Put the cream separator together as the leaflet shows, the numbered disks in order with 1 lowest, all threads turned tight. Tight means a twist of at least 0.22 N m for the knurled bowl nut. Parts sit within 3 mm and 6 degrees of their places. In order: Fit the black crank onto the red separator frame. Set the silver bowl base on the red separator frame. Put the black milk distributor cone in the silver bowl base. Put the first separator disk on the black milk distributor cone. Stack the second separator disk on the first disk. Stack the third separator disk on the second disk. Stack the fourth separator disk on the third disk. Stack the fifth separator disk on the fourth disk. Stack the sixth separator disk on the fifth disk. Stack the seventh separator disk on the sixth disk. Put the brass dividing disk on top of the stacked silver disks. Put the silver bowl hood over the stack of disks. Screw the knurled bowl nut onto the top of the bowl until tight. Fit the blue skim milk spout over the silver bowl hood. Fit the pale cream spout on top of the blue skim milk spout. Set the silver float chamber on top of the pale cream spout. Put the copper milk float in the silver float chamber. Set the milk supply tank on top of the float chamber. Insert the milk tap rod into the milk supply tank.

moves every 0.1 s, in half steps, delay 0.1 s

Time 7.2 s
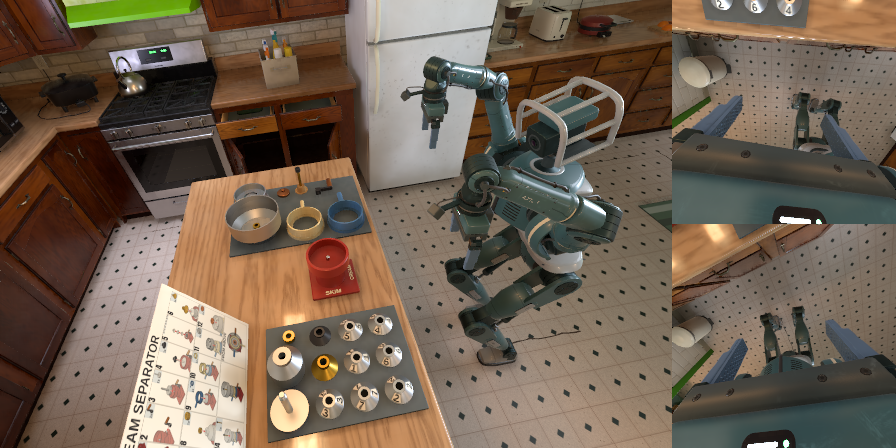C544 R566651499500600499500501600110e624628535 L564659385500600499500501600110e630640381

hold
R500498500 L500498500
R500490500e500490500 L500490500e500490500
R500478500e500478500 L500478500e500478500
R500468500e500466500 L500468500e500466498
R500460500e500460500 L500460500e500460500
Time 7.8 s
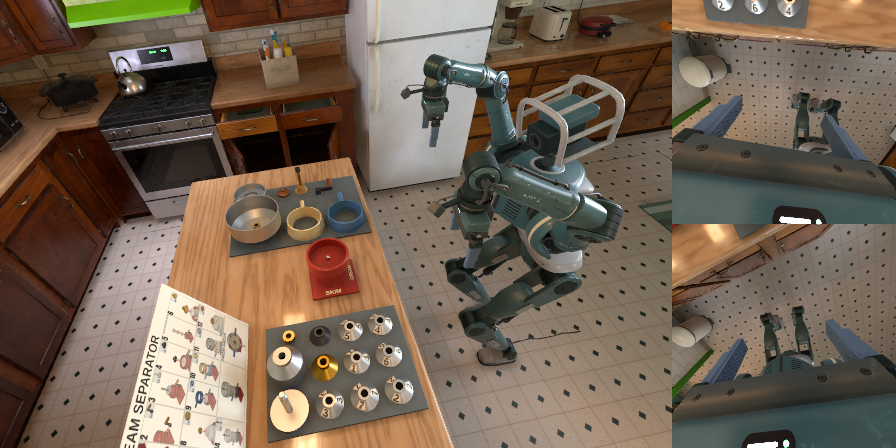C544 R566649499500600499500501600110e624626535 L564657385500600499499501600110e630638381

R500452500e498458498 L500452500e497456504
R500448500e497460495 L500448500e497454506
R500452500e496460497 L500450500e497456504
R500454500e498458500 L500456500e498456502
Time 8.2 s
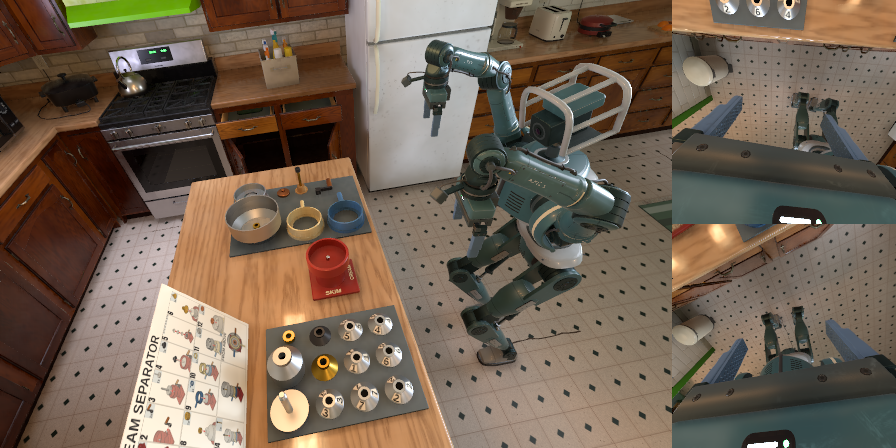C544 R566639499500600499500501600110e623618535 L564647385500600499499501600110e630629382

R500458500e500458500 L500460500e500458500
R500456500e500456500 L500458500e500456500
R500460500e502456500 L500458500e500458498
R500458500e502456500 L500458500e500458498
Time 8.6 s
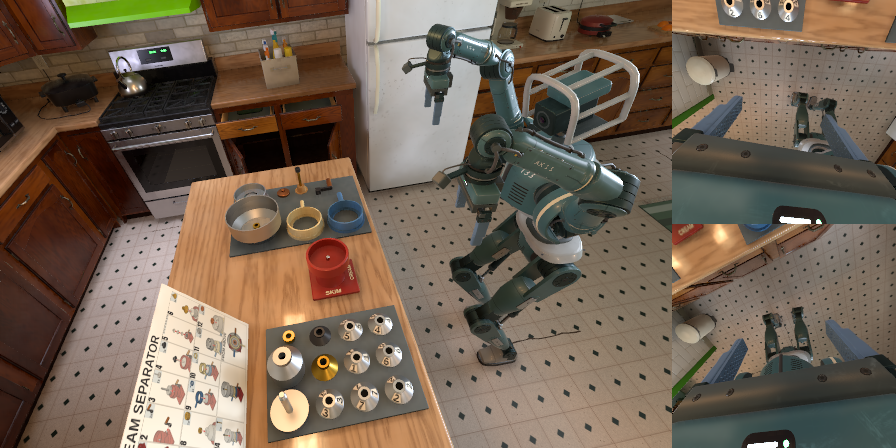C544 R566630499500600499500501600110e623609535 L564638385500600499499501600110e630619382

R500456500e500458500 L500458500e500458500
R500458500e500458500 L500458500e500458500
R500458500e500458500 L500456500e500456500
R500458500e500456500 L500456500e500456500
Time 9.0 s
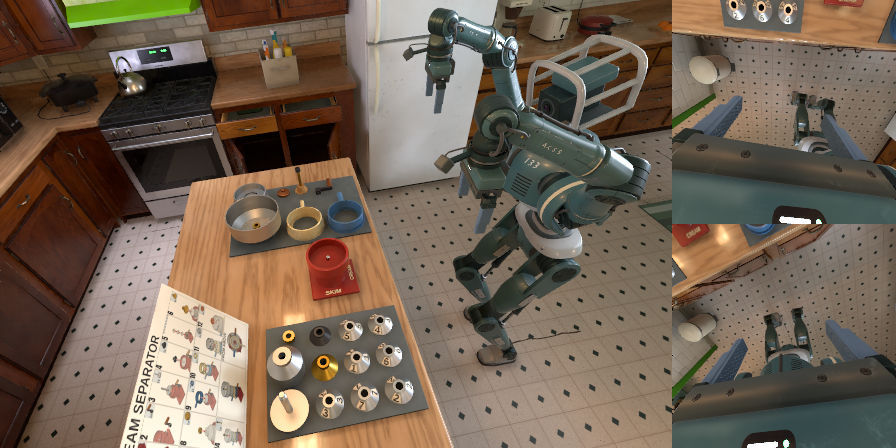C544 R566621499500600499500501600110e623600535 L564629385500600499499501600110e630610382

R500456500e500456500 L500456500e500456500
R500458500e500456500 L500458500e500458498
R500460500e502456502 L500460500e500458498
R500458500e500456502 L500460500e500458498
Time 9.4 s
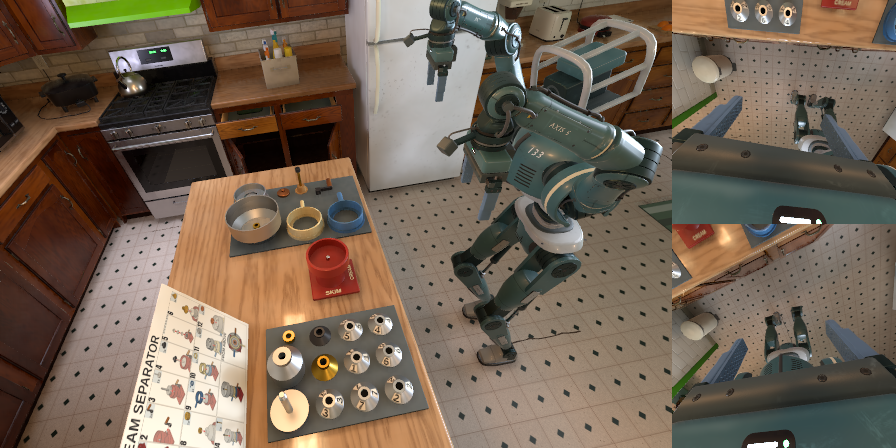C544 R566610499500600499500501600110e623588535 L564619385500600499499501600110e630599382

R500456500e500458500 L500458500e500456500
R500456500e500456500 L500456500e500456500
R500460500e500456500 L500458500e500458500
R500462500e502456502 L500462500e503458496
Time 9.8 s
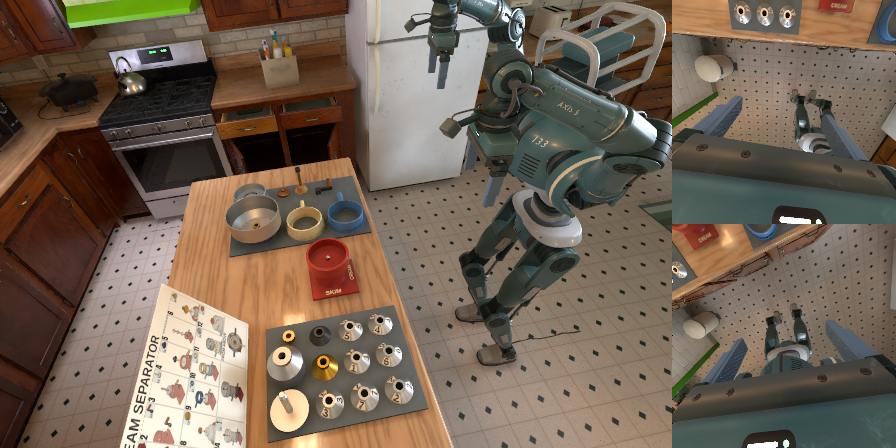C544 R566603499500600499500501600110e623581535 L564611385500600499500501600110e630592382

R500470500e505456505 L500472500e505462493
R500482500e503470505 L500482500e503474494
R500492500e502488502 L500492500
hold
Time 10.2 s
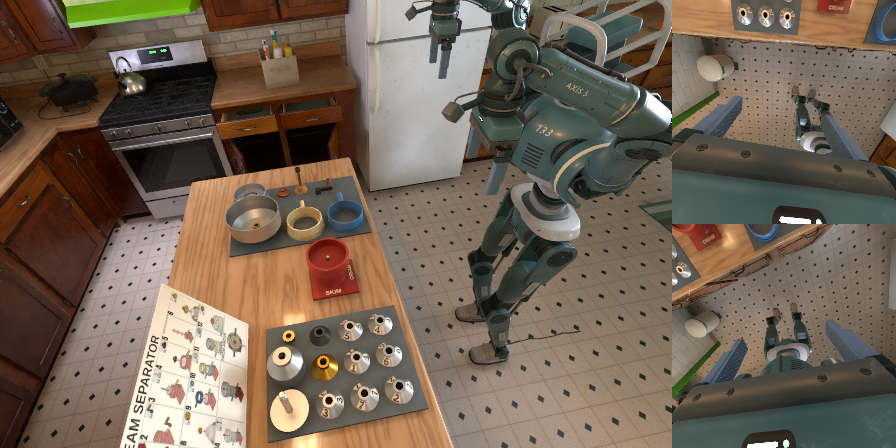C544 R566596499500600499500501600110e624573535 L564605385500600499500501600110e630585381

hold
hold
hold
B502501497
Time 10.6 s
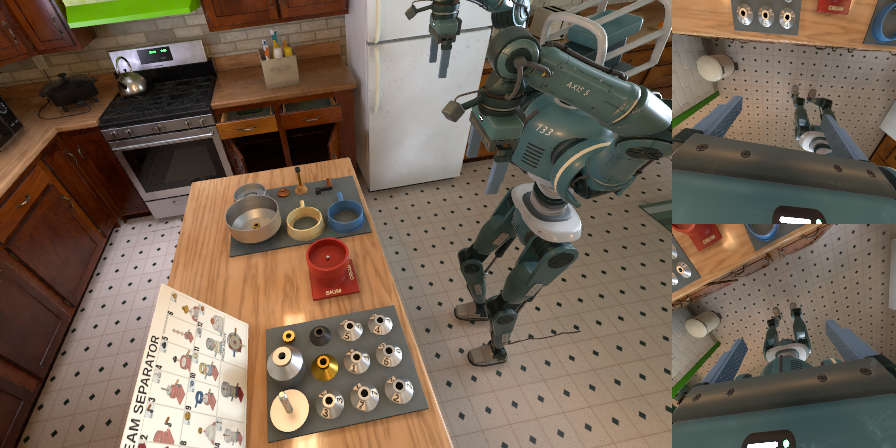C544 R566596499500600499500501600110e624573535 L564604385500600499500501600110e630584381

B508504488
B516508475
B524512461
B532516449
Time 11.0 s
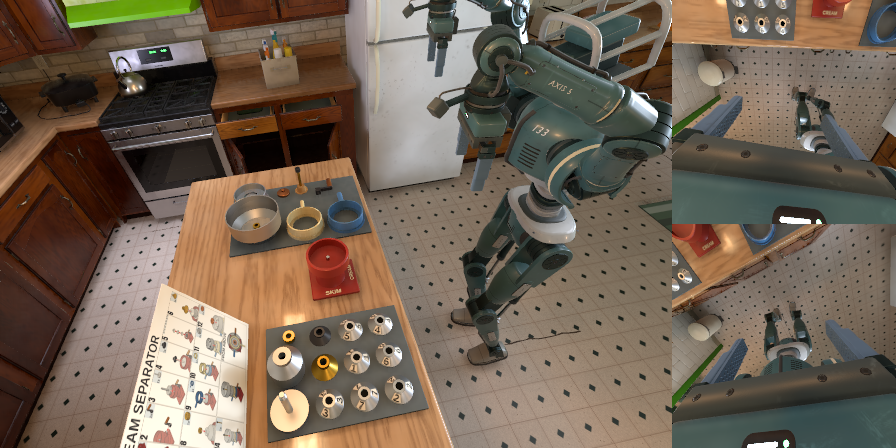C544 R563596502499600499504501600110e623573535 L555604388500600499504501600110e624584381

B539519439
B545521431
B549522425
B551523422
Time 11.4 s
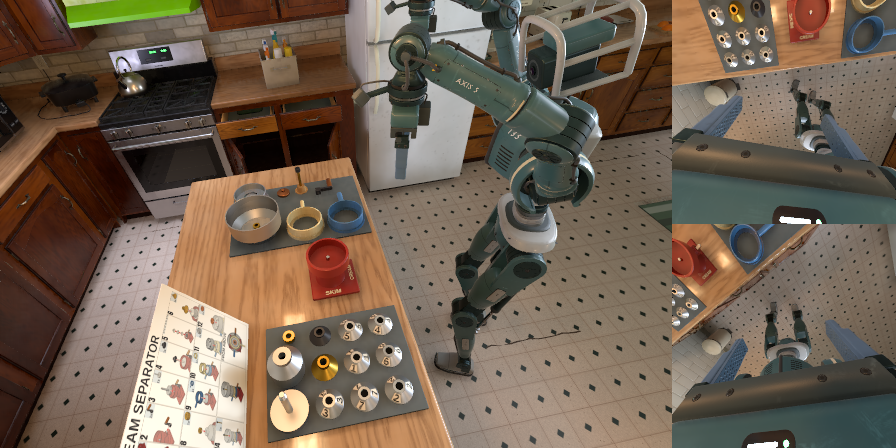C544 R552596513499600499523501597110e617573535 L523604403500600499522501597110e592584383

L498500502 B550523422
B549522424
B545521429
B541519436
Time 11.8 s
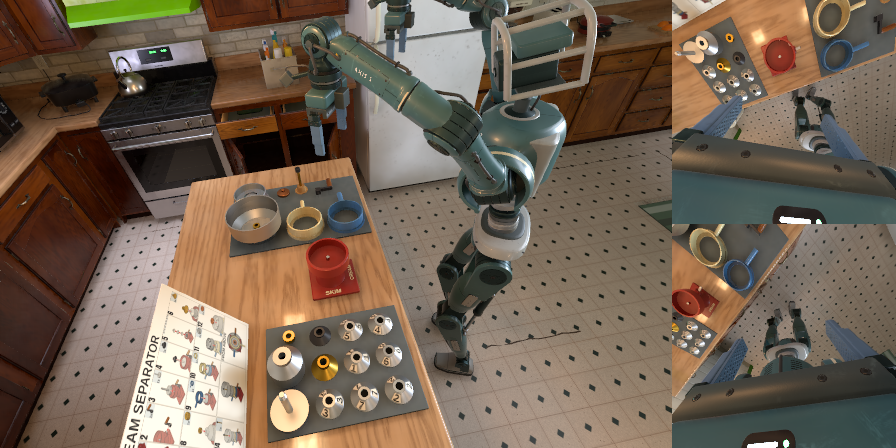C544 R539596532499600499546501589110e607573537 L483604432500600499546501589110e541584398

B536517444
B528513455
B519510468
B511506481
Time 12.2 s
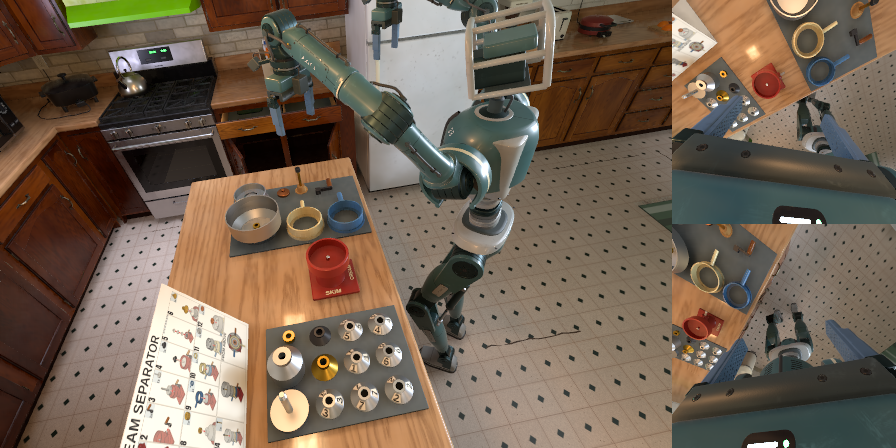C544 R534596543499600499557501582110e603573539 L466605451500600499557501582110e521584408

hold
hold
hold
hold
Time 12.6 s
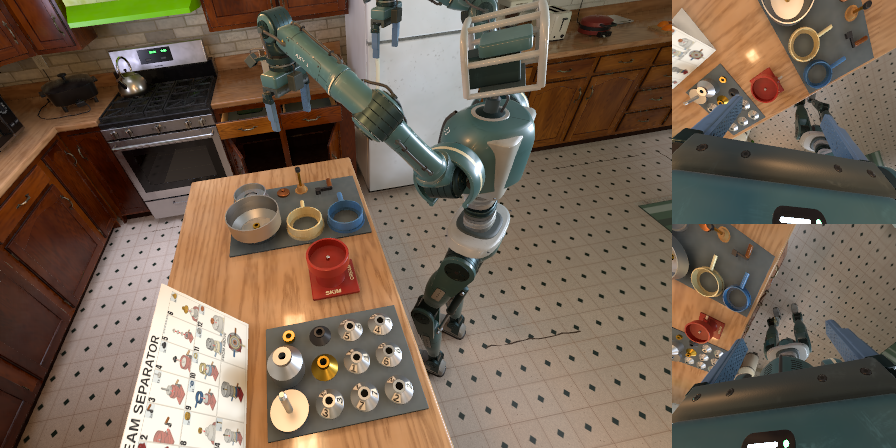C544 R535596545499600499559501581110e603573540 L465604454500600499559501581110e516584411

hold
hold
L500500498
L499500494502498500500
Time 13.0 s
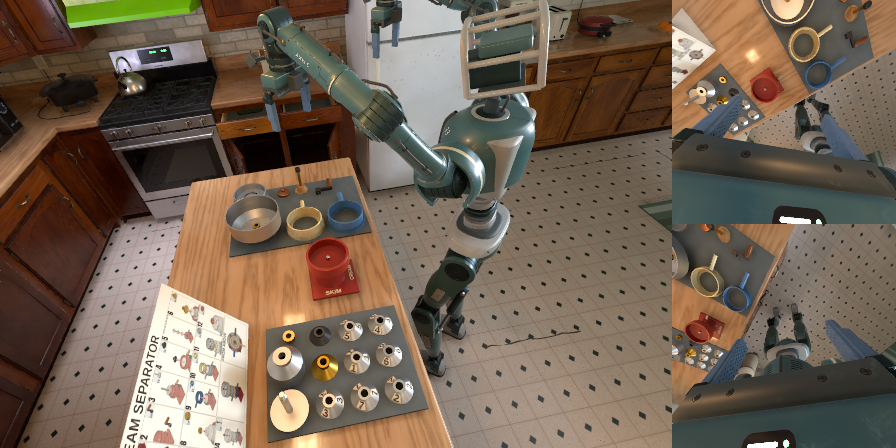C544 R535596545499600500559501581110e603573540 L465604454500600499559501581110e516584411

L496500485502494502500
L492502476504492503500
L491504468506490503500
L490508462508486503500
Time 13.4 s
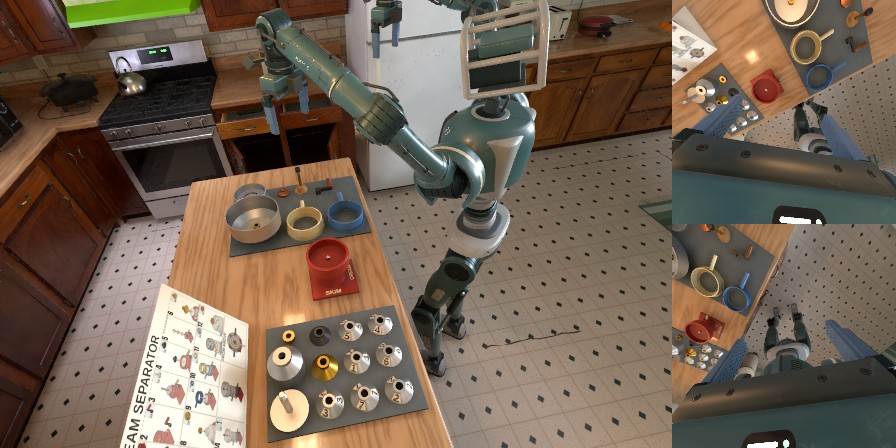C544 R535596545499600499559501581110e603573540 L464605451498600501555500583110e517585409

L488510453508484503500
L487514447510482504500
L485518443512480504500
L486524441514478502500
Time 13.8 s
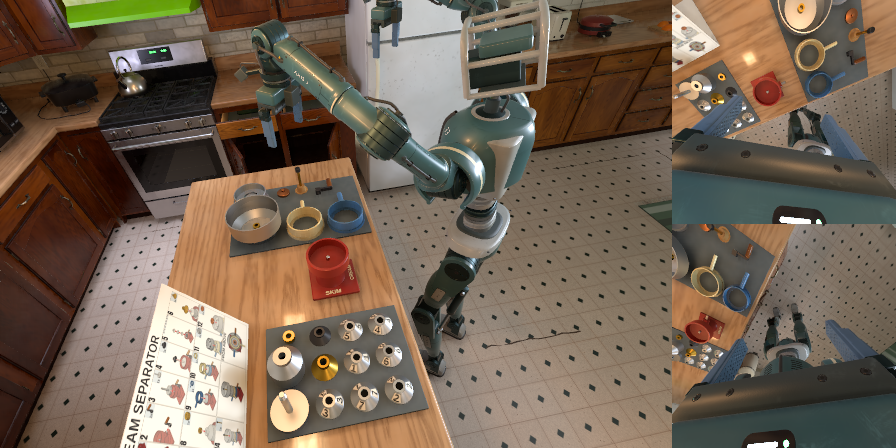C544 R535596545499600499559501581110e603573540 L461607441495600508545496589110e518588400

L486532439516476503500e512532439
L486540441516476503500
L485546445518476501500
L486554453520478499500
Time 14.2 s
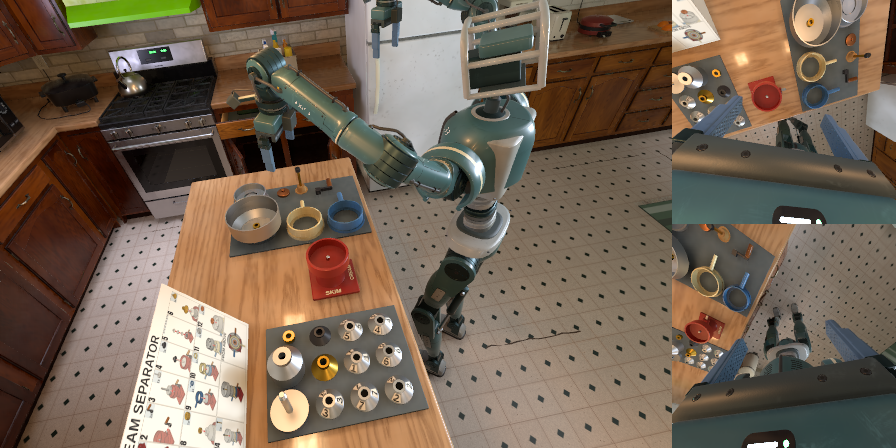C544 R535596545499600499559501581110e603573540 L458615426490598519527484595110e520599383

L484564463522478500500
L486570477523480498500e503576448
L487574494525482496500e499580455
L487576514527486496500e492588464
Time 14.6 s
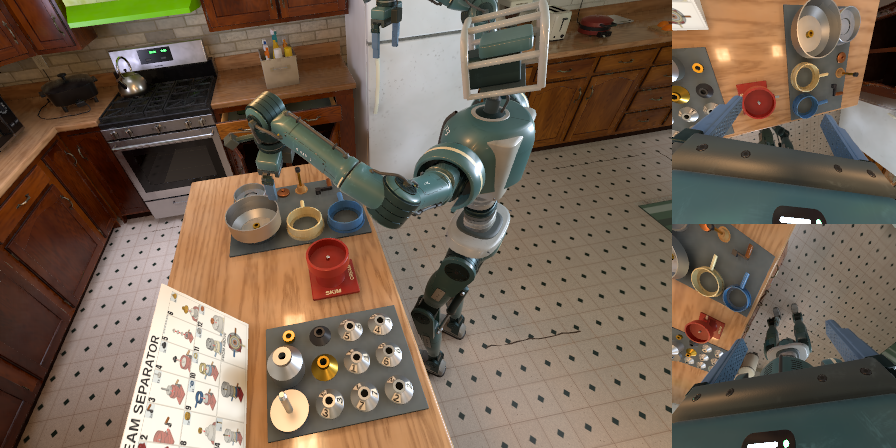C544 R535596545499600499559501581110e603573540 L455628421488594532514470594110e520610374

L490576537529490497500e484600473
L492572559531494497500e478602486
L498562583531496497500
L504552606531500495500e465602516
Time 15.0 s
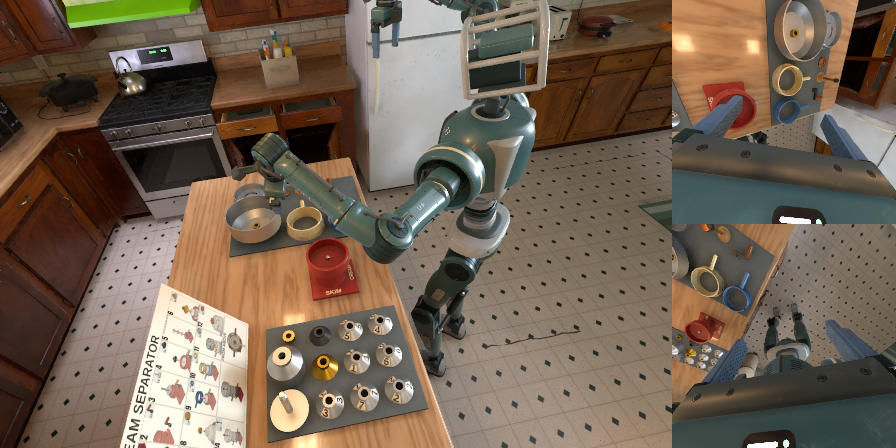C544 R535596545499600500559501581110e603573540 L453643429487585551507449586110e518630369

L511544626532504493500e456594533
L515546630526504488500
L514560634517502481500
L510580623505498470500e449566573
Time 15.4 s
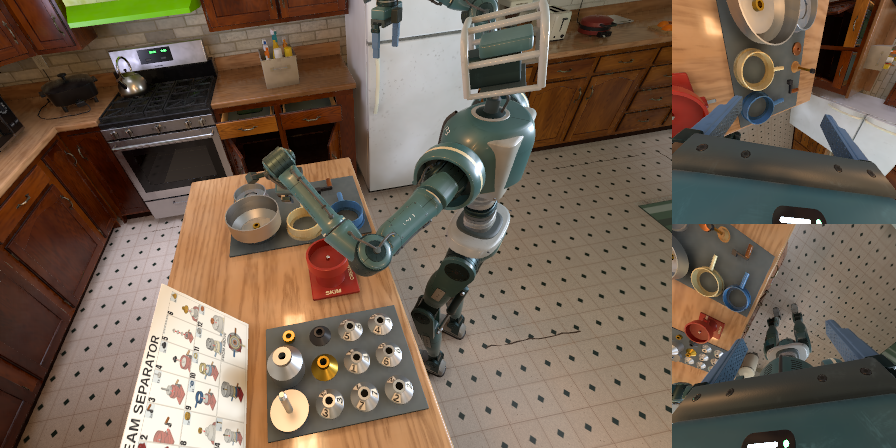C544 R535596545499600500559501581110e603573540 L455654455493574567503433574110e509651375

L511592613495498467500e453550577
L518594611487498467500e456538582
L529588614480500472500e457526588
L538580614475502480500e460516591
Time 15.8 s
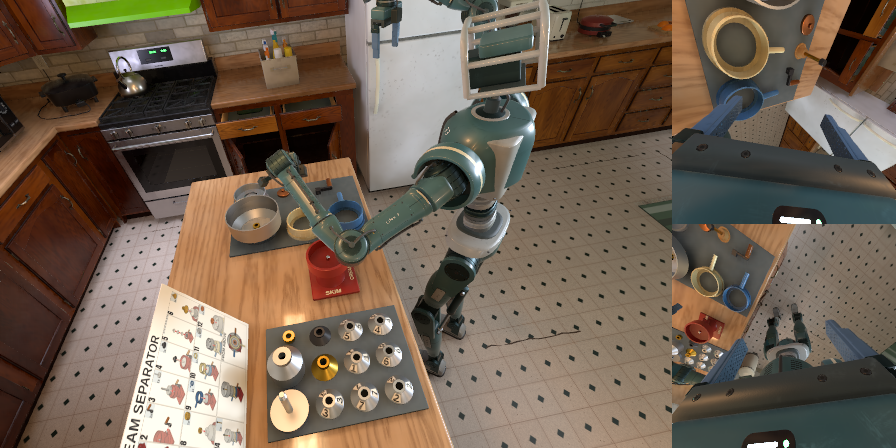C544 R535596545499600500559501581110e603573540 L459675483512578562486440578110e496664397

L544572613472502485500e464508595
L550566610471502491500e467496598
L552556600468504499500e474486595
L551552592466504507500e477476598
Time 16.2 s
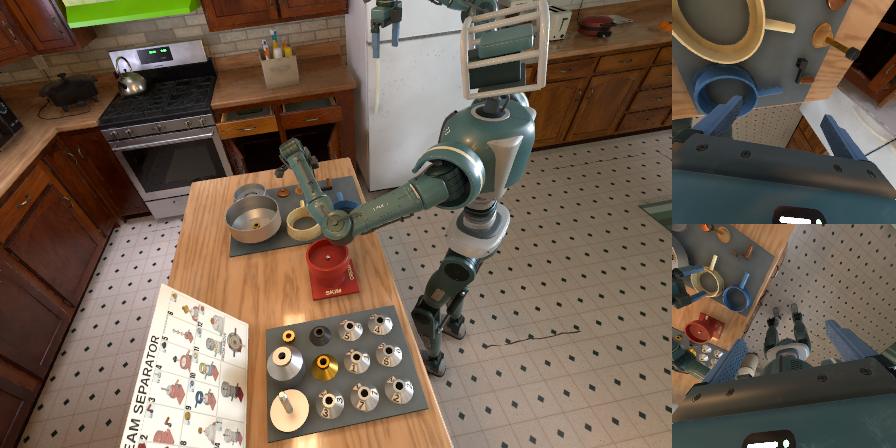C544 R535596545499600500559501581110e603573540 L468688503519586547483456588110e490664412

L547544581467502513500e484472597
L543538572468500519500e490466596
L534532561467500525500e495456588
L524524551471500530500e501452581
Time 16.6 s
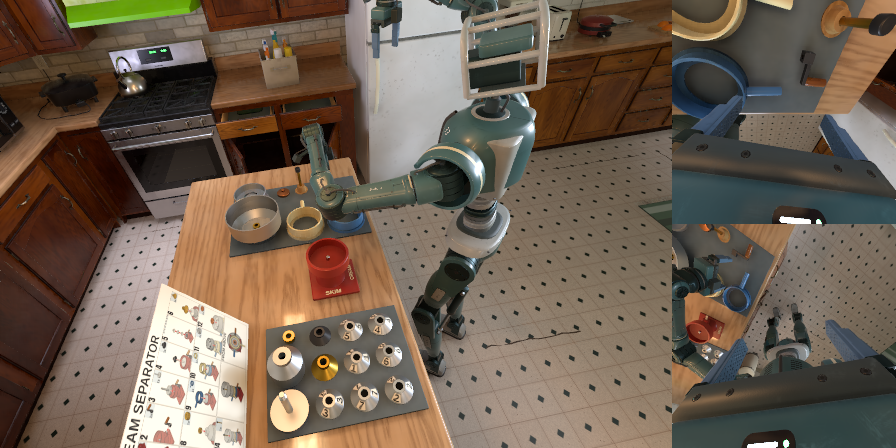C544 R535596545499600500559501581110e603573540 L478698521508597521488480597110e487656438

L517518545474498532500e506452582
L508510538476498536500e512450575
L497504530479498539500e515448569
L490496525481496539500e520450564
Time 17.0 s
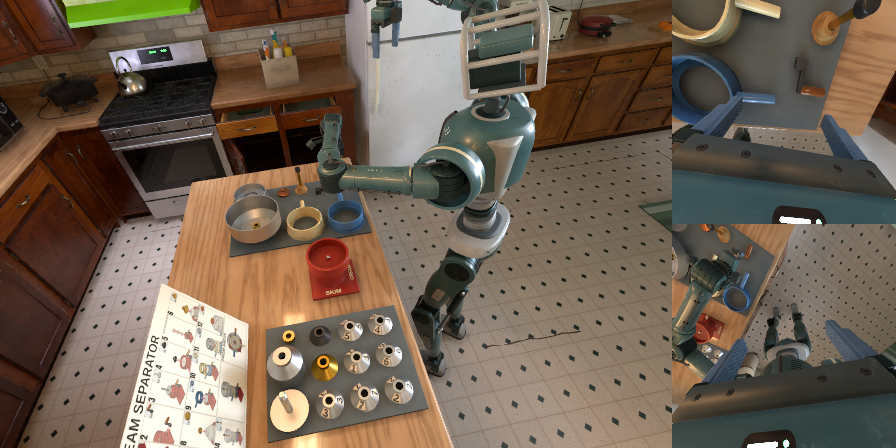C544 R535596545499600500559501581110e603573540 L480700529486599505490494599110e488648450

L484490522485496540500e522450561
L481482519487496540500e524452551
L477478516491496539500e525456547
L475472516494496537500e525460543
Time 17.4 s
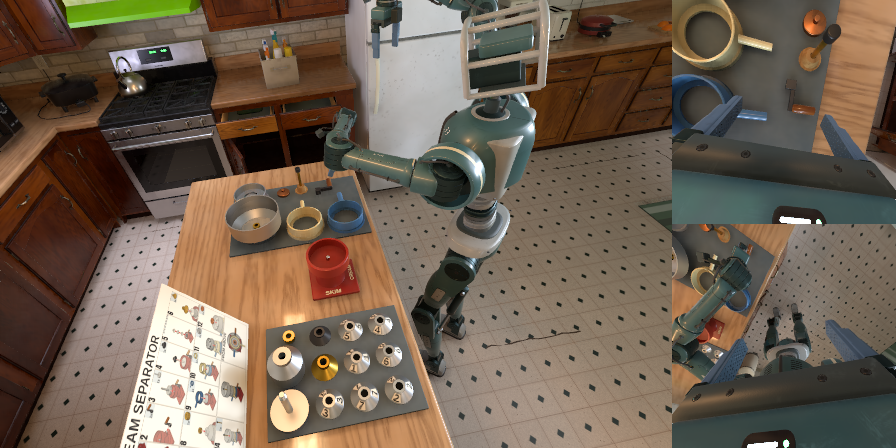C544 R535596545499600500559501581110e603573540 L477698534458590493487502599110e492638463

L475472514494498535500e524468537
L478470510494498534500e523470530
L478470510497498530500e522470526
L480470509500498526500e519476521
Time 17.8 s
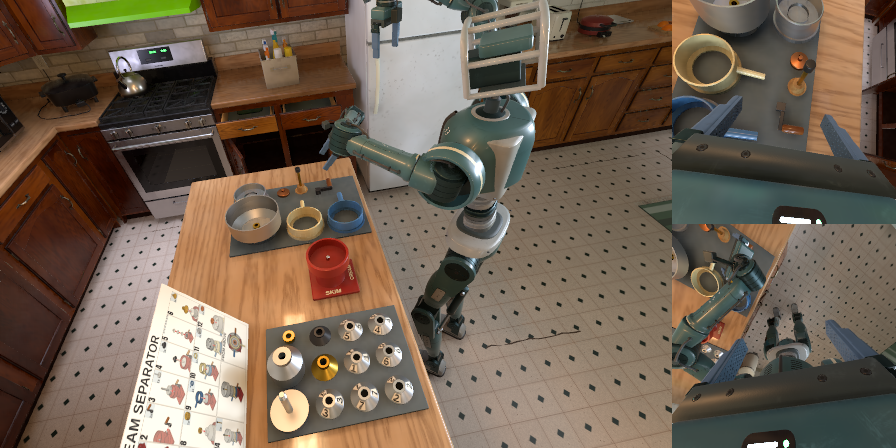C544 R535596545499600500559501581110e603573540 L472692536437577489485502599110e498631470

L485474508498500522500e517478517
L487478506499500518500e514484514
L489482504500500512500e511486510
L495490503499500508500
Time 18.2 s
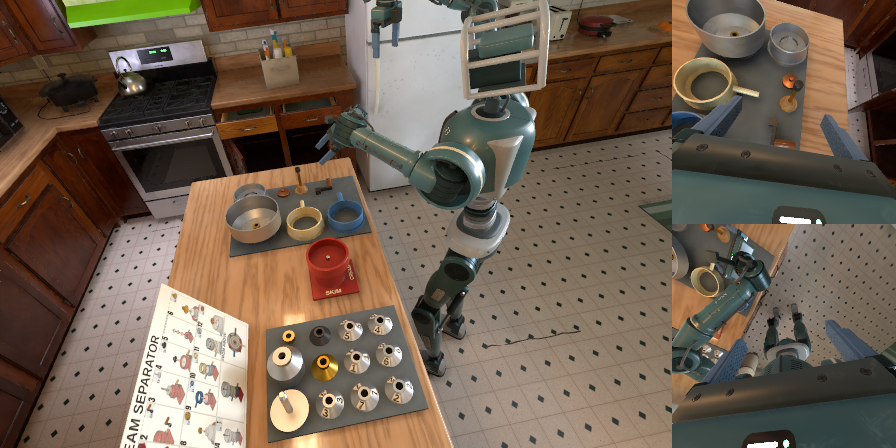C544 R535596545499600500559501581110e603573540 L468686538426566488484500599110e502625475

L498496502499500504500
hold
hold
hold
R512500504 L500516500500500500460
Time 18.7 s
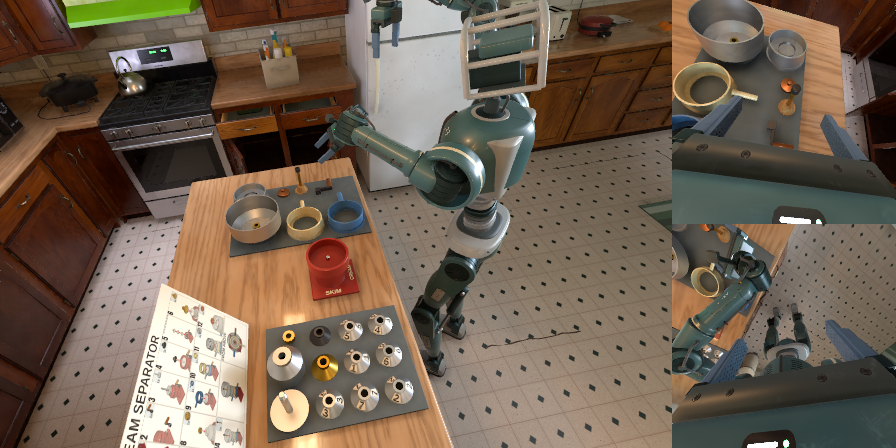C544 R535596545499600500559501581110e603573540 L468685538424564488484500599110e502625475

R525500508e527494519 L500532500500500500460
R544500516e547494536 L502550498500500500460
R555500521e557496548 L502560500500498500460
R550498519e548500541 L500566500500498500460
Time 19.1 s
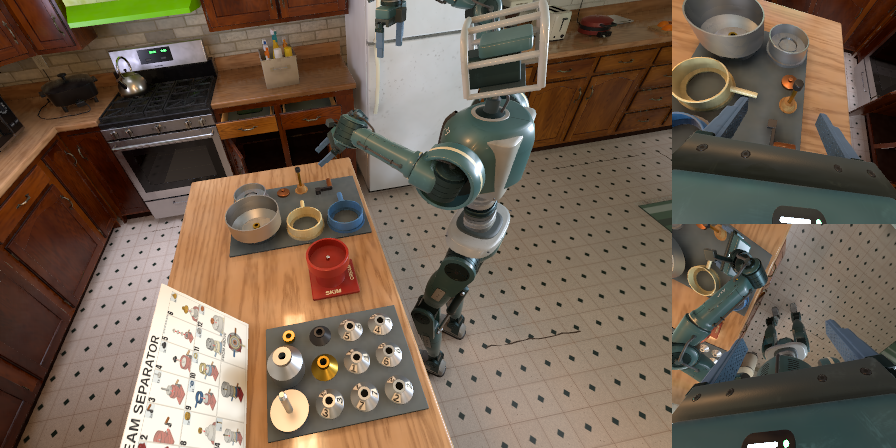C544 R541596547499600500559501581110e611572546 L468693538424564488484500599086e502630477

R535500512e532502528 L500566500500500500460
R515500505 L498566498500500500468
L500566498
L502566500
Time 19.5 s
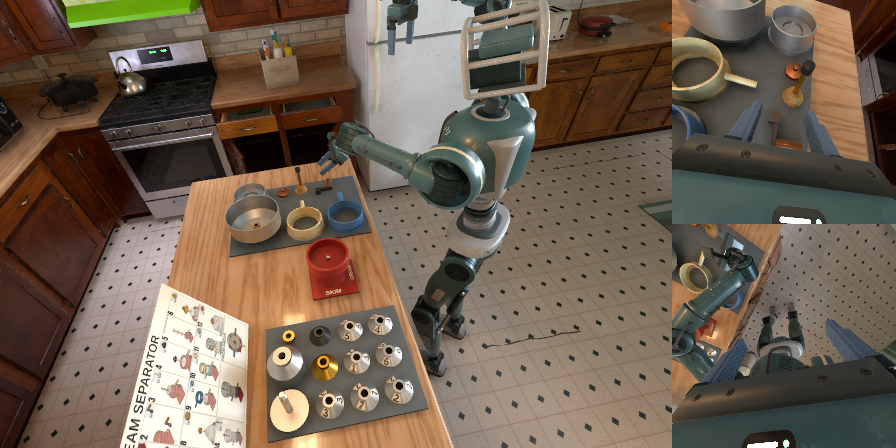C544 R547596549499600500559501581110e616572550 L468707538425564487483500599050e503639479

L502566500e508536512
L500568500
L500568500
L502558500
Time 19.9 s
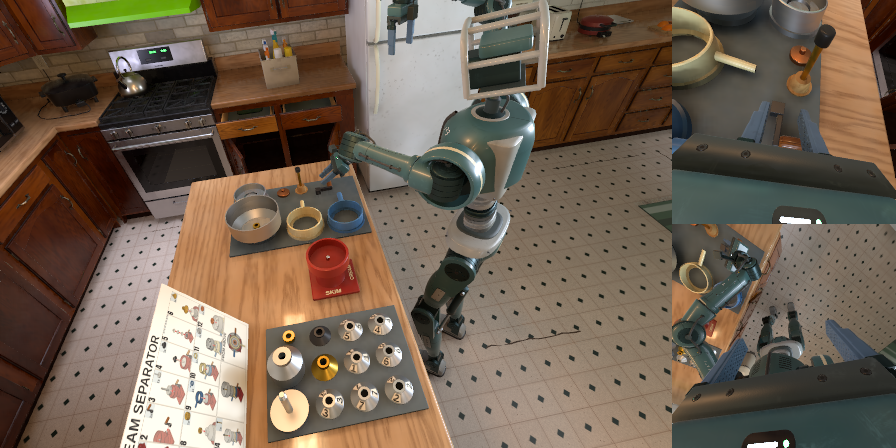C544 R547596549499600500559501581110e616572550 L468719538424564487483500599041e504646481

L500542500502500500460e503542496
L500524502e499532492
L500510500e499512494
hold
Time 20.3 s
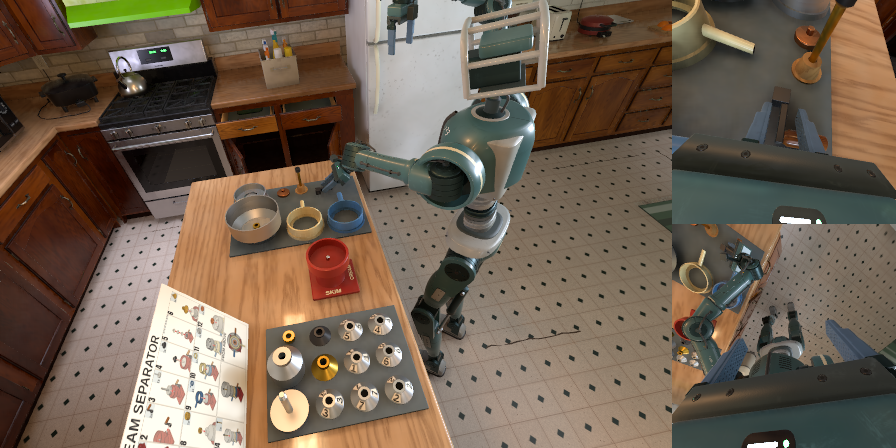C544 R547596549499600500559501581110e616572549 L468729538424564487483500598030e506654481

hold
hold
hold
hold
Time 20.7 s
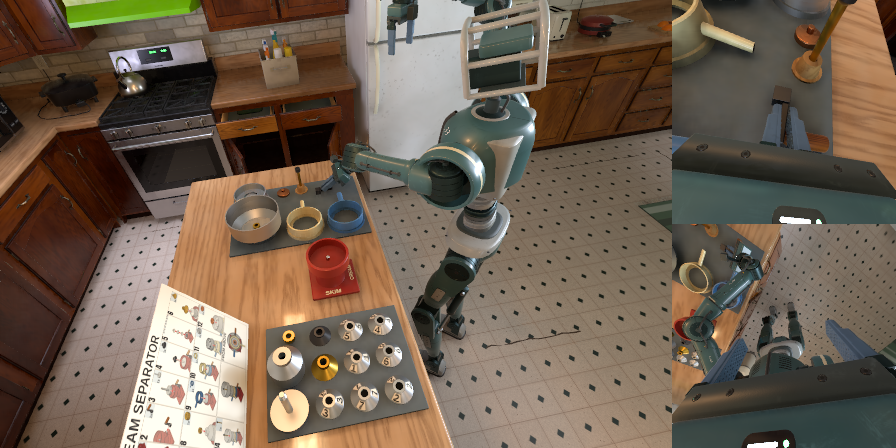C544 R547596549499600500559501581110e616572550 L468729538424564487483500599009e506654481

hold
L500488500
L498474498500500498500
L499458492501500496500
L499452482500500490500
L500458462501500480500
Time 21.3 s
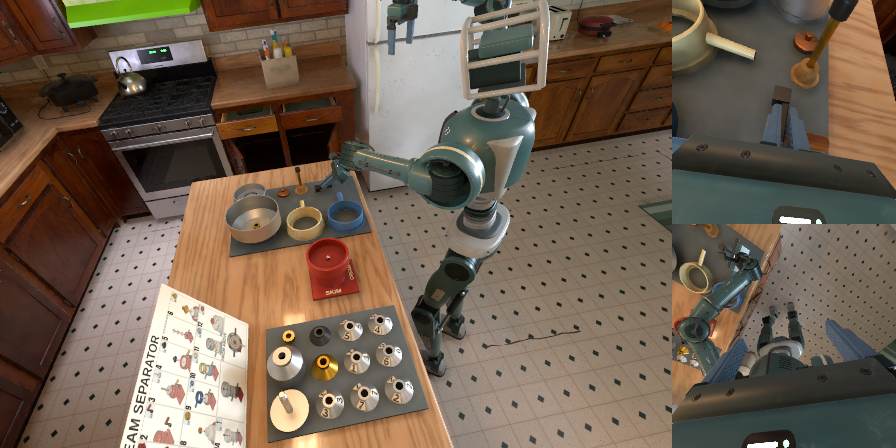C544 R547596549499600500559501581110e616572550 L468724537425565487483500599009e503651480

R500500500 L499468443505500468500
L501478433506500463500e450456412
L501478431506500463500e456462409
L505476432506500463500
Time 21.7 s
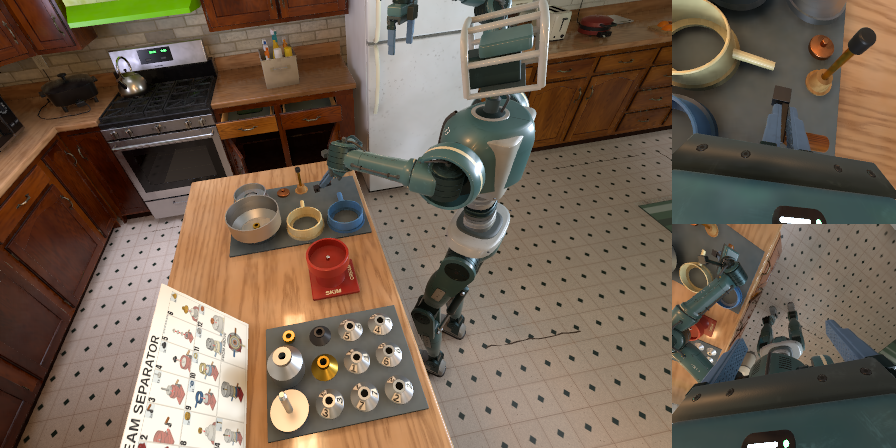C544 R547596549499600500559501581110e616572550 L468717527440579490483500599009e493642465

L505476432506500463500
L503476432504500462500
L503476434504500462500
L505476436506500463500
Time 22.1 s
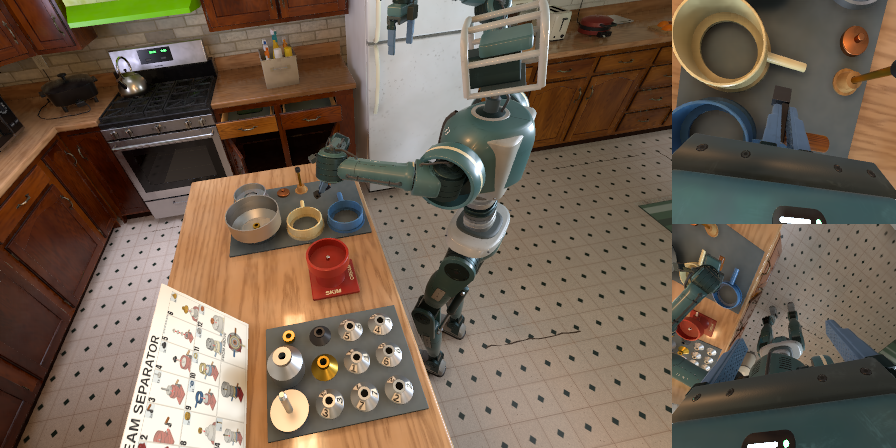C544 R547596549499600500559501581110e616572550 L469711511466594494484500599009e486637440

L505478436506500463500
L504484440506500463500
L504488442504500462500
L504490440504500462500
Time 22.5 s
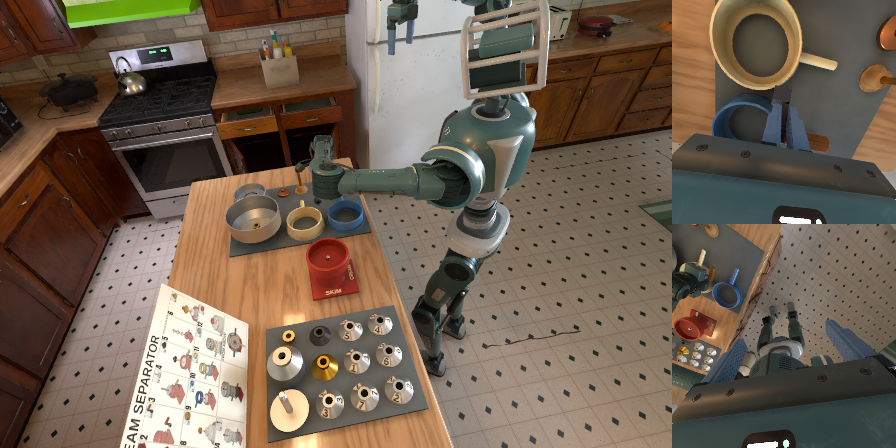C544 R547596549499600500559501581110e616572550 L470707499489599499484499599009e485638427

L504492438506500463500
L506498430506500463500
L505502424506500463500e511512445
L503506421504500462500e513512449
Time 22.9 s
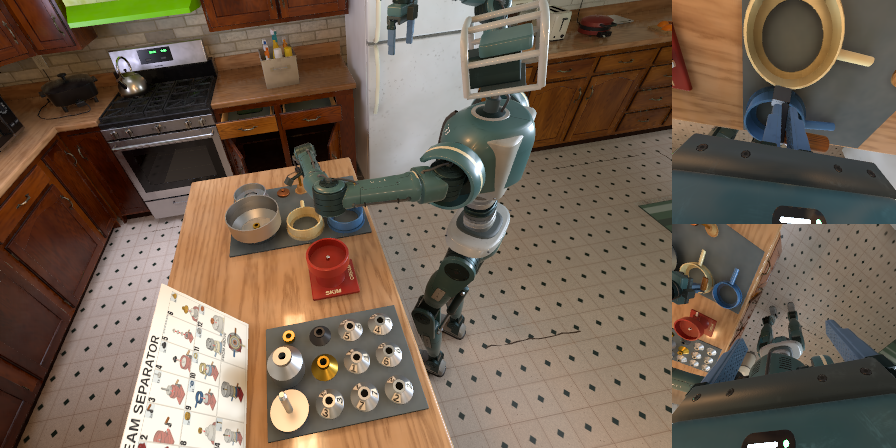C544 R547596549499600500559501581110e616572550 L471706486517599503484500599009e487641415

L503508423504500462500e513514458
L504514428506500463500
L503518432506500465500
L502518438504500466500
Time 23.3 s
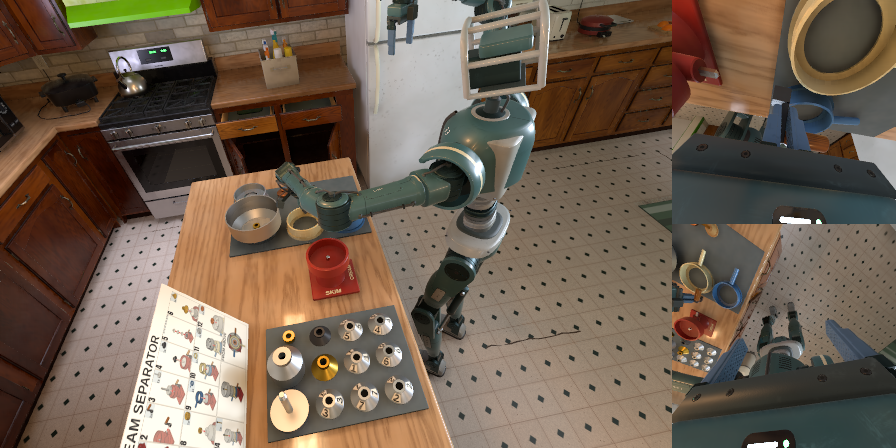C544 R547596549499600500559501581110e616572550 L472708470543590507484500599009e489644405

L501516443503500468500
L501510460504500478500
L500506474502500486500
hold
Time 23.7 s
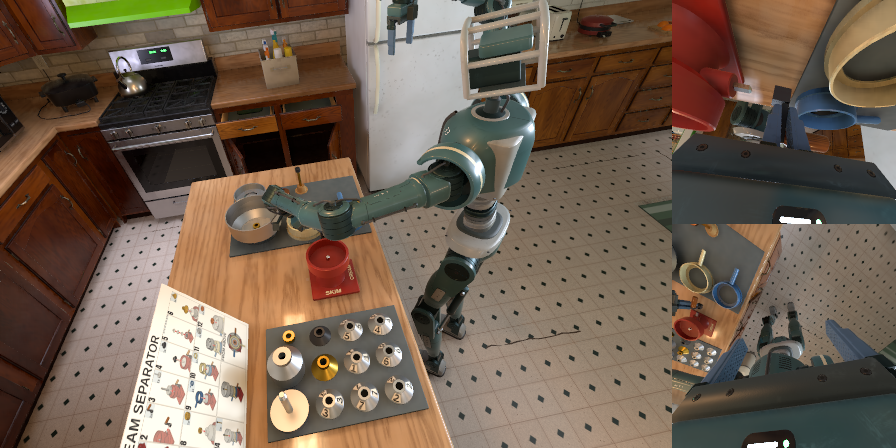C544 R547596549499600500559501581110e616572550 L472711458562578510484500599009e490648402

hold
L500500500
L500500500
hold
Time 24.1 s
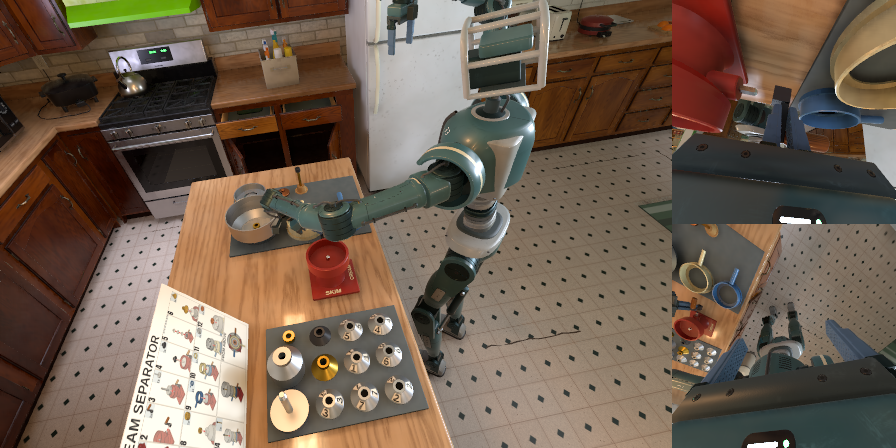C544 R547596549499600500559501581110e616572550 L472711456564577510484500599009e490648402

L501500496
L500498490
L500498488500498500500
L500498488
L502500490
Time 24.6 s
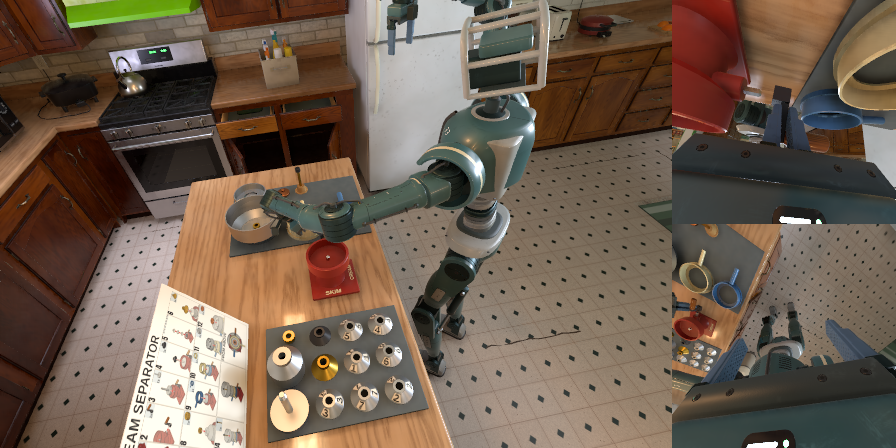C544 R547596549499600500559501581110e616572550 L472711455563577511483500599009e491648401

L502500488
L502498488
L500498488500498498500
L500498490
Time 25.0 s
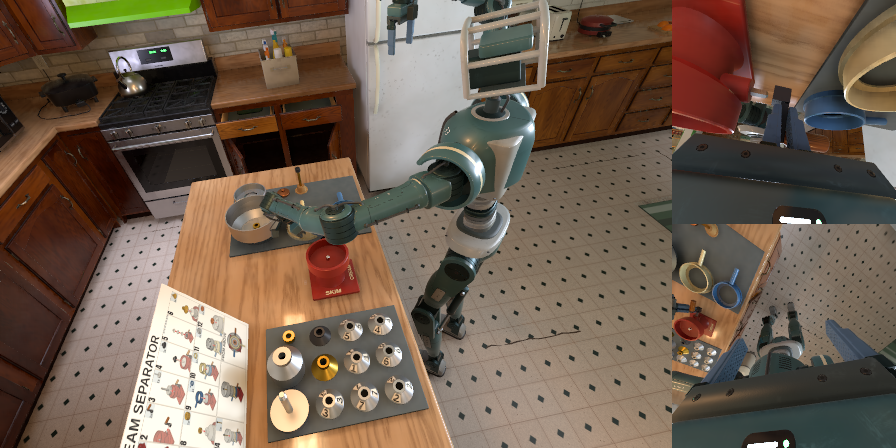C544 R547596549499600500559501581110e616572550 L473711452563577511483500599009e492648399

L502500488
L502500488
L502500488
L502500486
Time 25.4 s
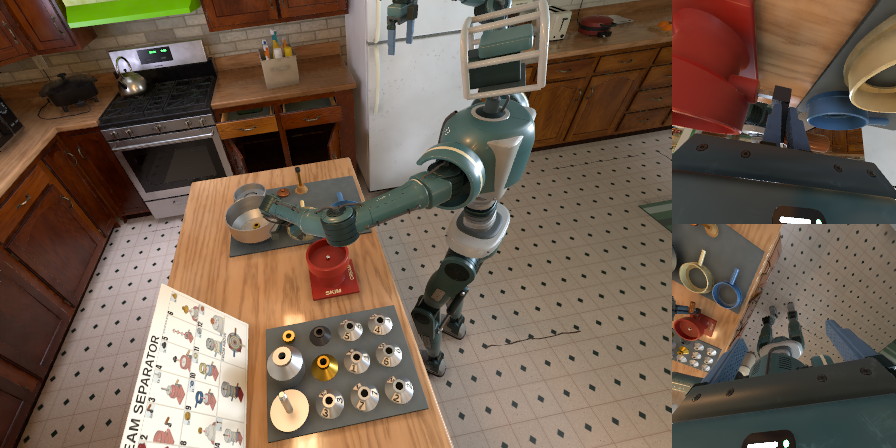C544 R547596549499600500559501581110e616572550 L473711450564576512482500598009e493648397

L502500488
L502500488
L502500488
L502500488
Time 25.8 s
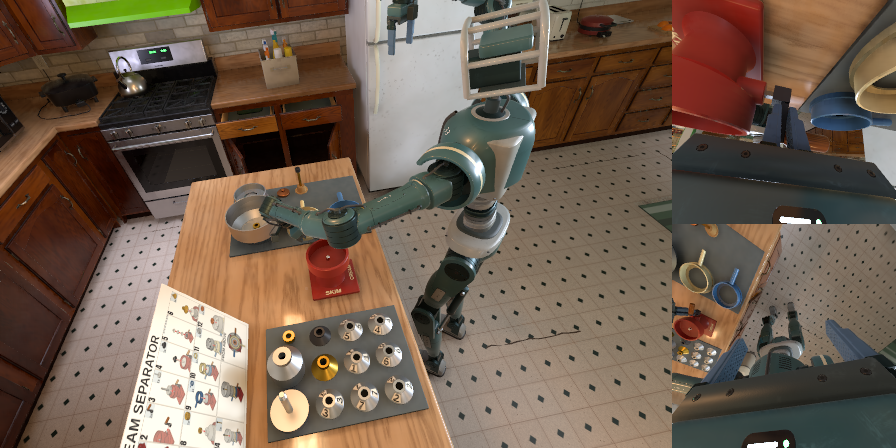C544 R547596549499600500559501581110e616572550 L473711448564576511482500598009e493648396

L502500488
L502500490
L501500494
hold
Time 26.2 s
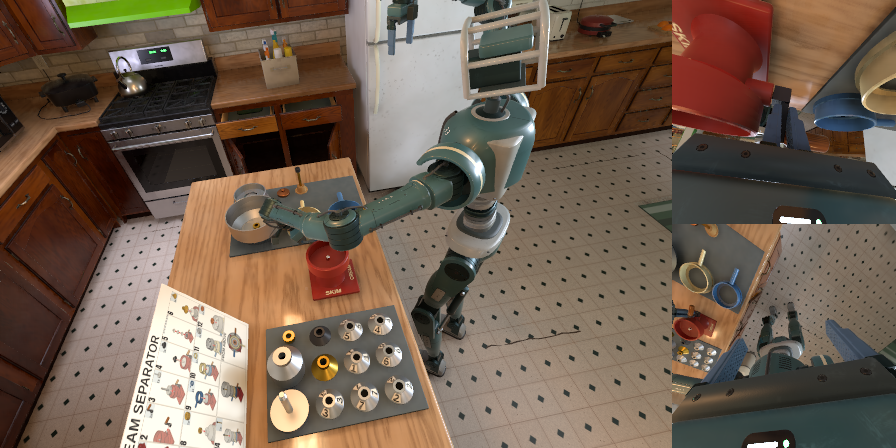C544 R547596549499600500559501581110e616572550 L474711445564576511482500598009e494648394

hold
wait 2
L500500498500500500510
L500500498500500500506
hold
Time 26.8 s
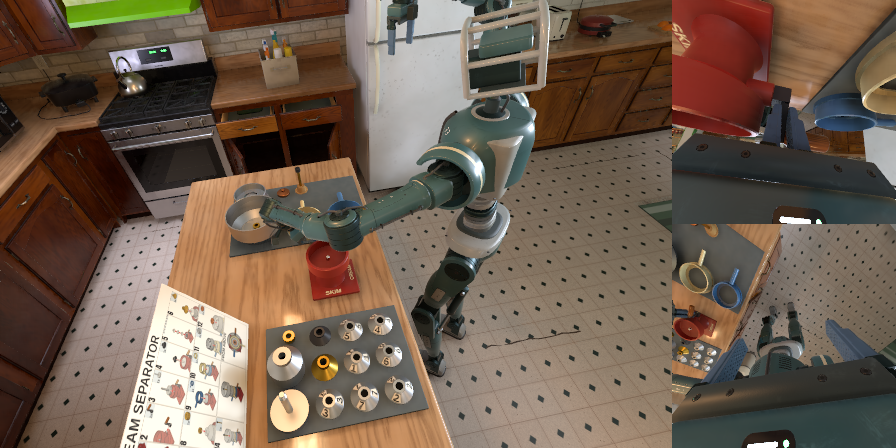C544 R547596549499600500559501581110e616572550 L474711445564576512482500598013e494648394

hold
L498498500
L492490499
L480476499
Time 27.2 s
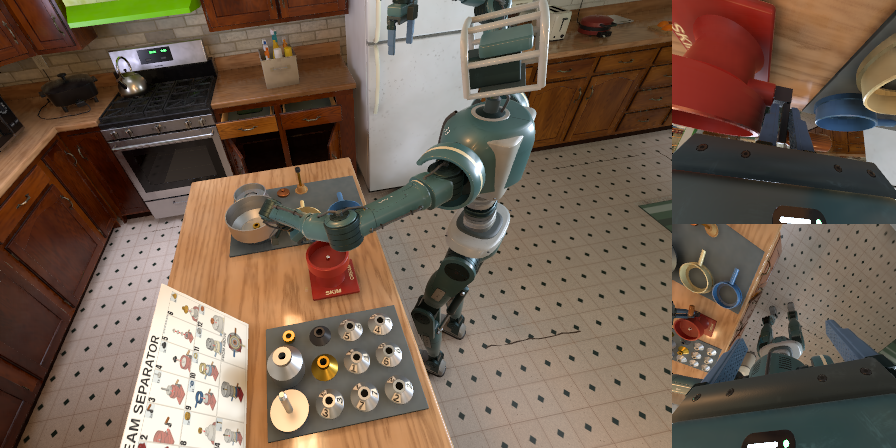C544 R547596549499600500559501581110e616572550 L474711445564576512482500598015e495648394

L466454494
L459434493
L466418494e493472515
L482418497e497472506
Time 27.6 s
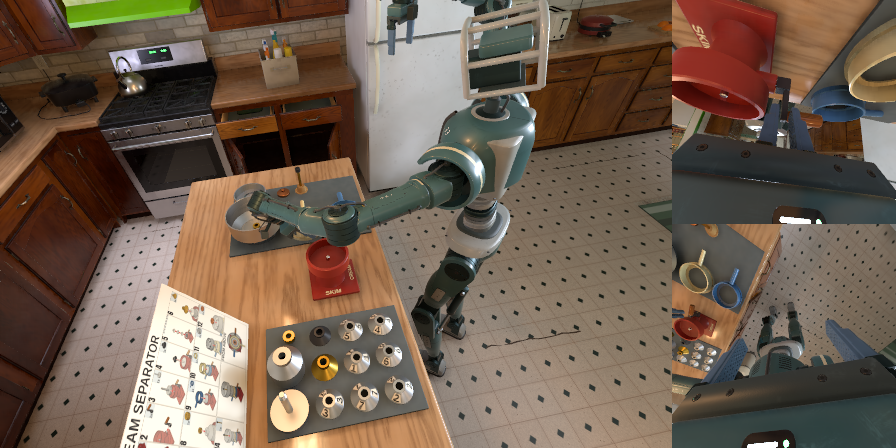C544 R547596549499600500559501581110e616572550 L466700444564576512482500598015e493646396

L494438499e502476500
L498462500e500488500
L500482500
hold
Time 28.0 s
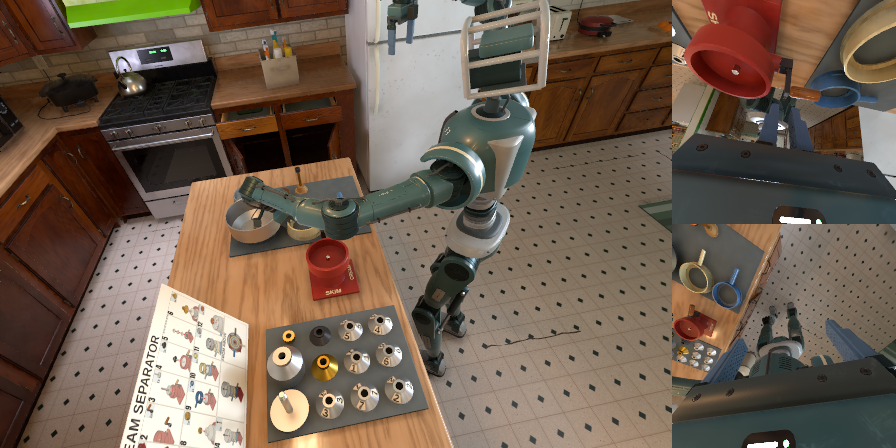C544 R547596549499600500559501581110e616572550 L465688443564576512482500598015e493641397

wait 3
B499500501
B498503509
L500500500500500502500 B495509522
B492516537
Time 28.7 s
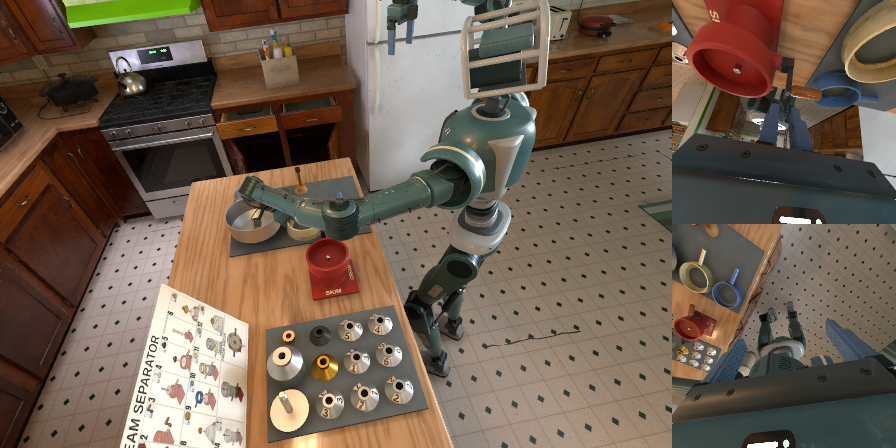C544 R547596549499600499558501581110e615572549 L466688442564576512481500598015e493641395

B488521549
B486525560
B484528569
B482530574
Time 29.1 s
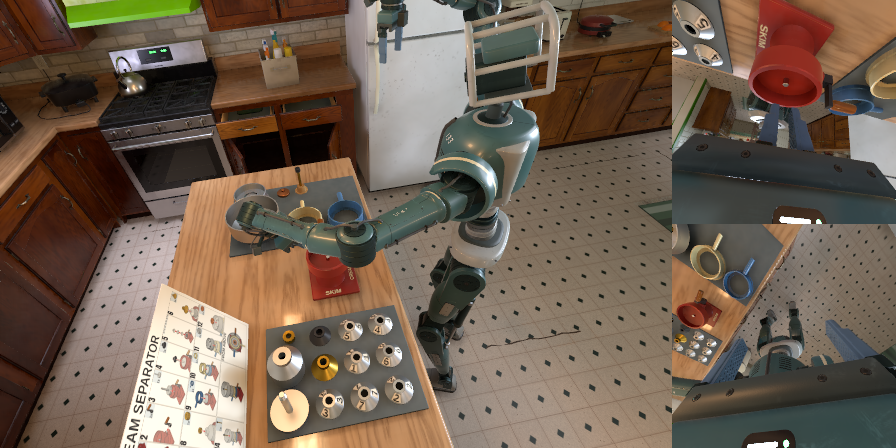C544 R536596530499600499547501588110e604572541 L469688414561577520468500595015e504641371

B481531575
B482530574
B483528570
B485525563
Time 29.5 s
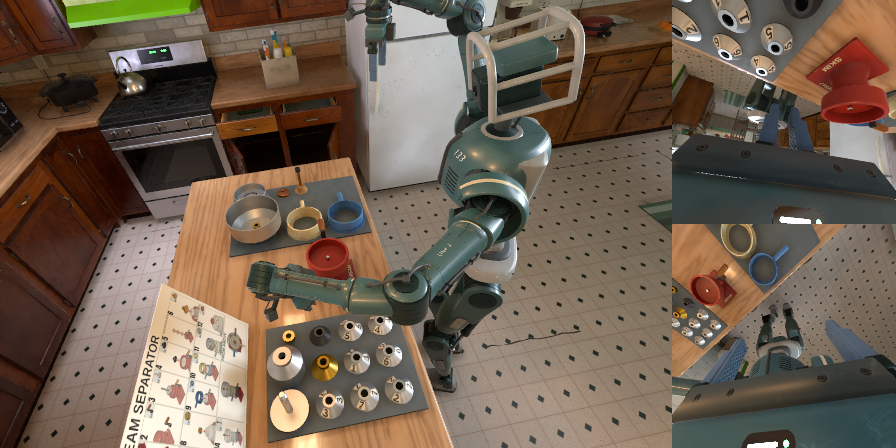C544 R522596494499600499524501597110e584572519 L486688365554577535446500584015e533641329

B488522552
B491517540
B494511527
B497505513
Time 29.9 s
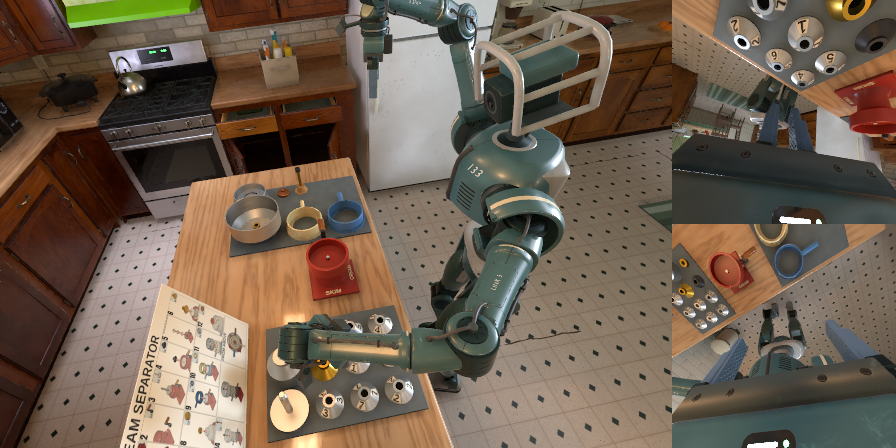C544 R519596473499600499511501599110e578572509 L501688341549577542435500576015e548641314

hold
hold
hold
hold
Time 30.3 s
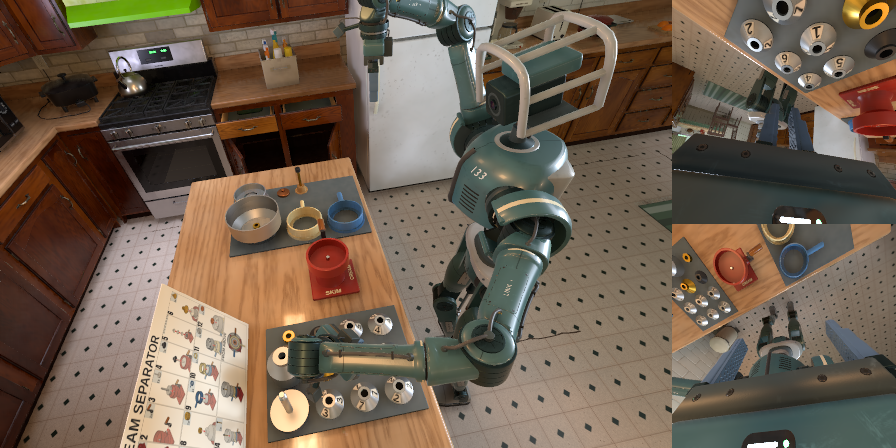C544 R519596471499600499509501600110e577572507 L503688338548577543434500575015e551641312

hold
hold
hold
R501500508 L492502497497500504533
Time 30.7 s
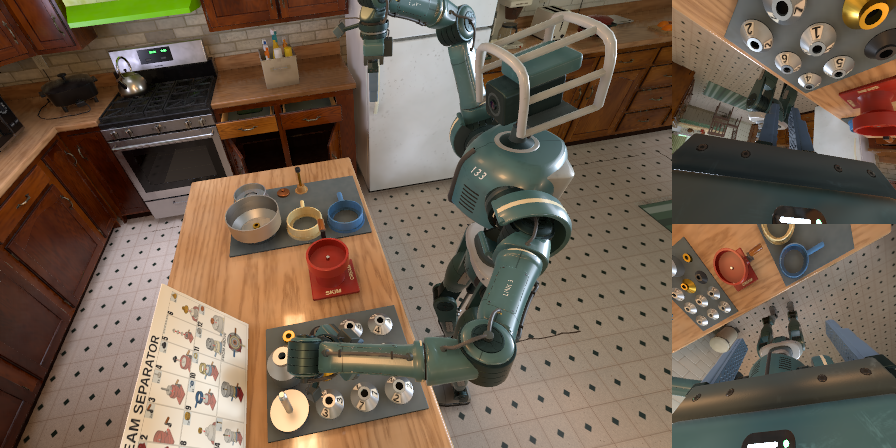C544 R519596471499600499509501600110e577572507 L503688337548577543434500575015e551641312

R503500519e498506522 L485504493495502507500
R504500537e496512538 L469504489490504512500
R502500549e494516546 L456508484487504518500
R501500543e496514538 L445510479482504525500
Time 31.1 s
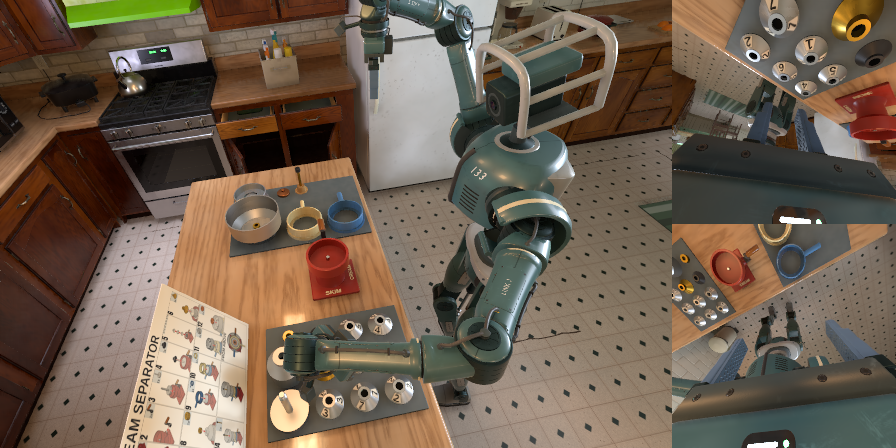C544 R519596476499600499509501600110e577573511 L499689336544582538435499576037e550640313

R502500527e496510526 L438512473479506527500
R502500511 L436512473479506529500
L435510475479506529500
L434510473479506531500
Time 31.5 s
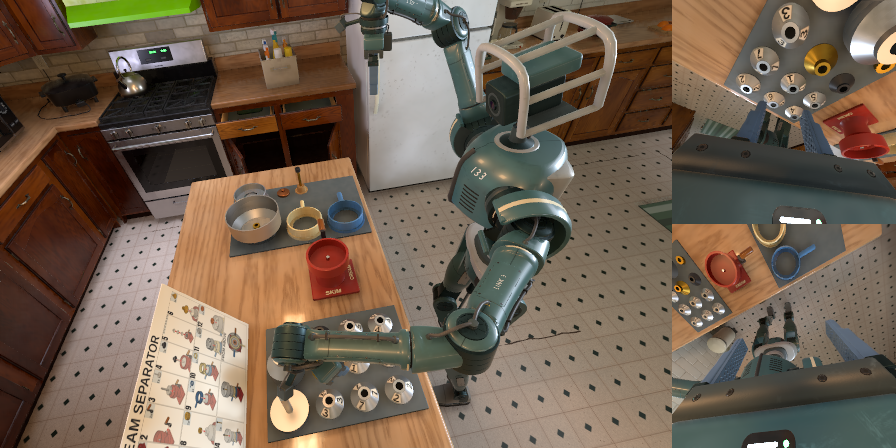C544 R520596481499600499509501600110e576575517 L484691330525594522439498579048e545639316

L433508475479506529500
L435508475479506529500
L433508475479506529500
L434508473479506529500
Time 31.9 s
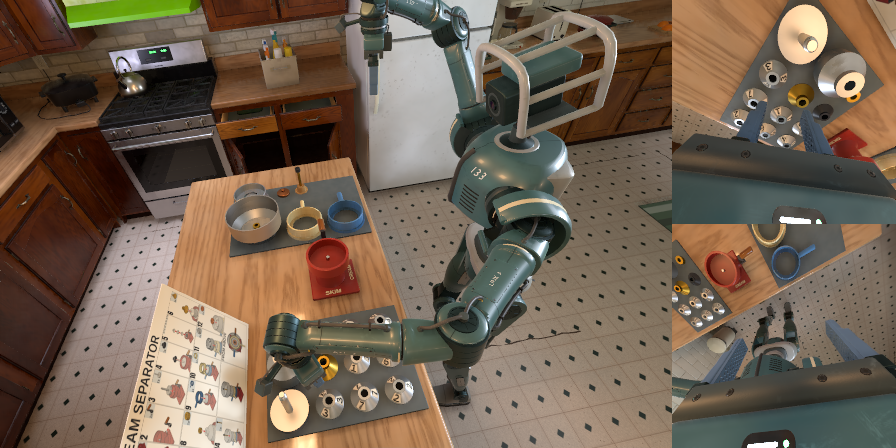C544 R520596481499600499509501600110e576575517 L472693325508599508443498582048e542638319

L433508475479506529500e486494512
L441506478481506527500
L449504479482504523500
L464504486487504516500
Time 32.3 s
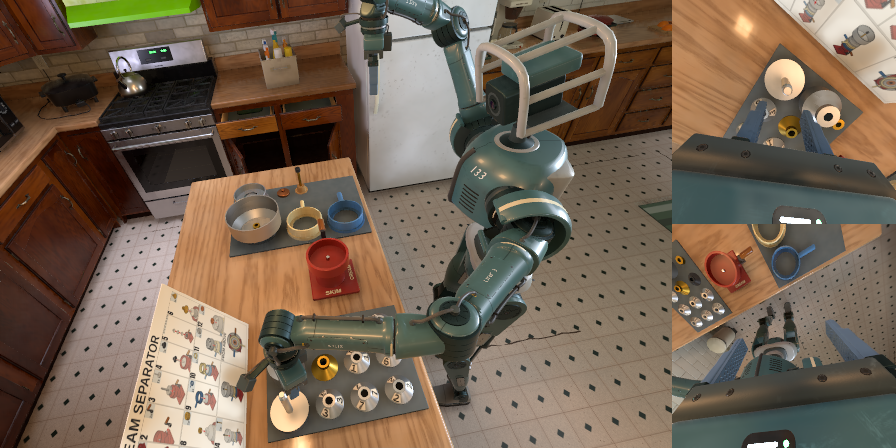C544 R520596481499600499509501600110e576575517 L458695319487599492447500585048e539638321

L477502492492502509500
L488500496497500506500
L496500497
hold
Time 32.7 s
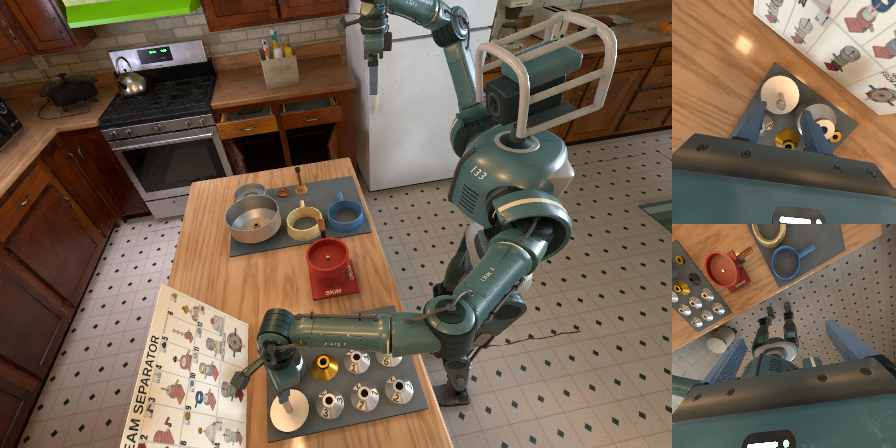C544 R520596481499600499509501600110e576575517 L454695318482598489447500585048e539638322

hold
L502516498
L504532499
L505552497
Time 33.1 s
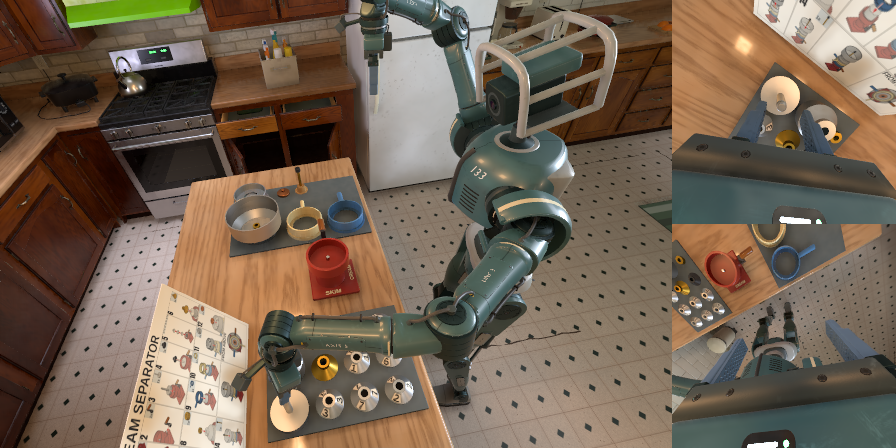C544 R520596481499600499509501600110e576575517 L455697318482598489447500585048e539638322

R500500500 L502562498
L500558498
L500542500500502500460
L500522500500502500460
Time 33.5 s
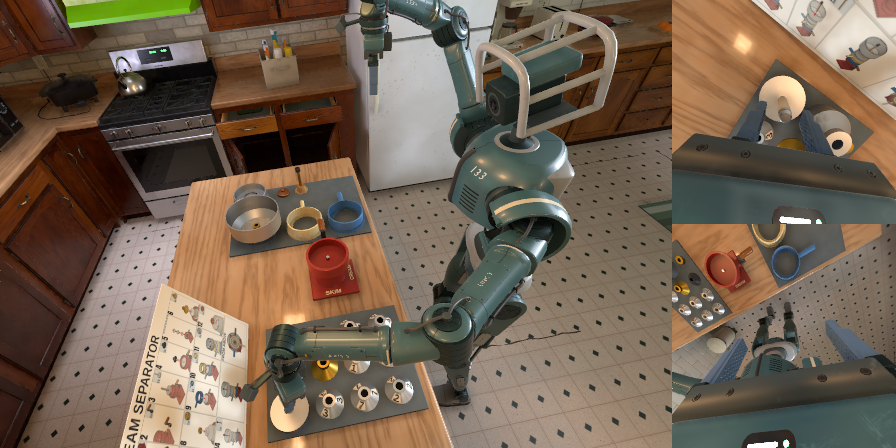C544 R520596481499600499509501600110e576575517 L455709317482598489448500585048e539644322

L500510502500500500460
L500502502500500500461
hold
hold
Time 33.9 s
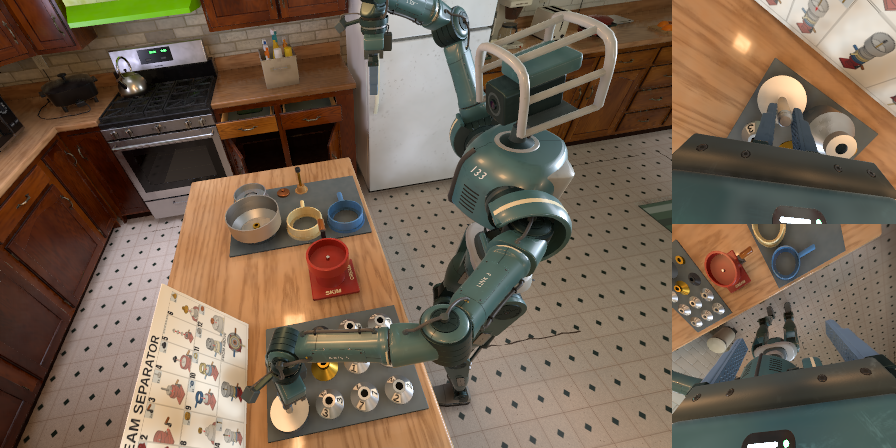C544 R520596481499600499509501600110e576575517 L455711317482598489448500585018e539645322

hold
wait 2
L500486498500498500500
L500470498
L500440500500496500500e504470499
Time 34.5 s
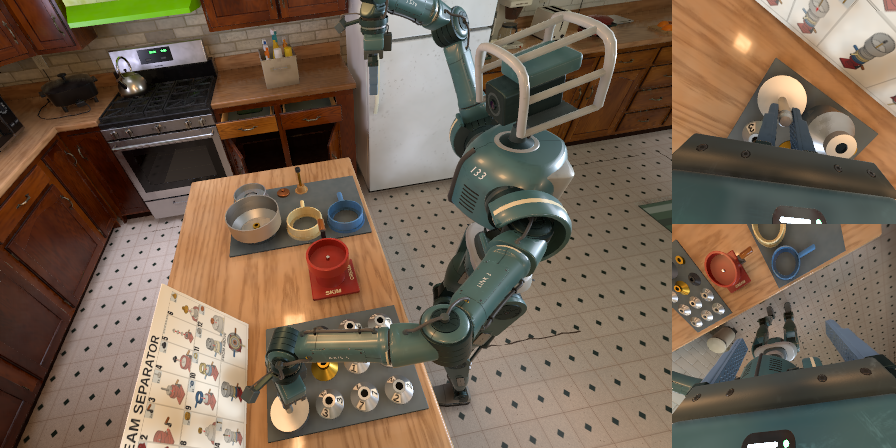C544 R519596481499600499509501600110e576575517 L455709317483598489447500585017e539644322

L502414502500494500500
L501394504500492502500
L503390509500492502500
L505390521500492500500
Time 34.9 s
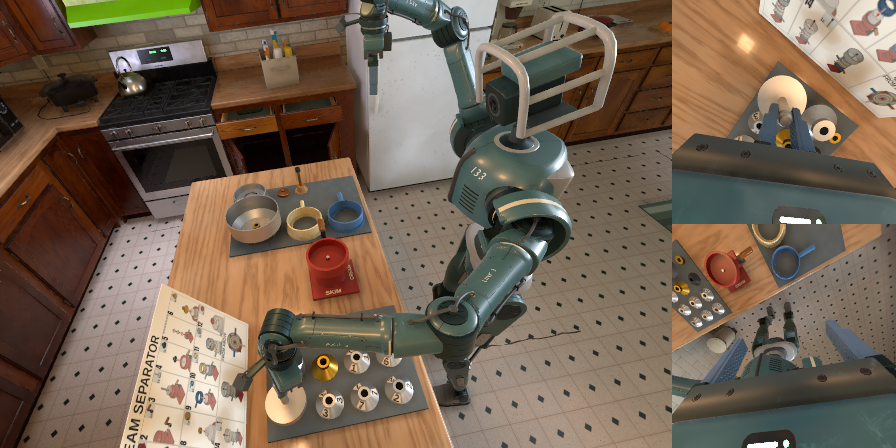C544 R520596481499600499509501600110e576575517 L455692318483598488444500583017e539638321

L508394538500490500500e498454510
L511406557500488502500e498456510
L516420572500484502500e496464512
L522444589500476500500e493474515
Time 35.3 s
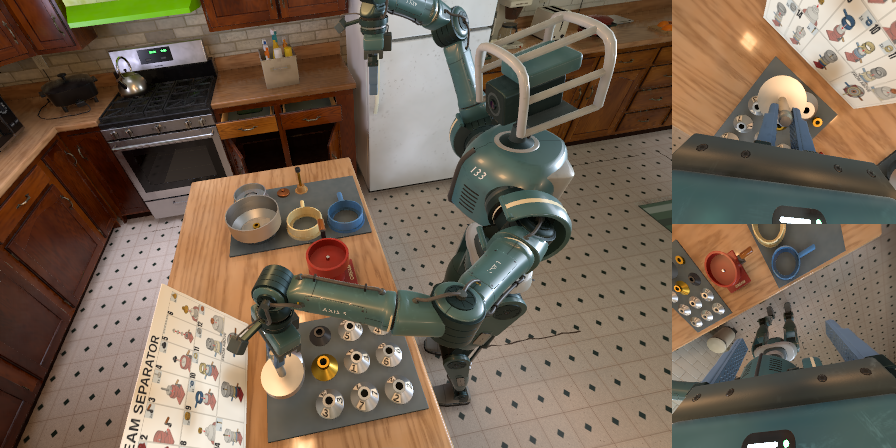C544 R520596481499600499509501600110e576575517 L457671327484598487437500578017e540629323

L522464599500470500500e488478520
L523484605500472500500e486482522
L524498608500474500500
L524508608500476500500
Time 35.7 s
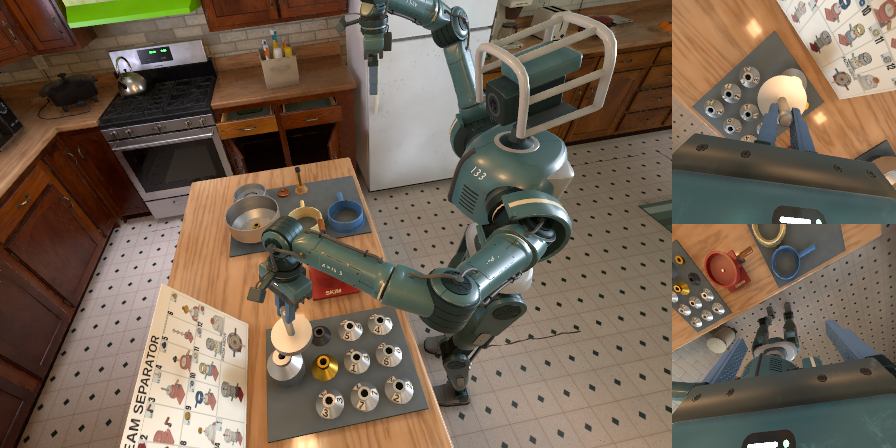C544 R520596481499600499509501600110e576575517 L462665348487598484423500564017e537624327

L525514606502476500500
L524516608502476500500e473494538
L525516606500478500500e472492544
L525514606500476500500e469490554
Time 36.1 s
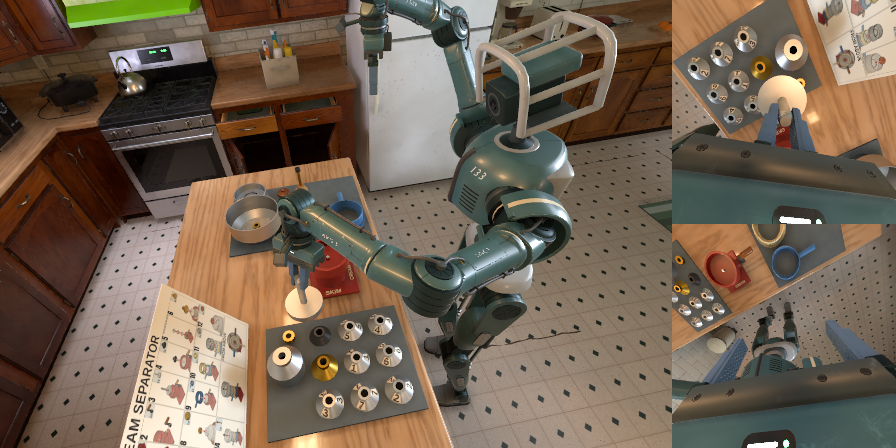C544 R519596481499600499509501600110e576575517 L467668370490598482413500550017e532623334

L524514608500474500500
L523514605500478500500
L524514608500484500500
L524514608500486500500
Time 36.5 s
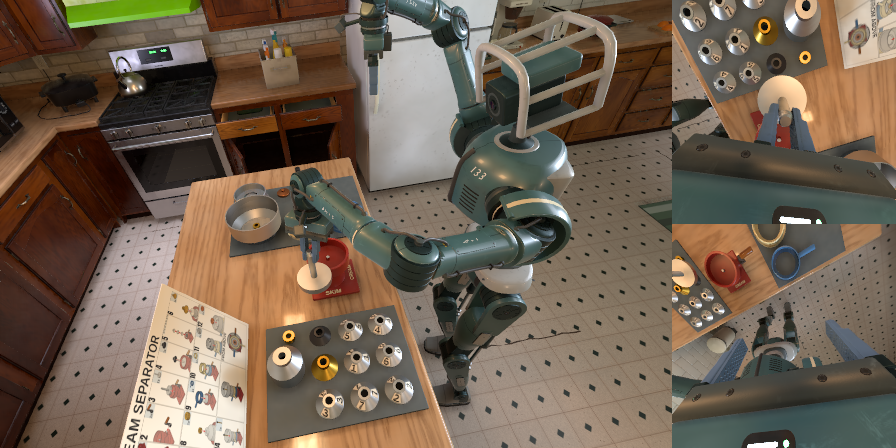C544 R520596481499600499509501600110e576575517 L472671393493598480406500535017e526622346

L525514606500486500500e475500575
L522514599500486500500e482498572
L520512587500488500500e484502568
L516508563500490500500e491500551
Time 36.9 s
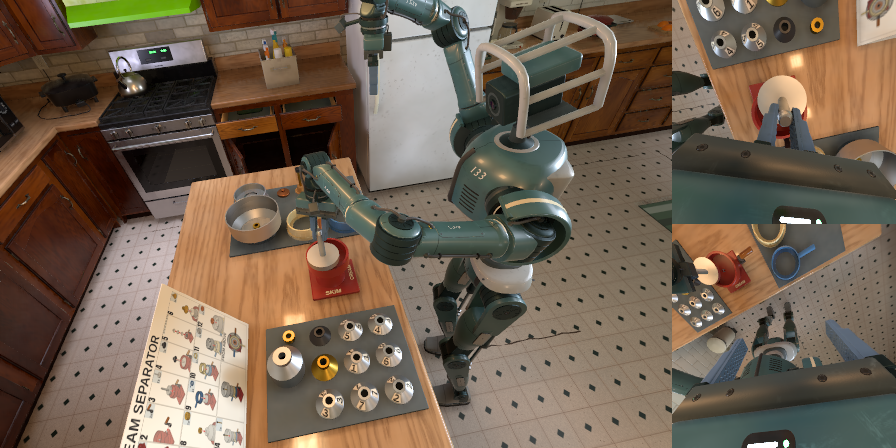C544 R520596481499600499509501600110e576575517 L477675414495598479403501525017e520623361

L509504540
L503500517502496502500
hold
L500498500500500500500
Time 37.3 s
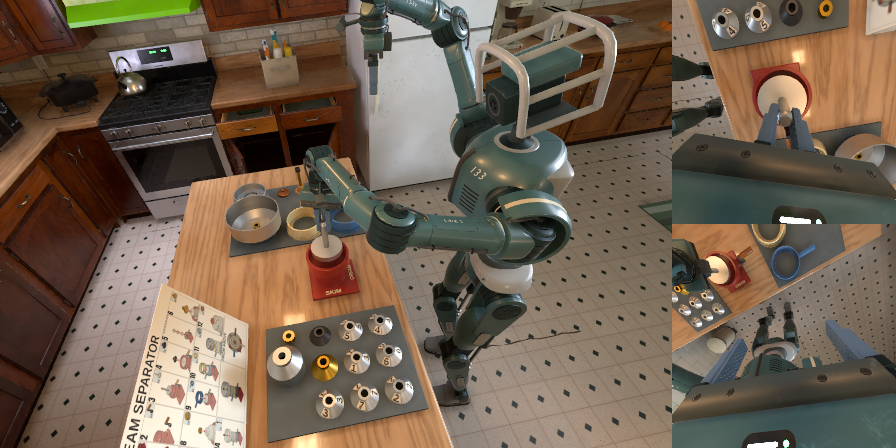C544 R520596481499600499509501600110e576575517 L478676422496598480402500521017e519623369

hold
hold
L500510500
L498524500
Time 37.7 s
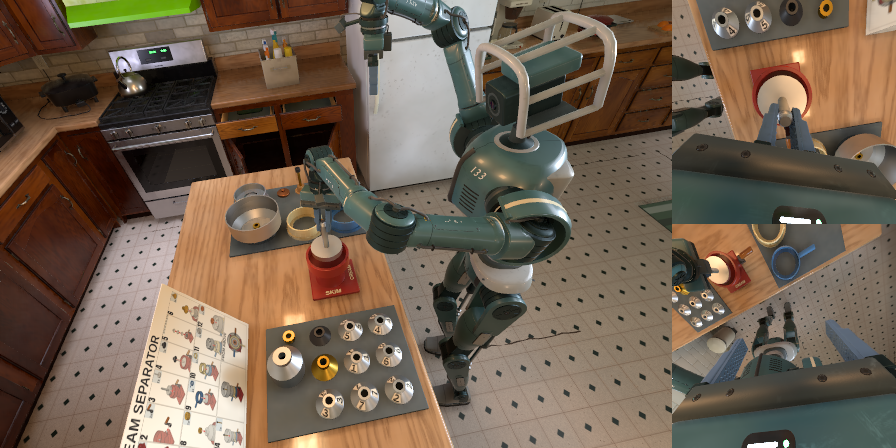C544 R520596481499600499509501600110e576575517 L478677422496598480402500521017e519624369

L498532500
L500532502
L502528502
L502524500
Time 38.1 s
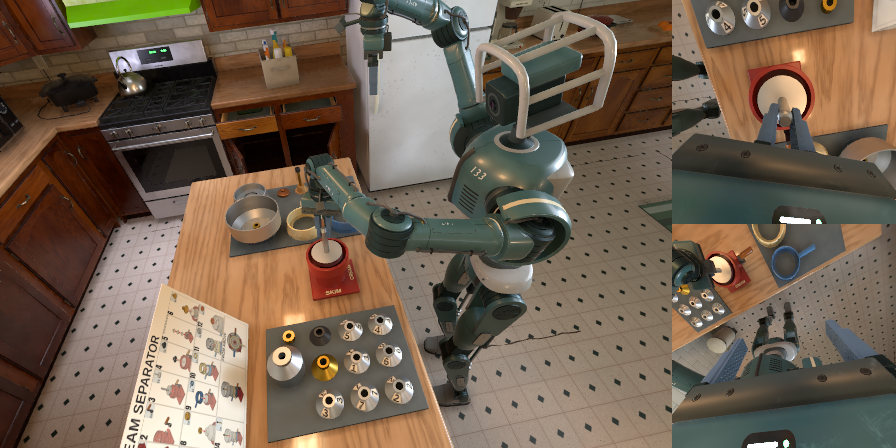C544 R519596481499600499509501600110e576575517 L478683422496598480402500521017e518626369

L500522500
L500518500
L500510500
hold
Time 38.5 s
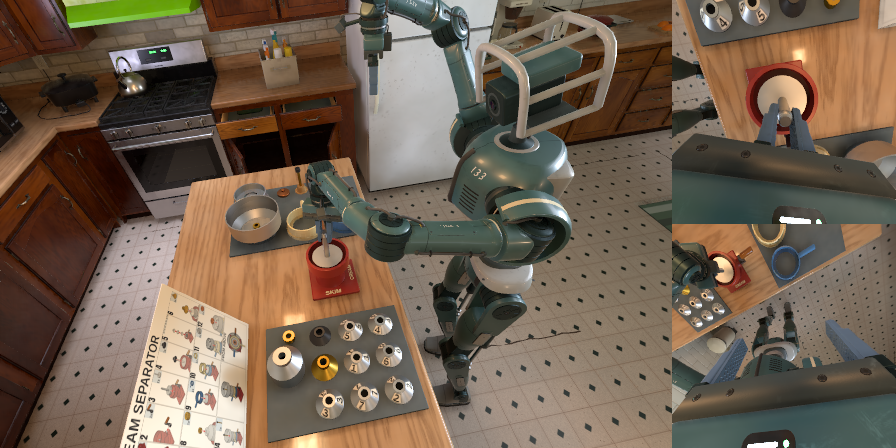C544 R519596481499600499509501600110e576575517 L478688422496598480402500521017e518629369

hold
hold
L500502500500500500527
hold
hold
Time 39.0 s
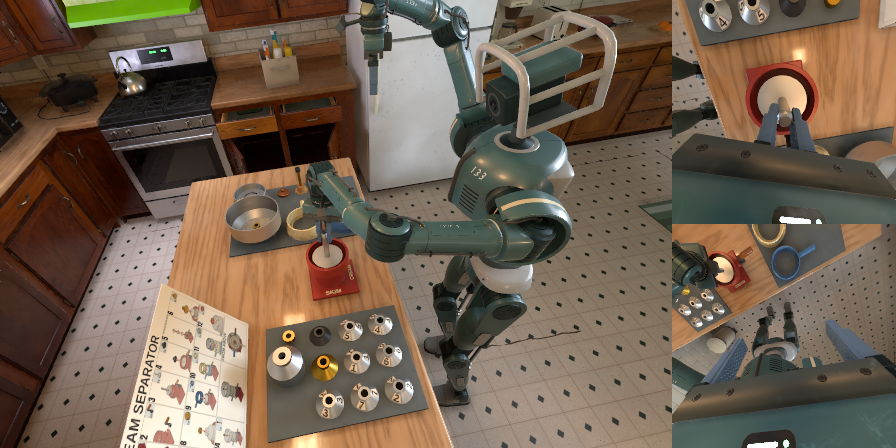C544 R520596481499600499509501600110e576575517 L478688422496598480402500521026e518629368

hold
hold
hold
L500498500
L500488500
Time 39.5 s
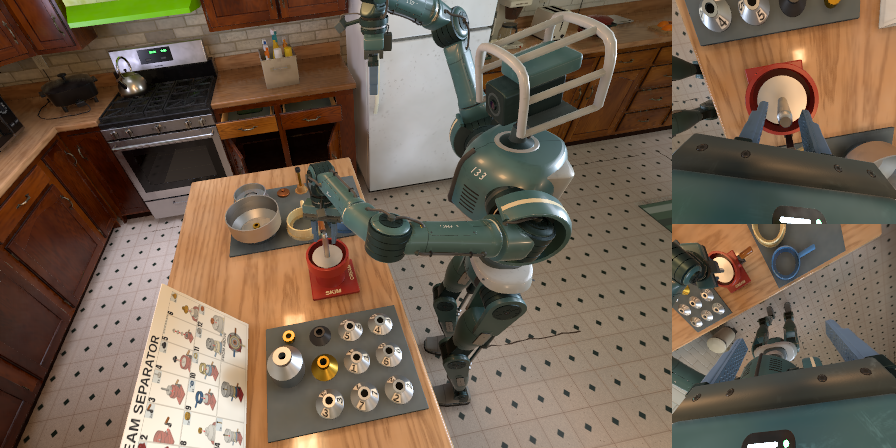C544 R520596481499600499509501600110e576575517 L478688422496598480402500521044e518629368

L499480494
L497498471502500500500
L495524444506500499500e508508442
L491546423509502497500e513518425
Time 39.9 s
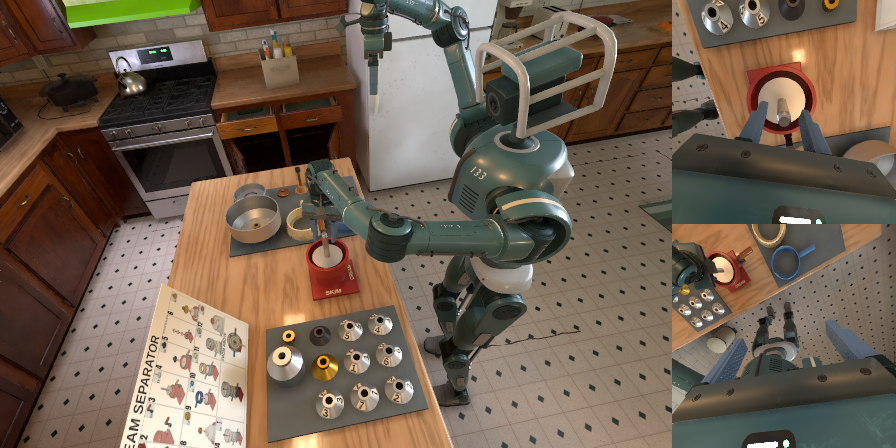C544 R520596481499600499509501600110e576575517 L478686420496598480402500521044e518629366

L490556413511502498500
L491562411511500498500
L492562415509500497500
L490564413509502497500
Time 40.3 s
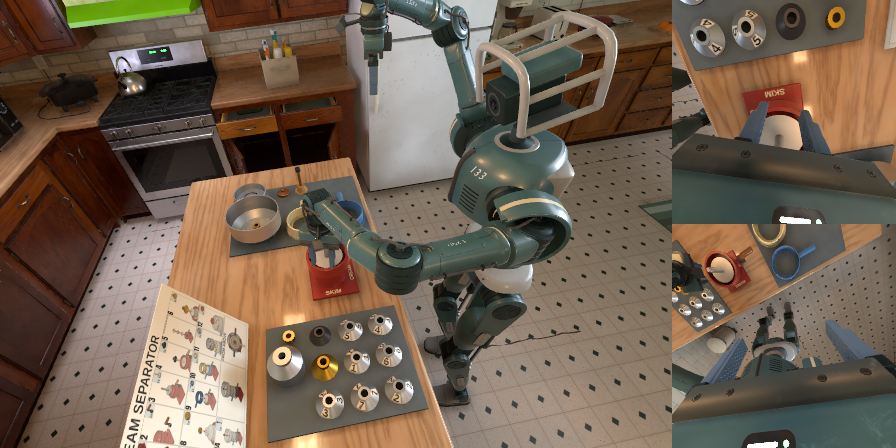C544 R520596481499600499509501600110e576575517 L476697403497599487402500522044e521634350

L490562415509502497500
L491562411511500498500e530526444
L490560413511500498500
L491556421509500497500
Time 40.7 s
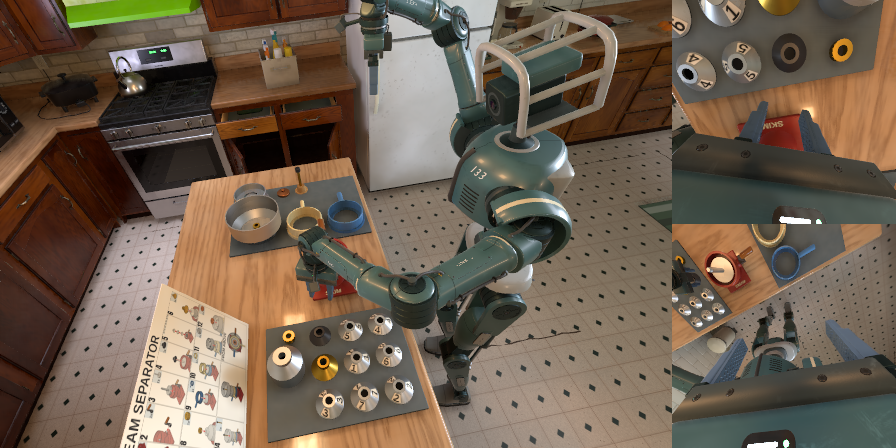C544 R520596481499600499509501600110e576575517 L474710384499600494403500523044e527641336

L493550432506500499500
L494536450504500499500
L495520469504500501500
L498510486502500500500
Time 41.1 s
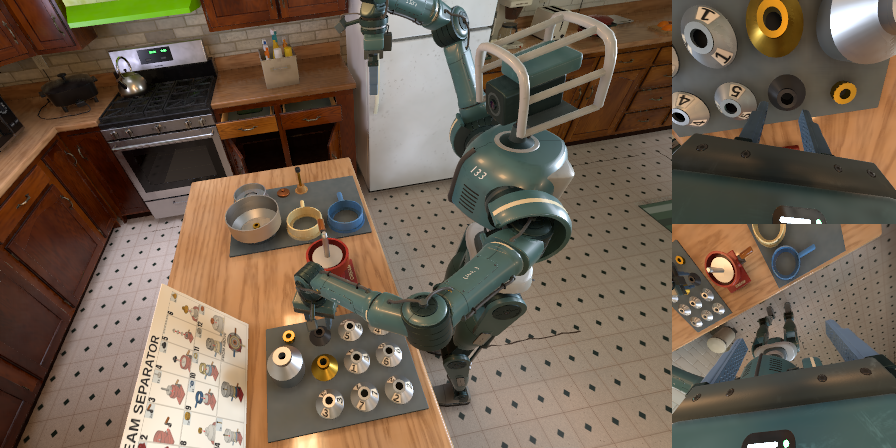C544 R520596481499600499509501600110e576575517 L472721369500600499403500523044e533647329

hold
L500500500
hold
hold
hold
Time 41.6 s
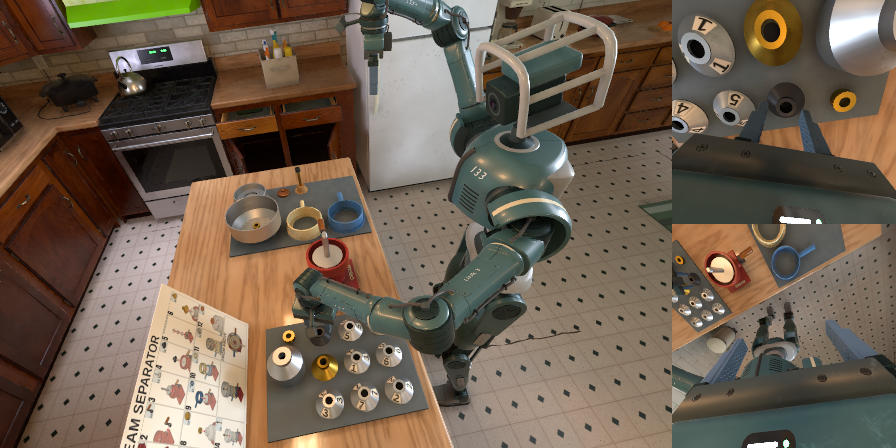C544 R520596481499600499509501600110e576575517 L472722368500600500403500523044e533647329

L500500502
hold
L500500502
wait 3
L498508500
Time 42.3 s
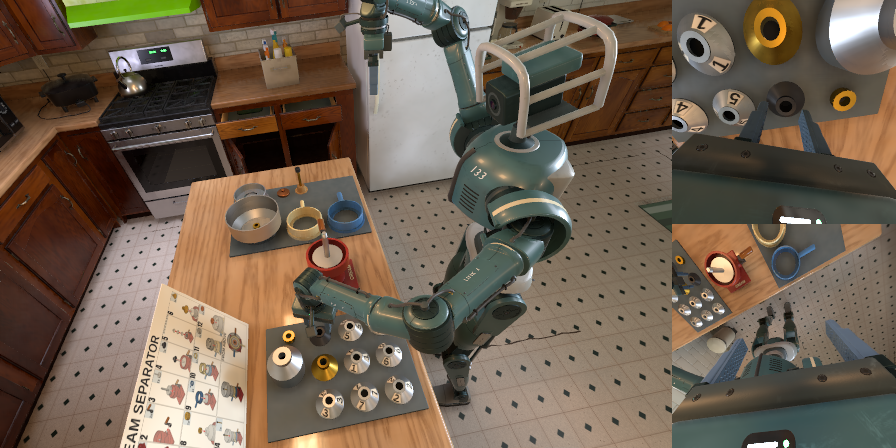C544 R520596481499600499509501600110e576575517 L472722368500600500403500523044e533647329

L496518501
L496524501
L498522500500500500475
L500514500
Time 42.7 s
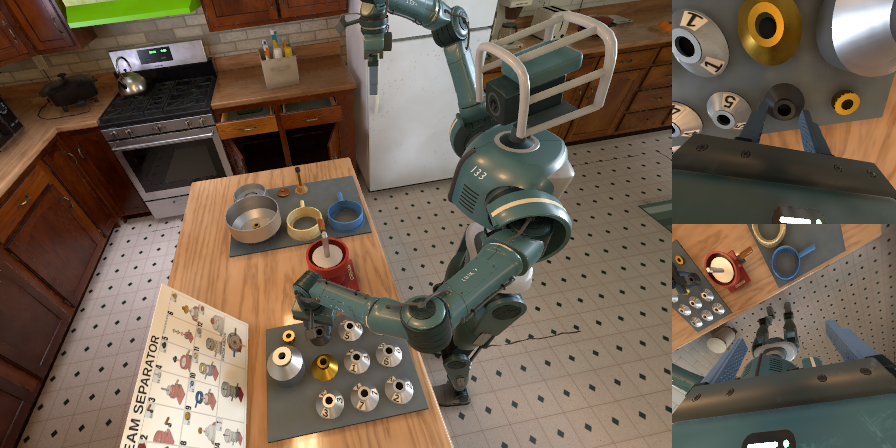C544 R520596481499600499509501600110e576575517 L472726368500600500403500523044e532649330

L500508500
hold
hold
hold
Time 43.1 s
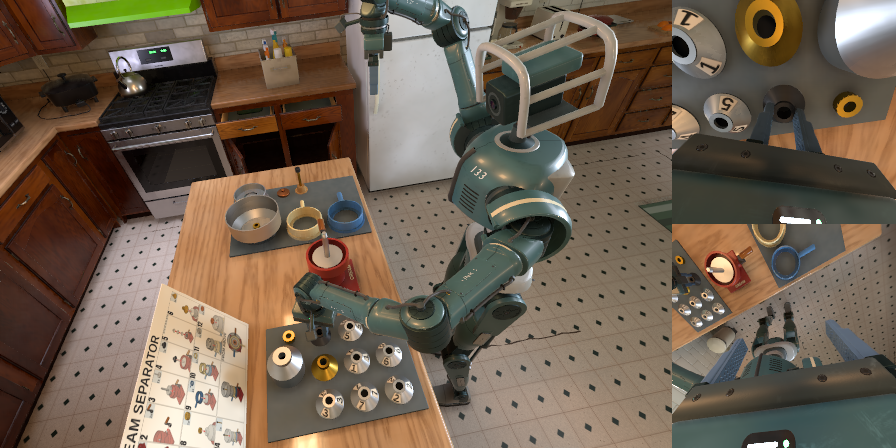C544 R520596481499600499509501600110e576575517 L472727368500600500403500523028e532649330

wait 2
L500488500
L500472502
L501448516e498472500
L505430533e495464503
L507416552e492462511
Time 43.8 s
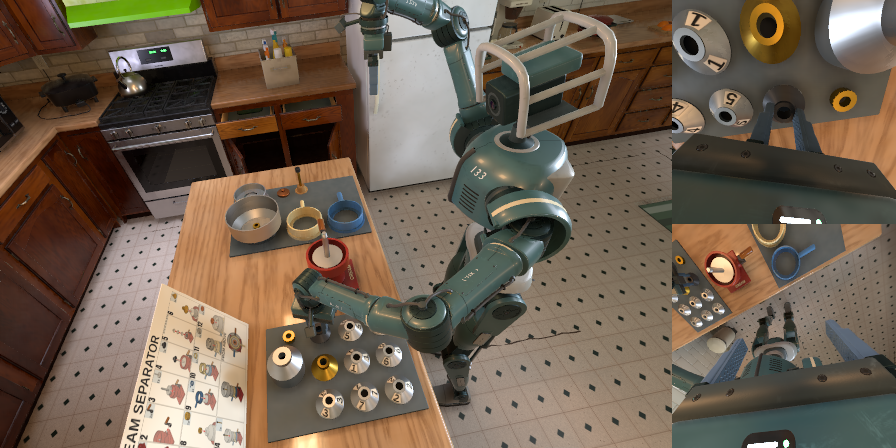C544 R520596481499600499509501600110e576575517 L472722369500600500403500523028e532647330

L507414564e486462520
L509414568
L509412568
L509412568
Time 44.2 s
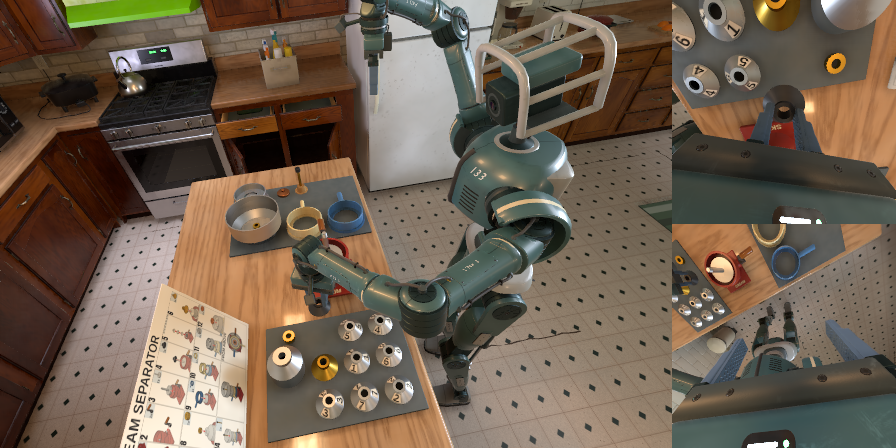C544 R520596481499600499509501600110e576575516 L473704382500600500403500523028e529639333

L509414568
L508414570500498500500
L508414570
L510416573e485454552
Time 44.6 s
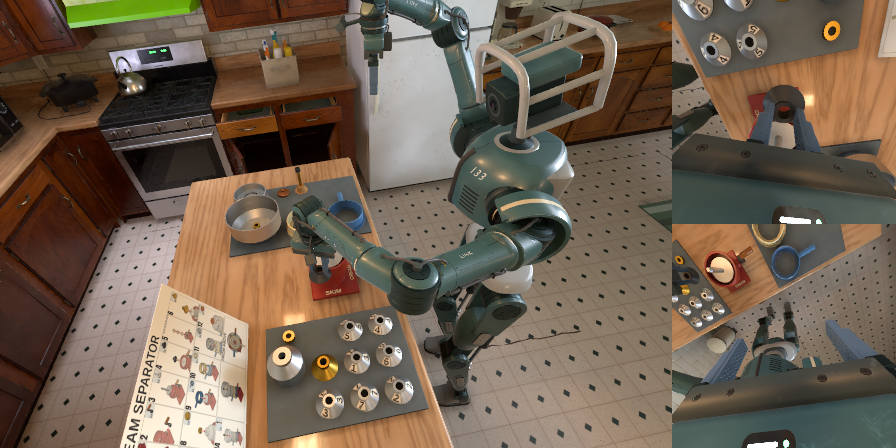C544 R520596481499600499509501600110e576575516 L475685396500600500403500522028e526631341

L509424577
L510450583
L511480581
L508500562
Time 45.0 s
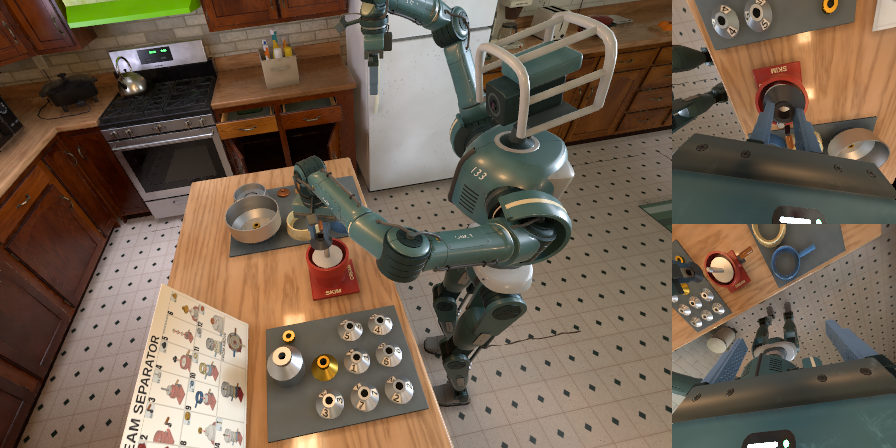C544 R520596481499600499509501600110e576575517 L477670415500600500402500522028e521623357

L504508539
L501508516
hold
hold
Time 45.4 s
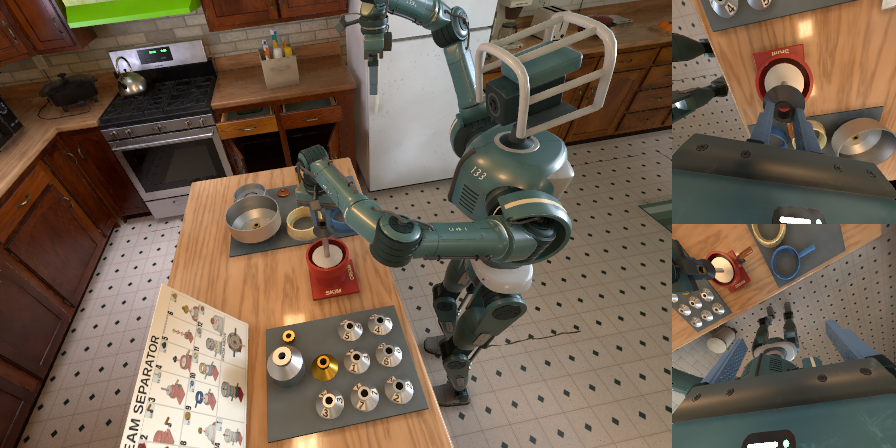C544 R520596481499600499509501600110e576575517 L478671422500600500402500522028e520624361

hold
L500514498
L498530498
L498544498
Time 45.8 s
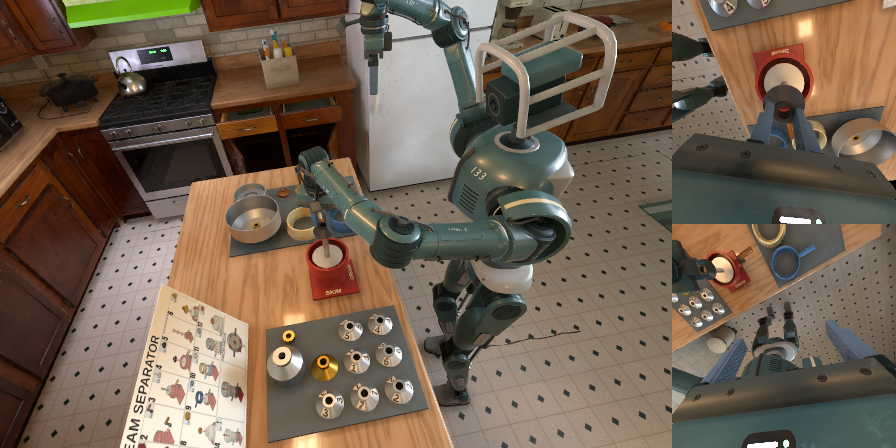C544 R520596481499600499509501600110e576575517 L478673422500600500402500522028e520624360

L500550500e497516495
L500558500
L500568500
L500580500
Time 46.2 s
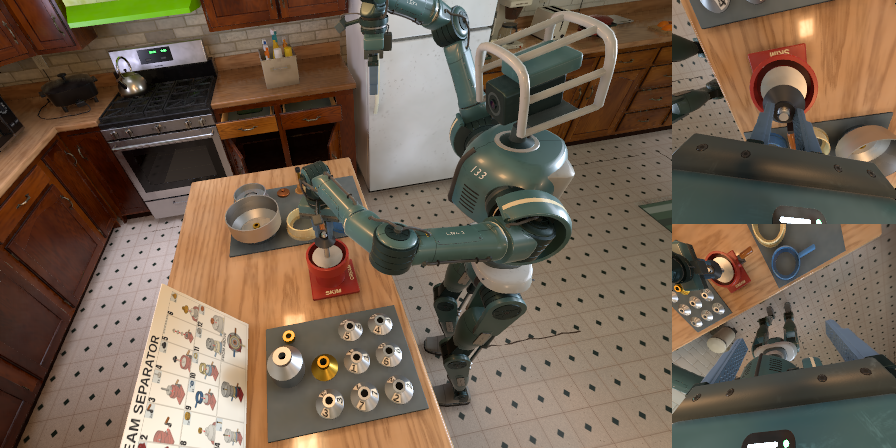C544 R520596481499600499509501600110e576575517 L478684422500600500402500522028e519628359

L500580500
L500560500
L500538500
L500516500
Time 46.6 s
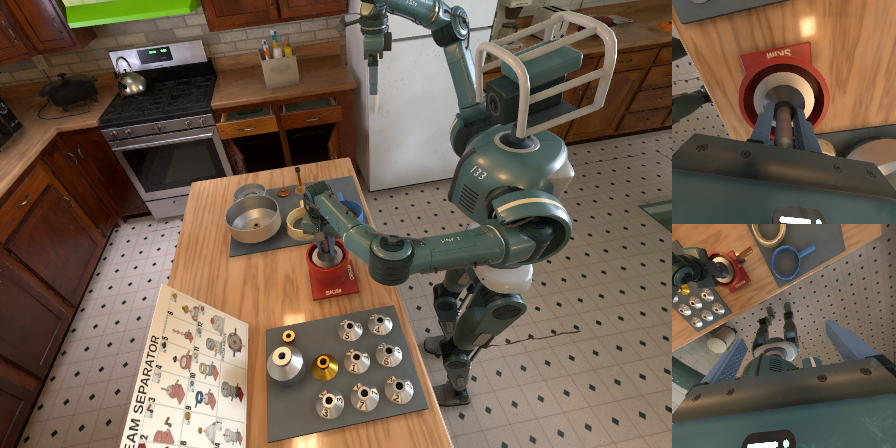C544 R520596481499600499509501600110e576575517 L478698422500600500402500522028e518636359

hold
hold
L500498500500500500516
hold
L500496500
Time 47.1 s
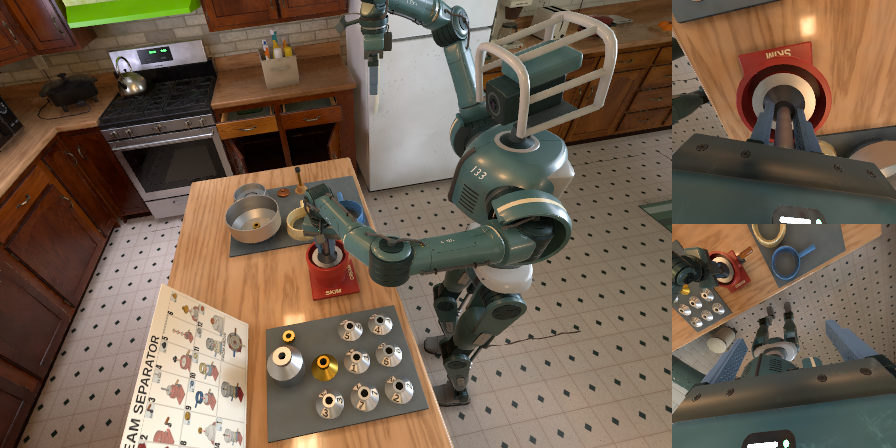C544 R520596481499600499509501600110e576575517 L478700422500600500402500522028e518637359

L500494500
L500484500
L500472500e502480500
L500450500e504468501
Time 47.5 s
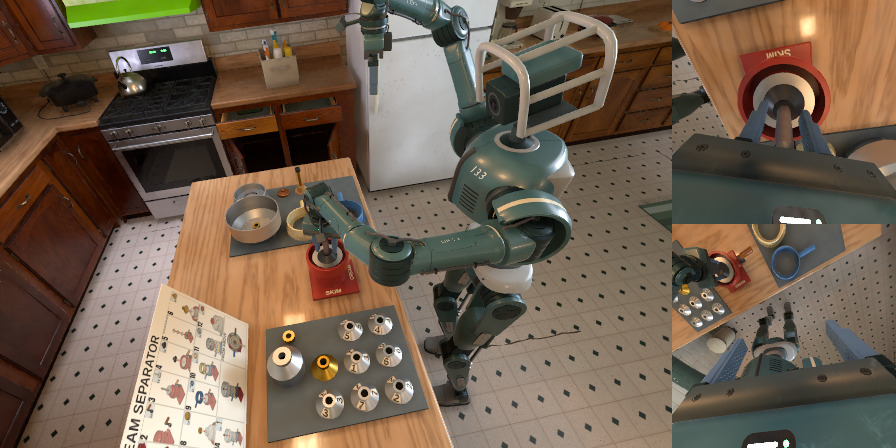C544 R520596481499600499509501600110e576575517 L478698422500600500402500522044e518636359

L500428500
L503410496
L505406485500500500503
L512438455
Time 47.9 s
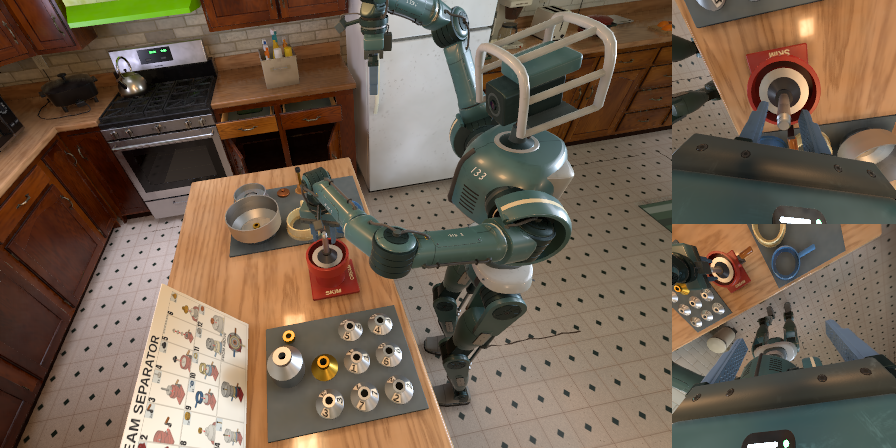C544 R520596481499600499509501600110e576575517 L478684421500600500402500522044e519629359

L518478428
L523522413e527506421
L523550415
L522564417
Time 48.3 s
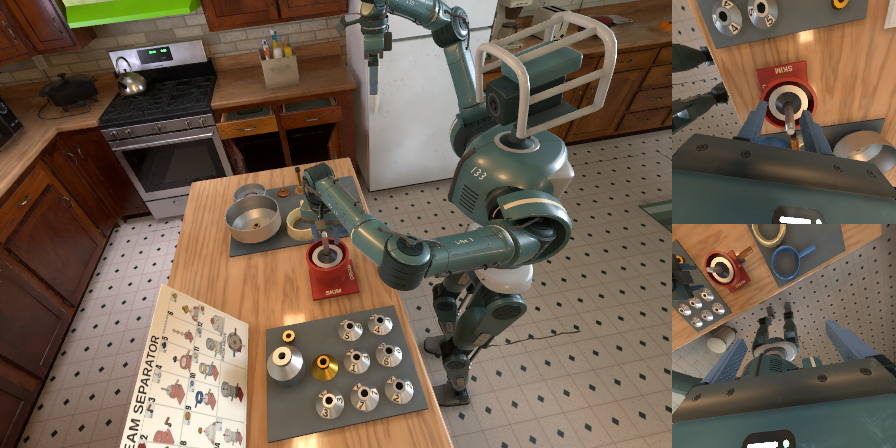C544 R520596481499600499509501600110e576575517 L482679406500600500402500522047e526628343

L522566418
L522564418
L522562417
L522562417
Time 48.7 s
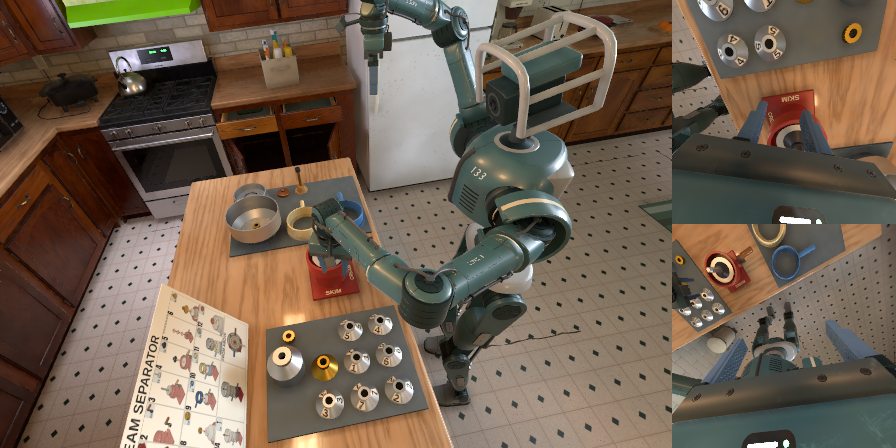C544 R520596481499600499509501600110e576575517 L486691391499600500402499522047e531633331

L522562417500502500500e550520444
L523560415
L523558415
L523562415
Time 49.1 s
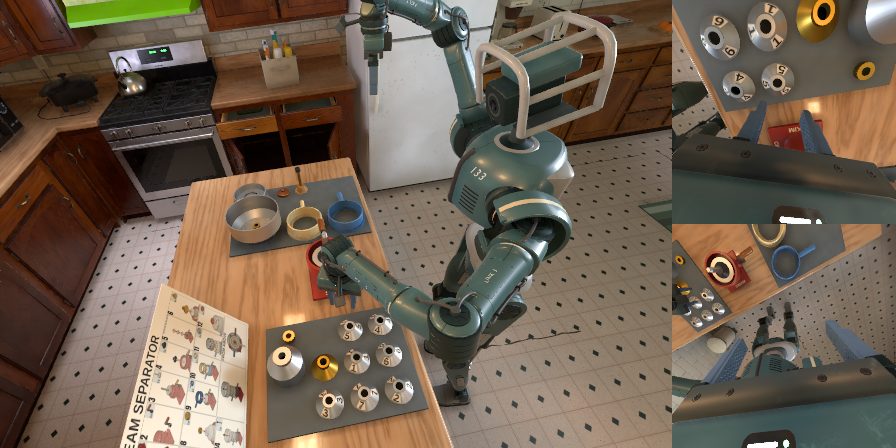C544 R520596481499600499509501600110e576575517 L491704373499600500403499523047e542638319

L522560417
L521554424
L520548432
L513534449
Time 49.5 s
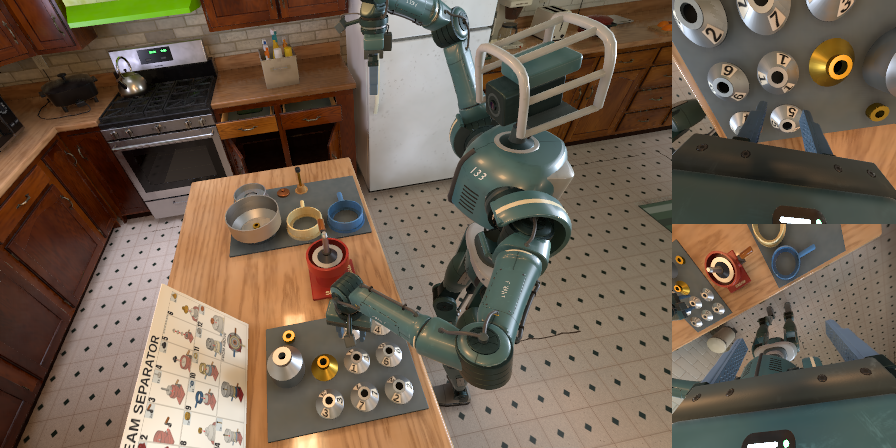C544 R520596481499600499509501600110e576575517 L496716356500600500403500523047e553643311

L507520469
L502510486
L501504496
hold
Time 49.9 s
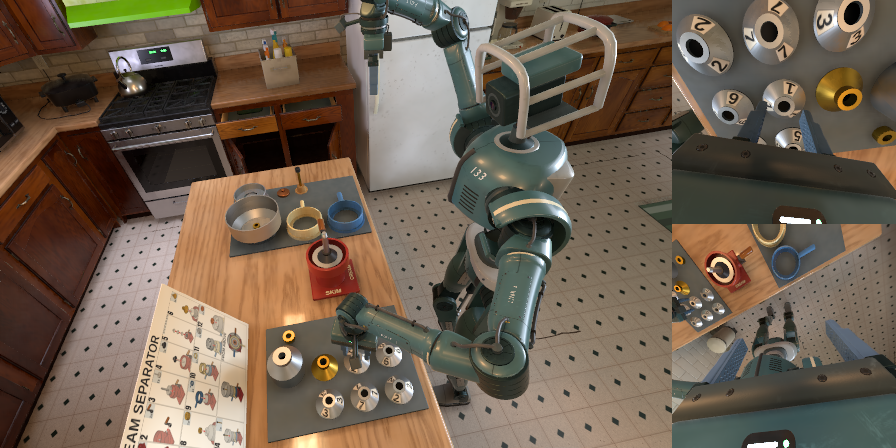C544 R520596481499600499509501600110e576575517 L498721348500600500403500523047e557645308

hold
L500510502
L499520504
L500526502500500498500
L500524502500500498477
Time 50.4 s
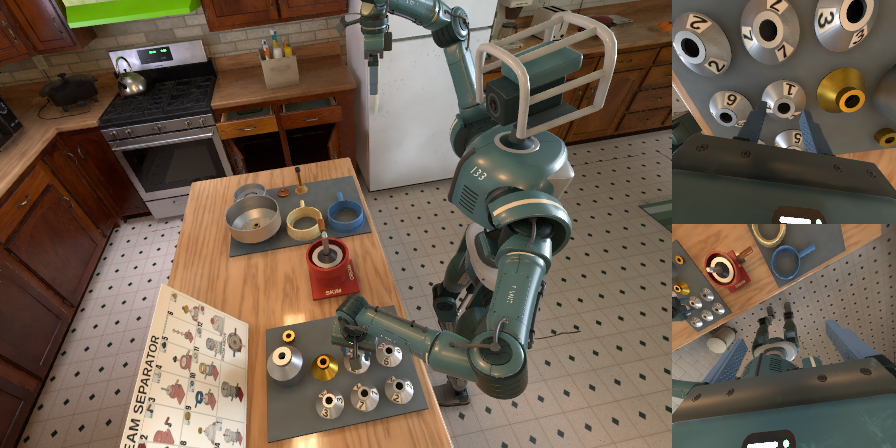C544 R520596481499600499509501600110e576575516 L498724349500600500403500523047e556646309

L500516500
L500506500
L500502500
R498500500
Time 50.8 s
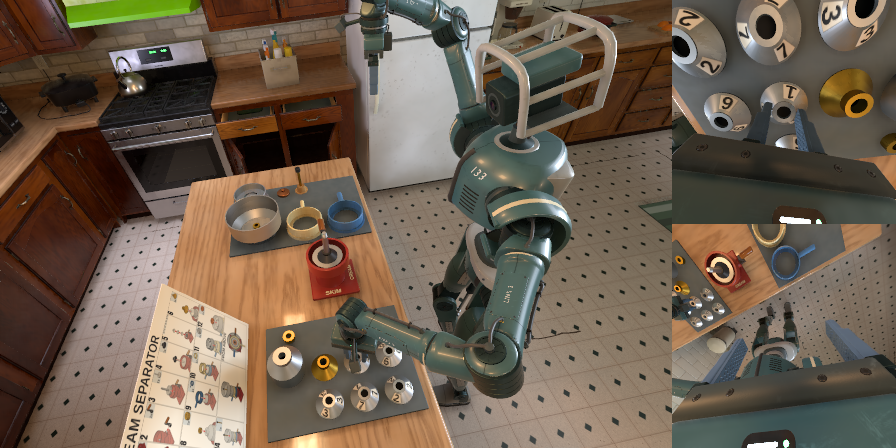C544 R520596481499600499509501600110e576575516 L498726349500600500403500523029e556646309

hold
hold
hold
hold
L500492500e498488500
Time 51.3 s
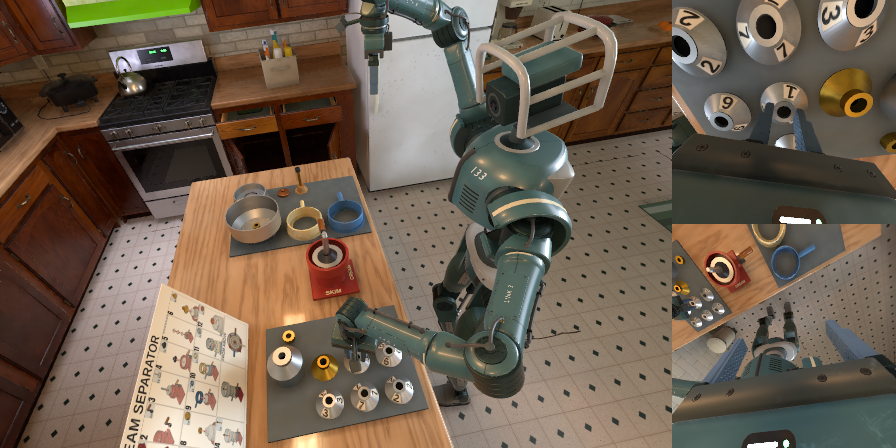C544 R520596481499600499509501600110e576575516 L498726349500600500403500523029e556647309

L499476504e502484498
L494450521
L491432539
L484422560
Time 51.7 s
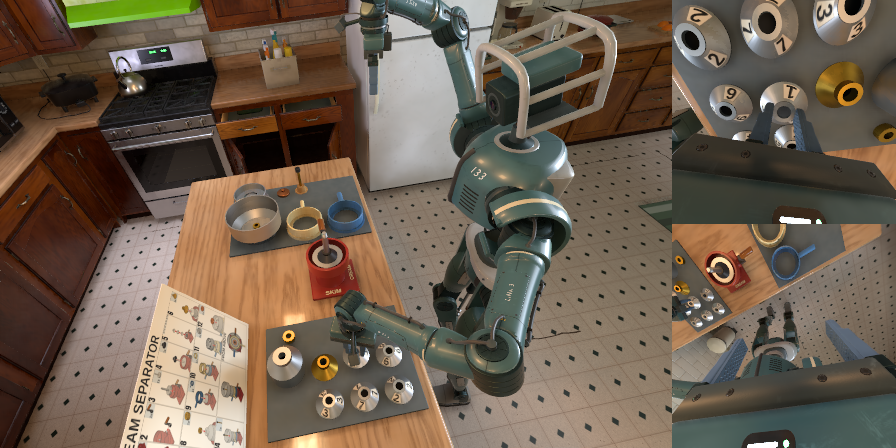C544 R520596481499600499509501600110e576575517 L497717353500600500403500523029e554643310

L479420574
L478420582
L478420582
L478422582
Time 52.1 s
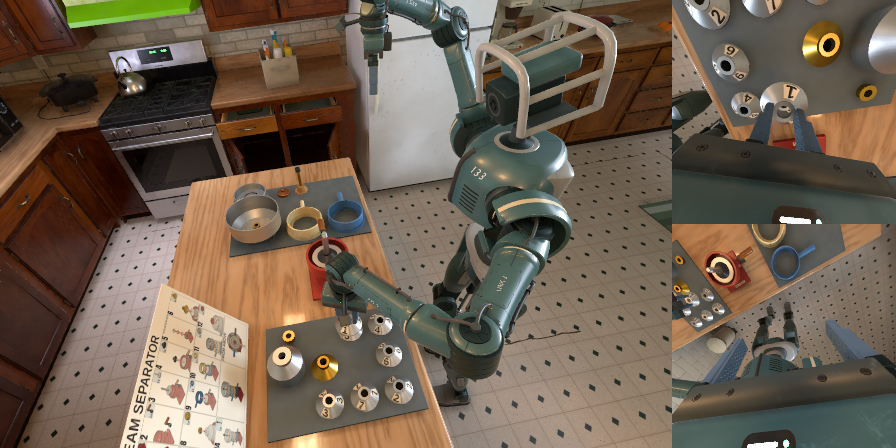C544 R520596481499600499509501600110e576575517 L493703367500600500403500523029e547640314

L478422582500498500500e449458552
L478422580e452458555
L478422582e453460561
L477426585
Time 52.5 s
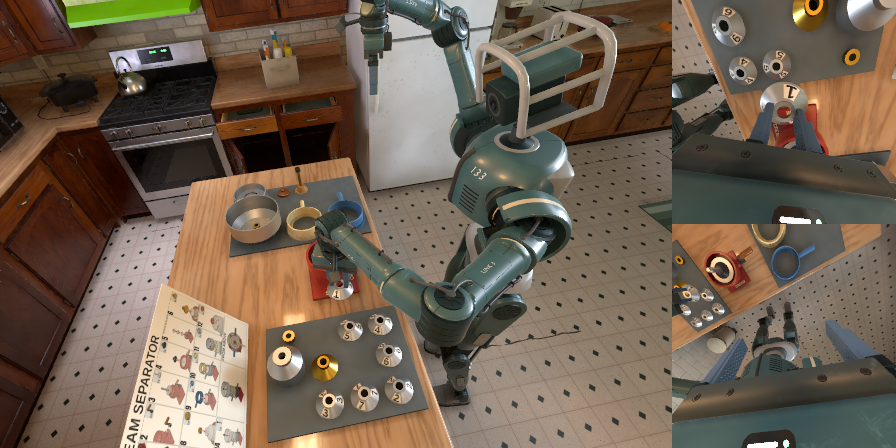C544 R520596481499600499509501600110e576575517 L488684386501600500402501522029e534630328

L475432589
L474444595
L473458599500498502500
L473474599
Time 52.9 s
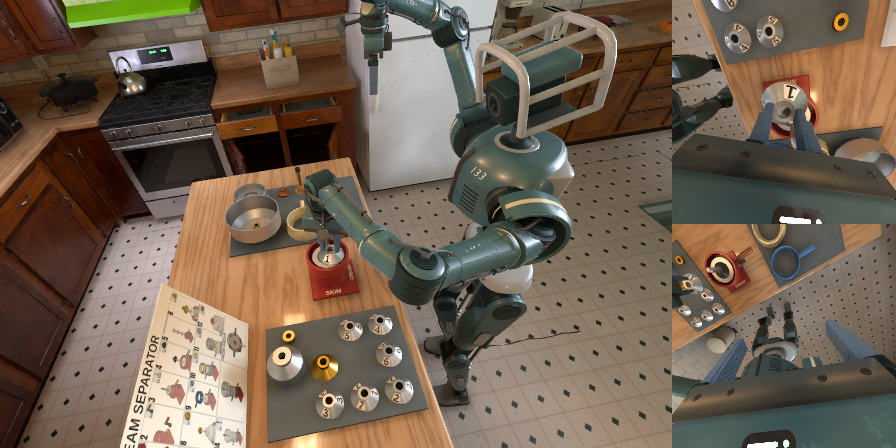C544 R520596481499600499509501600110e576575517 L482672406501600500402501522029e525624346

L475488589e471486586
L481498566
L489500543
L495502519
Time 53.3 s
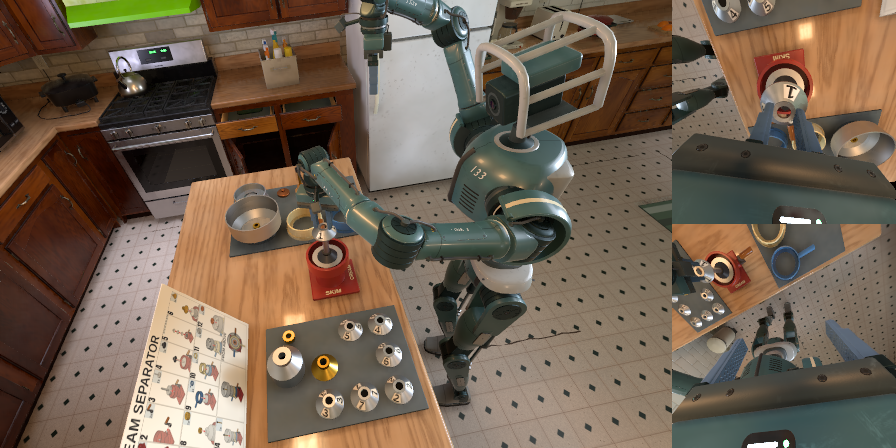C544 R520596481499600499509501600110e576575517 L478670421500600500402500521029e521622360

hold
hold
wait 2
L502514500
L502530500
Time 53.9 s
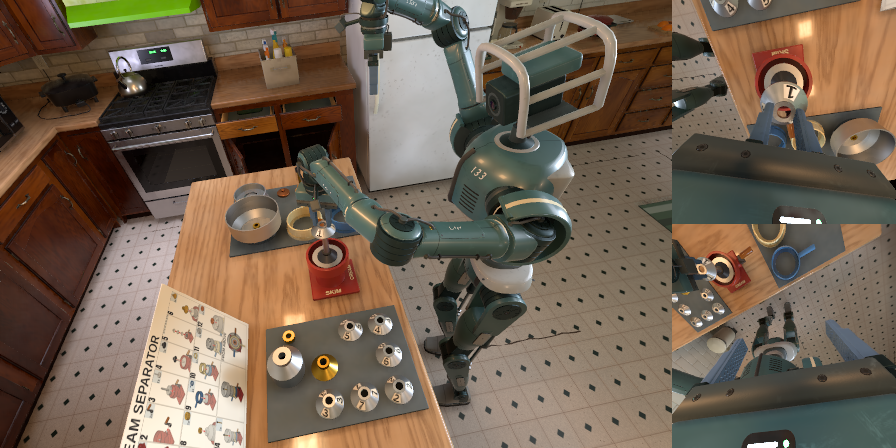C544 R520596481499600499509501600110e576575517 L478670422500600500402500521029e520623361

L500542498
L500548500
L500558500
L500566500
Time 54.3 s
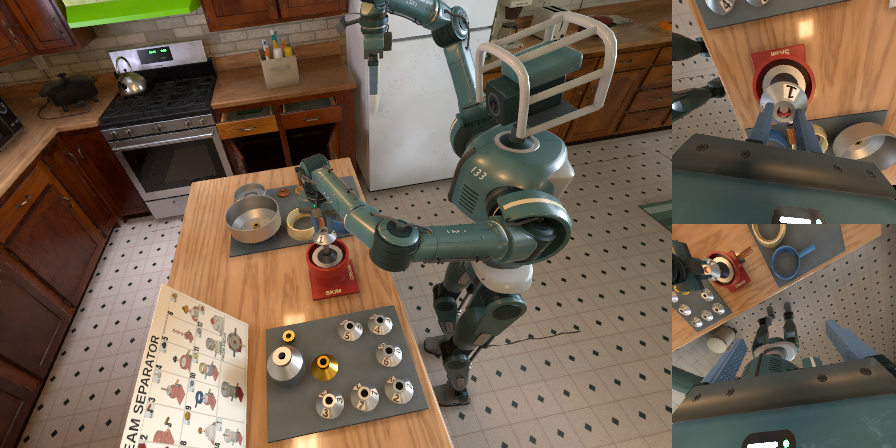C544 R520596481499600499509501600110e576575517 L478680422500600500402500521029e519628360

L500574500e497528495
L500574500
L500558500
L502536500
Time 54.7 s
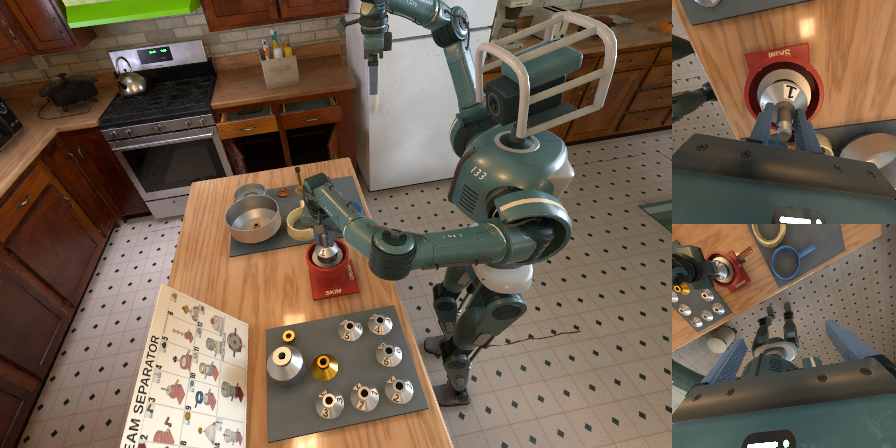C544 R520596481499600499509501600110e576575517 L478693422500600500402500521029e519633359

L500516500
hold
hold
hold
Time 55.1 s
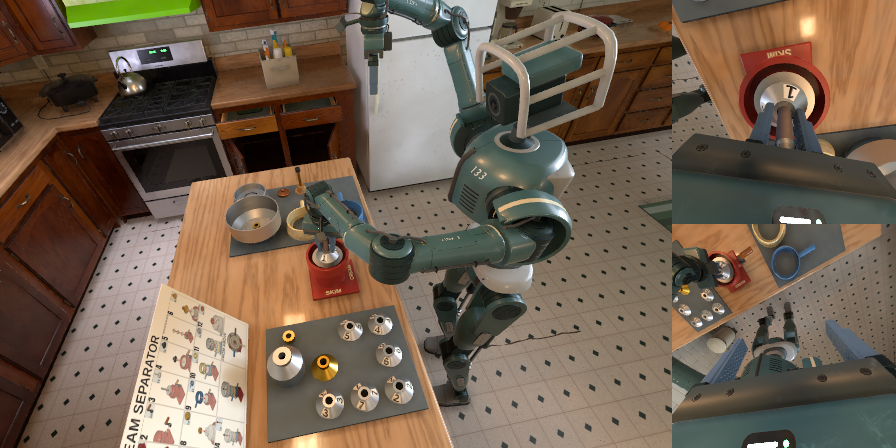C544 R520596481499600499509501600110e576575517 L478698422500600500402500521029e518635359

L500500500500500500515
L500498500
L500496500
L500492500
L500484500
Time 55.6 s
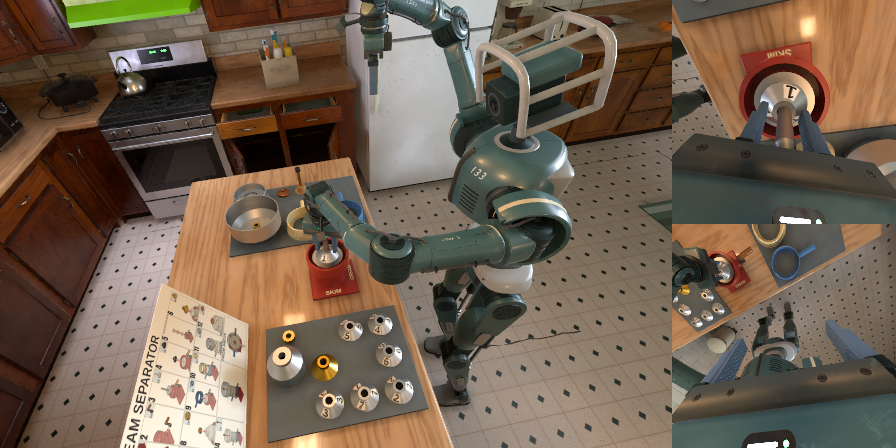C544 R520596481499600499509501600110e576575517 L478698422500600500402500521044e518635359

L500472500
L500446500
L500422500
L500404498e508452503
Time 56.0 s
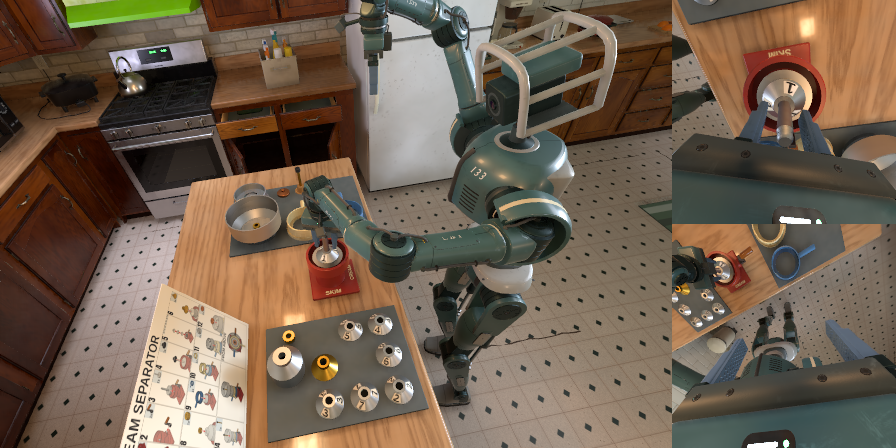C544 R520596481499600499509501600110e576575517 L478691422500600500402500521044e519632359

L503394494e512446502
L509394481e516448490
L518404466500502500503
L528438440
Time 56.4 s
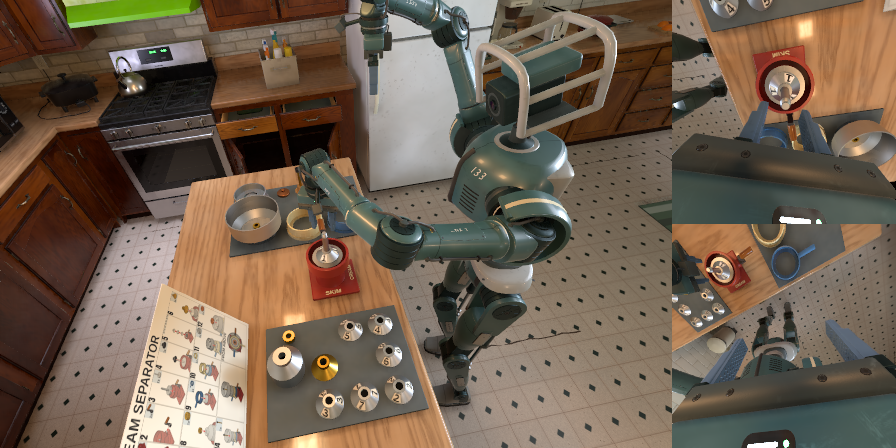C544 R520596481499600499509501600110e576575517 L479670420500600500402500521044e521622358

L538474417
L544516408
L543542412
L540560418
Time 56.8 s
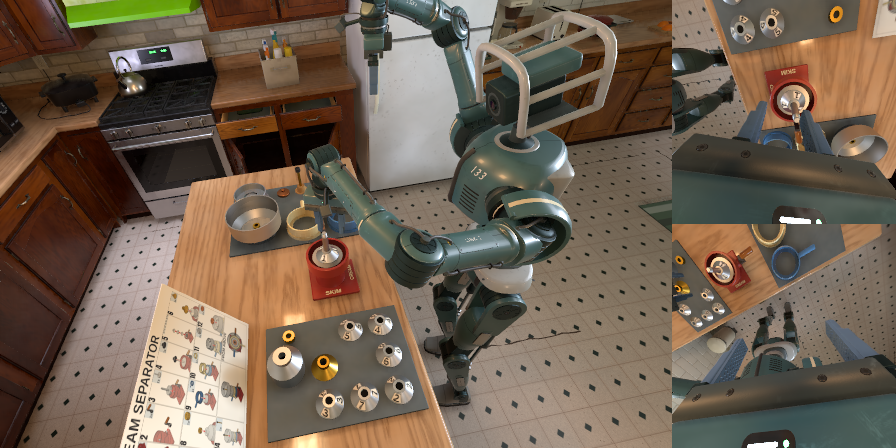C544 R520596481499600499509501600110e576575517 L486663405499600500402499522047e527620343

L538564421e546530422
L540568420
L540566420500502498500
L540566421
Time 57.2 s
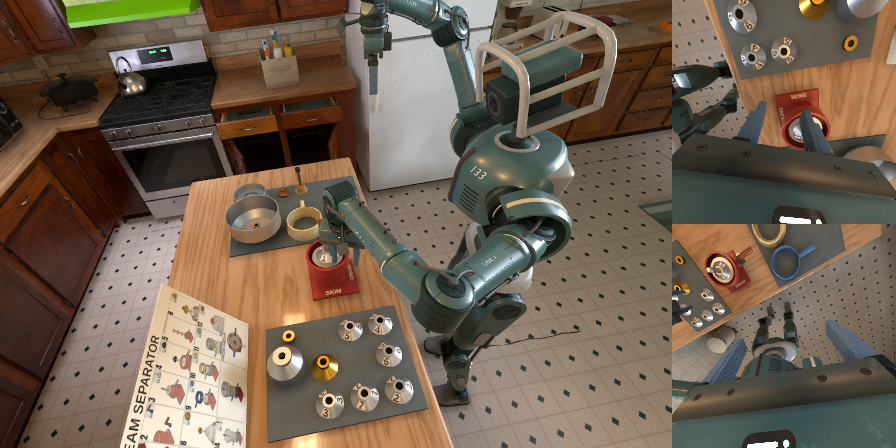C544 R520596481499600499509501600110e576575517 L495676387499600500402499522047e537627326

L540566420
L538564421
L538562421
L540562420
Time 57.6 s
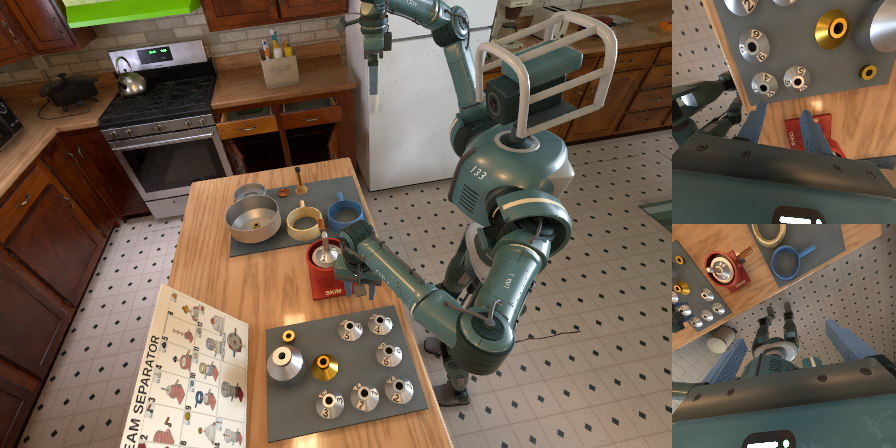C544 R520596481499600499509501600110e576575517 L503690370500600500403500523047e551636313

L540564418
L540564418
L538562419
L540560420
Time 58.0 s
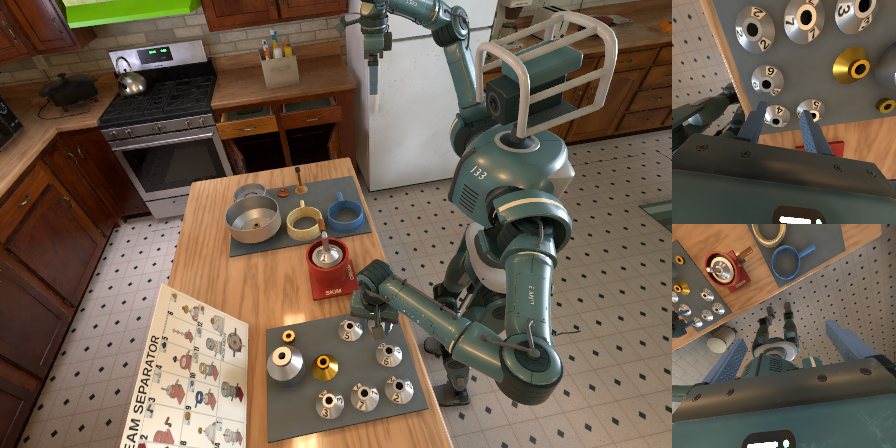C544 R520596481499600499509501600110e576575517 L512703353500600500403500523047e567642304

L540560420
L537556425
L531550434
L522538453
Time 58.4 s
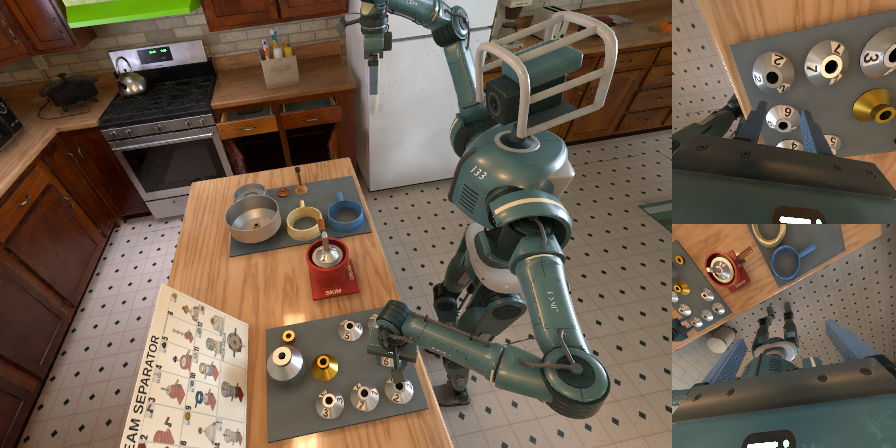C544 R520596481499600499509501600110e576575517 L520716336500600500403500523047e583644300

L513522470
L507510485
hold
hold
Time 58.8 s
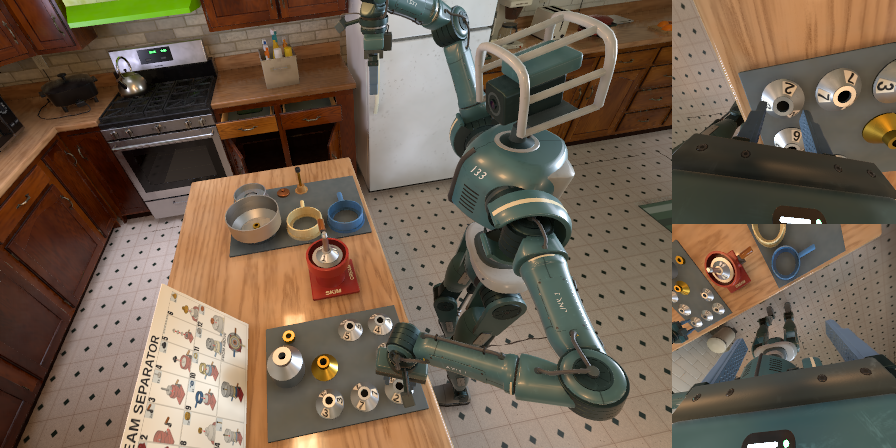C544 R520596481499600499509501600110e576575517 L524721329500600500403500523047e588644299

hold
L500510502
L501520504
L502524502
L502522502502502500477
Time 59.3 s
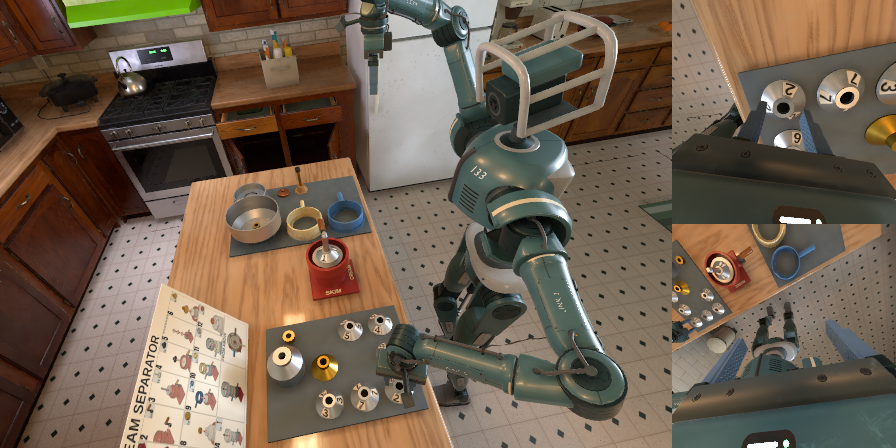C544 R520596481499600499509501600110e576575517 L524723329500600500403500523047e587644299

L500516500
L500508500500500500500
hold
hold
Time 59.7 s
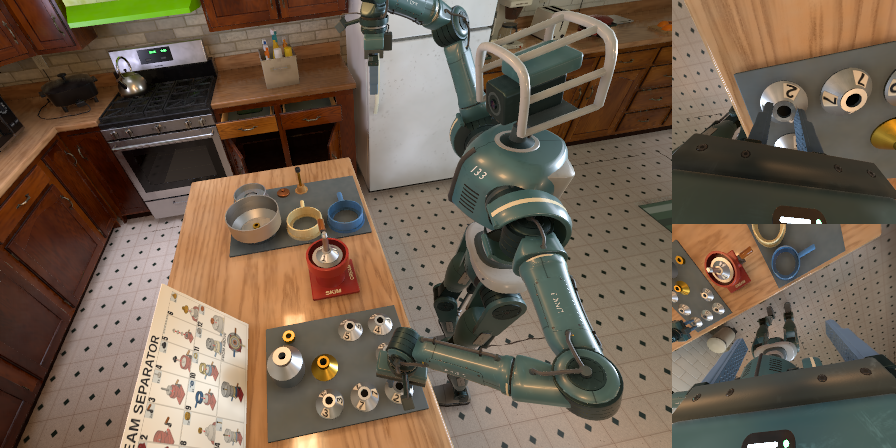C544 R520596481499600499509501600110e576575517 L524726330500600500403500524029e587644299

L498492500
L498478502
L488456520
L479442543
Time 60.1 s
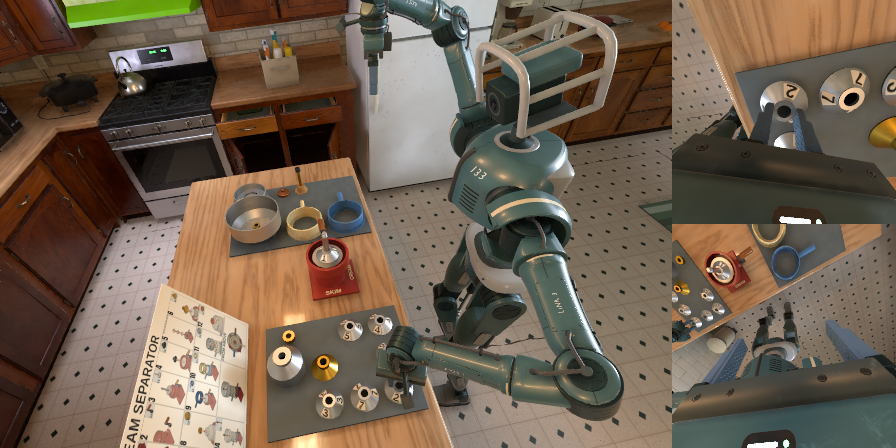C544 R519596481499600499509501600110e576575517 L524724330500600500403500523029e587644299

L466438569
L460444580
Re500502500 L457444588e418488519
L457444588e412480526
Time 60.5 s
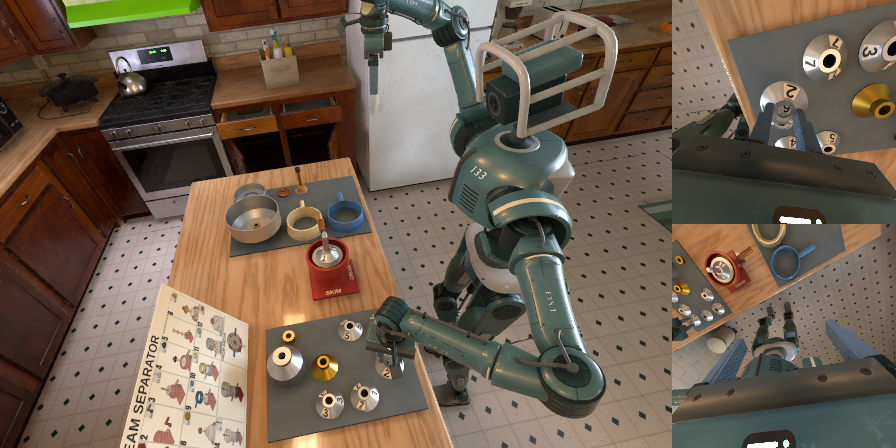C544 R520596481499600499509501600110e576575517 L517712342500600500403500523029e578644301

L457444586500498500500
L457446586500498500500
L457444588
L456444590
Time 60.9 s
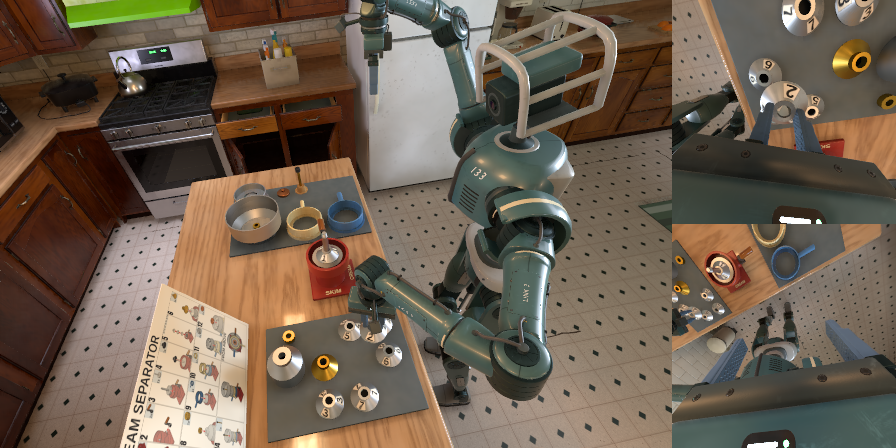C544 R520596481499600499509501600110e576575517 L508701361500600500403500522029e560640307

L456444590
L457446588e424468564
L457446588e429462571
L455444588
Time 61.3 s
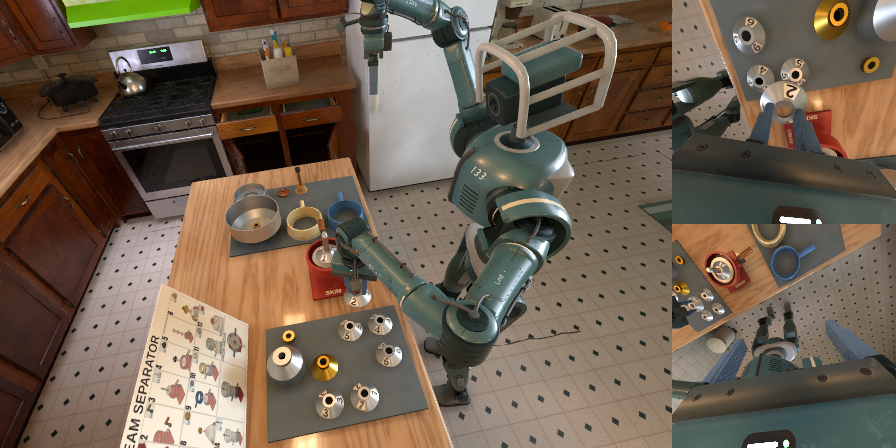C544 R520596481499600499509501600110e576575517 L498687382501600500403501523029e539632323

L455444588
L457446588500498500500
L457450588
L457452588
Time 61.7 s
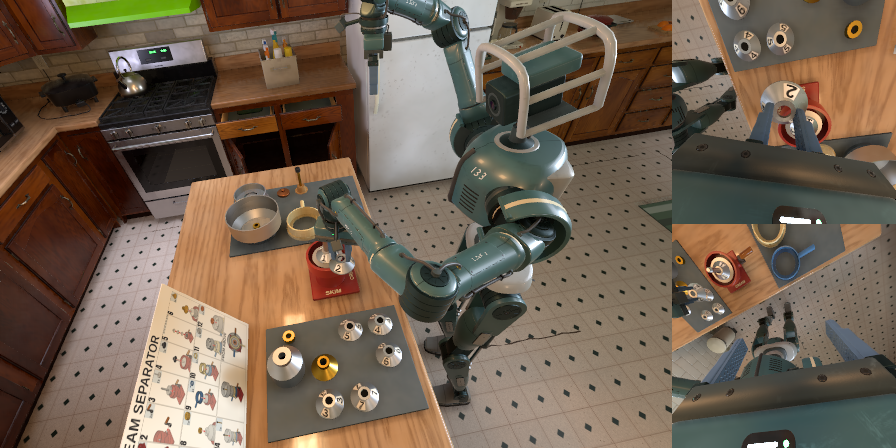C544 R520596481499600499509501600110e576575517 L490677399501600500402501522029e530627336

L457466588500500502500
L460484580e474484585
L470498560
L482502535
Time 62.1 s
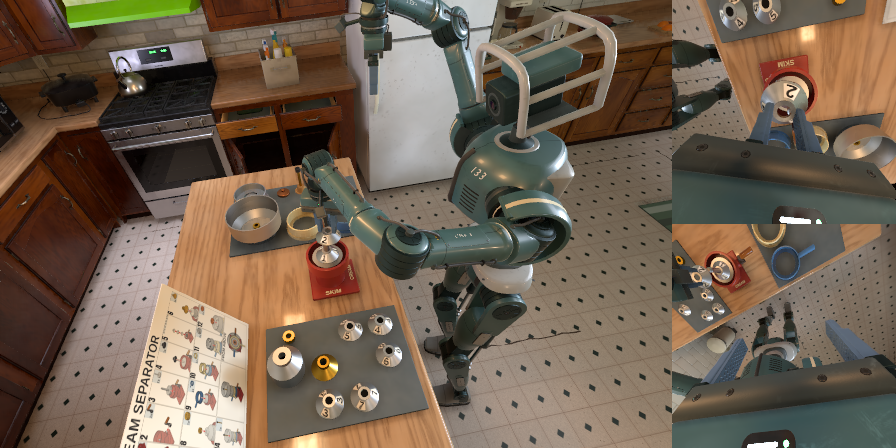C544 R520596481499600499509501600110e576575517 L480670419501600500402501522029e521622359

L491504515
hold
hold
L500500500
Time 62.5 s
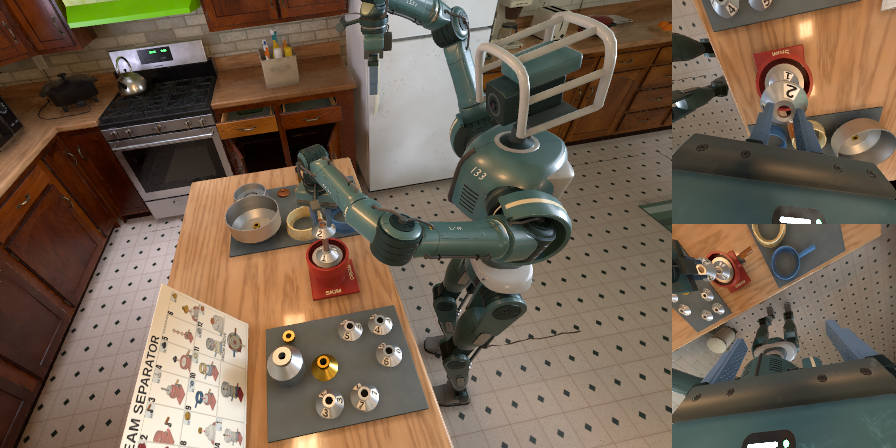C544 R520596481499600499509501600110e576575517 L478670422500600500402500522029e520623361

L500502500
L500514502
L500528502
L500540502
L500546502
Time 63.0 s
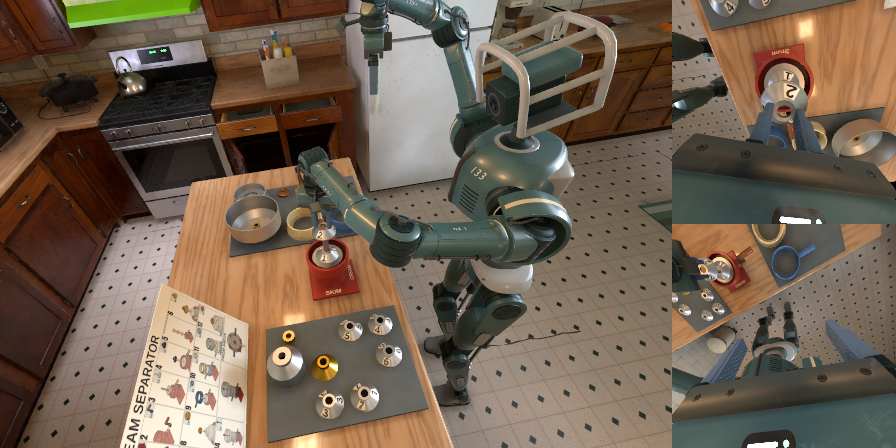C544 R520596481499600499509501600110e576575517 L478674422500600500402500522029e520625361

L500556500
L500562500
L500570500
L500570500e496528497
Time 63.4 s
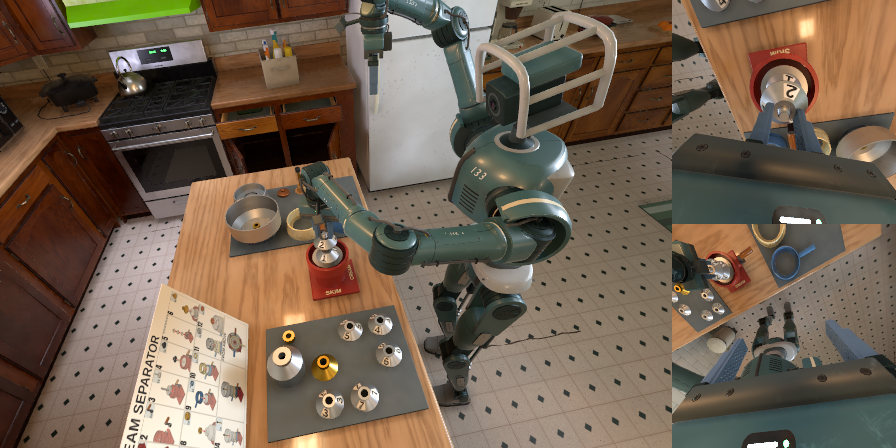C544 R520596481499600499509501600110e576575517 L478684422500600500402500522029e519630360

L500554500e498518498
L500534500
L500514500
hold
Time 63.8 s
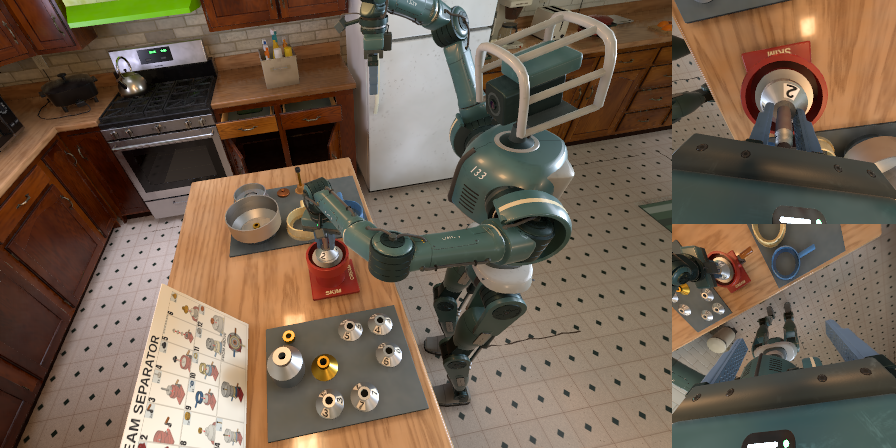C544 R520596481499600499509501600110e576575517 L478696422500600500402500522029e518634360

hold
hold
L500500500500500500515
L500498500
L500496500
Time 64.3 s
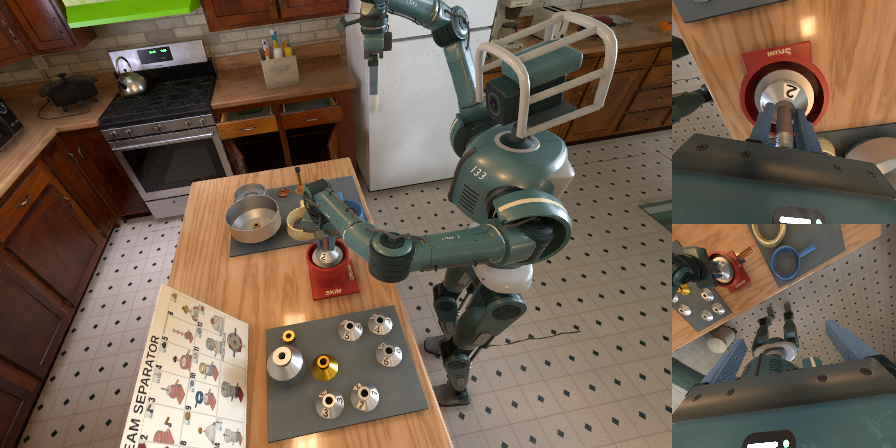C544 R520596481499600499509501600110e576575517 L478696422500600500402500522033e518635360

L500492500
L500484500
L499478494
L500484465
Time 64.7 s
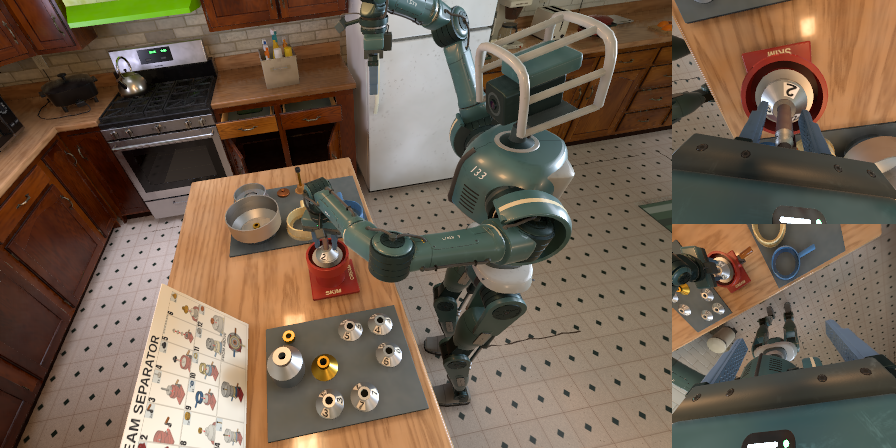C544 R520596481499600499509501600110e576575517 L478695422500600500402500522044e518634360

L501498435
L501516409502500500503
L501528399e529508422
L502534393
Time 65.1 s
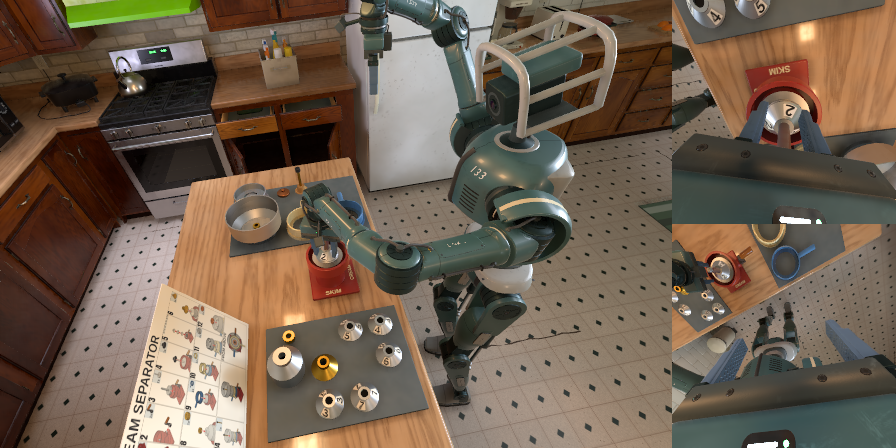C544 R520596481499600499509501600110e576575517 L478694410500600500402500522047e521634350

L502534393
L504534393
L502534393
L502532395500502500500
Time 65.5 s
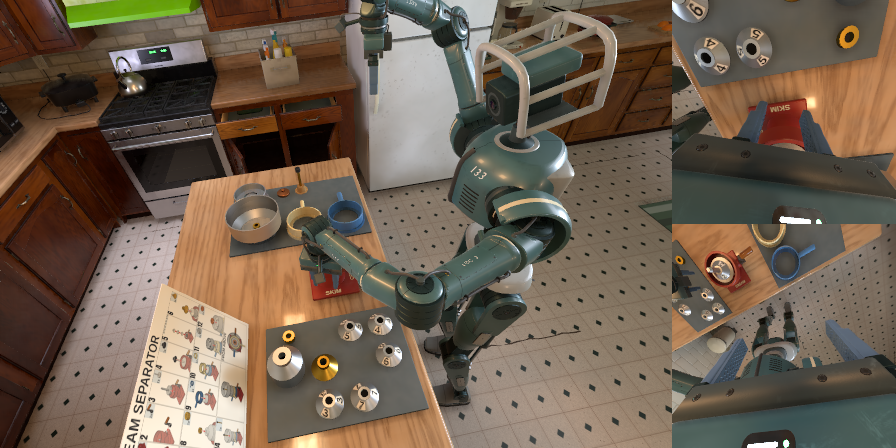C544 R520596481499600499509501600110e576575517 L479701388500600501402500522047e529637333

L502534395e543510448
L502534395
L500532394
L500534392
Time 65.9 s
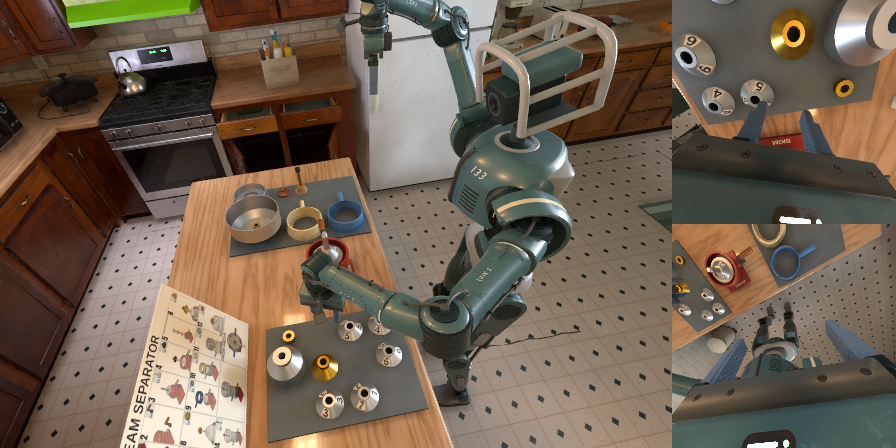C544 R520596481499600499509501600110e576575517 L479708366500600501403500523047e539640322

L500534394
L502532395
L502532395e528510478
L500530403e519502485
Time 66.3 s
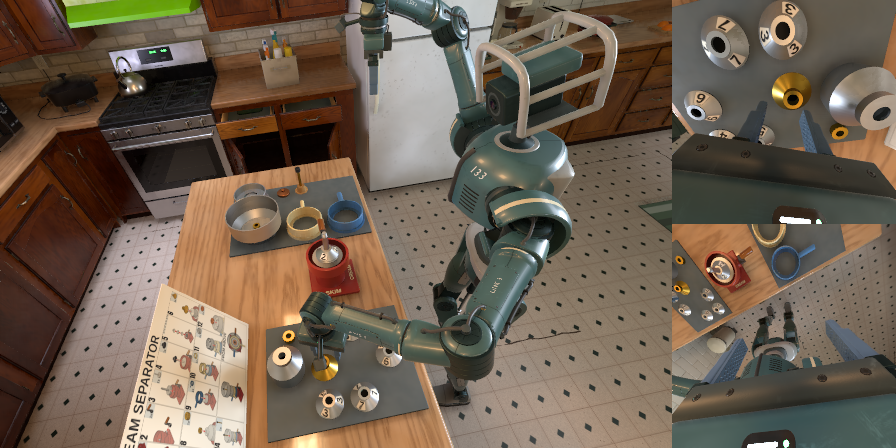C544 R520596481499600499509501600110e576575517 L479716340500600501403500523047e548644314

L500528413e518504489
L500520437
L501514460
L499504482
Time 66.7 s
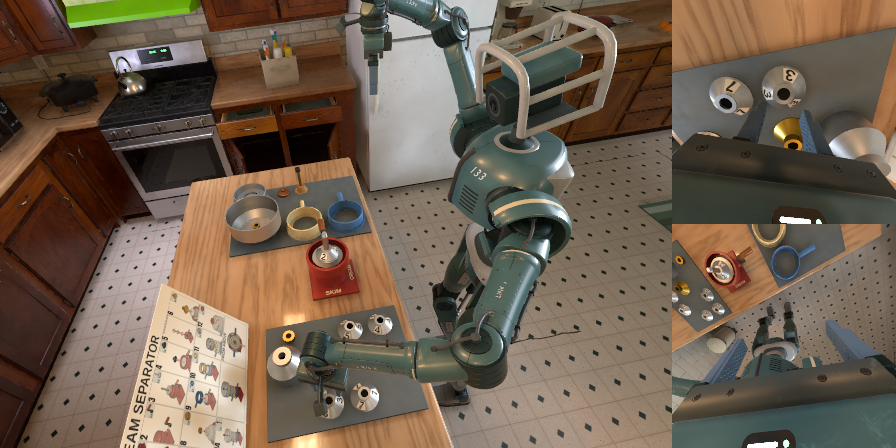C544 R520596481499600499509501600110e576575517 L480721325500600501403500523047e550645312

L499502494500502500500
L500500500
hold
hold
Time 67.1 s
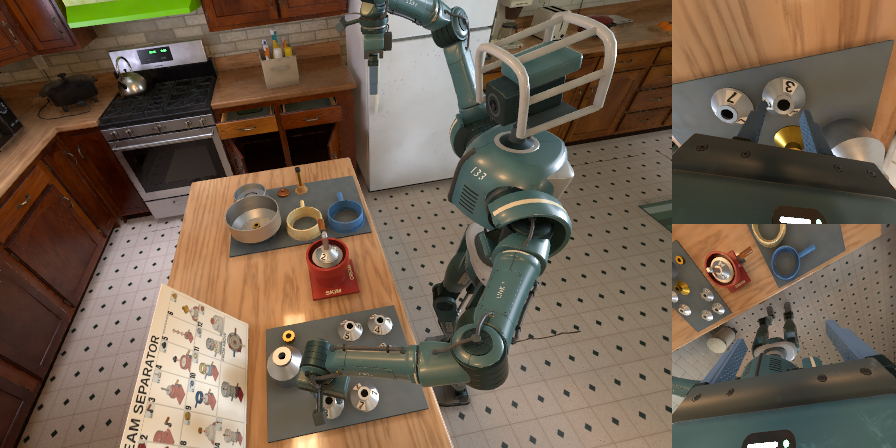C544 R520596481499600499509501600110e576575516 L480722322500600501403500524047e550646312

L500510498
L500520498
L502526498
L500524498498500500477
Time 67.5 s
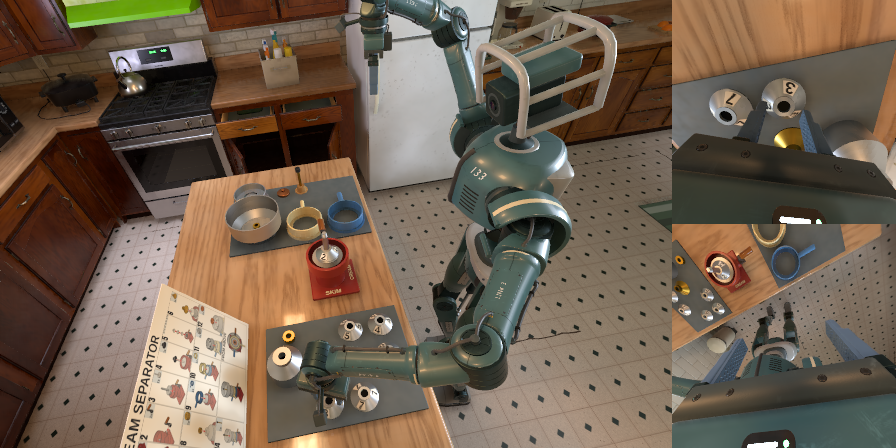C544 R520596481499600499509501600110e576575516 L480724322500600501403500523047e550646312

L500516498
L500508500
hold
hold
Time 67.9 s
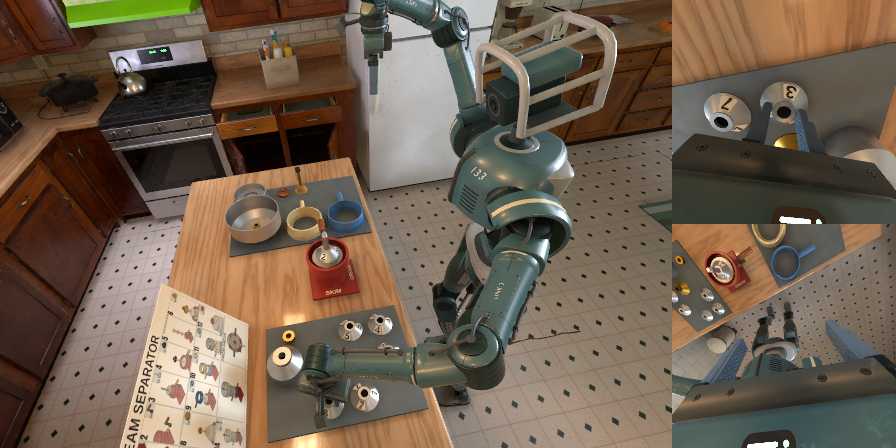C544 R520596481499600499509501600110e576575516 L480726322500600500403500523029e550647313

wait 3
L500494498
L500478502
L498456522
L500440547
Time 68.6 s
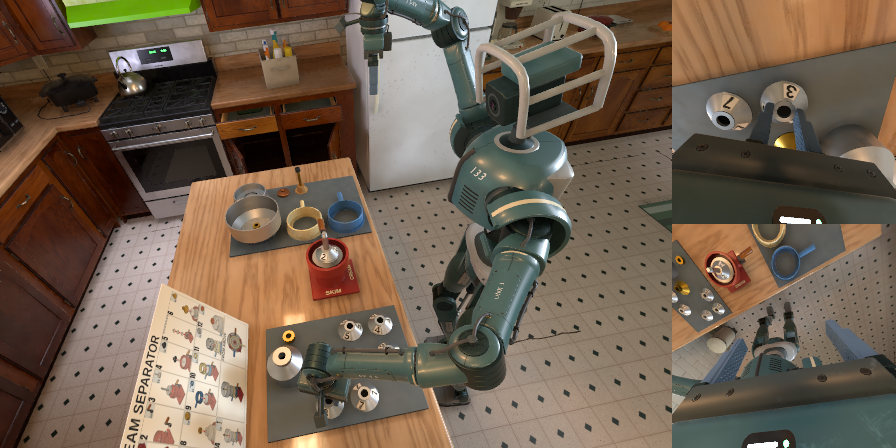C544 R519596481499600499509501600110e576575517 L480725322500600500403500523029e550647313

L500434571
L500436585500498500500
L499440591e477474516
L498438595
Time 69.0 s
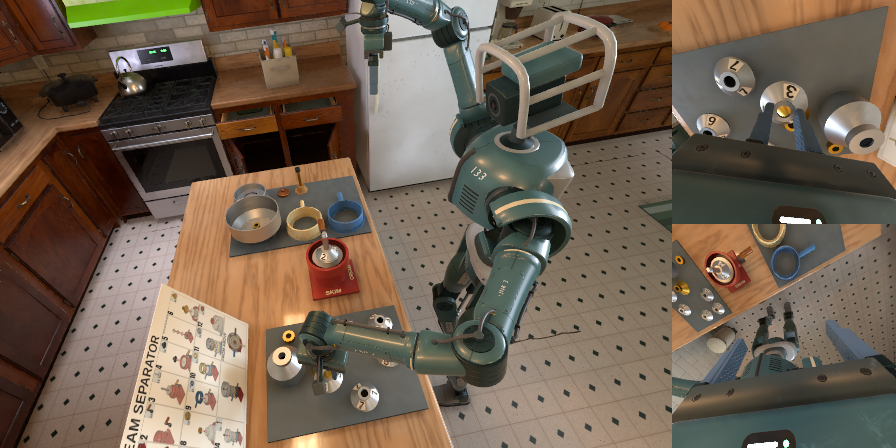C544 R520596481499600499509501600110e576575516 L480712335500600500403500523029e549643313

L498440595
L498440595
L499440593
L499440593e463468538
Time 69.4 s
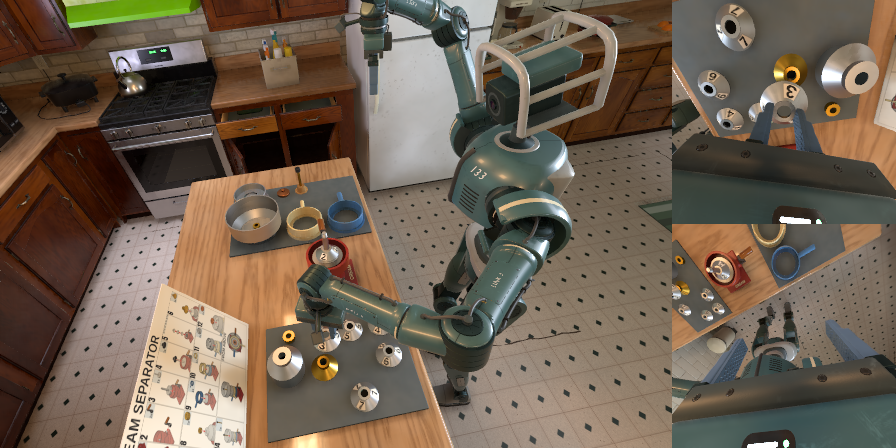C544 R520596481499600499509501600110e576575517 L479699355500600500403500523029e543638318

L499440591
L499438593500498500500
L498438595
L499442593
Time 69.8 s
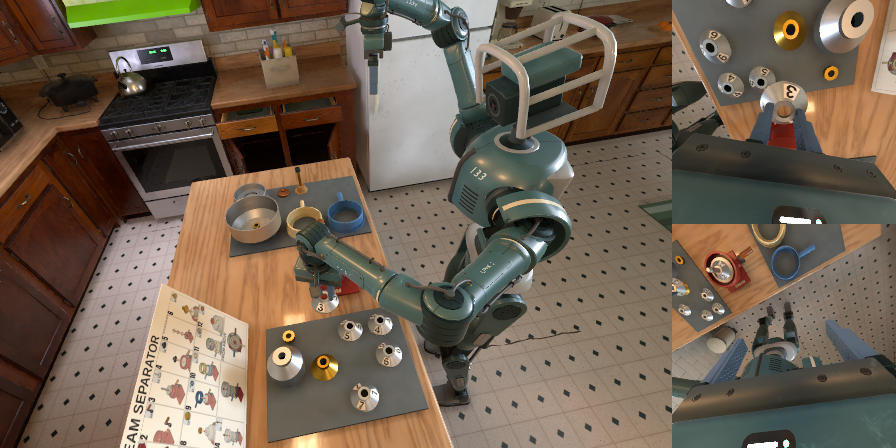C544 R520596481499600499509501600110e576575516 L479686375500600500402500522029e536632327

L500446597
L499452599
L499462603e465472575
L497472605e468474580
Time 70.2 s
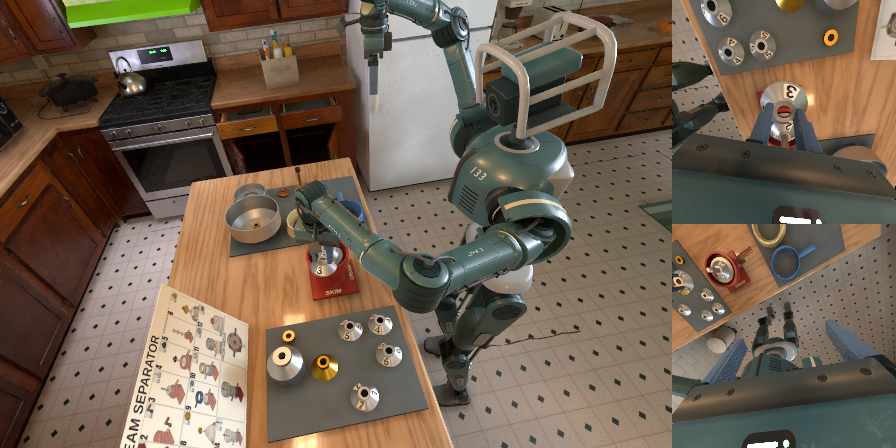C544 R520596481499600499509501600110e576575516 L479675395500600500402500522029e528626340

L497484601e473484579
L499492591e478492573
L499500565
L499502540
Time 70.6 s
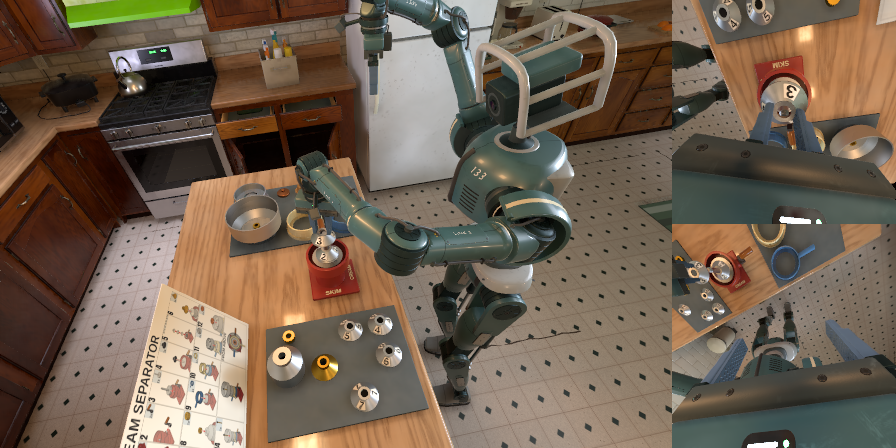C544 R520596481499600499509501600110e576575517 L478670417500600500402500522029e522622356

L499502518
hold
hold
hold
hold
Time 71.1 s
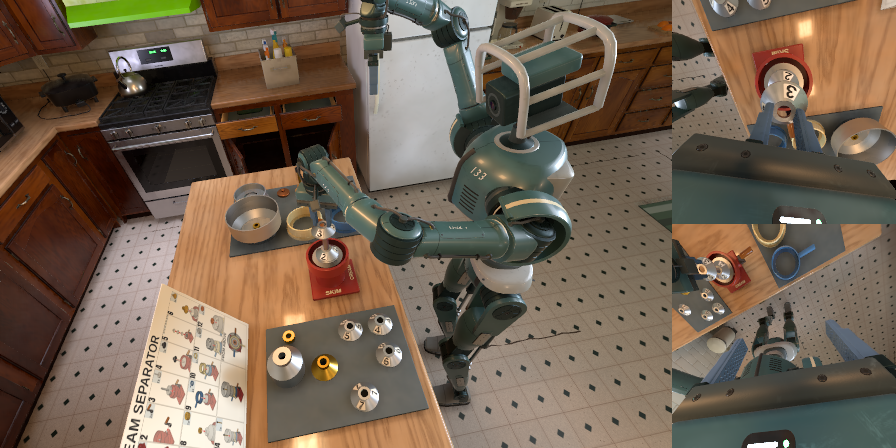C544 R520596481499600499509501600110e576575517 L478671422500600500402500522029e520622361

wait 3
L500514498
L500528498
L502540500
L500544500
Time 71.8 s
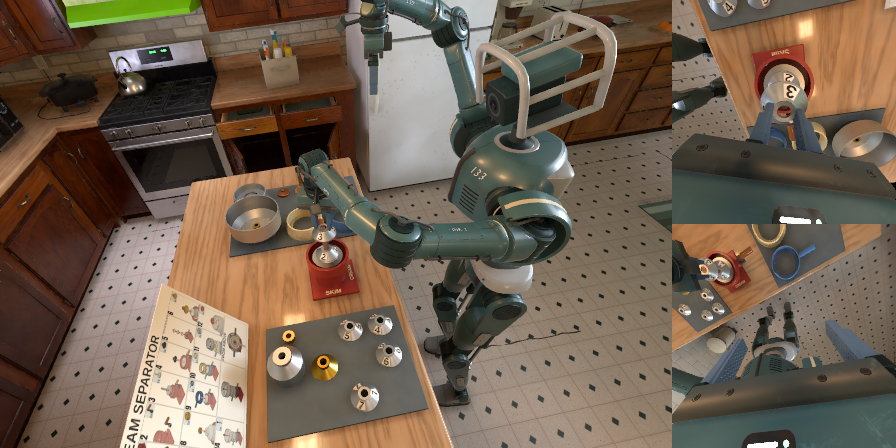C544 R520596481499600499509501600110e576575517 L478674422500600500402500522029e520624360

L500550500
L500556500
L500564500e497524495
L500566500
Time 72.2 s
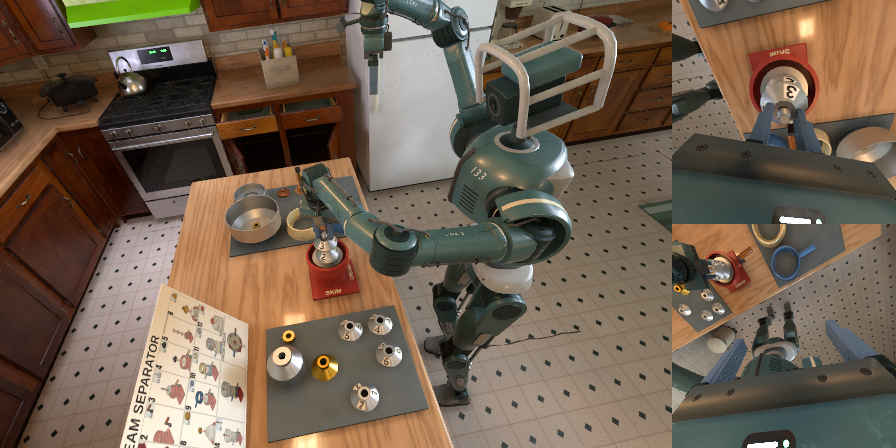C544 R520596481499600499509501600110e576575517 L478686422500600500402500522029e519629359

L500550500
L500532500
hold
L500504500
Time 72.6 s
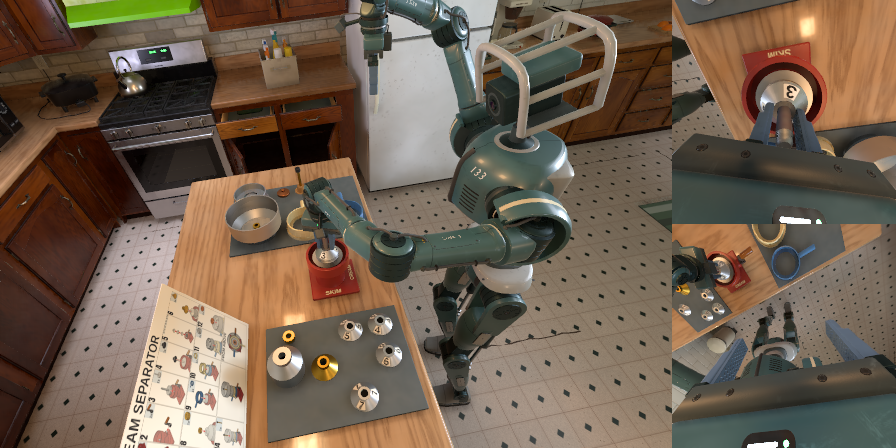C544 R520596481499600499509501600110e576575517 L478695422500600500402500522029e519633359

hold
hold
L500500500500498500515
hold
L500498500500500500500
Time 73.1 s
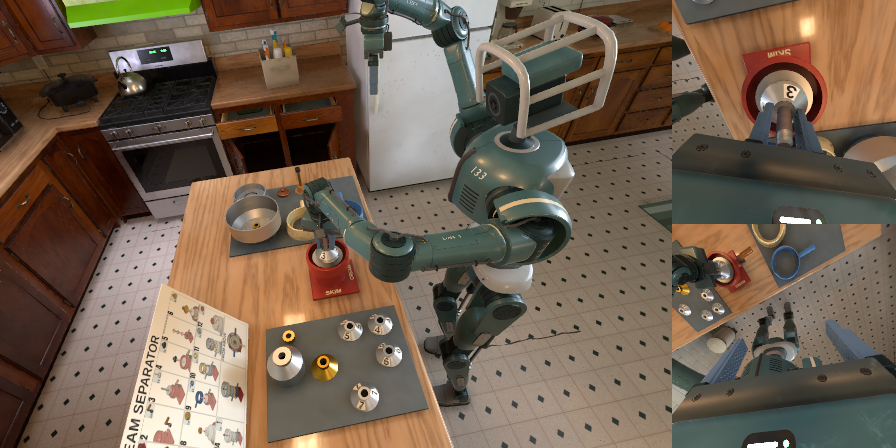C544 R520596481499600499509501600110e576575517 L478695422500600500402500521039e519634359

L500494500
L500484500
L500472500
L500448500
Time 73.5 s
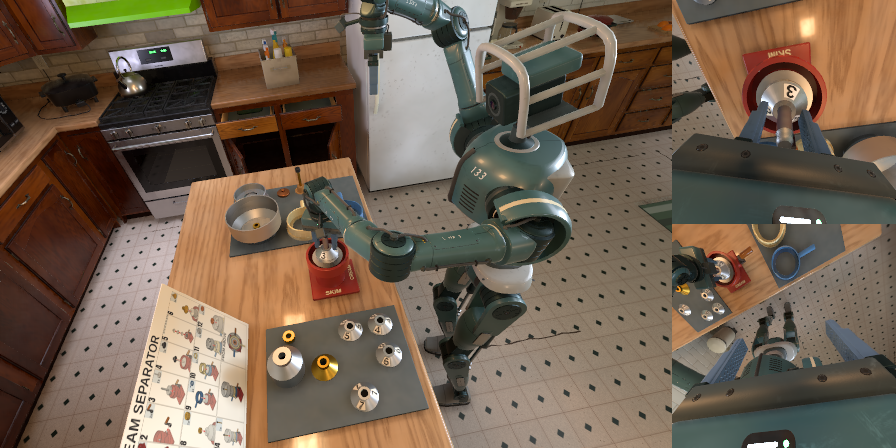C544 R520596481499600499509501600110e576575517 L478694422500600500402500521044e519633359

L500426500
L505408495e510450500
L513408486500500500503e514452488
L531446463
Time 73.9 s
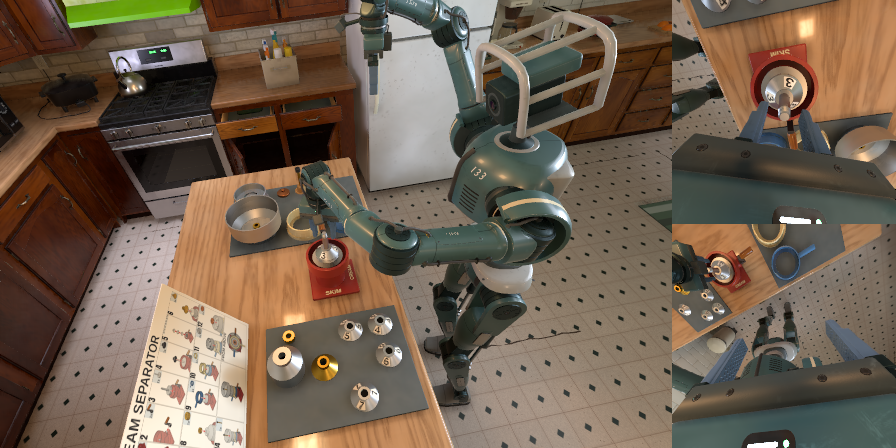C544 R520596481499600499509501600110e576575517 L478679421500600500402500521044e520626359

L548496441
L554540432
L551564436500502498500
L551576440
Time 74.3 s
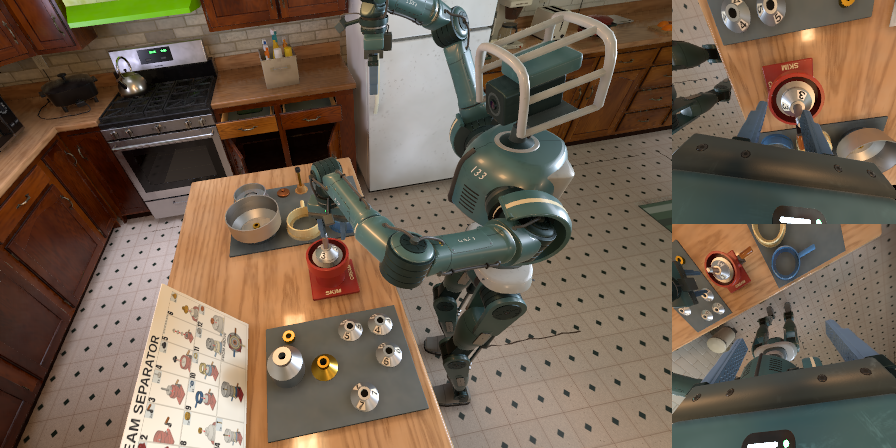C544 R520596481499600499509501600110e576575517 L488677409499600500402499521047e526627342

L548578441
L548578441e534526441
L548576443e538526442
L548574443
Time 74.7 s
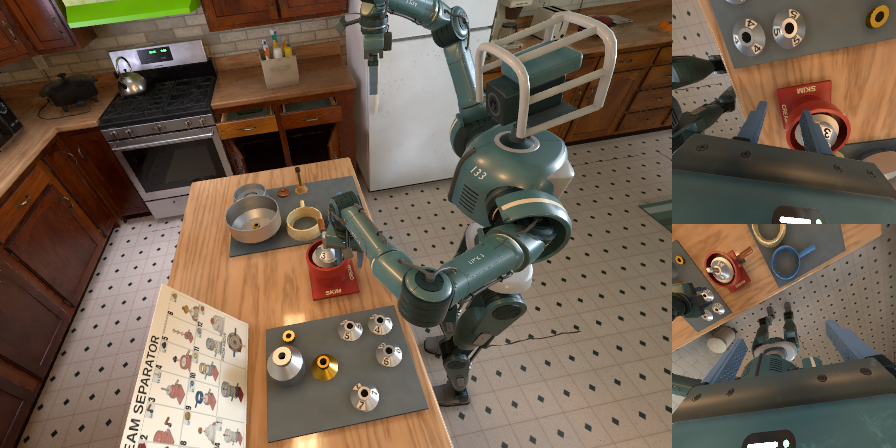C544 R520596481499600499509501600110e576575517 L497692398500600500402500522047e531632332

L548574443
L548574441
L548574443500502500500
L545570447
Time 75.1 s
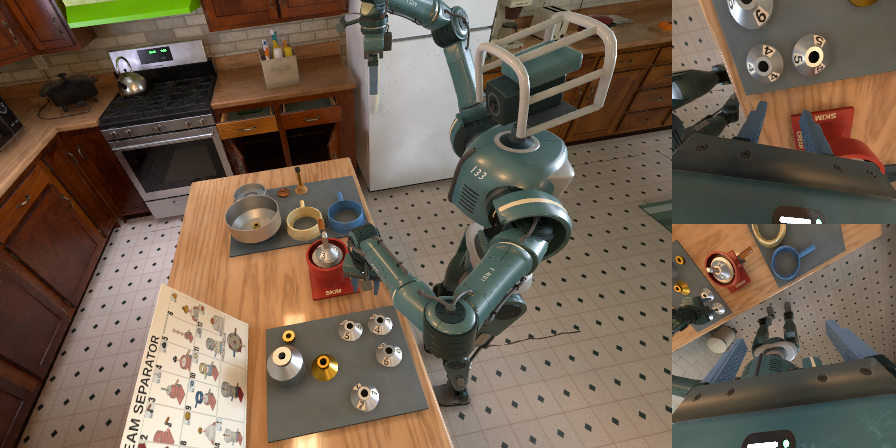C544 R520596481499600499509501600110e576575517 L508708386500600500402500522047e540639320

L538560454
L528542466
L517526481
L506512491
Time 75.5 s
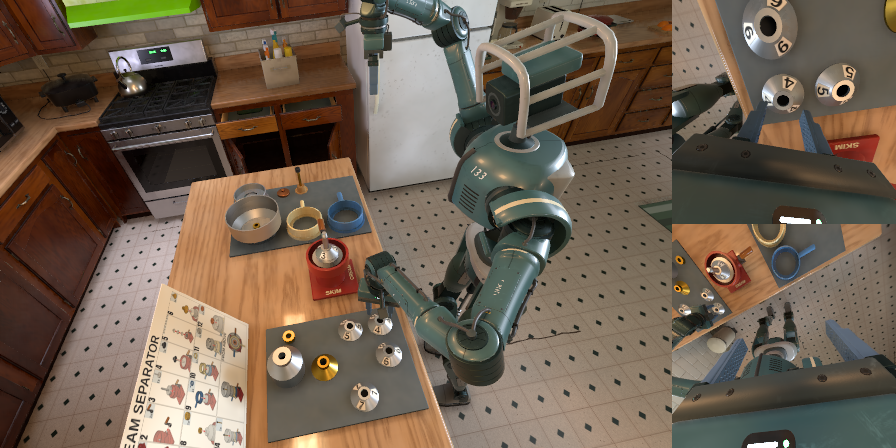C544 R520596481499600499509501600110e576575517 L516720377500600500403500523047e549644313

hold
L500500500
hold
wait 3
L498498502
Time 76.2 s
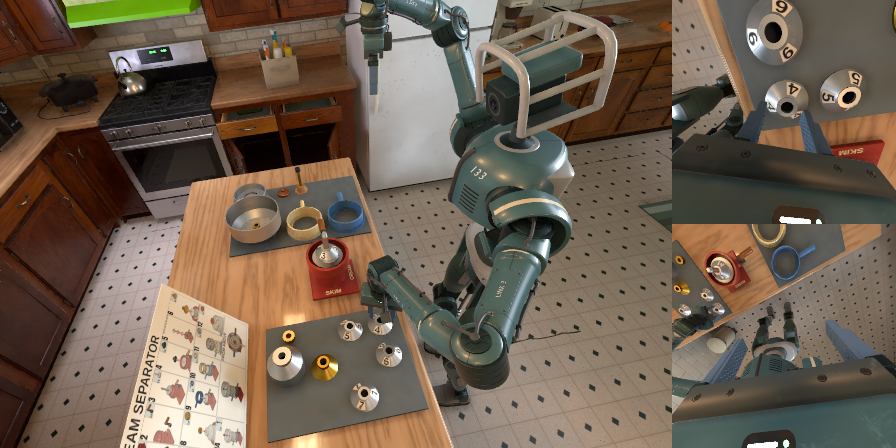C544 R520596481499600499509501600110e576575517 L517722375500600500403500523047e550645312

hold
L498500500
hold
hold
L498510500
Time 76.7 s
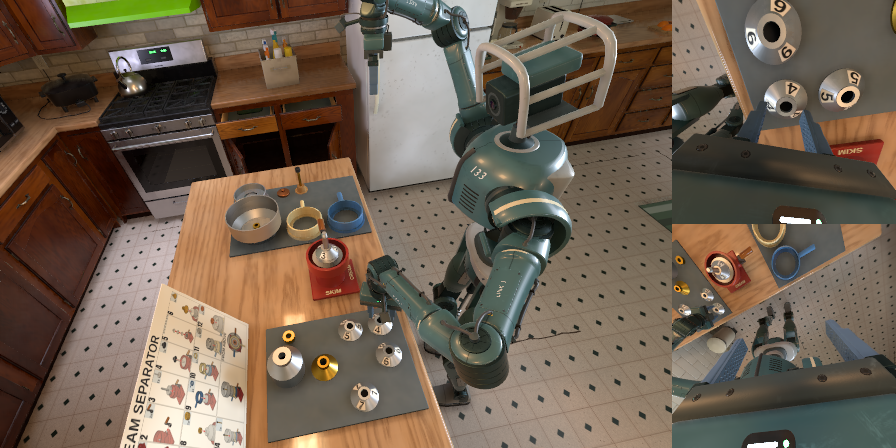C544 R520596481499600499509501600110e576575517 L516722375500600500403500523047e550645312

L496520501
L496526501e488502508
L498524502500500500477
L500516502
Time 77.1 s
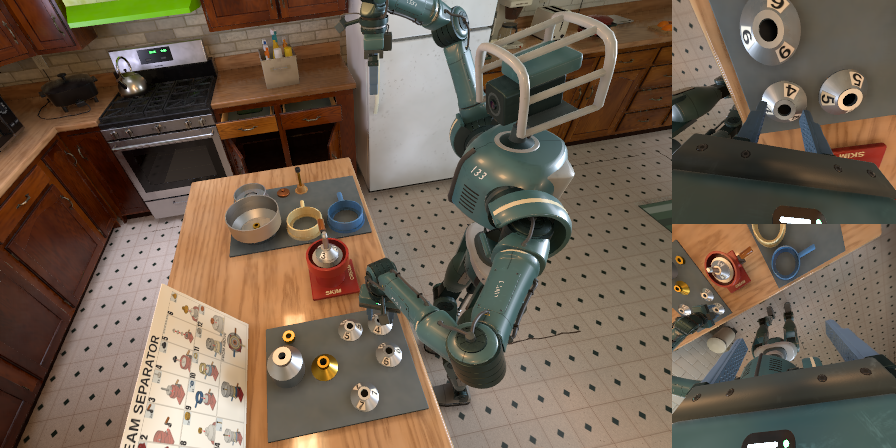C544 R520596481499600499509501600110e576575517 L516725376500600500403500523047e549645313

L500508500
hold
hold
hold
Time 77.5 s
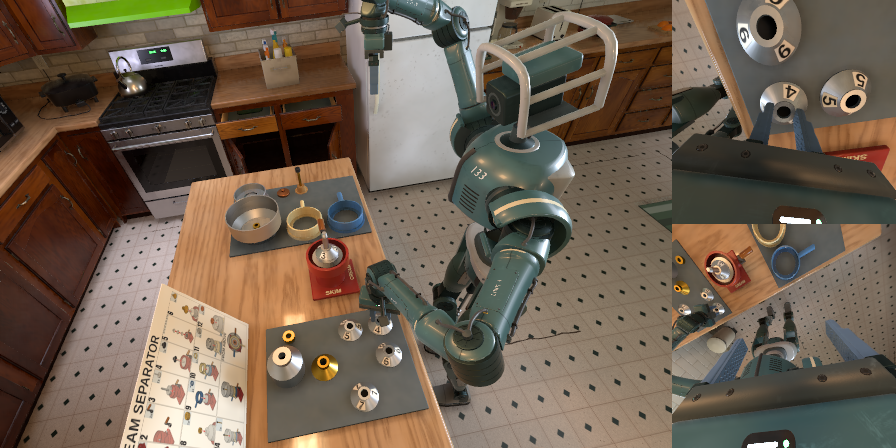C544 R520596481499600499509501600110e576575517 L516726376500600500403500523029e548646314

hold
hold
L500494500
L498476502
L487448514
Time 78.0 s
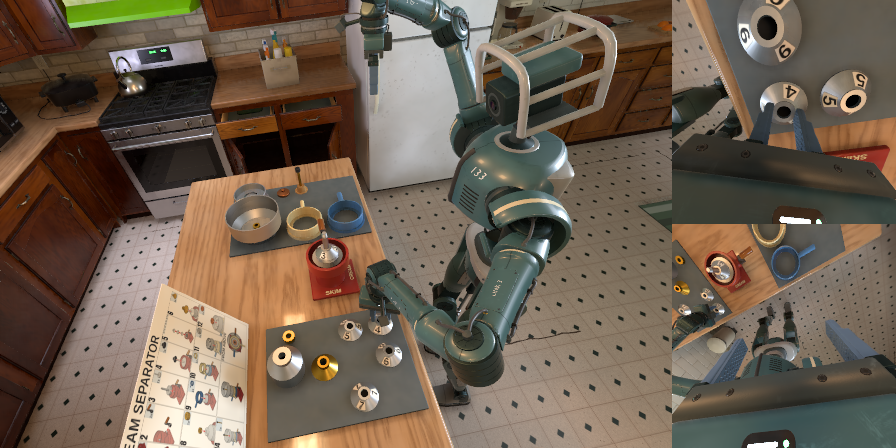C544 R519596481499600499509501600110e576575517 L515724376500600500403500523029e549645313

L477428531
L464416547
L454414555
L452414559500498500500e449458550
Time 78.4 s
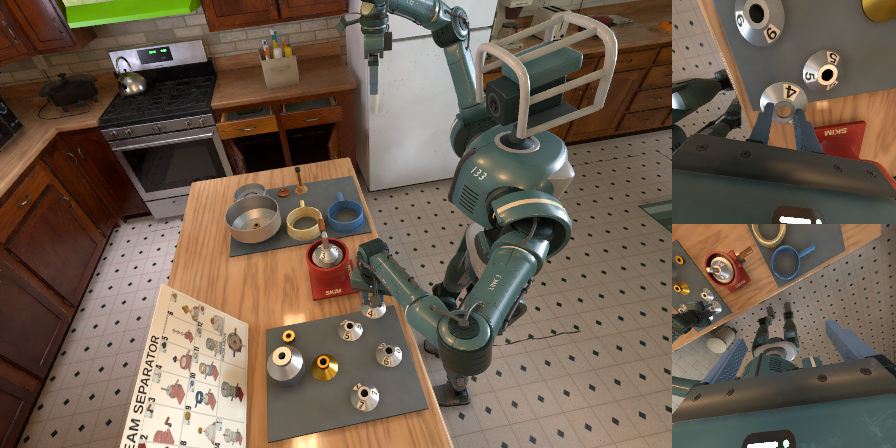C544 R520596481499600499509501600110e576575517 L510710383500600500403500523029e545641317

L452414559
L452414559
L452414559500500500500
L449414560
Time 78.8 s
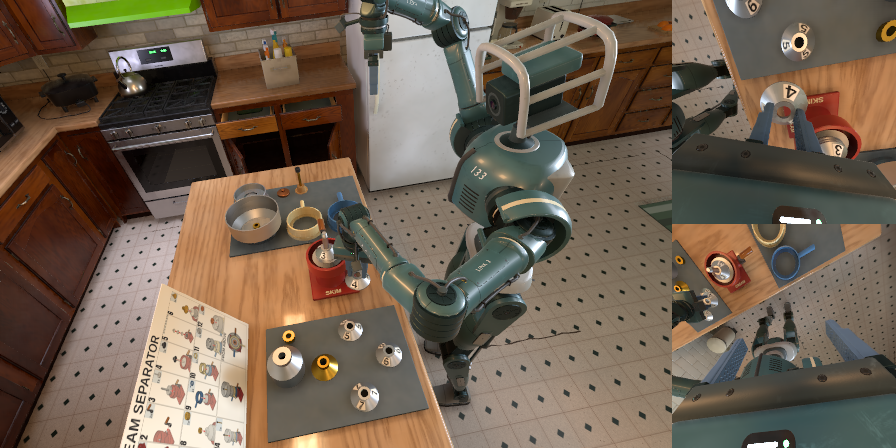C544 R520596481499600499509501600110e576575517 L500692396500600500402500522029e535633327

L449416560
L449418560e467458574
L449424562500498500500e470458580
L444448568
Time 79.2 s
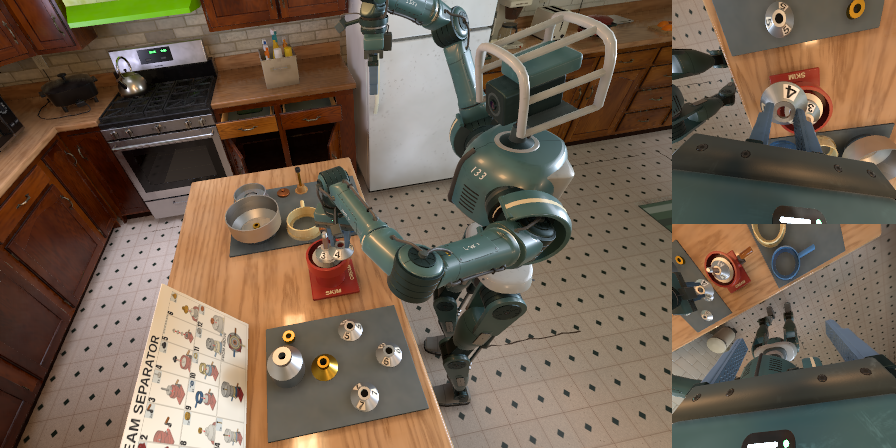C544 R520596481499600499509501600110e576575517 L489674408500600500402500522029e527625342

L446476568
L456500554500500502500
L472508534
L486508514
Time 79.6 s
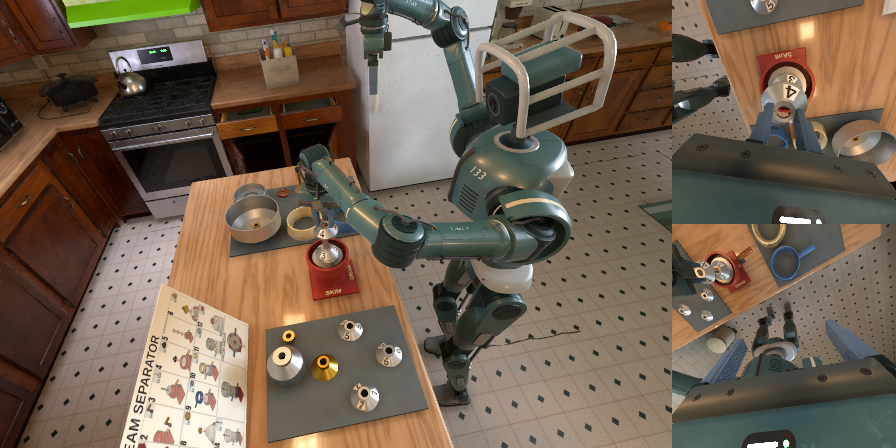C544 R519596481499600499509501600110e576575517 L479670421501600500402501521029e521622359

hold
hold
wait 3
L502502498
hold
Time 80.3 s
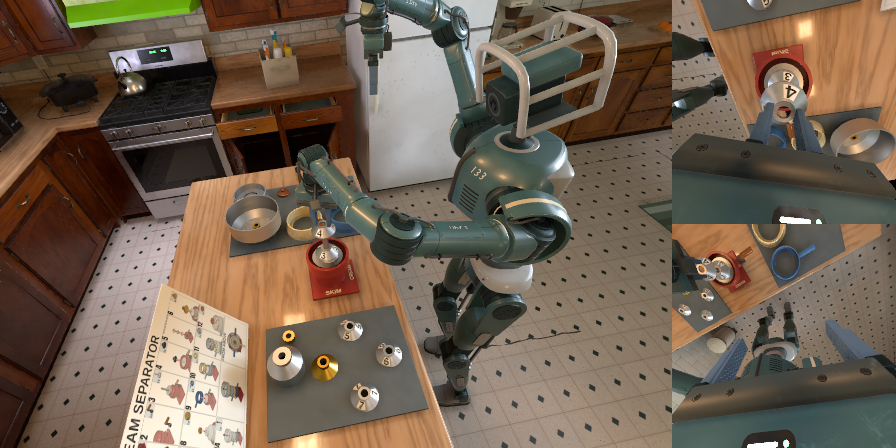C544 R520596481499600499509501600110e576575517 L478670422500600500402500521029e521622361

hold
hold
L500512500
L500524500
L498536500
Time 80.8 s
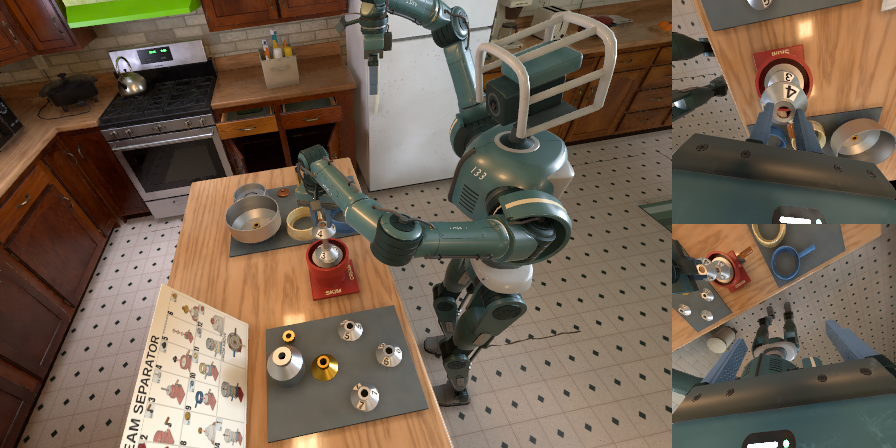C544 R520596481499600499509501600110e576575517 L478672422500600500402500521029e520624360

L498542502
L500550500
L500554500
L500558500e496520497
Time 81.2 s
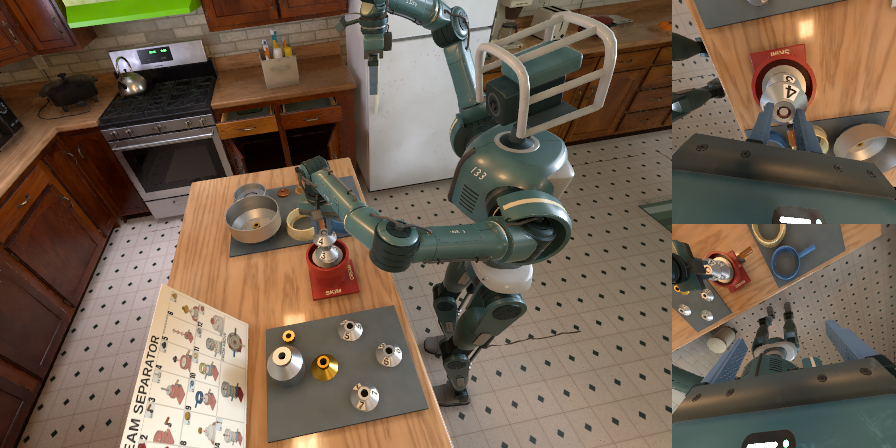C544 R520596481499600499509501600110e576575517 L478680422500600500402500521029e520627360

L500560502
L500548500
L500530500
L500512500
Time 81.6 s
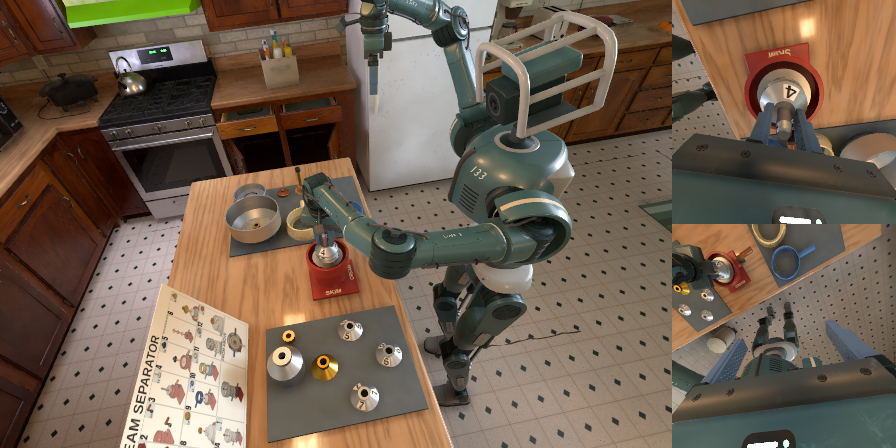C544 R520596481499600499509501600110e576575517 L478692422500600500402500521029e519632359

hold
hold
L500500500500500500515
L500498500
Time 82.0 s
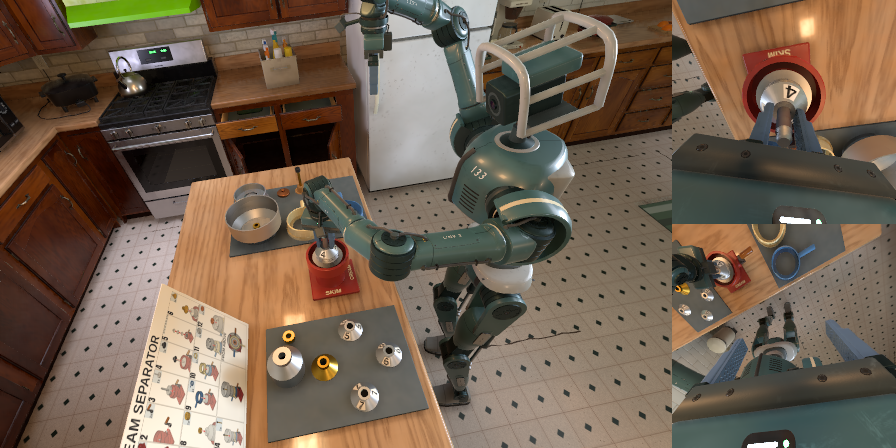C544 R520596481499600499509501600110e576575517 L478693422500600500402500521029e519633359

L500496500
L500492500
L500484500
L500472500
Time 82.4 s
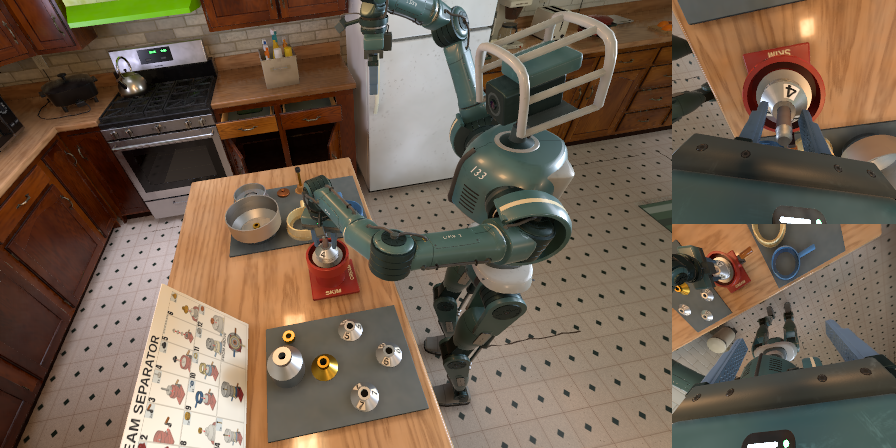C544 R520596481499600499509501600110e576575517 L478693422500600500402500521044e519632359

L500450498
L501428494500500500503
L505414481
L513426462e517460470
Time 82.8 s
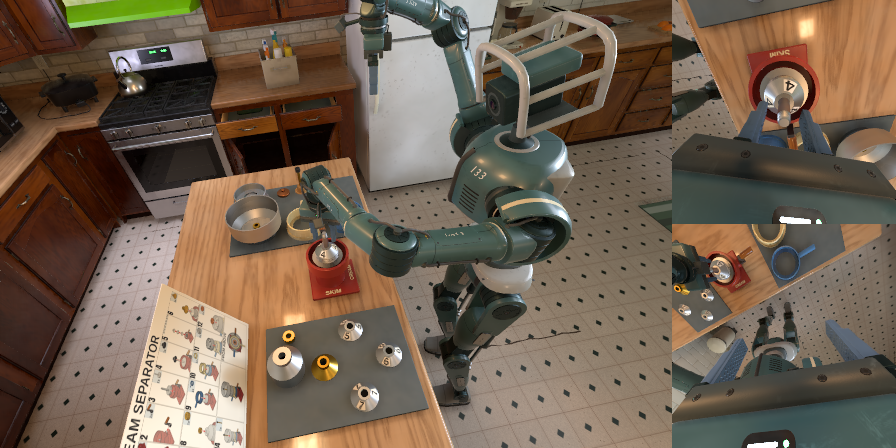C544 R520596481499600499509501600110e576575517 L478683421500600500402500521047e519628359

L518478440
L522534427500502500500
L522572427
L521582435
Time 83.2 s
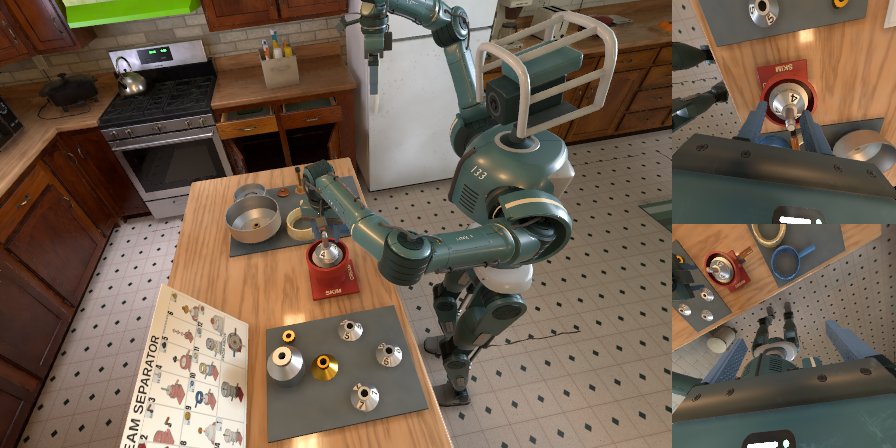C544 R520596481499600499509501600110e576575517 L482679408499600500402499522047e525627344

L521586437
L521582437
L521580435500502498500e529530450
L521582433
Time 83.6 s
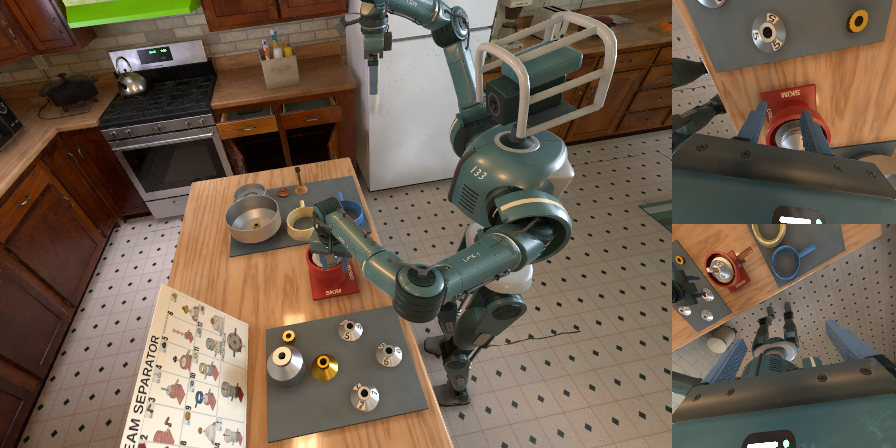C544 R520596481499600499509501600110e576575517 L486694396499600500402499522047e529634335

L520580430
L521576433
L521570435
L518562442
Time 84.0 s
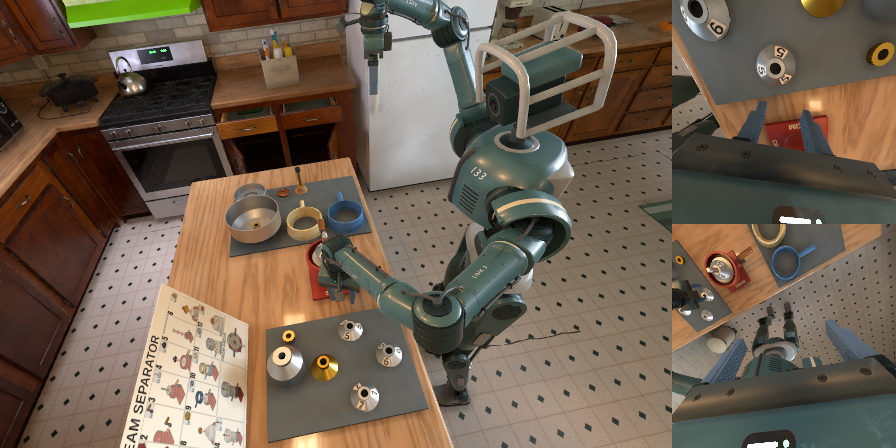C544 R520596481499600499509501600110e576575517 L491711382500600500403500523047e536641325

L511544457
L508526475
L504512488
hold
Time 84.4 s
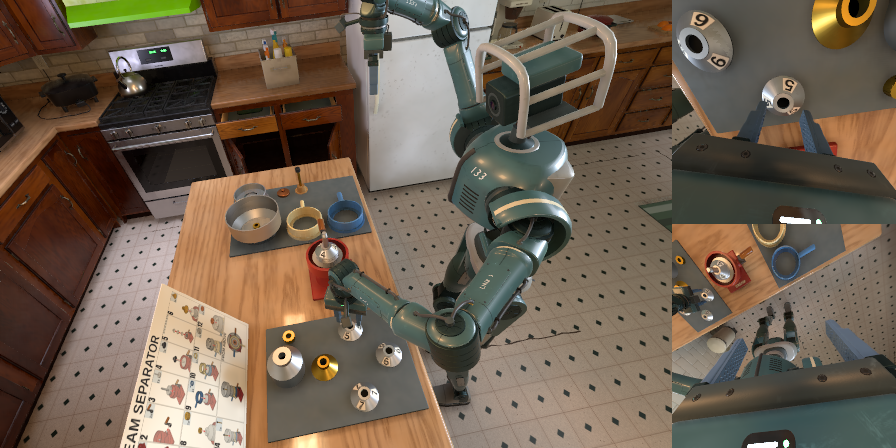C544 R520596481499600499509501600110e576575517 L493721372500600500403500523047e541645319

hold
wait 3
L498498502
hold
hold
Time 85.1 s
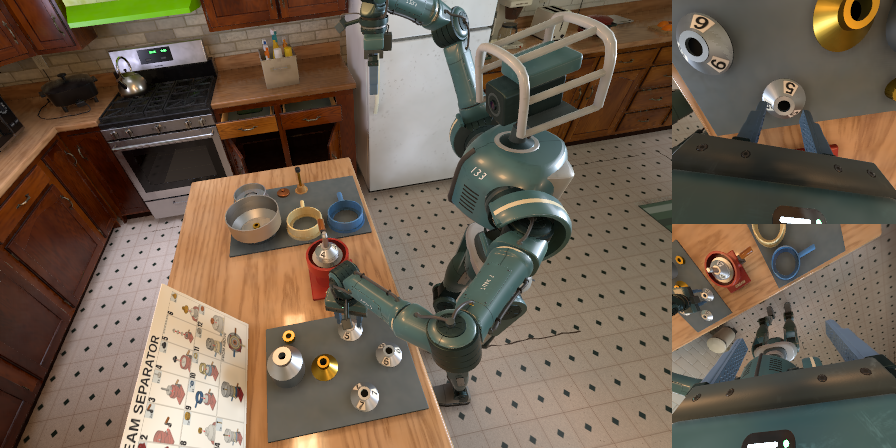C544 R520596481499600499509501600110e576575517 L493721372500600500403500523047e542645319

hold
L502510500
L502522500
L502526500e493502507
L500524500500500500477
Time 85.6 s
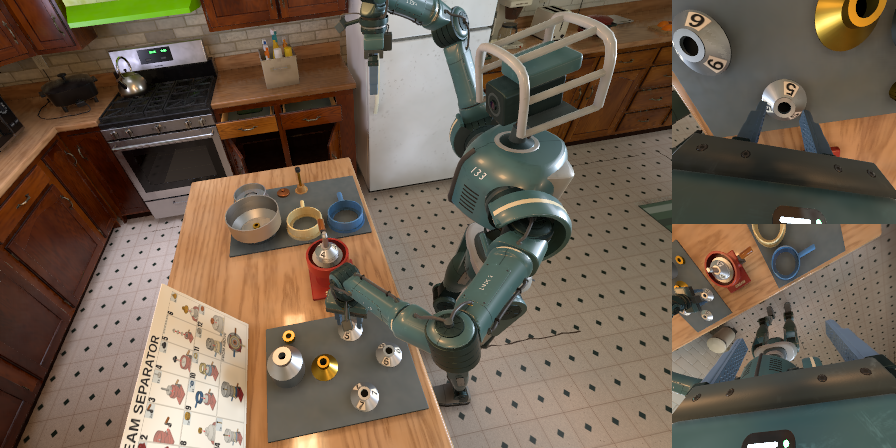C544 R520596481499600499509501600110e576575517 L494724372500600500403500523047e541646319

L500516500
L500510498
hold
hold
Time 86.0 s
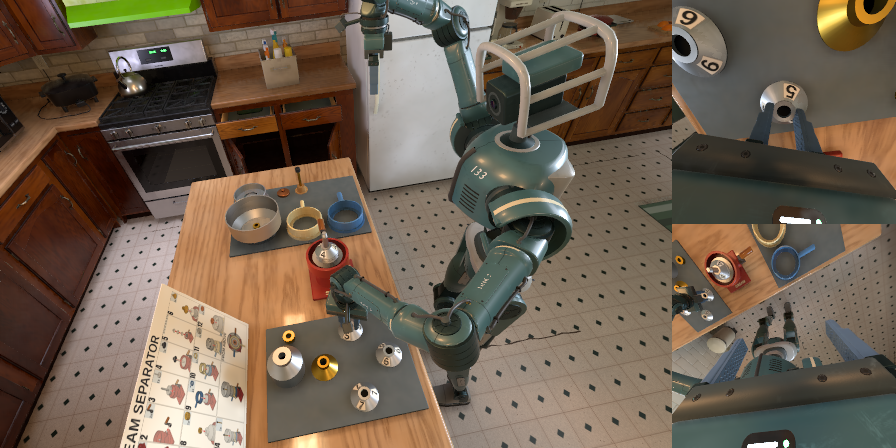C544 R520596481499600499509501600110e576575517 L494726372500600500403500523029e541646320

hold
L500494500
L500478502
L496450513
L491428529
L486416546
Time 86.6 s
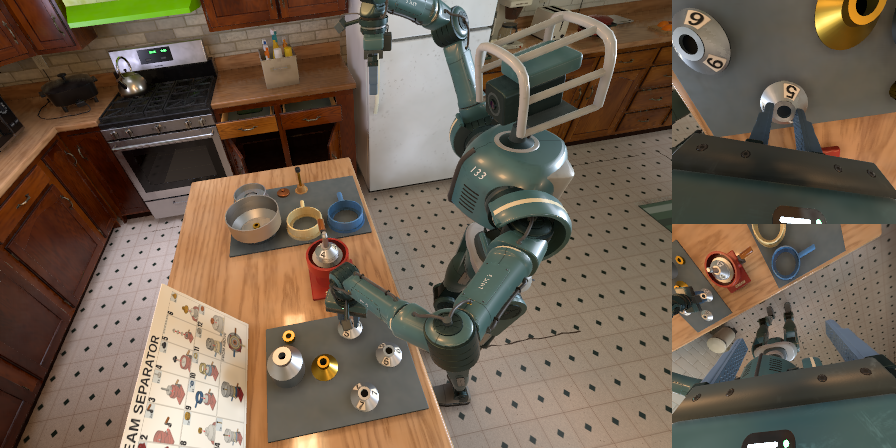C544 R519596481499600499509501600110e576575517 L493722373500600500403500523029e541644320

L480412558
L479412563e464458543
L481412566
L481412564
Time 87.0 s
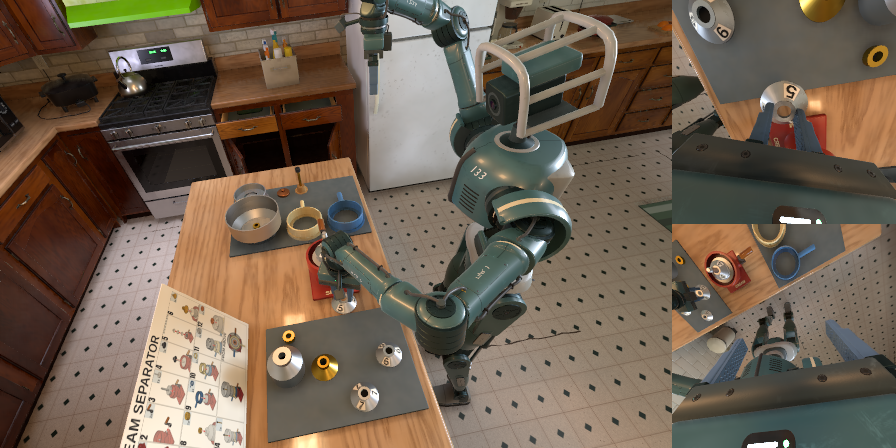C544 R520596481499600499509501600110e576575517 L490704384500600500403500523029e535637326

L479412563500498500500
L479412565
L479412565
L479416567
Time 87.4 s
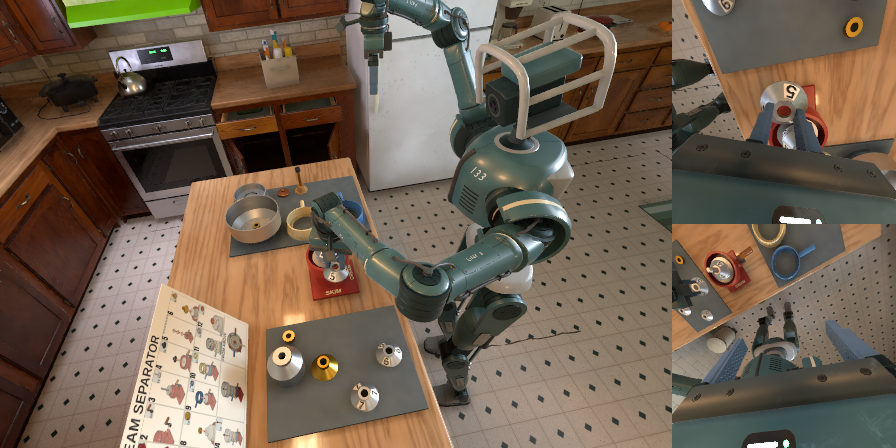C544 R520596481499600499509501600110e576575516 L485685398500600500402500522029e528629337

L478422571
L477452575500498502500e477468575
L477478577
L480500559
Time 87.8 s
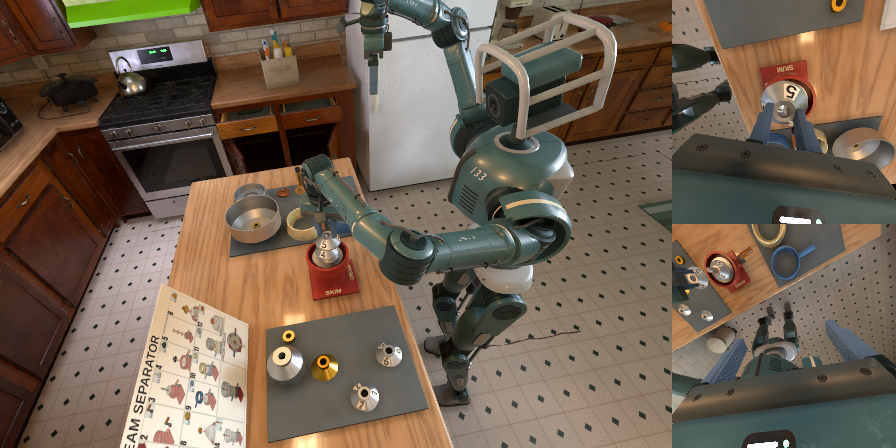C544 R520596481499600499509501600110e576575517 L480669415500600500402500521029e522621356

L488508536
L493508515
hold
L500500500
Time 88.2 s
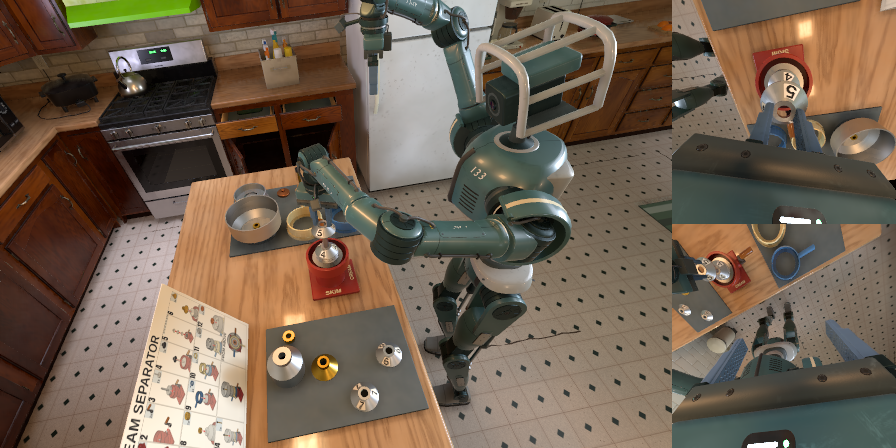C544 R520596481499600499509501600110e576575517 L478670422500600500402500521029e521622361

hold
L500502500
L500512498
L502524498
L502536500
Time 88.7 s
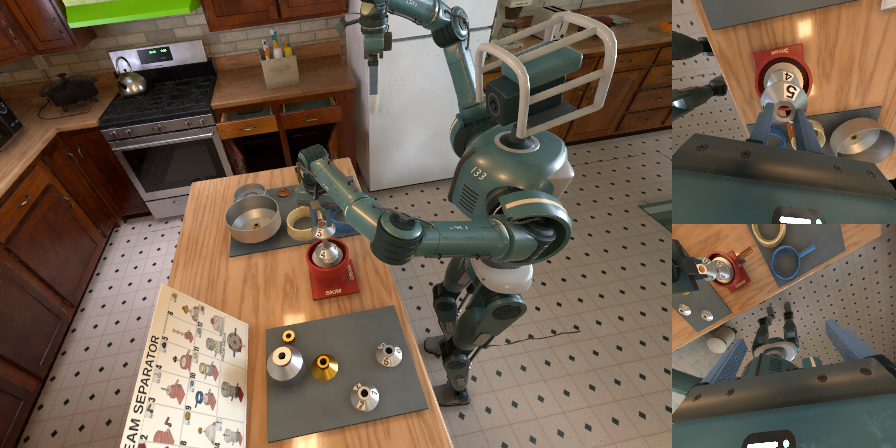C544 R520596481499600499509501600110e576575517 L478671422500600500402500521029e520622361

L502542500
L500546500
L500550500
L500554500
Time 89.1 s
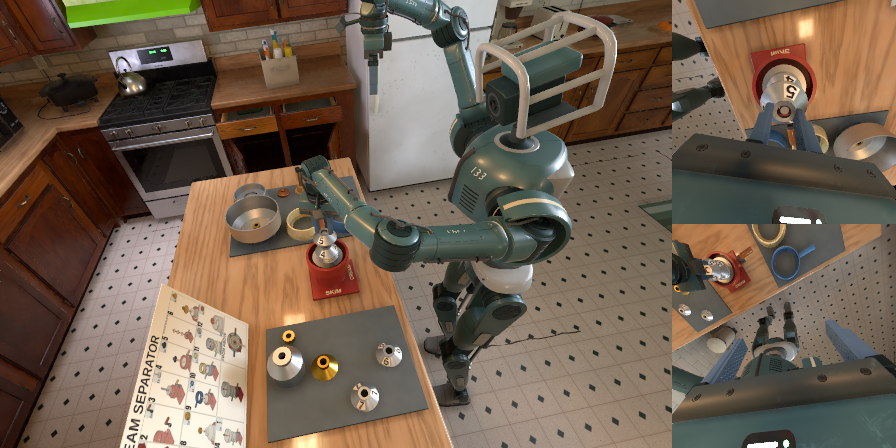C544 R520596481499600499509501600110e576575517 L478679422500600500402500521029e520627360

L500558500e496520499
L500544500
L500526500
L500512500
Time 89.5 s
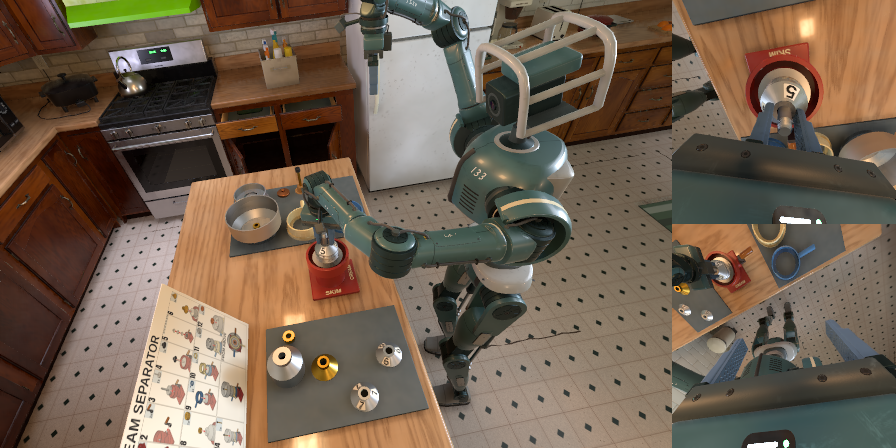C544 R520596481499600499509501600110e576575517 L478690422500600500402500521029e519631359

hold
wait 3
L500502498
hold
hold
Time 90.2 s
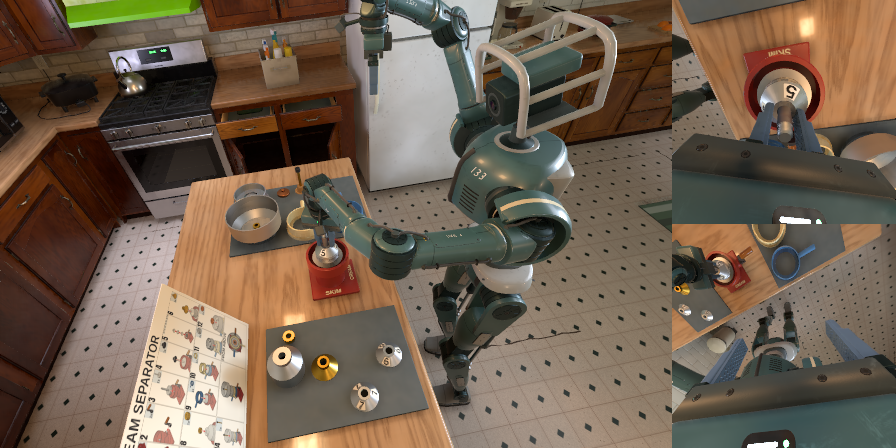C544 R520596481499600499509501600110e576575517 L478692422500600500402500521029e519632359

hold
L500502500500500500515
L500500500
L500498500
L500494500
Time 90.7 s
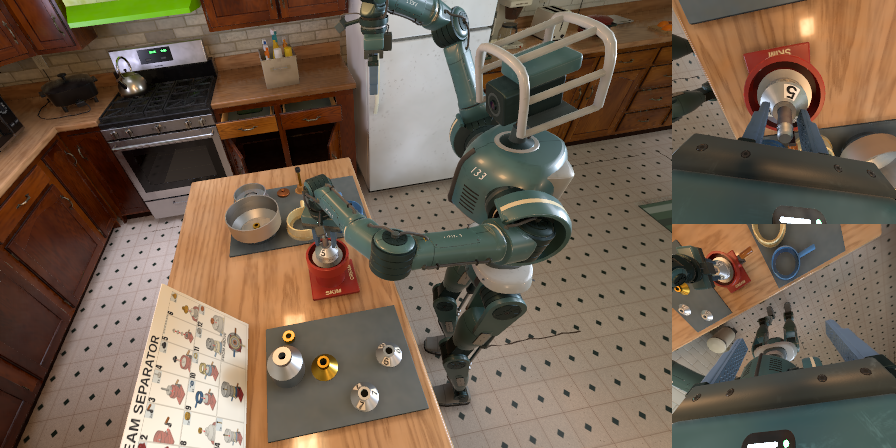C544 R520596481499600499509501600110e576575517 L478692422500600500402500521044e519632359

L500484500
L500470500
L500444500
L502422498
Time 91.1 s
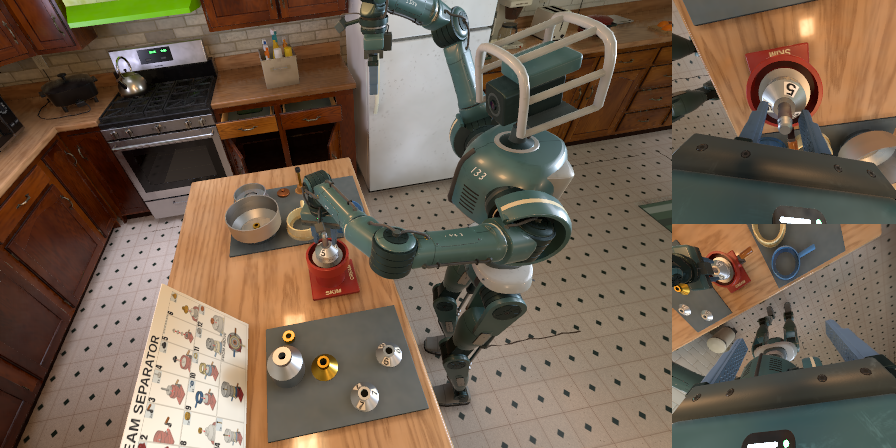C544 R520596481499600499509501600110e576575517 L478685422500600500402499521044e519629359

L508408487
L517412470498500498503e518456477
L531458446e523474447
L543510426500502500500
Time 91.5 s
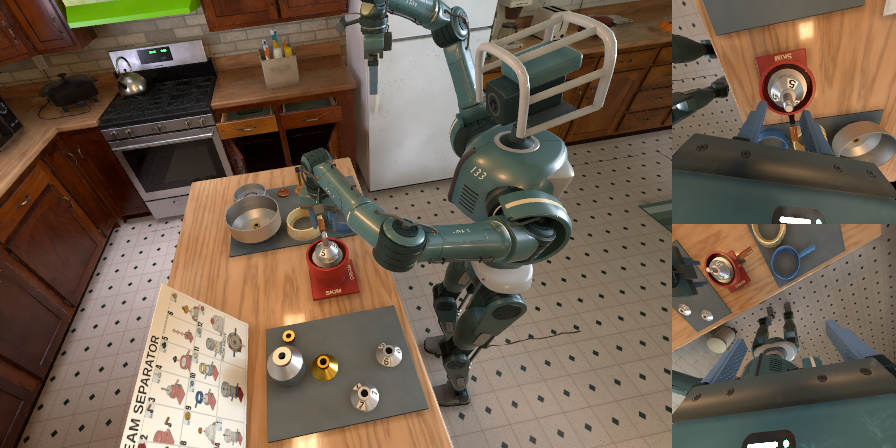C544 R520596481499600499509501600110e576575517 L482669416500600500402500521047e523621354

L546552419
L545566424
L543572428
L545572428
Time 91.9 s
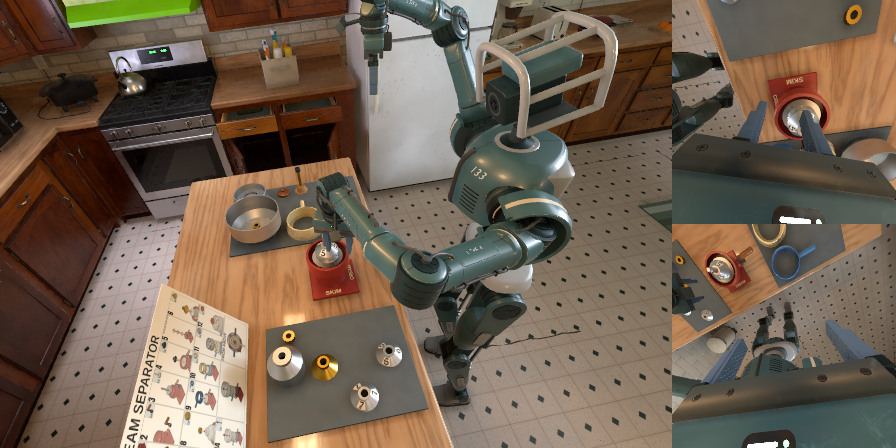C544 R520596481499600499509501600110e576575517 L491680401499600500403499522047e528626339

L545570426
L545568424
L546568422e557528437
L545564424500502498500e561526441
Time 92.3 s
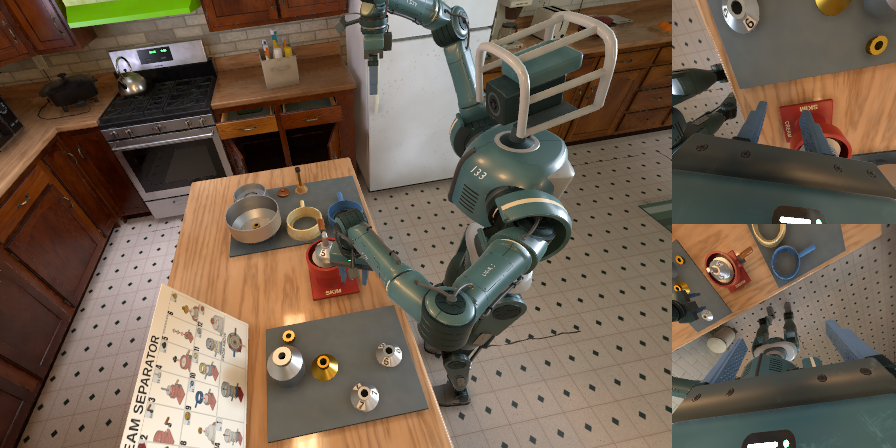C544 R520596481499600499509501600110e576575517 L500695386499600500402499522047e538634324

L546562422e566526444
L546562421
L546564421
L545560424
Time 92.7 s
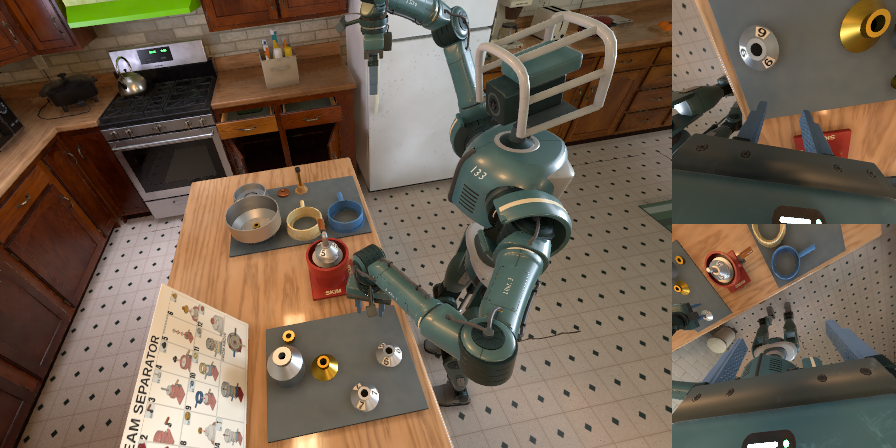C544 R520596481499600499509501600110e576575517 L510708369500600500403500523047e552639312

L542556430
L537550437
L528538452
L517522470
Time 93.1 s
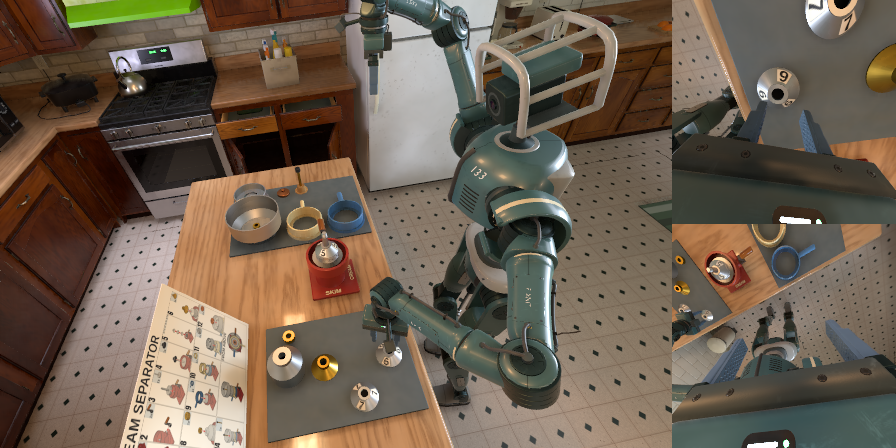C544 R520596481499600499509501600110e576575517 L518720355500600500403500523047e567644304

L508510487
L503504496
hold
hold
L500510502
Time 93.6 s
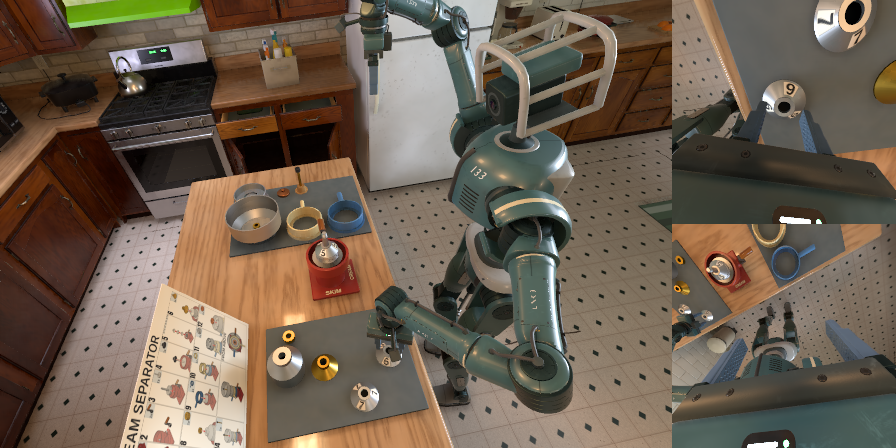C544 R520596481499600499509501600110e576575517 L520722352500600500403500523047e571645303

L500518502
L500524502
L498522502500500500477
L500514502
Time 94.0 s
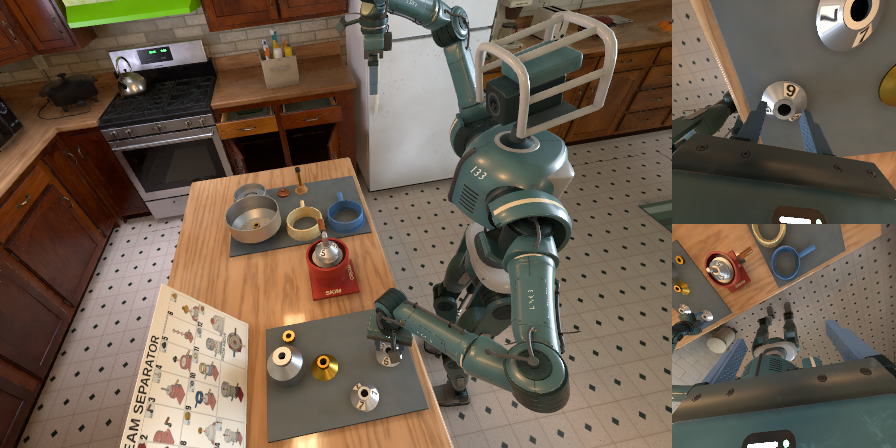C544 R520596481499600499509501600110e576575517 L520725353500600500403500523047e570645303

L500508500
hold
hold
hold
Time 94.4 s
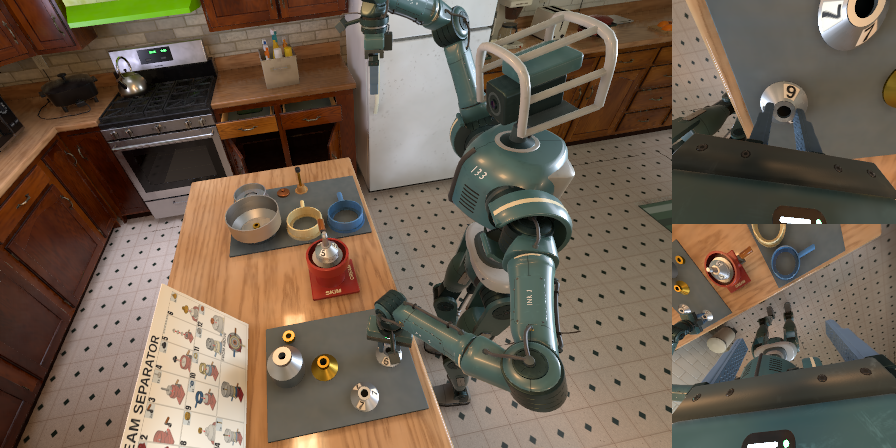C544 R520596481499600499509501600110e576575517 L520726353500600500403500523029e569645303

hold
hold
L500494500
L498480502
L489456514
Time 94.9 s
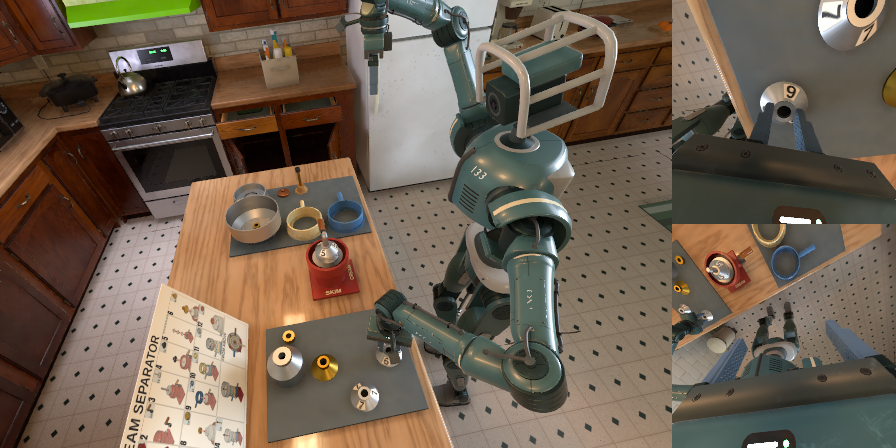C544 R520596481499600499509501600110e576575517 L520725353500600500403500523029e569645303

L483438530
Re498500500 L471428550e455478517
L461430562
L456428570
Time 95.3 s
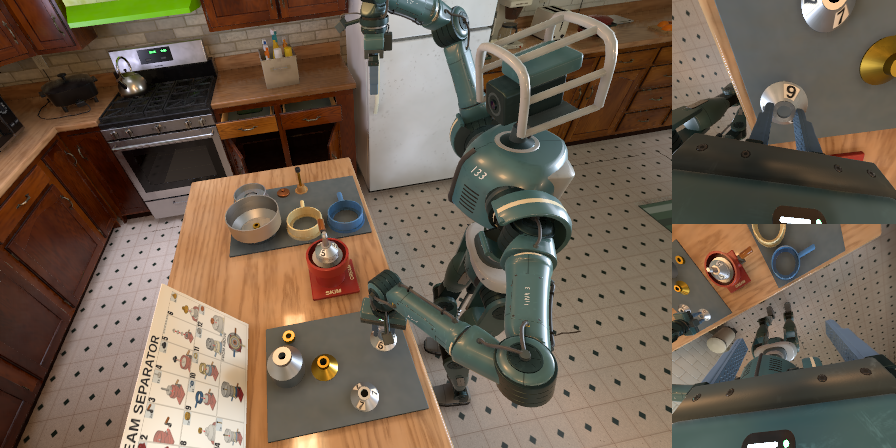C544 R520596481499600499509501600110e576575517 L515713360500600500403500523029e565643305

L458430570
L458430570
L457430572
L458430570500498502500
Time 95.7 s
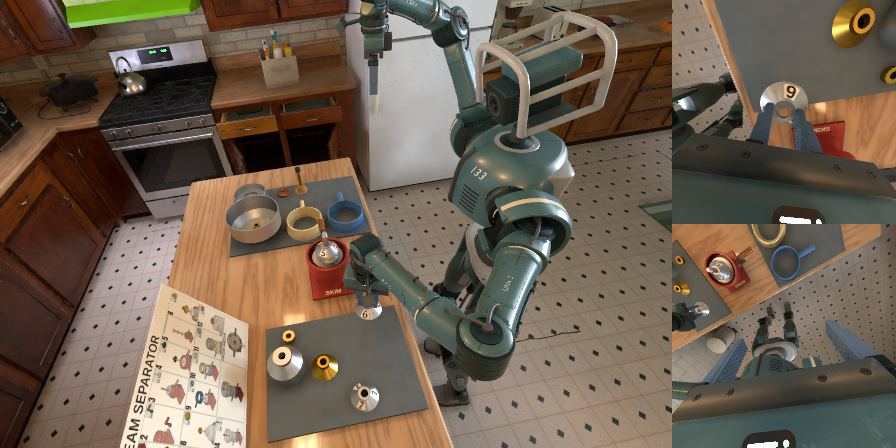C544 R520596481499600499509501600110e576575517 L506698375501600500403501523029e550637313

L458430570e441458559
L458430570
L457432572
L455436576
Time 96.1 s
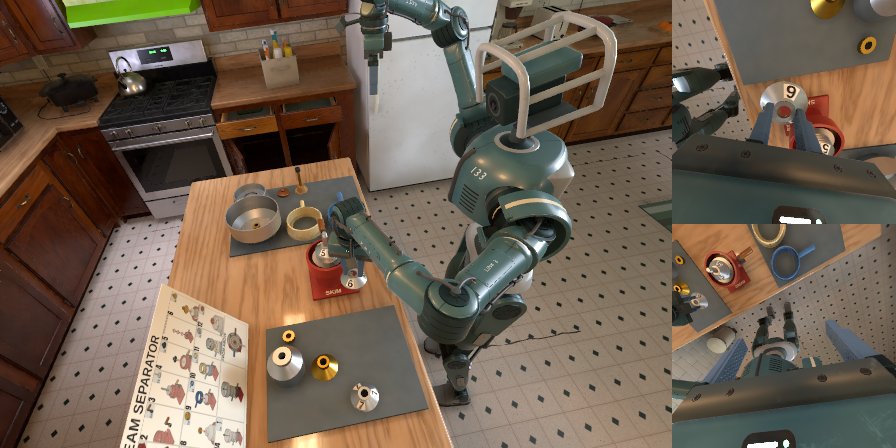C544 R520596481499600499509501600110e576575517 L497683390500600500402500522029e538629325

L452444579
L452456583
L449468585
L452482581
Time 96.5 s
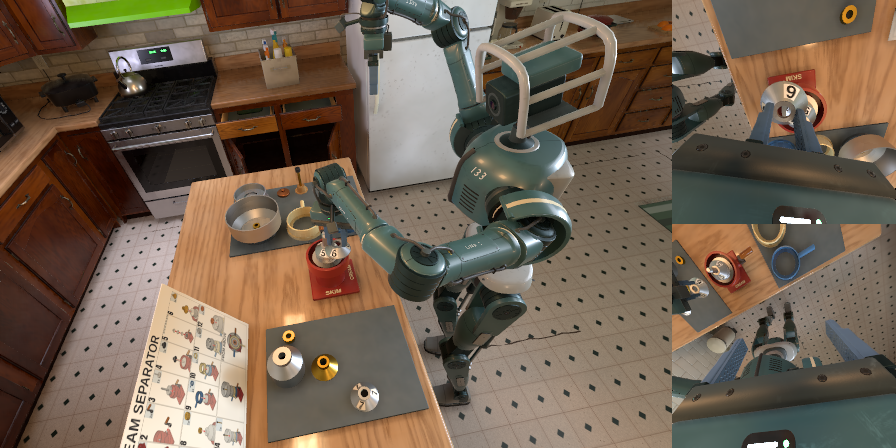C544 R520596481499600499509501600110e576575517 L486671409500600500402500522029e525623346

L455492574500498500500e474490581
L467498551
L481500531
L492502513
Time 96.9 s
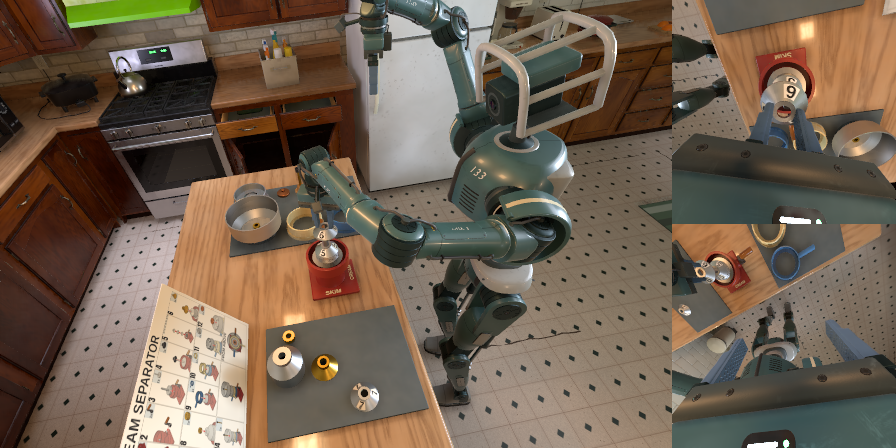C544 R520596481499600499509501600110e576575517 L479670421501600500402501521029e521622359

L497502504
hold
hold
L498516502
L498532502
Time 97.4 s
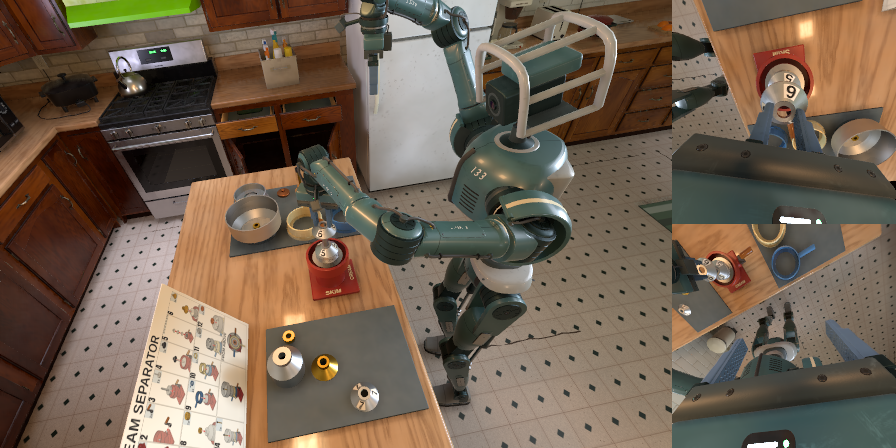C544 R520596481499600499509501600110e576575517 L478671422500600500402500521029e521622361

L498546502
L498550500
L500558500
L500564500
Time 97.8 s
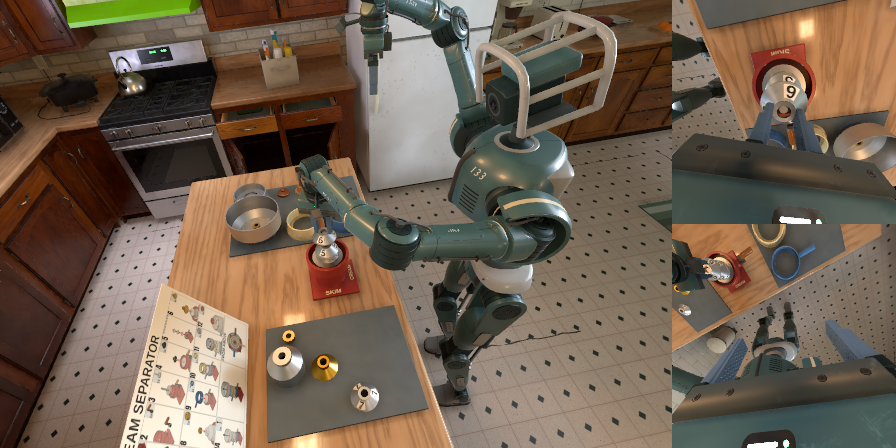C544 R520596481499600499509501600110e576575517 L478679422500600500402500521029e520626360

L500554500
L500536500
L500516500
hold
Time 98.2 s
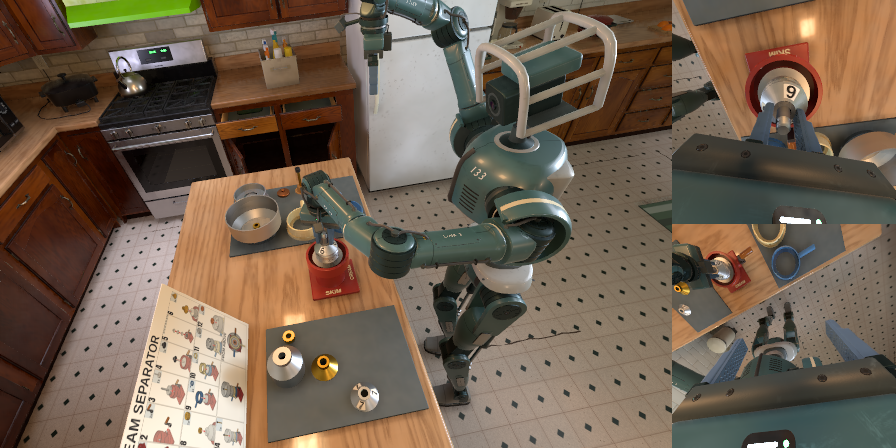C544 R520596481499600499509501600110e576575517 L478690422500600500402500521029e519632360

hold
hold
L500500500500500500515
Le502490500
L500498500
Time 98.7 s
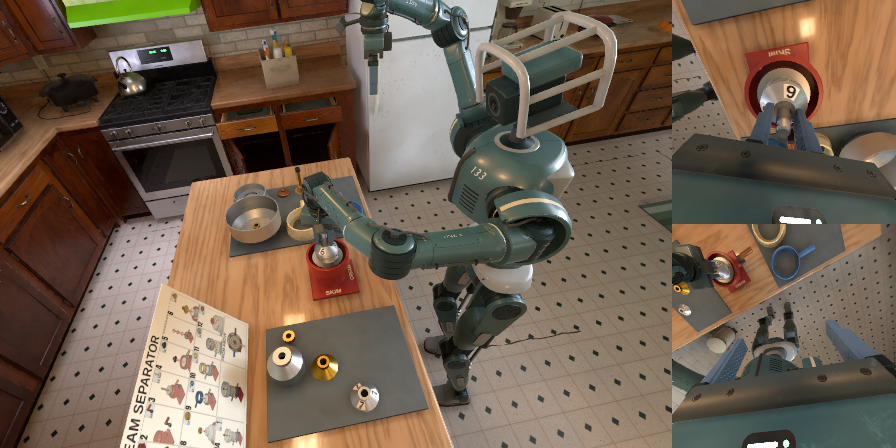C544 R520596481499600499509501600110e576575517 L478690422500600500402500521029e519632360

L500492500
L500482500
L500470500
L501446496
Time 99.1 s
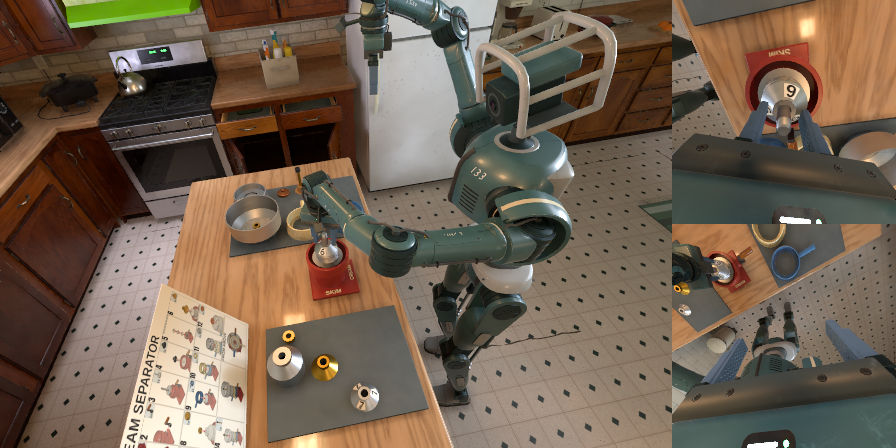C544 R520596481499600499509501600110e576575517 L478688422500600500402500521044e519629360

L502424488
L507414469
L513422447500502500503
L519458422
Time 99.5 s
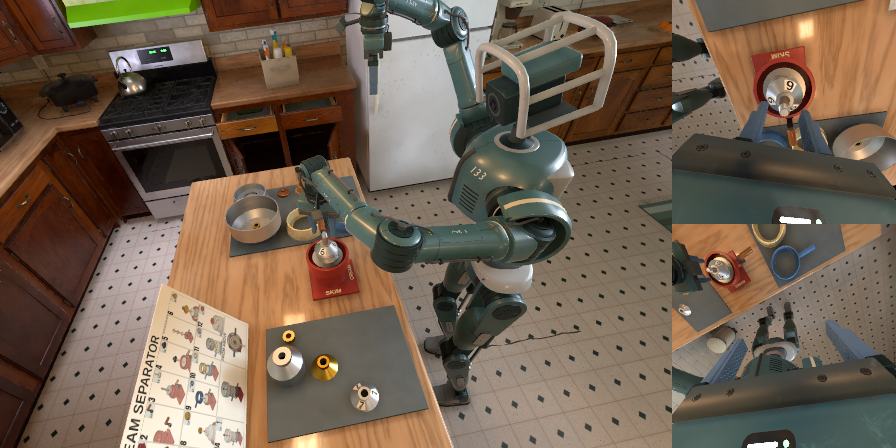C544 R520596481499600499509501600110e576575517 L479675419500600500402500521044e521624357

L522498404e535498415
L523532398
L523550402
L524560409
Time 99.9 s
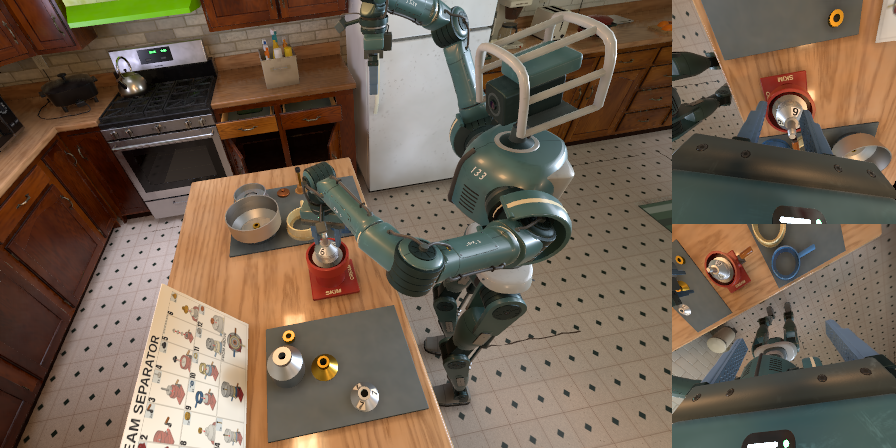C544 R520596481499600499509501600110e576575517 L483672401500600500402499522047e528623341

L521560410
L521560410
L522560408e553530436
L523560411500502500500e554524444
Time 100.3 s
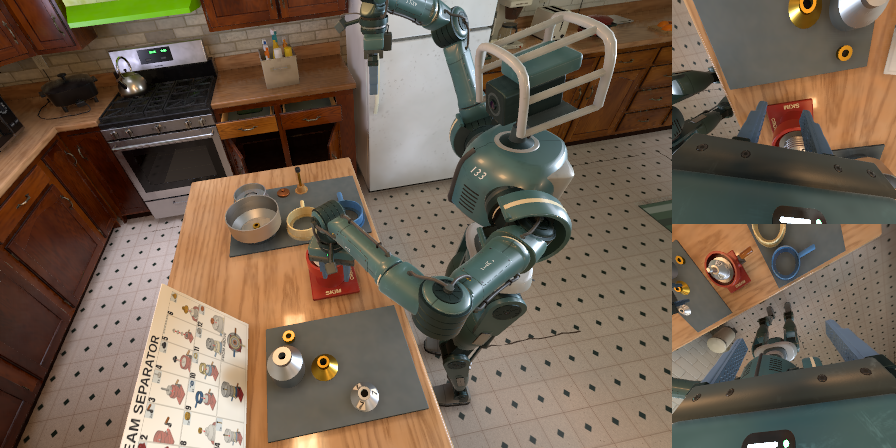C544 R520596481499600499509501600110e576575517 L488684381500600500402500522047e537631325

L521562410
L521560412
L521560410
L522560408
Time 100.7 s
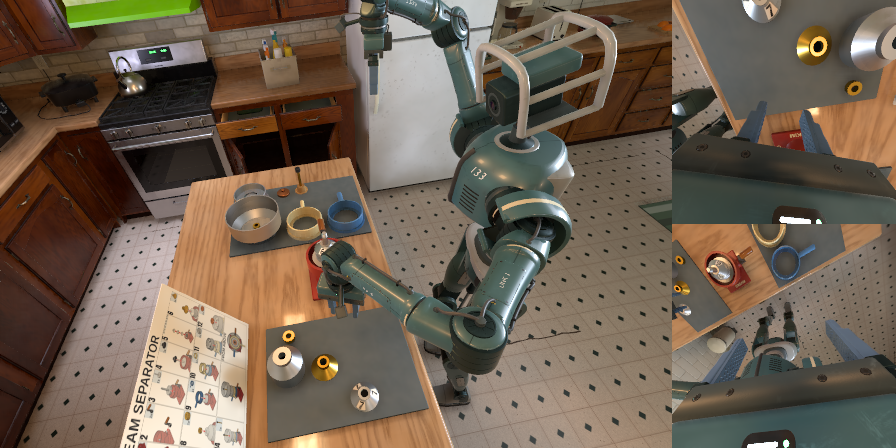C544 R520596481499600499509501600110e576575517 L492697362500600500403499523047e549637314

L521560410
L521560410
L521560410
L520556416
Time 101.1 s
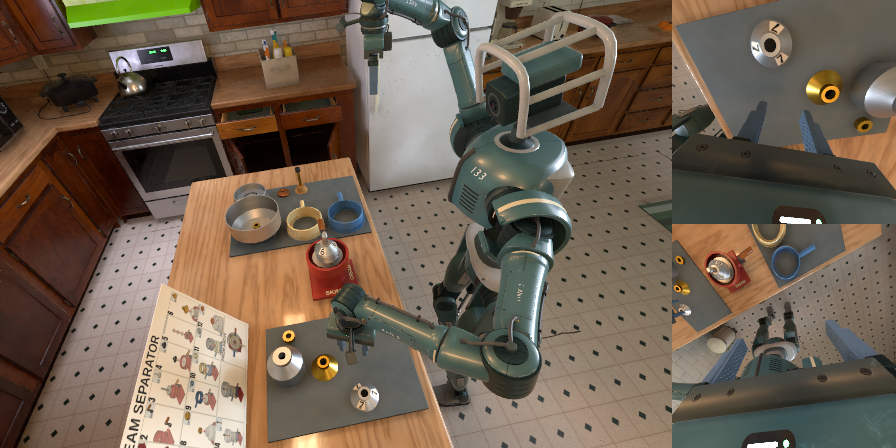C544 R520596481499600499509501600110e576575517 L497710343500600500403500523047e561642306

L517550426
L511534447500502500500
L508522467
L505510485500500500500
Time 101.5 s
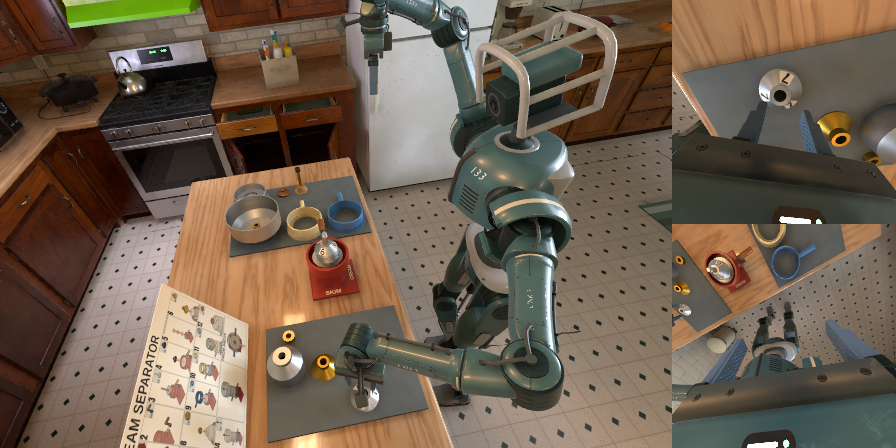C544 R520596481499600499509501600110e576575517 L501720328500600500403500523047e568645303

hold
hold
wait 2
L502510500
L502520500
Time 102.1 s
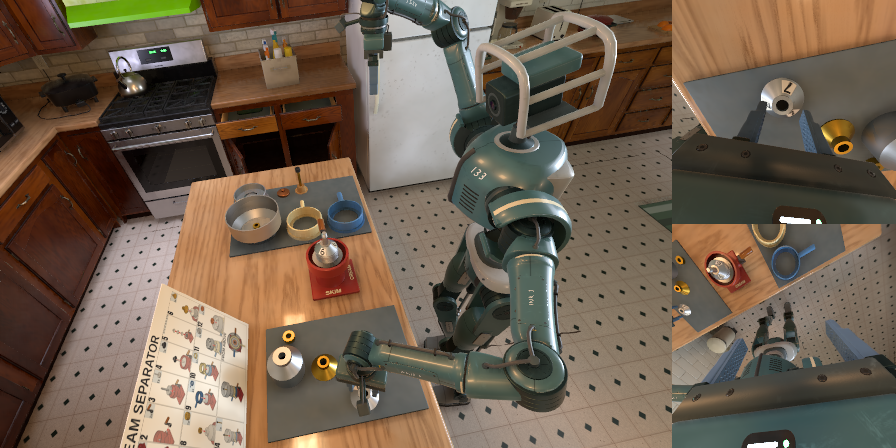C544 R520596481499600499509501600110e576575517 L501721326500600500403500523047e569645303

L504526499
L502524498500500500477
L500516500
L500508500
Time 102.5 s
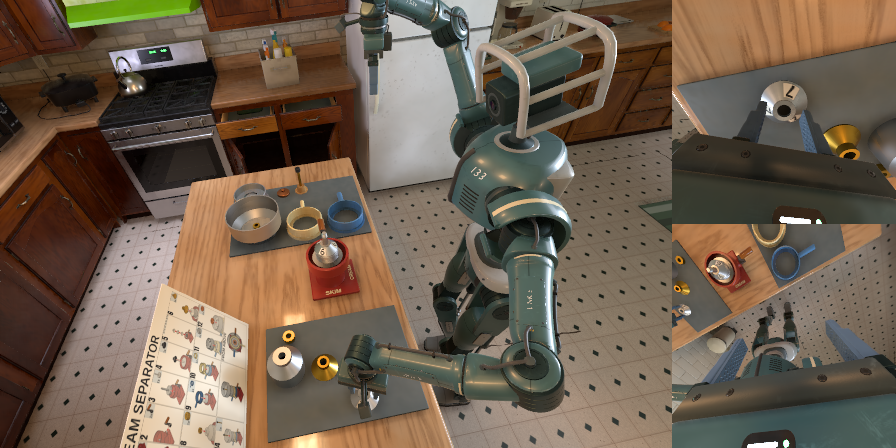C544 R520596481499600499509501600110e576575517 L502726326500600500403500523044e568646303

L500502500
hold
hold
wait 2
L500494500
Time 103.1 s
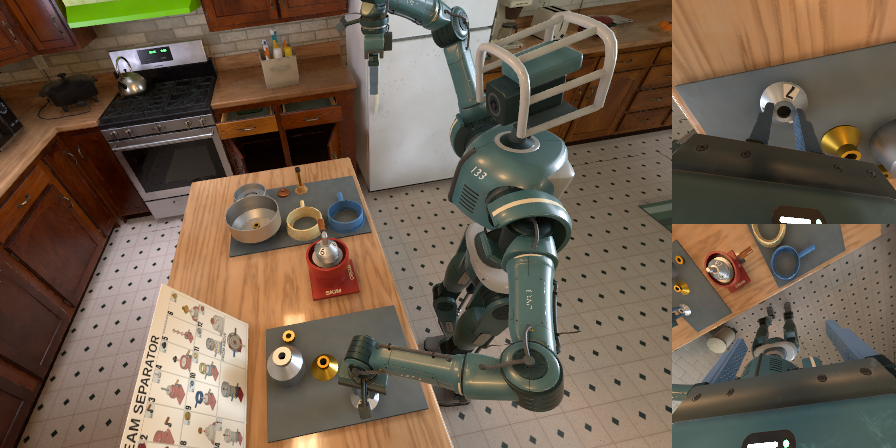C544 R520596481499600499509501600110e576575517 L502726326500600500403500523029e568646303

L499480504e503490496
L492456521e496486501
L489442543
L484438568
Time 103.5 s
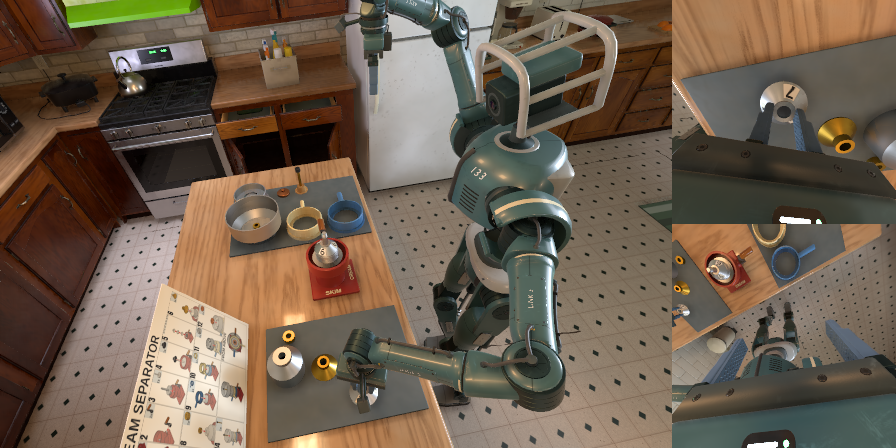C544 R520596481499600499509501600110e576575517 L501720329500600500403500523029e568644303

L480442584
L476444591
L476444593500498500500e442480529
L478444594e439472534
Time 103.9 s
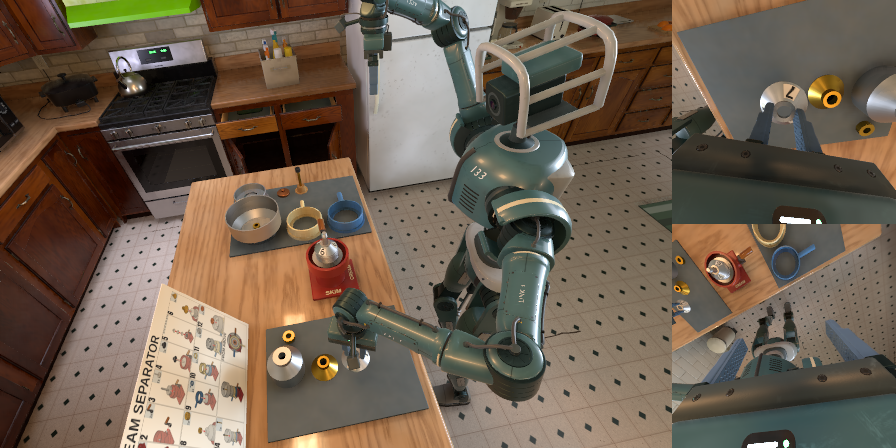C544 R520596481499600499509501600110e576575517 L497708346500600500403500523029e561642306

L478446592e441474537
L478446592
L476446591
L476446591
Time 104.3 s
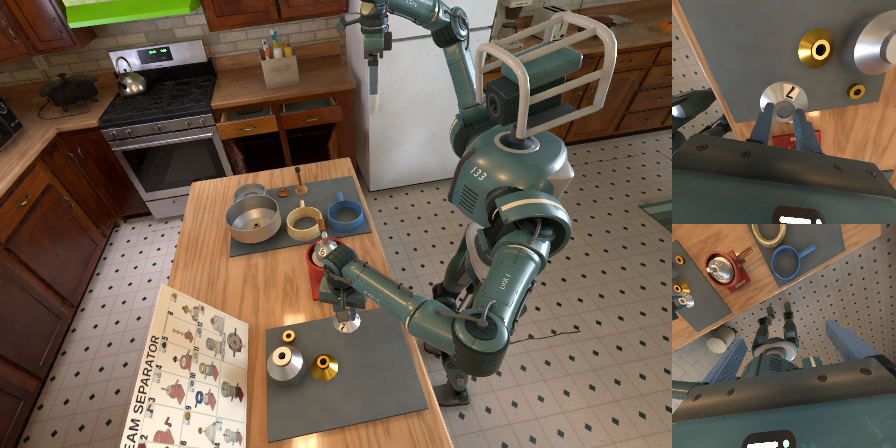C544 R520596481499600499509501600110e576575516 L492696366500600500403500523029e548637314

L476444591
L476442593
L478444594500498500500
L478446592e454464571
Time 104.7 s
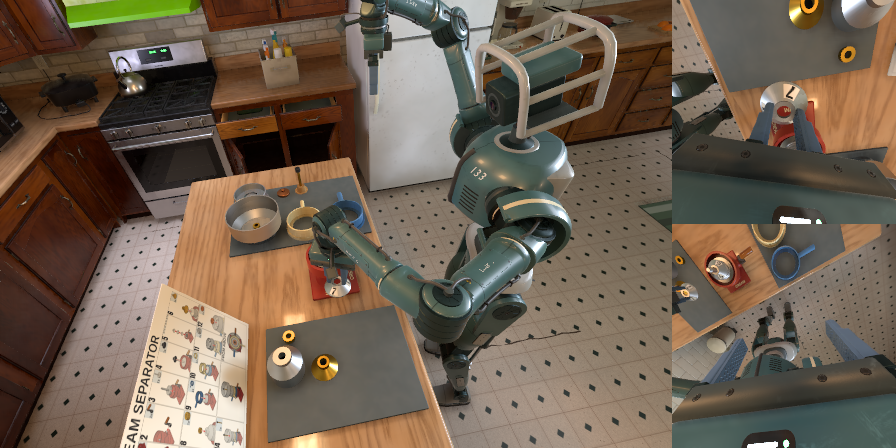C544 R520596481499600499509501600110e576575517 L487684385500600500403500522029e536631326

L476446591
L476448593
L478454594
L479468590
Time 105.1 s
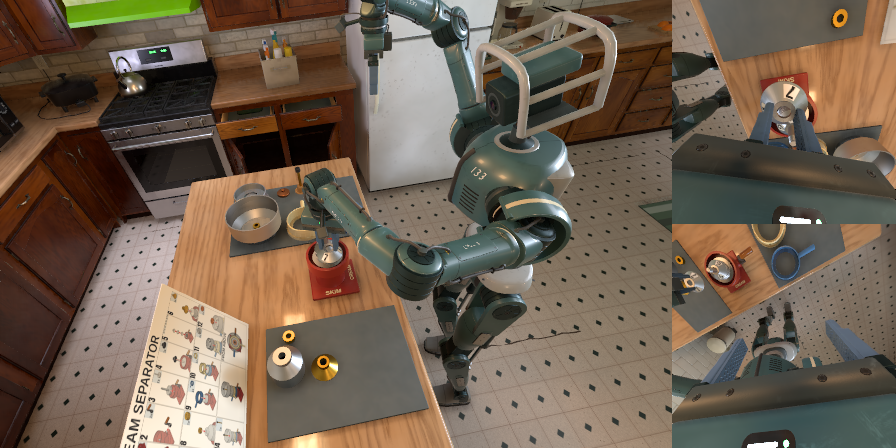C544 R520596481499600499509501600110e576575517 L481672408500600500402500522029e525624347

L480484584
L483498562
L490502537e492492537
L495502515e497494516
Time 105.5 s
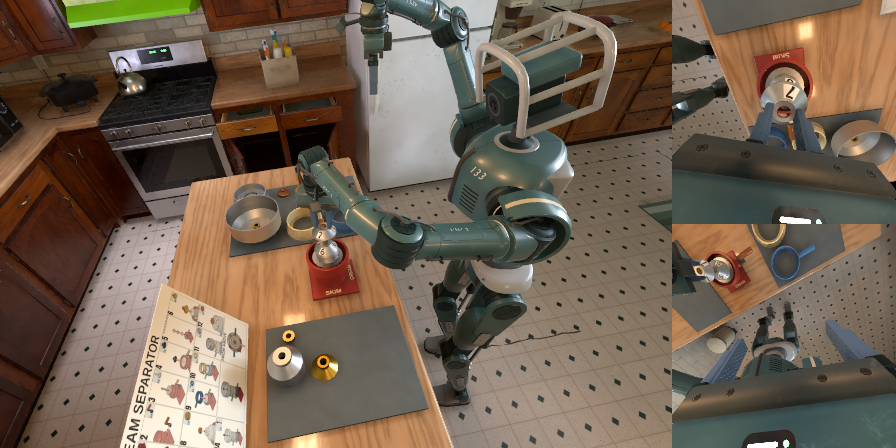C544 R520596481499600499509501600110e576575517 L478670421500600500402500522029e521623359

hold
hold
L498500500
hold
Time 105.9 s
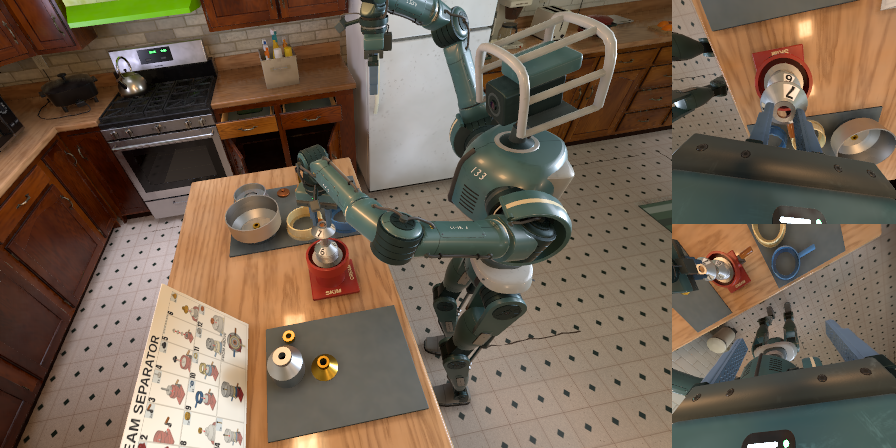C544 R520596481499600499509501600110e576575517 L478670422500600500402500522029e521622361

L500502500
L502516500
L502530500
L500542500
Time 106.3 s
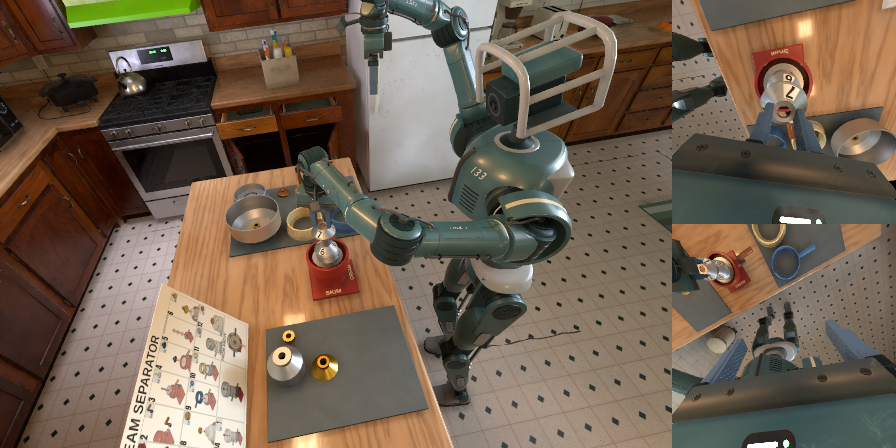C544 R520596481499600499509501600110e576575517 L478673422500600500402500522029e520623361

L500546500
L500554500
L500558500
L500550500
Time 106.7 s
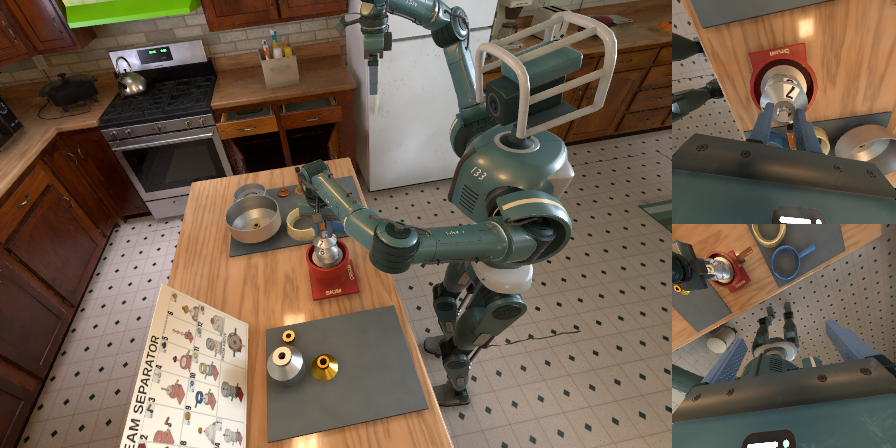C544 R520596481499600499509501600110e576575517 L478685422500600500402500522029e519629360

L500534500
L500514500
L500504500
hold
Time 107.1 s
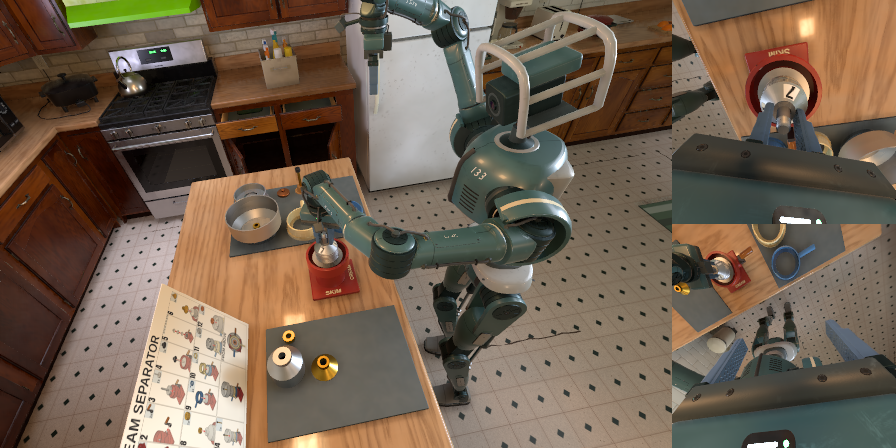C544 R520596481499600499509501600110e576575517 L478689422500600500402500522029e519631359

hold
L500500500500500500515
L500498500
L500496500
L500492500
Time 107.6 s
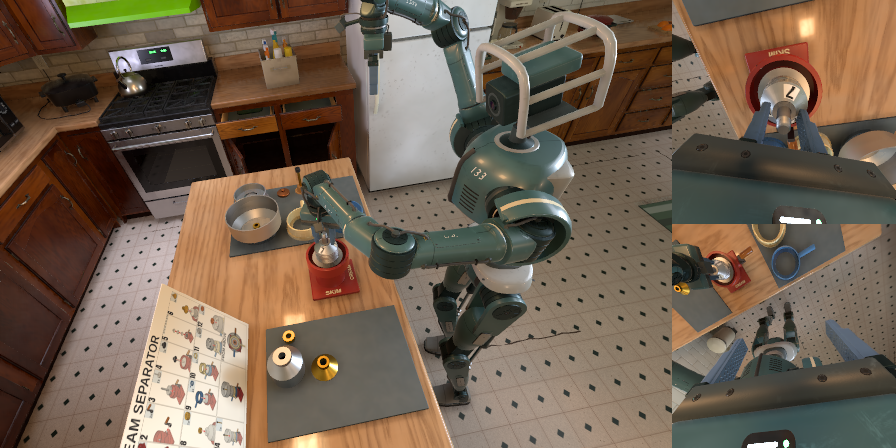C544 R520596481499600499509501600110e576575517 L478689422500600500402500522042e519631359

L500484500e502484502
L499476494
L500488465
L499512431
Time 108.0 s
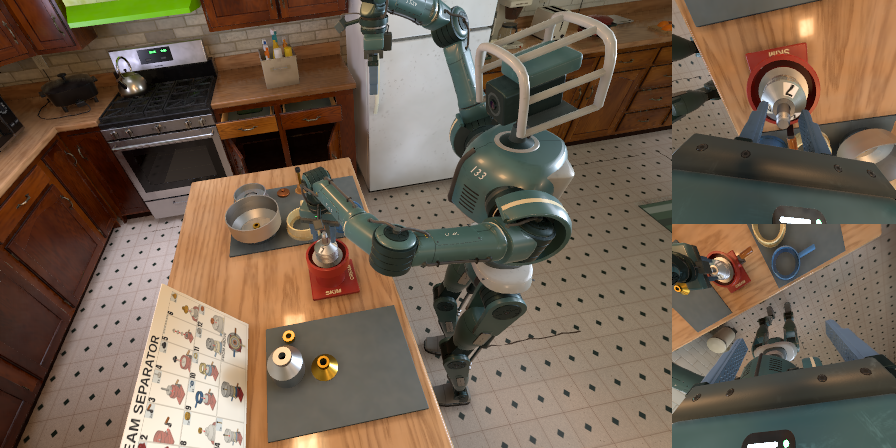C544 R520596481499600499509501600110e576575517 L478686422500600500402500522044e519629359

L497532408500500500503
L497544398
L498550394e531520426
L496550394
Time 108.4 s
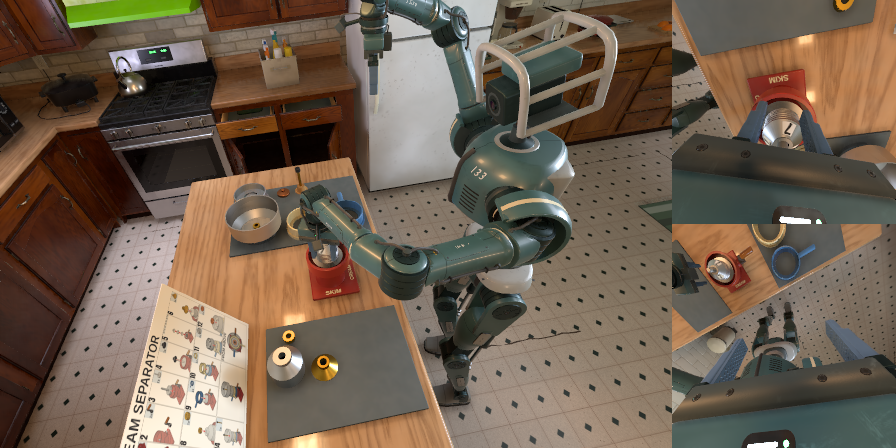C544 R520596481499600499509501600110e576575517 L478691404500600500402500522047e523632345

L497546398500502500500
L497548396
L496548394
L496550394
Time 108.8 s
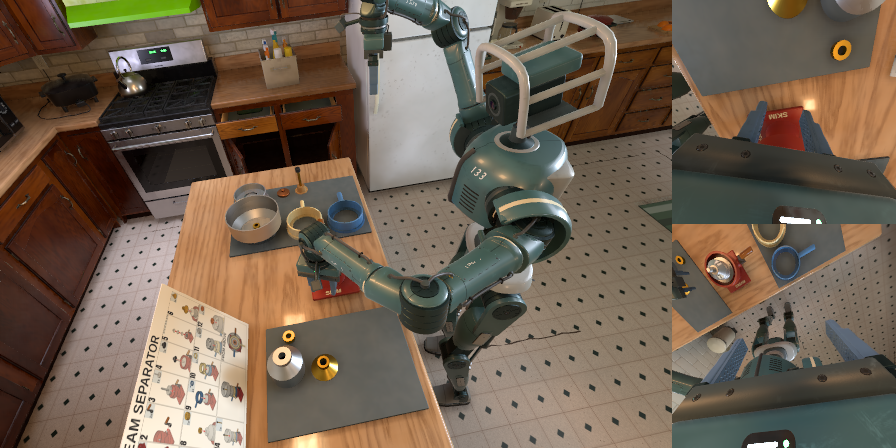C544 R520596481499600499509501600110e576575517 L477701382500600500403500522047e531637331

L498550394e536518457
L497548396e535514463
L496546402e529514470
L497540412500502500500
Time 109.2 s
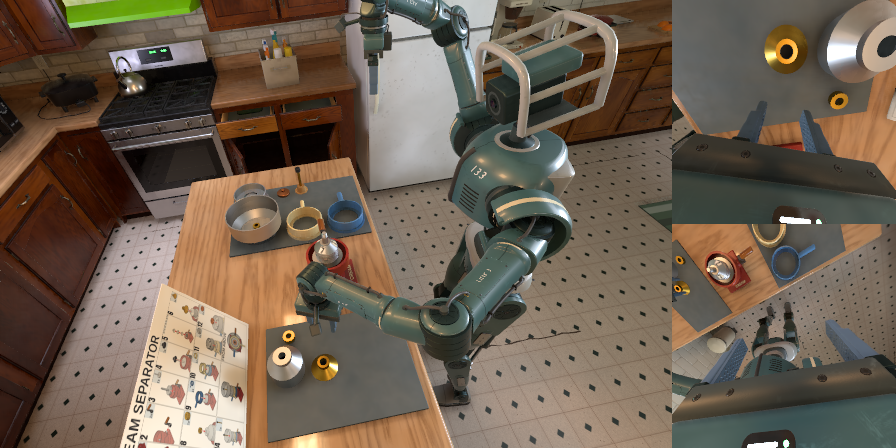C544 R520596481499600499509501600110e576575517 L476712360500600500403500522047e539641322

L497528437
L499518459
L499508484
hold
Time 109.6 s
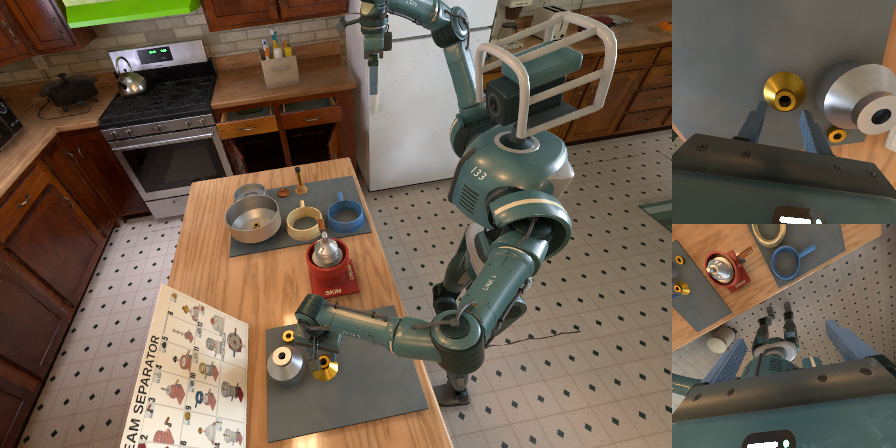C544 R520596481499600499509501600110e576575517 L476718346500600500403500523047e543644318

hold
hold
hold
L500512500
L500526500
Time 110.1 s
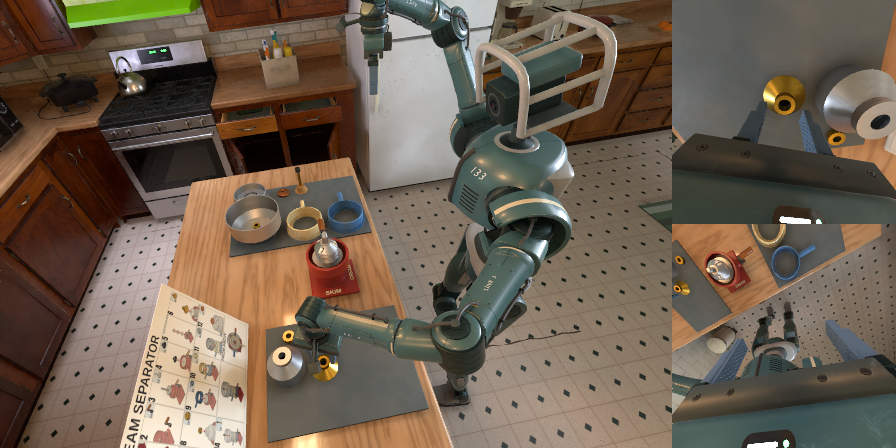C544 R520596481499600499509501600110e576575517 L476718345500600500403500523047e543644318

L500536498
L498532498500500500473
L500522498
hold
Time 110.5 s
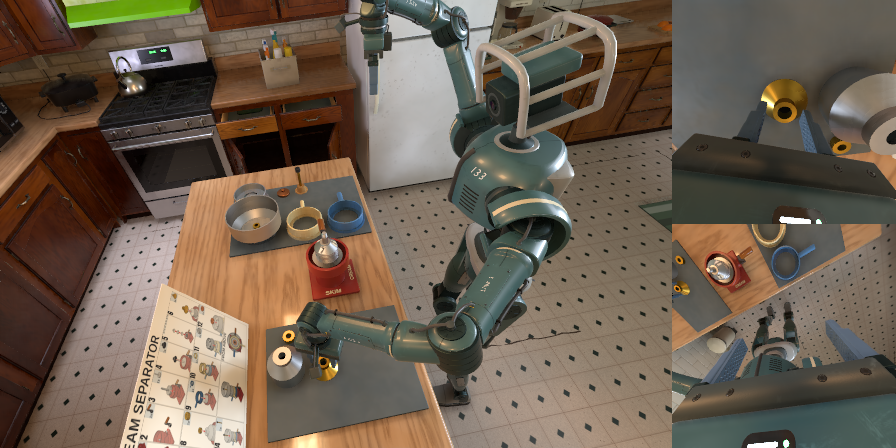C544 R520596481499600499509501600110e576575517 L476725345500600500403500523040e542647319

hold
L500500500
hold
hold
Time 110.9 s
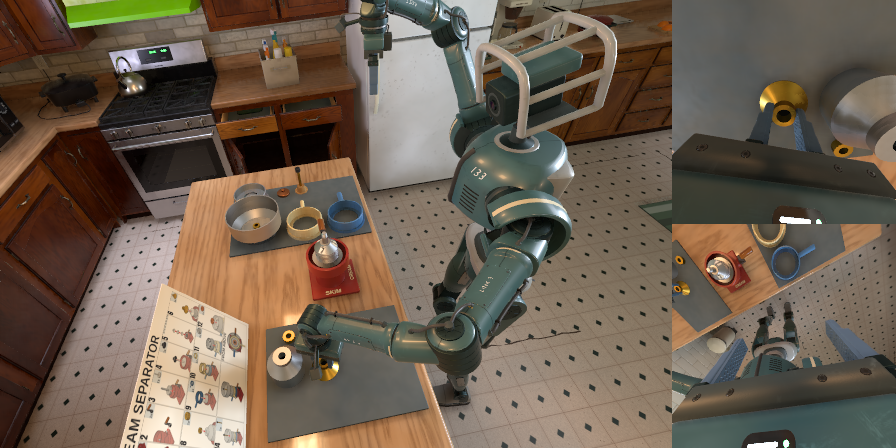C544 R520596481499600499509501600110e576575517 L476726345500600500403500523029e542647319

hold
hold
L500486500
L499470504
L500448522500498500500
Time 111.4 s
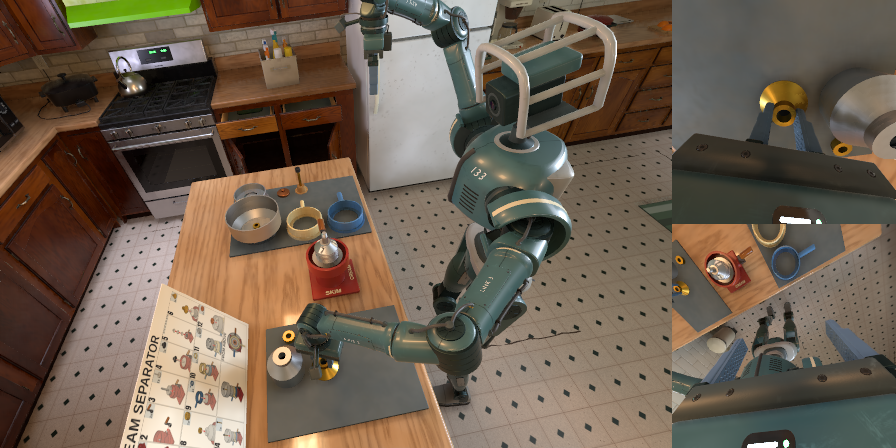C544 R520596481499600499509501600110e576575517 L476724345500600500403500523029e542647319

L501432543500496500500e493470505
L503424565500494500500e488466512
L503422580500492500500e478466521
L504424584498492498500
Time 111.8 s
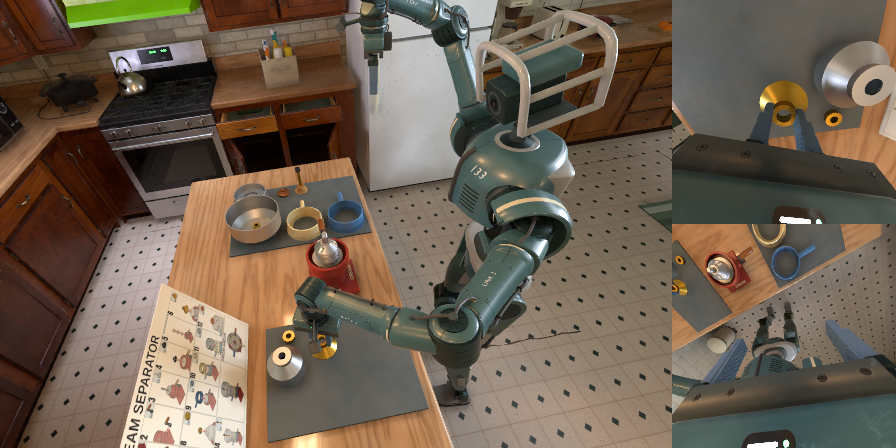C544 R520596481499600499509501600110e576575517 L476710355500600500402500520029e541641320

L502420585500492500500
L504422586500494500500
L504422586500494500500
L502422585500492500500e470462546
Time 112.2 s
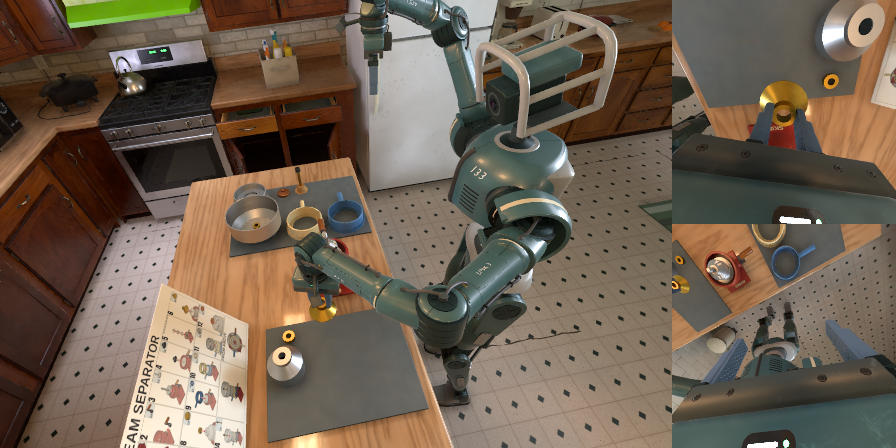C544 R520596481499600499509501600110e576575517 L477693373500600500401500515029e536635326

L502424585500492500500e469456554
L501428587500492500500
L502432594500490500500
L503444602500490500500
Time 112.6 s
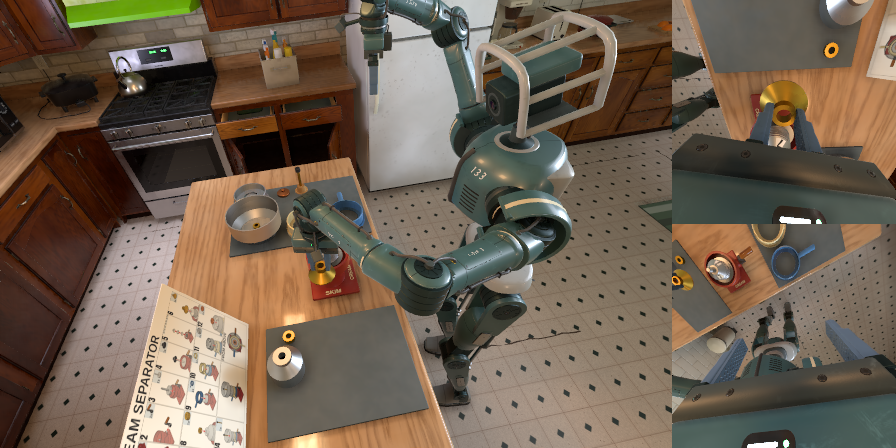C544 R520596481499600499509501600110e576575517 L477678392500600499400500509029e529627336

L504458606500492500500
L503476602
L502486594502496500500e480486572
L502496571502496500500e486490557
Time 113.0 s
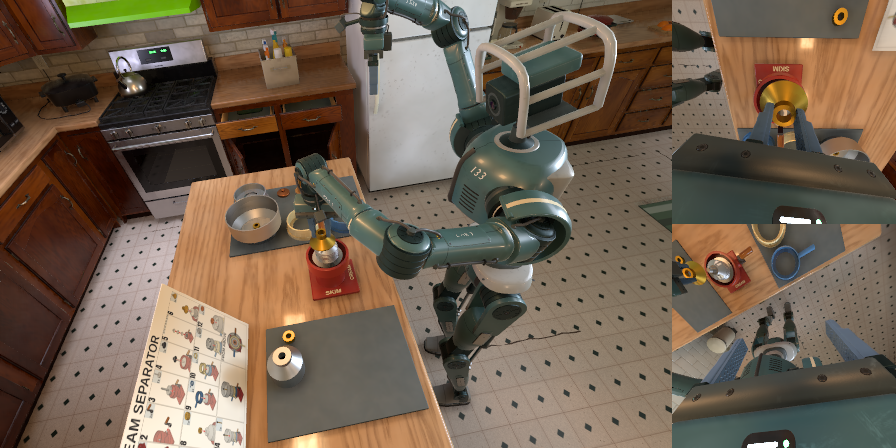C544 R520596481499600499509501600110e576575517 L478670414500600499400500504029e523622352

L501500545
L501502520500498500500
hold
hold
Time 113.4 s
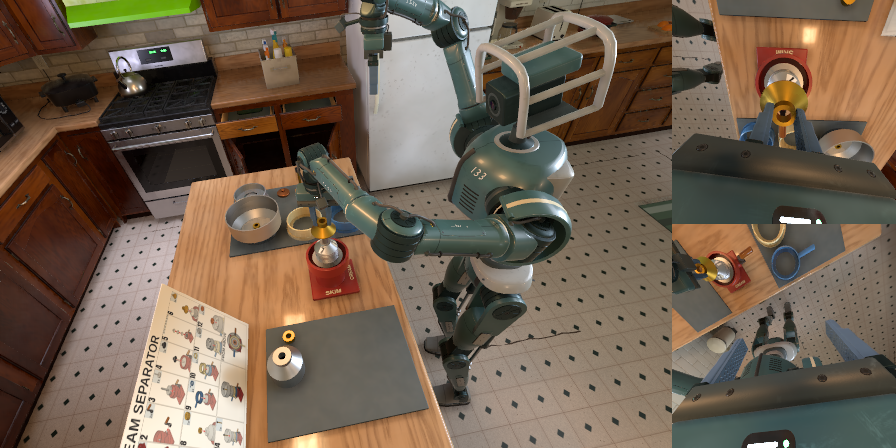C544 R520596481499600499509501600110e576575517 L478670422500600500400500501029e521621361

hold
L500516500
L502532498
L500544498
L500548498
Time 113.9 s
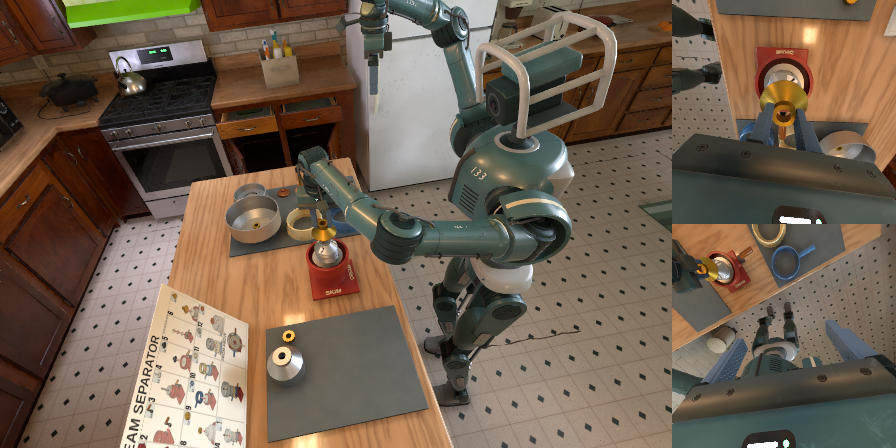C544 R520596481499600499509501600110e576575517 L478673422500600500400500502029e520623361

L500550500
L500548500
L500538500
L500528500
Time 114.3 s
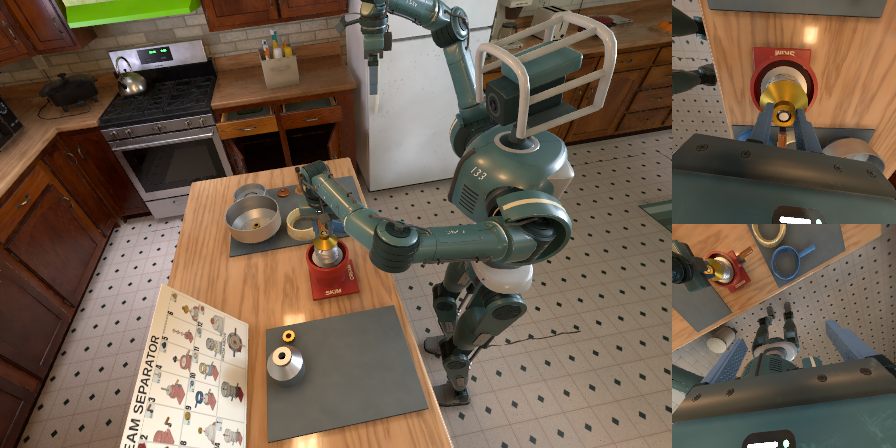C544 R520596481499600499509501600110e576575517 L478683422500600500400500502029e519628360

L500514500
L500506500
hold
hold
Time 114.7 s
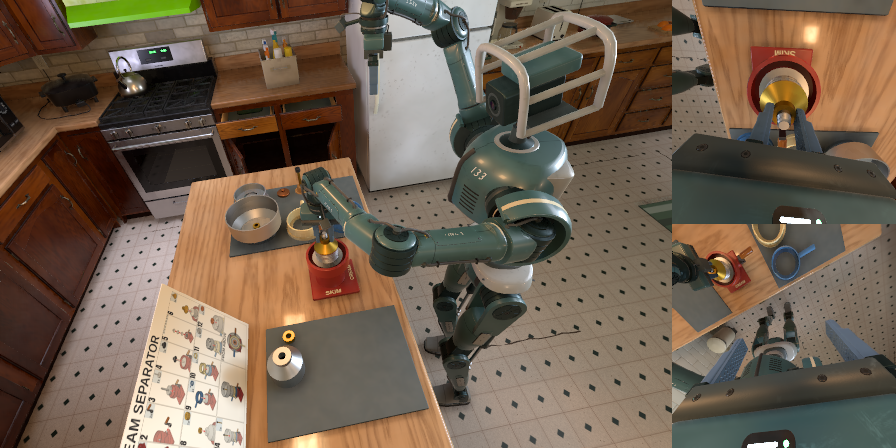C544 R520596481499600499509501600110e576575517 L478687422500600500400500502029e519629360

L500502500500500500515
hold
hold
hold
L500494500e502490500
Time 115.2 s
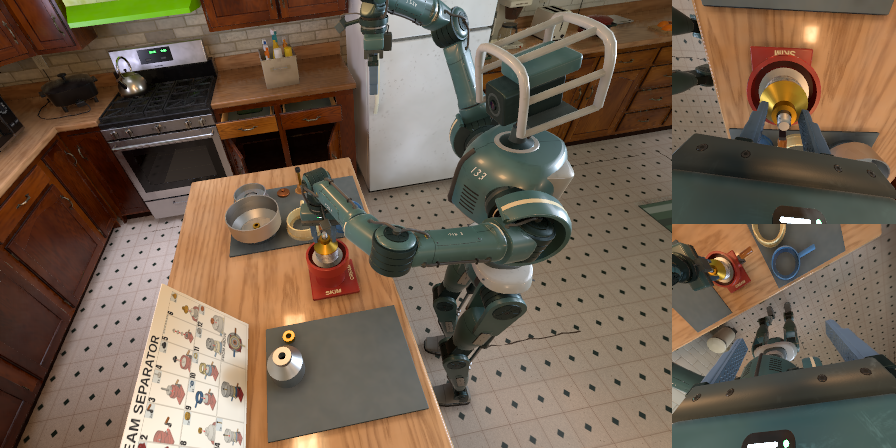C544 R520596481499600499509501600110e576575517 L478687422500600500400500502044e519630359

L500482500
L496472489500500500522
L489468468
L478478439
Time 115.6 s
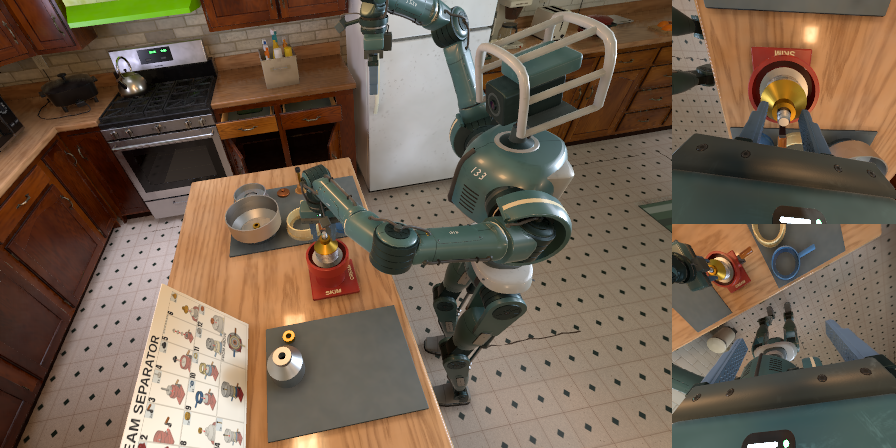C544 R520596481499600499509501600110e576575517 L478683420500600500400500502048e520627358

L470498416500502500500
L466514403
L464520399e519510446
L464522399e516510456
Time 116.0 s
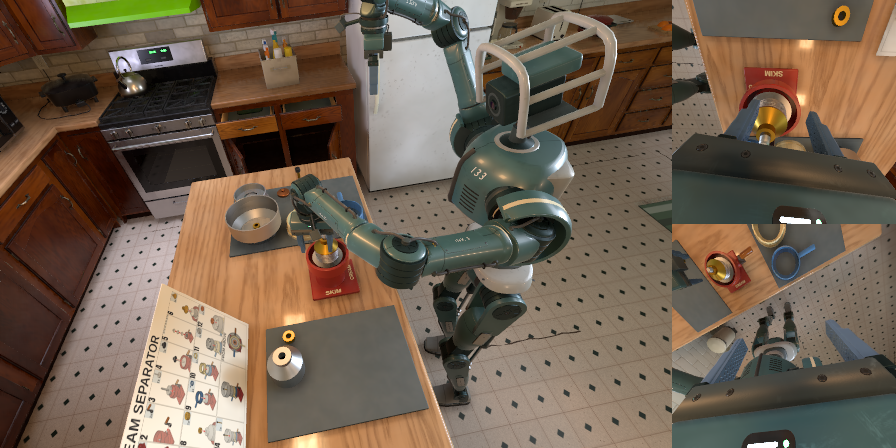C544 R520596481499600499509501600110e576575517 L472682405500600500400500502066e522628350

L464524403e517514460
L466530403e514518466
L465534405500502500500
L465538405
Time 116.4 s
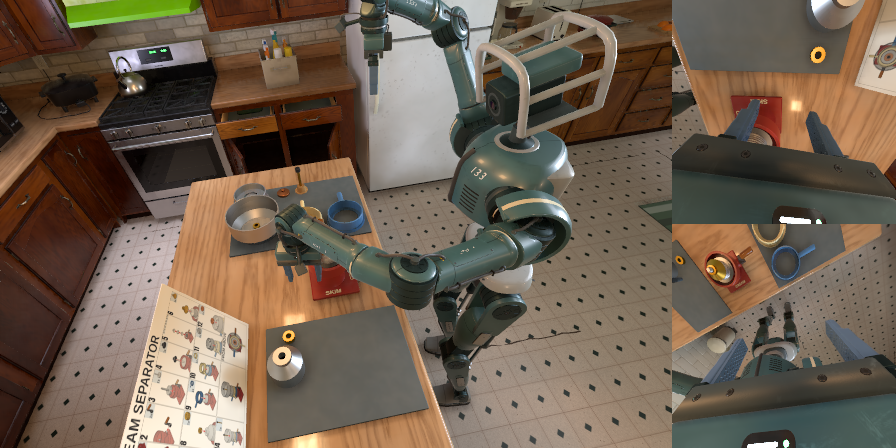C544 R520596481499600499509501600110e576575517 L465688384500600500400500502066e526631341

L465540407
L467540409
L465542407
L468540411
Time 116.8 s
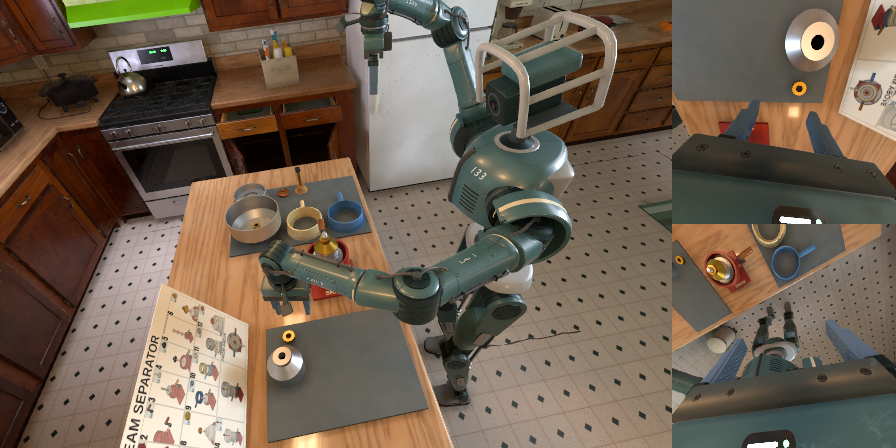C544 R520596481499600499509501600110e576575517 L458696364500600500400500503066e527637337

L471536418e494516511
L476528435
L483518457
L491510478500502500500
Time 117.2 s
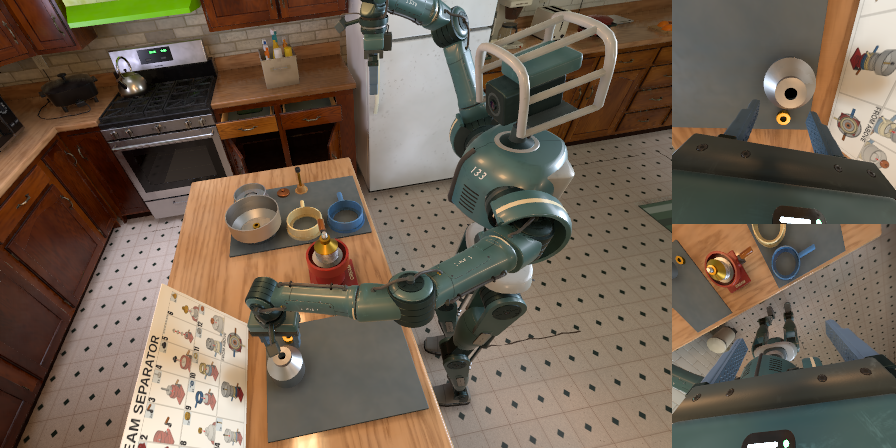C544 R520596481499600499509501600110e576575517 L452704347500600500400500503066e526641339

L495504491
hold
hold
hold
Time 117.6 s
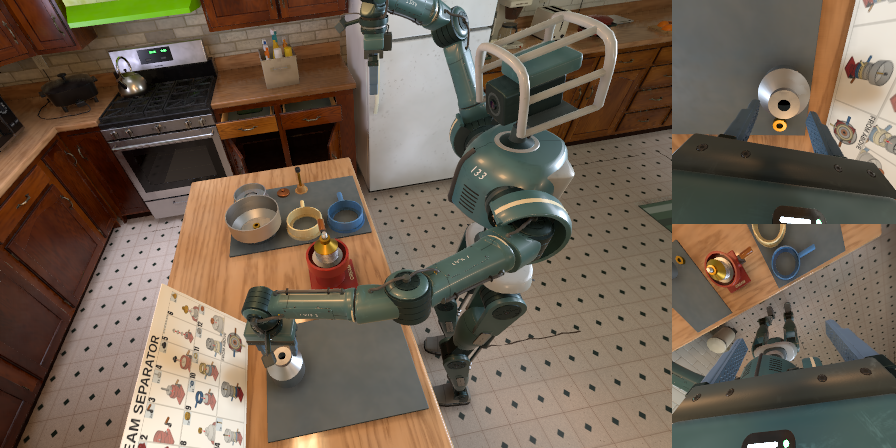C544 R520596481499600499509501600110e576575517 L450705344501600500400500504066e525643341

hold
L500512498
L500526498
L500532498
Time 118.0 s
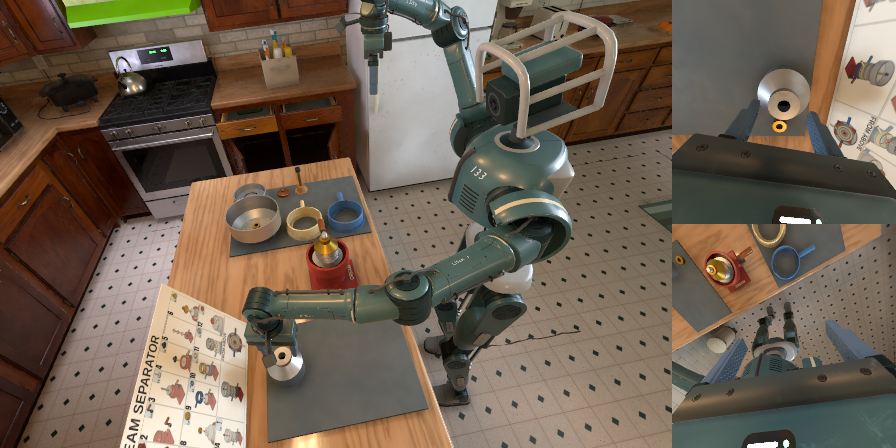C544 R520596481499600499509501600110e576575517 L451707344500600500400500504066e525643341

L500530500500500502472
L500520500
hold
hold
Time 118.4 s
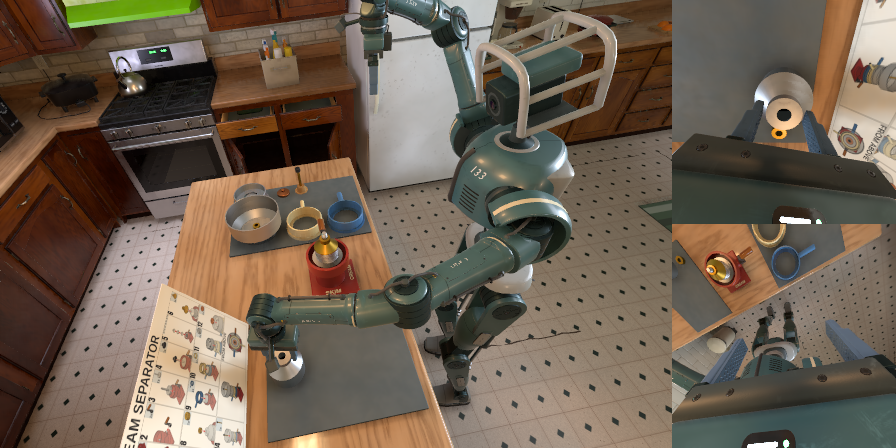C544 R520596481499600499509501600110e576575517 L451712343500600500400500504047e525646341

hold
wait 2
L500488500
L501474504
L507452519
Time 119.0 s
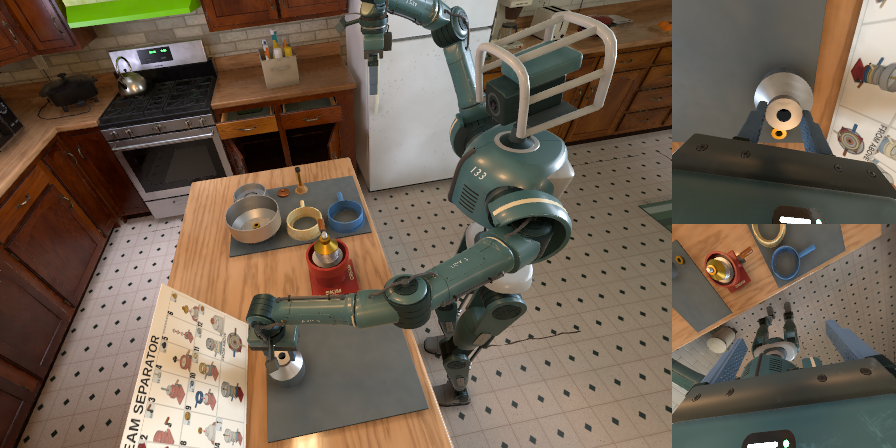C544 R520596481499600499509501600110e576575517 L451712344500600500400500504047e525646341

L514434539500502498500
L523426559500504500500
L528430576500504500500e513458486
L531434582500506500500e507458495
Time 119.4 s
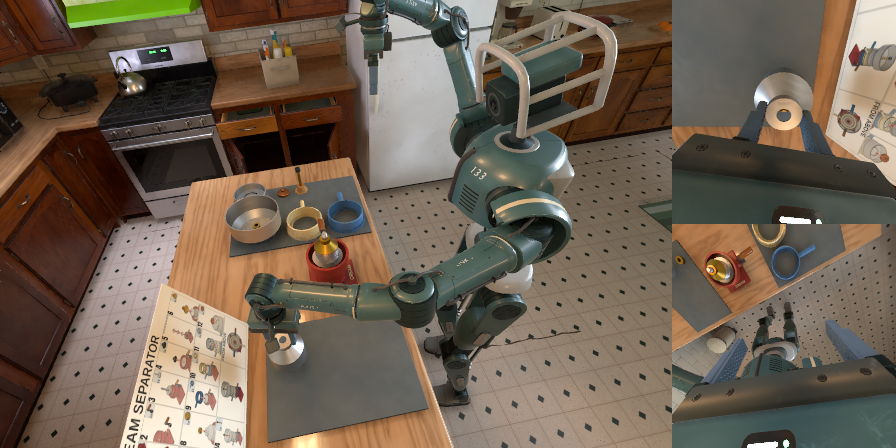C544 R520596481499600499509501600110e576575517 L453700351500600500400500505047e527640338

L530434584500506498500
L531432582500506498500
L528432584
L529434582500504500500
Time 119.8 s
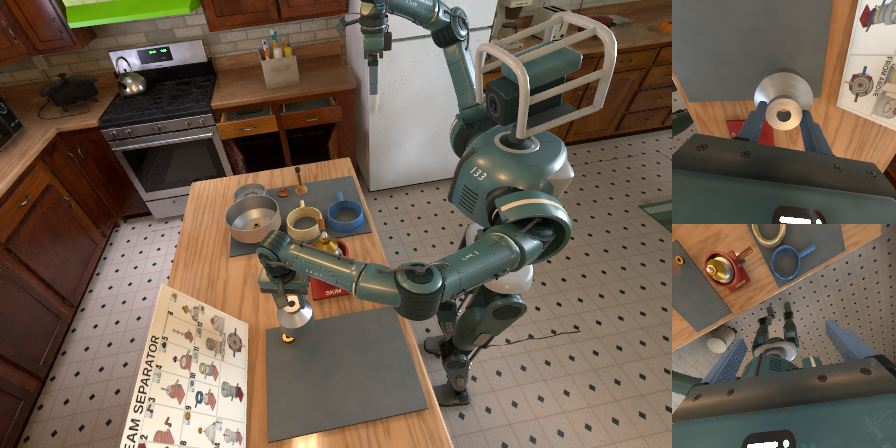C544 R520596481499600499509501600110e576575517 L459686368500600500400500510047e527632338

L529434582500506500500e493462527
L530432584500506500500
L530432584500506500500
L531434582502506500500
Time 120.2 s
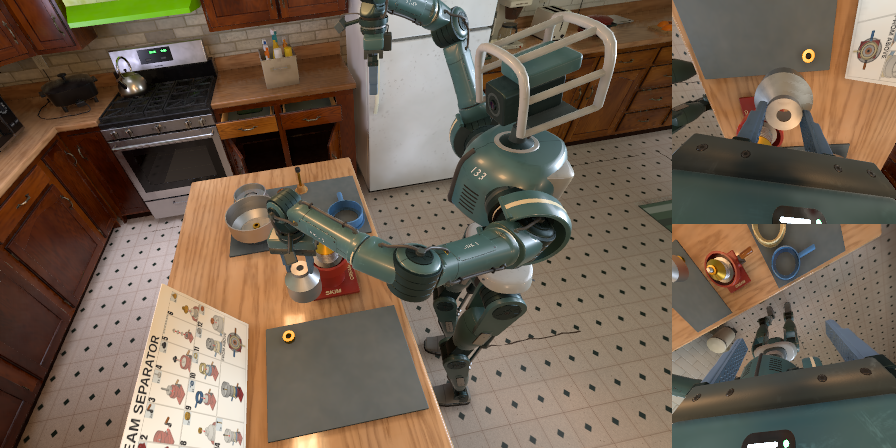C544 R519596481499600499509501600110e576575517 L465672386500600499401500513047e526624343

L529434582502506500500
L528438584500506500500
L530446588500508500500e492464558
L530470586500506500500
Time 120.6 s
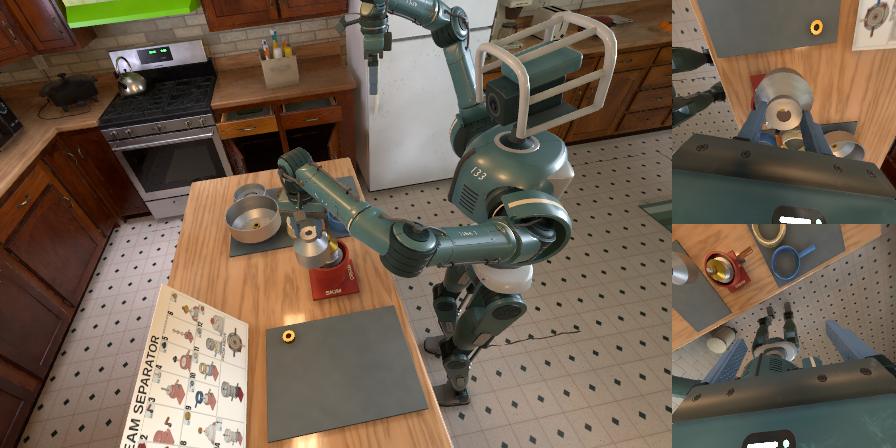C544 R520596481499600499509501600110e576575517 L472658404500600500402500517047e524618353

L529492580500504500500
L522506561
L512508537
L506506515
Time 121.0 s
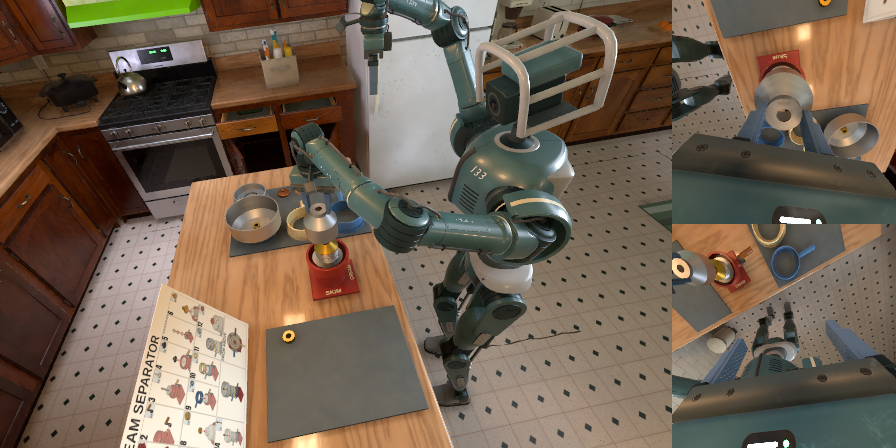C544 R520596481499600499509501600110e576575517 L477655420500600500402500521047e523615363

hold
hold
hold
L500512500500502500500
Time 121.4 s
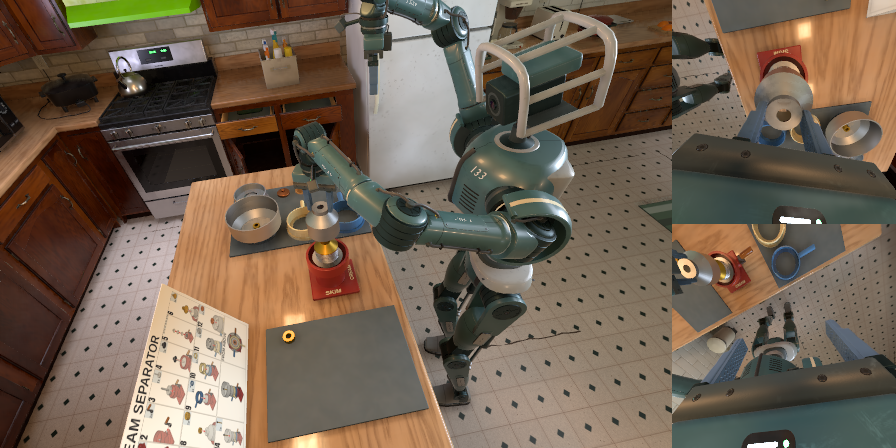C544 R520596481499600499509501600110e576575517 L478656422500600500402500521047e522615364

L500530500
L498558498
L498578498e492530487
L500582498e494532485
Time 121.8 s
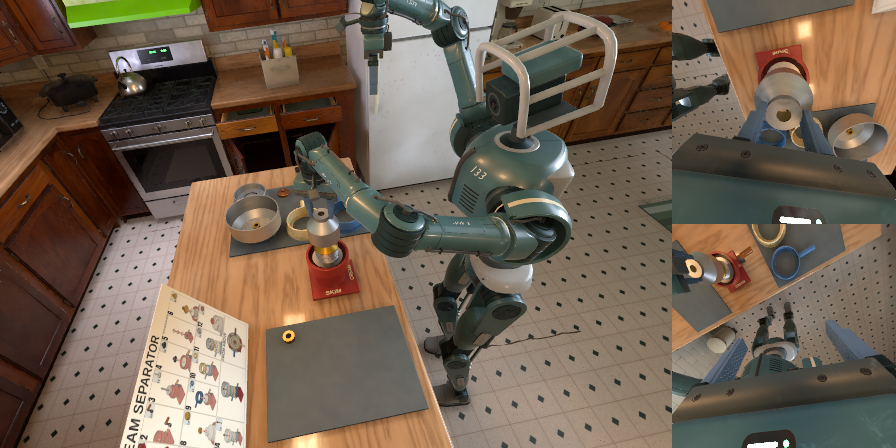C544 R520596481499600499509501600110e576575517 L478667422500600500402500522047e521620361

L500570500e496528489
L500550500
L500534500
L502526500
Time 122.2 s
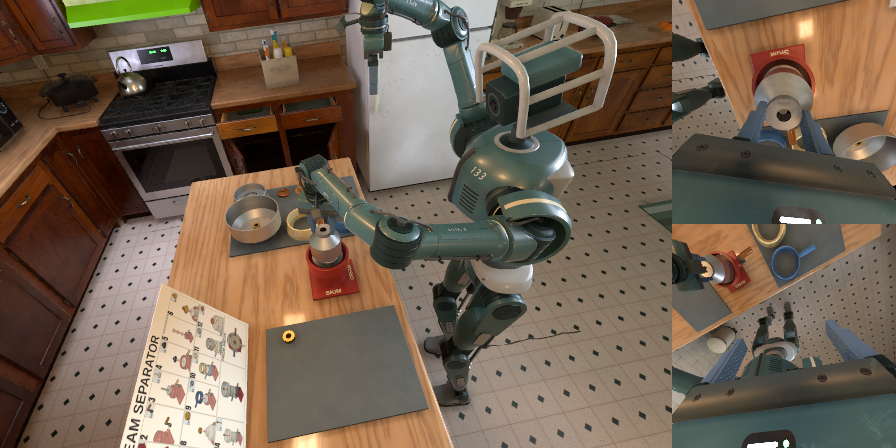C544 R520596481499600499509501600110e576575517 L478678422500600500402500522047e520624360

L502526500
L500524500
L500518500
L500510500
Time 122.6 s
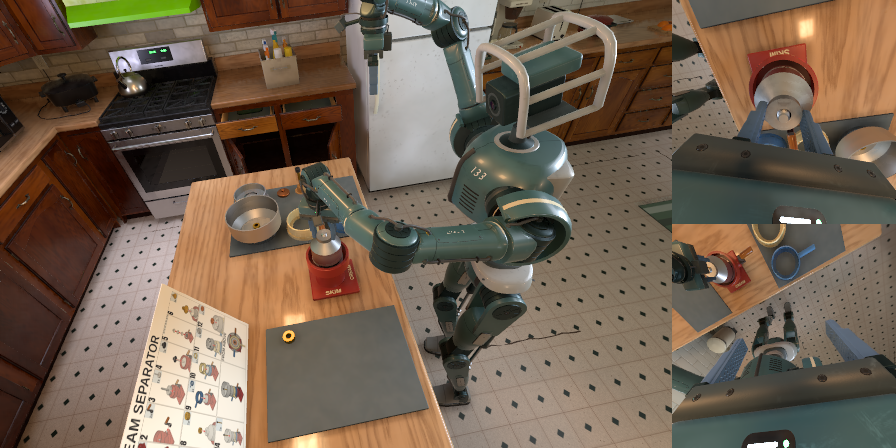C544 R520596481499600499509501600110e576575517 L478684422500600500402500522047e520627360

hold
L500500500
hold
L500502500500500500517
hold
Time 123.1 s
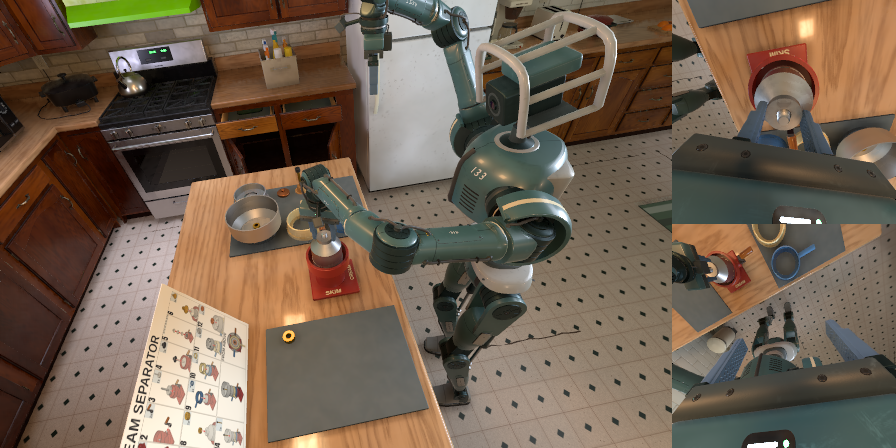C544 R520596481499600499509501600110e576575517 L478684422500600500402500521047e519628360

hold
hold
L500498500
L500486500
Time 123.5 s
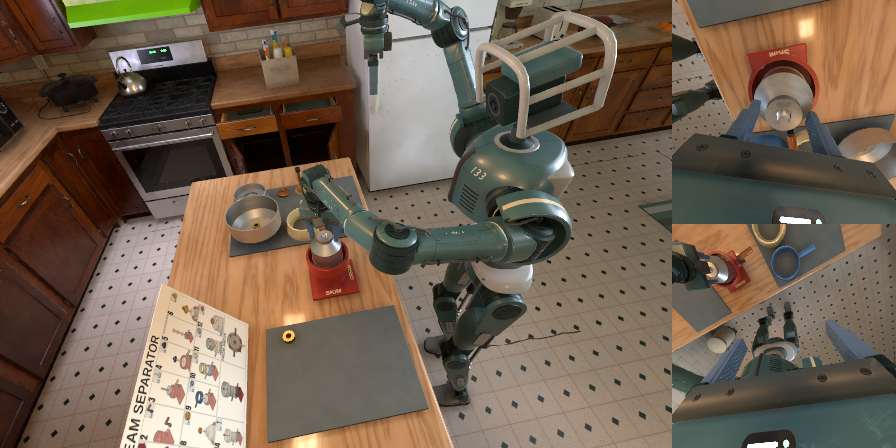C544 R520596481499600499509501600110e576575517 L478685422500600500402500522064e519628360

L498474498500500500484
L491470482
L480478462
L468506438
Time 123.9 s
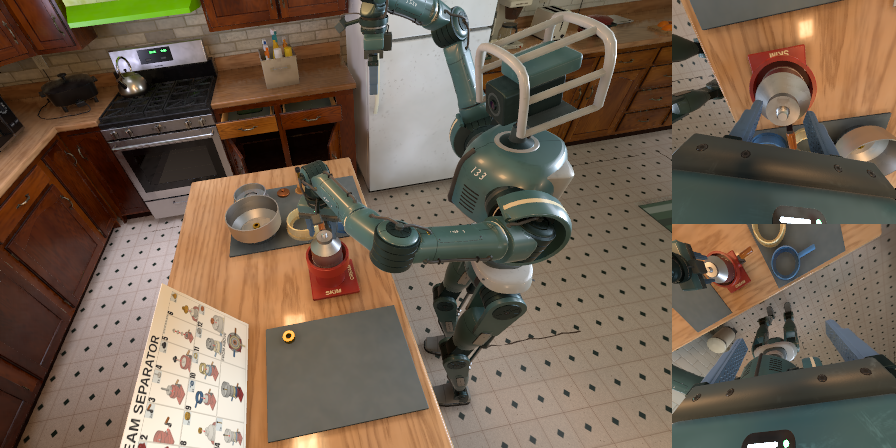C544 R520596481499600499509501600110e576575517 L477681420500600500402500522054e520626359

L457536420e509518459
L454556413e506526463
L453560415e505530468
L457564418500502500500e505534472
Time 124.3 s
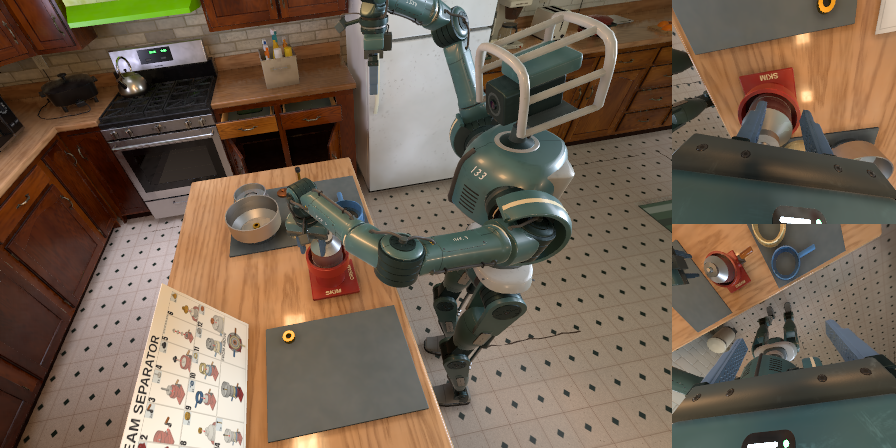C544 R520596481499600499509501600110e576575517 L469686405500600500402500521048e521629352

L459568420
L458574422
L462576427
L461578429
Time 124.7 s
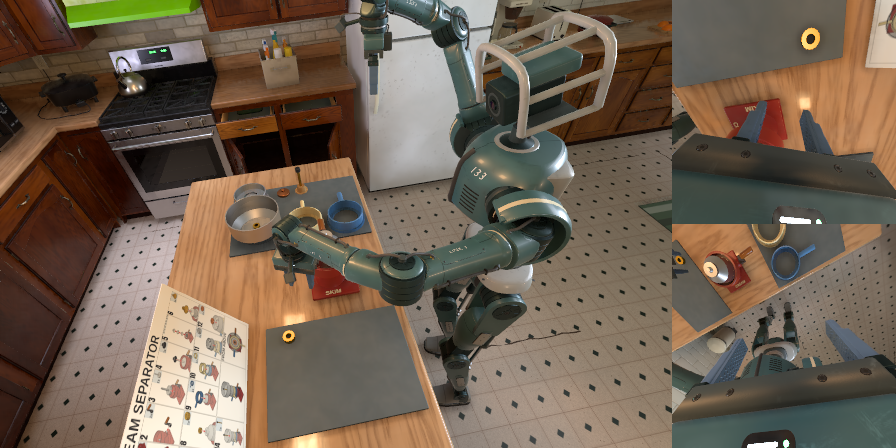C544 R520596481499600499509501600110e576575517 L459702386501600500403501522048e522640347

L463578431
L464574435500502502500
L469564444
L476546460
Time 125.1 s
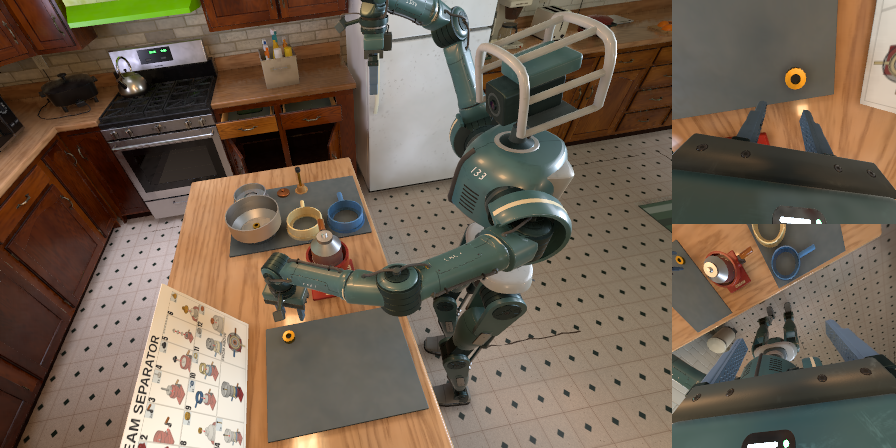C544 R520596481499600499509501600110e576575517 L453717373500600500403500523048e521647348

L486528475
L494514489
L497504495500500500500
L500500500
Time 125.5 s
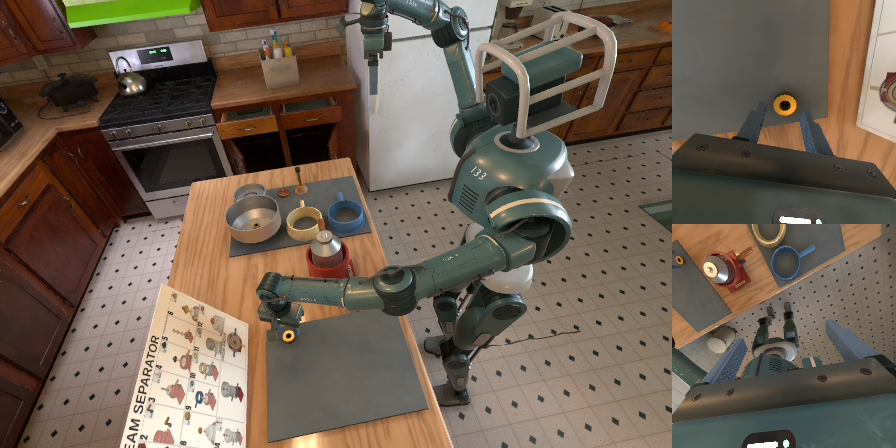C544 R520596481499600499509501600110e576575517 L449724367500600500403500523048e521652351

hold
hold
L498512500
L498526500
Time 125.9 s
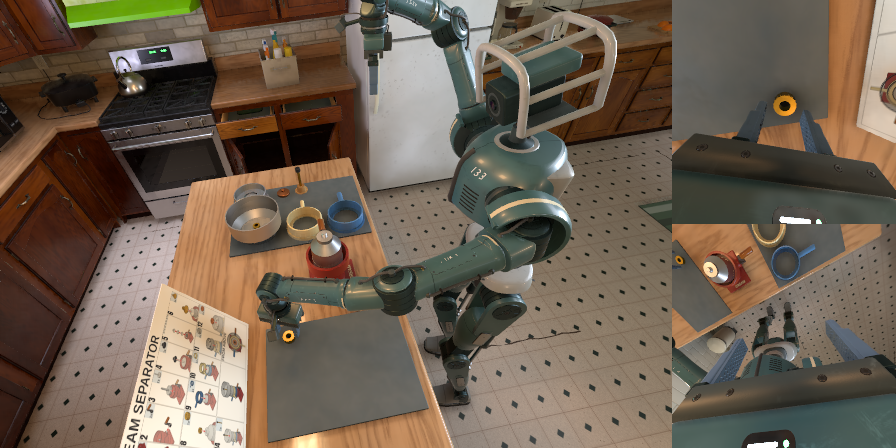C544 R520596481499600499509501600110e576575517 L449724367500600500403500523048e521652352

L500534502
L498530500500500500474
L498520500
L500508502
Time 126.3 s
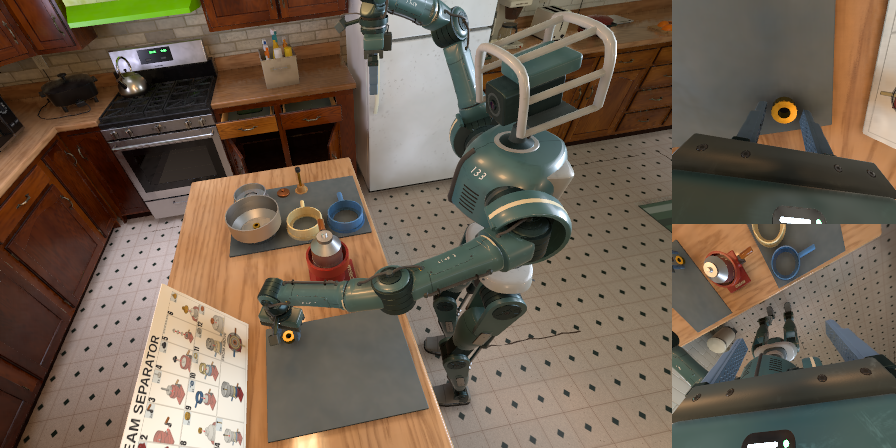C544 R520596481499600499509501600110e576575517 L449731367500600500403501523042e520656355

L500502500
hold
hold
hold
hold
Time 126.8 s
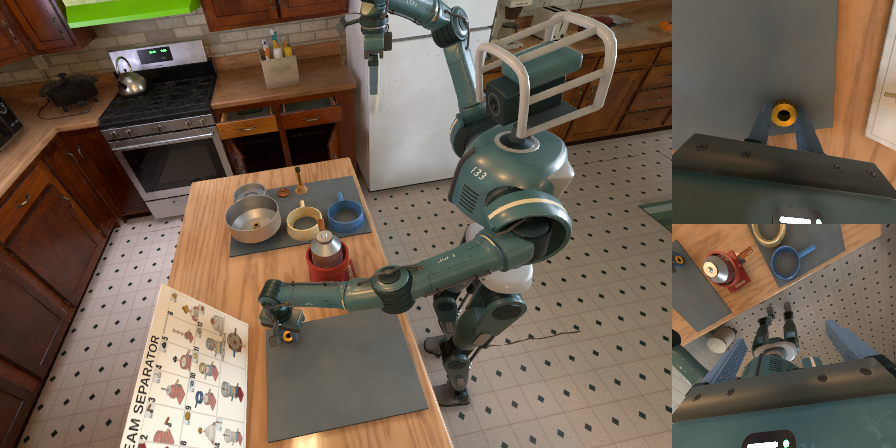C544 R520596481499600499509501600110e576575517 L449731367500600500403500523031e520657355

L500488500e501484494
L502472502
L509446518500498500500
L520430538500496500500
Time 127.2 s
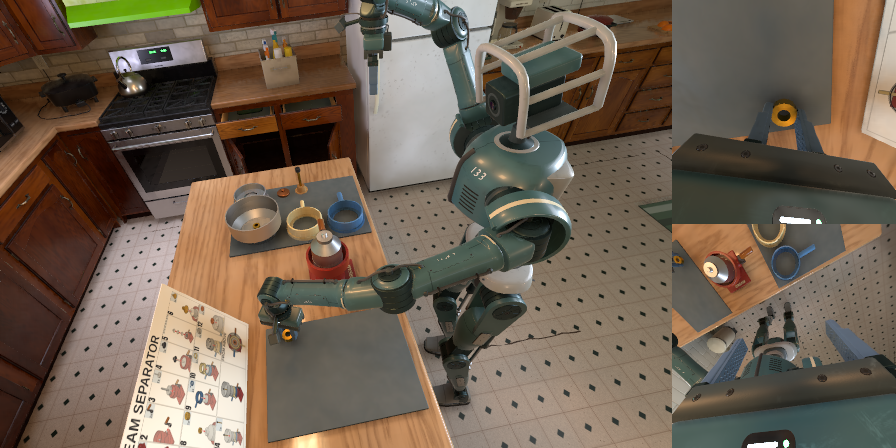C544 R520596481499600499509501600110e576575517 L449727367500600500403500523031e520654354

L529418556500494500500
L537418567500492500500
L541418572502490500500
L539420569500490498500e502452498
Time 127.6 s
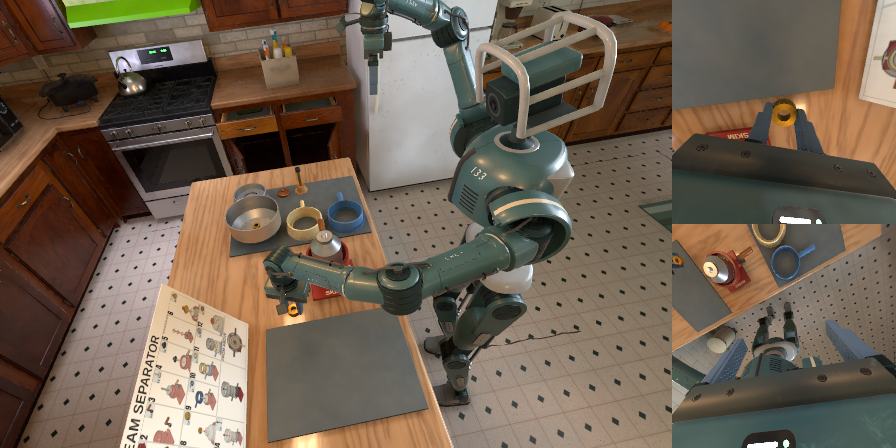C544 R520596481499600499509501600110e576575517 L456710380499600500402499518031e522644347

L539418571500492498500e501452506
L540418574500492500500e500452510
L539420571500492500500e499458516
L538418573500492498500e495458528
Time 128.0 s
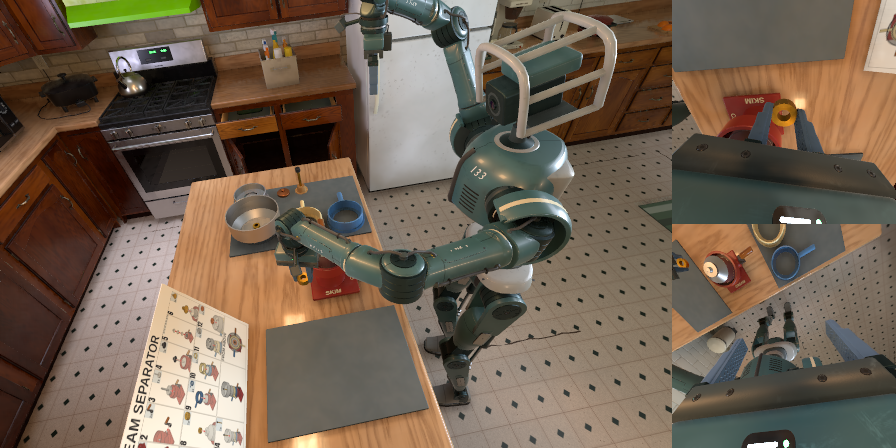C544 R520596481499600499509501600110e576575517 L464693394499600500401499512031e522634347

L540420576500490498500e497458530
L540426576500490500500
L542446576500492500500
L542466578500494500500
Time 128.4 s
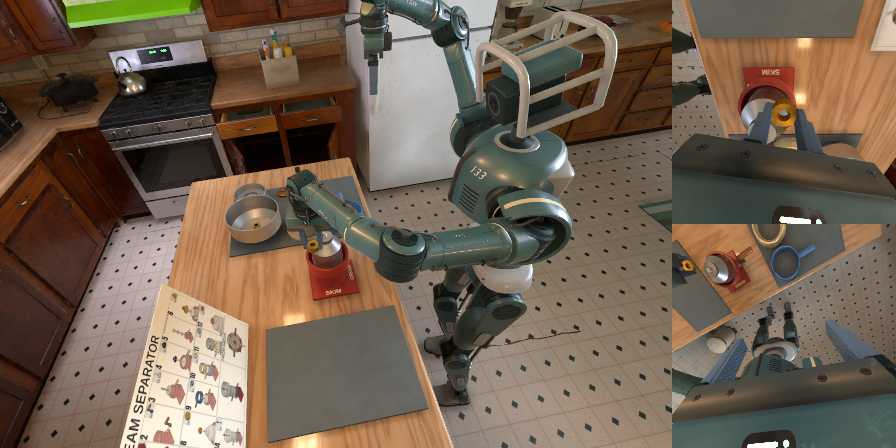C544 R520596481499600499509501600110e576575517 L472677410499600500400499505031e522626353

L532488560500496500500
L520498540
L509504518502498498500
hold
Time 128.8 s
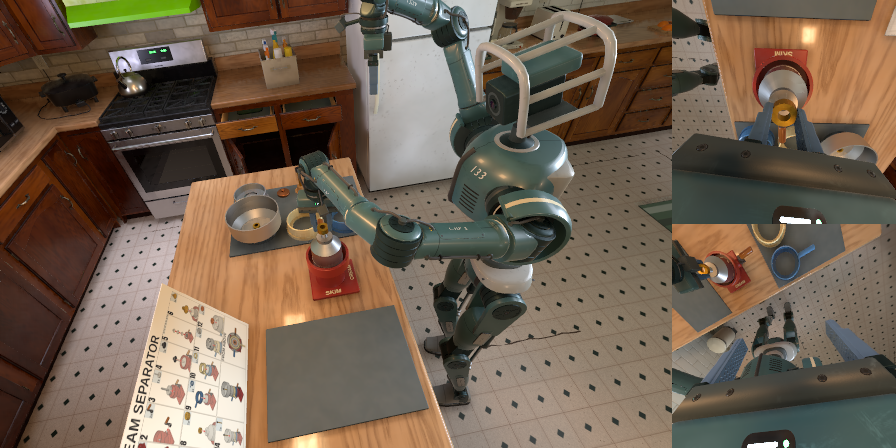C544 R520596481499600499509501600110e576575517 L478675422500600500400500502031e520623360

hold
hold
L500508500
L498516500
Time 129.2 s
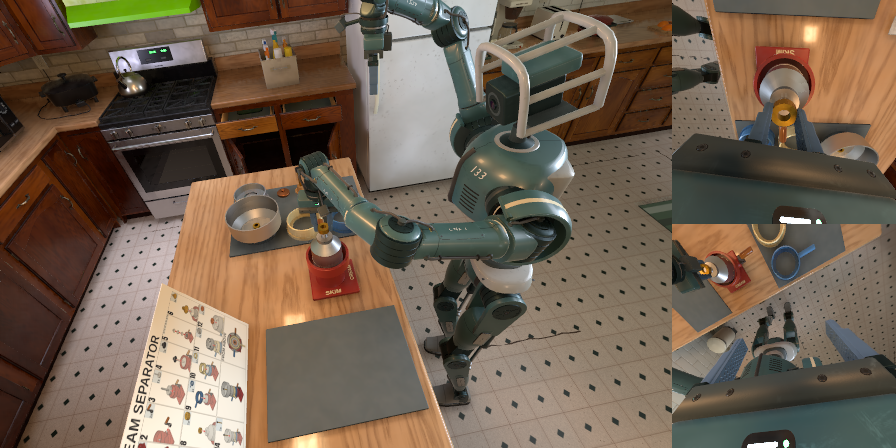C544 R520596481499600499509501600110e576575517 L478675422500600501400500502031e520624360

L498522498
L498520498
L500514500
L500504500498500502500
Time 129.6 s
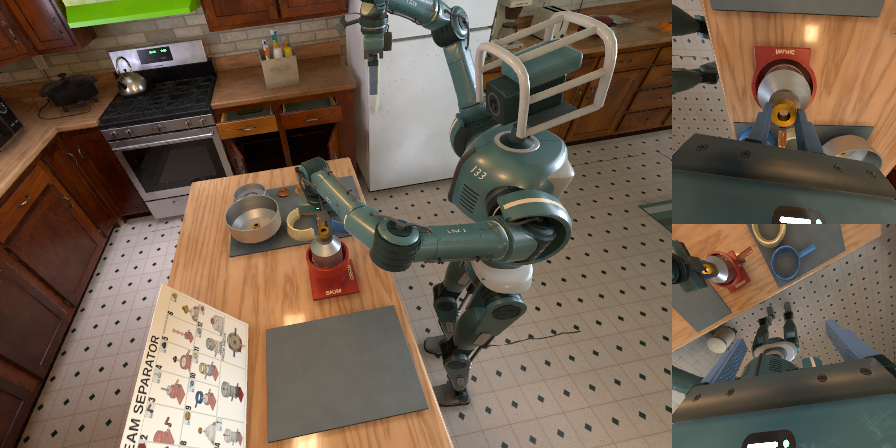C544 R520596481499600499509501600110e576575517 L478679422500600501400500502031e520626360

Le502494502
hold
hold
L500506500500516502500
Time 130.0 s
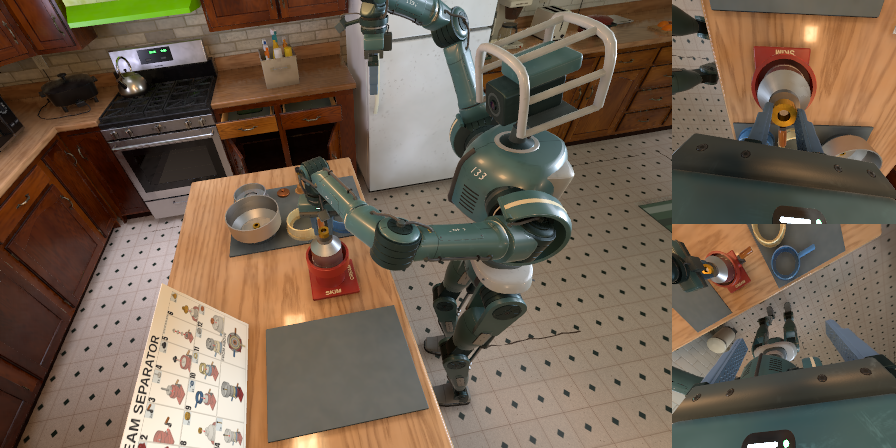C544 R520596481499600499509501600110e576575517 L478679422500600500400500502031e520625360

L500508500500538502500
L500508500498570500500
L500508500498596500500e498510500
L500508500500610500500e498506500
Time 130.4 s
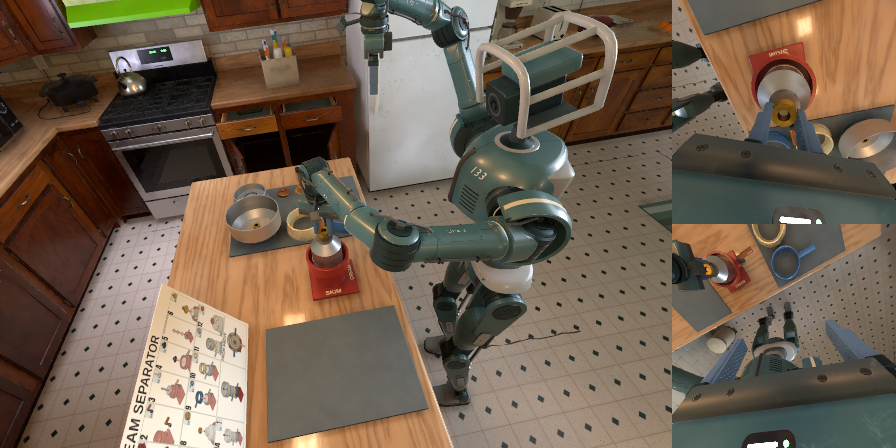C544 R520596481499600499509501600110e576575517 L478679422500600500407500536031e520626360

L500508500500612500500e498508498
L500508500500614500500e498510498
L500506500500614500500
L500506500500614500500
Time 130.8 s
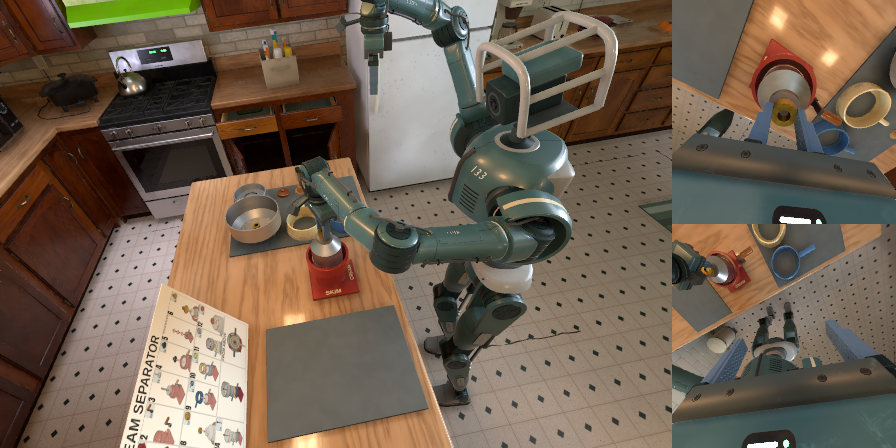C544 R520596481499600499509501600110e576575517 L478679422500600500461500592031e520627360

L500506500500614500500
L500506500500612500500e498506502
L500506500500614500500
L500506500500614500500
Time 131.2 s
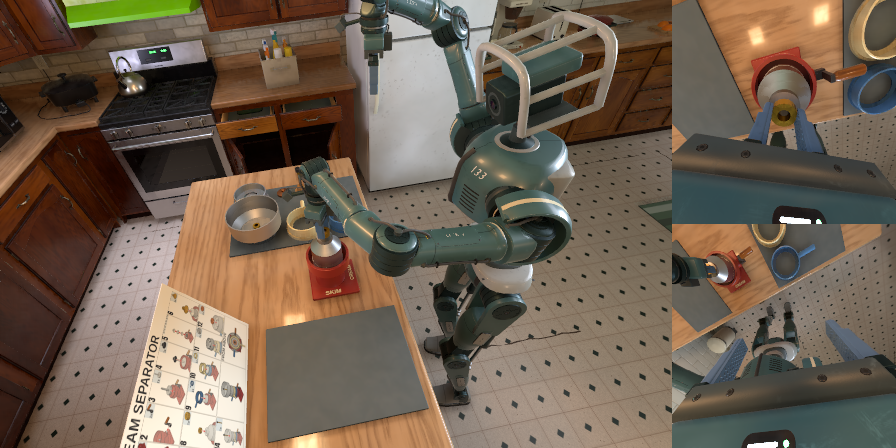C544 R520596481499600499509501600110e576575517 L478679422500600500549500587031e519629360

L500506500500614500500
L500506500500614500500e500504498
L500506500498612500500
L500506500498612500500
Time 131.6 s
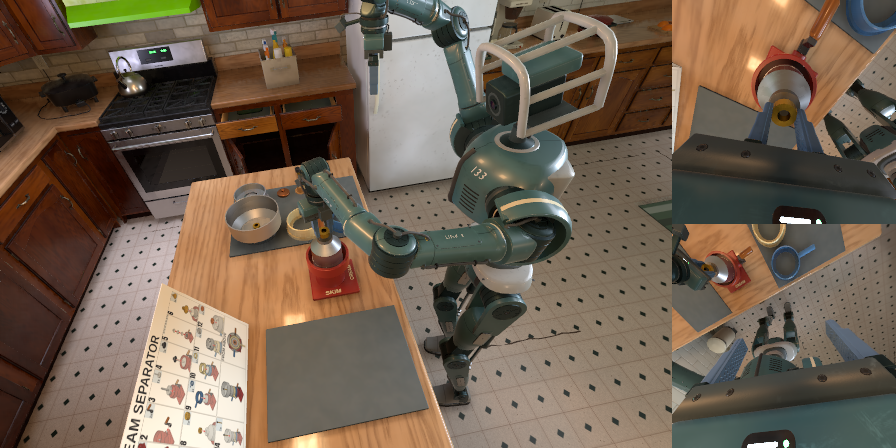C544 R520596481499600499509501600110e576575517 L478679422500600500594500535031e519631360

L500506500500614500500
L500506500500614500500e500502498
L500506500500614500500
L500506500500614500500
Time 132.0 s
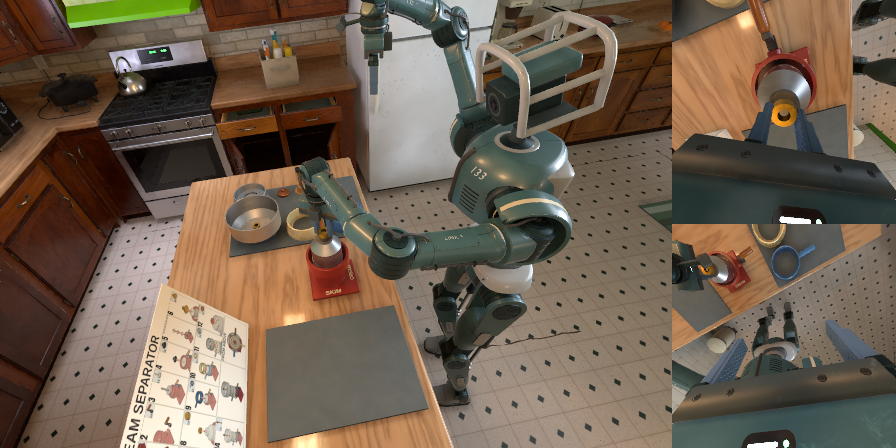C544 R520596481499600499509501600110e576575517 L478679422500600500590500456031e519632360

L500504500500612500500
L500504500500614500500e500504498
L500504500500614500500
L500504500500614500500
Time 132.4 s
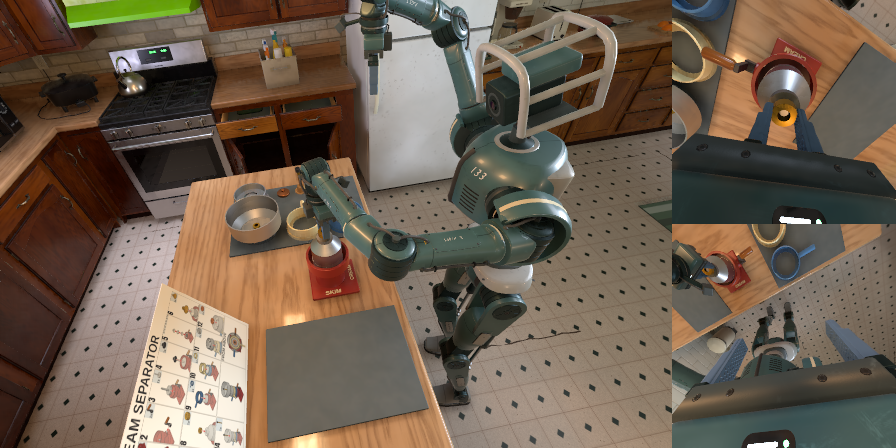C544 R520596481499600499509501600110e576575517 L478679422500600500530500405031e519633360

L500504500500614500500
L500504500500614500500e500504498
L500504500500606500500
L500504500500568500500
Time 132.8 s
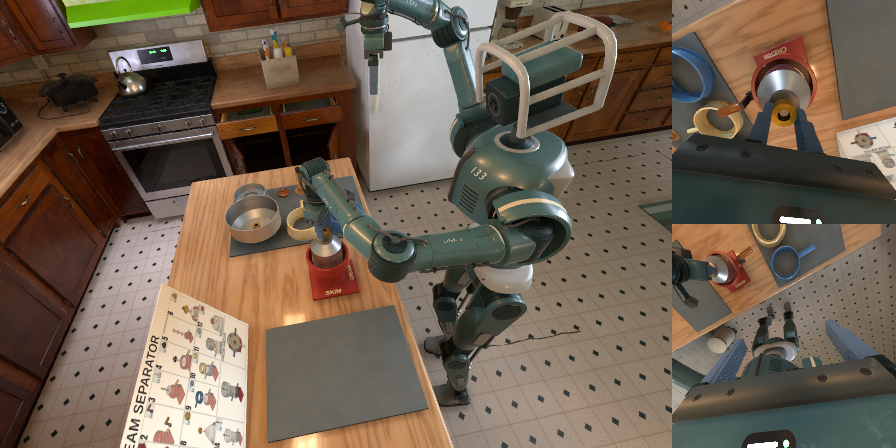C544 R520596481499600499509501600110e576575517 L478679422500600500452500412031e518634360

hold
hold
hold
L500502500500502500514
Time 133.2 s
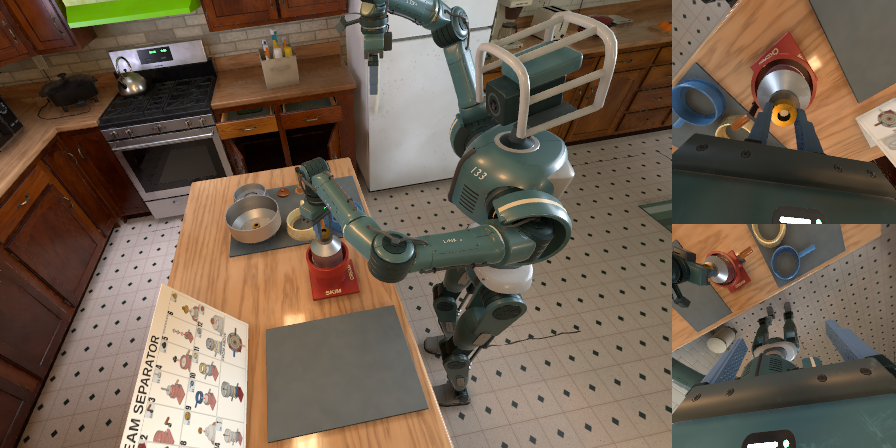C544 R520596481499600499509501600110e576575517 L478679422500600500435500424031e518634360

L500502500500494500500
L500500500500454500500
L500498500500412500500e502488498
L500498500500388500500
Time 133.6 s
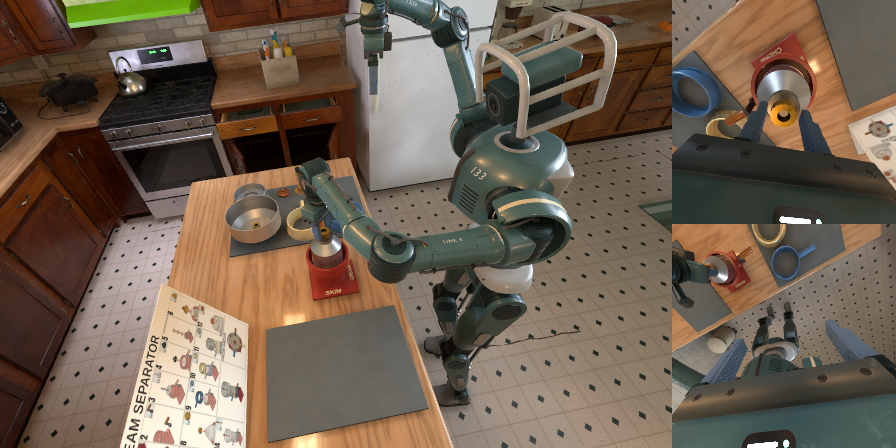C544 R520596481499600499509501600110e576575517 L478680422500600500453500412045e518635359

L500500500500386502500
L500502500500386500500
L500500500500384500500e500494502
L500500500500384500500
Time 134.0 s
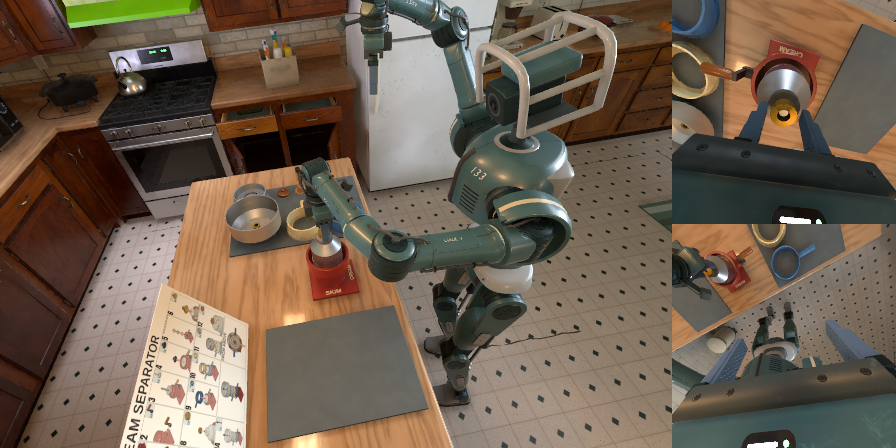C544 R520596481499600499509501600110e576575517 L478680422500600500533500406045e519633359

L500500502500384500500
L500500500500386500500e502494498
L500500500500384500500
L500500500500386500500
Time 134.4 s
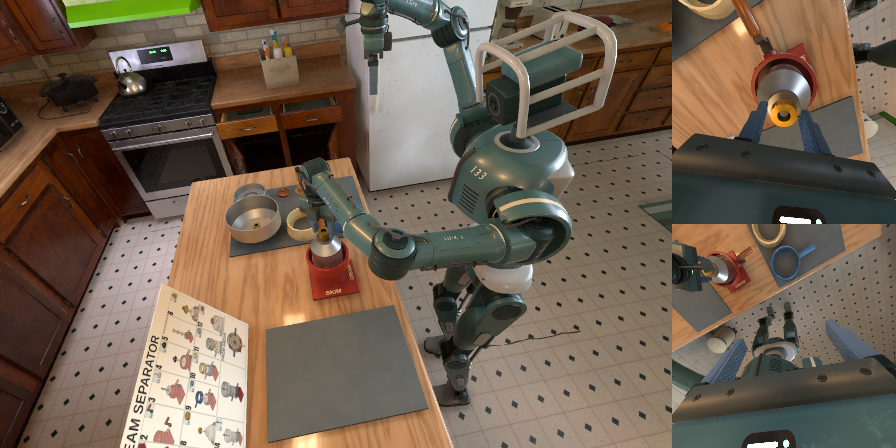C544 R520596481499600499509501600110e576575517 L478679422500600500592500461045e519632360

L500500500500386500500e502490500
L500500500500384500500
L500500500500384500500
L500500500500384500500
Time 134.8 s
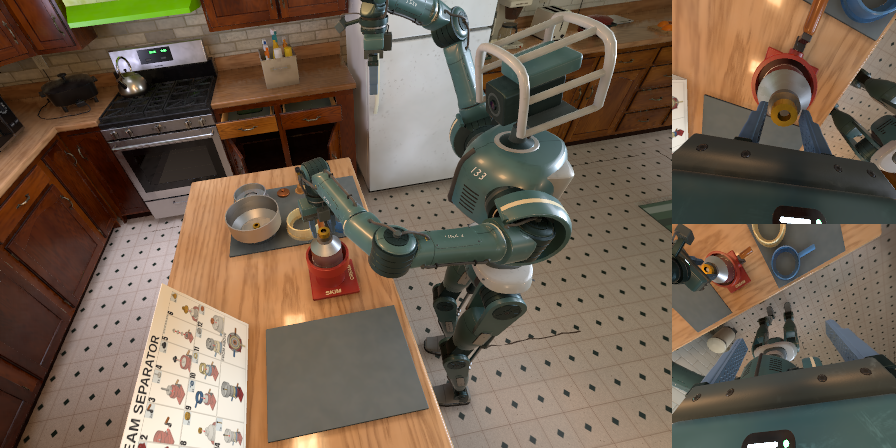C544 R520596481499600499509501600110e576575517 L478679422500600500591500542045e519630360

L500500500500384500500e502492498
L500500500500384500500
L500500500500386502500
L500500500500386502500e502490500
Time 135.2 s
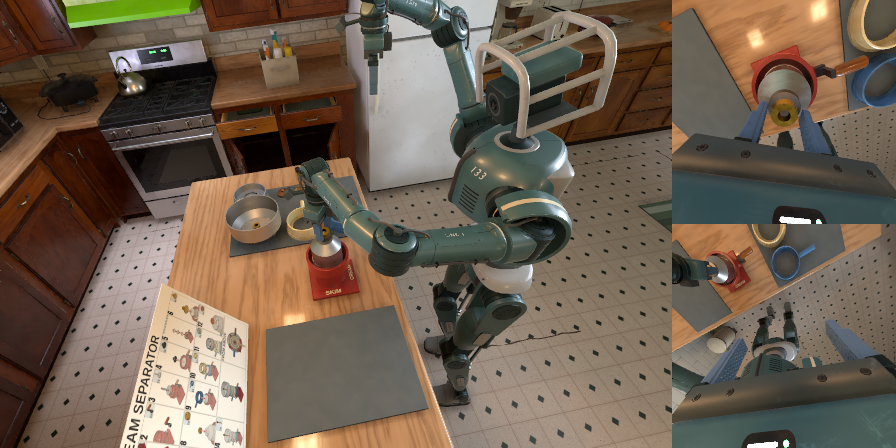C544 R520596481499600499509501600110e576575517 L478679422500600500529500596045e519629360

L500500500502384500500
L500500500502384500500
L500500500500386500500e502490500
L500500500500384500500
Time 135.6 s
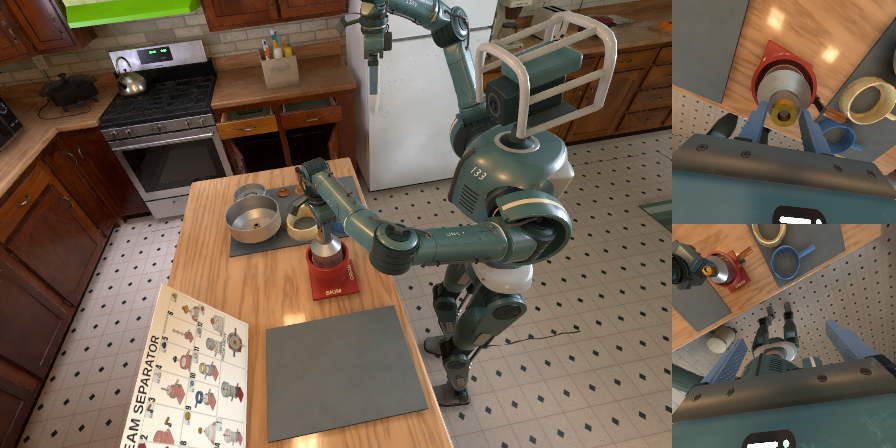C544 R520596481499600499509501600110e576575517 L478680422500600500440500580045e519627360

L500500500500386500500
L500500498500384500500e502492500
L500500500500390500500
L500500500500424502500
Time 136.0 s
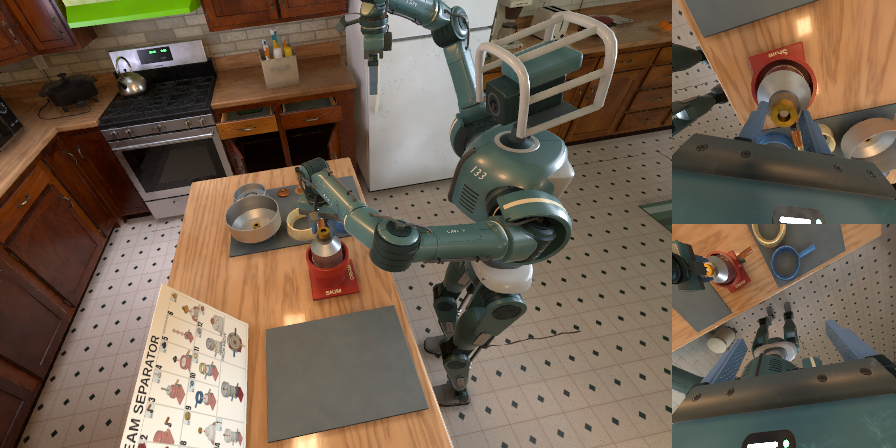C544 R520596481499600499509501600110e576575517 L478679422500600500402500520045e520626360

L500500500500460502500
L498500500500484500500
L500500500
L500500500
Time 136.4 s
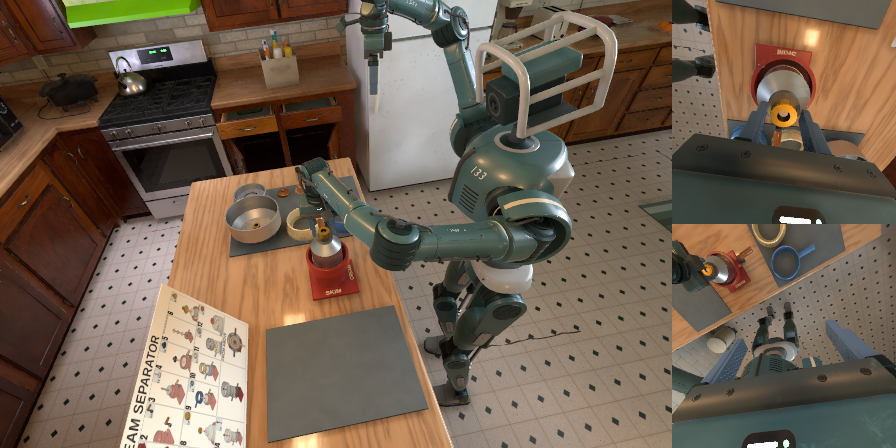C544 R520596481499600499509501600110e576575517 L478680422500600500400500492045e520625360

L500500500500500500476
hold
L500500500
hold
hold
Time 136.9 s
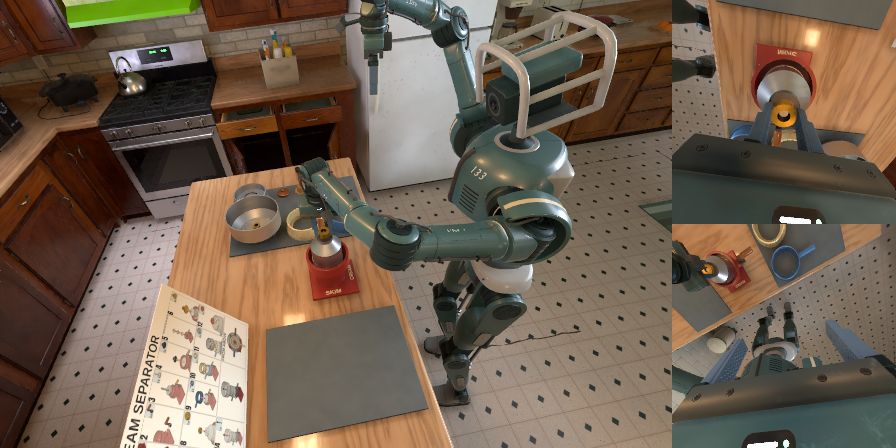C544 R520596481499600499509501600110e576575517 L478679422500600500400500492031e520625360

hold
L500500500500504500500
L500502500500516500500e502496498
L500502500500536500500
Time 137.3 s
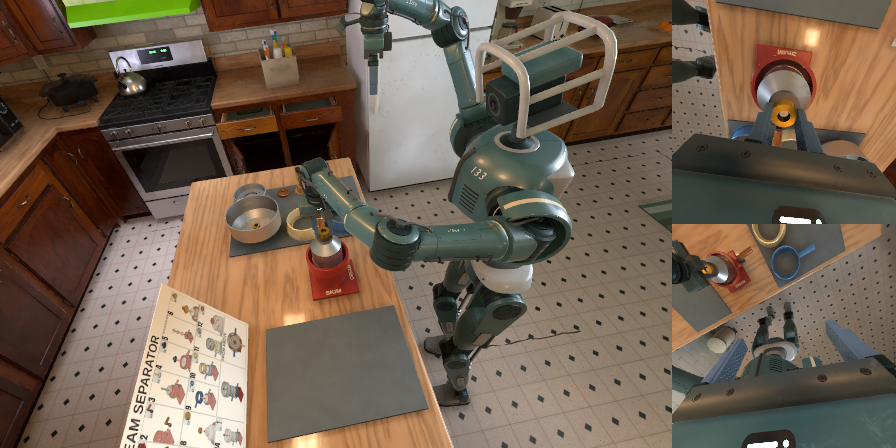C544 R520596481499600499509501600110e576575517 L478679422500600500400500494031e520625360

L500504500500568500500
L500504500500598500500
L500504500500612500500e498508498
L500502500500614500500
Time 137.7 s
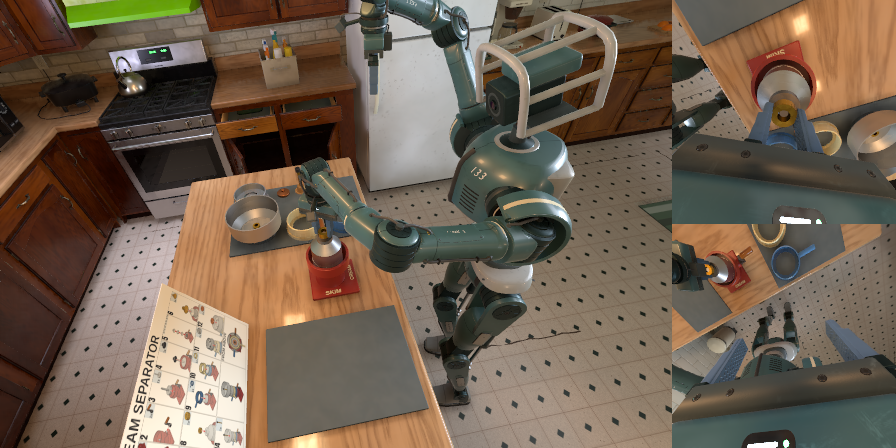C544 R520596481499600499509501600110e576575517 L478680422500600500417500556031e520627360

L500502500500614500500
L500502500500614500500e498508500
L500502500500614500500
L500502500498614500500
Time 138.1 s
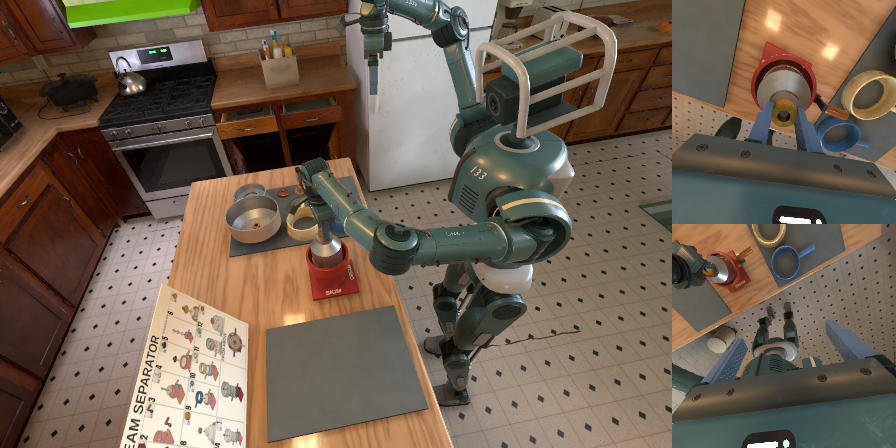C544 R520596481499600499509501600110e576575517 L478680422499600500474500597031e519628359

L500502500498616500500e497506504
L500502500498614500500
L500502500498616500500
L500502500498616500500e500504500
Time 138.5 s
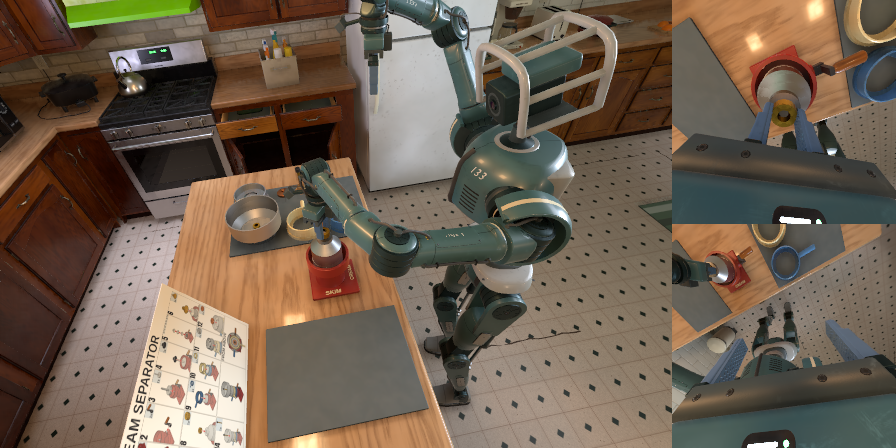C544 R520596481499600499509501600110e576575517 L478680422500600501554500584031e519630359

L500502498498614500500
L500502498498614500500
L500502498498614500500
L500502500498614500500e500502502
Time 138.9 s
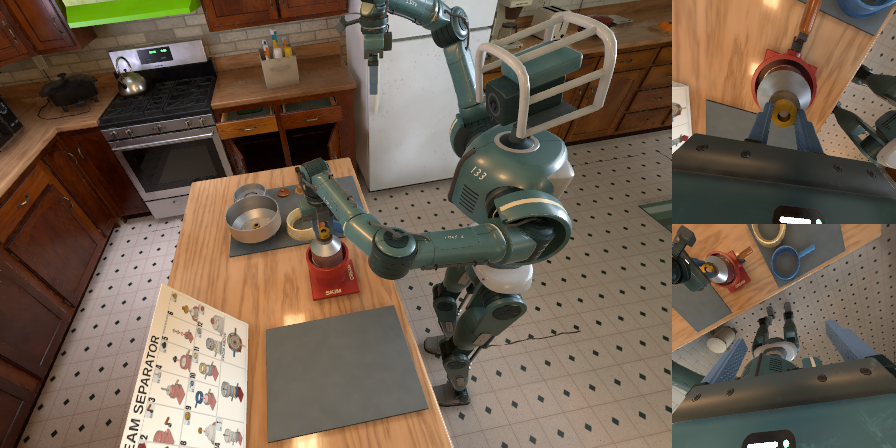C544 R520596481499600499509501600110e576575517 L478680422500600501600500507031e519632359

L500502500498614500500
L500500500498614502500
L500500500498616502500
L500500500498614500500e500502502
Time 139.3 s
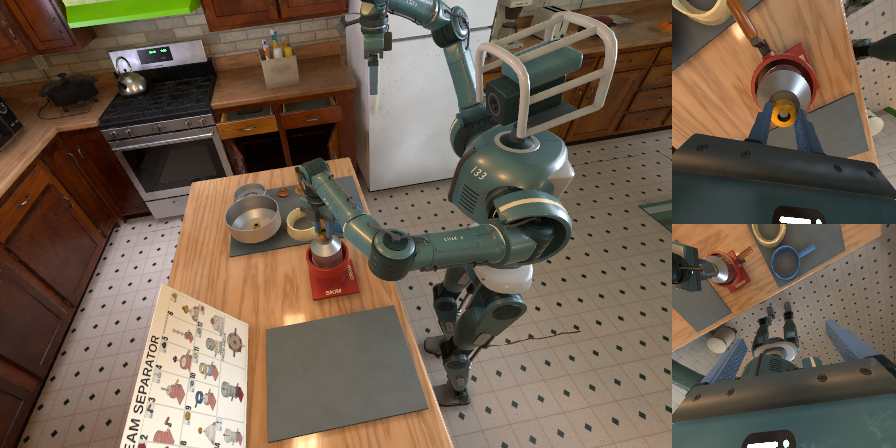C544 R520596481499600499509501600110e576575517 L478680422500600500579500439031e519633359

L500500500500614500500
L500500500500616502500
L500500500500614502500e500500498
L500500500500614500500
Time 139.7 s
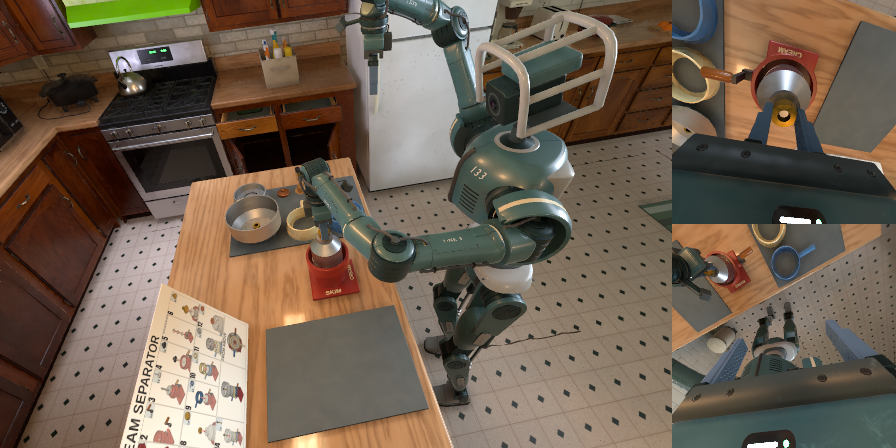C544 R520596481499600499509501600110e576575517 L478680422500600500499500400031e518634359

L500500500500614500500
L500500500500606502500e500504498
L500500500500568500500
L500500500500526500500
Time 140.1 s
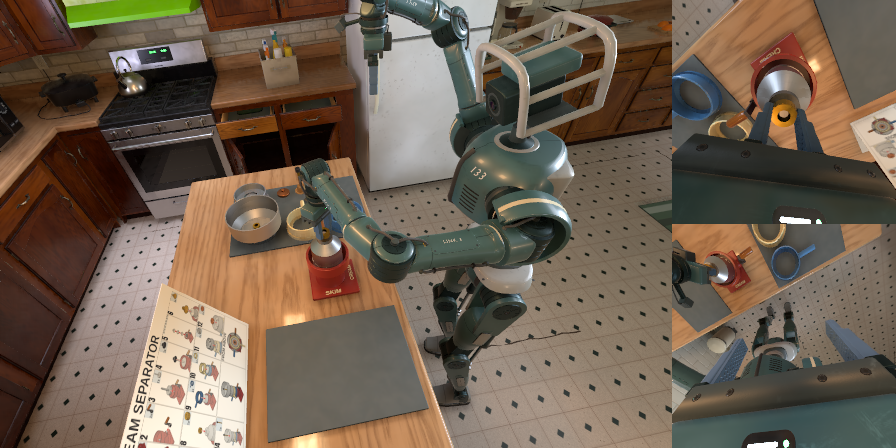C544 R520596481499600499509501600110e576575517 L478680422500600500437500423031e518634359

hold
hold
L500500500500500502514
hold
L500500500500500500500
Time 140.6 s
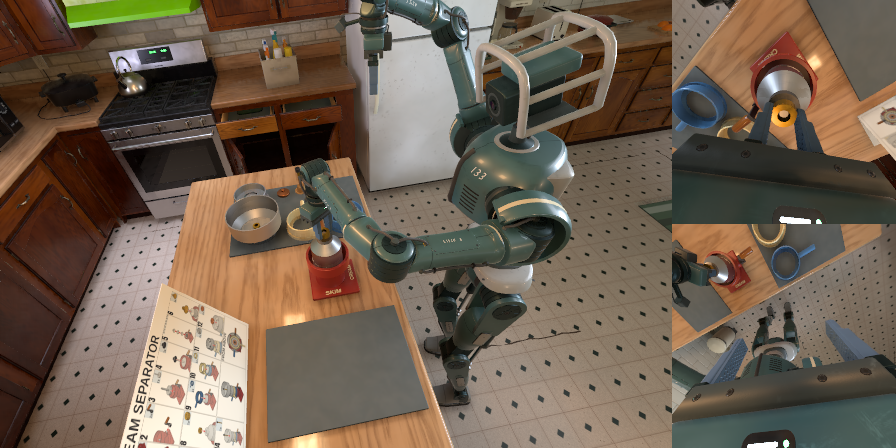C544 R520596481499600499509501600110e576575517 L478680422500600500433500426036e518634359

hold
L500500502500476500500
L500500502500432500500
L500500500500398500500e500492502
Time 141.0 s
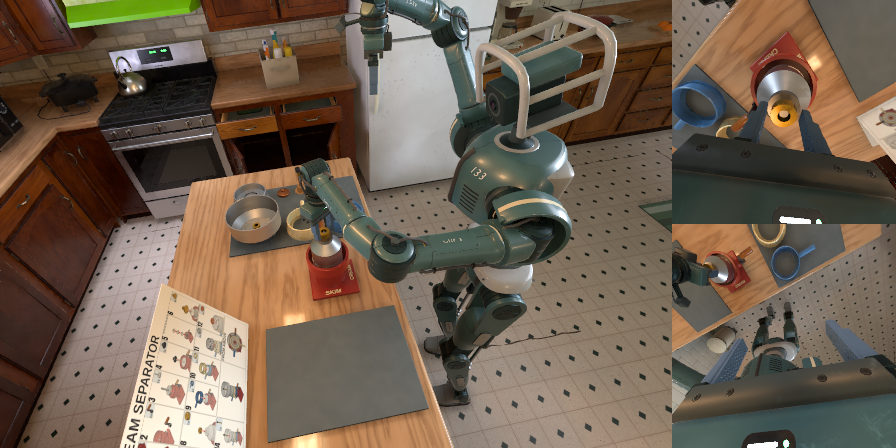C544 R520596481499600499509501600110e576575517 L478680422500600500438500422045e518634360

L500500498500386500500
L498500498500384502500
L500500500500386500500e500496502
L500500500500386500500
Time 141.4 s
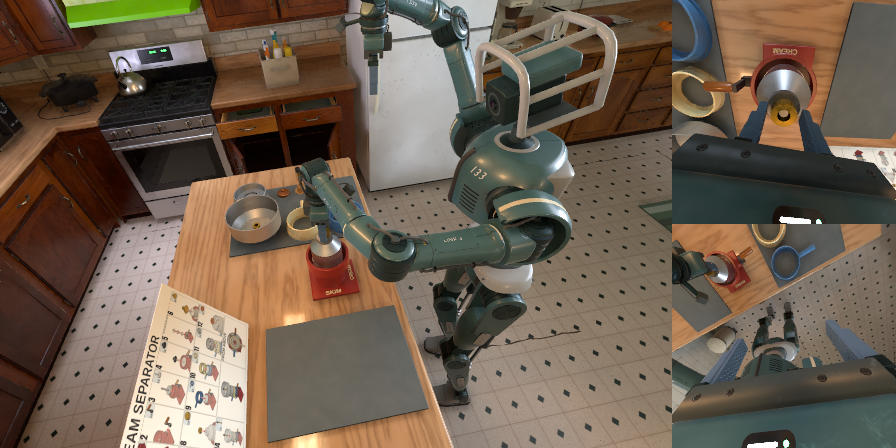C544 R520596481499600499509501600110e576575517 L478680422500600500511500401045e518634359

L500500500500386500500
L500500500500384500500e502492498
L500500500500386500500
L500500500500384500500
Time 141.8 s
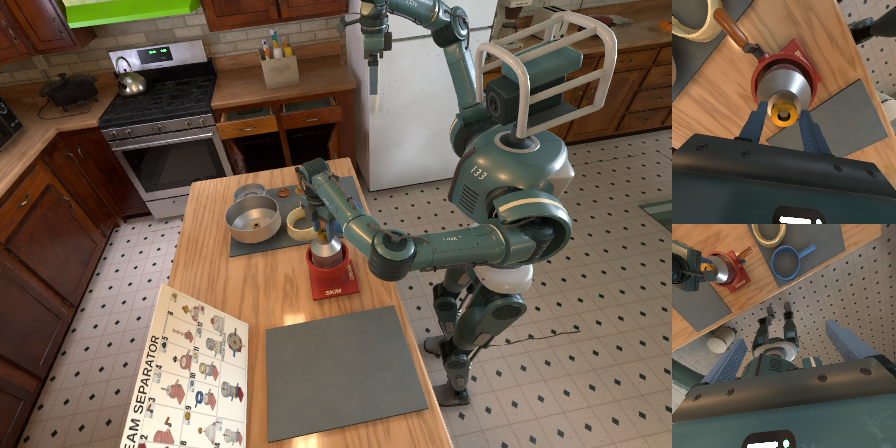C544 R520596481499600499509501600110e576575517 L478680422500600500586500449045e519632360

L500500500500384500500e502494498
L500500500500384502500
L500498500500384502500
L500500500500384500500e502492498
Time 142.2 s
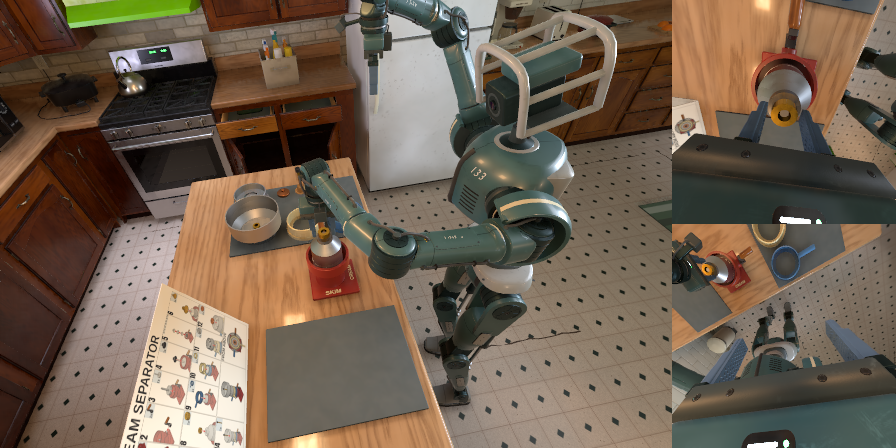C544 R520596481499600499509501600110e576575517 L478680422500600500598500520045e519631360

L500500500502384500500
L500500500502384500500
L500500500500386500500e502492500
L500500500500386500500
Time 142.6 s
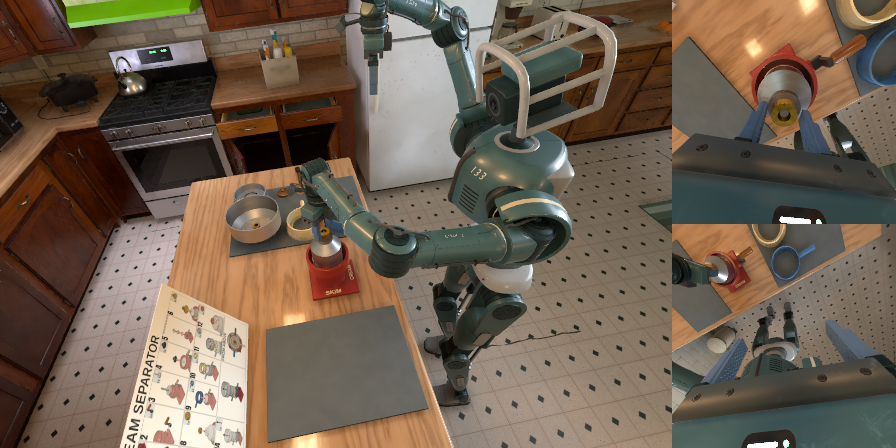C544 R520596481499600499509501600110e576575517 L478680422500600500542500591045e519630359

L500500500500384500500
L500502500500386500500e502492500
L500500500500384500500
L500498500500384500500
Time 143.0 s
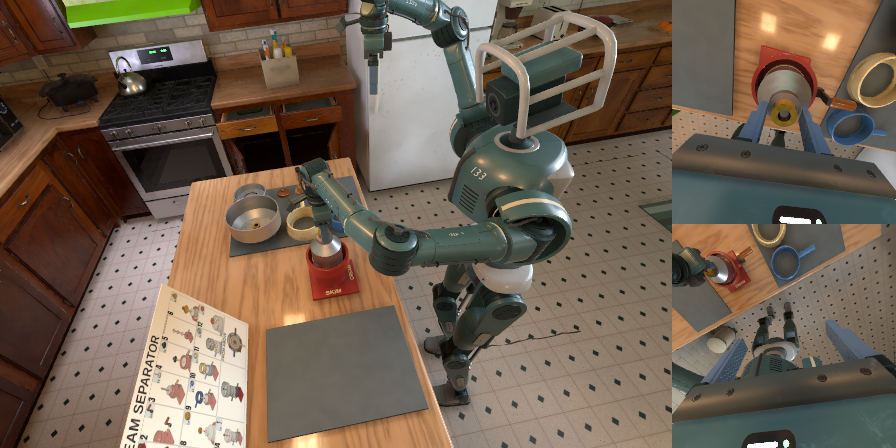C544 R520596481499600499509501600110e576575517 L478680422500600500471500596045e519628360

L500500500502384500500e502490498
L500500500500386502500
L500500500500384502500
L500500500500404500500
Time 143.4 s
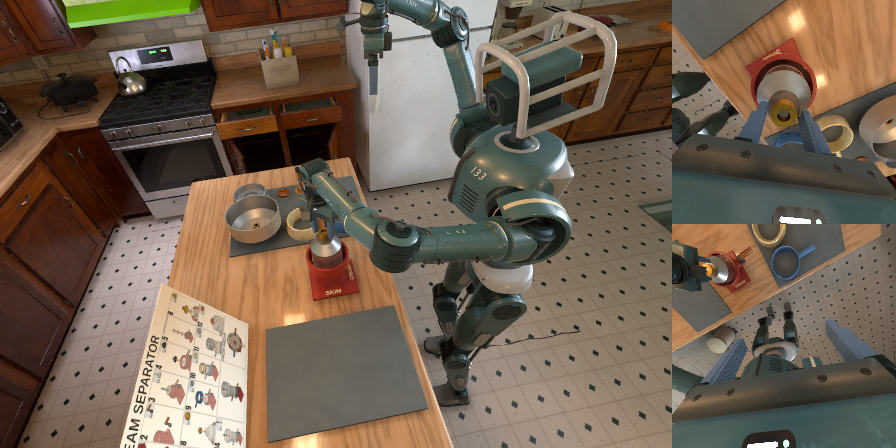C544 R520596481499600499509501600110e576575517 L478680422500600500410500543045e520626360

L500500500502442500500
L500500500500472500500e502492500
hold
hold
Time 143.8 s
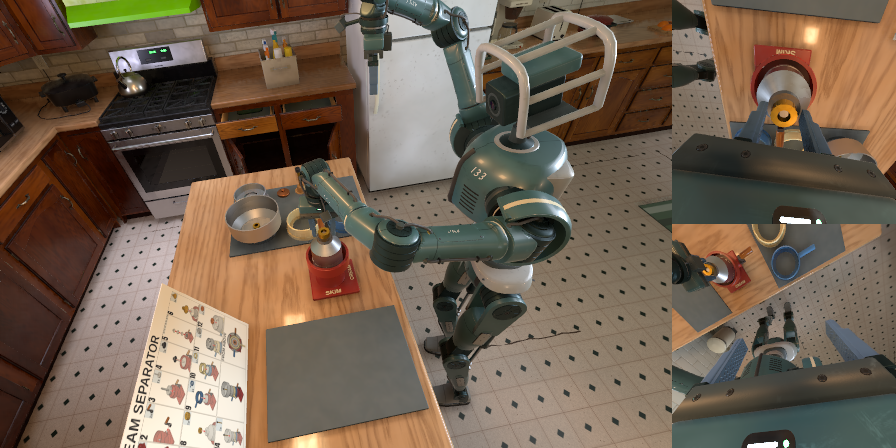C544 R520596481499600499509501600110e576575517 L478680422500600500400500496045e520626360

hold
L500500500500500500476
hold
L500500500
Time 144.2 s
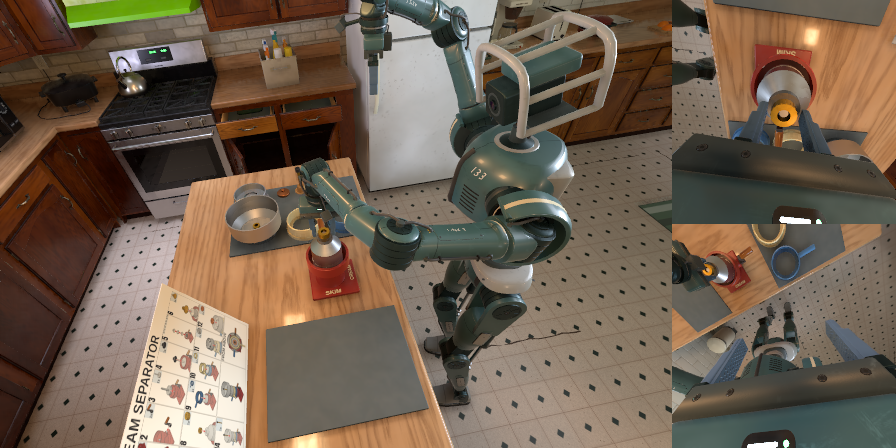C544 R520596481499600499509501600110e576575517 L478680422500600500400500495040e520625360

hold
hold
hold
L500502500500510500500
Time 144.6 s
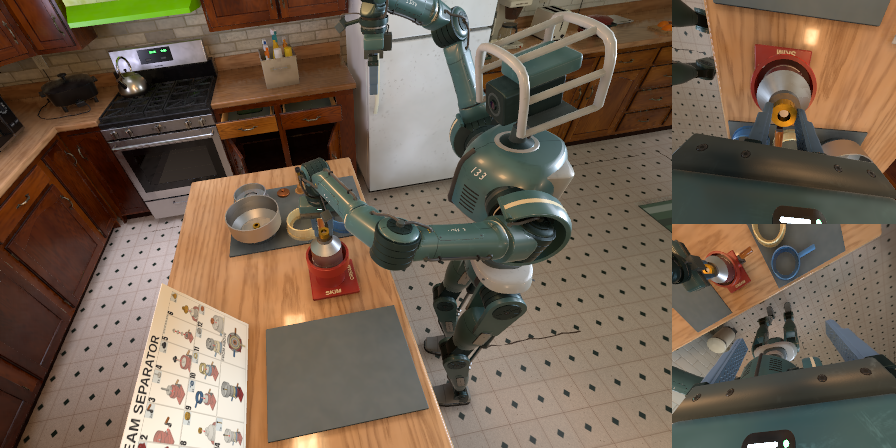C544 R520596481499600499509501600110e576575517 L478680422500600500400500495031e520625360

L500502500500526500500
L500504500500552500500
L500504500500584500500
L500504500500606500500e498508498
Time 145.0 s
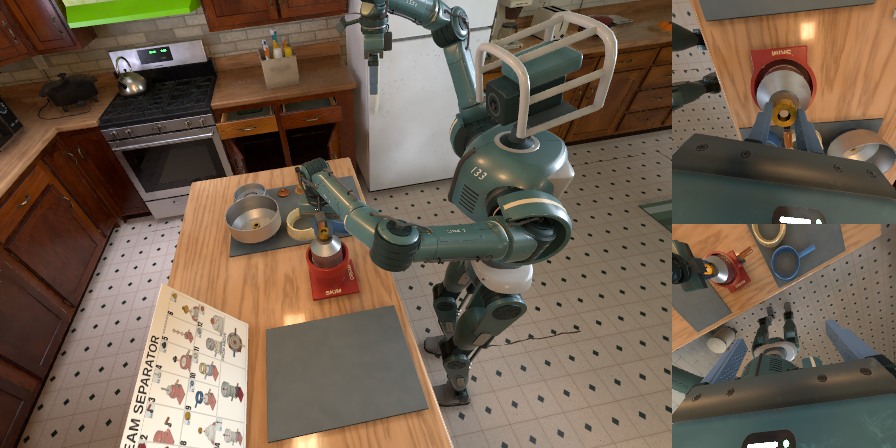C544 R520596481499600499509501600110e576575517 L478680422500600500402500521031e520626360

L500504500500614500500
L500504500500616500500
L500504500500616498500e498508502
L500502500498614500500
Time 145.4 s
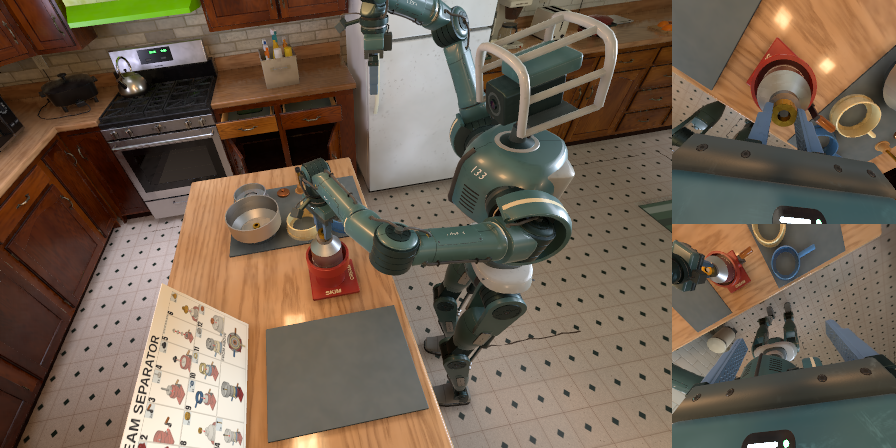C544 R520596481499600499509501600110e576575517 L478680422500600500448499585031e519628359

L500502500498614500500
L500502500498614500500
L500502500498614500500e500504500
L500502500498614500500
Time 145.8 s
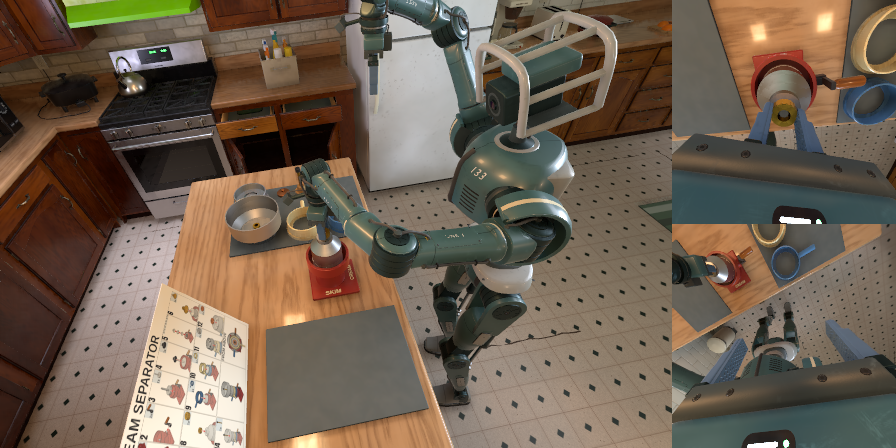C544 R520596481499600499509501600110e576575517 L478680422500600501527500596031e519630359

L500502500498614500500
L500502500498616500500e497508504
L500502500498614500500
L500502500498616500500e500502502
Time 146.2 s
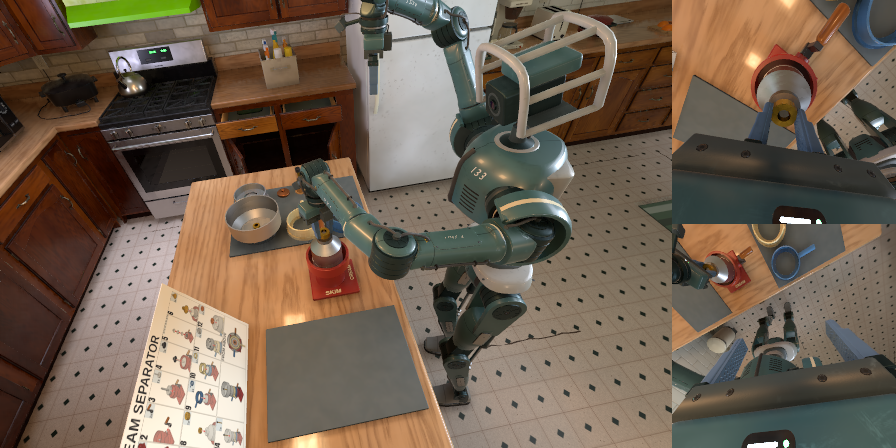C544 R520596481499600499509501600110e576575517 L478680422500600501589500545031e519631359

L500502500498614500500
L500502500498614502500
L500502500498612502500e500502500
L500502500498614500500
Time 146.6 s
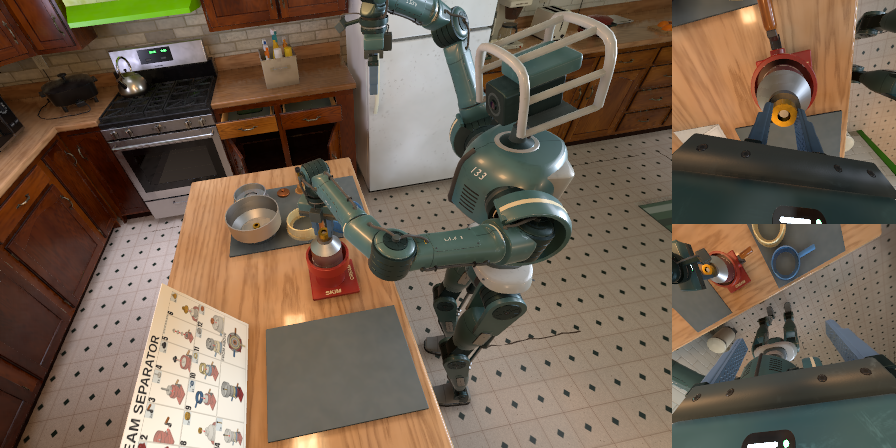C544 R520596481499600499509501600110e576575517 L478680422500600500594500465031e519632359

L500502500500614500500
L500500500500614502500
L500500500500614502500e500500498
L500500500500614500500
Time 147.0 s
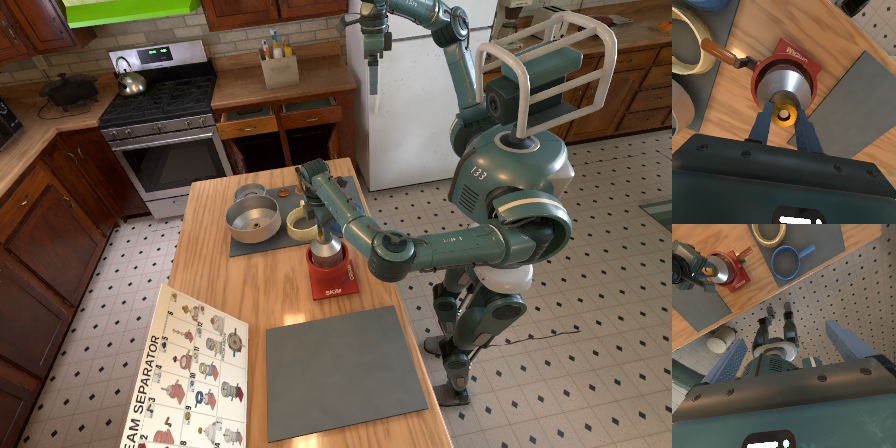C544 R520596481499600499509501600110e576575517 L478680422500600500538500408031e518634360

L500500500500614500500
L500500500500614500500e500502500
L500500500500614500500
L500500500500590500500
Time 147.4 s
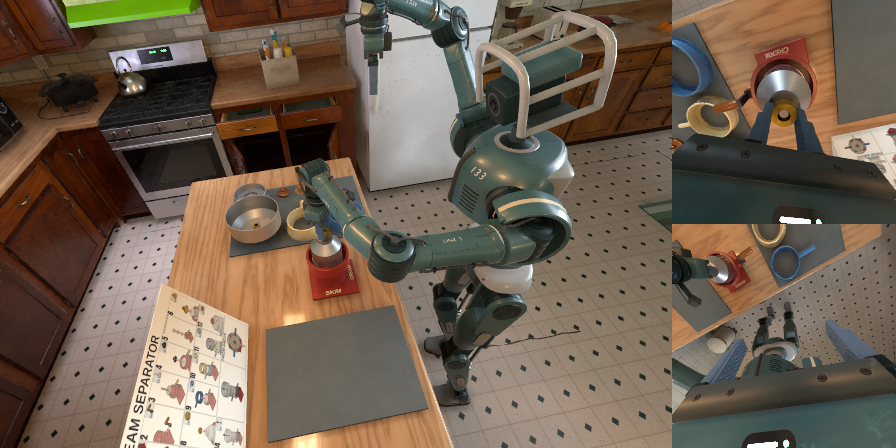C544 R520596481499600499509501600110e576575517 L478680422500600500458500409031e518634360

L500500500500546500500
hold
hold
L500500500500500500514
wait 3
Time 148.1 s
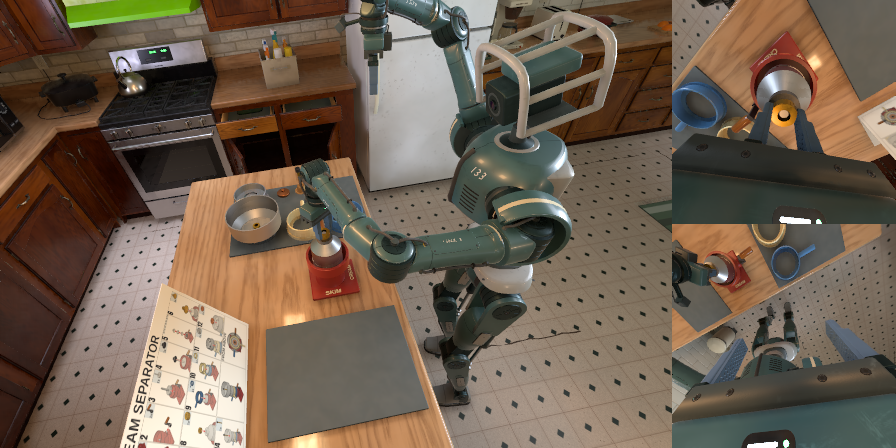C544 R520596481499600499509501600110e576575517 L478680422500600500433500426031e518635360

hold
hold
hold
hold
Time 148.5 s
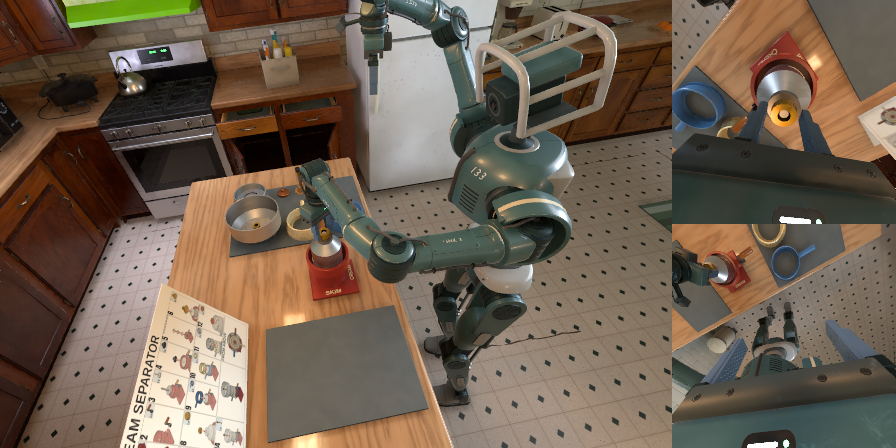C544 R520596481499600499509501600110e576575517 L478680422500600500433500426045e518635360

L500500500500492500500
L500500500500454500500
L500500500500412500500e503492496
L500500500500390500500
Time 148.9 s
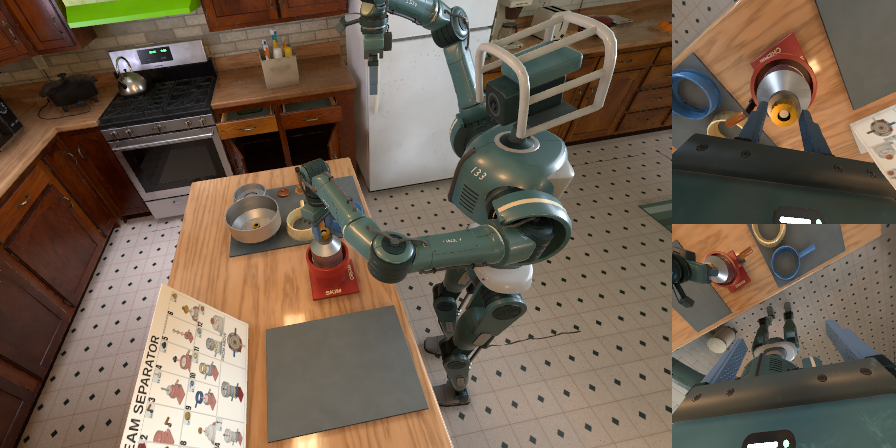C544 R520596481499600499509501600110e576575517 L478680422500600500451500413045e518635360

L500500500500386502500
L500500500500386500500
L500500500500384500500e502492498
L500500500500384500500
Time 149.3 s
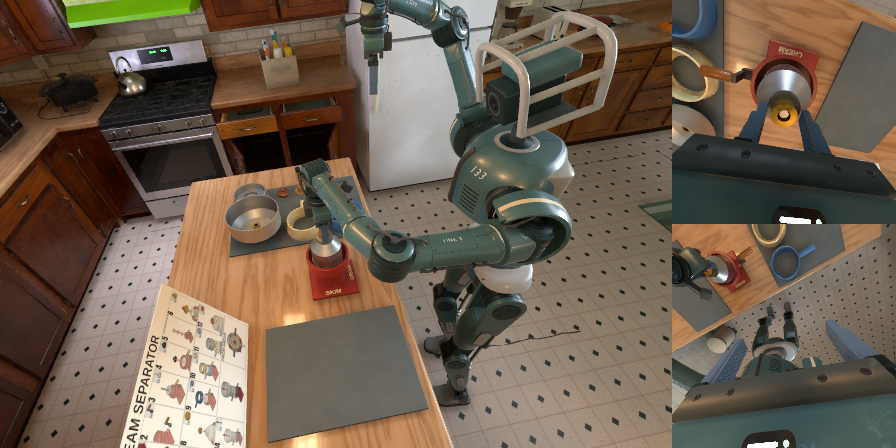C544 R520596481499600499509501600110e576575517 L478680422500600500540500409045e518633359

L500500500500384500500
L500500500500386500500e500496502
L500500500500386500500
L500500500500384500500
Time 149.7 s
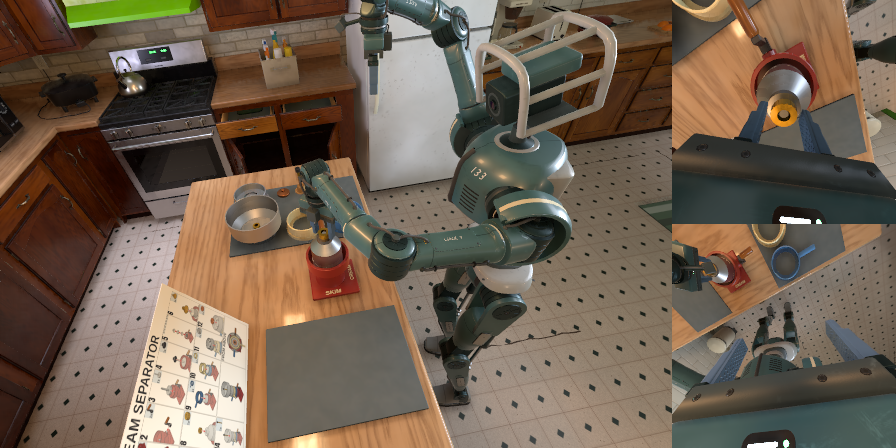C544 R520596481499600499509501600110e576575517 L478680422500600500591500458045e519633360

L500500500500384500500e502492498
L500500500500384500500
L500498500500384500500
L500500500500384500500e502492498
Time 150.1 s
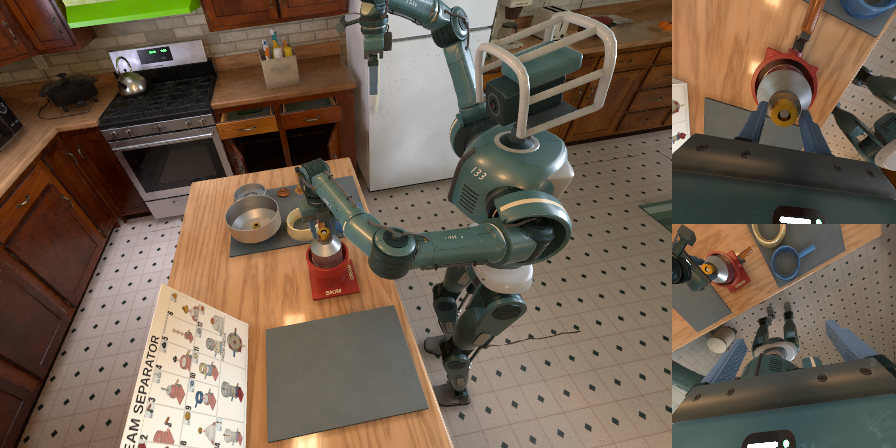C544 R520596481499600499509501600110e576575517 L478680422500600500592500540045e519631360

L500500500500386500500
L500500500500386502500
L500500500500386500500e502492498
L500500500500384500500
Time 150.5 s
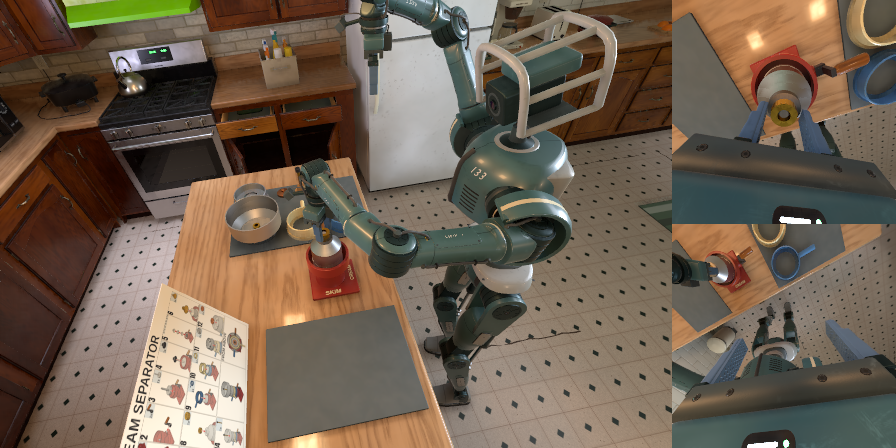C544 R520596481499600499509501600110e576575517 L478680422500600500533500595045e519630360

L500500500500384500500
L500502500500384500500e502492500
L500500500500384500500
L500498500500384502500
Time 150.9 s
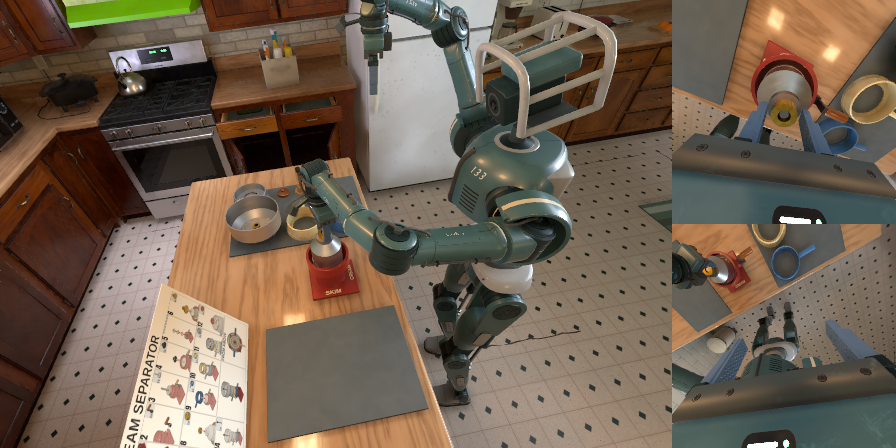C544 R520596481499600499509501600110e576575517 L478681422500600500451500587045e519629360

L500500500500384502500e502492498
L500500500502386500500
L500500500502390500500e502488500
L500500498500422500500
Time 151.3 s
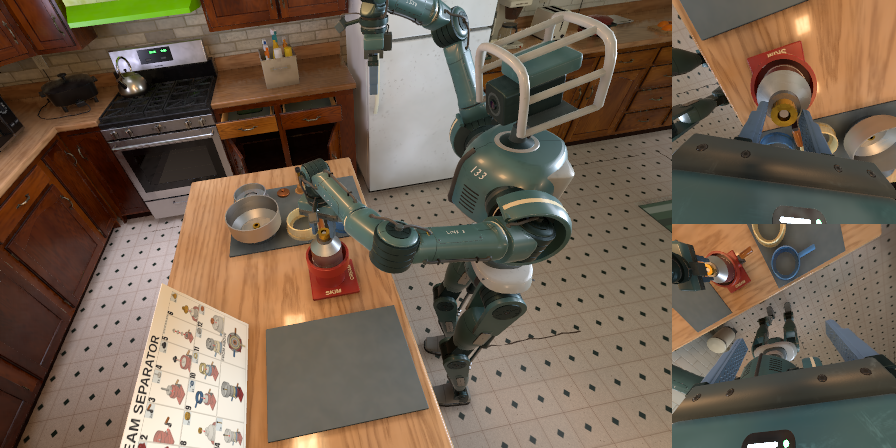C544 R520596481499600499509501600110e576575517 L478680422500600500401500514045e520626360

L500500500500458500500
hold
L500500500500496500500
hold
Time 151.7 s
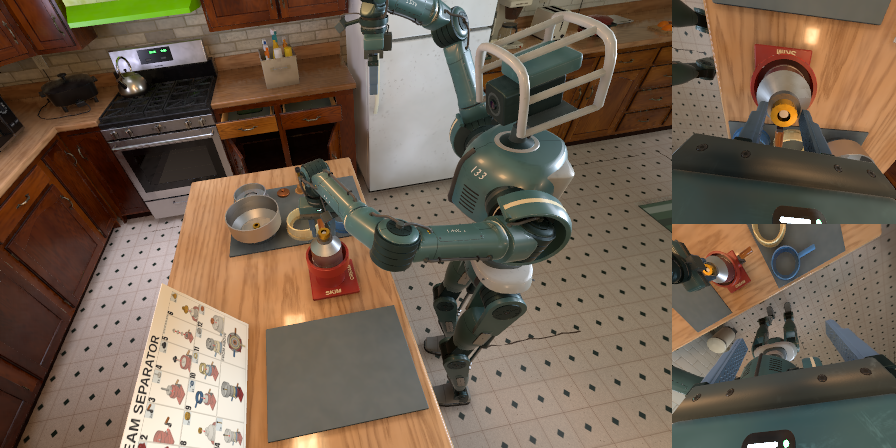C544 R520596481499600499509501600110e576575517 L478680422500600500400500495045e520626360

L500500500500500500476
hold
hold
hold
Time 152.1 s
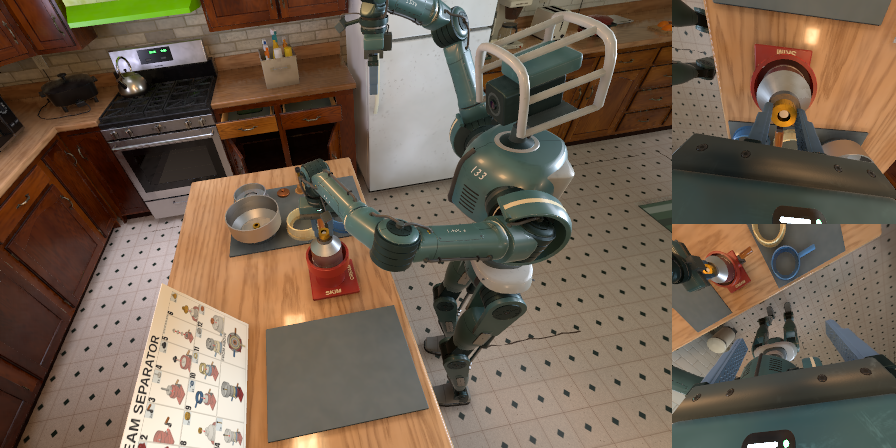C544 R520596481499600499509501600110e576575517 L478680422500600500400500495031e520626360

hold
hold
L500500500500508500500
L500502500500524500500
L500504500500552500500
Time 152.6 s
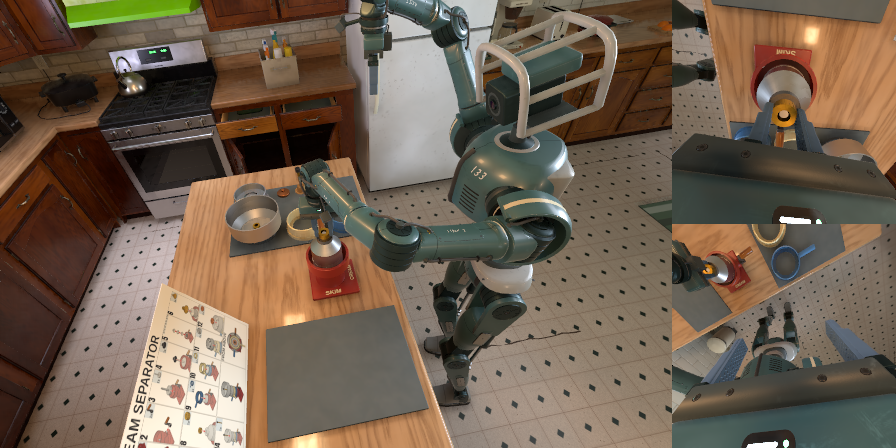C544 R520596481499600499509501600110e576575517 L478680422500600500400500502031e520626360

L500504500500584500500
L500504500500606500500e498508500
L500504500500614500500
L500504500500614500500
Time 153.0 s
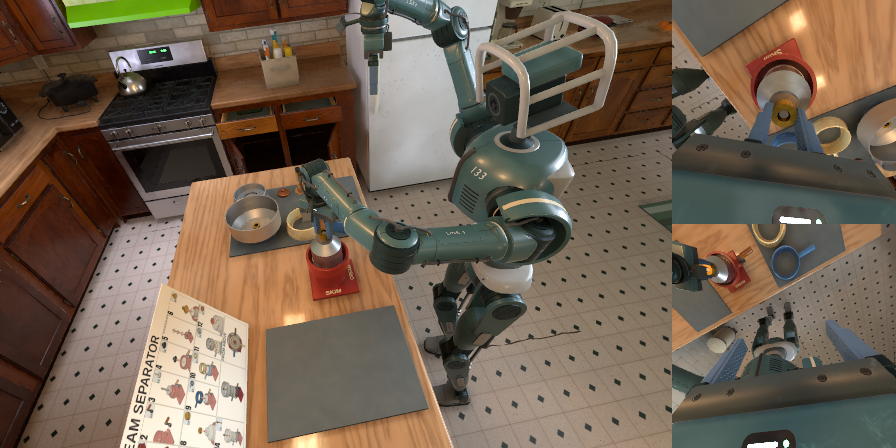C544 R520596481499600499509501600110e576575517 L478680422500600500418500558031e519627360

L500502500500614500500e498506502
L500502500500614500500
L500502500500614500500
L500502500498614500500e500504500
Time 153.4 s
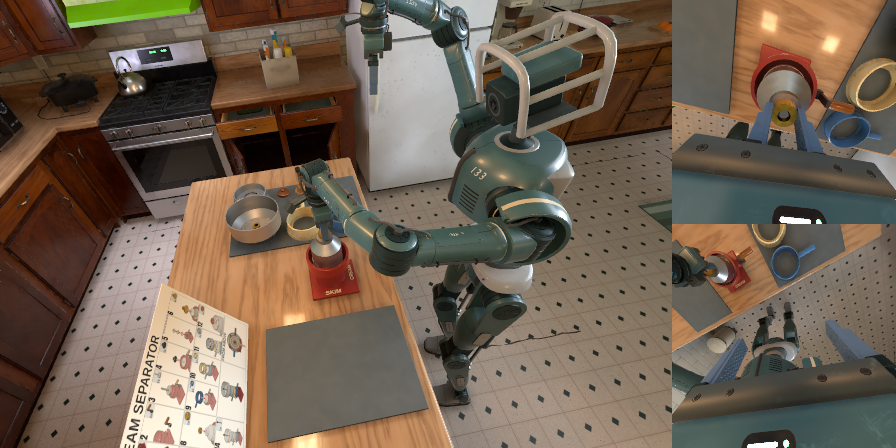C544 R520596481499600499509501600110e576575517 L478680422500600500487500599031e519629359

L500502500498614500500
L500502500500614500500
L500502500500612500500
L500502500498614500500e500504500
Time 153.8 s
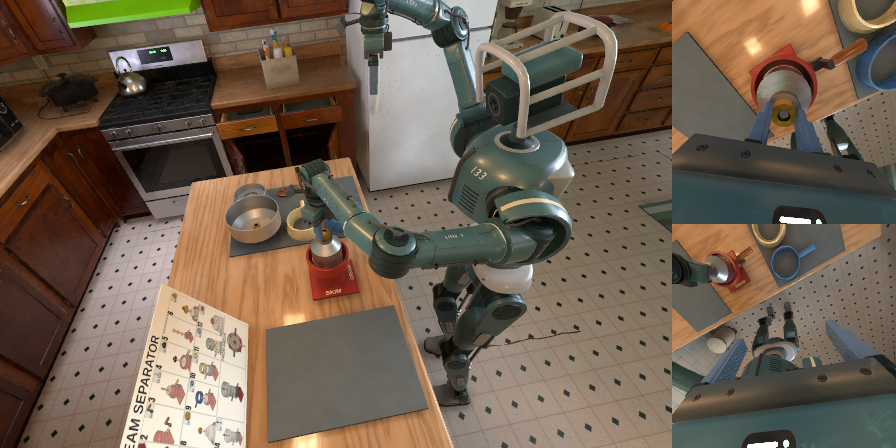C544 R520596481499600499509501600110e576575517 L478681422500600500571500570031e519631359

L500502500500612500500
L500502500500614500500
L500502500500614500500e500502500
L500502500500614500500
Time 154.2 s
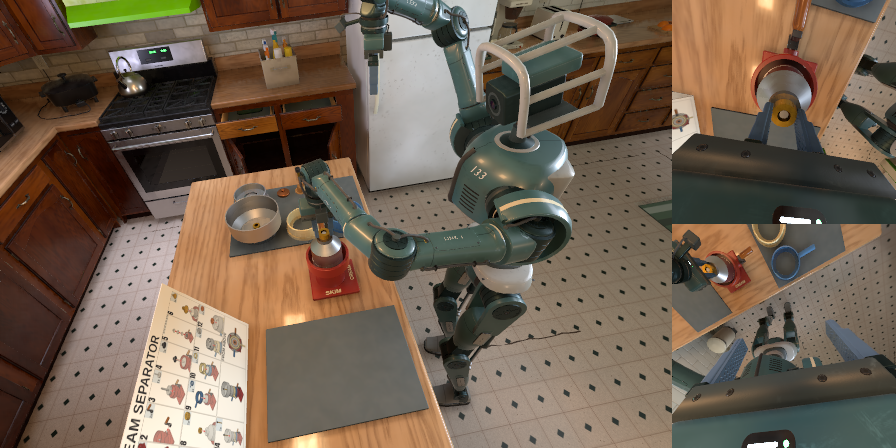C544 R520596481499600499509501600110e576575517 L478681422500600500600500506031e519632359

L500502500500614500500
L500502500500614500500
L500500500500614500500e500502500
L500500500500614500500
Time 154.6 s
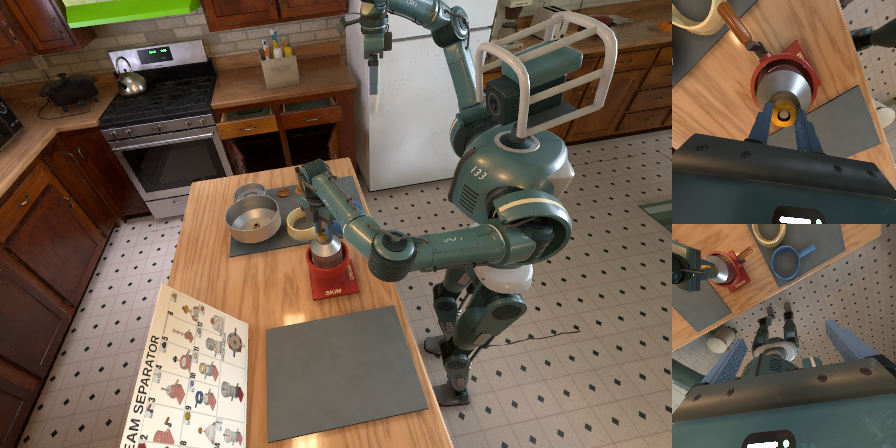C544 R520596481499600499509501600110e576575517 L478681422500600500572500431031e519633359

L500500500500614500500
L500500500500612500500e500502500
L500500500500614500500
L500500500500614500500
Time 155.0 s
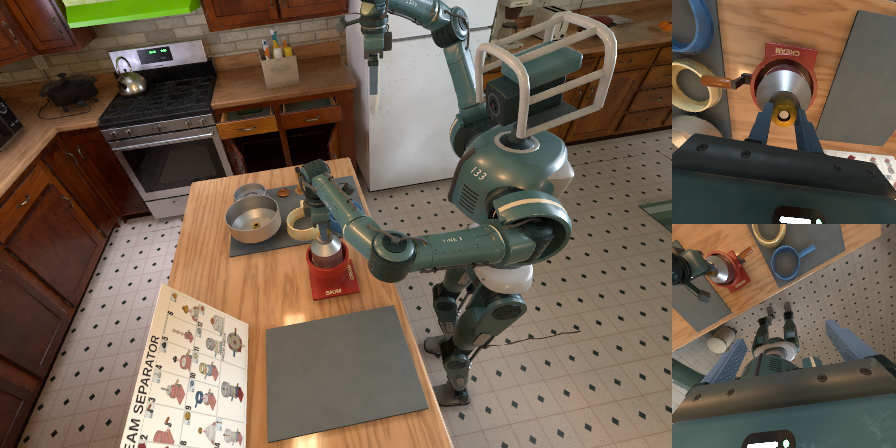C544 R520596481499600499509501600110e576575517 L478681422500600500498500400031e518634359

L500500500500612500500e500500500
L500500500500590500500
L500500500500546500500
hold
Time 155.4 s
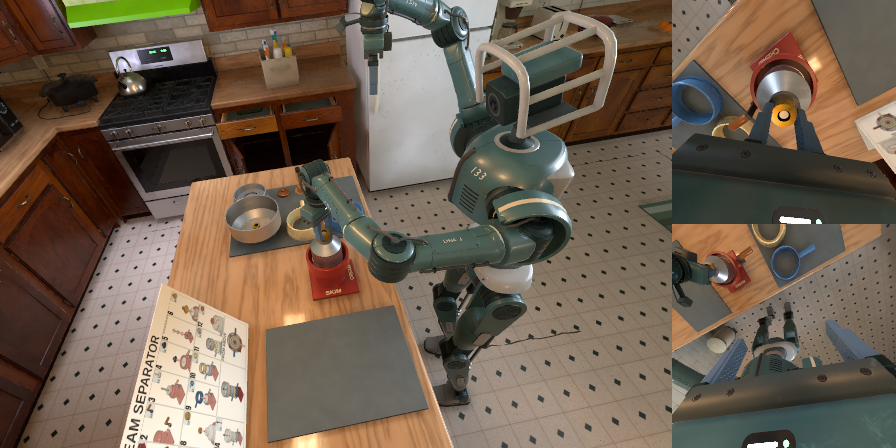C544 R520596481499600499509501600110e576575517 L478681422500600500435500424031e518634359

hold
L500500500500500500514
hold
hold
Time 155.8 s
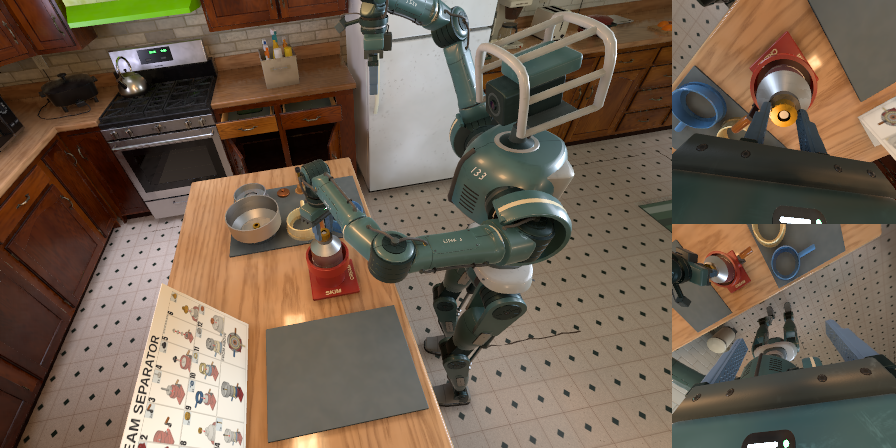C544 R520596481499600499509501600110e576575517 L478681422500600500433500426041e518634359

hold
L500500500500492500500
L500500500500454500500
L500500500500412500500
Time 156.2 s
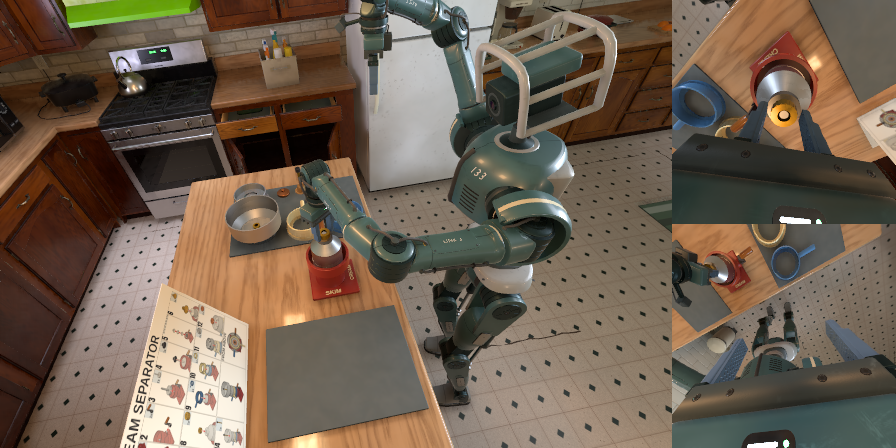C544 R520596481499600499509501600110e576575517 L478681422500600500437500422045e518634359

L500500500500390500500
L500500500500386502500e500490502
L500500500500384502500
L500500500500384500500
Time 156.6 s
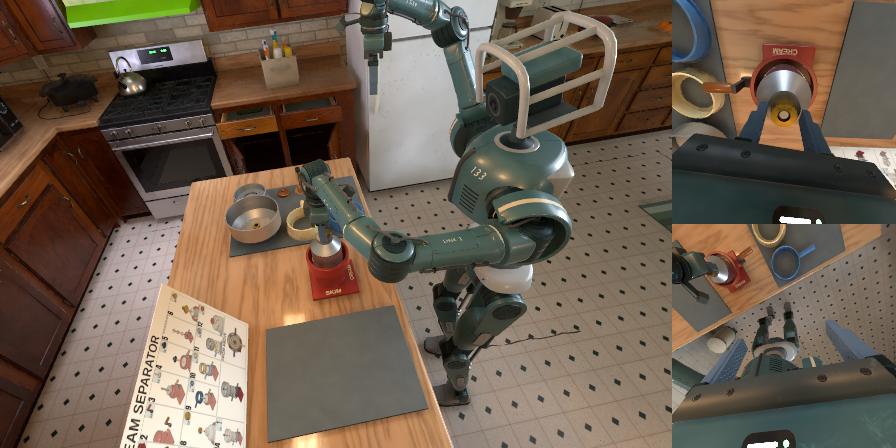C544 R520596481499600499509501600110e576575517 L478681422499600500510500401045e518634359

L500500500500384500500
L500500500500386500500e502492498
L500500500500386500500
L500500500500386500500
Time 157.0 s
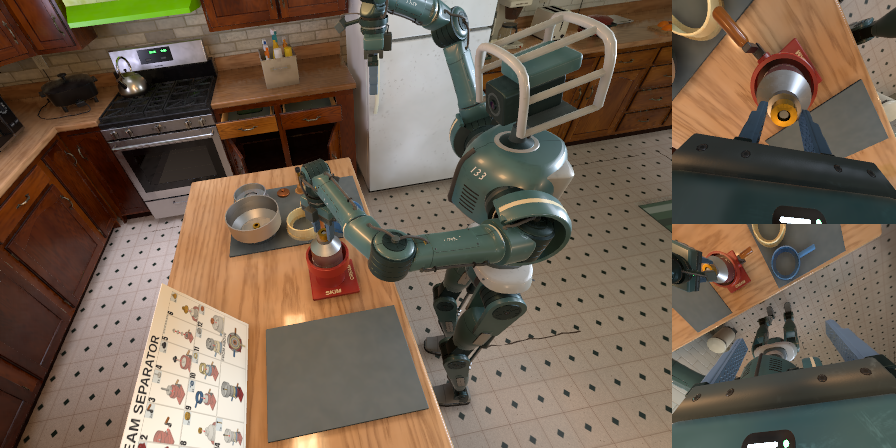C544 R520596481499600499509501600110e576575517 L478681422500600500581500441045e519633359

L500500500500386500500e500496502
L500500500502382500500
L500500500502384500500e503490496
L500500500500386500500
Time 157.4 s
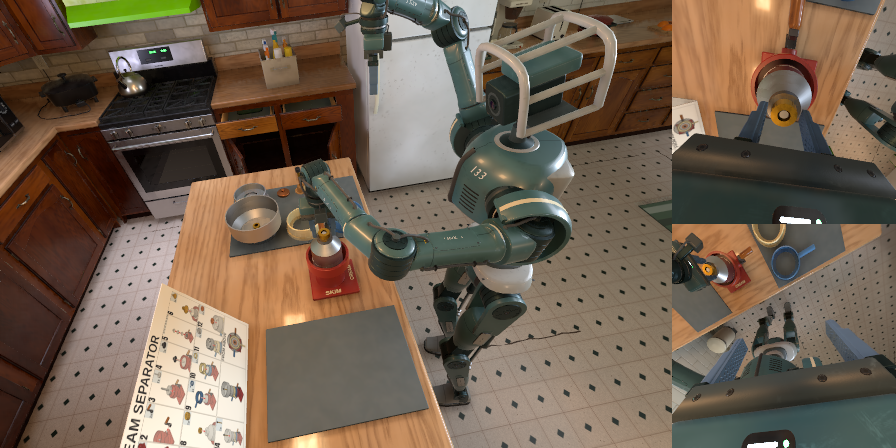C544 R520596481499600499509501600110e576575517 L478681422500600500598500521045e519632359

L500500500500386500500
L500500500500386500500
L500500500500386500500e502490500
L500500500500384500500
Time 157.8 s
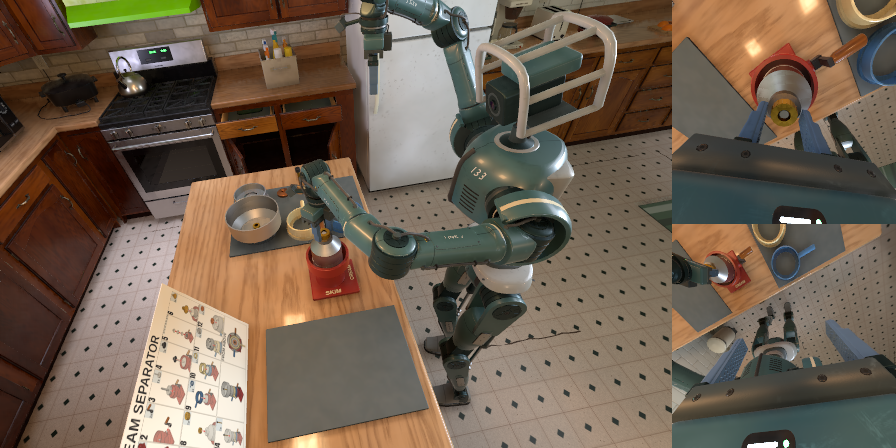C544 R520596481499600499509501600110e576575517 L478681422500600500551500586045e519631359

L500500500500384500500
L500500500500386500500e502492498
L500500500500384500500
L500500500500388500500
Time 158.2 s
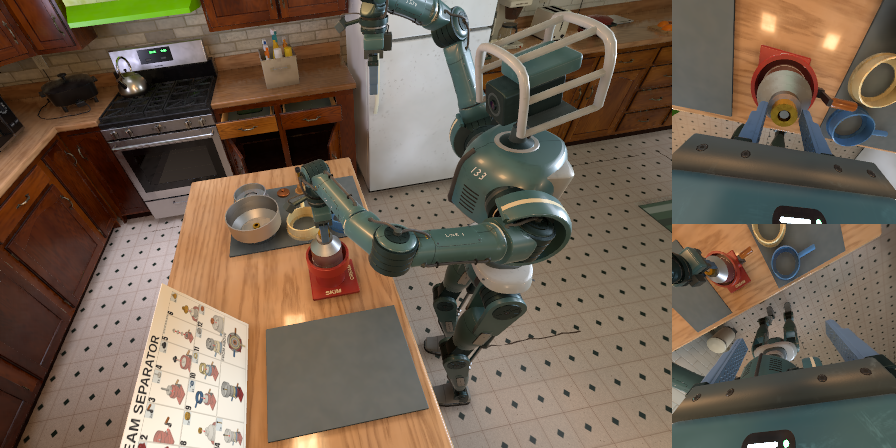C544 R520596481499600499509501600110e576575517 L478681422500600500470500595045e519629360

L500500500500418500500
L500500500500450500500e502492500
L500500500500478500500
hold
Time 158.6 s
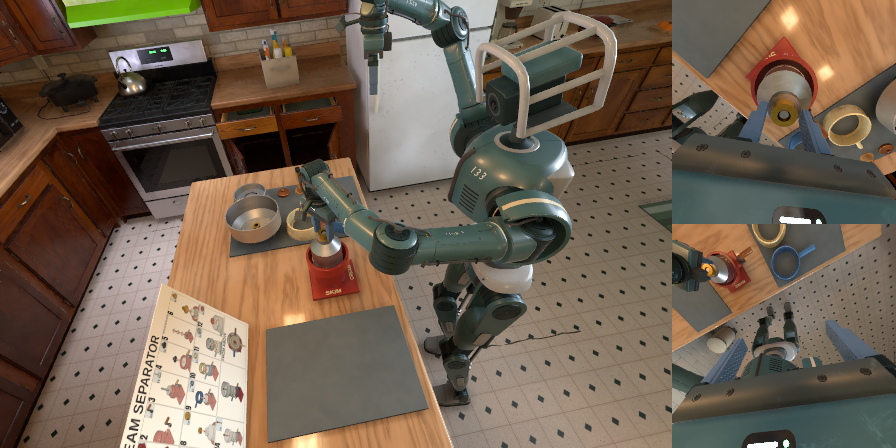C544 R520596481499600499509501600110e576575517 L478681422500600500426500568045e519628360

hold
L500500500500500502476
hold
L500500500500500500500
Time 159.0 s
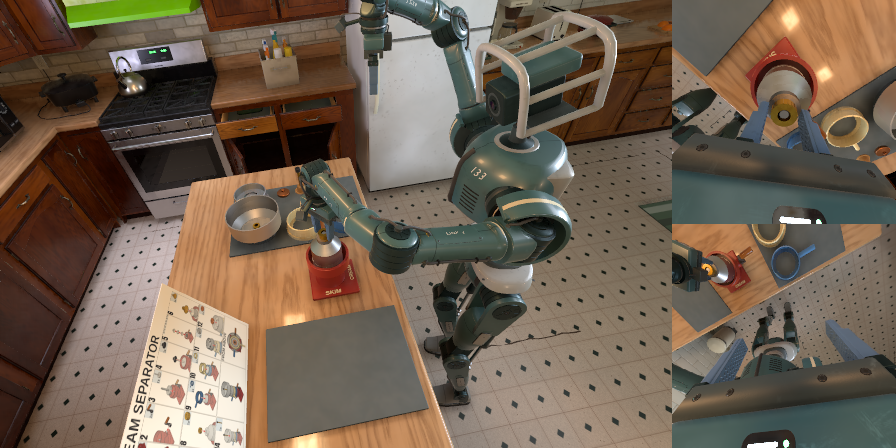C544 R520596481499600499509501600110e576575517 L478681422500600500426500567038e519628360

hold
hold
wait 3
L500502500500520498500
L500508500500558498500
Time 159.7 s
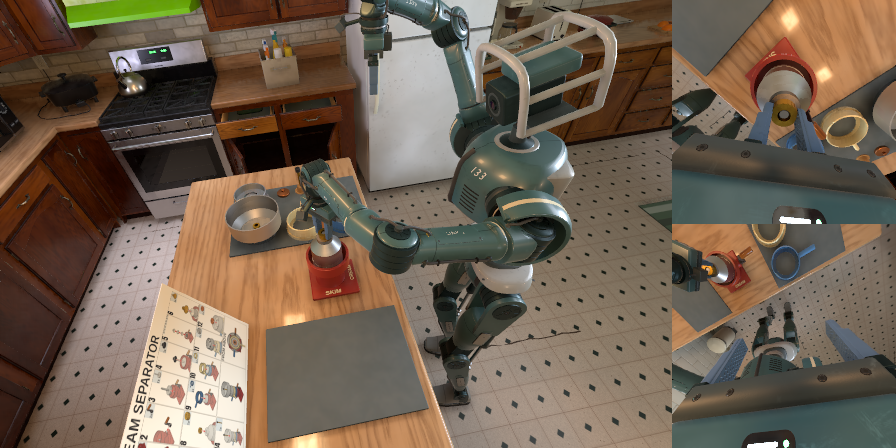C544 R520596481499600499509501600110e576575517 L478681422499600500426500567031e519628360

L500514500500586498500
L500518500500596498500
L500520500500596498500
L500520500500598498500
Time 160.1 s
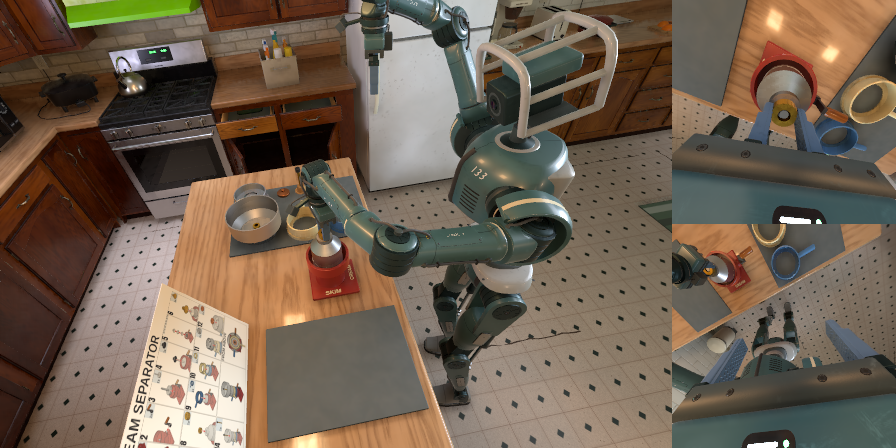C544 R520596481499600499509501600110e576575517 L478681422499600500469500595031e519630359

L500522500498598498500
L500522500498598498500
L500522500498596498500
L500522500498596500500
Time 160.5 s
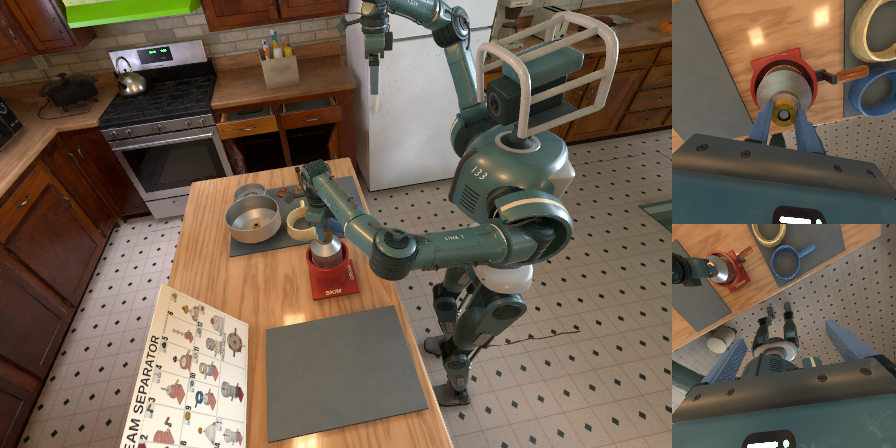C544 R520596481499600499509501600110e576575517 L478681422499600501545500589031e519633359

L500522500498596500500
L500522500498598500500
L500522500498598500500
L500520500498596500500
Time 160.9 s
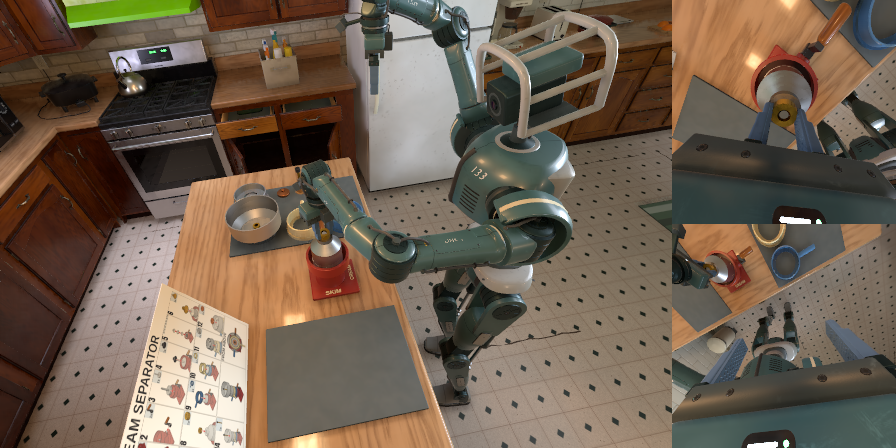C544 R520596481499600499509501600110e576575517 L478681422499600501588500547031e518634359

L500520500498598500500
L500520500496598499500
L500522500496598499500
L500522500498596500500
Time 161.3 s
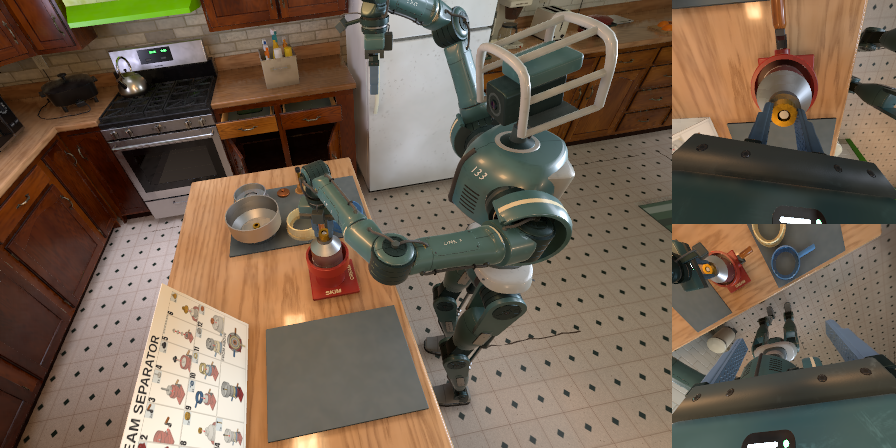C544 R520596481499600499509501600110e576575517 L478681422500600501598501480031e518636359

L500520500498596500500
L500522500498596500500
L500522500498596500500
L500522500498598500500
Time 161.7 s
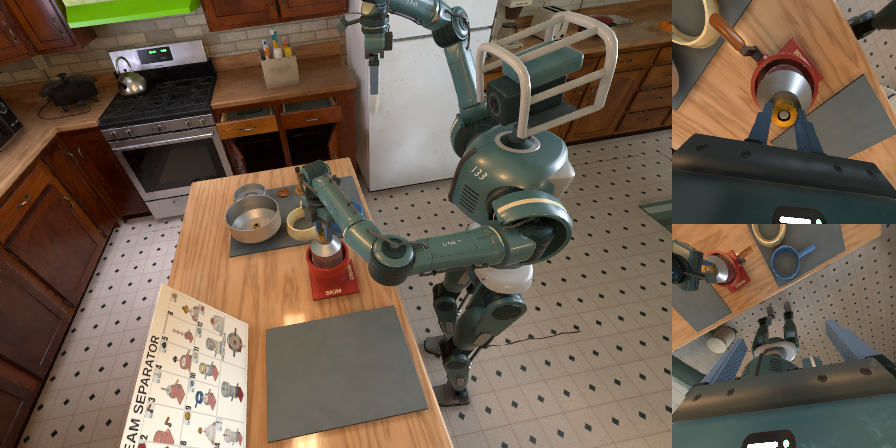C544 R520596481499600499509501600110e576575517 L478681422500600501563501422031e518637359

L500522500498598500500
L500522500498596498500
L500522498498598498500
L500522498498598498500
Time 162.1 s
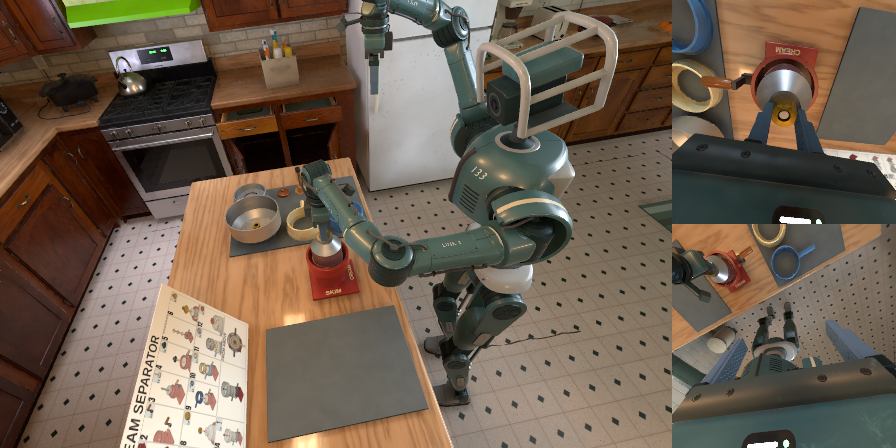C544 R520596481499600499509501600110e576575517 L478681422499600500499500400031e518638360

L500522498498592498500
L498522500498568498500
L498522500498544500500
L500522498498522500500
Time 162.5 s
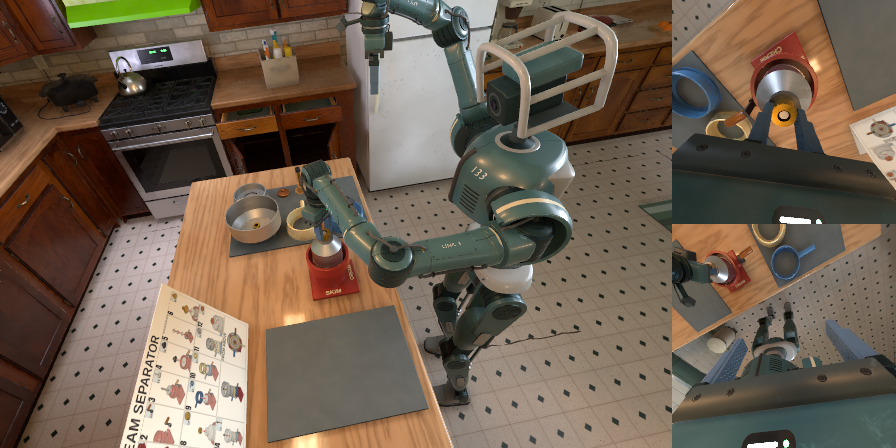C544 R520596481499600499509501600110e576575517 L478681422499600501441500419031e518639360

hold
L500522498498502498500
L498502500500500500500
hold
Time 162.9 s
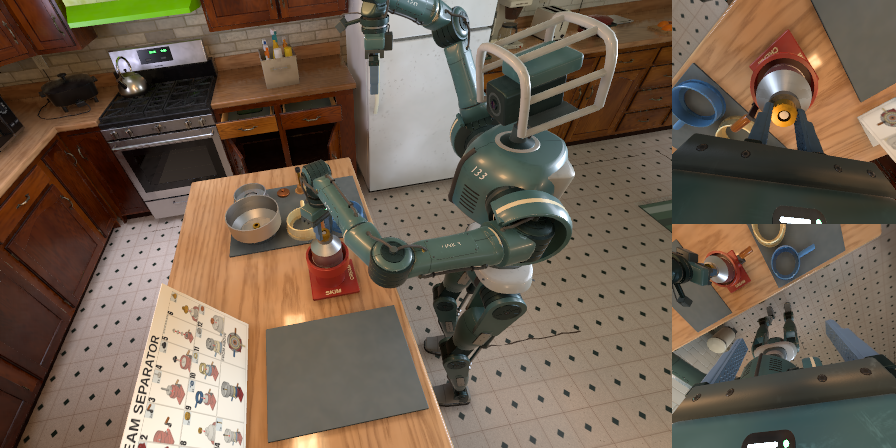C544 R520596481499600499509501600110e576575517 L478681422499600501434500425031e518639360

hold
hold
hold
L498502500500500500517
hold
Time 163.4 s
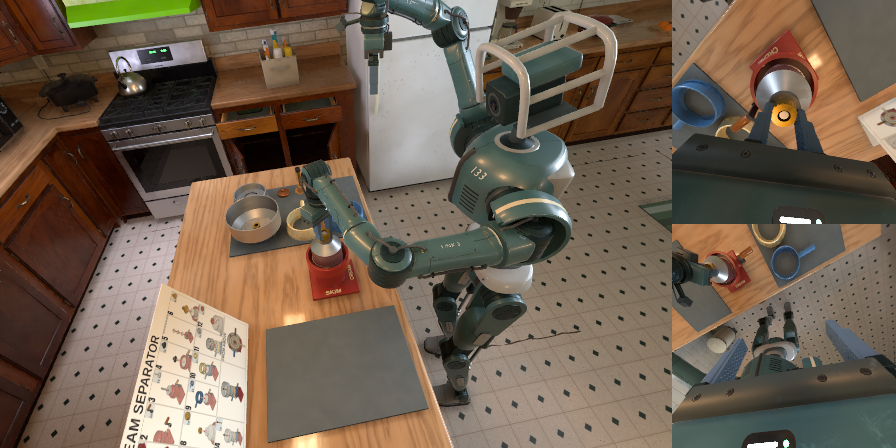C544 R520596481499600499509501600110e576575517 L478681422499600501434500425031e518639360

hold
hold
L500498500
L500490500
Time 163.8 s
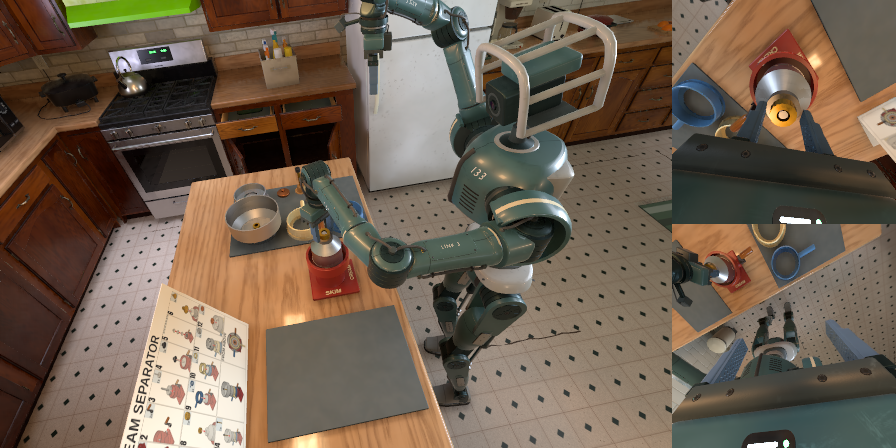C544 R520596481499600499509501600110e576575517 L478681422499600501434500425048e518640360

L500476500
L502458500
L500448500
L500456500
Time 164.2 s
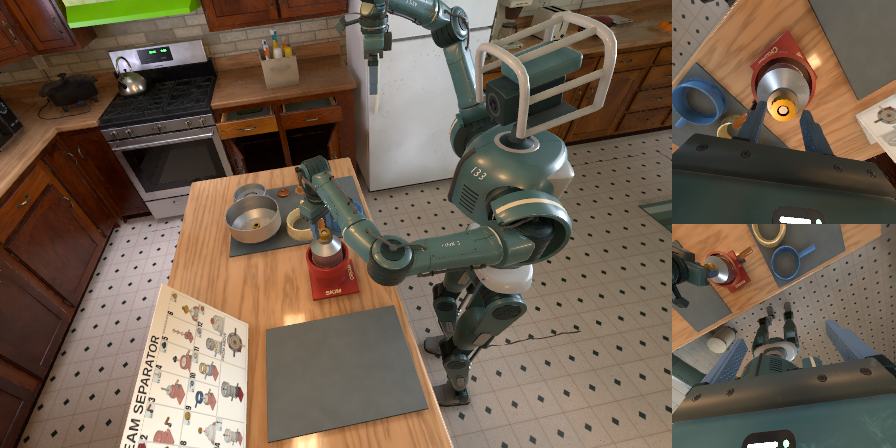C544 R520596481499600499509501600110e576575517 L478677422499600501434500425048e518637360

L500472500
hold
hold
L500500502
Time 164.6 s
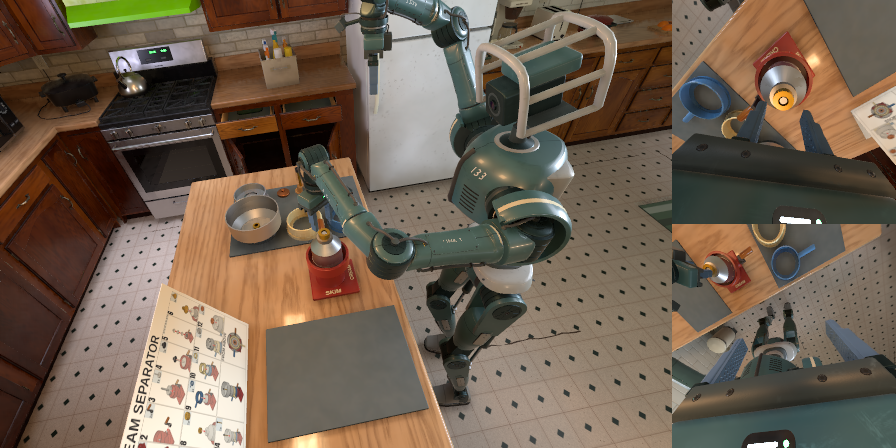C544 R520596481499600499509501600110e576575517 L478670422499600501434500425048e518634361

hold
L500500500
B500498503
B499494509
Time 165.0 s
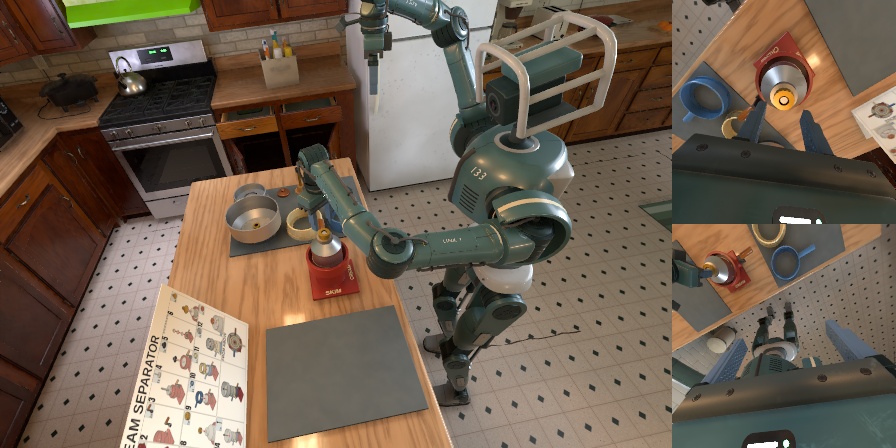C544 R520596481499600499509501600110e576575517 L478670422499600501434500425048e518634361

B499489516
B498485521
B498481527
B498478532
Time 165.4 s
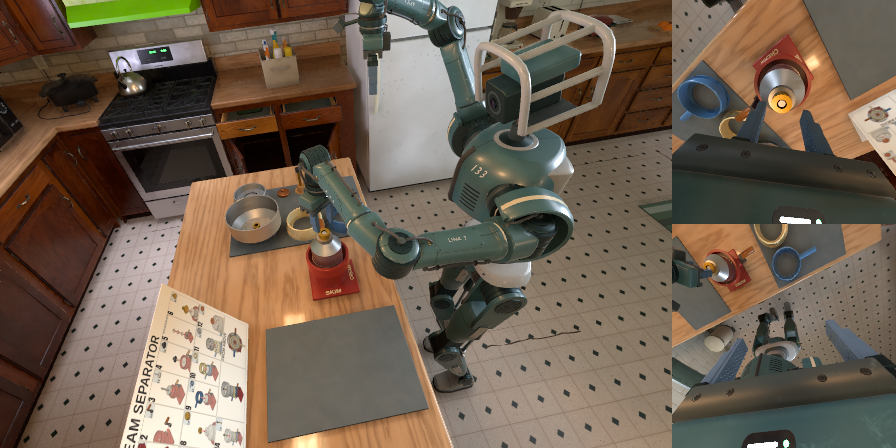C544 R518596481499600499505501600110e573575519 L479670420499600501437500422048e522634361

B498475537
B497472542
B497468546
B497466549
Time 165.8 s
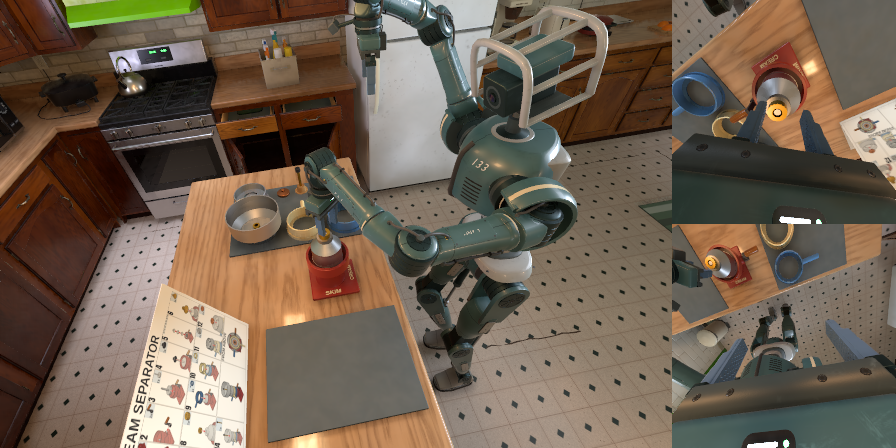C544 R515596481499600499494501600110e566575525 L483670417499600501446500416048e532634363

B497464553
B497463555
B497461556
B497460557
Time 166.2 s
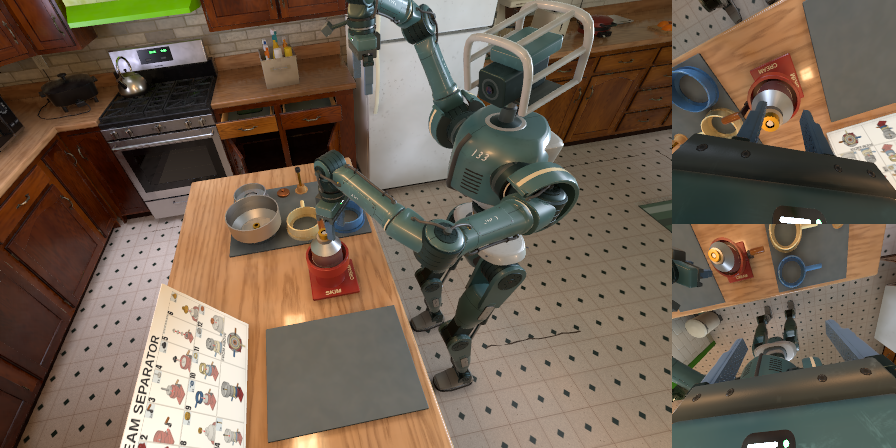C544 R511596481500600499477501597110e552575534 L490670412499600500461500408048e549634368

B497460558
B497460558
B497461557
B497463554
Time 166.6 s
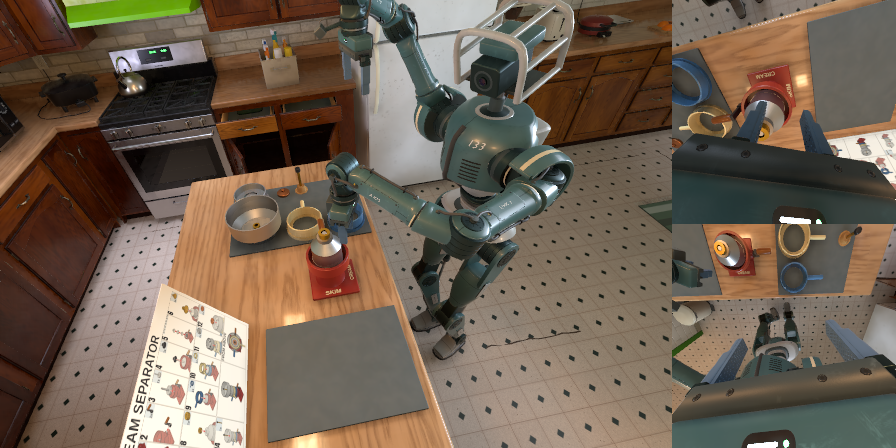C544 R507596481500600499463501593110e541575538 L496670409499600500475500403048e560634373

B497465552
B497466549
B497468547
B498471542
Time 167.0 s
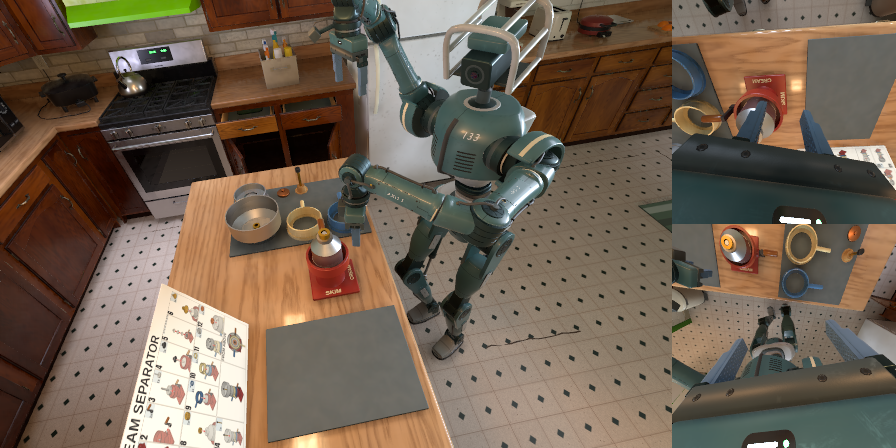C544 R503596479500600499449501586110e528575541 L504670406499600500491500400048e572634381

B498474538
B498478532
B498482527
B498486521
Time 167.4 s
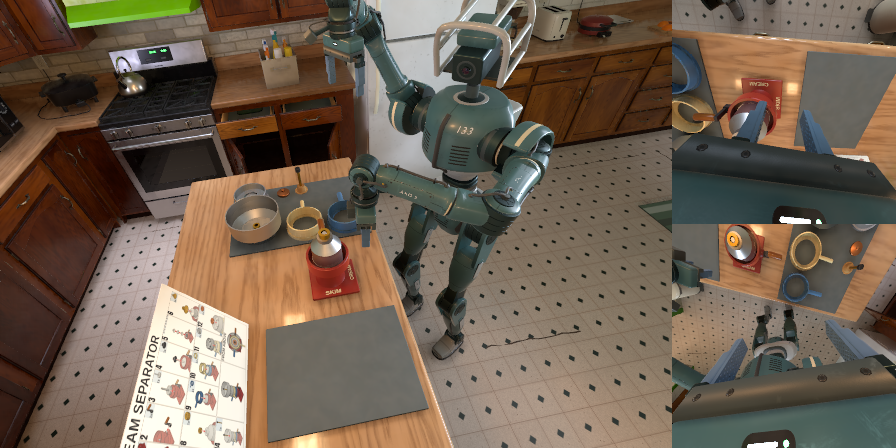C544 R499596477500600499439501579110e516575542 L509670406499600500503500400048e580634389

B499489516
B499493510
hold
hold
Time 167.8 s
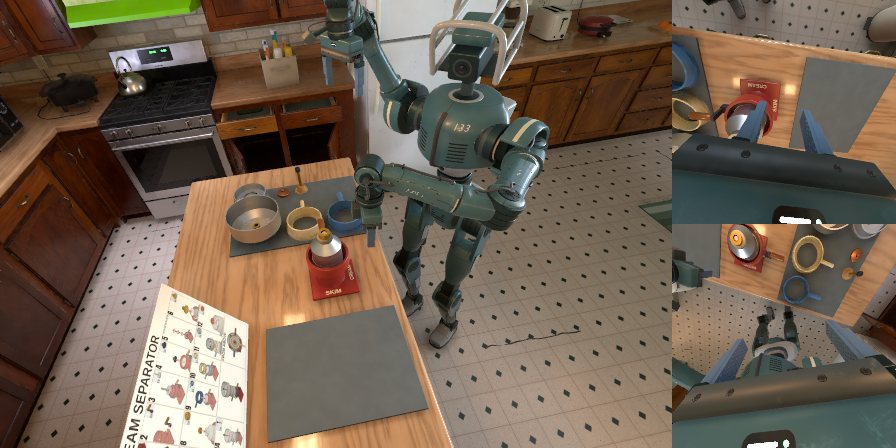C544 R499596477500600499435501576110e513575542 L511670405499600500507500400048e582634391

hold
hold
hold
R500512500500500500460 L512500502
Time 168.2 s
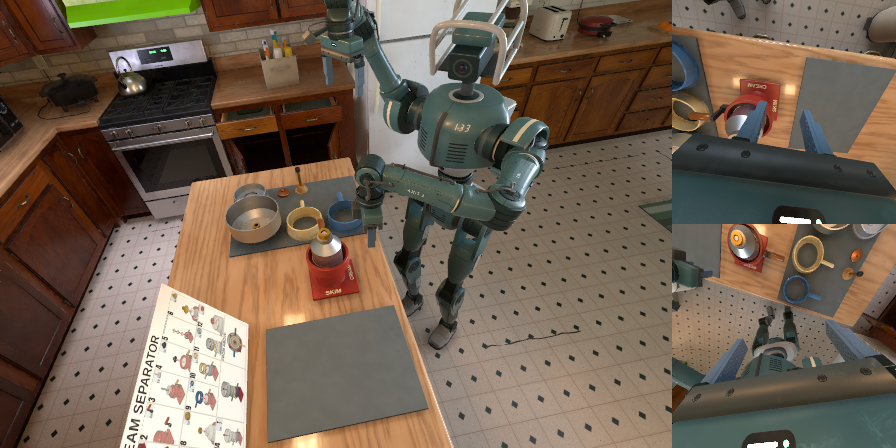C544 R499596477500600499435501576110e513575542 L511670405499600500507500400048e583634391

R502528500500500500460e482510513 L528500501
R502554500500500500460e468520523 L553500501e547490473
R502578500500500500460e465522529 L573500502e566486467
R504594503500498500460 L593500503e579496465
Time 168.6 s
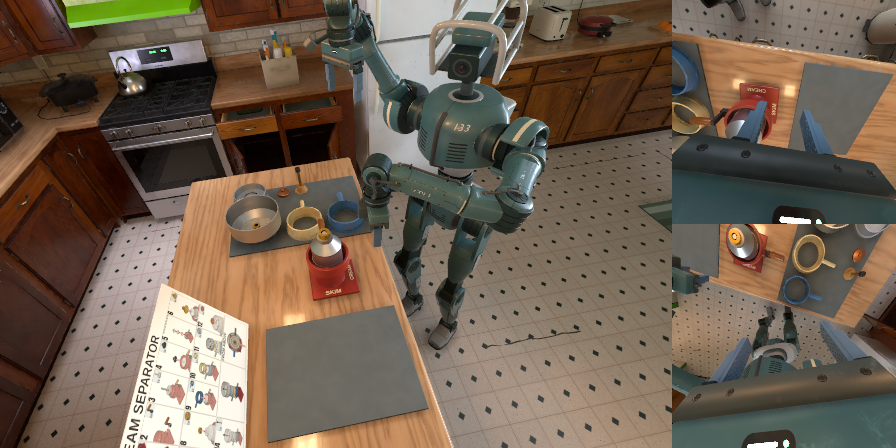C544 R499602477500600499435501576091e510577545 L517670406499600500507500400048e588634388

R506604503500498500460e457534527 L603500505e587504466
R504608503500498500460 L608500506e592506471
R502608502500500498460 L605500505e593504477
R504610503502500498500e460538509 L599502504
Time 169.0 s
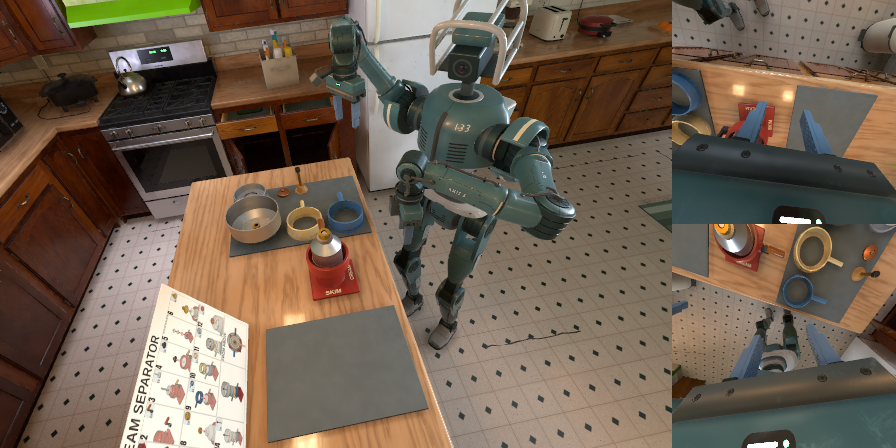C544 R500626477500600499434501575051e500585551 L540670407498600499507499400048e611634380

R506608503e453546502 L586500504
R504608501500498500500e461540502 L562500502
R502606502e472530499 L538500500
R504608503e475528494 L518500501
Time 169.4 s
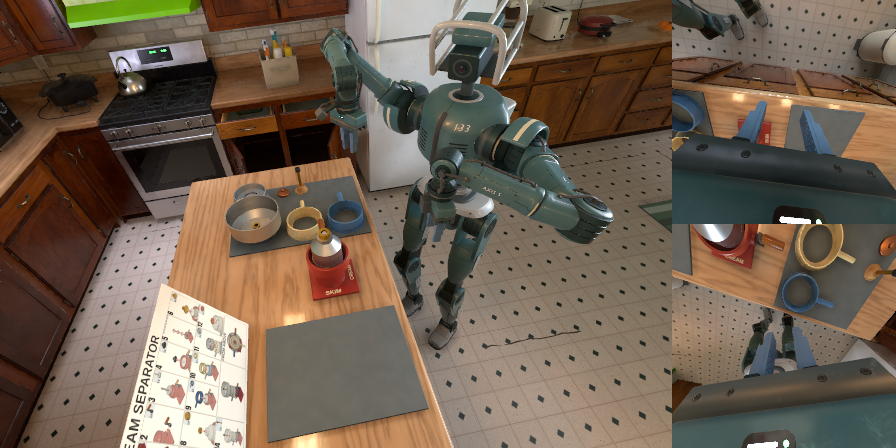C544 R501649477500600500434500575024e492593551 L556670408498600499507499400048e623635379

R504608503500498500500e476528488
R504610503e477528482 L500500500
R504608503
R504608503500498500500e466550474
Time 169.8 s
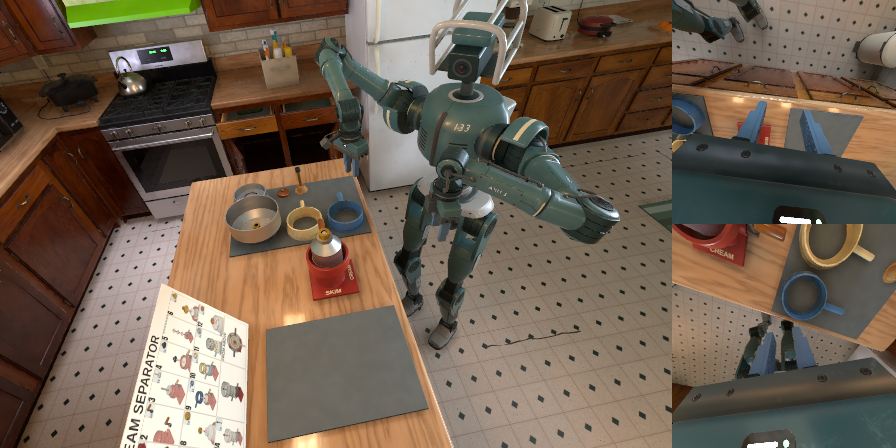C544 R501669478500600500433500575024e488597549 L557670408499600500507500400048e624635379

R504606501e464558474
R504608501e464568474
R504608501500498500500e468566472
R504600503e472570475
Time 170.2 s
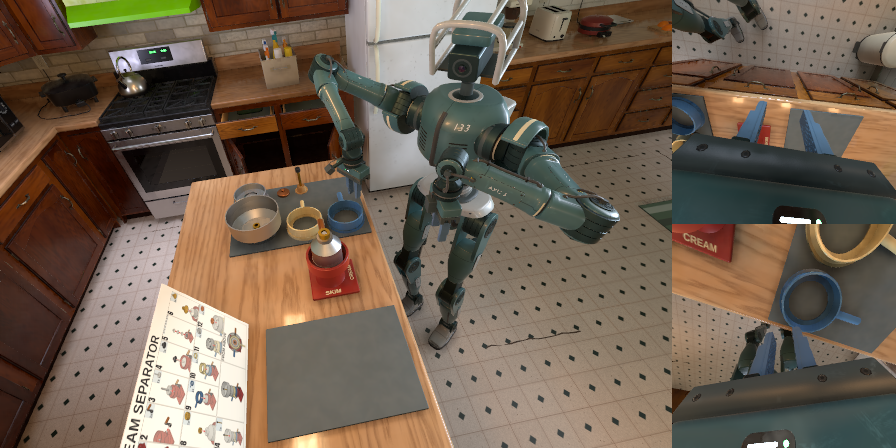C544 R502692478500600500433500574024e481609543 L558670408499600500507500400048e624635379

R504586503e480560476
R502562500e487542484
R502538500
R502518500
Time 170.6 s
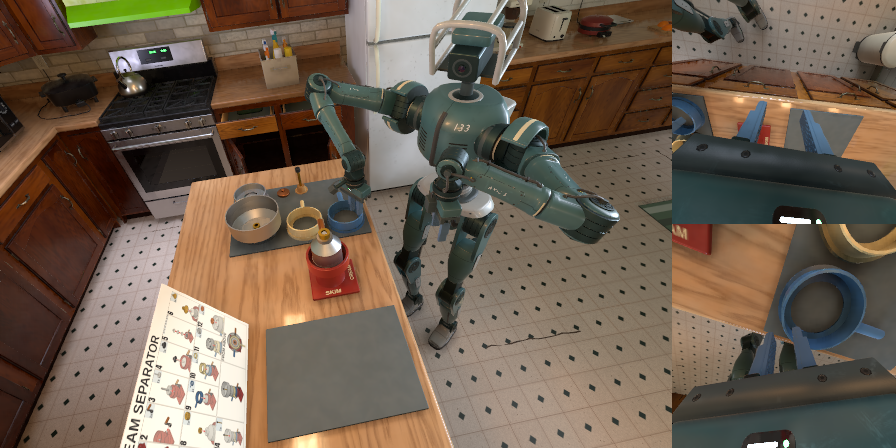C544 R503711478500600500432500574024e476621538 L557670408499600500507500400048e624635379

hold
hold
hold
hold
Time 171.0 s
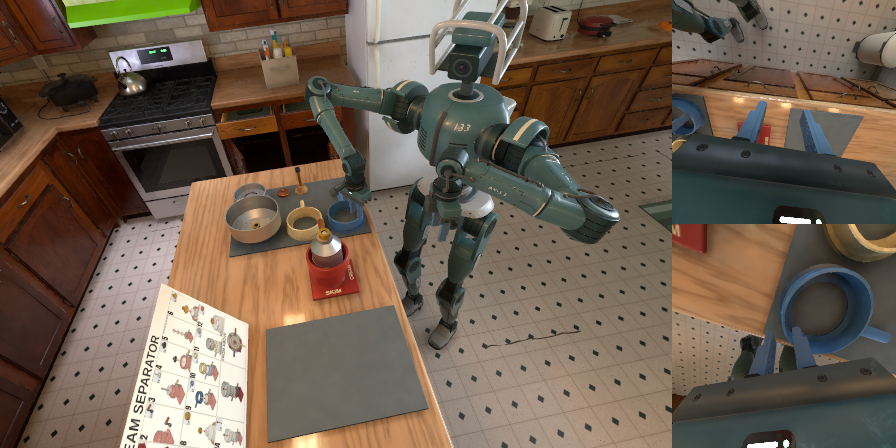C544 R503713478500600500432500574024e476623537 L557670408499600500507500400048e624635379

hold
L500498498
hold
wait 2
R500510500
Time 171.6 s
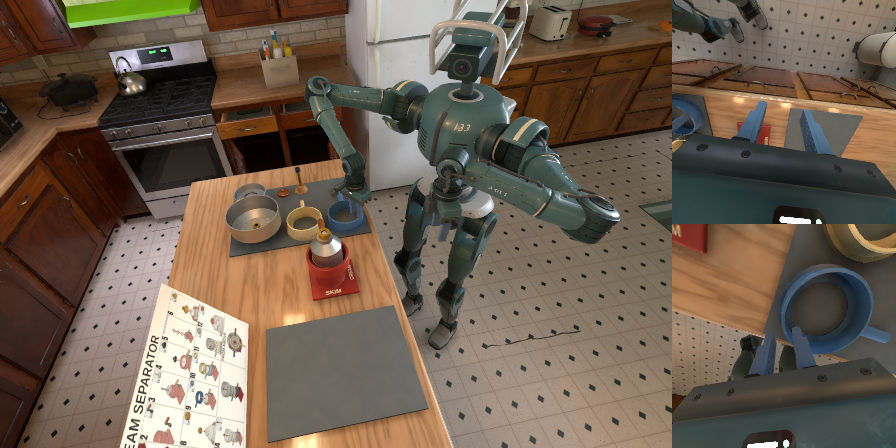C544 R503713478500600500432500574024e476622538 L558670407499600500507500400048e624635379

R500522500e494524499
R502538500500498500500e490540498
R502546502e493540493
R502542502e495528491 L500500500
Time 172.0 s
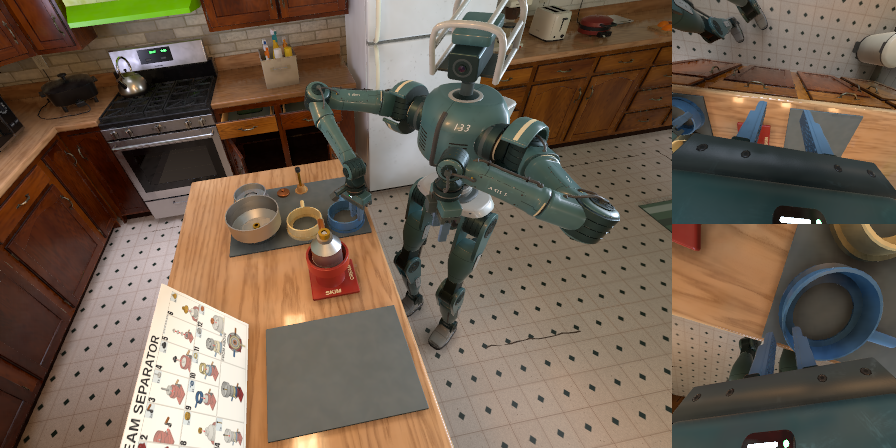C544 R503719478500600500432500573024e475627537 L558670407499600500507500400048e624635379

R500528500500500500476
R500516500
hold
R500502500
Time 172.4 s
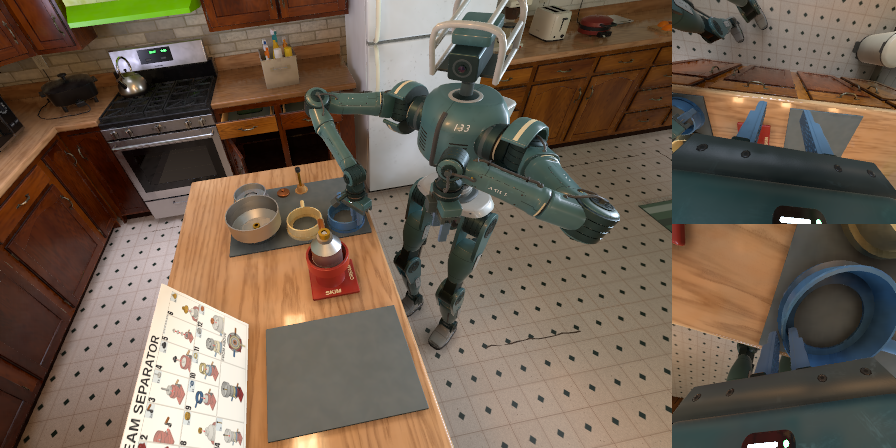C544 R503724478500600500432500573006e474631535 L558670407499600500507500400048e624635379

hold
hold
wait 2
R500488500500504502500
R500470500500510502500
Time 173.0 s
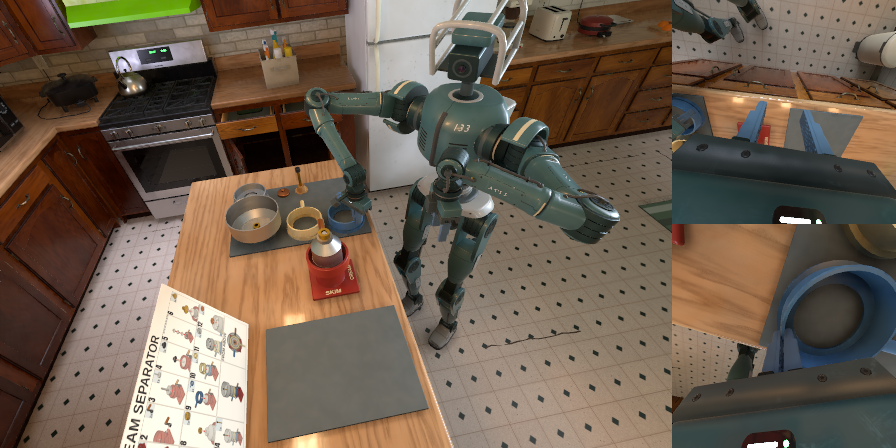C544 R503724478501600500432500573002e474631536 L558670407499600500507500400048e624635379

R500442500500518500500
R500418500502524500500
R497400495502528500500
R493392491502534500500e515444521
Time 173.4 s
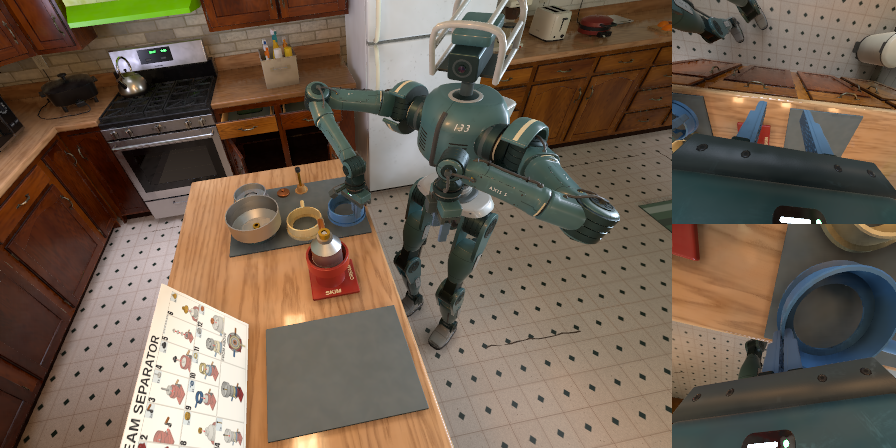C544 R503713478500600499441501581002e475626539 L558670407499600500507500400048e624635379

R487398484500540500500e516448513
R480408474500544502500e516456503
R475422467502552502500e513464492
R471436465502560500500e513468484
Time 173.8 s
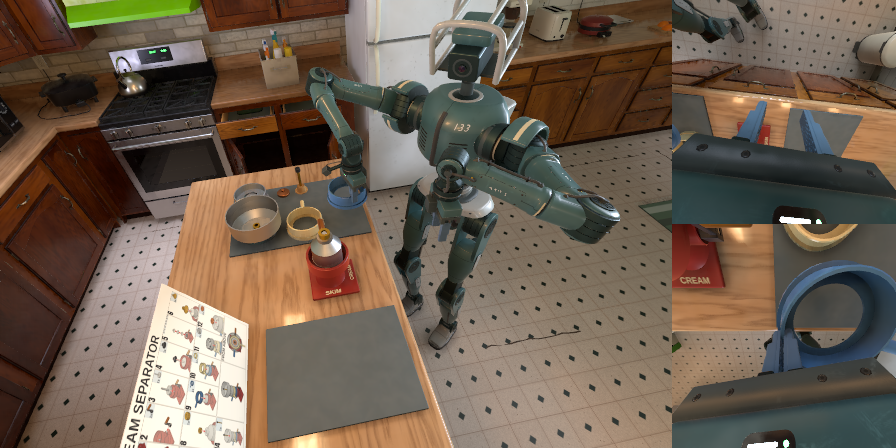C544 R501692475500600499466501594002e478616543 L558670407499600500507500400048e624635379

R466446460500566500500
R463450455500566502500
R462452451500564502500
R460450447500566502500
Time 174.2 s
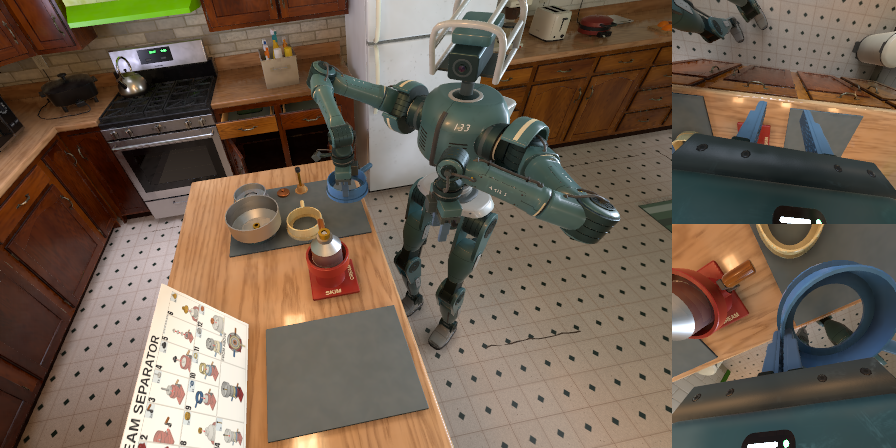C544 R494680467500600500512500599002e480610539 L558670407499600499507500400048e624635379

R458452448500566502500e519476457
R458450448500566502500e522474453
R458450448500564500500e522480451
R458450448500564500500
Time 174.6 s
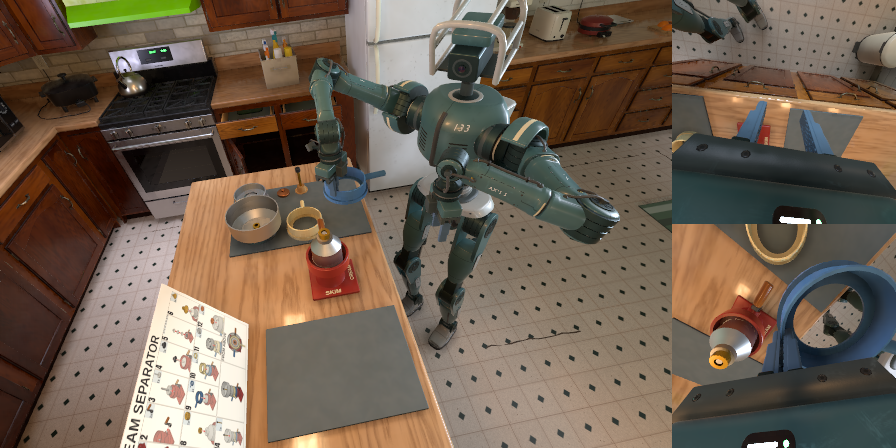C544 R485669456500600500557500582002e484605530 L558670407499600500507500400048e624635379

R458452448502566502500
R460452449500566502500
R464460451500564502500
R465468456500564500500
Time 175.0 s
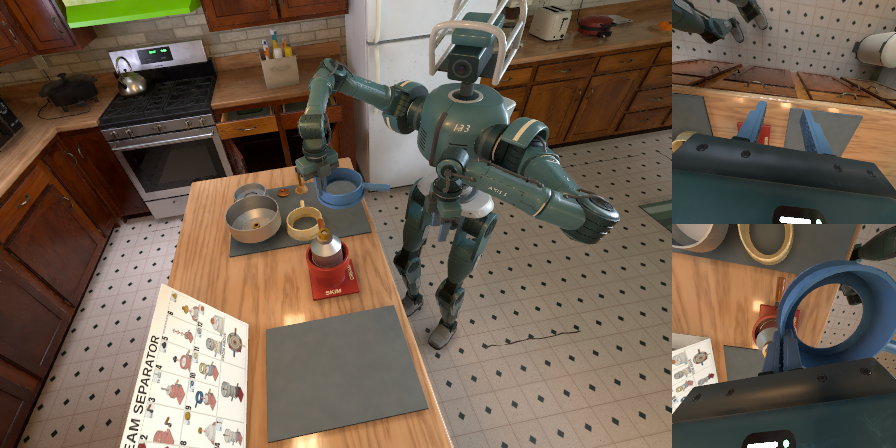C544 R476659445500600500589500546002e489603519 L558670407499600500507500400048e624635379

R470482462500564500500
R473496467500566502500
R476518472500566502500
R481538479500564500500e507518471
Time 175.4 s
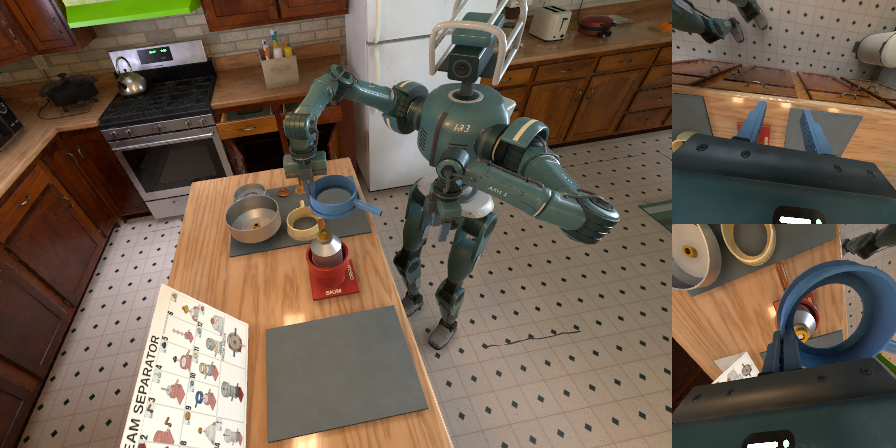C544 R469655436500600500600500494002e494606505 L558670407499600499507500400048e624635379

R486560486498564500500e494522487
R493576493498564500500e482530499
R496584497500560500500e481534503
R500576500500554500500
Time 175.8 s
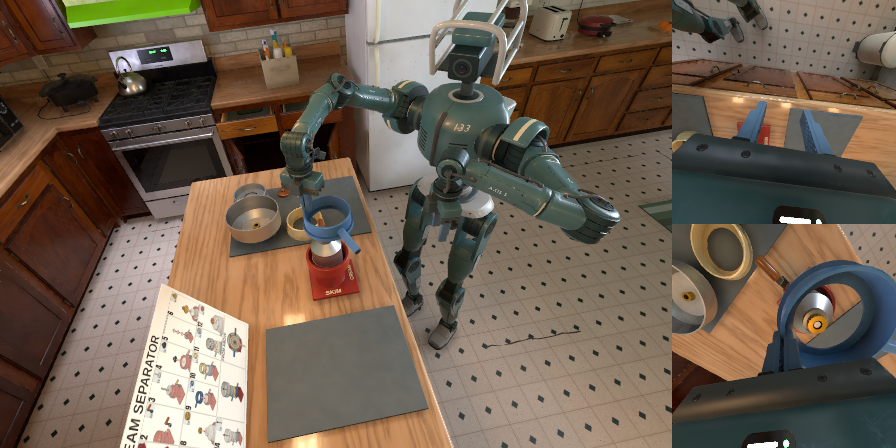C544 R467667434500600500589500454002e492610504 L558670407499600500507500400048e624635379

R502558500500540500500
R502536500498524500500
R500514500498512500500
hold
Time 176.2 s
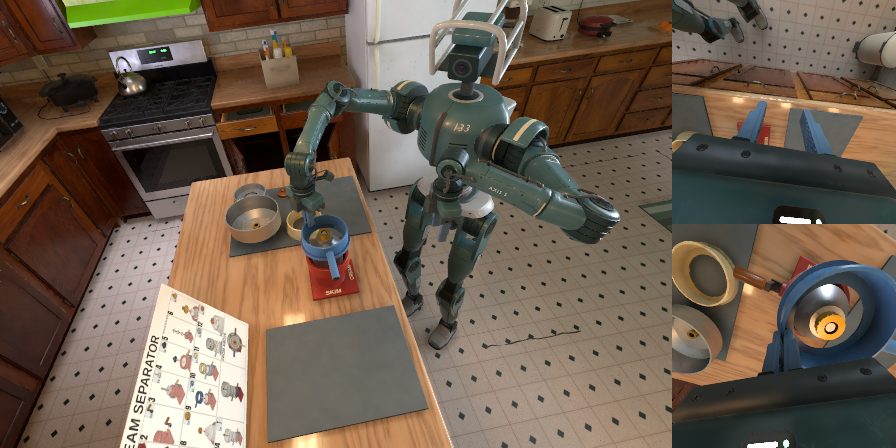C544 R467680433499600500571501429002e490614503 L558670407499600500507500400048e624635379

hold
hold
hold
R500512502498498500500
R501528506498496500500
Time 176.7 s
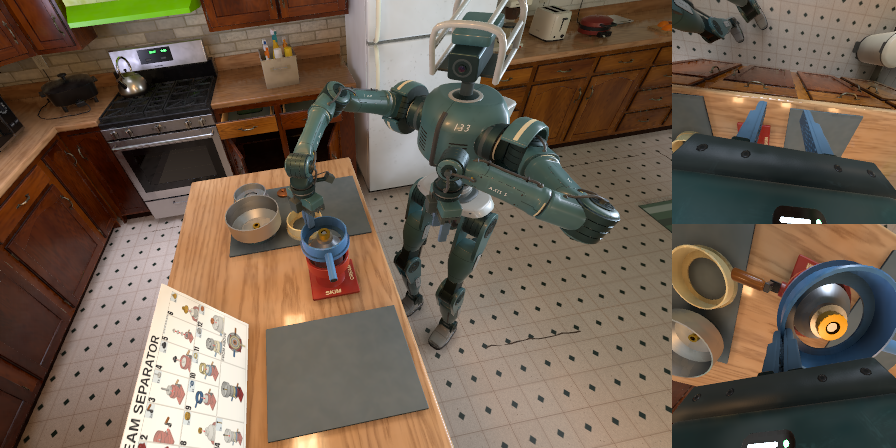C544 R466680433500600500569500428002e490615503 L558670407499600500507500400048e624635379

R501546506498496500500
R499556504
R500550502e488528502
R500534500e488528502
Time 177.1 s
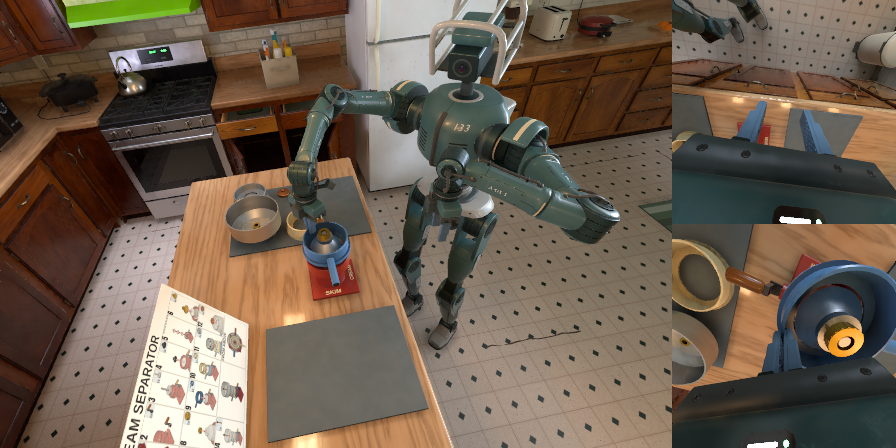C544 R466689434499600499571500429002e488618504 L558670407499600500507500400048e624635379

R500524498e489524502
R500520500e493516503
R500512500e496510501
hold
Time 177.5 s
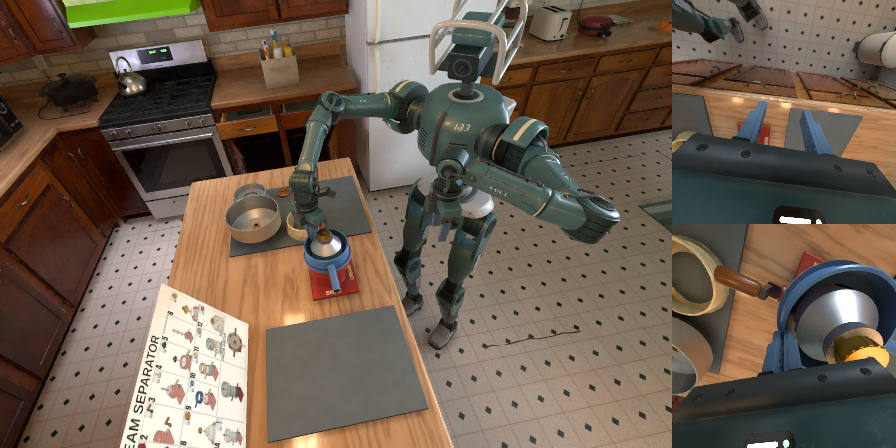C544 R466695434499600499571500429002e486623505 L558670407499600500507500400048e624635379

hold
R500500500502500500510
hold
hold
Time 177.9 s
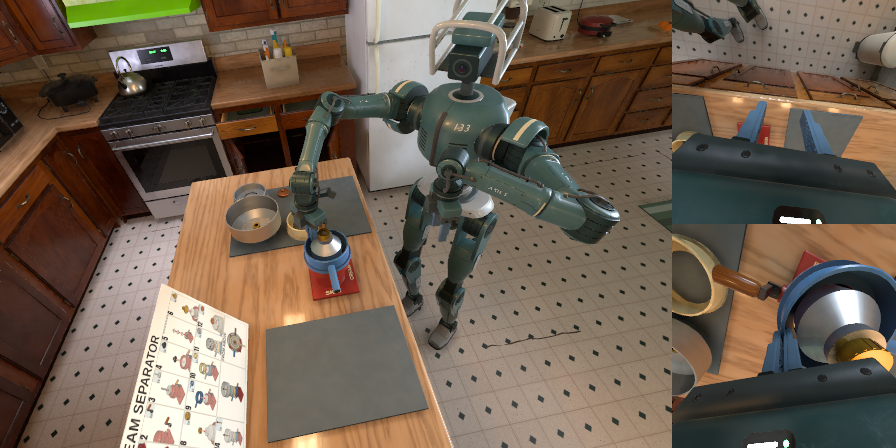C544 R466696434499600499571500429002e486623505 L558670407499600500507500400048e624635379

hold
hold
hold
hold
hold
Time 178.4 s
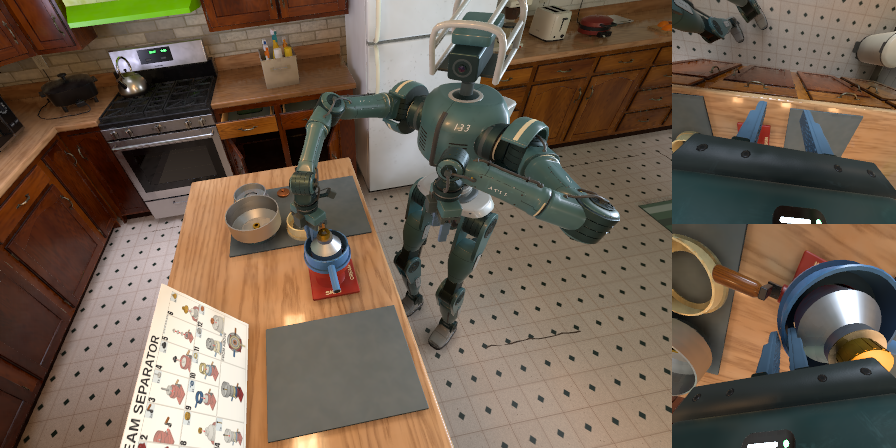C544 R466696434499600499571500429012e486623505 L558670407499600500507500400048e624635379

R502498500
R500488500
R500472502
R497446504
R496434513500500500512
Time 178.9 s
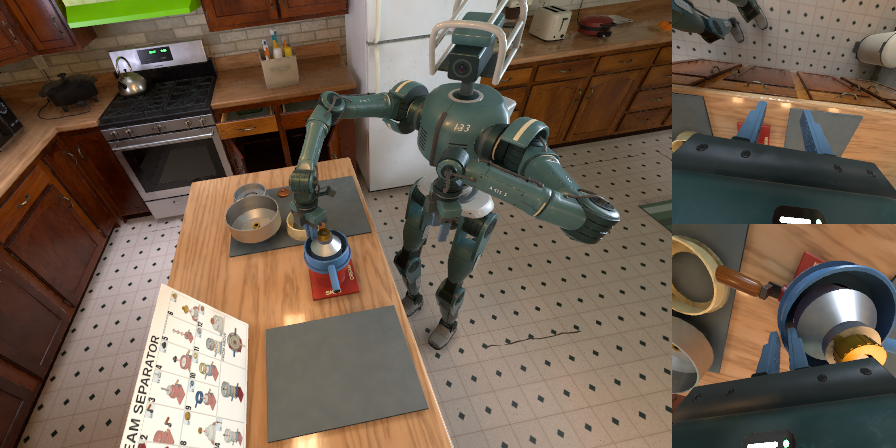C544 R466693434499600499571500429012e486622505 L558670407499600500507500400048e624635379

R481468543
R467520578
R460548595500502498500
R459552597
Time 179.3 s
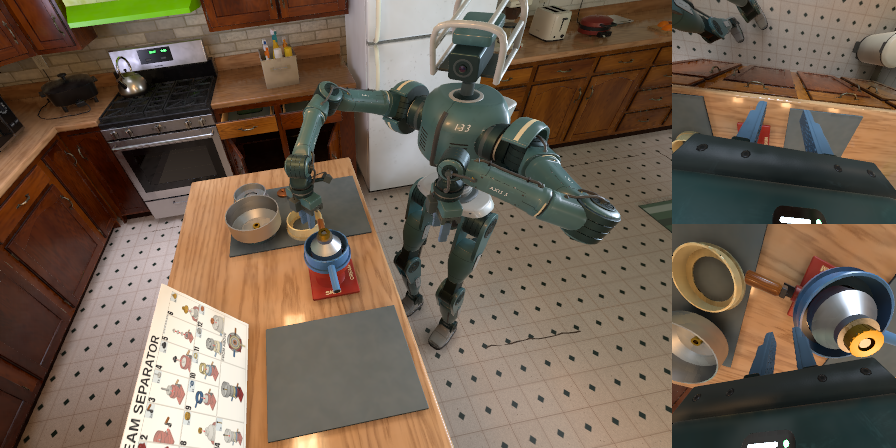C544 R463687443499600499571500429024e483618514 L558670407499600500507500400048e624635379

R462550593e468526584
R464548591502502500500
R462550593e478536582
R462550593e482540580
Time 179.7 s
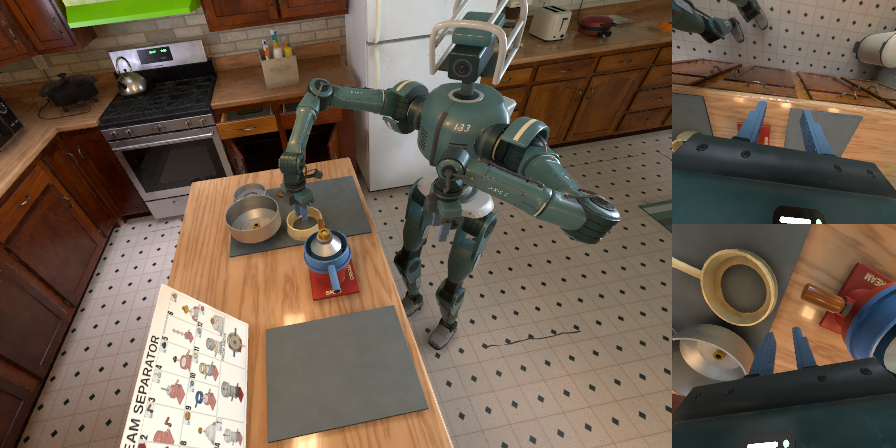C544 R455698463499600499570500429024e477622531 L558670407499600500507500400048e624635379

R462550593500502498500
R462546591
R465546585
R469542576e501534557
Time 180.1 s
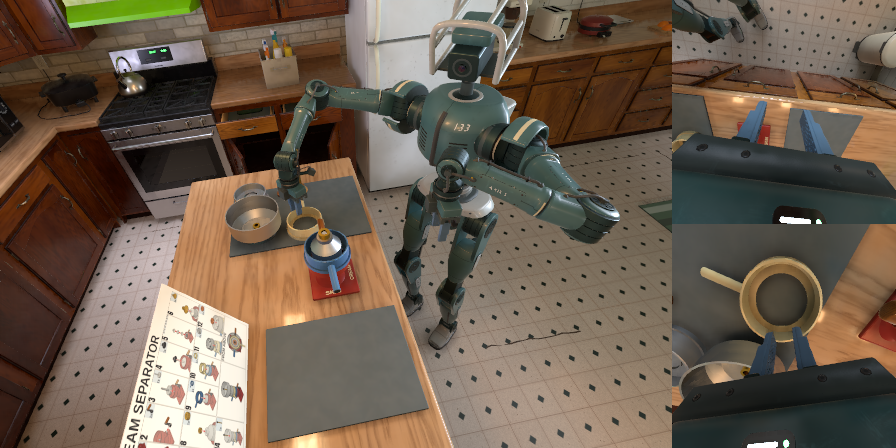C544 R446709485500600499569500428024e474631551 L558670407499600500507500400048e624635379

R477530555e501530541
R484518534
R493506515
hold
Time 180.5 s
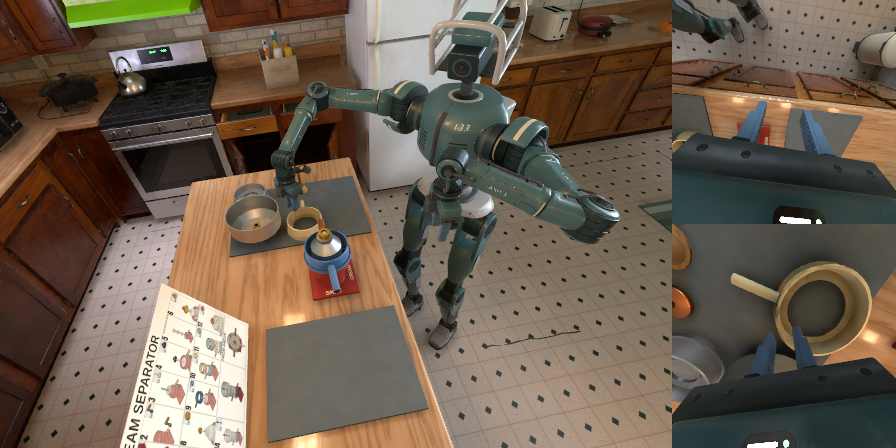C544 R442715495500600500569500428024e475635557 L558670408499600500507500400048e624635379

R500500500
hold
R500504500
R500518502
R497534506
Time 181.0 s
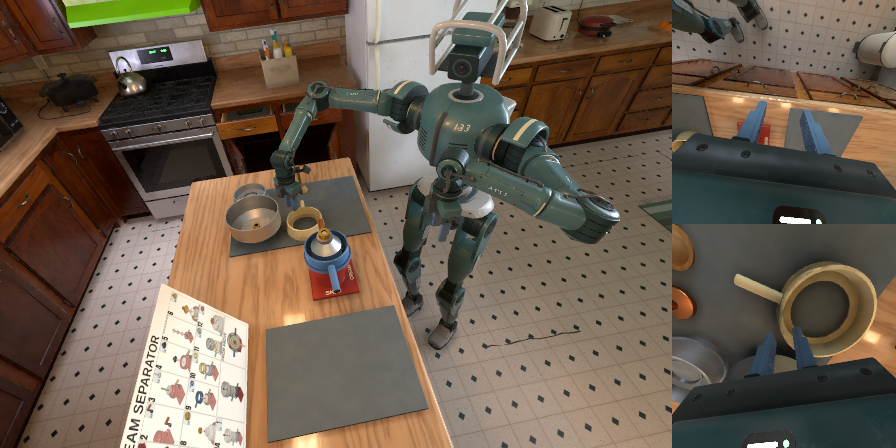C544 R442715496500600500569500428024e475635557 L558670407499600500507500400048e624635379

R497542504
R500542502500500500476
R500526500
R500512500
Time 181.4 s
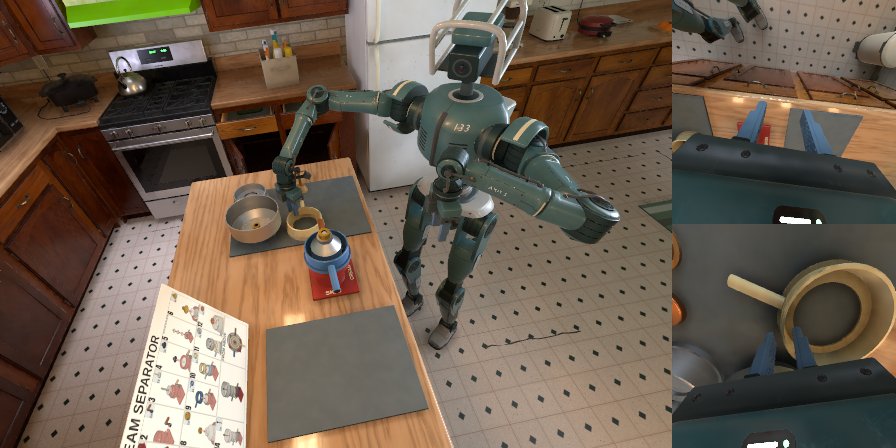C544 R441723496500600500569500428021e474638556 L558670407499600500507500400048e624635379

hold
hold
hold
hold
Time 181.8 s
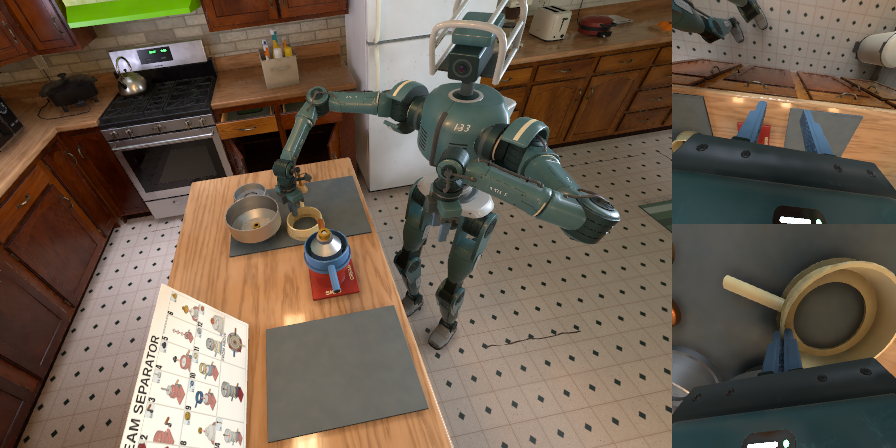C544 R441725496500600500569500428002e474639556 L558670407499600500507500400048e624635379

hold
R500488500500502500500
R500470500500506500500
R500440498500510500500
R505416497500512498500
R508398487500514500500
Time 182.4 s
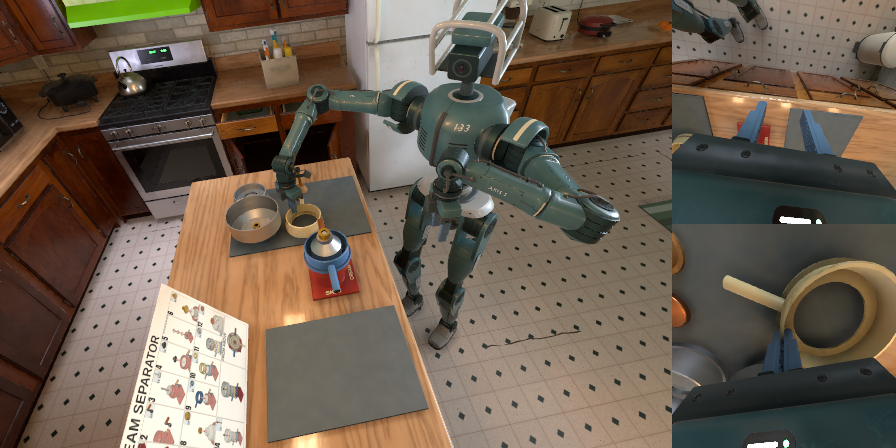C544 R441719496500600500566500425002e474636557 L558670407499600500507500400048e624635379

R514394480500518500500e506454499
R521396473500520500500
R528398466500526500500
R536404455500540500500
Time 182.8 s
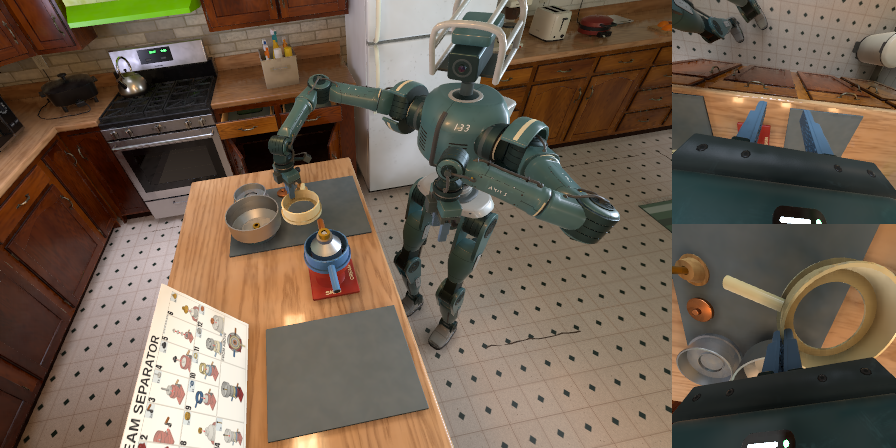C544 R444697493500600500556500417002e476627558 L558670407499600500507500400048e624635379

R541408448500556500500
R546416441500560500500
R549424435500558500500e511452447
R555430428500556500500e514450440
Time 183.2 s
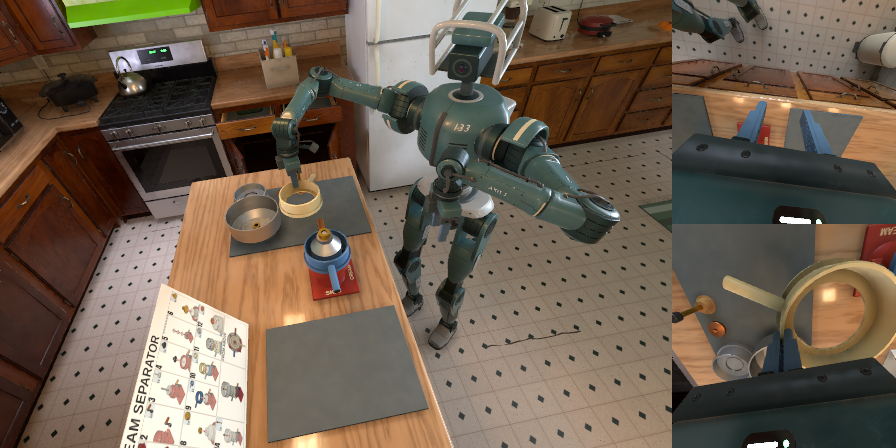C544 R452678482499600500524500403002e477619552 L558670407499600500507500400048e624635379

R557438428500554500500
R560448423500558500500
R562464421500560500500
R565486416498556500500
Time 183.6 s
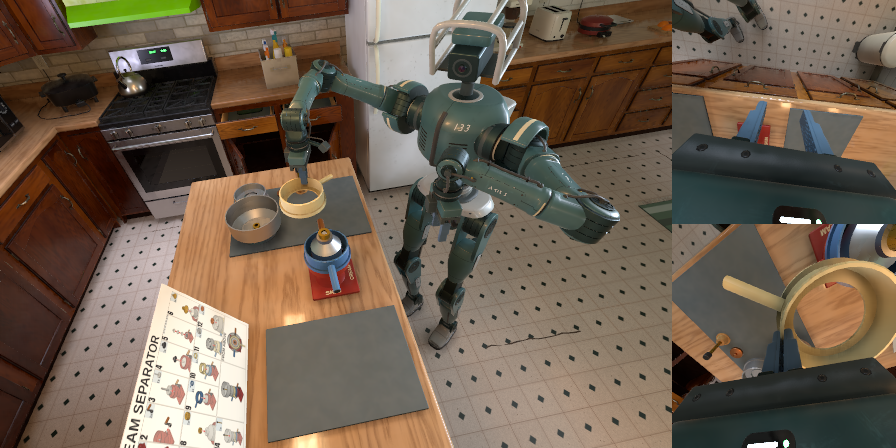C544 R464665467500600501483501401002e481609539 L558670407499600499507500400048e624635379

R567504414498548500500
R567526418500542500500
R562542421500540502500e525500423
R557550428498538502500e524506427
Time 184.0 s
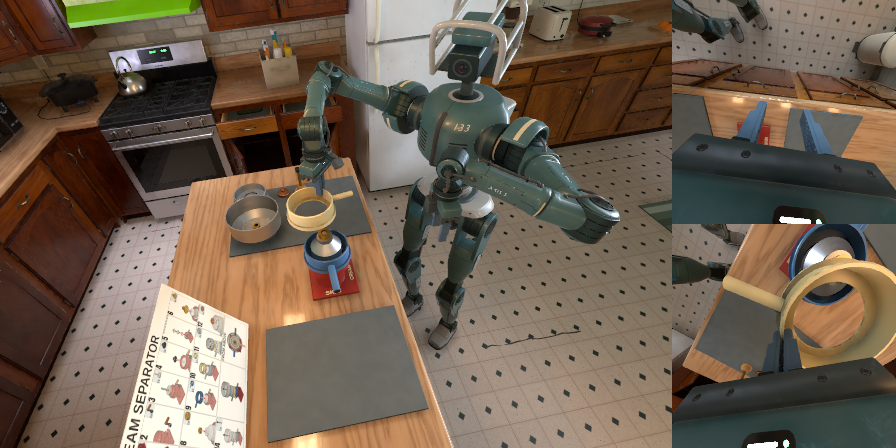C544 R478665449500600501449501414002e485606523 L558670407499600499507500400048e624635379

R549548437498534500500e523510437
R536536455498524500500e518510454
R521520473498514500500e511508473
R510510488
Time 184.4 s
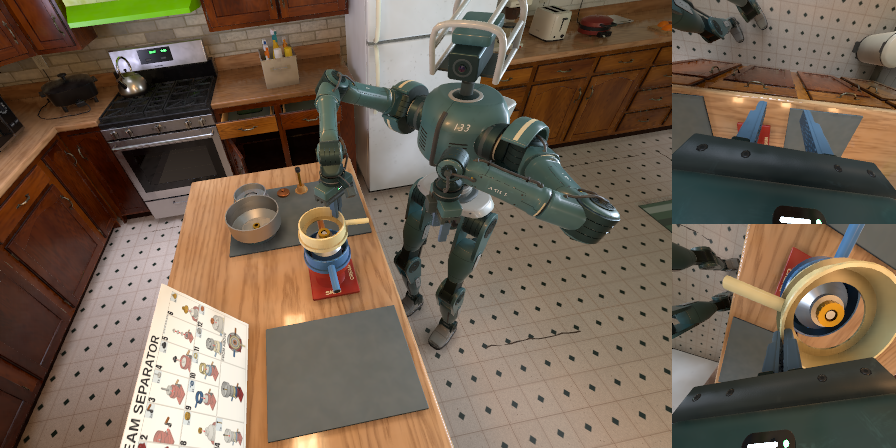C544 R489675435500600500429500429002e490609508 L558670407499600500507500400048e624635379

R503502496500502500500
R500498500
hold
R500500500
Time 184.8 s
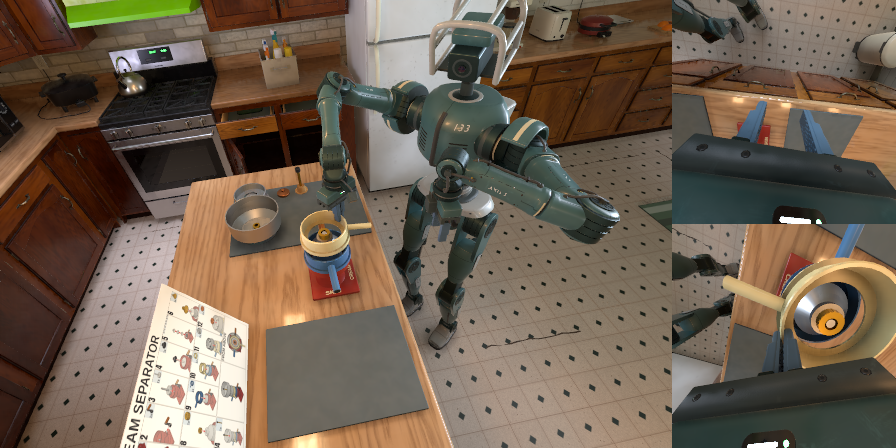C544 R490676434501600500428501431002e491609507 L558670407499600500507500400048e624635379

R498508500
R498518498500502502500
R498526498500504502500
R498530498
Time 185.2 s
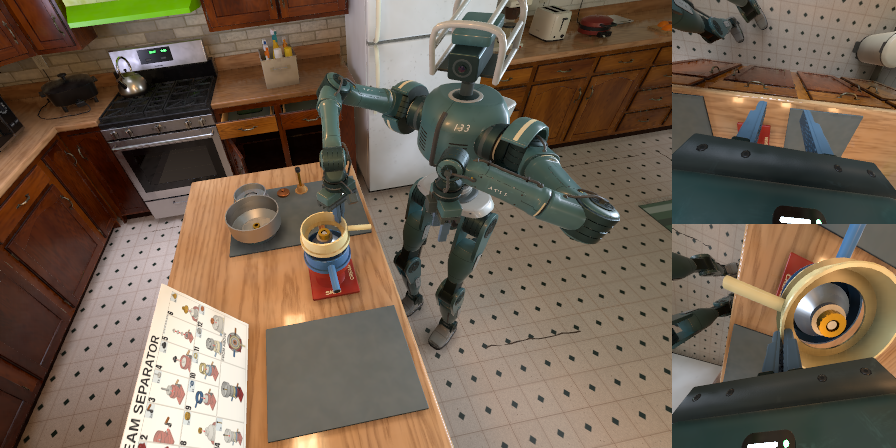C544 R489678434500600500428501431002e490610507 L558670407499600500507500400048e624635379

R500528500
R500524500
R500520500
R500516500
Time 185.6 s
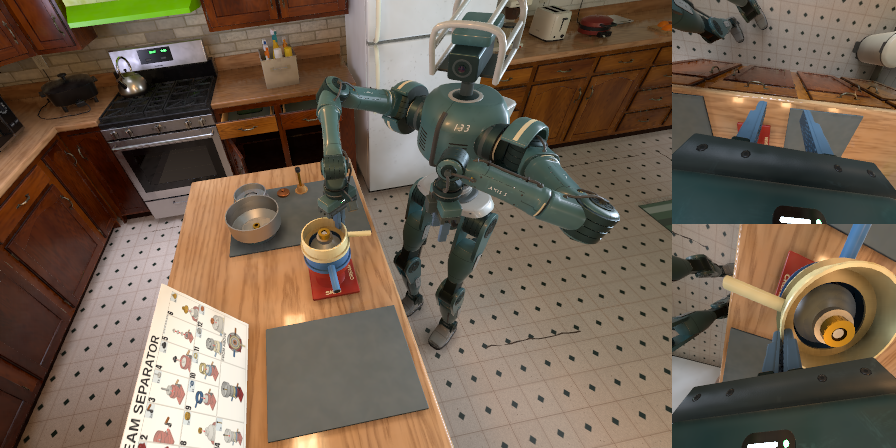C544 R489684434500600500427500432002e490612506 L558670407499600500507500400048e624635379

R500510500
hold
hold
R502500502
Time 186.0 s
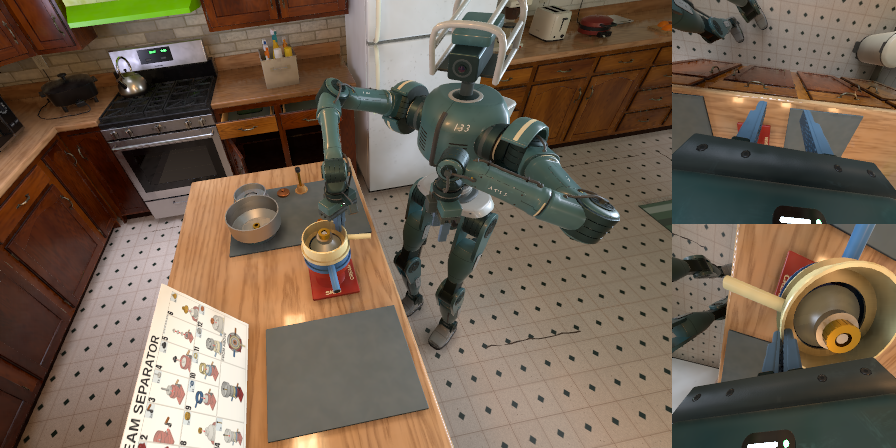C544 R489686434500600500427500432002e489613506 L558670407499600500507500400048e624635379

R504500503
hold
R502500502500500500512
hold
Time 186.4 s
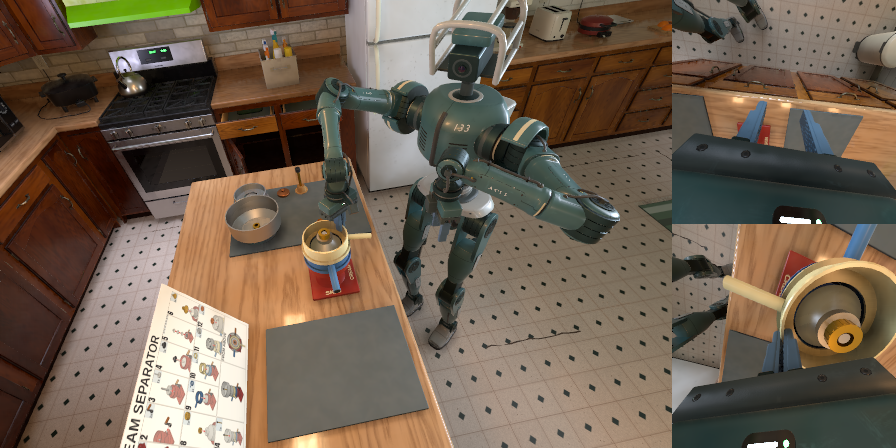C544 R490686434500600500427500432003e489613506 L558670407499600500507500400048e624635379

hold
hold
hold
R500488500
R498472500
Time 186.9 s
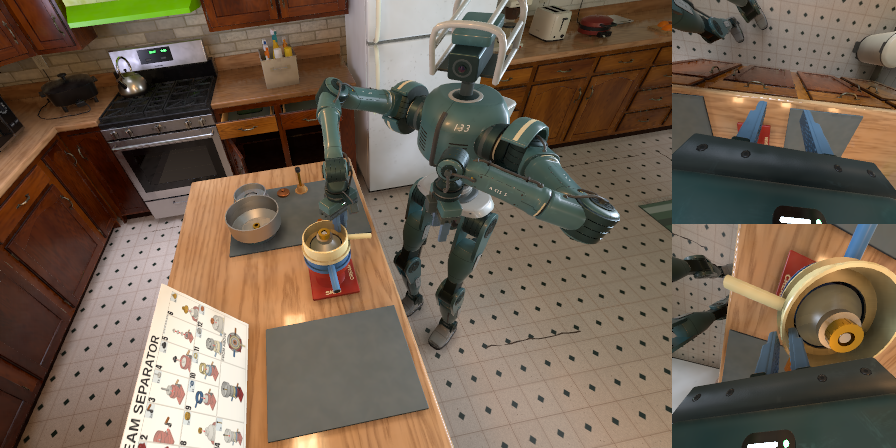C544 R490686434500600500427500432014e489613506 L558670407499600500507500400048e624635379

R498442500
R492428509500502500510
R470456535500504500500
R444502566500508500500
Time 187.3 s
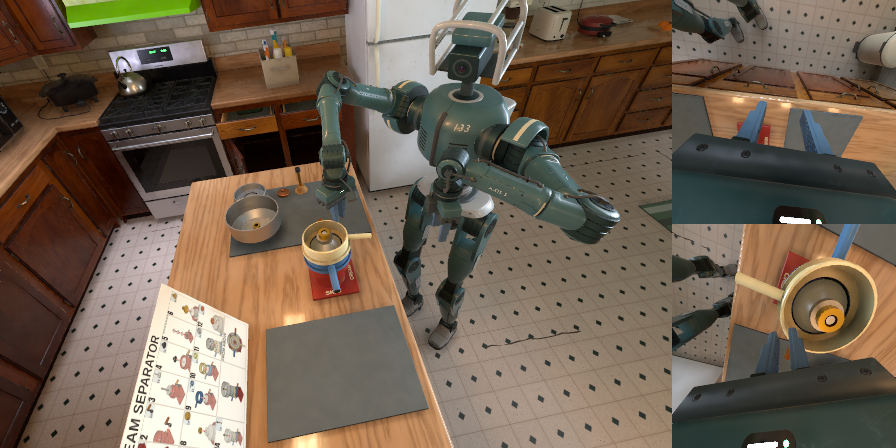C544 R488674435500600500426499433019e490609508 L558670407499600500507500400048e624635379

R427528583500510498500
R429532583500510498500
R431534582502510500500
R431534582502510500500
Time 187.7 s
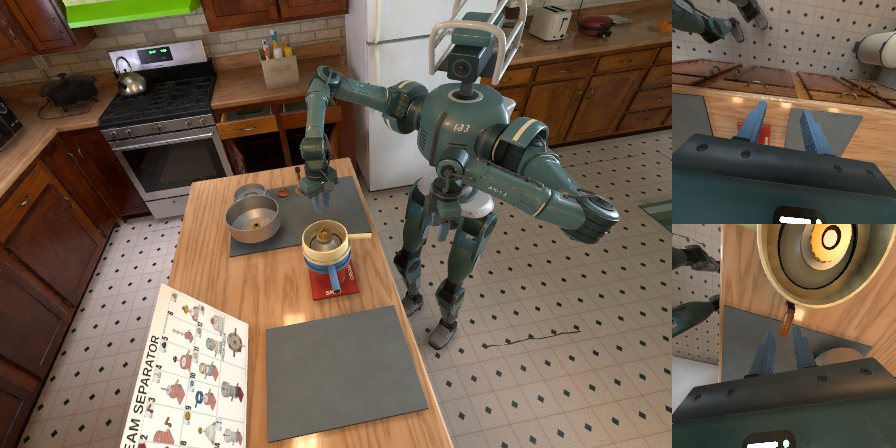C544 R473681455500600500421500439024e482610527 L558670407499600500507500400048e624635379

R429534581500508500500
R429534581500508500500e478532573
R431534584500510500500e482534572
R431536584500510500500e484542568
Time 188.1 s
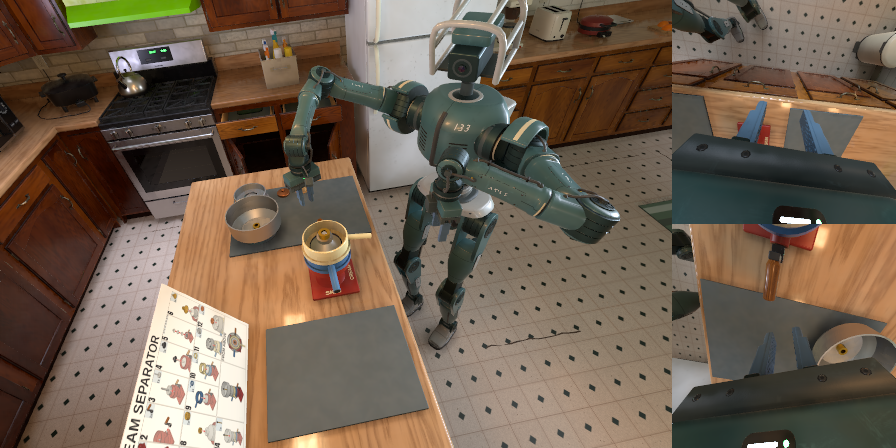C544 R460687470500600500418500443024e478615538 L558670407499600500507500400048e624635379

R429534581500510500500e487548565
R429534581502510500500e492540558
R431534582502510500500e498528548
R431534582500508502500
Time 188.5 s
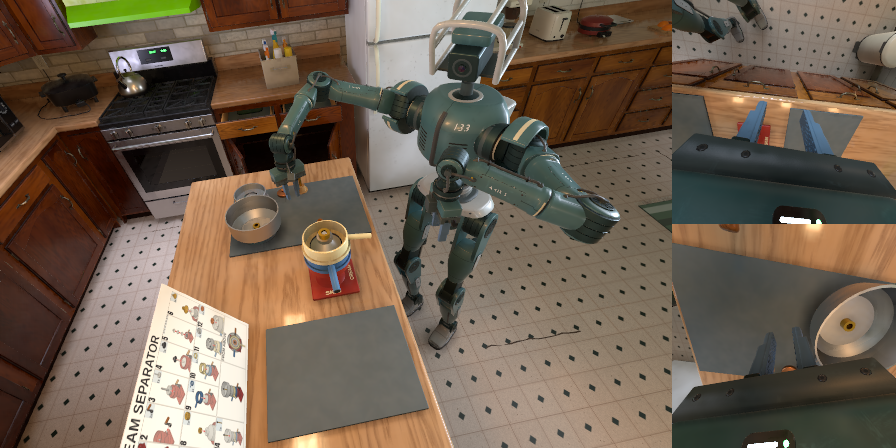C544 R445694487501600500414501449024e476623552 L557670407499600500507500400048e624635379

R429534581500508502500e501538545
R429534581500510500500
R429536583500510500500
R430534579500510500500
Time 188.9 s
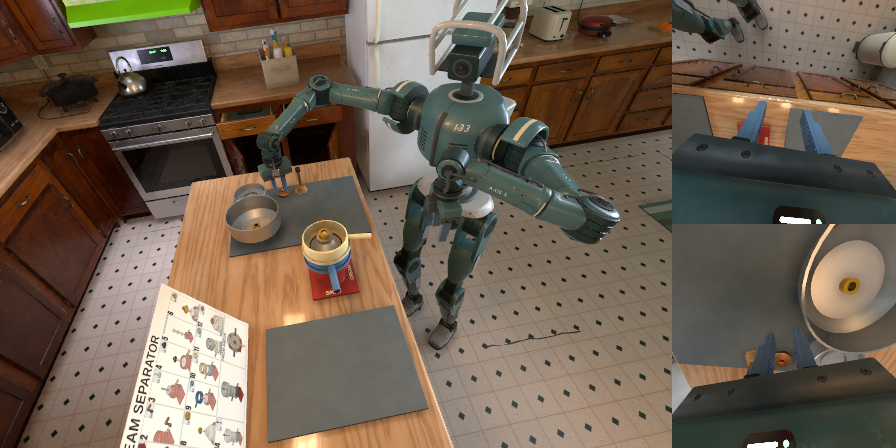C544 R429703507500600500410500456024e476632562 L558670407499600500507500400048e624635379

R429534581500510500500
R432532580500510502500
R434530576500508502500
R442526565500508502500
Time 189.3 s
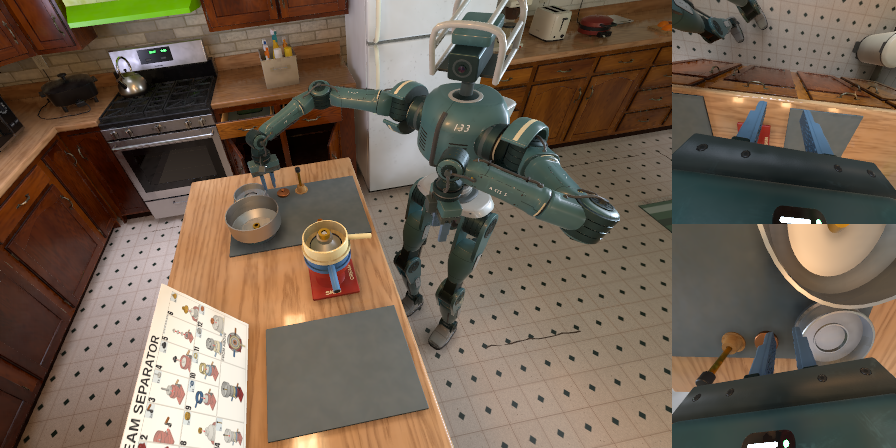C544 R416709522500600500408500462024e476636563 L558670407499600500507500400048e624635379

R458520546
R475512528502504500500
R488506512
hold
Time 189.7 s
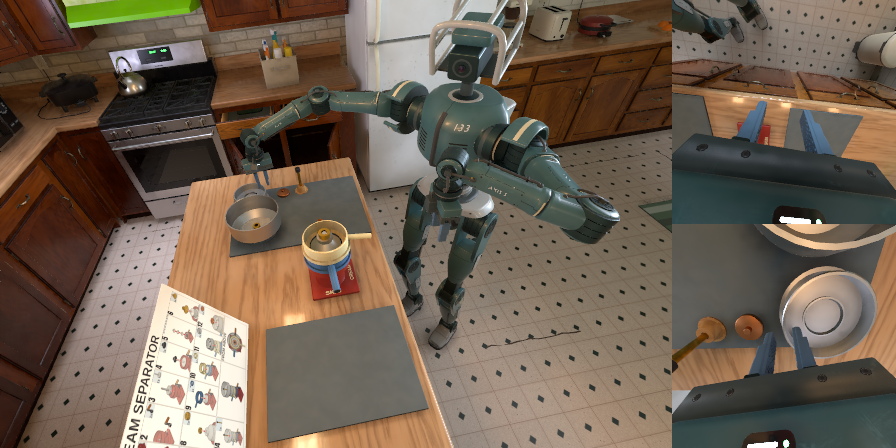C544 R408713532500600500406500465024e475640561 L558670407499600500507500400048e624635379

hold
R500498500
hold
hold
R500510502
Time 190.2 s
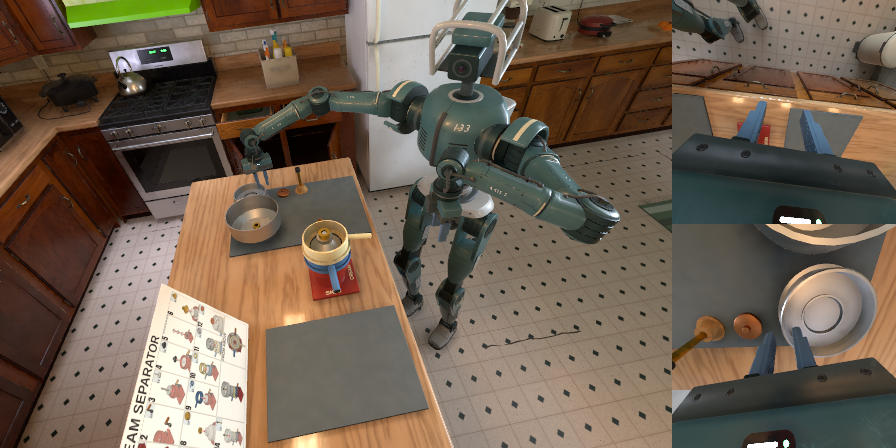C544 R408713532500600500406500465024e475640560 L558670407499600500507500400048e624635379

R500520502
R502534502
R502544502
R500540502
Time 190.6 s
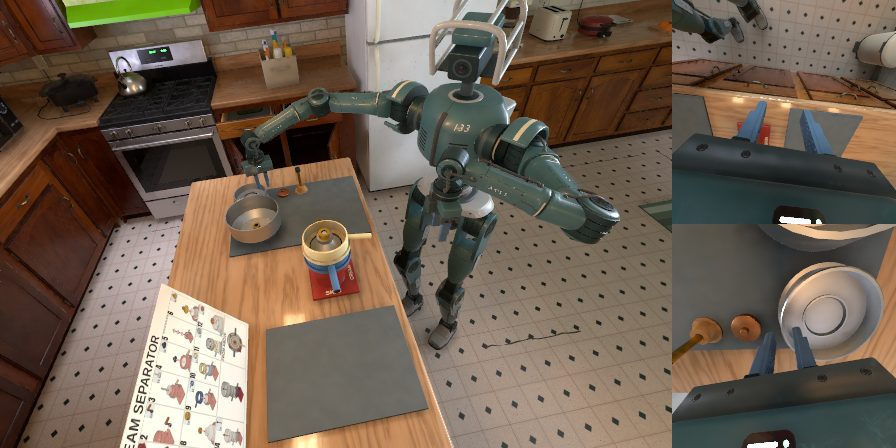C544 R408716532500600500406500465024e475642560 L558670407499600500507500400048e624635379

R500526500498500500476
R500514498
R500506500
hold
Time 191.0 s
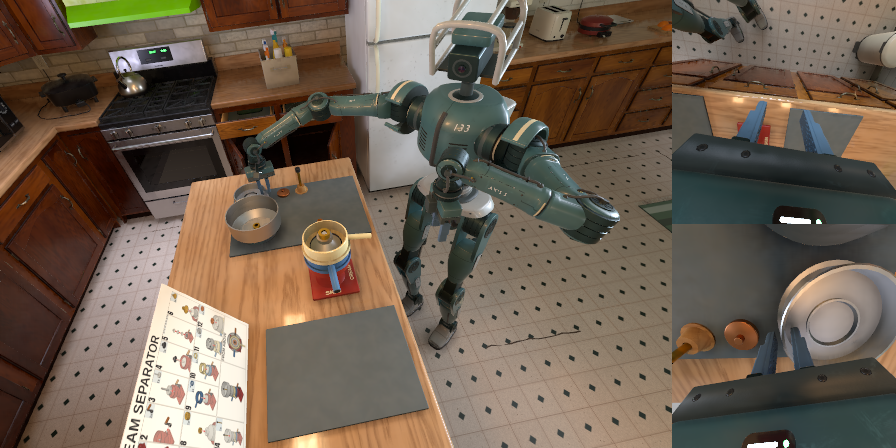C544 R408723532500600500406500465011e474645558 L558670407499600500507500400048e624635379

hold
hold
hold
hold
R500488500
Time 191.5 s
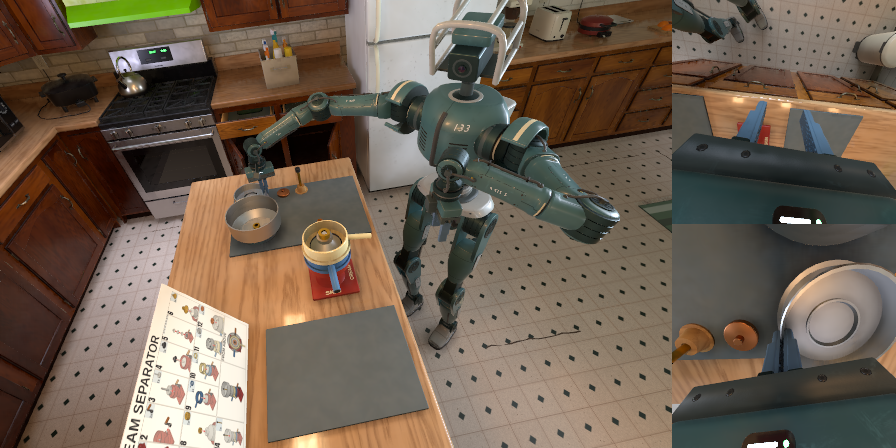C544 R408723532500600500406500466003e474645558 L558670407499600500507500400048e624635379

R500472500
R498442500
R500418500
R500400498e509450518
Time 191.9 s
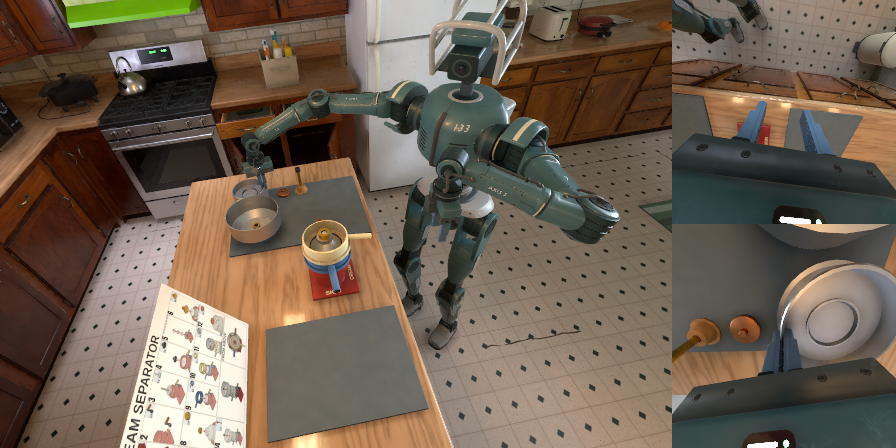C544 R408712532501600500406500465002e475641561 L558670407499600500507500400048e624635379

R500390498500500502500
R505388493
R510390488
R518394477
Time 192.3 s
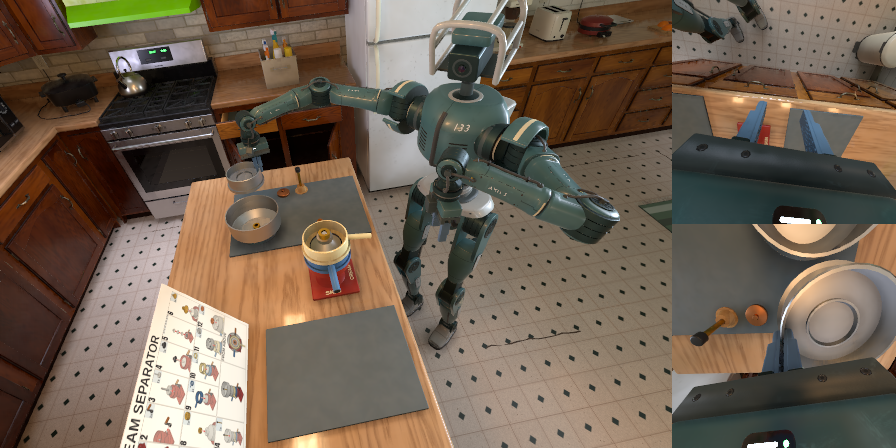C544 R409692531500600499406500465002e476633563 L558670407499600500507500400048e624635379

R526400466502498500500
R532412455502492500500
R537424449500484500500
R542438446500474500500
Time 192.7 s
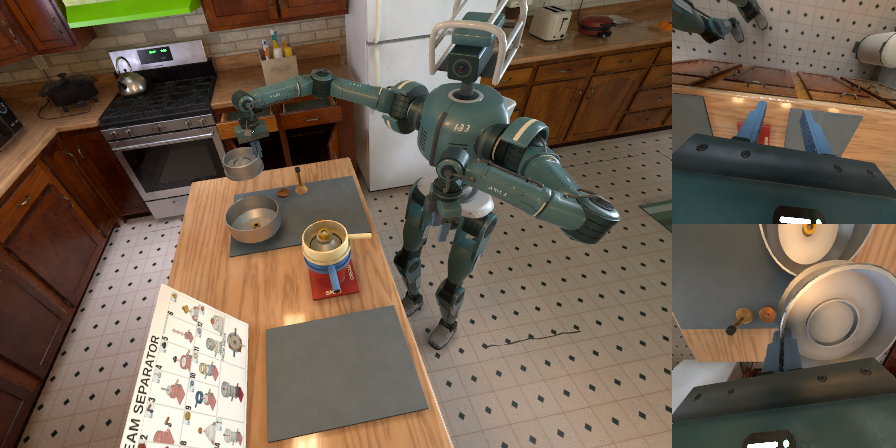C544 R415673524500600500408500462002e478625563 L558670407499600500507500400048e624635379

R544450443500466500500
R550460433500462500500e505472485
R555466428498462500500
R560472421498462500500
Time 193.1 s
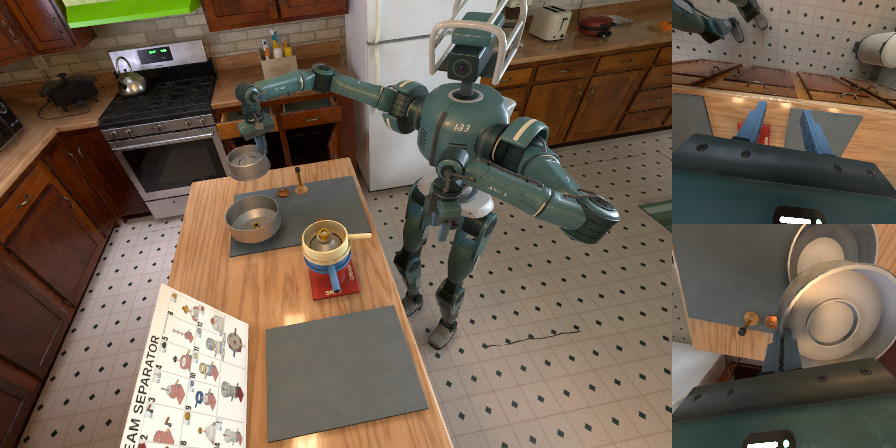C544 R424663511500600501420500441002e479619561 L558670407499600500507500400048e624635379

R565478416500462500500
R568482412500464500500
R565484414500466500500
R565488416498464500500
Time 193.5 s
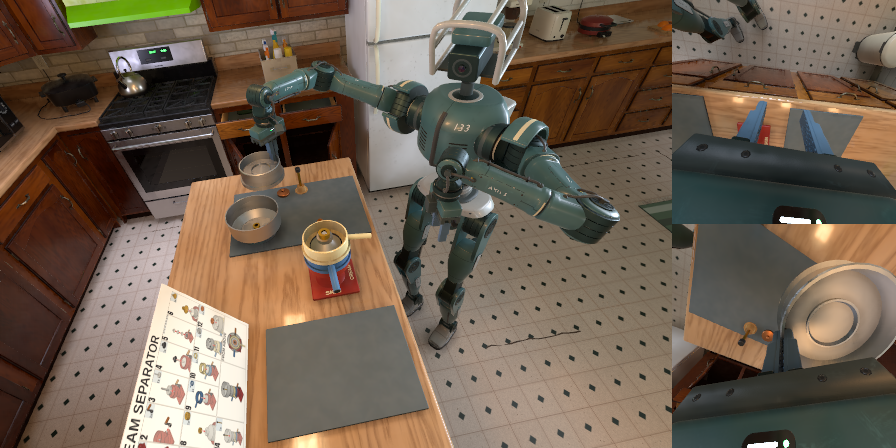C544 R439657491499600501441500419002e479615552 L558670407499600500507500400048e624635379

R565490414498462498500
R563494415498464500500e505484448
R563498417500466500500e507484444
R563504417500468500500e508490441
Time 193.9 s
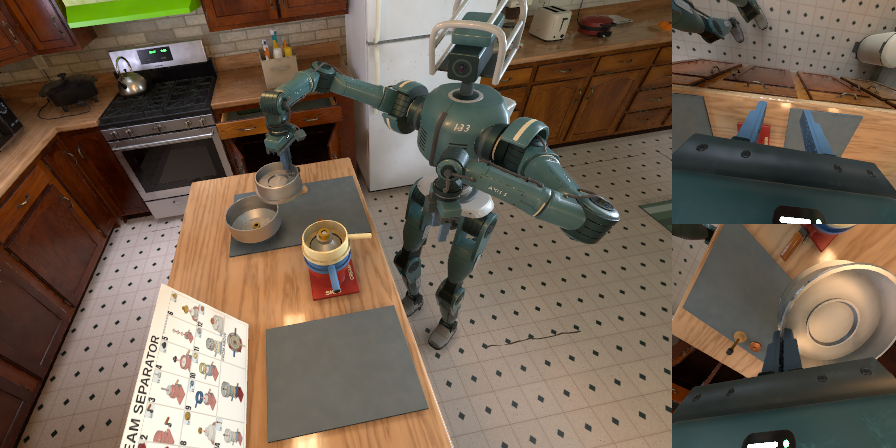C544 R451656475500600500462500408002e479612544 L558670407499600500507500400048e624635379

R565510414498468500500e507496434
R565516414498466500500e509500433
R565518414498466500500e512502431
R565522414498466500500e516504430
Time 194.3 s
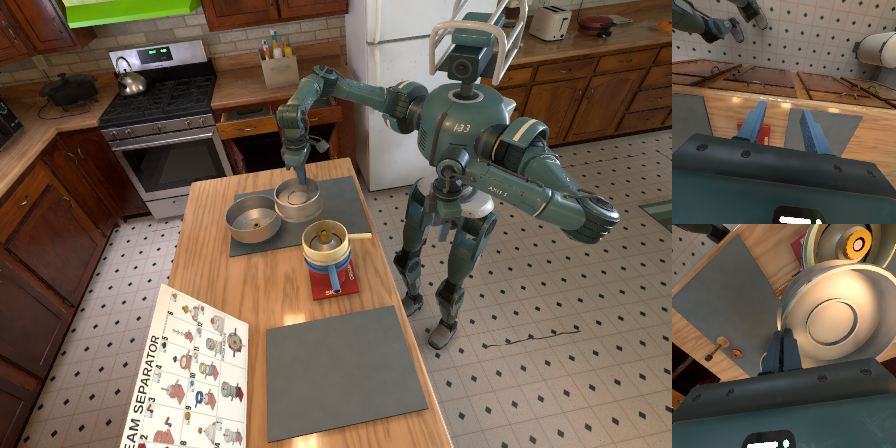C544 R466659454500600501488501401002e482611527 L558670407499600500507500400048e624635379

R565524416498466500500
R560524423500468500500
R555520428500472500500
R539514448498480500500
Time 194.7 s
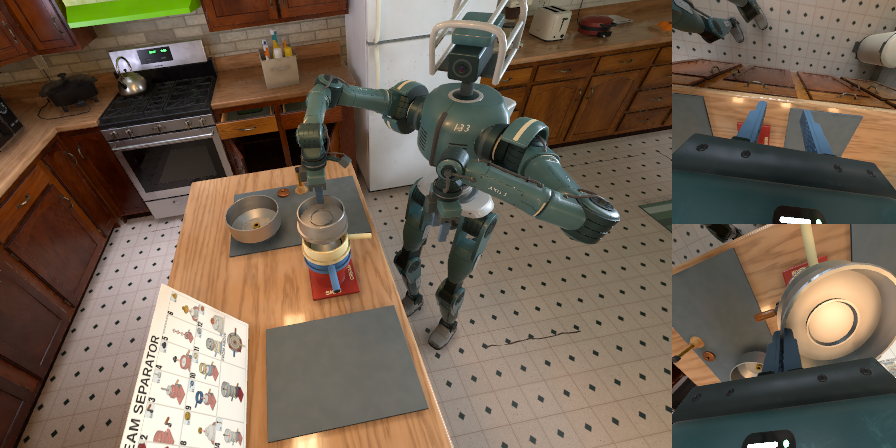C544 R478664439500600501510501400002e485613515 L558670407499600500507500400048e624635379

R523508469498486500500
R510502488
R503500496
hold
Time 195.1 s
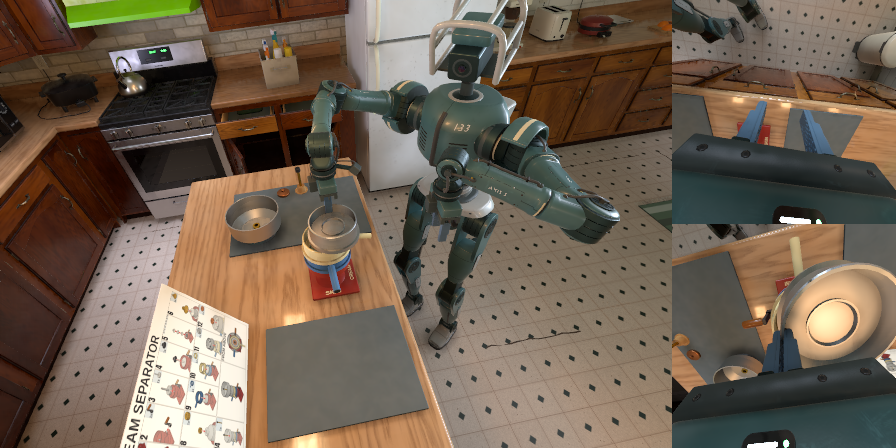C544 R482666433500600501518501402002e488614507 L558670407499600500507500400048e624635379

hold
R488504508498500500500
R479508517
R468516523
R465520525
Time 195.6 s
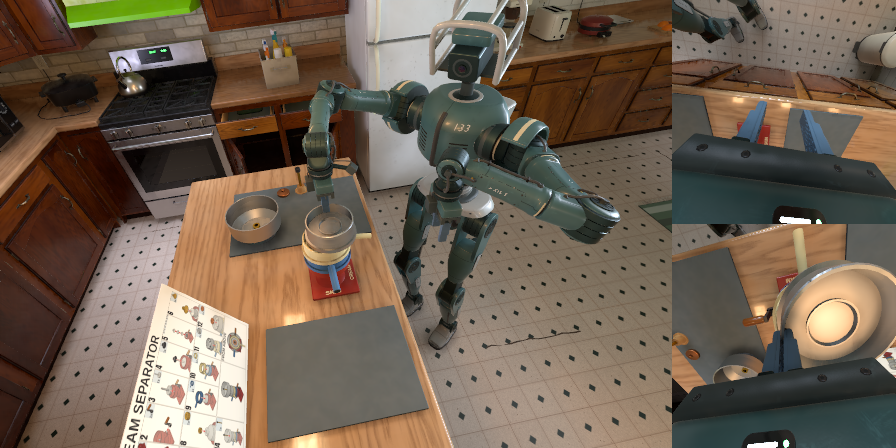C544 R479667435500600500518500402002e487615509 L558670407499600500507500400048e624635379

R475524518
R488524510
R497524504
R500520500
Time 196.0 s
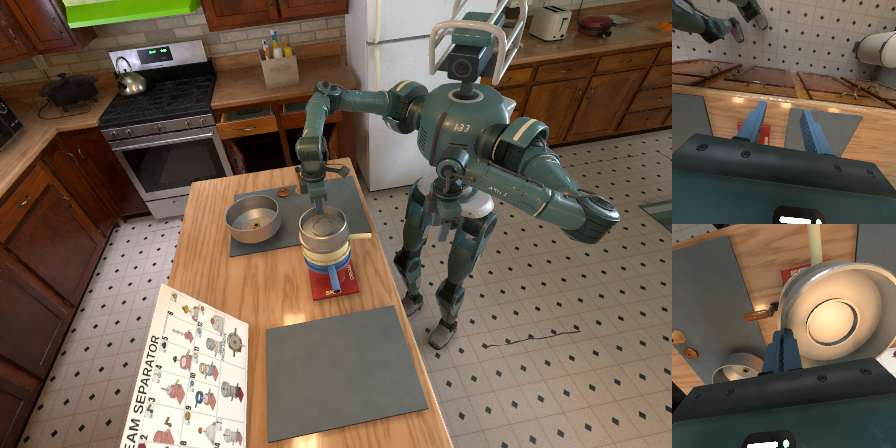C544 R475672439500600500518500402002e484617512 L558670407499600500507500400048e624635379

hold
R500502500
hold
hold
R500500500500500500513
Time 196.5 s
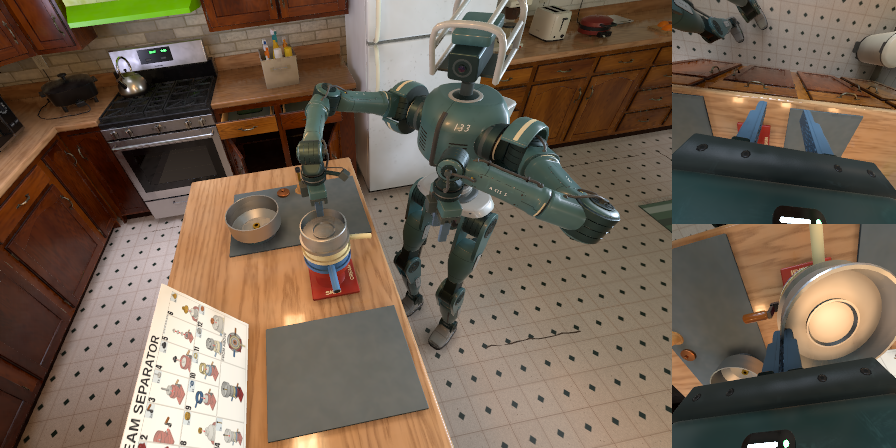C544 R475674439500600500518500402002e483619513 L558670407499600500507500400048e624635379

hold
hold
hold
R500494500
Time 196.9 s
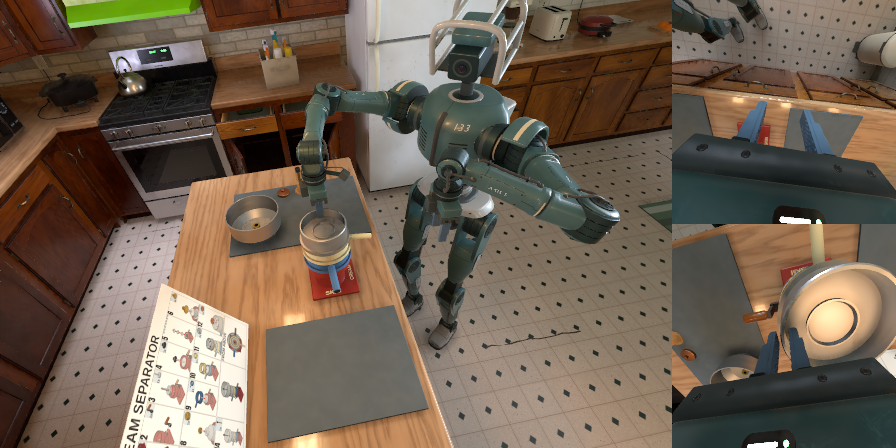C544 R475674439500600500518500402015e483619513 L558670407499600500507500400048e624635379

R500484500
R500462500
R499438504
R488450522500498500517
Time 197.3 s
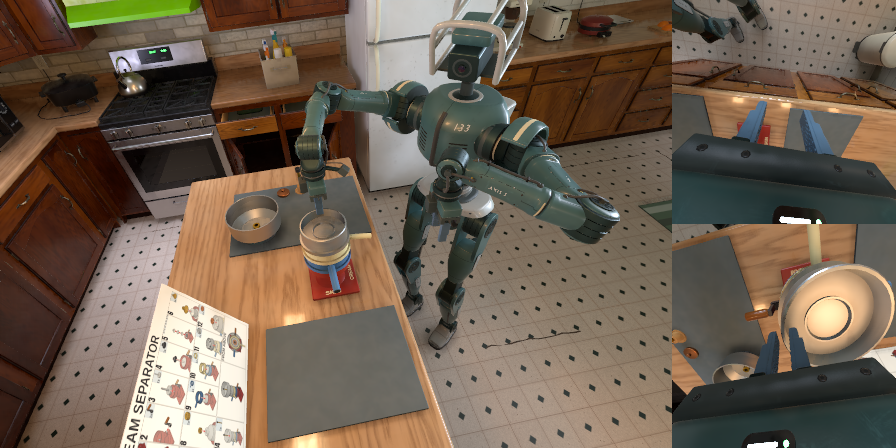C544 R475669439500600500518500402015e484617513 L558670407499600500507500400048e624635379

R473498554500494500500
R460542579500492500500
R455556586500490500500
R457556584500490498500
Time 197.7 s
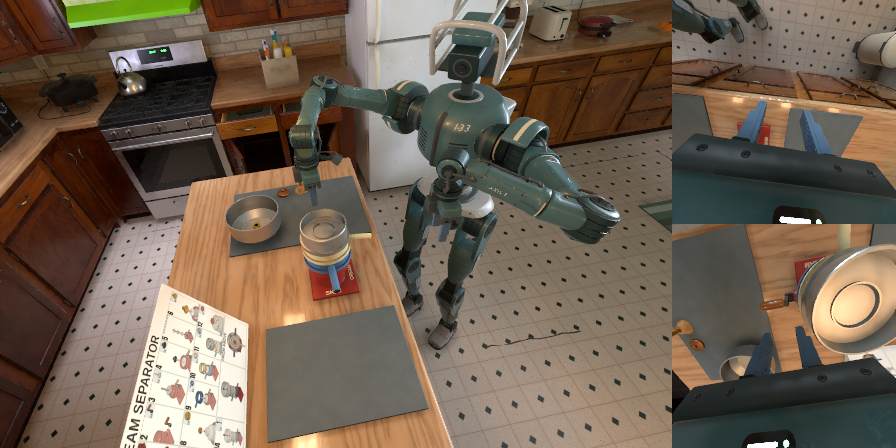C544 R467671453500600499523499403032e479618527 L557670408499600500507500400048e624635379

R460556580502492500500e481522576
R460556580502492500500e486522573
R458554582500490500500e488528573
R458556582500490500500e492530572
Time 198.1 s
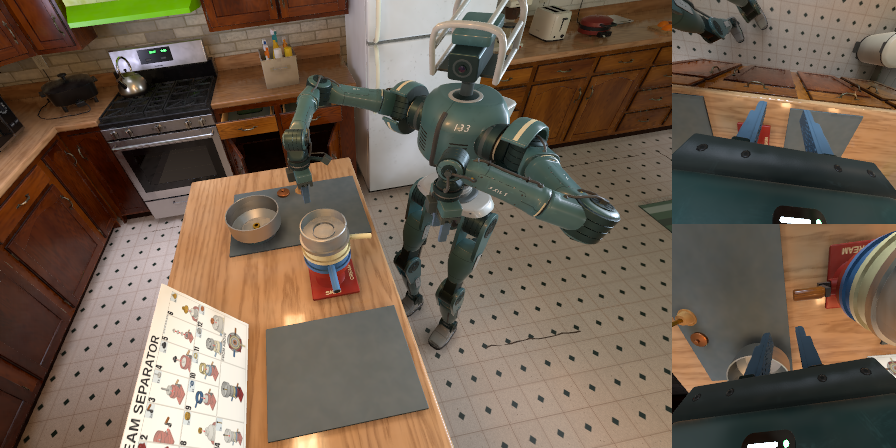C544 R460681468500600500529500404032e476621539 L558670407499600500507500400048e624635379

R457556584500492500500e496528570
R458556582500492498500
R458556582500490500500
R460556582500490500500
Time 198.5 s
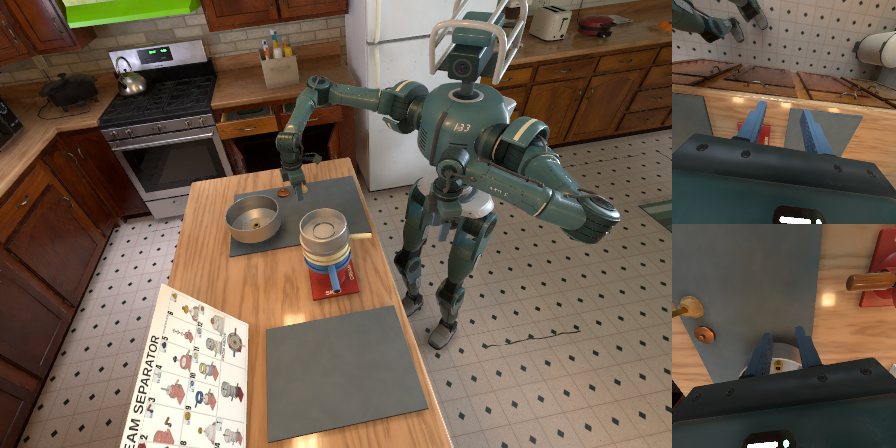C544 R451693486500600500535500406032e475628554 L558670407499600500507500400048e624635379

R460554582500490500500
R457552584500490500500
R455550584500490500500
R455548588500490500500
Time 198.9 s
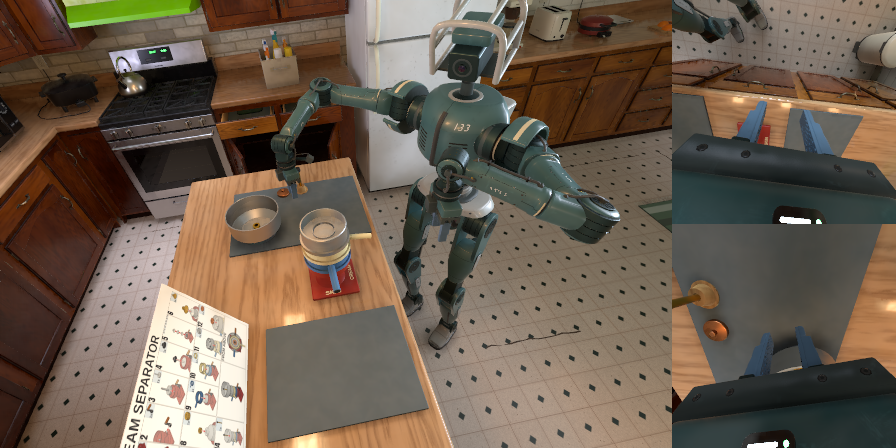C544 R443705503500600500542500409032e477634566 L558670407499600500507500400048e624635379

R455544588500492500500
R455540588500492500500e514510535
R455538586500492500500
R457534584500492502500
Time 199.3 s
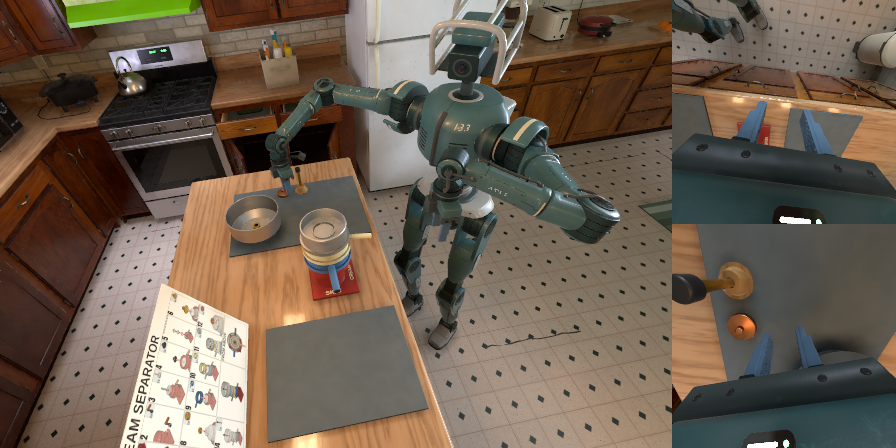C544 R432715524500600499548499413032e481639577 L558670407499600500507500400048e624635379

R462532579502494500500
R467524561500494500500
R477516543500496500500
R488510524
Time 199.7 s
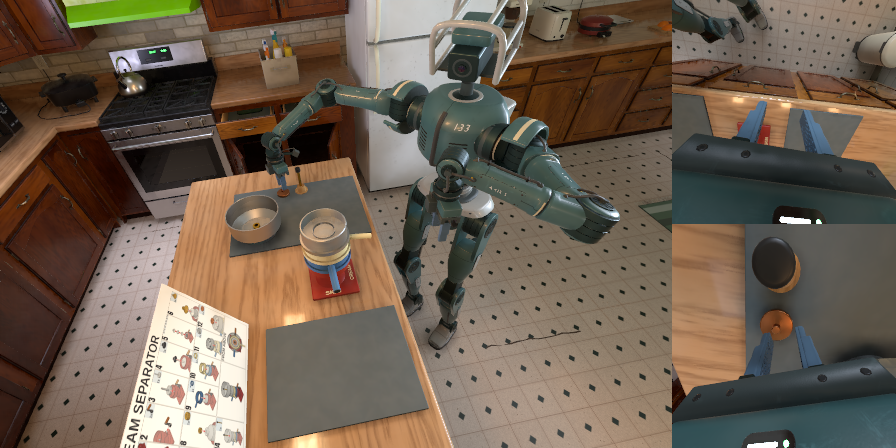C544 R426720537500600500552499415032e482641580 L558670407499600500507500400048e624635379

hold
hold
hold
hold
hold
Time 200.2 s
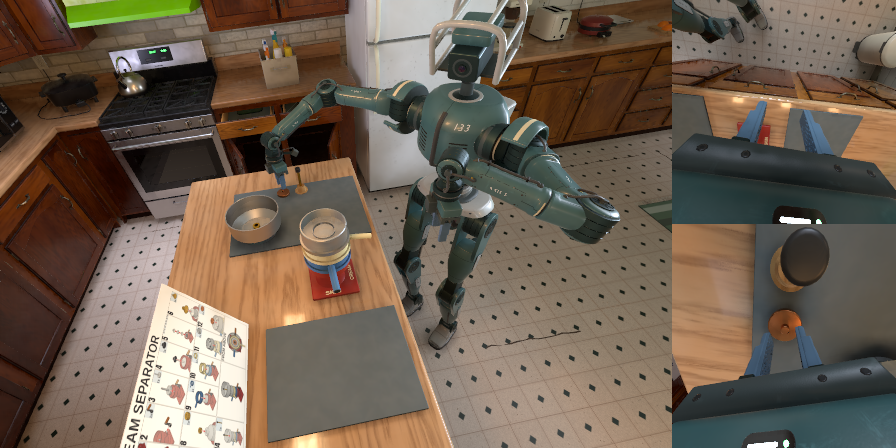C544 R425721539500600500552500415032e482642580 L558670407499600500507500400048e624635379

R500500498
hold
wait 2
R500514500
R500526500
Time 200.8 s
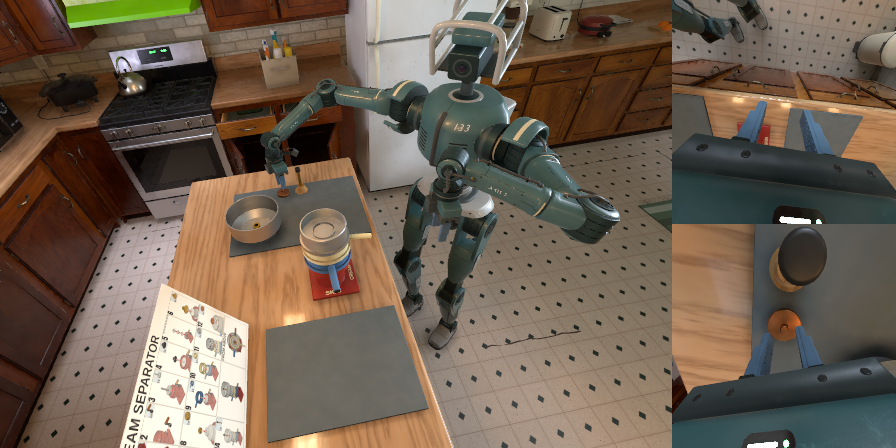C544 R425721539500600500552500415032e482642580 L558670407499600500507500400048e624635379

R500534500
R498532500500498500468
R500522500
hold
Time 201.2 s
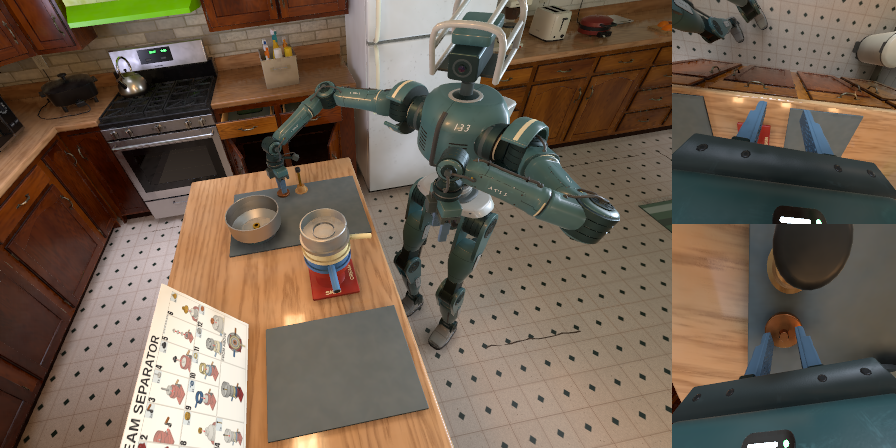C544 R425727539500600500552500415027e481643578 L558670407499600500507500400048e624635379

R500502500
hold
hold
hold
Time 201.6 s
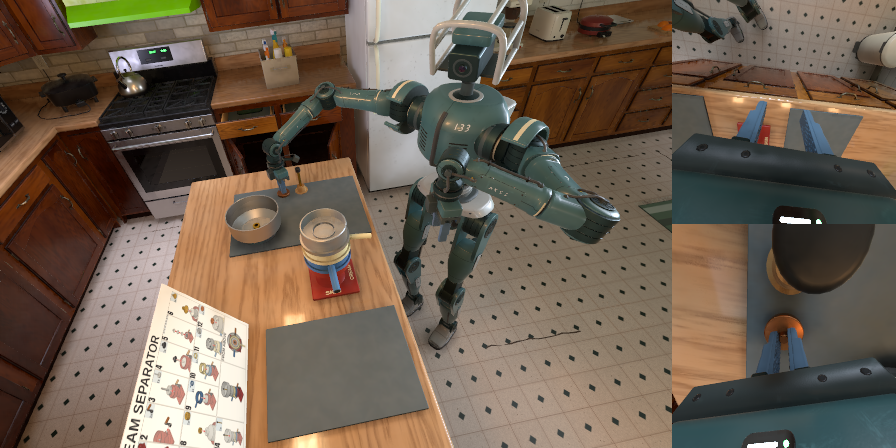C544 R425728539500600500553500415012e481644578 L558670407499600500507500400048e624635379

hold
R500490500
R500476498
R507454481
R518442463
R528438440500498500500
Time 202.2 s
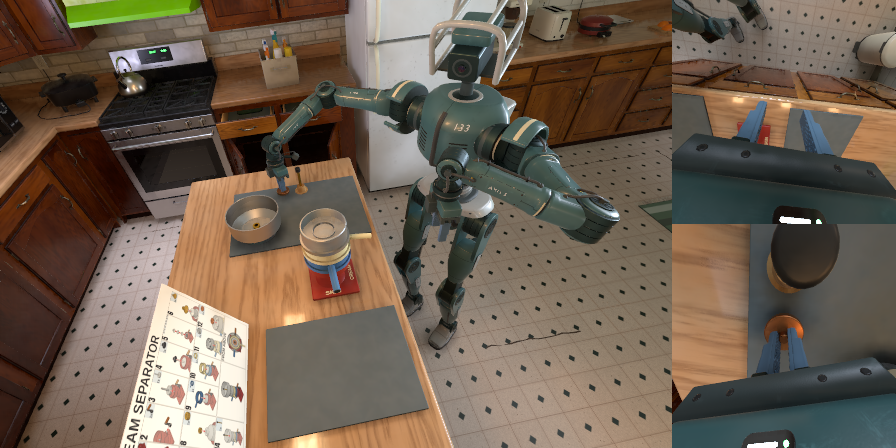C544 R426723537500600500553500415012e482642579 L558670408499600500507500400048e624635379

R535440427500496500500
R536440419500494500500e490474476
R538440417500494500500e487474469
R538440417e486472463
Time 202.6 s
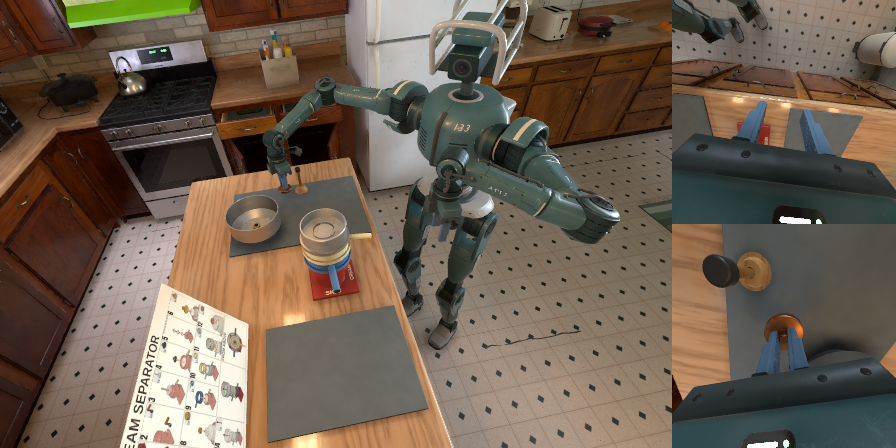C544 R432710523500600500555500416012e481638577 L558670407499600500507500400048e624635379

R538442417500496500500
R538442417500496498500
R538442417500494498500
R538440417500494500500
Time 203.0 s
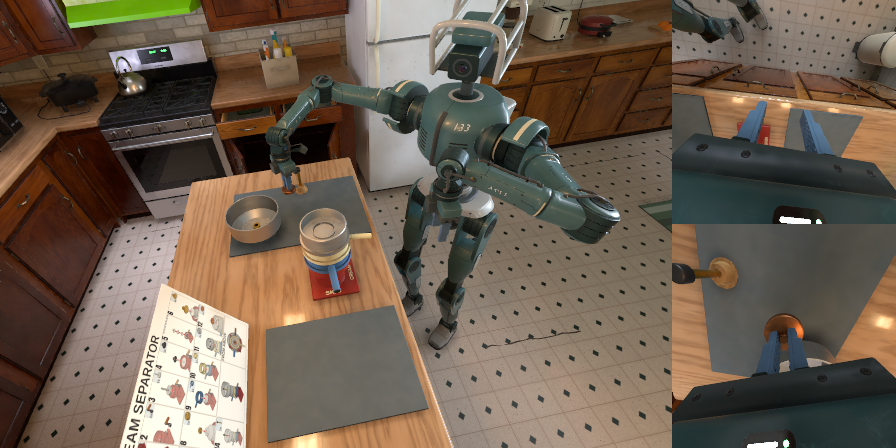C544 R440698505500600500558500418012e478633569 L558670407499600500507500400048e624635379

R538442417
R538440417500496500500
R538442417500496500500e497464433
R538442417500494500500
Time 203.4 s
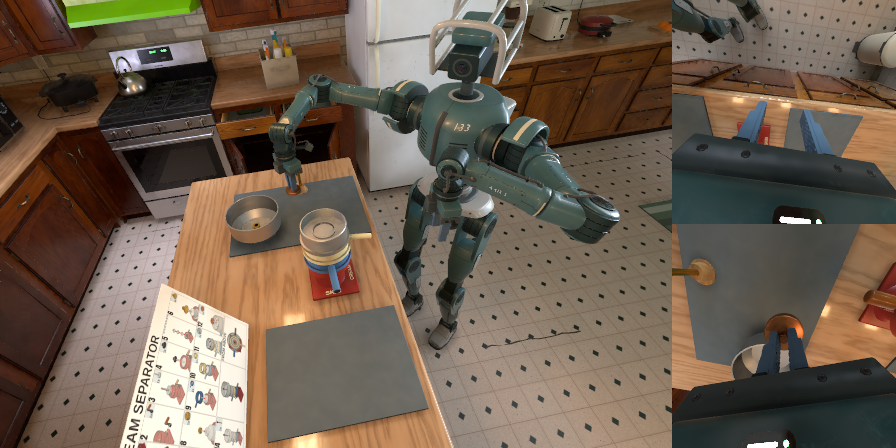C544 R448685488500600500560500420012e476627557 L558670407499600499507500400048e624635379

R538442417
R539440415498496500500
R539444415498494500500
R539450413500494500500
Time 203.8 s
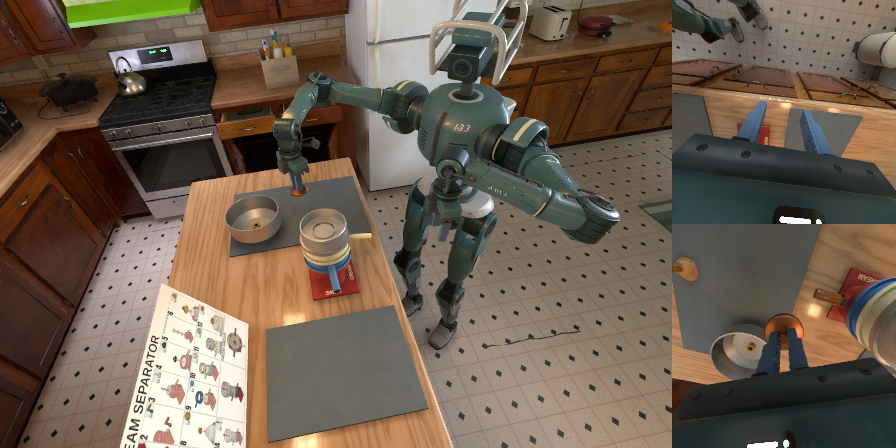C544 R457671468500600500563500423012e477619537 L558670407499600500507500400048e624635379

R541458412500494500500
R542468408
R544476406500496500500
R545484402500496500500
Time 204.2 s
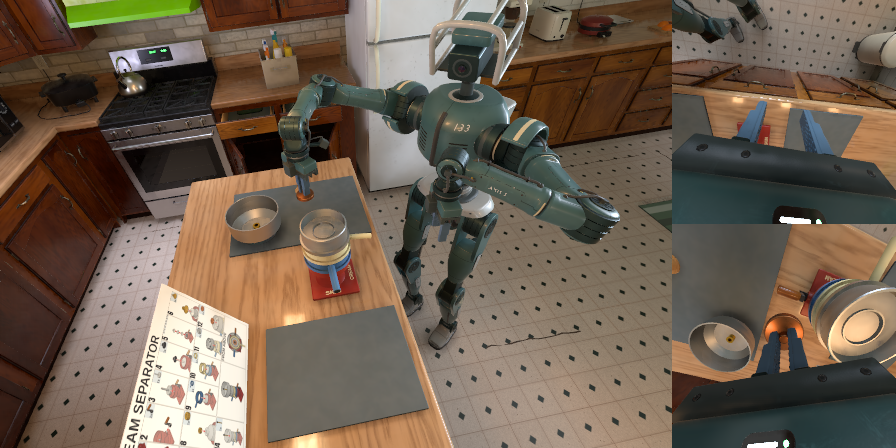C544 R464663451500600500566500425012e480616523 L558670407499600499507500400048e624635379

R545492404500496502500
R542498410498496502500
R538504421498496500500
R526504443
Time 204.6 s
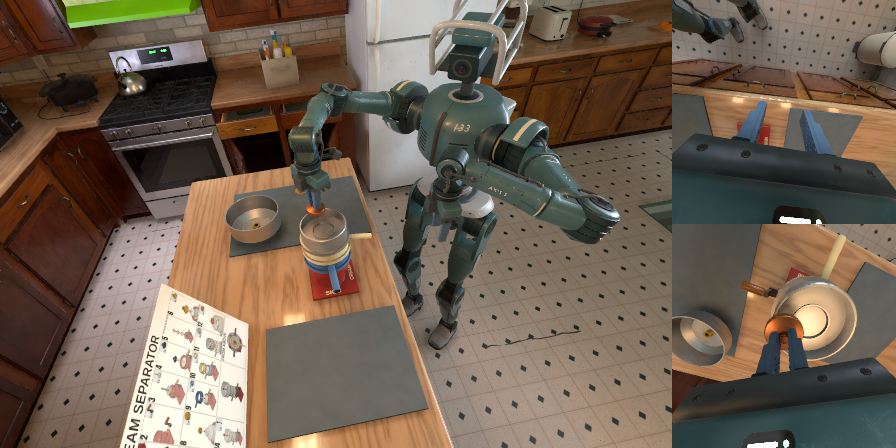C544 R474661429500600500568500427012e492617499 L558670407499600499507500400048e624635379

R516502464500498500500
R507500485
hold
hold
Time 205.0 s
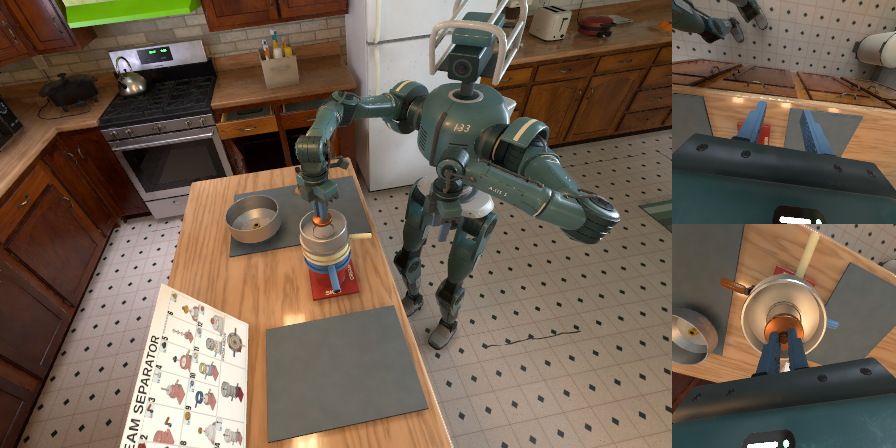C544 R478662422500600500569500428012e496618494 L558670407499600500507500400048e624635379

R500500500
hold
R500508500
R500524502
R497536504
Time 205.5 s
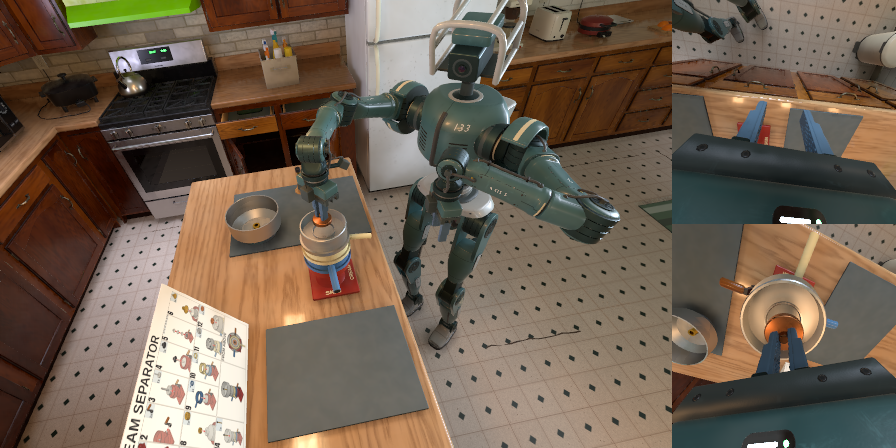C544 R478662422500600500569500428012e496618494 L558670407499600500507500400048e624635379

R498538502e490508509
R500534502
R502528500
R500522500
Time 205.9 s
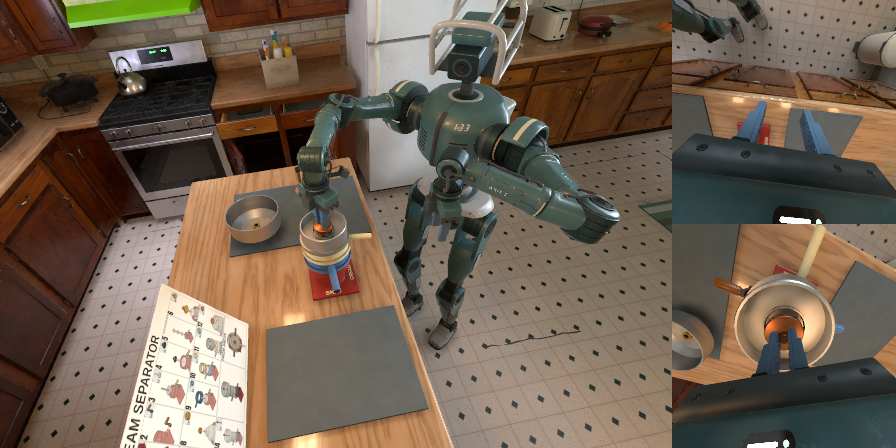C544 R477670423500600500569500428012e494620495 L558670407499600500507500400048e624635379

hold
hold
R500502500500500502514
hold
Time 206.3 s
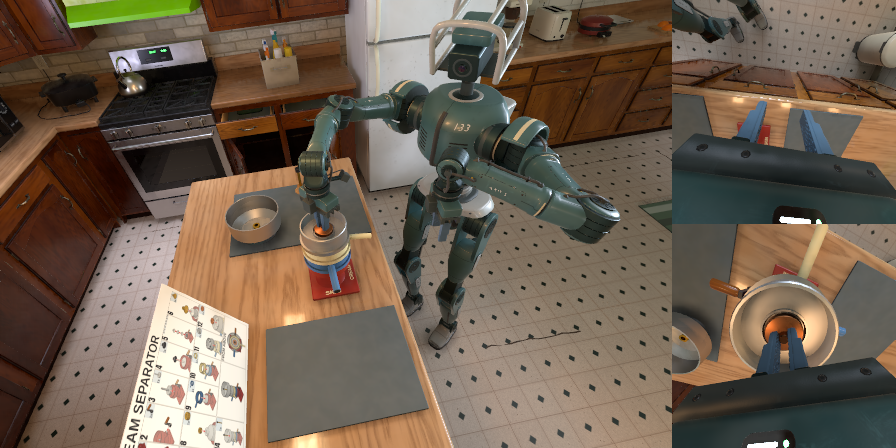C544 R477672423500600500569500428012e493622495 L558670407499600500507500400048e624635379

hold
hold
R500498500
R500488500
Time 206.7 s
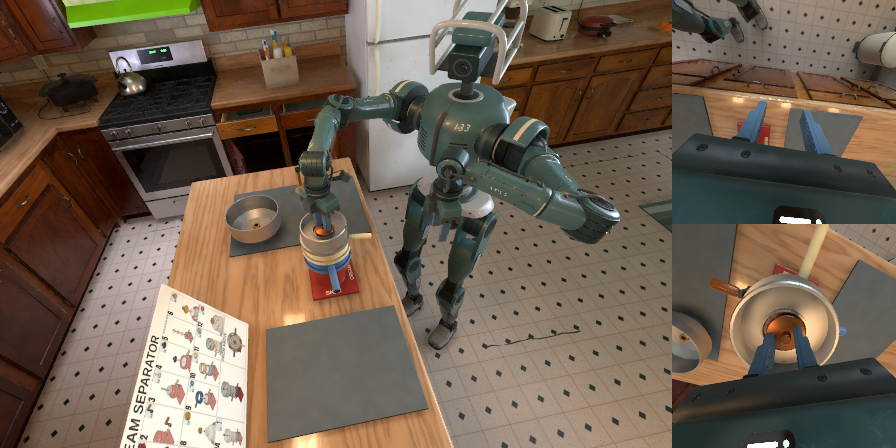C544 R477672423500600500569500428026e493621496 L558670407499600500507500400048e624635379

R498470502
R495448507500498500500
R485436518500494500500
R462464544500486500500
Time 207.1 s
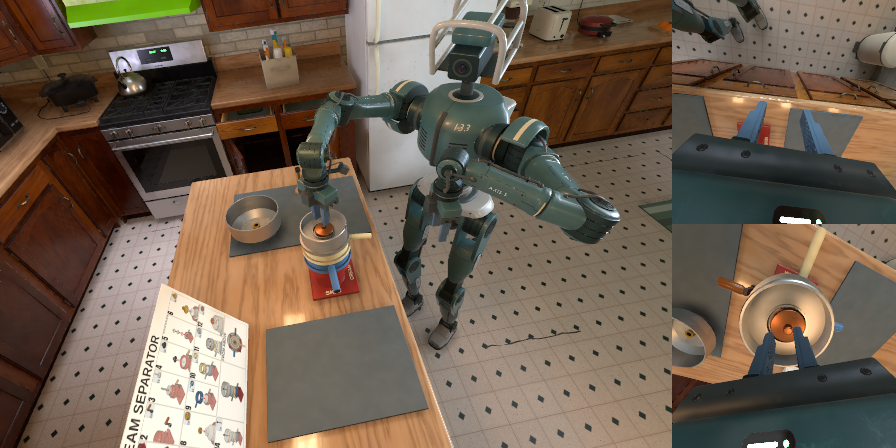C544 R477665424500600500570500429026e494619496 L558670407499600500507500400048e624635379

R439500573500478498500
R428524587500472498500
R426526589500470500500
R431530584500472500500
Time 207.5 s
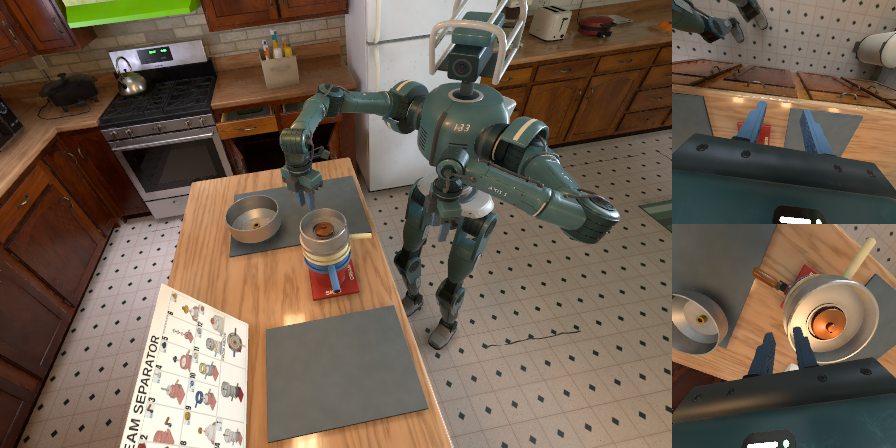C544 R464665439500600500581500441026e486618508 L557670408499600500507500400048e624635379

R433538584500472500500
R434546580500470500500
R436554578502470500500
R439564575502470498500
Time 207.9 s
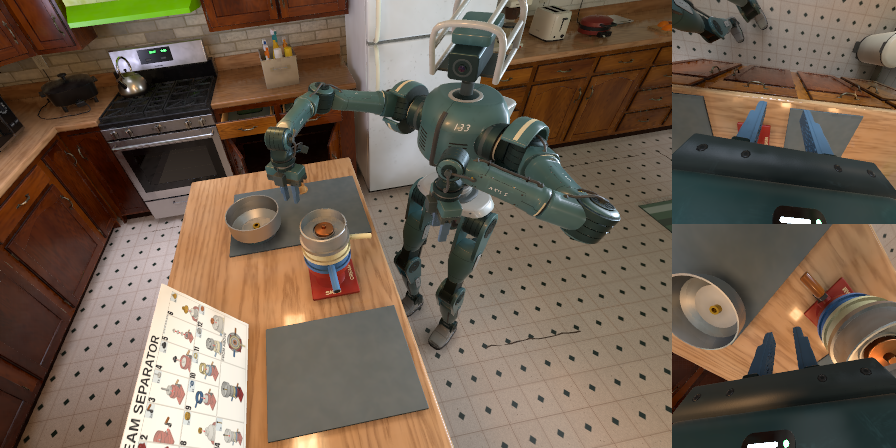C544 R450673456499600499592500460026e478622524 L558670407499600500507500400048e624635379

R441572571500472498500e485530552
R446574566500472500500
R449576562500472500500
R452576559500474500500
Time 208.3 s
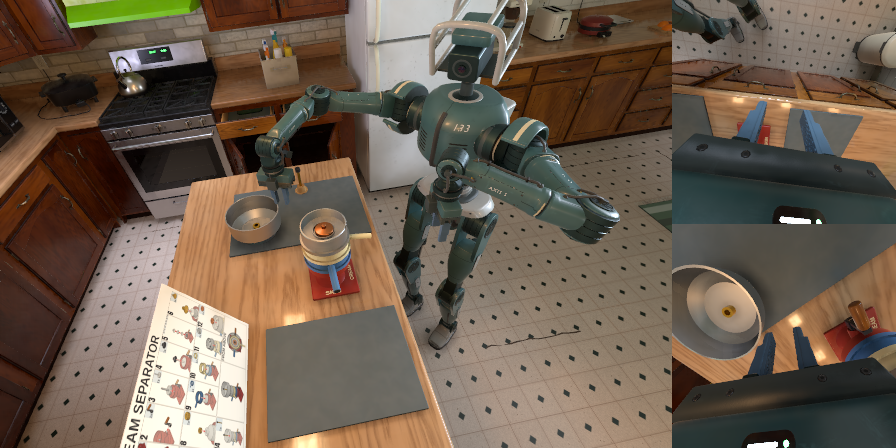C544 R437690473500600500598500483026e474631537 L558670407499600500507500400048e624635379

R456568554500476500500
R469550539500482500500
R480530523500490500500
R490512511500496502500
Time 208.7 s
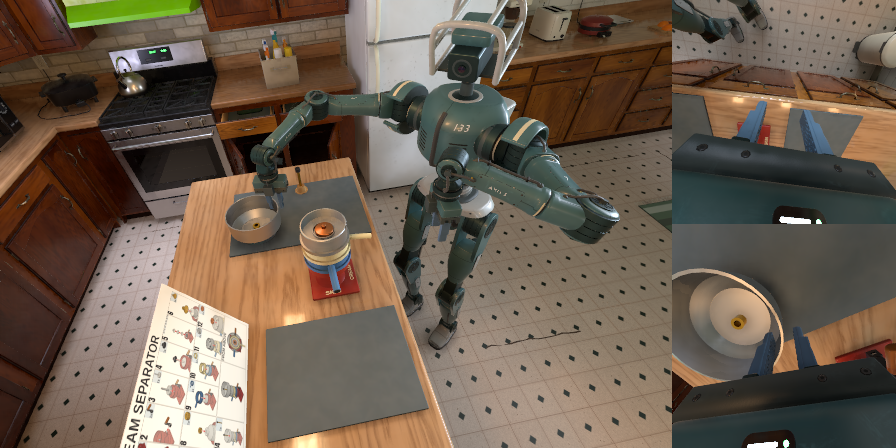C544 R431701481500600500600500495026e473636541 L558670408499600500507500400048e624635379

hold
R500500500
hold
R502502498
R502514498
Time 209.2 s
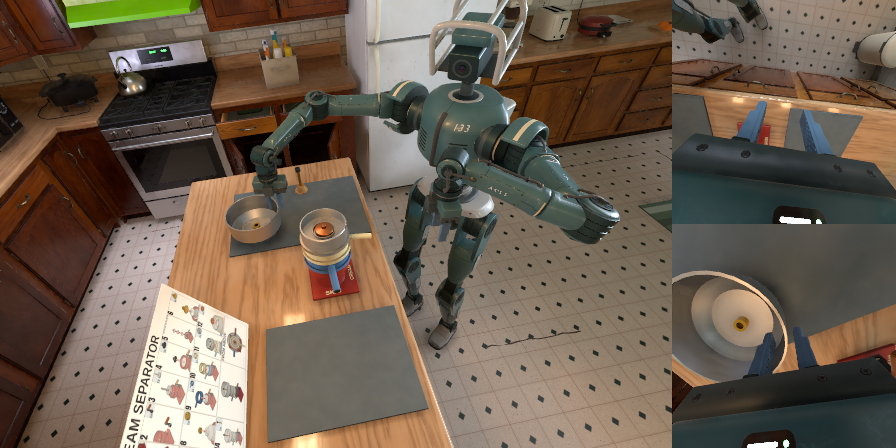C544 R430702482499600500600501496026e473636542 L558670407499600500507500400048e624635379

R500530500
R500550500
R500560500
R500556500
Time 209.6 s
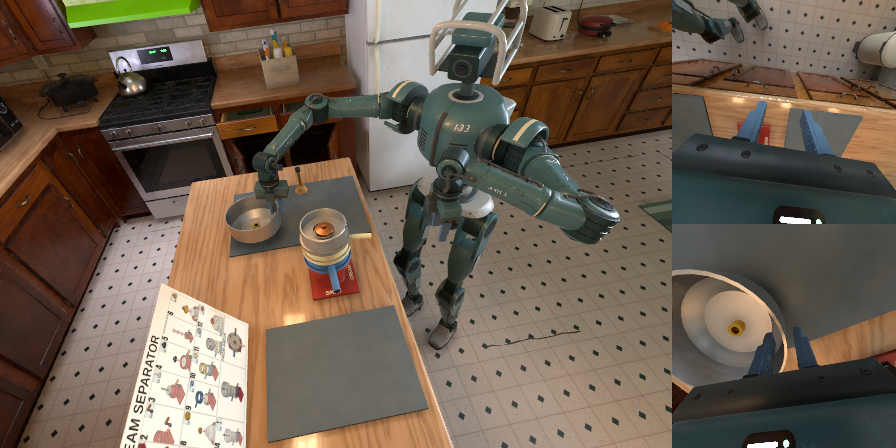C544 R430709482499600500600501496026e473639541 L558670407499600500507500400048e624635379

R500540500500500500474
R500524500
hold
R500502500
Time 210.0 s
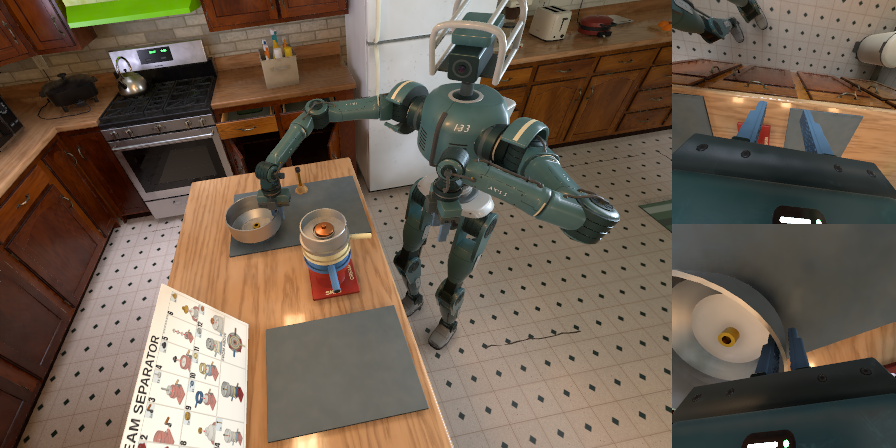C544 R430717482499600500600501496005e473643540 L558670407499600500507500400048e624635379

hold
hold
hold
R504502499499498494500
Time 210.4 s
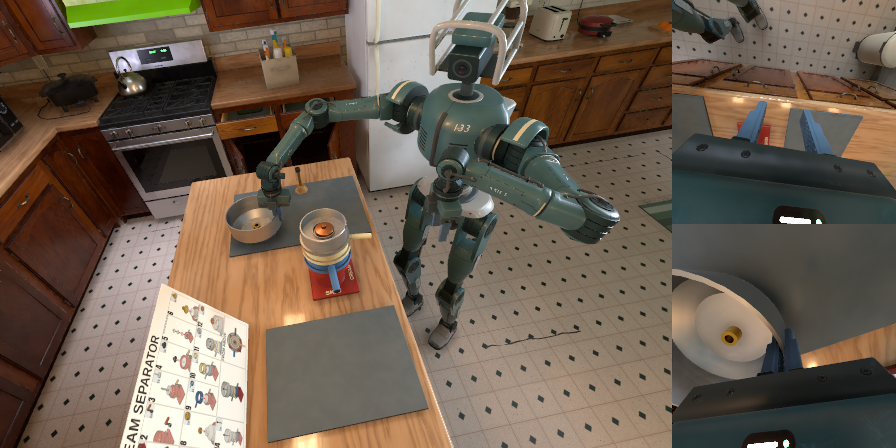C544 R430717482497600500600503496004e473643540 L558670407499600500507500400048e624635379

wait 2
R504490499
R504472499
R505444495
R506418491500498500500
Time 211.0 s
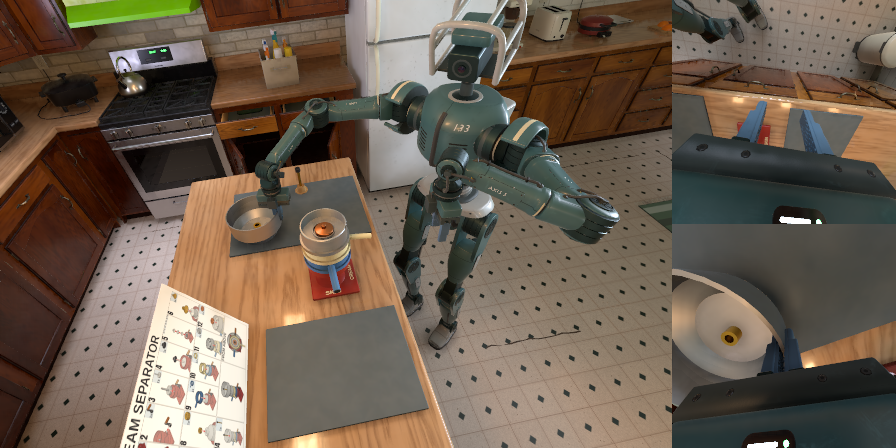C544 R430715482501600500600499497004e473643540 L557670407499600500507500400048e624635379

R515408482500488502500
R522414475499478504500
R532416465499470504500e504456488
R539410460500466502500e507454483
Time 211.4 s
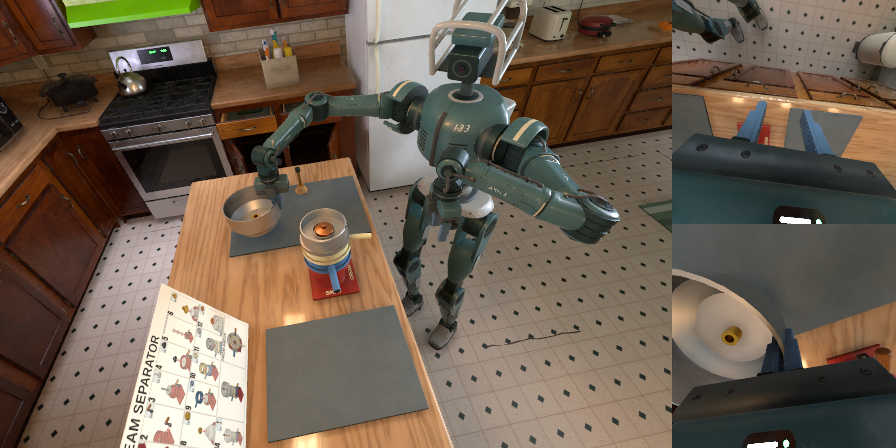C544 R434698478502600500600498505004e473636540 L558670407499600500507500400048e624635379

R544406455500464502500e508458477
R544406455500466502500e511458473
R544406455499466504500
R544404455497464504500
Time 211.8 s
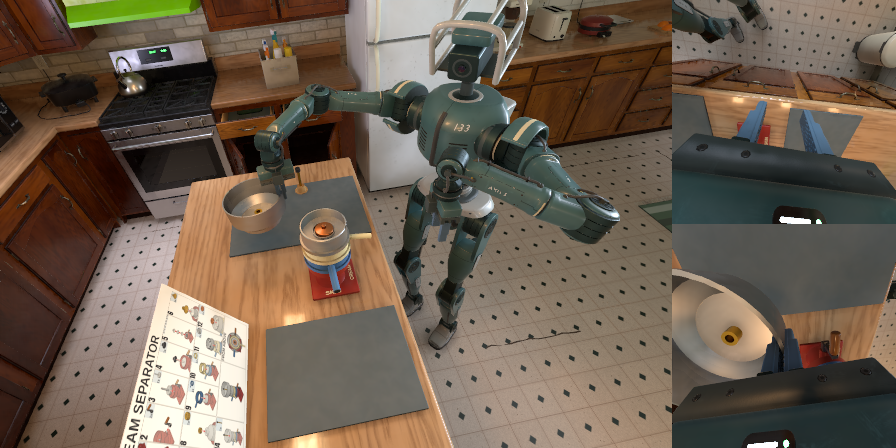C544 R442680469502600500595498530004e475627536 L557670407499600500507500400048e624635379

R544408455498464502500
R544414455500464502500
R542428458500464502500
R539444460498464502500
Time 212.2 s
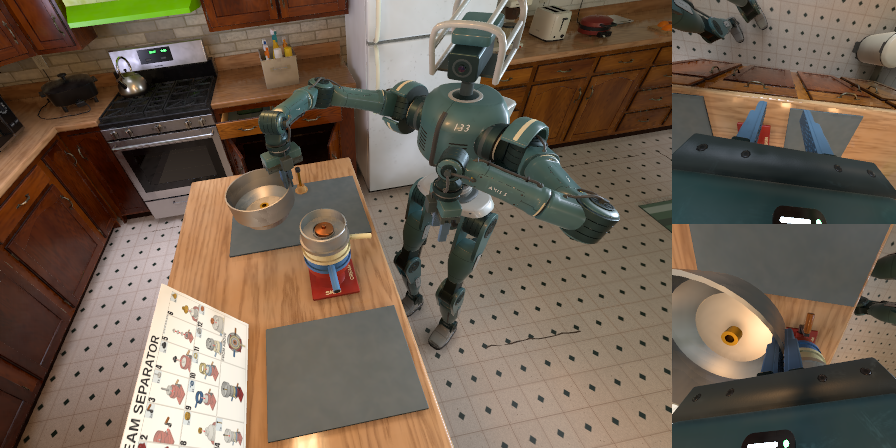C544 R452661460502600501584498554004e478619527 L557670407499600500507500400048e624635379

R547452451498468502500
R559456441498472502500
R566466432498474502500
R563482438498476502500
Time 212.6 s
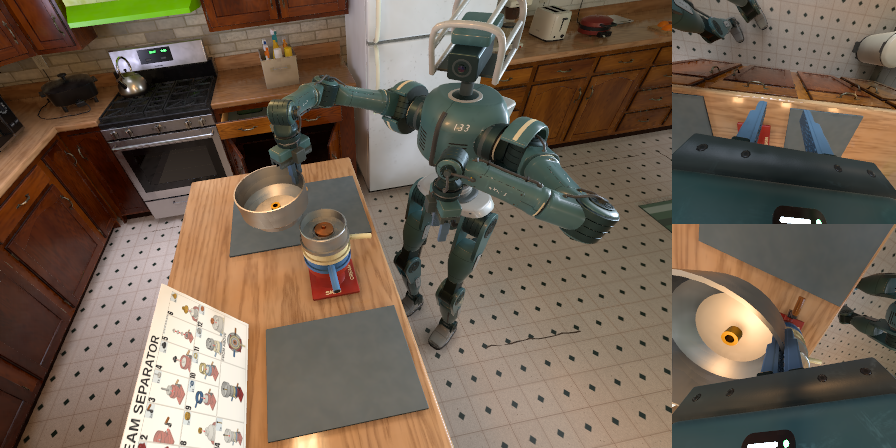C544 R462650450502600501569498573004e483614518 L557670408499600499507500400048e624635379

R546492453498480502500
R527498472498488502500
R510498488498496502500
hold
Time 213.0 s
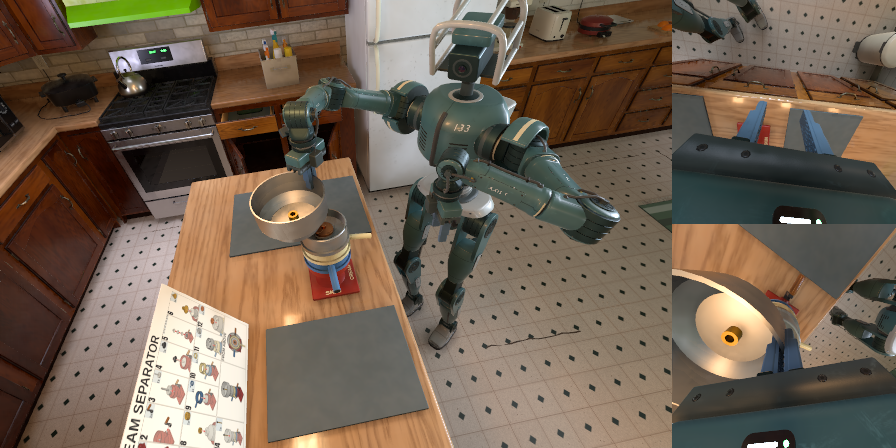C544 R472648439501600501558498582004e488613509 L558670407499600500507500400048e624635379

R500498498
R500498500495500503500
hold
hold
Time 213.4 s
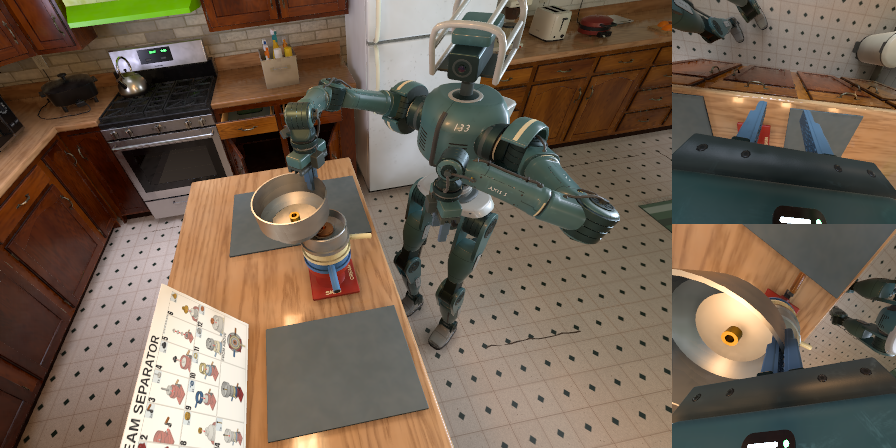C544 R472648439501600501557499582004e488613509 L558670407499600500507500400048e624635379

R500496500
hold
R499496506 L494500501500498500484
R497496518 L483498503500496500500
R491496539e481492541 L462496510500492502500
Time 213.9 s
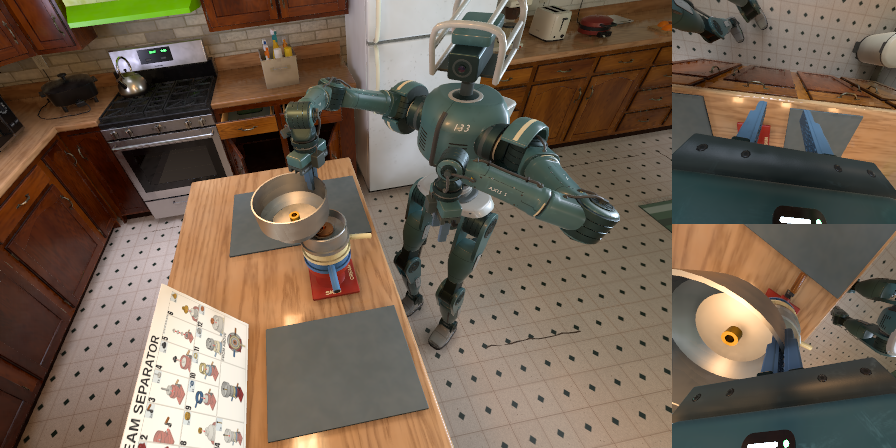C544 R472648439501600500557499582004e487613509 L557670407499600500508500400047e624635379

R485496562e475490567 L437492514499486506500
R480494584 L416490518497480506500
R477494598 L401490520497478508500
R476494606 L395490521497476508500
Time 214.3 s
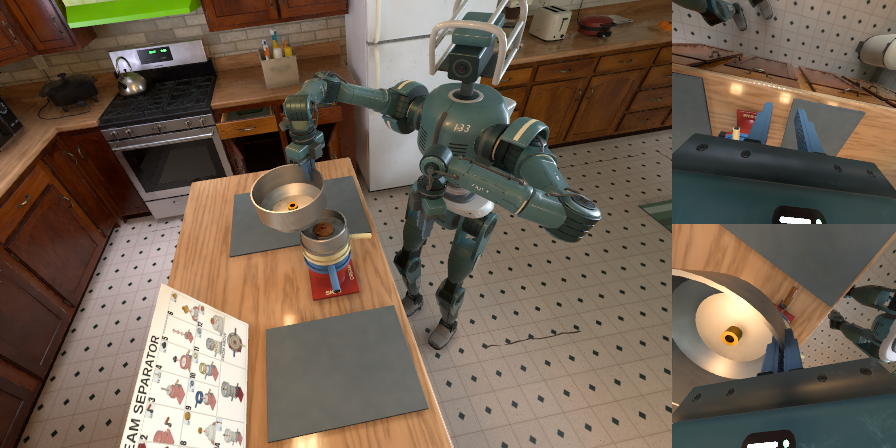C544 R470648451500600500557500582004e482612522 L545669410496600499517499401032e612633380

R478494608 L393488521497476508500
R478492608 L393488521496474510500
R476492604 L395490521498474510500
R477492600 L395490519498474510500e421480548
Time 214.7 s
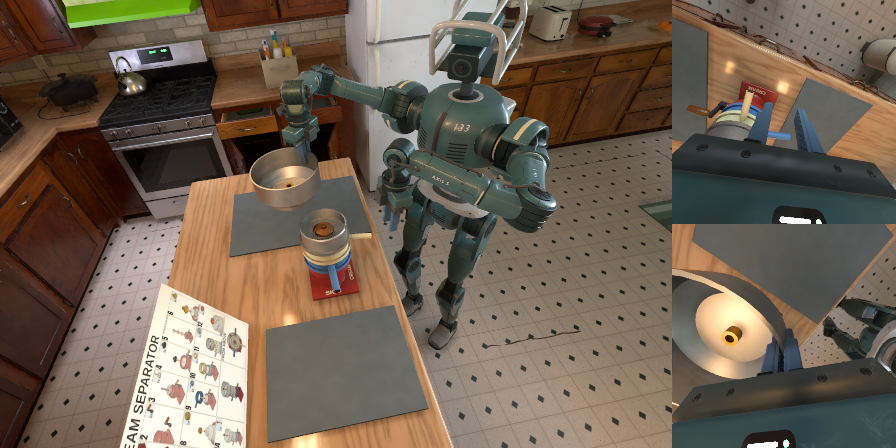C544 R465648474500600500557500582004e478614544 L522666414492600496534499406032e593630386

R480494594e508508583 L395490519496472510500
R485496575e511500565 L395490519494472509500
R492496549e511498544 L393494521496476510500
R494496525e507498521 L398496517497482508500
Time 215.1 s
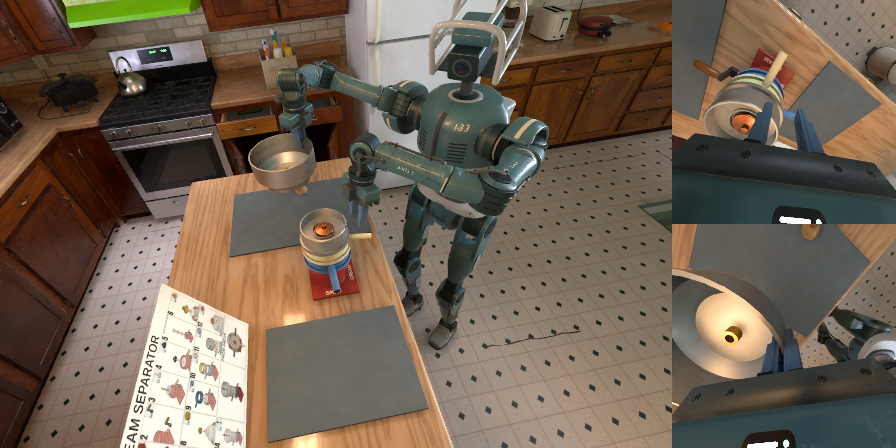C544 R461647493500600500557500582004e480617561 L501664418488599492552499415032e576627398

R496496510e504498511 L406496515495484505500
L425496512495486505500
L450498510497490506500
L473498504499494504500
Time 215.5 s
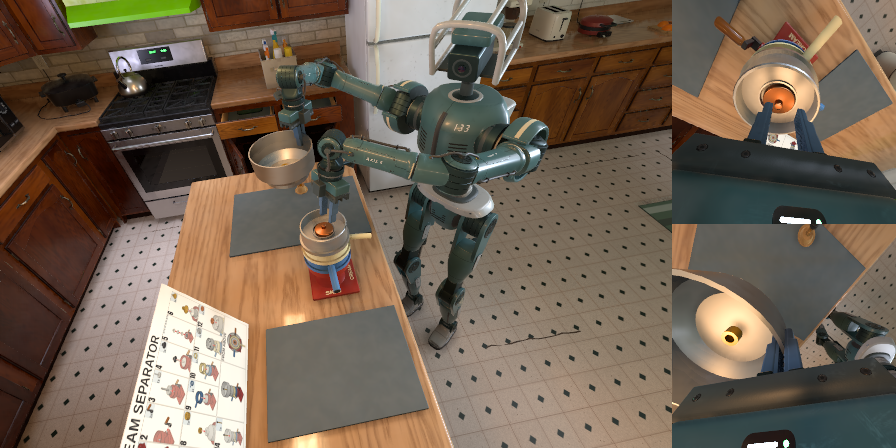C544 R461647497500600500557500582004e481616564 L481664422486598487563499422032e561625415

hold
hold
hold
L505518497
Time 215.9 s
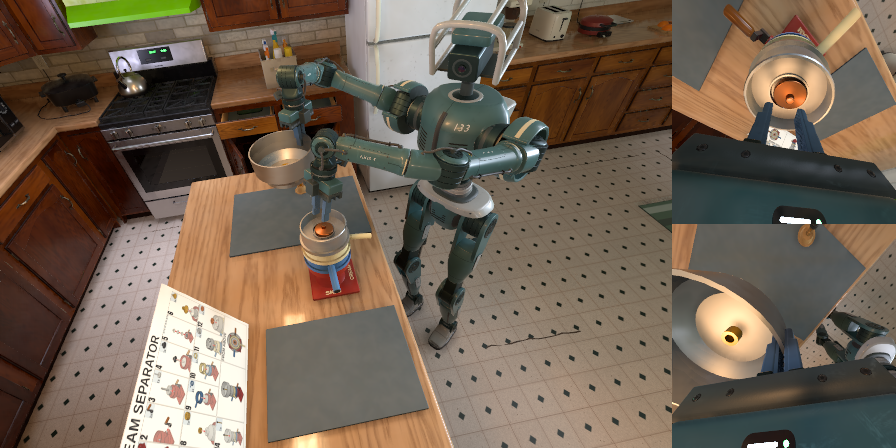C544 R461647497500600500557500582004e481616564 L478664422484598487565500424032e559625419

L507536495
L505544495
L503536496500500500468
L502524500
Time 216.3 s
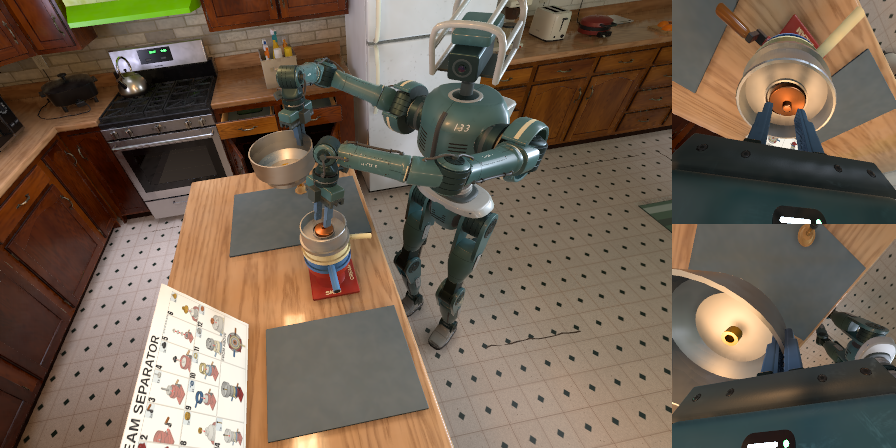C544 R461647497500600500557500582004e481616564 L478670421484598487565500424032e560629416

L502510500
hold
hold
hold
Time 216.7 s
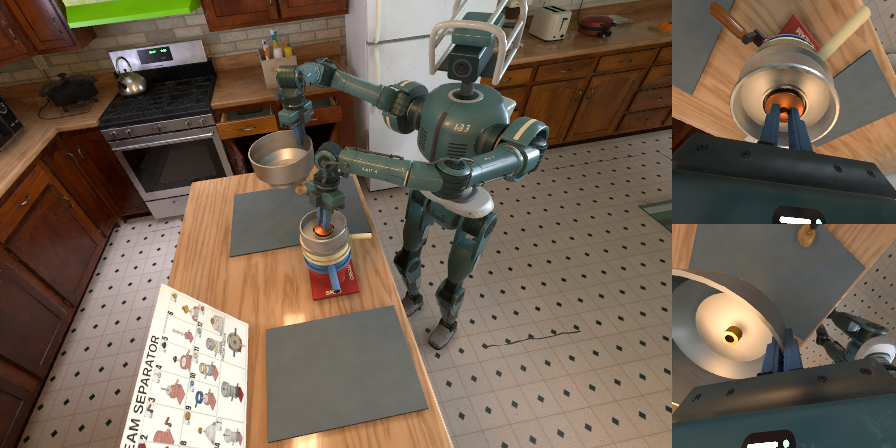C544 R461647497500600500557500582004e481616564 L479673421484598487565500424012e560630415

hold
hold
L500500500
L500498500500500500516
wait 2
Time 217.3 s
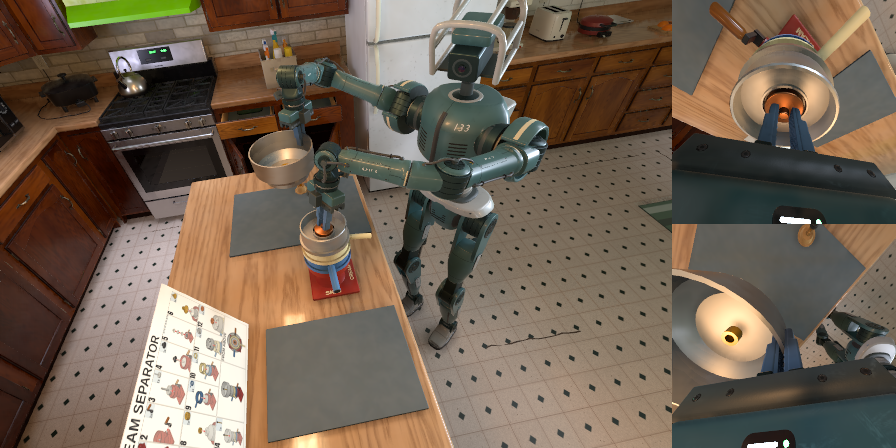C544 R461647497500600500557500582004e481616564 L479673421485598487565500424021e560630415

hold
L500498500
L500486500
L504470501
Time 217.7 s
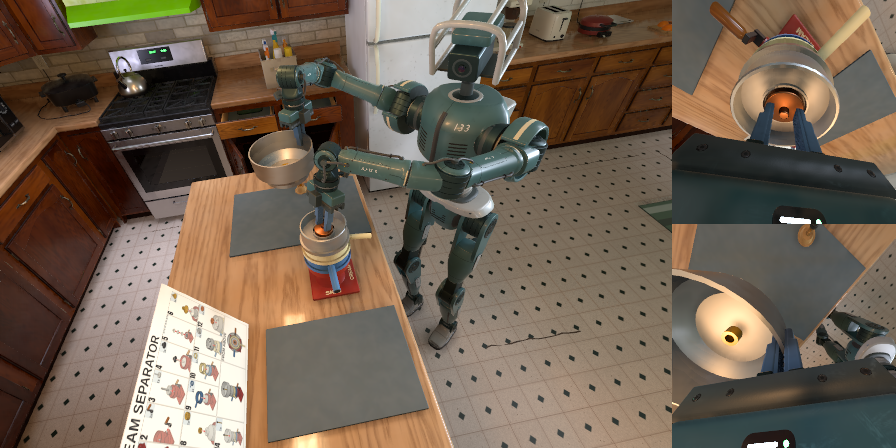C544 R461647497500600500557500582004e481616564 L479672421484598487565500424028e560630415

L519452497
R500496498 L540446493
R504496487 L571462486e555478436
R507498471 L599486480e577490414
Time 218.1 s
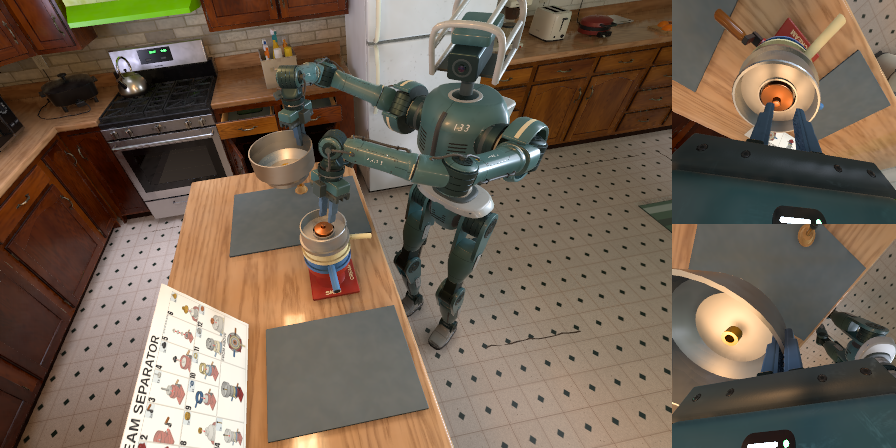C544 R461647496500600500557500582004e481616564 L484663421484598486565500424028e563626413

R513498447 L614500475e588502411
R517498426 L617502477e590506422
R520500408 L615502479e590506434
R522500396 L617502479
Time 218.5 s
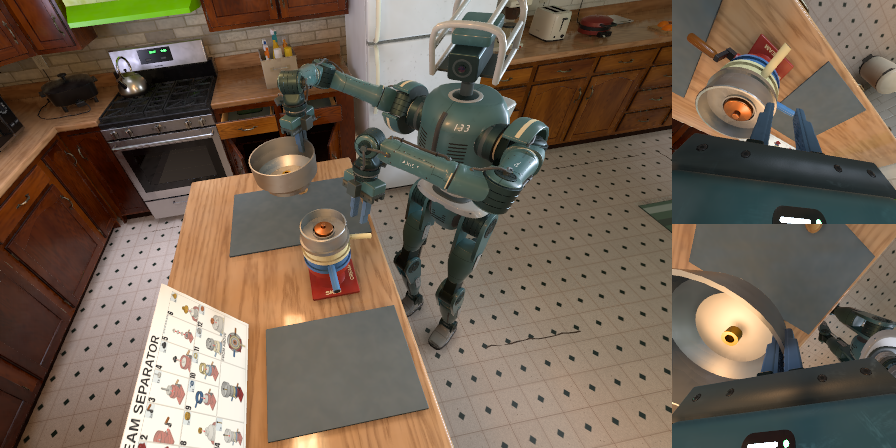C544 R463647484501600500557499582004e480614555 L507662416483598486565500424028e580625395

R524500393 L615502477
R524500393 L615502477
R522500394 L615502479
R522500394 L615502479
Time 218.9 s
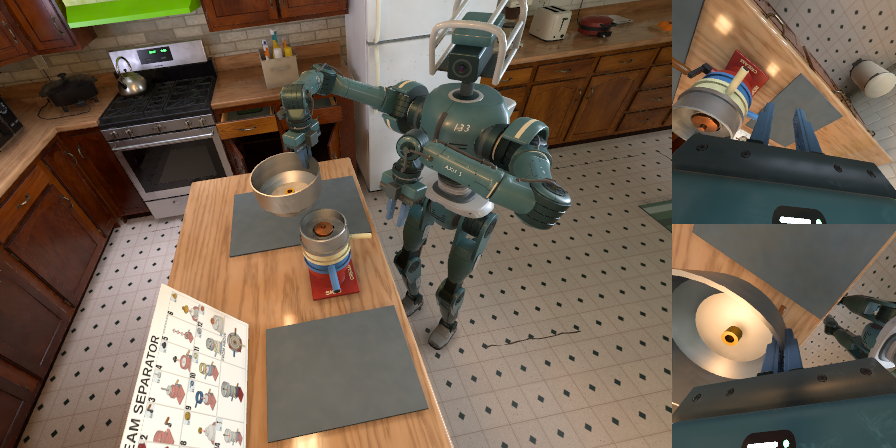C544 R468648462501600500557499582004e480611535 L531662411483598486565500424028e600627384

R521500402 L609502480
R518498416 L596500482e595506490
R512498439 L571500488
R508498463 L544500493
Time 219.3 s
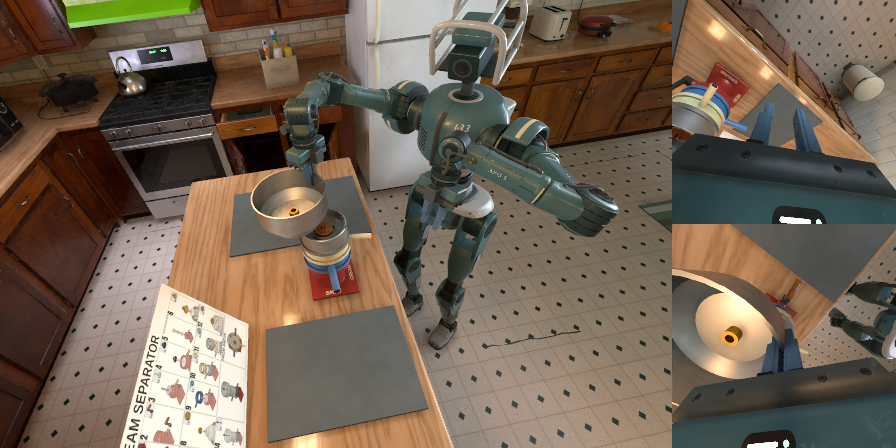C544 R472648442501600501557499582004e486611515 L553662407483598486565500424028e622630379

R501498484 L521500497
hold
hold
hold
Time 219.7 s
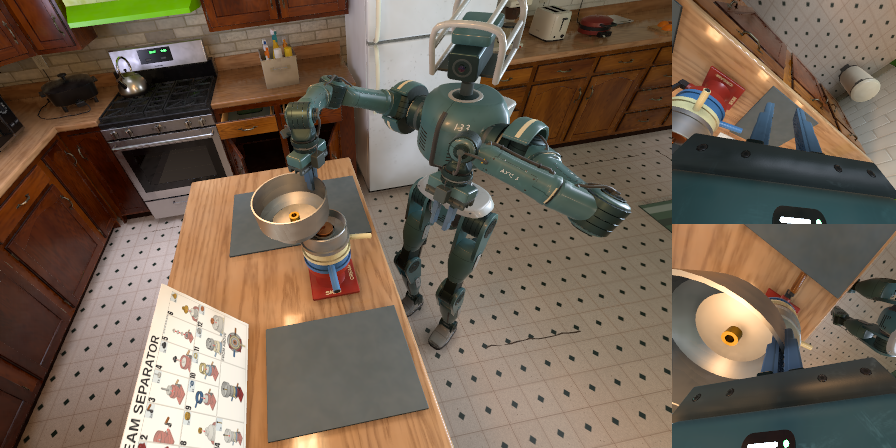C544 R472648439501600500557499582004e488611509 L557662406484598486565500424028e628631379

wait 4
R500496500
hold
hold
R512498502
R530500505495500503500e495486517
R555504511
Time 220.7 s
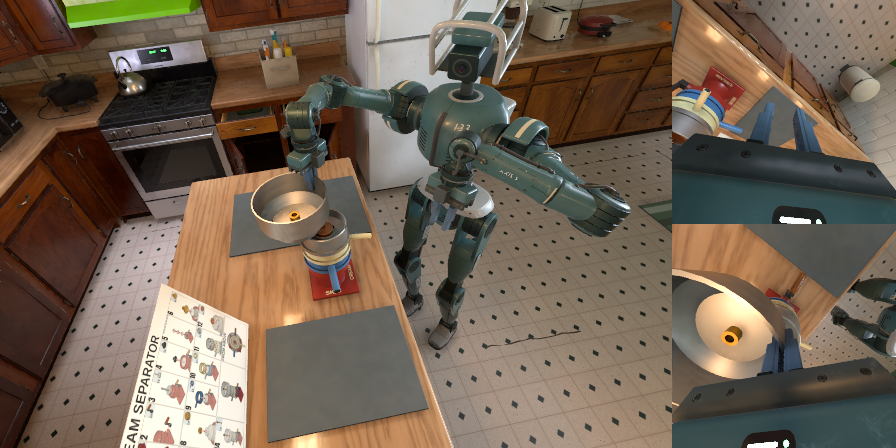C544 R473648439501600500557499582004e488611510 L556662406484598486565500424028e627630379

R572506516495500505500
R571508514
R555510509495500503500
R532514505
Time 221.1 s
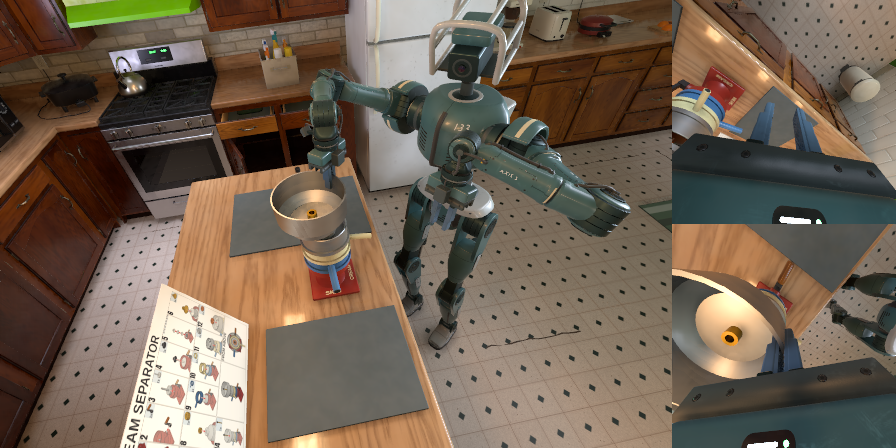C544 R486650442498600498557502582004e487608516 L557662407484598486565500424028e627631379

R516518503
R504520501
R500518500
R500510500
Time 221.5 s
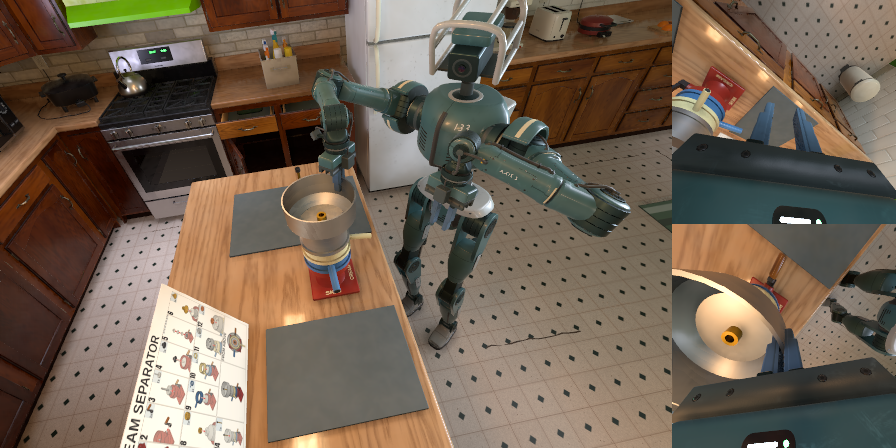C544 R491654442498600497557503582004e485609517 L556662406484598486565500424028e627631379

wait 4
R500500500
hold
hold
hold
R500502500502500498518
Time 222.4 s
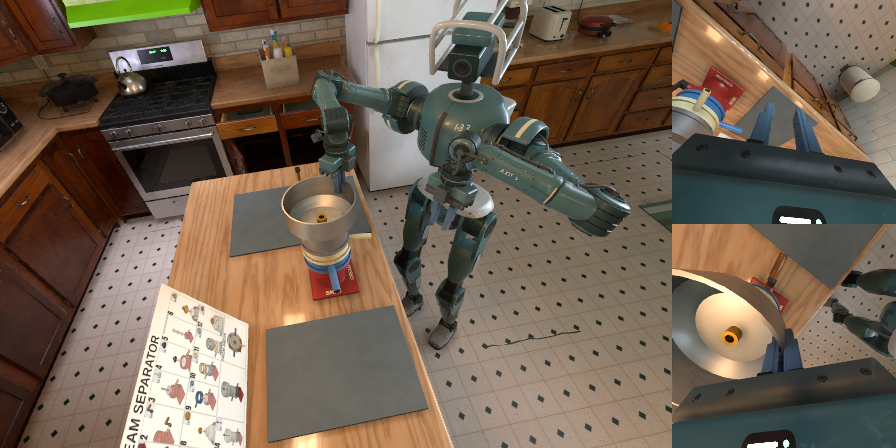C544 R491656442497600497557504582004e485610517 L557662406484598486565500424028e627630379

hold
hold
hold
R500500500
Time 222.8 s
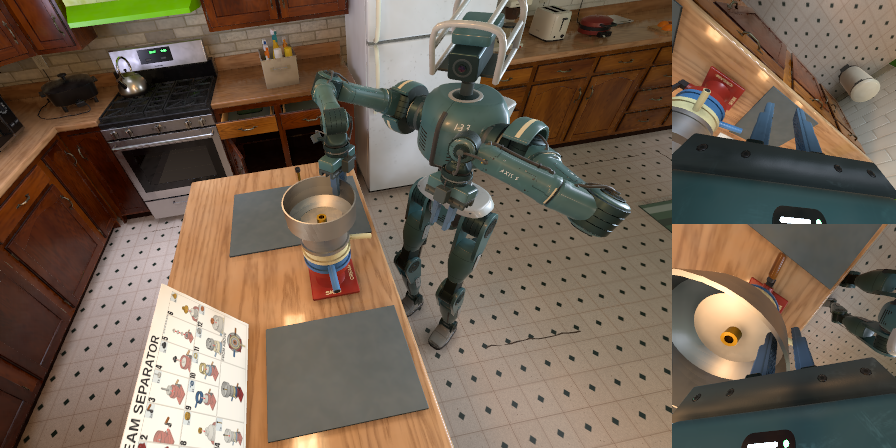C544 R491656442498600498557503582022e485610517 L557662406484598486565500424028e627630379

hold
R500492500
R500480500
R500458500
R502432500502500498500
R496424512505498497520
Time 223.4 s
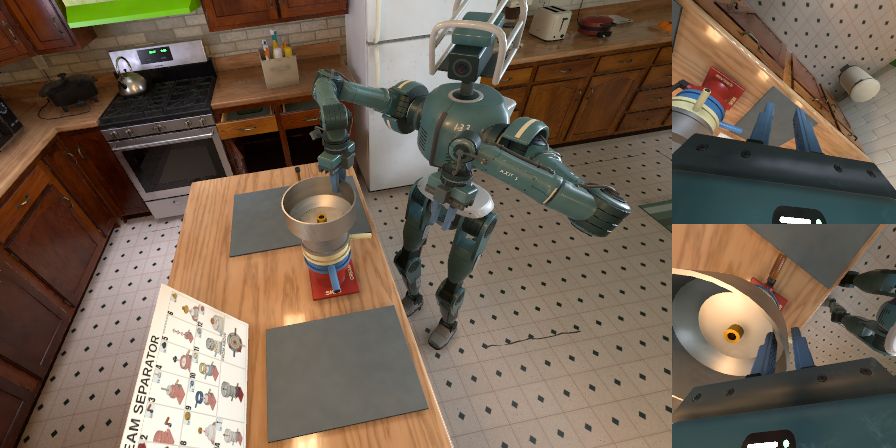C544 R491650442498600498557503582022e487607516 L557662406484598486565500424028e627631379

R486444532503496494500
R472482556501494494500e483494552
R461522577499492494500
R457548588499490494500
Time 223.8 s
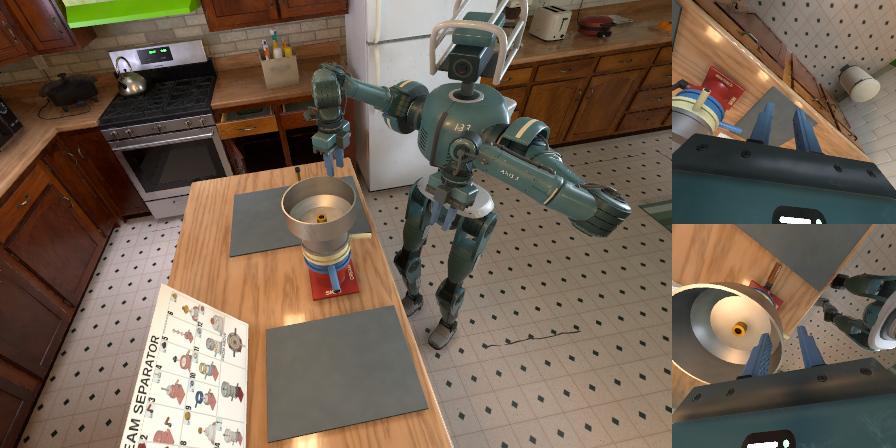C544 R488641448502600499555500583041e486605521 L557662406484598486565500424028e628630379

R456556590497490493500
R459554588497490493500
R459552588497490493500
R459554588499492494500
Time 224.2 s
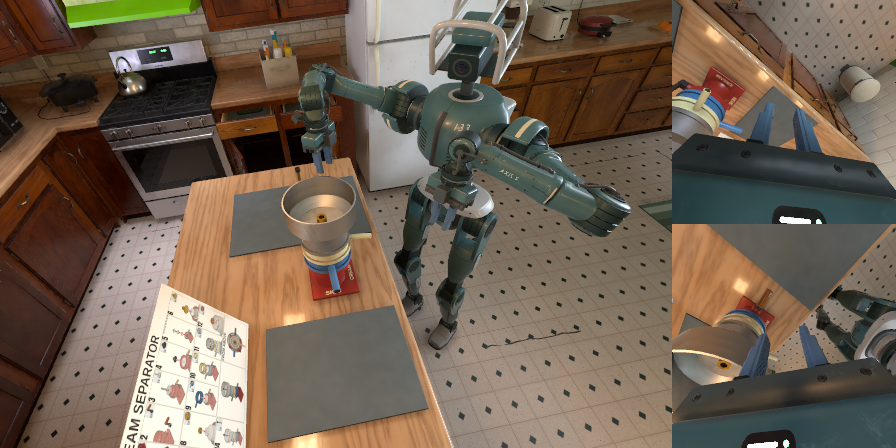C544 R479651467506600497549499587042e479613541 L557662406484598486565500424028e628630379

R456554590499492494500e497540591
R457554588497490493500
R459552586497490493500 L500500500
R459552588499490494500
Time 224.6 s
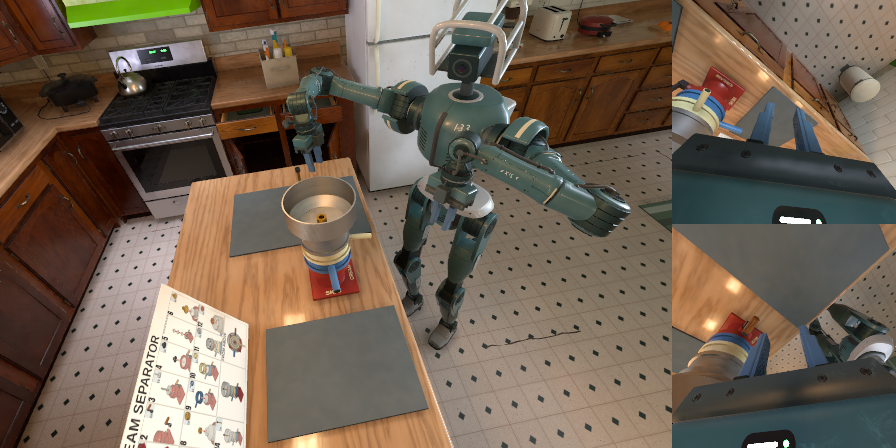C544 R470663486510599496543499590042e478623560 L557662406484598486565500424028e628631379

R459552588499490494500
R459554588497490493500
R457554588497492493500
R457552588499492494500
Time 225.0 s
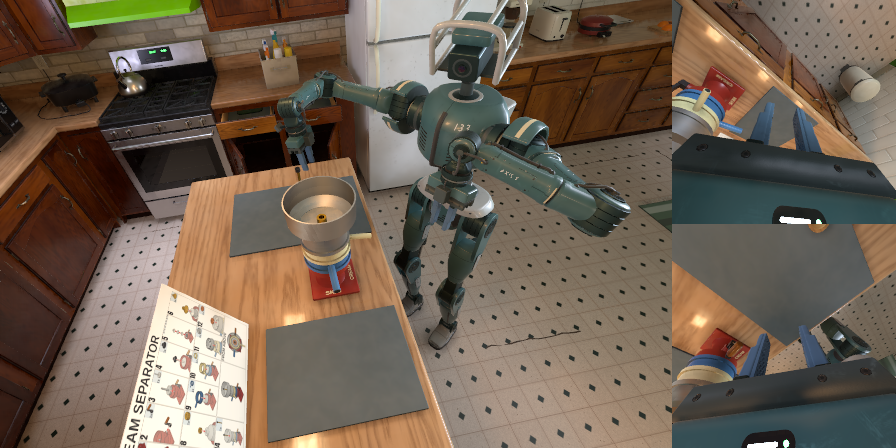C544 R461676507516599495535499594042e482634579 L557662406484598486565500424028e628631379

R457552588499490494500
R459552586497490493500
R459554588497490493500
R459552586497492493500
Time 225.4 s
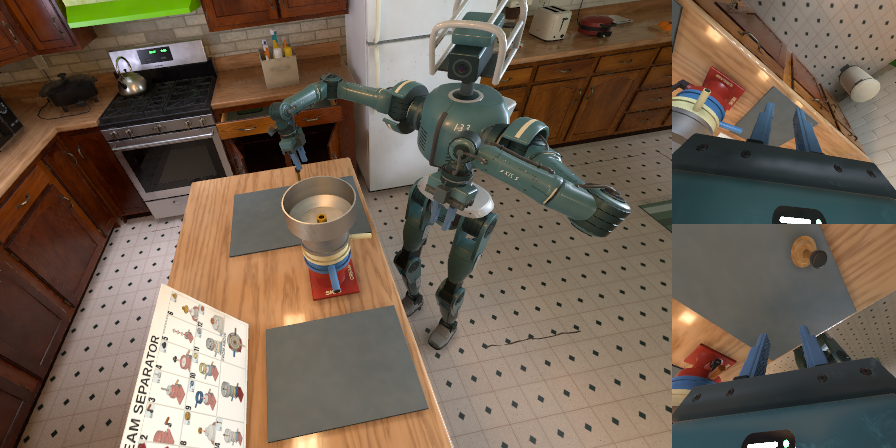C544 R453685523521598494530499595042e486638586 L557662406484598486565500424028e628631379

R462546579499492496500
R469538562498494498500
R479526541498494498500
R488514522
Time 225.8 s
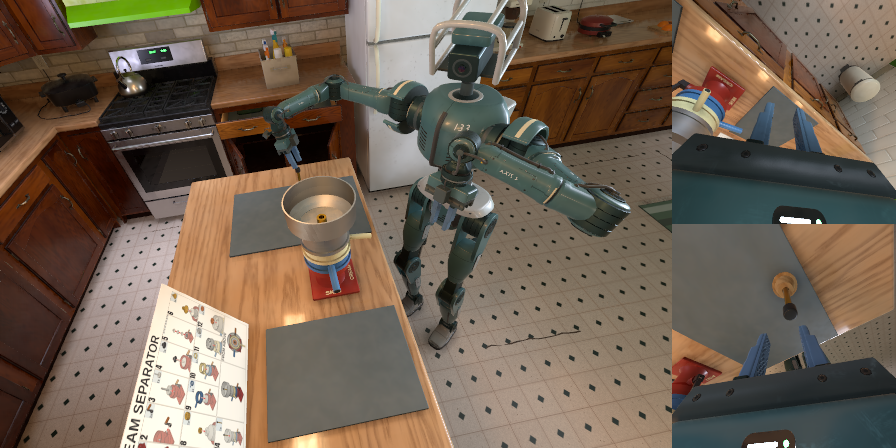C544 R445696541525597494524500597042e489642591 L557662407484598486565500424028e628631379

R496504510
hold
hold
hold
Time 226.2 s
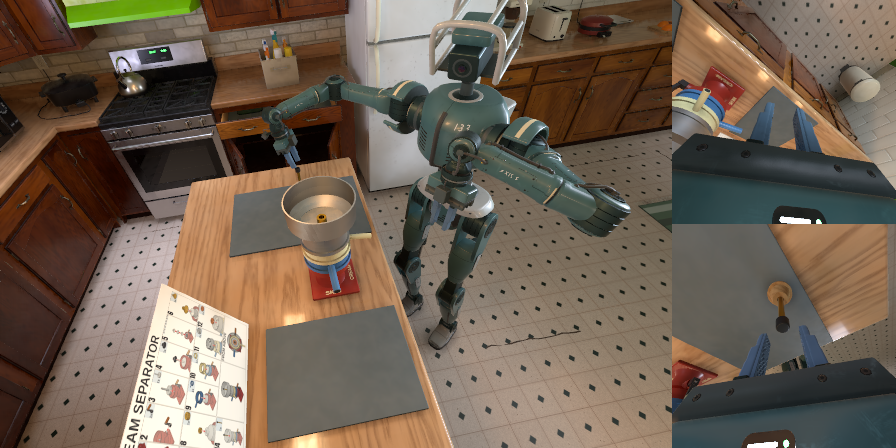C544 R444697543525597494523500597042e490642591 L557662406484598486565500424028e627631379

R500516498
R501534496
R502544498
R502538500500500500460e496498497 Le500502500
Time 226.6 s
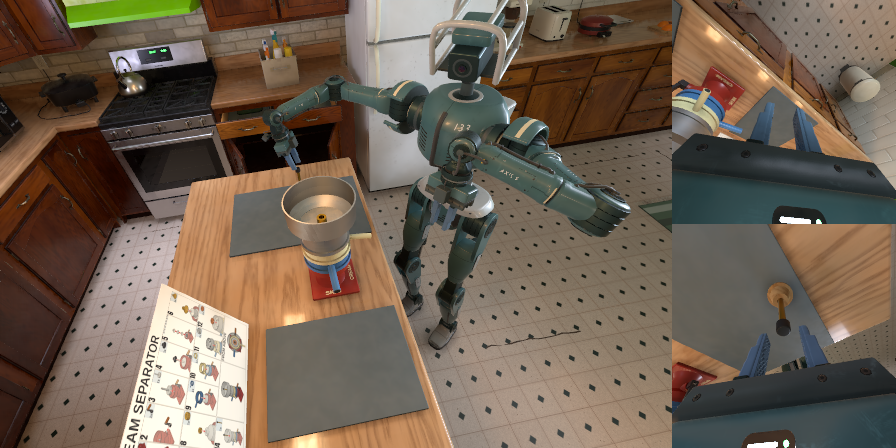C544 R444701543525597494523500597042e489642591 L557662406484598486565500424028e627631379

R502526500500500500460
R498510498500502500462
hold
R500500500500500500500
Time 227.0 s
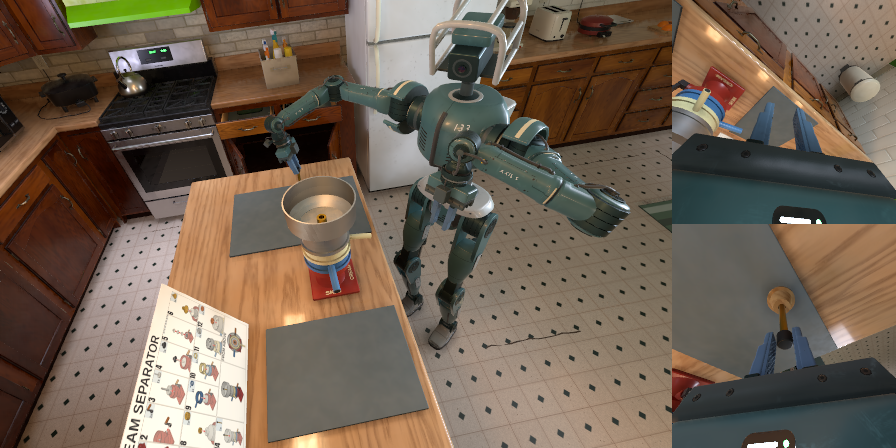C544 R444706543526596494523500597021e489642590 L557662406484598486565500424028e627631379

hold
hold
R500488500
R500470500
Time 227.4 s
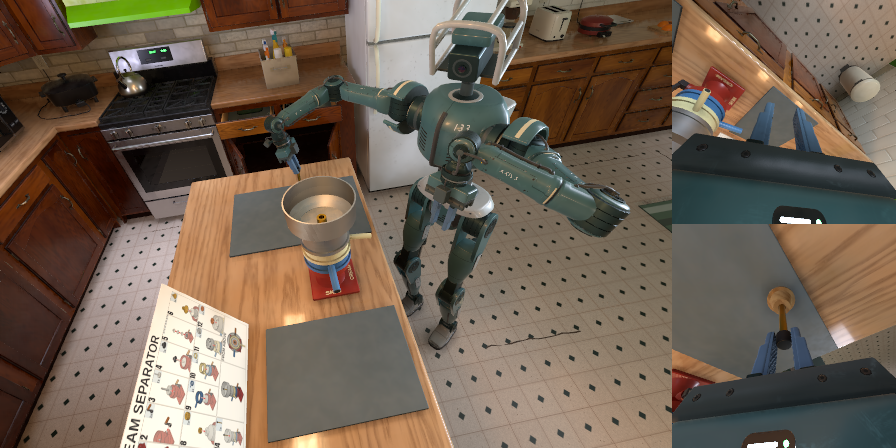C544 R444706543526596494523500597020e489642590 L557662406484598486565500424028e627631379

R500442498
R501418494
R506408477498506498500
R513406458498512498500
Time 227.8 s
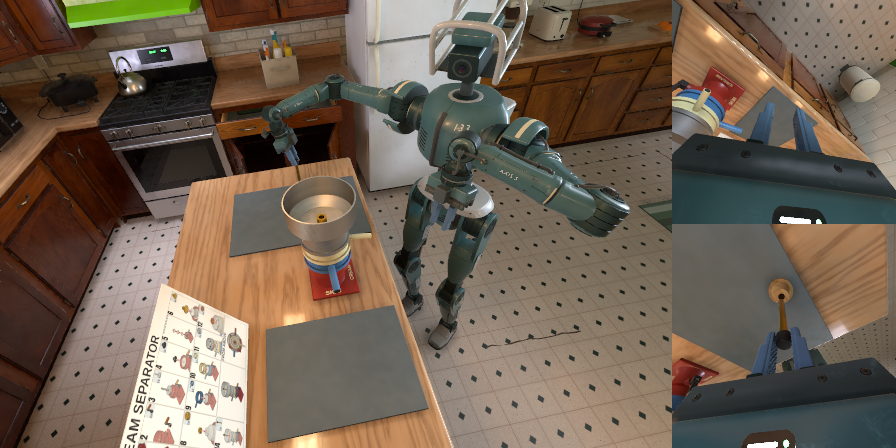C544 R445693542525597494524500597020e489641591 L557662407484598486565500424028e627631379

R519412438499516496500
R523418425497520495500
R524422419495522493500
R524420417495522493500e480468462
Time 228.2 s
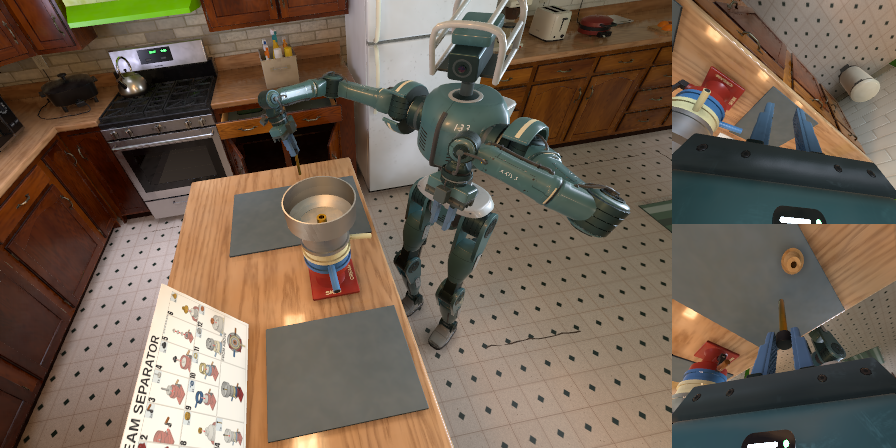C544 R449675528527596488536501593020e486637587 L557662406484598486565500424028e627631379

R524422419497522495500e482462461
R524422419497522495500
R524422419495522495500
R524422419495522495500
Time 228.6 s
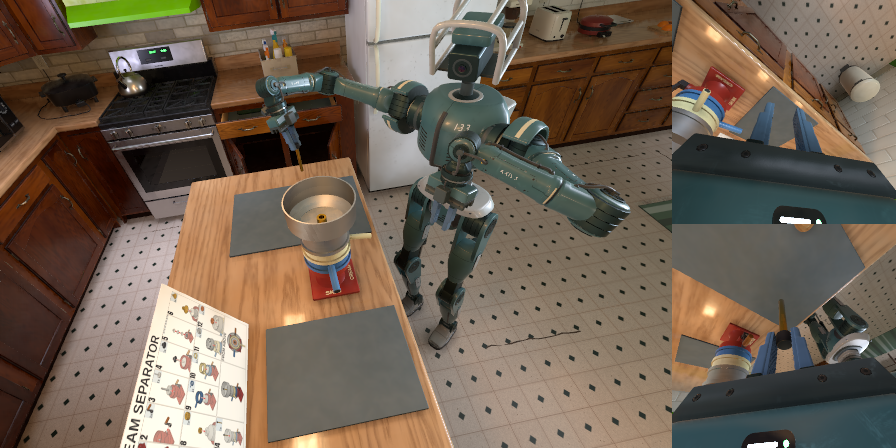C544 R454658511529594481550502586020e482630578 L557662406484598486565500424028e627631379

R524420419495522495500
R523422421497522495500
R524422419497522495500
R524420419495522495500e500452441
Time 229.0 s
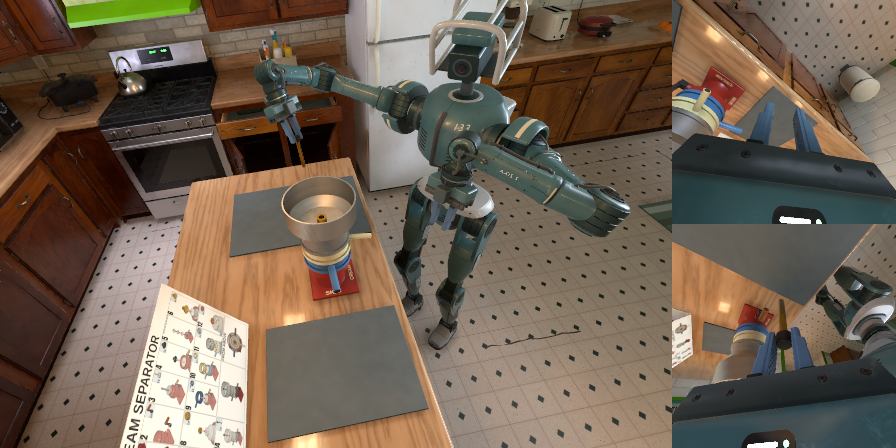C544 R459639492528592473565502576020e479620564 L557662406484598486565500424028e627631379

R522420418495522495500e506448440
R522420418495522495500
R524422419495522495500
R524424419495522495500
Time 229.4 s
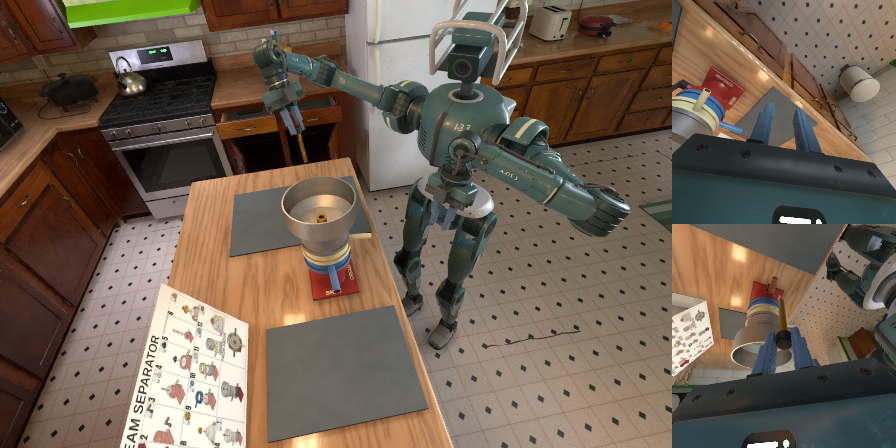C544 R463624477527590466575502566020e480612553 L557662406484598486565500424028e627631379

R524430417495526495500
R523438411495528495500
R526460405501528496500
R527488401506528501500
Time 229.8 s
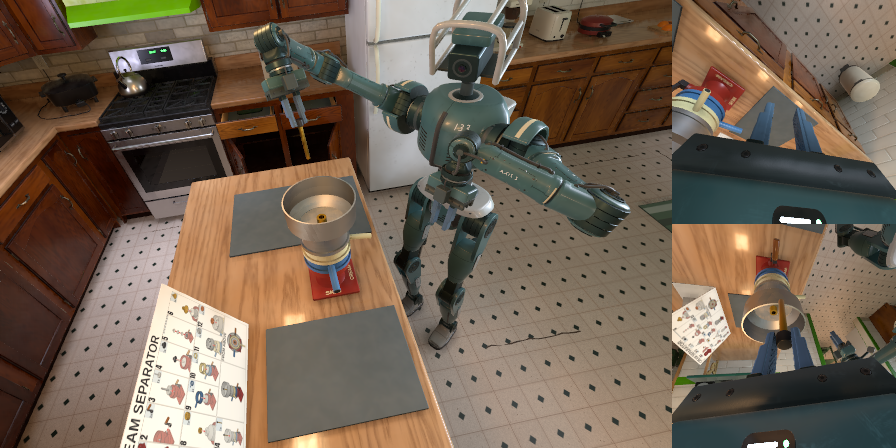C544 R468610459524588459586500551020e484603538 L557662407484598486565500424028e627631379

R526522403512526504500
R524548409515524507500
R520570418517522507500
R519578426517522507500
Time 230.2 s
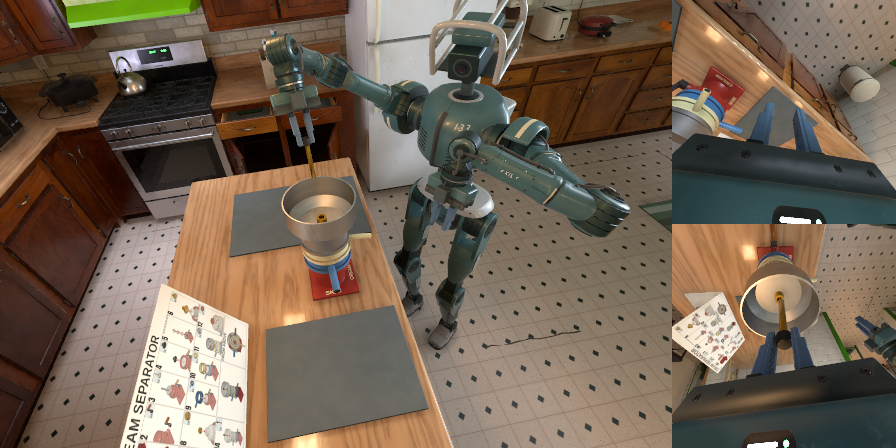C544 R474618437513593465595499532020e491601518 L557662406484598486565500424028e627631379

R519576434515520507500e522510441
R516568442513518506500e524510443
R513548458510512504500
R509530473506508503500
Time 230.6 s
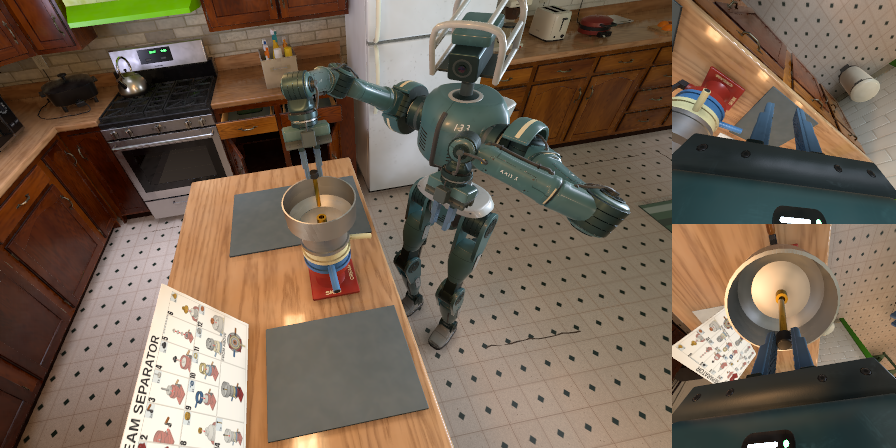C544 R477631425506596473598500520020e494603508 L557662406484598486565500424028e627631379

R502512488
hold
R500498500500500500500
hold
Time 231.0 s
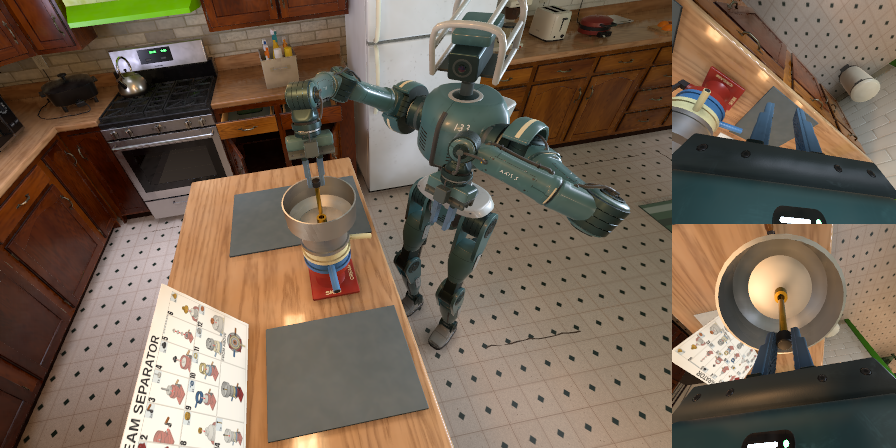C544 R477634422504597474598500518020e496604504 L557662407484598486565500424028e627631379

R500502500
R501508504
R501514506
R501520504
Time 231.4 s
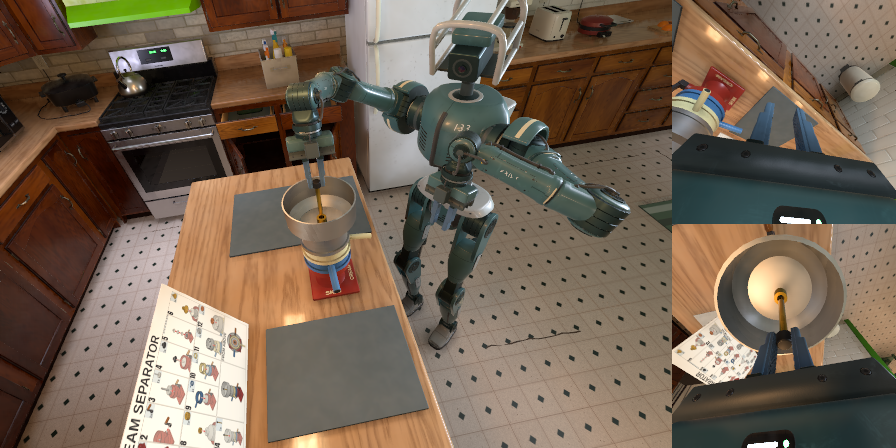C544 R477635423504597474598500518020e495604505 L557662406484598486565500424028e627631379

R500524502
R500526500
R500524500
R500522500
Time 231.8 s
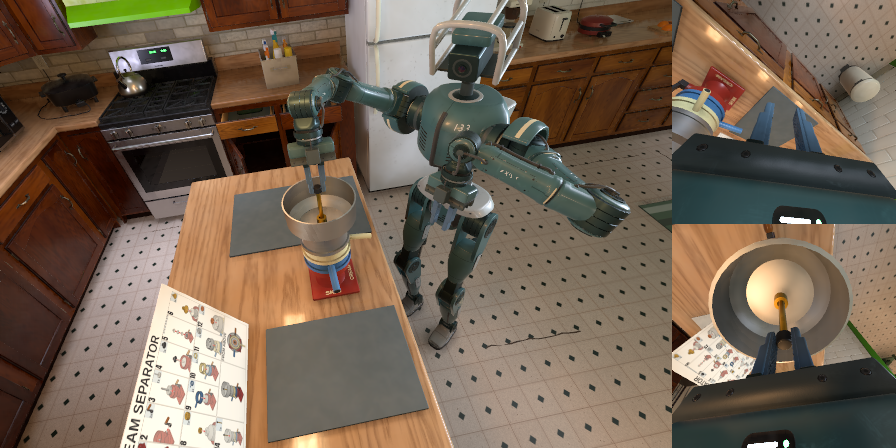C544 R477640423504597474598500518020e493605507 L557662406484598486565500424028e627631379

R500518502
R500512502
R500504500502500498500
hold
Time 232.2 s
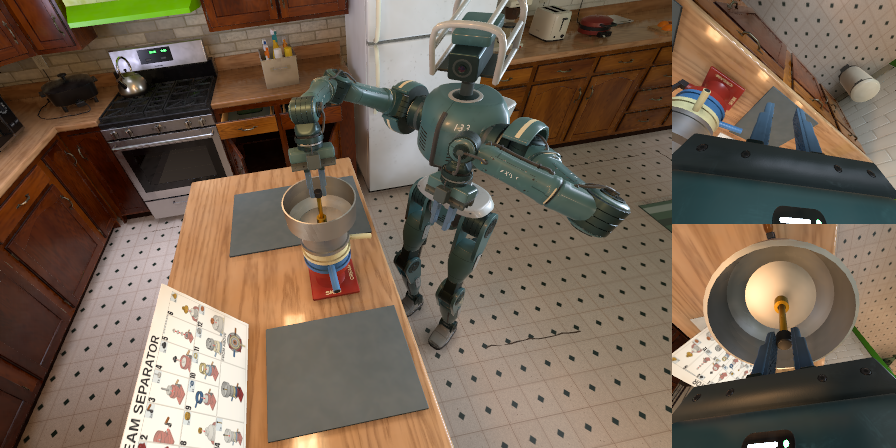C544 R477643423504596474598500518020e491607508 L557662406484598486565500424028e627631379

hold
R502502500500500500520
hold
hold
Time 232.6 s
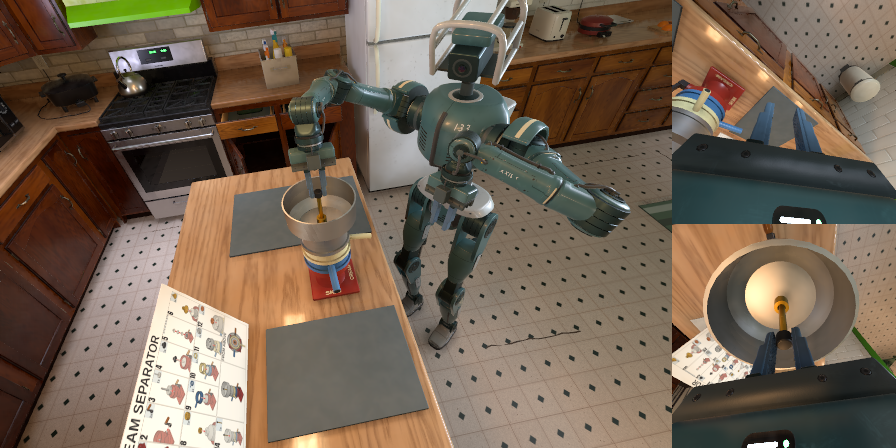C544 R478643423504597475598500518026e492607507 L557662406484598486565500424028e627631379

hold
R500498500
R500486500
R500472502
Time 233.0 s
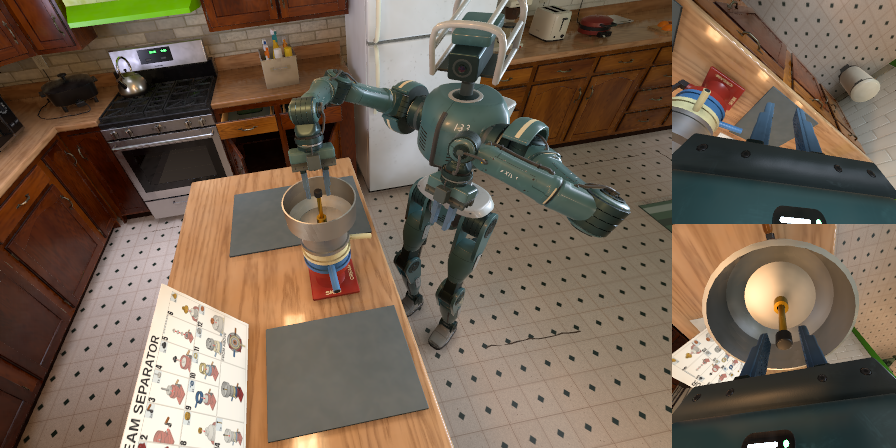C544 R478643423505597475598500518040e492607508 L557662406484598486565500424028e627631379

R502448511
R504432525
R508446558
R513478591
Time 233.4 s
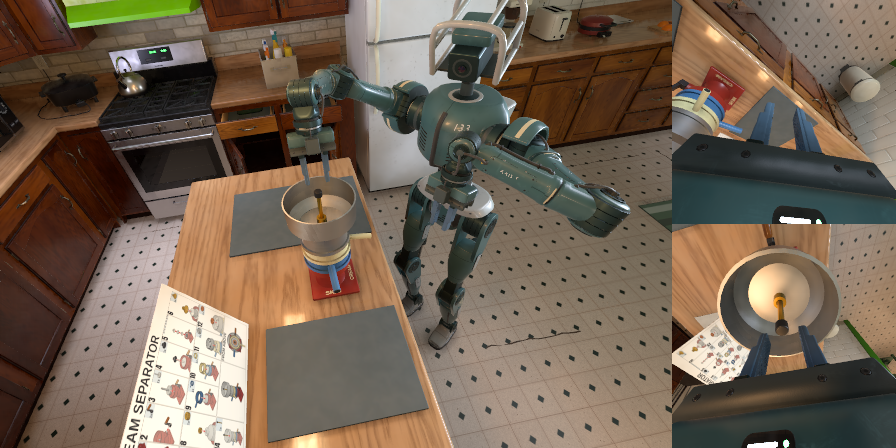C544 R478632427504597475598500518040e494603508 L557662406484598486565500424028e627631379

R515496604
R515500594
R513500569e486494573
R507500542e494496546
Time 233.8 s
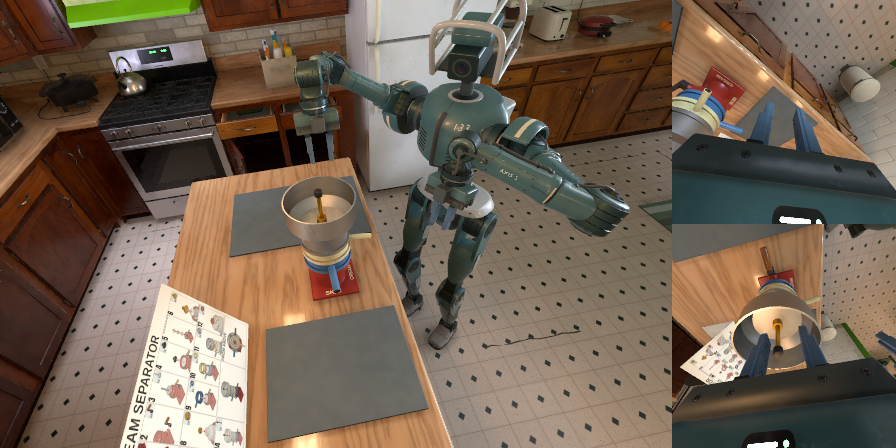C544 R481630446504596474598501518040e487600529 L556662407484598486565500424028e627631379

R503502519e499498520
hold
R500502500
hold
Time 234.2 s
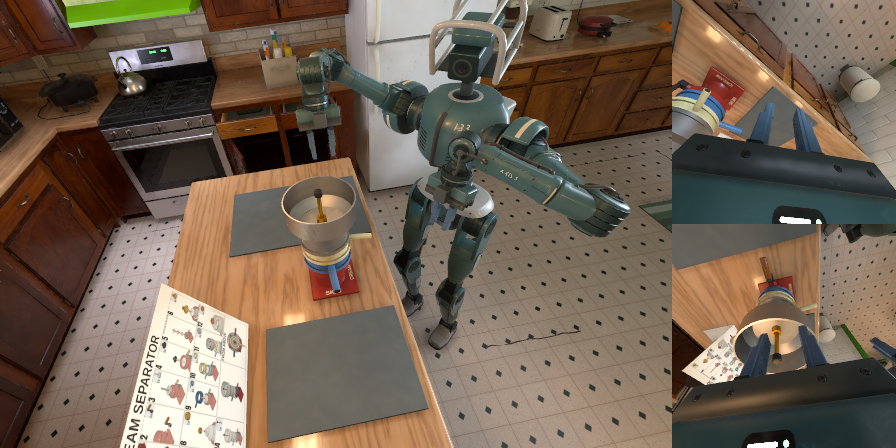C544 R482631450504597474598500518040e487600535 L557662406484598486565500424028e627631379

hold
hold
R500500500
hold
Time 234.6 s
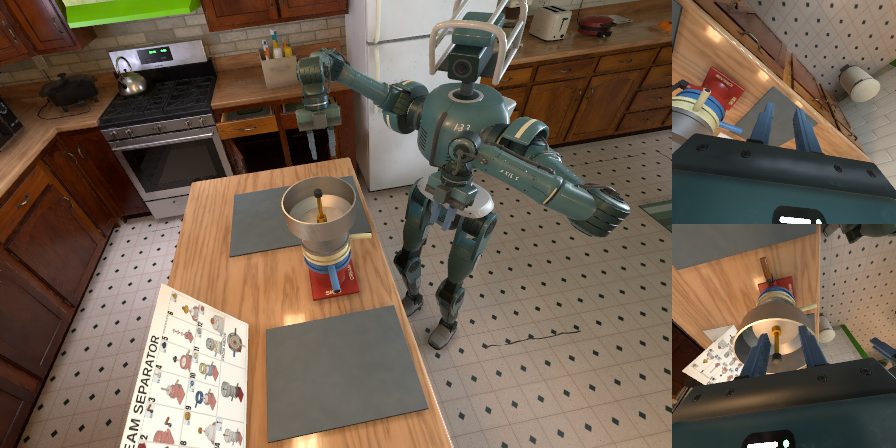C544 R482631450504597475598500518040e487600535 L557662406484598486565500424028e627631379

hold
hold
hold
hold
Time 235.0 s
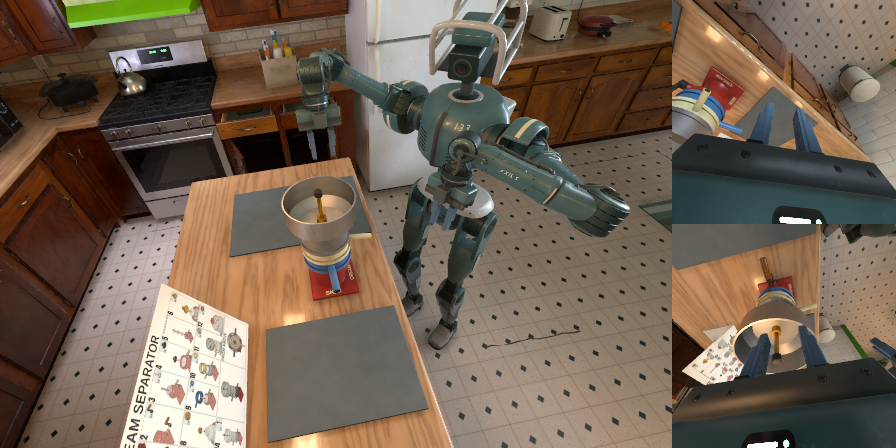C544 R482631450504597475598500518040e487600535 L557662406484598486565500424028e627631379

hold
hold
hold
hold
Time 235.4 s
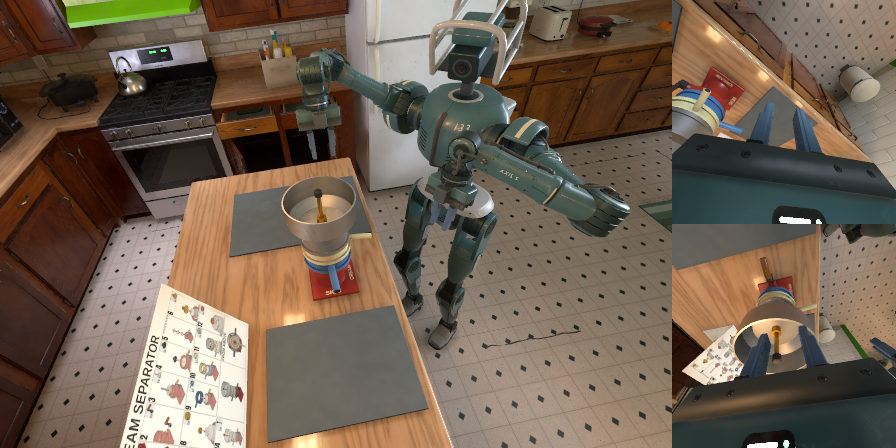C544 R482631450504597475598500518040e487600535 L557662406484598486565500424028e627631379

hold
hold
hold
hold
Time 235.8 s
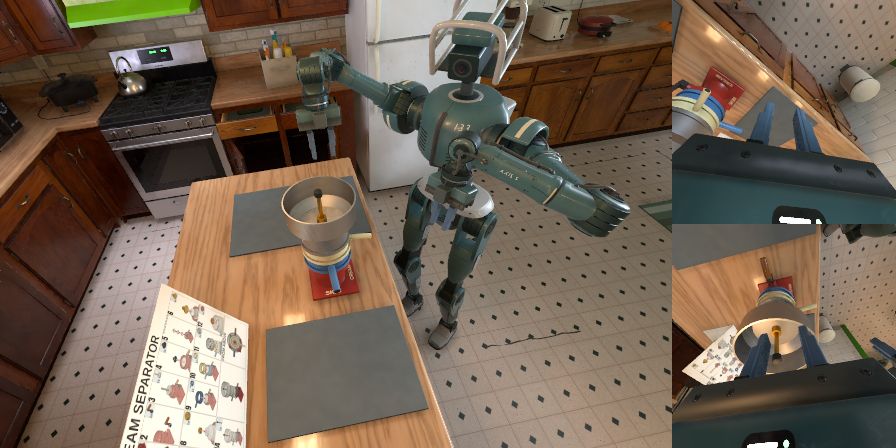C544 R482631450504597475598500518040e487600535 L557662406484598486565500424028e627631379

done
